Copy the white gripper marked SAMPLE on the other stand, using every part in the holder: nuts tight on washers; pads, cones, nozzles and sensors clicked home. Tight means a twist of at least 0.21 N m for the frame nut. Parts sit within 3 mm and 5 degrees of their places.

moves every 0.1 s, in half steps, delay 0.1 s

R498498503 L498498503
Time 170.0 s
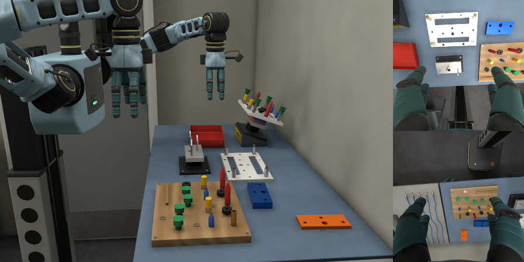C518 R461546443500600500500500600112t519434631i519566631m481566631r481434631e389506421 L513558541500600500500500400112t519566631i519434631m481434631r481566631e466516600

R498492503 L498494503
R498480503e503480500 L498480503e500482497
R497460500e503462500 L497460500e500464497
R496444502e503448500 L496444502e500448497
R496438502e502442501 L496438502e500444497
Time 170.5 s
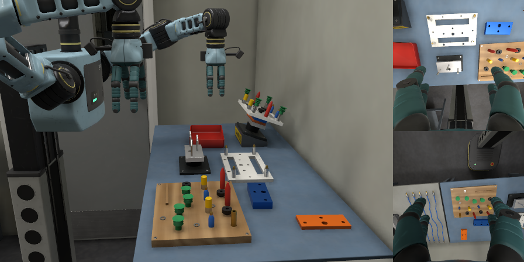C518 R461542443500600500500500600112t519434631i519566631m481566631r481434631e389504421 L513554541500600500500500400112t519566631i519434631m481434631r481566631e466514600

R498440503e503442500 L498440503e500444497
R498452503e501446498 L498452503e503448500
R499470502
hold
L499494502
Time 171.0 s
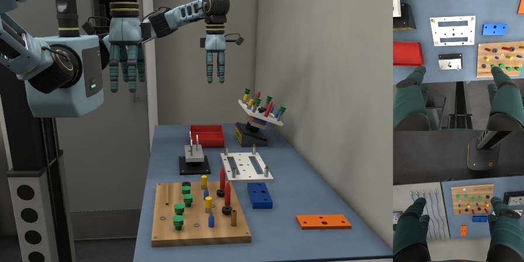C518 R461533443500600500500500600112t519434631i519566631m481566631r481434631e389493421 L513545541500600500500500400112t519566631i519434631m481434631r481566631e466503600

L499496502
hold
hold
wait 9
Rt500506500i500494500m500494500r500506500 L492500517500498500500
Rt500512500i500488500m500488500r500512500 L487500533500496500500
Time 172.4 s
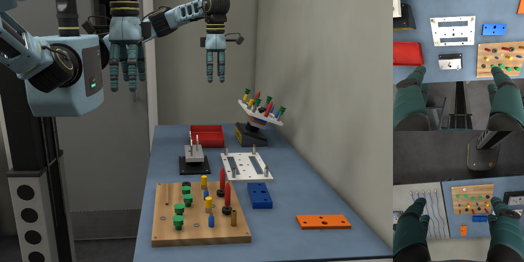C518 R461532443500600500500500600112t519434631i519566631m481566631r481434631e389492421 L513545541500600500500500400112t519566631i519434631m481434631r481566631e466502600

Rt500512500 L477502566500492500500
R496498505t500511500i500489500m500489500r500511500 L469504595500488500500
Rt500511500i500489500m500489500r500511500 L461506619500484500500
Rt500502500i500496500m500496500r500504500 L454508634500482500500
Rt500514500i500477500m500477500r500523500 L452508640499482502500
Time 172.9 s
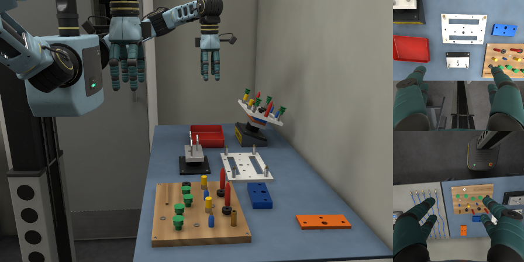C518 R461532443500600500500500600080t519453631i519549632m481549632r481451632e389492421 L508545557501600500508500400112t519566631i519434631m481434631r481566631e463503615

Rt500503500i500496500m500496500r500504500 L451508641500482503500
Rt500500499i500500499m500500499r500500499 L451508641500482503500e428518609
Rt500497499i500506499m500506499r500494499 L451508641500482503500
Ri500503499m500503499r500497499 L451508641500482503500
L451510641502480501500
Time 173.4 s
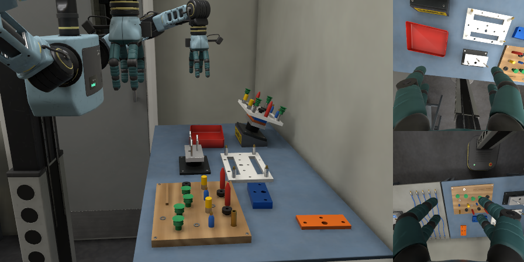C518 R461532443500600500500500600072t519456631i519544631m481544631r481456631e389492420 L499547585501600499520499402112t519566631i519434631m481434631r481566631e449506639

L447514639502480501500
L443522635502480501500
L434530631502480504500
L428538624502480504500
L422546617503476502500
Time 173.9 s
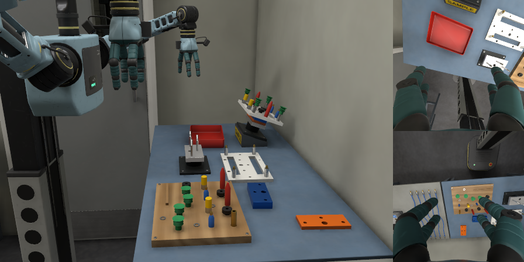C518 R461532444500600500500500600072t519456631i519544631m481544631r481456631e389492420 L488551613501600499534499406112t519566631i519434631m481434631r481566631e430516656

L415556609502474501500
L409566597502472501500
L405574586500470503500e376574510
L399580574500470503500e378576497
L398586562500470503500
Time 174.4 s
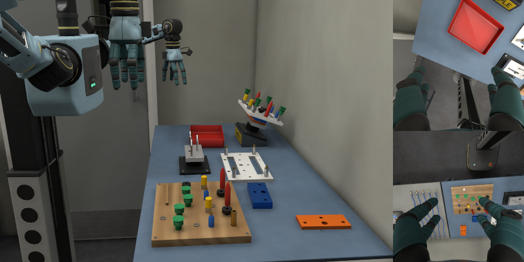C518 R461532444500600500500500600072t519456631i519544631m481544631r481456631e389492420 L471564634501600499551499414112t519566631i519434631m481434631r481566631e406530663

L397592551500470503500e366554474
L396594546502470501500e363532461
L398590540502472501500e369514454
L405582537502474501500e381512448
L424564529502480501500
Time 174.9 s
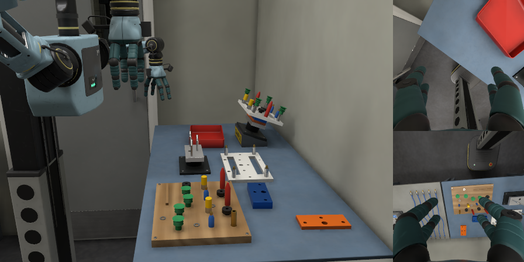C518 R461532444500600500500500600072t519456631i519544631m481544631r481456631e390492421 L451583644501600499567499426112t519566631i519434631m481434631r481566631e379541658

L447546519502486501500
L470526509
L486512505
hold
hold
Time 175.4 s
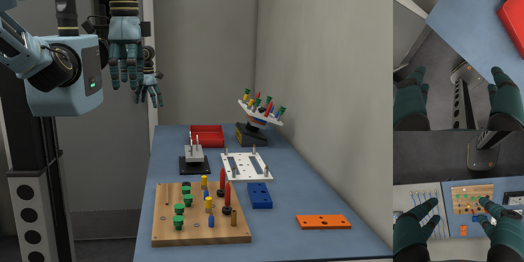C518 R461532444500600500500500600072t519456631i519544631m481544631r481456631e390492421 L442591648500600500573500432112t519566631i519434631m481434631r481566631e366542651

hold
B501500501
B506499510
B517499525
B528499542
B536498554
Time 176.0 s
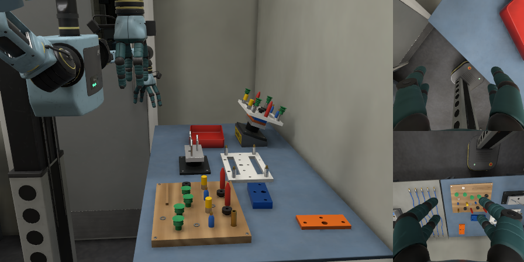C518 R465532446500600500496500600072t519456631i519544631m481544631r481456631e397492420 L440590650501600500576500434112t519566631i519434631m481434631r481566631e365542650

B541498561
B542498563
B539498558
B532499548
L493500499 B522499533
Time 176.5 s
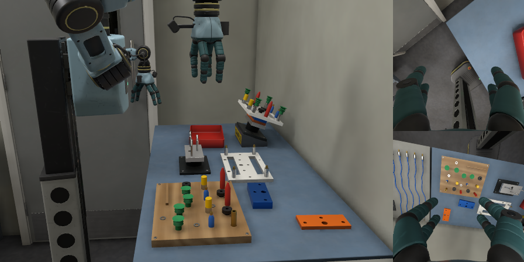C518 R507533466499600500474500597072t519456631i519544631m481544631r481456631e443492426 L437591659500600500588500453112t519566631i519434631m481434631r481566631e362542643

B510499516
hold
hold
hold
hold
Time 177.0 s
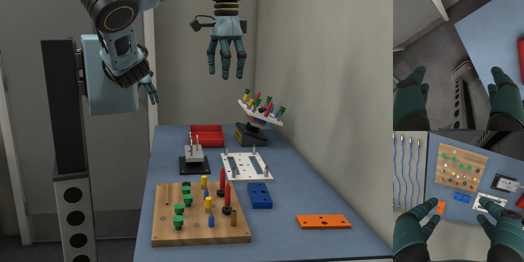C518 R516532474500600500468500595072t519456631i519544631m481544631r481456631e455492429 L433591662500600500591500458112t519566631i519434631m481434631r481566631e360542640

hold
hold
hold
hold
hold
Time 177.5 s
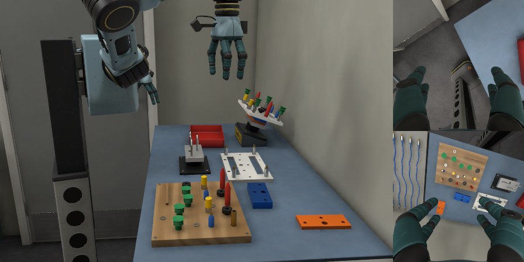C518 R516532474500600500468500595072t519456631i519544631m481544631r481456631e456492429 L434591662500600500591500458112t519566631i519434631m481434631r481566631e361542641

R504500495503498500500
R511500489507492498500
R520500478514484498500e499524484
R529504467521474496500e502538478
R539508457526464492500e507552472
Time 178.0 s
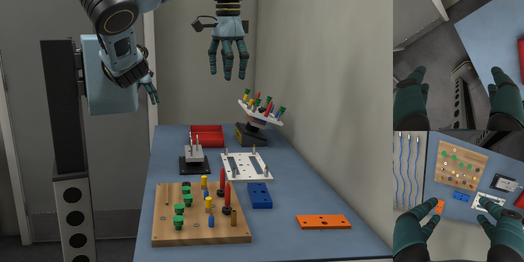C518 R518532472500600504465497594072t519456631i519544631m481544631r481456631e456494428 L434591662500600500591500458112t519566631i519434631m481434631r481566631e361542641

R548518448530454488500
R557528443534444483500
R567544443536432480500e531586471
R576560448534424476500e546592477
R583576458531414471500e559596486
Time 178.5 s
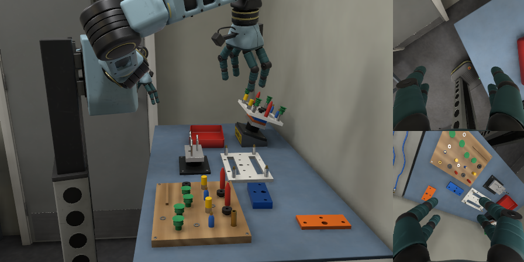C518 R528536463503596527435482574072t519456631i519544631m481544631r481456631e458507422 L434591662500600500591500458112t519566631i519434631m481434631r481566631e361542641

R588590475527406465500e571590497
R592598493522398462500e585582508
R594600510516392457500e594568523
R593596524507388455500e600554535
R591586533500384452500e601532546 Le499496502
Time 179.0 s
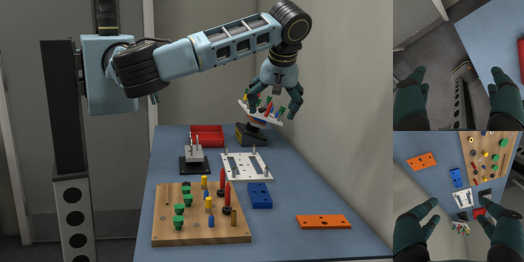C518 R546553458499588547401491513072t519456631i519544631m481544631r481456631e474526422 L434591662500600500591500458112t519566631i519434631m481434631r481566631e361542641

R587572535493382451500e598510553 Le502496501
R585550531484384452500e593488560 Le502498501
R579528519477388454500e582472564
R575504505470392457500e572458564
R567484492468400460500e559450558
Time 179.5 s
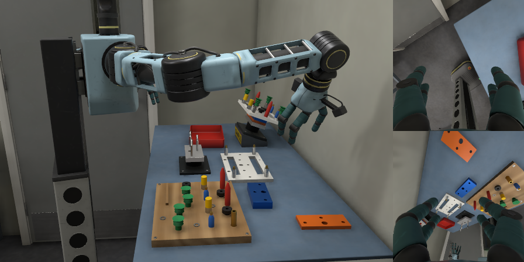C518 R564568464490591539425519436072t519456631i519544631m481544631r481456631e494528433 L434591662500600500591500458112t519566631i519434631m481434631r481566631e361541641

R562466480466410466500e545444556
R553452471464422472500e536444551
R546446467466434476500e527448544
R536446467469446481500e517454536
R525452471475460486500e512462527
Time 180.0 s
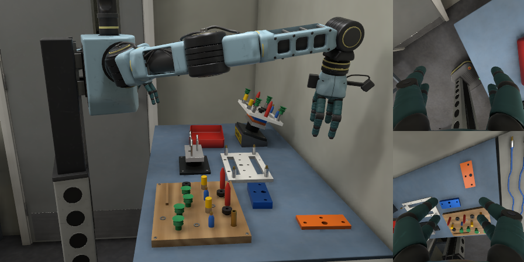C518 R577563459495599513482511402072t519456631i519544631m481544631r481456631e504518444 L434591662500600500591500458112t519566631i519434631m481434631r481566631e361541640

R516464479482474491500e504474518
R507478488
R502490494494494498500
hold
hold
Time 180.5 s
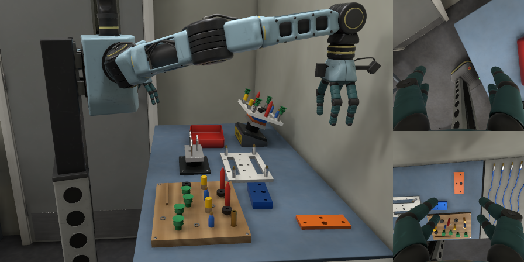C518 R580556455500600500501500400072t519456631i519544631m481544631r481456631e505513447 L434591662500600500591500458112t519566631i519434631m481434631r481566631e361542640

hold
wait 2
R496498499
hold
R496498499
hold
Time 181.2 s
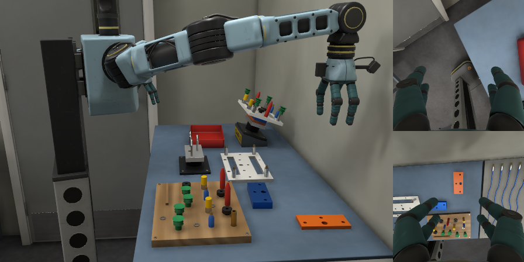C518 R580556455500600500501500400072t519456631i519544631m481544631r481456631e505513447 L434591662500600500591500458112t519566631i519434631m481434631r481566631e361542640

hold
R497510500
R497524500
R497552500
R497578500
R497602498
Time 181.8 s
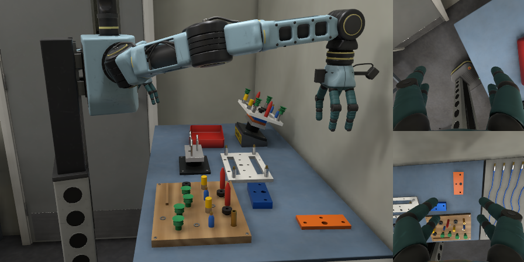C518 R580561455500600499501499400072t519456631i519544631m481544631r481456631e505514447 L434591662500600500591500458112t519566631i519434631m481434631r481566631e361542640

R497616498
R497624498
R497628500
R497630500
R497628500e511538509
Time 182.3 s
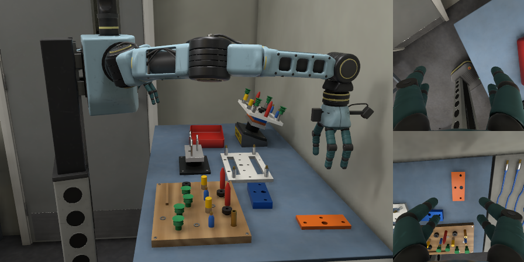C518 R580583455499600499501499400072t519456631i519544631m481544631r481456631e505522444 L434591662500600500591500458112t519566631i519434631m481434631r481566631e361542640

R497622500e512534514
R497610500501498498500
R497584500
R497556500
R498532499501500498500
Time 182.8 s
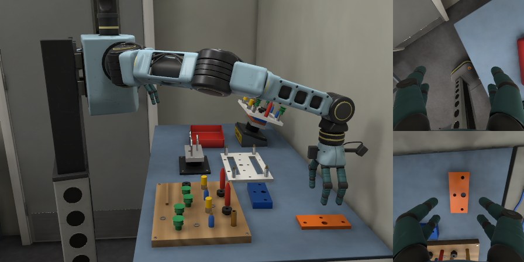C518 R580608455499600500502500400072t519456631i519544631m481544631r481456631e508530447 L434591662500600500591500458112t519566631i519434631m481434631r481566631e361541640

hold
hold
hold
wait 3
R497508500
R498518499
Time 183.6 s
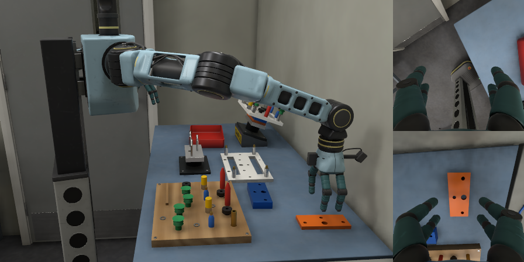C518 R580611455500600500502500400072t519456631i519544631m481544631r481456631e508531448 L434591662500600500591500458112t519566631i519434631m481434631r481566631e361541640

R498536499
R500552500500500497500
R498562499
R498564499
R498554499
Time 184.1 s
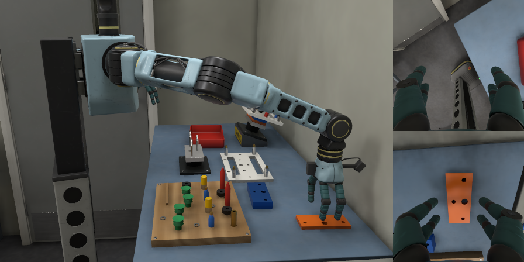C518 R580619455500600500502500400072t519456631i519544631m481544631r481456631e509535450 L434591662500600500591500458112t519566631i519434631m481434631r481566631e361541640

R498540499
R498522499
R497510500
hold
Rt500507500i500494500m500494500r500506500
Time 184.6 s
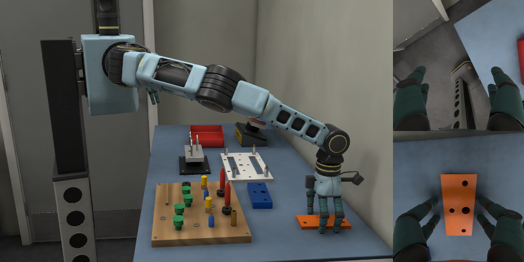C518 R580627455500600500502500400072t519456631i519544631m481544631r481456631e511540453 L434591662500600500591500458112t519566631i519434631m481434631r481566631e361541640

R498500499t500513500i500488500m500487500r500512500
Rt500513500i500488500r500513500
Rt500505500i500489500m500489500r500511500
Rt500499500i500500501m500499500r500505500
Rt500506499i500491499m500491499r500509499
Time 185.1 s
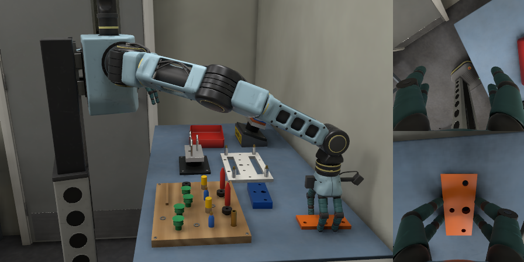C518 R580627455501600500502500400053t519466631i519535631m481535631r481466631e511540453 L434591662500600500591500458112t519566631i519434631m481434631r481566631e361541640

Rt500521495i500470492m500471492r500529492
Rt500533488i500453479m500453480r500546479
Rt500535486i500449474m500449475r500550474
Rm500449474
Ri500449473r500548475
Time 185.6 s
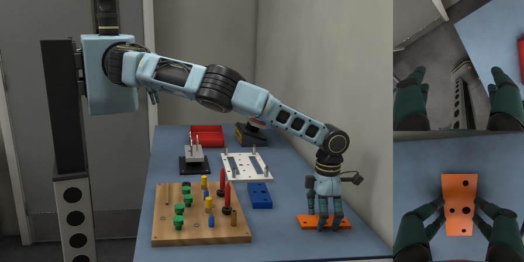C518 R580627455501600500502500400049t519469630i519534631m481534631r481469631e511540453 L434591662500600500591500458112t519566631i519434631m481434631r481566631e361541641

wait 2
R498486499
R498470499
R498438499
R495416504500502500500
R483416515500506500500
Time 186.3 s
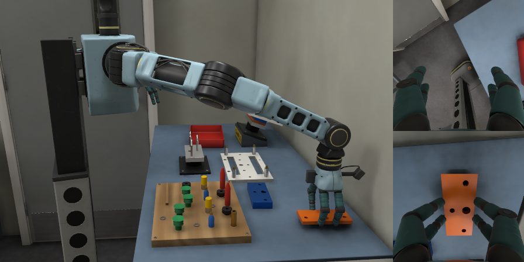C518 R581621455501600500502500400049t519469630i519534631m481534631r481469631e510537451 L434591662500600500591500458112t519566631i519434631m481434631r481566631e361541640

R471432531500514500500
R449452556502524501500
R429466579502534501500
R413472595502542501500e470474464
R406472604502546501500e471474469
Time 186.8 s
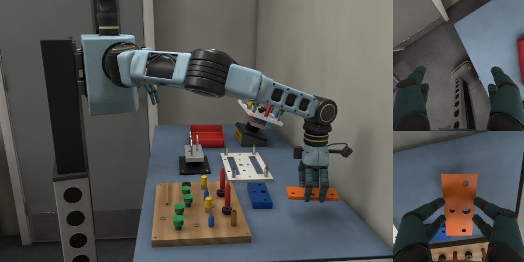C518 R572610465501600500487500401049t519469630i519534631m481534631r481469631e504529442 L434591662500600500591500458112t519566631i519434631m481434631r481566631e361541640

R402472609502548501500
R401474611500548503500
R401474611500548503500
R401474608502548501500
R401476608502548501500
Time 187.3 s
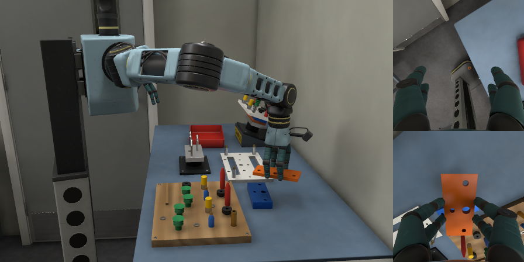C518 R553604487501600499455500411049t519469630i519534631m481534631r481469631e499525438 L434591662500600500591500458112t519566631i519434631m481434631r481566631e361542641

R401474608503548502500
R401474608503548502500e527480534
R402474609503548502500
R402476609502548501500
R401476608500550503500
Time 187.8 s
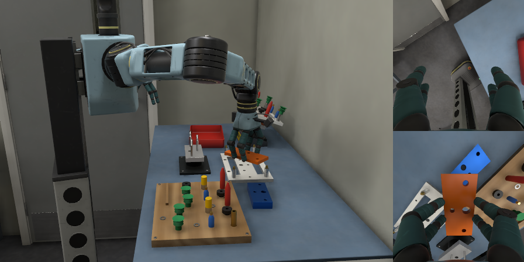C518 R534599509501600500428501431049t519469630i519534631m481534631r481469631e503522441 L434591662500600500591500458112t519566631i519434631m481434631r481566631e361541641

R401476608500550503500
R401474608502548501500e546472587
R400474609502548501500e545468598
R401474608502548501500e540468608
R401476608503548502500e534472615
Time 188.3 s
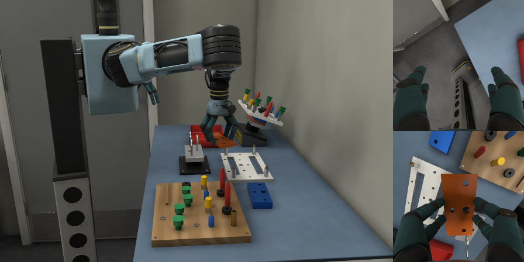C518 R515594532502600499409501459049t519469630i519534631m481534631r481469631e512517457 L434591662500600500591500458112t519566631i519434631m481434631r481566631e361541641

R402476606503548502500
R409484597503544502500
R422492581502538501500
R447506555502526501500
R468518531
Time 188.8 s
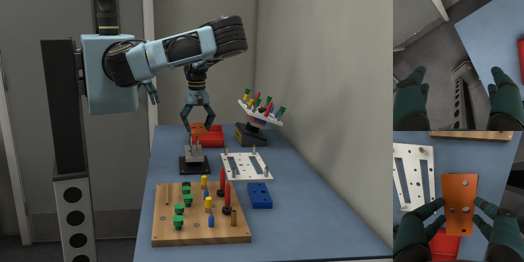C518 R498591550501600499401501487049t519469630i519534631m481534631r481469631e517512480 L434591662500600500591500458112t519566631i519434631m481434631r481566631e361541641

R485520513
R492516504
hold
R496506499502500501500
hold
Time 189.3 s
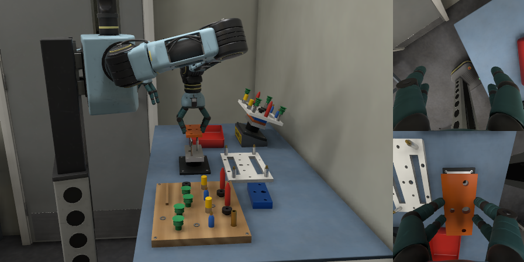C518 R495594554501600500400501493049t519469630i519534631m481534631r481469631e518513486 L434591662500600500591500458112t519566631i519434631m481434631r481566631e361541641

hold
R500502497
hold
hold
hold
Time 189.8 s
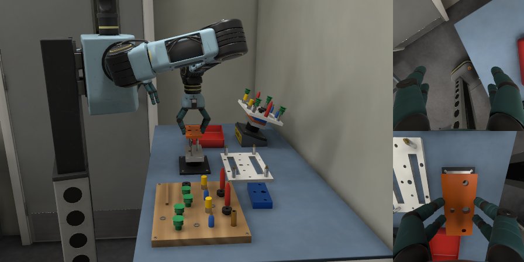C518 R494595555500600500400500493049t519469630i519534631m481534631r481469631e518514486 L434591662500600500591500458112t519566631i519434631m481434631r481566631e361541640

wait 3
R499498494
Rt500533488
hold
hold
R500500497
hold
hold
R500502497
R500506500499498502500
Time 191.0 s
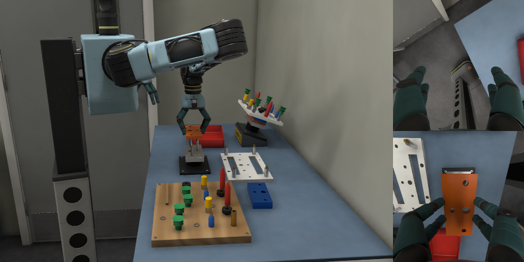C518 R495595554500600500400500493049t519469630i519534631m481534631r481469631e518514486 L434591662500600500591500458112t519566631i519434631m481434631r481566631e361541640

R500510500
R500512500
R500512497
R500512497
R500510497
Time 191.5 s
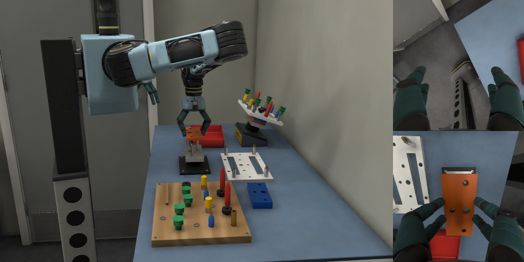C518 R495597554500600499400500492049t519469630i519534631m481534631r481469631e519515487 L434591662500600500591500458112t519566631i519434631m481434631r481566631e361541640

hold
R498504499
hold
R497500498
hold
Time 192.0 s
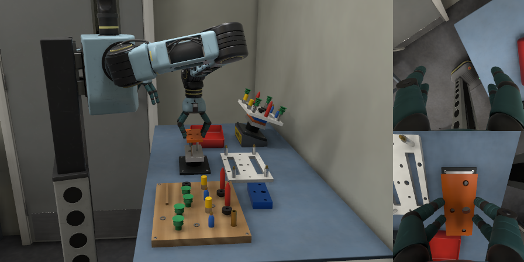C518 R495598555500600499400500492049t519469630i519534631m481534631r481469631e519516487 L434591662500600500591500458112t519566631i519434631m481434631r481566631e361541640

R498500496
R500510497
R500522497
R500536497
R500548497
R500552497
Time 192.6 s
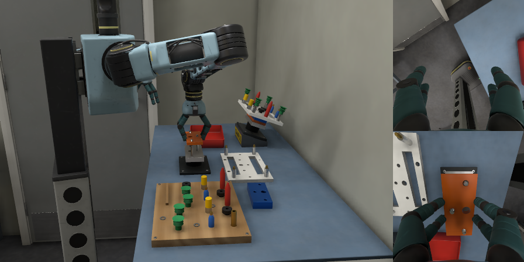C518 R495602554500600499400499492049t519469630i519534631m481534631r481469631e519518488 L434591662500600500591500458112t519566631i519434631m481434631r481566631e361541640

R497552498e502522517
R497542498
R497530498
R500516497
hold
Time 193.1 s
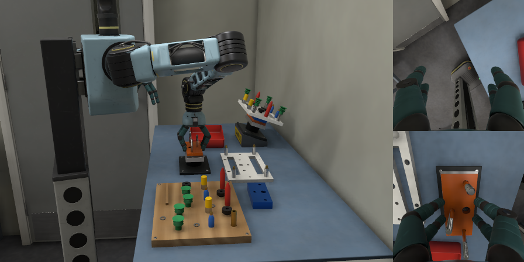C518 R495611554499600499400499492049t519469630i519534631m481534631r481469631e520522491 L434591662500600500591500458112t519566631i519434631m481434631r481566631e361542640

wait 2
R500502497t500517496i500471491m500471492r500527492
Rt500501500i500501500m500501500r500501500
R500502497500500500500t500498500i500502500m500502500r500498500
Rt500496500i500504500m500504500r500496500
R497500498t500490500i500508500m500508500r500490500
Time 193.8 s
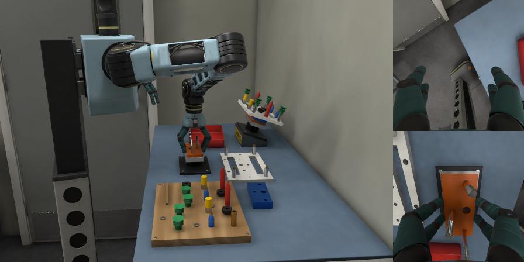C518 R495612554499600500400499492054t519467630i519537631m481537631r481467631e520523491 L434591662500600500591500458112t519566631i519434631m481434631r481566631e361542641

R498496499t500489501i500509500m500509500r500489500
R498484499t500493501i500505500m500505500r500492500
R500468497i500501500m500501500r500497500
R501440496
R503414490t500499500i500501500m500501500r500499500
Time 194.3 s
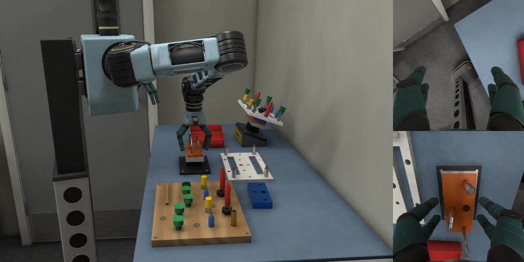C518 R495609555499600500400499492071t519457631i519544631m481544631r481457631e519522490 L434591662500600500591500458112t519566631i519434631m481434631r481566631e361542641

R513402477i500501500m500501500
R528406458500502500500i500501500
R547432433
R565462414499504502500
R576494399499504502500e475502386
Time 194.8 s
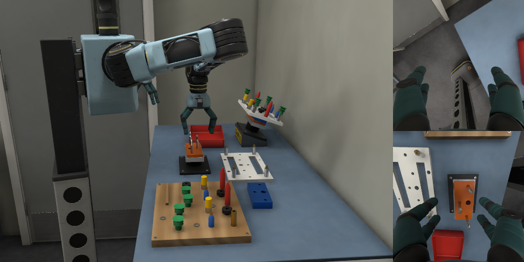C518 R500592547500600500400500493072t519456631i519544631m481544631r481456631e518514479 L434591662500600500591500458112t519566631i519434631m481434631r481566631e361542640

R581514393
R580524390498504499500
R579530389498504499500
R580532390498504499500
R582532389498504499500
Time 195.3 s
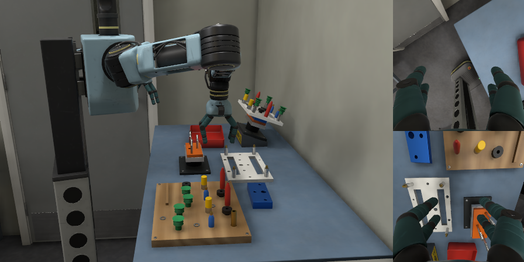C518 R517595526499600501400499496072t519456631i519544631m481544631r481456631e511517455 L434591662500600500591500458112t519566631i519434631m481434631r481566631e361541640

R582532389498504499500
R582532389500506497500
R582532389
R580532390497504498500
R573536400497504498500
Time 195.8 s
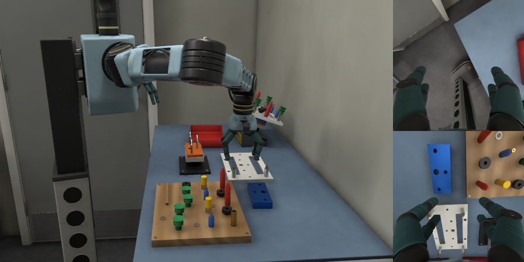C518 R532601507499600501400499498072t519456631i519544631m481544631r481456631e501523440 L434591662500600500591500458112t519566631i519434631m481434631r481566631e361541641

R562538414
R542538439
R524534463
R509524482
R502514491
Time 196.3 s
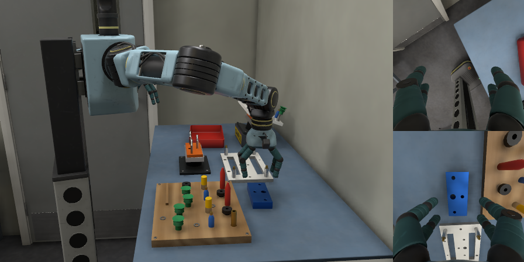C518 R544609491500600500400500500072t519456631i519544631m481544631r481456631e498527436 L434591662500600500591500458112t519566631i519434631m481434631r481566631e361541641

hold
hold
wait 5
R497500500
R499500502
hold
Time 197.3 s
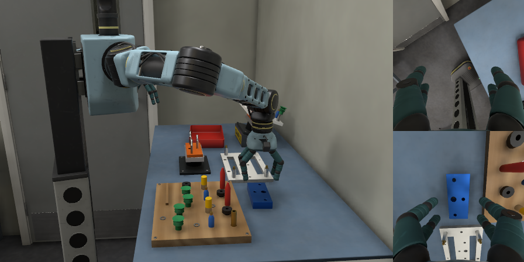C518 R544610490500600500400500500072t519456631i519544631m481544631r481456631e498527436 L434591662500600500591500458112t519566631i519434631m481434631r481566631e361541641

hold
hold
R497506500
R498518499
R498536499
R498550499
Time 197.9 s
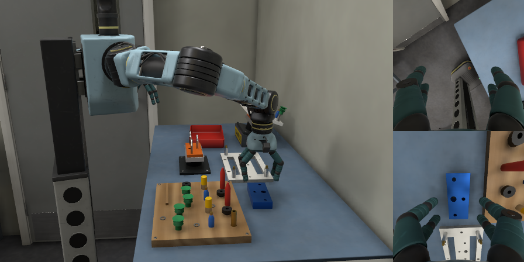C518 R544611491500600500400500500072t519456631i519544631m481544631r481456631e498528437 L434591662500600500591500458112t519566631i519434631m481434631r481566631e361541641

R497560500
R498562499e511526511 Le500500500
R497554500
R497540498
R497522498
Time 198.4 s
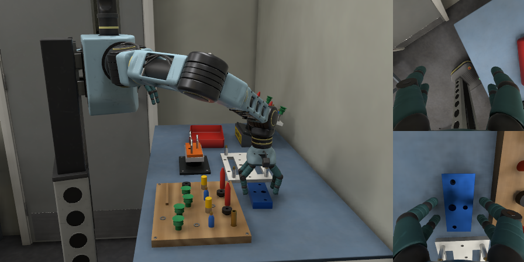C518 R544623491500600500400500500072t519456631i519544631m481544631r481456631e501531439 L434591662500600500591500458112t519566631i519434631m481434631r481566631e361541641

R498510499
hold
Rt500506500i500494500m500494500r500507500
Rt500512500i500488500m500488500r500513500
Rt500512500i500488500m500488500
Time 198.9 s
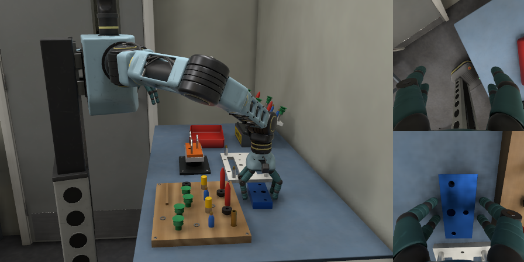C518 R544626491500600500400500500071t519457631i519544631m481544631r481457631e502533440 L434591662500600500591500458112t519566631i519434631m481434631r481566631e361541641

Rt500506500i500493500m500493500r500502500
Rt500509499i500485498m500485498r500515498
Rt500523494i500466489m500465489r500535489
Rt500535486i500451476m500451476r500550475
Ri500451475m500451475r500550474
Rm500451475
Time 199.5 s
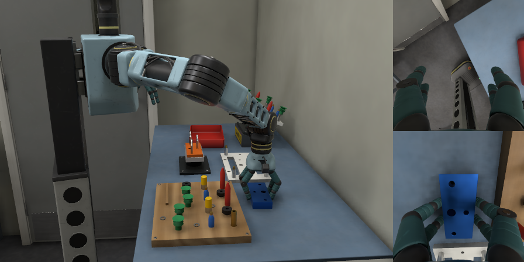C518 R544626491500600500400500500049t519468630i519533631m481533631r481468631e502533440 L434591662500600500591500458112t519566631i519434631m481434631r481566631e361541641

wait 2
R498484499
R498468499
R498438499
R497416500
R490414510500488500500
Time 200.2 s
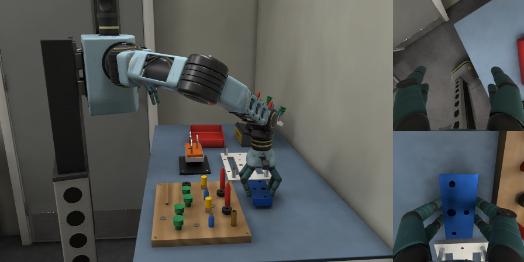C518 R544622491500600500400500500049t519468630i519533631m481533631r481468631e500532438 L434591662500600500591500458112t519566631i519434631m481434631r481566631e361541640

R481428521500472500500
R470448535500450500500
R462464546500432500500
R458472554500422500500e515486517
R454476556499418502500
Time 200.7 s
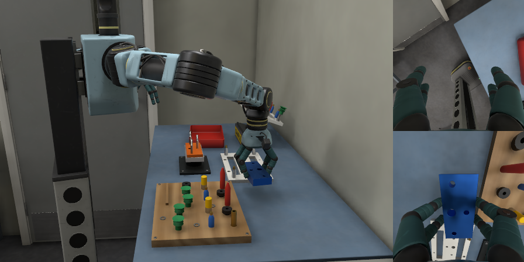C518 R541609495501600500403501477049t519468630i519533631m481533631r481468631e498529436 L434591662500600500591500458112t519566631i519434631m481434631r481566631e361541641

R453476557499416502500
R451476556502416501500
R451476556502416501500
R451476556502418501500
R453476557500418500500
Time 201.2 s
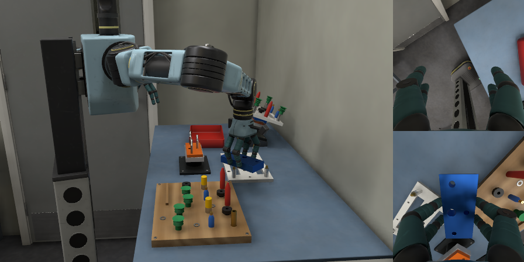C518 R531604507500600500432500426049t519468630i519533631m481533631r481468631e502527440 L434591662500600500591500458112t519566631i519434631m481434631r481566631e361541640

R453476557500418500500e525484532
R453476557500416500500e528482539
R453476554500416500500e526482541
R451476556502416501500e525482540
R453478554502418501500
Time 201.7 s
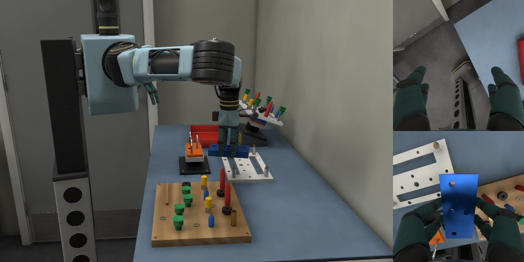C518 R522600519500600500486500401049t519468630i519533631m481533631r481468631e507524447 L434591662500600500591500458112t519566631i519434631m481434631r481566631e361541640

R454478556502418501500
R454476556500418500500
R453476557500418500500
R451476556500416500500
R451476556502416501500e521484554
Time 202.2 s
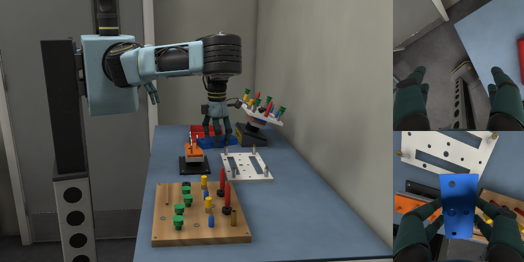C518 R513596531500600500543499410049t519468630i519533631m481533631r481468631e513521457 L434591662500600500591500458112t519566631i519434631m481434631r481566631e361542641

R453476554502416501500e519482558
R453476554503418500500e516486561
R453478554500418500500e515486565
R453478554500418500500e514490564
R453478554500418500500t500532488e511488564
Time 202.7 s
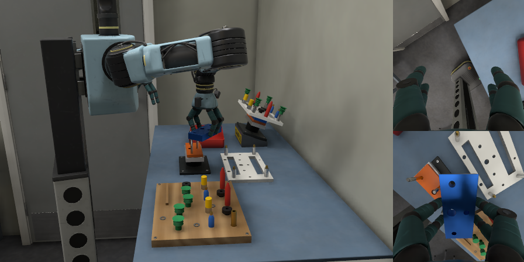C518 R504591543500600500587500450049t519468630i519533631m481533631r481468631e517518470 L434591662500600500591500458112t519566631i519434631m481434631r481566631e361542640

R455482551502420501500e508494562
R463490545502426501500e505498555
R471504531502448501500
R481516518
R489518507
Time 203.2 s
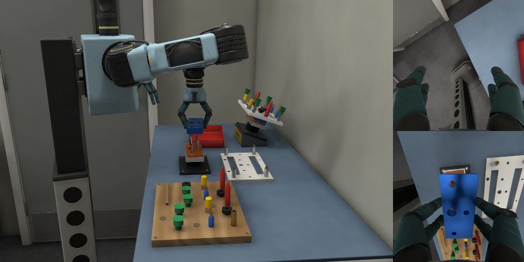C518 R496589553500600500600500502049t519468630i519533631m481533631r481468631e519517483 L434591662500600500591500458112t519566631i519434631m481434631r481566631e361542640

R496512502501496498500
R498506499
R498502499
R497502498
hold
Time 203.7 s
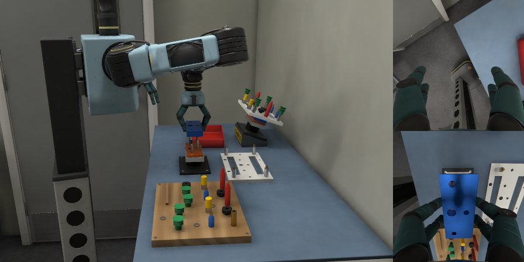C518 R495592555501600500600499507049t519468630i519533631m481533631r481468631e519518485 L434591662500600500591500458112t519566631i519434631m481434631r481566631e361542640

hold
R500498497
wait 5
R498498496
hold
hold
R498498496
R498504496
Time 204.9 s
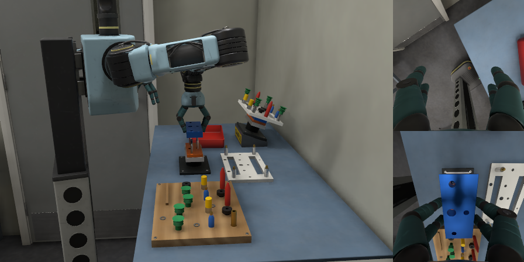C518 R495593554501600500600499507049t519468630i519533631m481533631r481468631e519519485 L434591662500600500591500458112t519566631i519434631m481434631r481566631e361542640

R496508495498498499500
R496510495
R498512496
R498512496
R498512499
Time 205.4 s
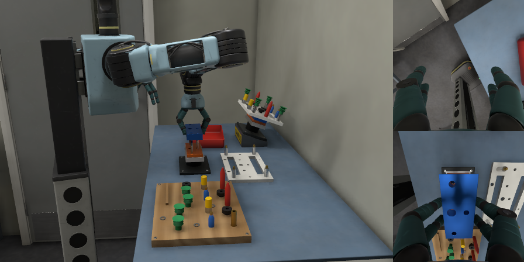C518 R494595554501600499600499507049t519468630i519533631m481533631r481468631e519519485 L434591662500600500591500458112t519566631i519434631m481434631r481566631e361542640

hold
R498502499
hold
hold
R498506496
R498516496
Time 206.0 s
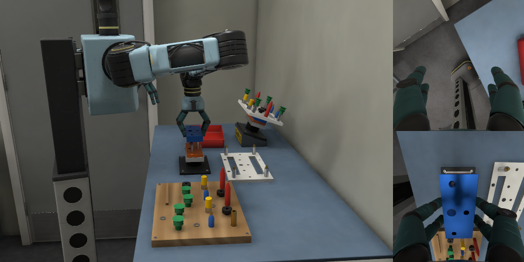C518 R494597554501600499600499507049t519468630i519533631m481533631r481468631e519520486 L434591662500600500591500458112t519566631i519434631m481434631r481566631e361542640

R498530496
R500538497
R500542497
R498540499
R497532498
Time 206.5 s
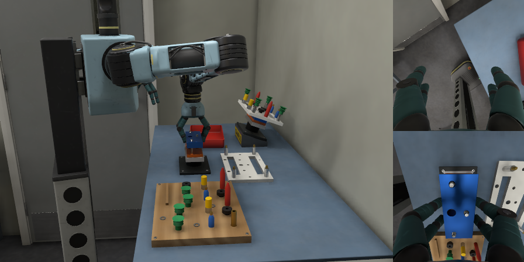C518 R494603554501600499600499507049t519468630i519533631m481533631r481468631e520524487 L434591662500600500591500458112t519566631i519434631m481434631r481566631e361542640

R497520498
R498510496
hold
hold
hold
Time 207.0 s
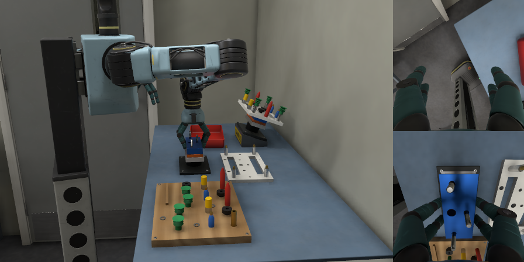C518 R494608554501600499600499507049t519468630i519533631m481533631r481468631e520526488 L434591662500600500591500458112t519566631i519434631m481434631r481566631e361542640

R498500499t500524493i500460484m500460484r500539484
Rt500509498i500485497m500485497r500514497
Rt500499500i500501500m500501500r500499500
Rt500497500i500503500m500503500r500497500
R498498499t500495500i500505500m500505500r500495500
R498494499t500490500i500509500m500509500r500490500
R500482497t500491501
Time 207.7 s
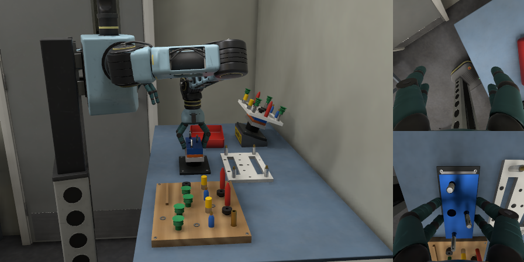C518 R494608554501600499600499507058t519464630i519538631m481538631r481464631e520526488 L434591662500600500591500458112t519566631i519434631m481434631r481566631e361542640

R498466496t500495501i500504500m500504500r500494500
R500436497r500498500
R502412497t500502500i500498500m500498500r500502500
R518412496t500506500i500492500m500492500r500509500e494454475
R539432492t500501500i500499500m500499500r500501500e495464468
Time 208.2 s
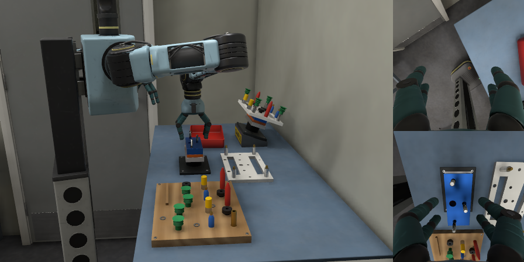C518 R495597554501600500600499507069t519458631i519543631m481542631r481458631e520522486 L434591662500600500591500458112t519566631i519434631m481434631r481566631e361542641

R570470489e496484466
R597506487
R616534484500502500500
R628548483
R633552482500504500500
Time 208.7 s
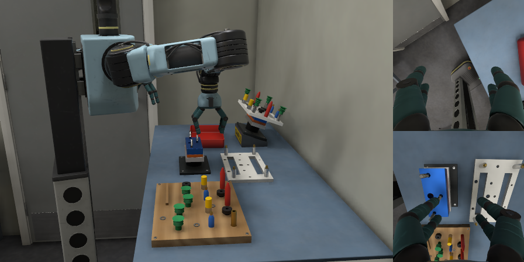C518 R512595552500600499600500507067t519458631i519542631m481541631r481459631e519520479 L434591662500600500591500458112t519566631i519434631m481434631r481566631e361542641

R632556481
R623558482503504500500
R609556484
R578552487
R545544492
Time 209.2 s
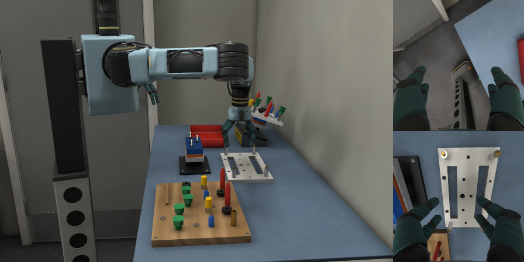C518 R537606549499600500600501505067t519458631i519542631m481542631r481458631e520527478 L434591662500600500591500458112t519566631i519434631m481434631r481566631e361542640

R519530495500500497500
R507516498
R501508498
hold
hold
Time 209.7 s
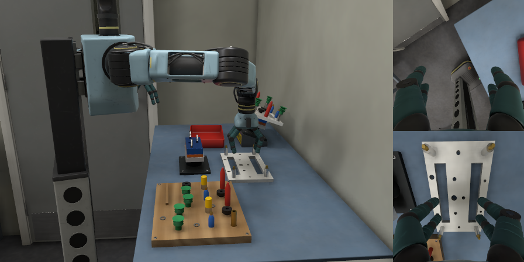C518 R541611549500600500600500505067t519458631i519542631m481542631r481458631e520531480 L434591662500600500591500458112t519566631i519434631m481434631r481566631e361542640

hold
hold
R500508497
R500518497
R500536497
R498550499
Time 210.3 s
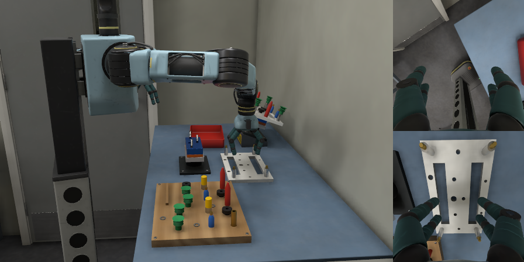C518 R541613549500600500600500505067t519458631i519542631m481542631r481458631e520532480 L434591662500600500591500458112t519566631i519434631m481434631r481566631e361542640

R498560499
R498562499
R498552496e499520512
R498540496
hold
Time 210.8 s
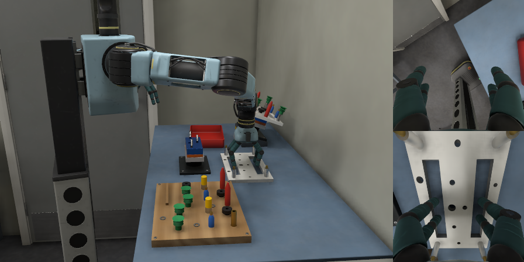C518 R541625549500600500600500505067t519458631i519542631m481542631r481458631e520537483 L434591662500600500591500458112t519566631i519434631m481434631r481566631e361542640

R498510499
hold
Rt500506500i500494500m500494500r500506500
Rt500503500i500495500m500495500
Rt500515498i500477497m500477497r500523497
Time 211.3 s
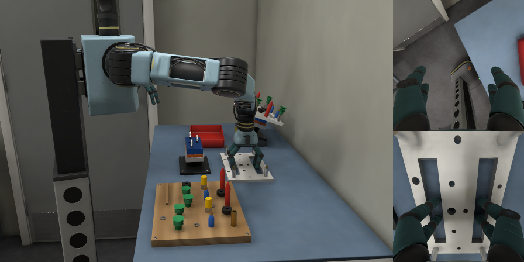C518 R541627549500600500600500505063t519461631i519540631m481540631r481461631e520538484 L434591662500600500591500458112t519566631i519434631m481434631r481566631e361542640

Rt500505500i500495500m500495500r500505500
Rt500501500
Rt500515498i500477495m500477495r500524495
Rt500528492i500457484m500457484r500543484
Rt500536486i500448473m500448473r500552473
Rt500535487
hold
Rt500533488i500449474r500550474
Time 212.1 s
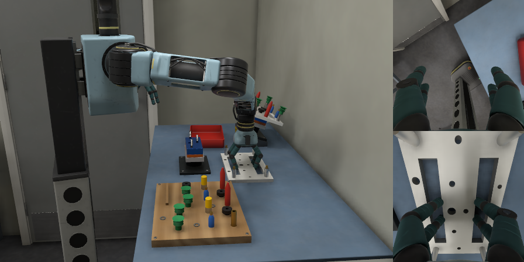C518 R541627549500600500600500505051t519467630i519534631m481534631r481467631e520538484 L434591662500600500591500458112t519566631i519434631m481434631r481566631e361542640

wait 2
R500488497
R500472497
R500440497
R497412498
R494386498
R488372499
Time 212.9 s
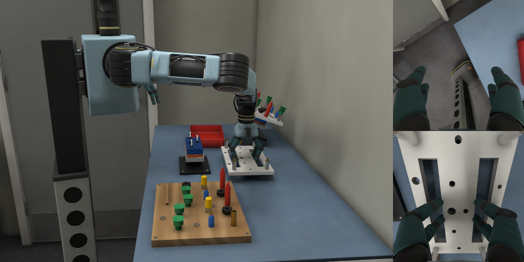C518 R541618549500600500600500505051t519467630i519534631m481534631r481467631e520534481 L434591662500600500591500458112t519566631i519434631m481434631r481566631e361542640

R469372501
R445380503
R417404506e494450485
R391430509500498500500e495460494
R377454511e496468505
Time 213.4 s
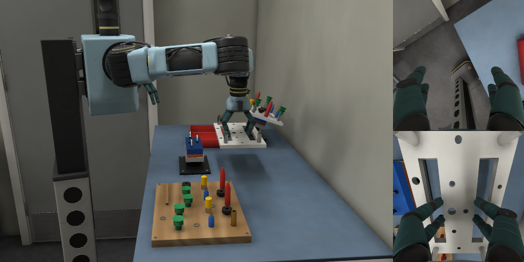C518 R532595550500600500600500505051t519467630i519534631m481534631r481467631e519523476 L434591662500600500591500458112t519566631i519434631m481434631r481566631e361542640

R369470512e498476516
R365480511499498502500e500480523
R367484511e501484531
R381492509500498503500e500488536
R401500507
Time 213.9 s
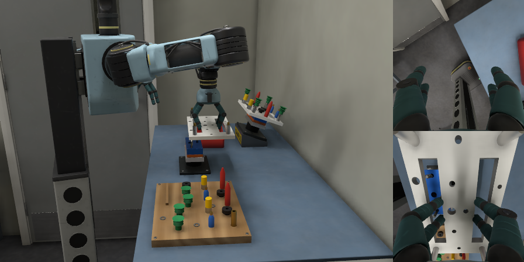C518 R506590553501600500600499506051t519467630i519534631m481534631r481467631e519518479 L434591662500600500591500458112t519566631i519434631m481434631r481566631e361541640

R432510503
R462518500
R481518498
R491512498
R494506498
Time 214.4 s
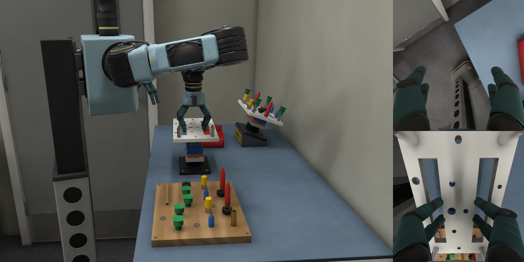C518 R495592554500600500600500506051t519467630i519534631m481534631r481467631e519518484 L434591662500600500591500458112t519566631i519434631m481434631r481566631e361542641

R497502498
R498502499
hold
hold
hold
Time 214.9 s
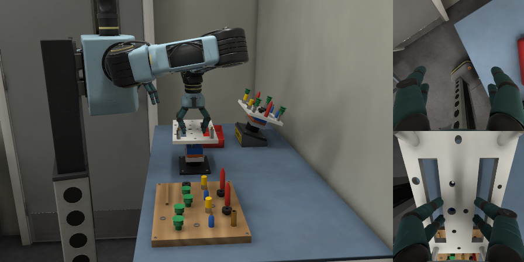C518 R495594554500600500600500506051t519467630i519534631m481534631r481467631e519519484 L434591662500600500591500458112t519566631i519434631m481434631r481566631e361542640

hold
R498496496
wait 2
R500500497
R498504499498498499500
R498508499
R497510498
R497510498
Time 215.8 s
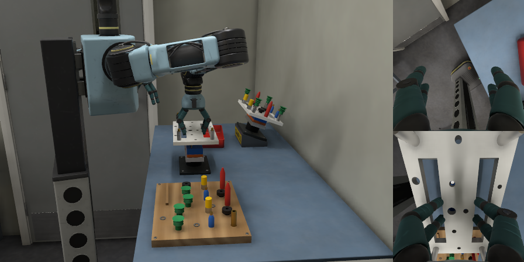C518 R495595554500600500600500507051t519467630i519534631m481534631r481467631e519519485 L434591662500600500591500458112t519566631i519434631m481434631r481566631e361542640

R498512496
R498510496
R500506497
hold
hold
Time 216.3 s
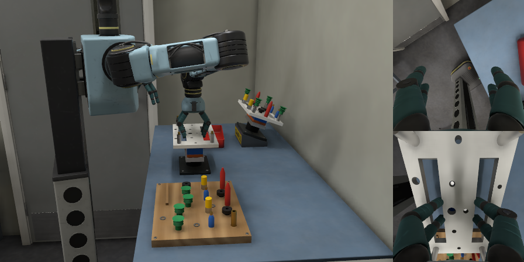C518 R495598554500600500600500507051t519467630i519534631m481534631r481467631e519521486 L434591662500600500591500458112t519566631i519434631m481434631r481566631e361542640

hold
R497504498
R498512496
R498522496
R500524497
R498522499
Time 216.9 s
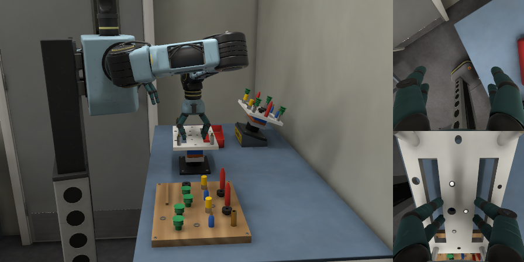C518 R494600554500600499600500507051t519467630i519534631m481534631r481467631e520522486 L434591662500600500591500458112t519566631i519434631m481434631r481566631e361542640

R498516499
hold
hold
R498498496
hold
hold
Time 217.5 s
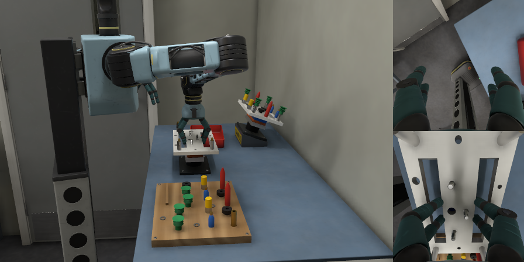C518 R495604554500600500600500507051t519467630i519534631m481534631r481467631e520524487 L434591662500600500591500458112t519566631i519434631m481434631r481566631e361542640

R498502499t500518496i500471491m500471491r500529491
Rt500501500i500501500m500499500r500499500
Rt500498500i500502500m500502500r500498500
R500500497t500496500i500504500m500504500r500496500
Rt500493500i500505500m500506500r500493500
R500496497t500493500i500506500m500506500r500493500
R497488498t500496500i500503500m500503500r500496500
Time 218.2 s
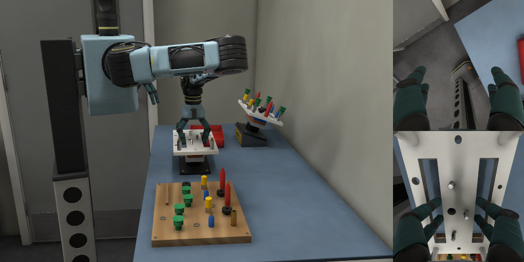C518 R495604554500600500600500507060t519462630i519538631m481538631r481463631e520524487 L434591662500600500591500458112t519566631i519434631m481434631r481566631e361542641

R497476498
R498456496
R500438497
R500426497
R500422497
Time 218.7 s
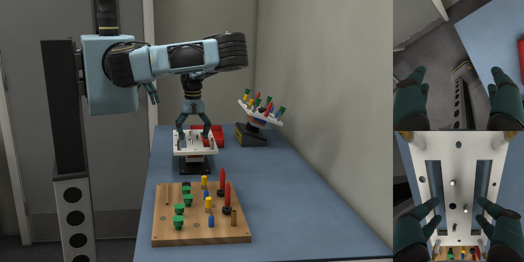C518 R494598554500600500600500507067t519458630i519542631m481542631r481459631e519521485 L434591662500600500591500458112t519566631i519434631m481434631r481566631e361542641

R497436498e493464492
R497454498
R498474499
hold
R500494497
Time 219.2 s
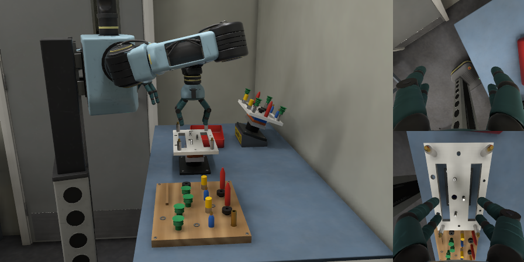C518 R494586554500600500600500507067t519458630i519542631m481542631r481459631e518515483 L434591662500600500591500458112t519566631i519434631m481434631r481566631e361541641

hold
hold
hold
B497503496
B490512484
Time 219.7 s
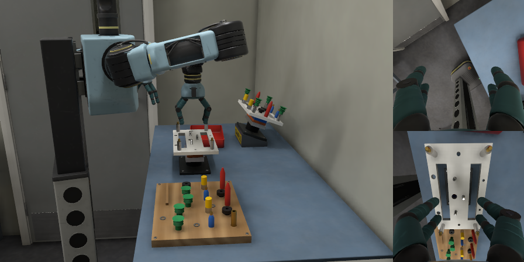C518 R494586554500600500600500507067t519458630i519542631m481542631r481459631e518514483 L434591662500600500591500458112t519566631i519434631m481434631r481566631e361541641

B480523468
B472533455
B467539447
B467541446
B470537450
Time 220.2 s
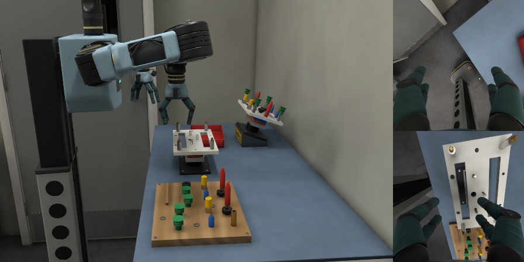C518 R478585553500600500600500492067t519458630i519542631m481542631r481459631e495514480 L435591669500600500583500445112t519566631i519434631m481434631r481566631e359542656

B476529460
B484518475
hold
hold
hold
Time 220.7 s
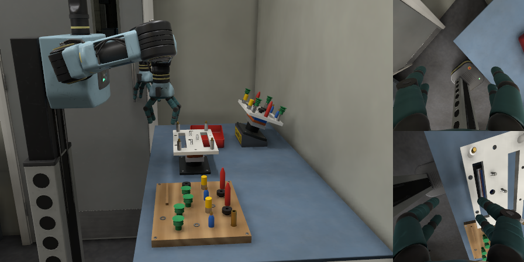C518 R467585555500600499598500482067t519458630i519542631m481542631r481459631e473515480 L436591675500600500577500437112t519566631i519434631m481434631r481566631e361541672

hold
hold
hold
hold
hold
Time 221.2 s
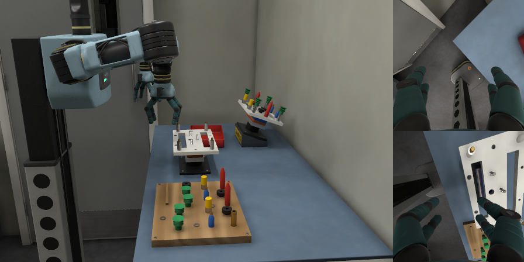C518 R468585555500600499598500482067t519458630i519542631m481542631r481459631e474514480 L436591675500600500578500437112t519566631i519434631m481434631r481566631e360542672

hold
hold
hold
R496484499
R498472496t500507501i500494500m500494500r500506500
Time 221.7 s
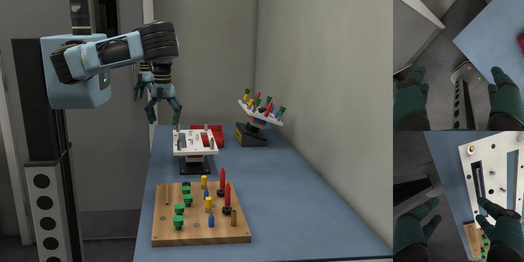C518 R468585555500600499598500482067t519458630i519542631m481542631r481459631e474515480 L437591674500600500578500437112t519566631i519434631m481434631r481566631e360541672

R504464485500504500500t500513501i500488500m500488500r500512500
R512468469500510500500t500512500i500488500m500488500r500512500
R524484440500520500500t500512500i500488500m500488500r500512500
R536504411500530500500t500511500i500488500m500488500r500512500
R546518386500538500500t500504499i500494499m500494499r500506499
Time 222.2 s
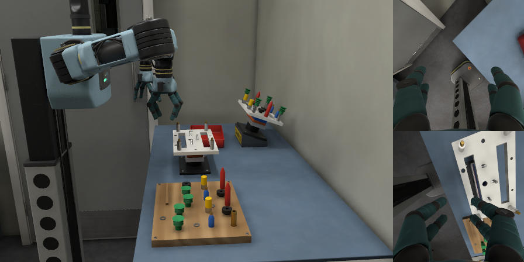C518 R471580549500600500597500475039t519474631i519528631m481528631r481472631e471513475 L437591674500600500578500437112t519566631i519434631m481434631r481566631e360541672

R553526374498544499500t500515495i500477492m500477492r500522492
R555528368498546499500t500504499i500494499m500494499r500506499e432524399
R556530366498546499500t500515495i500479492m500478492r500521492e426524407
R556530366498546499500t500496502i500505503m500505503r500494503
R556530366497546498500i500507503m500507503
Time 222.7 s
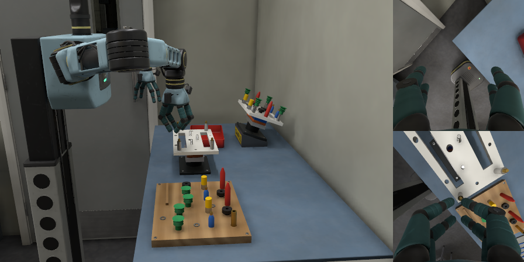C518 R482586524500600500585500447004t519488628i519509627m481509627r481491626e459518454 L437591674500600500578500437112t519566631i519434631m481434631r481566631e360542672

R555530365497546498500t500492504r500489505
R556530363497548498500
R556530363498548499500i500503501m500503501
R556530363498548499500
R556530363496546499500
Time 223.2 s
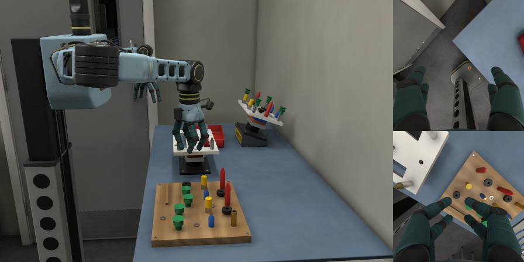C518 R494592496500600500563500422022t519481631i519519631m481519631r481481631e444524441 L437591674500600500578500437112t519566631i519434631m481434631r481566631e361542672

R556530363496546499500e471510485
R557530365497546498500e482506491
R557530365497546498500
R557530365497546498500
R556530366497546498500
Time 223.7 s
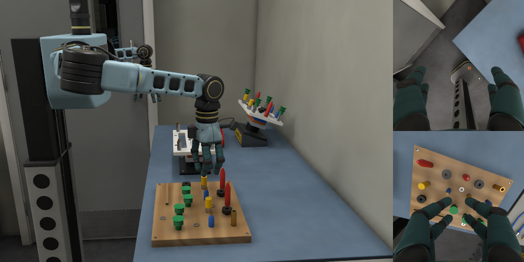C518 R506598469500600499535499406023t519481631i519519631m481519631r481481631e438527438 L437591674500600500578500437112t519566631i519434631m481434631r481566631e360541672

R552530375497544498500
R545532390497540498500
R532534423497528498500
R519534456
R509526482
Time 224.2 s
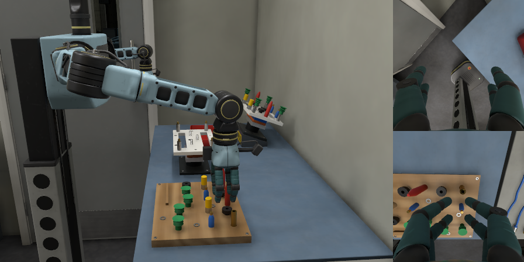C518 R515605447499600498508499400023t519481631i519519631m481519631r481481631e441529439 L437591674500600500578500437112t519566631i519434631m481434631r481566631e360541672

R503514492
R500506497
hold
hold
hold
hold
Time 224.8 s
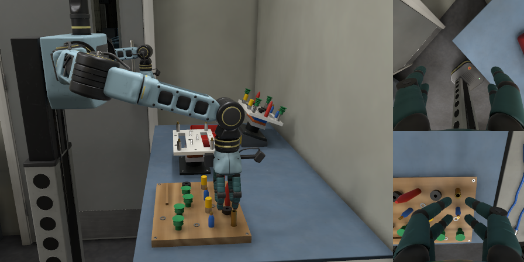C518 R516608445500600497507497400023t519481631i519519631m481519631r481481631e443530440 L437591674500600500578500437112t519566631i519434631m481434631r481566631e360541672

hold
hold
R499498502
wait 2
R499506502
R499514502
R497528500
R497538500
R497538500
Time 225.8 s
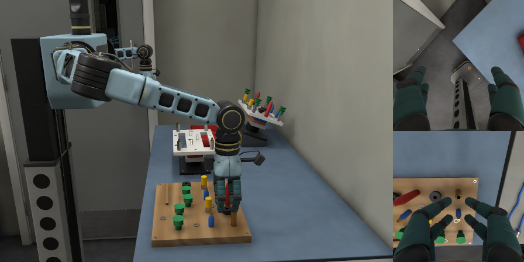C518 R516611446500600497507497400023t519481631i519519631m481519631r481481631e443530440 L437591674500600500578500437112t519566631i519434631m481434631r481566631e360541672

R497530500
hold
hold
hold
Rt500506500i500495500m500495500r500505500
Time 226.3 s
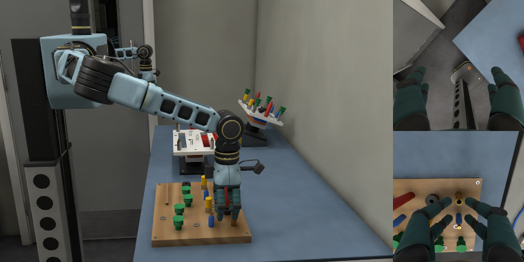C518 R516615446500600497507497400023t519481631i519519631m481519631r481481631e445532441 L437591674500600500578500437112t519566631i519434631m481434631r481566631e360541672

hold
Rt500506500i500495500m500495500r500505500
Rt500506500i500495500m500495500r500505500
Ri500495500m500495500r500505500
Rt499504498i500495498m500496498r500504498
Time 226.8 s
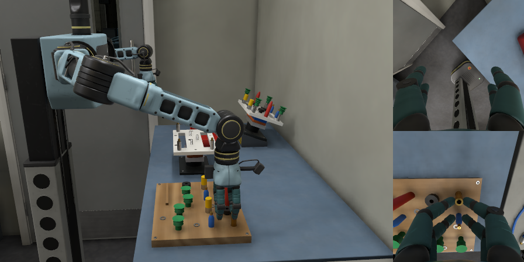C518 R516615446500600497507497400011t519488632i519515632m481513631r481487631e445532441 L437591674500600500578500437112t519566631i519434631m481434631r481566631e360541672

Rt499507496i500488494m500490495r500510495
Rt500512494i500481491m500485492r500515492
Rt500512494i500481491m500486493r500514493
Rt500511496i500484493m500491496r500509496
R500498500t500508497i500487495m500493497r500507497
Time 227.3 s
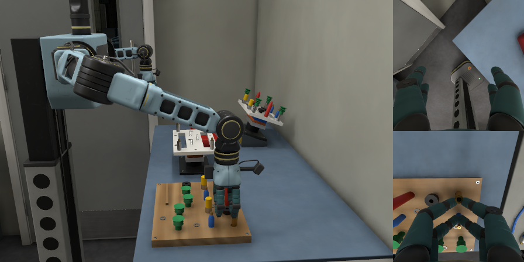C518 R516616446500600497507497400004t518491630i519511630m481506628r481494628e445532441 L437591674500600500577500437112t519566631i519434631m481434631r481566631e360541672

Rt500506498i500489496m500495498r500505498
Rt500504499i500493498m500499500r500502500
Rt500505498i500491496m500497499r500504499
Rt501507497i499488495m500494497r500506497
R500492500t501509496i499485494m500491496r500509496
R500478500t501510496i499484493m500489495r500510495
R499454504t500511495i499482491m500488494r500512494e491482495 Le500500500
R496424512i499483491e486474492
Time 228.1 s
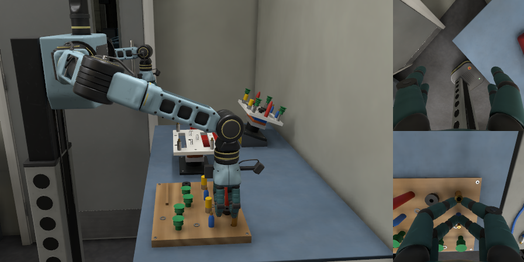C518 R516615446500600497507497400005t519490630i519511631m481506628r481494628e445532441 L437591674500600500578500437112t519566631i519434631m481434631r481566631e361541672

R487416536t500510496i499485493m500490496r500510495
R477424568t500508496i500487494m500488494r500512494
R471440599500502503500t500508497m500487494r500513494
R466454618t500496502i500504503m500504503r500496503
R473472593t500500501i500499500m500498500r500501500
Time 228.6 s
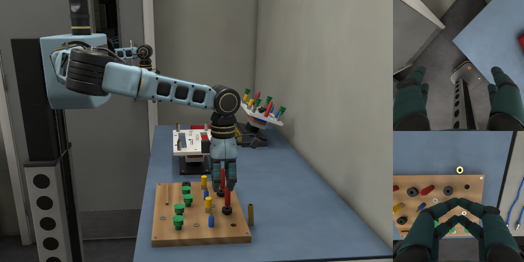C518 R513601455501600497507497400000t519495629i519506628m481506628r481494628e441527439 L437591674500600500578500437112t519566631i519434631m481434631r481566631e360541672

R481486554502502501500t500496502i500503502m500503502r500497502
hold
Rr500498501
hold
R499498502500500500500
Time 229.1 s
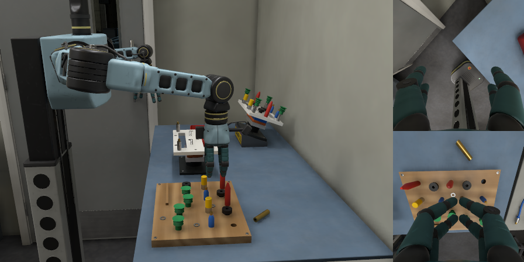C518 R510597466500600498506497400002t519491631i519509631m481509631r481491631e441527439 L437591674500600500578500437112t519566631i519434631m481434631r481566631e360541672

R499498502m500501500
hold
Rt500498500i500503500m500503500r500497500
R501500498500508500500t500491500i500509500m500509500r500490500
R507502498500518503500r500491500
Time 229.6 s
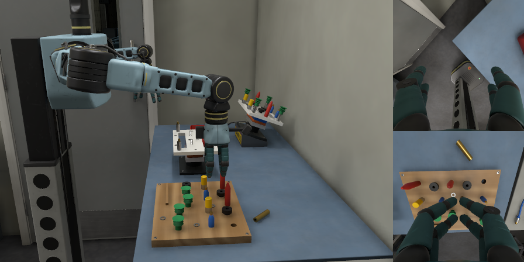C518 R510597467500600497506497400004t519490631i519510631m481510631r481490631e441526439 L437591674500600500578500437112t519566631i519434631m481434631r481566631e360541672

R515506497501536508500
R524510496501556511500
R529514495505570514500
R533516493505578514500
R533514493507580513500
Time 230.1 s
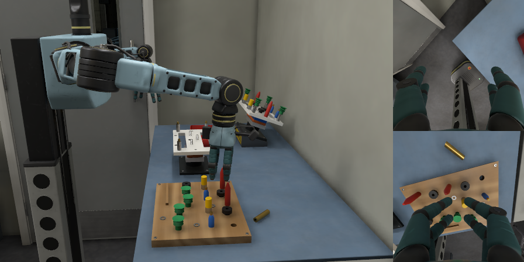C518 R514599466494600500478498402020t519481631i519518631m481518631r481482631e447527442 L437591674500600500578500437112t519566631i519434631m481434631r481566631e360541672

R533514493507580513500
R533514493509580512500
R535516491511580511500
R535516491513582510500
R535516491514582508500e524512521
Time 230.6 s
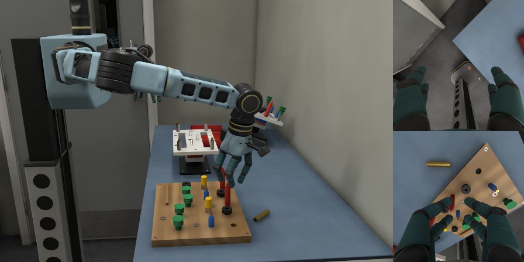C518 R521602465486598512429499430021t519481631i519518631m481518631r481482631e455529448 L437591674500600500577500437112t519566631i519434631m481434631r481566631e360541672

R532516492513582505500
R532514492515580504500
R532514492516580502500
R532514492517580501500
R532514492517582498500
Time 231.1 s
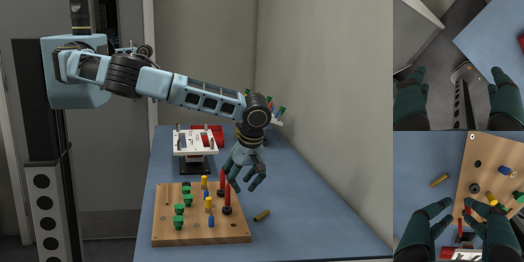C518 R528605464493596528402499480021t519481631i519518631m481518631r481482631e458532451 L437591674500600500578500437112t519566631i519434631m481434631r481566631e360542672

R532516492515582497500
R529516492515582494500
R529516495516582492500
R526518495515580491500
R524522496515576491500
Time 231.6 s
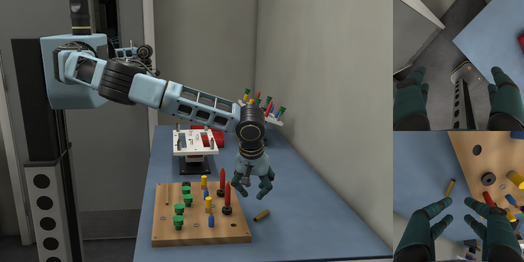C518 R536609462515592537407500538021t519481631i519518631m481518631r481482631e455535448 L437591674500600500578500437112t519566631i519434631m481434631r481566631e360542672

R518526496512558491500
R512530497505536494500
R507526501
R503518500
R500508500501500498500
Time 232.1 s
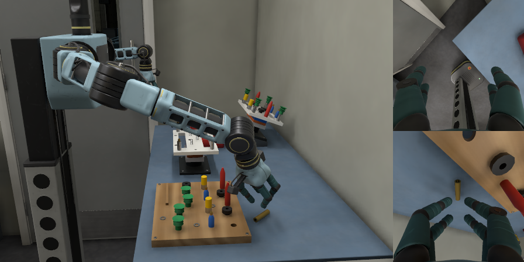C518 R540614461532588534428500569021t519481631i519518631m481518631r481482631e452536446 L437591674500600500578500437112t519566631i519434631m481434631r481566631e360542672

hold
hold
R497498500500500500500
hold
hold
hold
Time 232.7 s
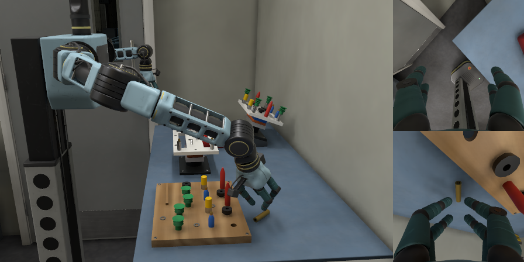C518 R540615461533588534428500569021t519481631i519518631m481518631r481482631e452537446 L437591674500600500578500437112t519566631i519434631m481434631r481566631e360542672

R499508502
R499520502
R499532502
R499540502
R500540500
R499536502
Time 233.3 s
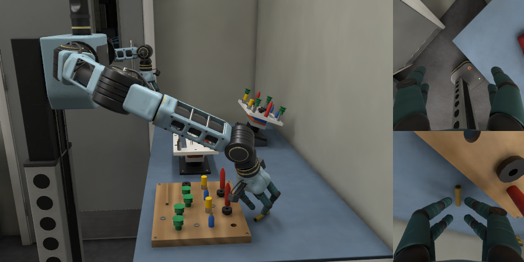C518 R541620462532588534428500569021t519481631i519518631m481518631r481482631e453539448 L437591674500600500578500437112t519566631i519434631m481434631r481566631e360542672

R497526500
R498516499
hold
hold
hold
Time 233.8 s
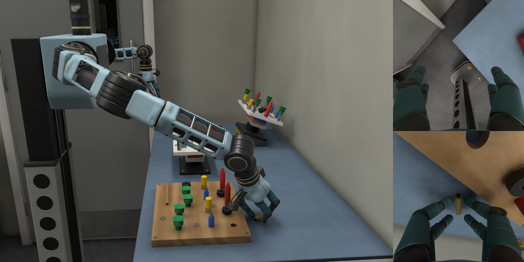C518 R541625462533588534428500569020t519482631i519518631m481518631r481482631e454542449 L437591674500600500578500437112t519566631i519434631m481434631r481566631e360542672

hold
Rt500505500i500496500m500495500r500505500
R497504500
Rm500495500r500505500
Rt500505500i500496500m500495500r500505500
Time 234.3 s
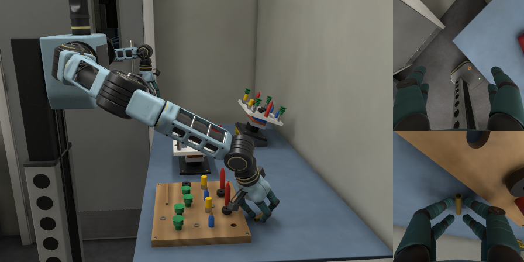C518 R541625462533588534428500569014t518485631i519516631m481515631r481485631e455542449 L437591674500600500578500437112t519566631i519434631m481434631r481566631e361542672

Rt500505500i500496500m500495500r500505500
Rt500505500m500495500r500505500
Rt501500500i500501500m500495500r500505500
Rm500495500r500505500
Rt501502499i500499500m500497500r500503500
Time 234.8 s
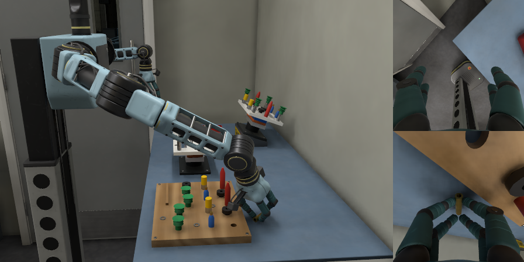C518 R541625462533588534428500569010t518488631i519514631m481508631r481492631e454542449 L437591674500600500578500437112t519566631i519434631m481434631r481566631e361542672

Rt500505499i500494499m500496498r500504498
Rt500508497i500489496m500492495r500509495
hold
Rm500492496
hold
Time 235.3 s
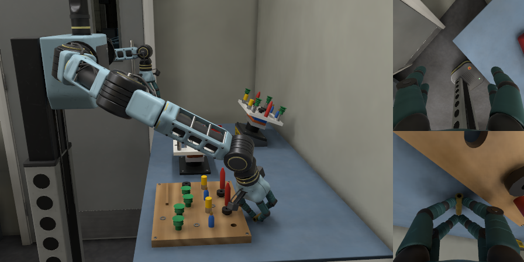C518 R540625462532588534428500569008t518489631i519514631m481506630r481494630e454542449 L437591674500600500578500437112t519566631i519434631m481434631r481566631e361542672

hold
R498498499
R498492499
R498484499
R498476499t500505498i500491497m500494497r500506497
R497472500t500502500i500495499m500497499r500503499e495480494
R497472500i500500501r500502499
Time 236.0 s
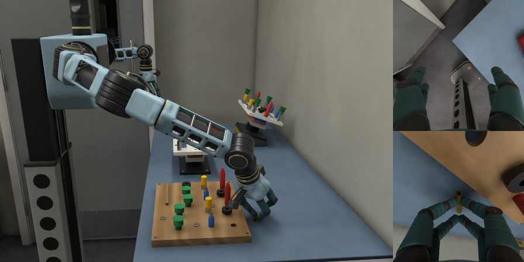C518 R541623462532588534428500569000t518493629i519509629m481506630r481494630e454541448 L437591674500600500578500437112t519566631i519434631m481434631r481566631e360542672

R497474500i500501501r500503499
R498480499t500502501i500500502m500497501r500502501
Rt500503501i500498502
hold
Ri500496500
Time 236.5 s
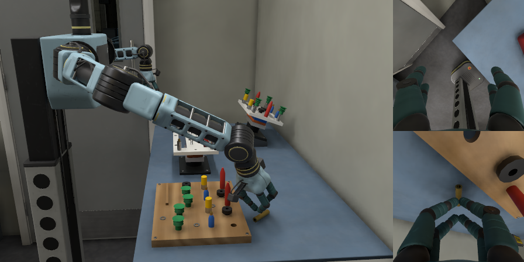C518 R541619462533588534428500569000t518494631i519508631m481507632r481493632e453538447 L437591674500600500578500437112t519566631i519434631m481434631r481566631e360541672

Rt500504499i500494498m500492497r500508497
R496498502t500506497i500492496m500490495r500511495
R495500504t500504498i500495497m500494497r500507497 B502498500
R489500507i500496498 B503496500
R488500509i500495498m500494497 B504495500
R484500511 B505494500
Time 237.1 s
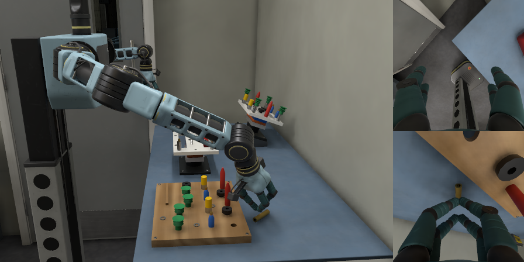C518 R541618462533588534428500569000t518495631i519508631m481506632r481494632e453538446 L437591673500600500578500437112t519566631i519434631m481434631r481566631e361541671

R479498517 B507492500
R477500523r500506497 B508491500
R474500523 B509490500
R473500525m500494497 B509490500
R469498527 B510489500
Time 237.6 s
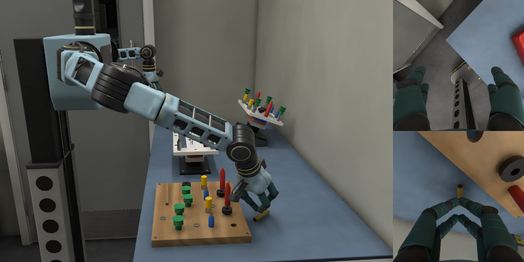C518 R541618461533588534428500569000t518495631i519508631m481506632r481494632e454536440 L442591669500600500578500437112t519566631i519434631m481434631r481566631e365541667

R468498528t500502499 B510488500
R469498529m500495497r500505497 B510488500
R469500529 B510489500
R469498529i500496497 B510489500
R469498529i500496498 B510489500
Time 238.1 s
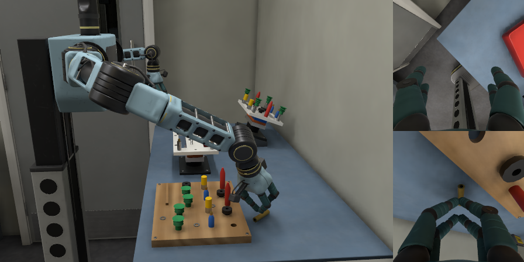C518 R541618461533588534428500569000t518495631i519507631m481506631r481494631e456534431 L447591663500600500578500437112t519566631i519434631m481434631r481566631e371541661

R471498528 B509489500
R473500525 B508490500
R476498522 B507492500
R477498520m500496498r500504498 B506493500
R481498518 B505494500
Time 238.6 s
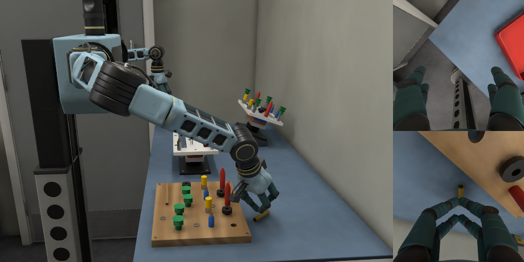C518 R541619461533588534428500569000t518495631i519508631m481506631r481494631e458534424 L452591658500600500578500437112t519566631i519434631m481434631r481566631e376541656

R485498513 B504496500
R490498510 B503497500
R492498507i500496498
hold
hold
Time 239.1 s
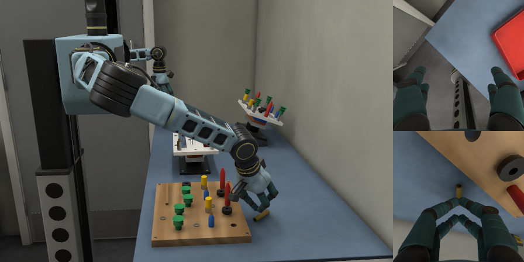C518 R541618462533588534428500569000t518495631i519508631m481506631r481494631e459533421 L455591656500600500578500437112t519566631i519434631m481434631r481566631e378541654

hold
hold
hold
R500498500499494502500t500500499i500498499m500498499r500501499
R500496500496488502500t500487501i500511501m500512501r500488501
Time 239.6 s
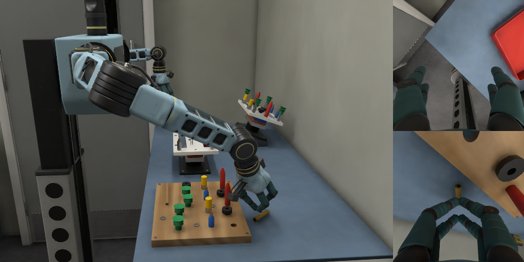C518 R540618462533588534428500569000t518495631i519508631m481506631r481494631e459533421 L455591656500600500578500437112t519566631i519434631m481434631r481566631e378541654

R501496498494476505500t500471502i500529502m500531502r500469502
R504494498489466507500t500465500i500535500m500537500r500463500
R504494498488460509500t500473499
R506492499488456509500t500486498m500515498r500485498
R506492499487456507500t500496499
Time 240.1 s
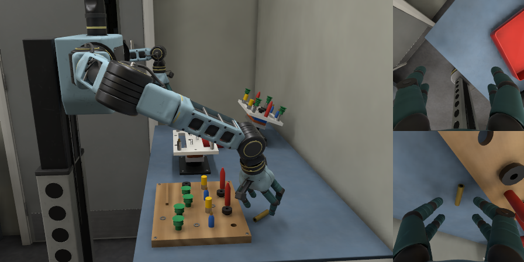C518 R541618461523591534417500556061t518461632i519538632m481539632r481461632e463533423 L455591656500600500578500437112t519566631i519434631m481434631r481566631e378541654

R506492499485454506500i500502500m500501500r500499500
R503492500484454505500
R503492500484454505500
R504492498484456505500i500499500r500501500
R506494499483456502500
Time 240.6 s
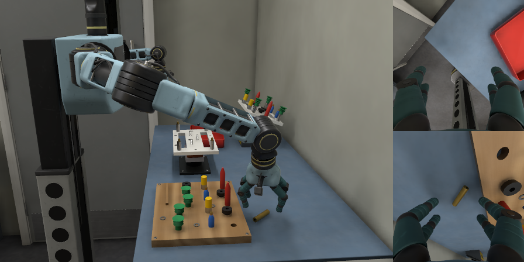C518 R542617461508595530404500526071t518457631i519544631m481544631r481456631e469533428 L455591656500600500578500437112t519566631i519434631m481434631r481566631e378541654

R506494499483456502500t500501500m500499500
R504494501483454499500r500501500
R503494500483454499500
R503494500483454499500
R501496498484456498500
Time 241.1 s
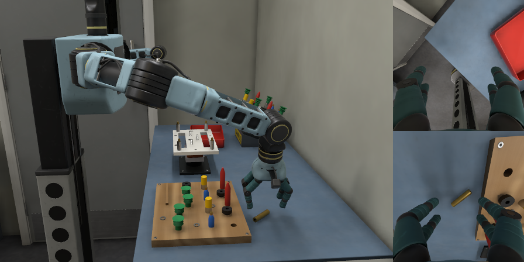C518 R543615461499598520400500494069t518458631i519543631m481543631r481457631e475533432 L455591656500600500578500437112t519566631i519434631m481434631r481566631e378541654

R503496500482456496500e519490518
R501496498484456495500
R502496501485454493500
R500498500485454493500
R500496500486454492500
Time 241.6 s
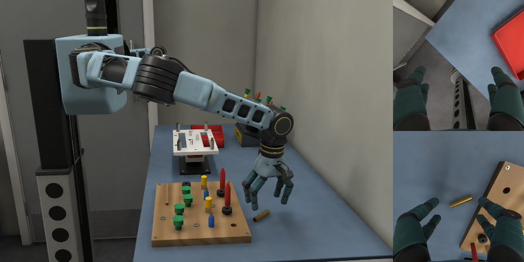C518 R544615460497600507407500463069t518458631i519543631m481543631r481457631e478531435 L455591656500600500578500437112t519566631i519434631m481434631r481566631e378542654

R500498500486456492500
R500498500486456492500
R500500500487458490500
R501500498489462491500
R501508498493474492500
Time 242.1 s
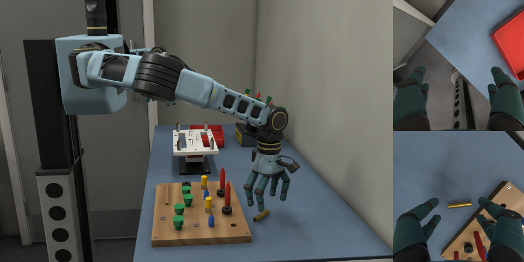C518 R544615460502600497424500436069t518458631i519543631m481543631r481457631e478530435 L455591656500600500578500437112t519566631i519434631m481434631r481566631e378542654

R502514497
R502516497
hold
hold
hold
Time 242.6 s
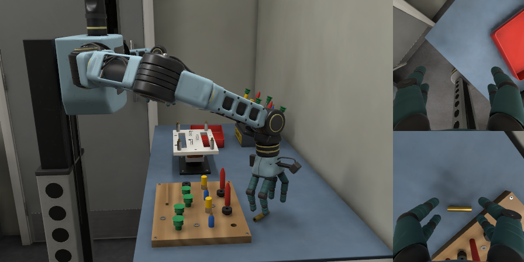C518 R545617460506600495431500427069t518458631i519543631m481543631r481457631e478531435 L455591656500600500578500437112t519566631i519434631m481434631r481566631e378542654

hold
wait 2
R497510498500502500500
R495522496500506500500
R495534496
R494538498
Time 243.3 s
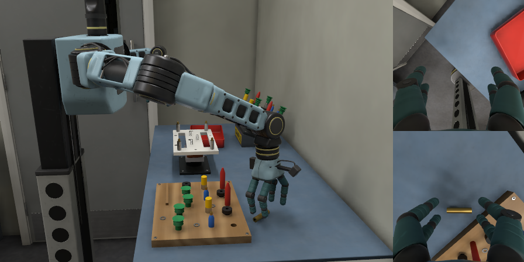C518 R545619460506600495430500428069t518458631i519543631m481543631r481457631e478531435 L455591656500600500578500437112t519566631i519434631m481434631r481566631e378542654

R496538499
R497532498
R498522499
R498512499
hold
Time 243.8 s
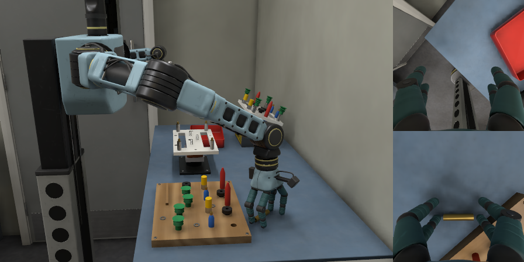C518 R545626459505600494429500429069t518458631i519543631m481543631r481457631e479535437 L455591656500600500578500437112t519566631i519434631m481434631r481566631e378542654

R497500500
hold
Rt500505500i500489500m500489500r500511500
hold
Rt500505500i500495500m500495500r500505500
Rt500505500i500496500m500500499r500500499
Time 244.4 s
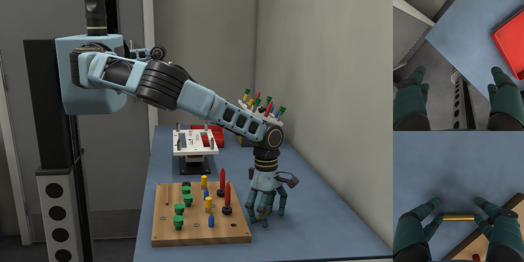C518 R545626459506600494430500429057t518462631i519535631m481537632r481464631e479535437 L455591656500600500578500437112t519566631i519434631m481434631r481566631e378542654

Rt500505500
Rt500501500m500498500r500502500
Rt500503500i500493499m500492500r500508500
Rt500506499i500489498m500487499r500513499
Rt500507499i500488498m500485498r500515498
hold
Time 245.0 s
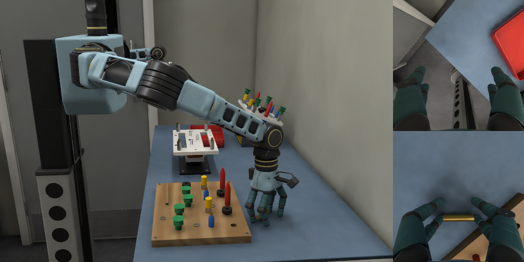C518 R545626459506600494430500429044t518468631i519528631m481536631r481465631e479535437 L455591656500600500578500437112t519566631i519434631m481434631r481566631e378542654

Rt500497501i500508501m500496500r500503500
Rr500504500
Rm500495500r500505500
hold
Rm500493499r500507499
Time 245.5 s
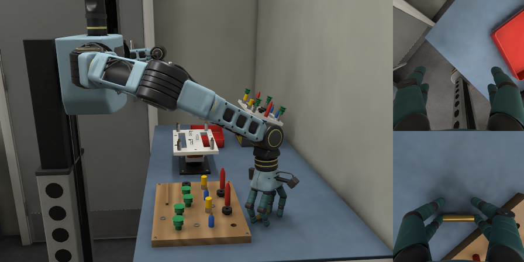C518 R545626459506600494430500429046t518468631i519531631m481536631r481464631e479535437 L455591656500600500578500437112t519566631i519434631m481434631r481566631e378542654

Rm500492499r500508499
R498496499
R498484499m500491499r500509499e500486500
R497470498 Le502498501
R492450494500498500500m500490499r500510499
R487440487500494500500m500489499r500511499
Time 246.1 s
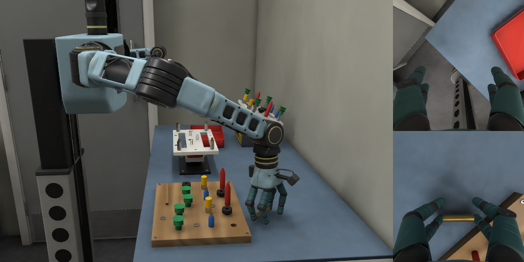C518 R545624459506600494430500429048t518468631i519532631m481535631r481465631e479533437 L455591656500600500578500437112t519566631i519434631m481434631r481566631e378541654

R477446477500480500500
R469464468500466500500m500488498r500512498
R461482459500456500500
R456492456500452500500m500487498r500513498
R453498453500452503500
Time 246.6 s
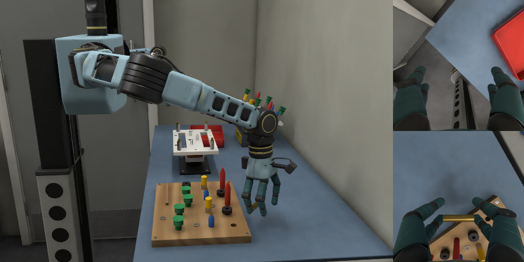C518 R539615454507600495444500417048t518468631i519532631m481535631r481465631e472530430 L455591656500600500578500437112t519566631i519434631m481434631r481566631e378541654

R451500452500452503500m500486498r500514498
R453500450500452500500
R453498450500450500500m500485498r500515498
R451498449500450500500r500515497
R451500452500450500500m500484497r500516497
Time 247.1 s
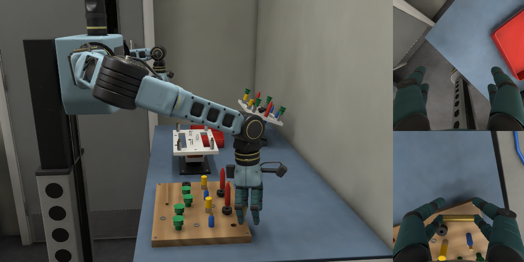C518 R530615444508600498477500403048t518468631i519532631m481535631r481465631e460530422 L455591656500600500578500437112t519566631i519434631m481434631r481566631e378541654

R454502454500454500500
R461506462500458500500r500516497
R471518472500470503500m500483497r500517497
R482530484
R491532493m500482497r500518497
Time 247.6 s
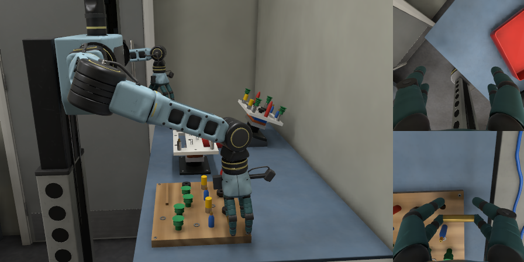C518 R522617436508600501506500400048t518468631i519532631m481535631r481465631e450532417 L455591656500600500578500437112t519566631i519434631m481434631r481566631e378541654

R495526496
Rm500481496r500519496
hold
Rm500480496r500520496
hold
Rm500479496
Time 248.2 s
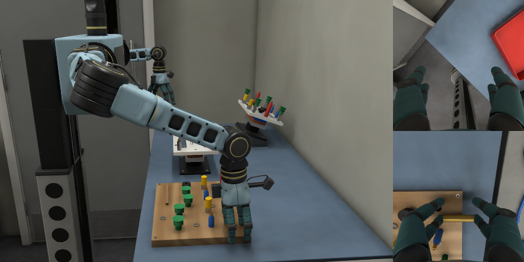C518 R521622435507600501507500400048t518468631i519532631m481534631r481466631e451532418 L455591656500600500578500437112t519566631i519434631m481434631r481566631e378541654

Rr500521496
R499500502
Rm500478495r500522495
Rt500491500i500509500m500487498r500512498
Rm500489498r500511498
Rm500490498r500510498
Rm500490498r500509499
Rm500491498r500507499
Rm500492499r500506499
Rm500493499r500505499
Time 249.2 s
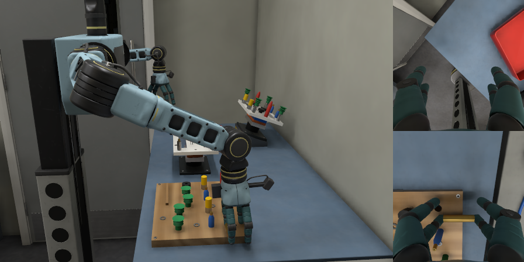C518 R521622435507600501507500400065t518459631i519541631m481536631r481466631e451532418 L455591656500600500578500437112t519566631i519434631m481434631r481566631e378541654

Rm500494500r500503500
Rm500495500r500503500
Rm500496500r500502500
R497492500m500497500r500501500
R497480500m500498500r500500501
R497464498t500512500i500488500r500502500
R495450496500502500500m500499500r500501500
R495452496499510504500t500512500i500488500m500500501r500500499
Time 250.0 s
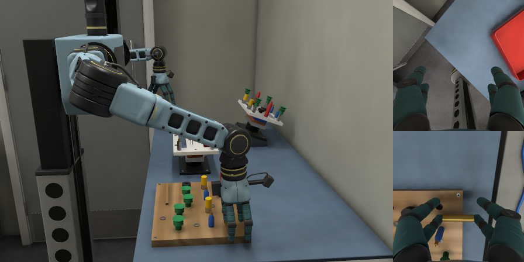C518 R521619435507600501507500400062t518461631i519539631m481536631r481463631e450532417 L455591656500600500578500437112t519566631i519434631m481434631r481566631e378541654

R494466498500520510500t500512500i500488500m500500501
R497482498501528516500t500511500i500488500m500499500
R498492499501534518500t500501499i500498499m500495499r500505500
R498494499501538521500t500500498i500496498m500489498r500511499
R498494499503540522500t500502498i500494497m500485497r500515498e537492514
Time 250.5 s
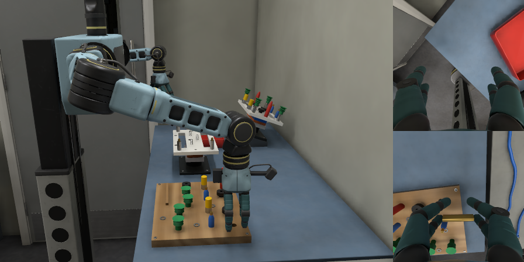C518 R521613435500600501493501400027t518479631i519522631m481536631r481463631e451531417 L455591656500600500578500437112t519566631i519434631m481434631r481566631e378541654

R497494498504542524500m500486498
R497496498506542522500
R495496496506542522500
R495496496508544522500
R495496496510544520500
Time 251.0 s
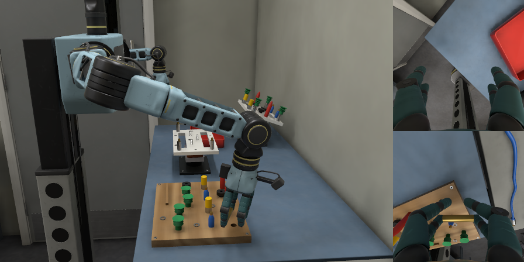C518 R520612434485599506464500407020t518481629i519517628m481534631r481464631e458530420 L455591656500600500578500437112t519566631i519434631m481434631r481566631e378541654

R496496495512544520500
R496496495512542520500
R496498495514542518500
R495498496514542518500
R494498495515544517500
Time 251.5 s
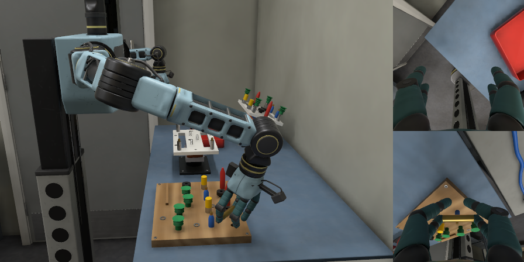C518 R519612434475595520437500422019t518481629i519516628m481534631r481464631e462532422 L455591656500600500578500437112t519566631i519434631m481434631r481566631e378541654

R494496495518544516500
R494496495519542515500
R494498495520542513500
R492498494520542513500
R493498492520544510500
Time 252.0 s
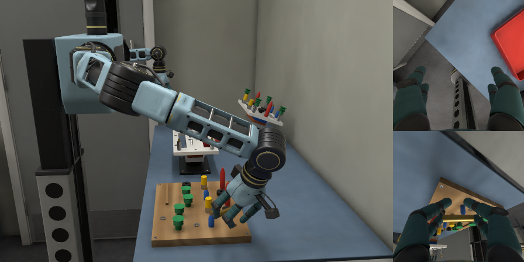C518 R518611433474588540417500445019t518481629i519516628m481534631r481464631e463534423 L455591656500600500578500437112t519566631i519434631m481434631r481566631e378541654

R492498494521544509500
R492498494521544509500
R492498494522544507500
R492498494521542506500
R494498495520538503500
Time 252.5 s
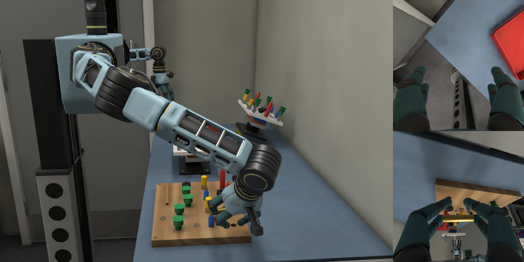C518 R518611432483579559404500473019t518481629i519516628m481534631r481464631e460536422 L455591656500600500578500437112t519566631i519434631m481434631r481566631e378541654

R494500495518530504500
R494504498512522501500
R496506499507514501500
hold
R497504500503504500500
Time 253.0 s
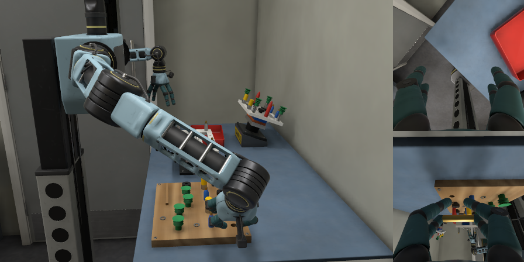C518 R517612432495571570400499493019t518481629i519516628m481534631r481464631e457538420 L455591656500600500578500437112t519566631i519434631m481434631r481566631e378541654

hold
R497500500
hold
hold
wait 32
R499498502496492499500t500499500i500501500
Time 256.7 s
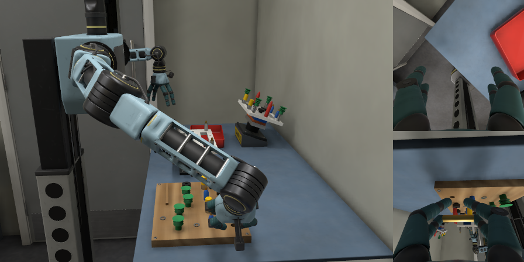C518 R517612432496571571400500495019t518481629i519516628m481534631r481464631e457538420 L455591656500600500578500437112t519566631i519434631m481434631r481566631e378541654

R500498503491484498500t500496500i500504501m500490498r500511499e516494505
R504500505484470498500t500492502i500510503m500494500r500507500
R505500506478458496500t500490502i500514503m500497500r500505500
R507500508472448493500t500492501
R507500508470444489500m500495500r500506500
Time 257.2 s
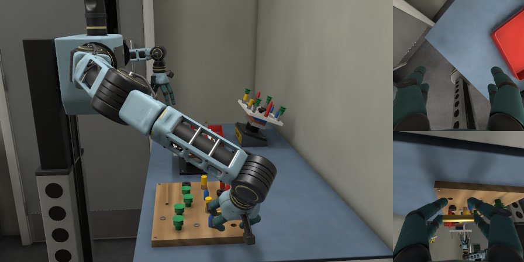C518 R517613432486577562403500478038t518472631i519526631m481535631r481464631e460537422 L455591656500600500578500437112t519566631i519434631m481434631r481566631e378541654

R507498508470442487500m500494500r500507500
R505500509471442485500m500493499r500508500
R504500508472442483500m500492499r500509500
R504500508474444482500m500491499r500509499
R504500508476444479500m500490499r500510499e496478495
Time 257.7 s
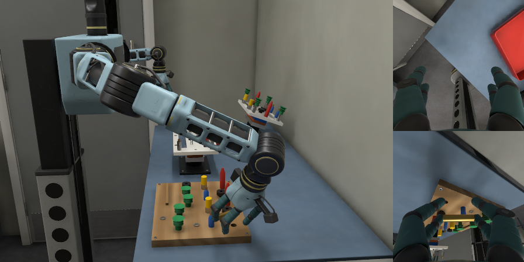C518 R519613433473589536420500441046t518469631i519531631m481535631r481465632e463534424 L455591656500600500578500437112t519566631i519434631m481434631r481566631e378541654

R504500508479442478500r500511499
R504500508481442475500m500489499r500512499
R502502507482442474500m500488498
R502502507484444472500m500487498r500513498
R501502506487444472500m500486498
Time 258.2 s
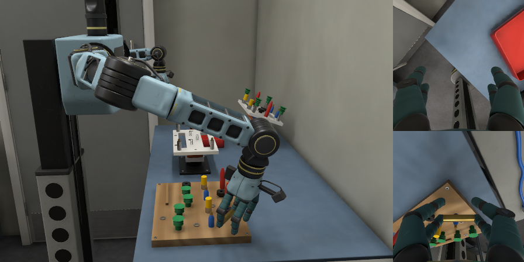C518 R520614434479597512450500413046t518469631i519531631m481535631r481465632e461531422 L455591656500600500578500437112t519566631i519434631m481434631r481566631e378542654

R501502506489442471500m500486498r500514497
R501502506492442471500m500485498r500515497
R499502504495446471500m500484498
R499502504498452473500r500515497
R499506504498460476500m500483497r500516497
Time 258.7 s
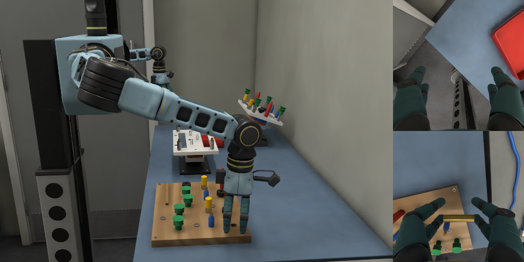C518 R521615435497600500488500401046t518469631i519531631m481535631r481466631e454531419 L455591656500600500578500437112t519566631i519434631m481434631r481566631e378542654

R502512504499466482500m500482497r500517497
R500524503500478487500m500481497
R500532503m500481496r500518496
R499530502m500480496
R499522502m500479496r500519496
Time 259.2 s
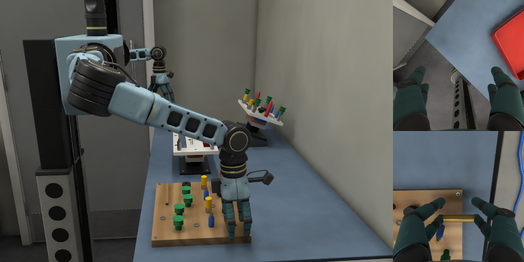C518 R521619436508600500506500400046t518469631i519531631m481535631r481466631e450532417 L455591656500600500578500437112t519566631i519434631m481434631r481566631e378542654

R497514500
Rm500478496r500520496
Rm500478495
Rm500477495r500521495
R498500499r500522495
Rm500476494
Rt500489500i500511500m500487497r500511498
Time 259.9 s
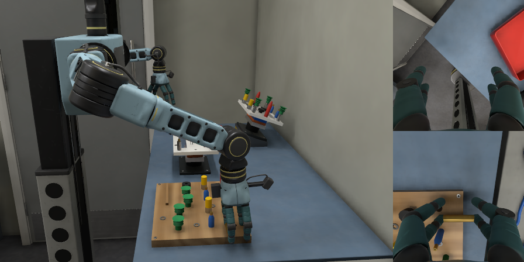C518 R521621436508600501507500400046t518469631i519531631m481535631r481466631e451533417 L455591656500600500578500437112t519566631i519434631m481434631r481566631e378542654

Rm500488497r500509498
Rm500490498r500508498
Rm500491499r500507499
Rm500493499r500507499
Rm500494499r500506499
Rm500495500r500504500
Rm500497500r500503500
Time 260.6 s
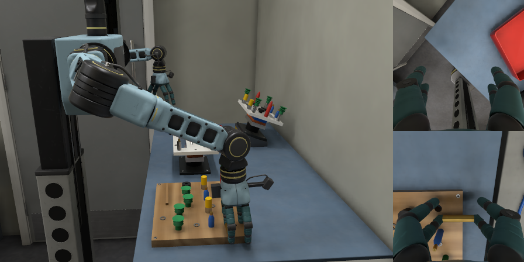C518 R521622435508600500507500400067t518458631i519541631m481535631r481464631e451533417 L455591656500600500578500437112t519566631i519434631m481434631r481566631e378542654

Rm500498500r500502500
Rm500499500r500501500
Rm500500499r500500501
Rm500501500r500499500
Rm500502500r500498500
Rm500502500r500497500
Rm500503500r500496500
Rm500504500r500496500
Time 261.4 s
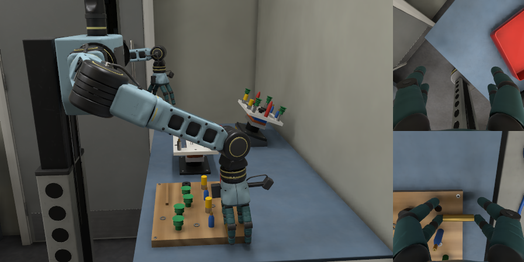C518 R521622435508600501507500400067t518458631i519541631m481538631r481462631e451533417 L455591656500600500578500437112t519566631i519434631m481434631r481566631e378542654

Rr500496500
hold
hold
hold
R497486500
R497472500
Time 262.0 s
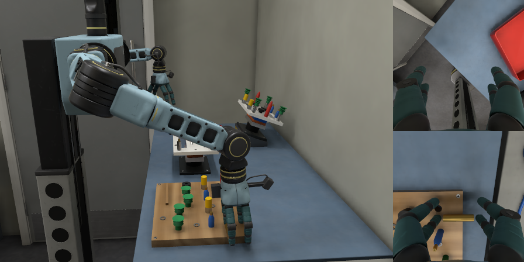C518 R521622435508600500507500400067t518458631i519541631m481541631r481458631e451533417 L455591656500600500578500437112t519566631i519434631m481434631r481566631e378542654

R496456499
R494448498500502500500
R497458498499512507500
R497474498501524516500
R498488499501534521500e535490510
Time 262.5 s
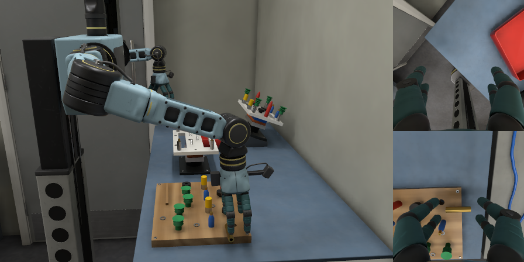C518 R521613435506600500503500400067t518458631i519541631m481541631r481458631e448532416 L455591656500600500578500437112t519566631i519434631m481434631r481566631e378542654

R498494499502540524500t500507500i500494500m500494500r500506500e537490514
R498496499503546525500t500513500i500488500m500488500r500512500
R497496498505550526500t500512500i500488500m500488500r500512500
R495496496508550526500t500512500i500488500m500488500r500512500
R496496495508550526500t500512500i500488500m500488500r500512500
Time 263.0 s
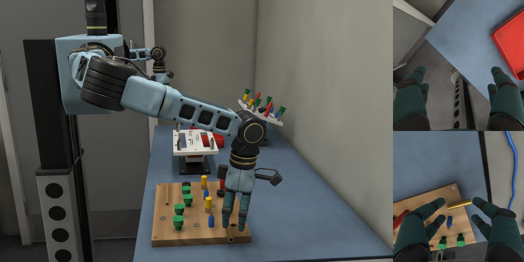C518 R520612435489599503473500404045t518470631i519531631m481531631r481468631e455530419 L455591656500600500578500437112t519566631i519434631m481434631r481566631e378541654

R496496495510552526500t500510500i500489500m500489500r500512500
R496496495513552525500t500507498i500487497m500487497r500513497
R494498495514552524500t500502500i500496500m500496500r500504500
R494498495516550522500t500509497i500486495m500486495r500514495e521504512
R494498495518550522500t500519492i500473486m500474487r500527487e519506512
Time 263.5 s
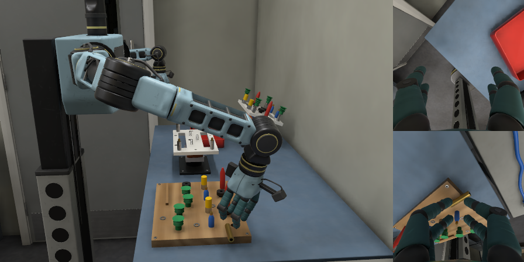C518 R519612434475595519440500420019t518482630i519517630m481517630r481482630e461531422 L455591656500600500578500437112t519566631i519434631m481434631r481566631e378541654

R495498494521552519500t500503499i500493498m500494498r500507498e514508508
R493498492522552517500t500492503i500511504m500511504r500489504
R493498492523552516500
R493498492523552516500t500494503i500511504
R492498494525552514500m500504502
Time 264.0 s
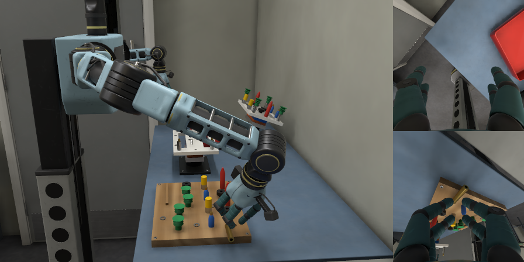C518 R519612433474587542415500447016t518483630i519515630m481516630r481484630e464533424 L455591656500600500578500437112t519566631i519434631m481434631r481566631e378541654

R492498494524550511500
R491500493527550508500
R492500494525548507500
R492500494523544506500
R494504495518532504500
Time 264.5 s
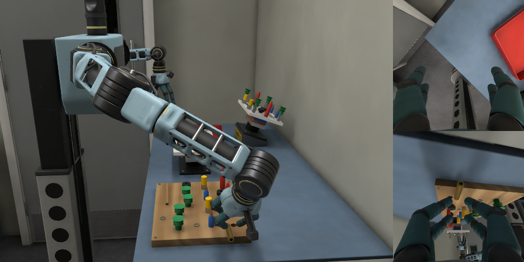C518 R518611433487576564402500480020t518482631i519518631m481518631r481481631e461536422 L455591656500600500578500437112t519566631i519434631m481434631r481566631e378541654

R495506496512522501500
R496506499507512501500
R497504500
hold
hold
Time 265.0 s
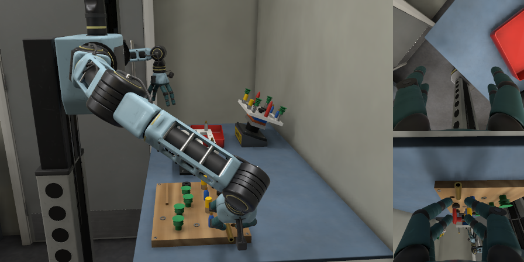C518 R517612432495571570400500493020t518482631i519518631m481518631r481481631e458538421 L455591656500600500578500437112t519566631i519434631m481434631r481566631e378541654

R497500500
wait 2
R497508500
R497516500
R497526500
R498530499
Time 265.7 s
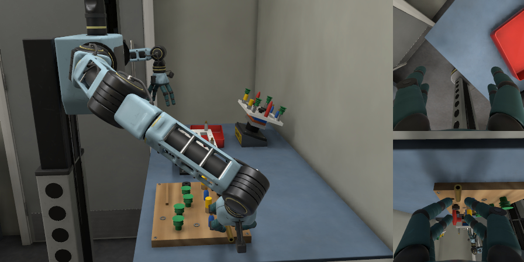C518 R517614432495571571400500493020t518482631i519518631m481518631r481481631e459539421 L455591656500600500578500437112t519566631i519434631m481434631r481566631e378541654

R497528500
R497524500
R497516500500502497500
hold
hold
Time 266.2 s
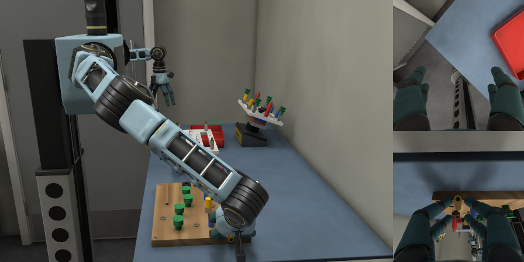C518 R517619432495571571400500493020t518482631i519518631m481518631r481481631e461542423 L455591656500600500578500437112t519566631i519434631m481434631r481566631e378541654

R500500500500500500500
hold
hold
hold
hold
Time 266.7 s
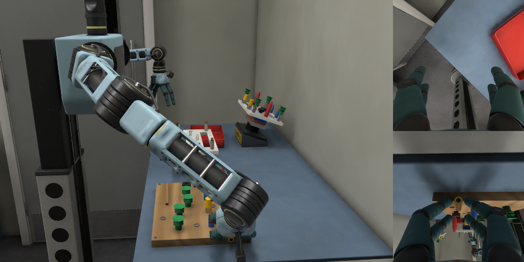C518 R517620432496571571400500494020t518482631i519518631m481518631r481481631e461542423 L455591656500600500578500437112t519566631i519434631m481434631r481566631e378541654

Rt500506500i500495500m500495500r500504500
hold
Rt500506500m500494500
Rt500506500i500495500m500494500r500504500
Rt500501500i500499500m500495500r500504501
Ri500500499m500494500
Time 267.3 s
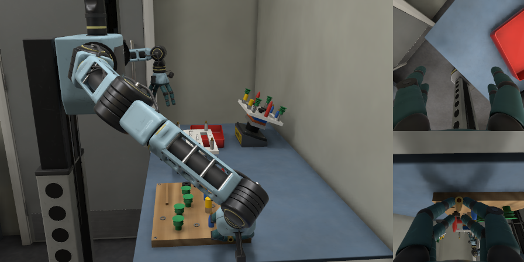C518 R517620432496571571400500494010t518488632i519514632m481512631r481486631e461542423 L455591656500600500578500437112t519566631i519434631m481434631r481566631e378541654

Ri500500499m500494500r500504500
Rm500495500r500506500
Rr500506500
Rr500505500
Rt500504498i500497499m500496498r500503498
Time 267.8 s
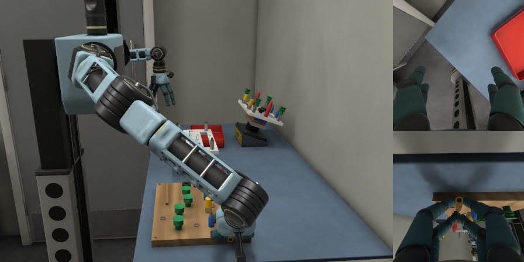C518 R517620432496571571400500494012t518487632i519515631m481506632r481492632e461542423 L455591656500600500578500437112t519566631i519434631m481434631r481566631e378541654

Rt500506497i500493497m500492496r500506496
Ri500493498
Rt500504499
Ri500493498
Rr500506498
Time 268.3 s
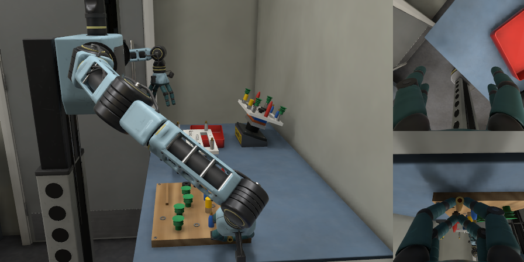C518 R517620432496571571400500494009t518489631i519515631m481505631r481492631e461542423 L455591656500600500578500437112t519566631i519434631m481434631r481566631e378541654

hold
hold
R497496500
R496492502
R498486503
R498482506
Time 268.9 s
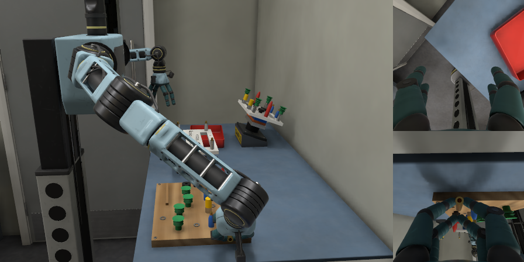C518 R517620432496571571400500494009t518489631i519514631m481505631r481492631e461542423 L455591656500600500578500437112t519566631i519434631m481434631r481566631e378541654

R498480506
R497480508
R498480509
R498480509
R498484509
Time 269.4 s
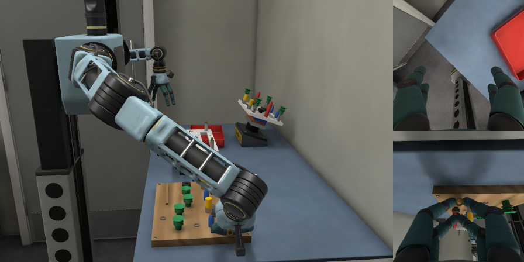C518 R517616433496571571400500494009t518489631i519514631m481505631r481492631e458539421 L455591656500600500578500437112t519566631i519434631m481434631r481566631e378541654

R498486506
hold
R498494503
hold
hold
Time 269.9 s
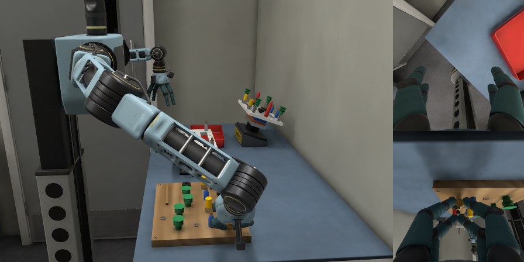C518 R517614434496571571400500494009t518489631i519514631m481505631r481492631e457538421 L455591656500600500578500437112t519566631i519434631m481434631r481566631e378541654

hold
R499496502
R498494503
R497490508
R497488510
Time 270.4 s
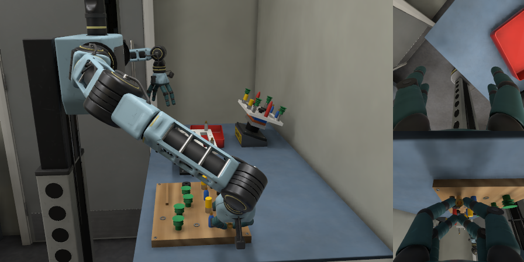C518 R517613435496571571400500494009t518489631i519514631m481505631r481492631e457538420 L455591656500600500578500437112t519566631i519434631m481434631r481566631e378541654

R497486513
R497486513
R497488513
R497490510
hold
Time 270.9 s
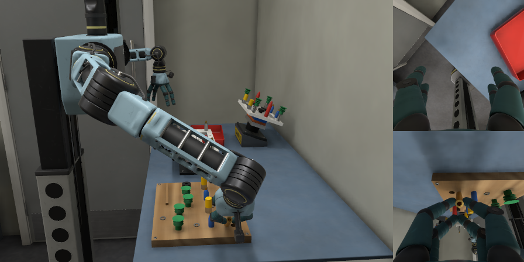C518 R517611437496571571400500494009t518489631i519514631m481505631r481492631e455537419 L455591656500600500578500437112t519566631i519434631m481434631r481566631e378541654

hold
hold
hold
R499484502t500507497i500489495m500489495r500510495
R498470503t500509497i500485494m500486493r500514494
R495452509497496500500t500509496r500514493
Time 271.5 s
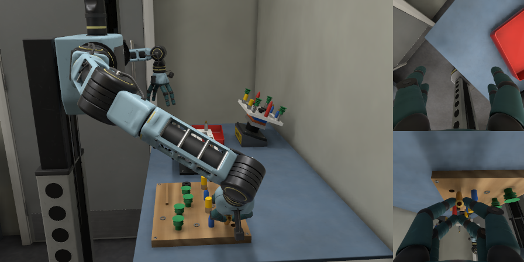C518 R517611438496571571400500494009t518489631i519514631m481505631r481492631e454536419 L455591656500600500578500437112t519566631i519434631m481434631r481566631e378541654

R491444521496492499500m500486493
R486448550488482499500
R480460578484472498500
R475468600480464497500
R472472610477460494500
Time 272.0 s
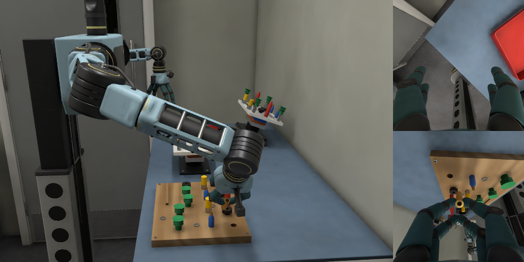C518 R516602443492573567401500488008t518490631i519514631m481504631r481493631e450533417 L455591656500600500578500437112t519566631i519434631m481434631r481566631e378541654

R470472613476458492500
R470472613476458492500e519482508 Le500502500
R469474615477458490500
R469474615477460490500
R469474615479460488500
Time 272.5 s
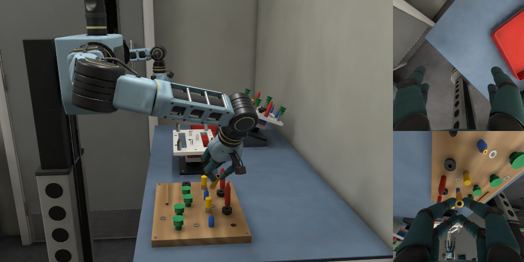C518 R510596467478585547409500458008t518490631i519514631m481504631r481493631e451530418 L455591656500600500578500437112t519566631i519434631m481434631r481566631e379541654

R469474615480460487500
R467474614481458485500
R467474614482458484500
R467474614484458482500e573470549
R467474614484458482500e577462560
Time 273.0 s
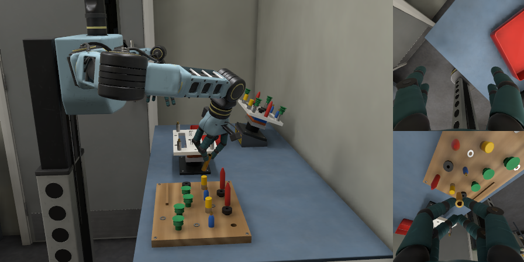C518 R504591490475593526426499433008t518490631i519514631m481504631r481493631e463527423 L455591656500600500578500437112t519566631i519434631m481434631r481566631e379541654

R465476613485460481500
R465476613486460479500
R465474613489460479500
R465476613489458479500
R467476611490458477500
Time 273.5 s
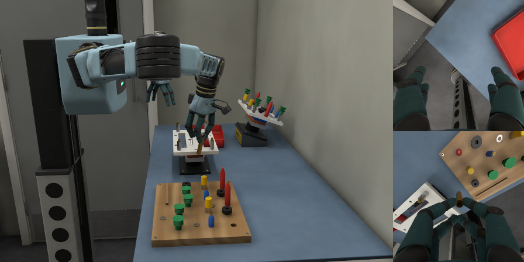C518 R498586514484598509448499415008t518490631i519514631m481504631r481493631e479519438 L455591656500600500578500437112t519566631i519434631m481434631r481566631e378541654

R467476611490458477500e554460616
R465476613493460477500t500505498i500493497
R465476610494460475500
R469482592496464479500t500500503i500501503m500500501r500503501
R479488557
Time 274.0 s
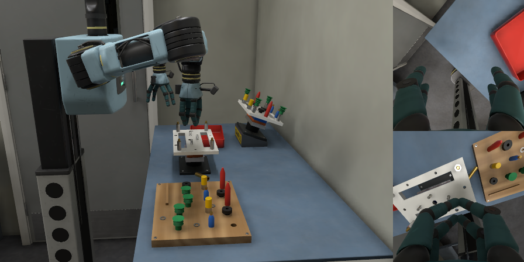C518 R492582537499600498475498403000t518495629i519507628m481504631r481493631e491512462 L455591656500600500578500437112t519566631i519434631m481434631r481566631e378541654

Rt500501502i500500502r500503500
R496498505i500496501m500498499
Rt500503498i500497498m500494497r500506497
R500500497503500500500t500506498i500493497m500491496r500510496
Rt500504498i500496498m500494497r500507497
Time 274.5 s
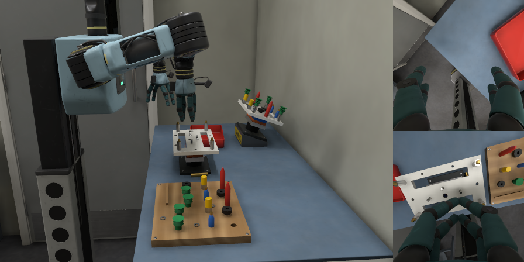C518 R490580544505600497485498401000t518494632i519508632m481506632r481493632e492510471 L455591656500600500578500437112t519566631i519434631m481434631r481566631e378541654

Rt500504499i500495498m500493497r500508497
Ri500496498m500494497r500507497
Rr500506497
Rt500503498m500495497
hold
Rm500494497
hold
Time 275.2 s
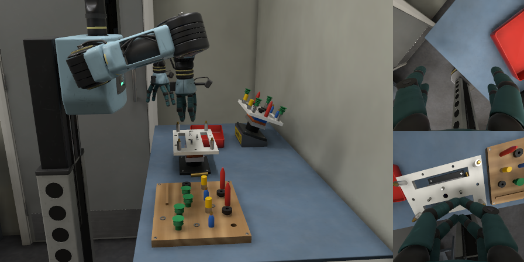C518 R490580544505600498485499401000t518496631i519508631m481506631r481494631e492510470 L455591656500600500578500437112t519566631i519434631m481434631r481566631e378541654

R498500499500504500500t500496501i500502500m500501500r500498500
R499500502500510500500t500478502i500518501m500519501r500480501
R500500503500522500500t500468501i500532501m500534500r500466500
R502502507502532501500t500468499i500531500m500534499r500467499
R504502508502540501500m500522498
R504504508502544501500
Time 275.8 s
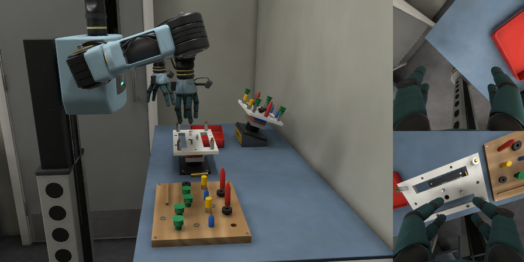C518 R490581545504600498472499404057t518463632i519536632m481537632r481464632e492510471 L455591656500600500578500437112t519566631i519434631m481434631r481566631e378541654

R503504510502546501500
R504504511502546501500r500499500
R504504511502546501500
R505502509502546501500
R504502508502546501500
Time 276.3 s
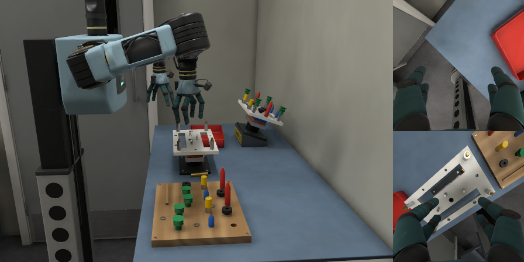C518 R491582548502600497443499418069t518457631i519542631m481542631r481457631e493510474 L455591656500600500578500437112t519566631i519434631m481434631r481566631e378541654

R503504510502546501500
R503504510502546501500
R504504511503546500500
R505504509503546500500
R504504508503546500500
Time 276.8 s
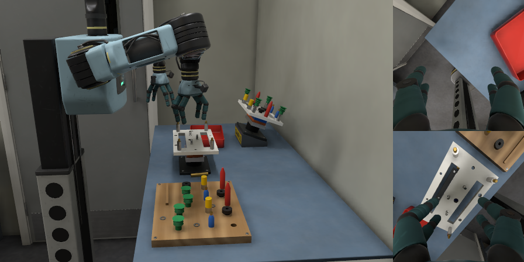C518 R493582550501600498419499441069t518457631i519542631m481542631r481457631e493510476 L455591656500600500578500437112t519566631i519434631m481434631r481566631e378541654

R504504508502546501500
R502504507502544501500
R502504507503544500500e499494512
R502506507503546500500
R502508507503544500500
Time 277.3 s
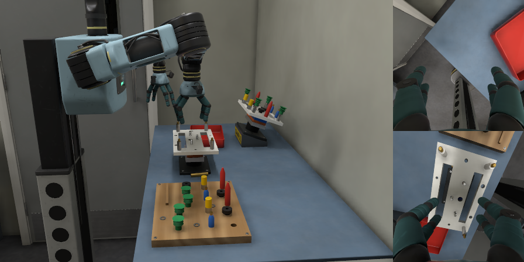C518 R494584552500600499405500470069t518457631i519542631m481542631r481457631e493510478 L455591656500600500578500437112t519566631i519434631m481434631r481566631e378541654

R502510507503542500500
R502518507501532498500
R502524504
R500522503
R499514502
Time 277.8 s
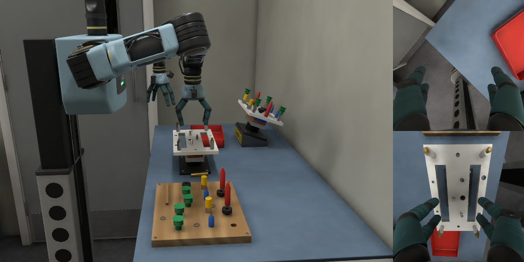C518 R494587554500600500400500493069t518457631i519542631m481542631r481457631e493510480 L455591656500600500578500437112t519566631i519434631m481434631r481566631e378541654

hold
R498502499
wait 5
R498500496
hold
hold
R498498496
hold
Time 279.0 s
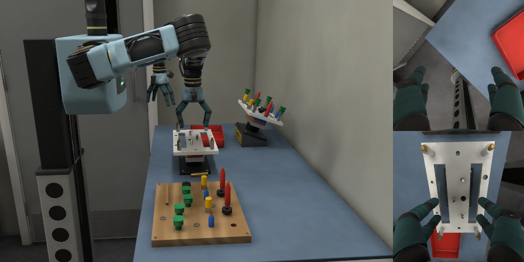C518 R495589554500600500400500493069t518457631i519542631m481542631r481457631e494511481 L455591656500600500578500437112t519566631i519434631m481434631r481566631e378541654

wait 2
R497508498
R498520499
R498536499502500501500
R498550499
R498560499
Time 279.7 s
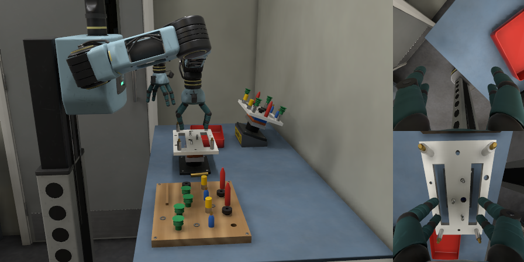C518 R495591554500600500400500493069t518457631i519542631m481542631r481457631e494512481 L455591656500600500578500437112t519566631i519434631m481434631r481566631e378541654

R497562498500498500500
R497554498
R497540498
hold
R497510498
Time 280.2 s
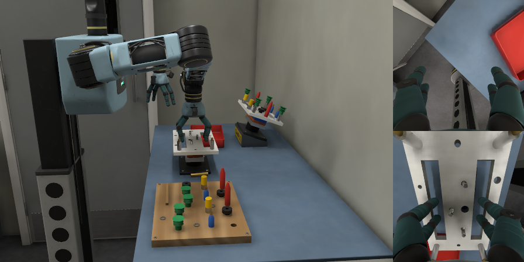C518 R495602554500600500400500493069t518457631i519542631m481543631r481457631e495518483 L455591656500600500578500437112t519566631i519434631m481434631r481566631e378541654

hold
Rt500506500i500494500m500494500r500506500
Rt500512500i500488500m500488500r500512500
Rr500512500
Rt500508499i500488499m500487499r500512499
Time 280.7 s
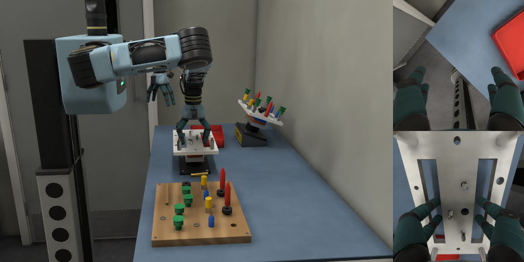C518 R494604554500600500400500492059t518463631i519538631m481538631r481462631e495519483 L455591656500600500578500437112t519566631i519434631m481434631r481566631e378541654

Rt500519496i500470492m500470492r500530492
Rt500532489i500453479m500453479r500547479
Rt500534488i500450476m500451476r500549476
Ri500451476
hold
Rm500451476
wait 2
R498488499
R498476499
R498462499
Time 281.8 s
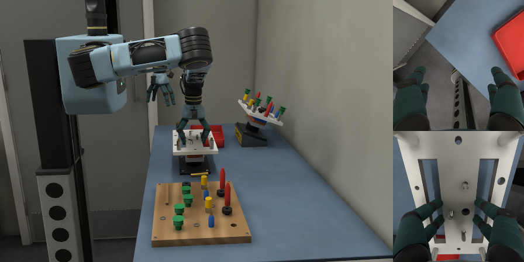C518 R494604554500600500400500493051t518467631i519534631m481534631r481467631e495519483 L455591656500600500578500437112t519566631i519434631m481434631r481566631e378541654

R498454499
R497444498
R502442497
R518450496
R541464496
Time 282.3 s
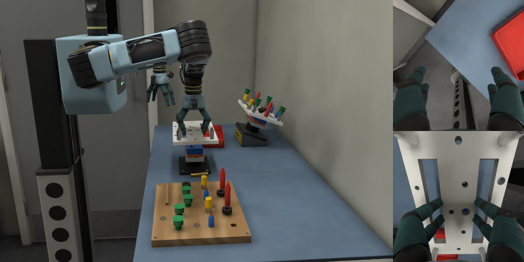C518 R495594554500600500400500492051t518467631i519534631m481534631r481467631e495515482 L455591656500600500578500437112t519566631i519434631m481434631r481566631e378541654

R574478497
R605488496
R626494494
R635498493
R636506492
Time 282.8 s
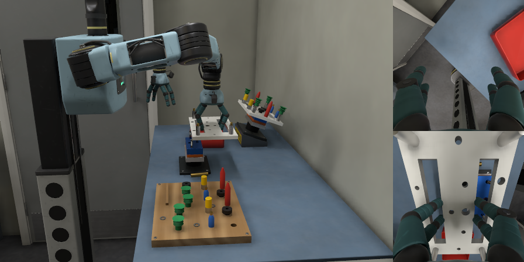C518 R513591554499600500400499492051t518467631i519534631m481534631r481467631e495516481 L455591656500600500578500437112t519566631i519434631m481434631r481566631e378541654

R627520493
R603546494
R572572495
R541594496
R518606496
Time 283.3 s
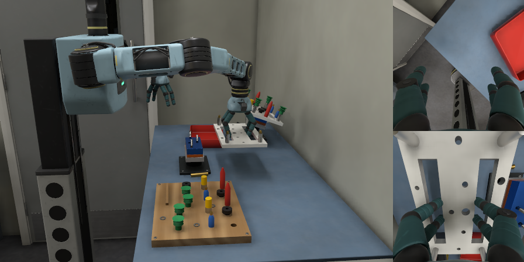C518 R536600553498600500400498492051t518467631i519534631m481534631r481467631e496525489 L455591656500600500578500437112t519566631i519434631m481434631r481566631e378541654

R504612498
R498610499
R496592499
R496570499
R497546498
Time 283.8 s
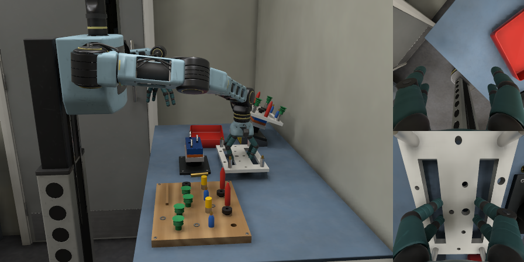C518 R537621553499600500400499493051t518467631i519534631m481534631r481467631e495538495 L455591656500600500578500437112t519566631i519434631m481434631r481566631e378541654

R497530498
hold
hold
hold
hold
R497500498t500517496i500472492m500472492r500527492
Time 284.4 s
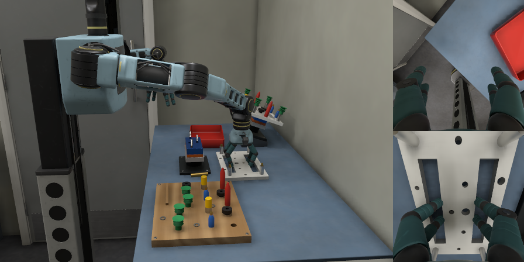C518 R537627553500600500400500492051t518467631i519534631m481534631r481467631e494542497 L455591656500600500578500437112t519566631i519434631m481434631r481566631e378541654

R497502498t500499500i500499500m500499500r500499500
Rt500498500i500502500m500502500r500498500
R497500498t500497500i500504500m500504500r500497500
R498498499t500495500i500507500m500507500r500495500
R498496499t500494500i500507500r500494500
R498484499t500496500i500507500m500504500r500494500
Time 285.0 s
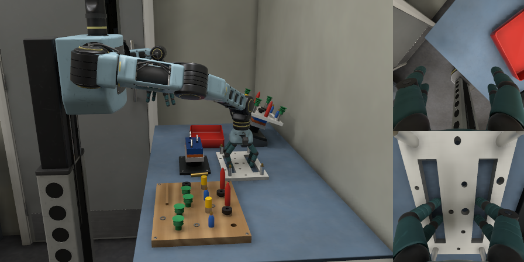C518 R537627553500600500400500492061t518461631i519538631m481539631r481462631e494543497 L455591656500600500578500437112t519566631i519434631m481434631r481566631e378541654

R497470498i500502500m500501500r500498500
R497442498t501500500e508460486
R497416498i500499500r500501500e509444482
R495396496
R489390491t500499500i500501500m500501500r500499500
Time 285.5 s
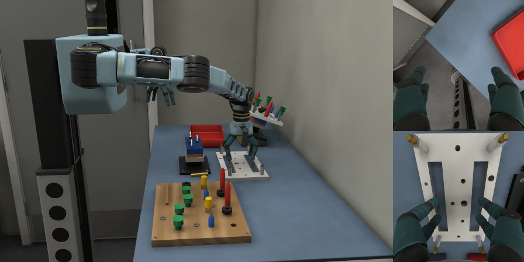C518 R537617553500600500400500493068t519458631i519542631m481541631r481458631e495537494 L455591656500600500578500437112t519566631i519434631m481434631r481566631e378541654

R472406478i500501500
R450428461499496502500
R426456442497494500500m500501500
R406476429496492502500
R395488420496492502500
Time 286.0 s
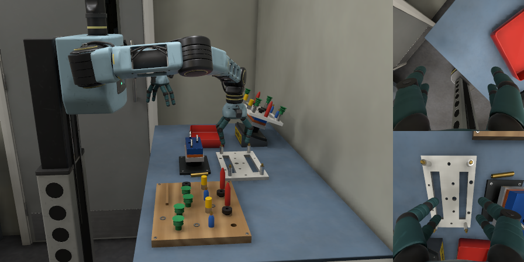C518 R529602547501600500400501491069t519458631i519543631m481542631r481458631e496524483 L455591656500600500578500437112t519566631i519434631m481434631r481566631e378541654

R390494420496492502500
R390496420496492502500
R393502422495492504500e478474427
R409520434
R429542447498494503500
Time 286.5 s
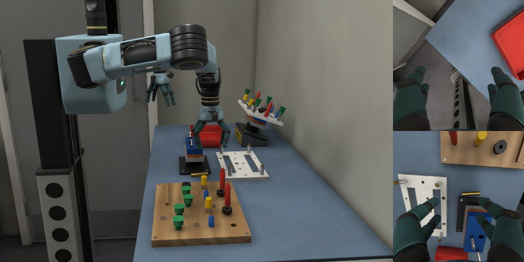C518 R508601531502600497401501485069t519458631i519543631m481542631r481458631e493517464 L455591656500600500578500437112t519566631i519434631m481434631r481566631e378541654

R455568467
R475584483
R488576493
R495558496
R497532498
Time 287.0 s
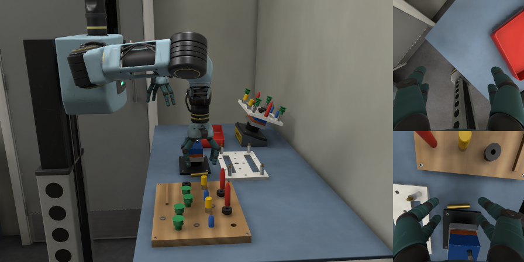C518 R500614526500600496401500483069t519458631i519543631m481542631r481458631e493521461 L455591656500600500578500437112t519566631i519434631m481434631r481566631e378541654

R498516496
R497506498
hold
hold
hold
hold
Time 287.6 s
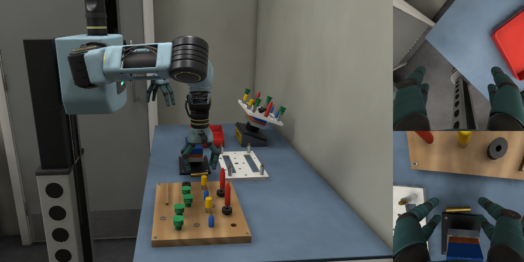C518 R500618526500600496401500483069t519458631i519543631m481542631r481458631e493524462 L455591656500600500578500437112t519566631i519434631m481434631r481566631e378541654

R498510499
R498520499498500499500
R498532499
R498538499
R498538499
R498534499
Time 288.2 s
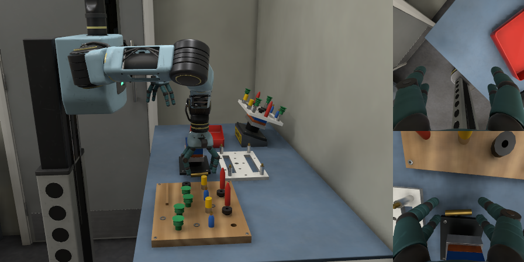C518 R500622526500600496401500483069t519458631i519543631m481542631r481458631e494526464 L455591656500600500578500437112t519566631i519434631m481434631r481566631e378541654

R498522499
hold
hold
hold
Rt500506500i500494500m500495500r500506500
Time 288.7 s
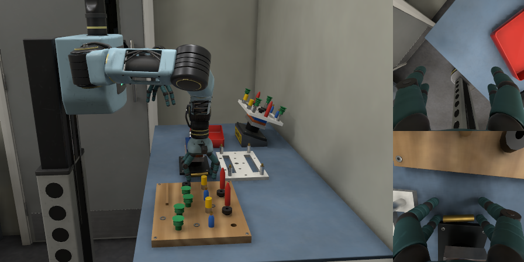C518 R500627526501600496401500483069t519458631i519543631m481542631r481458631e494529465 L455591656500600500578500437112t519566631i519434631m481434631r481566631e378541654

Ri500489500r500510500
Rt500506500i500490500m500495500r500505500
Rt500505500i500495500m500495500r500505500
Rt500505500i500497500m500499500r500501500
Rt500503500i500496499m500495499r500506499
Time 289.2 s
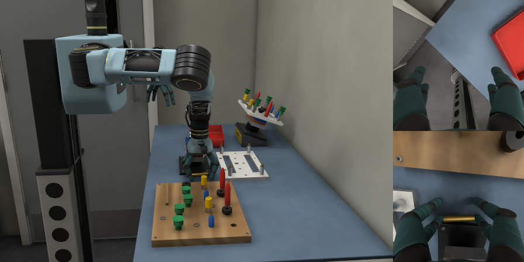C518 R500627526501600496401500483052t519465631i519533631m481538631r481464631e494529465 L455591656500600500578500437112t519566631i519434631m481434631r481566631e378541654

Rt500504500i500490499m500490499r500511499
Rt500506499i500487497m500485498r500515498
Ri500490498
Rt500498501i500506501m500495500r500502500
Rt500496501i500510502m500495500r500502500
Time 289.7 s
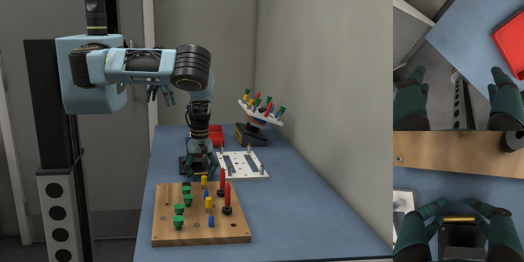C518 R500627526501600496401500483033t519472630i519522629m481536631r481466631e494529465 L455591656500600500578500437112t519566631i519434631m481434631r481566631e378541654

Rm500494500r500503500
Rm500493500r500505500
Rm500493500r500506500
Rm500492500r500507500
hold
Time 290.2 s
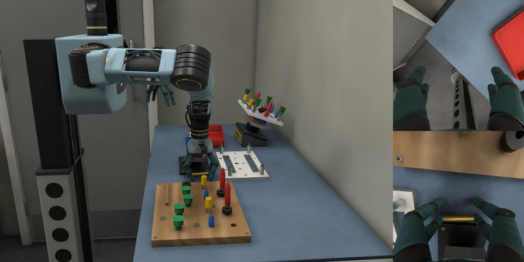C518 R500627526501600496401500483047t519468631i519532631m481535631r481464631e494529465 L455591656500600500578500437112t519566631i519434631m481434631r481566631e378541654

R498492496m500491499r500508499
R498480496r500509499e498484496
R498454493m500491499r500510499e495464486
R499422489m500490499
R502394481r500511498
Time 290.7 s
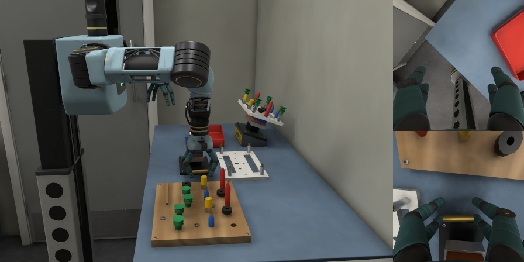C518 R500622526501600496401500483048t519468631i519532631m481535632r481464632e494527464 L455591656500600500578500437112t519566631i519434631m481434631r481566631e378542654

R502380471m500489498r500512498
R505388458500492500500
R509414443499480502500m500488498r500513498
R514444430499466502500
R518470415499458502500m500487498r500514498
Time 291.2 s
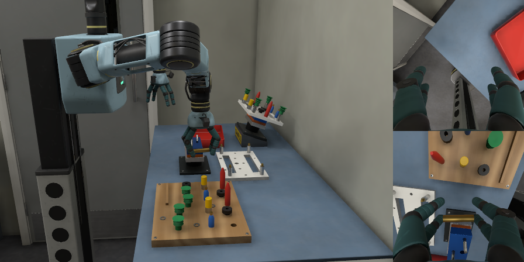C518 R502601518501600496403501477048t519468631i519532631m481535631r481465631e488515453 L455591656500600500578500437112t519566631i519434631m481434631r481566631e378541654

R520488406497454500500
R522496400497452500500m500486498r500515498
R520500399498452499500m500486497
R522500398498452499500m500485497r500516497
R522500398498452499500e433530430
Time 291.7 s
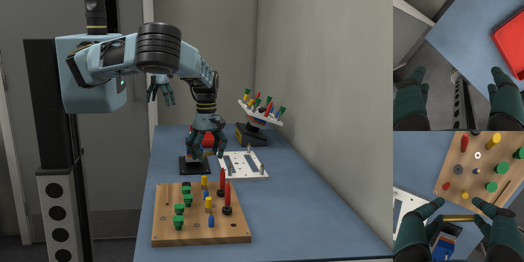C518 R506599499502600496415500447048t519468631i519532631m481535631r481465631e478516437 L455591656500600500578500437112t519566631i519434631m481434631r481566631e378541654

R522500398497450498500m500484497r500517497e432534437
R522502398497450498500e430542440
R522500398497452498500m500483497r500517497
R523500396498452499500r500518497
R523500396498452499500r500518496
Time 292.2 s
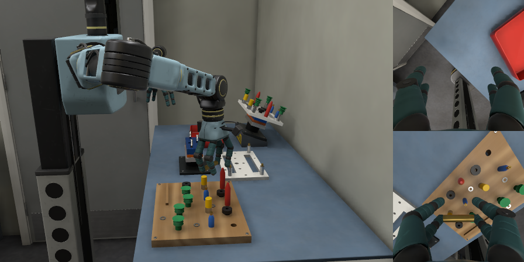C518 R511599479505600497439501421048t519468631i519532631m481535631r481465631e464522424 L455591656500600500578500437112t519566631i519434631m481434631r481566631e378541654

R522502398498452499500m500482496r500519496
R522502398497452498500m500481496
R522500398497452498500r500519496
R523500399497450498500r500520496
R522500400498450499500m500480496
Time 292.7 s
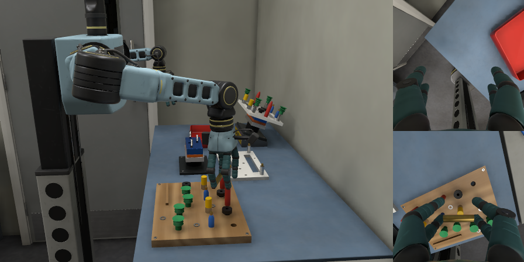C518 R516599458507600499469501405048t519468631i519532631m481535631r481466631e451527418 L455591656500600500578500437112t519566631i519434631m481434631r481566631e378541654

R521502402498450499500
R520514409498454499500m500479496r500521496
R517530420498460499500
R512554439498470499500m500478495r500522495
R506580459498482499500
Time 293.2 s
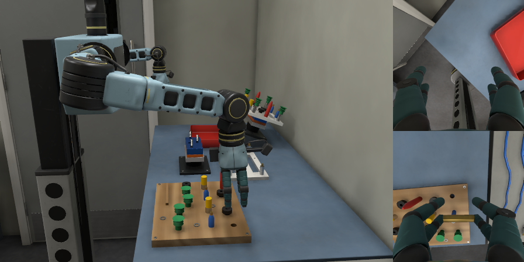C518 R521603439507600501501501400048t519468631i519532631m481535631r481466631e446529416 L455591656500600500578500437112t519566631i519434631m481434631r481566631e378541654

R503592477m500477495
R500588490r500523495
R498570499
R499546502500500497500m500476495r500524495
R498526503
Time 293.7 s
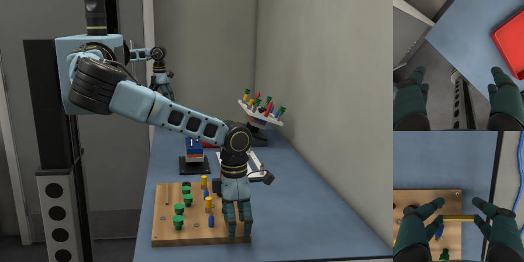C518 R521619435507600501507500400048t519468631i519532631m481534631r481466631e450531417 L455591656500600500578500437112t519566631i519434631m481434631r481566631e378541654

Rm500475494r500524494
Rr500525494
R497500500
Rm500474494
Rr500526494
Rm500473494
hold
R499500502m500473493r500527493
Rm500472493
hold
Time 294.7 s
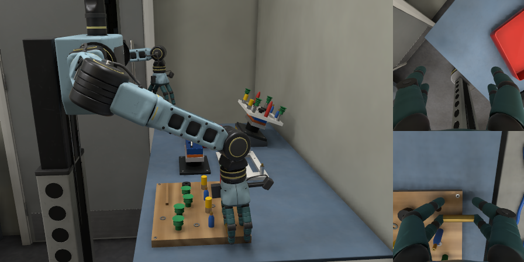C518 R521622435508600501507500400048t519468631i519532631m481534631r481466631e451532418 L455591656500600500578500437112t519566631i519434631m481434631r481566631e378541654

Rr500528493
Rm500471493
hold
Rm500471492r500529493
Rt500493500i500507500m500476494r500523495
Rt500490500i500510500m500481496r500518496
Rm500482496r500517497
Rm500484497r500515497
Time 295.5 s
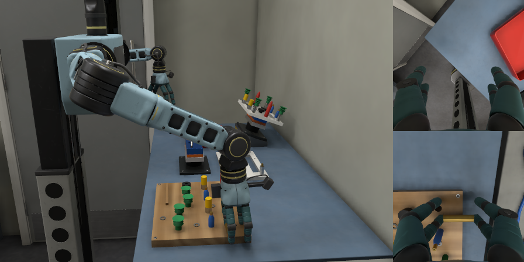C518 R521622435508600501507500400061t519461631i519538631m481534631r481466631e451532418 L455591656500600500578500437112t519566631i519434631m481434631r481566631e378541654

Rm500485497r500514498
Rm500486498r500512498
Rm500487498r500511498
Rm500489498r500510499
Rm500490498r500508499
Rm500491498r500507499
Rm500492499r500505499
Rm500493499r500504500
Rm500495500r500503500
Rm500496500r500501500
Rm500497500r500500501
Rm500498500r500499500
Rm500499500r500497500
Rm500499500r500496500
Rm500501500r500496500
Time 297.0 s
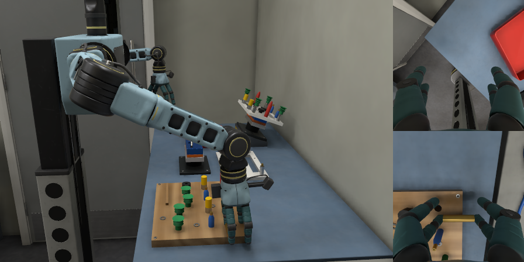C518 R521622435508600501507500400067t519458631i519541631m481536631r481464631e451532418 L455591656500600500578500437112t519566631i519434631m481434631r481566631e378541654

Rm500502500r500496500
Rm500503500r500496500
Rm500504500r500496500
Rm500504500r500496500
hold
Rm500502500
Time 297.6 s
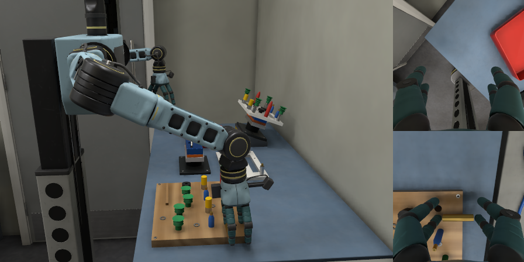C518 R521622435508600501507500400067t519458631i519541631m481540631r481458631e451532418 L455591656500600500578500437112t519566631i519434631m481434631r481566631e378541654

Rr500501500
Rr500501500
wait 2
R497486500
R497470500
R497440500
R498414503
R501404516500504500500
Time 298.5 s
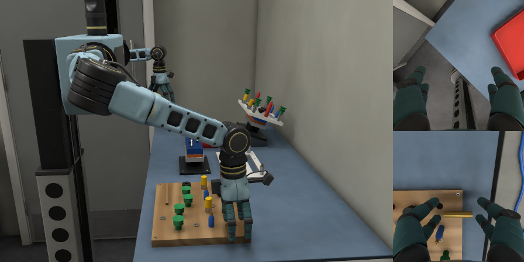C518 R521617435508600501507500400067t519458631i519541631m481542631r481457631e449531417 L455591656500600500578500437112t519566631i519434631m481434631r481566631e378541654

R503410532500512500500
R506436561500524503500
R511464587500534503500
R514484609500542503500
R515494618500544503500
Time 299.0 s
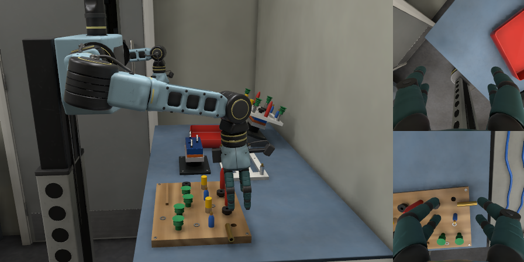C518 R522602444508600500496500400067t519458631i519541631m481542631r481457631e449529417 L455591656500600500578500437112t519566631i519434631m481434631r481566631e378541654

R514498622500546503500
R512498624502546504500
R512498624503548502500
R512498624503548502500e581484558
R512500624502548501500
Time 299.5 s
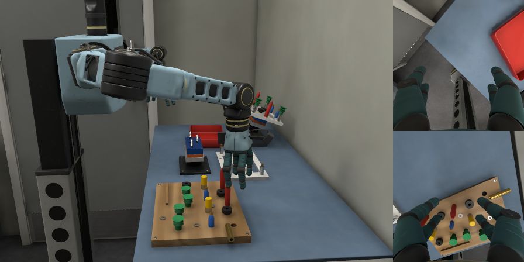C518 R526601468505600497464499407067t519458631i519541631m481542631r481458631e465527424 L455591656500600500578500437112t519566631i519434631m481434631r481566631e378541654

R514498622502548501500
R514500622502548501500
R514500622503546500500
R514500622503546500500
R514498622504546501500
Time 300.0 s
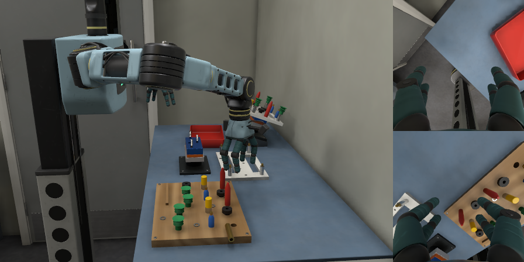C518 R530602494503600496435499424067t519458631i519541631m481542631r481458631e481525439 L455591656500600500578500437112t519566631i519434631m481434631r481566631e378541654

R514498622504548501500
R514498622504548501500
R512498621503548500500e541502603
R512500621503546500500
R512500621503546500500
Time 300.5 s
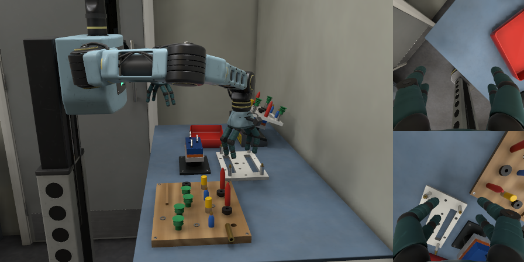C518 R533601517501600497415499447067t519458631i519541631m481542631r481458631e492526459 L455591656500600500578500437112t519566631i519434631m481434631r481566631e378541654

R512500621503546500500
R513500619504548498500
R514506612504546498500
R510526591504536498500
R507546566502526497500
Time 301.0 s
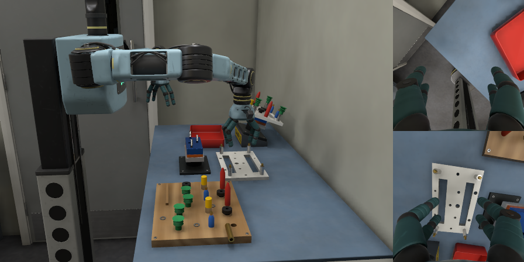C518 R536602544499600499402499481067t519458631i519541631m481542631r481458631e496529482 L455591656500600500578500437112t519566631i519434631m481434631r481566631e378541654

R503552538
R502546514
R502530501501502498500
hold
R500506497
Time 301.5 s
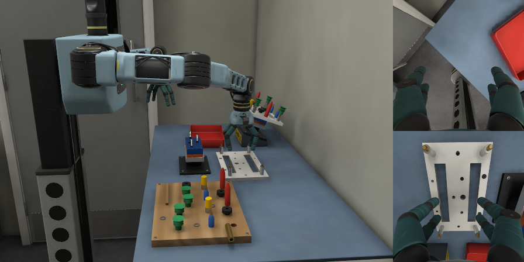C518 R537611553500600499400499493067t519458631i519541631m481542631r481458631e495535492 L455591656500600500578500437112t519566631i519434631m481434631r481566631e378541654

hold
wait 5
R498498496
hold
hold
hold
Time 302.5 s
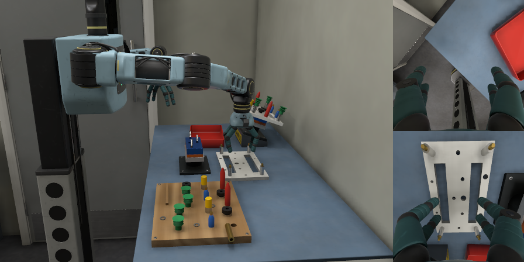C518 R537612553500600500400500493067t519458631i519541631m481542631r481458631e495536492 L455591656500600500578500437112t519566631i519434631m481434631r481566631e378541654

R498506496
R498518496
R497536498
R497550498
R498560499
R498562499
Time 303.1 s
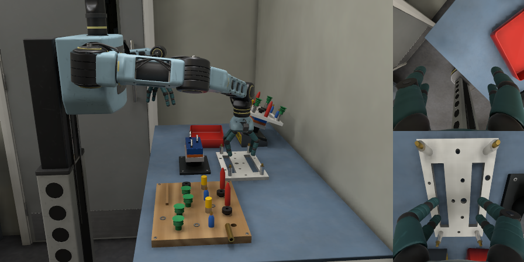C518 R537615553500600500400500493067t519458631i519541631m481542631r481458631e495538493 L455591656500600500578500437112t519566631i519434631m481434631r481566631e378541654

R497552498
R497540498
hold
hold
hold
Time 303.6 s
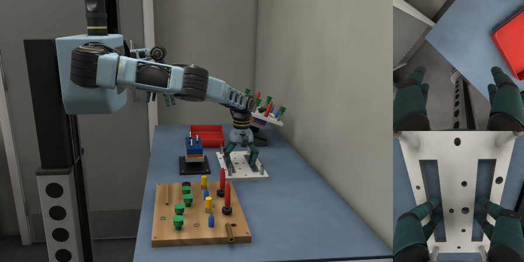C518 R537627553499600500400499493067t519458631i519541631m481542631r481458631e493544496 L455591656500600500578500437112t519566631i519434631m481434631r481566631e378541654

Rt500506500i500494500m500494500r500506500
Rt500512500i500489500m500488500r500512500
Rt500503500i500495500m500495500r500505500
Rt500514498i500478496m500478496r500522496
Rt500526493i500460486m500460486r500539487
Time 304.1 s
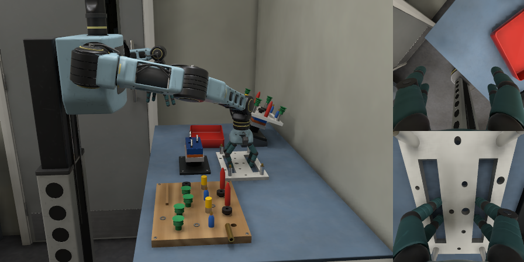C518 R537627553500600500400500493055t519465631i519536631m481536631r481464631e493544496 L455591656500600500578500437112t519566631i519434631m481434631r481566631e378541654

Rt500536487i500449475m500449475r500550476
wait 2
R498486499t500533488
R498466499
R498432499
R497400498
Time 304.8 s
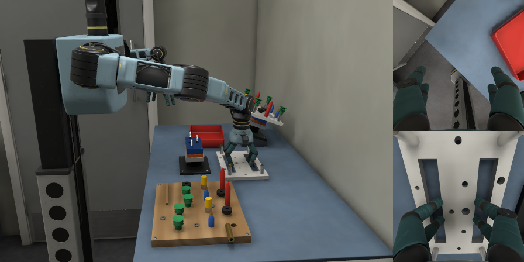C518 R537626553500600500400500493051t519467630i519534631m481534631r481467631e494544496 L455591656500600500578500437112t519566631i519434631m481434631r481566631e378541654

R490372497
R480360497
R453366499
R424384499
R393412500e498436453
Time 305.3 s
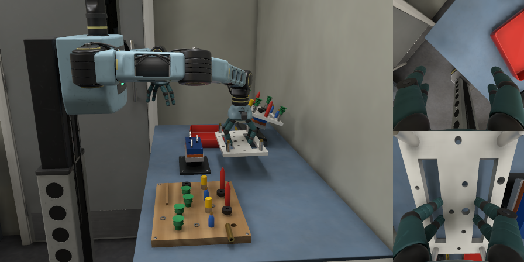C518 R535603553500600500400500493051t519467630i519534631m481534631r481467631e496530488 L455591656500600500578500437112t519566631i519434631m481434631r481566631e378541654

R372440499e496446459
R359462499
R355476501
R366486499
R386494500
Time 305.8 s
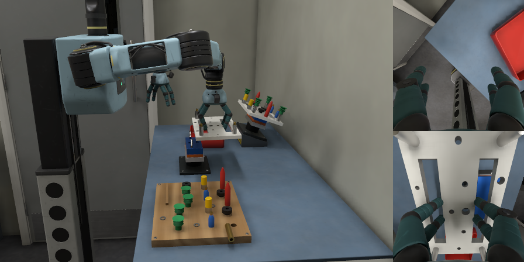C518 R510590554501600500400501493051t519467630i519534631m481534631r481467631e495520480 L455591656500600500578500437112t519566631i519434631m481434631r481566631e378541654

R420508498
R453518499
R476518499
R488512499
R494506498
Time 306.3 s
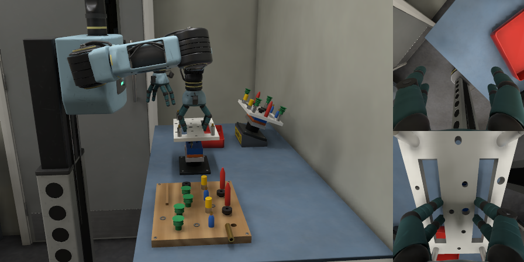C518 R495592554500600500400500493051t519467630i519534631m481534631r481467631e495519480 L455591656500600500578500437112t519566631i519434631m481434631r481566631e378541654

R495504496
R497502498
hold
hold
hold
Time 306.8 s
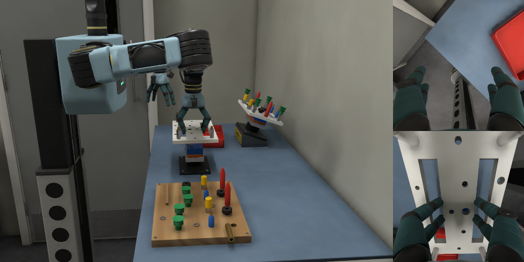C518 R495594554500600500400500493051t519467630i519534631m481534631r481467631e495520480 L455591656500600500578500437112t519566631i519434631m481434631r481566631e378541654

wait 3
R498500496
R498504496
R498508496
R498510499502500501500
R498510499
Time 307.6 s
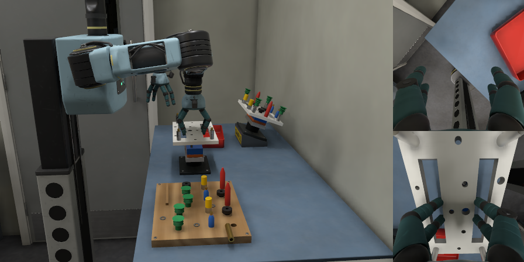C518 R495595554500600500400500493051t519467630i519534631m481534631r481467631e496520480 L455591656500600500578500437112t519566631i519434631m481434631r481566631e378541654

R498512499
R497510498
R497506498
hold
hold
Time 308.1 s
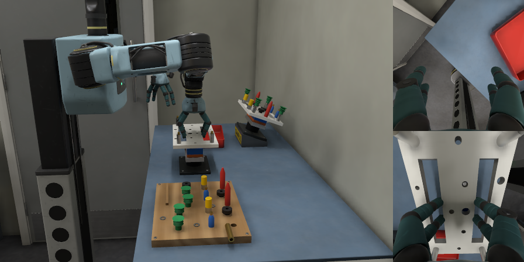C518 R495598554499600500400499493051t519467630i519534631m481534631r481467631e496522480 L455591656500600500578500437112t519566631i519434631m481434631r481566631e378541654

hold
R498504496
R498512496
R500520497
R498524499
R497522498
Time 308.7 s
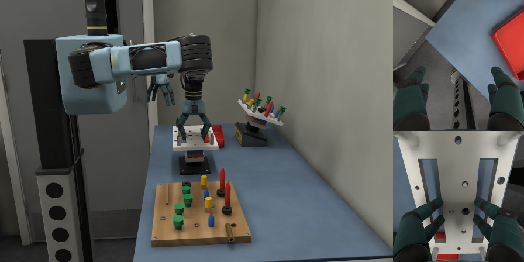C518 R495600554499600500400499493051t519467630i519534631m481534631r481467631e496523480 L455591656500600500578500437112t519566631i519434631m481434631r481566631e378541654

R497516498
R497508498
hold
hold
R498502499t500525492i500460484m500460484r500538485
Rt500509498i500485497m500485497r500514497
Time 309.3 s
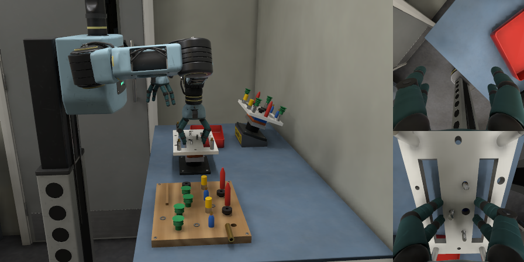C518 R495604554499600500400499493051t519467630i519534631m481534631r481467631e496525481 L455591656500600500578500437112t519566631i519434631m481434631r481566631e378541654

Rt500499500i500501500m500501500r500499500
R498500499t500497500i500503500m500503500r500497500
Rt500496500i500505500m500505500r500495500
R498496499t500494500i500506500m500506500r500494500
R497482498t500495501
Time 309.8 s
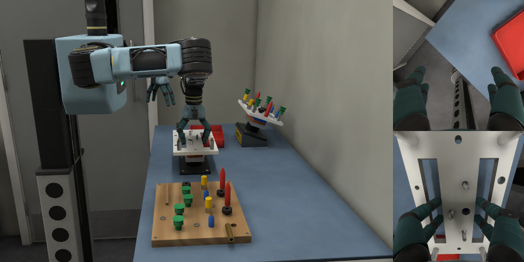C518 R495604554499600500400499493059t519463630i519538631m481538631r481463631e496525481 L455591656500600500578500437112t519566631i519434631m481434631r481566631e378541654

R498464496i500502500m500502500
R498432493r500499500
R500406487t500507500i500494500m500494500r500507500
R504396465503500500500t500512500i500488500m500488500r500513500
R510406439509500502500t500512500i500488500m500488500
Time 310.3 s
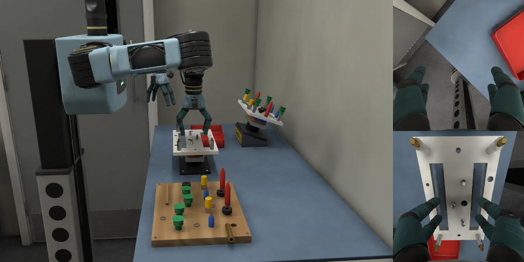C518 R495593553499600501400499493061t519462631i519539631m481539631r481462631e496520479 L455591656500600500578500437112t519566631i519434631m481434631r481566631e378541654

R517438404516500502500t500512500i500488500m500488500r500512500
R520472376523500503500t500512500i500488500m500488500r500512500
R523504360526500502500t500503500i500497500m500497500r500502500e434520327
R522522355526500502500t500509497i500485496m500485496r500514496
R522530355526500502500t500504500i500495500m500495500r500504500
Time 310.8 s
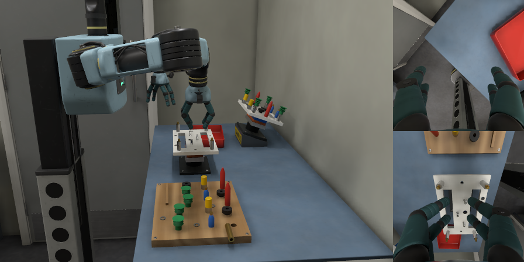C518 R499584532499599515400500493031t519477631i519524631m481524631r481476631e489518453 L455591656500600500578500437112t519566631i519434631m481434631r481566631e378541654

R522534355524502501500
R522536355524502501500t500506499i500490497m500490497r500510498
R523536353524500501500t500519492i500471486m500471486r500529487
R525536354524500501500t500499501i500502501m500502501r500499501
R525536354524500501500i500510504m500510504
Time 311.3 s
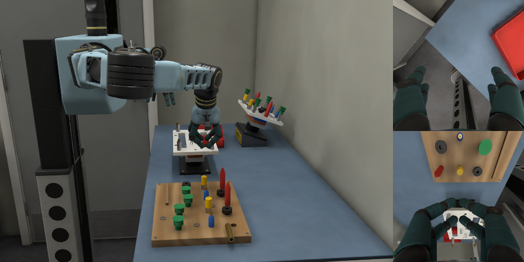C518 R503590506498595531400500493004t519489628i519509627m481509627r481491628e465527425 L455591656500600500578500437112t519566631i519434631m481434631r481566631e378542654

R525536354524500501500r500488504
R525534354524500501500
R525534354524500501500
R524534356524500501500
R524536356523500500500
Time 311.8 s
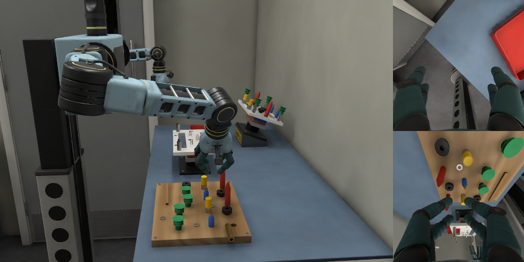C518 R509598474496587550400499493020t519482631i519518631m481518631r481482631e445532416 L455591656500600500578500437112t519566631i519434631m481434631r481566631e378541654

R524536356523500500500
R525536357524500498500
R525536360526502500500
R524538369523502500500e564514519
R520538386520500500500
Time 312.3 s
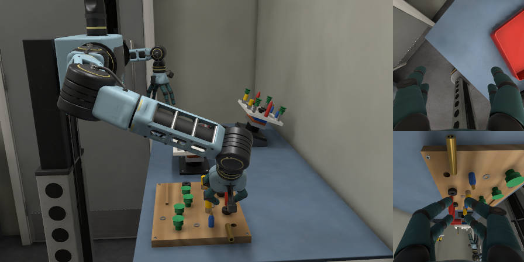C518 R514605445495576565400500493020t519482631i519518631m481518631r481482631e446534416 L455591656500600500578500437112t519566631i519434631m481434631r481566631e378541654

R516536421
R509536456506500499500
R504526482
R499516494
R498506499498500499500
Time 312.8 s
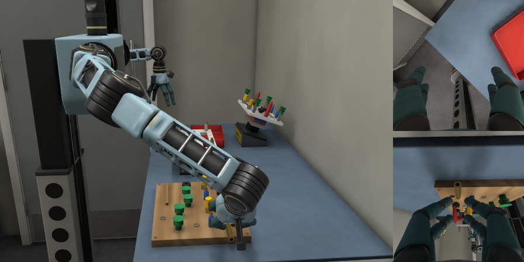C518 R517612432495570571400500494020t519482631i519518631m481518631r481482631e457538421 L455591656500600500578500437112t519566631i519434631m481434631r481566631e378541654

hold
hold
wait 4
R498498503
hold
hold
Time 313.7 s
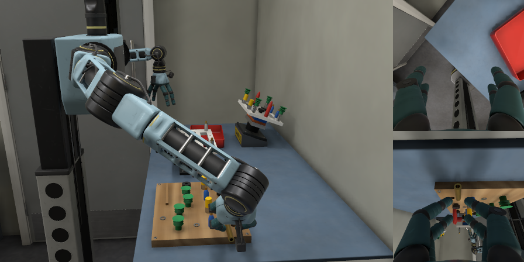C518 R517613432496571571400500494020t519482631i519518631m481518631r481482631e458538421 L455591656500600500578500437112t519566631i519434631m481434631r481566631e378541654

hold
R498508503
R499516504
R499524504
R500528503
R499528502
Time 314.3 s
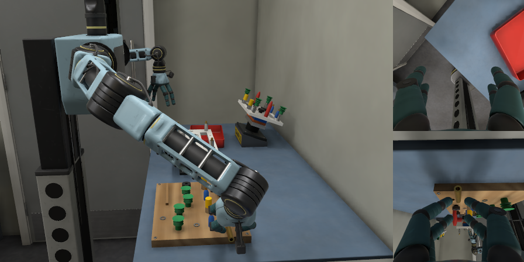C518 R517615432496571571400500494020t519482631i519518631m481518631r481482631e458539421 L455591656500600500578500437112t519566631i519434631m481434631r481566631e378541654

R497522500
R497516500
hold
hold
hold
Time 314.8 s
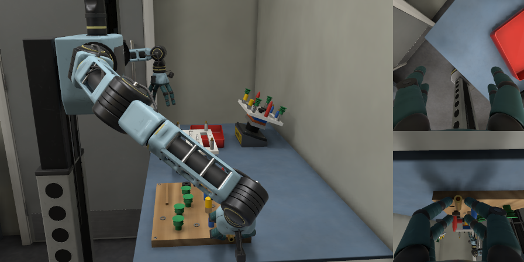C518 R517619433496571571400500494020t519482631i519518631m481518631r481482631e460542423 L455591656500600500578500437112t519566631i519434631m481434631r481566631e378541654

hold
R497500500
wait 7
R498498499
hold
hold
hold
Rt500506500i500495500m500495500r500504501
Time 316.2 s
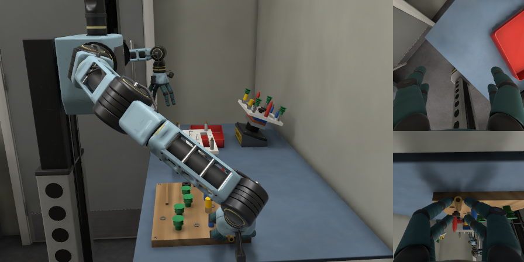C518 R517620432496571571400500494020t519482631i519518631m481518631r481482631e461542423 L455591656500600500578500437112t519566631i519434631m481434631r481566631e378541654

hold
Rt499506500i500495500m500495500r500505500
Rt499506500i500495500m500495500r500506500
Rt500501500i500499500m500495500r500506500
Rm500495500r500506500
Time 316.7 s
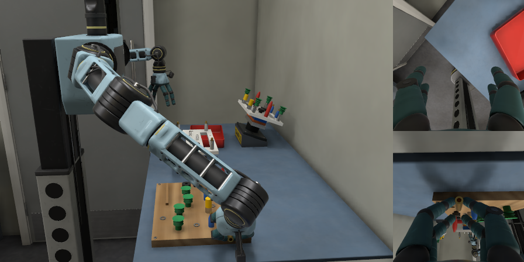C518 R517620432496571571400500494010t518488632i519514632m481512631r481488631e461542423 L455591656500600500578500437112t519566631i519434631m481434631r481566631e378541654

Rt500500499m500495500r500506500
Rm500495500r500505500
Rt500504498i500495498m500497498r500503498
Rt500507498i500491497m500494497r500506497
hold
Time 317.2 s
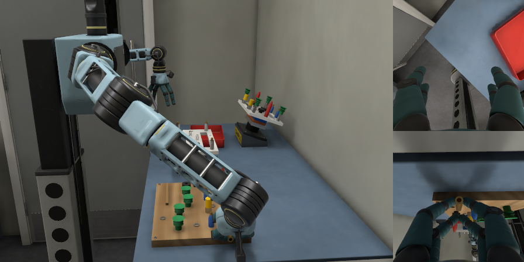C518 R517620432496571571400500494010t519488631i519514632m481507631r481493631e461542423 L455591656500600500578500437112t519566631i519434631m481434631r481566631e378541654

hold
R499494502t500505498m500496498
R498490503t500504498i500492497r500504498
R498484503
R496480505i500493497
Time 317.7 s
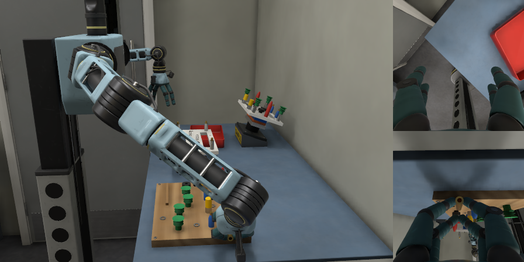C518 R517619433496571571400500494009t519489631i519514632m481507630r481494631e460542423 L455591656500600500578500437112t519566631i519434631m481434631r481566631e378541654

R497474508t500504499m500497499
R497472513i500493498
R498472516
R498472519r500503498
R497474520
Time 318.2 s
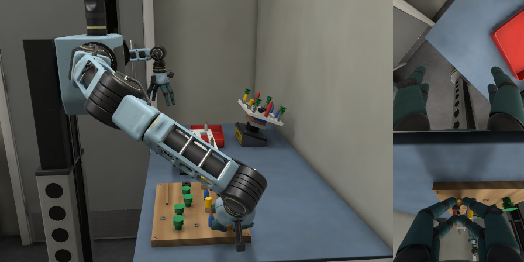C518 R517614435496571570400500494009t519489631i519514632m481507631r481494631e457539421 L455591656500600500578500437112t519566631i519434631m481434631r481566631e378541654

R497478520
R496482518
R497486513
R498492509
hold
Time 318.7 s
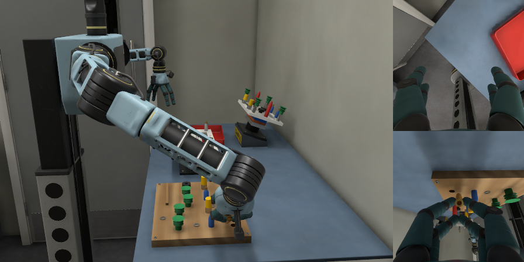C518 R517611438496571570400500494009t519489632i519514632m481507631r481494630e454537419 L455591656500600500578500437112t519566631i519434631m481434631r481566631e378541654

hold
hold
R498496503496498499500
R498492509488498499500
R501488516476500499500
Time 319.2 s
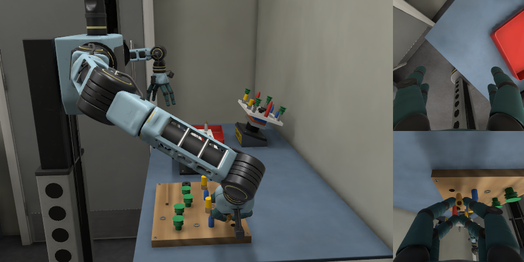C518 R517610438496571570400500493009t519489632i519514632m481507631r481494630e454536419 L455591656500600500578500437112t519566631i519434631m481434631r481566631e378541654

R503484525463500499500
R505482529454500497500
R507482533450500496500
R507486533447500494500
R509490535445500495500
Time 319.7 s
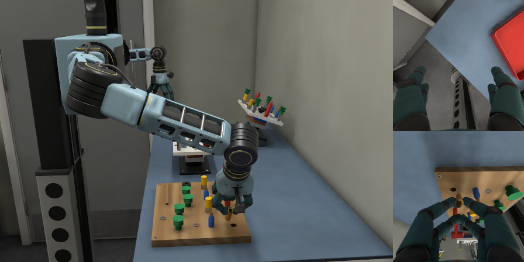C518 R518608443496588547400499493009t519489632i519514632m481507631r481494630e449533417 L455591656500600500578500437112t519566631i519434631m481434631r481566631e378541654

R510496533445500495500
R510502533447500494500
R508506529452500493500
R506506525458500495500e533490510
R504506518470500497500e530492511
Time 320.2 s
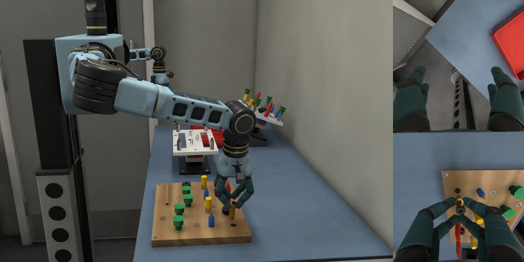C518 R520608448499599515400500493009t519489632i519514632m481507631r481494630e451532417 L455591656500600500578500437112t519566631i519434631m481434631r481566631e378541654

R501502511481500498500e522494507
R499502504e512498504
Re506498502
hold
hold
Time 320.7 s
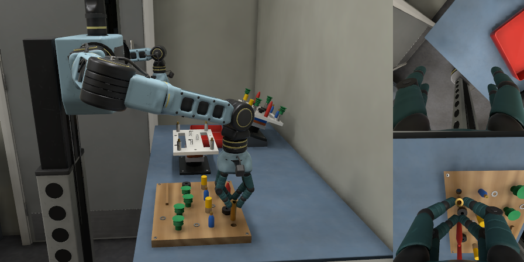C518 R521609450500600501400500493009t519489632i519514632m481507631r481494630e455530419 L455591656500600500578500437112t519566631i519434631m481434631r481566631e378541654

hold
R498498493
R498500486
R499502479
R499504479
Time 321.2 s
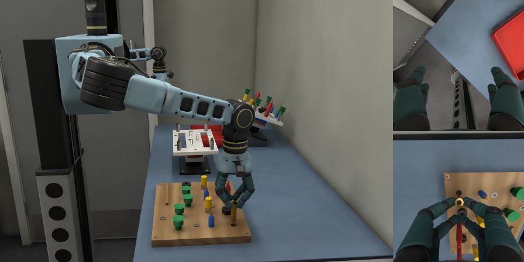C518 R521610449500600501400500493009t519489632i519514632m481507631r481494630e455530419 L455591656500600500578500437112t519566631i519434631m481434631r481566631e378541654

R499506484
R499506492
R500508497
R498510499
R497510500
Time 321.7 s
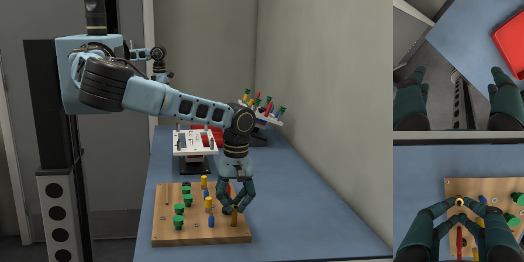C518 R521611447500600501400500493009t519489632i519514632m481507631r481494630e454531419 L455591656500600500578500437112t519566631i519434631m481434631r481566631e378541654

R496510502
R498506506
R497504510
R497500513
R496498518
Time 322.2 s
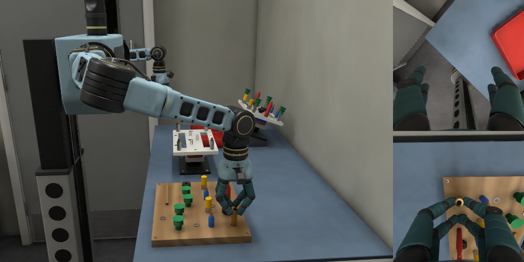C518 R521613448500600501400500493009t519489632i519514632m481507631r481494630e455531419 L455591656500600500578500437112t519566631i519434631m481434631r481566631e378541654

R497498520
R497498520
R497498520
R496498518
R496498515
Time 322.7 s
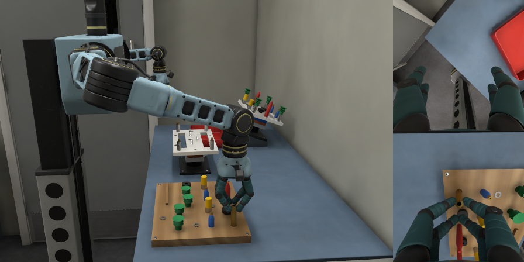C518 R521613452500600500400500493009t519489632i519514632m481507631r481494630e456531420 L455591656500600500578500437112t519566631i519434631m481434631r481566631e378541654

R497500510
hold
hold
R498498496
R499496489
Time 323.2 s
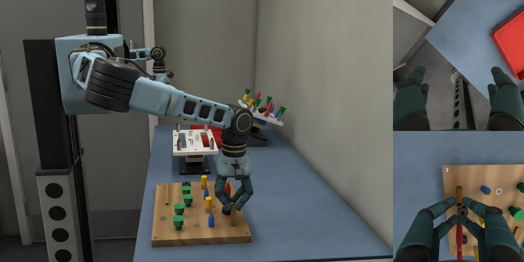C518 R521613453500600501400500493009t519489632i519514632m481507631r481494630e457531420 L455591656500600500578500437112t519566631i519434631m481434631r481566631e378541654

R498494483
R499492482
R498486486
R498482493
R498480499
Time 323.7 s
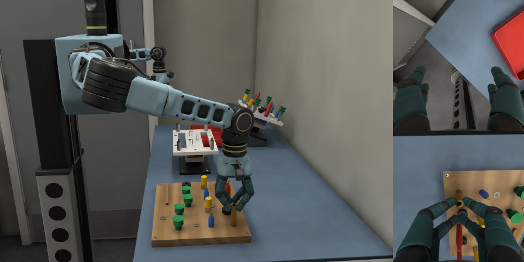C518 R521612450500600501400500493009t519489632i519514632m481507631r481494630e455531419 L455591656500600500578500437112t519566631i519434631m481434631r481566631e378541654

R498482499
R498486499
Rt500504499i499493497
hold
hold
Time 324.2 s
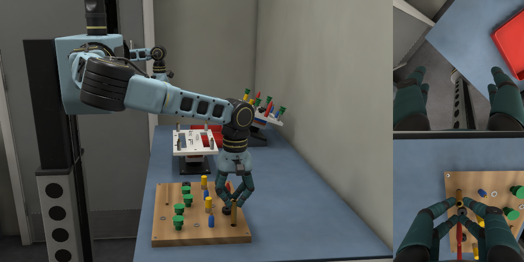C518 R521609450500600501400500493009t519489632i519514631m481507631r481494630e455531419 L455591656500600500578500437112t519566631i519434631m481434631r481566631e378541654

hold
R497484500
R496468505
R492448519498494499500
R485436539499486502500
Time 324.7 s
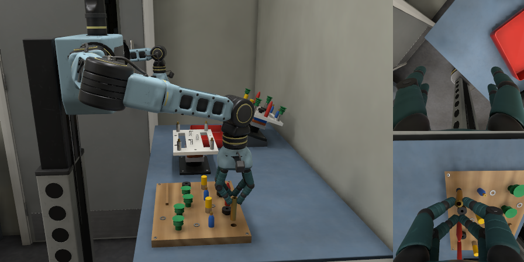C518 R521606451500600501400500493009t519489632i519514631m481507631r481494630e454530419 L455591656500600500578500437112t519566631i519434631m481434631r481566631e378541654

R475440572499474502500
R467452598499464502500
R461464619500456500500e534480519
R456470628502452501500t500504498i499493498e542482520
R454470631502452501500i499493498e552480528
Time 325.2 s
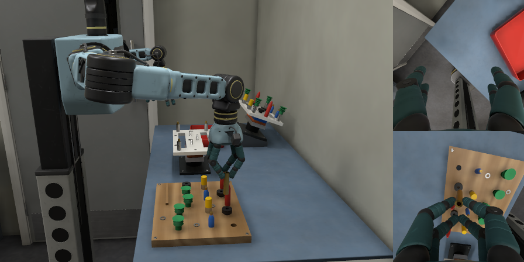C518 R515596468500600500404500472009t519489632i519514631m481507631r481494630e456528420 L455591656500600500578500437112t519566631i519434631m481434631r481566631e378541654

R454472631500452503500i499493498e563476539
R454474631500452503500i499493498
R452474633502452501500i499493498
R452472633502450501500i499493498
R452472633503450502500i499493498
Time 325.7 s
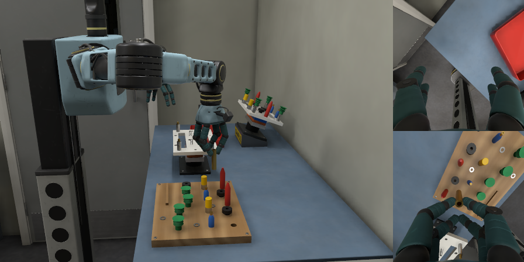C518 R507590495500600499419499441009t519489631i519514632m481507631r481494630e469523428 L455591656500600500578500437112t519566631i519434631m481434631r481566631e379542654

R452472633503450502500i499493497
R452472633503452502500i499493497
R452474633502452501500i499493497e569474607
R452474633502452501500i499493498
R454472634502452501500i499493498
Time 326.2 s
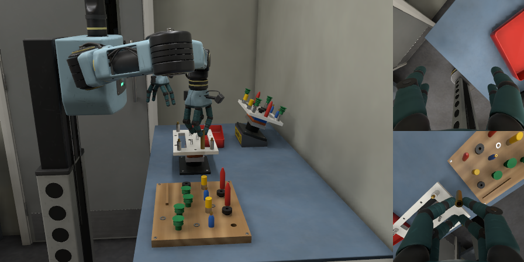C518 R498584522499600499444498417009t519489631i519514631m481507631r481494630e484519445 L455591656500600500578500437112t519566631i519434631m481434631r481566631e378542654

R454474634502452501500i499493498
R455476630502452501500i499493498
R455482622503454502500i499493497
R464506599503462502500i498493497
R472530572503474500500i498493497
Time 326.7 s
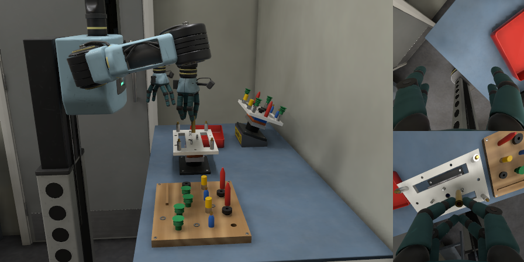C518 R489580548498600498474497403009t519489631i519514632m481507631r481494630e494516471 L455591656500600500578500437112t519566631i519434631m481434631r481566631e378542654

R484542540503486500500i498493498
R491542518i498493498
R496532505i498493498
R497520500i498493497
R498510499i498493497
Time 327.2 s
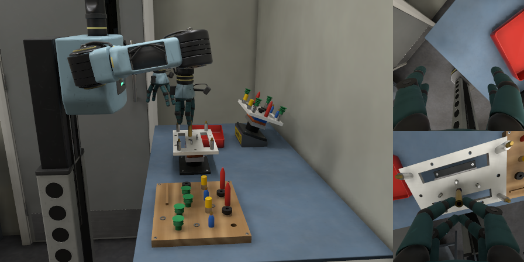C518 R487587555498600498483498402009t519489631i519514632m481507631r481494630e495519481 L455591656500600500577500437112t519566631i519434631m481434631r481566631e378542654

R498506499i498493497
Ri498493498
R497502498i498493498
Ri498493498
Ri498493497
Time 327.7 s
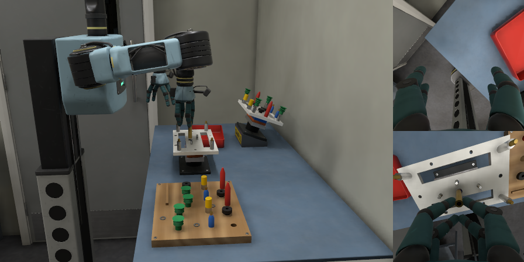C518 R487589556498600499483498402009t519489631i519514632m481507631r481494630e496520481 L455591656500600500578500437112t519566631i519434631m481434631r481566631e378542654

R498500499i498493497
Ri498493497
Ri498493498
Ri498493498
Ri498493498
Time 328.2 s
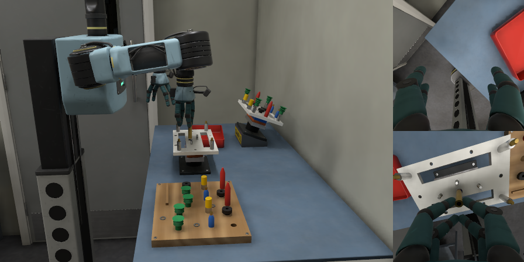C518 R487589556498600499483498402009t519489631i519514631m481507631r481494630e496520481 L455591656500600500578500437112t519566631i519434631m481434631r481566631e378542654

Ri498493497
Ri498493497
Ri498493497
Ri498493498
Ri498493498
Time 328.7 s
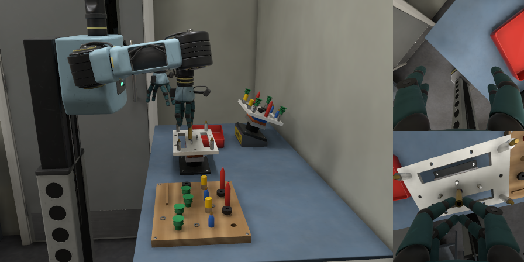C518 R487589556498600499483498402009t519489631i519514631m481507631r481494630e496520481 L455591656500600500578500437112t519566631i519434631m481434631r481566631e378542654

Ri498493498
Ri498493498
R499500494i498493497
Ri498493497
Ri498493497
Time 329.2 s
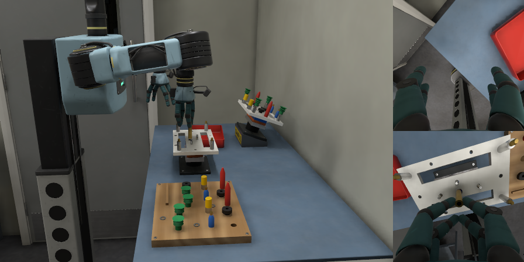C518 R487589555498600499483498402009t519489631i519514632m481507631r481494630e496520481 L455591656500600500578500437112t519566631i519434631m481434631r481566631e378542654

Ri498493498
R497498498i498493498
Ri498493498
Ri498493497
R496500495506498499500i498493497
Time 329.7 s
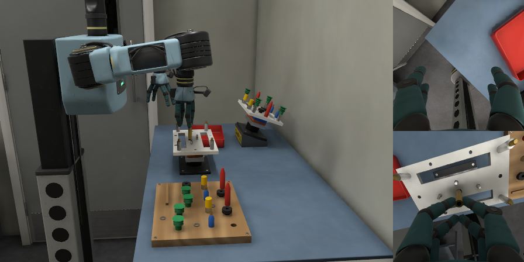C518 R487589555498600499483498402009t519489631i519514632m481507631r481494630e496520481 L455591656500600500578500437112t519566631i519434631m481434631r481566631e378542654

R496500489512498497500i498493497
R495500486520500498500i498493498
R497500485521500496500i498493498
R497502488517500498500i498493498
R497504490511500499500i498493497
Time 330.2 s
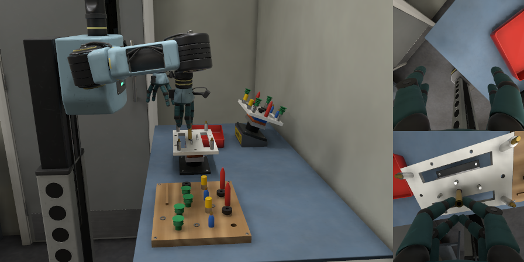C518 R487589554500600507483507402009t519489631i519514632m481507631r481494630e495521475 L455591656500600500578500437112t519566631i519434631m481434631r481566631e378542654

R498504496i498493497
R497504498i498493497
Ri498493498
Ri498493498
R498500496i498493498
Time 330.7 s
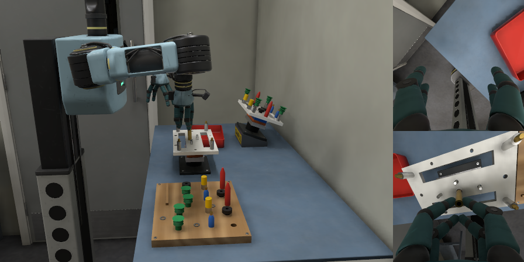C518 R486590553500599512483512402009t519489631i519514631m481507631r481494630e495522472 L455591656500600500578500437112t519566631i519434631m481434631r481566631e378542654

Ri498493498
R500502497i498493497
R498502499497500500500i498493497
R500502500493500499500i498493497
R499504504489500501500i498493498e502488530
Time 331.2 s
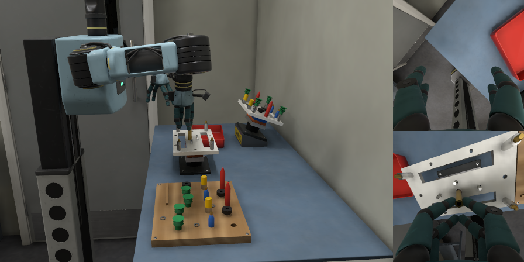C518 R487590553500599512483512402009t519489631i519514631m481507631r481494630e495522472 L455591656500600500578500437112t519566631i519434631m481434631r481566631e378542654

R498506506485500503500i498493498
R499508507483500502500i498493498
R498508506486500502500i498493498
R498506503i498493497
Ri498493497
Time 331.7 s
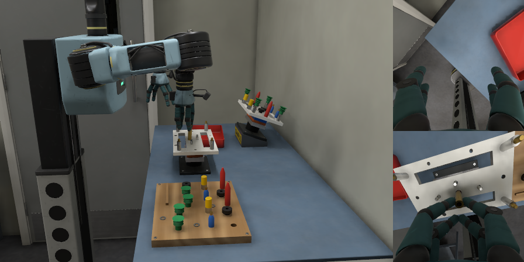C518 R487591555499600501483501401009t519489631i519514631m481507631r481494630e495520479 L455591656500600500578500437112t519566631i519434631m481434631r481566631e378542654

Ri498493498
Ri498493498
Ri498494498
Ri498493498
Ri498493498
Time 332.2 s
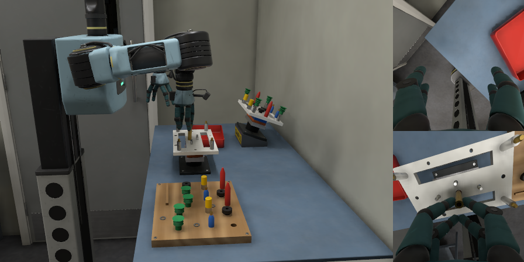C518 R487591555499600501483500401009t519489631i519513631m481507631r481494630e496520480 L455591656500600500578500437112t519566631i519434631m481434631r481566631e378542654

Ri498493498
R500500497i498493498
R500498497i498493498
R500496497i498493498
R498494499i498493498
Ri498493498
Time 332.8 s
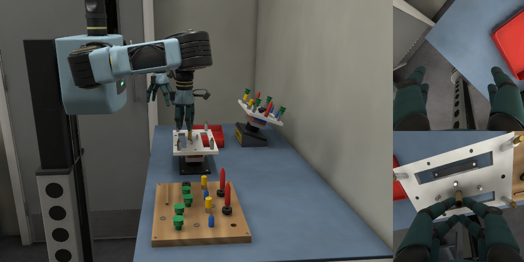C518 R487591555499600501483500401009t519489631i519514631m481507631r481494630e496520480 L455591656500600500578500437112t519566631i519434631m481434631r481566631e378542654

Ri498493497
Ri498493497
Ri498493497
Ri498493498
Ri498493498
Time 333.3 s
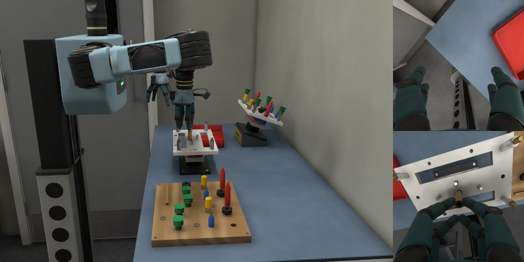C518 R487591555499600501483500401009t519489631i519514631m481507631r481494630e495520480 L455591656500600500578500437112t519566631i519434631m481434631r481566631e378542654

Ri498493498
Ri498493497
Ri498493497
Ri498493497
Ri498493498
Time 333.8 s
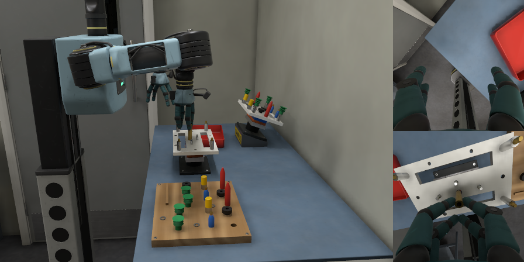C518 R487591555499600501483500401009t519489631i519514631m481507631r481494630e495520480 L455591656500600500578500437112t519566631i519434631m481434631r481566631e378542654

Ri498493498
Ri498493498
R498498496i498493497
R497498498498500499500i498493497
R497498498495500496500i499493497
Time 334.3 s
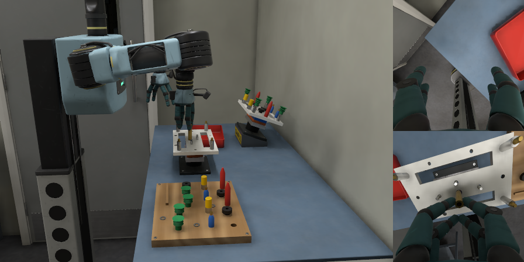C518 R487591555499600501483500401009t519489631i519514632m481507631r481494630e496520480 L455591656500600500578500437112t519566631i519434631m481434631r481566631e378542654

R497498500494500495500i499493498
Ri499493498
Ri499493498
Ri499493497
R498500496i499493497
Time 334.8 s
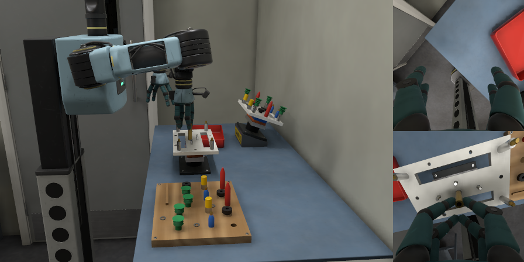C518 R487591555501600498483498401009t519489631i519514632m481507631r481494630e495519482 L455591656500600500578500437112t519566631i519434631m481434631r481566631e378542654

Ri499493497
Ri499493498
Ri499493498
Ri499493498
Ri499493497
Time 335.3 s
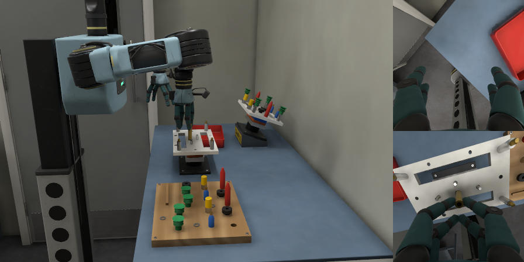C518 R487591555501600498483498401009t519489631i519514631m481507631r481494630e495519482 L455591656500600500578500437112t519566631i519434631m481434631r481566631e378542654

Ri499493497
Ri499493497
Ri499493498
Ri499493498
Ri499493498
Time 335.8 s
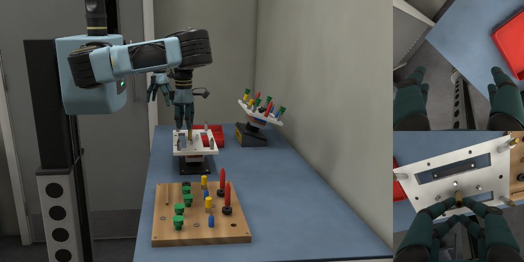C518 R487591555501600498483498401009t519489631i519514631m481507631r481494630e495519482 L455591656500600500578500437112t519566631i519434631m481434631r481566631e378542654

Ri499493497
Ri499493497
R498500499i499493497
Ri499493498
R498502499i499493498
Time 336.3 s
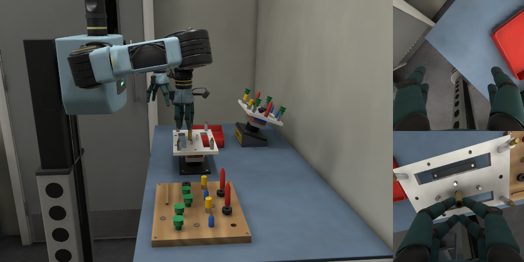C518 R487591555501600498483498401009t519489631i519514631m481507631r481494630e495519482 L455591656500600500578500437112t519566631i519434631m481434631r481566631e378542654

Ri499493498
R498502496i499493497
R498502496i499493497
R497504498i499493497
R498504499i499493498
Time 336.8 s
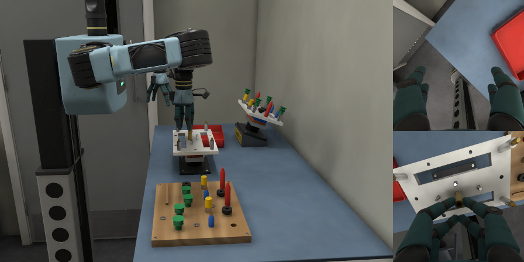C518 R487591555501600498483498401009t519489631i519514631m481507631r481494630e495520482 L455591656500600500578500437112t519566631i519434631m481434631r481566631e378542654

Ri499493498
Ri499493498
Ri499493497
Ri499493497
Ri499493497
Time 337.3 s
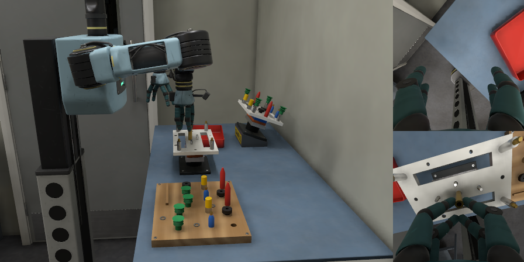C518 R487592555501600498483498401009t519489631i519514631m481507631r481494630e495520482 L455591656500600500578500437112t519566631i519434631m481434631r481566631e378542654

Ri499493498
Ri499493498
Ri499493498
R497500498i499493497
R498504499i499493497
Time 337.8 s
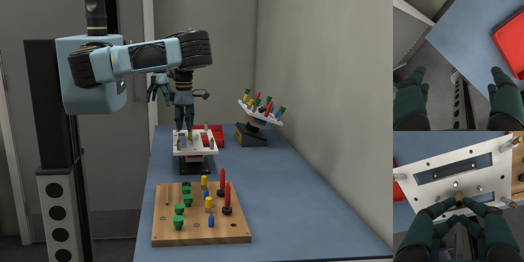C518 R487592555501600498483498401009t519489631i519514632m481507631r481494630e495520482 L455591656500600500578500437112t519566631i519434631m481434631r481566631e378542654

R498506499i499493497
R498508499i499493498
R497508498i499493498
R497508498i499493498
R498508496i499493498
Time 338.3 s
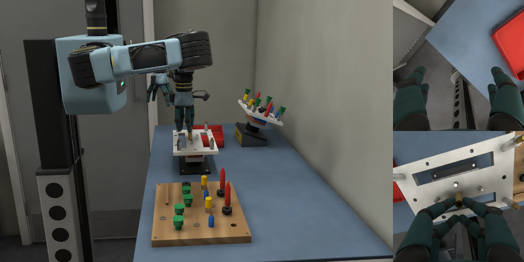C518 R487593555501600498483498402009t519489631i519514631m481507631r481494630e496520482 L455591656500600500578500437112t519566631i519434631m481434631r481566631e378542654

R500510497i499493497
R500512497i499493497
R498512499i499493497
R497512498i499493498
R497512498i499493498
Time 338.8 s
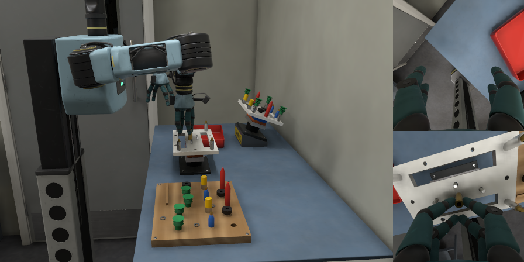C518 R487596555501600498483498401009t519489631i519514631m481507631r481494630e496522483 L455591656500600500578500437112t519566631i519434631m481434631r481566631e378542654

R497512498i499493498
R498512499i499493497
R498512499i499493497
R498510499i499493497
R498508499i499493498
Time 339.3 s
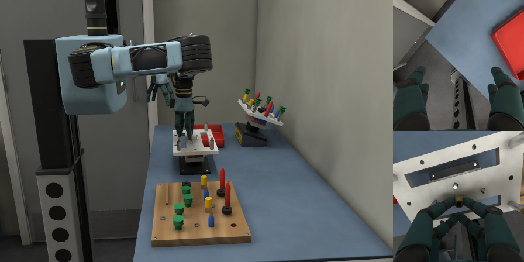C518 R487598555501600498483498401009t519489631i519514631m481507631r481494630e496523483 L455591656500600500578500437112t519566631i519434631m481434631r481566631e378542654

R497506498i499493498
R498504496i499493498
Ri499493497
R500502497i499493497
R498500499i499493497
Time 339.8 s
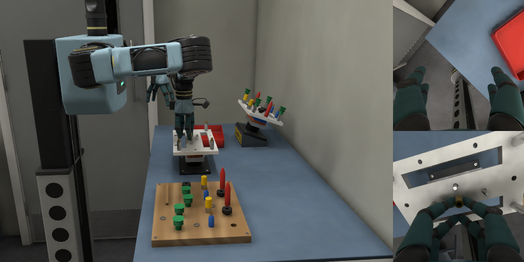C518 R487600555501600498483498401009t519489631i519514632m481507631r481494630e496524483 L455591656500600500578500437112t519566631i519434631m481434631r481566631e378542654

Ri499493498
Ri499493498
Ri499493498
Rt500510496i499483493m500487494r500513494
R498502496t500521489i499468481m500473482r500528482
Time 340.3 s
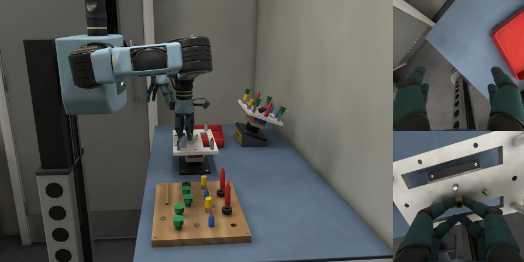C518 R487600555501600498483498401009t519489631i519514632m481507631r481494630e496524483 L455591656500600500578500437112t519566631i519434631m481434631r481566631e378542654

Rt500531480i499457465m500461466r500539466
Rt500532479i499456463m500460464r500540464
R498502499t500518491i499471484m500475484r500525484
Rt500501500i500497499m500498499r500502499
R498500499t500497500i500502500m500502500r500497500
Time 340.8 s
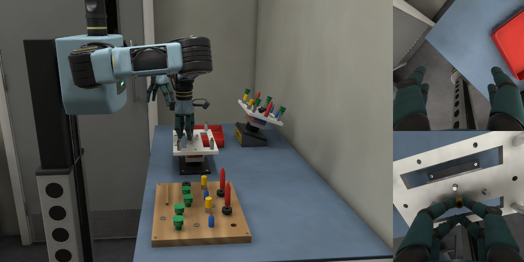C518 R487600555501600498483498401006t519490630i519512631m481505630r481496630e496524483 L455591656500600500578500437112t519566631i519434631m481434631r481566631e378542654

Rt500495500i500504500m500504500r500496500
Rt500492500i500507499m500510500r500490500
Rt500493500i500507499r500490500
Rt500497500i500502500m500508501r500491501
hold
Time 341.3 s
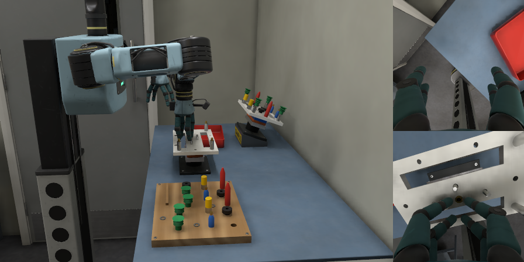C518 R487601555501600498483498401021t519482631i519519631m481514630r481487630e496524483 L455591656500600500578500437112t519566631i519434631m481434631r481566631e378542654

hold
hold
R497486498m500501500r500499500
R497470498
R497444498
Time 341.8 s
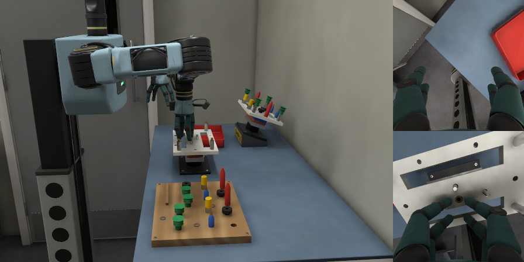C518 R487600555501600498483498401021t519481631i519519631m481518631r481482631e496524483 L455591656500600500578500437112t519566631i519434631m481434631r481566631e378542654

R497426498
R498428499
R498442499
R500464497
hold
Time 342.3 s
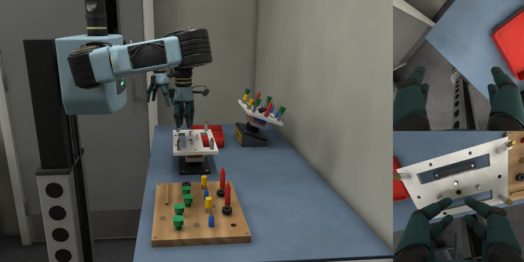C518 R487588555501600498483498401021t519481631i519519631m481518631r481482631e495518482 L455591656500600500578500437112t519566631i519434631m481434631r481566631e378542654

hold
hold
hold
B498504498
B491514492
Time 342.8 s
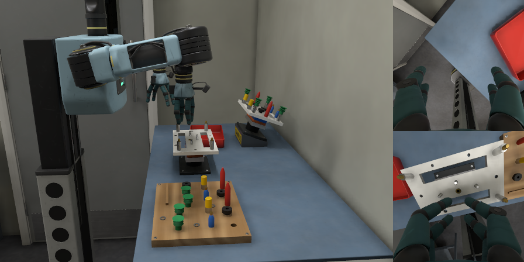C518 R487586555501600498483498402021t519481631i519519631m481518631r481482631e495517481 L455591656500600500577500437112t519566631i519434631m481434631r481566631e378542654

B483527484
B478537478
B476540477
B478536480
B484526485
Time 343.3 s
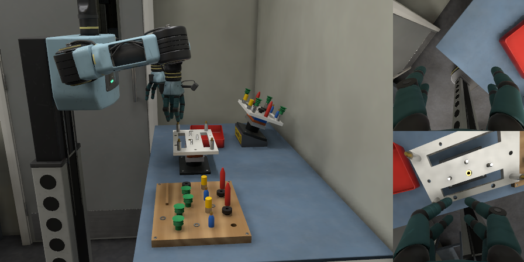C518 R476585567501600497476498403021t519481631i519519631m481518631r481482631e481517491 L450591670500600500573500432112t519566631i519434631m481434631r481566631e375542669

B493512492
hold
hold
hold
R494498508
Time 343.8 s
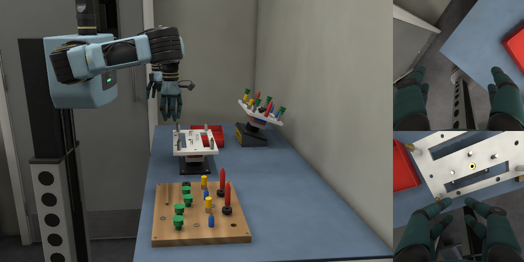C518 R475586567500600498474498403021t519481631i519519631m481518631r481482631e475517494 L451590671500600500571500430112t519566631i519434631m481434631r481566631e375542677

hold
hold
hold
hold
R498486496
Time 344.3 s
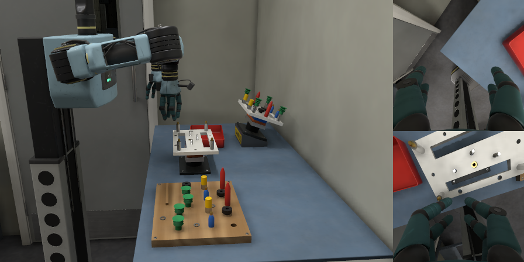C518 R474586569501600498474498403021t519481631i519519631m481518631r481482631e475517495 L451591673500600500572500430112t519566631i519434631m481434631r481566631e375542677

R496476495i500499500
R496474479t500506498i500489497m500490497r500509497
R496482456502502501500t500502500i500498500m500498500r500502500
R497496422t500508497i500487495m500487495r500513495
R498510392502504504500t500499501i500503501m500503501r500497501 L498498496
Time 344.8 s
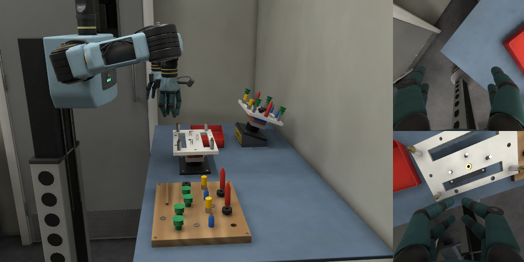C518 R474582565501600498474498404013t519485630i519513630m481514630r481486630e475516491 L451591673500600500572500430112t519566631i519434631m481434631r481566631e375542677

R496518372502506504500t500498501i500504501
R495524364
R493526360499506504500
R493526360499506504500r500499501
R494526358499506504500e408520380
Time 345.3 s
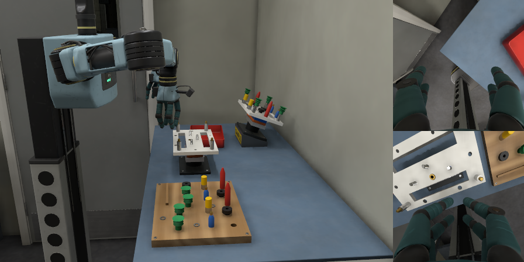C518 R473586539499600500470500405016t519484631i519516631m481516631r481484630e466519467 L451591673500600500572500430112t519566631i519434631m481434631r481566631e374542677

R494526358499506504500e395520385
R495526357501506506500
R494526358
R495526357499504504500
R495526357499506504500
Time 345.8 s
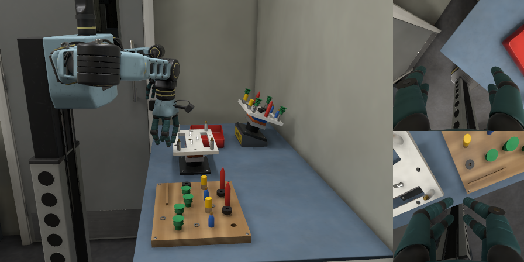C518 R473591511496600502467500406016t519484631i519516631m481516631r481483631e444524443 L451591673500600500572500430112t519566631i519434631m481434631r481566631e375542677

R492526357500506503500
R492526357500506503500
R492526357500506503500
R495526357499506504500
R495528357499506504500
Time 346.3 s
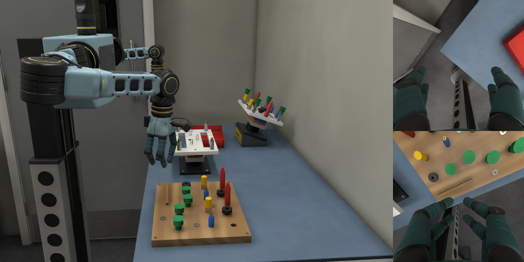C518 R472596485494600504463501407016t519484631i519516631m481516631r481483631e418531434 L451591672500600500572500430112t519566631i519434631m481434631r481566631e375542677

R496532362499506504500
R495550382
R497564406
R497564439499502502500
R497552468
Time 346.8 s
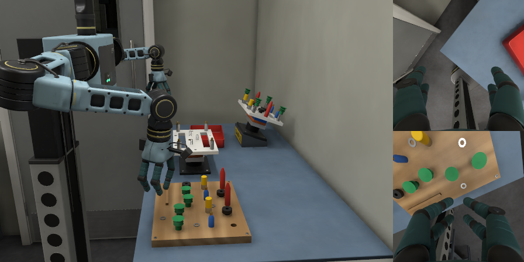C518 R471606458491599505460501408016t519484631i519516631m481516631r481483631e406533433 L451591672500600500572500430112t519566631i519434631m481434631r481566631e375542677

R498532486
R498518496
hold
hold
hold
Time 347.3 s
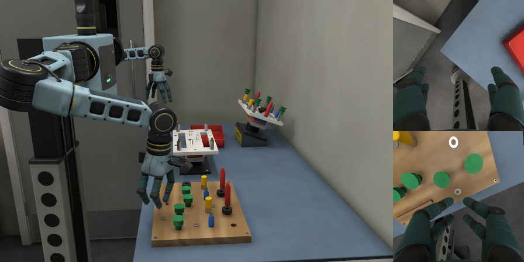C518 R471612455491599505459500409016t519484631i519516631m481516631r481483631e406533433 L451591672500600500572500430112t519566631i519434631m481434631r481566631e375542677

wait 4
R500498503
hold
hold
hold
R499510502
R498520503
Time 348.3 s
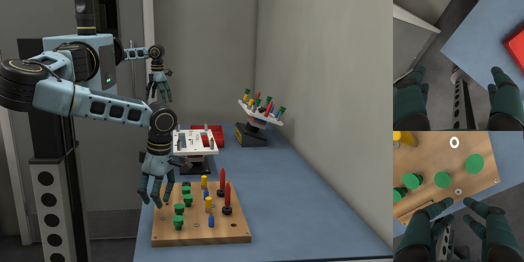C518 R471612456491599504459500409016t519484631i519516631m481516631r481483631e407533433 L451591672500600500572500430112t519566631i519434631m481434631r481566631e375542677

R496536502
R498546503
R497546500
R497538500
hold
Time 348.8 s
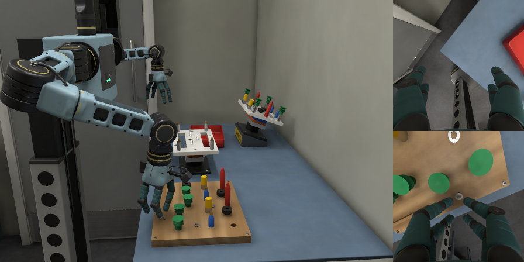C518 R471619456490599504459500409016t519484631i519516631m481516631r481483631e409533433 L451591672500600500572500430112t519566631i519434631m481434631r481566631e375542677

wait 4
R499502502
hold
R497504500
hold
hold
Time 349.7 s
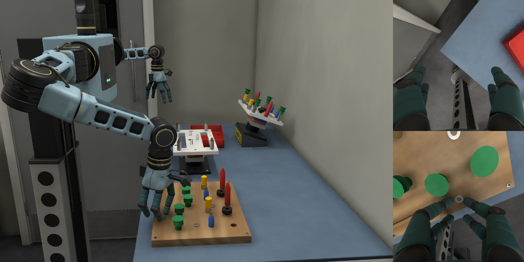C518 R471621456491600504459500409017t519484631i519516631m481516631r481483631e410534433 L451591673500600500572500430112t519566631i519434631m481434631r481566631e375542677

R498502499500500500500t500504500i500496500m500496500r500505500
hold
Rt500504500m500496500r500505500
Rt500504500i500496500m500496500r500505500
Rt500504500i500496500m500496500r500505500
Rt500504500i500496500m500496500r500505500
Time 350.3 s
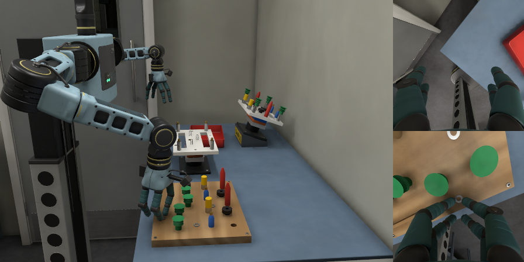C518 R471621456491600504459500409009t519488631i519513631m481512631r481489631e410534433 L451591673500600500572500430112t519566631i519434631m481434631r481566631e375542677

Rt500504500i500496500m500496500r500505500
Rt500504500i500496500m500496500r500504500
Rt500504500i500496500m500496500
Rt500504500i500496500m500496500
Rt500501499i500498499m500497498r500504498
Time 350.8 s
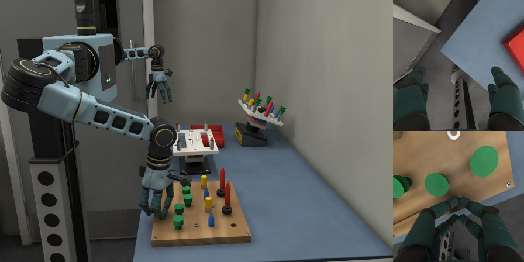C518 R471621456491600504459500409000t519493631i519508631m481508631r481494632e410534433 L451591673500600500572500430112t519566631i519434631m481434631r481566631e375542677

R498502499t500504498i500493497m500492496r500510496
Rt500505497i500492496m500491495r500511495
hold
hold
R500492500m500492497
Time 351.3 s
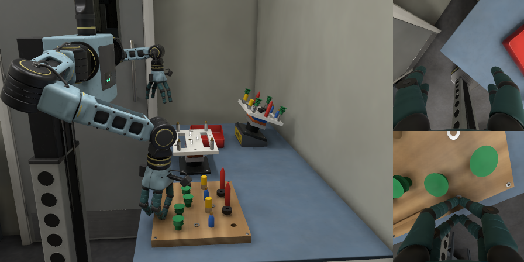C518 R471621456491600504459500409000t519493631i519508631m481507631r481495631e410534433 L451591672500600500572500430112t519566631i519434631m481434631r481566631e375542677

R499480502
R501458506
R501442516500502500500
R507438543500506500500
R515444572500512500500
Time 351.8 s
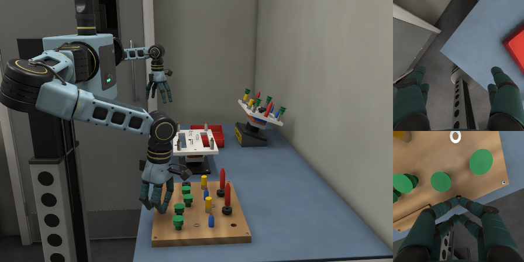C518 R471616457491600504459500409000t519494631i519508631m481507631r481495631e408533433 L451591672500600500572500430112t519566631i519434631m481434631r481566631e375542677

R521448600500518500500
R525450618500522500500
R526450627502524501500
R526450629502524501500
R526450629502524501500e601484523
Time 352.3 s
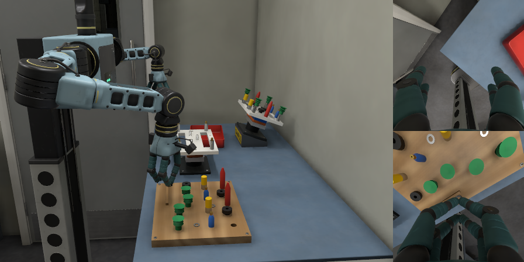C518 R475606474492600505450500413000t519494631i519508631m481507631r481495631e417532433 L451591672500600500572500430112t519566631i519434631m481434631r481566631e375542677

R525450631500522500500e607480532 Le502494501
R525452631500522500500e609474542
R523452630500522500500e609474552
R524450628503524500500e606476562
R526450629503524500500e601476569 Le501502498
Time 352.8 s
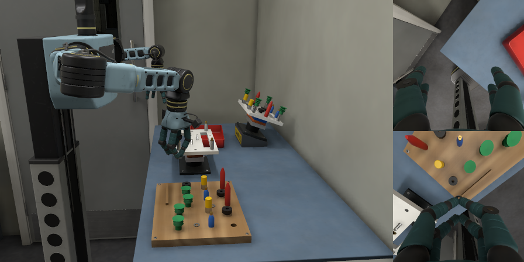C518 R481595503492600505435499424000t519494630i519508631m481507631r481495631e439528440 L451591673500600500572500430112t519566631i519434631m481434631r481566631e375541677

R525450631503524500500e598472579
R525450631503524500500
R524452628503524500500
R524460622503522500500
R518486603503518500500
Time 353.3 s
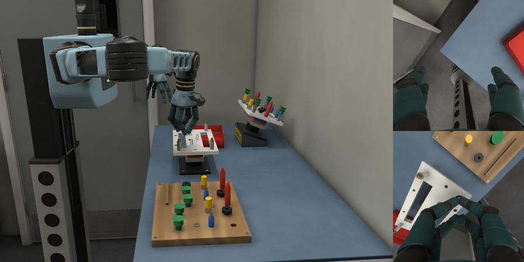C518 R487585530493600507423499436000t519494630i519508631m481507631r481495631e460523456 L451591673500600500572500430112t519566631i519434631m481434631r481566631e375542677

R514514579501514498500
R509534547
R504538524
R502530507
R500518500503502500500
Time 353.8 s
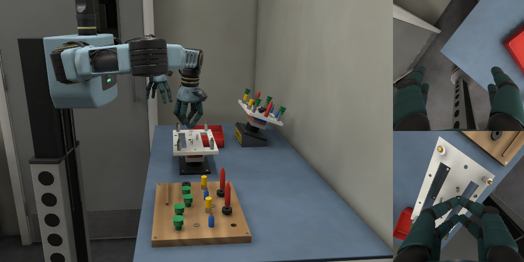C518 R490587545494600507418499443000t519494630i519508631m481507631r481495631e469523469 L451591673500600500572500430112t519566631i519434631m481434631r481566631e375542677

R498510499
R498506499
R498504499
hold
R497502498
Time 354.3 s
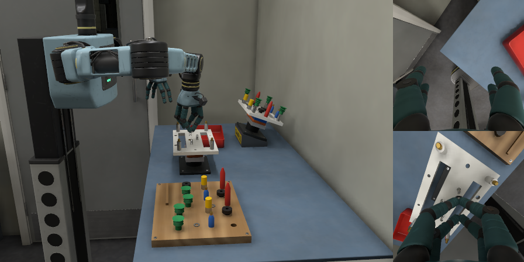C518 R490589546494599508417500444000t519494630i519508631m481507631r481495631e469525470 L451591673500600500572500430112t519566631i519434631m481434631r481566631e375542677

hold
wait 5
R498500496
hold
hold
hold
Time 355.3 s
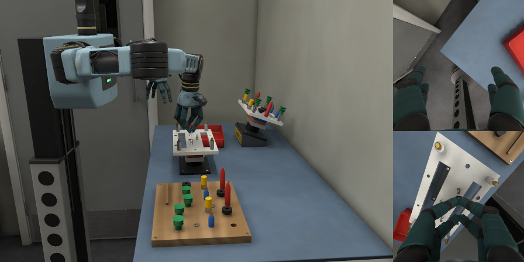C518 R490590546494599508417500444000t519494630i519508631m481507631r481495631e469525469 L451591673500600500572500430112t519566631i519434631m481434631r481566631e375542677

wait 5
R500506497
R500512497501500498500
R500520497
R500522497
R498520496
R497518498
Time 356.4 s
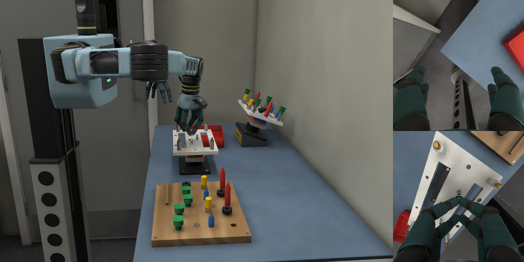C518 R491593545494599509417500444000t519494630i519508631m481507631r481495631e469526469 L451591673500600500572500430112t519566631i519434631m481434631r481566631e375542677

R497514498
R498510499
R498508499
R498506499
R498506499
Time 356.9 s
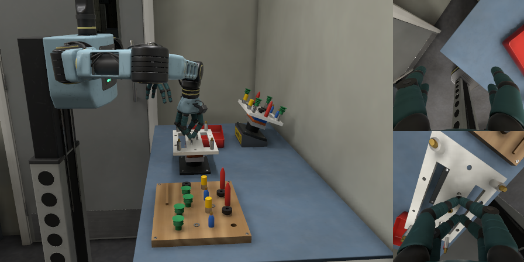C518 R491596545494599509417500444000t519494630i519508631m481507631r481495631e469527469 L451591673500600500572500430112t519566631i519434631m481434631r481566631e375542677

hold
R497504498
hold
hold
hold
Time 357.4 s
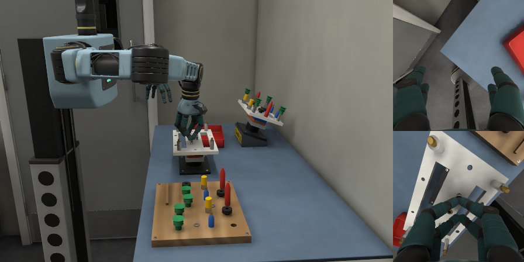C518 R491597545495599509417500444000t519494630i519508631m481507631r481495631e469528469 L451591673500600500572500430112t519566631i519434631m481434631r481566631e375542677

Rr500509496
R500500497t500501499i500496498m500496497r500504497
Rt500495500i500503500m500503499r500496499
Rt500491501i500507501m500508500r500490500
R498498499i500508501
R498496499
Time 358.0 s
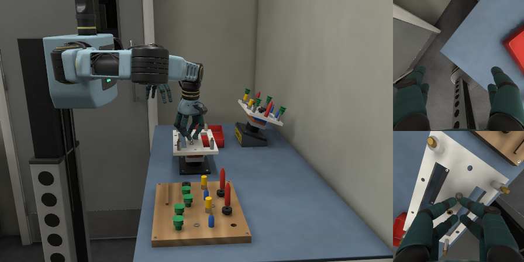C518 R491597545495599509417500444007t519488631i519511631m481511631r481490631e469528469 L451591673500600500572500430112t519566631i519434631m481434631r481566631e375542677

R497494498t500498500m500503500r500496500
R497492498r500498500
hold
hold
R498498499
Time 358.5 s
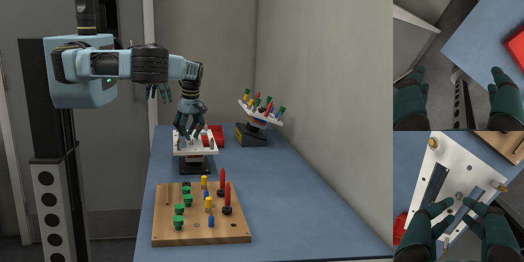C518 R491596545495599509417500444015t519485631i519515631m481515631r481484631e469528469 L451591673500600500572500430112t519566631i519434631m481434631r481566631e375542677

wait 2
R497486498
R498474493t500494500i500506500m500506500r500494500
R496468476498500499500t500490500i500510500m500510500r500490500
R496468454497500498500
R490472421494500498500
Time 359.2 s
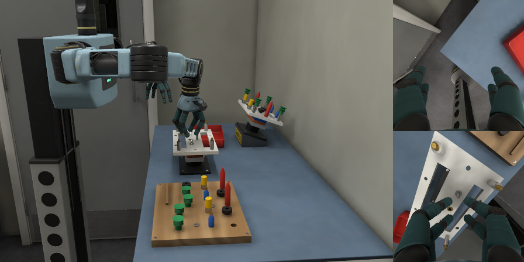C518 R491593544495600509417500444024t519480631i519520631m481520631r481480631e468526468 L451591673500600500572500430112t519566631i519434631m481434631r481566631e375542677

R488476395492500497500e447482428
R488478376491500498500e433486417
R486482368491500498500e423490417
R486496365488500499500
R487514371488500499500
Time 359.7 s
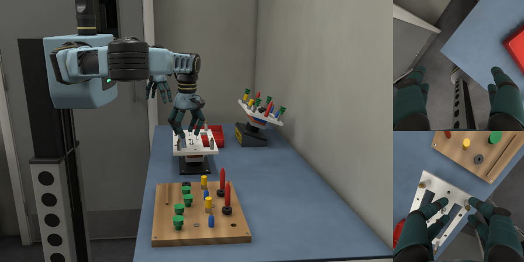C518 R489588524497600504417500444035t519475631i519525631m481525631r481475631e457523454 L451591673500600500572500430112t519566631i519434631m481434631r481566631e375542677

R488548392490500500500
R490578416493500499500
R493602447
R495606471
R497588488
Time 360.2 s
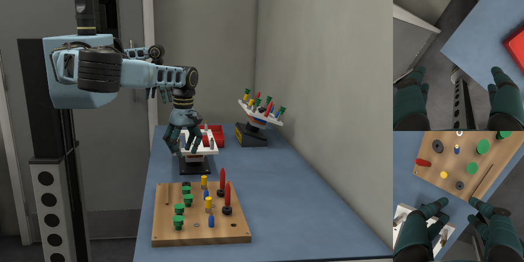C518 R487598504498600499417498444035t519475631i519525631m481525631r481475631e444528443 L451591673500600500572500430112t519566631i519434631m481434631r481566631e375542677

R496564495
R496536499
R496518499
hold
R498502499
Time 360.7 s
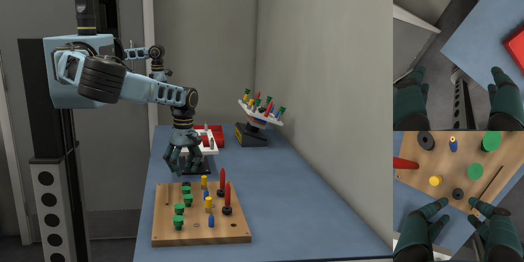C518 R487611502498600498417497444035t519475631i519525631m481525631r481475631e445532444 L451591673500600500572500430112t519566631i519434631m481434631r481566631e375542677

hold
hold
hold
R498510499e506498505
R498520499
R498536499
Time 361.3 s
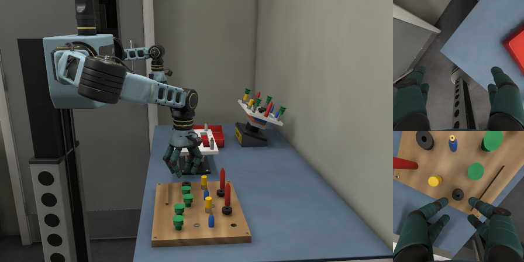C518 R487612502498600498417497444035t519475631i519525631m481525631r481475631e446532444 L451591673500600500572500430112t519566631i519434631m481434631r481566631e375542677

R497548500
R497548500
R498540499
R497524500
hold
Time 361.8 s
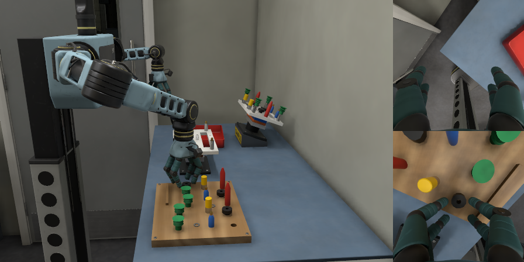C518 R487620502498600498417497444035t519475631i519525631m481525631r481475631e448535445 L451591673500600500572500430112t519566631i519434631m481434631r481566631e375542677

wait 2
R498500499
Rt500505500i500494500m500495500r500505500
hold
Rt500505500i500494500r500505500
Rt500505500i500495500m500495500r500505500
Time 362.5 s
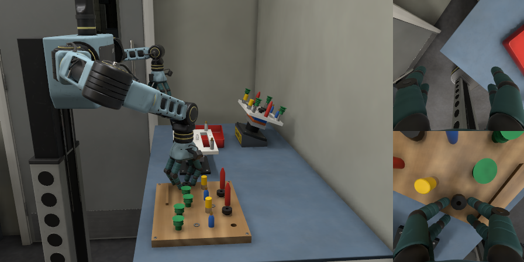C518 R487621502498600498417497444028t519478631i519522631m481522631r481477631e448536446 L451591673500600500572500430112t519566631i519434631m481434631r481566631e375542677

Rt500504499i500493498m500494499r500506498
Rt500511496i500481493m500484494r500517494
Rt500518492i500471486m500475488r500525488
Rt500519492i500470485m500477488r500524488
Rt500520492i500469485m500484492r500516492
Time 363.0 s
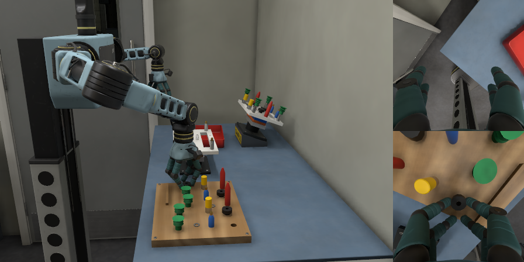C518 R487621502498600498417497444021t519481631i519519631m481507626r481493627e448536446 L451591673500600500572500430112t519566631i519434631m481434631r481566631e375542677

Rt500518493i500471486m500487494r500513494
Rt500515494i500475489m500491496r500508496
Rt500509498i500485495m500500501r500500501
Rt500506498i500488496m500503501r500497501
Rm500503501r500497501
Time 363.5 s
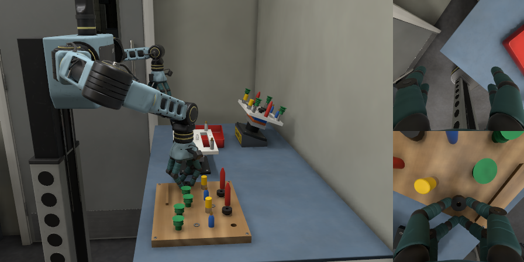C518 R487621502498600498417497444021t519482630i519519631m481506627r481494627e448536446 L451591673500600500572500430112t519566631i519434631m481434631r481566631e375542677

R498496499t500506498i500490497m500504501r500496501
R498486499
R498468499t500507498i500488496m500501500r500499500
R498438499t500508498i500487496m500498500r500502500
R499408502t500509498i500486495m500497499r500503499
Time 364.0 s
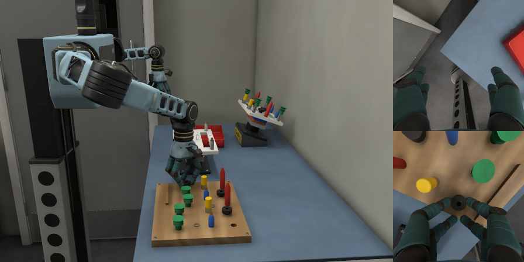C518 R487620502498600498417498444022t519481631i519519631m481510628r481490628e447535445 L451591673500600500572500430112t519566631i519434631m481434631r481566631e375542677

R498386509t500510497i500484494m500496498r500504498
R500376523t500511497i500482494m500495498r500505498e498456499
R502384550e527452521
R504400579t500511496i500482493e554458542
R508428607m500498499e576466565
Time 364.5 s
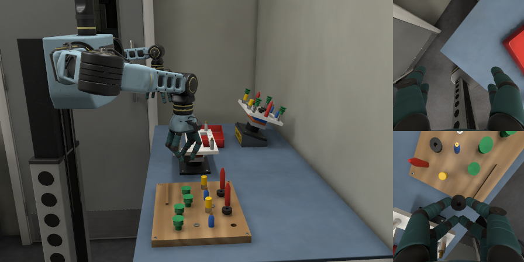C518 R487598505499600499417498444022t519481631i519519631m481507627r481494627e446528444 L451591672500600500572500430112t519566631i519434631m481434631r481566631e375542677

R508454626t500509497i500484494m500499500r500501500e589474584
R508474636t500508498i500486496m500501501r500499501e591482599
R508484636t500507498i500488496m500502501r500498501e583488605
R507494625502500501500t500506498i500489496m500503501r500497501e570494603
R506504606t500505498i500490497m500504501r500496501
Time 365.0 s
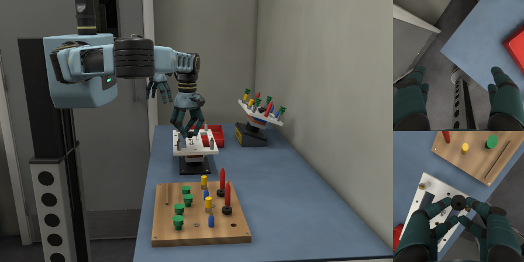C518 R490588530498600498417497444022t519481631i519519632m481508628r481493628e463522461 L451591673500600500572500430112t519566631i519434631m481434631r481566631e375542677

R502514572i500492497m500505501r500496501
R500522538t500506498i500489496m500501500r500499500
R499522514t500510497i500484494m500495498r500505498
R499516504t500514495i500477490m500487494r500512494
R499510502t500513496i500480492m500491496r500509496
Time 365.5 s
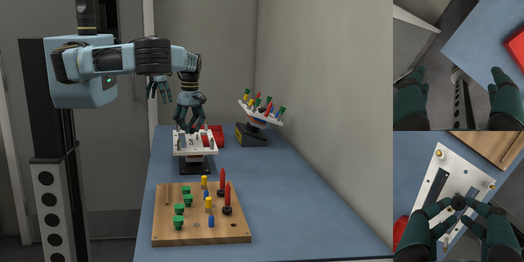C518 R491591545497600498417496444022t519481631i519519631m481511628r481490628e470523473 L451591673500600500572500430112t519566631i519434631m481434631r481566631e375542677

Rt500508498i500487496m500501501r500499501
R498504499t500507498i500489496m500503501r500497501
Ri500489497m500503502
Rt500506498i500490497m500503501r500497501
Rm500503501
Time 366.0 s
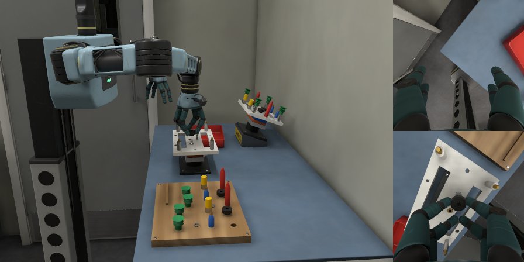C518 R491592545497600498417497444022t519481631i519519631m481509628r481492628e471524474 L451591673500600500572500430112t519566631i519434631m481434631r481566631e375542677

R497500498r500498501
hold
Rt500507498i500489496m500499500r500501500
Ri500488496
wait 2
R498502499i500489496
R498506496
R498510496t500506498m500501500r500499500
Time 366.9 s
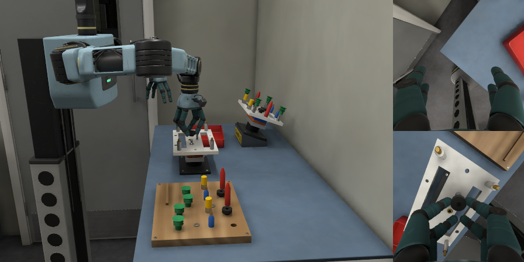C518 R491593545497600498417497444022t519481631i519519631m481510628r481491628e471524474 L451591673500600500572500430112t519566631i519434631m481434631r481566631e375542677

R498512496i501490497
R497514498
R497514498i501489496
R497514498t500507498i501488496m500499500r500501500
R498514499t500508498i501487496m500498499
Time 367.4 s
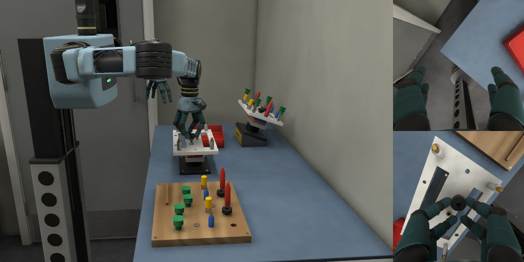C518 R491596545497600498417497444022t519481631i519519631m481511628r481490628e471525474 L451591673500600500572500430112t519566631i519434631m481434631r481566631e375542677

R498514499r500502499
R498514499
R498510496t500507498i501488496r500500499
R498506496i501489496m500501500r500499500
Rt500506498m500501501r500498501
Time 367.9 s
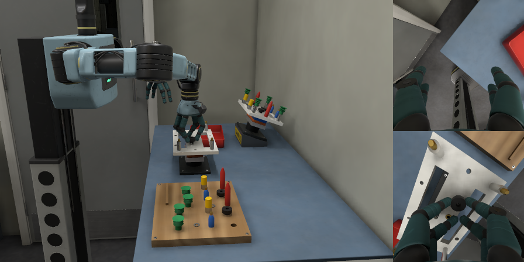C518 R491599545497600498417497444021t519481631i519519631m481509628r481492627e471527474 L451591673500600500572500430112t519566631i519434631m481434631r481566631e375542677

Ri501489496r500499501
Ri501490497m500501501r500499501
Ri501490497
Rt500505499i501492498
Rt500502500i500497499
Rt500499500i500501500m500501500r500499500
Rt500497500i500503500m500503500r500497500
R498500499t500495500i500505500m500505500r500495500
hold
Rt500499500i500502500m500507501r500493501
Rm500507502r500493502
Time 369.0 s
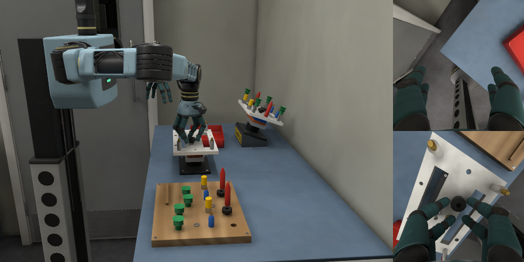C518 R491599545497600498417497444031t519476631i519523632m481514629r481486629e471527474 L451591673500600500572500430112t519566631i519434631m481434631r481566631e375542677

Rm500507502r500493502
R499500494501500498500
R503500490r500496501
R505502484502500497500
R506502482502500497500t500503500i500496500m500498501r500502501
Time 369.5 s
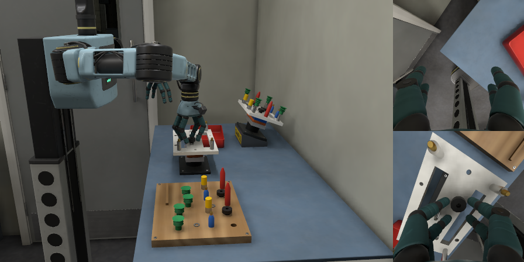C518 R491599544498600499417497444031t519477631i519524632m481522631r481478631e471527473 L451591673500600500572500430112t519566631i519434631m481434631r481566631e375542677

R505502484502500497500t500506498i500490497m500492498r500508498
R505502487t500502500i500497500m500498500r500503500
hold
Rt500499501r500498501
hold
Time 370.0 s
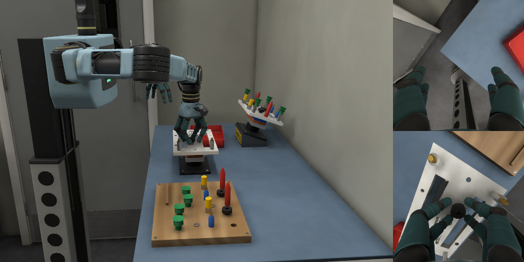C518 R493599542499600500417499444023t519480631i519519631m481519631r481481631e470527471 L451591673500600500572500430112t519566631i519434631m481434631r481566631e375542677

Ri500501500
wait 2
R497500498501452498500t500505500i500495500m500495500r500505500
R498500499501402498500
R498498499501366498500t500502499i500496499m500497499r500504499
R498498499500352500500t500509496i500485494m500486495r500515494e500494500
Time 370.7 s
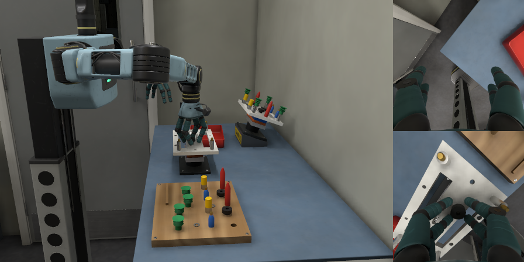C518 R493600541500600500431500427018t519483631i519517631m481517631r481483631e469528470 L451591673500600500572500430112t519566631i519434631m481434631r481566631e375542677

R497498498500348500500t500501500i500499500m500499500r500501500
R497500498500346500500r500498501
R497500498500346500500
R500500497500346500500
R500498497500346500500e500494500
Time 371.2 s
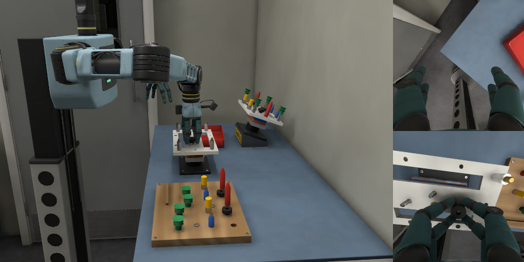C518 R493600541500600500530500405012t519486631i519514631m481514630r481486631e470527471 L451591673500600500572500430112t519566631i519434631m481434631r481566631e375542677

R498498499500346500500
R498498499500346500500
R497500498500346500500
R497500498500346500500
R497500498500346500500t500505500i500495500m500496500r500505500
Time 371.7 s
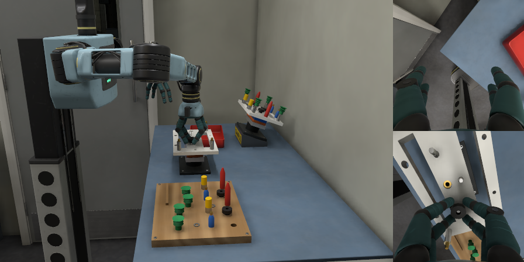C518 R493599541500600499599500483013t519485631i519515631m481515631r481485631e470527471 L451591673500600500572500430112t519566631i519434631m481434631r481566631e375542677

R498500499500346500500e500496500
R500500497500362500500t500505500i500495500m500496500r500505500
R500498497500444500500t500505500i500495500m500496500r500505500
R498498499500538500500t500505500i500495500m500496500r500505500
R498498499500610500500t500505500i500499500m500496500r500505500
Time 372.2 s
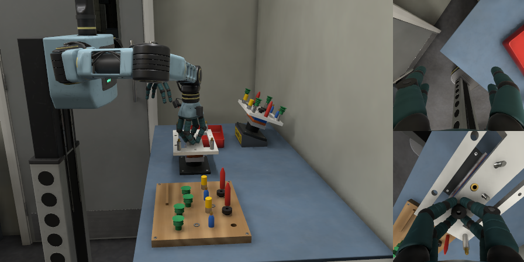C518 R493600541500600500571500570003t519491631i519510631m481511631r481490631e470527471 L451591673500600500572500430112t519566631i519434631m481434631r481566631e375542677

R498500499500642500500m500496500r500504500
R500500497500654500500t500501499i500498499r500501500e500496500
R500500497501658498500t500510495i500484493m500487494r500513493
R500500497501658498500t500518490i500473484m500475485r500525484
R497500498501658498500t499524486i500466477m500468478r500532477
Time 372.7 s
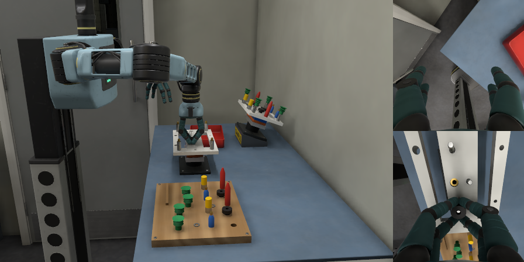C518 R493600541500600499599500487000t519494631i519507631m481507631r481494631e470527471 L451591673500600500572500430112t519566631i519434631m481434631r481566631e375542677

R497500498501658498500t499523486m500470479
R498498499500658500500r500528480
R498498499500658500500e500498497
R500498497500660500500
R500498497501660498500
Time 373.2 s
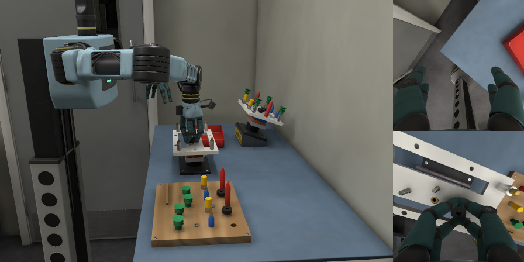C518 R493600542500600500531500405000t519495631i519505631m481505630r481499629e470528471 L451591673500600500572500430112t519566631i519434631m481434631r481566631e375542677

R498498496501660498500
R498500496500658500500e500496500
R498500496500658500500m500470478
R498498496500658500500
R498498496500658500500
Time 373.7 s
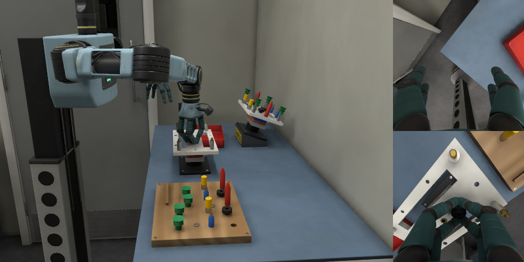C518 R493600542500600500428500431000t519495631i519505631m481506631r481500629e470527470 L451591673500600500572500430112t519566631i519434631m481434631r481566631e375541677

R498498496500658500500
R498498496500658500500e500498500
R497498498500660500500
R497498498500660500500t499522487i500469478m500469479r500525481
R497498498500658500500t500515491i500477485m500477485r500517488
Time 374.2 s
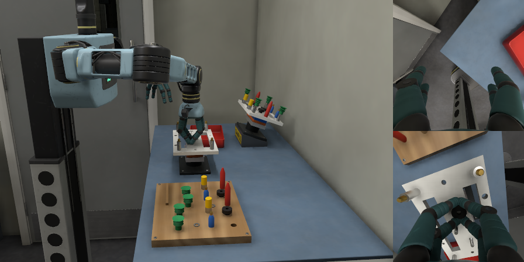C518 R493600542500600500406500535000t519495631i519505631m481506631r481500628e470528470 L451591673500600500572500430112t519566631i519434631m481434631r481566631e374542677

R497498498500642500500t500501498i500495496m500494496r500499498
R497498498500558500500t500491500i500508500m500507500r500486502e500498500
R497498498500464500500t499491501i500510501m500508501r500485503
R497498498502392501500i500510501m500511502r500485503
R497500498502358501500i500508501r500490502
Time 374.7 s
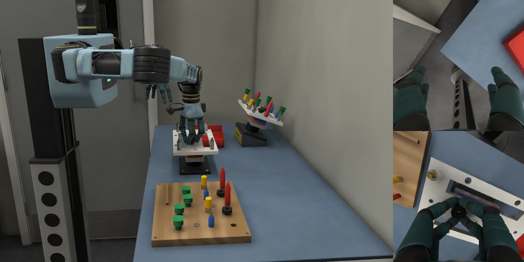C518 R493600541500600499448501586005t519489631i519510630m481510630r481491630e470528471 L451591673500600500572500430112t519566631i519434631m481434631r481566631e374542677

R498500499500346500500i500503500m500502500r500497501e500496500
R498500499500342500500i500500501
R498498499500342500500i500499500r500502500
R497498498500342500500
R497498498501342498500
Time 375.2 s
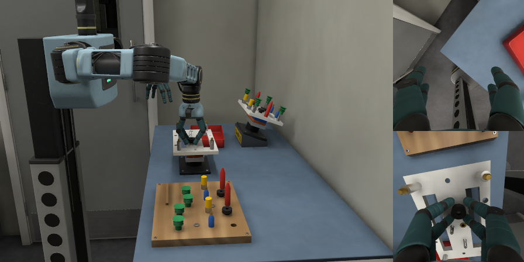C518 R493600542500600500400500498014t518486631i519516632m481516631r481484631e470528471 L451591673500600500572500430112t519566631i519434631m481434631r481566631e375542677

R497500498501342498500e500496503
R498500499500342500500
R498500499500342500500
R500498497500342500500
R498498496500342500500
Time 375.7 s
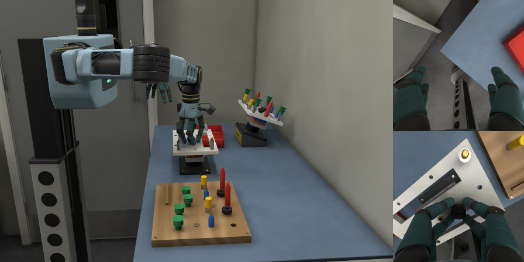C518 R493600542500600500459500409014t518486631i519515631m481515631r481485631e470527471 L451591673500600500572500430112t519566631i519434631m481434631r481566631e375542677

R498500496500340500500e500496500
R497500498500340500500
R498500499500342500500
R498498499500342500500
R498498499502342501500
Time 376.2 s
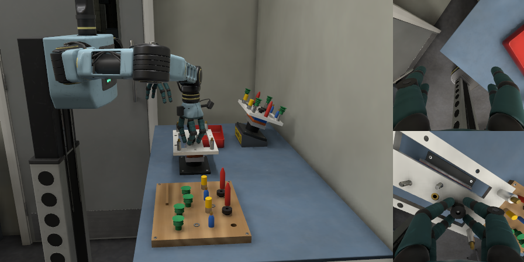C518 R493600541500600499564500423014t518486631i519515631m481515631r481485631e470527471 L451591673500600500572500430112t519566631i519434631m481434631r481566631e375542677

R498498499502342501500e500498500
R498500499500342500500
R497500498500342500500t500506500i500495500m500495500r500506500
R497500498500342500500
R498498499500350500500t500506500i500495500m500495500
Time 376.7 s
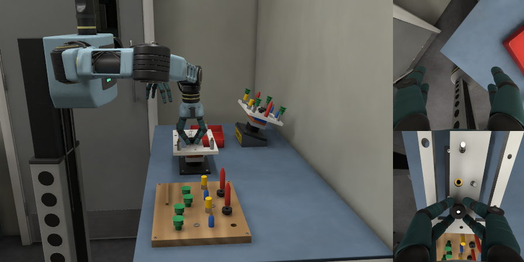C518 R493600541500600500599500514013t518486631i519515631m481515631r481485631e470527471 L451591673500600500572500430112t519566631i519434631m481434631r481566631e375542677

R500500497500392500500t500506500i500495500m500495500r500506500
R500500497500438500500i500495500m500495500r500506500
Ri500495500m500495500
Rt500505498i500494498m500494498r500507497
Rt500513493i500481490m500482490r500519489
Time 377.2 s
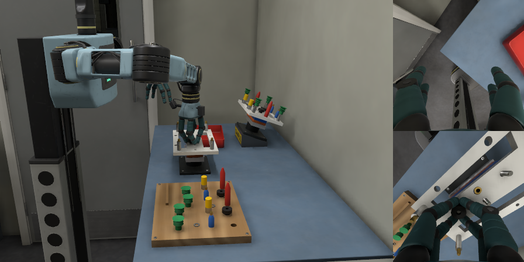C518 R493600541500600500558500581000t519494632i519509632m481508632r481493632e470528471 L451591673500600500572500430112t519566631i519434631m481434631r481566631e375542677

Rt500521487i500471480m500472481r500529480
Rt500522486i500468477m500470478r500532477
R498498499500528500500e500492500
R498498499500576500500i500470479m500473481
R498498499500618500500t498513493i500476485m500480488r500523485
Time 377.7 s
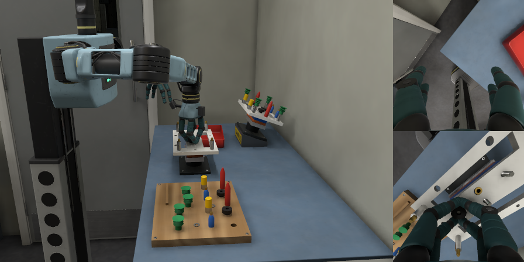C518 R493600541500600500560500580000t520500629i519506630m481503629r481496630e470527471 L451591673500600500572500430112t519566631i519434631m481434631r481566631e375542677

R498498499500644500500m500481488
R498498499501654498500t498514492i500473483m500478486r500526483
R498498499501658498500t499516490i500470480m500475483r500529479e498496496
R498498499501658498500t499517489i500469478m500474482r500531478
R498498499500658500500
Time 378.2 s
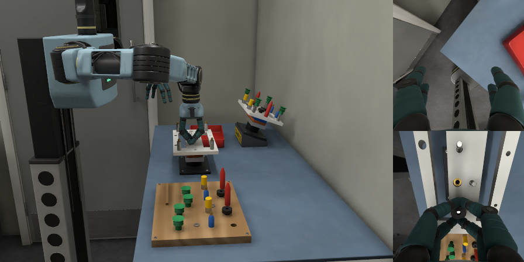C518 R493600541500600500600500498000t520500629i519507631m481502628r481495631e470527471 L451591673500600500572500430112t519566631i519434631m481434631r481566631e375542677

R498498499500658500500
R500498497500658500500
R500498497500658500500i500468477r500531477e500498500
R500498497500658500500
R500498497500660500500
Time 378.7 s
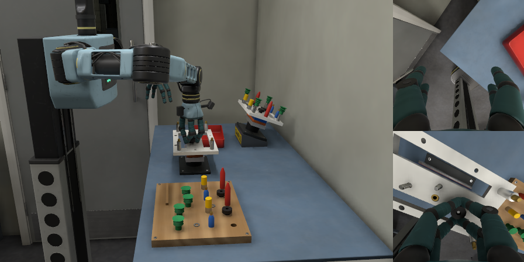C518 R493600542500600500542500409000t520500629i519508631m481501628r481495631e470528471 L451591673500600500572500430112t519566631i519434631m481434631r481566631e375542677

R500498497498660499500
R500498497498660499500
R500498497498658499500e500494500
R500498497500658500500
R498498496500658500500
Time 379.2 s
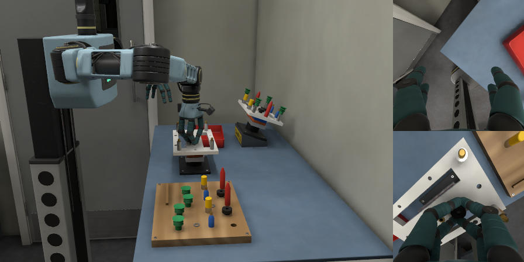C518 R493600542500600500436500423000t520500629i519509632m481501628r481494631e470528471 L451591673500600500572500430112t519566631i519434631m481434631r481566631e375542677

R498498496500658500500
R498498496500658500500
R498498496500658500500
R498498496500660500500e500496500
R498498496500660500500t499514491i500469479m500479485r500530479
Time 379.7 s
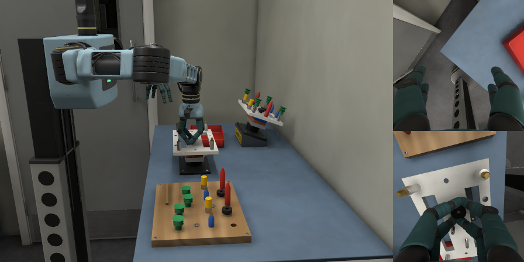C518 R493600542500600500403500524000t520501628i519509632m481501628r481493632e469528470 L451591673500600500572500430112t519566631i519434631m481434631r481566631e375542677

R498498496500660500500t499503497i500482489m500492494r500517489
R498498496500604500500t499489502i500499497m500508501r500499497
R497498498500510500500t499484504i500508500m500514504r500491500
R497496498500422500500t499485503i500510501m500514503r500489501
R497498498500370500500t499489502i500509501m500513503r500489501
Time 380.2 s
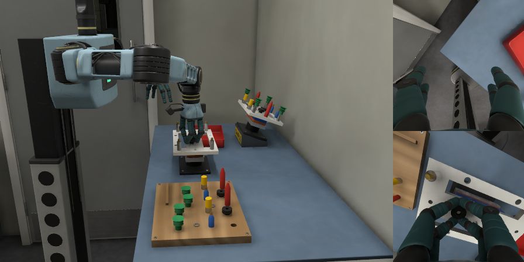C518 R493600541500600500453500588000t519493629i519508630m481506628r481493630e469528470 L451591673500600500572500430112t519566631i519434631m481434631r481566631e375542677

R497500498500350500500t499497501i500504501m500509502r500496501e500496500
R498500499500344500500i500501500m500502501
R498500499500342500500t500502500i500499500m500498500
R498500499500342500500r500501500
R497500498500342500500
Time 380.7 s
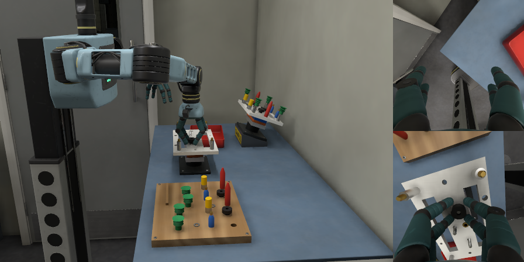C518 R493600541500600500400500509016t518484632i519516631m481517632r481484631e470528470 L451591673500600500572500430112t519566631i519434631m481434631r481566631e375542677

R497498498500342500500
R497498498500342500500e500496500
R498498499501342498500
R498500499501342498500
R498500499501342498500
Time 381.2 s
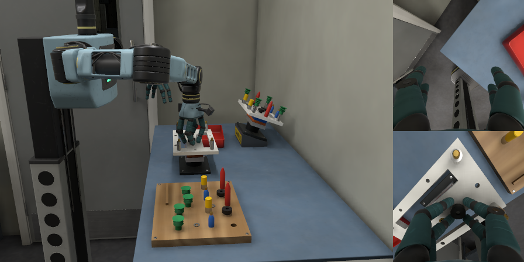C518 R493600541500600500439499420014t518485631i519515631m481515631r481485631e470528471 L451591673500600500572500430112t519566631i519434631m481434631r481566631e375542677

R497500498500342500500e500494500
R498498496500342500500
R498498496500340500500
R498498499500340500500
R498500499500342500500
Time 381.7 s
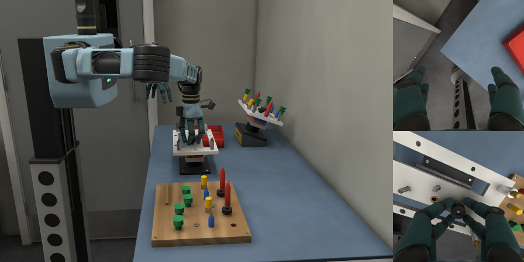C518 R493600541500600500555500417014t518485631i519515631m481515631r481485631e470527471 L451591673500600500572500430112t519566631i519434631m481434631r481566631e375542677

R498500499500342500500
R498500499500342500500e500496500
R497500498500342500500
R497498498500342500500t500506500i500495500m500494500r500505500
R498498499500342500500
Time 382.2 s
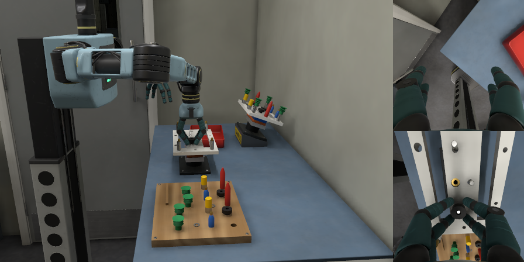C518 R493600541500600500599500514014t518485631i519515631m481515631r481485631e470527471 L451591673500600500572500430112t519566631i519434631m481434631r481566631e375542677

R500498497500396500500t500506500r500505500
R500500497500490500500t500506500i500495500m500494500r500506500
R500500497500578500500t500501500i500495500m500499500r500506500e500494500
R498500499500630500500i500501500r500506500
R498500499500650500500t500510495i500489494m500487493r500511494
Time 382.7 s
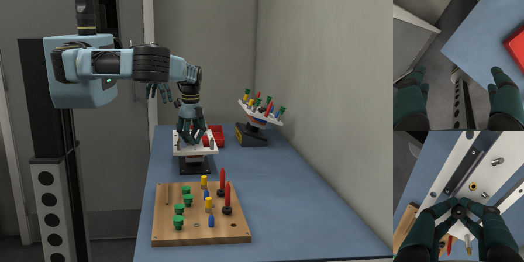C518 R493600541500600500582500558001t519492632i519509631m481509632r481492631e470527471 L451591673500600500572500430112t519566631i519434631m481434631r481566631e375542677

R498500499500656500500t500519490i500477486m500474485r500523485
R498498499501658498500t500524486i500469479m500466477r500530478
R498498499501658498500m500471480r500526480
R498498499501658498500r500526481e500500500
R497498498500658500500i500474482
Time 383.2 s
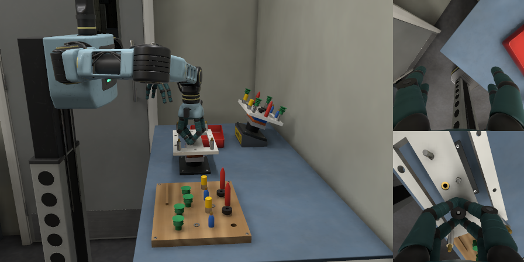C518 R493600542500600500589500455000t520497630i519503628m481504629r481498629e470528471 L451591673500600500572500430112t519566631i519434631m481434631r481566631e375542677

R498498496500658500500t499520488
R498498496500658500500e500496503
R498498496500658500500
R498498499500660500500
R500498497500660500500
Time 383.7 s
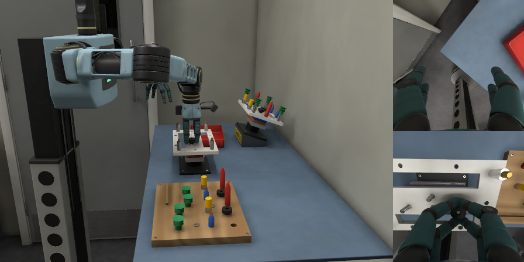C518 R493600541500600500498500400000t520496630i519504629m481504630r481498629e470527471 L451591673500600500572500430112t519566631i519434631m481434631r481566631e375542677

R500498497500660500500
R500498497498658499500
R498498496498658499500
R498498496500658500500t499521487m500470478e500498500
R498498496500658500500i500474482
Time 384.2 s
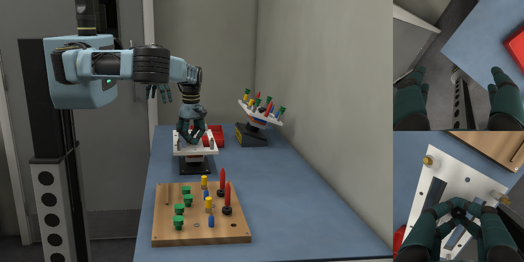C518 R493600542500600500409500459000t520496630i519503628m481505630r481499628e470528471 L451591673500600500572500430112t519566631i519434631m481434631r481566631e375542677

R498498496500658500500
R498498496500658500500
R497498498500660500500t499518489i500477484m500472481r500522484e500496500
R497498498500660500500t499507495i500490494m500485491r500509494
R497498498500632500500t499494500i500506501m500503499r500492501
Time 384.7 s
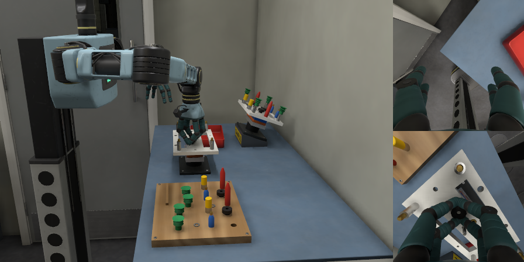C518 R493600542500600500423500564000t520496630i519503629m481506631r481499628e469528470 L451591673500600500572500430112t519566631i519434631m481434631r481566631e375542677

R497498498500584500500t499489501i500512502m500509500r500486503
Rt499489502i500513503m500511501r500485503
Rt499492502i500512503m500511502r500487503
Rt500497501m500505501
Ri500501500m500501500r500499500
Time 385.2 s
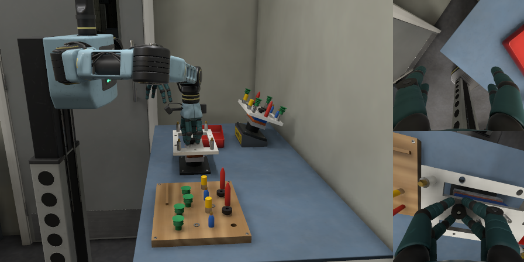C518 R493600541500600500472500596013t519485631i519515631m481515631r481485631e470528471 L451591673500600500572500430112t519566631i519434631m481434631r481566631e375542677

R498500499500492500500t500501500m500499500
R498500499500450500500r500502500
R497498498500402500500
R497498498500366500500i500499500
R497498498500350500500
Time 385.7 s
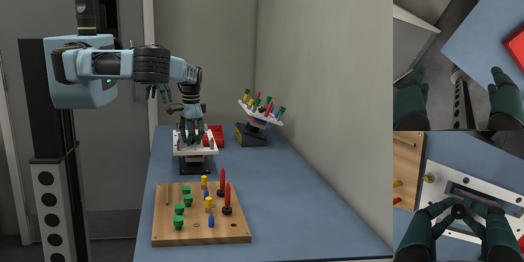C518 R493600541500600500451500587015t518485631i519516631m481516631r481484631e470528471 L451591673500600500572500430112t519566631i519434631m481434631r481566631e375542677

R498500499500344500500e500494500
R498500499500342500500
R498500499500342500500
R500498497500342500500
R500498497500342500500
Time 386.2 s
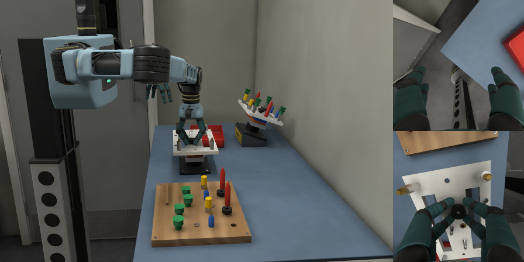C518 R493600542500600500400500497014t518485631i519515631m481515631r481485631e470528471 L451591673500600500572500430112t519566631i519434631m481434631r481566631e375542677

R498498496500342500500e500496500
R497500498500342500500
R497500498501342498500
R498500499501342498500
R498498499500342500500
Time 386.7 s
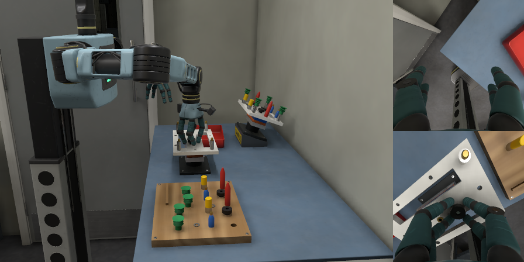C518 R493600541500600500459499409014t518485631i519515631m481515631r481485631e470528471 L451591673500600500572500430112t519566631i519434631m481434631r481566631e375542677

R498498499500342500500e500496500
R497500498500342500500
R497500498500342500500
R498500499500342500500
R498498499500342500500
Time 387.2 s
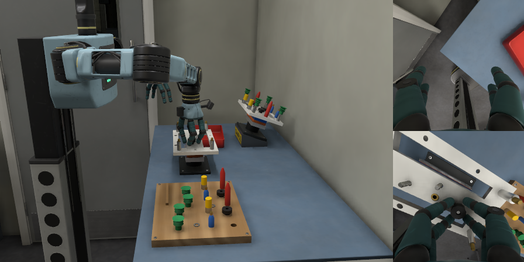C518 R493600541500600500564500423014t518485631i519515631m481515631r481485631e470527471 L451591673500600500572500430112t519566631i519434631m481434631r481566631e375542677

R498498499500342500500e500498500
R497498498500340500500
R498500496500340500500t500506500i500495500m500495500r500506500
R500500497500342500500
R498500499500358500500t500506500i500495500m500495500r500506500e500494500
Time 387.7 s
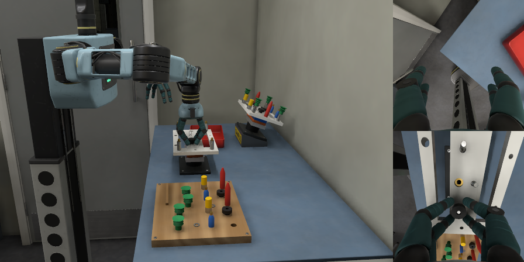C518 R493600541500600500597500525012t518486632i519514631m481515631r481486631e470527471 L451591673500600500572500430112t519566631i519434631m481434631r481566631e375542677

R498500499500442500500t500506500i500495500m500495500r500506500
R498500499500536500500t500505500i500495500m500495500r500506500
R500498497500610500500t500501499i500499499m500499499r500502499
R500500497500642500500t500509495i500488494m500487494r500513493
R498500499500654500500t500519490i500474485m500474485r500526484e502498504
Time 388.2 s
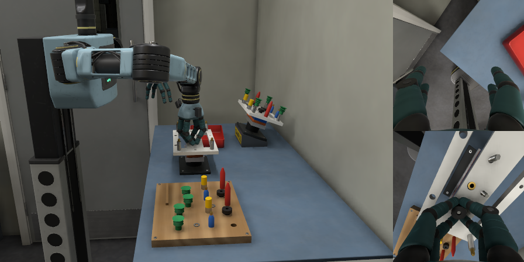C518 R493600541500600500587500550000t519494632i519508631m481509631r481493632e470527471 L451591673500600500572500430112t519566631i519434631m481434631r481566631e375542677

R498498499500658500500t500524486i500468479m500467478r500532478
R498498499501658498500m500472480r500528480
R500498497501658498500r500527480
R500498497501658498500
R500498497500658500500e500500500
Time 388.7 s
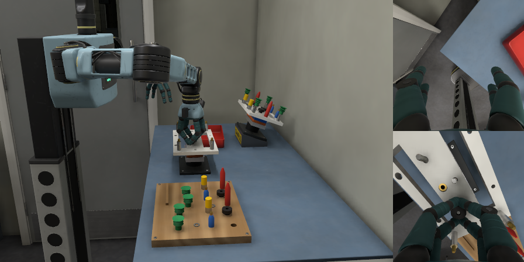C518 R493601542500600500589500455000t520497630i519504629m481504630r481499629e470527471 L451591673500600500572500430112t519566631i519434631m481434631r481566631e375542677

R497498498500660500500
R498498499500660500500
R500498497500658500500
R498498496500658500500e500498500
R498498496500658500500
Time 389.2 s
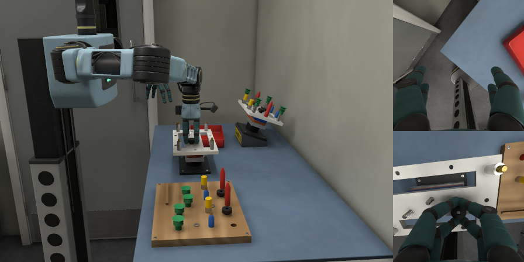C518 R493601542500600500487500401000t520497630i519504629m481505630r481499629e470528471 L451591673500600500572500430112t519566631i519434631m481434631r481566631e375542677

R498498496500660500500
R498498496500660500500
R498498496500658500500m500470479e500496503
R498498496500658500500
R498498496500658500500
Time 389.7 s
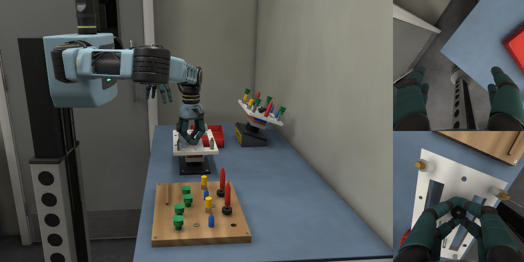C518 R493601542500600500405500469000t520496631i519505630m481506630r481499629e470528470 L451591673500600500572500430112t519566631i519434631m481434631r481566631e374541677

R497498498500658500500r500526481
R497498498500658500500t499520487i500472480
R497498498500658500500t499514491i500480487m500477485r500517488
R497498498500642500500t499500498i500496497m500495496r500500499
R497498498500560500500t499489501i500510501m500507500r500487502e502498504
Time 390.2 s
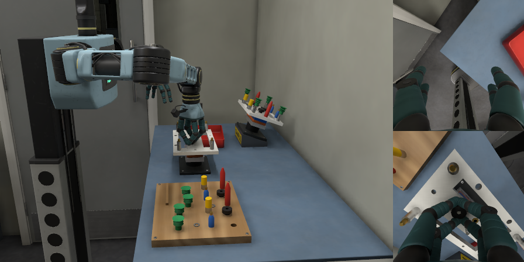C518 R493601541500600500431500572000t520497630i519504629m481506631r481500628e469528470 L451591673500600500572500430112t519566631i519434631m481434631r481566631e375543677

R497498498500464500500t499489501i500511502m500509501r500486503
R498498496500392500500t499489502i500513503m500511502r500485503
R497500498500358500500t499496501i500510502m500506501r500489502
R498500499500346500500i500503500m500502500r500496500
R498498499500342500500r500499500
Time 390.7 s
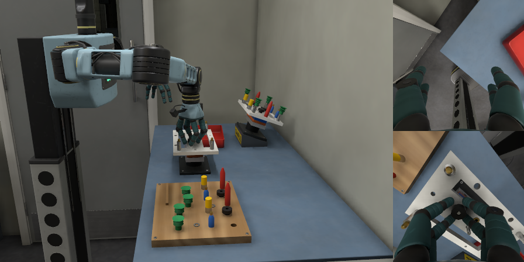C518 R493601541500600500420500560015t519484631i519516631m481515631r481485631e469528470 L451591673500600500572500430112t519566631i519434631m481434631r481566631e374541677

R498498499500342500500i500498500r500502500e500494500
R497498498500342500500
R497500498500342500500i500499500
R497500498500342500500
R498500499500342500500
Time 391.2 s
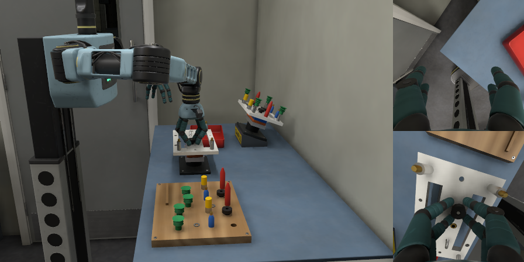C518 R493600541500600500411500455014t518485631i519515631m481515631r481485631e470528471 L451591673500600500572500430112t519566631i519434631m481434631r481566631e374541677

R498500499500342500500
R498498499500342500500e500496500
R497498498501342498500
R497498498501342498500
R498500496500342500500
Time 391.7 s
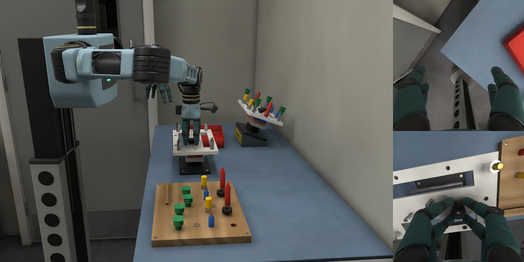C518 R493600542500600500502500400014t518485631i519515631m481515631r481485631e470528471 L451591673500600500572500430112t519566631i519434631m481434631r481566631e374542677

R500500497500342500500e500494500
R498500499500340500500
R498500499500340500500
R498498499500342500500
R498498499500342500500
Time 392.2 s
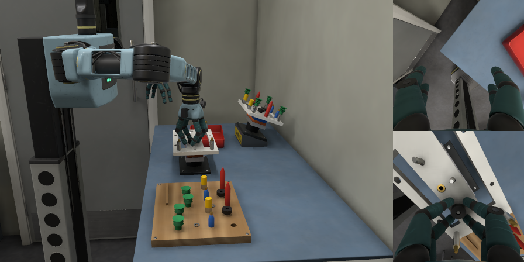C518 R493601541500600500591500459014t518485631i519515631m481515631r481485631e470527471 L451591673500600500572500430112t519566631i519434631m481434631r481566631e375542677

R498498499500342500500t500506500i500495500m500495500r500505500
R497500498500342500500e500494503
R497500498500350500500t500506500i500495500m500495500r500505500
R498500499500392500500t500506500i500495500m500495500r500505500
R500498497500440500500t500506500i500495500m500495500r500505500
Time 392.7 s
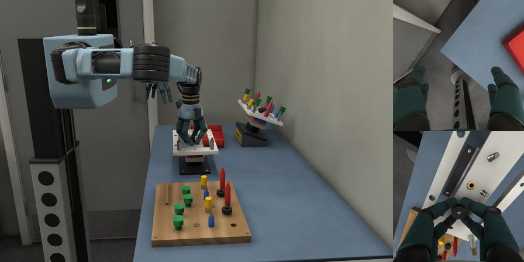C518 R493601541500600500577500564004t518490631i519511631m481511631r481489631e470527471 L451591673500600500572500430112t519566631i519434631m481434631r481566631e375542677

Ri500497500m500495500r500505500
R500500497500492500500t500505497i500494497m500494497r500506497
R498500499t500513493i500481490m500482490r500519490
Rt500520487i500470480m500472481r500529480
Rt499521487i500468478m500470479r500531478
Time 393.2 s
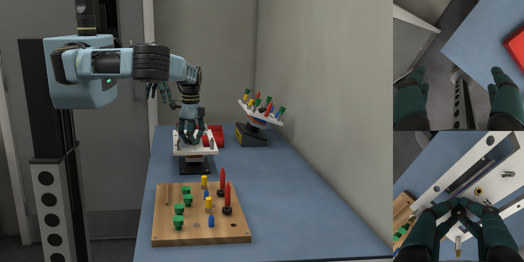C518 R493601541500600500558500582000t519496631i519508631m481506630r481493631e470527471 L451591673500600500572500430112t519566631i519434631m481434631r481566631e375543677

R497498498500526500500i500468478
R497498498500574500500
R498498499500618500500
R500498497500644500500i500470479
R498498496500654500500
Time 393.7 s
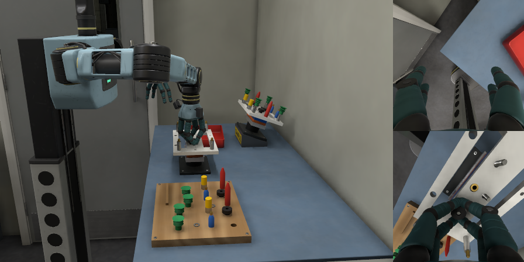C518 R493601542500600500581500559000t519500628i519506630m481504629r481495630e470527471 L451591673500600500572500430112t519566631i519434631m481434631r481566631e375543677

R498498496501658498500t499516490e500498500
R500498497501658498500
R500498497501658498500
R498498496501658498500
R498498496500658500500i500469478e500498500
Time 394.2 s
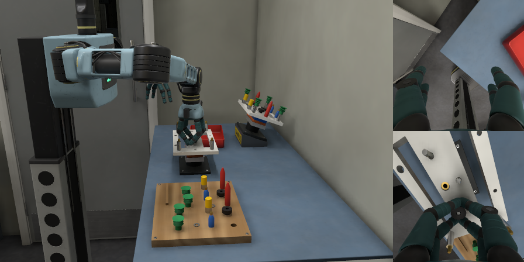C518 R493601542500600500589500455000t519500628i519507631m481504629r481495630e470528471 L451591673500600500572500430112t519566631i519434631m481434631r481566631e375542677

R498498496500660500500
R498498496500660500500
R498498496500658500500
R498498496500658500500e500500500
R498498496500658500500
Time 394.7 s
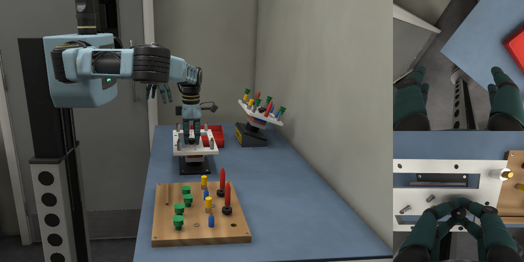C518 R493601542500600500498500400000t519500628i519506631m481504629r481495630e470528471 L451591673500600500572500430112t519566631i519434631m481434631r481566631e374541677

R498498496500660500500
R498498496500660500500
R498498496500658500500e500496500
R497498498500658500500
R497498498500658500500
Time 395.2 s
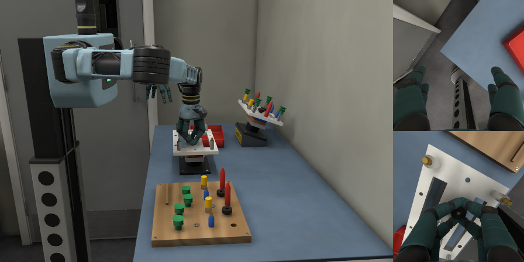C518 R493601542500600500409500459000t519500628i519507631m481504629r481495630e470528470 L451591673500600500572500430112t519566631i519434631m481434631r481566631e374541677

R497498498500658500500
R497498498500658500500
R497498498500660500500t499512492i500472480m500475483r500527481e500498500
R497498498500660500500t499502498i500485491m500488493r500514492
R497498498501632498500t499489502i500502498m500504500r500497499
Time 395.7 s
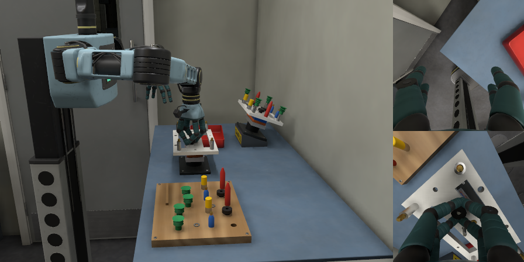C518 R493601541500600500423500564000t519500628i519507631m481505629r481495630e470529471 L451591673500600500572500430112t519566631i519434631m481434631r481566631e374541677

R497496498501584498500t499485504i500509501m500510502r500491501
Rt500485504i500512502r500491501
Rt500489502i500511502m500508501r500491501
Rt500497501i500504501m500504501
Rt500501499r500498500
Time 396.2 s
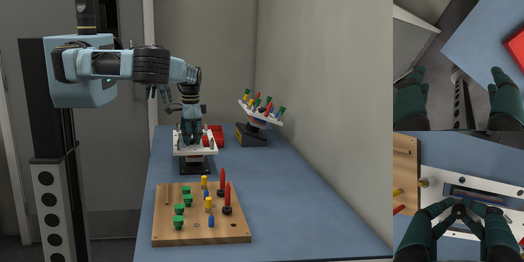C518 R493601541500600500472500596015t519484631i519515631m481514631r481486631e469528470 L451591673500600500572500430112t519566631i519434631m481434631r481566631e374542677

Ri500499500
R498500499500504500500m500499500
R500500497500498500500r500501500
R500500497500460500500
R498500499500412500500
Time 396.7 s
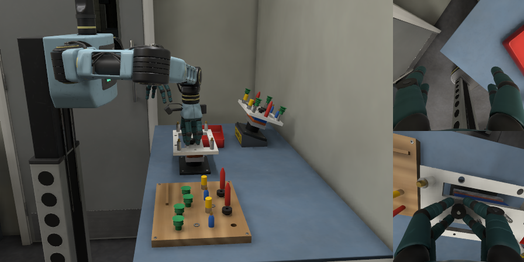C518 R493601541500600500473500596015t519485631i519516631m481515631r481484631e470528471 L451591673500600500572500430112t519566631i519434631m481434631r481566631e374542677

R497498498500376500500
R497498498500360500500
R497498498500356500500e500492503
R498500499500354500500
R498500499500352500500
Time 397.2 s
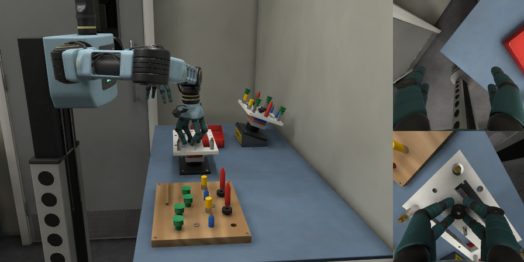C518 R493601541500600500413500549015t519485631i519516631m481515631r481485631e469528470 L451591673500600500572500430112t519566631i519434631m481434631r481566631e374542677

R498500499500352500500
R498498499500352500500
R497498498500352500500
R497498498500352500500e500492500
R497500498500352500500
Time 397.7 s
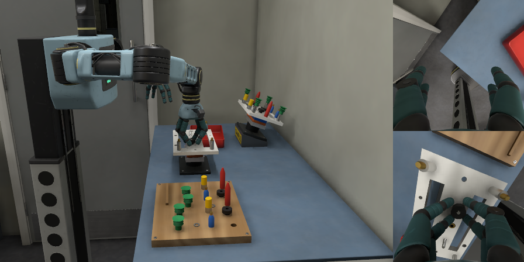C518 R493601542500600500414500449015t519485631i519516631m481515631r481485631e470528471 L451591673500600500572500430112t519566631i519434631m481434631r481566631e375543677

R498500499501352498500
R498500499501352498500
R500498497501354498500
R500498497500354500500
R498498496500352500500e500498500
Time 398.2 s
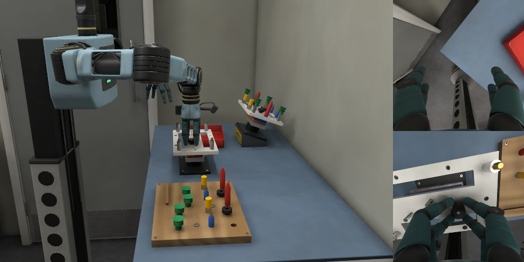C518 R493601542500600500501500400015t519485631i519516631m481515631r481485631e470528471 L451591673500600500572500430112t519566631i519434631m481434631r481566631e375542677

R497500498500352500500t500504501i500494500m500494500r500504501
R497500498500352500500r500504501
R498500499500368500500t500504500i500494500m500494500r500505500
R498500499500442500500t500506500i500494500m500494500r500506500
R498500499500526500500t500506500i500499500m500494500r500506500e500494500
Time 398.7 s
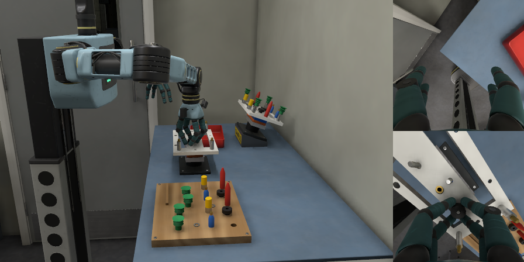C518 R493601541500600500581500442007t519488631i519511631m481510631r481488632e470528471 L451591673500600500572500430112t519566631i519434631m481434631r481566631e375542677

R497500498500590500500t500505500r500506500
R497498498500616500500t500505498i500491497m500492497r500508497
R498500499501608498500t500514493i500477489m500478488r500521489
R500500497501592498500t500521487i500467479m500468478r500531479
R497498498501578498500t500522486i500467477m500466475r500533476
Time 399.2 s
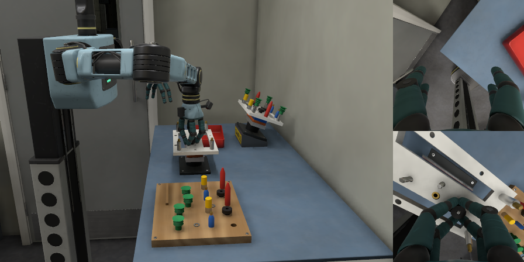C518 R493601541500600500556500417000t519494631i519506631m481506632r481494631e470527471 L451591673500600500572500430112t519566631i519434631m481434631r481566631e375542677

R498498499500570500500m500468477r500530478
R498498499500566500500i500471479r500529479
R498498499500566500500r500528479
R498498499500566500500t499516492i500478486m500474483r500522486
R498498499500566500500t499514492i500479487m500475484r500520487
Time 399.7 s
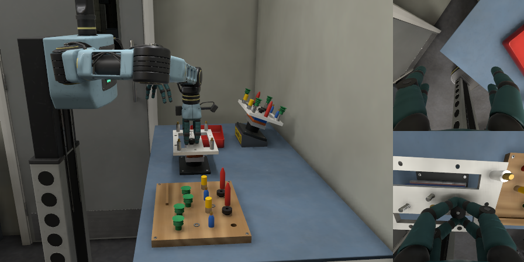C518 R493601541500600500508500400000t520495630i519502630m481504632r481498630e470528471 L451591673500600500572500430112t519566631i519434631m481434631r481566631e375542677

R498498499501566498500e500494500
R498498499501566498500
R498498499501566498500m500475484
R498498499500566500500
R498498499500566500500
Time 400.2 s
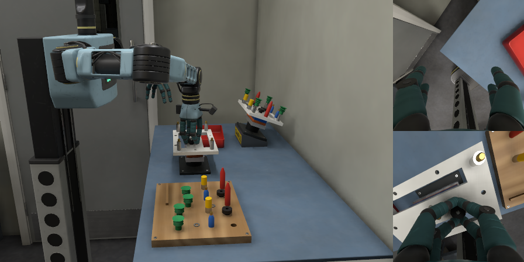C518 R493601541500600500462500408000t520495630i519502630m481505632r481498629e470528471 L451591673500600500572500430112t519566631i519434631m481434631r481566631e375542677

R498498499500566500500
R500498497500566500500t499516492i500478486m500473483r500521487
R500498497500568500500t499518490i500475483m500470480r500524484
R500498497500568500500t499517491i500478485m500473482r500521486
R500498497500568500500t499519490i500475483m500470480r500523484
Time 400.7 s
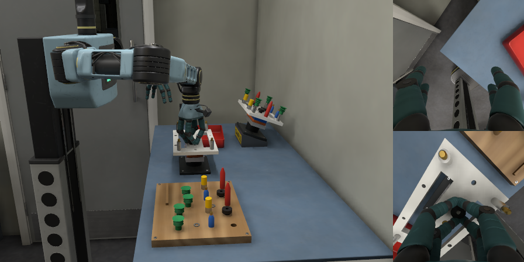C518 R493601542500600500424500435000t520494630i519502630m481506632r481499629e470528471 L451591673500600500572500430112t519566631i519434631m481434631r481566631e375542677

R498500496500566500500t499521488i500472479m500466476r500526481
R498500496500566500500t499522487i500470478m500465475r500527480e500494500
R498500496500566500500m500464474
R500500497500566500500
R500500497498566499500
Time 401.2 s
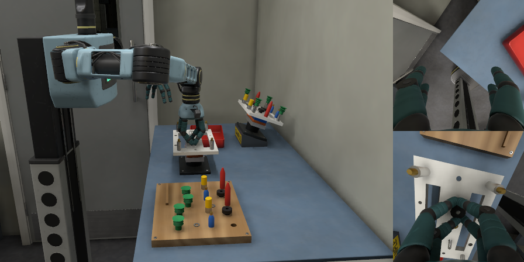C518 R493601542500600500403500477000t520494631i519503630m481507633r481499629e470528471 L451591673500600500572500430112t519566631i519434631m481434631r481566631e375541677

R500500497498568499500
R500500497501568498500
R500500497501564498500
R500500497500552500500
R500500497500540500500
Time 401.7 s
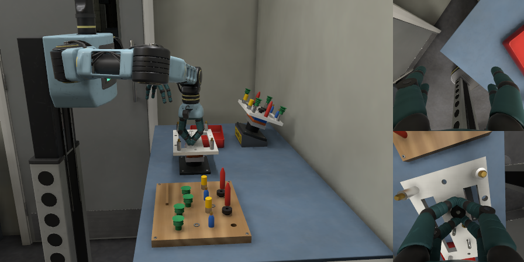C518 R493601542500600500403500523000t520494631i519503630m481508633r481499629e470528470 L451591673500600500572500430112t519566631i519434631m481434631r481566631e375541677

R500500497500530500500
R498500496500526500500
R500500497500524500500
R500500497500524500500
R500500497498522499500
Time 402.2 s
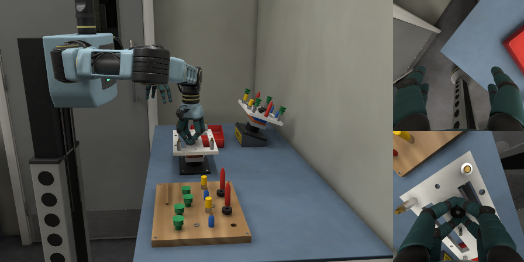C518 R493601542500600500411500545000t520494631i519503630m481508633r481499629e470529470 L451591673500600500572500430112t519566631i519434631m481434631r481566631e375541677

R498500496498522499500
R500500497500522500500
R500500497500496500500
R500500497
hold
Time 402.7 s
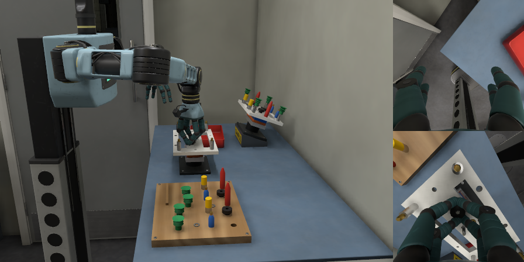C518 R493600542500600500417500556000t520494631i519503630m481508633r481500628e470529471 L451591673500600500572500430112t519566631i519434631m481434631r481566631e375541677

hold
hold
R500500497501512498500
R499500494501524498500
R499500494501534498500
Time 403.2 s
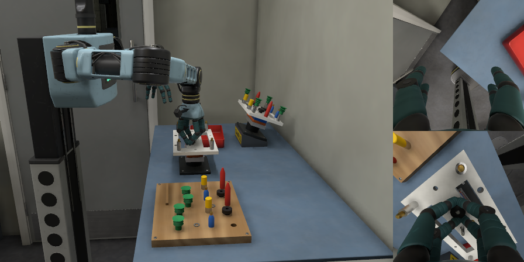C518 R493600542500600500415500553000t520494631i519503630m481508633r481499629e470529471 L451591673500600500572500430112t519566631i519434631m481434631r481566631e375541677

R501500493500536500500
R501500493500528500500
R501500493
hold
hold
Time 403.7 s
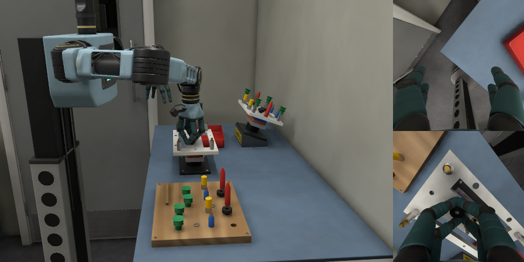C518 R493600542500600500427500568000t520495630i519502630m481508633r481500628e469529470 L451591673500600500572500430112t519566631i519434631m481434631r481566631e375541677

hold
R501500493500510500500
R501500493500520500500
R501500493500526500500
R501500493500530500500
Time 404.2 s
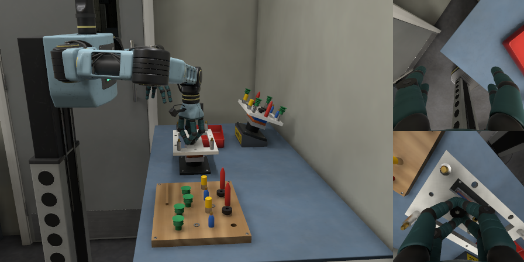C518 R493600542500600500432500573000t520496629i519502630m481509633r481501628e469529470 L451591673500600500572500430112t519566631i519434631m481434631r481566631e375541677

R501500493500530500500r500524482
R499500494500530500500
R499502494500522500500
Rt498520488
hold
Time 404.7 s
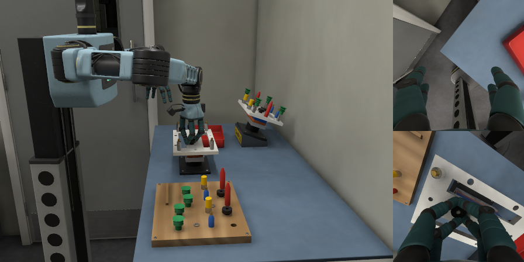C518 R493600542500600500446499584000t520496629i519502630m481509633r481502628e469530470 L451591673500600500572500430112t519566631i519434631m481434631r481566631e375541677

hold
hold
R498502496500514500500i500470477
R498502496500526500500
R498502496500536500500
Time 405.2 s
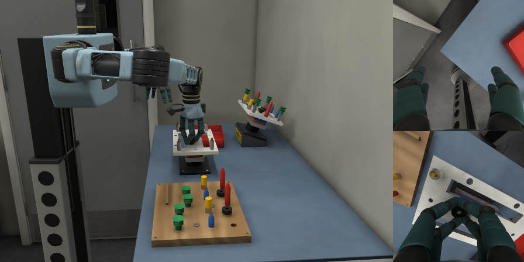C518 R493600541500600501451499587000t520496630i519504631m481509633r481502628e469530470 L451591673500600500572500430112t519566631i519434631m481434631r481566631e375541677

R497502498498540499500
R498502496498540499500
R498502496500540500500e502496501
R498502496500528500500
hold
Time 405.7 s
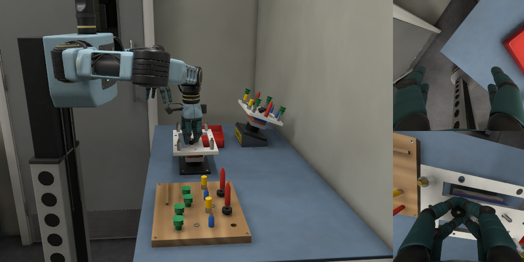C518 R493600542500600500475500597000t520495630i519504631m481509633r481502627e469530470 L451591673500600500572500430112t519566631i519434631m481434631r481566631e375541677

R498502496500508500500
hold
hold
hold
R498500499500500500500
hold
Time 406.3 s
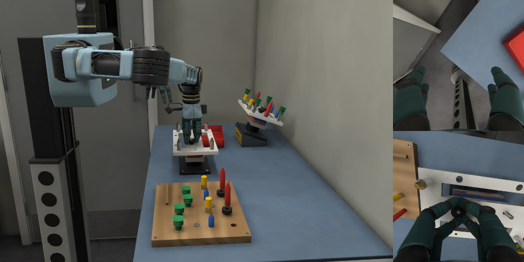C518 R493600542500600500479500598000t520495630i519504631m481509633r481502627e469529470 L451591673500600500572500430112t519566631i519434631m481434631r481566631e374541677

hold
hold
R498500496500496500500t499520489i500471479m500464475r500521485
R498502496500490500500t499510494i500483488m500476485r500510493
R498502496500484500500t499496499i500503497m500497495r500491501
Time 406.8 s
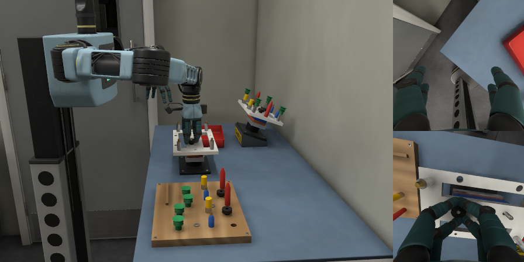C518 R493600542500600500477500597000t520495630i519504631m481509633r481502627e469529470 L451591673500600500572500430112t519566631i519434631m481434631r481566631e375541677

R498502496500482500500t499488501i500513500m500507498r500481503
R498500496500482500500i500513501m500508499r500481504
R498498496501486498500i500513502m500506500r500482504
R498498499501490498500i500509502
R497496500i500503501m500501500r500497501
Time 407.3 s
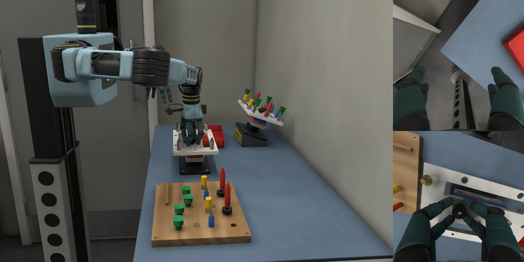C518 R493601541500600500466500594017t519483631i519516631m481517631r481483630e469529470 L451591673500600500572500430112t519566631i519434631m481434631r481566631e374541677

Ri500499500r500501500
R497494498t500501500m500499500r500502500
R497482498
R496466495t500493501i500506500m500506500r500494501
R497444485t500491501i500509500m500509500r500491501
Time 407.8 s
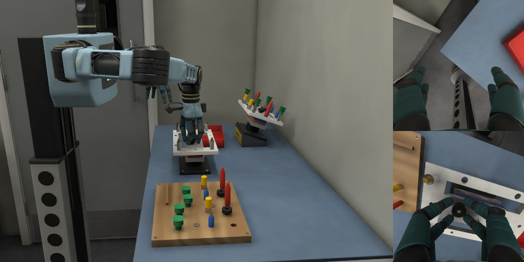C518 R493599541500600501464500593017t519483631i519517631m481517631r481483631e469529470 L451591673500600500572500430112t519566631i519434631m481434631r481566631e374541677

R495428471500494500500t500492500r500492500
R494434455500470500500r500495500
R491454443500444500500
R491480430499426502500
R490498419499418502500
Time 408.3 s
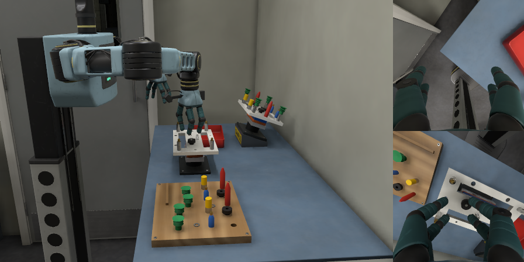C518 R492587534500600501447499585035t519474631i519526631m481526631r481474631e465524463 L451591673500600500572500430112t519566631i519434631m481434631r481566631e374541677

R490510411500414500500
R489516407500414500500
R488518405498414499500e439506442
R488520405498414499500e435502444
R488520405497414500500
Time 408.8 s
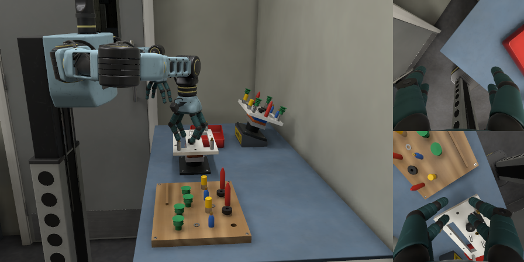C518 R490590516500600501408500540035t519474631i519526631m481526631r481474631e454526450 L451591673500600500572500430112t519566631i519434631m481434631r481566631e374541677

R488520405499414502500
R488520405499412502500
R488520405498412499500
R489520403498412499500
R488520405498414499500
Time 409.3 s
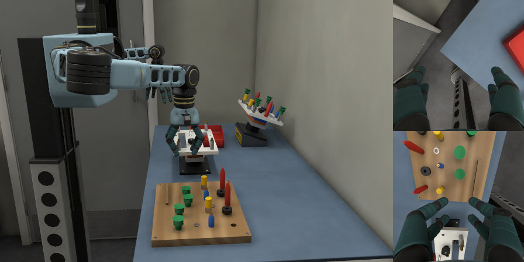C518 R488594496499600501402500480035t519474631i519526631m481526631r481474631e440528440 L451591673500600500572500430112t519566631i519434631m481434631r481566631e375541677

R488520405498414499500
R488520405498414499500
R488520405497414500500
R488520405497412500500
R488520405497412500500
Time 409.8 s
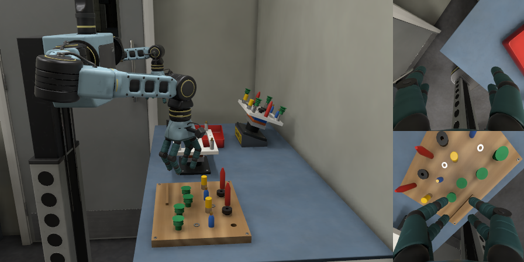C518 R486598477500600500432500427035t519474631i519526631m481526631r481474631e425530435 L451591673500600500572500430112t519566631i519434631m481434631r481566631e375541677

R488518405498414499500
R488518405498414499500
R488520405498414499500
R488520405498412499500
R487520406498412499500
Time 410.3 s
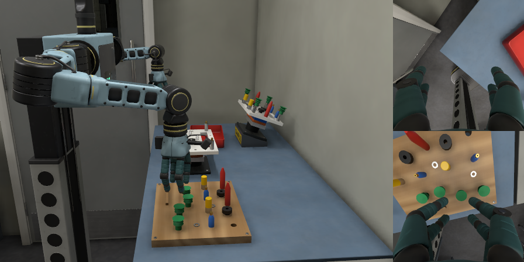C518 R484602459500600500480500402035t519474631i519526631m481526631r481474631e415531433 L451591672500600500572500430112t519566631i519434631m481434631r481566631e375541677

R489522410498414499500
R490526419497420500500
R493532441497444500500
R494534465497468500500
R498526483
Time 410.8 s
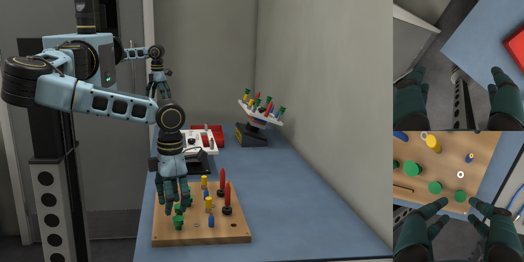C518 R482608441500600499538499408035t519474631i519526631m481526631r481474631e409531433 L451591672500600500572500430112t519566631i519434631m481434631r481566631e375541677

R498514493500496500500
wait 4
R499500502
hold
hold
hold
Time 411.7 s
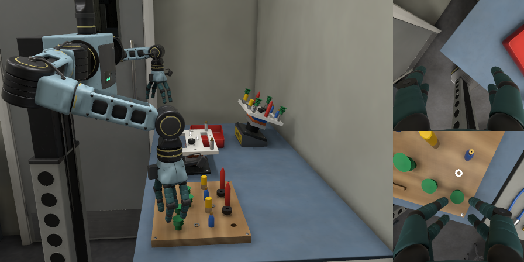C518 R482611440500600499541499409035t519474631i519526631m481526631r481474631e410532433 L451591672500600500572500430112t519566631i519434631m481434631r481566631e375541677

hold
R499498502
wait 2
R496506502
R496516502
R494530501498500499500
R494540501
R496538502
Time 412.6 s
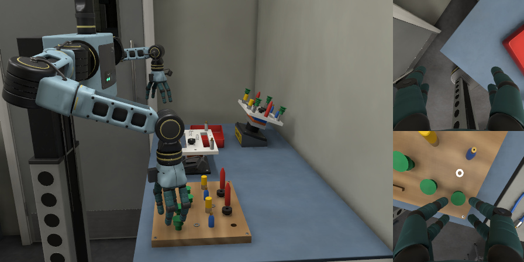C518 R482614440501600499541499409035t519474631i519526631m481526631r481474631e410532433 L451591672500600500572500430112t519566631i519434631m481434631r481566631e375541677

R499530502
R499518502
hold
hold
hold
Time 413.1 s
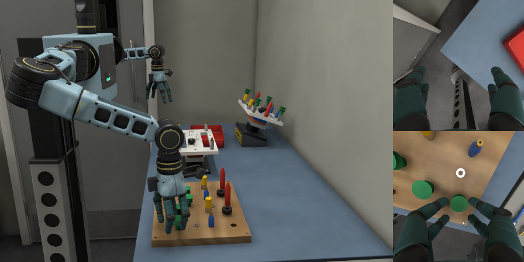C518 R482619440501600498541498409035t519474631i519526631m481526631r481474631e412532433 L451591672500600500572500430112t519566631i519434631m481434631r481566631e375541677

Rt500506500i500494500m500493500r500506500
Rt500512500i500488500m500487500r500512500
Rt500512500i500488500r500512500
Rt500503499i500494498m500494498r500506498
Rt500502498i500493497m500497498r500503498
hold
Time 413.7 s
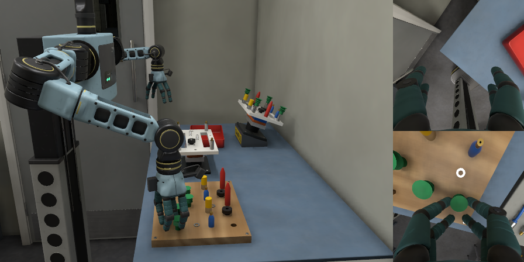C518 R482619440501600498541498409023t519481631i519520632m481514631r481485630e412532433 L451591672500600500572500430112t519566631i519434631m481434631r481566631e375541677

Rt500507499i500490498m500495499r500505499
Rt500508499i500491498
hold
hold
hold
R497488500
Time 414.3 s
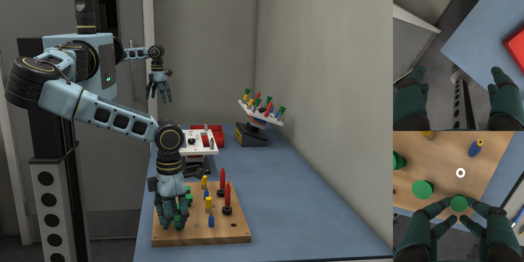C518 R482619440501600498541498409021t519482631i519519632m481509629r481490629e412532433 L451591672500600500572500430112t519566631i519434631m481434631r481566631e375541677

R498472503
R498450519
R496434540
R496434570
R495440598
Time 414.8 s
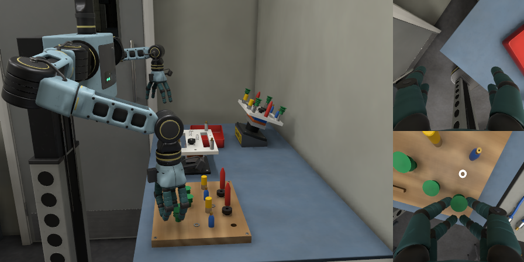C518 R482612443501600498541498409021t519482631i519520632m481509629r481490629e410532433 L451591672500600500572500430112t519566631i519434631m481434631r481566631e375541677

R493448616
R493454626
R493456629
R492456631
R492454631
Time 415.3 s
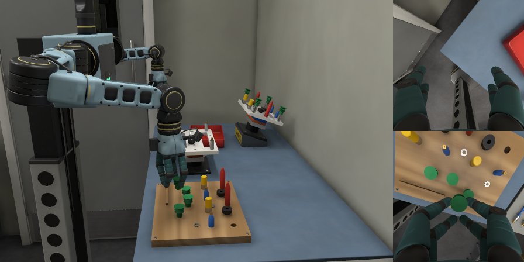C518 R481602463501600498541497409021t519482631i519520632m481509629r481490629e413531433 L451591672500600500572500430112t519566631i519434631m481434631r481566631e375541677

R490454629
R490456629e586492519
R492456631e597488528
R492456631e604486536
R492456628e606484550
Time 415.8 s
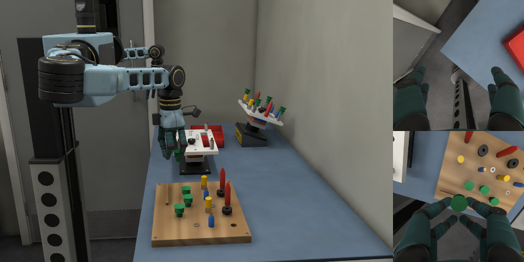C518 R480592492501600498541498409021t519482631i519520632m481509629r481490629e429530436 L451591673500600500572500430112t519566631i519434631m481434631r481566631e375540677

R492454628
R492456623
R491466609
R491482589
R494500559
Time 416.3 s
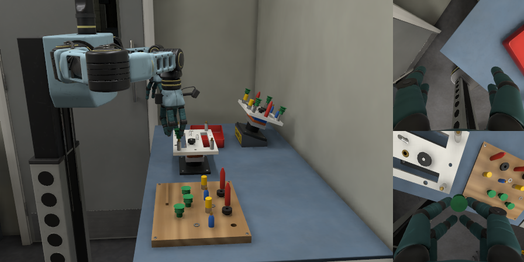C518 R479584518501600497541497409021t519482631i519520632m481509629r481490629e451527448 L451591673500600500572500430112t519566631i519434631m481434631r481566631e375541677

R497514533
R497516513
R498514503
R497508500
R497506500
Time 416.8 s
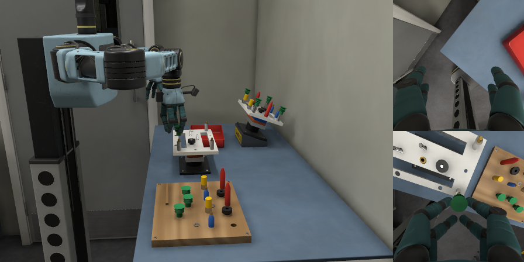C518 R478585526501600498541498409021t519482631i519520632m481509629r481490629e457528453 L451591673500600500572500430112t519566631i519434631m481434631r481566631e375541677

R498504499
hold
R498502499
hold
hold
hold
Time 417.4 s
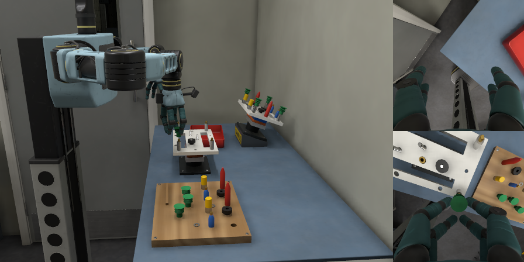C518 R478586526501600498541498409021t519482631i519520632m481509629r481490629e457528453 L451591673500600500572500430112t519566631i519434631m481434631r481566631e375541677

hold
hold
hold
R498500496
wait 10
R497500498502500501500
R497502498
R497504498
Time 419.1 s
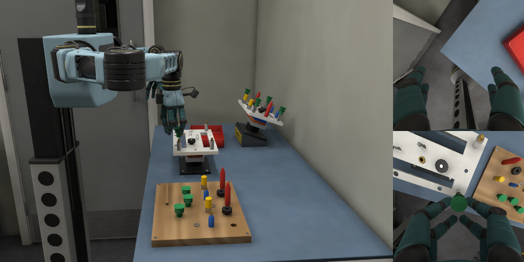C518 R478586525501600498541498409021t519482631i519520632m481509629r481490629e457528453 L451591673500600500572500430112t519566631i519434631m481434631r481566631e375541677

R497506498
hold
R498506499
R498506499
R498508499
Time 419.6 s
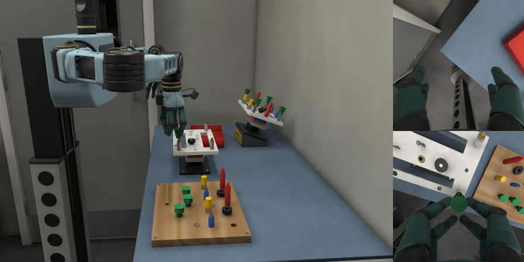C518 R478587525500600499541499409021t519482631i519520632m481509629r481490629e456529453 L451591673500600500572500430112t519566631i519434631m481434631r481566631e375541677

R498508499
R497508498
R497508498
R497508498
hold
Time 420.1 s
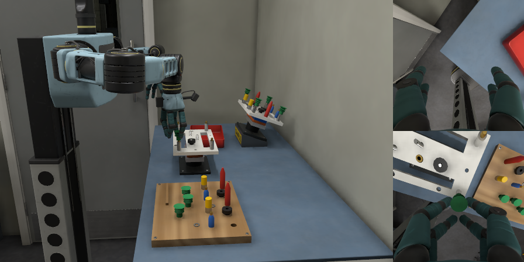C518 R478589525500600499541499409021t519482631i519520632m481509629r481490629e457530453 L451591673500600500572500430112t519566631i519434631m481434631r481566631e375541677

hold
hold
hold
hold
Rt499508497i500486495m500497498r500503498
Rt499515494i500475490m500487494r500513494
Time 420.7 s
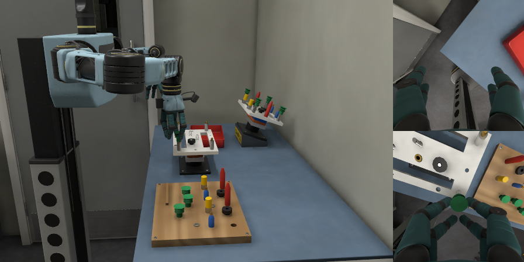C518 R478590525500600499541499409022t519482632i519520632m481509629r481490629e456530453 L451591673500600500572500430112t519566631i519434631m481434631r481566631e375541677

Rt500522489i500465481m500477486r500523486
Rt500524488i500462478m500477485r500523485
Rr500522487
Rt500522489i500462479r500521487
hold
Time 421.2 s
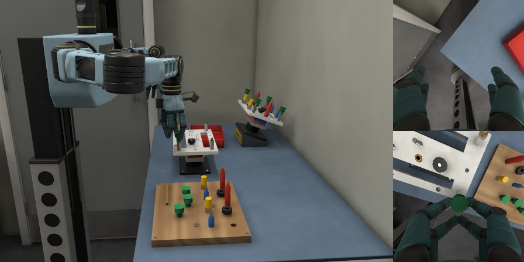C518 R478590525500600499541499409020t519484631i519520632m481505627r481495627e456530453 L451591673500600500572500430112t519566631i519434631m481434631r481566631e375541677

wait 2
R498502499
R498506499
R498510499
R498512499
R497514498
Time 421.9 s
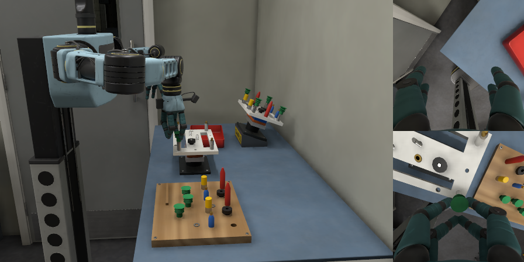C518 R478590525501600499541499409020t519484630i519520632m481505627r481495627e457530453 L451591673500600500572500430112t519566631i519434631m481434631r481566631e375541677

R497518498
R497520498
R498500499500500500500
hold
R498500499500500503500
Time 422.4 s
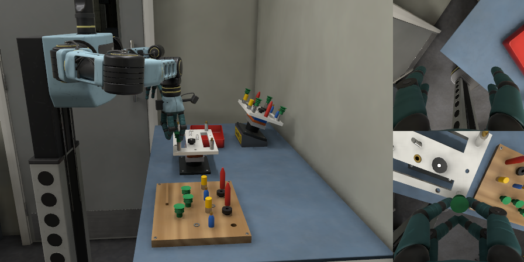C518 R478591525502600499541498409019t519484630i519519632m481505627r481495627e456530453 L450591673500600500572500430112t519566631i519434631m481434631r481566631e375541677

hold
hold
hold
R497496498
R497494498
hold
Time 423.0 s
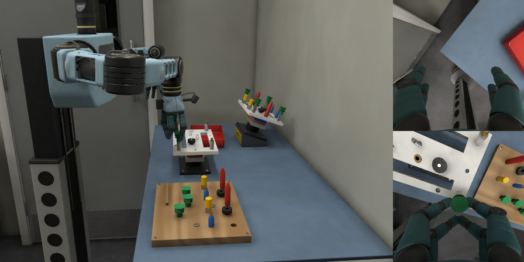C518 R478591525501600499541499409020t519483630i519519632m481505627r481495627e457530453 L451591673500600500572500430112t519566631i519434631m481434631r481566631e375541677

hold
R496494499
hold
hold
R497496498t500512496i500480492m500489494r500511494
Rt500499500i500499500m500499500r500499500
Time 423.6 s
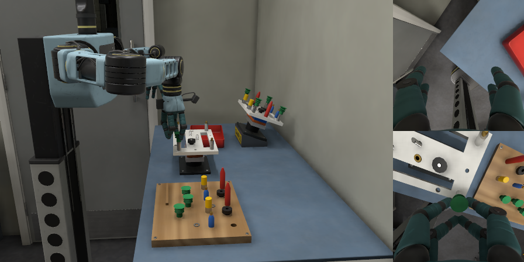C518 R478591525500600499541499409020t519483630i519519632m481505627r481495627e457530453 L451591673500600500572500430112t519566631i519434631m481434631r481566631e374541677

R497498498t500498500i500502500m500502500r500498500
R497500498t500497500i500504500m500504500r500496500
Rt500493499i500507499m500513501r500489501
R498500499t500492500m500514502r500487502
R498498499t500496501i500502500m500513503r500487503
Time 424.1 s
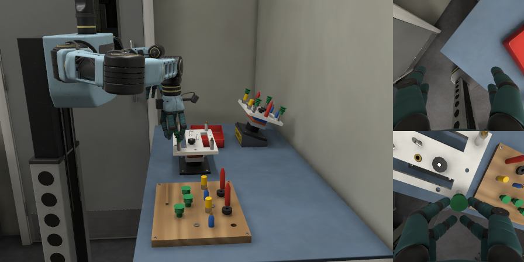C518 R478590525501600499541499409032t519477630i519525632m481513628r481487628e456530453 L451591673500600500572500430112t519566631i519434631m481434631r481566631e374541677

R498494499t500500501i500499500m500509502r500491502
R498484499
R497470498r500497501
R499450489m500502501
R502434474t500505500i500494500m500496501r500504501
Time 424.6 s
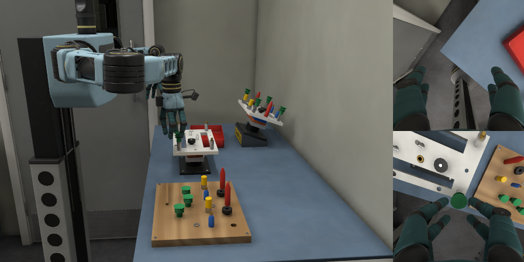C518 R478587525501600499541499409034t519475631i519525632m481524631r481476631e456529452 L451591673500600500572500430112t519566631i519434631m481434631r481566631e375541677

R508442448
R513466421499500504500t500505500i500494500m500495500r500505500
R516500398i500497500
R518526382498502506500t500507498i500490497m500490497r500510497
R520540376t500503500i500497500m500497500r500503500
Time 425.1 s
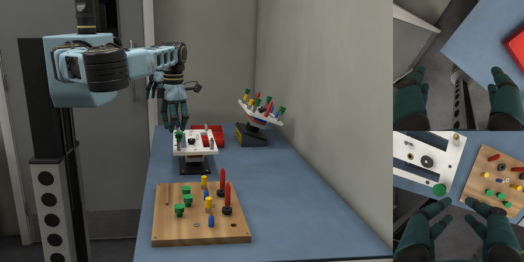C518 R481580512499600499541500409022t519481631i519519631m481519631r481481631e448527445 L451591673500600500572500430112t519566631i519434631m481434631r481566631e375541677

R520546374498500503500t500508497i500487495m500487495r500513495
R520550374498500503500t500499501i500501501m500501501r500499501
R520550371496500505500i500503501m500503501r500497501
R521550372
R521550372498500503500
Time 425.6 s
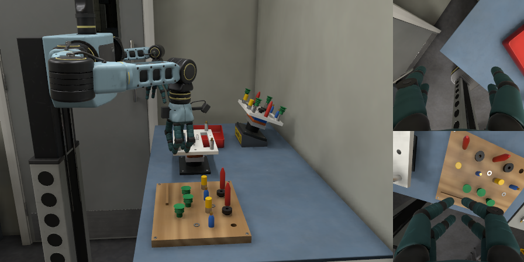C518 R485590486495600499540501409014t519484631i519514630m481514630r481486630e432531437 L451591673500600500572500430112t519566631i519434631m481434631r481566631e375541677

R521550372496500502500
R520550371496500502500
R521550372495500504500
R522550375
R519552385498500503500
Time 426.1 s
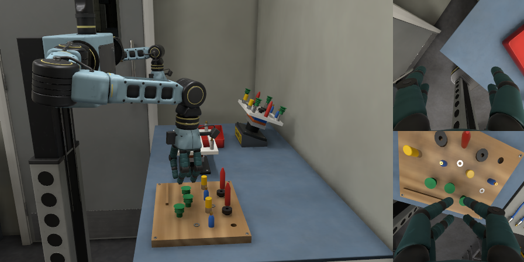C518 R490600460493600498540501409016t519484631i519516631m481516631r481484631e424532435 L451591672500600500572500430112t519566631i519434631m481434631r481566631e375541677

R516552401
R510548432497500500500e512502501
R505540461
R502526484
R501514496
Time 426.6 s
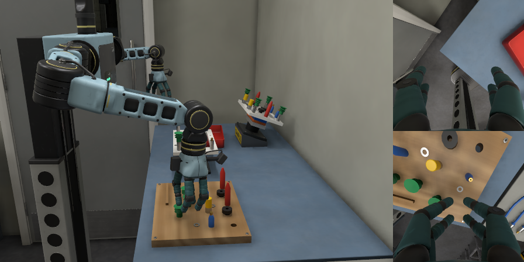C518 R493610444491600497540501408016t519484631i519516631m481516631r481484631e425533435 L451591672500600500572500430112t519566631i519434631m481434631r481566631e375541677

R498506499
hold
R498500499500500500500
hold
hold
hold
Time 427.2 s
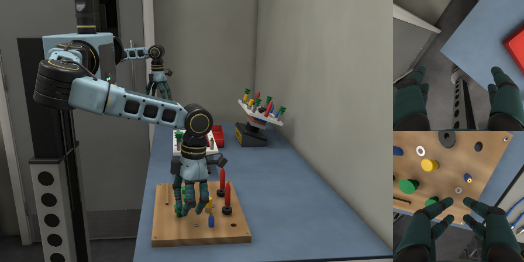C518 R493611444491600497540500409016t519484631i519516631m481516631r481484631e425533435 L451591672500600500572500430112t519566631i519434631m481434631r481566631e375541677

hold
hold
R498498503
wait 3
R499508502
R499520502
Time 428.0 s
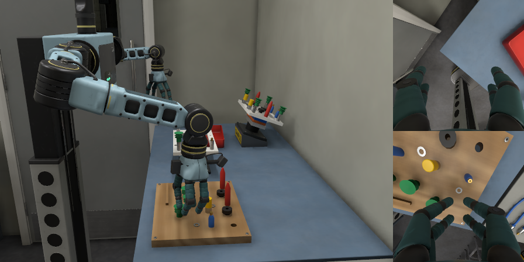C518 R493611444491600497540500409016t519484631i519516631m481516631r481484631e425533435 L451591672500600500572500430112t519566631i519434631m481434631r481566631e375541677

R500538500499498502500
R498548499
R500548500
R497538500498500499500
R499524502
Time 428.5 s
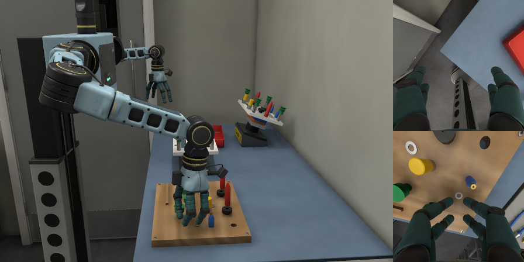C518 R493619444490599496541501409016t519484631i519516631m481516631r481484631e428535436 L451591672500600500572500430112t519566631i519434631m481434631r481566631e375541677

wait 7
R497500500
hold
hold
Rt500505500i500495500m500495500r500504500
hold
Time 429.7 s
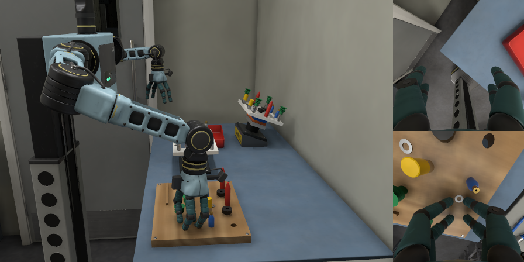C518 R493621444491599496541500409016t519484631i519516631m481516631r481484631e429536436 L451591672500600500572500430112t519566631i519434631m481434631r481566631e375541677

Rt500505500i500495500r500504500
R498502499t500505500i500495500m500495500r500504500
Rt500505500i500495500m500495500r500504500
Rt500505500i500495500m500495500r500504500
R498500499t500505500i500495500m500495500r500504500
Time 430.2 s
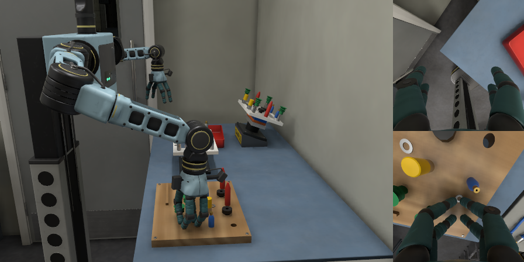C518 R493621444491599496541500409002t519491631i519509631m481510631r481489631e429536436 L451591673500600500572500430112t519566631i519434631m481434631r481566631e375541677

Rm500496500r500504500
R498502499t500501499i500499499r500504500
Rt500503498i500496498m500497499r500502499
R498502499t500507497i500491496m500492496r500507497
Ri500490496r500507496
hold
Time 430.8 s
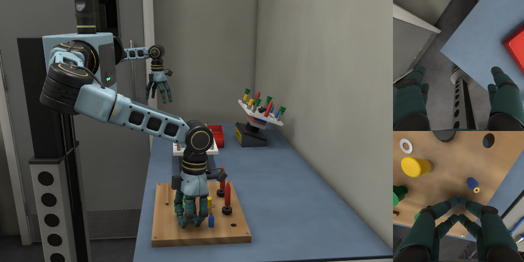C518 R493621444491599496541500409000t519493631i519507631m481506631r481493631e428536436 L451591673500600500572500430112t519566631i519434631m481434631r481566631e375541677

hold
R498492499
R498480499
R498452499
R499426502
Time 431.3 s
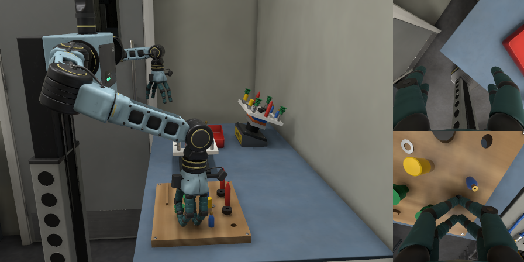C518 R493619444491599496541500409000t519493632i519508632m481505631r481493630e428536436 L451591672500600500572500430112t519566631i519434631m481434631r481566631e375541677

R498396503
R498378509
R498380526500506500500
R496392548502512501500
R494418576502526501500
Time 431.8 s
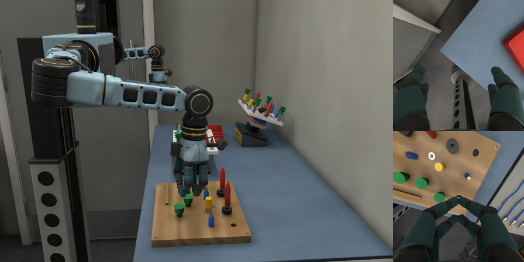C518 R493598447492600496540499408000t519494631i519507632m481505631r481493630e424532435 L451591672500600500572500430112t519566631i519434631m481434631r481566631e375541677

R495440600500536503500
R495462620500544503500
R494476632500546503500
R493484639500548500500
R491486642502548501500e560496521
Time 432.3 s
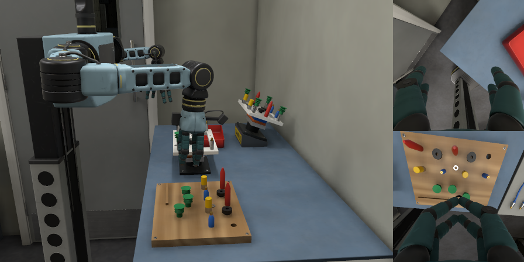C518 R492588468490600498514499401000t519494631i519507632m481505631r481493630e428531436 L451591672500600500572500430112t519566631i519434631m481434631r481566631e375541677

R492486643502548501500e566494526
R492486643502548501500e574492532
R492488643502548501500
R491486642501548498500
R491486642501548498500
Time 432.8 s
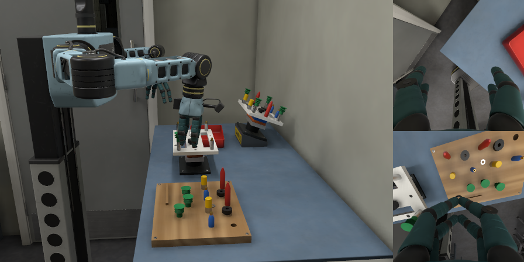C518 R492585497490599501480499402000t519494631i519507632m481505631r481493630e442530442 L451591673500600500572500430112t519566631i519434631m481434631r481566631e375541677

R491486642503548500500
R492488643503548500500
R492488643503548500500e577492580
R491488642503548500500
R491486642503548500500
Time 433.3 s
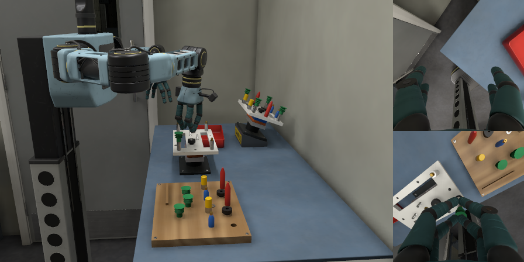C518 R491583527491600504449499414000t519494631i519507632m481505631r481493630e459529455 L451591673500600500572500430112t519566631i519434631m481434631r481566631e375541677

R492486641503548500500
R492486641503548500500
R493490639501548498500
R492496633501546498500
R493516613501540498500
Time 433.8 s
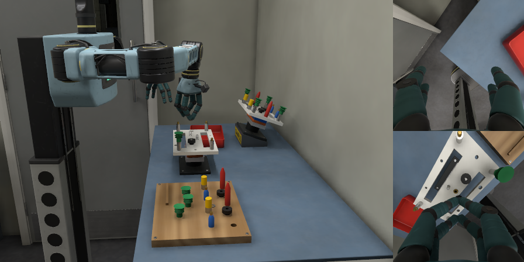C518 R490580556493600507423499436000t519494631i519507632m481505631r481493630e472528476 L451591673500600500572500430112t519566631i519434631m481434631r481566631e374541677

R494538586503530500500
R494546553503518500500
R498544526
R498532509
R499520502
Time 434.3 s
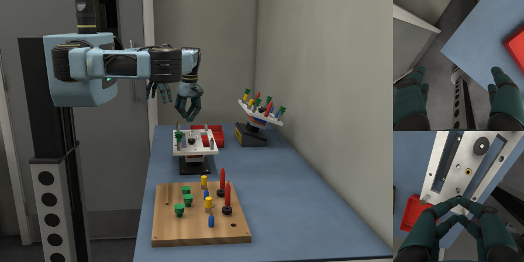C518 R489587570494600508414499450000t519494631i519507632m481505631r481493630e476530490 L451591673500600500572500430112t519566631i519434631m481434631r481566631e374541677

R498510499
R498506499
R498504499
hold
hold
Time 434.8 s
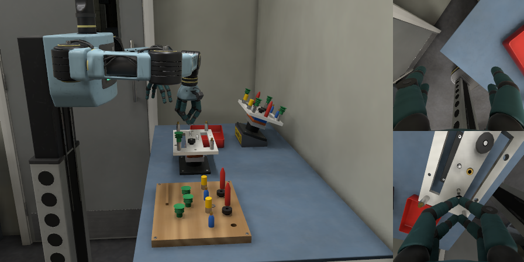C518 R489590571495599508414500450000t519494631i519507632m481505631r481493630e476531491 L451591673500600500572500430112t519566631i519434631m481434631r481566631e374541677

hold
R497500498
hold
hold
hold
hold
R498500496
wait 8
R498506499
R497514500501500498500
R497520500
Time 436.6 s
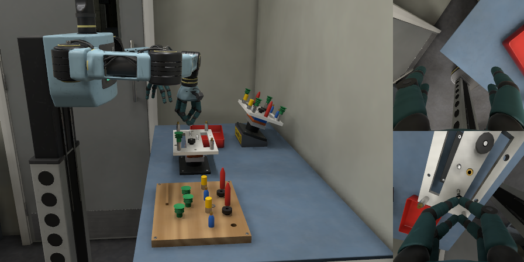C518 R489590570495599508414500450000t519494631i519507632m481505631r481493630e476532491 L451591673500600500572500430112t519566631i519434631m481434631r481566631e374541677

R497520498
R497520498
R497518498
R498514499
R498510499
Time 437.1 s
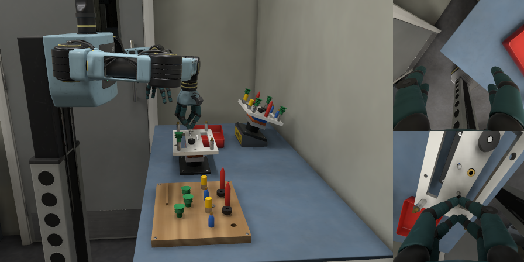C518 R489594570495599509414500450000t519494631i519507632m481505631r481493630e476534491 L451591673500600500572500430112t519566631i519434631m481434631r481566631e374541677

R498506499
R497506498
R497506498
hold
R498502499
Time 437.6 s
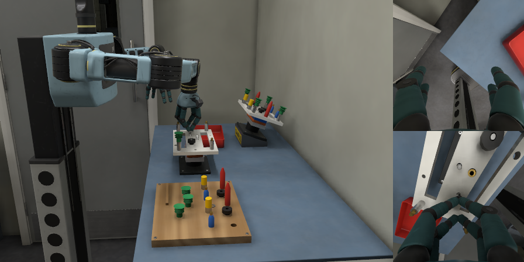C518 R489596570495599509414500450000t519494631i519507632m481505631r481493630e476535491 L451591673500600500572500430112t519566631i519434631m481434631r481566631e374541677

hold
hold
R498502499t500505497i500492496m500495497r500505497
Rt500499499i500498498m500501499r500500499
Rt500493499i500505499m500508500r500494500
Rt500491500i500508500m500510501r500492501
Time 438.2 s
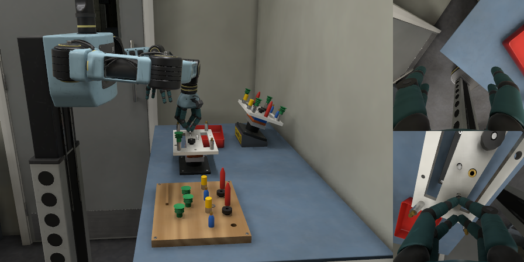C518 R489597571495600509414500450000t519493631i519507631m481506630r481492630e476535491 L451591673500600500572500430112t519566631i519434631m481434631r481566631e374541677

R500498497i500509500
R498496496
R497492498i500502500
R497492498
hold
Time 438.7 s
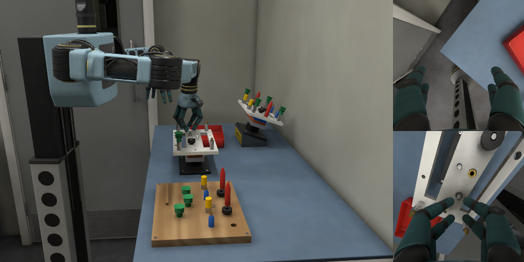C518 R489596570495599509414500450015t519485631i519516631m481515631r481485631e476535491 L451591673500600500572500430112t519566631i519434631m481434631r481566631e374541677

hold
hold
R500486497
R499474494500502500500t500494500i500505500m500506500r500494500
R507468478500508500500
R515468458498518499500e496474469
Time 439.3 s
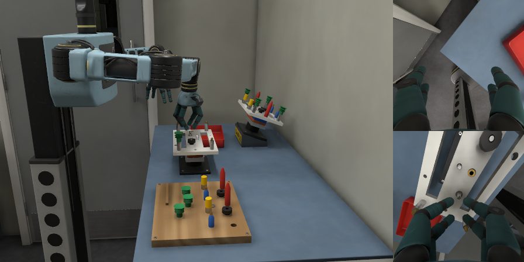C518 R489594570495599509413500450017t519484631i519516631m481516631r481484631e476534491 L451591673500600500572500430112t519566631i519434631m481434631r481566631e374541677

R527474430498528499500e487476445
R537480407496536499500
R544484395496542499500i500501500
R546486389494546501500
R547486387494546501500
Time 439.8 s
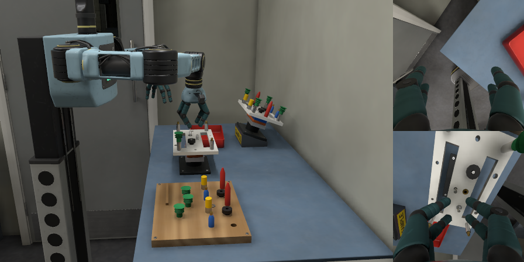C518 R495589557498600508405500468026t519479631i519521631m481521631r481479631e473530479 L451591673500600500572500430112t519566631i519434631m481434631r481566631e374541677

R546486386494546501500
R547488387494546501500
R549488386494546501500
R549488386494546501500
R547488384494546501500
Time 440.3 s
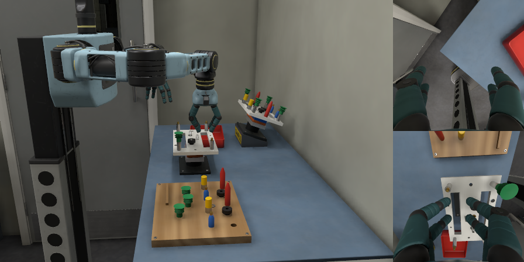C518 R505587534499600506400499500026t519479631i519521631m481521631r481479631e466528465 L451591673500600500572500430112t519566631i519434631m481434631r481566631e374541677

R546490389494546501500
R542498394493546502500
R538512406493544502500
R533532419494540501500
R526558437497528500500
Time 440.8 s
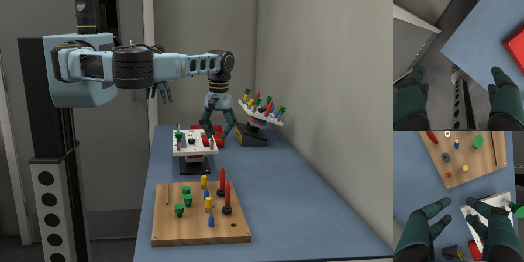C518 R515586512499600502405498532026t519479631i519521631m481521631r481479631e461528457 L451591673500600500572500430112t519566631i519434631m481434631r481566631e374541677

R520576452
R511572470498506499500
R505556484
R501534493
hold
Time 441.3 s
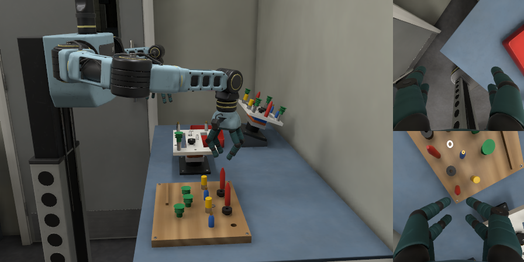C518 R519599502498600501410498544026t519479631i519521631m481521631r481479631e459533456 L451591673500600500572500430112t519566631i519434631m481434631r481566631e374541677

hold
hold
R497500500
hold
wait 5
R497512500
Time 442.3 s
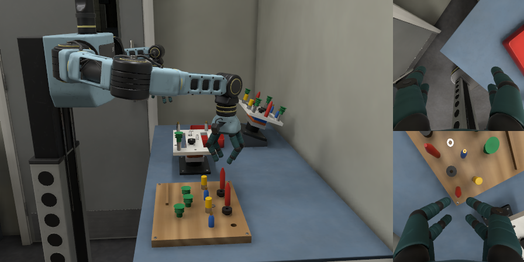C518 R519601502499600501410499544026t519479631i519521631m481521631r481479631e459534456 L451591673500600500572500430112t519566631i519434631m481434631r481566631e374541677

R499528502
R499548502e509514512
R497560500e509516512 Le502502501
R498560499500500500500
R496550499
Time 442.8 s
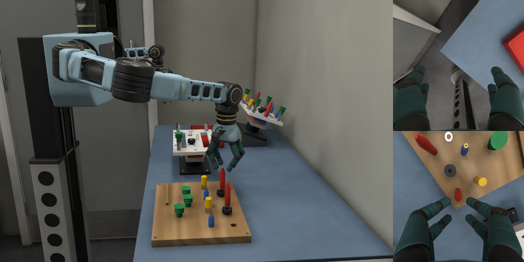C518 R519609502499600501410498544026t519479631i519521631m481521631r481479631e460536457 L451591673500600500572500430112t519566631i519434631m481434631r481566631e374540677

R498530499
hold
hold
hold
Rt500504500i500495500m500494500r500505500
hold
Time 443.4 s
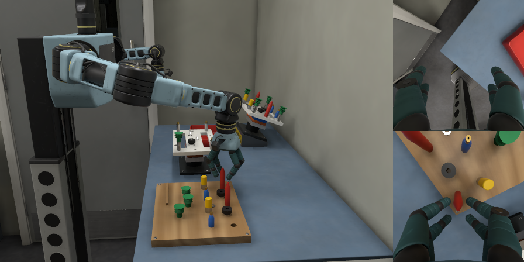C518 R519614502499600501410498544026t519479631i519521631m481521631r481479631e461538458 L451591673500600500572500430112t519566631i519434631m481434631r481566631e374541677

Rt500504500i500495500m500494500
Rt500504500i500495500m500494500r500505500
Rt500504500i500495500m500494500r500505500
Rt500504500i500495500m500494500r500505500
Rt500499500i500499500m500494500r500505500
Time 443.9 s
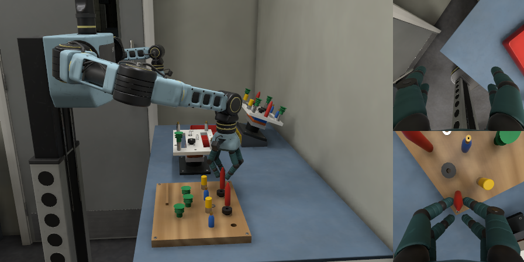C518 R519614502499600501410499544014t519485631i519515631m481513631r481486631e461538458 L451591673500600500572500430112t519566631i519434631m481434631r481566631e374541677

Rt500499500m500494500r500505500
Rm500495500r500505500
Rr500505500
Rr500505500
Rt500504499i500494498m500494497r500504498
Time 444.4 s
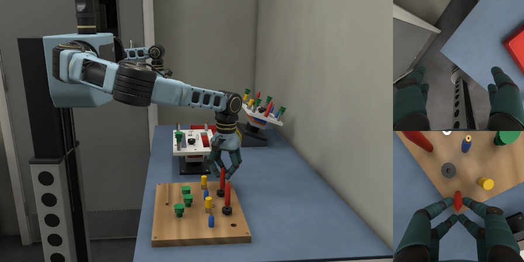C518 R519614502499600501410499544015t519484631i519514631m481506632r481492631e461538458 L451591673500600500572500430112t519566631i519434631m481434631r481566631e374541677

Rt500505498i500492497m500492496r500506497
Rt500506498i500492497m500491496
hold
Rt500504499
Rm500493497
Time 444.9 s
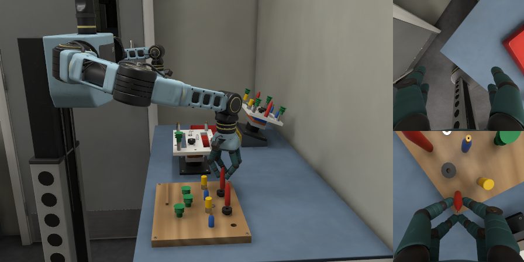C518 R519614502499600501410499544012t519485631i519513631m481505631r481493631e461538458 L451591673500600500572500430112t519566631i519434631m481434631r481566631e374541677

hold
hold
R497488498
R497472500
R495442504
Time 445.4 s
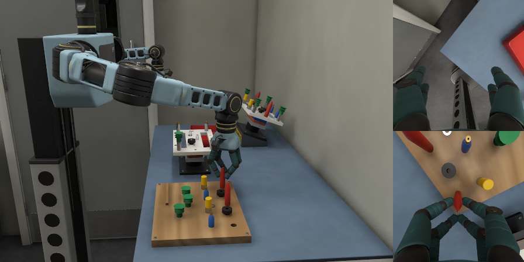C518 R519613502499600501410499544012t519485631i519513631m481505631r481493631e461538458 L451591673500600500572500430112t519566631i519434631m481434631r481566631e374541677

R489416511
R475402532
R459400552
R445414574
R434428588
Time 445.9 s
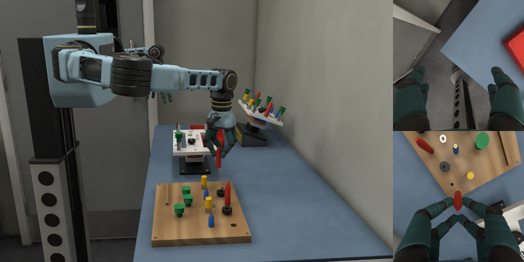C518 R515596508499600501410499544012t519485631i519513631m481505631r481493631e460532456 L451591673500600500572500430112t519566631i519434631m481434631r481566631e374541677

R428442596
R425452599
R434464588
R443478573
R460498548e518492526
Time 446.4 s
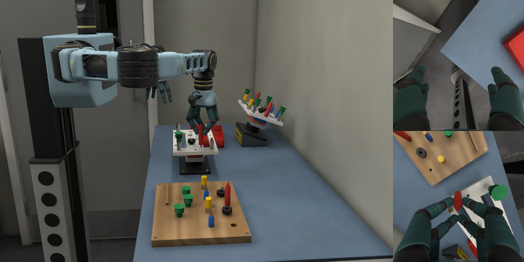C518 R502586527499600500410499544012t519485631i519513631m481505631r481493631e463528460 L451591673500600500572500430112t519566631i519434631m481434631r481566631e374541677

R476512527
R489516511
R495514504
hold
R497506498
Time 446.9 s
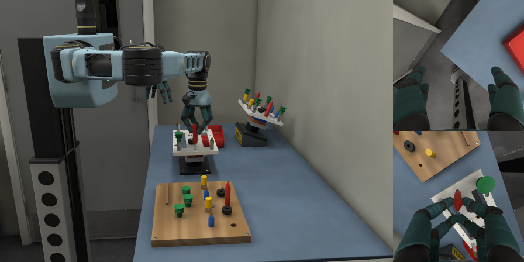C518 R498588532499600500410499544012t519485631i519513631m481505631r481493631e465527463 L451591673500600500572500430112t519566631i519434631m481434631r481566631e374541677

R497504498
hold
R498502499
hold
hold
hold
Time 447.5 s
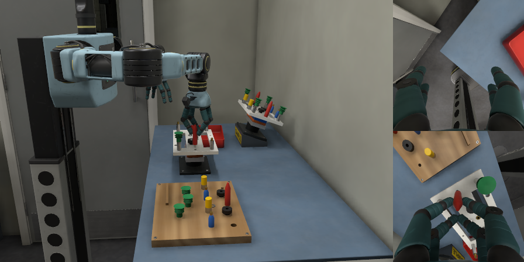C518 R498588532499600501410499544012t519485631i519513631m481505631r481493631e465528463 L451591673500600500572500430112t519566631i519434631m481434631r481566631e374541677

hold
R498502499
R498506499498500499500
R498510499
R498512499500500497500
R498512499
R497510498
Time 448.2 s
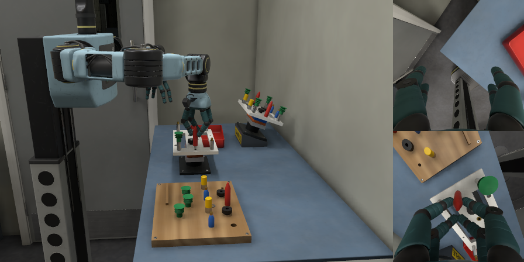C518 R498590532499600500410499544012t519485631i519513631m481505631r481493631e466528464 L451591673500600500572500430112t519566631i519434631m481434631r481566631e374541677

R497510498
R497510498
R498508499
hold
R500502497
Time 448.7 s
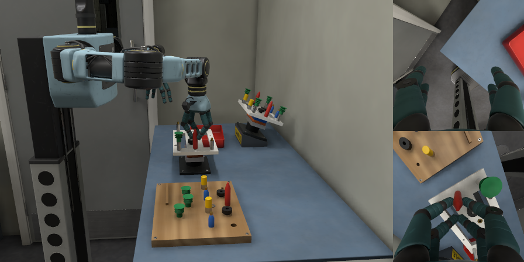C518 R498592532500600500410500544012t519485631i519513631m481505631r481493631e465529463 L451591673500600500572500430112t519566631i519434631m481434631r481566631e374541677

hold
hold
hold
hold
Rt500506498i500491497m500491496r500509496
Rt500513494i500481491m500481489r500518490
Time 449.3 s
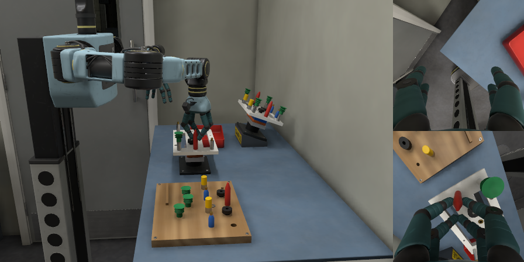C518 R498593532500600500410500544012t519485631i519513631m481505631r481493631e465529463 L451591673500600500572500430112t519566631i519434631m481434631r481566631e374541677

Rt500520490i500470483m500471480r500528481
Rt500522489i500467480m500468477r500531478
hold
R498502499
R498508499
R498512499
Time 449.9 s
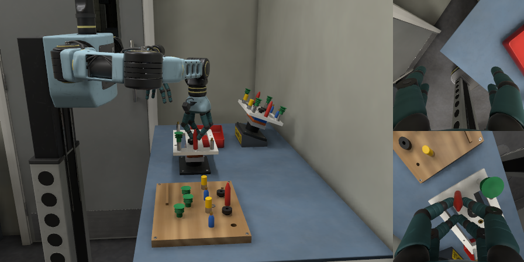C518 R498593532500600500410500544009t519487630i519512631m481503631r481494630e465530463 L451591673500600500572500430112t519566631i519434631m481434631r481566631e374541677

R497512498
R497516498
R497520498500500500500
R498524499
R500500497
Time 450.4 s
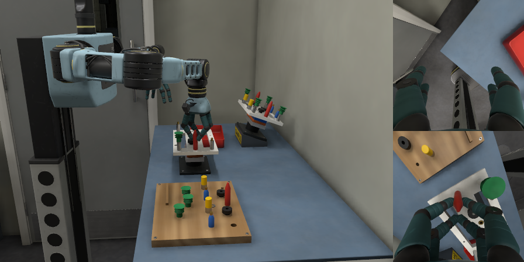C518 R498594532500600500410500544009t519487630i519512630m481503631r481494630e466530464 L450591673500600500572500430112t519566631i519434631m481434631r481566631e375541677

hold
hold
hold
hold
hold
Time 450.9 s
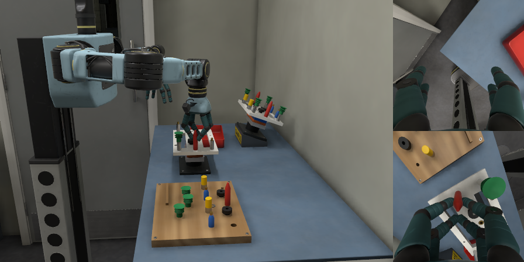C518 R498593532500600500410500544009t519487630i519512630m481503631r481494630e466530464 L451591673500600500572500430112t519566631i519434631m481434631r481566631e375541677

R498498499
R498494499
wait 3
Rt500511495i500482491m500483490r500517491
R497498500t500500499i500500499m500499500r500499500
Rt500498500i500502500m500502500r500498500
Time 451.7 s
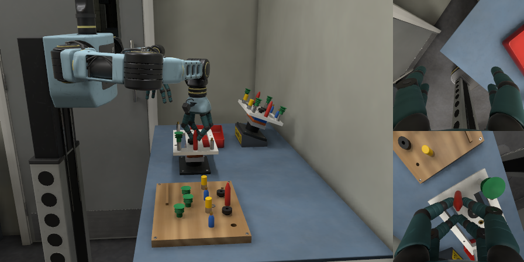C518 R498593532500600500410500544010t519486630i519512631m481504631r481494630e465530463 L451591673500600500572500430112t519566631i519434631m481434631r481566631e374541677

R496496499t500496500i500504500m500504500r500496500
R497496498t500493501i500507500m500512500r500490500
R497494498t500492501m500514500r500490500
R498484499t500496501i500504500
R498468496t500497500i500505500m500510500r500492500
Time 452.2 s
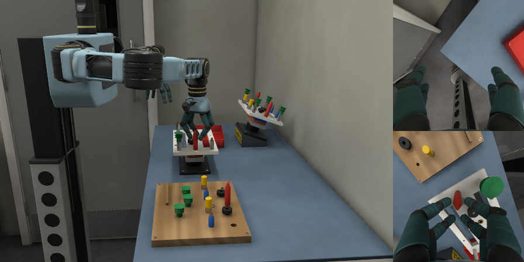C518 R498593532500600500410500544024t519479631i519519631m481514631r481485631e465530463 L451591673500600500572500430112t519566631i519434631m481434631r481566631e374541677

R504446485t500497500i500505500m500508500r500492500
R511432470
R521444443i500503500
R534470417
R544502395500500503500
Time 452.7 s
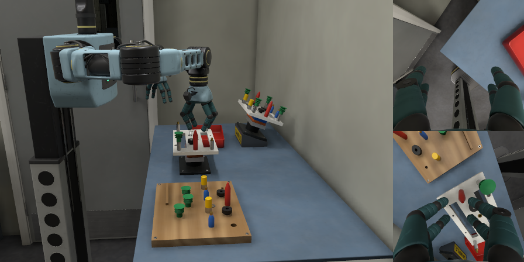C518 R500583529500600500410500544034t519474631i519525631m481525631r481475631e464526461 L451591673500600500572500430112t519566631i519434631m481434631r481566631e374541677

R551526383
R553540377
R552550375500500500500
R548564383500500500500
R542580394
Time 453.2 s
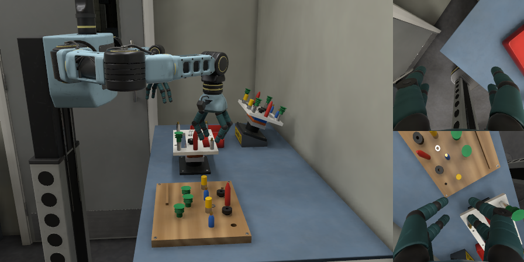C518 R510587506498600501410498544035t519474631i519526631m481525631r481474631e456529452 L451591673500600500572500430112t519566631i519434631m481434631r481566631e374541677

R534598417e492526494
R523604442
R513590467
R505566484
R499540494
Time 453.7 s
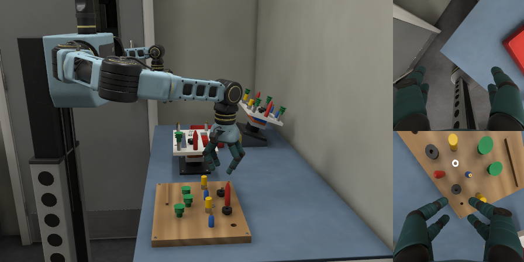C518 R517605490497600501410497544035t519474631i519526631m481525631r481474631e454534451 L451591673500600500572500430112t519566631i519434631m481434631r481566631e374541677

hold
hold
hold
hold
hold
hold
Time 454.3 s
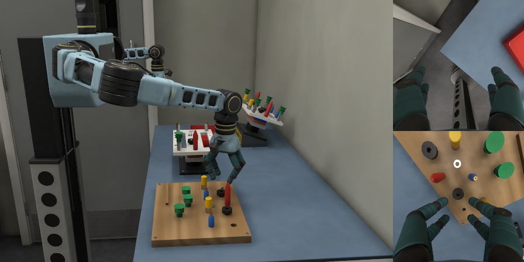C518 R517610489498600501410498544035t519474631i519526631m481525631r481474631e454536451 L451591673500600500572500430112t519566631i519434631m481434631r481566631e374541677

R499510502
R499522502502500501500
R499540502
R498552499
R498550499
R496542499
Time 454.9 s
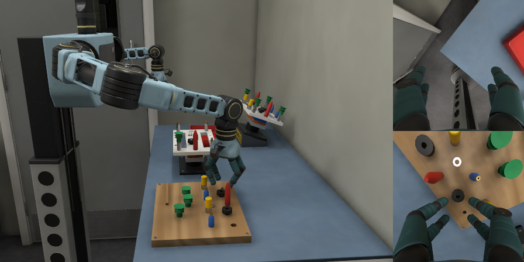C518 R518616489498600501410497544035t519474631i519526631m481525631r481474631e455538452 L451591673500600500572500430112t519566631i519434631m481434631r481566631e374541677

R497526500
hold
hold
hold
Rt500505500i500495500m500495500r500505500
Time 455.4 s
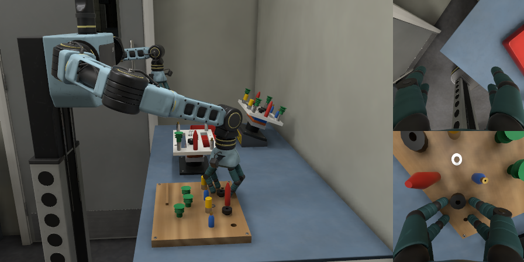C518 R517622489498600501410497544035t519474631i519526631m481525631r481474631e456541453 L451591673500600500572500430112t519566631i519434631m481434631r481566631e374541677

hold
Rt500505500m500495500
Rt500505500i500495500m500495500r500504500
Rt500501500i500499500m500499500r500501500
Rt500508497i500487496m500487495r500513496
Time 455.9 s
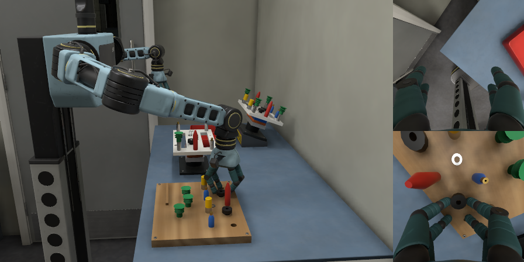C518 R517622489498600501410497544025t519480631i519521631m481520631r481479631e456541453 L451591673500600500572500430112t519566631i519434631m481434631r481566631e374541677

Rt500516493i500474488m500475488r500525489
Rt500522489i500466482m500468482r500531483
Rt500521490i500468483m500478487r500522487
Rt500521491i500467483m500482490r500518490
Ri500466482
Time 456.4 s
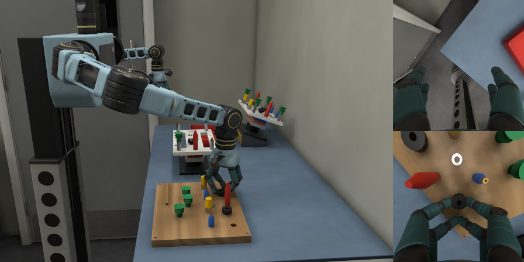C518 R517622489498600501410497544020t519483629i519519630m481505625r481494626e456541453 L451591673500600500572500430112t519566631i519434631m481434631r481566631e374541677

hold
Ri500467483
Rt499520492i500468484m500484490r500517490
Rt499519493i500470485m500485491r500516491
R498490499t500518493i500471486m500486492r500515492
R498478499t500517494i500472487m500487493r500514493
R498452499t500516494i500473488m500489494r500512494
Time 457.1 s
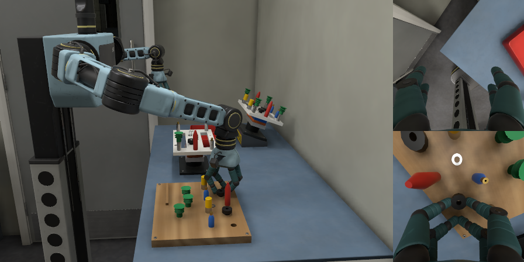C518 R517621489498600501410497544020t518483630i519519630m481504626r481494626e456541453 L451591673500600500572500430112t519566631i519434631m481434631r481566631e374541677

R498420499t500515495i500475489m500490495r500511495
R496392505t500514495i500477490m500491496r500509495
R493372515t500513495i500478491m500493496r500508496
R487372536t500512496i500480492m500494497r500506497
R479382562i500481493m500495498r500505498e512456507
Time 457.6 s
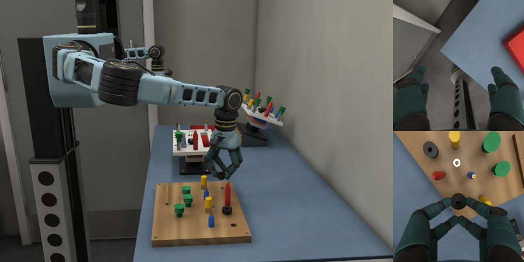C518 R517605490498600501410498544020t519482630i519519631m481505627r481494627e454535450 L451591673500600500572500430112t519566631i519434631m481434631r481566631e374541677

R470406591t500511496i500482493e522464520
R463430613m500496498r500504498e534470534
R459450628t500510497i500483494
R457464634m500497498r500503498
R457468636
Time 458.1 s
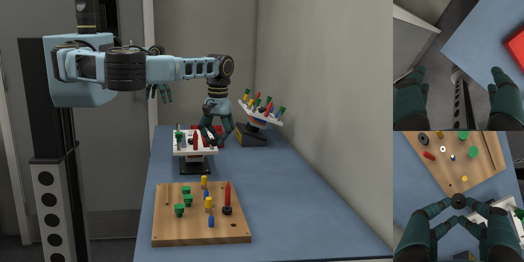C518 R512587508498600501410498544021t519482630i519519631m481505627r481493627e458528454 L451591673500600500572500430112t519566631i519434631m481434631r481566631e374541677

R454470637i500484494m500497499r500503499
R454472637t500510497
R454472637i500483494r500504499
R455472635
R455472635
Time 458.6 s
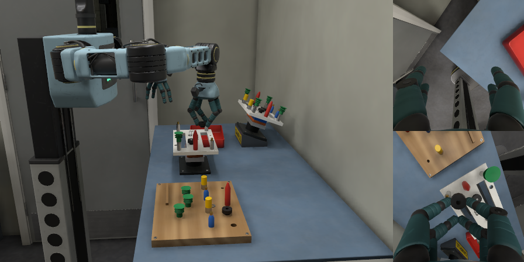C518 R504581536498600501410498544021t519482631i519519631m481506627r481493627e468525468 L451591673500600500572500430112t519566631i519434631m481434631r481566631e374541677

R455482632t500509497i500485495m500498499r500502499
R458500629t500508497i500487495m500499499r500501499
R462528610t500507498i500488496m500501500r500499500
R470560583
R481574554t500509497i500486495m500498499r500502499
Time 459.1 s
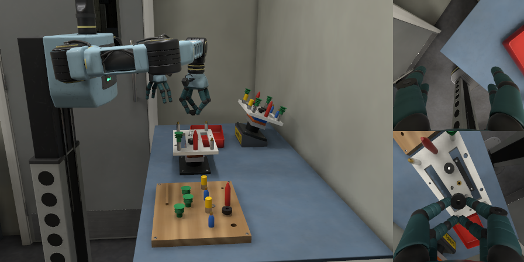C518 R496579563498600501410498544021t519482631i519519631m481506627r481492628e476524489 L451591673500600500572500430112t519566631i519434631m481434631r481566631e374541677

R489568527i500484494m500496498r500504498
R494548508t500510496
R497530500t500510497e502510504
Ri500483493m500496498r500504498e500500503
R498508499t500512496i499481492m500494497r500506497
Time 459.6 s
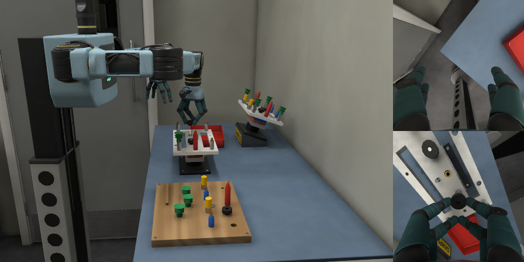C518 R493591570498600501410497544021t519482631i519519631m481506627r481493627e477530496 L451591673500600500572500430112t519566631i519434631m481434631r481566631e374541677

R498504499
R497504498t500512496i499482493m500495498
Rr500505498
hold
hold
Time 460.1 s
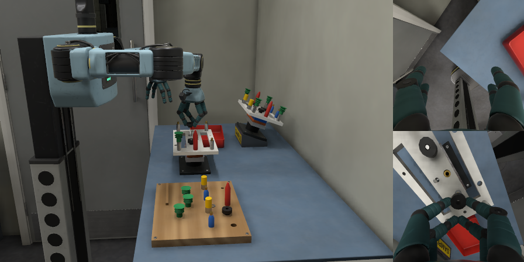C518 R493592571498600501410497544021t519482631i519518631m481506627r481493627e477530496 L451591673500600500572500430112t519566631i519434631m481434631r481566631e374541677

R500500497
hold
Rt500511497i499483494m500496499r500504499
Rt500510497m500497499
Ri499484494r500503499
Rt500509497i499485495m500498499r500502499
Rt500508498i499488496m500501500r500500499
Rt500506498i499490497m500502501r500498501
R496504499497500500500i499490497m500502501r500498501
R496508499i499490497
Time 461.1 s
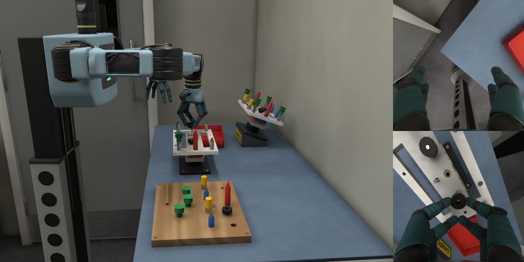C518 R494593571498600501410497544021t519481631i519519631m481507628r481492628e477530496 L451591673500600500572500430112t519566631i519434631m481434631r481566631e374541677

R494512501
R497512500498500499500
R497512500
R497512500498500499500
R497514498i499489496
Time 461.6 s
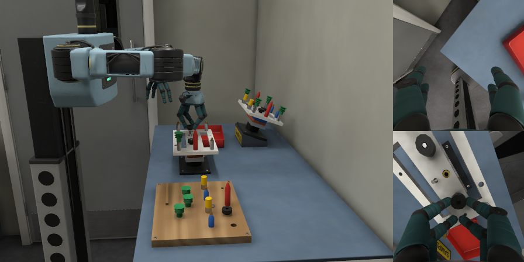C518 R493595571498600500410498544022t519481631i519519631m481508628r481491628e477530497 L451591673500600500572500430112t519566631i519434631m481434631r481566631e374541677

R497514498
R497514498
R497512498t500507498i499489496m500499499r500501499
R497510498i499488496
R498506499t500508498i499487496m500498499r500502499
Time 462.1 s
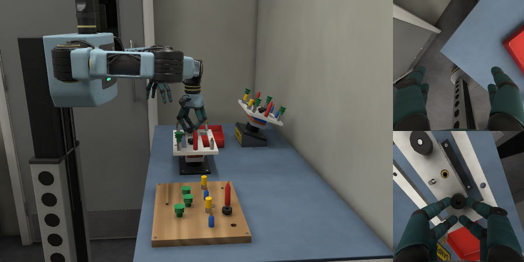C518 R493598571498600499410499544021t519481631i519519631m481507628r481491628e477532497 L451591673500600500572500430112t519566631i519434631m481434631r481566631e374541677

Rt500509497i499486495m500498499r500503499
Rt500510497i499486495m500497499
Rt500509497i499486495m500498499
R497498498i499487495r500501499
Rt500507498i499490497m500499500r500501500
Rt500503499i500496499m500499500r500501500
Rt500499500i500501500m500501500r500499500
Rt500497500i500503500m500503500r500497500
Rt500495500i500505500m500505500r500495500
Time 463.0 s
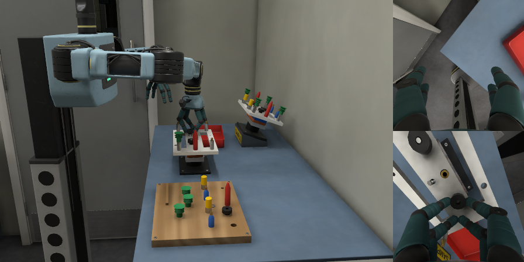C518 R493599571498600499410499544024t519480631i519520631m481507627r481492628e477532498 L451591673500600500572500430112t519566631i519434631m481434631r481566631e374541677

Rm500505500
Rt500498500i500501500m500508501r500493501
Ri500501500m500509502r500492502
Rt500501500m500509503r500491503
R495500494m500507502r500493502
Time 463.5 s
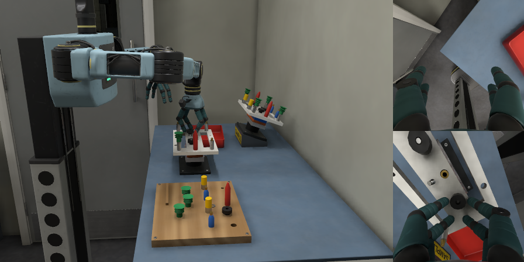C518 R493599571498600499410499544032t519476631i519523631m481516629r481483629e477532498 L451591673500600500572500430112t519566631i519434631m481434631r481566631e374541677

R493500487501500498500m500505502
R489502481r500497501
R487502477502500497500t500504500i500496500m500499501r500501501
R489502479t500506498i500492498m500493498r500507498
R491500483t500503500i500497500m500498500r500502500
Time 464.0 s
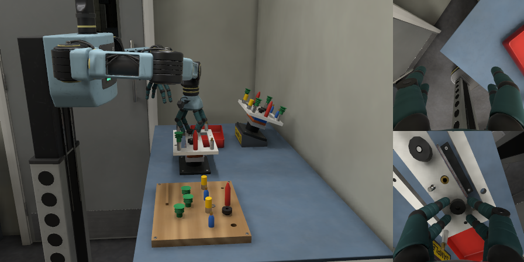C518 R492599568499600500410499544028t519478631i519522631m481521631r481478631e477532495 L451591673500600500572500430112t519566631i519434631m481434631r481566631e374541677

Rt500507498i500489497m500489497r500511497
Rt500499501i500501501m500502501r500498501
hold
R497500498
hold
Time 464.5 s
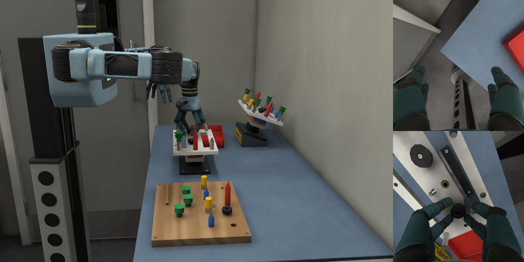C518 R491599567499600500410499544021t519481631i519518631m481518631r481481631e476532492 L451591673500600500572500430112t519566631i519434631m481434631r481566631e374541677

hold
Ri500501500
R497498498500494500500t500505500i500496500m500495500r500504500
R497498498500458500500
R498498499500412500500t500502500i500498500m500498500r500502500
R500500497501378498500t500506498i500491497m500491497r500509497
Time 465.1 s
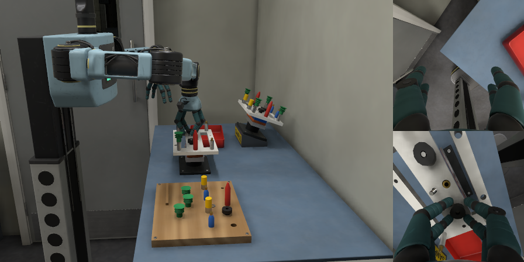C518 R491599567499600500405499533016t519484631i519516631m481516631r481483631e476532492 L451591673500600500572500430112t519566631i519434631m481434631r481566631e374541677

R498500499501362498500t500501500i500499500m500499500r500502500
R497500498501356498500
R497498498500352500500
R497498498500352500500
R498498499500352500500
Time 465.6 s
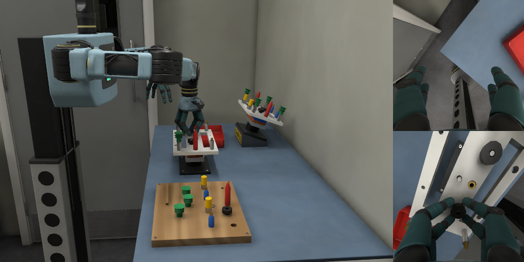C518 R491600567499600500420500440013t519486631i519515631m481514631r481485631e476532492 L451591673500600500572500430112t519566631i519434631m481434631r481566631e374541677

R498498499501352498500
R500500497501352498500
R498500496501354498500
R498500496500354500500
R497498498500354500500
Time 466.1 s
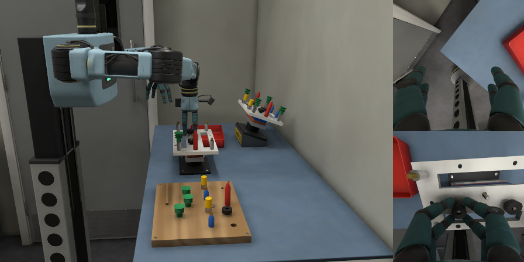C518 R491600567500600500512500401013t519486631i519515631m481515631r481485631e476532493 L451591673500600500572500430112t519566631i519434631m481434631r481566631e374541677

R498498499500352500500
R498498499500352500500
R498498499502352501500
R498500499502352501500
R497500498502352501500
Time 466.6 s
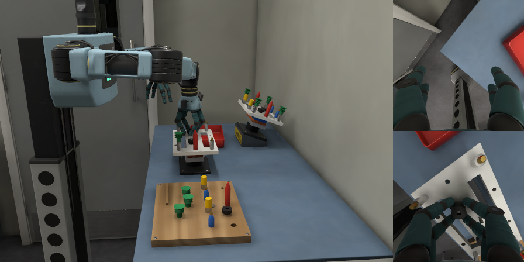C518 R491599567500600500592500461013t519486631i519515631m481515631r481485631e476531493 L451591673500600500572500430112t519566631i519434631m481434631r481566631e374541677

R497500498501354498500
R497498498501354498500t500505500i500496500m500496500r500504500
R498498499500354500500i500495500m500495500
R498498499500362500500t500505500r500504500
R498500499500438500500t500505500i500495500m500495500r500504500e502490504
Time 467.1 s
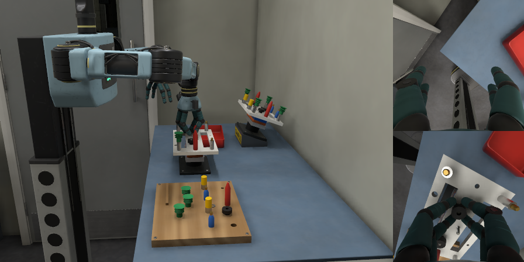C518 R491600567500600500580500560006t519490631i519512631m481512631r481488631e476531492 L451591673500600500572500430112t519566631i519434631m481434631r481566631e374541677

R498500499500532500500t500505500i500495500m500495500r500499500
R498500499500606500500t500505500i500495500m500495500r500499500
R497498498500642500500t500501500i500499500m500499500r500501500
R497498498500654500500t500509496i500487494m500487494r500514495
R497498498500658500500t500517490i500475485m500475485r500527486
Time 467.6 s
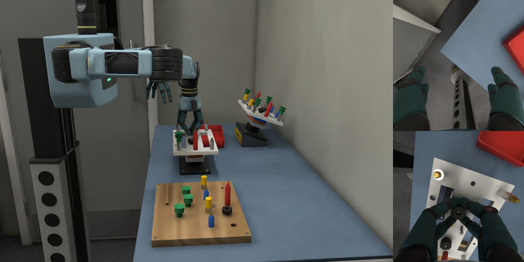C518 R491600567500600500596500527000t519494632i519508631m481509632r481490631e476530493 L451591673500600500572500430112t519566631i519434631m481434631r481566631e374541677

R498498499500658500500t500523485i500467477m500466476r500532479
R498498499500658500500t499522486m500468478
R497498500500658500500i500469478r500525482
R497498500500658500500m500470479
R498498499500658500500t499519488i500471479
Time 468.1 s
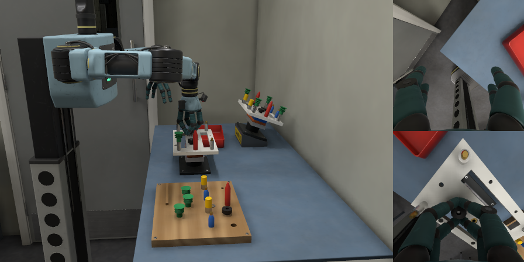C518 R491600567499600500566500425000t519497630i519504630m481505630r481498628e476531493 L451591673500600500572500430112t519566631i519434631m481434631r481566631e374541677

R498498499498658499500m500470478
R497498498498660499500
R497498498498660499500
R497498498500658500500
R497498498500658500500
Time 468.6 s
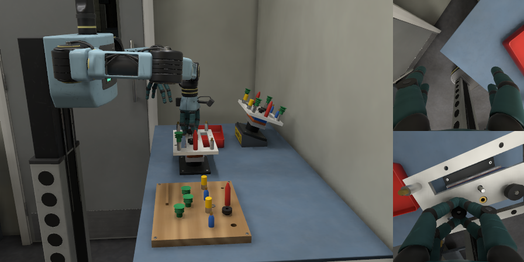C518 R491600567500600500461500408000t520497630i519504630m481505631r481499628e476532493 L451591673500600500572500430112t519566631i519434631m481434631r481566631e374541677

R497498498500658500500
R497498498500658500500
R496498499500658500500
R496498499500660500500e500496500
R496498499500660500500r500523484
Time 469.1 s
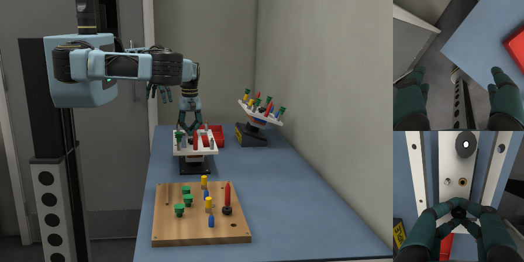C518 R491600567500600500401500483000t520497630i519504630m481505631r481499627e476533492 L451591673500600500572500430112t519566631i519434631m481434631r481566631e374541677

R496498499500658500500
R496498499500658500500t499515491i500478485m500476484r500516489
R496498499500648500500t499502498i500494496m500492495r500501499
R496498499500568500500t499490501i500509501m500507500r500488504
R496498499500472500500t499490502i500511502m500509501r500486504
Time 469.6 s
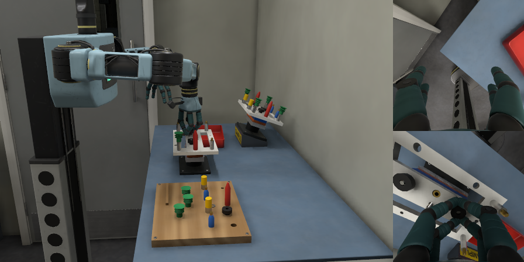C518 R491600567500600500448500585000t519495630i519503629m481505630r481498627e476532492 L451591673500600500572500430112t519566631i519434631m481434631r481566631e374541677

R497496498500396500500t499490502i500514503m500511502r500485504
R498498496500360500500i500510502m500507501r500487503
R500500497500348500500t500498500i500504500m500503500r500494501
R500500497500344500500i500500499r500499500
R498500499500342500500t500501500i500499500r500503500
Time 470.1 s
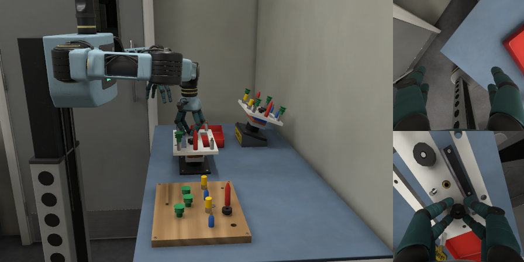C518 R491600567500600500404500528016t518484631i519517631m481515631r481482632e476532492 L451591673500600500572500430112t519566631i519434631m481434631r481566631e374541677

R498498499500342500500i500499500
R498498499500342500500r500502500
R497498498501342498500
R497500498501340498500
R497500498501340498500
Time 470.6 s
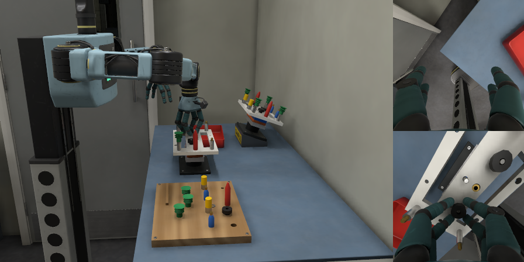C518 R491600567499600500425499434014t518485631i519515631m481515631r481485632e476532493 L451591673500600500572500430112t519566631i519434631m481434631r481566631e374541677

R498500499500342500500
R498498499500342500500
R498498499500342500500
R498498496500342500500e500490497
R498500496500342500500
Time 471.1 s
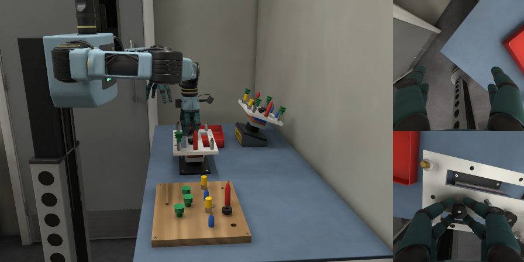C518 R491600567500600500538500408014t518485631i519515631m481515631r481485632e476532493 L451591673500600500572500430112t519566631i519434631m481434631r481566631e374541677

R497498498502342501500
R498498499502342501500
R498498499502342501500
R498500499501342498500
R498500499501342498500t500506500i500495500m500495500r500506500
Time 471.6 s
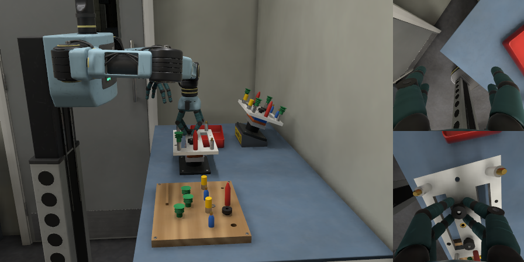C518 R491600567500600500600500494014t518485631i519515631m481515631r481485632e476531493 L451591673500600500572500430112t519566631i519434631m481434631r481566631e374541677

R498500499500342500500
R498498499500346500500t500506499i500495500m500495500r500507499
R497498498500386500500t500506499i500495500m500495500r500507499
R497498498500434500500t500505500i500495500m500495500r500506500
Ri500495500m500495500r500501500
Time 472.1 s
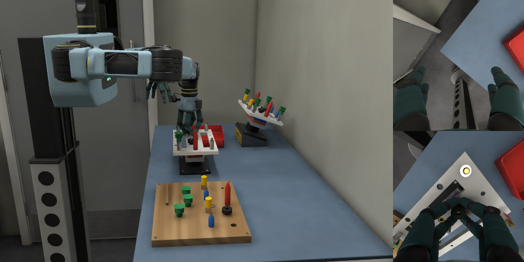C518 R491600567500600500559500581000t519493631i519509631m481510631r481491632e476531493 L451591673500600500572500430112t519566631i519434631m481434631r481566631e374541677

Rt500502499i500495498m500495498r500506497
Rt500511494i500483491m500482491r500519490
Rt500518488i500472481m500471481r500530480
R498498499500524500500t500520487i500469478m500469478r500532477
R497498500500570500500t500520488r500532478
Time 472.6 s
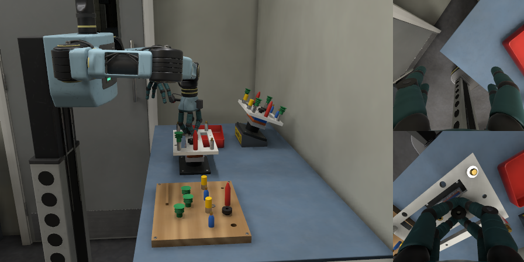C518 R491600566500600500553500585000t519496630i519507630m481505630r481494631e476531493 L451591673500600500572500430112t519566631i519434631m481434631r481566631e374541677

R497498500500614500500m500474482
R496498499500642500500t499515491i500474482m500477484r500527481
R496498499501654498500t499517490i500471479m500475482r500530478e500496497
R496498499501658498500t499516490i500470479
R497498500500658500500
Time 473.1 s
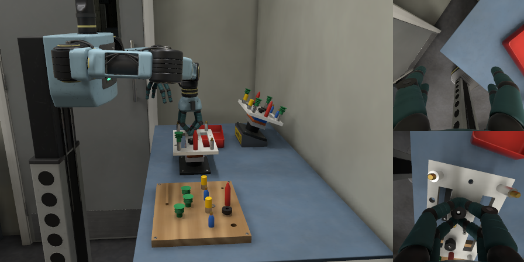C518 R491600566500600500599500517000t520499628i519506630m481502628r481495630e476531493 L451591673500600500572500430112t519566631i519434631m481434631r481566631e374541677

R497498500500660500500
R497498500500660500500
R498498499500660500500
R498498499500660500500
R498498499500660500500
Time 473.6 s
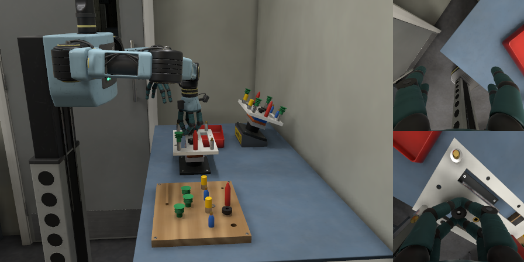C518 R491600567499600500558500418000t520500627i519506631m481502628r481496630e476531493 L451591673500600500572500430112t519566631i519434631m481434631r481566631e374541677

R498498499498658499500
R497498498498658499500e500496500
R497498498498658499500
R497498498500658500500
R497498498500658500500
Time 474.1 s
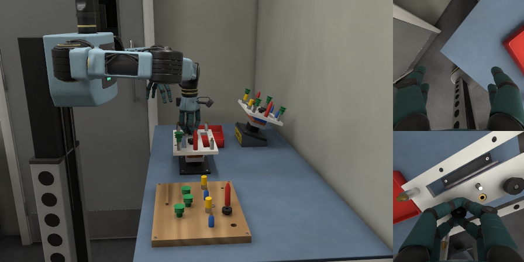C518 R491600567500600500451500413000t520501627i519507631m481502628r481495631e476532493 L451591673500600500572500430112t519566631i519434631m481434631r481566631e374541677

R497498498500658500500
R497498498500658500500i500468477
R497498498500658500500
R496498499500660500500e500498500
R496498499500660500500
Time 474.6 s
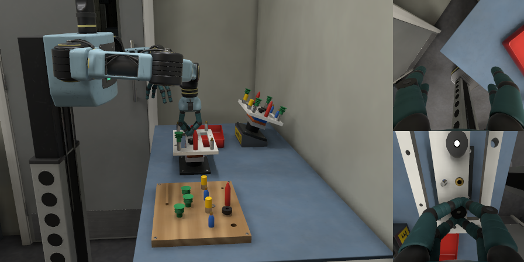C518 R491600567500600500400500506000t520501627i519508632m481501628r481495631e476533492 L451591673500600500572500430112t519566631i519434631m481434631r481566631e374541677

R496498499500658500500t499512493i500469478m500478484r500529479
R496498499500658500500t499503498i500481488m500490493r500517489
R497498498500614500500t499490503i500499497m500507502r500499498
R497498498500520500500t499485504i500506499m500515504r500491500
R497496498500430500500
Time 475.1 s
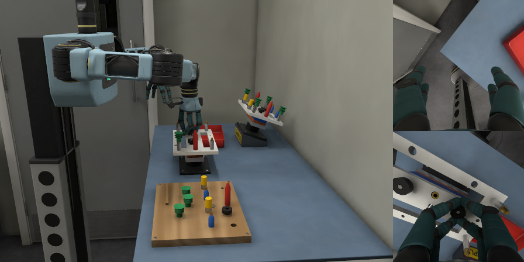C518 R491600567500600500450500587000t520496628i519509631m481503628r481495630e476533492 L451591673500600500572500430112t519566631i519434631m481434631r481566631e374541677

R497498498500374500500t499490502m500513503r500490501
R498498499500352500500t499496501i500503500m500506501r500495501
R498500499500344500500t500499500m500502500r500498500
R498500499500342500500i500501500m500499500
R497500498500342500500t500501500r500501500
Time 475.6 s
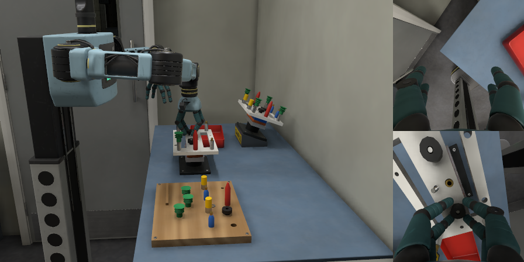C518 R491600567500600500404500528014t518484631i519515631m481516631r481484631e476533493 L451591673500600500572500430112t519566631i519434631m481434631r481566631e374541677

R497498498500342500500
R498498496500342500500
R500498497500342500500
R500500497500342500500
R498500499501342498500
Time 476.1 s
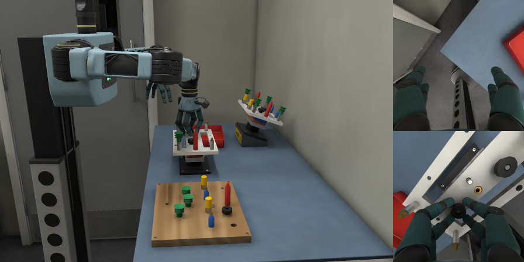C518 R491600567500600500442499419014t519485631i519515631m481515631r481485631e476532493 L451591673500600500572500430112t519566631i519434631m481434631r481566631e374541677

R497500498503342500500
R497498498500342500500
R497498498500342500500
R498498499500340500500
R498498499502340501500
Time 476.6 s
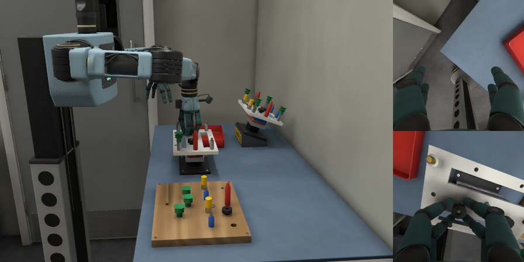C518 R491600567500600500548500412014t519485631i519515631m481515631r481485631e476532493 L451591673500600500572500430112t519566631i519434631m481434631r481566631e374541677

R498498499502342501500
R498500499503342500500
R500500497501342498500
R498500496501342498500
R497498498500342500500t500505500i500495500m500495500r500505500
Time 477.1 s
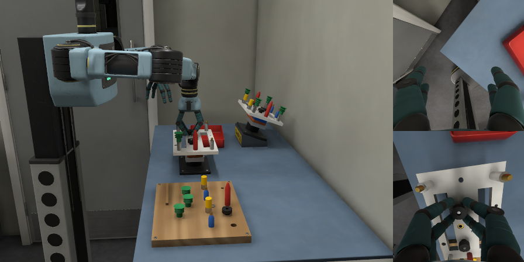C518 R491600567500600500600500506014t519485631i519515631m481515631r481485631e476531493 L451591673500600500572500430112t519566631i519434631m481434631r481566631e374541677

R498498499500342500500
R498498499500386500500t500505500m500495500r500505500
R498500499500480500500t500505500i500495500m500495500r500505500
R498500499500570500500t500505500i500495500m500501500r500505500e502494504
R498500499500626500500t500501500i500495500m500501500r500500499
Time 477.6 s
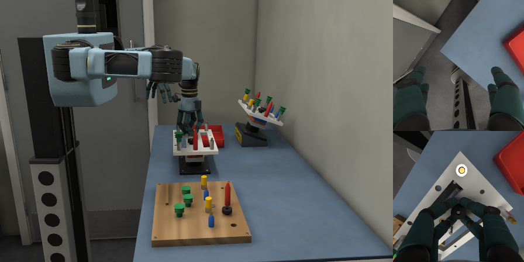C518 R491600567500600500572500569002t519491631i519509631m481510632r481490631e476531493 L451591673500600500572500430112t519566631i519434631m481434631r481566631e374541677

R497498498500648500500t500503499i500496499m500494498r500505498
R497498498500656500500t500512494i500484492m500480491r500517492
R497498498500658500500t500520488i500474482m500470482r500528483
R498498499500660500500t500522486i500470478m500468478r500530479
R498498499500658500500t500521487
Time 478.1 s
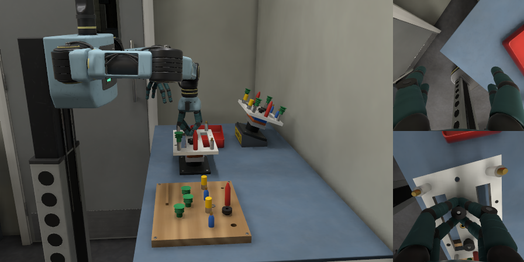C518 R491600567500600500596500472000t519495630i519505630m481506630r481497629e476531493 L451591673500600500572500430112t519566631i519434631m481434631r481566631e374542677

R498498499500658500500i500473481r500525482
R498498499500658500500t499519489
R498498499500660500500
R497498498500660500500
R497498498498658499500
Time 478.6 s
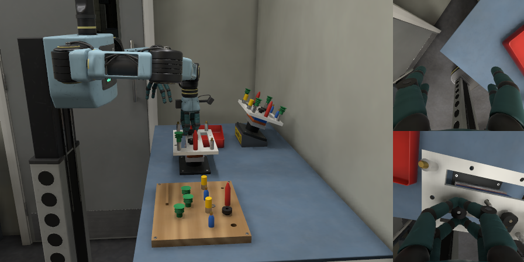C518 R491600567499600500516500401000t520497629i519503629m481506630r481499628e476531493 L451591673500600500572500430112t519566631i519434631m481434631r481566631e374542677

R497498498498658499500i500473480
R497498498500658500500r500525482
R497498498500658500500
R497498498500658500500
R496498499500658500500
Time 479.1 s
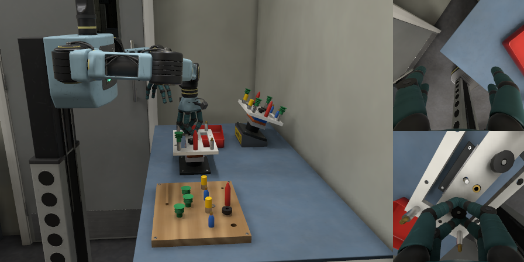C518 R491600567500600500418500442000t520496630i519503629m481506630r481499628e476532492 L451591673500600500572500430112t519566631i519434631m481434631r481566631e374542677

R496498499500658500500e500498503
R496498499500660500500t499519488
R496498499500660500500
R496498499500658500500t499518489i500475482m500472480r500523484
R496498499500658500500t499508495i500487492m500484490r500510493
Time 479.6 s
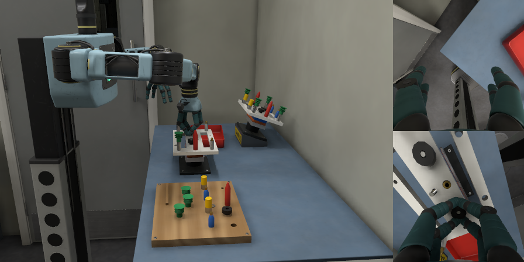C518 R491600567500600500408500539000t520496630i519503629m481506630r481499628e476532492 L451591673500600500572500430112t519566631i519434631m481434631r481566631e374541677

R496498499500636500500t499495500i500504500m500501498r500493501
R496498499502590501500t499489502i500512502m500509501r500486503
Rt499490502i500513503m500511502r500486503
Rt499491502i500514503m500511502r500486503
R498498496500504500500t500497500i500507501m500505501r500490502
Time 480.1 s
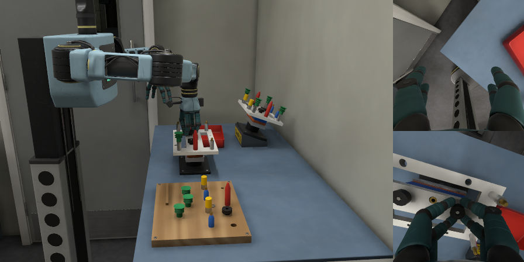C518 R491600567500600500467500594010t519486631i519512631m481513631r481488630e476533492 L451591673500600500572500430112t519566631i519434631m481434631r481566631e374541677

Ri500502500m500501500
R498500499500494500500t500501500i500499500r500501500
R498500499500454500500
R498500499500406500500
R498498499500370500500r500502500
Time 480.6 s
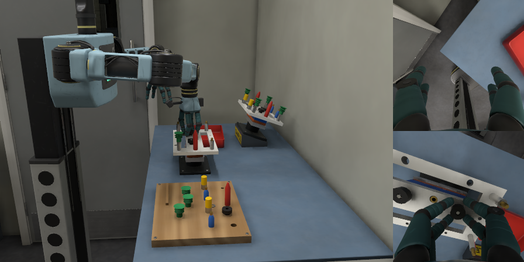C518 R491600567500600500455500589015t518485631i519516631m481515631r481483631e476533492 L451591673500600500572500430112t519566631i519434631m481434631r481566631e374541677

R498498499500352500500
R498498499501346498500
R498500499501342498500
R497500498501342498500
R497500498500342500500
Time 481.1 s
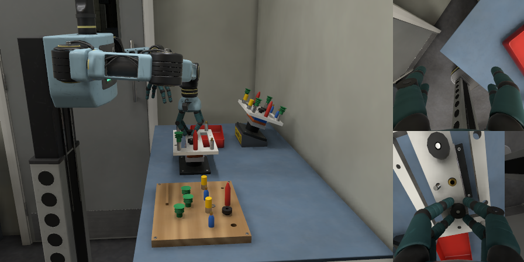C518 R491600567500600500400500506014t518485631i519515631m481515631r481484631e476533492 L451591673500600500572500430112t519566631i519434631m481434631r481566631e374541677

R498498496500342500500e500490500
R500498497500342500500
R498498499501342498500
R497500498501340498500
R497500498501340498500
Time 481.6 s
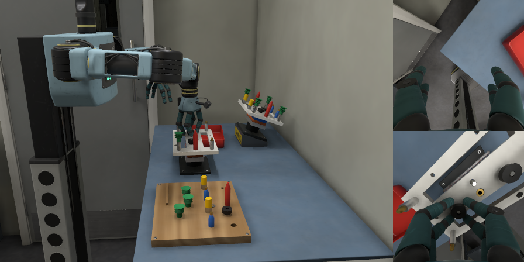C518 R491600567500600500451500413014t518485631i519515631m481515631r481485631e476532493 L451591673500600500572500430112t519566631i519434631m481434631r481566631e374541677

R497498498500342500500
R498498499500342500500
R498498499500342500500
R498498499500342500500
R498498499500342500500
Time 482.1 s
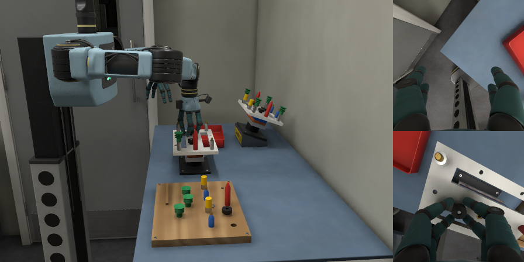C518 R491600567500600500558500418014t518485631i519515631m481515631r481485631e476531493 L451591673500600500572500430112t519566631i519434631m481434631r481566631e374540677

R498500496502342501500
R498500496502342501500
R498500496502342501500
R498498499501342498500t500505500i500495500m500495500r500506500
R498498499501342498500t500506500
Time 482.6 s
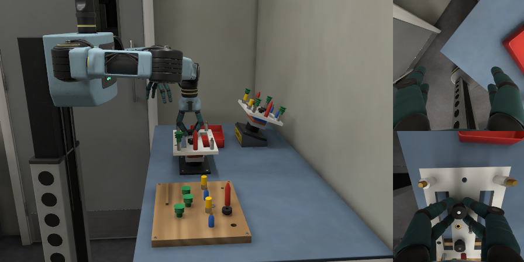C518 R491600567500600500600500505014t518485631i519515631m481515631r481485631e476531493 L451591673500600500572500430112t519566631i519434631m481434631r481566631e374541677

R498498499500352500500t500506500i500495500m500495500r500506500
R498500499500432500500t500506500i500494500m500495500r500506500
R498500499500528500500t500506500i500495500m500499500r500506500
R498500499500604500500i500494500m500501500r500501499
R498500499500640500500t500507496i500489495m500489495r500512494e500498500
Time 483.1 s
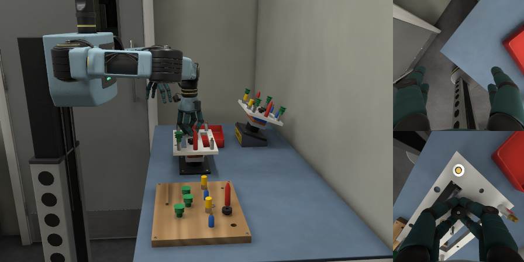C518 R491600567500600500573500569000t519493632i519508632m481510631r481491632e476531493 L451591673500600500572500430112t519566631i519434631m481434631r481566631e374540677

R498500499500654500500t500516491i500476486m500474487r500525486
R498498499500656500500t500524485i500467476m500466478r500533477
R497498500500658500500t500523486m500470480r500529479
R497496500500658500500i500472479
R497498500500658500500r500527480
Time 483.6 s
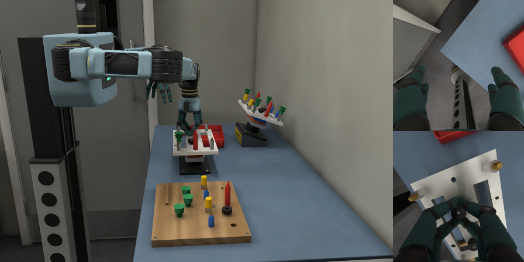C518 R491601567499600500592500462000t520496630i519503630m481505630r481499629e476531493 L451591673500600500572500430112t519566631i519434631m481434631r481566631e374541677

R498498499501658498500
R498498499500658500500m500469478e500496497
R498498499500660500500i500471479
R497498498500660500500
R497498498498660499500
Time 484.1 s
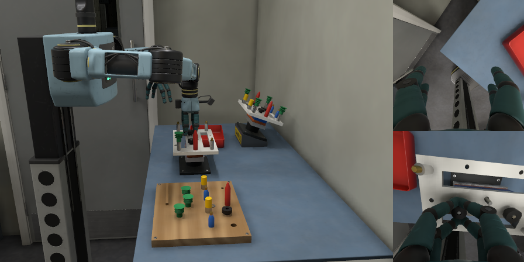C518 R491601567499600500505500400000t520497630i519504630m481506631r481500629e476531493 L451591673500600500572500430112t519566631i519434631m481434631r481566631e374541677

R497498498498658499500
R497498498500658500500
R497498498500658500500
R497498498500658500500
R496498499500658500500
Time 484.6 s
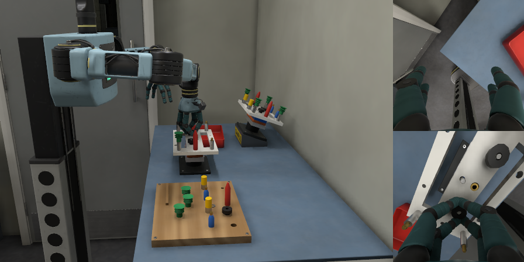C518 R491601567500600500412500452000t520497630i519504630m481507631r481500628e476532492 L451591673500600500572500430112t519566631i519434631m481434631r481566631e374541677

R496498499500658500500e500498500
R496498499500658500500
R496498499499658502500
R496498499499660502500t499514492i500478485m500475484r500518488
R496498499500648500500t499501498i500495496m500492494r500501498
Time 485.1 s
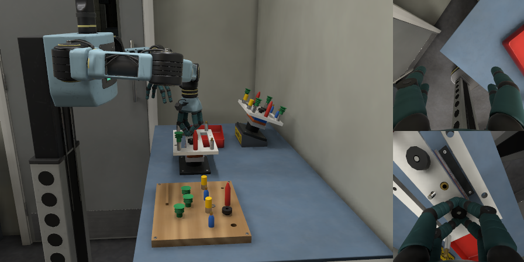C518 R491601566500600500419500558000t520497630i519504630m481507631r481500628e476533492 L451591673500600500572500430112t519566631i519434631m481434631r481566631e374541677

R496498499500568500500t499490501i500509500m500505499r500487502
R496498499500472500500t499489501i500511501m500509500r500485503
R496496499500396500500t499492501m500511502r500485503
R497498498500360500500i500507501m500507501r500488502
R500498497500348500500i500503500m500503500r500495500
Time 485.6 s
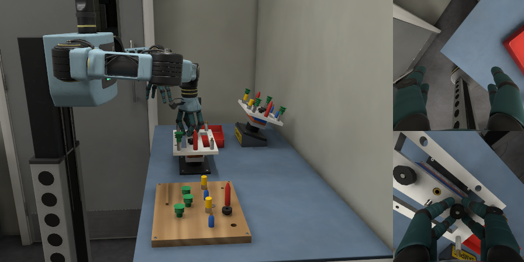C518 R491600567500600500425500566012t519486631i519514631m481514631r481486631e476533493 L451591673500600500572500430112t519566631i519434631m481434631r481566631e374541677

R500500497500344500500i500501500r500499500
R498500499500342500500m500499500r500502500
R497500498500342500500
R497498498500342500500
R497498498502342501500
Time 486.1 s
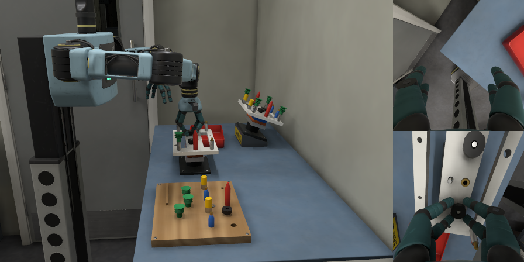C518 R491601567500600500407500462014t519485631i519516631m481515631r481484631e476532493 L451591673500600500572500430112t519566631i519434631m481434631r481566631e374541677

R500498497502342501500
R500500497503342500500
R500500497501340498500
R497500498501340498500
R497498498501342498500
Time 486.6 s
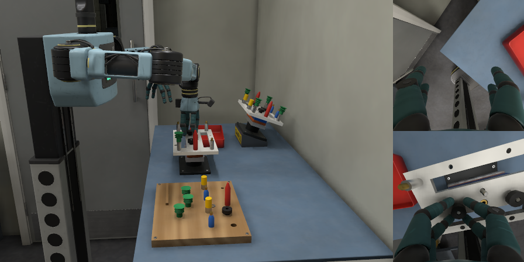C518 R491601567500600500494500400014t519485631i519516631m481515631r481485631e476532493 L451591673500600500572500430112t519566631i519434631m481434631r481566631e374541677

R497498498500342500500
R498498499500342500500
R498500499500342500500
R498500499502342501500
R498498499502342501500
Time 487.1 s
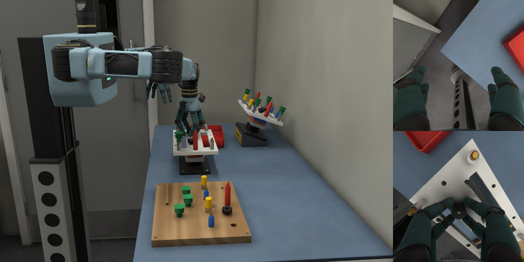C518 R491601567500600500587500451014t519485631i519516631m481515631r481485631e476532493 L451591673500600500572500430112t519566631i519434631m481434631r481566631e374541677

R498498499500342500500
R498498499501342498500t500505500i500496500m500496500r500505500
R497500498500342500500m500495500
R497500498500346500500t500505500i500496500r500505500
R497498498500386500500t500505500i500495500m500495500r500505500
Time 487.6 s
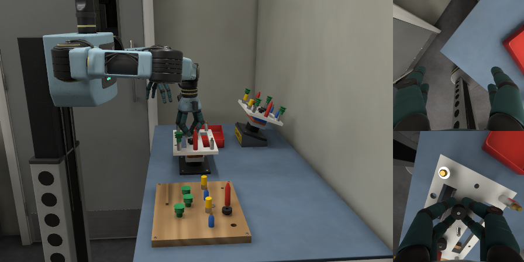C518 R491601567500600500582500558007t519489631i519513631m481511631r481488631e476531493 L451591673500600500572500430112t519566631i519434631m481434631r481566631e374541677

R498498499500434500500t500505500m500495500r500505500
Rt500505500i500495500m500496500r500505500
Ri500498500m500496500r500501500
Rt500507496i500489495m500489495r500512494
Rt500515491i500477487m500477486r500524486
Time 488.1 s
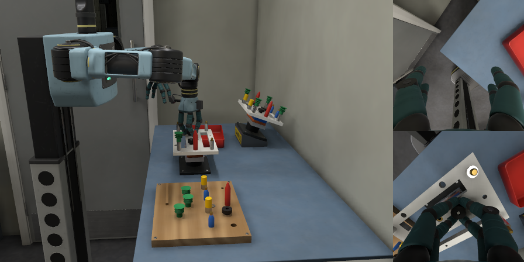C518 R491600567500600500553500585000t519494632i519509631m481507632r481491632e476531493 L451591673500600500572500430112t519566631i519434631m481434631r481566631e374541677

R497500498502524501500t500521486i500468478m500469477r500533477
R496498499500570500500t499519488i500470479m500471479
R496498499500614500500i500470479e500496500
R496498499500642500500
R496498499500654500500
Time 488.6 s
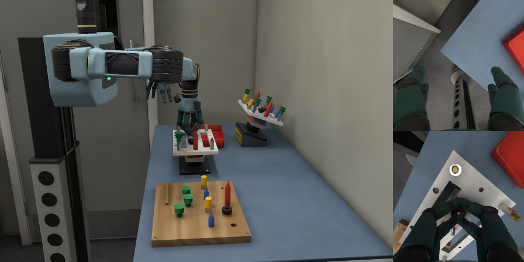C518 R491601567500600500582500557000t519499628i519505630m481501628r481495630e476531493 L451591673500600500572500430112t519566631i519434631m481434631r481566631e374541677

R496498499500658500500m500475482
R497498500500660500500
R497496500500660500500
R497496500501660498500
R497498500500660500500e500496497
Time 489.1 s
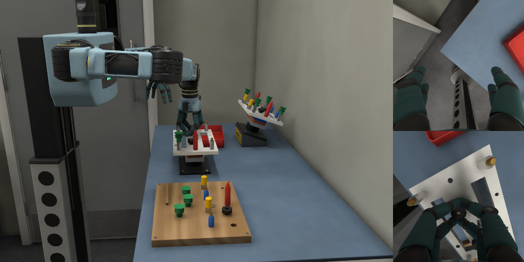C518 R491601567499600500588501452000t519500628i519506630m481501628r481495630e476532493 L451591673500600500572500430112t519566631i519434631m481434631r481566631e374540677

R497498500500660500500
R498496499500660500500
R498496499498660499500
R497496498498660499500
R497496498500660500500
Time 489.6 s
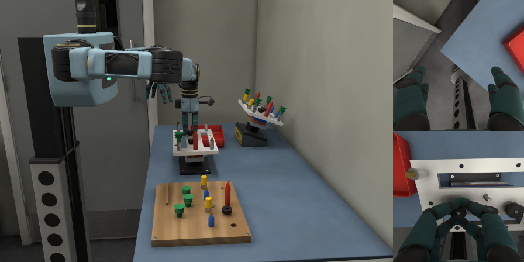C518 R491601567500600500494500400000t519500627i519507631m481501628r481495630e476531493 L451591673500600500572500430112t519566631i519434631m481434631r481566631e374541677

R497498498500660500500
R496498499500658500500
R496498499500658500500r500531478
R496496499500658500500e500498500
R497496498500658500500
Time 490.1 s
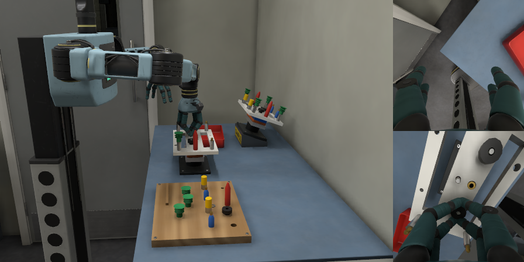C518 R491601567500600500407500462000t519501627i519507631m481501628r481494631e476533492 L451591673500600500572500430112t519566631i519434631m481434631r481566631e374541677

R498496499499658502500
R498498499499658502500
R496498499500660500500t499512493i500471480m500477484r500530479
R496498499500660500500t499503498i500482489m500490493r500517489
R497498498500636500500t499490503i500499498m500507502r500499498
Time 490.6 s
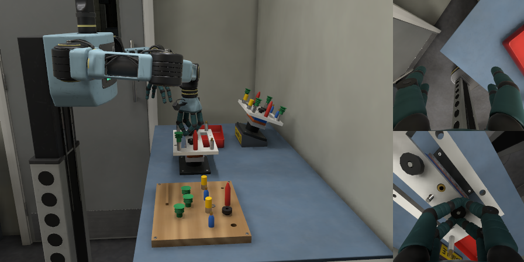C518 R491601567500600500426500567000t519500627i519508631m481500628r481493631e476533492 L451591673500600500572500430112t519566631i519434631m481434631r481566631e374540677

R497498498500588500500t499486504i500507500m500514504r500492500
R497496498500544500500t499486503i500512502m500515503r500490501
Rt499488502i500512502m500514503r500489502
Rt500496501i500505501m500507501r500492501
Rt501500500i500501500m500501500r500497500
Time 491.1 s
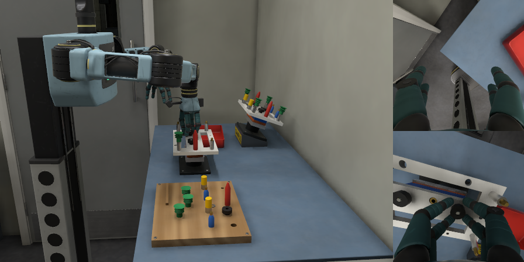C518 R491601567500600500467500594017t518483631i519516631m481516631r481485631e476534492 L451591673500600500572500430112t519566631i519434631m481434631r481566631e374540677

Rt500502500i500499500r500501500
hold
R498498499500504500500i500499500
R498498499500500500500i500499500
R498500499500464500500
R497500498500416500500
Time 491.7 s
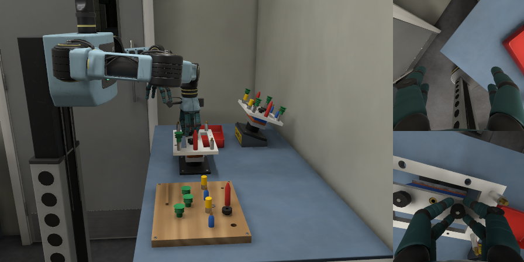C518 R491600567500600500467500594015t518484631i519515631m481516631r481485631e476534492 L451591673500600500572500430112t519566631i519434631m481434631r481566631e374540677

R498500496500380500500
R498498496500362500500
R498498499501356498500
R498498499501354498500
R498498499500352500500
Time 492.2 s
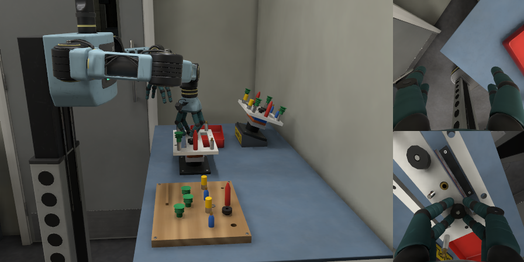C518 R491601567500600500407500537014t518485631i519515631m481516631r481485631e476533492 L451591673500600500572500430112t519566631i519434631m481434631r481566631e374540677

R497498498500352500500
R497500498500352500500
R497500498500352500500
R498500499500352500500
R498498499500352500500
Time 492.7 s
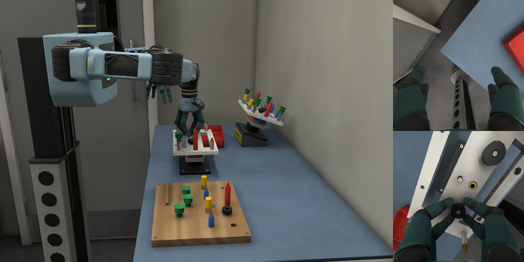C518 R491601567500600500422500438014t518485631i519515631m481516631r481485631e476533493 L451591673500600500572500430112t519566631i519434631m481434631r481566631e374540677

R498498499501352498500
R498498496501352498500
R498500496500352500500
R498500496500352500500
R498500499500352500500
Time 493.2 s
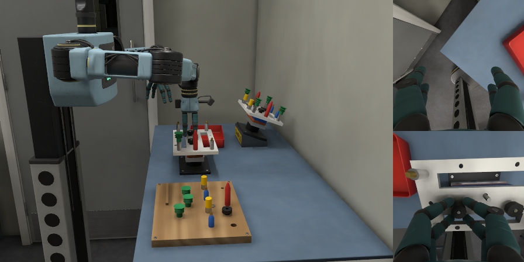C518 R491601567500600500515500401014t518485631i519515631m481516631r481485631e476532493 L451591673500600500572500430112t519566631i519434631m481434631r481566631e374540677

R498498499502354501500t500505500i500495500m500495500r500505500
R498498499502354501500t500506500
R498498499502362501500t500506500i500495500m500495500r500506500
R497498498500432500500t500506500i500495500m500495500r500506500
R497500498500518500500t500506500i500495500m500495500r500506500e502492504
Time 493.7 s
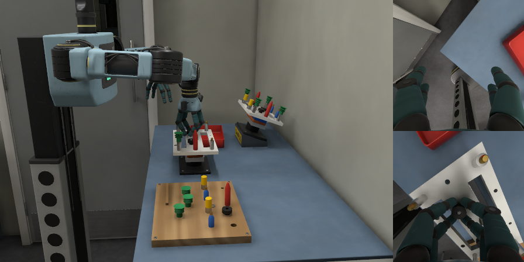C518 R491601567499600500591500460004t518491631i519510631m481511631r481490631e476532493 L451591673500600500572500430112t519566631i519434631m481434631r481566631e374540677

R498500499500586500500i500495500m500495500r500505500
R498498499500616500500t500502499i500498499m500499499r500502499
R498500499500612500500t500510495i500487493m500486493r500513493
R498500496500596500500t500518490i500475485m500474485r500524485
R497498498500582500500t500523485i500467477m500467477r500531477
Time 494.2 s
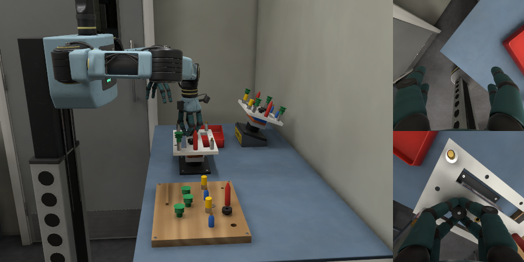C518 R491601567499600500556500417000t518495631i519507631m481508631r481495630e476531493 L451591673500600500572500430112t519566631i519434631m481434631r481566631e375542677

R497498498500574500500t500522486m500468478r500530478
R497498498498570499500t499518489i500475483m500473482r500524483
R497496498498570499500t499520488i500472480m500470479r500526481
R497496498500570500500
R497498498500570500500
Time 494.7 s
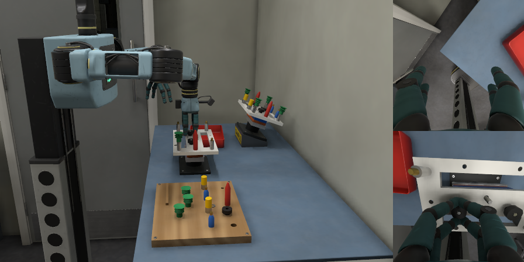C518 R491601567500600500506500400000t520497630i519503630m481505630r481499628e476531493 L451591673500600500572500430112t519566631i519434631m481434631r481566631e374542677

R497498498500570500500
R497498498500570500500
R497498498500570500500
R497498498500570500500r500526481
R497498498500570500500
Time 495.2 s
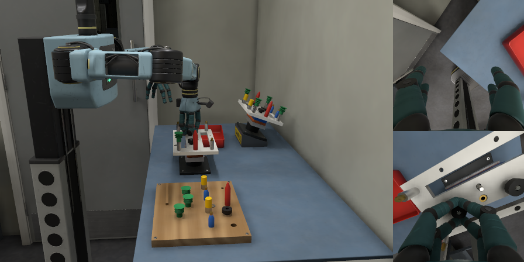C518 R491601567499600500458500409000t520497630i519503630m481506631r481500628e476531493 L451591673500600500572500430112t519566631i519434631m481434631r481566631e374542677

R497498498500570500500
R497498498500570500500
R497498498500570500500
R496498499500570500500t499522486m500468477
R496498499500570500500
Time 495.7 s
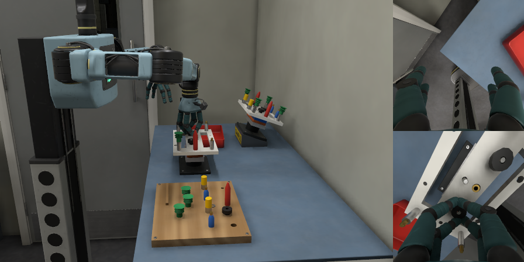C518 R491601567499600500420500441000t520495631i519503630m481508632r481500628e476532493 L451591673500600500572500430112t519566631i519434631m481434631r481566631e374542677

R496498499500570500500
R496498499500572500500r500525482
R496498499500572500500
R496498499500570500500
R496498499500558500500
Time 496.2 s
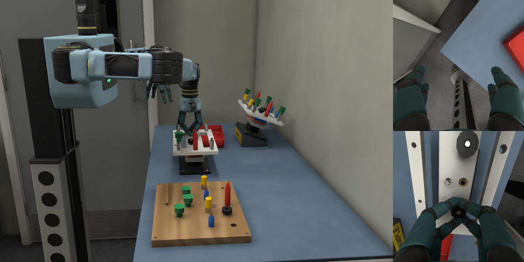C518 R491601567499600500401499486000t520494631i519503630m481509632r481501627e476532493 L451591673500600500572500430112t519566631i519434631m481434631r481566631e374542677

R496498499500542500500m500465476
R496498499500532500500
R496498499500526500500
R496498499500526500500
R496498499500524500500
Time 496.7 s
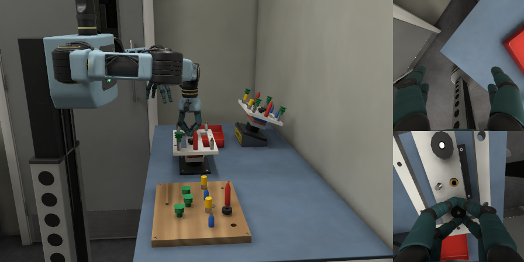C518 R491601567499600500401499514000t520494631i519503630m481509632r481501627e476532492 L451591673500600500572500430112t519566631i519434631m481434631r481566631e374542677

R497498498500496500500
hold
hold
hold
hold
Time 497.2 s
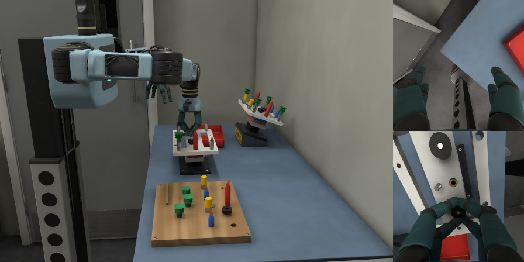C518 R491601567499600500401499514000t520494631i519503630m481509632r481501627e476532492 L451591673500600500572500430112t519566631i519434631m481434631r481566631e374542677

R497500498501512498500
R497500498500524497500
R497500498500534497500
R497500498501536498500
R497500498501528498500
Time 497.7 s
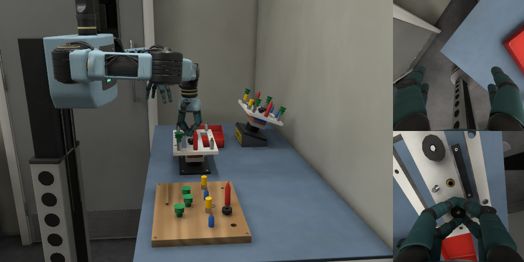C518 R491601567500600500404500526000t520494631i519503630m481510632r481502627e476532492 L451591673500600500572500430112t519566631i519434631m481434631r481566631e374542677

hold
hold
hold
R498500496500502500500
hold
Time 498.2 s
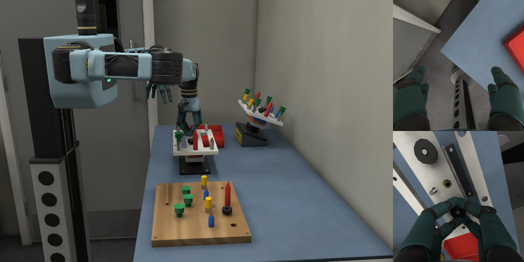C518 R491601567501600500406500535000t520494631i519503630m481510632r481502627e476532492 L451591673500600500572500430112t519566631i519434631m481434631r481566631e374542677

R498500496500498500500t499521487i500475482m500468478r500520485
R498500496500492500500t499509494i500489492m500482489r500506495
R498500496500486500500t499495499i500506500m500500497r500489503
R498500496500482500500t499490500i500513502m500506499r500482504
R500498497501482498500r500480505
R501498496501484498500t499493501i500512502r500479505
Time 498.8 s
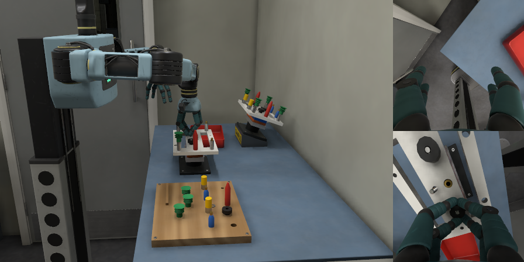C518 R491601567500600500404500528001t519490630i519507629m481512631r481499627e476532493 L451591673500600500572500430112t519566631i519434631m481434631r481566631e374542677

R501498496500488500500i500505501r500482504
R500498497500492500500t500499500i500501500r500494501
R497496500r500502500
R497496500t500501500r500506499
R498488499
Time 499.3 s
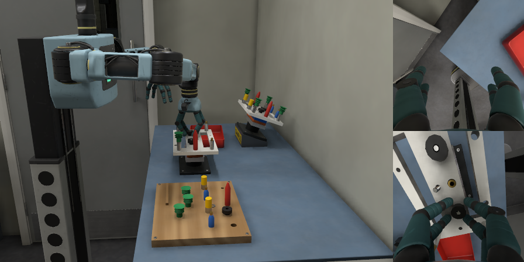C518 R491600566500600500402500520017t519483631i519517631m481516631r481479632e476532492 L451591673500600500572500430112t519566631i519434631m481434631r481566631e375542677

R498478496
R498454496
R497426498
R498398496
R500380487
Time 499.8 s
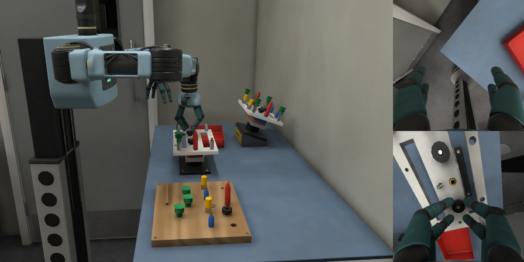C518 R491596566500600500402500520016t518484631i519516631m481516631r481483631e476529492 L451591673500600500572500430112t519566631i519434631m481434631r481566631e375542677

R507386468500502500500t500495500i500505500m500505500r500495500
R517408442500504500500
R525442416500508503500r500496500
R534480392500512503500
R539510378499512502500
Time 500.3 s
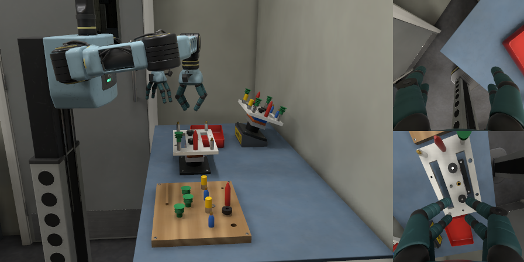C518 R493574559501600500402501522025t518480631i519520631m481520631r481479631e474521484 L451591673500600500572500430112t519566631i519434631m481434631r481566631e375542677

R541528372499514502500
R541536372500512500500
R540538371500512500500
R540538371500512500500
R541538370497514500500
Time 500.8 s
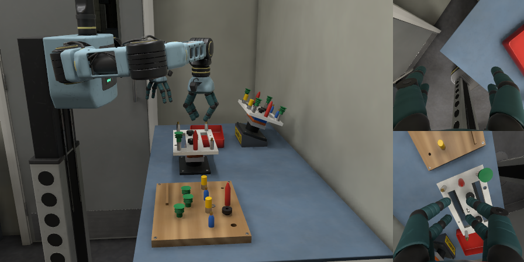C518 R502578534500600501405499530026t518479631i519521631m481521631r481479631e467524466 L451591673500600500572500430112t519566631i519434631m481434631r481566631e374542677

R541540370497514500500e454512442
R541540372497514500500
R541540372500512500500
R541538372500512500500
R541540372500512500500
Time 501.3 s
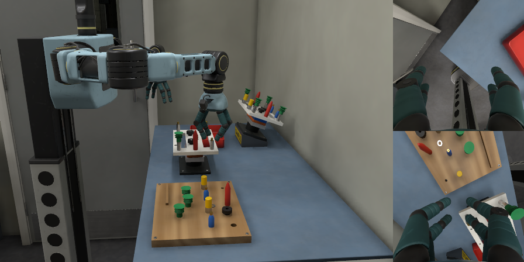C518 R511586508499600501408499539026t518479631i519521631m481521631r481479631e457528453 L451591673500600500572500430112t519566631i519434631m481434631r481566631e375542677

R540540371498514499500
R539540378498512499500
R535542390498512499500
R525542416
R516540447498506499500
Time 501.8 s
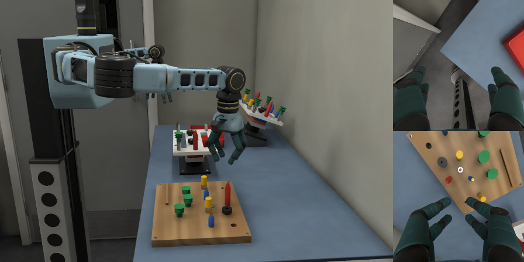C518 R519595483499600502412498547026t518479631i519521631m481521631r481479631e452531448 L451591673500600500572500430112t519566631i519434631m481434631r481566631e375542677

R508530473
R502520491
hold
hold
hold
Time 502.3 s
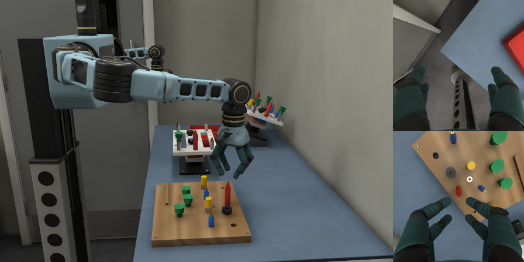C518 R522601476499600501413498550026t518479631i519521631m481521631r481479631e451534448 L451591673500600500572500430112t519566631i519434631m481434631r481566631e375542677

hold
hold
R498498499
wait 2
R497512500
R494528501
R494548501
R496560499
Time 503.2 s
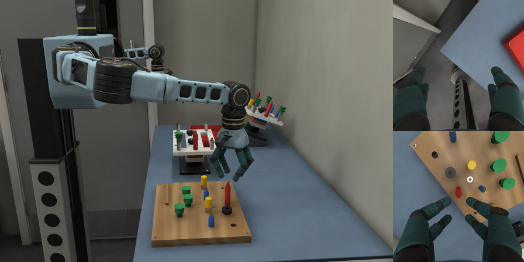C518 R521604476499600501413499549026t518479631i519521631m481521631r481479631e452534448 L451591673500600500572500430112t519566631i519434631m481434631r481566631e375542677

R498558499
R498550499e507512508
R498532499
R497516500
hold
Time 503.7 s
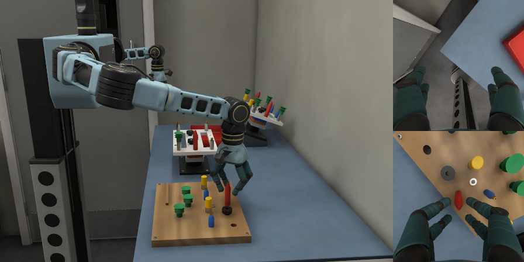C518 R521613476499600501413498549026t518479631i519521631m481521631r481479631e453537450 L451591672500600500572500430112t519566631i519434631m481434631r481566631e375542677

hold
hold
Rt500505500i500495500m500495500r500505500
hold
Rt500505500i500495500m500495500r500505500
Rt500505500i500495500m500494500r500505500
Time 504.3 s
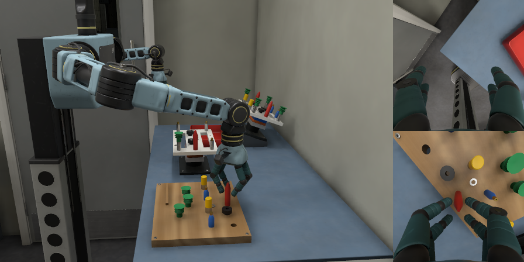C518 R521614476499600501413499549020t518483631i519518631m481518631r481482631e453538450 L451591673500600500572500430112t519566631i519434631m481434631r481566631e375542677

Rt500505500i500495500m500495500r500505500
Rt500505500i500495500m500495500r500505500
Rt500499500i500500499m500494500r500505500
Ri500500499m500495500r500505500
Rm500494500r500505500
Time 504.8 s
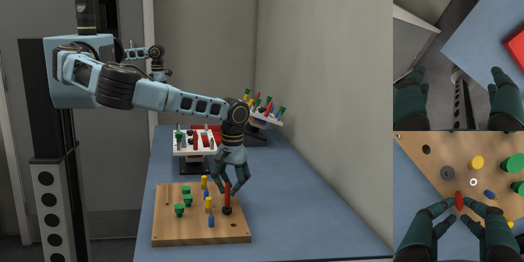C518 R521614476499600501413499549013t518486632i519516632m481511631r481489631e453538450 L451591673500600500572500430112t519566631i519434631m481434631r481566631e375542677

Rm500495500r500505500
Rt500503499i500497499m500498499r500502499
Rt500506498i500492498m500494497r500506497
Rt500506498
Rm500494497
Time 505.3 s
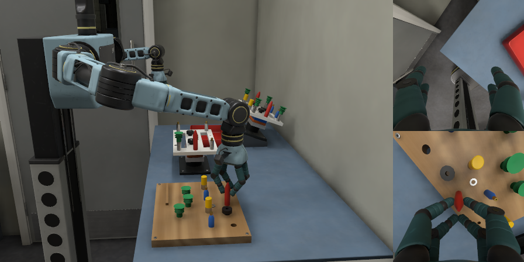C518 R521614476499600501413499549013t518486631i519515631m481506631r481493631e453538450 L451591673500600500572500430112t519566631i519434631m481434631r481566631e375542677

hold
Ri500493497
hold
hold
R498486499
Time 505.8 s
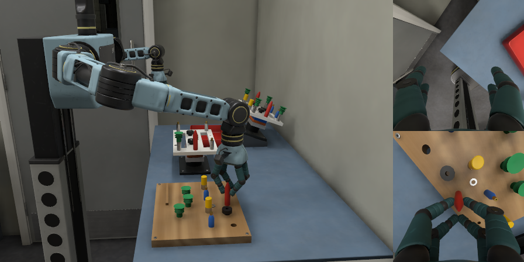C518 R521614476499600501413499549012t518487631i519515631m481506631r481493631e453538450 L451591673500600500572500430112t519566631i519434631m481434631r481566631e375542677

R498468499
R498436499
R497408500
R496384505
R493372515
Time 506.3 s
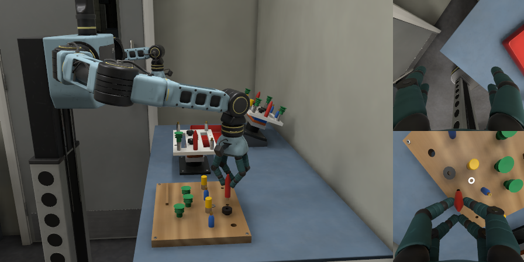C518 R521606476499600501413499550012t518487631i519515631m481506631r481493631e452535448 L451591673500600500572500430112t519566631i519434631m481434631r481566631e374542677

R488378539
R481392566
R473424596e519470518
R469456618e531474529
R466480631500500503500e539486535 Le502500501
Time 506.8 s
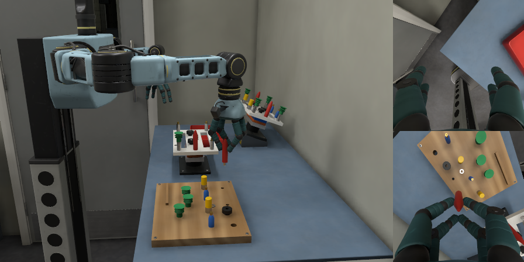C518 R519583485500600501413499550012t518487631i519515631m481506631r481493631e452528448 L451591672500600500572500430112t519566631i519434631m481434631r481566631e375542677

R463494636e542494540
R463500639e549496551
R463502639
R461504637
R461502637
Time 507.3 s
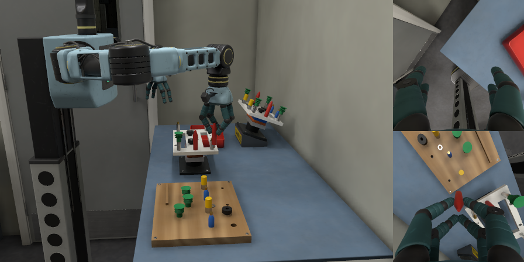C518 R513581513499600500413499550012t518487631i519515631m481506631r481493631e460525457 L451591673500600500572500430112t519566631i519434631m481434631r481566631e375542677

R461504637
R463504639
R464502637
R464502637
R463502636
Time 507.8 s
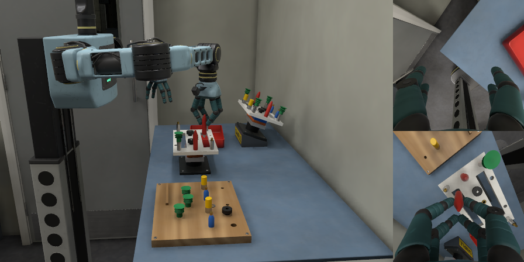C518 R506582541499600500413499550012t518487631i519515631m481506631r481493631e471525473 L451591673500600500572500430112t519566631i519434631m481434631r481566631e375542677

R463502636
R463502636
R464504634
R467508621
R471512602
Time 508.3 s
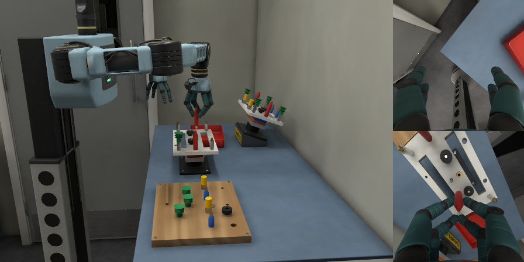C518 R499583569498600500413498550012t518487631i519515631m481506631r481493631e477526496 L451591673500600500572500430112t519566631i519434631m481434631r481566631e374542677

R479520570
R488526539
R493522515
R498516503
hold
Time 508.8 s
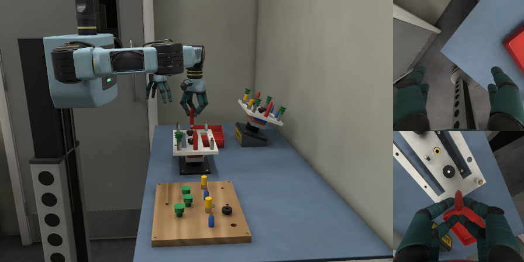C518 R495586584498600500413498550012t518487631i519515631m481506631r481493631e477528509 L451591673500600500572500430112t519566631i519434631m481434631r481566631e375542677

R498506499
R498504499
hold
R497502498
hold
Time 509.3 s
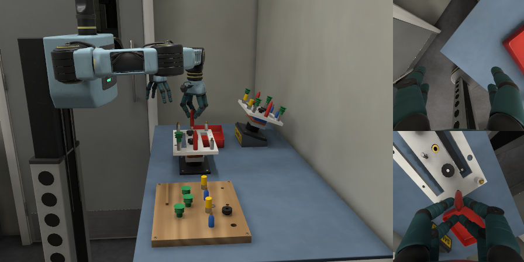C518 R495588584499600501413498550012t518487631i519515631m481506631r481493631e477529509 L451591673500600500572500430112t519566631i519434631m481434631r481566631e374542677

hold
hold
hold
hold
hold
R498498496
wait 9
R498504499498500499500
R498508499500500497500
R498510499
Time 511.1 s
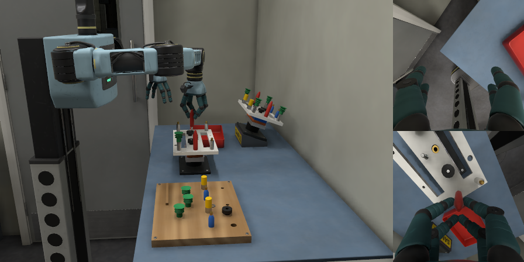C518 R495589584499600501413498550012t518487631i519515631m481506631r481493631e477529509 L451591673500600500572500430112t519566631i519434631m481434631r481566631e374542677

R498510499500500497500
R498510499
R498510499
R498510499
R497510498
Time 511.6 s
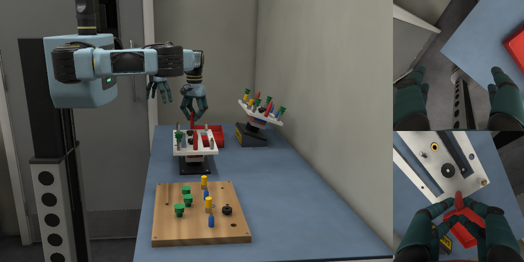C518 R495591584500600500413500550012t518487631i519515631m481506631r481493631e477529510 L451591673500600500572500430112t519566631i519434631m481434631r481566631e374542677

hold
hold
hold
R498500499
hold
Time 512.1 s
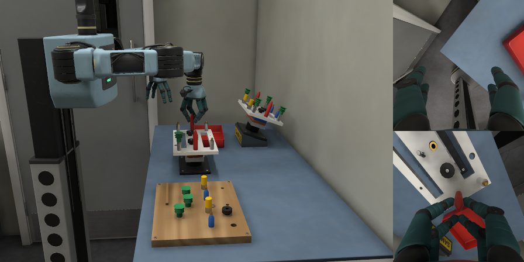C518 R495592584500600500413500550012t518487631i519515631m481506631r481493631e477530510 L451591673500600500572500430112t519566631i519434631m481434631r481566631e374542677

hold
Rt500508497i500487495m500489494r500511494
Rt500515493i500476488m500479487r500521487
Rt500522488i500467480m500470478r500530479
hold
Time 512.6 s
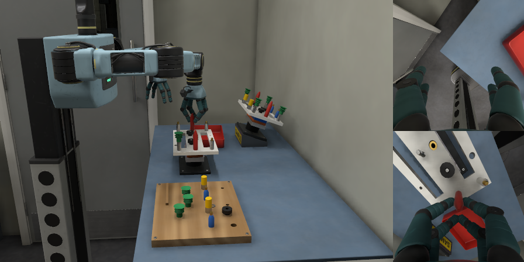C518 R495592584500600500413500550010t518487630i519514631m481505630r481494630e476530510 L451591673500600500572500430112t519566631i519434631m481434631r481566631e374542677

Rt500521489
R497504498i500467480
R498508496
R498512496
R498512499
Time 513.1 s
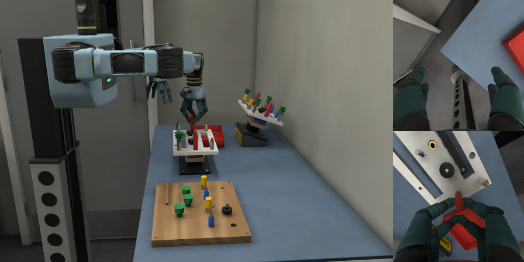C518 R495593584500600500413500550009t518488630i519514630m481504630r481494630e476530510 L451591673500600500572500430112t519566631i519434631m481434631r481566631e374542677

R498516499
R498518499
R500522497
R500498497
hold
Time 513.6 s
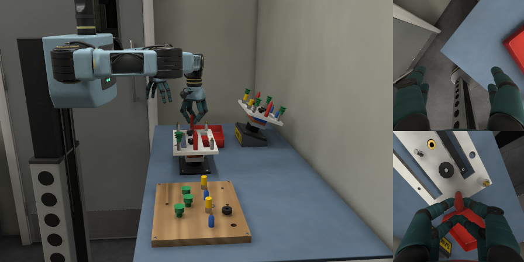C518 R495594584500600500413500550009t518488630i519513630m481504630r481494630e476531510 L450591673500600500572500430112t519566631i519434631m481434631r481566631e375542677

hold
hold
hold
hold
R498496496
R498494496
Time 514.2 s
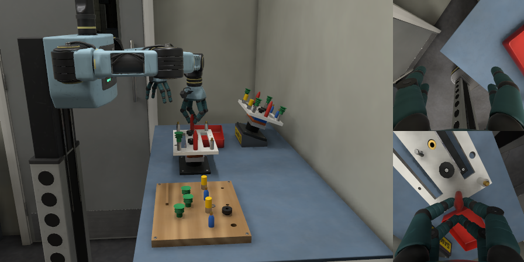C518 R495594584500600500413500550009t518488630i519513630m481504630r481494630e476531510 L451591673500600500572500430112t519566631i519434631m481434631r481566631e375542677

R498492496
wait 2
R497496498t500511495i500482492m500484491r500516491
Rt501500500i500499500m500501500r500501500
Rt500498500i500502500m500502500r500498500
R497494498t500496500i500504500m500504500r500496500
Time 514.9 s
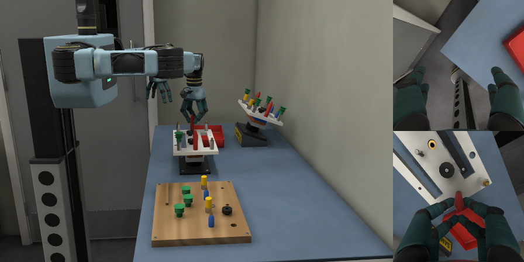C518 R495593584500600501413500550012t519487630i519515631m481506630r481494630e477531510 L451591673500600500572500430112t519566631i519434631m481434631r481566631e374542677

Rt500493500i500506499m500511500r500489500
R498494499t500492501i500507500m500512501r500489501
R498484499t500497501i500502500r500491501
R498468496
R499442484m500503500r500497500
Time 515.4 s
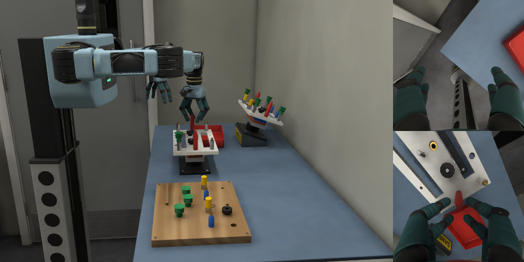C518 R495592584500600500413500550026t519479631i519521631m481517631r481483631e476530510 L451591673500600500572500430112t519566631i519434631m481434631r481566631e375542677

R502422468t500504500i500496500m500498500r500502500
R506426437501504498500t500505498i500493498m500491497r500509497
R511444407503506500500t500503500i500497500m500498500r500502500
R515470380503508500500t500507498i500490497m500489497r500510497
R516488365503508500500t500499501i500502501m500501501r500498501
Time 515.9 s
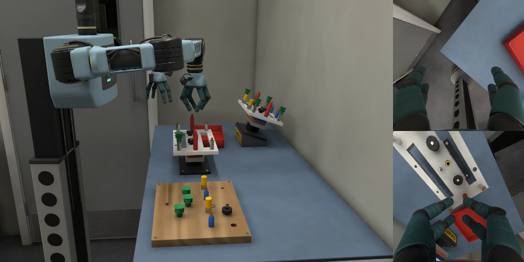C518 R497579574501600502414500551015t519484630i519516630m481514630r481486630e477524501 L451591673500600500572500430112t519566631i519434631m481434631r481566631e374542677

R517502358501508498500i500502501m500503501r500497501
R518508357501508498500t500497501
R518510357501508498500
R518510357501508498500
R516510355500508500500
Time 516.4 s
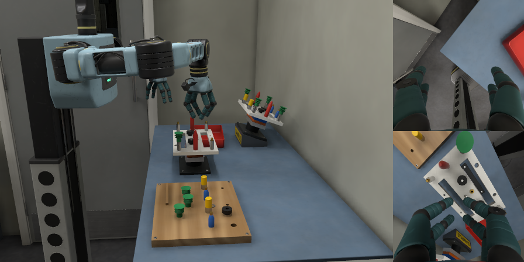C518 R501579546503600504417500556016t519484631i519516631m481516631r481484631e471525475 L451591673500600500572500430112t519566631i519434631m481434631r481566631e374542677

R518510354500508500500
R518510354501508498500
R519510355501508498500
R518510357501508498500
R518510357501508498500
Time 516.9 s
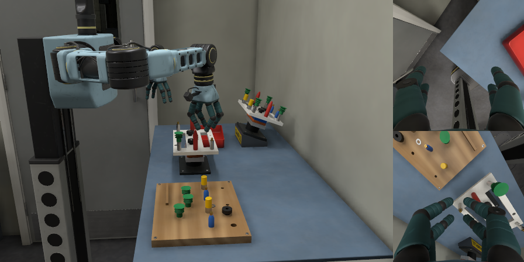C518 R505581517504600505421500561017t519484631i519516631m481516631r481484631e458527454 L451591673500600500572500430112t519566631i519434631m481434631r481566631e374542677

R518510357501508498500e427500443
R518510357501508498500
R517520361502508497500
R515536367502508497500
R513566386
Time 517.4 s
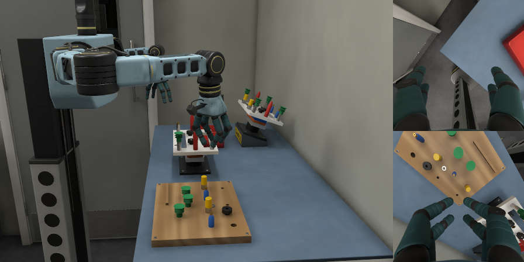C518 R509584488506600508424499565017t519484631i519516631m481516631r481484631e443528442 L451591673500600500572500430112t519566631i519434631m481434631r481566631e375542677

R509592411500504497500
R506610444
R502614471498502499500
R499594489
R497568498
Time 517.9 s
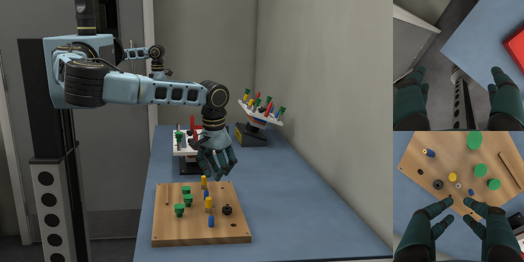C518 R511603473506599508426499567017t519484631i519516631m481516631r481484631e438534440 L451591672500600500572500430112t519566631i519434631m481434631r481566631e375542677

R497538500
R497518500
hold
R499502502
hold
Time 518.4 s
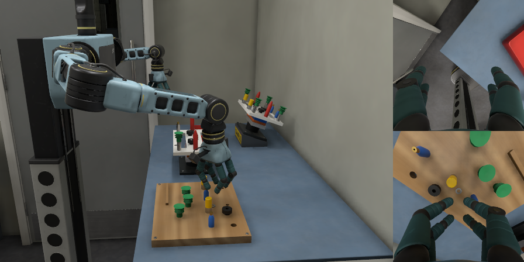C518 R511610473507599508426500567017t519484631i519516631m481516631r481484631e439536440 L451591672500600500572500430112t519566631i519434631m481434631r481566631e375542677

hold
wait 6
R499510502
R498522503
R498540503
R499550502
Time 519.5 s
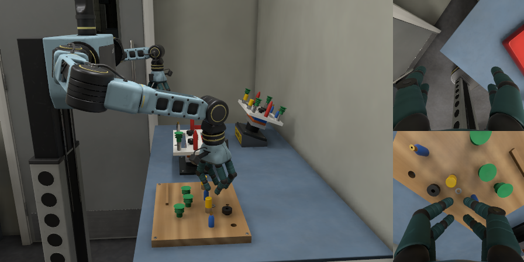C518 R511612473507599507426500567017t519484631i519516631m481516631r481484631e440536441 L451591673500600500572500430112t519566631i519434631m481434631r481566631e375542677

R499550502
R499542502
hold
R498512499
hold
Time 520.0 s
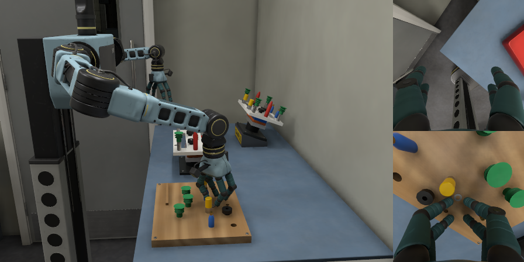C518 R511621474507599508426500567017t519484631i519516631m481516631r481484631e441539442 L451591672500600500572500430112t519566631i519434631m481434631r481566631e375542677

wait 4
R497500500
hold
hold
hold
Rt500504500i500496500m500495500r500504500
hold
R500502500t500505500i500496500r500504500
Rt500505500i500496500m500495500r500504500
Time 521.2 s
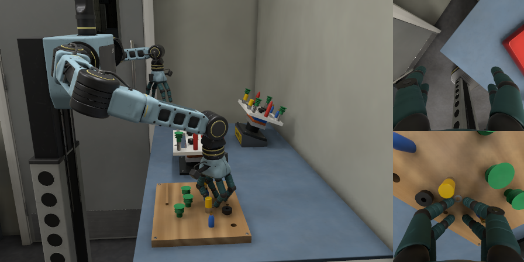C518 R511621474507599507426500567012t519486631i519514631m481514631r481486631e441540442 L451591673500600500572500430112t519566631i519434631m481434631r481566631e375542677

Ri500501500m500495500r500504500
R497500500t500505500m500495500r500504500
Rt500505500m500495500r500504500
Rm500496500r500504500
Rt500503500r500504500
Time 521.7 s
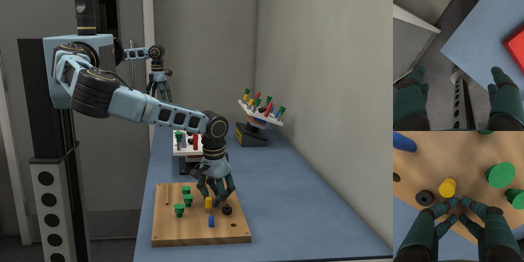C518 R511621474507599507426500567005t519493631i519513631m481507631r481491631e442540442 L451591673500600500572500430112t519566631i519434631m481434631r481566631e375542677

Ri500497500m500497499r500503499
Rt500505498i500491497m500491496r500508496
R498502499i500491497m500490496r500509496
Rt500504498
Rm500491496
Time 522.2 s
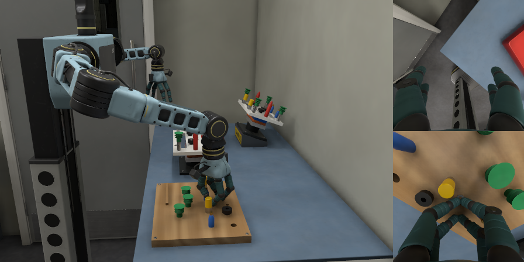C518 R511621474507599507426500567000t519496630i519511630m481505631r481493631e441540442 L451591673500600500572500430112t519566631i519434631m481434631r481566631e375542677

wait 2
R500492500
R499478502
R499450502
R498424503
R496398512
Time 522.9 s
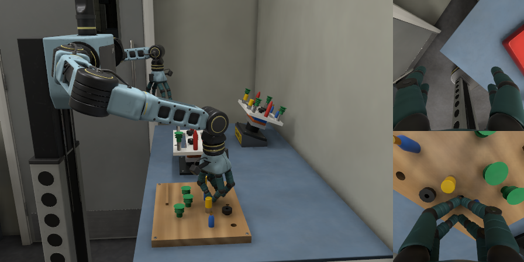C518 R512617474507599508426500567000t519496630i519511630m481505631r481493631e441539442 L451591672500600500572500430112t519566631i519434631m481434631r481566631e375542677

R495384529500498500500
R490392561
R487410591499496502500
R483432616e543480523
R482444630500496503500e554480532
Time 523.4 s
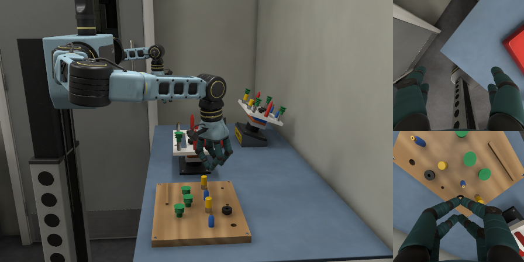C518 R510596484507599507425501566000t519497630i519511630m481505631r481493631e440534441 L451591672500600500572500430112t519566631i519434631m481434631r481566631e375542677

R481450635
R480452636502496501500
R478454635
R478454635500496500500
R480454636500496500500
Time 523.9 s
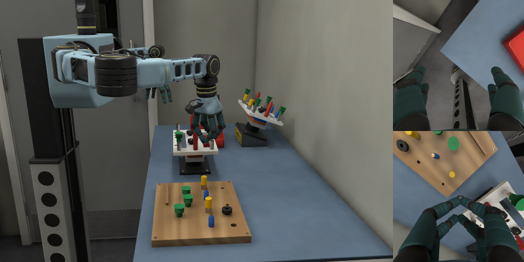C518 R507586512506600507424500565000t519496630i519511630m481505631r481493631e452530449 L451591673500600500572500430112t519566631i519434631m481434631r481566631e375541677

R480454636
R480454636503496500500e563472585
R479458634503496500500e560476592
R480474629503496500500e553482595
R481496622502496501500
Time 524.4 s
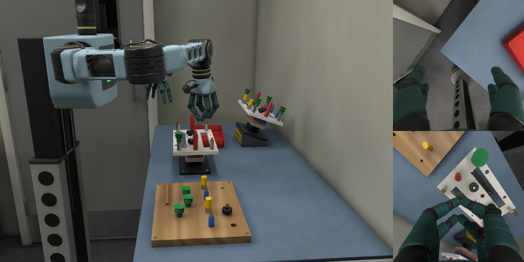C518 R504577540506600507422501563000t519497630i519510630m481505631r481493631e466526465 L451591673500600500572500430112t519566631i519434631m481434631r481566631e375542677

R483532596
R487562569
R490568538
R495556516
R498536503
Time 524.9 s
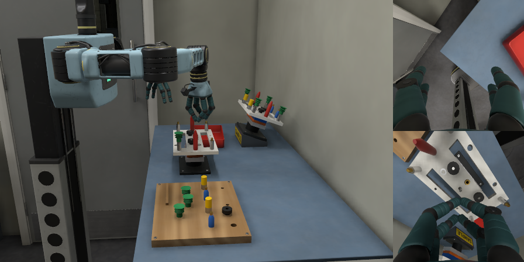C518 R501585557505600507421500561000t519497630i519510630m481505631r481493631e474528480 L451591673500600500572500430112t519566631i519434631m481434631r481566631e374542677

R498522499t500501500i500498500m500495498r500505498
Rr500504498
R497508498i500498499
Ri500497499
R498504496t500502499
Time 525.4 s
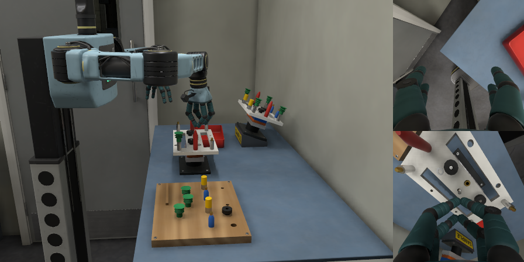C518 R501590558505600507421500561000t519497631i519510630m481505631r481493631e474531481 L451591673500600500572500430112t519566631i519434631m481434631r481566631e374542677

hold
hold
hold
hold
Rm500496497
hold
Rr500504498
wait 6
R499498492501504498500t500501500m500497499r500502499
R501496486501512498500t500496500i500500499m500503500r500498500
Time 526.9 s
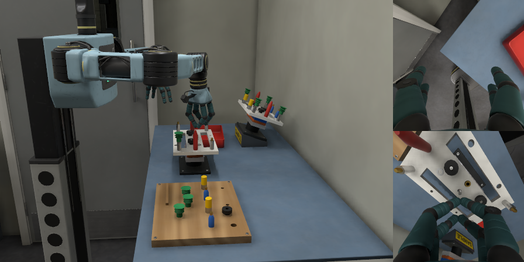C518 R501590557505600507421500561000t519497630i519510630m481506630r481493631e474531481 L451591673500600500572500430112t519566631i519434631m481434631r481566631e374542677

R501492476501524498500t500491500i500503500m500509500r500493500
R502488468500534500500t500490501i500504501m500510501r500492501
R503486464500540500500
R505486461500542500500t500497500m500504500r500497500
R504486460500544500500t500499500m500501500
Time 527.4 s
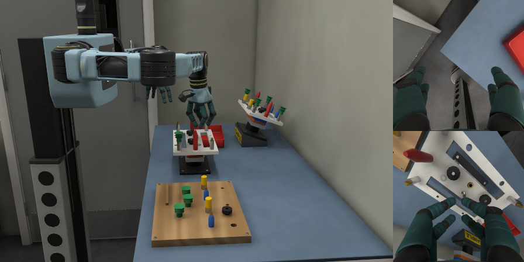C518 R502588553507599507432500574010t519487631i519513631m481514631r481486631e472530477 L451591673500600500572500430112t519566631i519434631m481434631r481566631e374542677

R505486458500546500500
R505486458500546500500m500499500
R504488460500544500500r500501500
R504492462500544500500m500499500
R503500470500540500500
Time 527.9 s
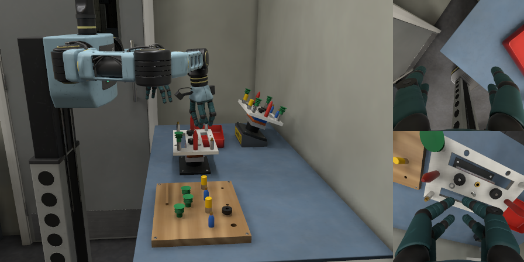C518 R503586545509599504459500591012t519486631i519514631m481515631r481485631e470529471 L451591673500600500572500430112t519566631i519434631m481434631r481566631e374542677

R503510477500528500500
R499520484
R500518490
R498512493
hold
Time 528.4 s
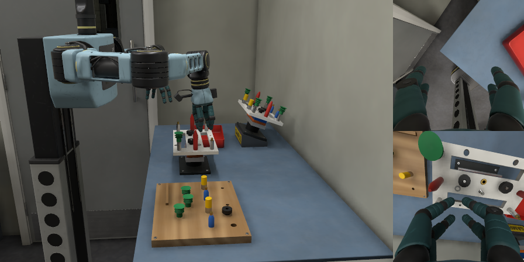C518 R504588541510599503476500597012t519486631i519514631m481514631r481486631e469530469 L451591673500600500572500430112t519566631i519434631m481434631r481566631e374542677

hold
hold
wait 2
R501510498
R501520498
R501528498
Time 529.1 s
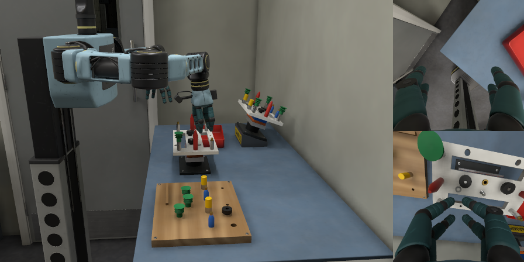C518 R504589540510599503476500597012t519486631i519514631m481514631r481486631e469530469 L451591673500600500572500430112t519566631i519434631m481434631r481566631e374542677

R498532499
R498534499
R497536498e502506504
R497532498e502504504
R497526498e500504500
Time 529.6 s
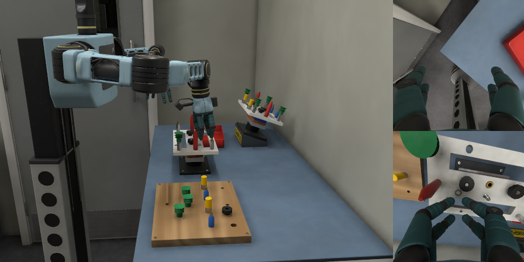C518 R504596540510600502476500597012t519486631i519514631m481514631r481486631e469533469 L451591673500600500572500430112t519566631i519434631m481434631r481566631e374542677

R497520498e498512499
R497516498e498512499
Re500504500
hold
hold
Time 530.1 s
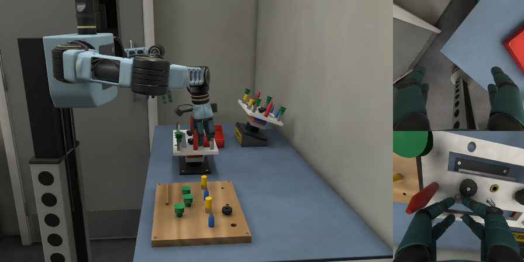C518 R504600540510599503476500597012t519486631i519514631m481514631r481486631e469534469 L451591673500600500572500430112t519566631i519434631m481434631r481566631e374541677

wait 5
R498500499
R498502499
hold
hold
Rt500505500i500495500m500495500r500504500
hold
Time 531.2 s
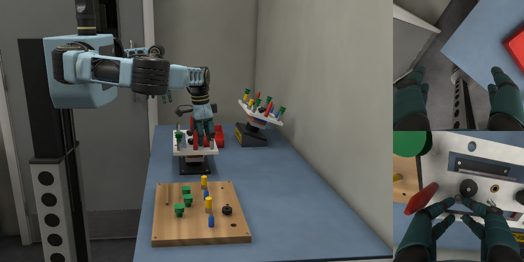C518 R504600540510599502476500597011t519486631i519514631m481514631r481486631e469534469 L451591673500600500572500430112t519566631i519434631m481434631r481566631e375542677

Rt500505500i500495500m500495500r500504500
Rt500505500i500495500m500495500r500504500
Rt500505500i500495500m500495500r500504500
Rm500495500r500504500
Rt500503500r500505500
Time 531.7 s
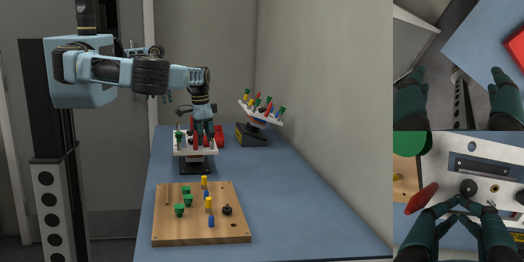C518 R504600540510600502476500597000t519493632i519507632m481507631r481492631e469534469 L451591673500600500572500430112t519566631i519434631m481434631r481566631e375542677

Rt500504498i500494498m500495498r500504498
R497502498t500507497i500490496m500491496r500508496
hold
Rm500492496
Ri500490495
hold
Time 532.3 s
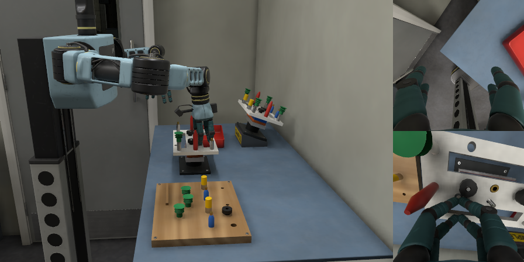C518 R504600540510599503476500597000t519494632i519507632m481505631r481493631e469534469 L451591673500600500572500430112t519566631i519434631m481434631r481566631e375542677

hold
R497500498
R497498498t500503498i500495497m500497498r500503498
Rt500496499i500502499m500504500r500497500
R497498498t500493499i500506499m500508500r500493500
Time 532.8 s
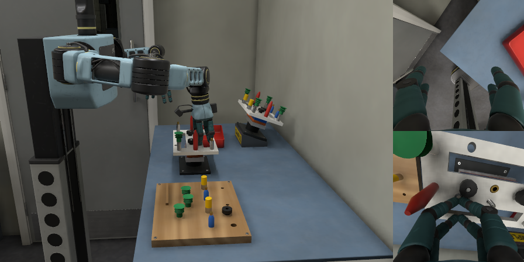C518 R504600540510600502476500597000t518494631i519507631m481506631r481493631e469534469 L451591673500600500572500430112t519566631i519434631m481434631r481566631e375542677

R494498498t500493500i500507500m500508500
hold
R494500498
hold
hold
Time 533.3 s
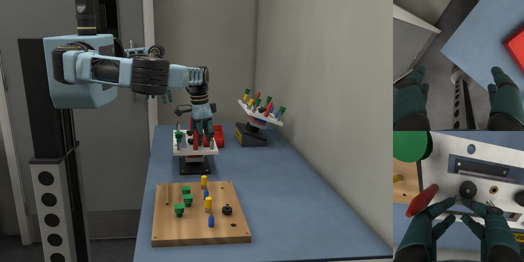C518 R504600540510599503476500597011t518486631i519514631m481514631r481486631e469534469 L451591673500600500572500430112t519566631i519434631m481434631r481566631e375542677

hold
R497500498
hold
R497502498
hold
R497502498t500499500
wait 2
Rt500504500i500496500m500495500r500504500
hold
Rt500504500i500496500
Rt500504500i500495500m500495500r500504500
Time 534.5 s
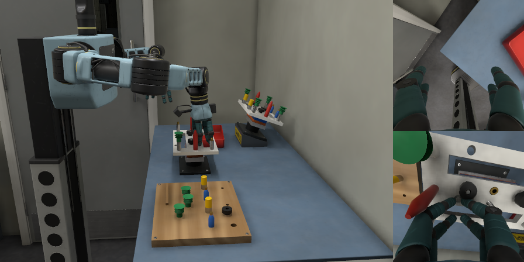C518 R503600540510600502476500597008t518488631i519512631m481511631r481488631e469534469 L451591673500600500572500430112t519566631i519434631m481434631r481566631e375542677

Rt500504500m500495500r500504500
Rt500504500i500495500r500504500
Rt500504500i500495500m500497500r500504500
Rt500502500i500497499m500496499r500503499
Rt500505497i500492496m500491496r500508496
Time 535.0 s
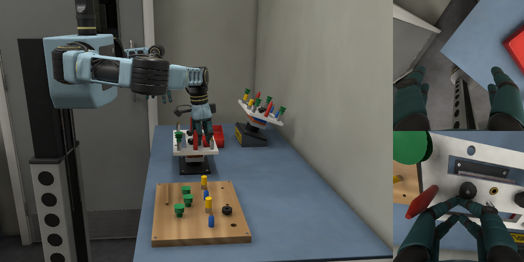C518 R503600540510600502476500597000t518493631i519507631m481507631r481493631e469534469 L451591673500600500572500430112t519566631i519434631m481434631r481566631e375542677

Rr500508496
Rm500491496
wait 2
R497498498
R497496498
R498494499
R500490497t500504499i500494498m500494498r500505498
R498490499t500503499i500495498m500495498r500504498
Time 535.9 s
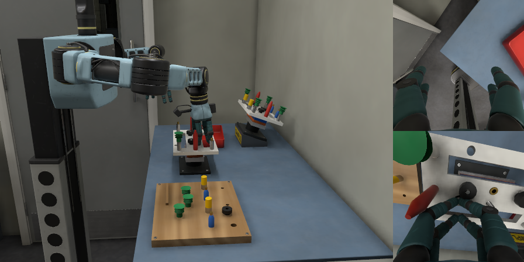C518 R503600540510600502476500597000t518493630i519507631m481505631r481493631e469534469 L451591673500600500572500430112t519566631i519434631m481434631r481566631e375542677

R497490498
R497492498
hold
R498496499
hold
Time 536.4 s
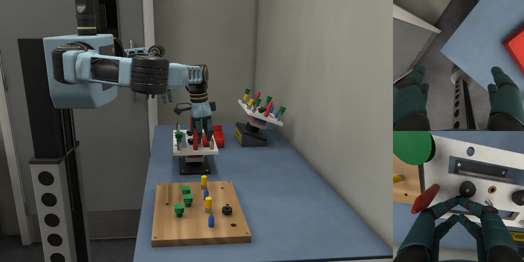C518 R503599540510599502476500597000t518493631i519507631m481505631r481493631e469533469 L451591673500600500572500430112t519566631i519434631m481434631r481566631e375542677

hold
hold
R497494498
R497488498
R497478498
R498472499
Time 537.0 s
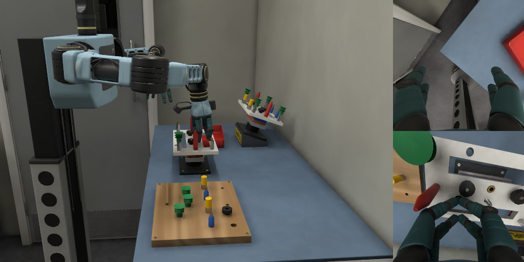C518 R503597540510599503476500597000t518493631i519507631m481505631r481493631e469533469 L451591673500600500572500430112t519566631i519434631m481434631r481566631e375542677

R498468503
R498466509
R496470522501500498500
R494476533
R494484543
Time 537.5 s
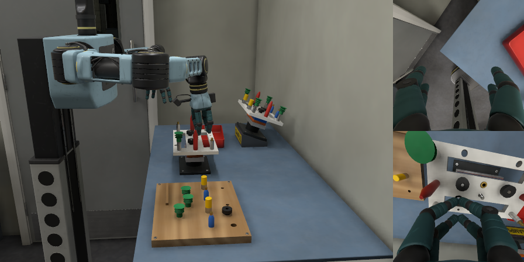C518 R503592542510599503476500597000t518493631i519507631m481505631r481493631e469531469 L451591673500600500572500430112t519566631i519434631m481434631r481566631e375542677

R495488549502500497500
R493490551
R493492545
R494494533502500497500
R496496522
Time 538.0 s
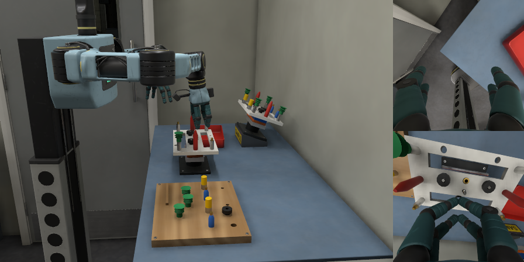C518 R502589552511599503477499597000t518493631i519507631m481505631r481493631e472530477 L451591673500600500572500430112t519566631i519434631m481434631r481566631e375542677

R497498513
hold
R498502503
R497502500
hold
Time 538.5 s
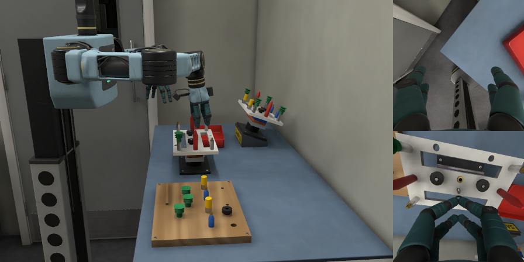C518 R502589555512599504476499597000t518493631i519507631m481505631r481493631e473530479 L451591673500600500572500430112t519566631i519434631m481434631r481566631e375542677

R497502498
hold
hold
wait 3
R498508499498500499500
R498516499
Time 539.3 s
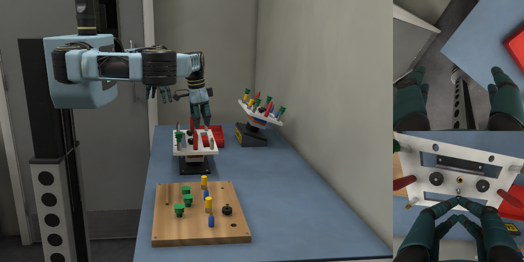C518 R502589555512599504476499597000t518493631i519507631m481505631r481493631e473530479 L451591673500600500572500430112t519566631i519434631m481434631r481566631e375542677

R498522499
R498524499
R498522499
R497518498501500498500
R497514498
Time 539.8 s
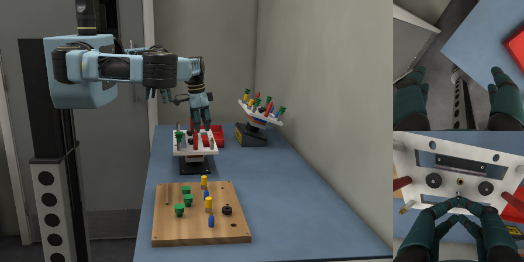C518 R502594555513599503477500597000t518493631i519507631m481505631r481493631e474532480 L451591673500600500572500430112t519566631i519434631m481434631r481566631e375542677

R497510498
R498508499
R498506499
R498506499
hold
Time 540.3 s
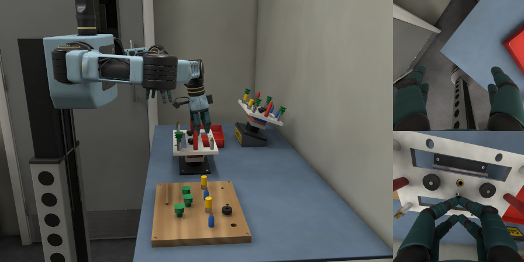C518 R502596555513599504477499597000t518493631i519507631m481505631r481493631e473533480 L451591673500600500572500430112t519566631i519434631m481434631r481566631e375542677

R497504498
hold
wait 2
Rt500502499i500496498m500496498r500504498
Rt500498500i500501499m500502499r500499499
Rt500493500i500507500m500508500r500494500
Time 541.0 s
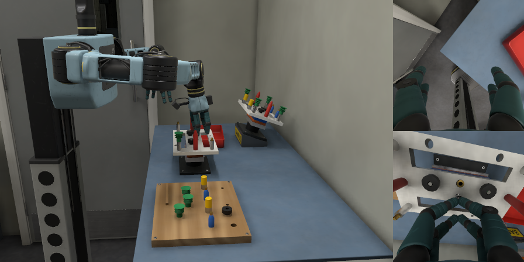C518 R502597555513599504477499597000t518493631i519507631m481505631r481493631e473534480 L451591673500600500572500430112t519566631i519434631m481434631r481566631e375542677

Rt500492501i500509501m500510500r500492501
R500498497i500508501r500493501
R500496497t500497500i500504500
R498492499
R497492498
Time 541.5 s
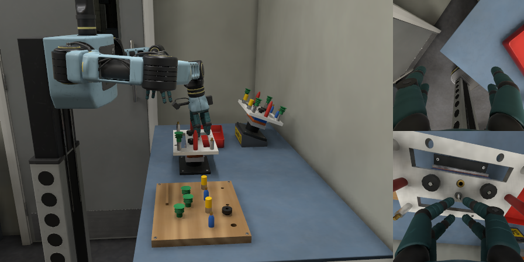C518 R502597555513599504476499597014t518485631i519515631m481515631r481485631e473534480 L451591673500600500572500430112t519566631i519434631m481434631r481566631e375542677

hold
hold
R498498499
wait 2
R498486499
R499472494t500494500i500506500m500506500r500494500
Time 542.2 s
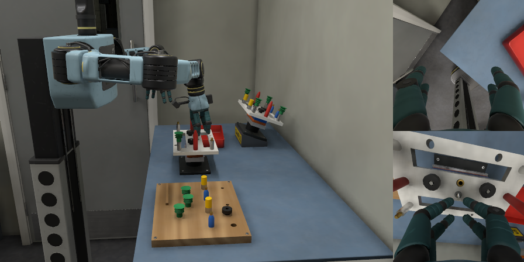C518 R502596555513599504477499597015t518485631i519516631m481516631r481484631e473533480 L451591673500600500572500430112t519566631i519434631m481434631r481566631e375542677

R502454481t500490500i500510500m500510500r500490500e497474485
R507448462499500502500e489470471
R511458430500498503500
R519480401499498504500
R523496379499498504500
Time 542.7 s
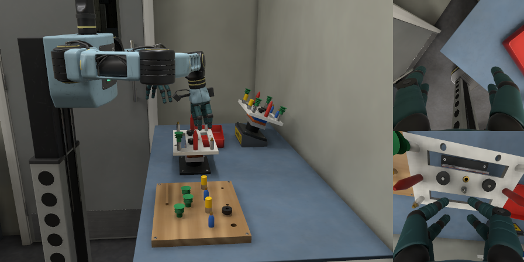C518 R503588550513599504476499597033t518475631i519525631m481525631r481475631e472529475 L451591673500600500572500430112t519566631i519434631m481434631r481566631e374541677

R526504368498498506500
R527508364498498506500
R527508364498498506500
R529510363498498506500
R527510361498500506500
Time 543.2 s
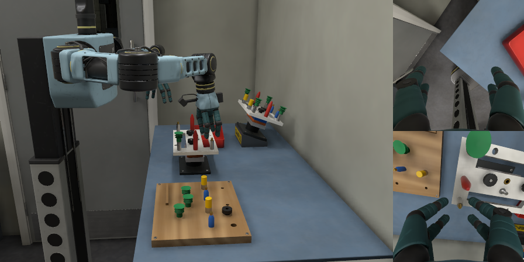C518 R509588525509600504474499597035t518475631i519525631m481526631r481474631e462530458 L451591673500600500572500430112t519566631i519434631m481434631r481566631e374541677

R527510361498500506500
R527510361498498506500
R527510361498498506500e461498465
R527510364e464498472
R527510364498498503500e473498479
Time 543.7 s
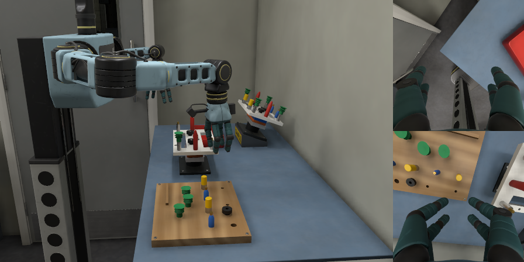C518 R515591496504600504473498596035t518475631i519525631m481526631r481474631e451531448 L451591673500600500572500430112t519566631i519434631m481434631r481566631e374541677

R527514364498498506500
R525530370498498506500
R524550382498498506500
R520574406
R512588433
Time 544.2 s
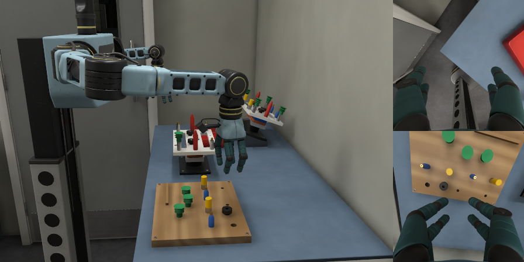C518 R520596469500600503472497596035t518475631i519525631m481526631r481474631e448532445 L451591672500600500572500430112t519566631i519434631m481434631r481566631e374541677

R505580464
R501560483
R499536494
hold
R499508502
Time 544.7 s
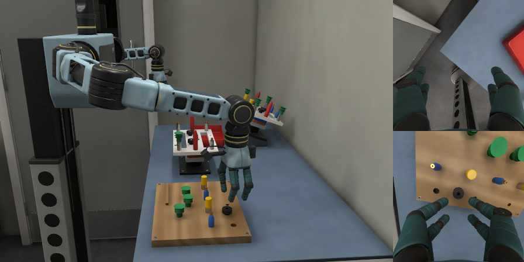C518 R522610460499600503472497596035t518475631i519525631m481526631r481474631e449537447 L451591672500600500572500430112t519566631i519434631m481434631r481566631e374541677

hold
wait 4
R497498500
hold
R499498502
hold
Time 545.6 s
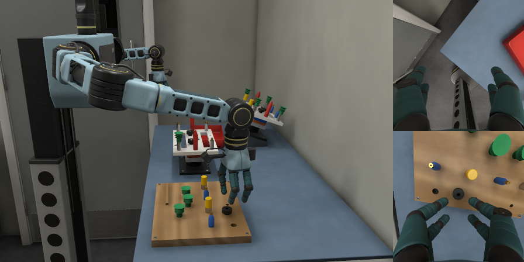C518 R522611461499600502472497596035t518475631i519525631m481526631r481474631e449537447 L451591672500600500572500430112t519566631i519434631m481434631r481566631e374541677

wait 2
R497508500
R497520500
R497538500
R499548502498502499500
R499548502
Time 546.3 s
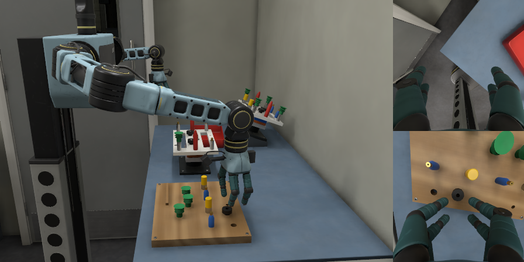C518 R522614461499600502472497596035t518475631i519525631m481526631r481474631e450538447 L451591673500600500572500430112t519566631i519434631m481434631r481566631e374541677

R497540500
R497524500
hold
hold
hold
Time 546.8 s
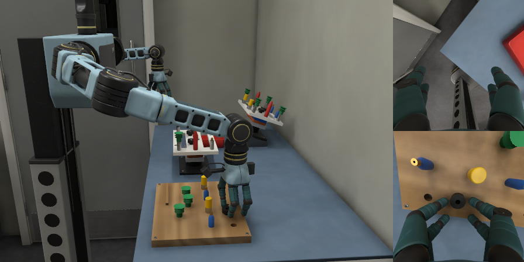C518 R522621461499600502473498596035t518475631i519525631m481526631r481474631e451541449 L451591672500600500572500430112t519566631i519434631m481434631r481566631e374541677

Rt500505500i500496500m500495500r500506500
hold
Rt500505500i500496500m500495500r500506500
Rt500505500i500496500m500495500r500505500
Ri500496500m500496500
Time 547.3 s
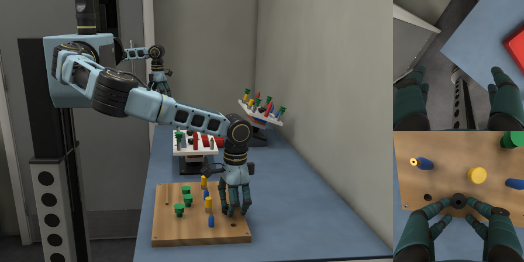C518 R522621461500600502473498596026t518480631i519522631m481521631r481480631e451541449 L451591672500600500572500430112t519566631i519434631m481434631r481566631e374541677

Rt500501500i500499500m500499500r500501500
Rt500508497i500487496m500488496r500513495
Rt500516493i500475489m500476489r500525488
Rt500520491i500469485m500472485r500529484
Rt500518492i500472486m500482490r500518490
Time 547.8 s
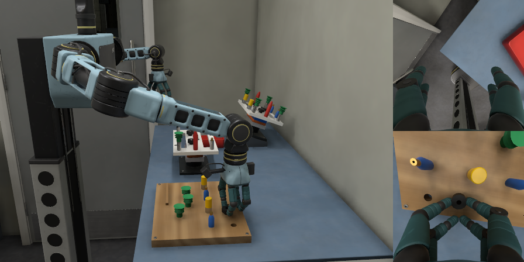C518 R522621461500600502473498596021t518482630i519520631m481509628r481492628e451541449 L451591672500600500572500430112t519566631i519434631m481434631r481566631e374541677

Rt500517493i500473488m500486493r500513493
Rt500515494i500475489m500488494r500511494
Rt500515495i500476490m500489495r500511495
Rt500514495i500477490m500490495r500510495
Ri500478491m500491496r500509496
R498490499t500512496i500480493m500492497r500507497
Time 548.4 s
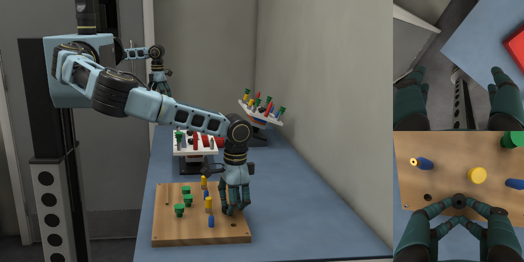C518 R522621461500600502473498596020t518483630i519519631m481507627r481495627e451541449 L451591672500600500572500430112t519566631i519434631m481434631r481566631e374541677

R498478499t500511496i500481493m500494497r500506497
R497452508t500510497i500482494m500495498r500505498
R493422522500498500500t500509497i500484494m500496498r500504498
R486406550502492501500i500485495m500497499r500503499
R479406580502484501500t500508497i500486495m500498499r500502499e498466493
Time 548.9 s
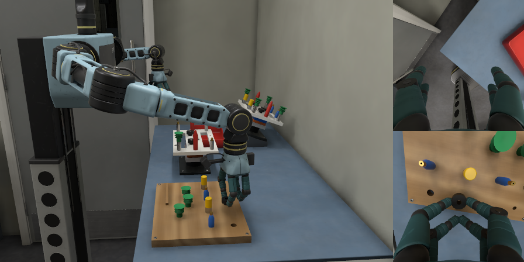C518 R522613463500600502472498596021t518482630i519520631m481507628r481495627e450539447 L451591672500600500572500430112t519566631i519434631m481434631r481566631e374541677

R475420607500478503500t500508498i500487496m500499500r500501500e506470502
R470434623499474502500t500507498i500488496e515474509
R468446632499474502500m500499500r500501500e525478517
R466450638502474501500t500507498i500489497m500500499r500499500 Le502500501
R466452638502474501500t500506498i500490497m500501500
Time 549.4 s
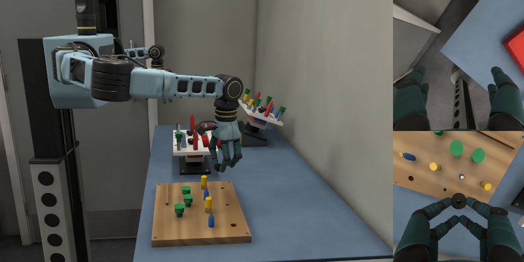C518 R517598486500600501458499591021t518482631i519520631m481508628r481494628e450533447 L451591673500600500572500430112t519566631i519434631m481434631r481566631e375542677

R465452640502474501500t500505499i500491498m500502501r500498501
R465454640500474503500t500506499i500490497m500501501
R466454638502474501500t500507498i500488496m500499499r500501499
R466454638502474501500t500507498i500489496m500499499r500501499
R466454638502474501500t500505498i500492497m500502500r500498500
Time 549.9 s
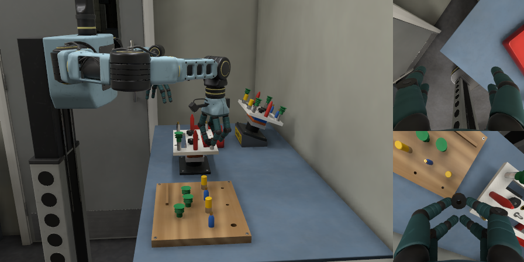C518 R511589514499600501442498581022t518482631i519520631m481509628r481493628e459529455 L451591673500600500572500430112t519566631i519434631m481434631r481566631e375541677

R466454638502474501500t500504499i500494498m500504502r500496502
R466454638500474500500t500503499r500496502
R465462635500472500500t500506498i500490497m500499500r500501500
R466478631503470500500t500507498i500488497m500496499r500504499
R470510613503474500500
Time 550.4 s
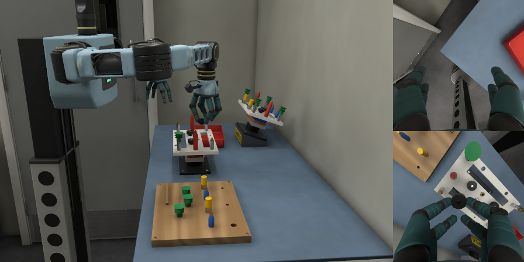C518 R505580543498600500427499569022t518482631i519520631m481511629r481491629e470526472 L451591673500600500572500430112t519566631i519434631m481434631r481566631e374542677

R478548587i500489497m500498499r500502499
R484566556t500505498i500491497m500501500r500499500
R491566528t500504499i500493498m500503501r500496501
R494548511t500503499i500494498m500505501
R497530500m500504501r500496501
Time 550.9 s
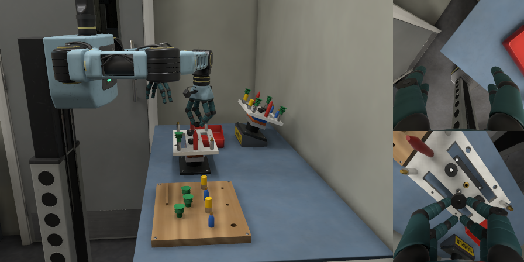C518 R501589558498600501421498562022t518482631i519520631m481510629r481491629e475529485 L451591673500600500572500430112t519566631i519434631m481434631r481566631e374542677

R497516498500500500500t500505499i500493498m500501500r500499500
Rt500507498i500489497m500496499r500504499
R498504499t500510497i500485495m500491497r500508497
R498504499m500492497
Rt500508498i500488496m500497499r500502499
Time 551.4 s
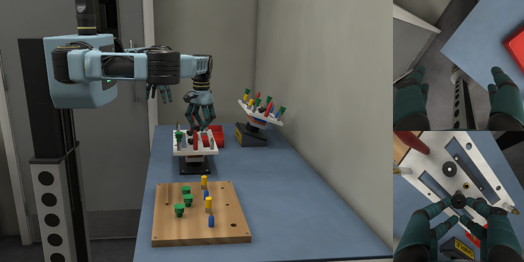C518 R501592558498600501421498562021t518482631i519519631m481508628r481494628e475531486 L451591673500600500572500430112t519566631i519434631m481434631r481566631e374542677

Rt500506499i500491497m500502501r500498501
Rt500504499i500493498m500504502r500496502
Rt500504499i500494498m500505502r500496502
Rt500503499i500495499m500505502r500496502
Ri500496499m500504501r500496501
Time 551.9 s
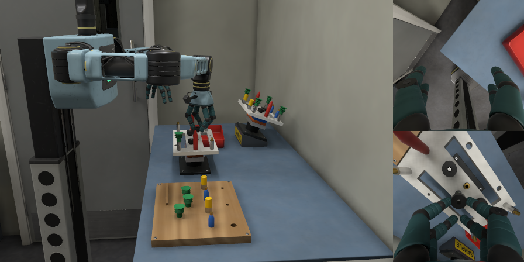C518 R501593558498600501421498562022t518482632i519520631m481511630r481490629e475531486 L451591673500600500572500430112t519566631i519434631m481434631r481566631e374542677

Rm500503501
Rt500502499i500496499m500503500r500497500
Ri500497499
hold
Rt500505499i500493498m500497499r500503500
Rt500508497i500488496m500492497r500508497
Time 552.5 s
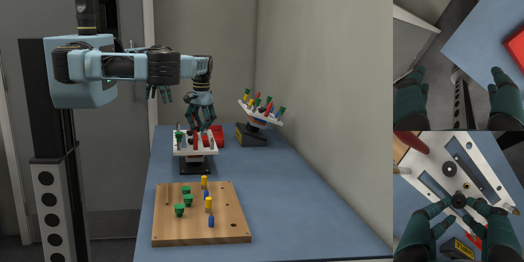C518 R501593558498600501421498562023t518481631i519521631m481515630r481486630e475531486 L451591673500600500572500430112t519566631i519434631m481434631r481566631e374542677

R498498496t500511496i500482494m500487495r500513495
Ri500483494m500490496r500510496
Rt500508498i500486496m500497499r500503499
Rt500506499i500489497m500501501r500499501
R497500498t500504499i500492497m500503501r500497501
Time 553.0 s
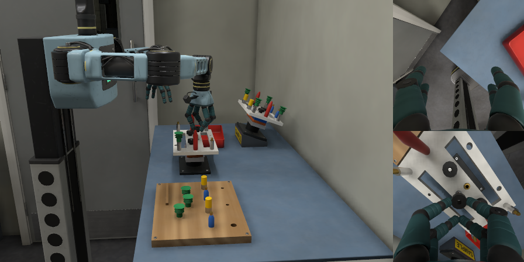C518 R501593558498600501421498562021t518482631i519520631m481508628r481494628e475531486 L451591673500600500572500430112t519566631i519434631m481434631r481566631e374542677

Rt500504499i500493498m500504502r500495502
Rt500503499i500494498m500505502r500495502
Ri500496499m500505502r500495502
R498504499t500502499
R498508499502500501500
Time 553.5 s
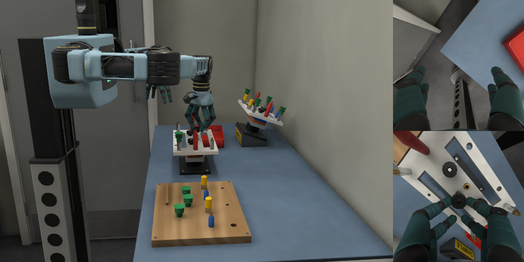C518 R501593558498600501421498562023t518482631i519520631m481513630r481488630e475531486 L451591673500600500572500430112t519566631i519434631m481434631r481566631e374542677

R498512499i500497499m500502500r500498500
R497512498t500504499i500494498m500499499r500501499
R497512498t500506498i500490497m500495498r500505498
R497512498t500509498i500486496m500491497r500508497
R498514499t500510497i500484495m500490497r500509497
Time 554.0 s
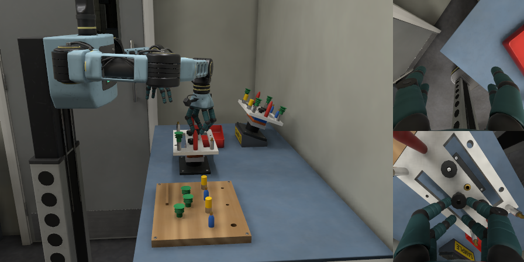C518 R501596558497600502421497562022t518482631i519520631m481512629r481489629e475533486 L451591673500600500572500430112t519566631i519434631m481434631r481566631e374542677

R498514499t500509497i500486495m500494498
R498514499t500507498i500489497m500501500r500501500
R497512498t500505499i500492498m500503501r500497501
R497508498t500504499i500493498m500504501r500496501
Rt500503499i500494498m500505501r500495501
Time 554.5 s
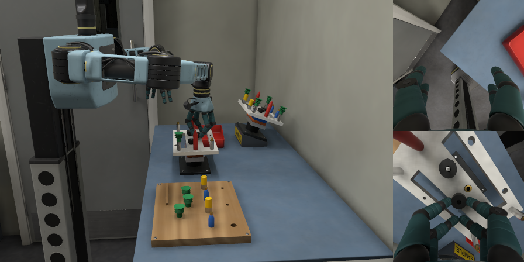C518 R501599558497600502421497562022t518482631i519520631m481509628r481493628e475534486 L451591673500600500572500430112t519566631i519434631m481434631r481566631e374542677

Rt500502499i500495498m500505501r500495501
Rm500504501r500496501
Rt500503499m500501501r500499501
Rt500506498i500490497m500496499r500504499
Rt500503499i500495499m500497499r500503499
Rt500499500i500500501m500501500r500499500
Rt500497500i500502500m500504500r500496500
Rt500495501i500504500m500507501r500493501
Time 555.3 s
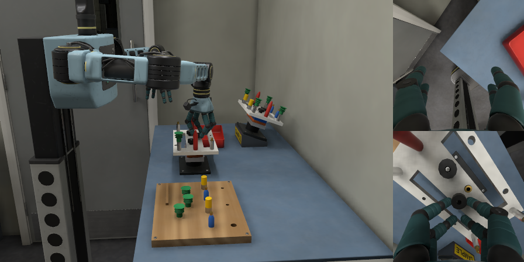C518 R501599558497600502421497562024t518481631i519521632m481512629r481489629e475534486 L451591673500600500572500430112t519566631i519434631m481434631r481566631e374542677

Rt500496500i500504499
Rm500505501r500494501
Ri500500499m500505501r500494501
Ri500499500m500505501r500494501
R496500495
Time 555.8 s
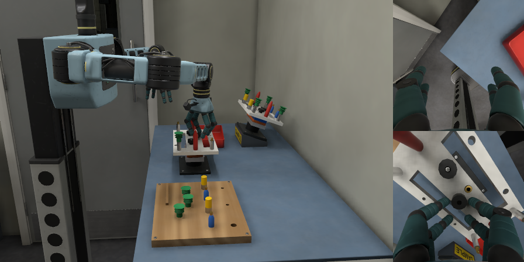C518 R501599558497600502421497562032t518477631i519525631m481520630r481481630e475534486 L451591673500600500572500430112t519566631i519434631m481434631r481566631e374542677

R492502491498498499500
R487502487r500498500
R484502482498500496500m500501500
R484502482498500496500t500502499i500497499m500497499r500503499
R485502483498500496500t500510497i500485496m500486496r500515496
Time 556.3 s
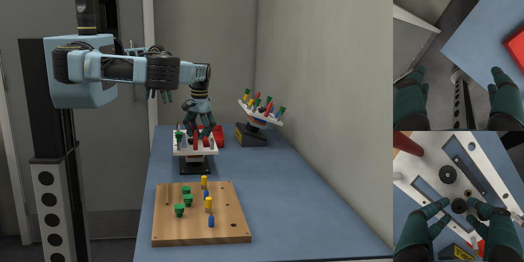C518 R499599556499600501421499561031t518477631i519524631m481523631r481477631e475534484 L451591673500600500572500430112t519566631i519434631m481434631r481566631e374542677

R489502489t500503499i500495499m500495499r500504499
Rt500510497i500484495m500484495r500515495
Rt500497502i500505502m500505502r500494502
hold
Rr500491503
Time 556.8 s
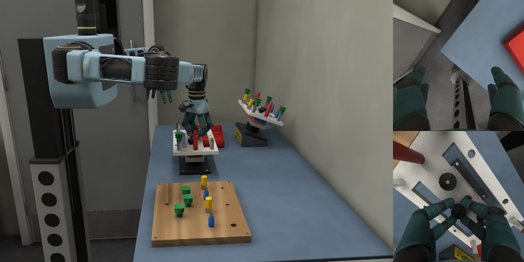C518 R498600554500600500421500561014t518484630i519514629m481513629r481487629e474534482 L451591673500600500572500430112t519566631i519434631m481434631r481566631e374542677

hold
R497498498500492500500t500504500i500497501m500497501r500503501
R498498499500454500500
R498498499500408500500t500504500i500496500
R498500499500374500500t500506498i500491497m500491497r500509497
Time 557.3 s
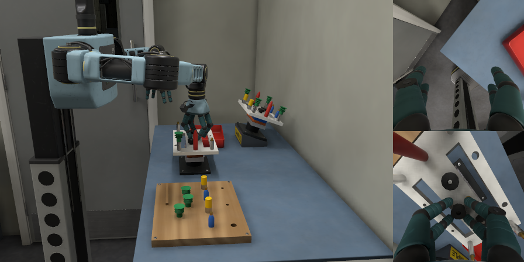C518 R498600554500600500413500550017t518484631i519517631m481516631r481483631e474534482 L451591673500600500572500430112t519566631i519434631m481434631r481566631e374542677

R497500498500358500500t500501500i500497499m500497499r500502499
R497500498500352500500i500500501m500501500r500499500
R497498498500350500500i500503501r500497501e500492500
R498498499500350500500r500498501
R498498499501350498500
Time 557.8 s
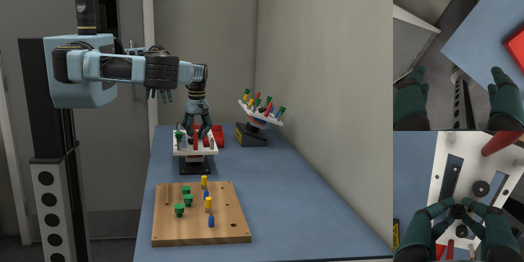C518 R498600554500600500411499454013t518485631i519514631m481514631r481485631e474533483 L451591673500600500572500430112t519566631i519434631m481434631r481566631e374541677

R498500499501350498500
R500500497500350500500
R498500496500350500500
R497498498500350500500
R497498498500350500500
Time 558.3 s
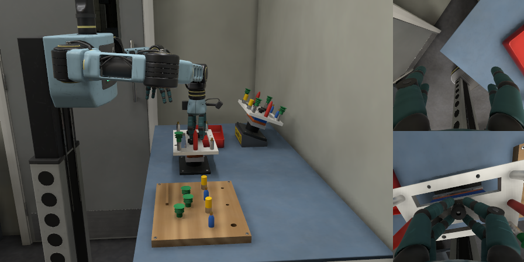C518 R498600554500600500497500400014t518485631i519515631m481515631r481485631e474532483 L451591673500600500572500430112t519566631i519434631m481434631r481566631e374541677

R498498499500350500500
R498500499500350500500
R498500499500350500500
R498500499500350500500
R498498496500350500500
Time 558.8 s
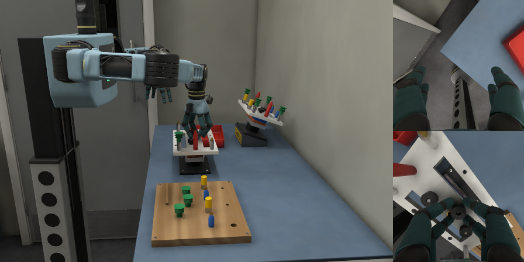C518 R498600555500600500586500449014t518485631i519515631m481515631r481485631e474532483 L451591673500600500572500430112t519566631i519434631m481434631r481566631e374541677

R498498496500350500500
R498498496500350500500t500504500i500496500m500496500r500505500
R498500499500350500500
R498500499500366500500t500505500i500496500m500496500e502492504
R498500499500448500500t500505500i500496500m500496500r500505500
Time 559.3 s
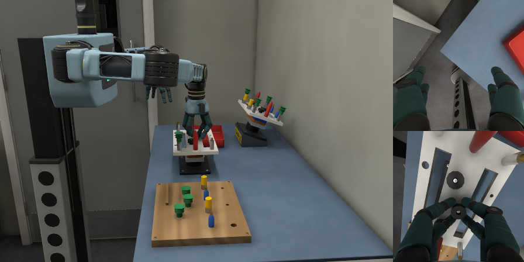C518 R498600554500600500586500550007t518489631i519512631m481512631r481488631e474532482 L451591673500600500572500430112t519566631i519434631m481434631r481566631e374541677

R498498499500540500500t500505500i500496500m500496500r500505500
R498498499500610500500t500505500i500496500m500496500r500505500
R498498499500644500500t500504500i500495500m500496500r500505500
R498500499500654500500t500501500i500497500r500501500
R498500499500658500500t500509495i500488494m500488494r500512494
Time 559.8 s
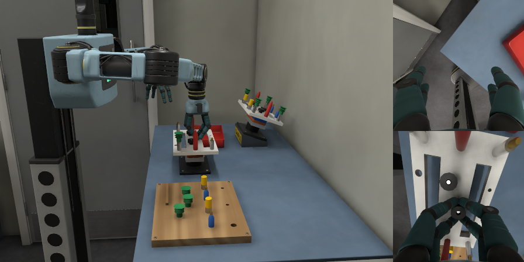C518 R498600554500600500599500512000t519493632i519508631m481508631r481493632e474531483 L451591673500600500572500430112t519566631i519434631m481434631r481566631e374541677

R497500498501658498500t500517490i500477486m500476486r500524485
R497500498501658498500t500523486i500470478m500469478r500532477
R500498497501658498500t500521487r500530478e500500500
R500498497501658498500i500473481r500527480
R500498497500660500500
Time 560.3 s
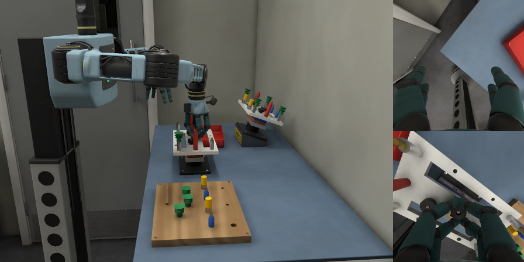C518 R498600554500600500564500423000t519496630i519503629m481505630r481499629e474532483 L451591673500600500572500430112t519566631i519434631m481434631r481566631e374541677

R500498497500660500500r500526481
R498498499500660500500t499520488
R498498499501658498500e500498500
R500498497501658498500m500470479
R498498496500658500500
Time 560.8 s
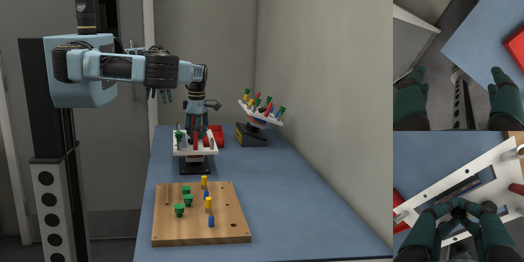C518 R498600555500600500448500415000t520496630i519503629m481506630r481499628e474533483 L451591673500600500572500430112t519566631i519434631m481434631r481566631e374541677

R498498496500658500500
R497498498500658500500
R497498498500658500500
R497498498500658500500e500500500
R497498498500660500500i500473480
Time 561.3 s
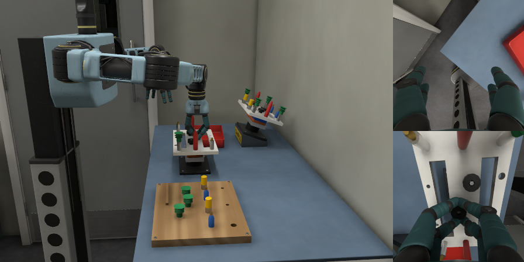C518 R498600554500600500400500510000t520496630i519503629m481506631r481500628e474534482 L451591673500600500572500430112t519566631i519434631m481434631r481566631e374541677

R497498498500660500500
R497498498500658500500t499513492i500480487m500478486r500517489
R497498498500642500500t499499498i500498497m500494495r500500498
R498498499500558500500t499490501i500510502m500507500r500487503
R498498499500464500500t499490502i500512502m500509501r500486503
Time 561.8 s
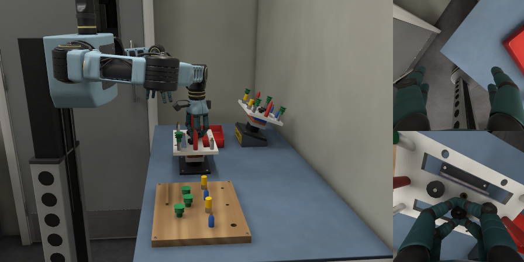C518 R498600554500600499460500592000t519495629i519503628m481506630r481499628e474534482 L451591673500600500572500430112t519566631i519434631m481434631r481566631e374541677

R497496498500392500500t499489502i500514503m500511502r500485503
R497498498500358500500t500495501i500511502m500507501r500489502
R498500499500346500500t500499500i500504500m500502500r500496500
R498500499500342500500i500499500r500501500
R498500499500342500500r500502500e502490504
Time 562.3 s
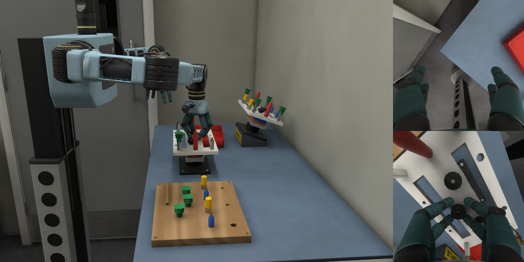C518 R498600554500600500412500548017t519484631i519517631m481516631r481483631e474534482 L451591673500600500572500430112t519566631i519434631m481434631r481566631e374541677

R497498498500342500500i500498500
R497498498500342500500
R497498498500342500500
R500498497500342500500
R500500497500342500500
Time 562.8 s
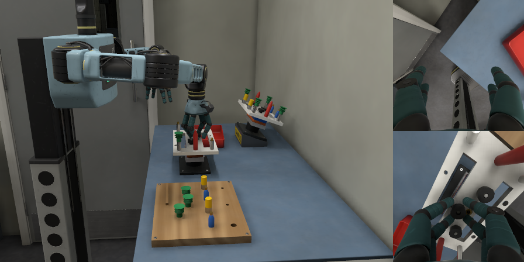C518 R498600554500600500426500433014t519485631i519515631m481515631r481485631e474533483 L451591673500600500572500430112t519566631i519434631m481434631r481566631e374541677

R498500499500342500500
R498500499500342500500
R497498498500342500500
R497498498500342500500
R497498498500342500500
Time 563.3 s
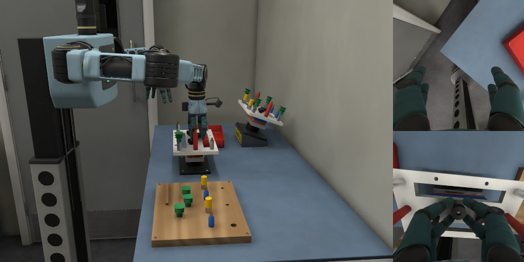C518 R498600554500600499528499404014t519485631i519515631m481515631r481485631e474533483 L451591673500600500572500430112t519566631i519434631m481434631r481566631e374541677

R500498497500342500500
R500500497500340500500e500494500
R500500497500340500500
R498500499500342500500
R497498498500342500500t500505500i500495500m500496500r500505500
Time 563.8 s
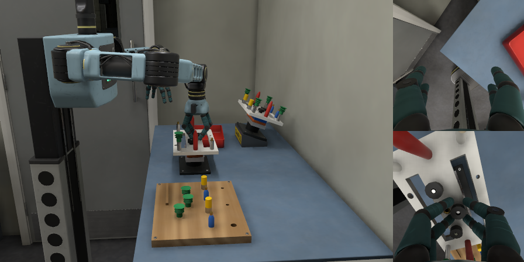C518 R498600554501600500599499484014t519485631i519515631m481515631r481485631e474532483 L451591673500600500572500430112t519566631i519434631m481434631r481566631e374541677

R497498498500342500500
R498498499499350502500t500505500i500495500m500496500r500506500
R498500499499392502500t500505500i500495500m500496500r500506500
R498500499500440500500t500505500i500495500m500496500r500506500
Rt500505500i500495500m500496500r500501500
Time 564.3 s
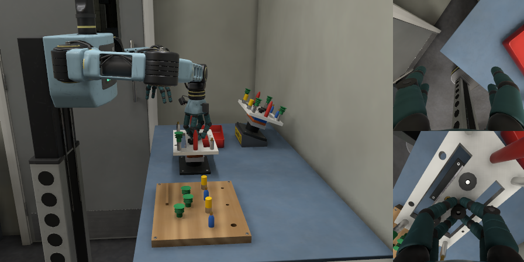C518 R498600554500600500569500573002t519491631i519510631m481511631r481491632e474531483 L451591673500600500572500430112t519566631i519434631m481434631r481566631e374541677

R500500497500492500500t500502500i500499500m500499500r500503499
Rt500508495i500487493m500488494r500515492
R498500499t500516491i500475485m500476486r500527484
Rt499521487i500467477m500469479r500534477
R498498499500528500500t499517490i500473483m500474484r500526483
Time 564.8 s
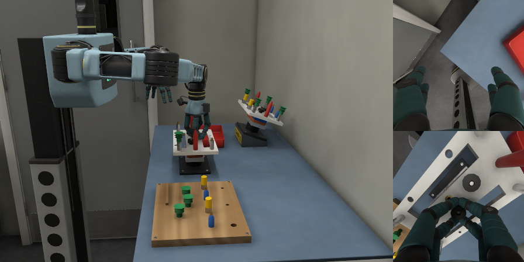C518 R498600554500600500564500577000t519495630i519506630m481507630r481496630e474532483 L451591673500600500572500430112t519566631i519434631m481434631r481566631e374541677

R498498499501574498500i500473483r500526483
R498498499501618498500t499518490i500473482m500473483r500526482
R498498499501644498500t499519488i500471480m500472481r500528480e500496497
R498498499500654500500t499520488i500470479m500471480r500529479
R498498499500658500500
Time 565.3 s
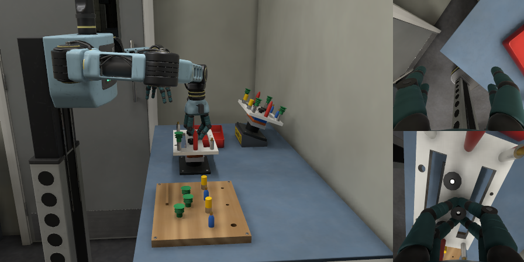C518 R498600554500600500597500523000t519495630i519505630m481507630r481497630e474532483 L451591673500600500572500430112t519566631i519434631m481434631r481566631e374541677

R498498499500658500500
R498498499501658498500
R500498497501658498500
R500498497501658498500
R498498499500658500500
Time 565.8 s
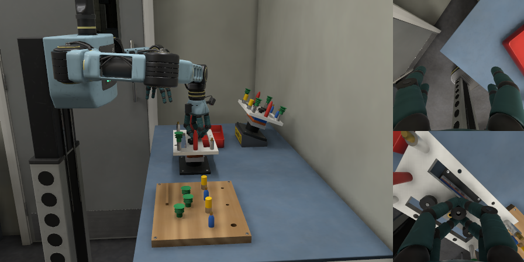C518 R498600554500600500563500423000t519495630i519505630m481507630r481497630e474532483 L451591673500600500572500430112t519566631i519434631m481434631r481566631e374541677

R498498499500660500500e500498500
R498498499500660500500
R498498496501658498500
R498498496500658500500
R497498498500658500500
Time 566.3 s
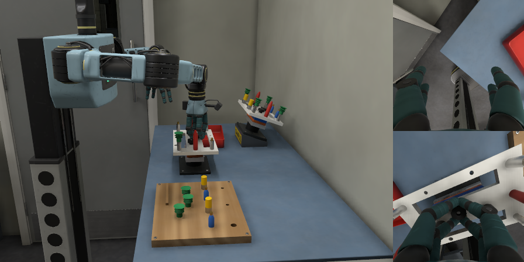C518 R498600554500600500458500409000t519495630i519505630m481507630r481497630e474533483 L451591673500600500572500430112t519566631i519434631m481434631r481566631e374541677

R498498499500658500500
R498498499500658500500
R497498498500660500500e500498500
R497498498500660500500
R498498499500658500500
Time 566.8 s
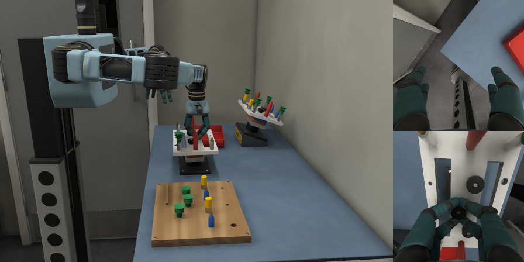C518 R498600554500600500400500499000t519495630i519505630m481507630r481497630e474534482 L451591673500600500572500430112t519566631i519434631m481434631r481566631e374541677

R498498499500658500500
R498498499500658500500t499517490i500473482m500473483r500526482
R498498499500658500500t499507495i500487491m500486492r500512492
Rt499494500i500503499m500502499r500495499
R498498499500510500500t499490501i500510501m500508501r500488501
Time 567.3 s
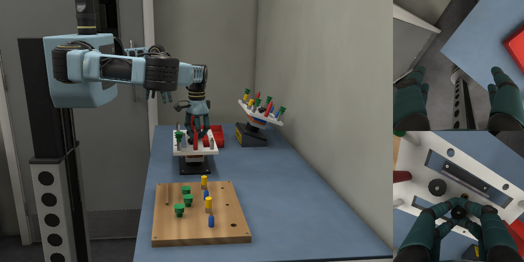C518 R498600554500600500454500589000t519494630i519505630m481507630r481496630e474534482 L451591673500600500572500430112t519566631i519434631m481434631r481566631e374541677

R498496499500422500500
R498498496500370500500t500494502i500509502r500491502
R498500496500350500500t500498501r500496501
R497500498500344500500i500502500
R497498498500342500500
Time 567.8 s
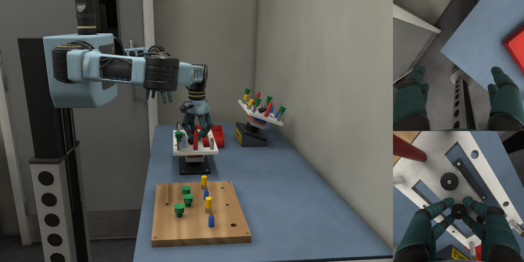C518 R498600554500600500412500548015t518485631i519516631m481514631r481485631e474534482 L451591673500600500572500430112t519566631i519434631m481434631r481566631e374541677

R497498498500342500500i500499500e502490504
R498498499500342500500
R498498499500342500500
R498498499500342500500
R497500498500342500500
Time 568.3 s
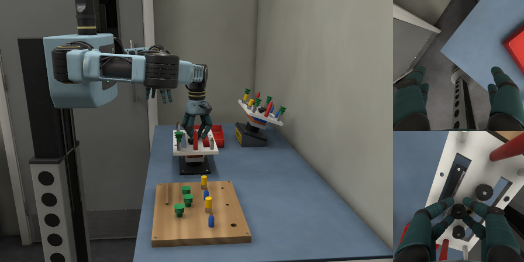C518 R498600554500600500419500442014t518485631i519515631m481515631r481484631e474533483 L451591673500600500572500430112t519566631i519434631m481434631r481566631e374541677

R497500498500342500500
R497500498500342500500
R498498499500342500500
R498498499500342500500
R498498499500342500500
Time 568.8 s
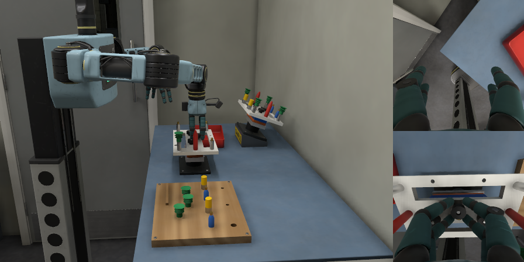C518 R498600554500600499517499401014t518485631i519515631m481515631r481484631e474533483 L451591673500600500572500430112t519566631i519434631m481434631r481566631e374541677

R500500497502342501500e500494500
R498500496502340501500
R498500496500342500500
R497498498500342500500
R498498499500342500500
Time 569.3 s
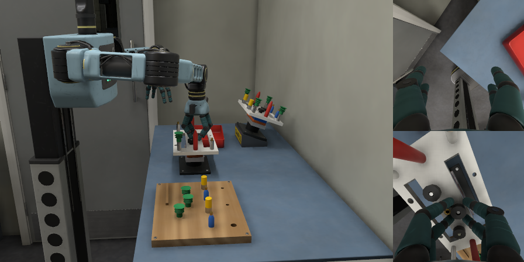C518 R498600554500600500592500462014t518485631i519515631m481515631r481484631e474532483 L451591673500600500572500430112t519566631i519434631m481434631r481566631e374541677

R498498499500342500500t500506500i500495500m500496500r500505500
R498500499500342500500
Rt500506500i500495500m500496500
R498500499500490500500t500506499i500495500m500496500r500505500
R498498499500578500500t500506499i500495500m500496500r500505500
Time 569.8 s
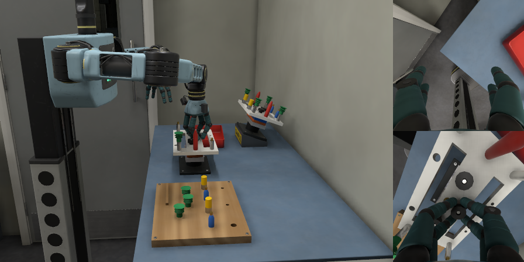C518 R498600554500600500577500564003t518491631i519510631m481511631r481489631e474532483 L451591673500600500572500430112t519566631i519434631m481434631r481566631e374541677

R498498499500630500500t500504500i500495500m500496500r500505500e502496504
R500498497500650500500i500496500m500496500r500505500
R500500497501656498500t500502499i500498499m500499499r500501499
R498500499501658498500t500511495i500486493m500487494r500513494
R497500498501658498500t500519489i500474484m500475485r500525485
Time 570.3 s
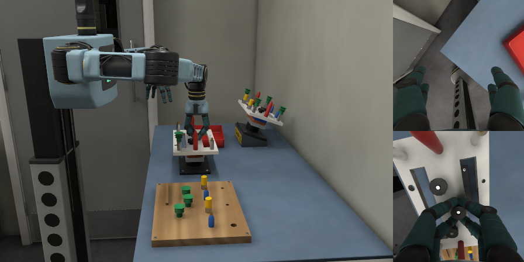C518 R498600554500600499598500479000t519493632i519507632m481508631r481493631e474531483 L451591673500600500572500430112t519566631i519434631m481434631r481566631e375542677

R497500498500658500500t500523485i500467476m500469478r500532477
R498498499500658500500t500523486i500468477m500469479
R498498499500660500500t499521487i500471479m500472480r500527480
R498498499501660498500
R500498497501658498500
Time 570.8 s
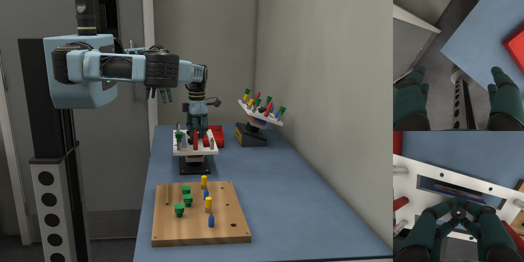C518 R498600554500600500523500403000t520496630i519503630m481505630r481499629e474533483 L451591673500600500572500430112t519566631i519434631m481434631r481566631e375542677

R500498497501658498500e500498500
R500498497500658500500
R500498497500660500500
R498498496500660500500i500470478
R497498498500658500500
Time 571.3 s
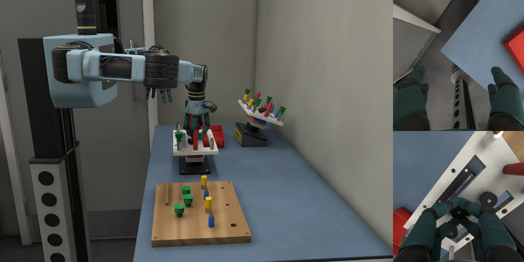C518 R498600555500600500422500437000t520497630i519503630m481506630r481499629e474533483 L451591673500600500572500430112t519566631i519434631m481434631r481566631e374541677

R497498498500658500500
R497498498500658500500r500525481
R497498498500658500500m500470479e500500500
R497498498500658500500
R497498498500658500500t499518489i500473481m500473482r500522484
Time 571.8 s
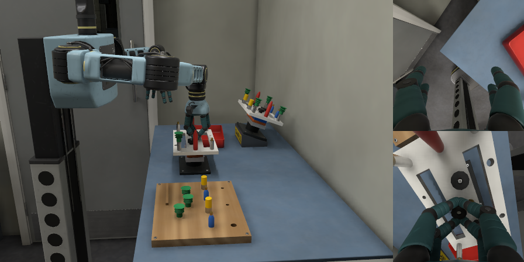C518 R498601554500600500409500542000t520497630i519504631m481506630r481499628e474534482 L451591673500600500572500430112t519566631i519434631m481434631r481566631e374541677

R497498498501660498500t499506495i500487491m500486491r500509493
R497498498501632498500t499493500i500504499m500503499r500492501
R498498499500584500500t499488502i500511501m500509501r500486503
R498496499500540500500t499488502i500513502m500511502r500485503
Ri500513502m500510502r500486503
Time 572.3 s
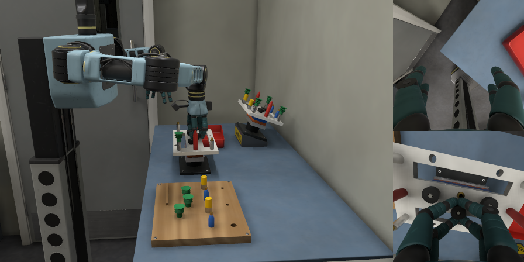C518 R498601554500600500474500596000t519491630i519506629m481507629r481495629e474535482 L451591673500600500572500430112t519566631i519434631m481434631r481566631e374541677

Rt500498500i500509501m500505501r500493501
Ri500502500m500501500r500499500
Ri500499500
R497500498500492500500i500497500r500502500
R497500498500450500500
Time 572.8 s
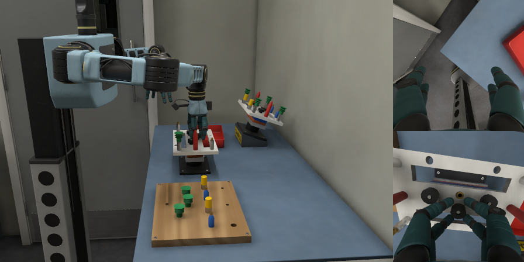C518 R498600555500600500480500598016t519484631i519517631m481516631r481484631e474535483 L451591673500600500572500430112t519566631i519434631m481434631r481566631e374541677

R498500496500402500500
R500498497500366500500
R498498499500350500500
R498498499500344500500
R497500498500342500500e502490504
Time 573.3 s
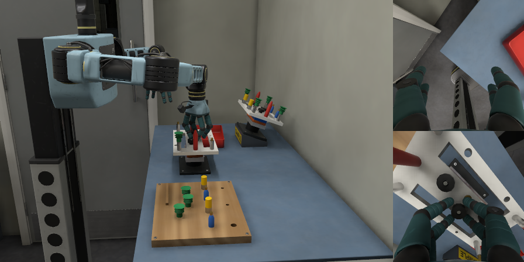C518 R498600554500600500418500557014t519485631i519515631m481516631r481485631e474535482 L451591673500600500572500430112t519566631i519434631m481434631r481566631e374541677

R497500498500342500500
R497500498500342500500
R498498499500342500500
R498498499500342500500
R498498499500342500500
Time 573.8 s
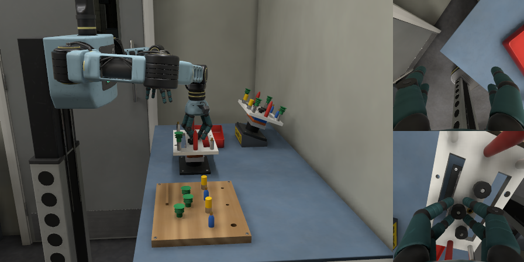C518 R498601554500600500408500461014t519485631i519515631m481516631r481485631e474533483 L451591673500600500572500430112t519566631i519434631m481434631r481566631e374542677

R497500498500342500500
R497500498500342500500
R497500498500342500500
R500498497500342500500e500492500
R500498497500342500500
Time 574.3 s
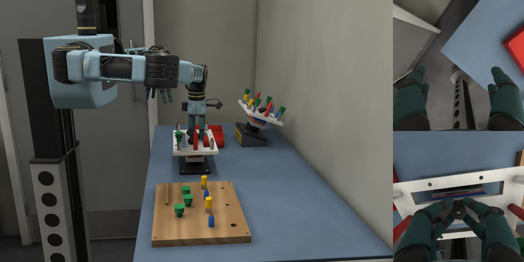C518 R498601554500600499506499400014t519485631i519515631m481516631r481485631e474533483 L451591673500600500572500430112t519566631i519434631m481434631r481566631e374542677

R500498497500342500500
R497500498500342500500
R497498498502342501500
R498498499502342501500
R498498499500342500500
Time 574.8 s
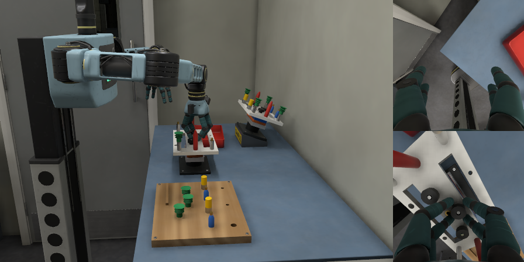C518 R498600554500600500592500462014t519485631i519515631m481516631r481485631e474532483 L451591673500600500572500430112t519566631i519434631m481434631r481566631e374541677

R498500499500342500500t500504500i500495500m500495500r500505500
R498500499500342500500
R498500499500358500500t500505500i500495500m500495500r500505500
R497498498500440500500t500505500i500494500m500495500r500505500
R497498498500536500500t500505500i500495500m500495500r500505500e502494504
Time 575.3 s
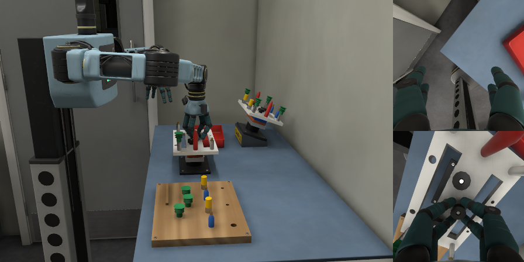C518 R498601555500600500578500562005t519489631i519510631m481511631r481489631e474532483 L451591673500600500572500430112t519566631i519434631m481434631r481566631e374541677

R497498498500608500500t500499500i500494500m500498500r500503500
R498500499500642500500t500507496i500488494m500488494r500512494
R498500499500654500500t500517491i500476485m500475485r500525485
R498500499501658498500t500523487i500469477m500467478r500531478
R497498498501658498500t500519489i500473480m500469479
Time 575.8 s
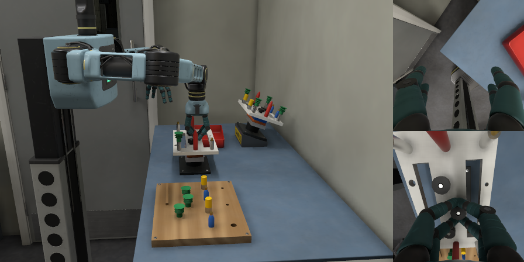C518 R498601554500600499600500490000t519495629i519502629m481504629r481498629e474532483 L451591673500600500572500430112t519566631i519434631m481434631r481566631e374542677

R497498498501658498500r500526481
R498498499500658500500
R498498499500660500500
R498498499501660498500e500498500
R498498499501660498500r500525482
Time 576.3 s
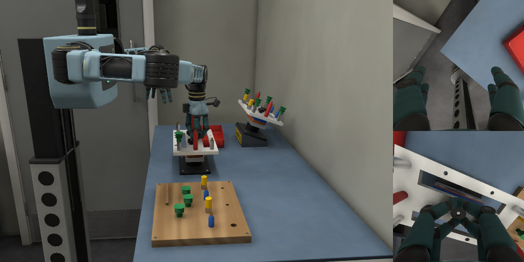C518 R498601554500600500534500406000t520495629i519502629m481505630r481499628e474533483 L451591673500600500572500430112t519566631i519434631m481434631r481566631e374542677

R498498499501658498500
R498498499500658500500
R500498497500658500500
R498498499500658500500
R497498498500658500500
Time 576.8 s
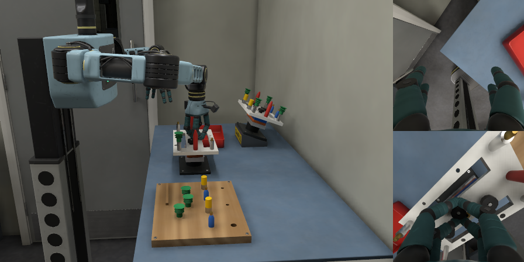C518 R498601554500600500430500428000t520496629i519502630m481506630r481499628e474533483 L451591673500600500572500430112t519566631i519434631m481434631r481566631e374541677

R497498498500658500500
R497498498500660500500e500498500
R497498498500660500500
R497498498500658500500
R497498498500658500500t499518490
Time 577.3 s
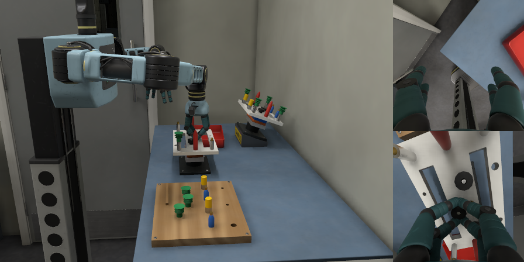C518 R498601554500600500405500532000t520496629i519503630m481506631r481499628e474534483 L451591673500600500572500430112t519566631i519434631m481434631r481566631e374541677

R497498498501658498500t499512494i500480487m500478486r500517489
R498498499501642498500t499499500i500498497m500495496r500500499
R498498499500560500500t499490502i500511501m500508500r500487503
R498498499500464500500t499489502i500512501m500510501r500486503
R498498499500392500500t499489503i500514503m500511502r500485503
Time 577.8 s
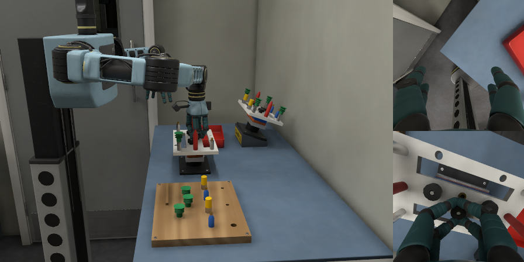C518 R498601554500600500460500592000t519491630i519506629m481508630r481495629e474535482 L451591673500600500572500430112t519566631i519434631m481434631r481566631e374541677

R498500496500358500500t500496501i500510502m500506501r500489502
R498500496500346500500i500504500m500502500r500496500
R497498498500342500500i500500499r500501500e502490504
R498498499500342500500i500498500
R498498499500342500500
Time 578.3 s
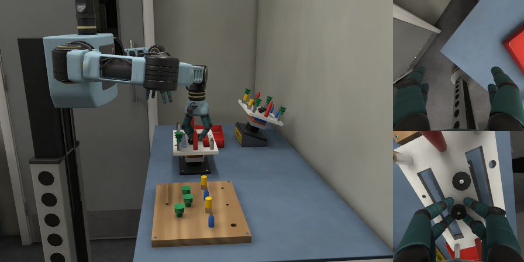C518 R498601554500600500401500517016t519484631i519516631m481516631r481484631e474534482 L451591673500600500572500430112t519566631i519434631m481434631r481566631e374541677

R498498499500342500500
R497500498500342500500
R497500498500342500500
R497500498500342500500
R498498499501340498500
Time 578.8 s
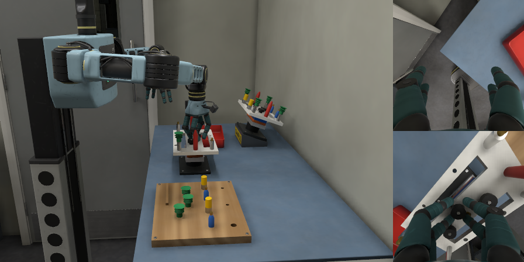C518 R498601554500600500442499418014t519484631i519515631m481515631r481485631e474533483 L451591673500600500572500430112t519566631i519434631m481434631r481566631e374541677

R498498499501340498500
R498498499500342500500
R498500496500342500500e502488504
R498500496500342500500
R498500496500342500500
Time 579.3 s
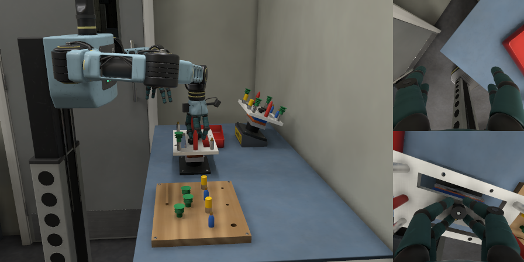C518 R498601554500600500549500413014t519484631i519515631m481515631r481485631e474532483 L451591673500600500572500430112t519566631i519434631m481434631r481566631e374541677

R498498499500342500500
R498498499500342500500
R498498499500342500500
R498500499500342500500t500505500i500495500m500496500r500505500
R497500498500342500500
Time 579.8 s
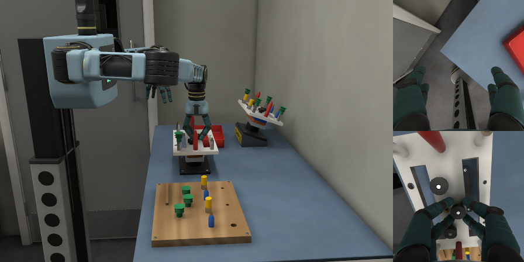C518 R498601554500600500600500506014t519485631i519515631m481515631r481485631e474531483 L451591673500600500572500430112t519566631i519434631m481434631r481566631e374542677

R497500498500350500500t500505500i500494500m500496500r500505500
R497498498500392500500t500505500i500494500m500496500r500505500
R498498499500438500500t500505500i500494500m500496500r500505500
Rt500501500i500499500m500496501r500501500
Ri500500499m500498500
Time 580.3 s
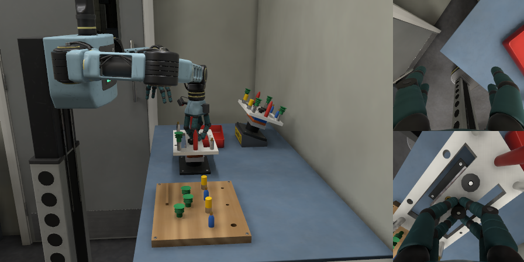C518 R498601554500600500565500576000t519492632i519509632m481510631r481491632e474532483 L451591673500600500572500430112t519566631i519434631m481434631r481566631e374542677

Rt500509496i500485493m500489495r500515493
Rt499518490i500473484m500478486r500527484
Rt499523487i500466477m500469479r500534477
R497498498500528500500t499516492i500477486m500479487r500522487
R498498499500576500500t500514492m500480488r500520488
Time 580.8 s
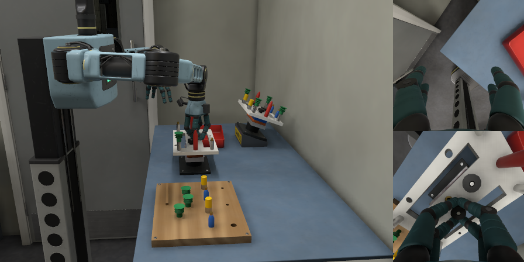C518 R498601554500600500564500577000t519494630i519504630m481506630r481496630e474532483 L451591673500600500572500430112t519566631i519434631m481434631r481566631e375542677

R498498499500618500500
R498498499500644500500t499516491i500476485m500478486r500522486e500496500
R497498498500654500500t499518490i500474483m500475484r500525484
R497498498501658498500t499520489i500471480m500473482r500527481
R498498499501658498500t499521487i500470478m500471480r500529479
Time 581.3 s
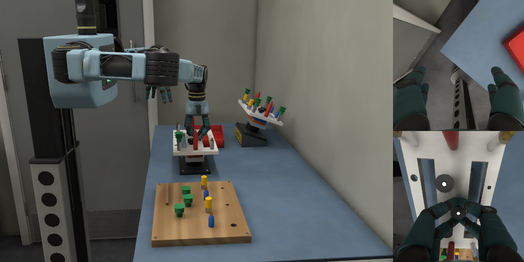C518 R498601554500600500600500501000t519494630i519504630m481506630r481496630e474532483 L451591673500600500572500430112t519566631i519434631m481434631r481566631e374541677

R498498499501658498500
R498498499500658500500t500520488r500528480
R498498499500658500500
R498498499500658500500
R498498499501658498500t499520488e500500500
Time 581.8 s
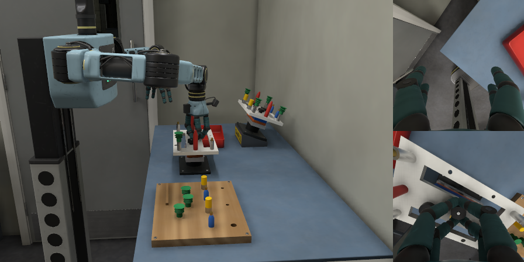C518 R498601554500600500545500411000t519495630i519504630m481506630r481496629e474533483 L451591673500600500572500430112t519566631i519434631m481434631r481566631e374541677

R498498499501660498500
R498498499500660500500
R498498499500660500500
R498498499500658500500
R498496499500658500500
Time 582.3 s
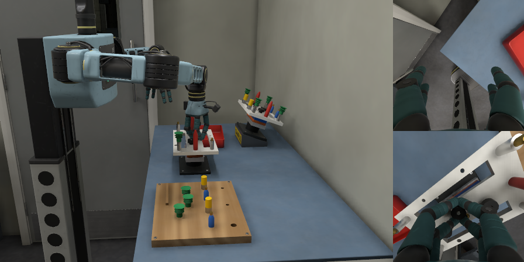C518 R498601554500600500438500421000t519495630i519504630m481506630r481496629e474533483 L451591673500600500572500430112t519566631i519434631m481434631r481566631e374541677

R498496499500658500500e500500500
R498496499500658500500
R498496499500658500500
R498496499500658500500
R498496499500660500500
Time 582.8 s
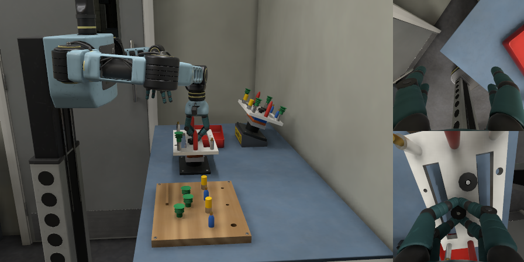C518 R498601554500600500400500510000t519495630i519504630m481506630r481496629e474534483 L451591673500600500572500430112t519566631i519434631m481434631r481566631e374541677

R498498499500660500500t499518490i500473482m500474483r500525483
R498498499500658500500t499507495i500487491m500487492r500512492e500500500
R498496499500632500500t499495500i500504499m500503499r500495500
R498496499500584500500t500491501i500511501m500508501r500489501
Rr500490502
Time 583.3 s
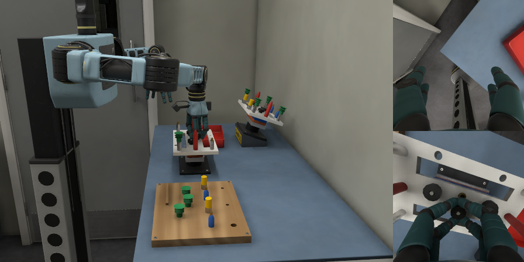C518 R498601555500600500470500595000t519492630i519506629m481508629r481494629e474535483 L451591673500600500572500430112t519566631i519434631m481434631r481566631e374541677

R498498496t500494502i500510502r500491502
Rt500498501m500503501
Ri500502500r500498500
Ri500499500
R497500498500504500500
R498500499501498498500i500499500
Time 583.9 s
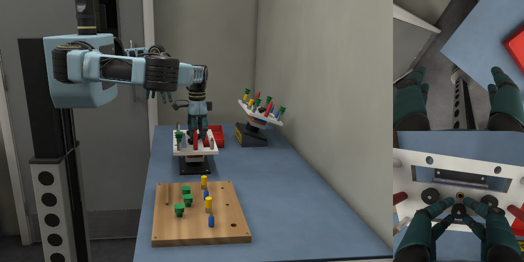C518 R498601554500600500480500598015t519485632i519516631m481515631r481484631e474535482 L451591673500600500572500430112t519566631i519434631m481434631r481566631e374541677

R498500499501460498500
R498500499500412500500
R498500499500376500500t500500499
R498498499500360500500
R497498498500356500500
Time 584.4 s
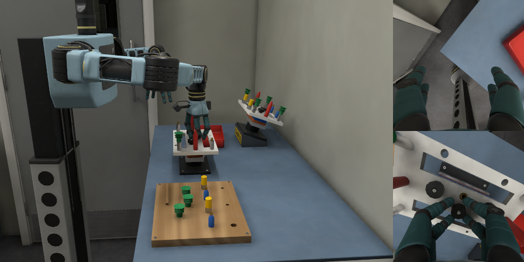C518 R498601554500600500446500584014t519485631i519515631m481515631r481484631e474535482 L451591673500600500572500430112t519566631i519434631m481434631r481566631e374541677

R497498498500354500500
R497500498500352500500
R498500499500352500500
R498498499501352498500
R498498499501352498500e502490504
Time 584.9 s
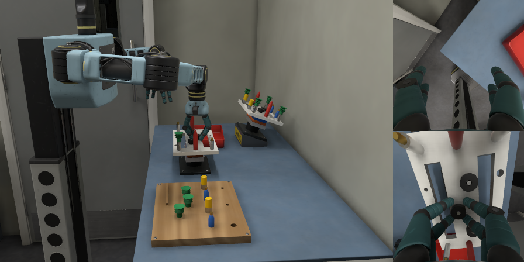C518 R498601554500600500400500496014t519485631i519515631m481515631r481484631e474534483 L451591673500600500572500430112t519566631i519434631m481434631r481566631e374541677

R497498498501352498500
R497498498500352500500
R497500498498352499500
R500500497500352500500
R500500497500352500500
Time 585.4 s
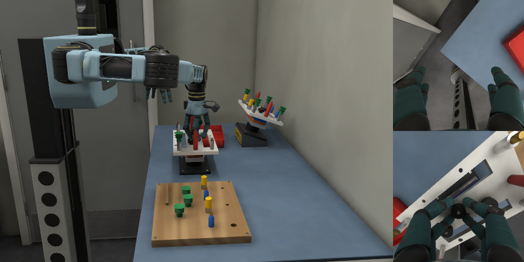C518 R498601554500600500454500411014t519485631i519515631m481515631r481484631e474533483 L451591673500600500572500430112t519566631i519434631m481434631r481566631e374542677

R500498497500354500500
R497498498500354500500
R497498498500352500500t500504500i500495500m500495500r500505500
R497500498500352500500
R498500499500366500500i500495500m500495500e500492500
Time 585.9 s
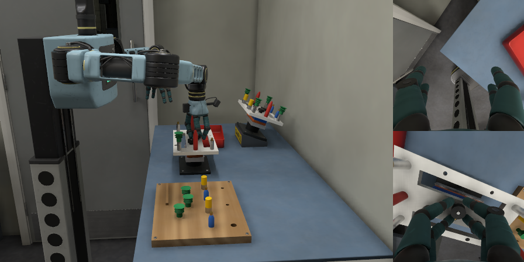C518 R498601554500600499553500415013t519486631i519514631m481514631r481485631e474533483 L451591673500600500572500430112t519566631i519434631m481434631r481566631e374542677

R498500499500440500500t500504500i500495500m500495500r500505500
R498498499501526498500i500495500m500495500r500505500
R498498499503592500500t500504501i500495500m500495500r500505500
R497498498503618500500t500504501i500499500m500499500r500505500
R498500499500610500500t500504498i500492497m500492496r500507497
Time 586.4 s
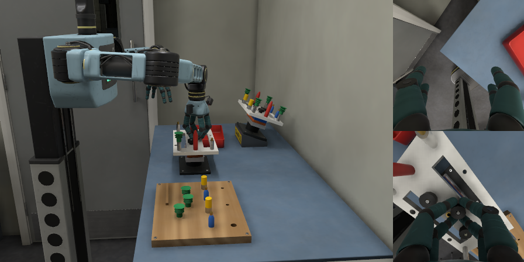C518 R498601554500600500575500434001t519491631i519508632m481508632r481491631e474532483 L451591673500600500572500430112t519566631i519434631m481434631r481566631e374541677

R498500499500594500500t500512493i500480489m500479488r500519489
R498500499500580500500t500519488i500469479m500469479r500529480
R498498499500574500500t499521488i500467477m500466477r500532478
R498498499500572500500
R498498499500570500500
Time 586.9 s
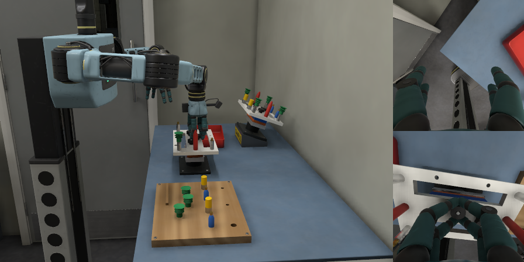C518 R498601554500600500517500401000t519495629i519505630m481505630r481495630e474533483 L451591673500600500572500430112t519566631i519434631m481434631r481566631e374541677

R498498499500570500500t500519489
R498498499501570498500t500517491i500472481m500471481r500528482
R498498499501570498500t500513493i500477486m500476486r500522487e502494504
R498498499500570500500t500514493i500476485m500475485r500524486
R498498499500570500500t499516491i500473482m500472482r500527483
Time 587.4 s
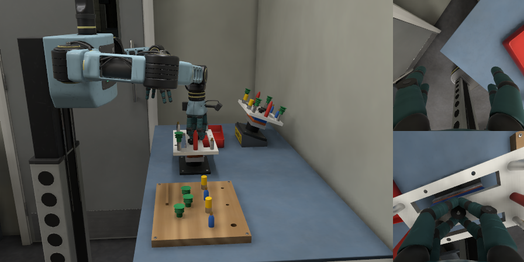C518 R498601554500600500468500405000t519495629i519505630m481505631r481495630e474533482 L451591673500600500572500430112t519566631i519434631m481434631r481566631e374541677

R498498499500570500500t499515491i500473482m500473481r500526482
R498498499500570500500t499511494i500480487m500477486r500519487
R498498499500570500500t499514493i500478485m500473483r500521486
R498498499500572500500t499517490i500476482m500469479r500523483
R498500499498572499500t499521488i500473480m500466476r500525481
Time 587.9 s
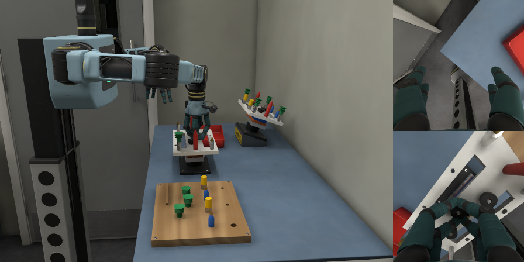C518 R498601554500600500427500432000t519494630i519501629m481507632r481500628e474533483 L451591673500600500572500430112t519566631i519434631m481434631r481566631e375542677

R498500499498572499500
R498500499500568500500m500465475
R498500499501556498500r500524482
R500500497501542498500t500522487
R498500499500496500500
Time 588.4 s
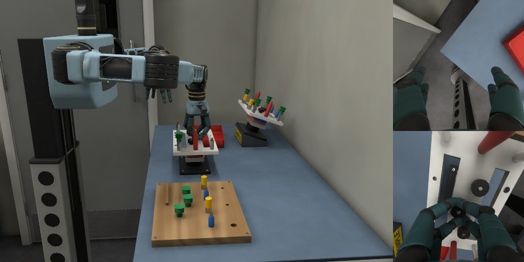C518 R498601554500600500404500473000t519492631i519501629m481509632r481501627e474533483 L451591673500600500572500430112t519566631i519434631m481434631r481566631e375542677

hold
hold
Ri500474480
hold
R498500499500502500500
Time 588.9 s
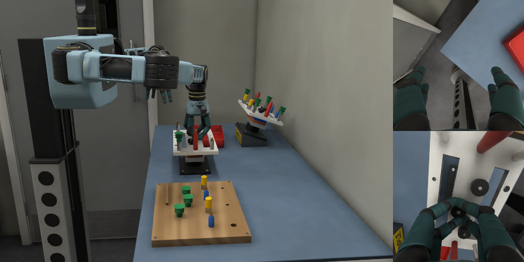C518 R498601554499600500404500471000t519493630i519501629m481509632r481501627e474533483 L451591673500600500572500430112t519566631i519434631m481434631r481566631e375542677

R497500498500512500500
R497500498500522497500
R497500498500532497500
R497500498500536497500
R498500499500530500500
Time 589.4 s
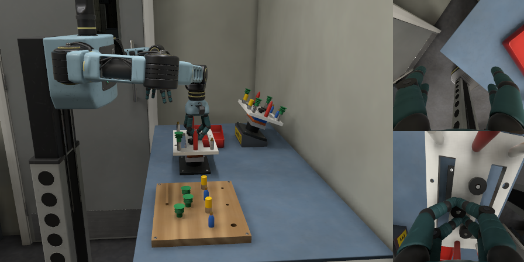C518 R498601554500600500402500480000t519493630i519500629m481509632r481501627e474533482 L451591673500600500572500430112t519566631i519434631m481434631r481566631e375542677

hold
R500500497r500523483
hold
hold
R500500497500496500500t499522488i500475482m500465476r500521485
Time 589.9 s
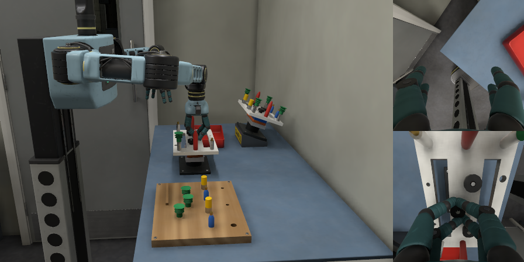C518 R497601555500600500400500492000t519491631i519500629m481509632r481501627e474534482 L451591673500600500572500430112t519566631i519434631m481434631r481566631e375542677

R500500497500490500500t499513493i500487491m500477486r500510493
R500500497500484500500t499499499i500506500m500497496r500492502
R500500497501482498500t499493500i500515502m500507498r500483504
R500500497501482498500t499493501i500515503m500506499r500481505
R500498497500486500500i500517504r500478506
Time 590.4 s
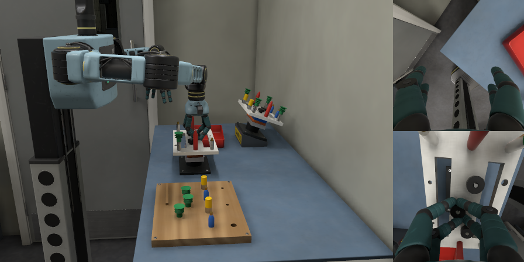C518 R497601555500600500401500484000t519489630i519503628m481512632r481500626e474534483 L451591673500600500572500430112t519566631i519434631m481434631r481566631e375542677

R500498497500490500500i500517503r500477505
R498496499i500507501r500486503
Ri500500499r500499500
R497492498i500496500r500505500
R497482498r500507499
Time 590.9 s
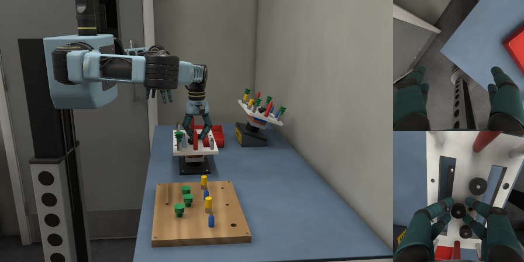C518 R498600554500600500403500477019t518484631i519519631m481516631r481478632e474533482 L451591673500600500572500430112t519566631i519434631m481434631r481566631e375542677

R497466498i500498500
R498436499
R498408496
R496386489
R494380475t500494500i500505500m500506500r500495500
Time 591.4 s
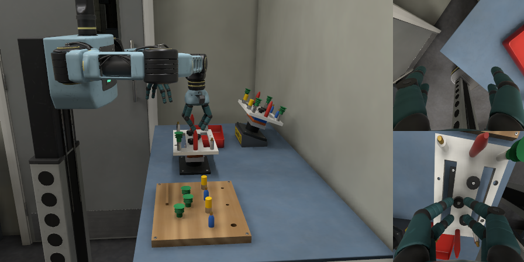C518 R498589554501600500403501478016t518484631i519516631m481516631r481484631e474529482 L451591673500600500572500430112t519566631i519434631m481434631r481566631e375542677

R488400447499492502500t500490500i500510500m500510500r500490500
R484430419499484502500r500491500
R481472391499478502500
R477508373499474502500
R476532365499472502500e431516390
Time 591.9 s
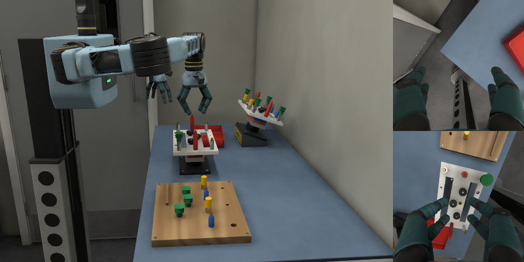C518 R496574541501600500405501469035t518474631i519526631m481525631r481475631e469522471 L451591673500600500572500430112t519566631i519434631m481434631r481566631e375542677

R475542363499472502500
R475546363499472502500
R475546363499474502500
R474546361499474502500
R474548361498474503500
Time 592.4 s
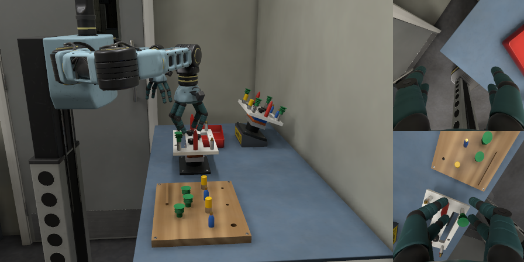C518 R491582513501600501413501452036t518474631i519526631m481526631r481474631e453527449 L451591673500600500572500430112t519566631i519434631m481434631r481566631e375542677

R474548361496474502500
R475548363497474500500
R475546363497472500500
R473546365497472500500
R475548366497474500500
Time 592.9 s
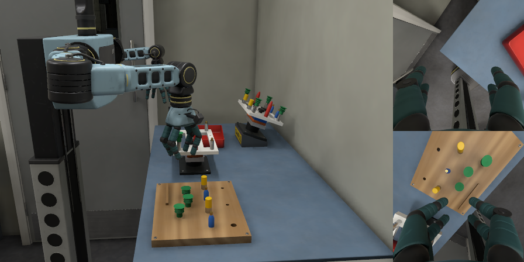C518 R487591488500600500422500437036t518474631i519526631m481526631r481474631e431531437 L451591673500600500572500430112t519566631i519434631m481434631r481566631e375542677

R475550369497474500500
R479564387497478500500
R483576411497482500500
R489572443
R495556471
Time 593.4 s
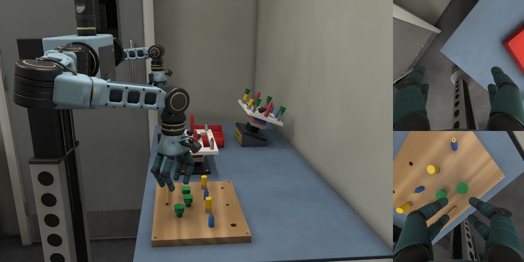C518 R482605462499600499435499424036t518474631i519526631m481526631r481474631e415533433 L451591672500600500572500430112t519566631i519434631m481434631r481566631e375542677

R497534490
R498518499
hold
hold
hold
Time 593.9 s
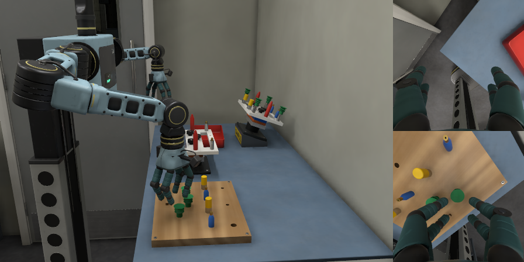C518 R482611460499600498436498424036t518474631i519526631m481526631r481474631e415533433 L451591672500600500572500430112t519566631i519434631m481434631r481566631e375542677

hold
R498498499
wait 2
R500506500
R500516500
R500530500503500500500
R500540500
R499540502
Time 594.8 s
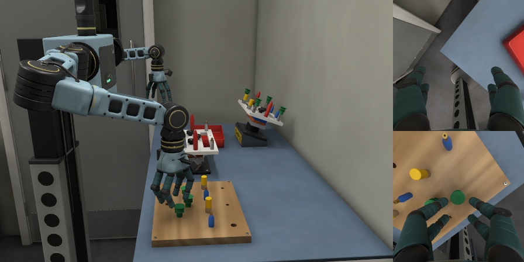C518 R482613460499600499435499424036t518474631i519526631m481526631r481474631e415534433 L451591672500600500572500430112t519566631i519434631m481434631r481566631e375542677

R499532502500498500500
hold
R497508500
hold
hold
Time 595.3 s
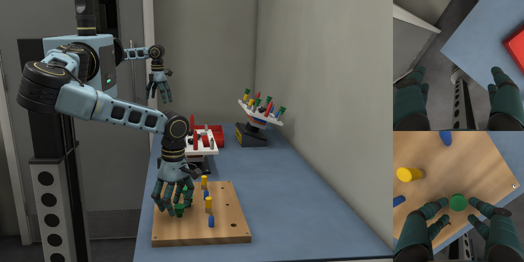C518 R482619460499600499436499423036t518474631i519526631m481526631r481474631e417535434 L451591672500600500572500430112t519566631i519434631m481434631r481566631e375542677

hold
Rt500513500i500488500m500488500r500512500
hold
Rt500506500i500493500m500494500r500506500
Rt500503498i500493497m500496498r500505498
Ri500492497m500497498r500503498
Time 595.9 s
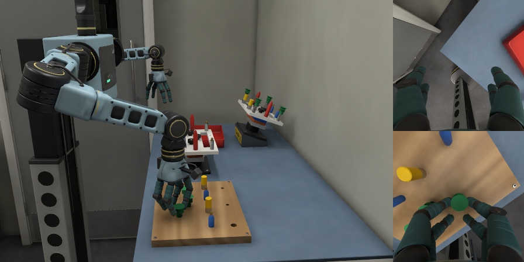C518 R482619460499600499436499423023t518481632i519521632m481516631r481483631e417535434 L451591673500600500572500430112t519566631i519434631m481434631r481566631e375542677

Rt500508498i500489497m500493498r500507498
Rt500508498
hold
hold
hold
hold
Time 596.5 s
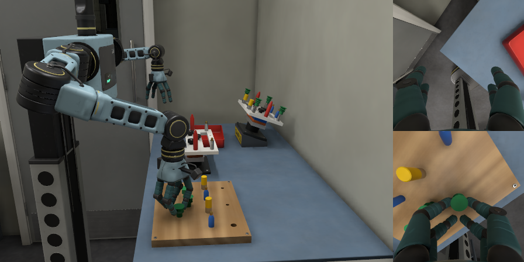C518 R482619460499600499436499423021t518482631i519520632m481509629r481491629e417535434 L451591672500600500572500430112t519566631i519434631m481434631r481566631e375542677

hold
R500500500
R500500503
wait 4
R498484499
R498466499
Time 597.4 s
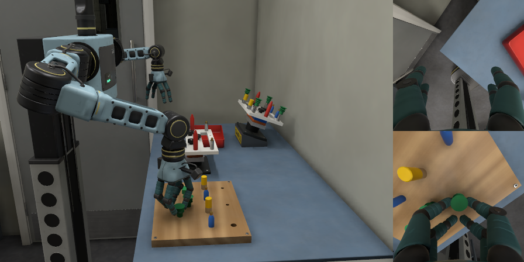C518 R482619460499600499436499423021t518482631i519520632m481509629r481491629e418535434 L451591672500600500572500430112t519566631i519434631m481434631r481566631e375542677

R498432499
R498402499
R497376500
R498362503
R495360519
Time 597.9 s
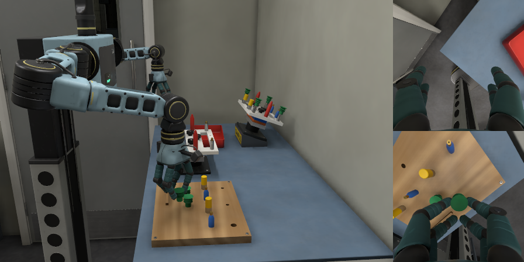C518 R482605460500600499436499423021t518482631i519520632m481509629r481491629e413533433 L451591672500600500572500430112t519566631i519434631m481434631r481566631e375542677

R496368540499502502500
R495394575499506502500
R493424606500510503500
R492458631500512503500e573486511 Le500502500
R491482642502512501500
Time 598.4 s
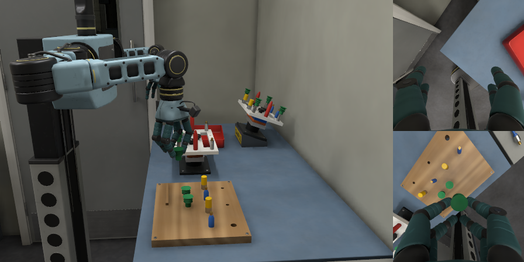C518 R482580470500600499434499425021t518482631i519520632m481509629r481491629e416530433 L451591672500600500572500430112t519566631i519434631m481434631r481566631e375542677

R491494645500512500500
R490500647502512501500
R490502649502512501500
R490502652502512501500
R489504651503512500500
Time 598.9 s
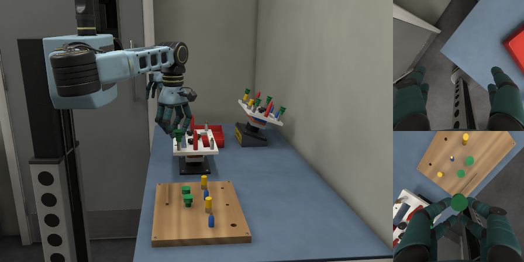C518 R481578500499600499428498431021t518482631i519520632m481509629r481491629e436527439 L451591672500600500572500430112t519566631i519434631m481434631r481566631e375542677

R489504651503512500500e616486588
R489504651503512500500e611484602
R489502651503512500500
R489502651503512500500
R489502651503514500500
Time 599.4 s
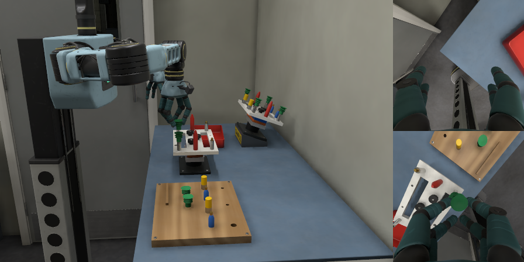C518 R480579530499600499422498437021t518482631i519520632m481509629r481491629e460525457 L451591673500600500572500430112t519566631i519434631m481434631r481566631e375542677

R489502651503514500500
R489502651503512500500
R488502648503512500500
R488504645503512500500
R488508635503512500500
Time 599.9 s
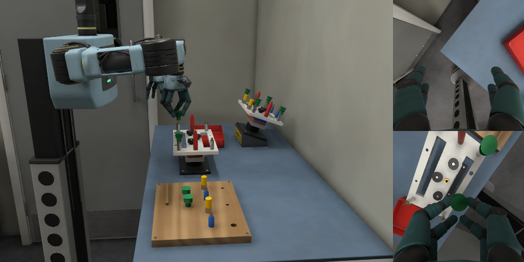C518 R479579561498600498417498444021t518482631i519520632m481509629r481491629e475524485 L451591673500600500572500430112t519566631i519434631m481434631r481566631e375542677

R490514617502510497500
R492522582
R493528548
R497524520503502500500
R498516506
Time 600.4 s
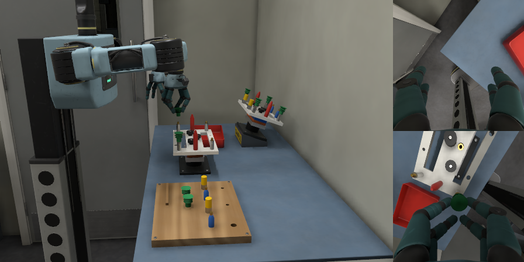C518 R477583583499600498414498449021t518482631i519520632m481509629r481491629e477525506 L451591673500600500572500430112t519566631i519434631m481434631r481566631e375542677

R499510502
R497506500
R497504500501500498500t500506499i500489496
hold
R497502498
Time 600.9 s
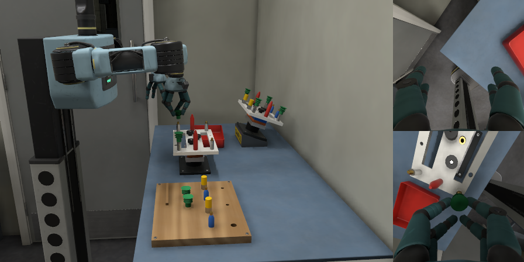C518 R477585584498600499413498450022t518482632i519520632m481509629r481491629e477526507 L451591673500600500572500430112t519566631i519434631m481434631r481566631e375542677

hold
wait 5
R498498496
hold
hold
hold
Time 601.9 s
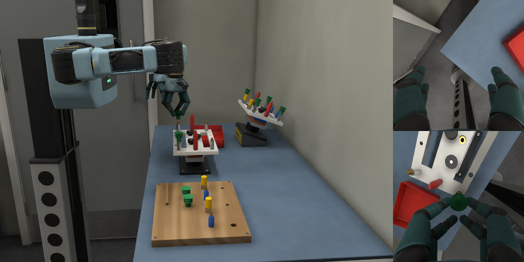C518 R477585584499600500414499450022t518481632i519520632m481509629r481491629e477526507 L451591673500600500572500430112t519566631i519434631m481434631r481566631e375542677

R497500498
R497504498499500502500
R495506496496500502500
R497508498
R497506498
R497506498
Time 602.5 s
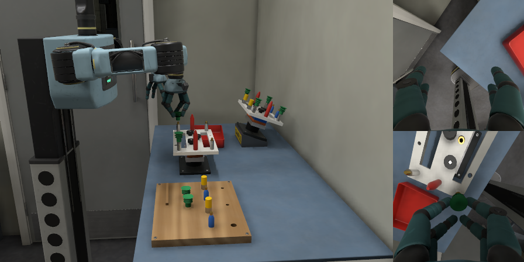C518 R477586583498600498414497450022t518481632i519520632m481509629r481491629e477527508 L451591673500600500572500430112t519566631i519434631m481434631r481566631e375542677

R497504498
R497506498
R498506499
R498508499
R498508499
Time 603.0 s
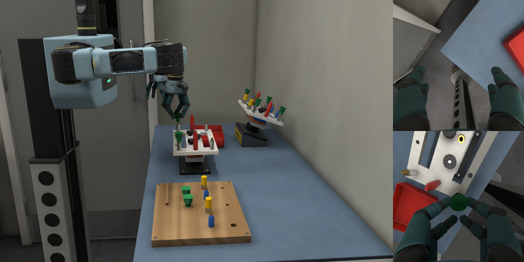C518 R477588583498600498414497450022t518481632i519520632m481509629r481491629e477527508 L451591673500600500572500430112t519566631i519434631m481434631r481566631e375542677

R498508496
R498508496
hold
hold
hold
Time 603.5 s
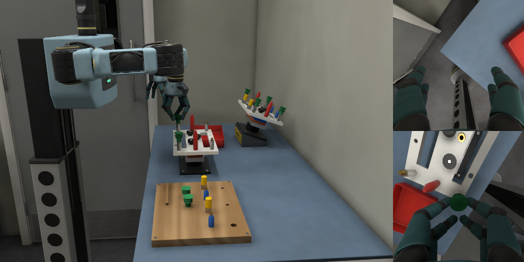C518 R477590583498600498414497450022t518481632i519520632m481509629r481491629e477528508 L451591673500600500572500430112t519566631i519434631m481434631r481566631e375542677

hold
Rt500513495i500482494m500492497r500508497
Rt500521491i500471487m500482490r500518490
Rt500526487i500463479m500476484r500524484
hold
R497500498t500524488m500479486r500521486
R497504498
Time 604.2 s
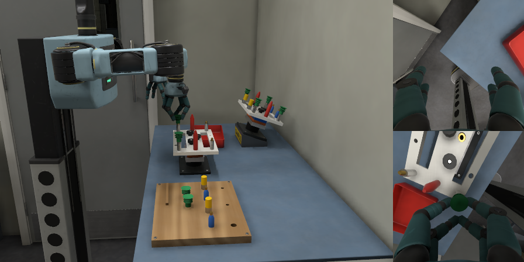C518 R477590583498600498414497450020t518483631i519519631m481505627r481495627e477528508 L451591673500600500572500430112t519566631i519434631m481434631r481566631e375542677

R497510498
R497512498
R497514498
R497516498
R498520496
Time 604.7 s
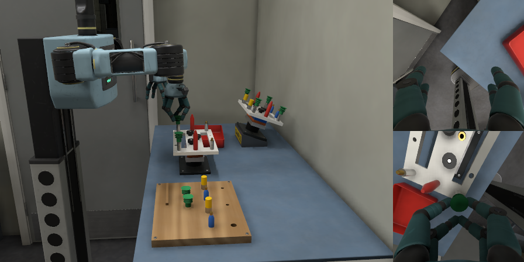C518 R477591583498600498414497450020t518483631i519519631m481505627r481495627e477529508 L451591673500600500572500430112t519566631i519434631m481434631r481566631e375542677

R498522496
R500498497
R500498497
hold
hold
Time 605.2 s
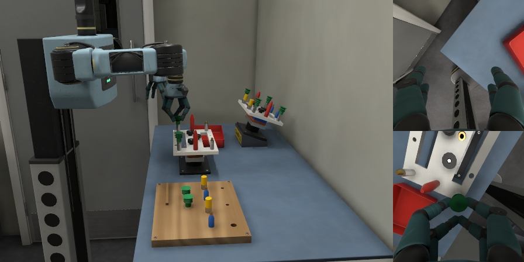C518 R477591583498600497414497450020t518483631i519518631m481505627r481495627e477529509 L451591673500600500572500430112t519566631i519434631m481434631r481566631e375542677

hold
hold
R498496496
R498494496
hold
R497494498
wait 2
Rt500513495i500481492m500489494r500511494
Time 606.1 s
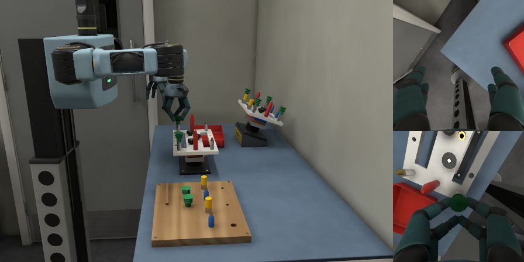C518 R477591583498600498414497450020t518482631i519518631m481505627r481495627e477529508 L451591673500600500572500430112t519566631i519434631m481434631r481566631e375542677

R498496496t500501500i500500499m500501500r500501500
R498498496t500498500i500502500m500502500r500498500
Rt500496500i500504500m500504500r500496500
Rt500493499i500507500m500511501r500488501
R497498498t500493500m500514503r500486503
Rt500497500i500502500m500513503r500487503
R498494499m500509502r500491502
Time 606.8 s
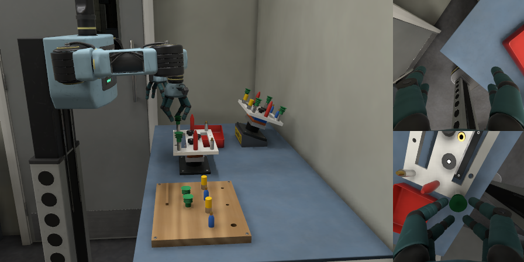C518 R477590583498600498414497450036t518474631i519526631m481517629r481483629e477529508 L451591673500600500572500430112t519566631i519434631m481434631r481566631e375542677

R498482499
R498468493i500501500m500504501r500496501
R500454477i500501500
R501446453r500498500
R507458419
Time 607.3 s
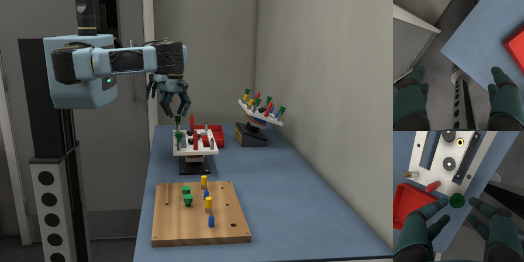C518 R477586582498600498414497450036t518474631i519526631m481525631r481476631e477527507 L451591673500600500572500430112t519566631i519434631m481434631r481566631e375542677

R510478386500500500500m500501500r500499500
R513494366
R512500355500500500500
R512504352
R513504350
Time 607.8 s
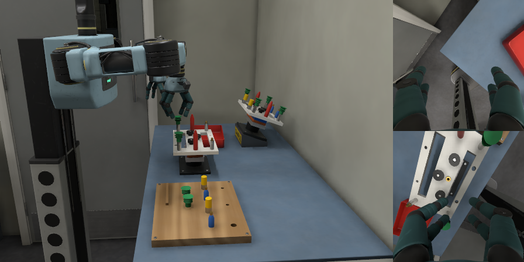C518 R479581561499600499413499450036t518474631i519526631m481526631r481474631e475525485 L451591673500600500572500430112t519566631i519434631m481434631r481566631e375542677

R513506350
R513506350
R513506350500500500500
R514506349
R514504349
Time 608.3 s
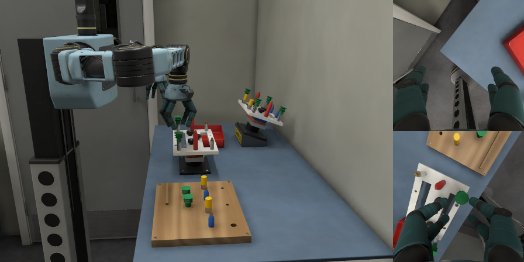C518 R483582528499600500414499450036t518474631i519526631m481526631r481474631e461527458 L451591673500600500572500430112t519566631i519434631m481434631r481566631e375542677

R511506349
R512514352
R512528357
R512558375
R509588398
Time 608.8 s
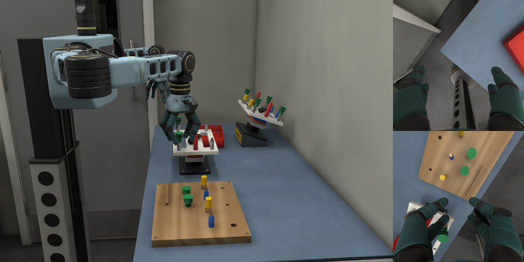C518 R486585498499600501414499450036t518474631i519526631m481526631r481474631e439530440 L451591673500600500572500430112t519566631i519434631m481434631r481566631e375542677

R506612431e467516484
R501618460e488518496
R499600482
R498572493
R497542498
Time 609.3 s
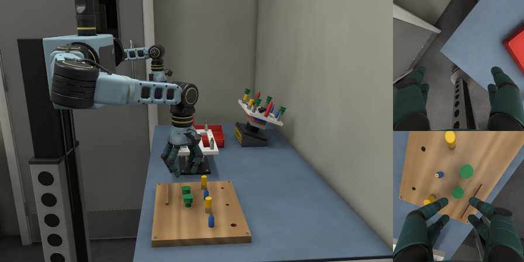C518 R487604487498600500414498450036t518474631i519526631m481526631r481474631e433534437 L451591672500600500572500430112t519566631i519434631m481434631r481566631e375542677

hold
R497508500
hold
hold
R498500499
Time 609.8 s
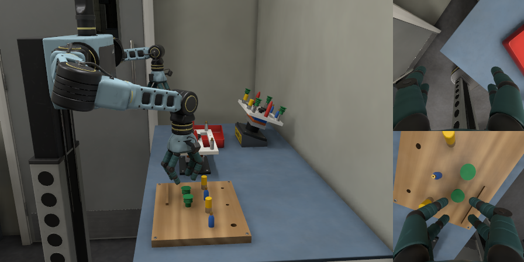C518 R487610487499600499414499450036t518474631i519526631m481526631r481474631e433535438 L451591673500600500572500430112t519566631i519434631m481434631r481566631e375542677

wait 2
R497508500
R497518500
R497532500
R497542500
R498540499
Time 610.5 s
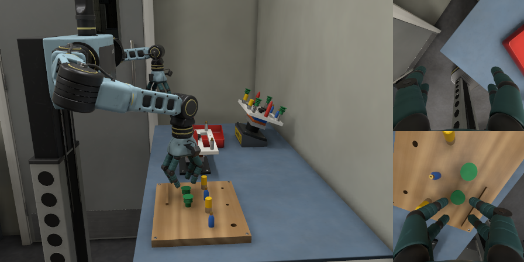C518 R487613487499600499414499450036t518474631i519526631m481526631r481474631e434536438 L451591673500600500572500430112t519566631i519434631m481434631r481566631e375542677

R499534502
hold
R498510499
hold
hold
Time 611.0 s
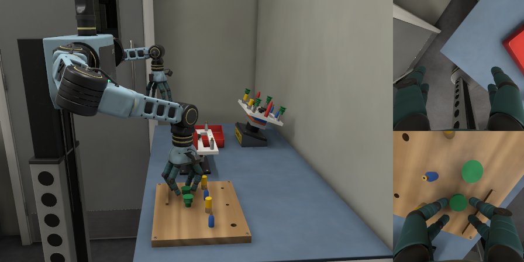C518 R487619487499600499414499450036t518474631i519526631m481526631r481474631e435537439 L451591673500600500572500430112t519566631i519434631m481434631r481566631e375542677

hold
Rt500512500i500488500m500488500r500512500
hold
Rt500510500i500488500m500489500r500511500
Rt500501498i500496498m500497498r500503498
R497500500t500502498i500494497m500498498r500502498
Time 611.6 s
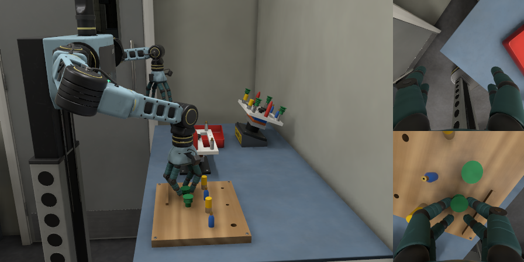C518 R487619487499600499414499450022t518482632i519520632m481516631r481485631e435537439 L451591673500600500572500430112t519566631i519434631m481434631r481566631e375542677

hold
Rt500507499i500491498m500495499r500505499
hold
hold
hold
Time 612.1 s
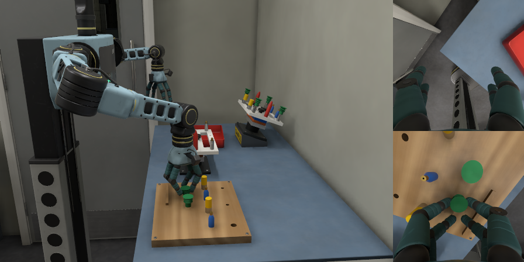C518 R487619487499600499414499450022t518482631i519520631m481511629r481489629e435537439 L451591673500600500572500430112t519566631i519434631m481434631r481566631e375542677

hold
R498486499
R499472502
R502444507
R506422518
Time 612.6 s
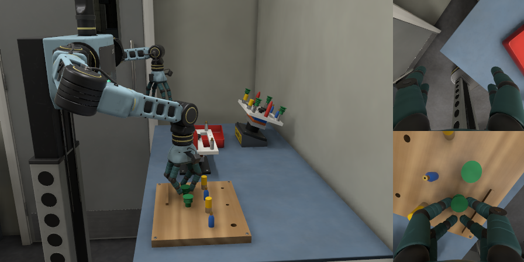C518 R487617487499600499413499450021t518482631i519520632m481510629r481490629e435537438 L451591673500600500572500430112t519566631i519434631m481434631r481566631e375542677

R515406537
R524400557
R533408579
R540418592e584474548
R542426602
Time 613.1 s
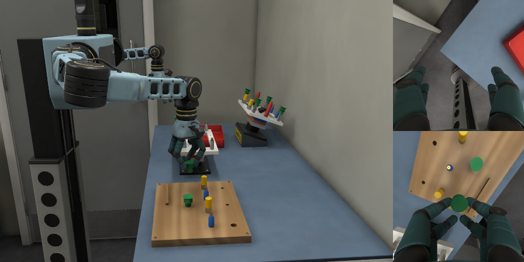C518 R491600496499600499413499450021t518482631i519520632m481510629r481491629e440533441 L451591672500600500572500430112t519566631i519434631m481434631r481566631e375542677

R546430604
R544432606
R544432606
R542438602
R540448595
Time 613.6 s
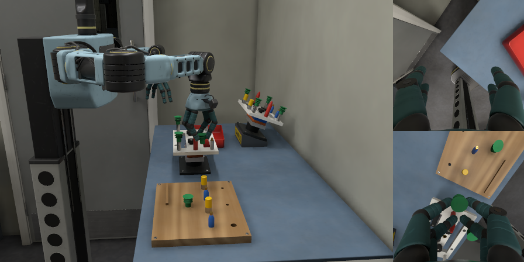C518 R501585517498600499413498450021t518482631i519520632m481510629r481491629e458528454 L451591673500600500572500430112t519566631i519434631m481434631r481566631e375542677

R533478579
R523508558
R514528534i500490497
R506532515
R500526503
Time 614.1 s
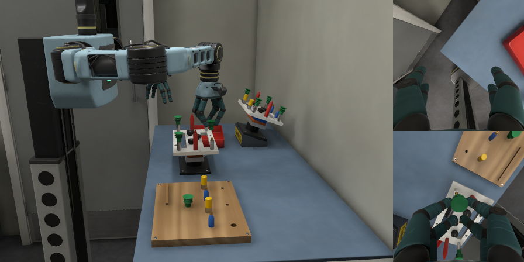C518 R508582532498600499414498450021t518482631i519520632m481510629r481491629e468527467 L451591673500600500572500430112t519566631i519434631m481434631r481566631e374542677

R498516499
R498510499
R498506499
R498504499
R497504498
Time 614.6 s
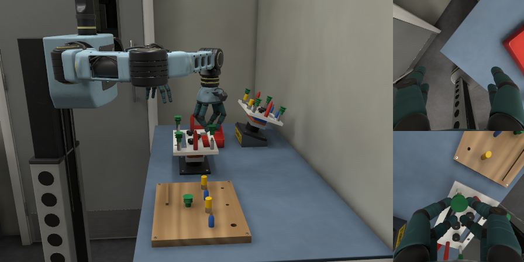C518 R508585533499600499414499450022t518482631i519520632m481510629r481491629e468529468 L451591673500600500572500430112t519566631i519434631m481434631r481566631e374542677

R497502498
hold
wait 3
R498500499
R498500499499500504500
R500502497498500506500
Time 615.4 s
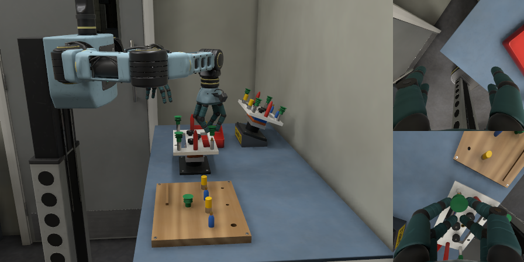C518 R508586533499600499414499450022t518482632i519520632m481510629r481491629e468529468 L451591673500600500572500430112t519566631i519434631m481434631r481566631e374542677

R500502497498500506500
R500502497498500506500
R500504497
hold
R497504498
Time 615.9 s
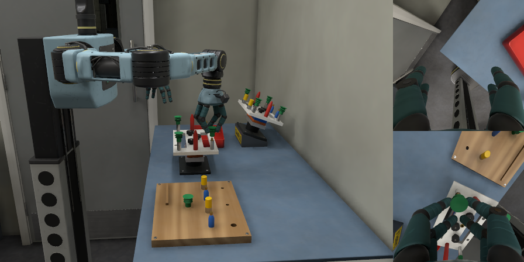C518 R508587533494600498414494450022t518482632i519520632m481510629r481491629e469529470 L451591673500600500572500430112t519566631i519434631m481434631r481566631e374542677

R497504498
R497506498
R498508499
R498508499
R498508499
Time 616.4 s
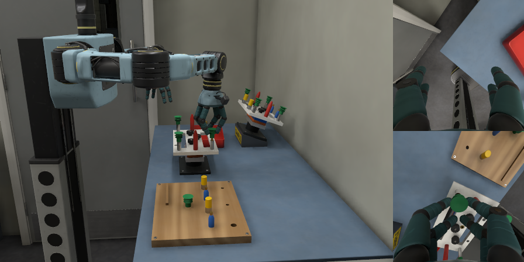C518 R508588533494600498414494450022t518482632i519520632m481510629r481491629e469530470 L451591673500600500572500430112t519566631i519434631m481434631r481566631e374542677

R497508498
R497508498
hold
hold
hold
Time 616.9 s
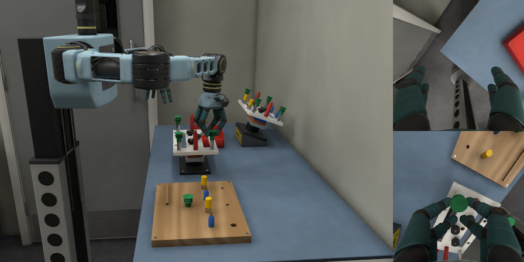C518 R508590533494600498414494450022t518482632i519520632m481510629r481491629e469531470 L451591673500600500572500430112t519566631i519434631m481434631r481566631e374542677

hold
Rt500511496i500481493m500492497r500507497
Rt500519492i500470486m500482490r500518490
Rt500524488i500463479m500475484r500524484
Rm500478486r500522486
R498500499t501524489i500463479
R498506499
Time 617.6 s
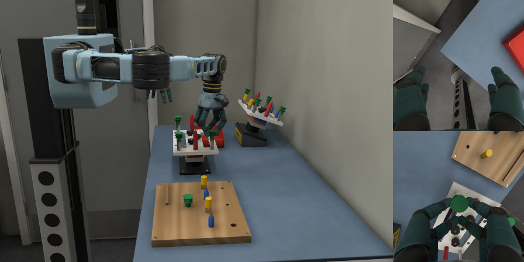C518 R508590533494600498414494450020t518483631i519519632m481505627r481495627e469531470 L451591673500600500572500430112t519566631i519434631m481434631r481566631e374542677

R498510499e502498501
R498512499
R497512498
R497516498
R500520497
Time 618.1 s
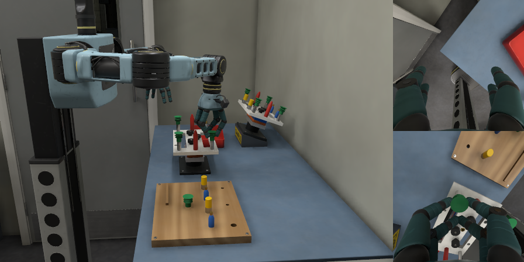C518 R508591533495600498414494450020t519484631i519519631m481505627r481495627e469530470 L451591673500600500572500430112t519566631i519434631m481434631r481566631e374542677

R500522497
R500500497500500500500
R500498497502500501500
R500500497
hold
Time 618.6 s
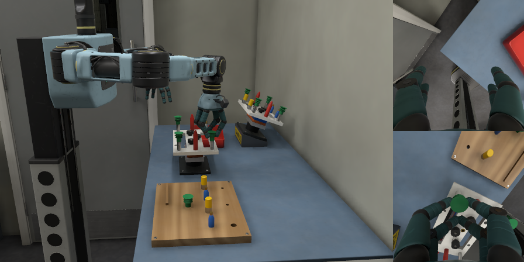C518 R508591533495600497414494450019t519484631i519519631m481505627r481495627e470530470 L451591673500600500572500430112t519566631i519434631m481434631r481566631e375542677

hold
hold
R498498496
R498494496
hold
hold
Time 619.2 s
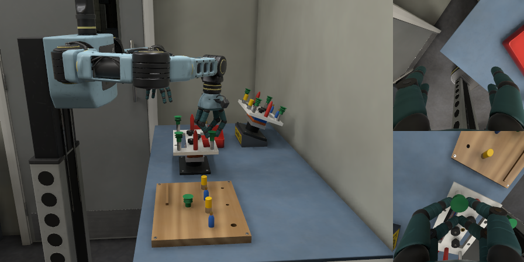C518 R508591533494600498414494450020t519483631i519519631m481505627r481495627e469530470 L451591673500600500572500430112t519566631i519434631m481434631r481566631e375542677

hold
R498496499t500513495i500480492m500489494r500511494
Rt500501500i500501500m500499500r500499500
R498498499t500498500i500502500m500502500r500498500
R497500498t500496500i500504500m500504500r500496500
R497500498t500492499i500506499m500512501r500489501
Rt500492500i500506500m500514503r500487503
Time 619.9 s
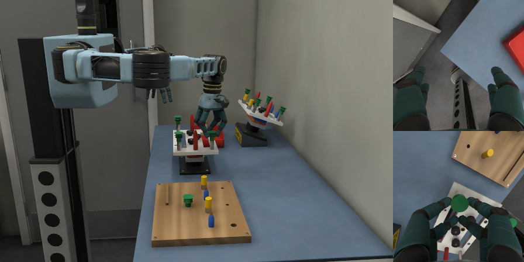C518 R508590533495600498414494450026t519481631i519523632m481507627r481492627e469530470 L451591673500600500572500430112t519566631i519434631m481434631r481566631e374542677

R498498499t500496500i500501500m500513503r500487503
R498494499i500499500m500509502r500491502
R498482499m500506501
R496468495r500497501
R494448485r500498501
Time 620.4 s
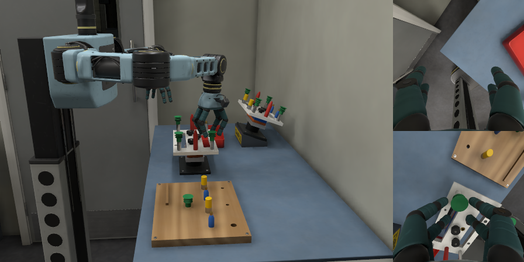C518 R508590533495600498414494450035t519474631i519526631m481523630r481477630e469530470 L451591673500600500572500430112t519566631i519434631m481434631r481566631e374542677

R489436471i500501500m500502501r500498501
R482450448t500499500r500498500
R473478423501500498500
R466512400m500501500
R462538386501500498500
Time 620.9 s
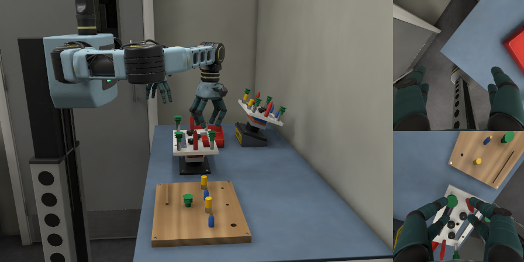C518 R506580526495600498414495450036t519474631i519526631m481526631r481474631e465526463 L451591673500600500572500430112t519566631i519434631m481434631r481566631e374542677

R458556381
R458562378500500497500
R458564381
R459562380
R457562380
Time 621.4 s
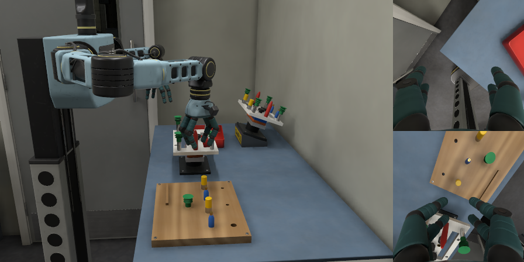C518 R498591502497600499413497450037t519474631i519527631m481526631r481474631e449531446 L451591673500600500572500430112t519566631i519434631m481434631r481566631e374542677

R458564381501500498500
R460564388500500497500
R465562402
R474554432
R484544462
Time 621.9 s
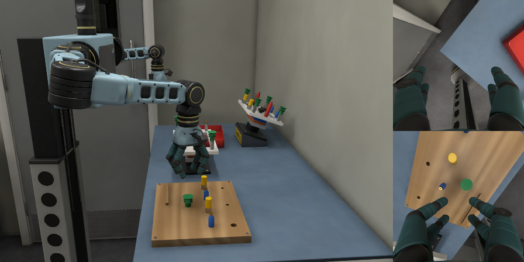C518 R491604479499600500414499450037t519474631i519527631m481526631r481474631e430534436 L451591672500600500572500430112t519566631i519434631m481434631r481566631e375542677

R492528484
R496516495
hold
hold
R498500499
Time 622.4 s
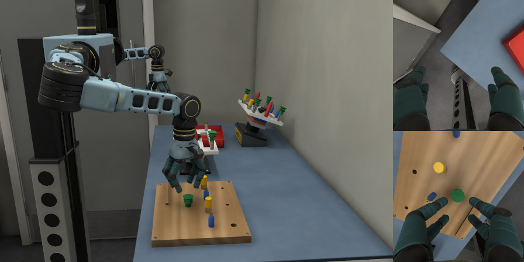C518 R489610474499600499414498450037t519474631i519527631m481526631r481474631e427535436 L451591673500600500572500430112t519566631i519434631m481434631r481566631e375542677

hold
hold
R499508502
R499516502
R499532502
R497542500
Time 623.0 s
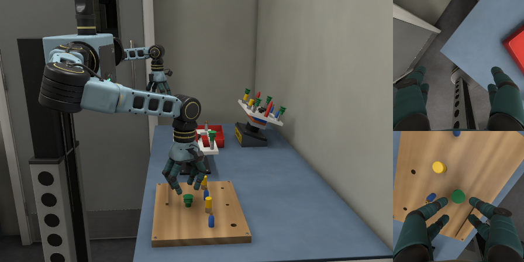C518 R489612474499600499413498450037t519474631i519527631m481526631r481474631e427535436 L451591673500600500572500430112t519566631i519434631m481434631r481566631e375542677

R497542500e510504503
R497532500501500498500e510498503
R498520499e506498502
hold
hold
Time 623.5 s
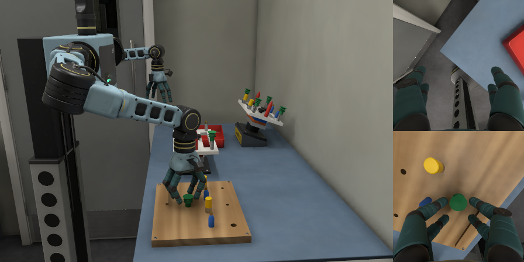C518 R489619474499600500414499450037t519474631i519527631m481526631r481474631e429536436 L451591672500600500572500430112t519566631i519434631m481434631r481566631e375542677

R497500500
hold
Rt500511500i500487500m500488500r500511500
hold
Rt500511500m500489500r500511500
Rt500501499i500496498m500497498r500502499
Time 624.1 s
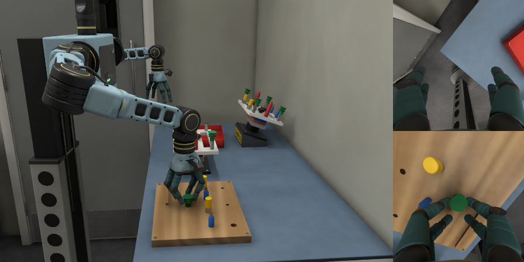C518 R489619474499600500414499450023t519480631i519520632m481519631r481481631e429536436 L451591673500600500572500430112t519566631i519434631m481434631r481566631e375542677

Rt500502498i500493496m500497498r500502498
hold
Rt500508499i500490498m500494499r500506499
hold
hold
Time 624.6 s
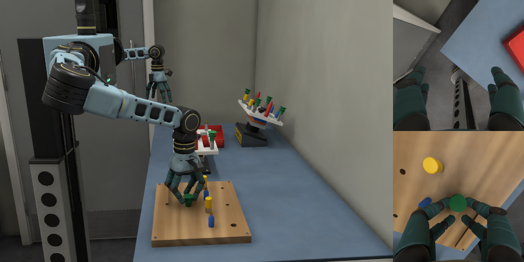C518 R489619474499600500413499450022t519481631i519519631m481512629r481487629e429536436 L451591672500600500572500430112t519566631i519434631m481434631r481566631e375542677

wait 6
R499500502
hold
hold
hold
R498486499
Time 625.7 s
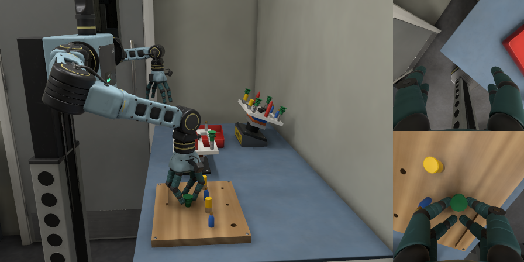C518 R489619475499600500413499450021t519482632i519519632m481509629r481490629e430536436 L451591672500600500572500430112t519566631i519434631m481434631r481566631e375542677

R498466499
R498432499
R498402503
R499378512
R501368528
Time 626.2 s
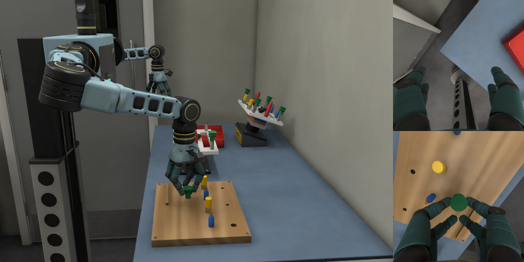C518 R489610475499600500413499450021t519482632i519519632m481509629r481490629e427534436 L451591672500600500572500430112t519566631i519434631m481434631r481566631e375542677

R506378558
R509396586
R514422612
R516444632e598482543
R517460640e607482555
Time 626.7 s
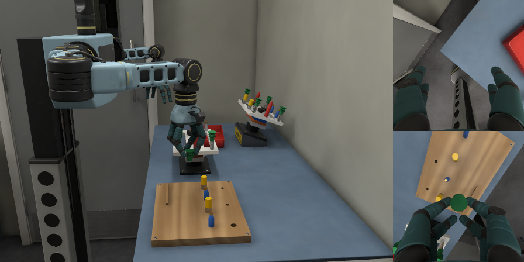C518 R491587487500600499413499450021t519482632i519519632m481509629r481490629e433530437 L451591672500600500572500430112t519566631i519434631m481434631r481566631e375542677

R516468645e610480570
R516472645e607482581
R516472645e603482593
R516472645
R516472645
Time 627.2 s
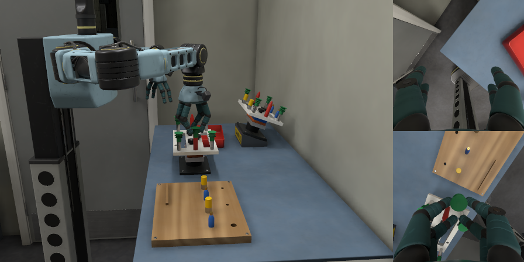C518 R495580516499600499414498450021t519482632i519519632m481509629r481490629e455526452 L451591673500600500572500430112t519566631i519434631m481434631r481566631e375541677

R516472645
R515474646
R516474645
R516472645
R516472645
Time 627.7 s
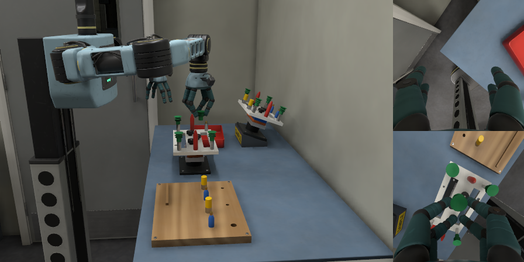C518 R499575546498600499413498450021t519482632i519519632m481509629r481490629e471523475 L451591673500600500572500430112t519566631i519434631m481434631r481566631e374542677

R515476644
R516490639
R516510632
R513544607
R508572577
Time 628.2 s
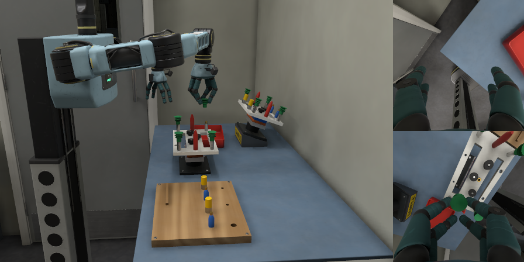C518 R503571575498600499414497450021t519482632i519519632m481509629r481490629e476521504 L451591673500600500572500430112t519566631i519434631m481434631r481566631e374542677

R504574544
R502560520
R501538506
R500522500
R500512497
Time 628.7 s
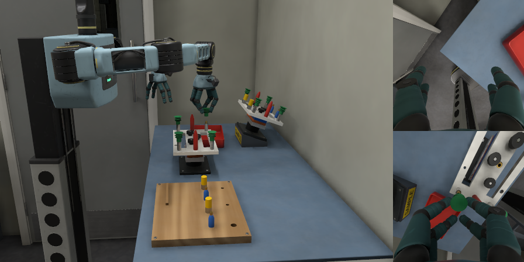C518 R505584585498600499414498450021t519482632i519519632m481509629r481490629e476527515 L451591673500600500572500430112t519566631i519434631m481434631r481566631e374542677

hold
R500504497
hold
R497502498
hold
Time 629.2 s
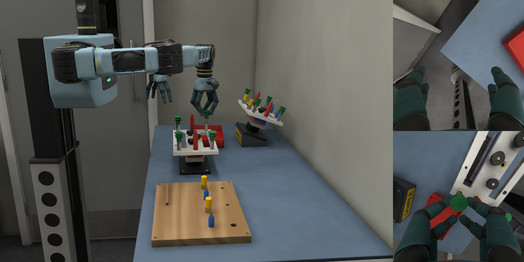C518 R505586585499600499414499450022t519482632i519520633m481509629r481490629e476528515 L451591673500600500572500430112t519566631i519434631m481434631r481566631e374542677

R497500498
hold
hold
hold
hold
R498498496
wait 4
R497500498
R497502498499500502500
R497504498
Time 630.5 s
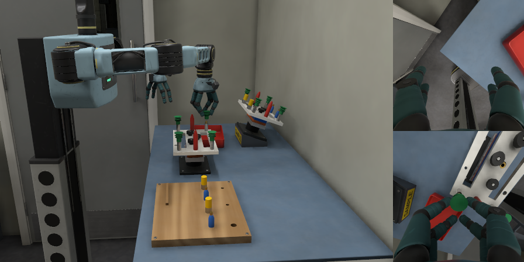C518 R505586585499600500413499450022t519482632i519520633m481509629r481490629e476528515 L451591673500600500572500430112t519566631i519434631m481434631r481566631e374542677

R497504498
R497504498
R498504499
R498506499
R498506499
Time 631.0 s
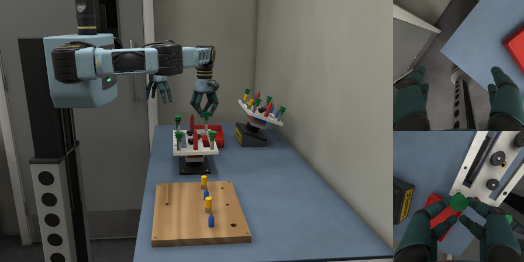C518 R505587585498600499414498450022t519482632i519520633m481509629r481490629e476529515 L451591673500600500572500430112t519566631i519434631m481434631r481566631e374542677

R497508498
R497508498
R498508496
R498506496
hold
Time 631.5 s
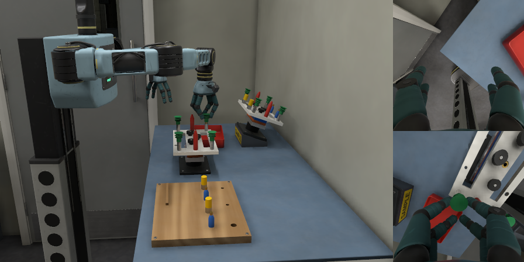C518 R505589585498600499414498450022t519482632i519520633m481509629r481490629e476530515 L451591673500600500572500430112t519566631i519434631m481434631r481566631e374542677

R498502499
hold
hold
hold
Rt500511496i500480492m500493497r500508497
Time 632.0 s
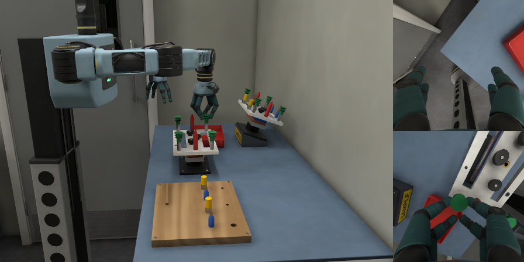C518 R505589585498600499413498450022t519482632i519520633m481509629r481490629e476530515 L451591673500600500572500430112t519566631i519434631m481434631r481566631e374542677

R498498496t499519492i500469485m500482490r500518490
Rt499524487i500462477m500476484r500524484
Rt500524488i500462478m500479486r500521486
R497500498m500479486
R498504499
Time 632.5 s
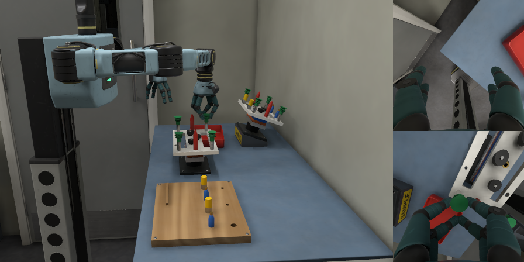C518 R505589585498600499414498450020t518483631i519519632m481505627r481495627e476530515 L451591673500600500572500430112t519566631i519434631m481434631r481566631e375542677

R498508499r500521487
R498512499
R498514499
R497514498
R497518498
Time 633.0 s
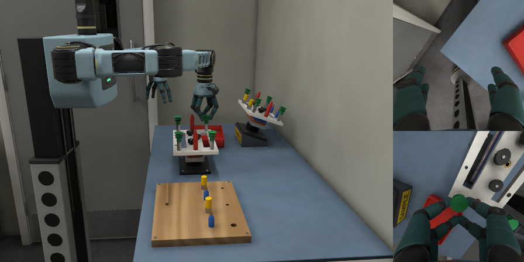C518 R505591585498600499413498450019t519483631i519519632m481505627r481495627e476530515 L451591673500600500572500430112t519566631i519434631m481434631r481566631e375542677

R500522497
R500500497500500500500
hold
R500500497502500501500
hold
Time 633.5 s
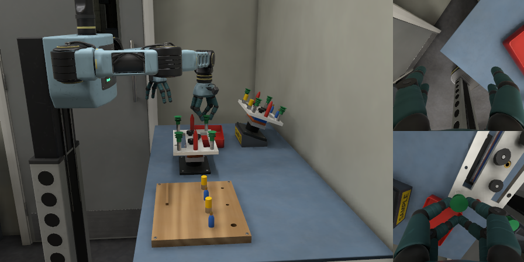C518 R505591585499600498413498450020t519483630i519519632m481505627r481495627e476531516 L451591673500600500572500430112t519566631i519434631m481434631r481566631e375542677

hold
hold
R500500497
R500498497
R500494497
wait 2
Rt500518492i500470486m500484490r500516490
Rt500506498i500489497m500494497r500506497
R500498497t500499500i500501500m500501500r500499500
Rt500497500i500503500m500503500r500497500
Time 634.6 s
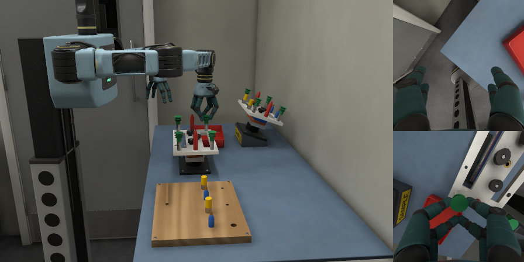C518 R505591585498600499413498450020t519483630i519519632m481505627r481494627e476530515 L451591673500600500572500430112t519566631i519434631m481434631r481566631e375542677

Rt500495500i500504499m500505500r500495500
R497498498t500491500i500506499m500514502r500487502
Rt500495500m500515503r500486503
R496494499i500501499m500513503r500488503
R497482498r500492502
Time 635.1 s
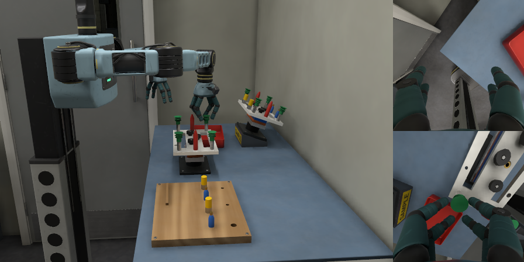C518 R505590585498600499413498450036t519474631i519526632m481517629r481483629e476530515 L451591673500600500572500430112t519566631i519434631m481434631r481566631e375542677

R496466495t500504500i500495500m500500501r500500501
R498440483i500495500
R498422463t500504500i500495500
R497430432i500495499m500495499r500505499
R497452399t500509497i500485495m500484495r500516495
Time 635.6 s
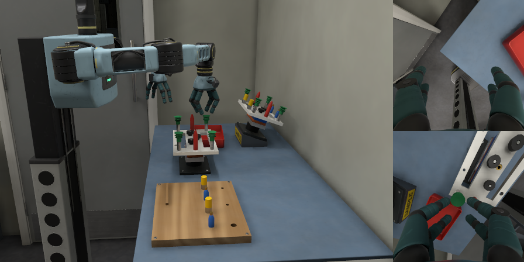C518 R505582583499600499413498450027t519478631i519522631m481521631r481479631e476526513 L451591673500600500572500430112t519566631i519434631m481434631r481566631e374542677

R497478374t500503499i500494498m500494498r500506498
R498498359t500499501i500503501m500504501r500496501
R498510354500500503500
R497516351i500506502
R497518351m500503501
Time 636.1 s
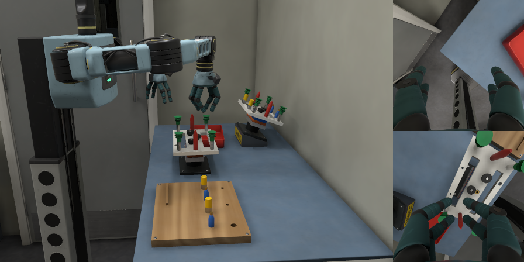C518 R505577559499600500413499450021t519481631i519518630m481517630r481483630e476524489 L451591673500600500572500430112t519566631i519434631m481434631r481566631e374542677

R497518351499500502500
R497518351
R496518349
R496520349
R496520349
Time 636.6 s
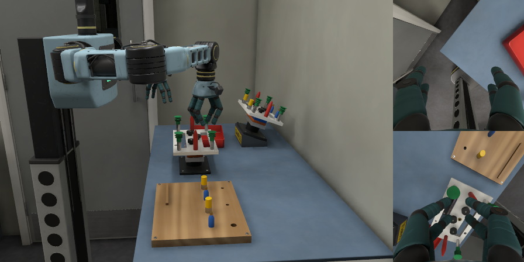C518 R505581530499600500413499450024t519480631i519520631m481520631r481480631e466527464 L451591673500600500572500430112t519566631i519434631m481434631r481566631e374542677

R497518351
R497518351
R496518352
R496518352e422504444
R498518354e427502453
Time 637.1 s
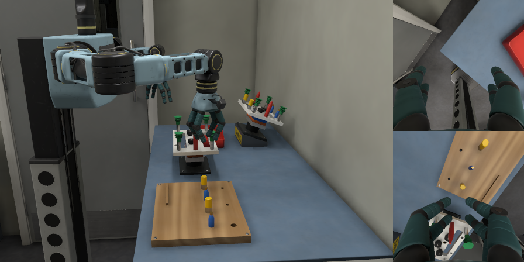C518 R505584502498600500413499450024t519480631i519520631m481520631r481480631e450529447 L451591673500600500572500430112t519566631i519434631m481434631r481566631e374542677

R499516352498500499500e430500460
R498518354
R498520354
R497534361
R497552371
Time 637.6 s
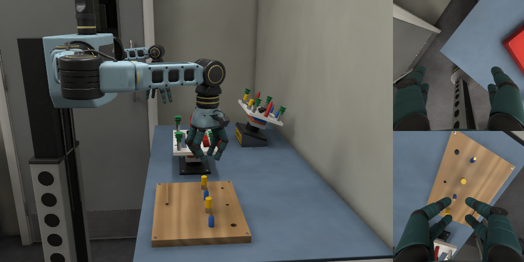C518 R504588469499600500413499450024t519480631i519520631m481520631r481480631e435530438 L451591673500600500572500430112t519566631i519434631m481434631r481566631e375541677

R497578396
R498594425
R498586458
R498564480
R498538493
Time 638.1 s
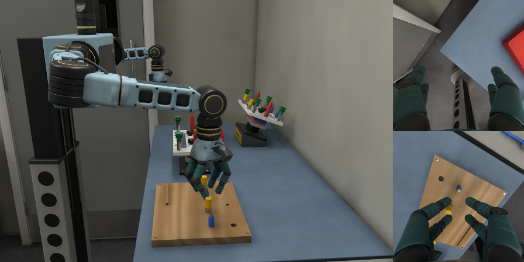C518 R504603449498600500413498450024t519480631i519520631m481520631r481480631e431533437 L451591672500600500572500430112t519566631i519434631m481434631r481566631e375541677

R497520500
hold
hold
hold
hold
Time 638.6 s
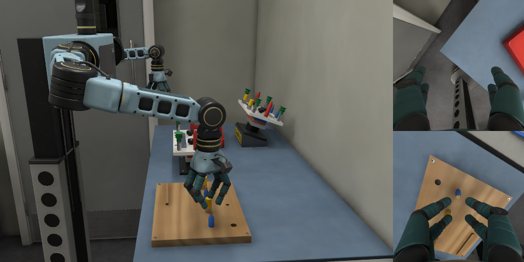C518 R504608449499600500413499450024t519480631i519520631m481520631r481480631e432534437 L451591672500600500572500430112t519566631i519434631m481434631r481566631e375541677

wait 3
R499498502
hold
hold
R496510502
R496524502
R496544502
R497556500
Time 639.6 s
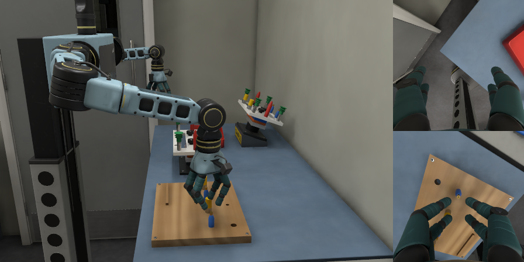C518 R504610449499600500413499450024t519480631i519520631m481520631r481480631e432535437 L451591672500600500572500430112t519566631i519434631m481434631r481566631e375541677

R497554500
R497546500
R497528500
hold
hold
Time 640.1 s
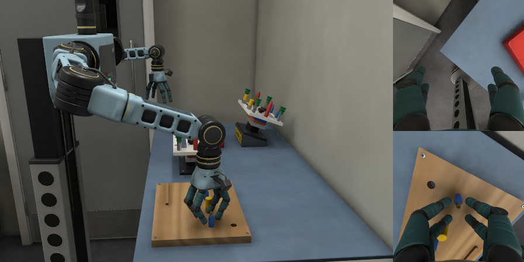C518 R504620449498600500413498450024t519480631i519520631m481520631r481480631e434537438 L451591672500600500572500430112t519566631i519434631m481434631r481566631e375541677

hold
hold
Rt500505500i500496500m500495500r500504500
hold
Rt500505500i500496500m500495500r500504500
Rt500505500i500496500m500495500r500504500
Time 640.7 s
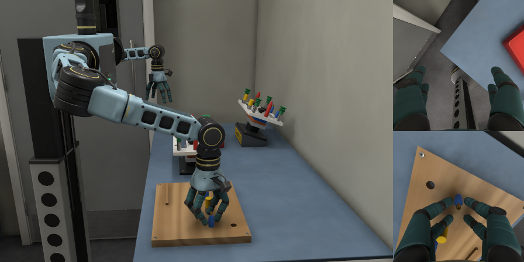C518 R504620449499600500413499450017t519484631i519517631m481516631r481483631e434538438 L451591672500600500572500430112t519566631i519434631m481434631r481566631e375541677

Rt500505500i500496500m500495500r500504500
Rt500505500i500496500m500495500r500504500
Rt500499500i500501500m500495500r500504500
Rt500499499m500495500r500504500
Rm500495500r500504500
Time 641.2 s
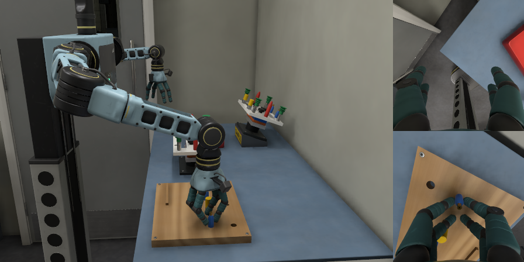C518 R504620449499600500413499450013t519487632i519516631m481510631r481488631e434538438 L451591672500600500572500430112t519566631i519434631m481434631r481566631e375541677

Rm500495500r500504500
Rr500504500
Rr500504500
Rt500501500i500498499m500498499r500502499
Rt500504499i500492498m500492497r500506497
Rr500506497
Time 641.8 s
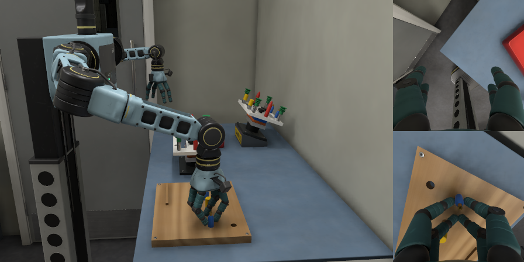C518 R504620449499600500413499450014t519486631i519516631m481506632r481492631e434538438 L451591672500600500572500430112t519566631i519434631m481434631r481566631e375541677

Rm500493497
Rt500504498
Rm500493497
Rt500504499
hold
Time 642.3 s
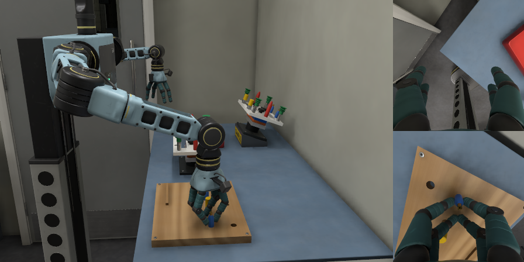C518 R504620449499600500413499450011t519487630i519514631m481505631r481492631e434538438 L451591672500600500572500430112t519566631i519434631m481434631r481566631e375541677

R499496502
R499484502
R499468502
R500442513
R501420531
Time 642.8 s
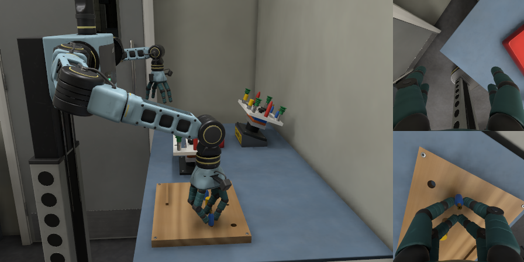C518 R504619449499600500413499450011t519487631i519514631m481504631r481492631e434537438 L451591672500600500572500430112t519566631i519434631m481434631r481566631e375541677

R500416566500498500500e506476499
R502424598
R503432619500496500500
R505438631
R504440635
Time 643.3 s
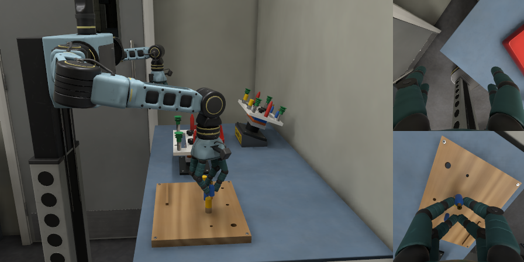C518 R505603463499600499414499449011t519487631i519514631m481504631r481492631e435533438 L451591672500600500572500430112t519566631i519434631m481434631r481566631e375541677

R503442636502498501500
R503442636502496501500
R503442636e571480545 Le500502500
R503442636
R503442636500498500500
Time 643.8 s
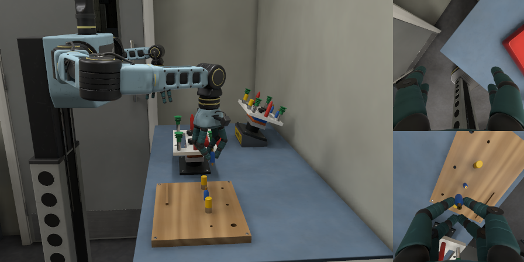C518 R506591491499600499415499447011t519487631i519514631m481504631r481492631e446531444 L451591672500600500572500430112t519566631i519434631m481434631r481566631e375541677

R504442635500496500500
R504442635
R502444634
R501444635502498501500
R501452635502496501500
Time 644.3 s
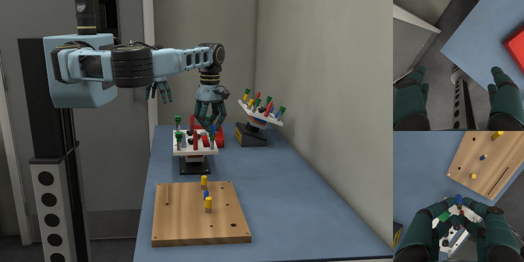C518 R508579519499600499416498446011t519487631i519514631m481504631r481492631e462526459 L451591673500600500572500430112t519566631i519434631m481434631r481566631e375542677

R502466631e552476602
R503504614
R501544590
R501582557
R501602528
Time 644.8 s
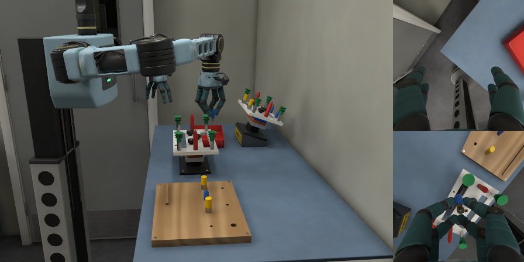C518 R509576544498600498417497444011t519487631i519514631m481504631r481492631e472524478 L451591673500600500572500430112t519566631i519434631m481434631r481566631e374542677

R498594509
R497572500
R497544498
R497524498
R497512498
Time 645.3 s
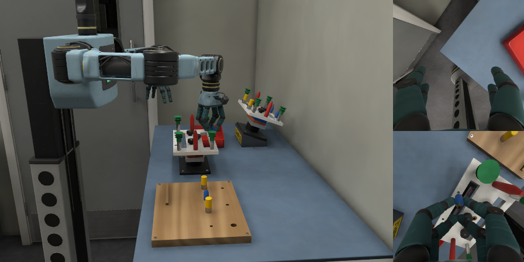C518 R509592548498600499417498444011t519487631i519514631m481504631r481492631e474531481 L451591673500600500572500430112t519566631i519434631m481434631r481566631e374542677

R497506498
hold
R500502497
R500502497
hold
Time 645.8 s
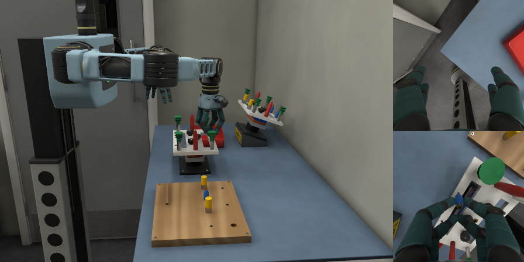C518 R509594548498600499417498444011t519487631i519514631m481504631r481492631e474532481 L451591673500600500572500430112t519566631i519434631m481434631r481566631e374542677

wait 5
R498500496
hold
hold
R497498498
hold
hold
hold
hold
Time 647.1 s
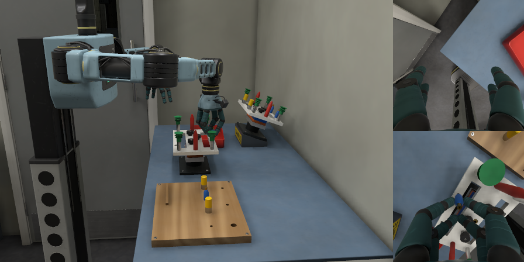C518 R509594548498600499417498444011t519487631i519514631m481504631r481492631e474532481 L451591673500600500572500430112t519566631i519434631m481434631r481566631e374542677

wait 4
R498502499
R498506499498498499500
R497510500497498500500
R497512500
R497512500
R498510499
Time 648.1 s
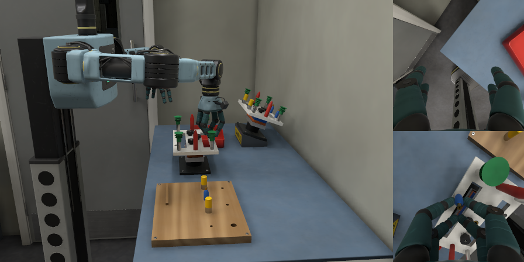C518 R509596548498600498417497444011t519487631i519514631m481504631r481492631e474532482 L451591673500600500572500430112t519566631i519434631m481434631r481566631e374542677

R497510498
R497510498
R497510498
hold
hold
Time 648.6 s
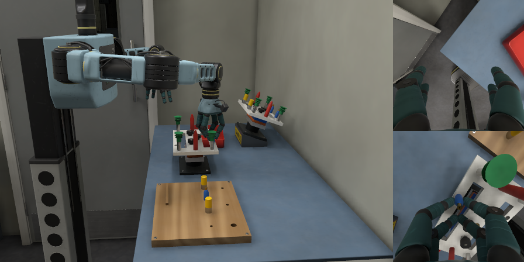C518 R509598548498600498418497443011t519487631i519514631m481504631r481492631e474533482 L451591673500600500572500430112t519566631i519434631m481434631r481566631e374542677

hold
hold
Rt500509496i500485494m500485492r500515493
Rt500517491i500474486m500474483r500526484
Rt500521488i500468480m500469477r500532478
Ri500468480m500469477
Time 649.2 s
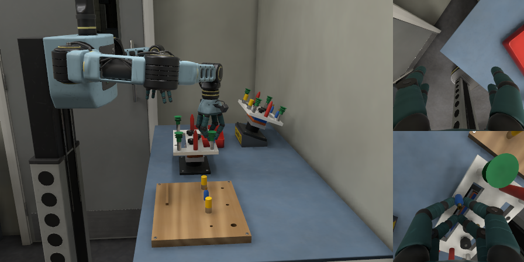C518 R509599548498600498418497443010t519488630i519514631m481504631r481493631e474534482 L451591673500600500572500430112t519566631i519434631m481434631r481566631e374542677

R500502497t500520490
R500506497t500517492i500472484m500473481r500527482
R498510499t500511496i500480491m500481489r500519490
R498512499t500508497i500485493m500485492r500515493
R498514499t500509496i500483492m500483490r500516491
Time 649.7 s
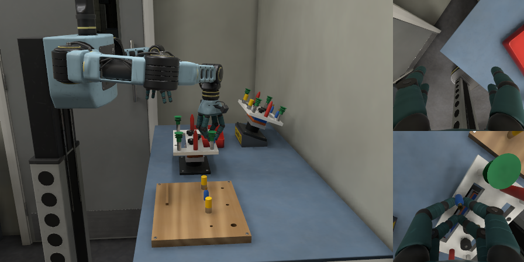C518 R509599548498600498418497444009t519489630i519514631m481503631r481493630e474534482 L451591673500600500572500430112t519566631i519434631m481434631r481566631e374542677

R498518499t500512495i500480490m500480488r500520489
R498520496t500514494i500476488m500477485r500523486
R498524496t500516493i500474486m500474483r500526484
R500500497500500500500t500519491i500470483m500470479r500530480
Rt500520490i500469482m500469477r500531478
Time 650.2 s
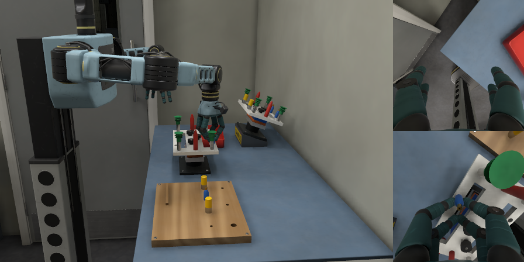C518 R509600548499600497417498444008t519489629i519513630m481503631r481493631e474534483 L450591673500600500572500430112t519566631i519434631m481434631r481566631e375542677

R500500497502500501500
hold
hold
hold
R498498496502500501500
R498494496
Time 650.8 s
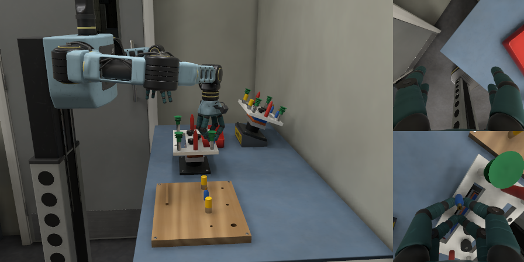C518 R509600548499600497418497444008t519489629i519513630m481503631r481494630e474534483 L451591673500600500572500430112t519566631i519434631m481434631r481566631e375542677

hold
Rt500518491i500471484m500472480r500528481
Rt500520490i500468481m500469477r500531479
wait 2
Rt500511495i500483492m500483490r500517491
R498498499t500501500i500501500m500501500r500499500
Rt500498500i500502500m500502500r500498500
R497496498t500496500i500504500m500504500r500496500
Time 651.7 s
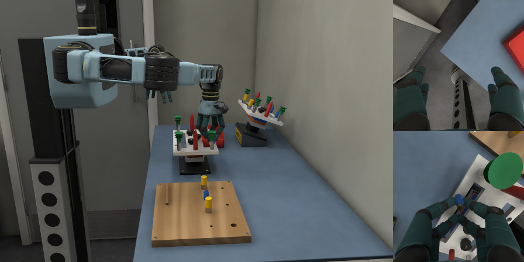C518 R509600548498600498418497444010t519488630i519514630m481504631r481493631e474534482 L451591673500600500572500430112t519566631i519434631m481434631r481566631e374542677

R497496498t500493500i500506500m500511500r500491500
R497494498t500492500i500507500m500513500r500491500
R498482499t500497501i500502500
R497466498i500499500r500496500
R498436493
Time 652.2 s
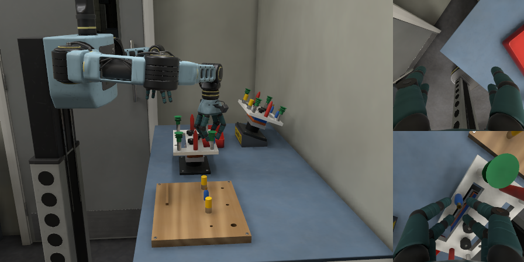C518 R509598548498600498418497444025t519480630i519521631m481517631r481483631e474534482 L451591673500600500572500430112t519566631i519434631m481434631r481566631e374542677

R495412486t500499500i500499501m500502500r500498500
R495406471500492500500t500499500r500498500
R492418455500484500500
R492442445500470500500
R491464440500462500500
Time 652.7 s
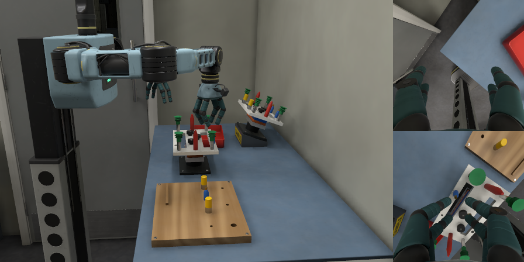C518 R508583545499600498420498441024t519480631i519520631m481520631r481480631e473527478 L451591673500600500572500430112t519566631i519434631m481434631r481566631e374542677

R490484434499454502500
R490496429499452502500
R489506423499450502500
R487512419500452500500
R487516416500452500500
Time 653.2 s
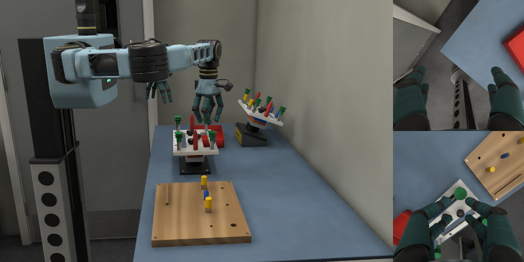C518 R507579531499600498441498419023t519480631i519520631m481520631r481480631e468526467 L451591673500600500572500430112t519566631i519434631m481434631r481566631e374542677

R487516416500452500500
R488516415500450500500
R487516416499450502500
R487516416499450502500
R488516415500452500500
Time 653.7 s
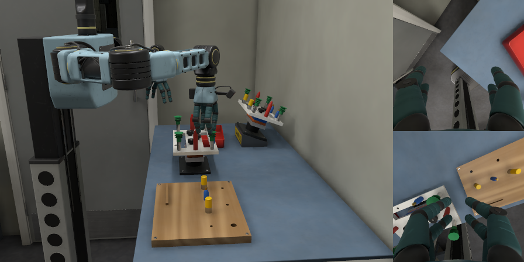C518 R505582515500600498473498404023t519480631i519520631m481520631r481480631e458528454 L451591673500600500572500430112t519566631i519434631m481434631r481566631e374542677

R488516415500452500500
R487516416500452500500
R488516417500450500500
R487518419499450502500
R489522423499450502500
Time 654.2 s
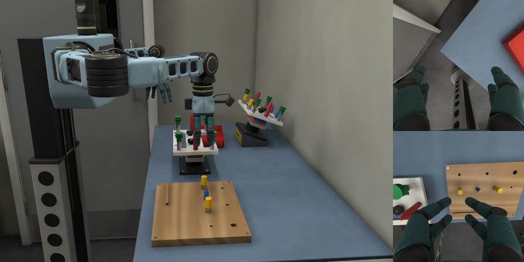C518 R503586499501600499504498400023t519480631i519520631m481520631r481480631e447530445 L451591673500600500572500430112t519566631i519434631m481434631r481566631e375542677

R490528429499452502500
R491536437500454500500e462502478
R491546443500458500500
R492568448500470500500
R492586455
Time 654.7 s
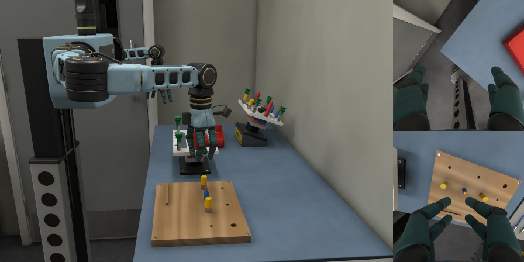C518 R501592483501600499540499408023t519480631i519520631m481520631r481480631e438531440 L451591673500600500572500430112t519566631i519434631m481434631r481566631e375542677

R493580469
R495562484
R498536493
R497518498
R497506500
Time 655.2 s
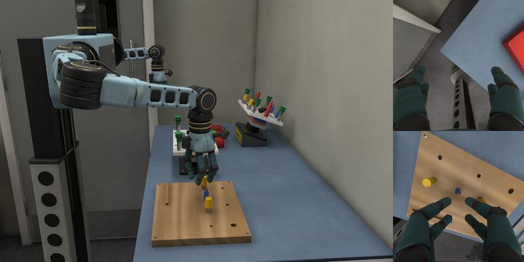C518 R500607477500600499547499412023t519480631i519520631m481520631r481480631e436535439 L451591672500600500572500430112t519566631i519434631m481434631r481566631e375542677

R497502500
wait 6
R499500502
hold
hold
R497498500
hold
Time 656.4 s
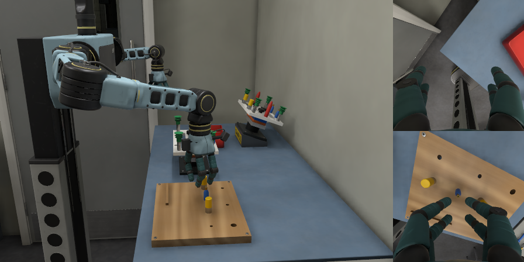C518 R500608478501600499547499412023t519480631i519520631m481520631r481480631e436535439 L451591673500600500572500430112t519566631i519434631m481434631r481566631e375542677

hold
R498512499500498500500
R498526499
R498546499
R498556499
R498556499
R497546500
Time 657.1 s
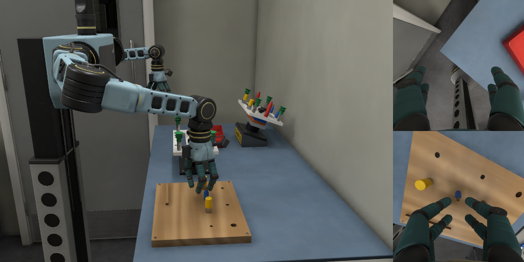C518 R500614477500600499547499412023t519480631i519520631m481520631r481480631e438537440 L451591673500600500572500430112t519566631i519434631m481434631r481566631e375542677

R497530500
hold
hold
hold
hold
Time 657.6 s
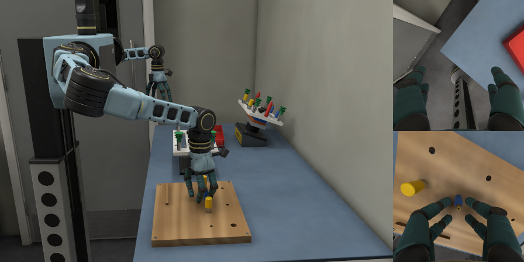C518 R500620478501600499547499412023t519480631i519520631m481520631r481480631e439538440 L451591673500600500572500430112t519566631i519434631m481434631r481566631e375542677

Rt500505500i500494500m500495500r500505500
hold
Rt500505500i500494500m500495500
Rt500505500i500494500m500495500r500505500
Rt500505500i500494500m500495500r500505500
Rt499500500i500499499m500495500
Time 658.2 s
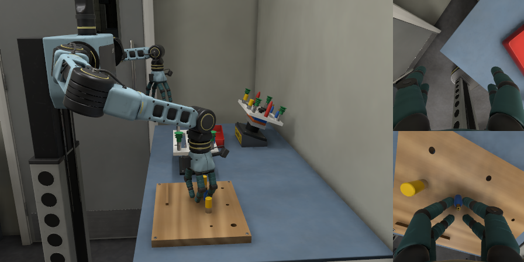C518 R500620478501600499547499412013t519485631i519514632m481515631r481484631e439538440 L451591673500600500572500430112t519566631i519434631m481434631r481566631e375542677

Rm500495500r500505500
Rt500499499m500495500r500505500
Rm500495500r500505500
Rm500495500r500505500
Rt500502500i500497499m500497499r500502499
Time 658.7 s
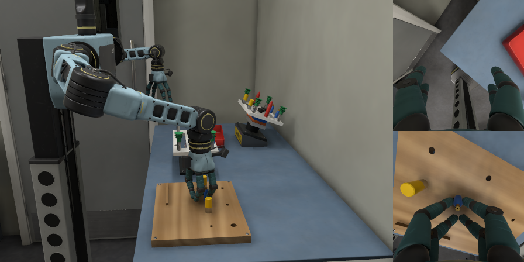C518 R500620478501600499547499412013t519484631i519514631m481508631r481492631e439538440 L451591673500600500572500430112t519566631i519434631m481434631r481566631e375542677

Rt500505499i500493498m500494497r500505497
hold
Rt500505498i500493497m500494497r500506497
hold
hold
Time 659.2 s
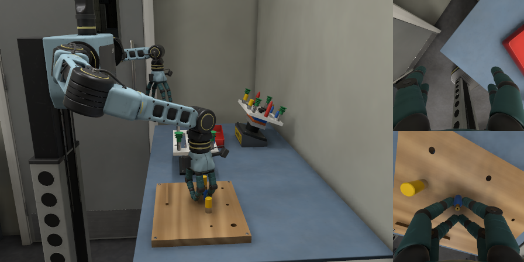C518 R500620478501600499547499412011t519486631i519513631m481506631r481493630e439538440 L451591673500600500572500430112t519566631i519434631m481434631r481566631e375542677

R498486499i500493498
R498468499
R497434500
R497406500
R497380500
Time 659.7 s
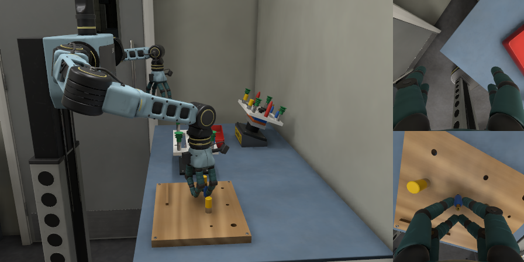C518 R500616477501600499547499412011t519486631i519513631m481506631r481493630e437537440 L451591672500600500572500430112t519566631i519434631m481434631r481566631e375542677

R497366500e485464491
R498358509e495462496
R500360523e508462503 Le502494501
R502378552499496502500
R503402584499492502500
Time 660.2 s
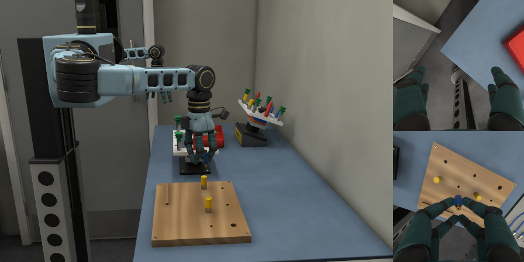C518 R500592478501600499547498412011t519486631i519513631m481506631r481493630e435530438 L451591672500600500572500430112t519566631i519434631m481434631r481566631e375541677

R505436613499488502500
R506464632500486500500
R507484640500486500500
R508492643500486500500e589488572
R506496645502486501500e585486579
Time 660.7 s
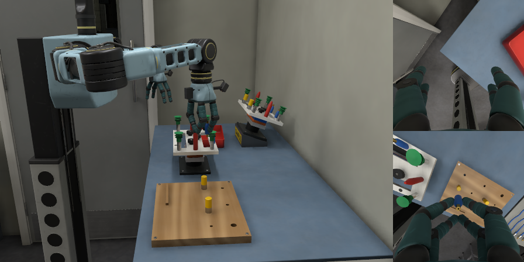C518 R502576501501600498554498416011t519486631i519513631m481506631r481493630e449526446 L451591673500600500572500430112t519566631i519434631m481434631r481566631e375541677

R506498645503486500500
R506500645503486500500
R506500645501486498500
R508500643501486498500i501492497
R508504643501486498500
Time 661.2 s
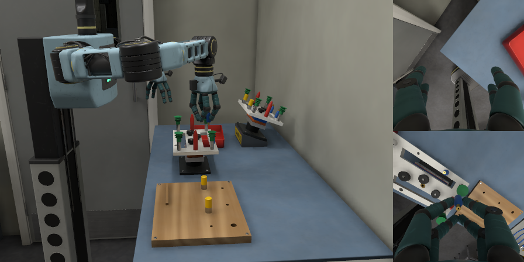C518 R504576530501600498562498421011t519486631i519513631m481505631r481493630e466524465 L451591673500600500572500430112t519566631i519434631m481434631r481566631e374541677

R507518637501486498500
R506538629501486498500
R504566602
R502586572504494498500
R502582540
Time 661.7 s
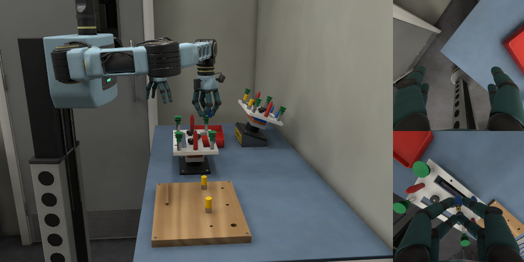C518 R506581558500600497569498428011t519486631i519513631m481506631r481493630e476526489 L451591673500600500572500430112t519566631i519434631m481434631r481566631e374541677

R499562517
R499538504
R498522499
R500512497
R500508497
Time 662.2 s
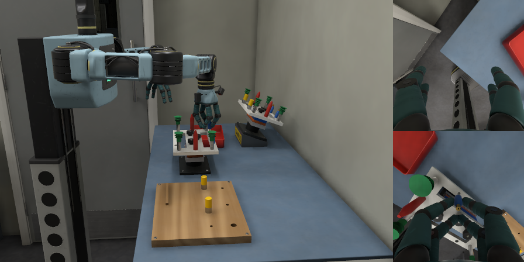C518 R506593563501600499570499428011t519486631i519513631m481505631r481493630e476532493 L451591673500600500572500430112t519566631i519434631m481434631r481566631e374541677

hold
hold
R497502498t500503499i501492497
Ri501492497
Ri501492497
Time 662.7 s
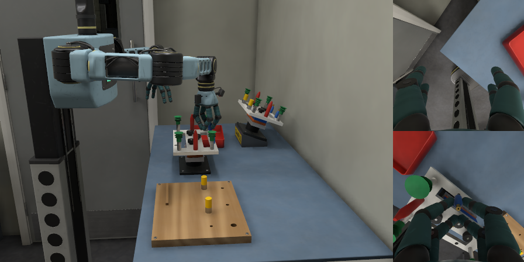C518 R507594563501600499570499428011t519486631i519513631m481506631r481493630e476533493 L451591673500600500572500430112t519566631i519434631m481434631r481566631e374541677

Ri501492497
Ri501492497
Ri501492497
Ri502492497
Ri502492497
Ri502492497
Ri502493497
Ri502493497
Ri502493497
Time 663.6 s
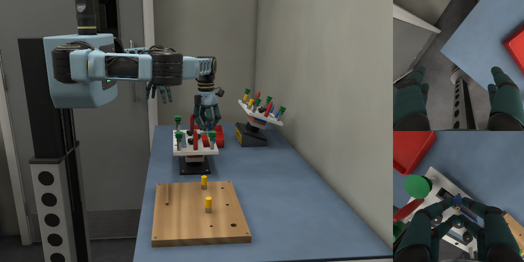C518 R506595563501600499570499428011t519486631i519512631m481505631r481493630e476533493 L451591673500600500572500430112t519566631i519434631m481434631r481566631e374541677

R498498496i502493497
Ri502493497
Ri502493497
Ri502493497
Ri502493498
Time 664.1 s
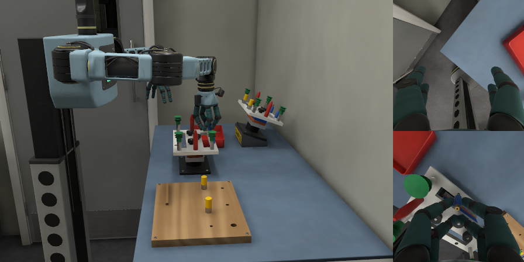C518 R506594563501600499570499428011t519486631i519512631m481506631r481493630e476533493 L451591673500600500572500430112t519566631i519434631m481434631r481566631e374541677

Ri502493498
Ri502493498
R498500499i502493497
R500504497502500501500i502493497
R500506497503500502500i502493497
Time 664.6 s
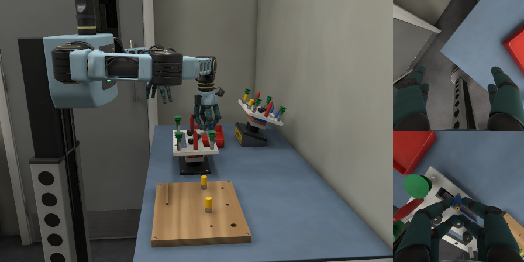C518 R506594563501600499570499428011t519486631i519512631m481506631r481493630e476533493 L451591673500600500572500430112t519566631i519434631m481434631r481566631e374541677

R501508496505500504500i502493497
R500508497i502493497
R498508496i502493497
R497508498i502493497
R497510498i502493498
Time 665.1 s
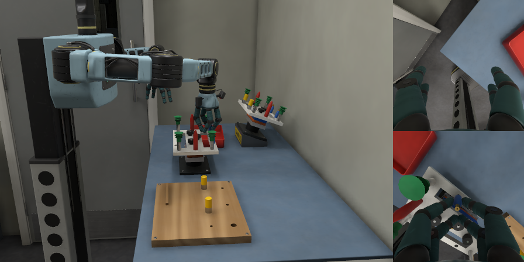C518 R507596563499600501570501428011t519485631i519512631m481506631r481493630e476534492 L451591673500600500572500430112t519566631i519434631m481434631r481566631e374541677

R498510499i502493498
R498510499i502493498
R498508499i502493497
Ri502493497
Ri502493497
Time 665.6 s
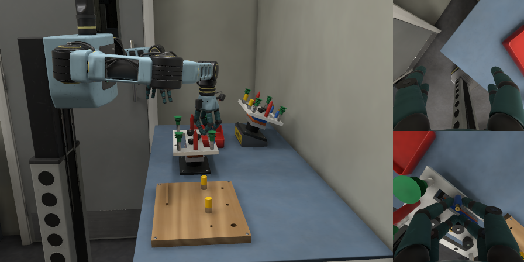C518 R507598563499600501570501428011t519486631i519512631m481505631r481493630e476535492 L451591673500600500572500430112t519566631i519434631m481434631r481566631e374541677

Ri502493497
Ri502493497
Ri502493497
Rt500506498i502490496m500492496r500509496
Rt500513495i502480490m500482490r500519490
Rt500521490i502469482m500472481r500528482
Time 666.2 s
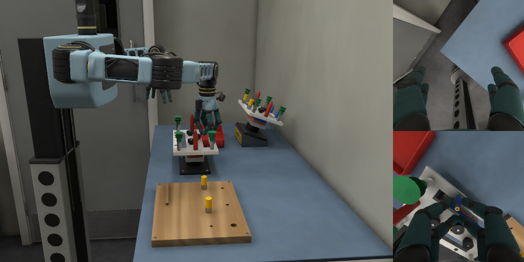C518 R507599563499600501570501428011t519486631i519512631m481505631r481493630e476535493 L451591673500600500572500430112t519566631i519434631m481434631r481566631e374541677

Rt499522489i502467479m500470478r500530479
Ri502467479
R497504498i502468479
R497508498i502468479
R497512498i502468480
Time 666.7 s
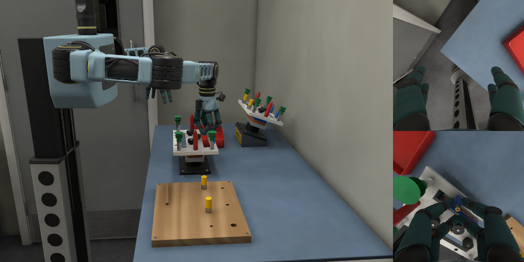C518 R507599563499600501570501428008t518487630i519511630m481504630r481495630e476535493 L451591673500600500572500430112t519566631i519434631m481434631r481566631e374541677

R497512498t501521490i502468480
R498516496i502468480
R498520496i502468480
R498524496i502468480
R501500498500500500500i502468480
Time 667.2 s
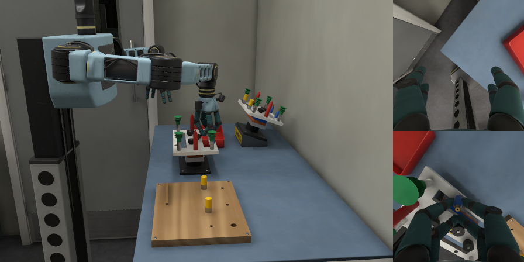C518 R507600563500600502570501428008t519487630i519511630m481504630r481495630e476536492 L450591673500600500572500430112t519566631i519434631m481434631r481566631e375541677

R498500499499500502500
R498500499
hold
hold
hold
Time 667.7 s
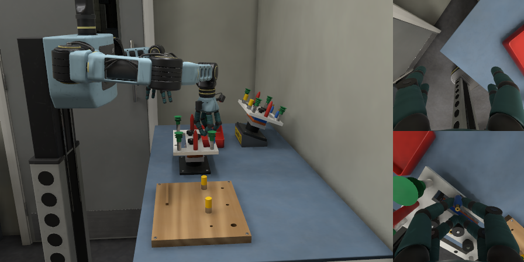C518 R507600563500600502570501428008t519487630i519511630m481504630r481495630e476536492 L451591673500600500572500430112t519566631i519434631m481434631r481566631e375541677

R497502498
R497498498499500502500
R497494498
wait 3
Rt500511495i500482492m500484491r500516491
R497498498t499500500i500499500m500501500r500501500
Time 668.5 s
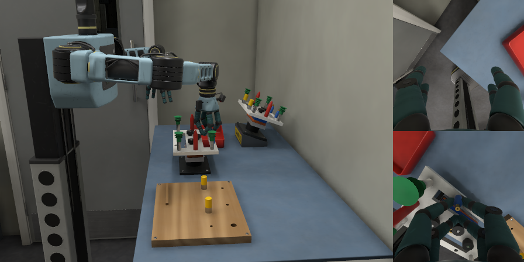C518 R507599563499600501570501428010t518486630i519512631m481505630r481494630e476535493 L451591673500600500572500430112t519566631i519434631m481434631r481566631e374541677

Rt500498500i500502500m500502500r500498500
R497496498t500496500i500504500m500504500r500496500
Rt500494500i500506499m500510500r500490500
R497494498t500494500i500506499m500511500r500490500
R500484497t500499501i500503500r500491501
R498468496
R498440493t500501500
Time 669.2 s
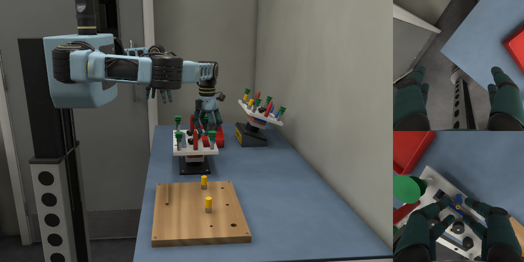C518 R507598563499600501570501428023t518480631i519519630m481517631r481484631e476535492 L451591673500600500572500430112t519566631i519434631m481434631r481566631e374541677

R495416486t500498500i500502500m500504500r500496500
R494402465500502500500
R491404440500504500500i500502500
R489428407500508500500
R484456384497512500500
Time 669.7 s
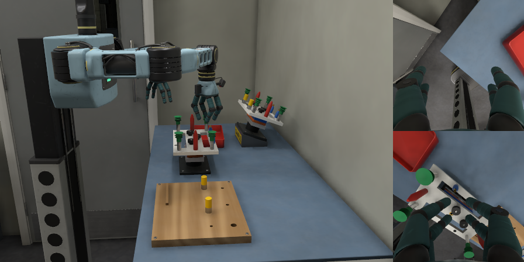C518 R506583559500600502569501428026t518479631i519521631m481521631r481479631e475528487 L451591673500600500572500430112t519566631i519434631m481434631r481566631e374541677

R484482368497514500500
R481498361497514500500
R481508358497512500500
R481510358497512500500
R481512358497512500500
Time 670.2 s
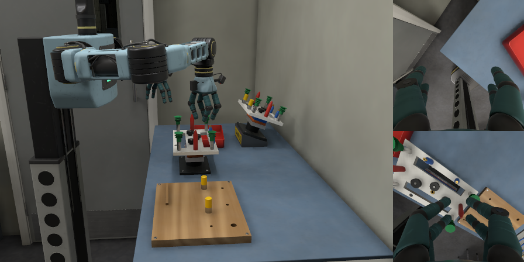C518 R504578533501600501563500422026t518479631i519521631m481522631r481479631e467526465 L451591673500600500572500430112t519566631i519434631m481434631r481566631e374541677

R481514358497514500500
R482526364496514502500
R482544370496514502500
R485572392e431518446
R487596416497506500500e447522464
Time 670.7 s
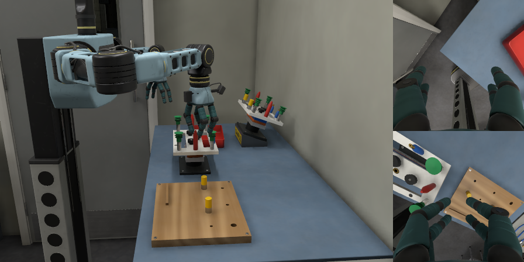C518 R500582506501600500556499417026t518479631i519521631m481522631r481479631e450529447 L451591673500600500572500430112t519566631i519434631m481434631r481566631e374541677

R492610448
R494612472
R496590489
R495564496
R496536499
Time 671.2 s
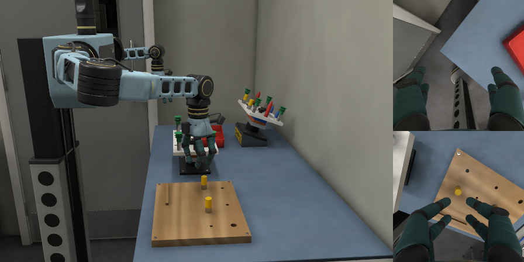C518 R499602494500600499553499415026t518479631i519521631m481522631r481479631e444535443 L451591673500600500572500430112t519566631i519434631m481434631r481566631e375541677

R497518500
hold
hold
hold
hold
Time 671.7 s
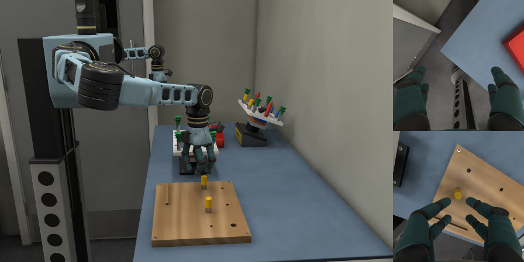C518 R499607495501600499553498415026t518479631i519521631m481522631r481479631e444536443 L451591673500600500572500430112t519566631i519434631m481434631r481566631e375541677

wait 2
R498508499
R498518499
R500534500
R500544500
R497544500502502501500
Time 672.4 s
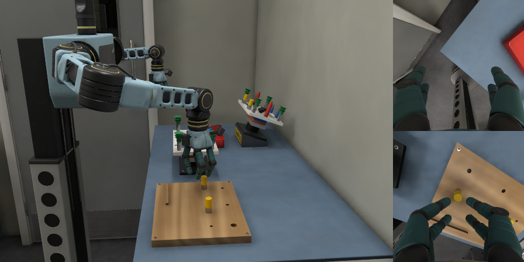C518 R499611495501600499553498415026t518479631i519521631m481522631r481479631e445537444 L451591673500600500572500430112t519566631i519434631m481434631r481566631e375541677

R497536500
R497522500
R498510499
hold
hold
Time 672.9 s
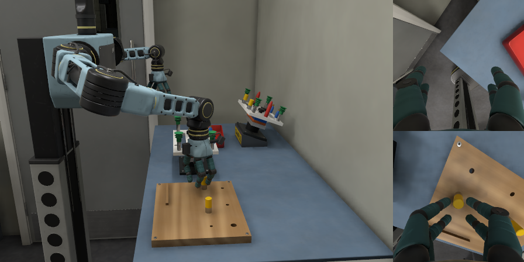C518 R499616495500600499553499415026t518479631i519521631m481522631r481479631e446539445 L451591673500600500572500430112t519566631i519434631m481434631r481566631e374541677

Rt500505500i500496500m500496500r500505500
hold
Rt500505500i500496500
Rt500505500i500496500m500496500r500505500
Rt500505500i500496500m500496500r500505500
Rt500501500i500499500m500496500
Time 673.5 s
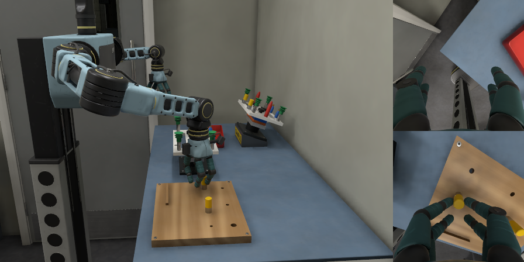C518 R499617495500600499553499415016t518484631i519517631m481518631r481484631e446539445 L451591673500600500572500430112t519566631i519434631m481434631r481566631e375541677

Ri500501500m500496500r500505500
Rm500496500
Rm500496500
Rt500504499i500495499m500498499r500503499
Rt500506498i500492498m500496498r500505498
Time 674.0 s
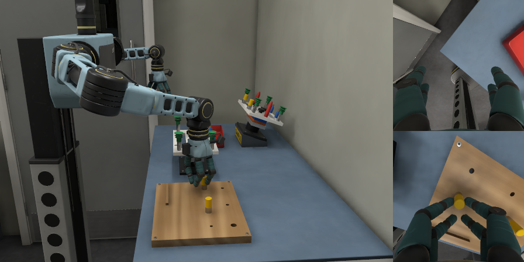C518 R499617495500600499553499415017t518485631i519518631m481511631r481490631e446539445 L451591673500600500572500430112t519566631i519434631m481434631r481566631e375541677

hold
Ri500492498m500497499
hold
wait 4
R499500502
hold
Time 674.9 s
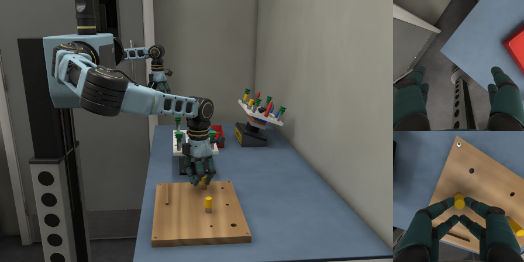C518 R499617495500600499553499415014t518487631i519516631m481508629r481494629e446539445 L451591673500600500572500430112t519566631i519434631m481434631r481566631e375541677

hold
hold
R498486499
R497468500
R495436504
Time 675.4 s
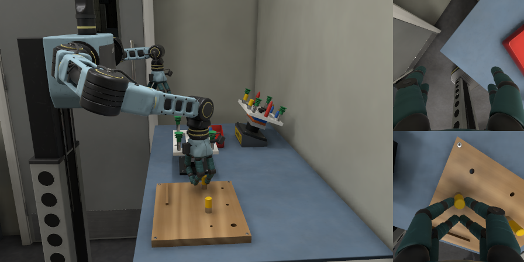C518 R499616495500600499553499415014t518487631i519517631m481508629r481494629e446539445 L451591673500600500572500430112t519566631i519434631m481434631r481566631e375541677

R491408511
R484398523500510500500
R479402537500522500500e507464501
R471414551500534500500e515470509
R466424563499542502500
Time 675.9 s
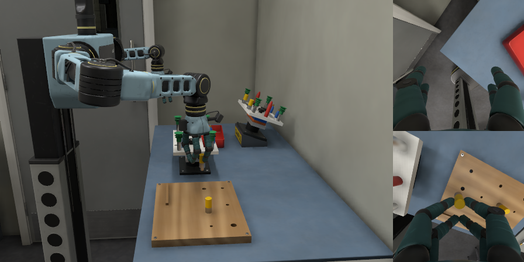C518 R497598499501600499546499411014t518487631i519516631m481508629r481494629e445534443 L451591673500600500572500430112t519566631i519434631m481434631r481566631e375541677

R462430572499548502500
R458434576499550502500
R456436580500550500500
R454438581502550501500
R454438581502550501500
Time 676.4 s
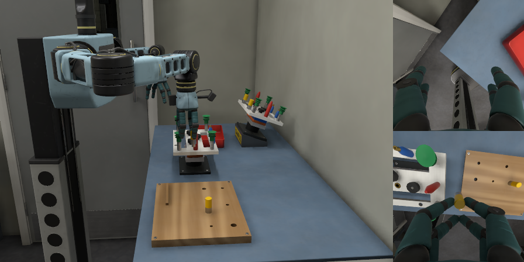C518 R489584514501600498515498401014t518487631i519516631m481508629r481494629e451530448 L451591673500600500572500430112t519566631i519434631m481434631r481566631e375541677

R456438580502550501500
R457442578502548501500
R458446576502548501500
R463460570502548501500e539472551
R466478563502548501500e535476553
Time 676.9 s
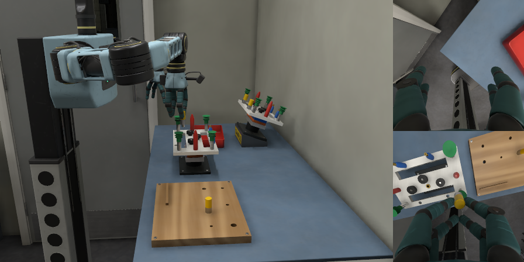C518 R481572531500600499480499402014t518487631i519516631m481508629r481494629e460525457 L451591673500600500572500430112t519566631i519434631m481434631r481566631e375541677

R468512554500538500500e530490543
R473542545500526500500
R481576531
R486596517502506501500
R492588507
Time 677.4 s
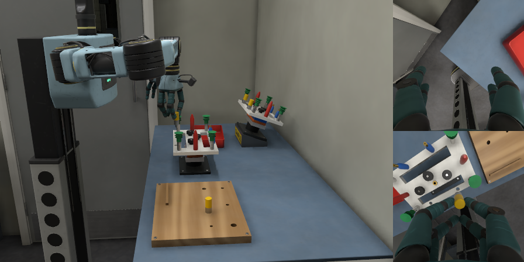C518 R476578541500600498459498409014t518487631i519516631m481508629r481494629e466524466 L451591673500600500572500430112t519566631i519434631m481434631r481566631e375541677

R494568501
R497540498
R497522498
R498510499
R498506499
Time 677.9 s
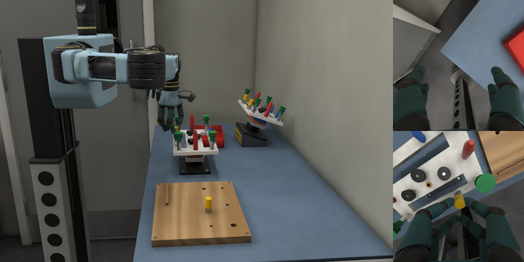C518 R475590542499600499459499409014t518487631i519516631m481508629r481494629e467530466 L451591673500600500572500430112t519566631i519434631m481434631r481566631e374541677

R498504499
hold
R497502498
hold
hold
hold
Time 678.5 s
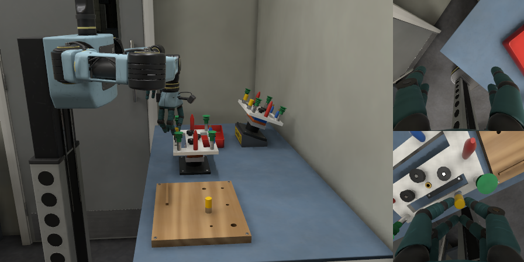C518 R475591542499600499459499409014t518487631i519516631m481508629r481494629e467530466 L451591673500600500572500430112t519566631i519434631m481434631r481566631e375541677

hold
R498500499499500502500
R498504499496500502500
R498506499493500502500
R498508499492500504500
R497508498
R497510498496498502500i500492497
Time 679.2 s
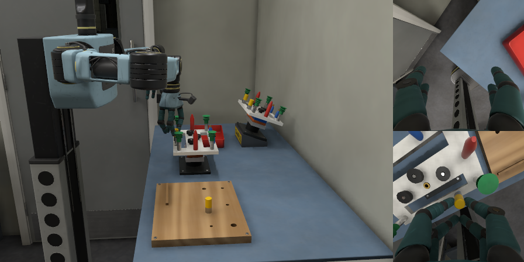C518 R475592542498600496459495409014t518487631i519516631m481508629r481494629e468531468 L451591673500600500572500430112t519566631i519434631m481434631r481566631e375541677

R497510498
R497510498
R498510499
R498510499
R498508499
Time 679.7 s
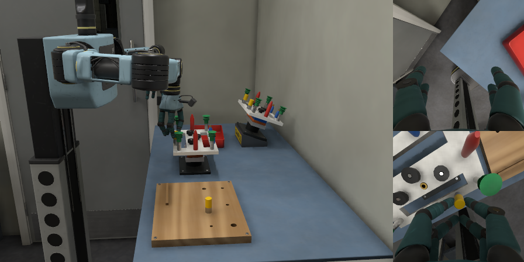C518 R475594542497600494460493409014t518487631i519516631m481508629r481494629e469532469 L451591673500600500572500430112t519566631i519434631m481434631r481566631e375541677

hold
hold
hold
Rt500506498i500489496m500496498r500504498
Rt500513495i500478490m500486493r500514492
Rt500521490i500468482m500476485r500524484
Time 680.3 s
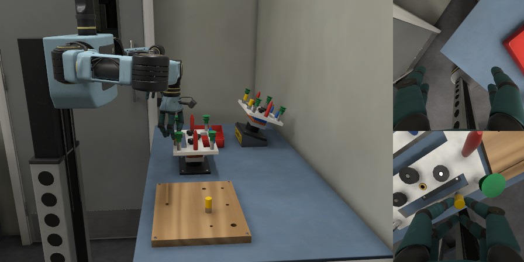C518 R475595542497600494460493409013t518487631i519516631m481508629r481494629e469532469 L451591673500600500572500430112t519566631i519434631m481434631r481566631e375541677

Rt500523489i500466480m500475484r500526483
Rt500522488i500466479m500475484r500525483
R497502498
R497508498
R497512498t500521489
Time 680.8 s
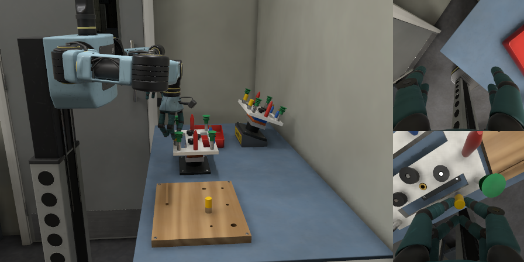C518 R475595542497600494460493409011t518488631i519515631m481506628r481496628e469532469 L451591673500600500572500430112t519566631i519434631m481434631r481566631e375541677

R498512499
R498516499
R498520499
R498524496
R500498497t500522489i500466481
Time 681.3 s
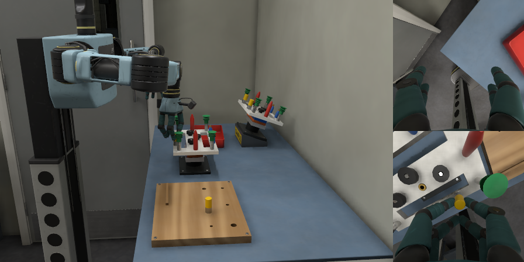C518 R475596542498600494460494409011t518488630i519515630m481506628r481496628e469533470 L450591673500600500572500430112t519566631i519434631m481434631r481566631e375541677

hold
R498498499
hold
hold
hold
R497496498
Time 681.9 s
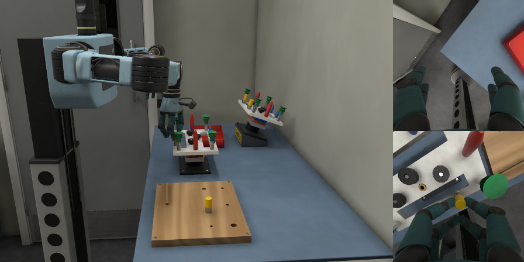C518 R475596542497600494460493409011t518489630i519516631m481506628r481496628e469533469 L451591673500600500572500430112t519566631i519434631m481434631r481566631e375541677

R497492498
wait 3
Rt500512495i500481492m500487493r500513493
R497496498t500501500i500501500m500499500r500499500
Rt500498500i500502500m500502500r500498500
R497496498t500496500i500504500m500504500r500496500
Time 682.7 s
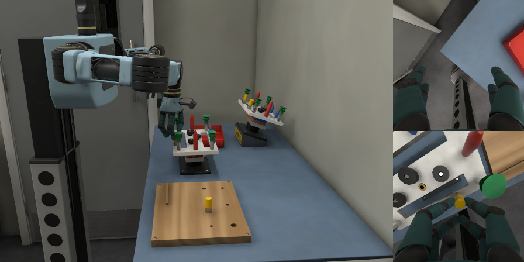C518 R475596542496600494460493409013t518488631i519517631m481507628r481495628e469532469 L451591673500600500572500430112t519566631i519434631m481434631r481566631e374541677

R497496498t500493499i500506499m500508500r500491500
R498494499t500493500m500510502r500489502
R498484499t500496500i500501500m500509502r500490502
R500468497m500506502r500493502
R499438494i500498500m500504501
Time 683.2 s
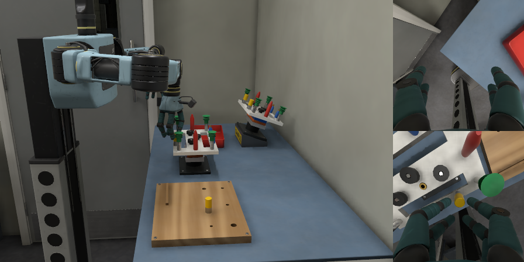C518 R475594542497600494460493409027t518480631i519523631m481516630r481484630e469532469 L451591673500600500572500430112t519566631i519434631m481434631r481566631e375541677

R501414486t500499501i500499500m500503501r500496501
R507408465500498500500t500499500
R516422441502492501500m500502500r500498500
R526458411502486501500
R532494388500482500500
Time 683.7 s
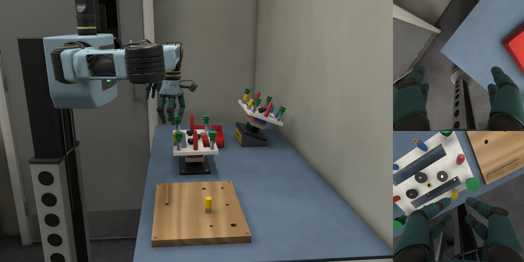C518 R477579537497600495461494408026t518479631i519521631m481521631r481479631e466526465 L451591673500600500572500430112t519566631i519434631m481434631r481566631e375541677

R537524374500480500500
R538540370501480498500
R536546369501480498500
R536548369501480498500
R536550369500480497500e421512446
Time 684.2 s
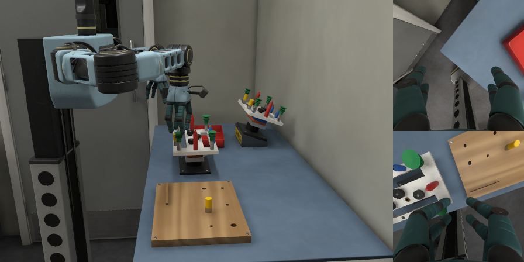C518 R484582513498600496473496404026t518479631i519521631m481521631r481479631e451529447 L451591673500600500572500430112t519566631i519434631m481434631r481566631e375541677

R538550370500480497500
R538552370501480498500
R539552368501482498500
R539550368501482498500
R536550369500480497500
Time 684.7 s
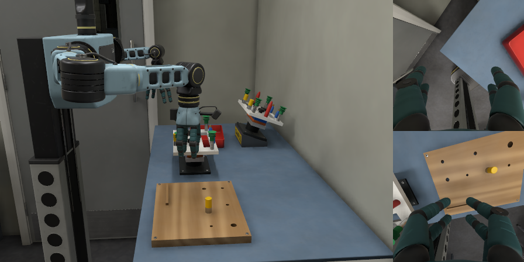C518 R493593487499600498487498401026t518479631i519521631m481521631r481479631e436532439 L451591673500600500572500430112t519566631i519434631m481434631r481566631e375541677

R533552379500482497500
R530552394500484497500
R521548425
R510542457498494499500
R504530482498496499500
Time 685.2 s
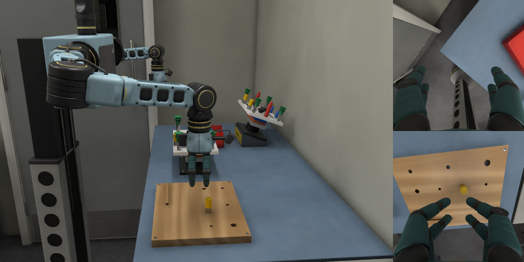C518 R500603464499600499498499400026t518479631i519521631m481521631r481479631e430534437 L451591672500600500572500430112t519566631i519434631m481434631r481566631e375541677

R501516493
hold
R498502499
hold
hold
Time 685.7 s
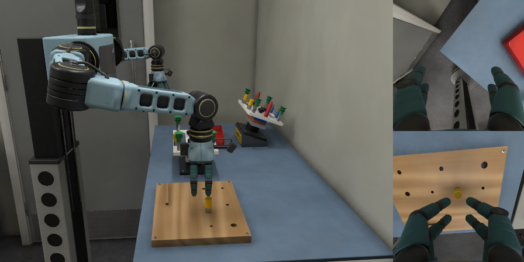C518 R500607462500600499500499400026t518479631i519521631m481521631r481479631e431534437 L451591672500600500572500430112t519566631i519434631m481434631r481566631e375541677

hold
R499508502
R499518502
R499534502
R500546500
R500546500
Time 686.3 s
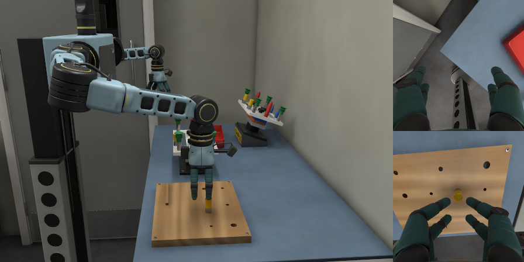C518 R501611462500600499500499400026t518479631i519521631m481521631r481479631e431535437 L451591672500600500572500430112t519566631i519434631m481434631r481566631e375541677

R497538500
R499522502
R497510500
hold
hold
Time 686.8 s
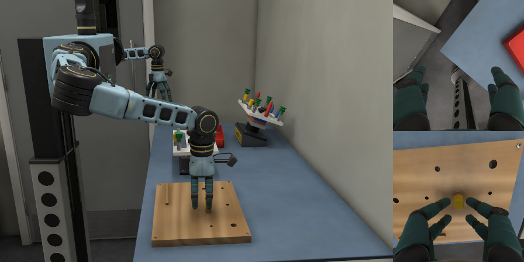C518 R501617462500600499500499400026t518479631i519521631m481521631r481479631e433537438 L451591672500600500572500430112t519566631i519434631m481434631r481566631e375541677

hold
Rt500504500i500495500m500496500r500505500
hold
Rt500504500i500495500m500496500r500505500
Rt500504500i500495500m500496500r500505500
Rt500504500i500495500m500496500r500505500
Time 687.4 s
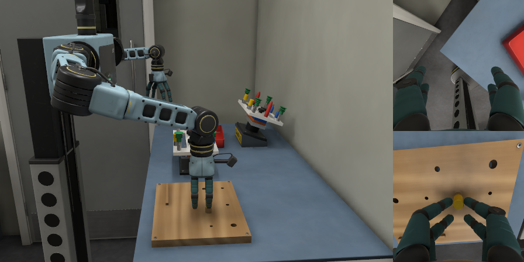C518 R501617462500600499500499400018t518483631i519516631m481518631r481483631e433537438 L451591672500600500572500430112t519566631i519434631m481434631r481566631e375541677

Rt500504500i500497500m500496500r500505500
Rt500499500i500500499m500496500r500504500
Ri500500499m500496500r500503500
Rt500503499i500495498m500498499r500502499
Rt500506498i500490497m500495498r500505497
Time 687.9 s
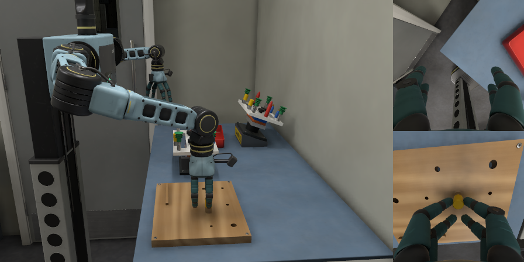C518 R501617462500600499500499400017t518483631i519516631m481512631r481489631e433537438 L451591673500600500572500430112t519566631i519434631m481434631r481566631e375541677

Rm500496498r500505498
hold
Ri500492498
hold
hold
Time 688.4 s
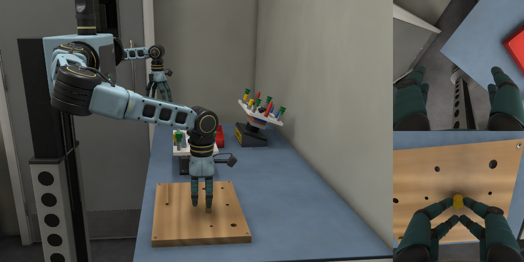C518 R501617462500600499500499400014t518484631i519514631m481509629r481494629e433537438 L451591672500600500572500430112t519566631i519434631m481434631r481566631e375541677

R497484500
R499466502
R498434503
R495404509e486472492
R490384525500498500500
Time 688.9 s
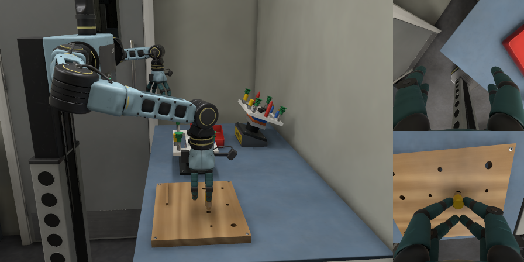C518 R501610462500600499500499400014t518484631i519514631m481509629r481494629e432536437 L451591672500600500572500430112t519566631i519434631m481434631r481566631e375541677

R485380549500494500500
R477394578499488502500
R471412602499482502500
R465434620499478502500
R462448630502478501500
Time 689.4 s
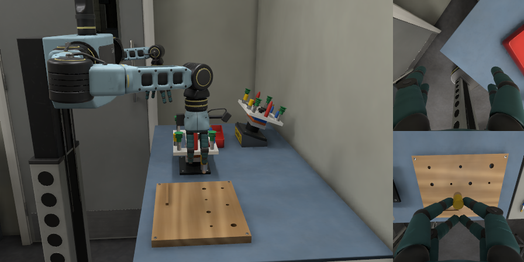C518 R497589476501600498507498400014t518485631i519514632m481509629r481494629e431531437 L451591672500600500572500430112t519566631i519434631m481434631r481566631e375541677

R460458636502478501500
R459462638502478501500e565484533
R460462639502478501500e577480545
R459462640502478501500e582476554
R457462639502478501500
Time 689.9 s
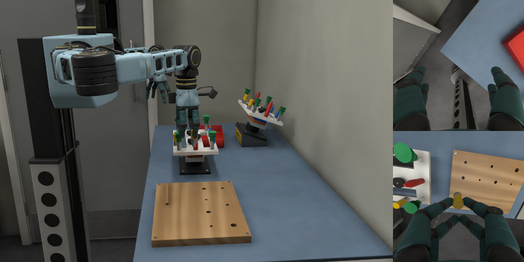C518 R490580503501600498522498403014t518485631i519514632m481509629r481494629e443528442 L451591672500600500572500430112t519566631i519434631m481434631r481566631e375541677

R459462638502478501500
R459462638502478501500
R459464638502478501500
R459464638502478501500
R457464639502478501500
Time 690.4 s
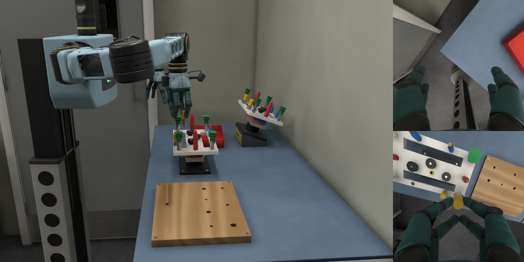C518 R483573532501600498537498407014t518485631i519514632m481509629r481494629e460524457 L451591673500600500572500430112t519566631i519434631m481434631r481566631e375541677

R457472639502476501500
R458486635503476500500
R465522617503480500500e539496609
R470558593503486500500
R480592558
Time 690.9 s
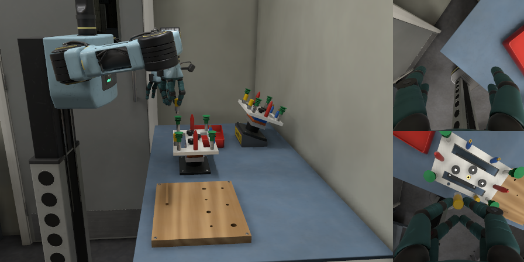C518 R476571558501600498551498414014t518485631i519514632m481509629r481494629e473520481 L451591673500600500572500430112t519566631i519434631m481434631r481566631e375541677

R487606530503496500500
R493594512
R495570504
R497544500
R497524500
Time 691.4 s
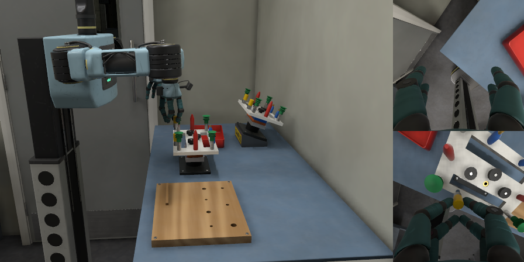C518 R474588564501600498553498415014t518485631i519514632m481509629r481494629e476527489 L451591673500600500572500430112t519566631i519434631m481434631r481566631e375541677

R497512498
R497506498t500504499i500491496
hold
R498502499
R498502499
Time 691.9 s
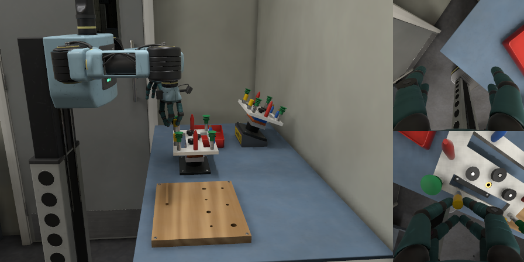C518 R474591564501600499553499415014t518484631i519514631m481509629r481494629e476529489 L451591673500600500572500430112t519566631i519434631m481434631r481566631e374541677

hold
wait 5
R498498496
hold
hold
hold
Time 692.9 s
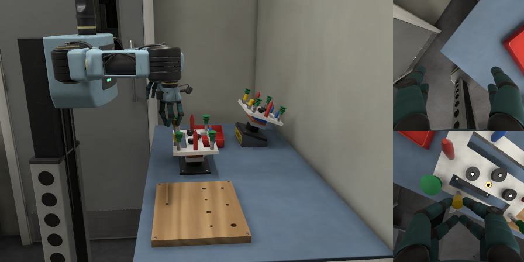C518 R474591564501600499553499415014t518484631i519514631m481509629r481494629e476529489 L451591673500600500572500430112t519566631i519434631m481434631r481566631e374541677

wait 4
R497500498
hold
R497502498
R498504496502500501500
R498506496502500504500
R498506496504500505500
R498508496
R497508498
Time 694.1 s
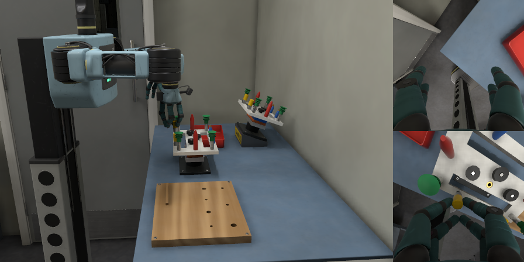C518 R474592564499600500553500415014t518484631i519514631m481509629r481494629e476530488 L451591673500600500572500430112t519566631i519434631m481434631r481566631e374541677

R497510498
R498510499i500493498
R498510499
R498510499
hold
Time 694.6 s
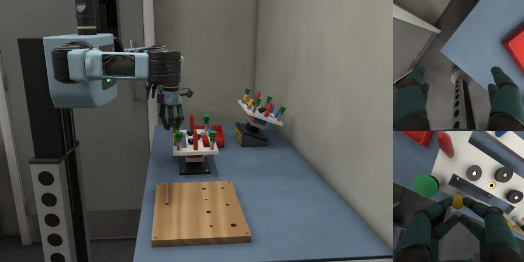C518 R474594564498600500553501415014t518484631i519514631m481509629r481494629e476531488 L451591673500600500572500430112t519566631i519434631m481434631r481566631e374541677

R497504498
hold
hold
hold
Rt500510497i500485494m500493497r500507497
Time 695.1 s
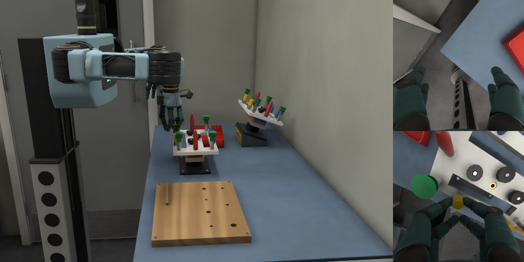C518 R474595564498600500553501415014t518484631i519514631m481509629r481494629e476532488 L451591673500600500572500430112t519566631i519434631m481434631r481566631e374541677

Rt500517493i500475487m500482491r500517490
Rt500523489i500466479m500474484r500525483
hold
R498502499t500523489i500466479m500476484r500524484
R498506499m500476484
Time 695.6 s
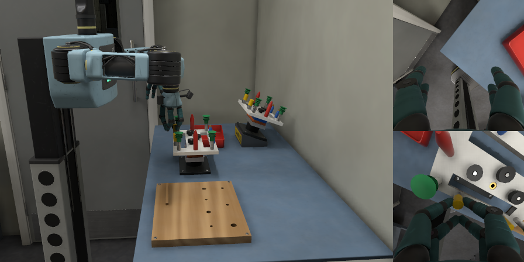C518 R474595564498600500553501415011t518486631i519513631m481506628r481496628e476532488 L451591673500600500572500430112t519566631i519434631m481434631r481566631e374541677

R498510499
R497512498
R497516498
R498520496
R498500499500500500500
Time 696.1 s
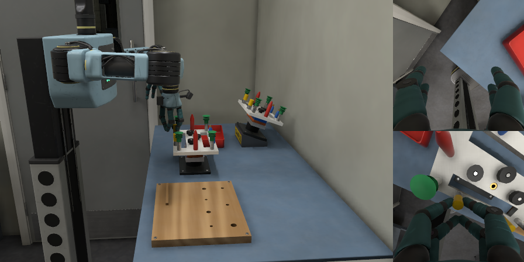C518 R474596564499600501553501415011t518486630i519513631m481506628r481496628e476532488 L451591673500600500572500430112t519566631i519434631m481434631r481566631e375541677

hold
hold
hold
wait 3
R497496498499498502500
R497492498
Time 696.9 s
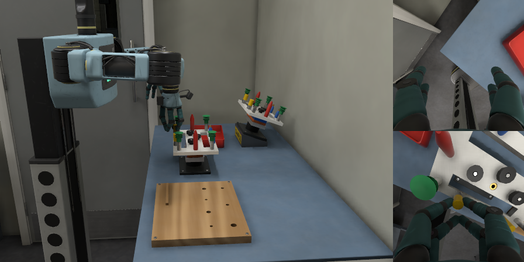C518 R474596564499600501553501415011t518486631i519513631m481506628r481496628e476532488 L451591673500600500572500430112t519566631i519434631m481434631r481566631e375541677

hold
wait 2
Rt500518492i500473486m500481489r500519489
R497496498t500506498i500490497m500493497r500507497
Rt500499500i500501500m500501500r500499500
R497494498t500497500i500503500m500503500r500497500
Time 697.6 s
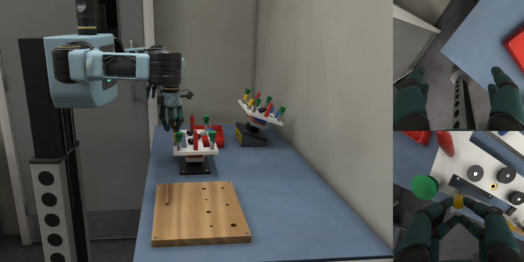C518 R474595564498600500553501415013t518485631i519514632m481507629r481495629e476532488 L451591673500600500572500430112t519566631i519434631m481434631r481566631e374541677

Rt500495500i500505499m500505500r500495500
R500494497t500494500i500506499m500509501r500489501
R500486497t500496500i500504500m500510502r500489502
R500474497t500499500i500502500m500508502r500490502
R497450498m500505501
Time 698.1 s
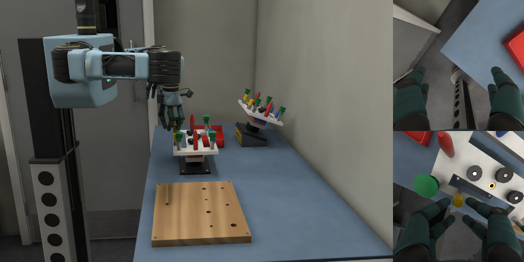C518 R474594564498600500553501415025t518479631i519520631m481515630r481486630e476531488 L451591673500600500572500430112t519566631i519434631m481434631r481566631e374541677

R497426498m500503501
R497400498
R498386496
R498386496m500501500r500499500
R497394498
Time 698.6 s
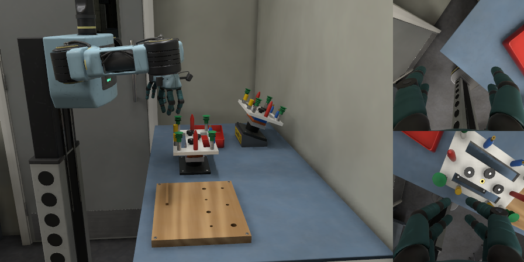C518 R474576564499600500553501415025t518479631i519520631m481520631r481480631e475524487 L451591673500600500572500430112t519566631i519434631m481434631r481566631e374541677

R497418498
R497442498
R498466499
hold
hold
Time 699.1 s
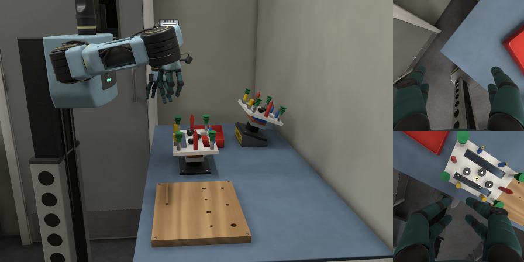C518 R474563564498600500553501415025t518479631i519520631m481520631r481480631e474517488 L451591673500600500572500430112t519566631i519434631m481434631r481566631e375541677

R497498498
hold
hold
hold
hold
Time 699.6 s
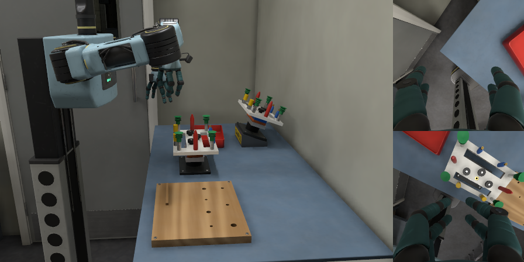C518 R474562564498600500553501415025t518479631i519520631m481520631r481480631e474517488 L451591673500600500572500430112t519566631i519434631m481434631r481566631e375541677

hold
hold
hold
hold
hold
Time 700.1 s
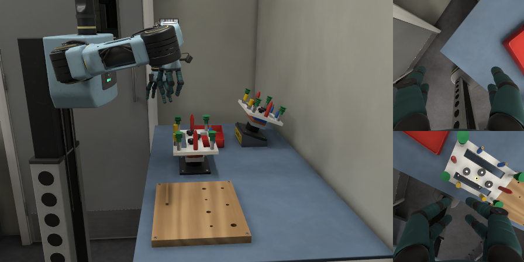C518 R474562564498600500553501415025t518479631i519520631m481520631r481480631e474517488 L451591673500600500572500430112t519566631i519434631m481434631r481566631e374541677

done
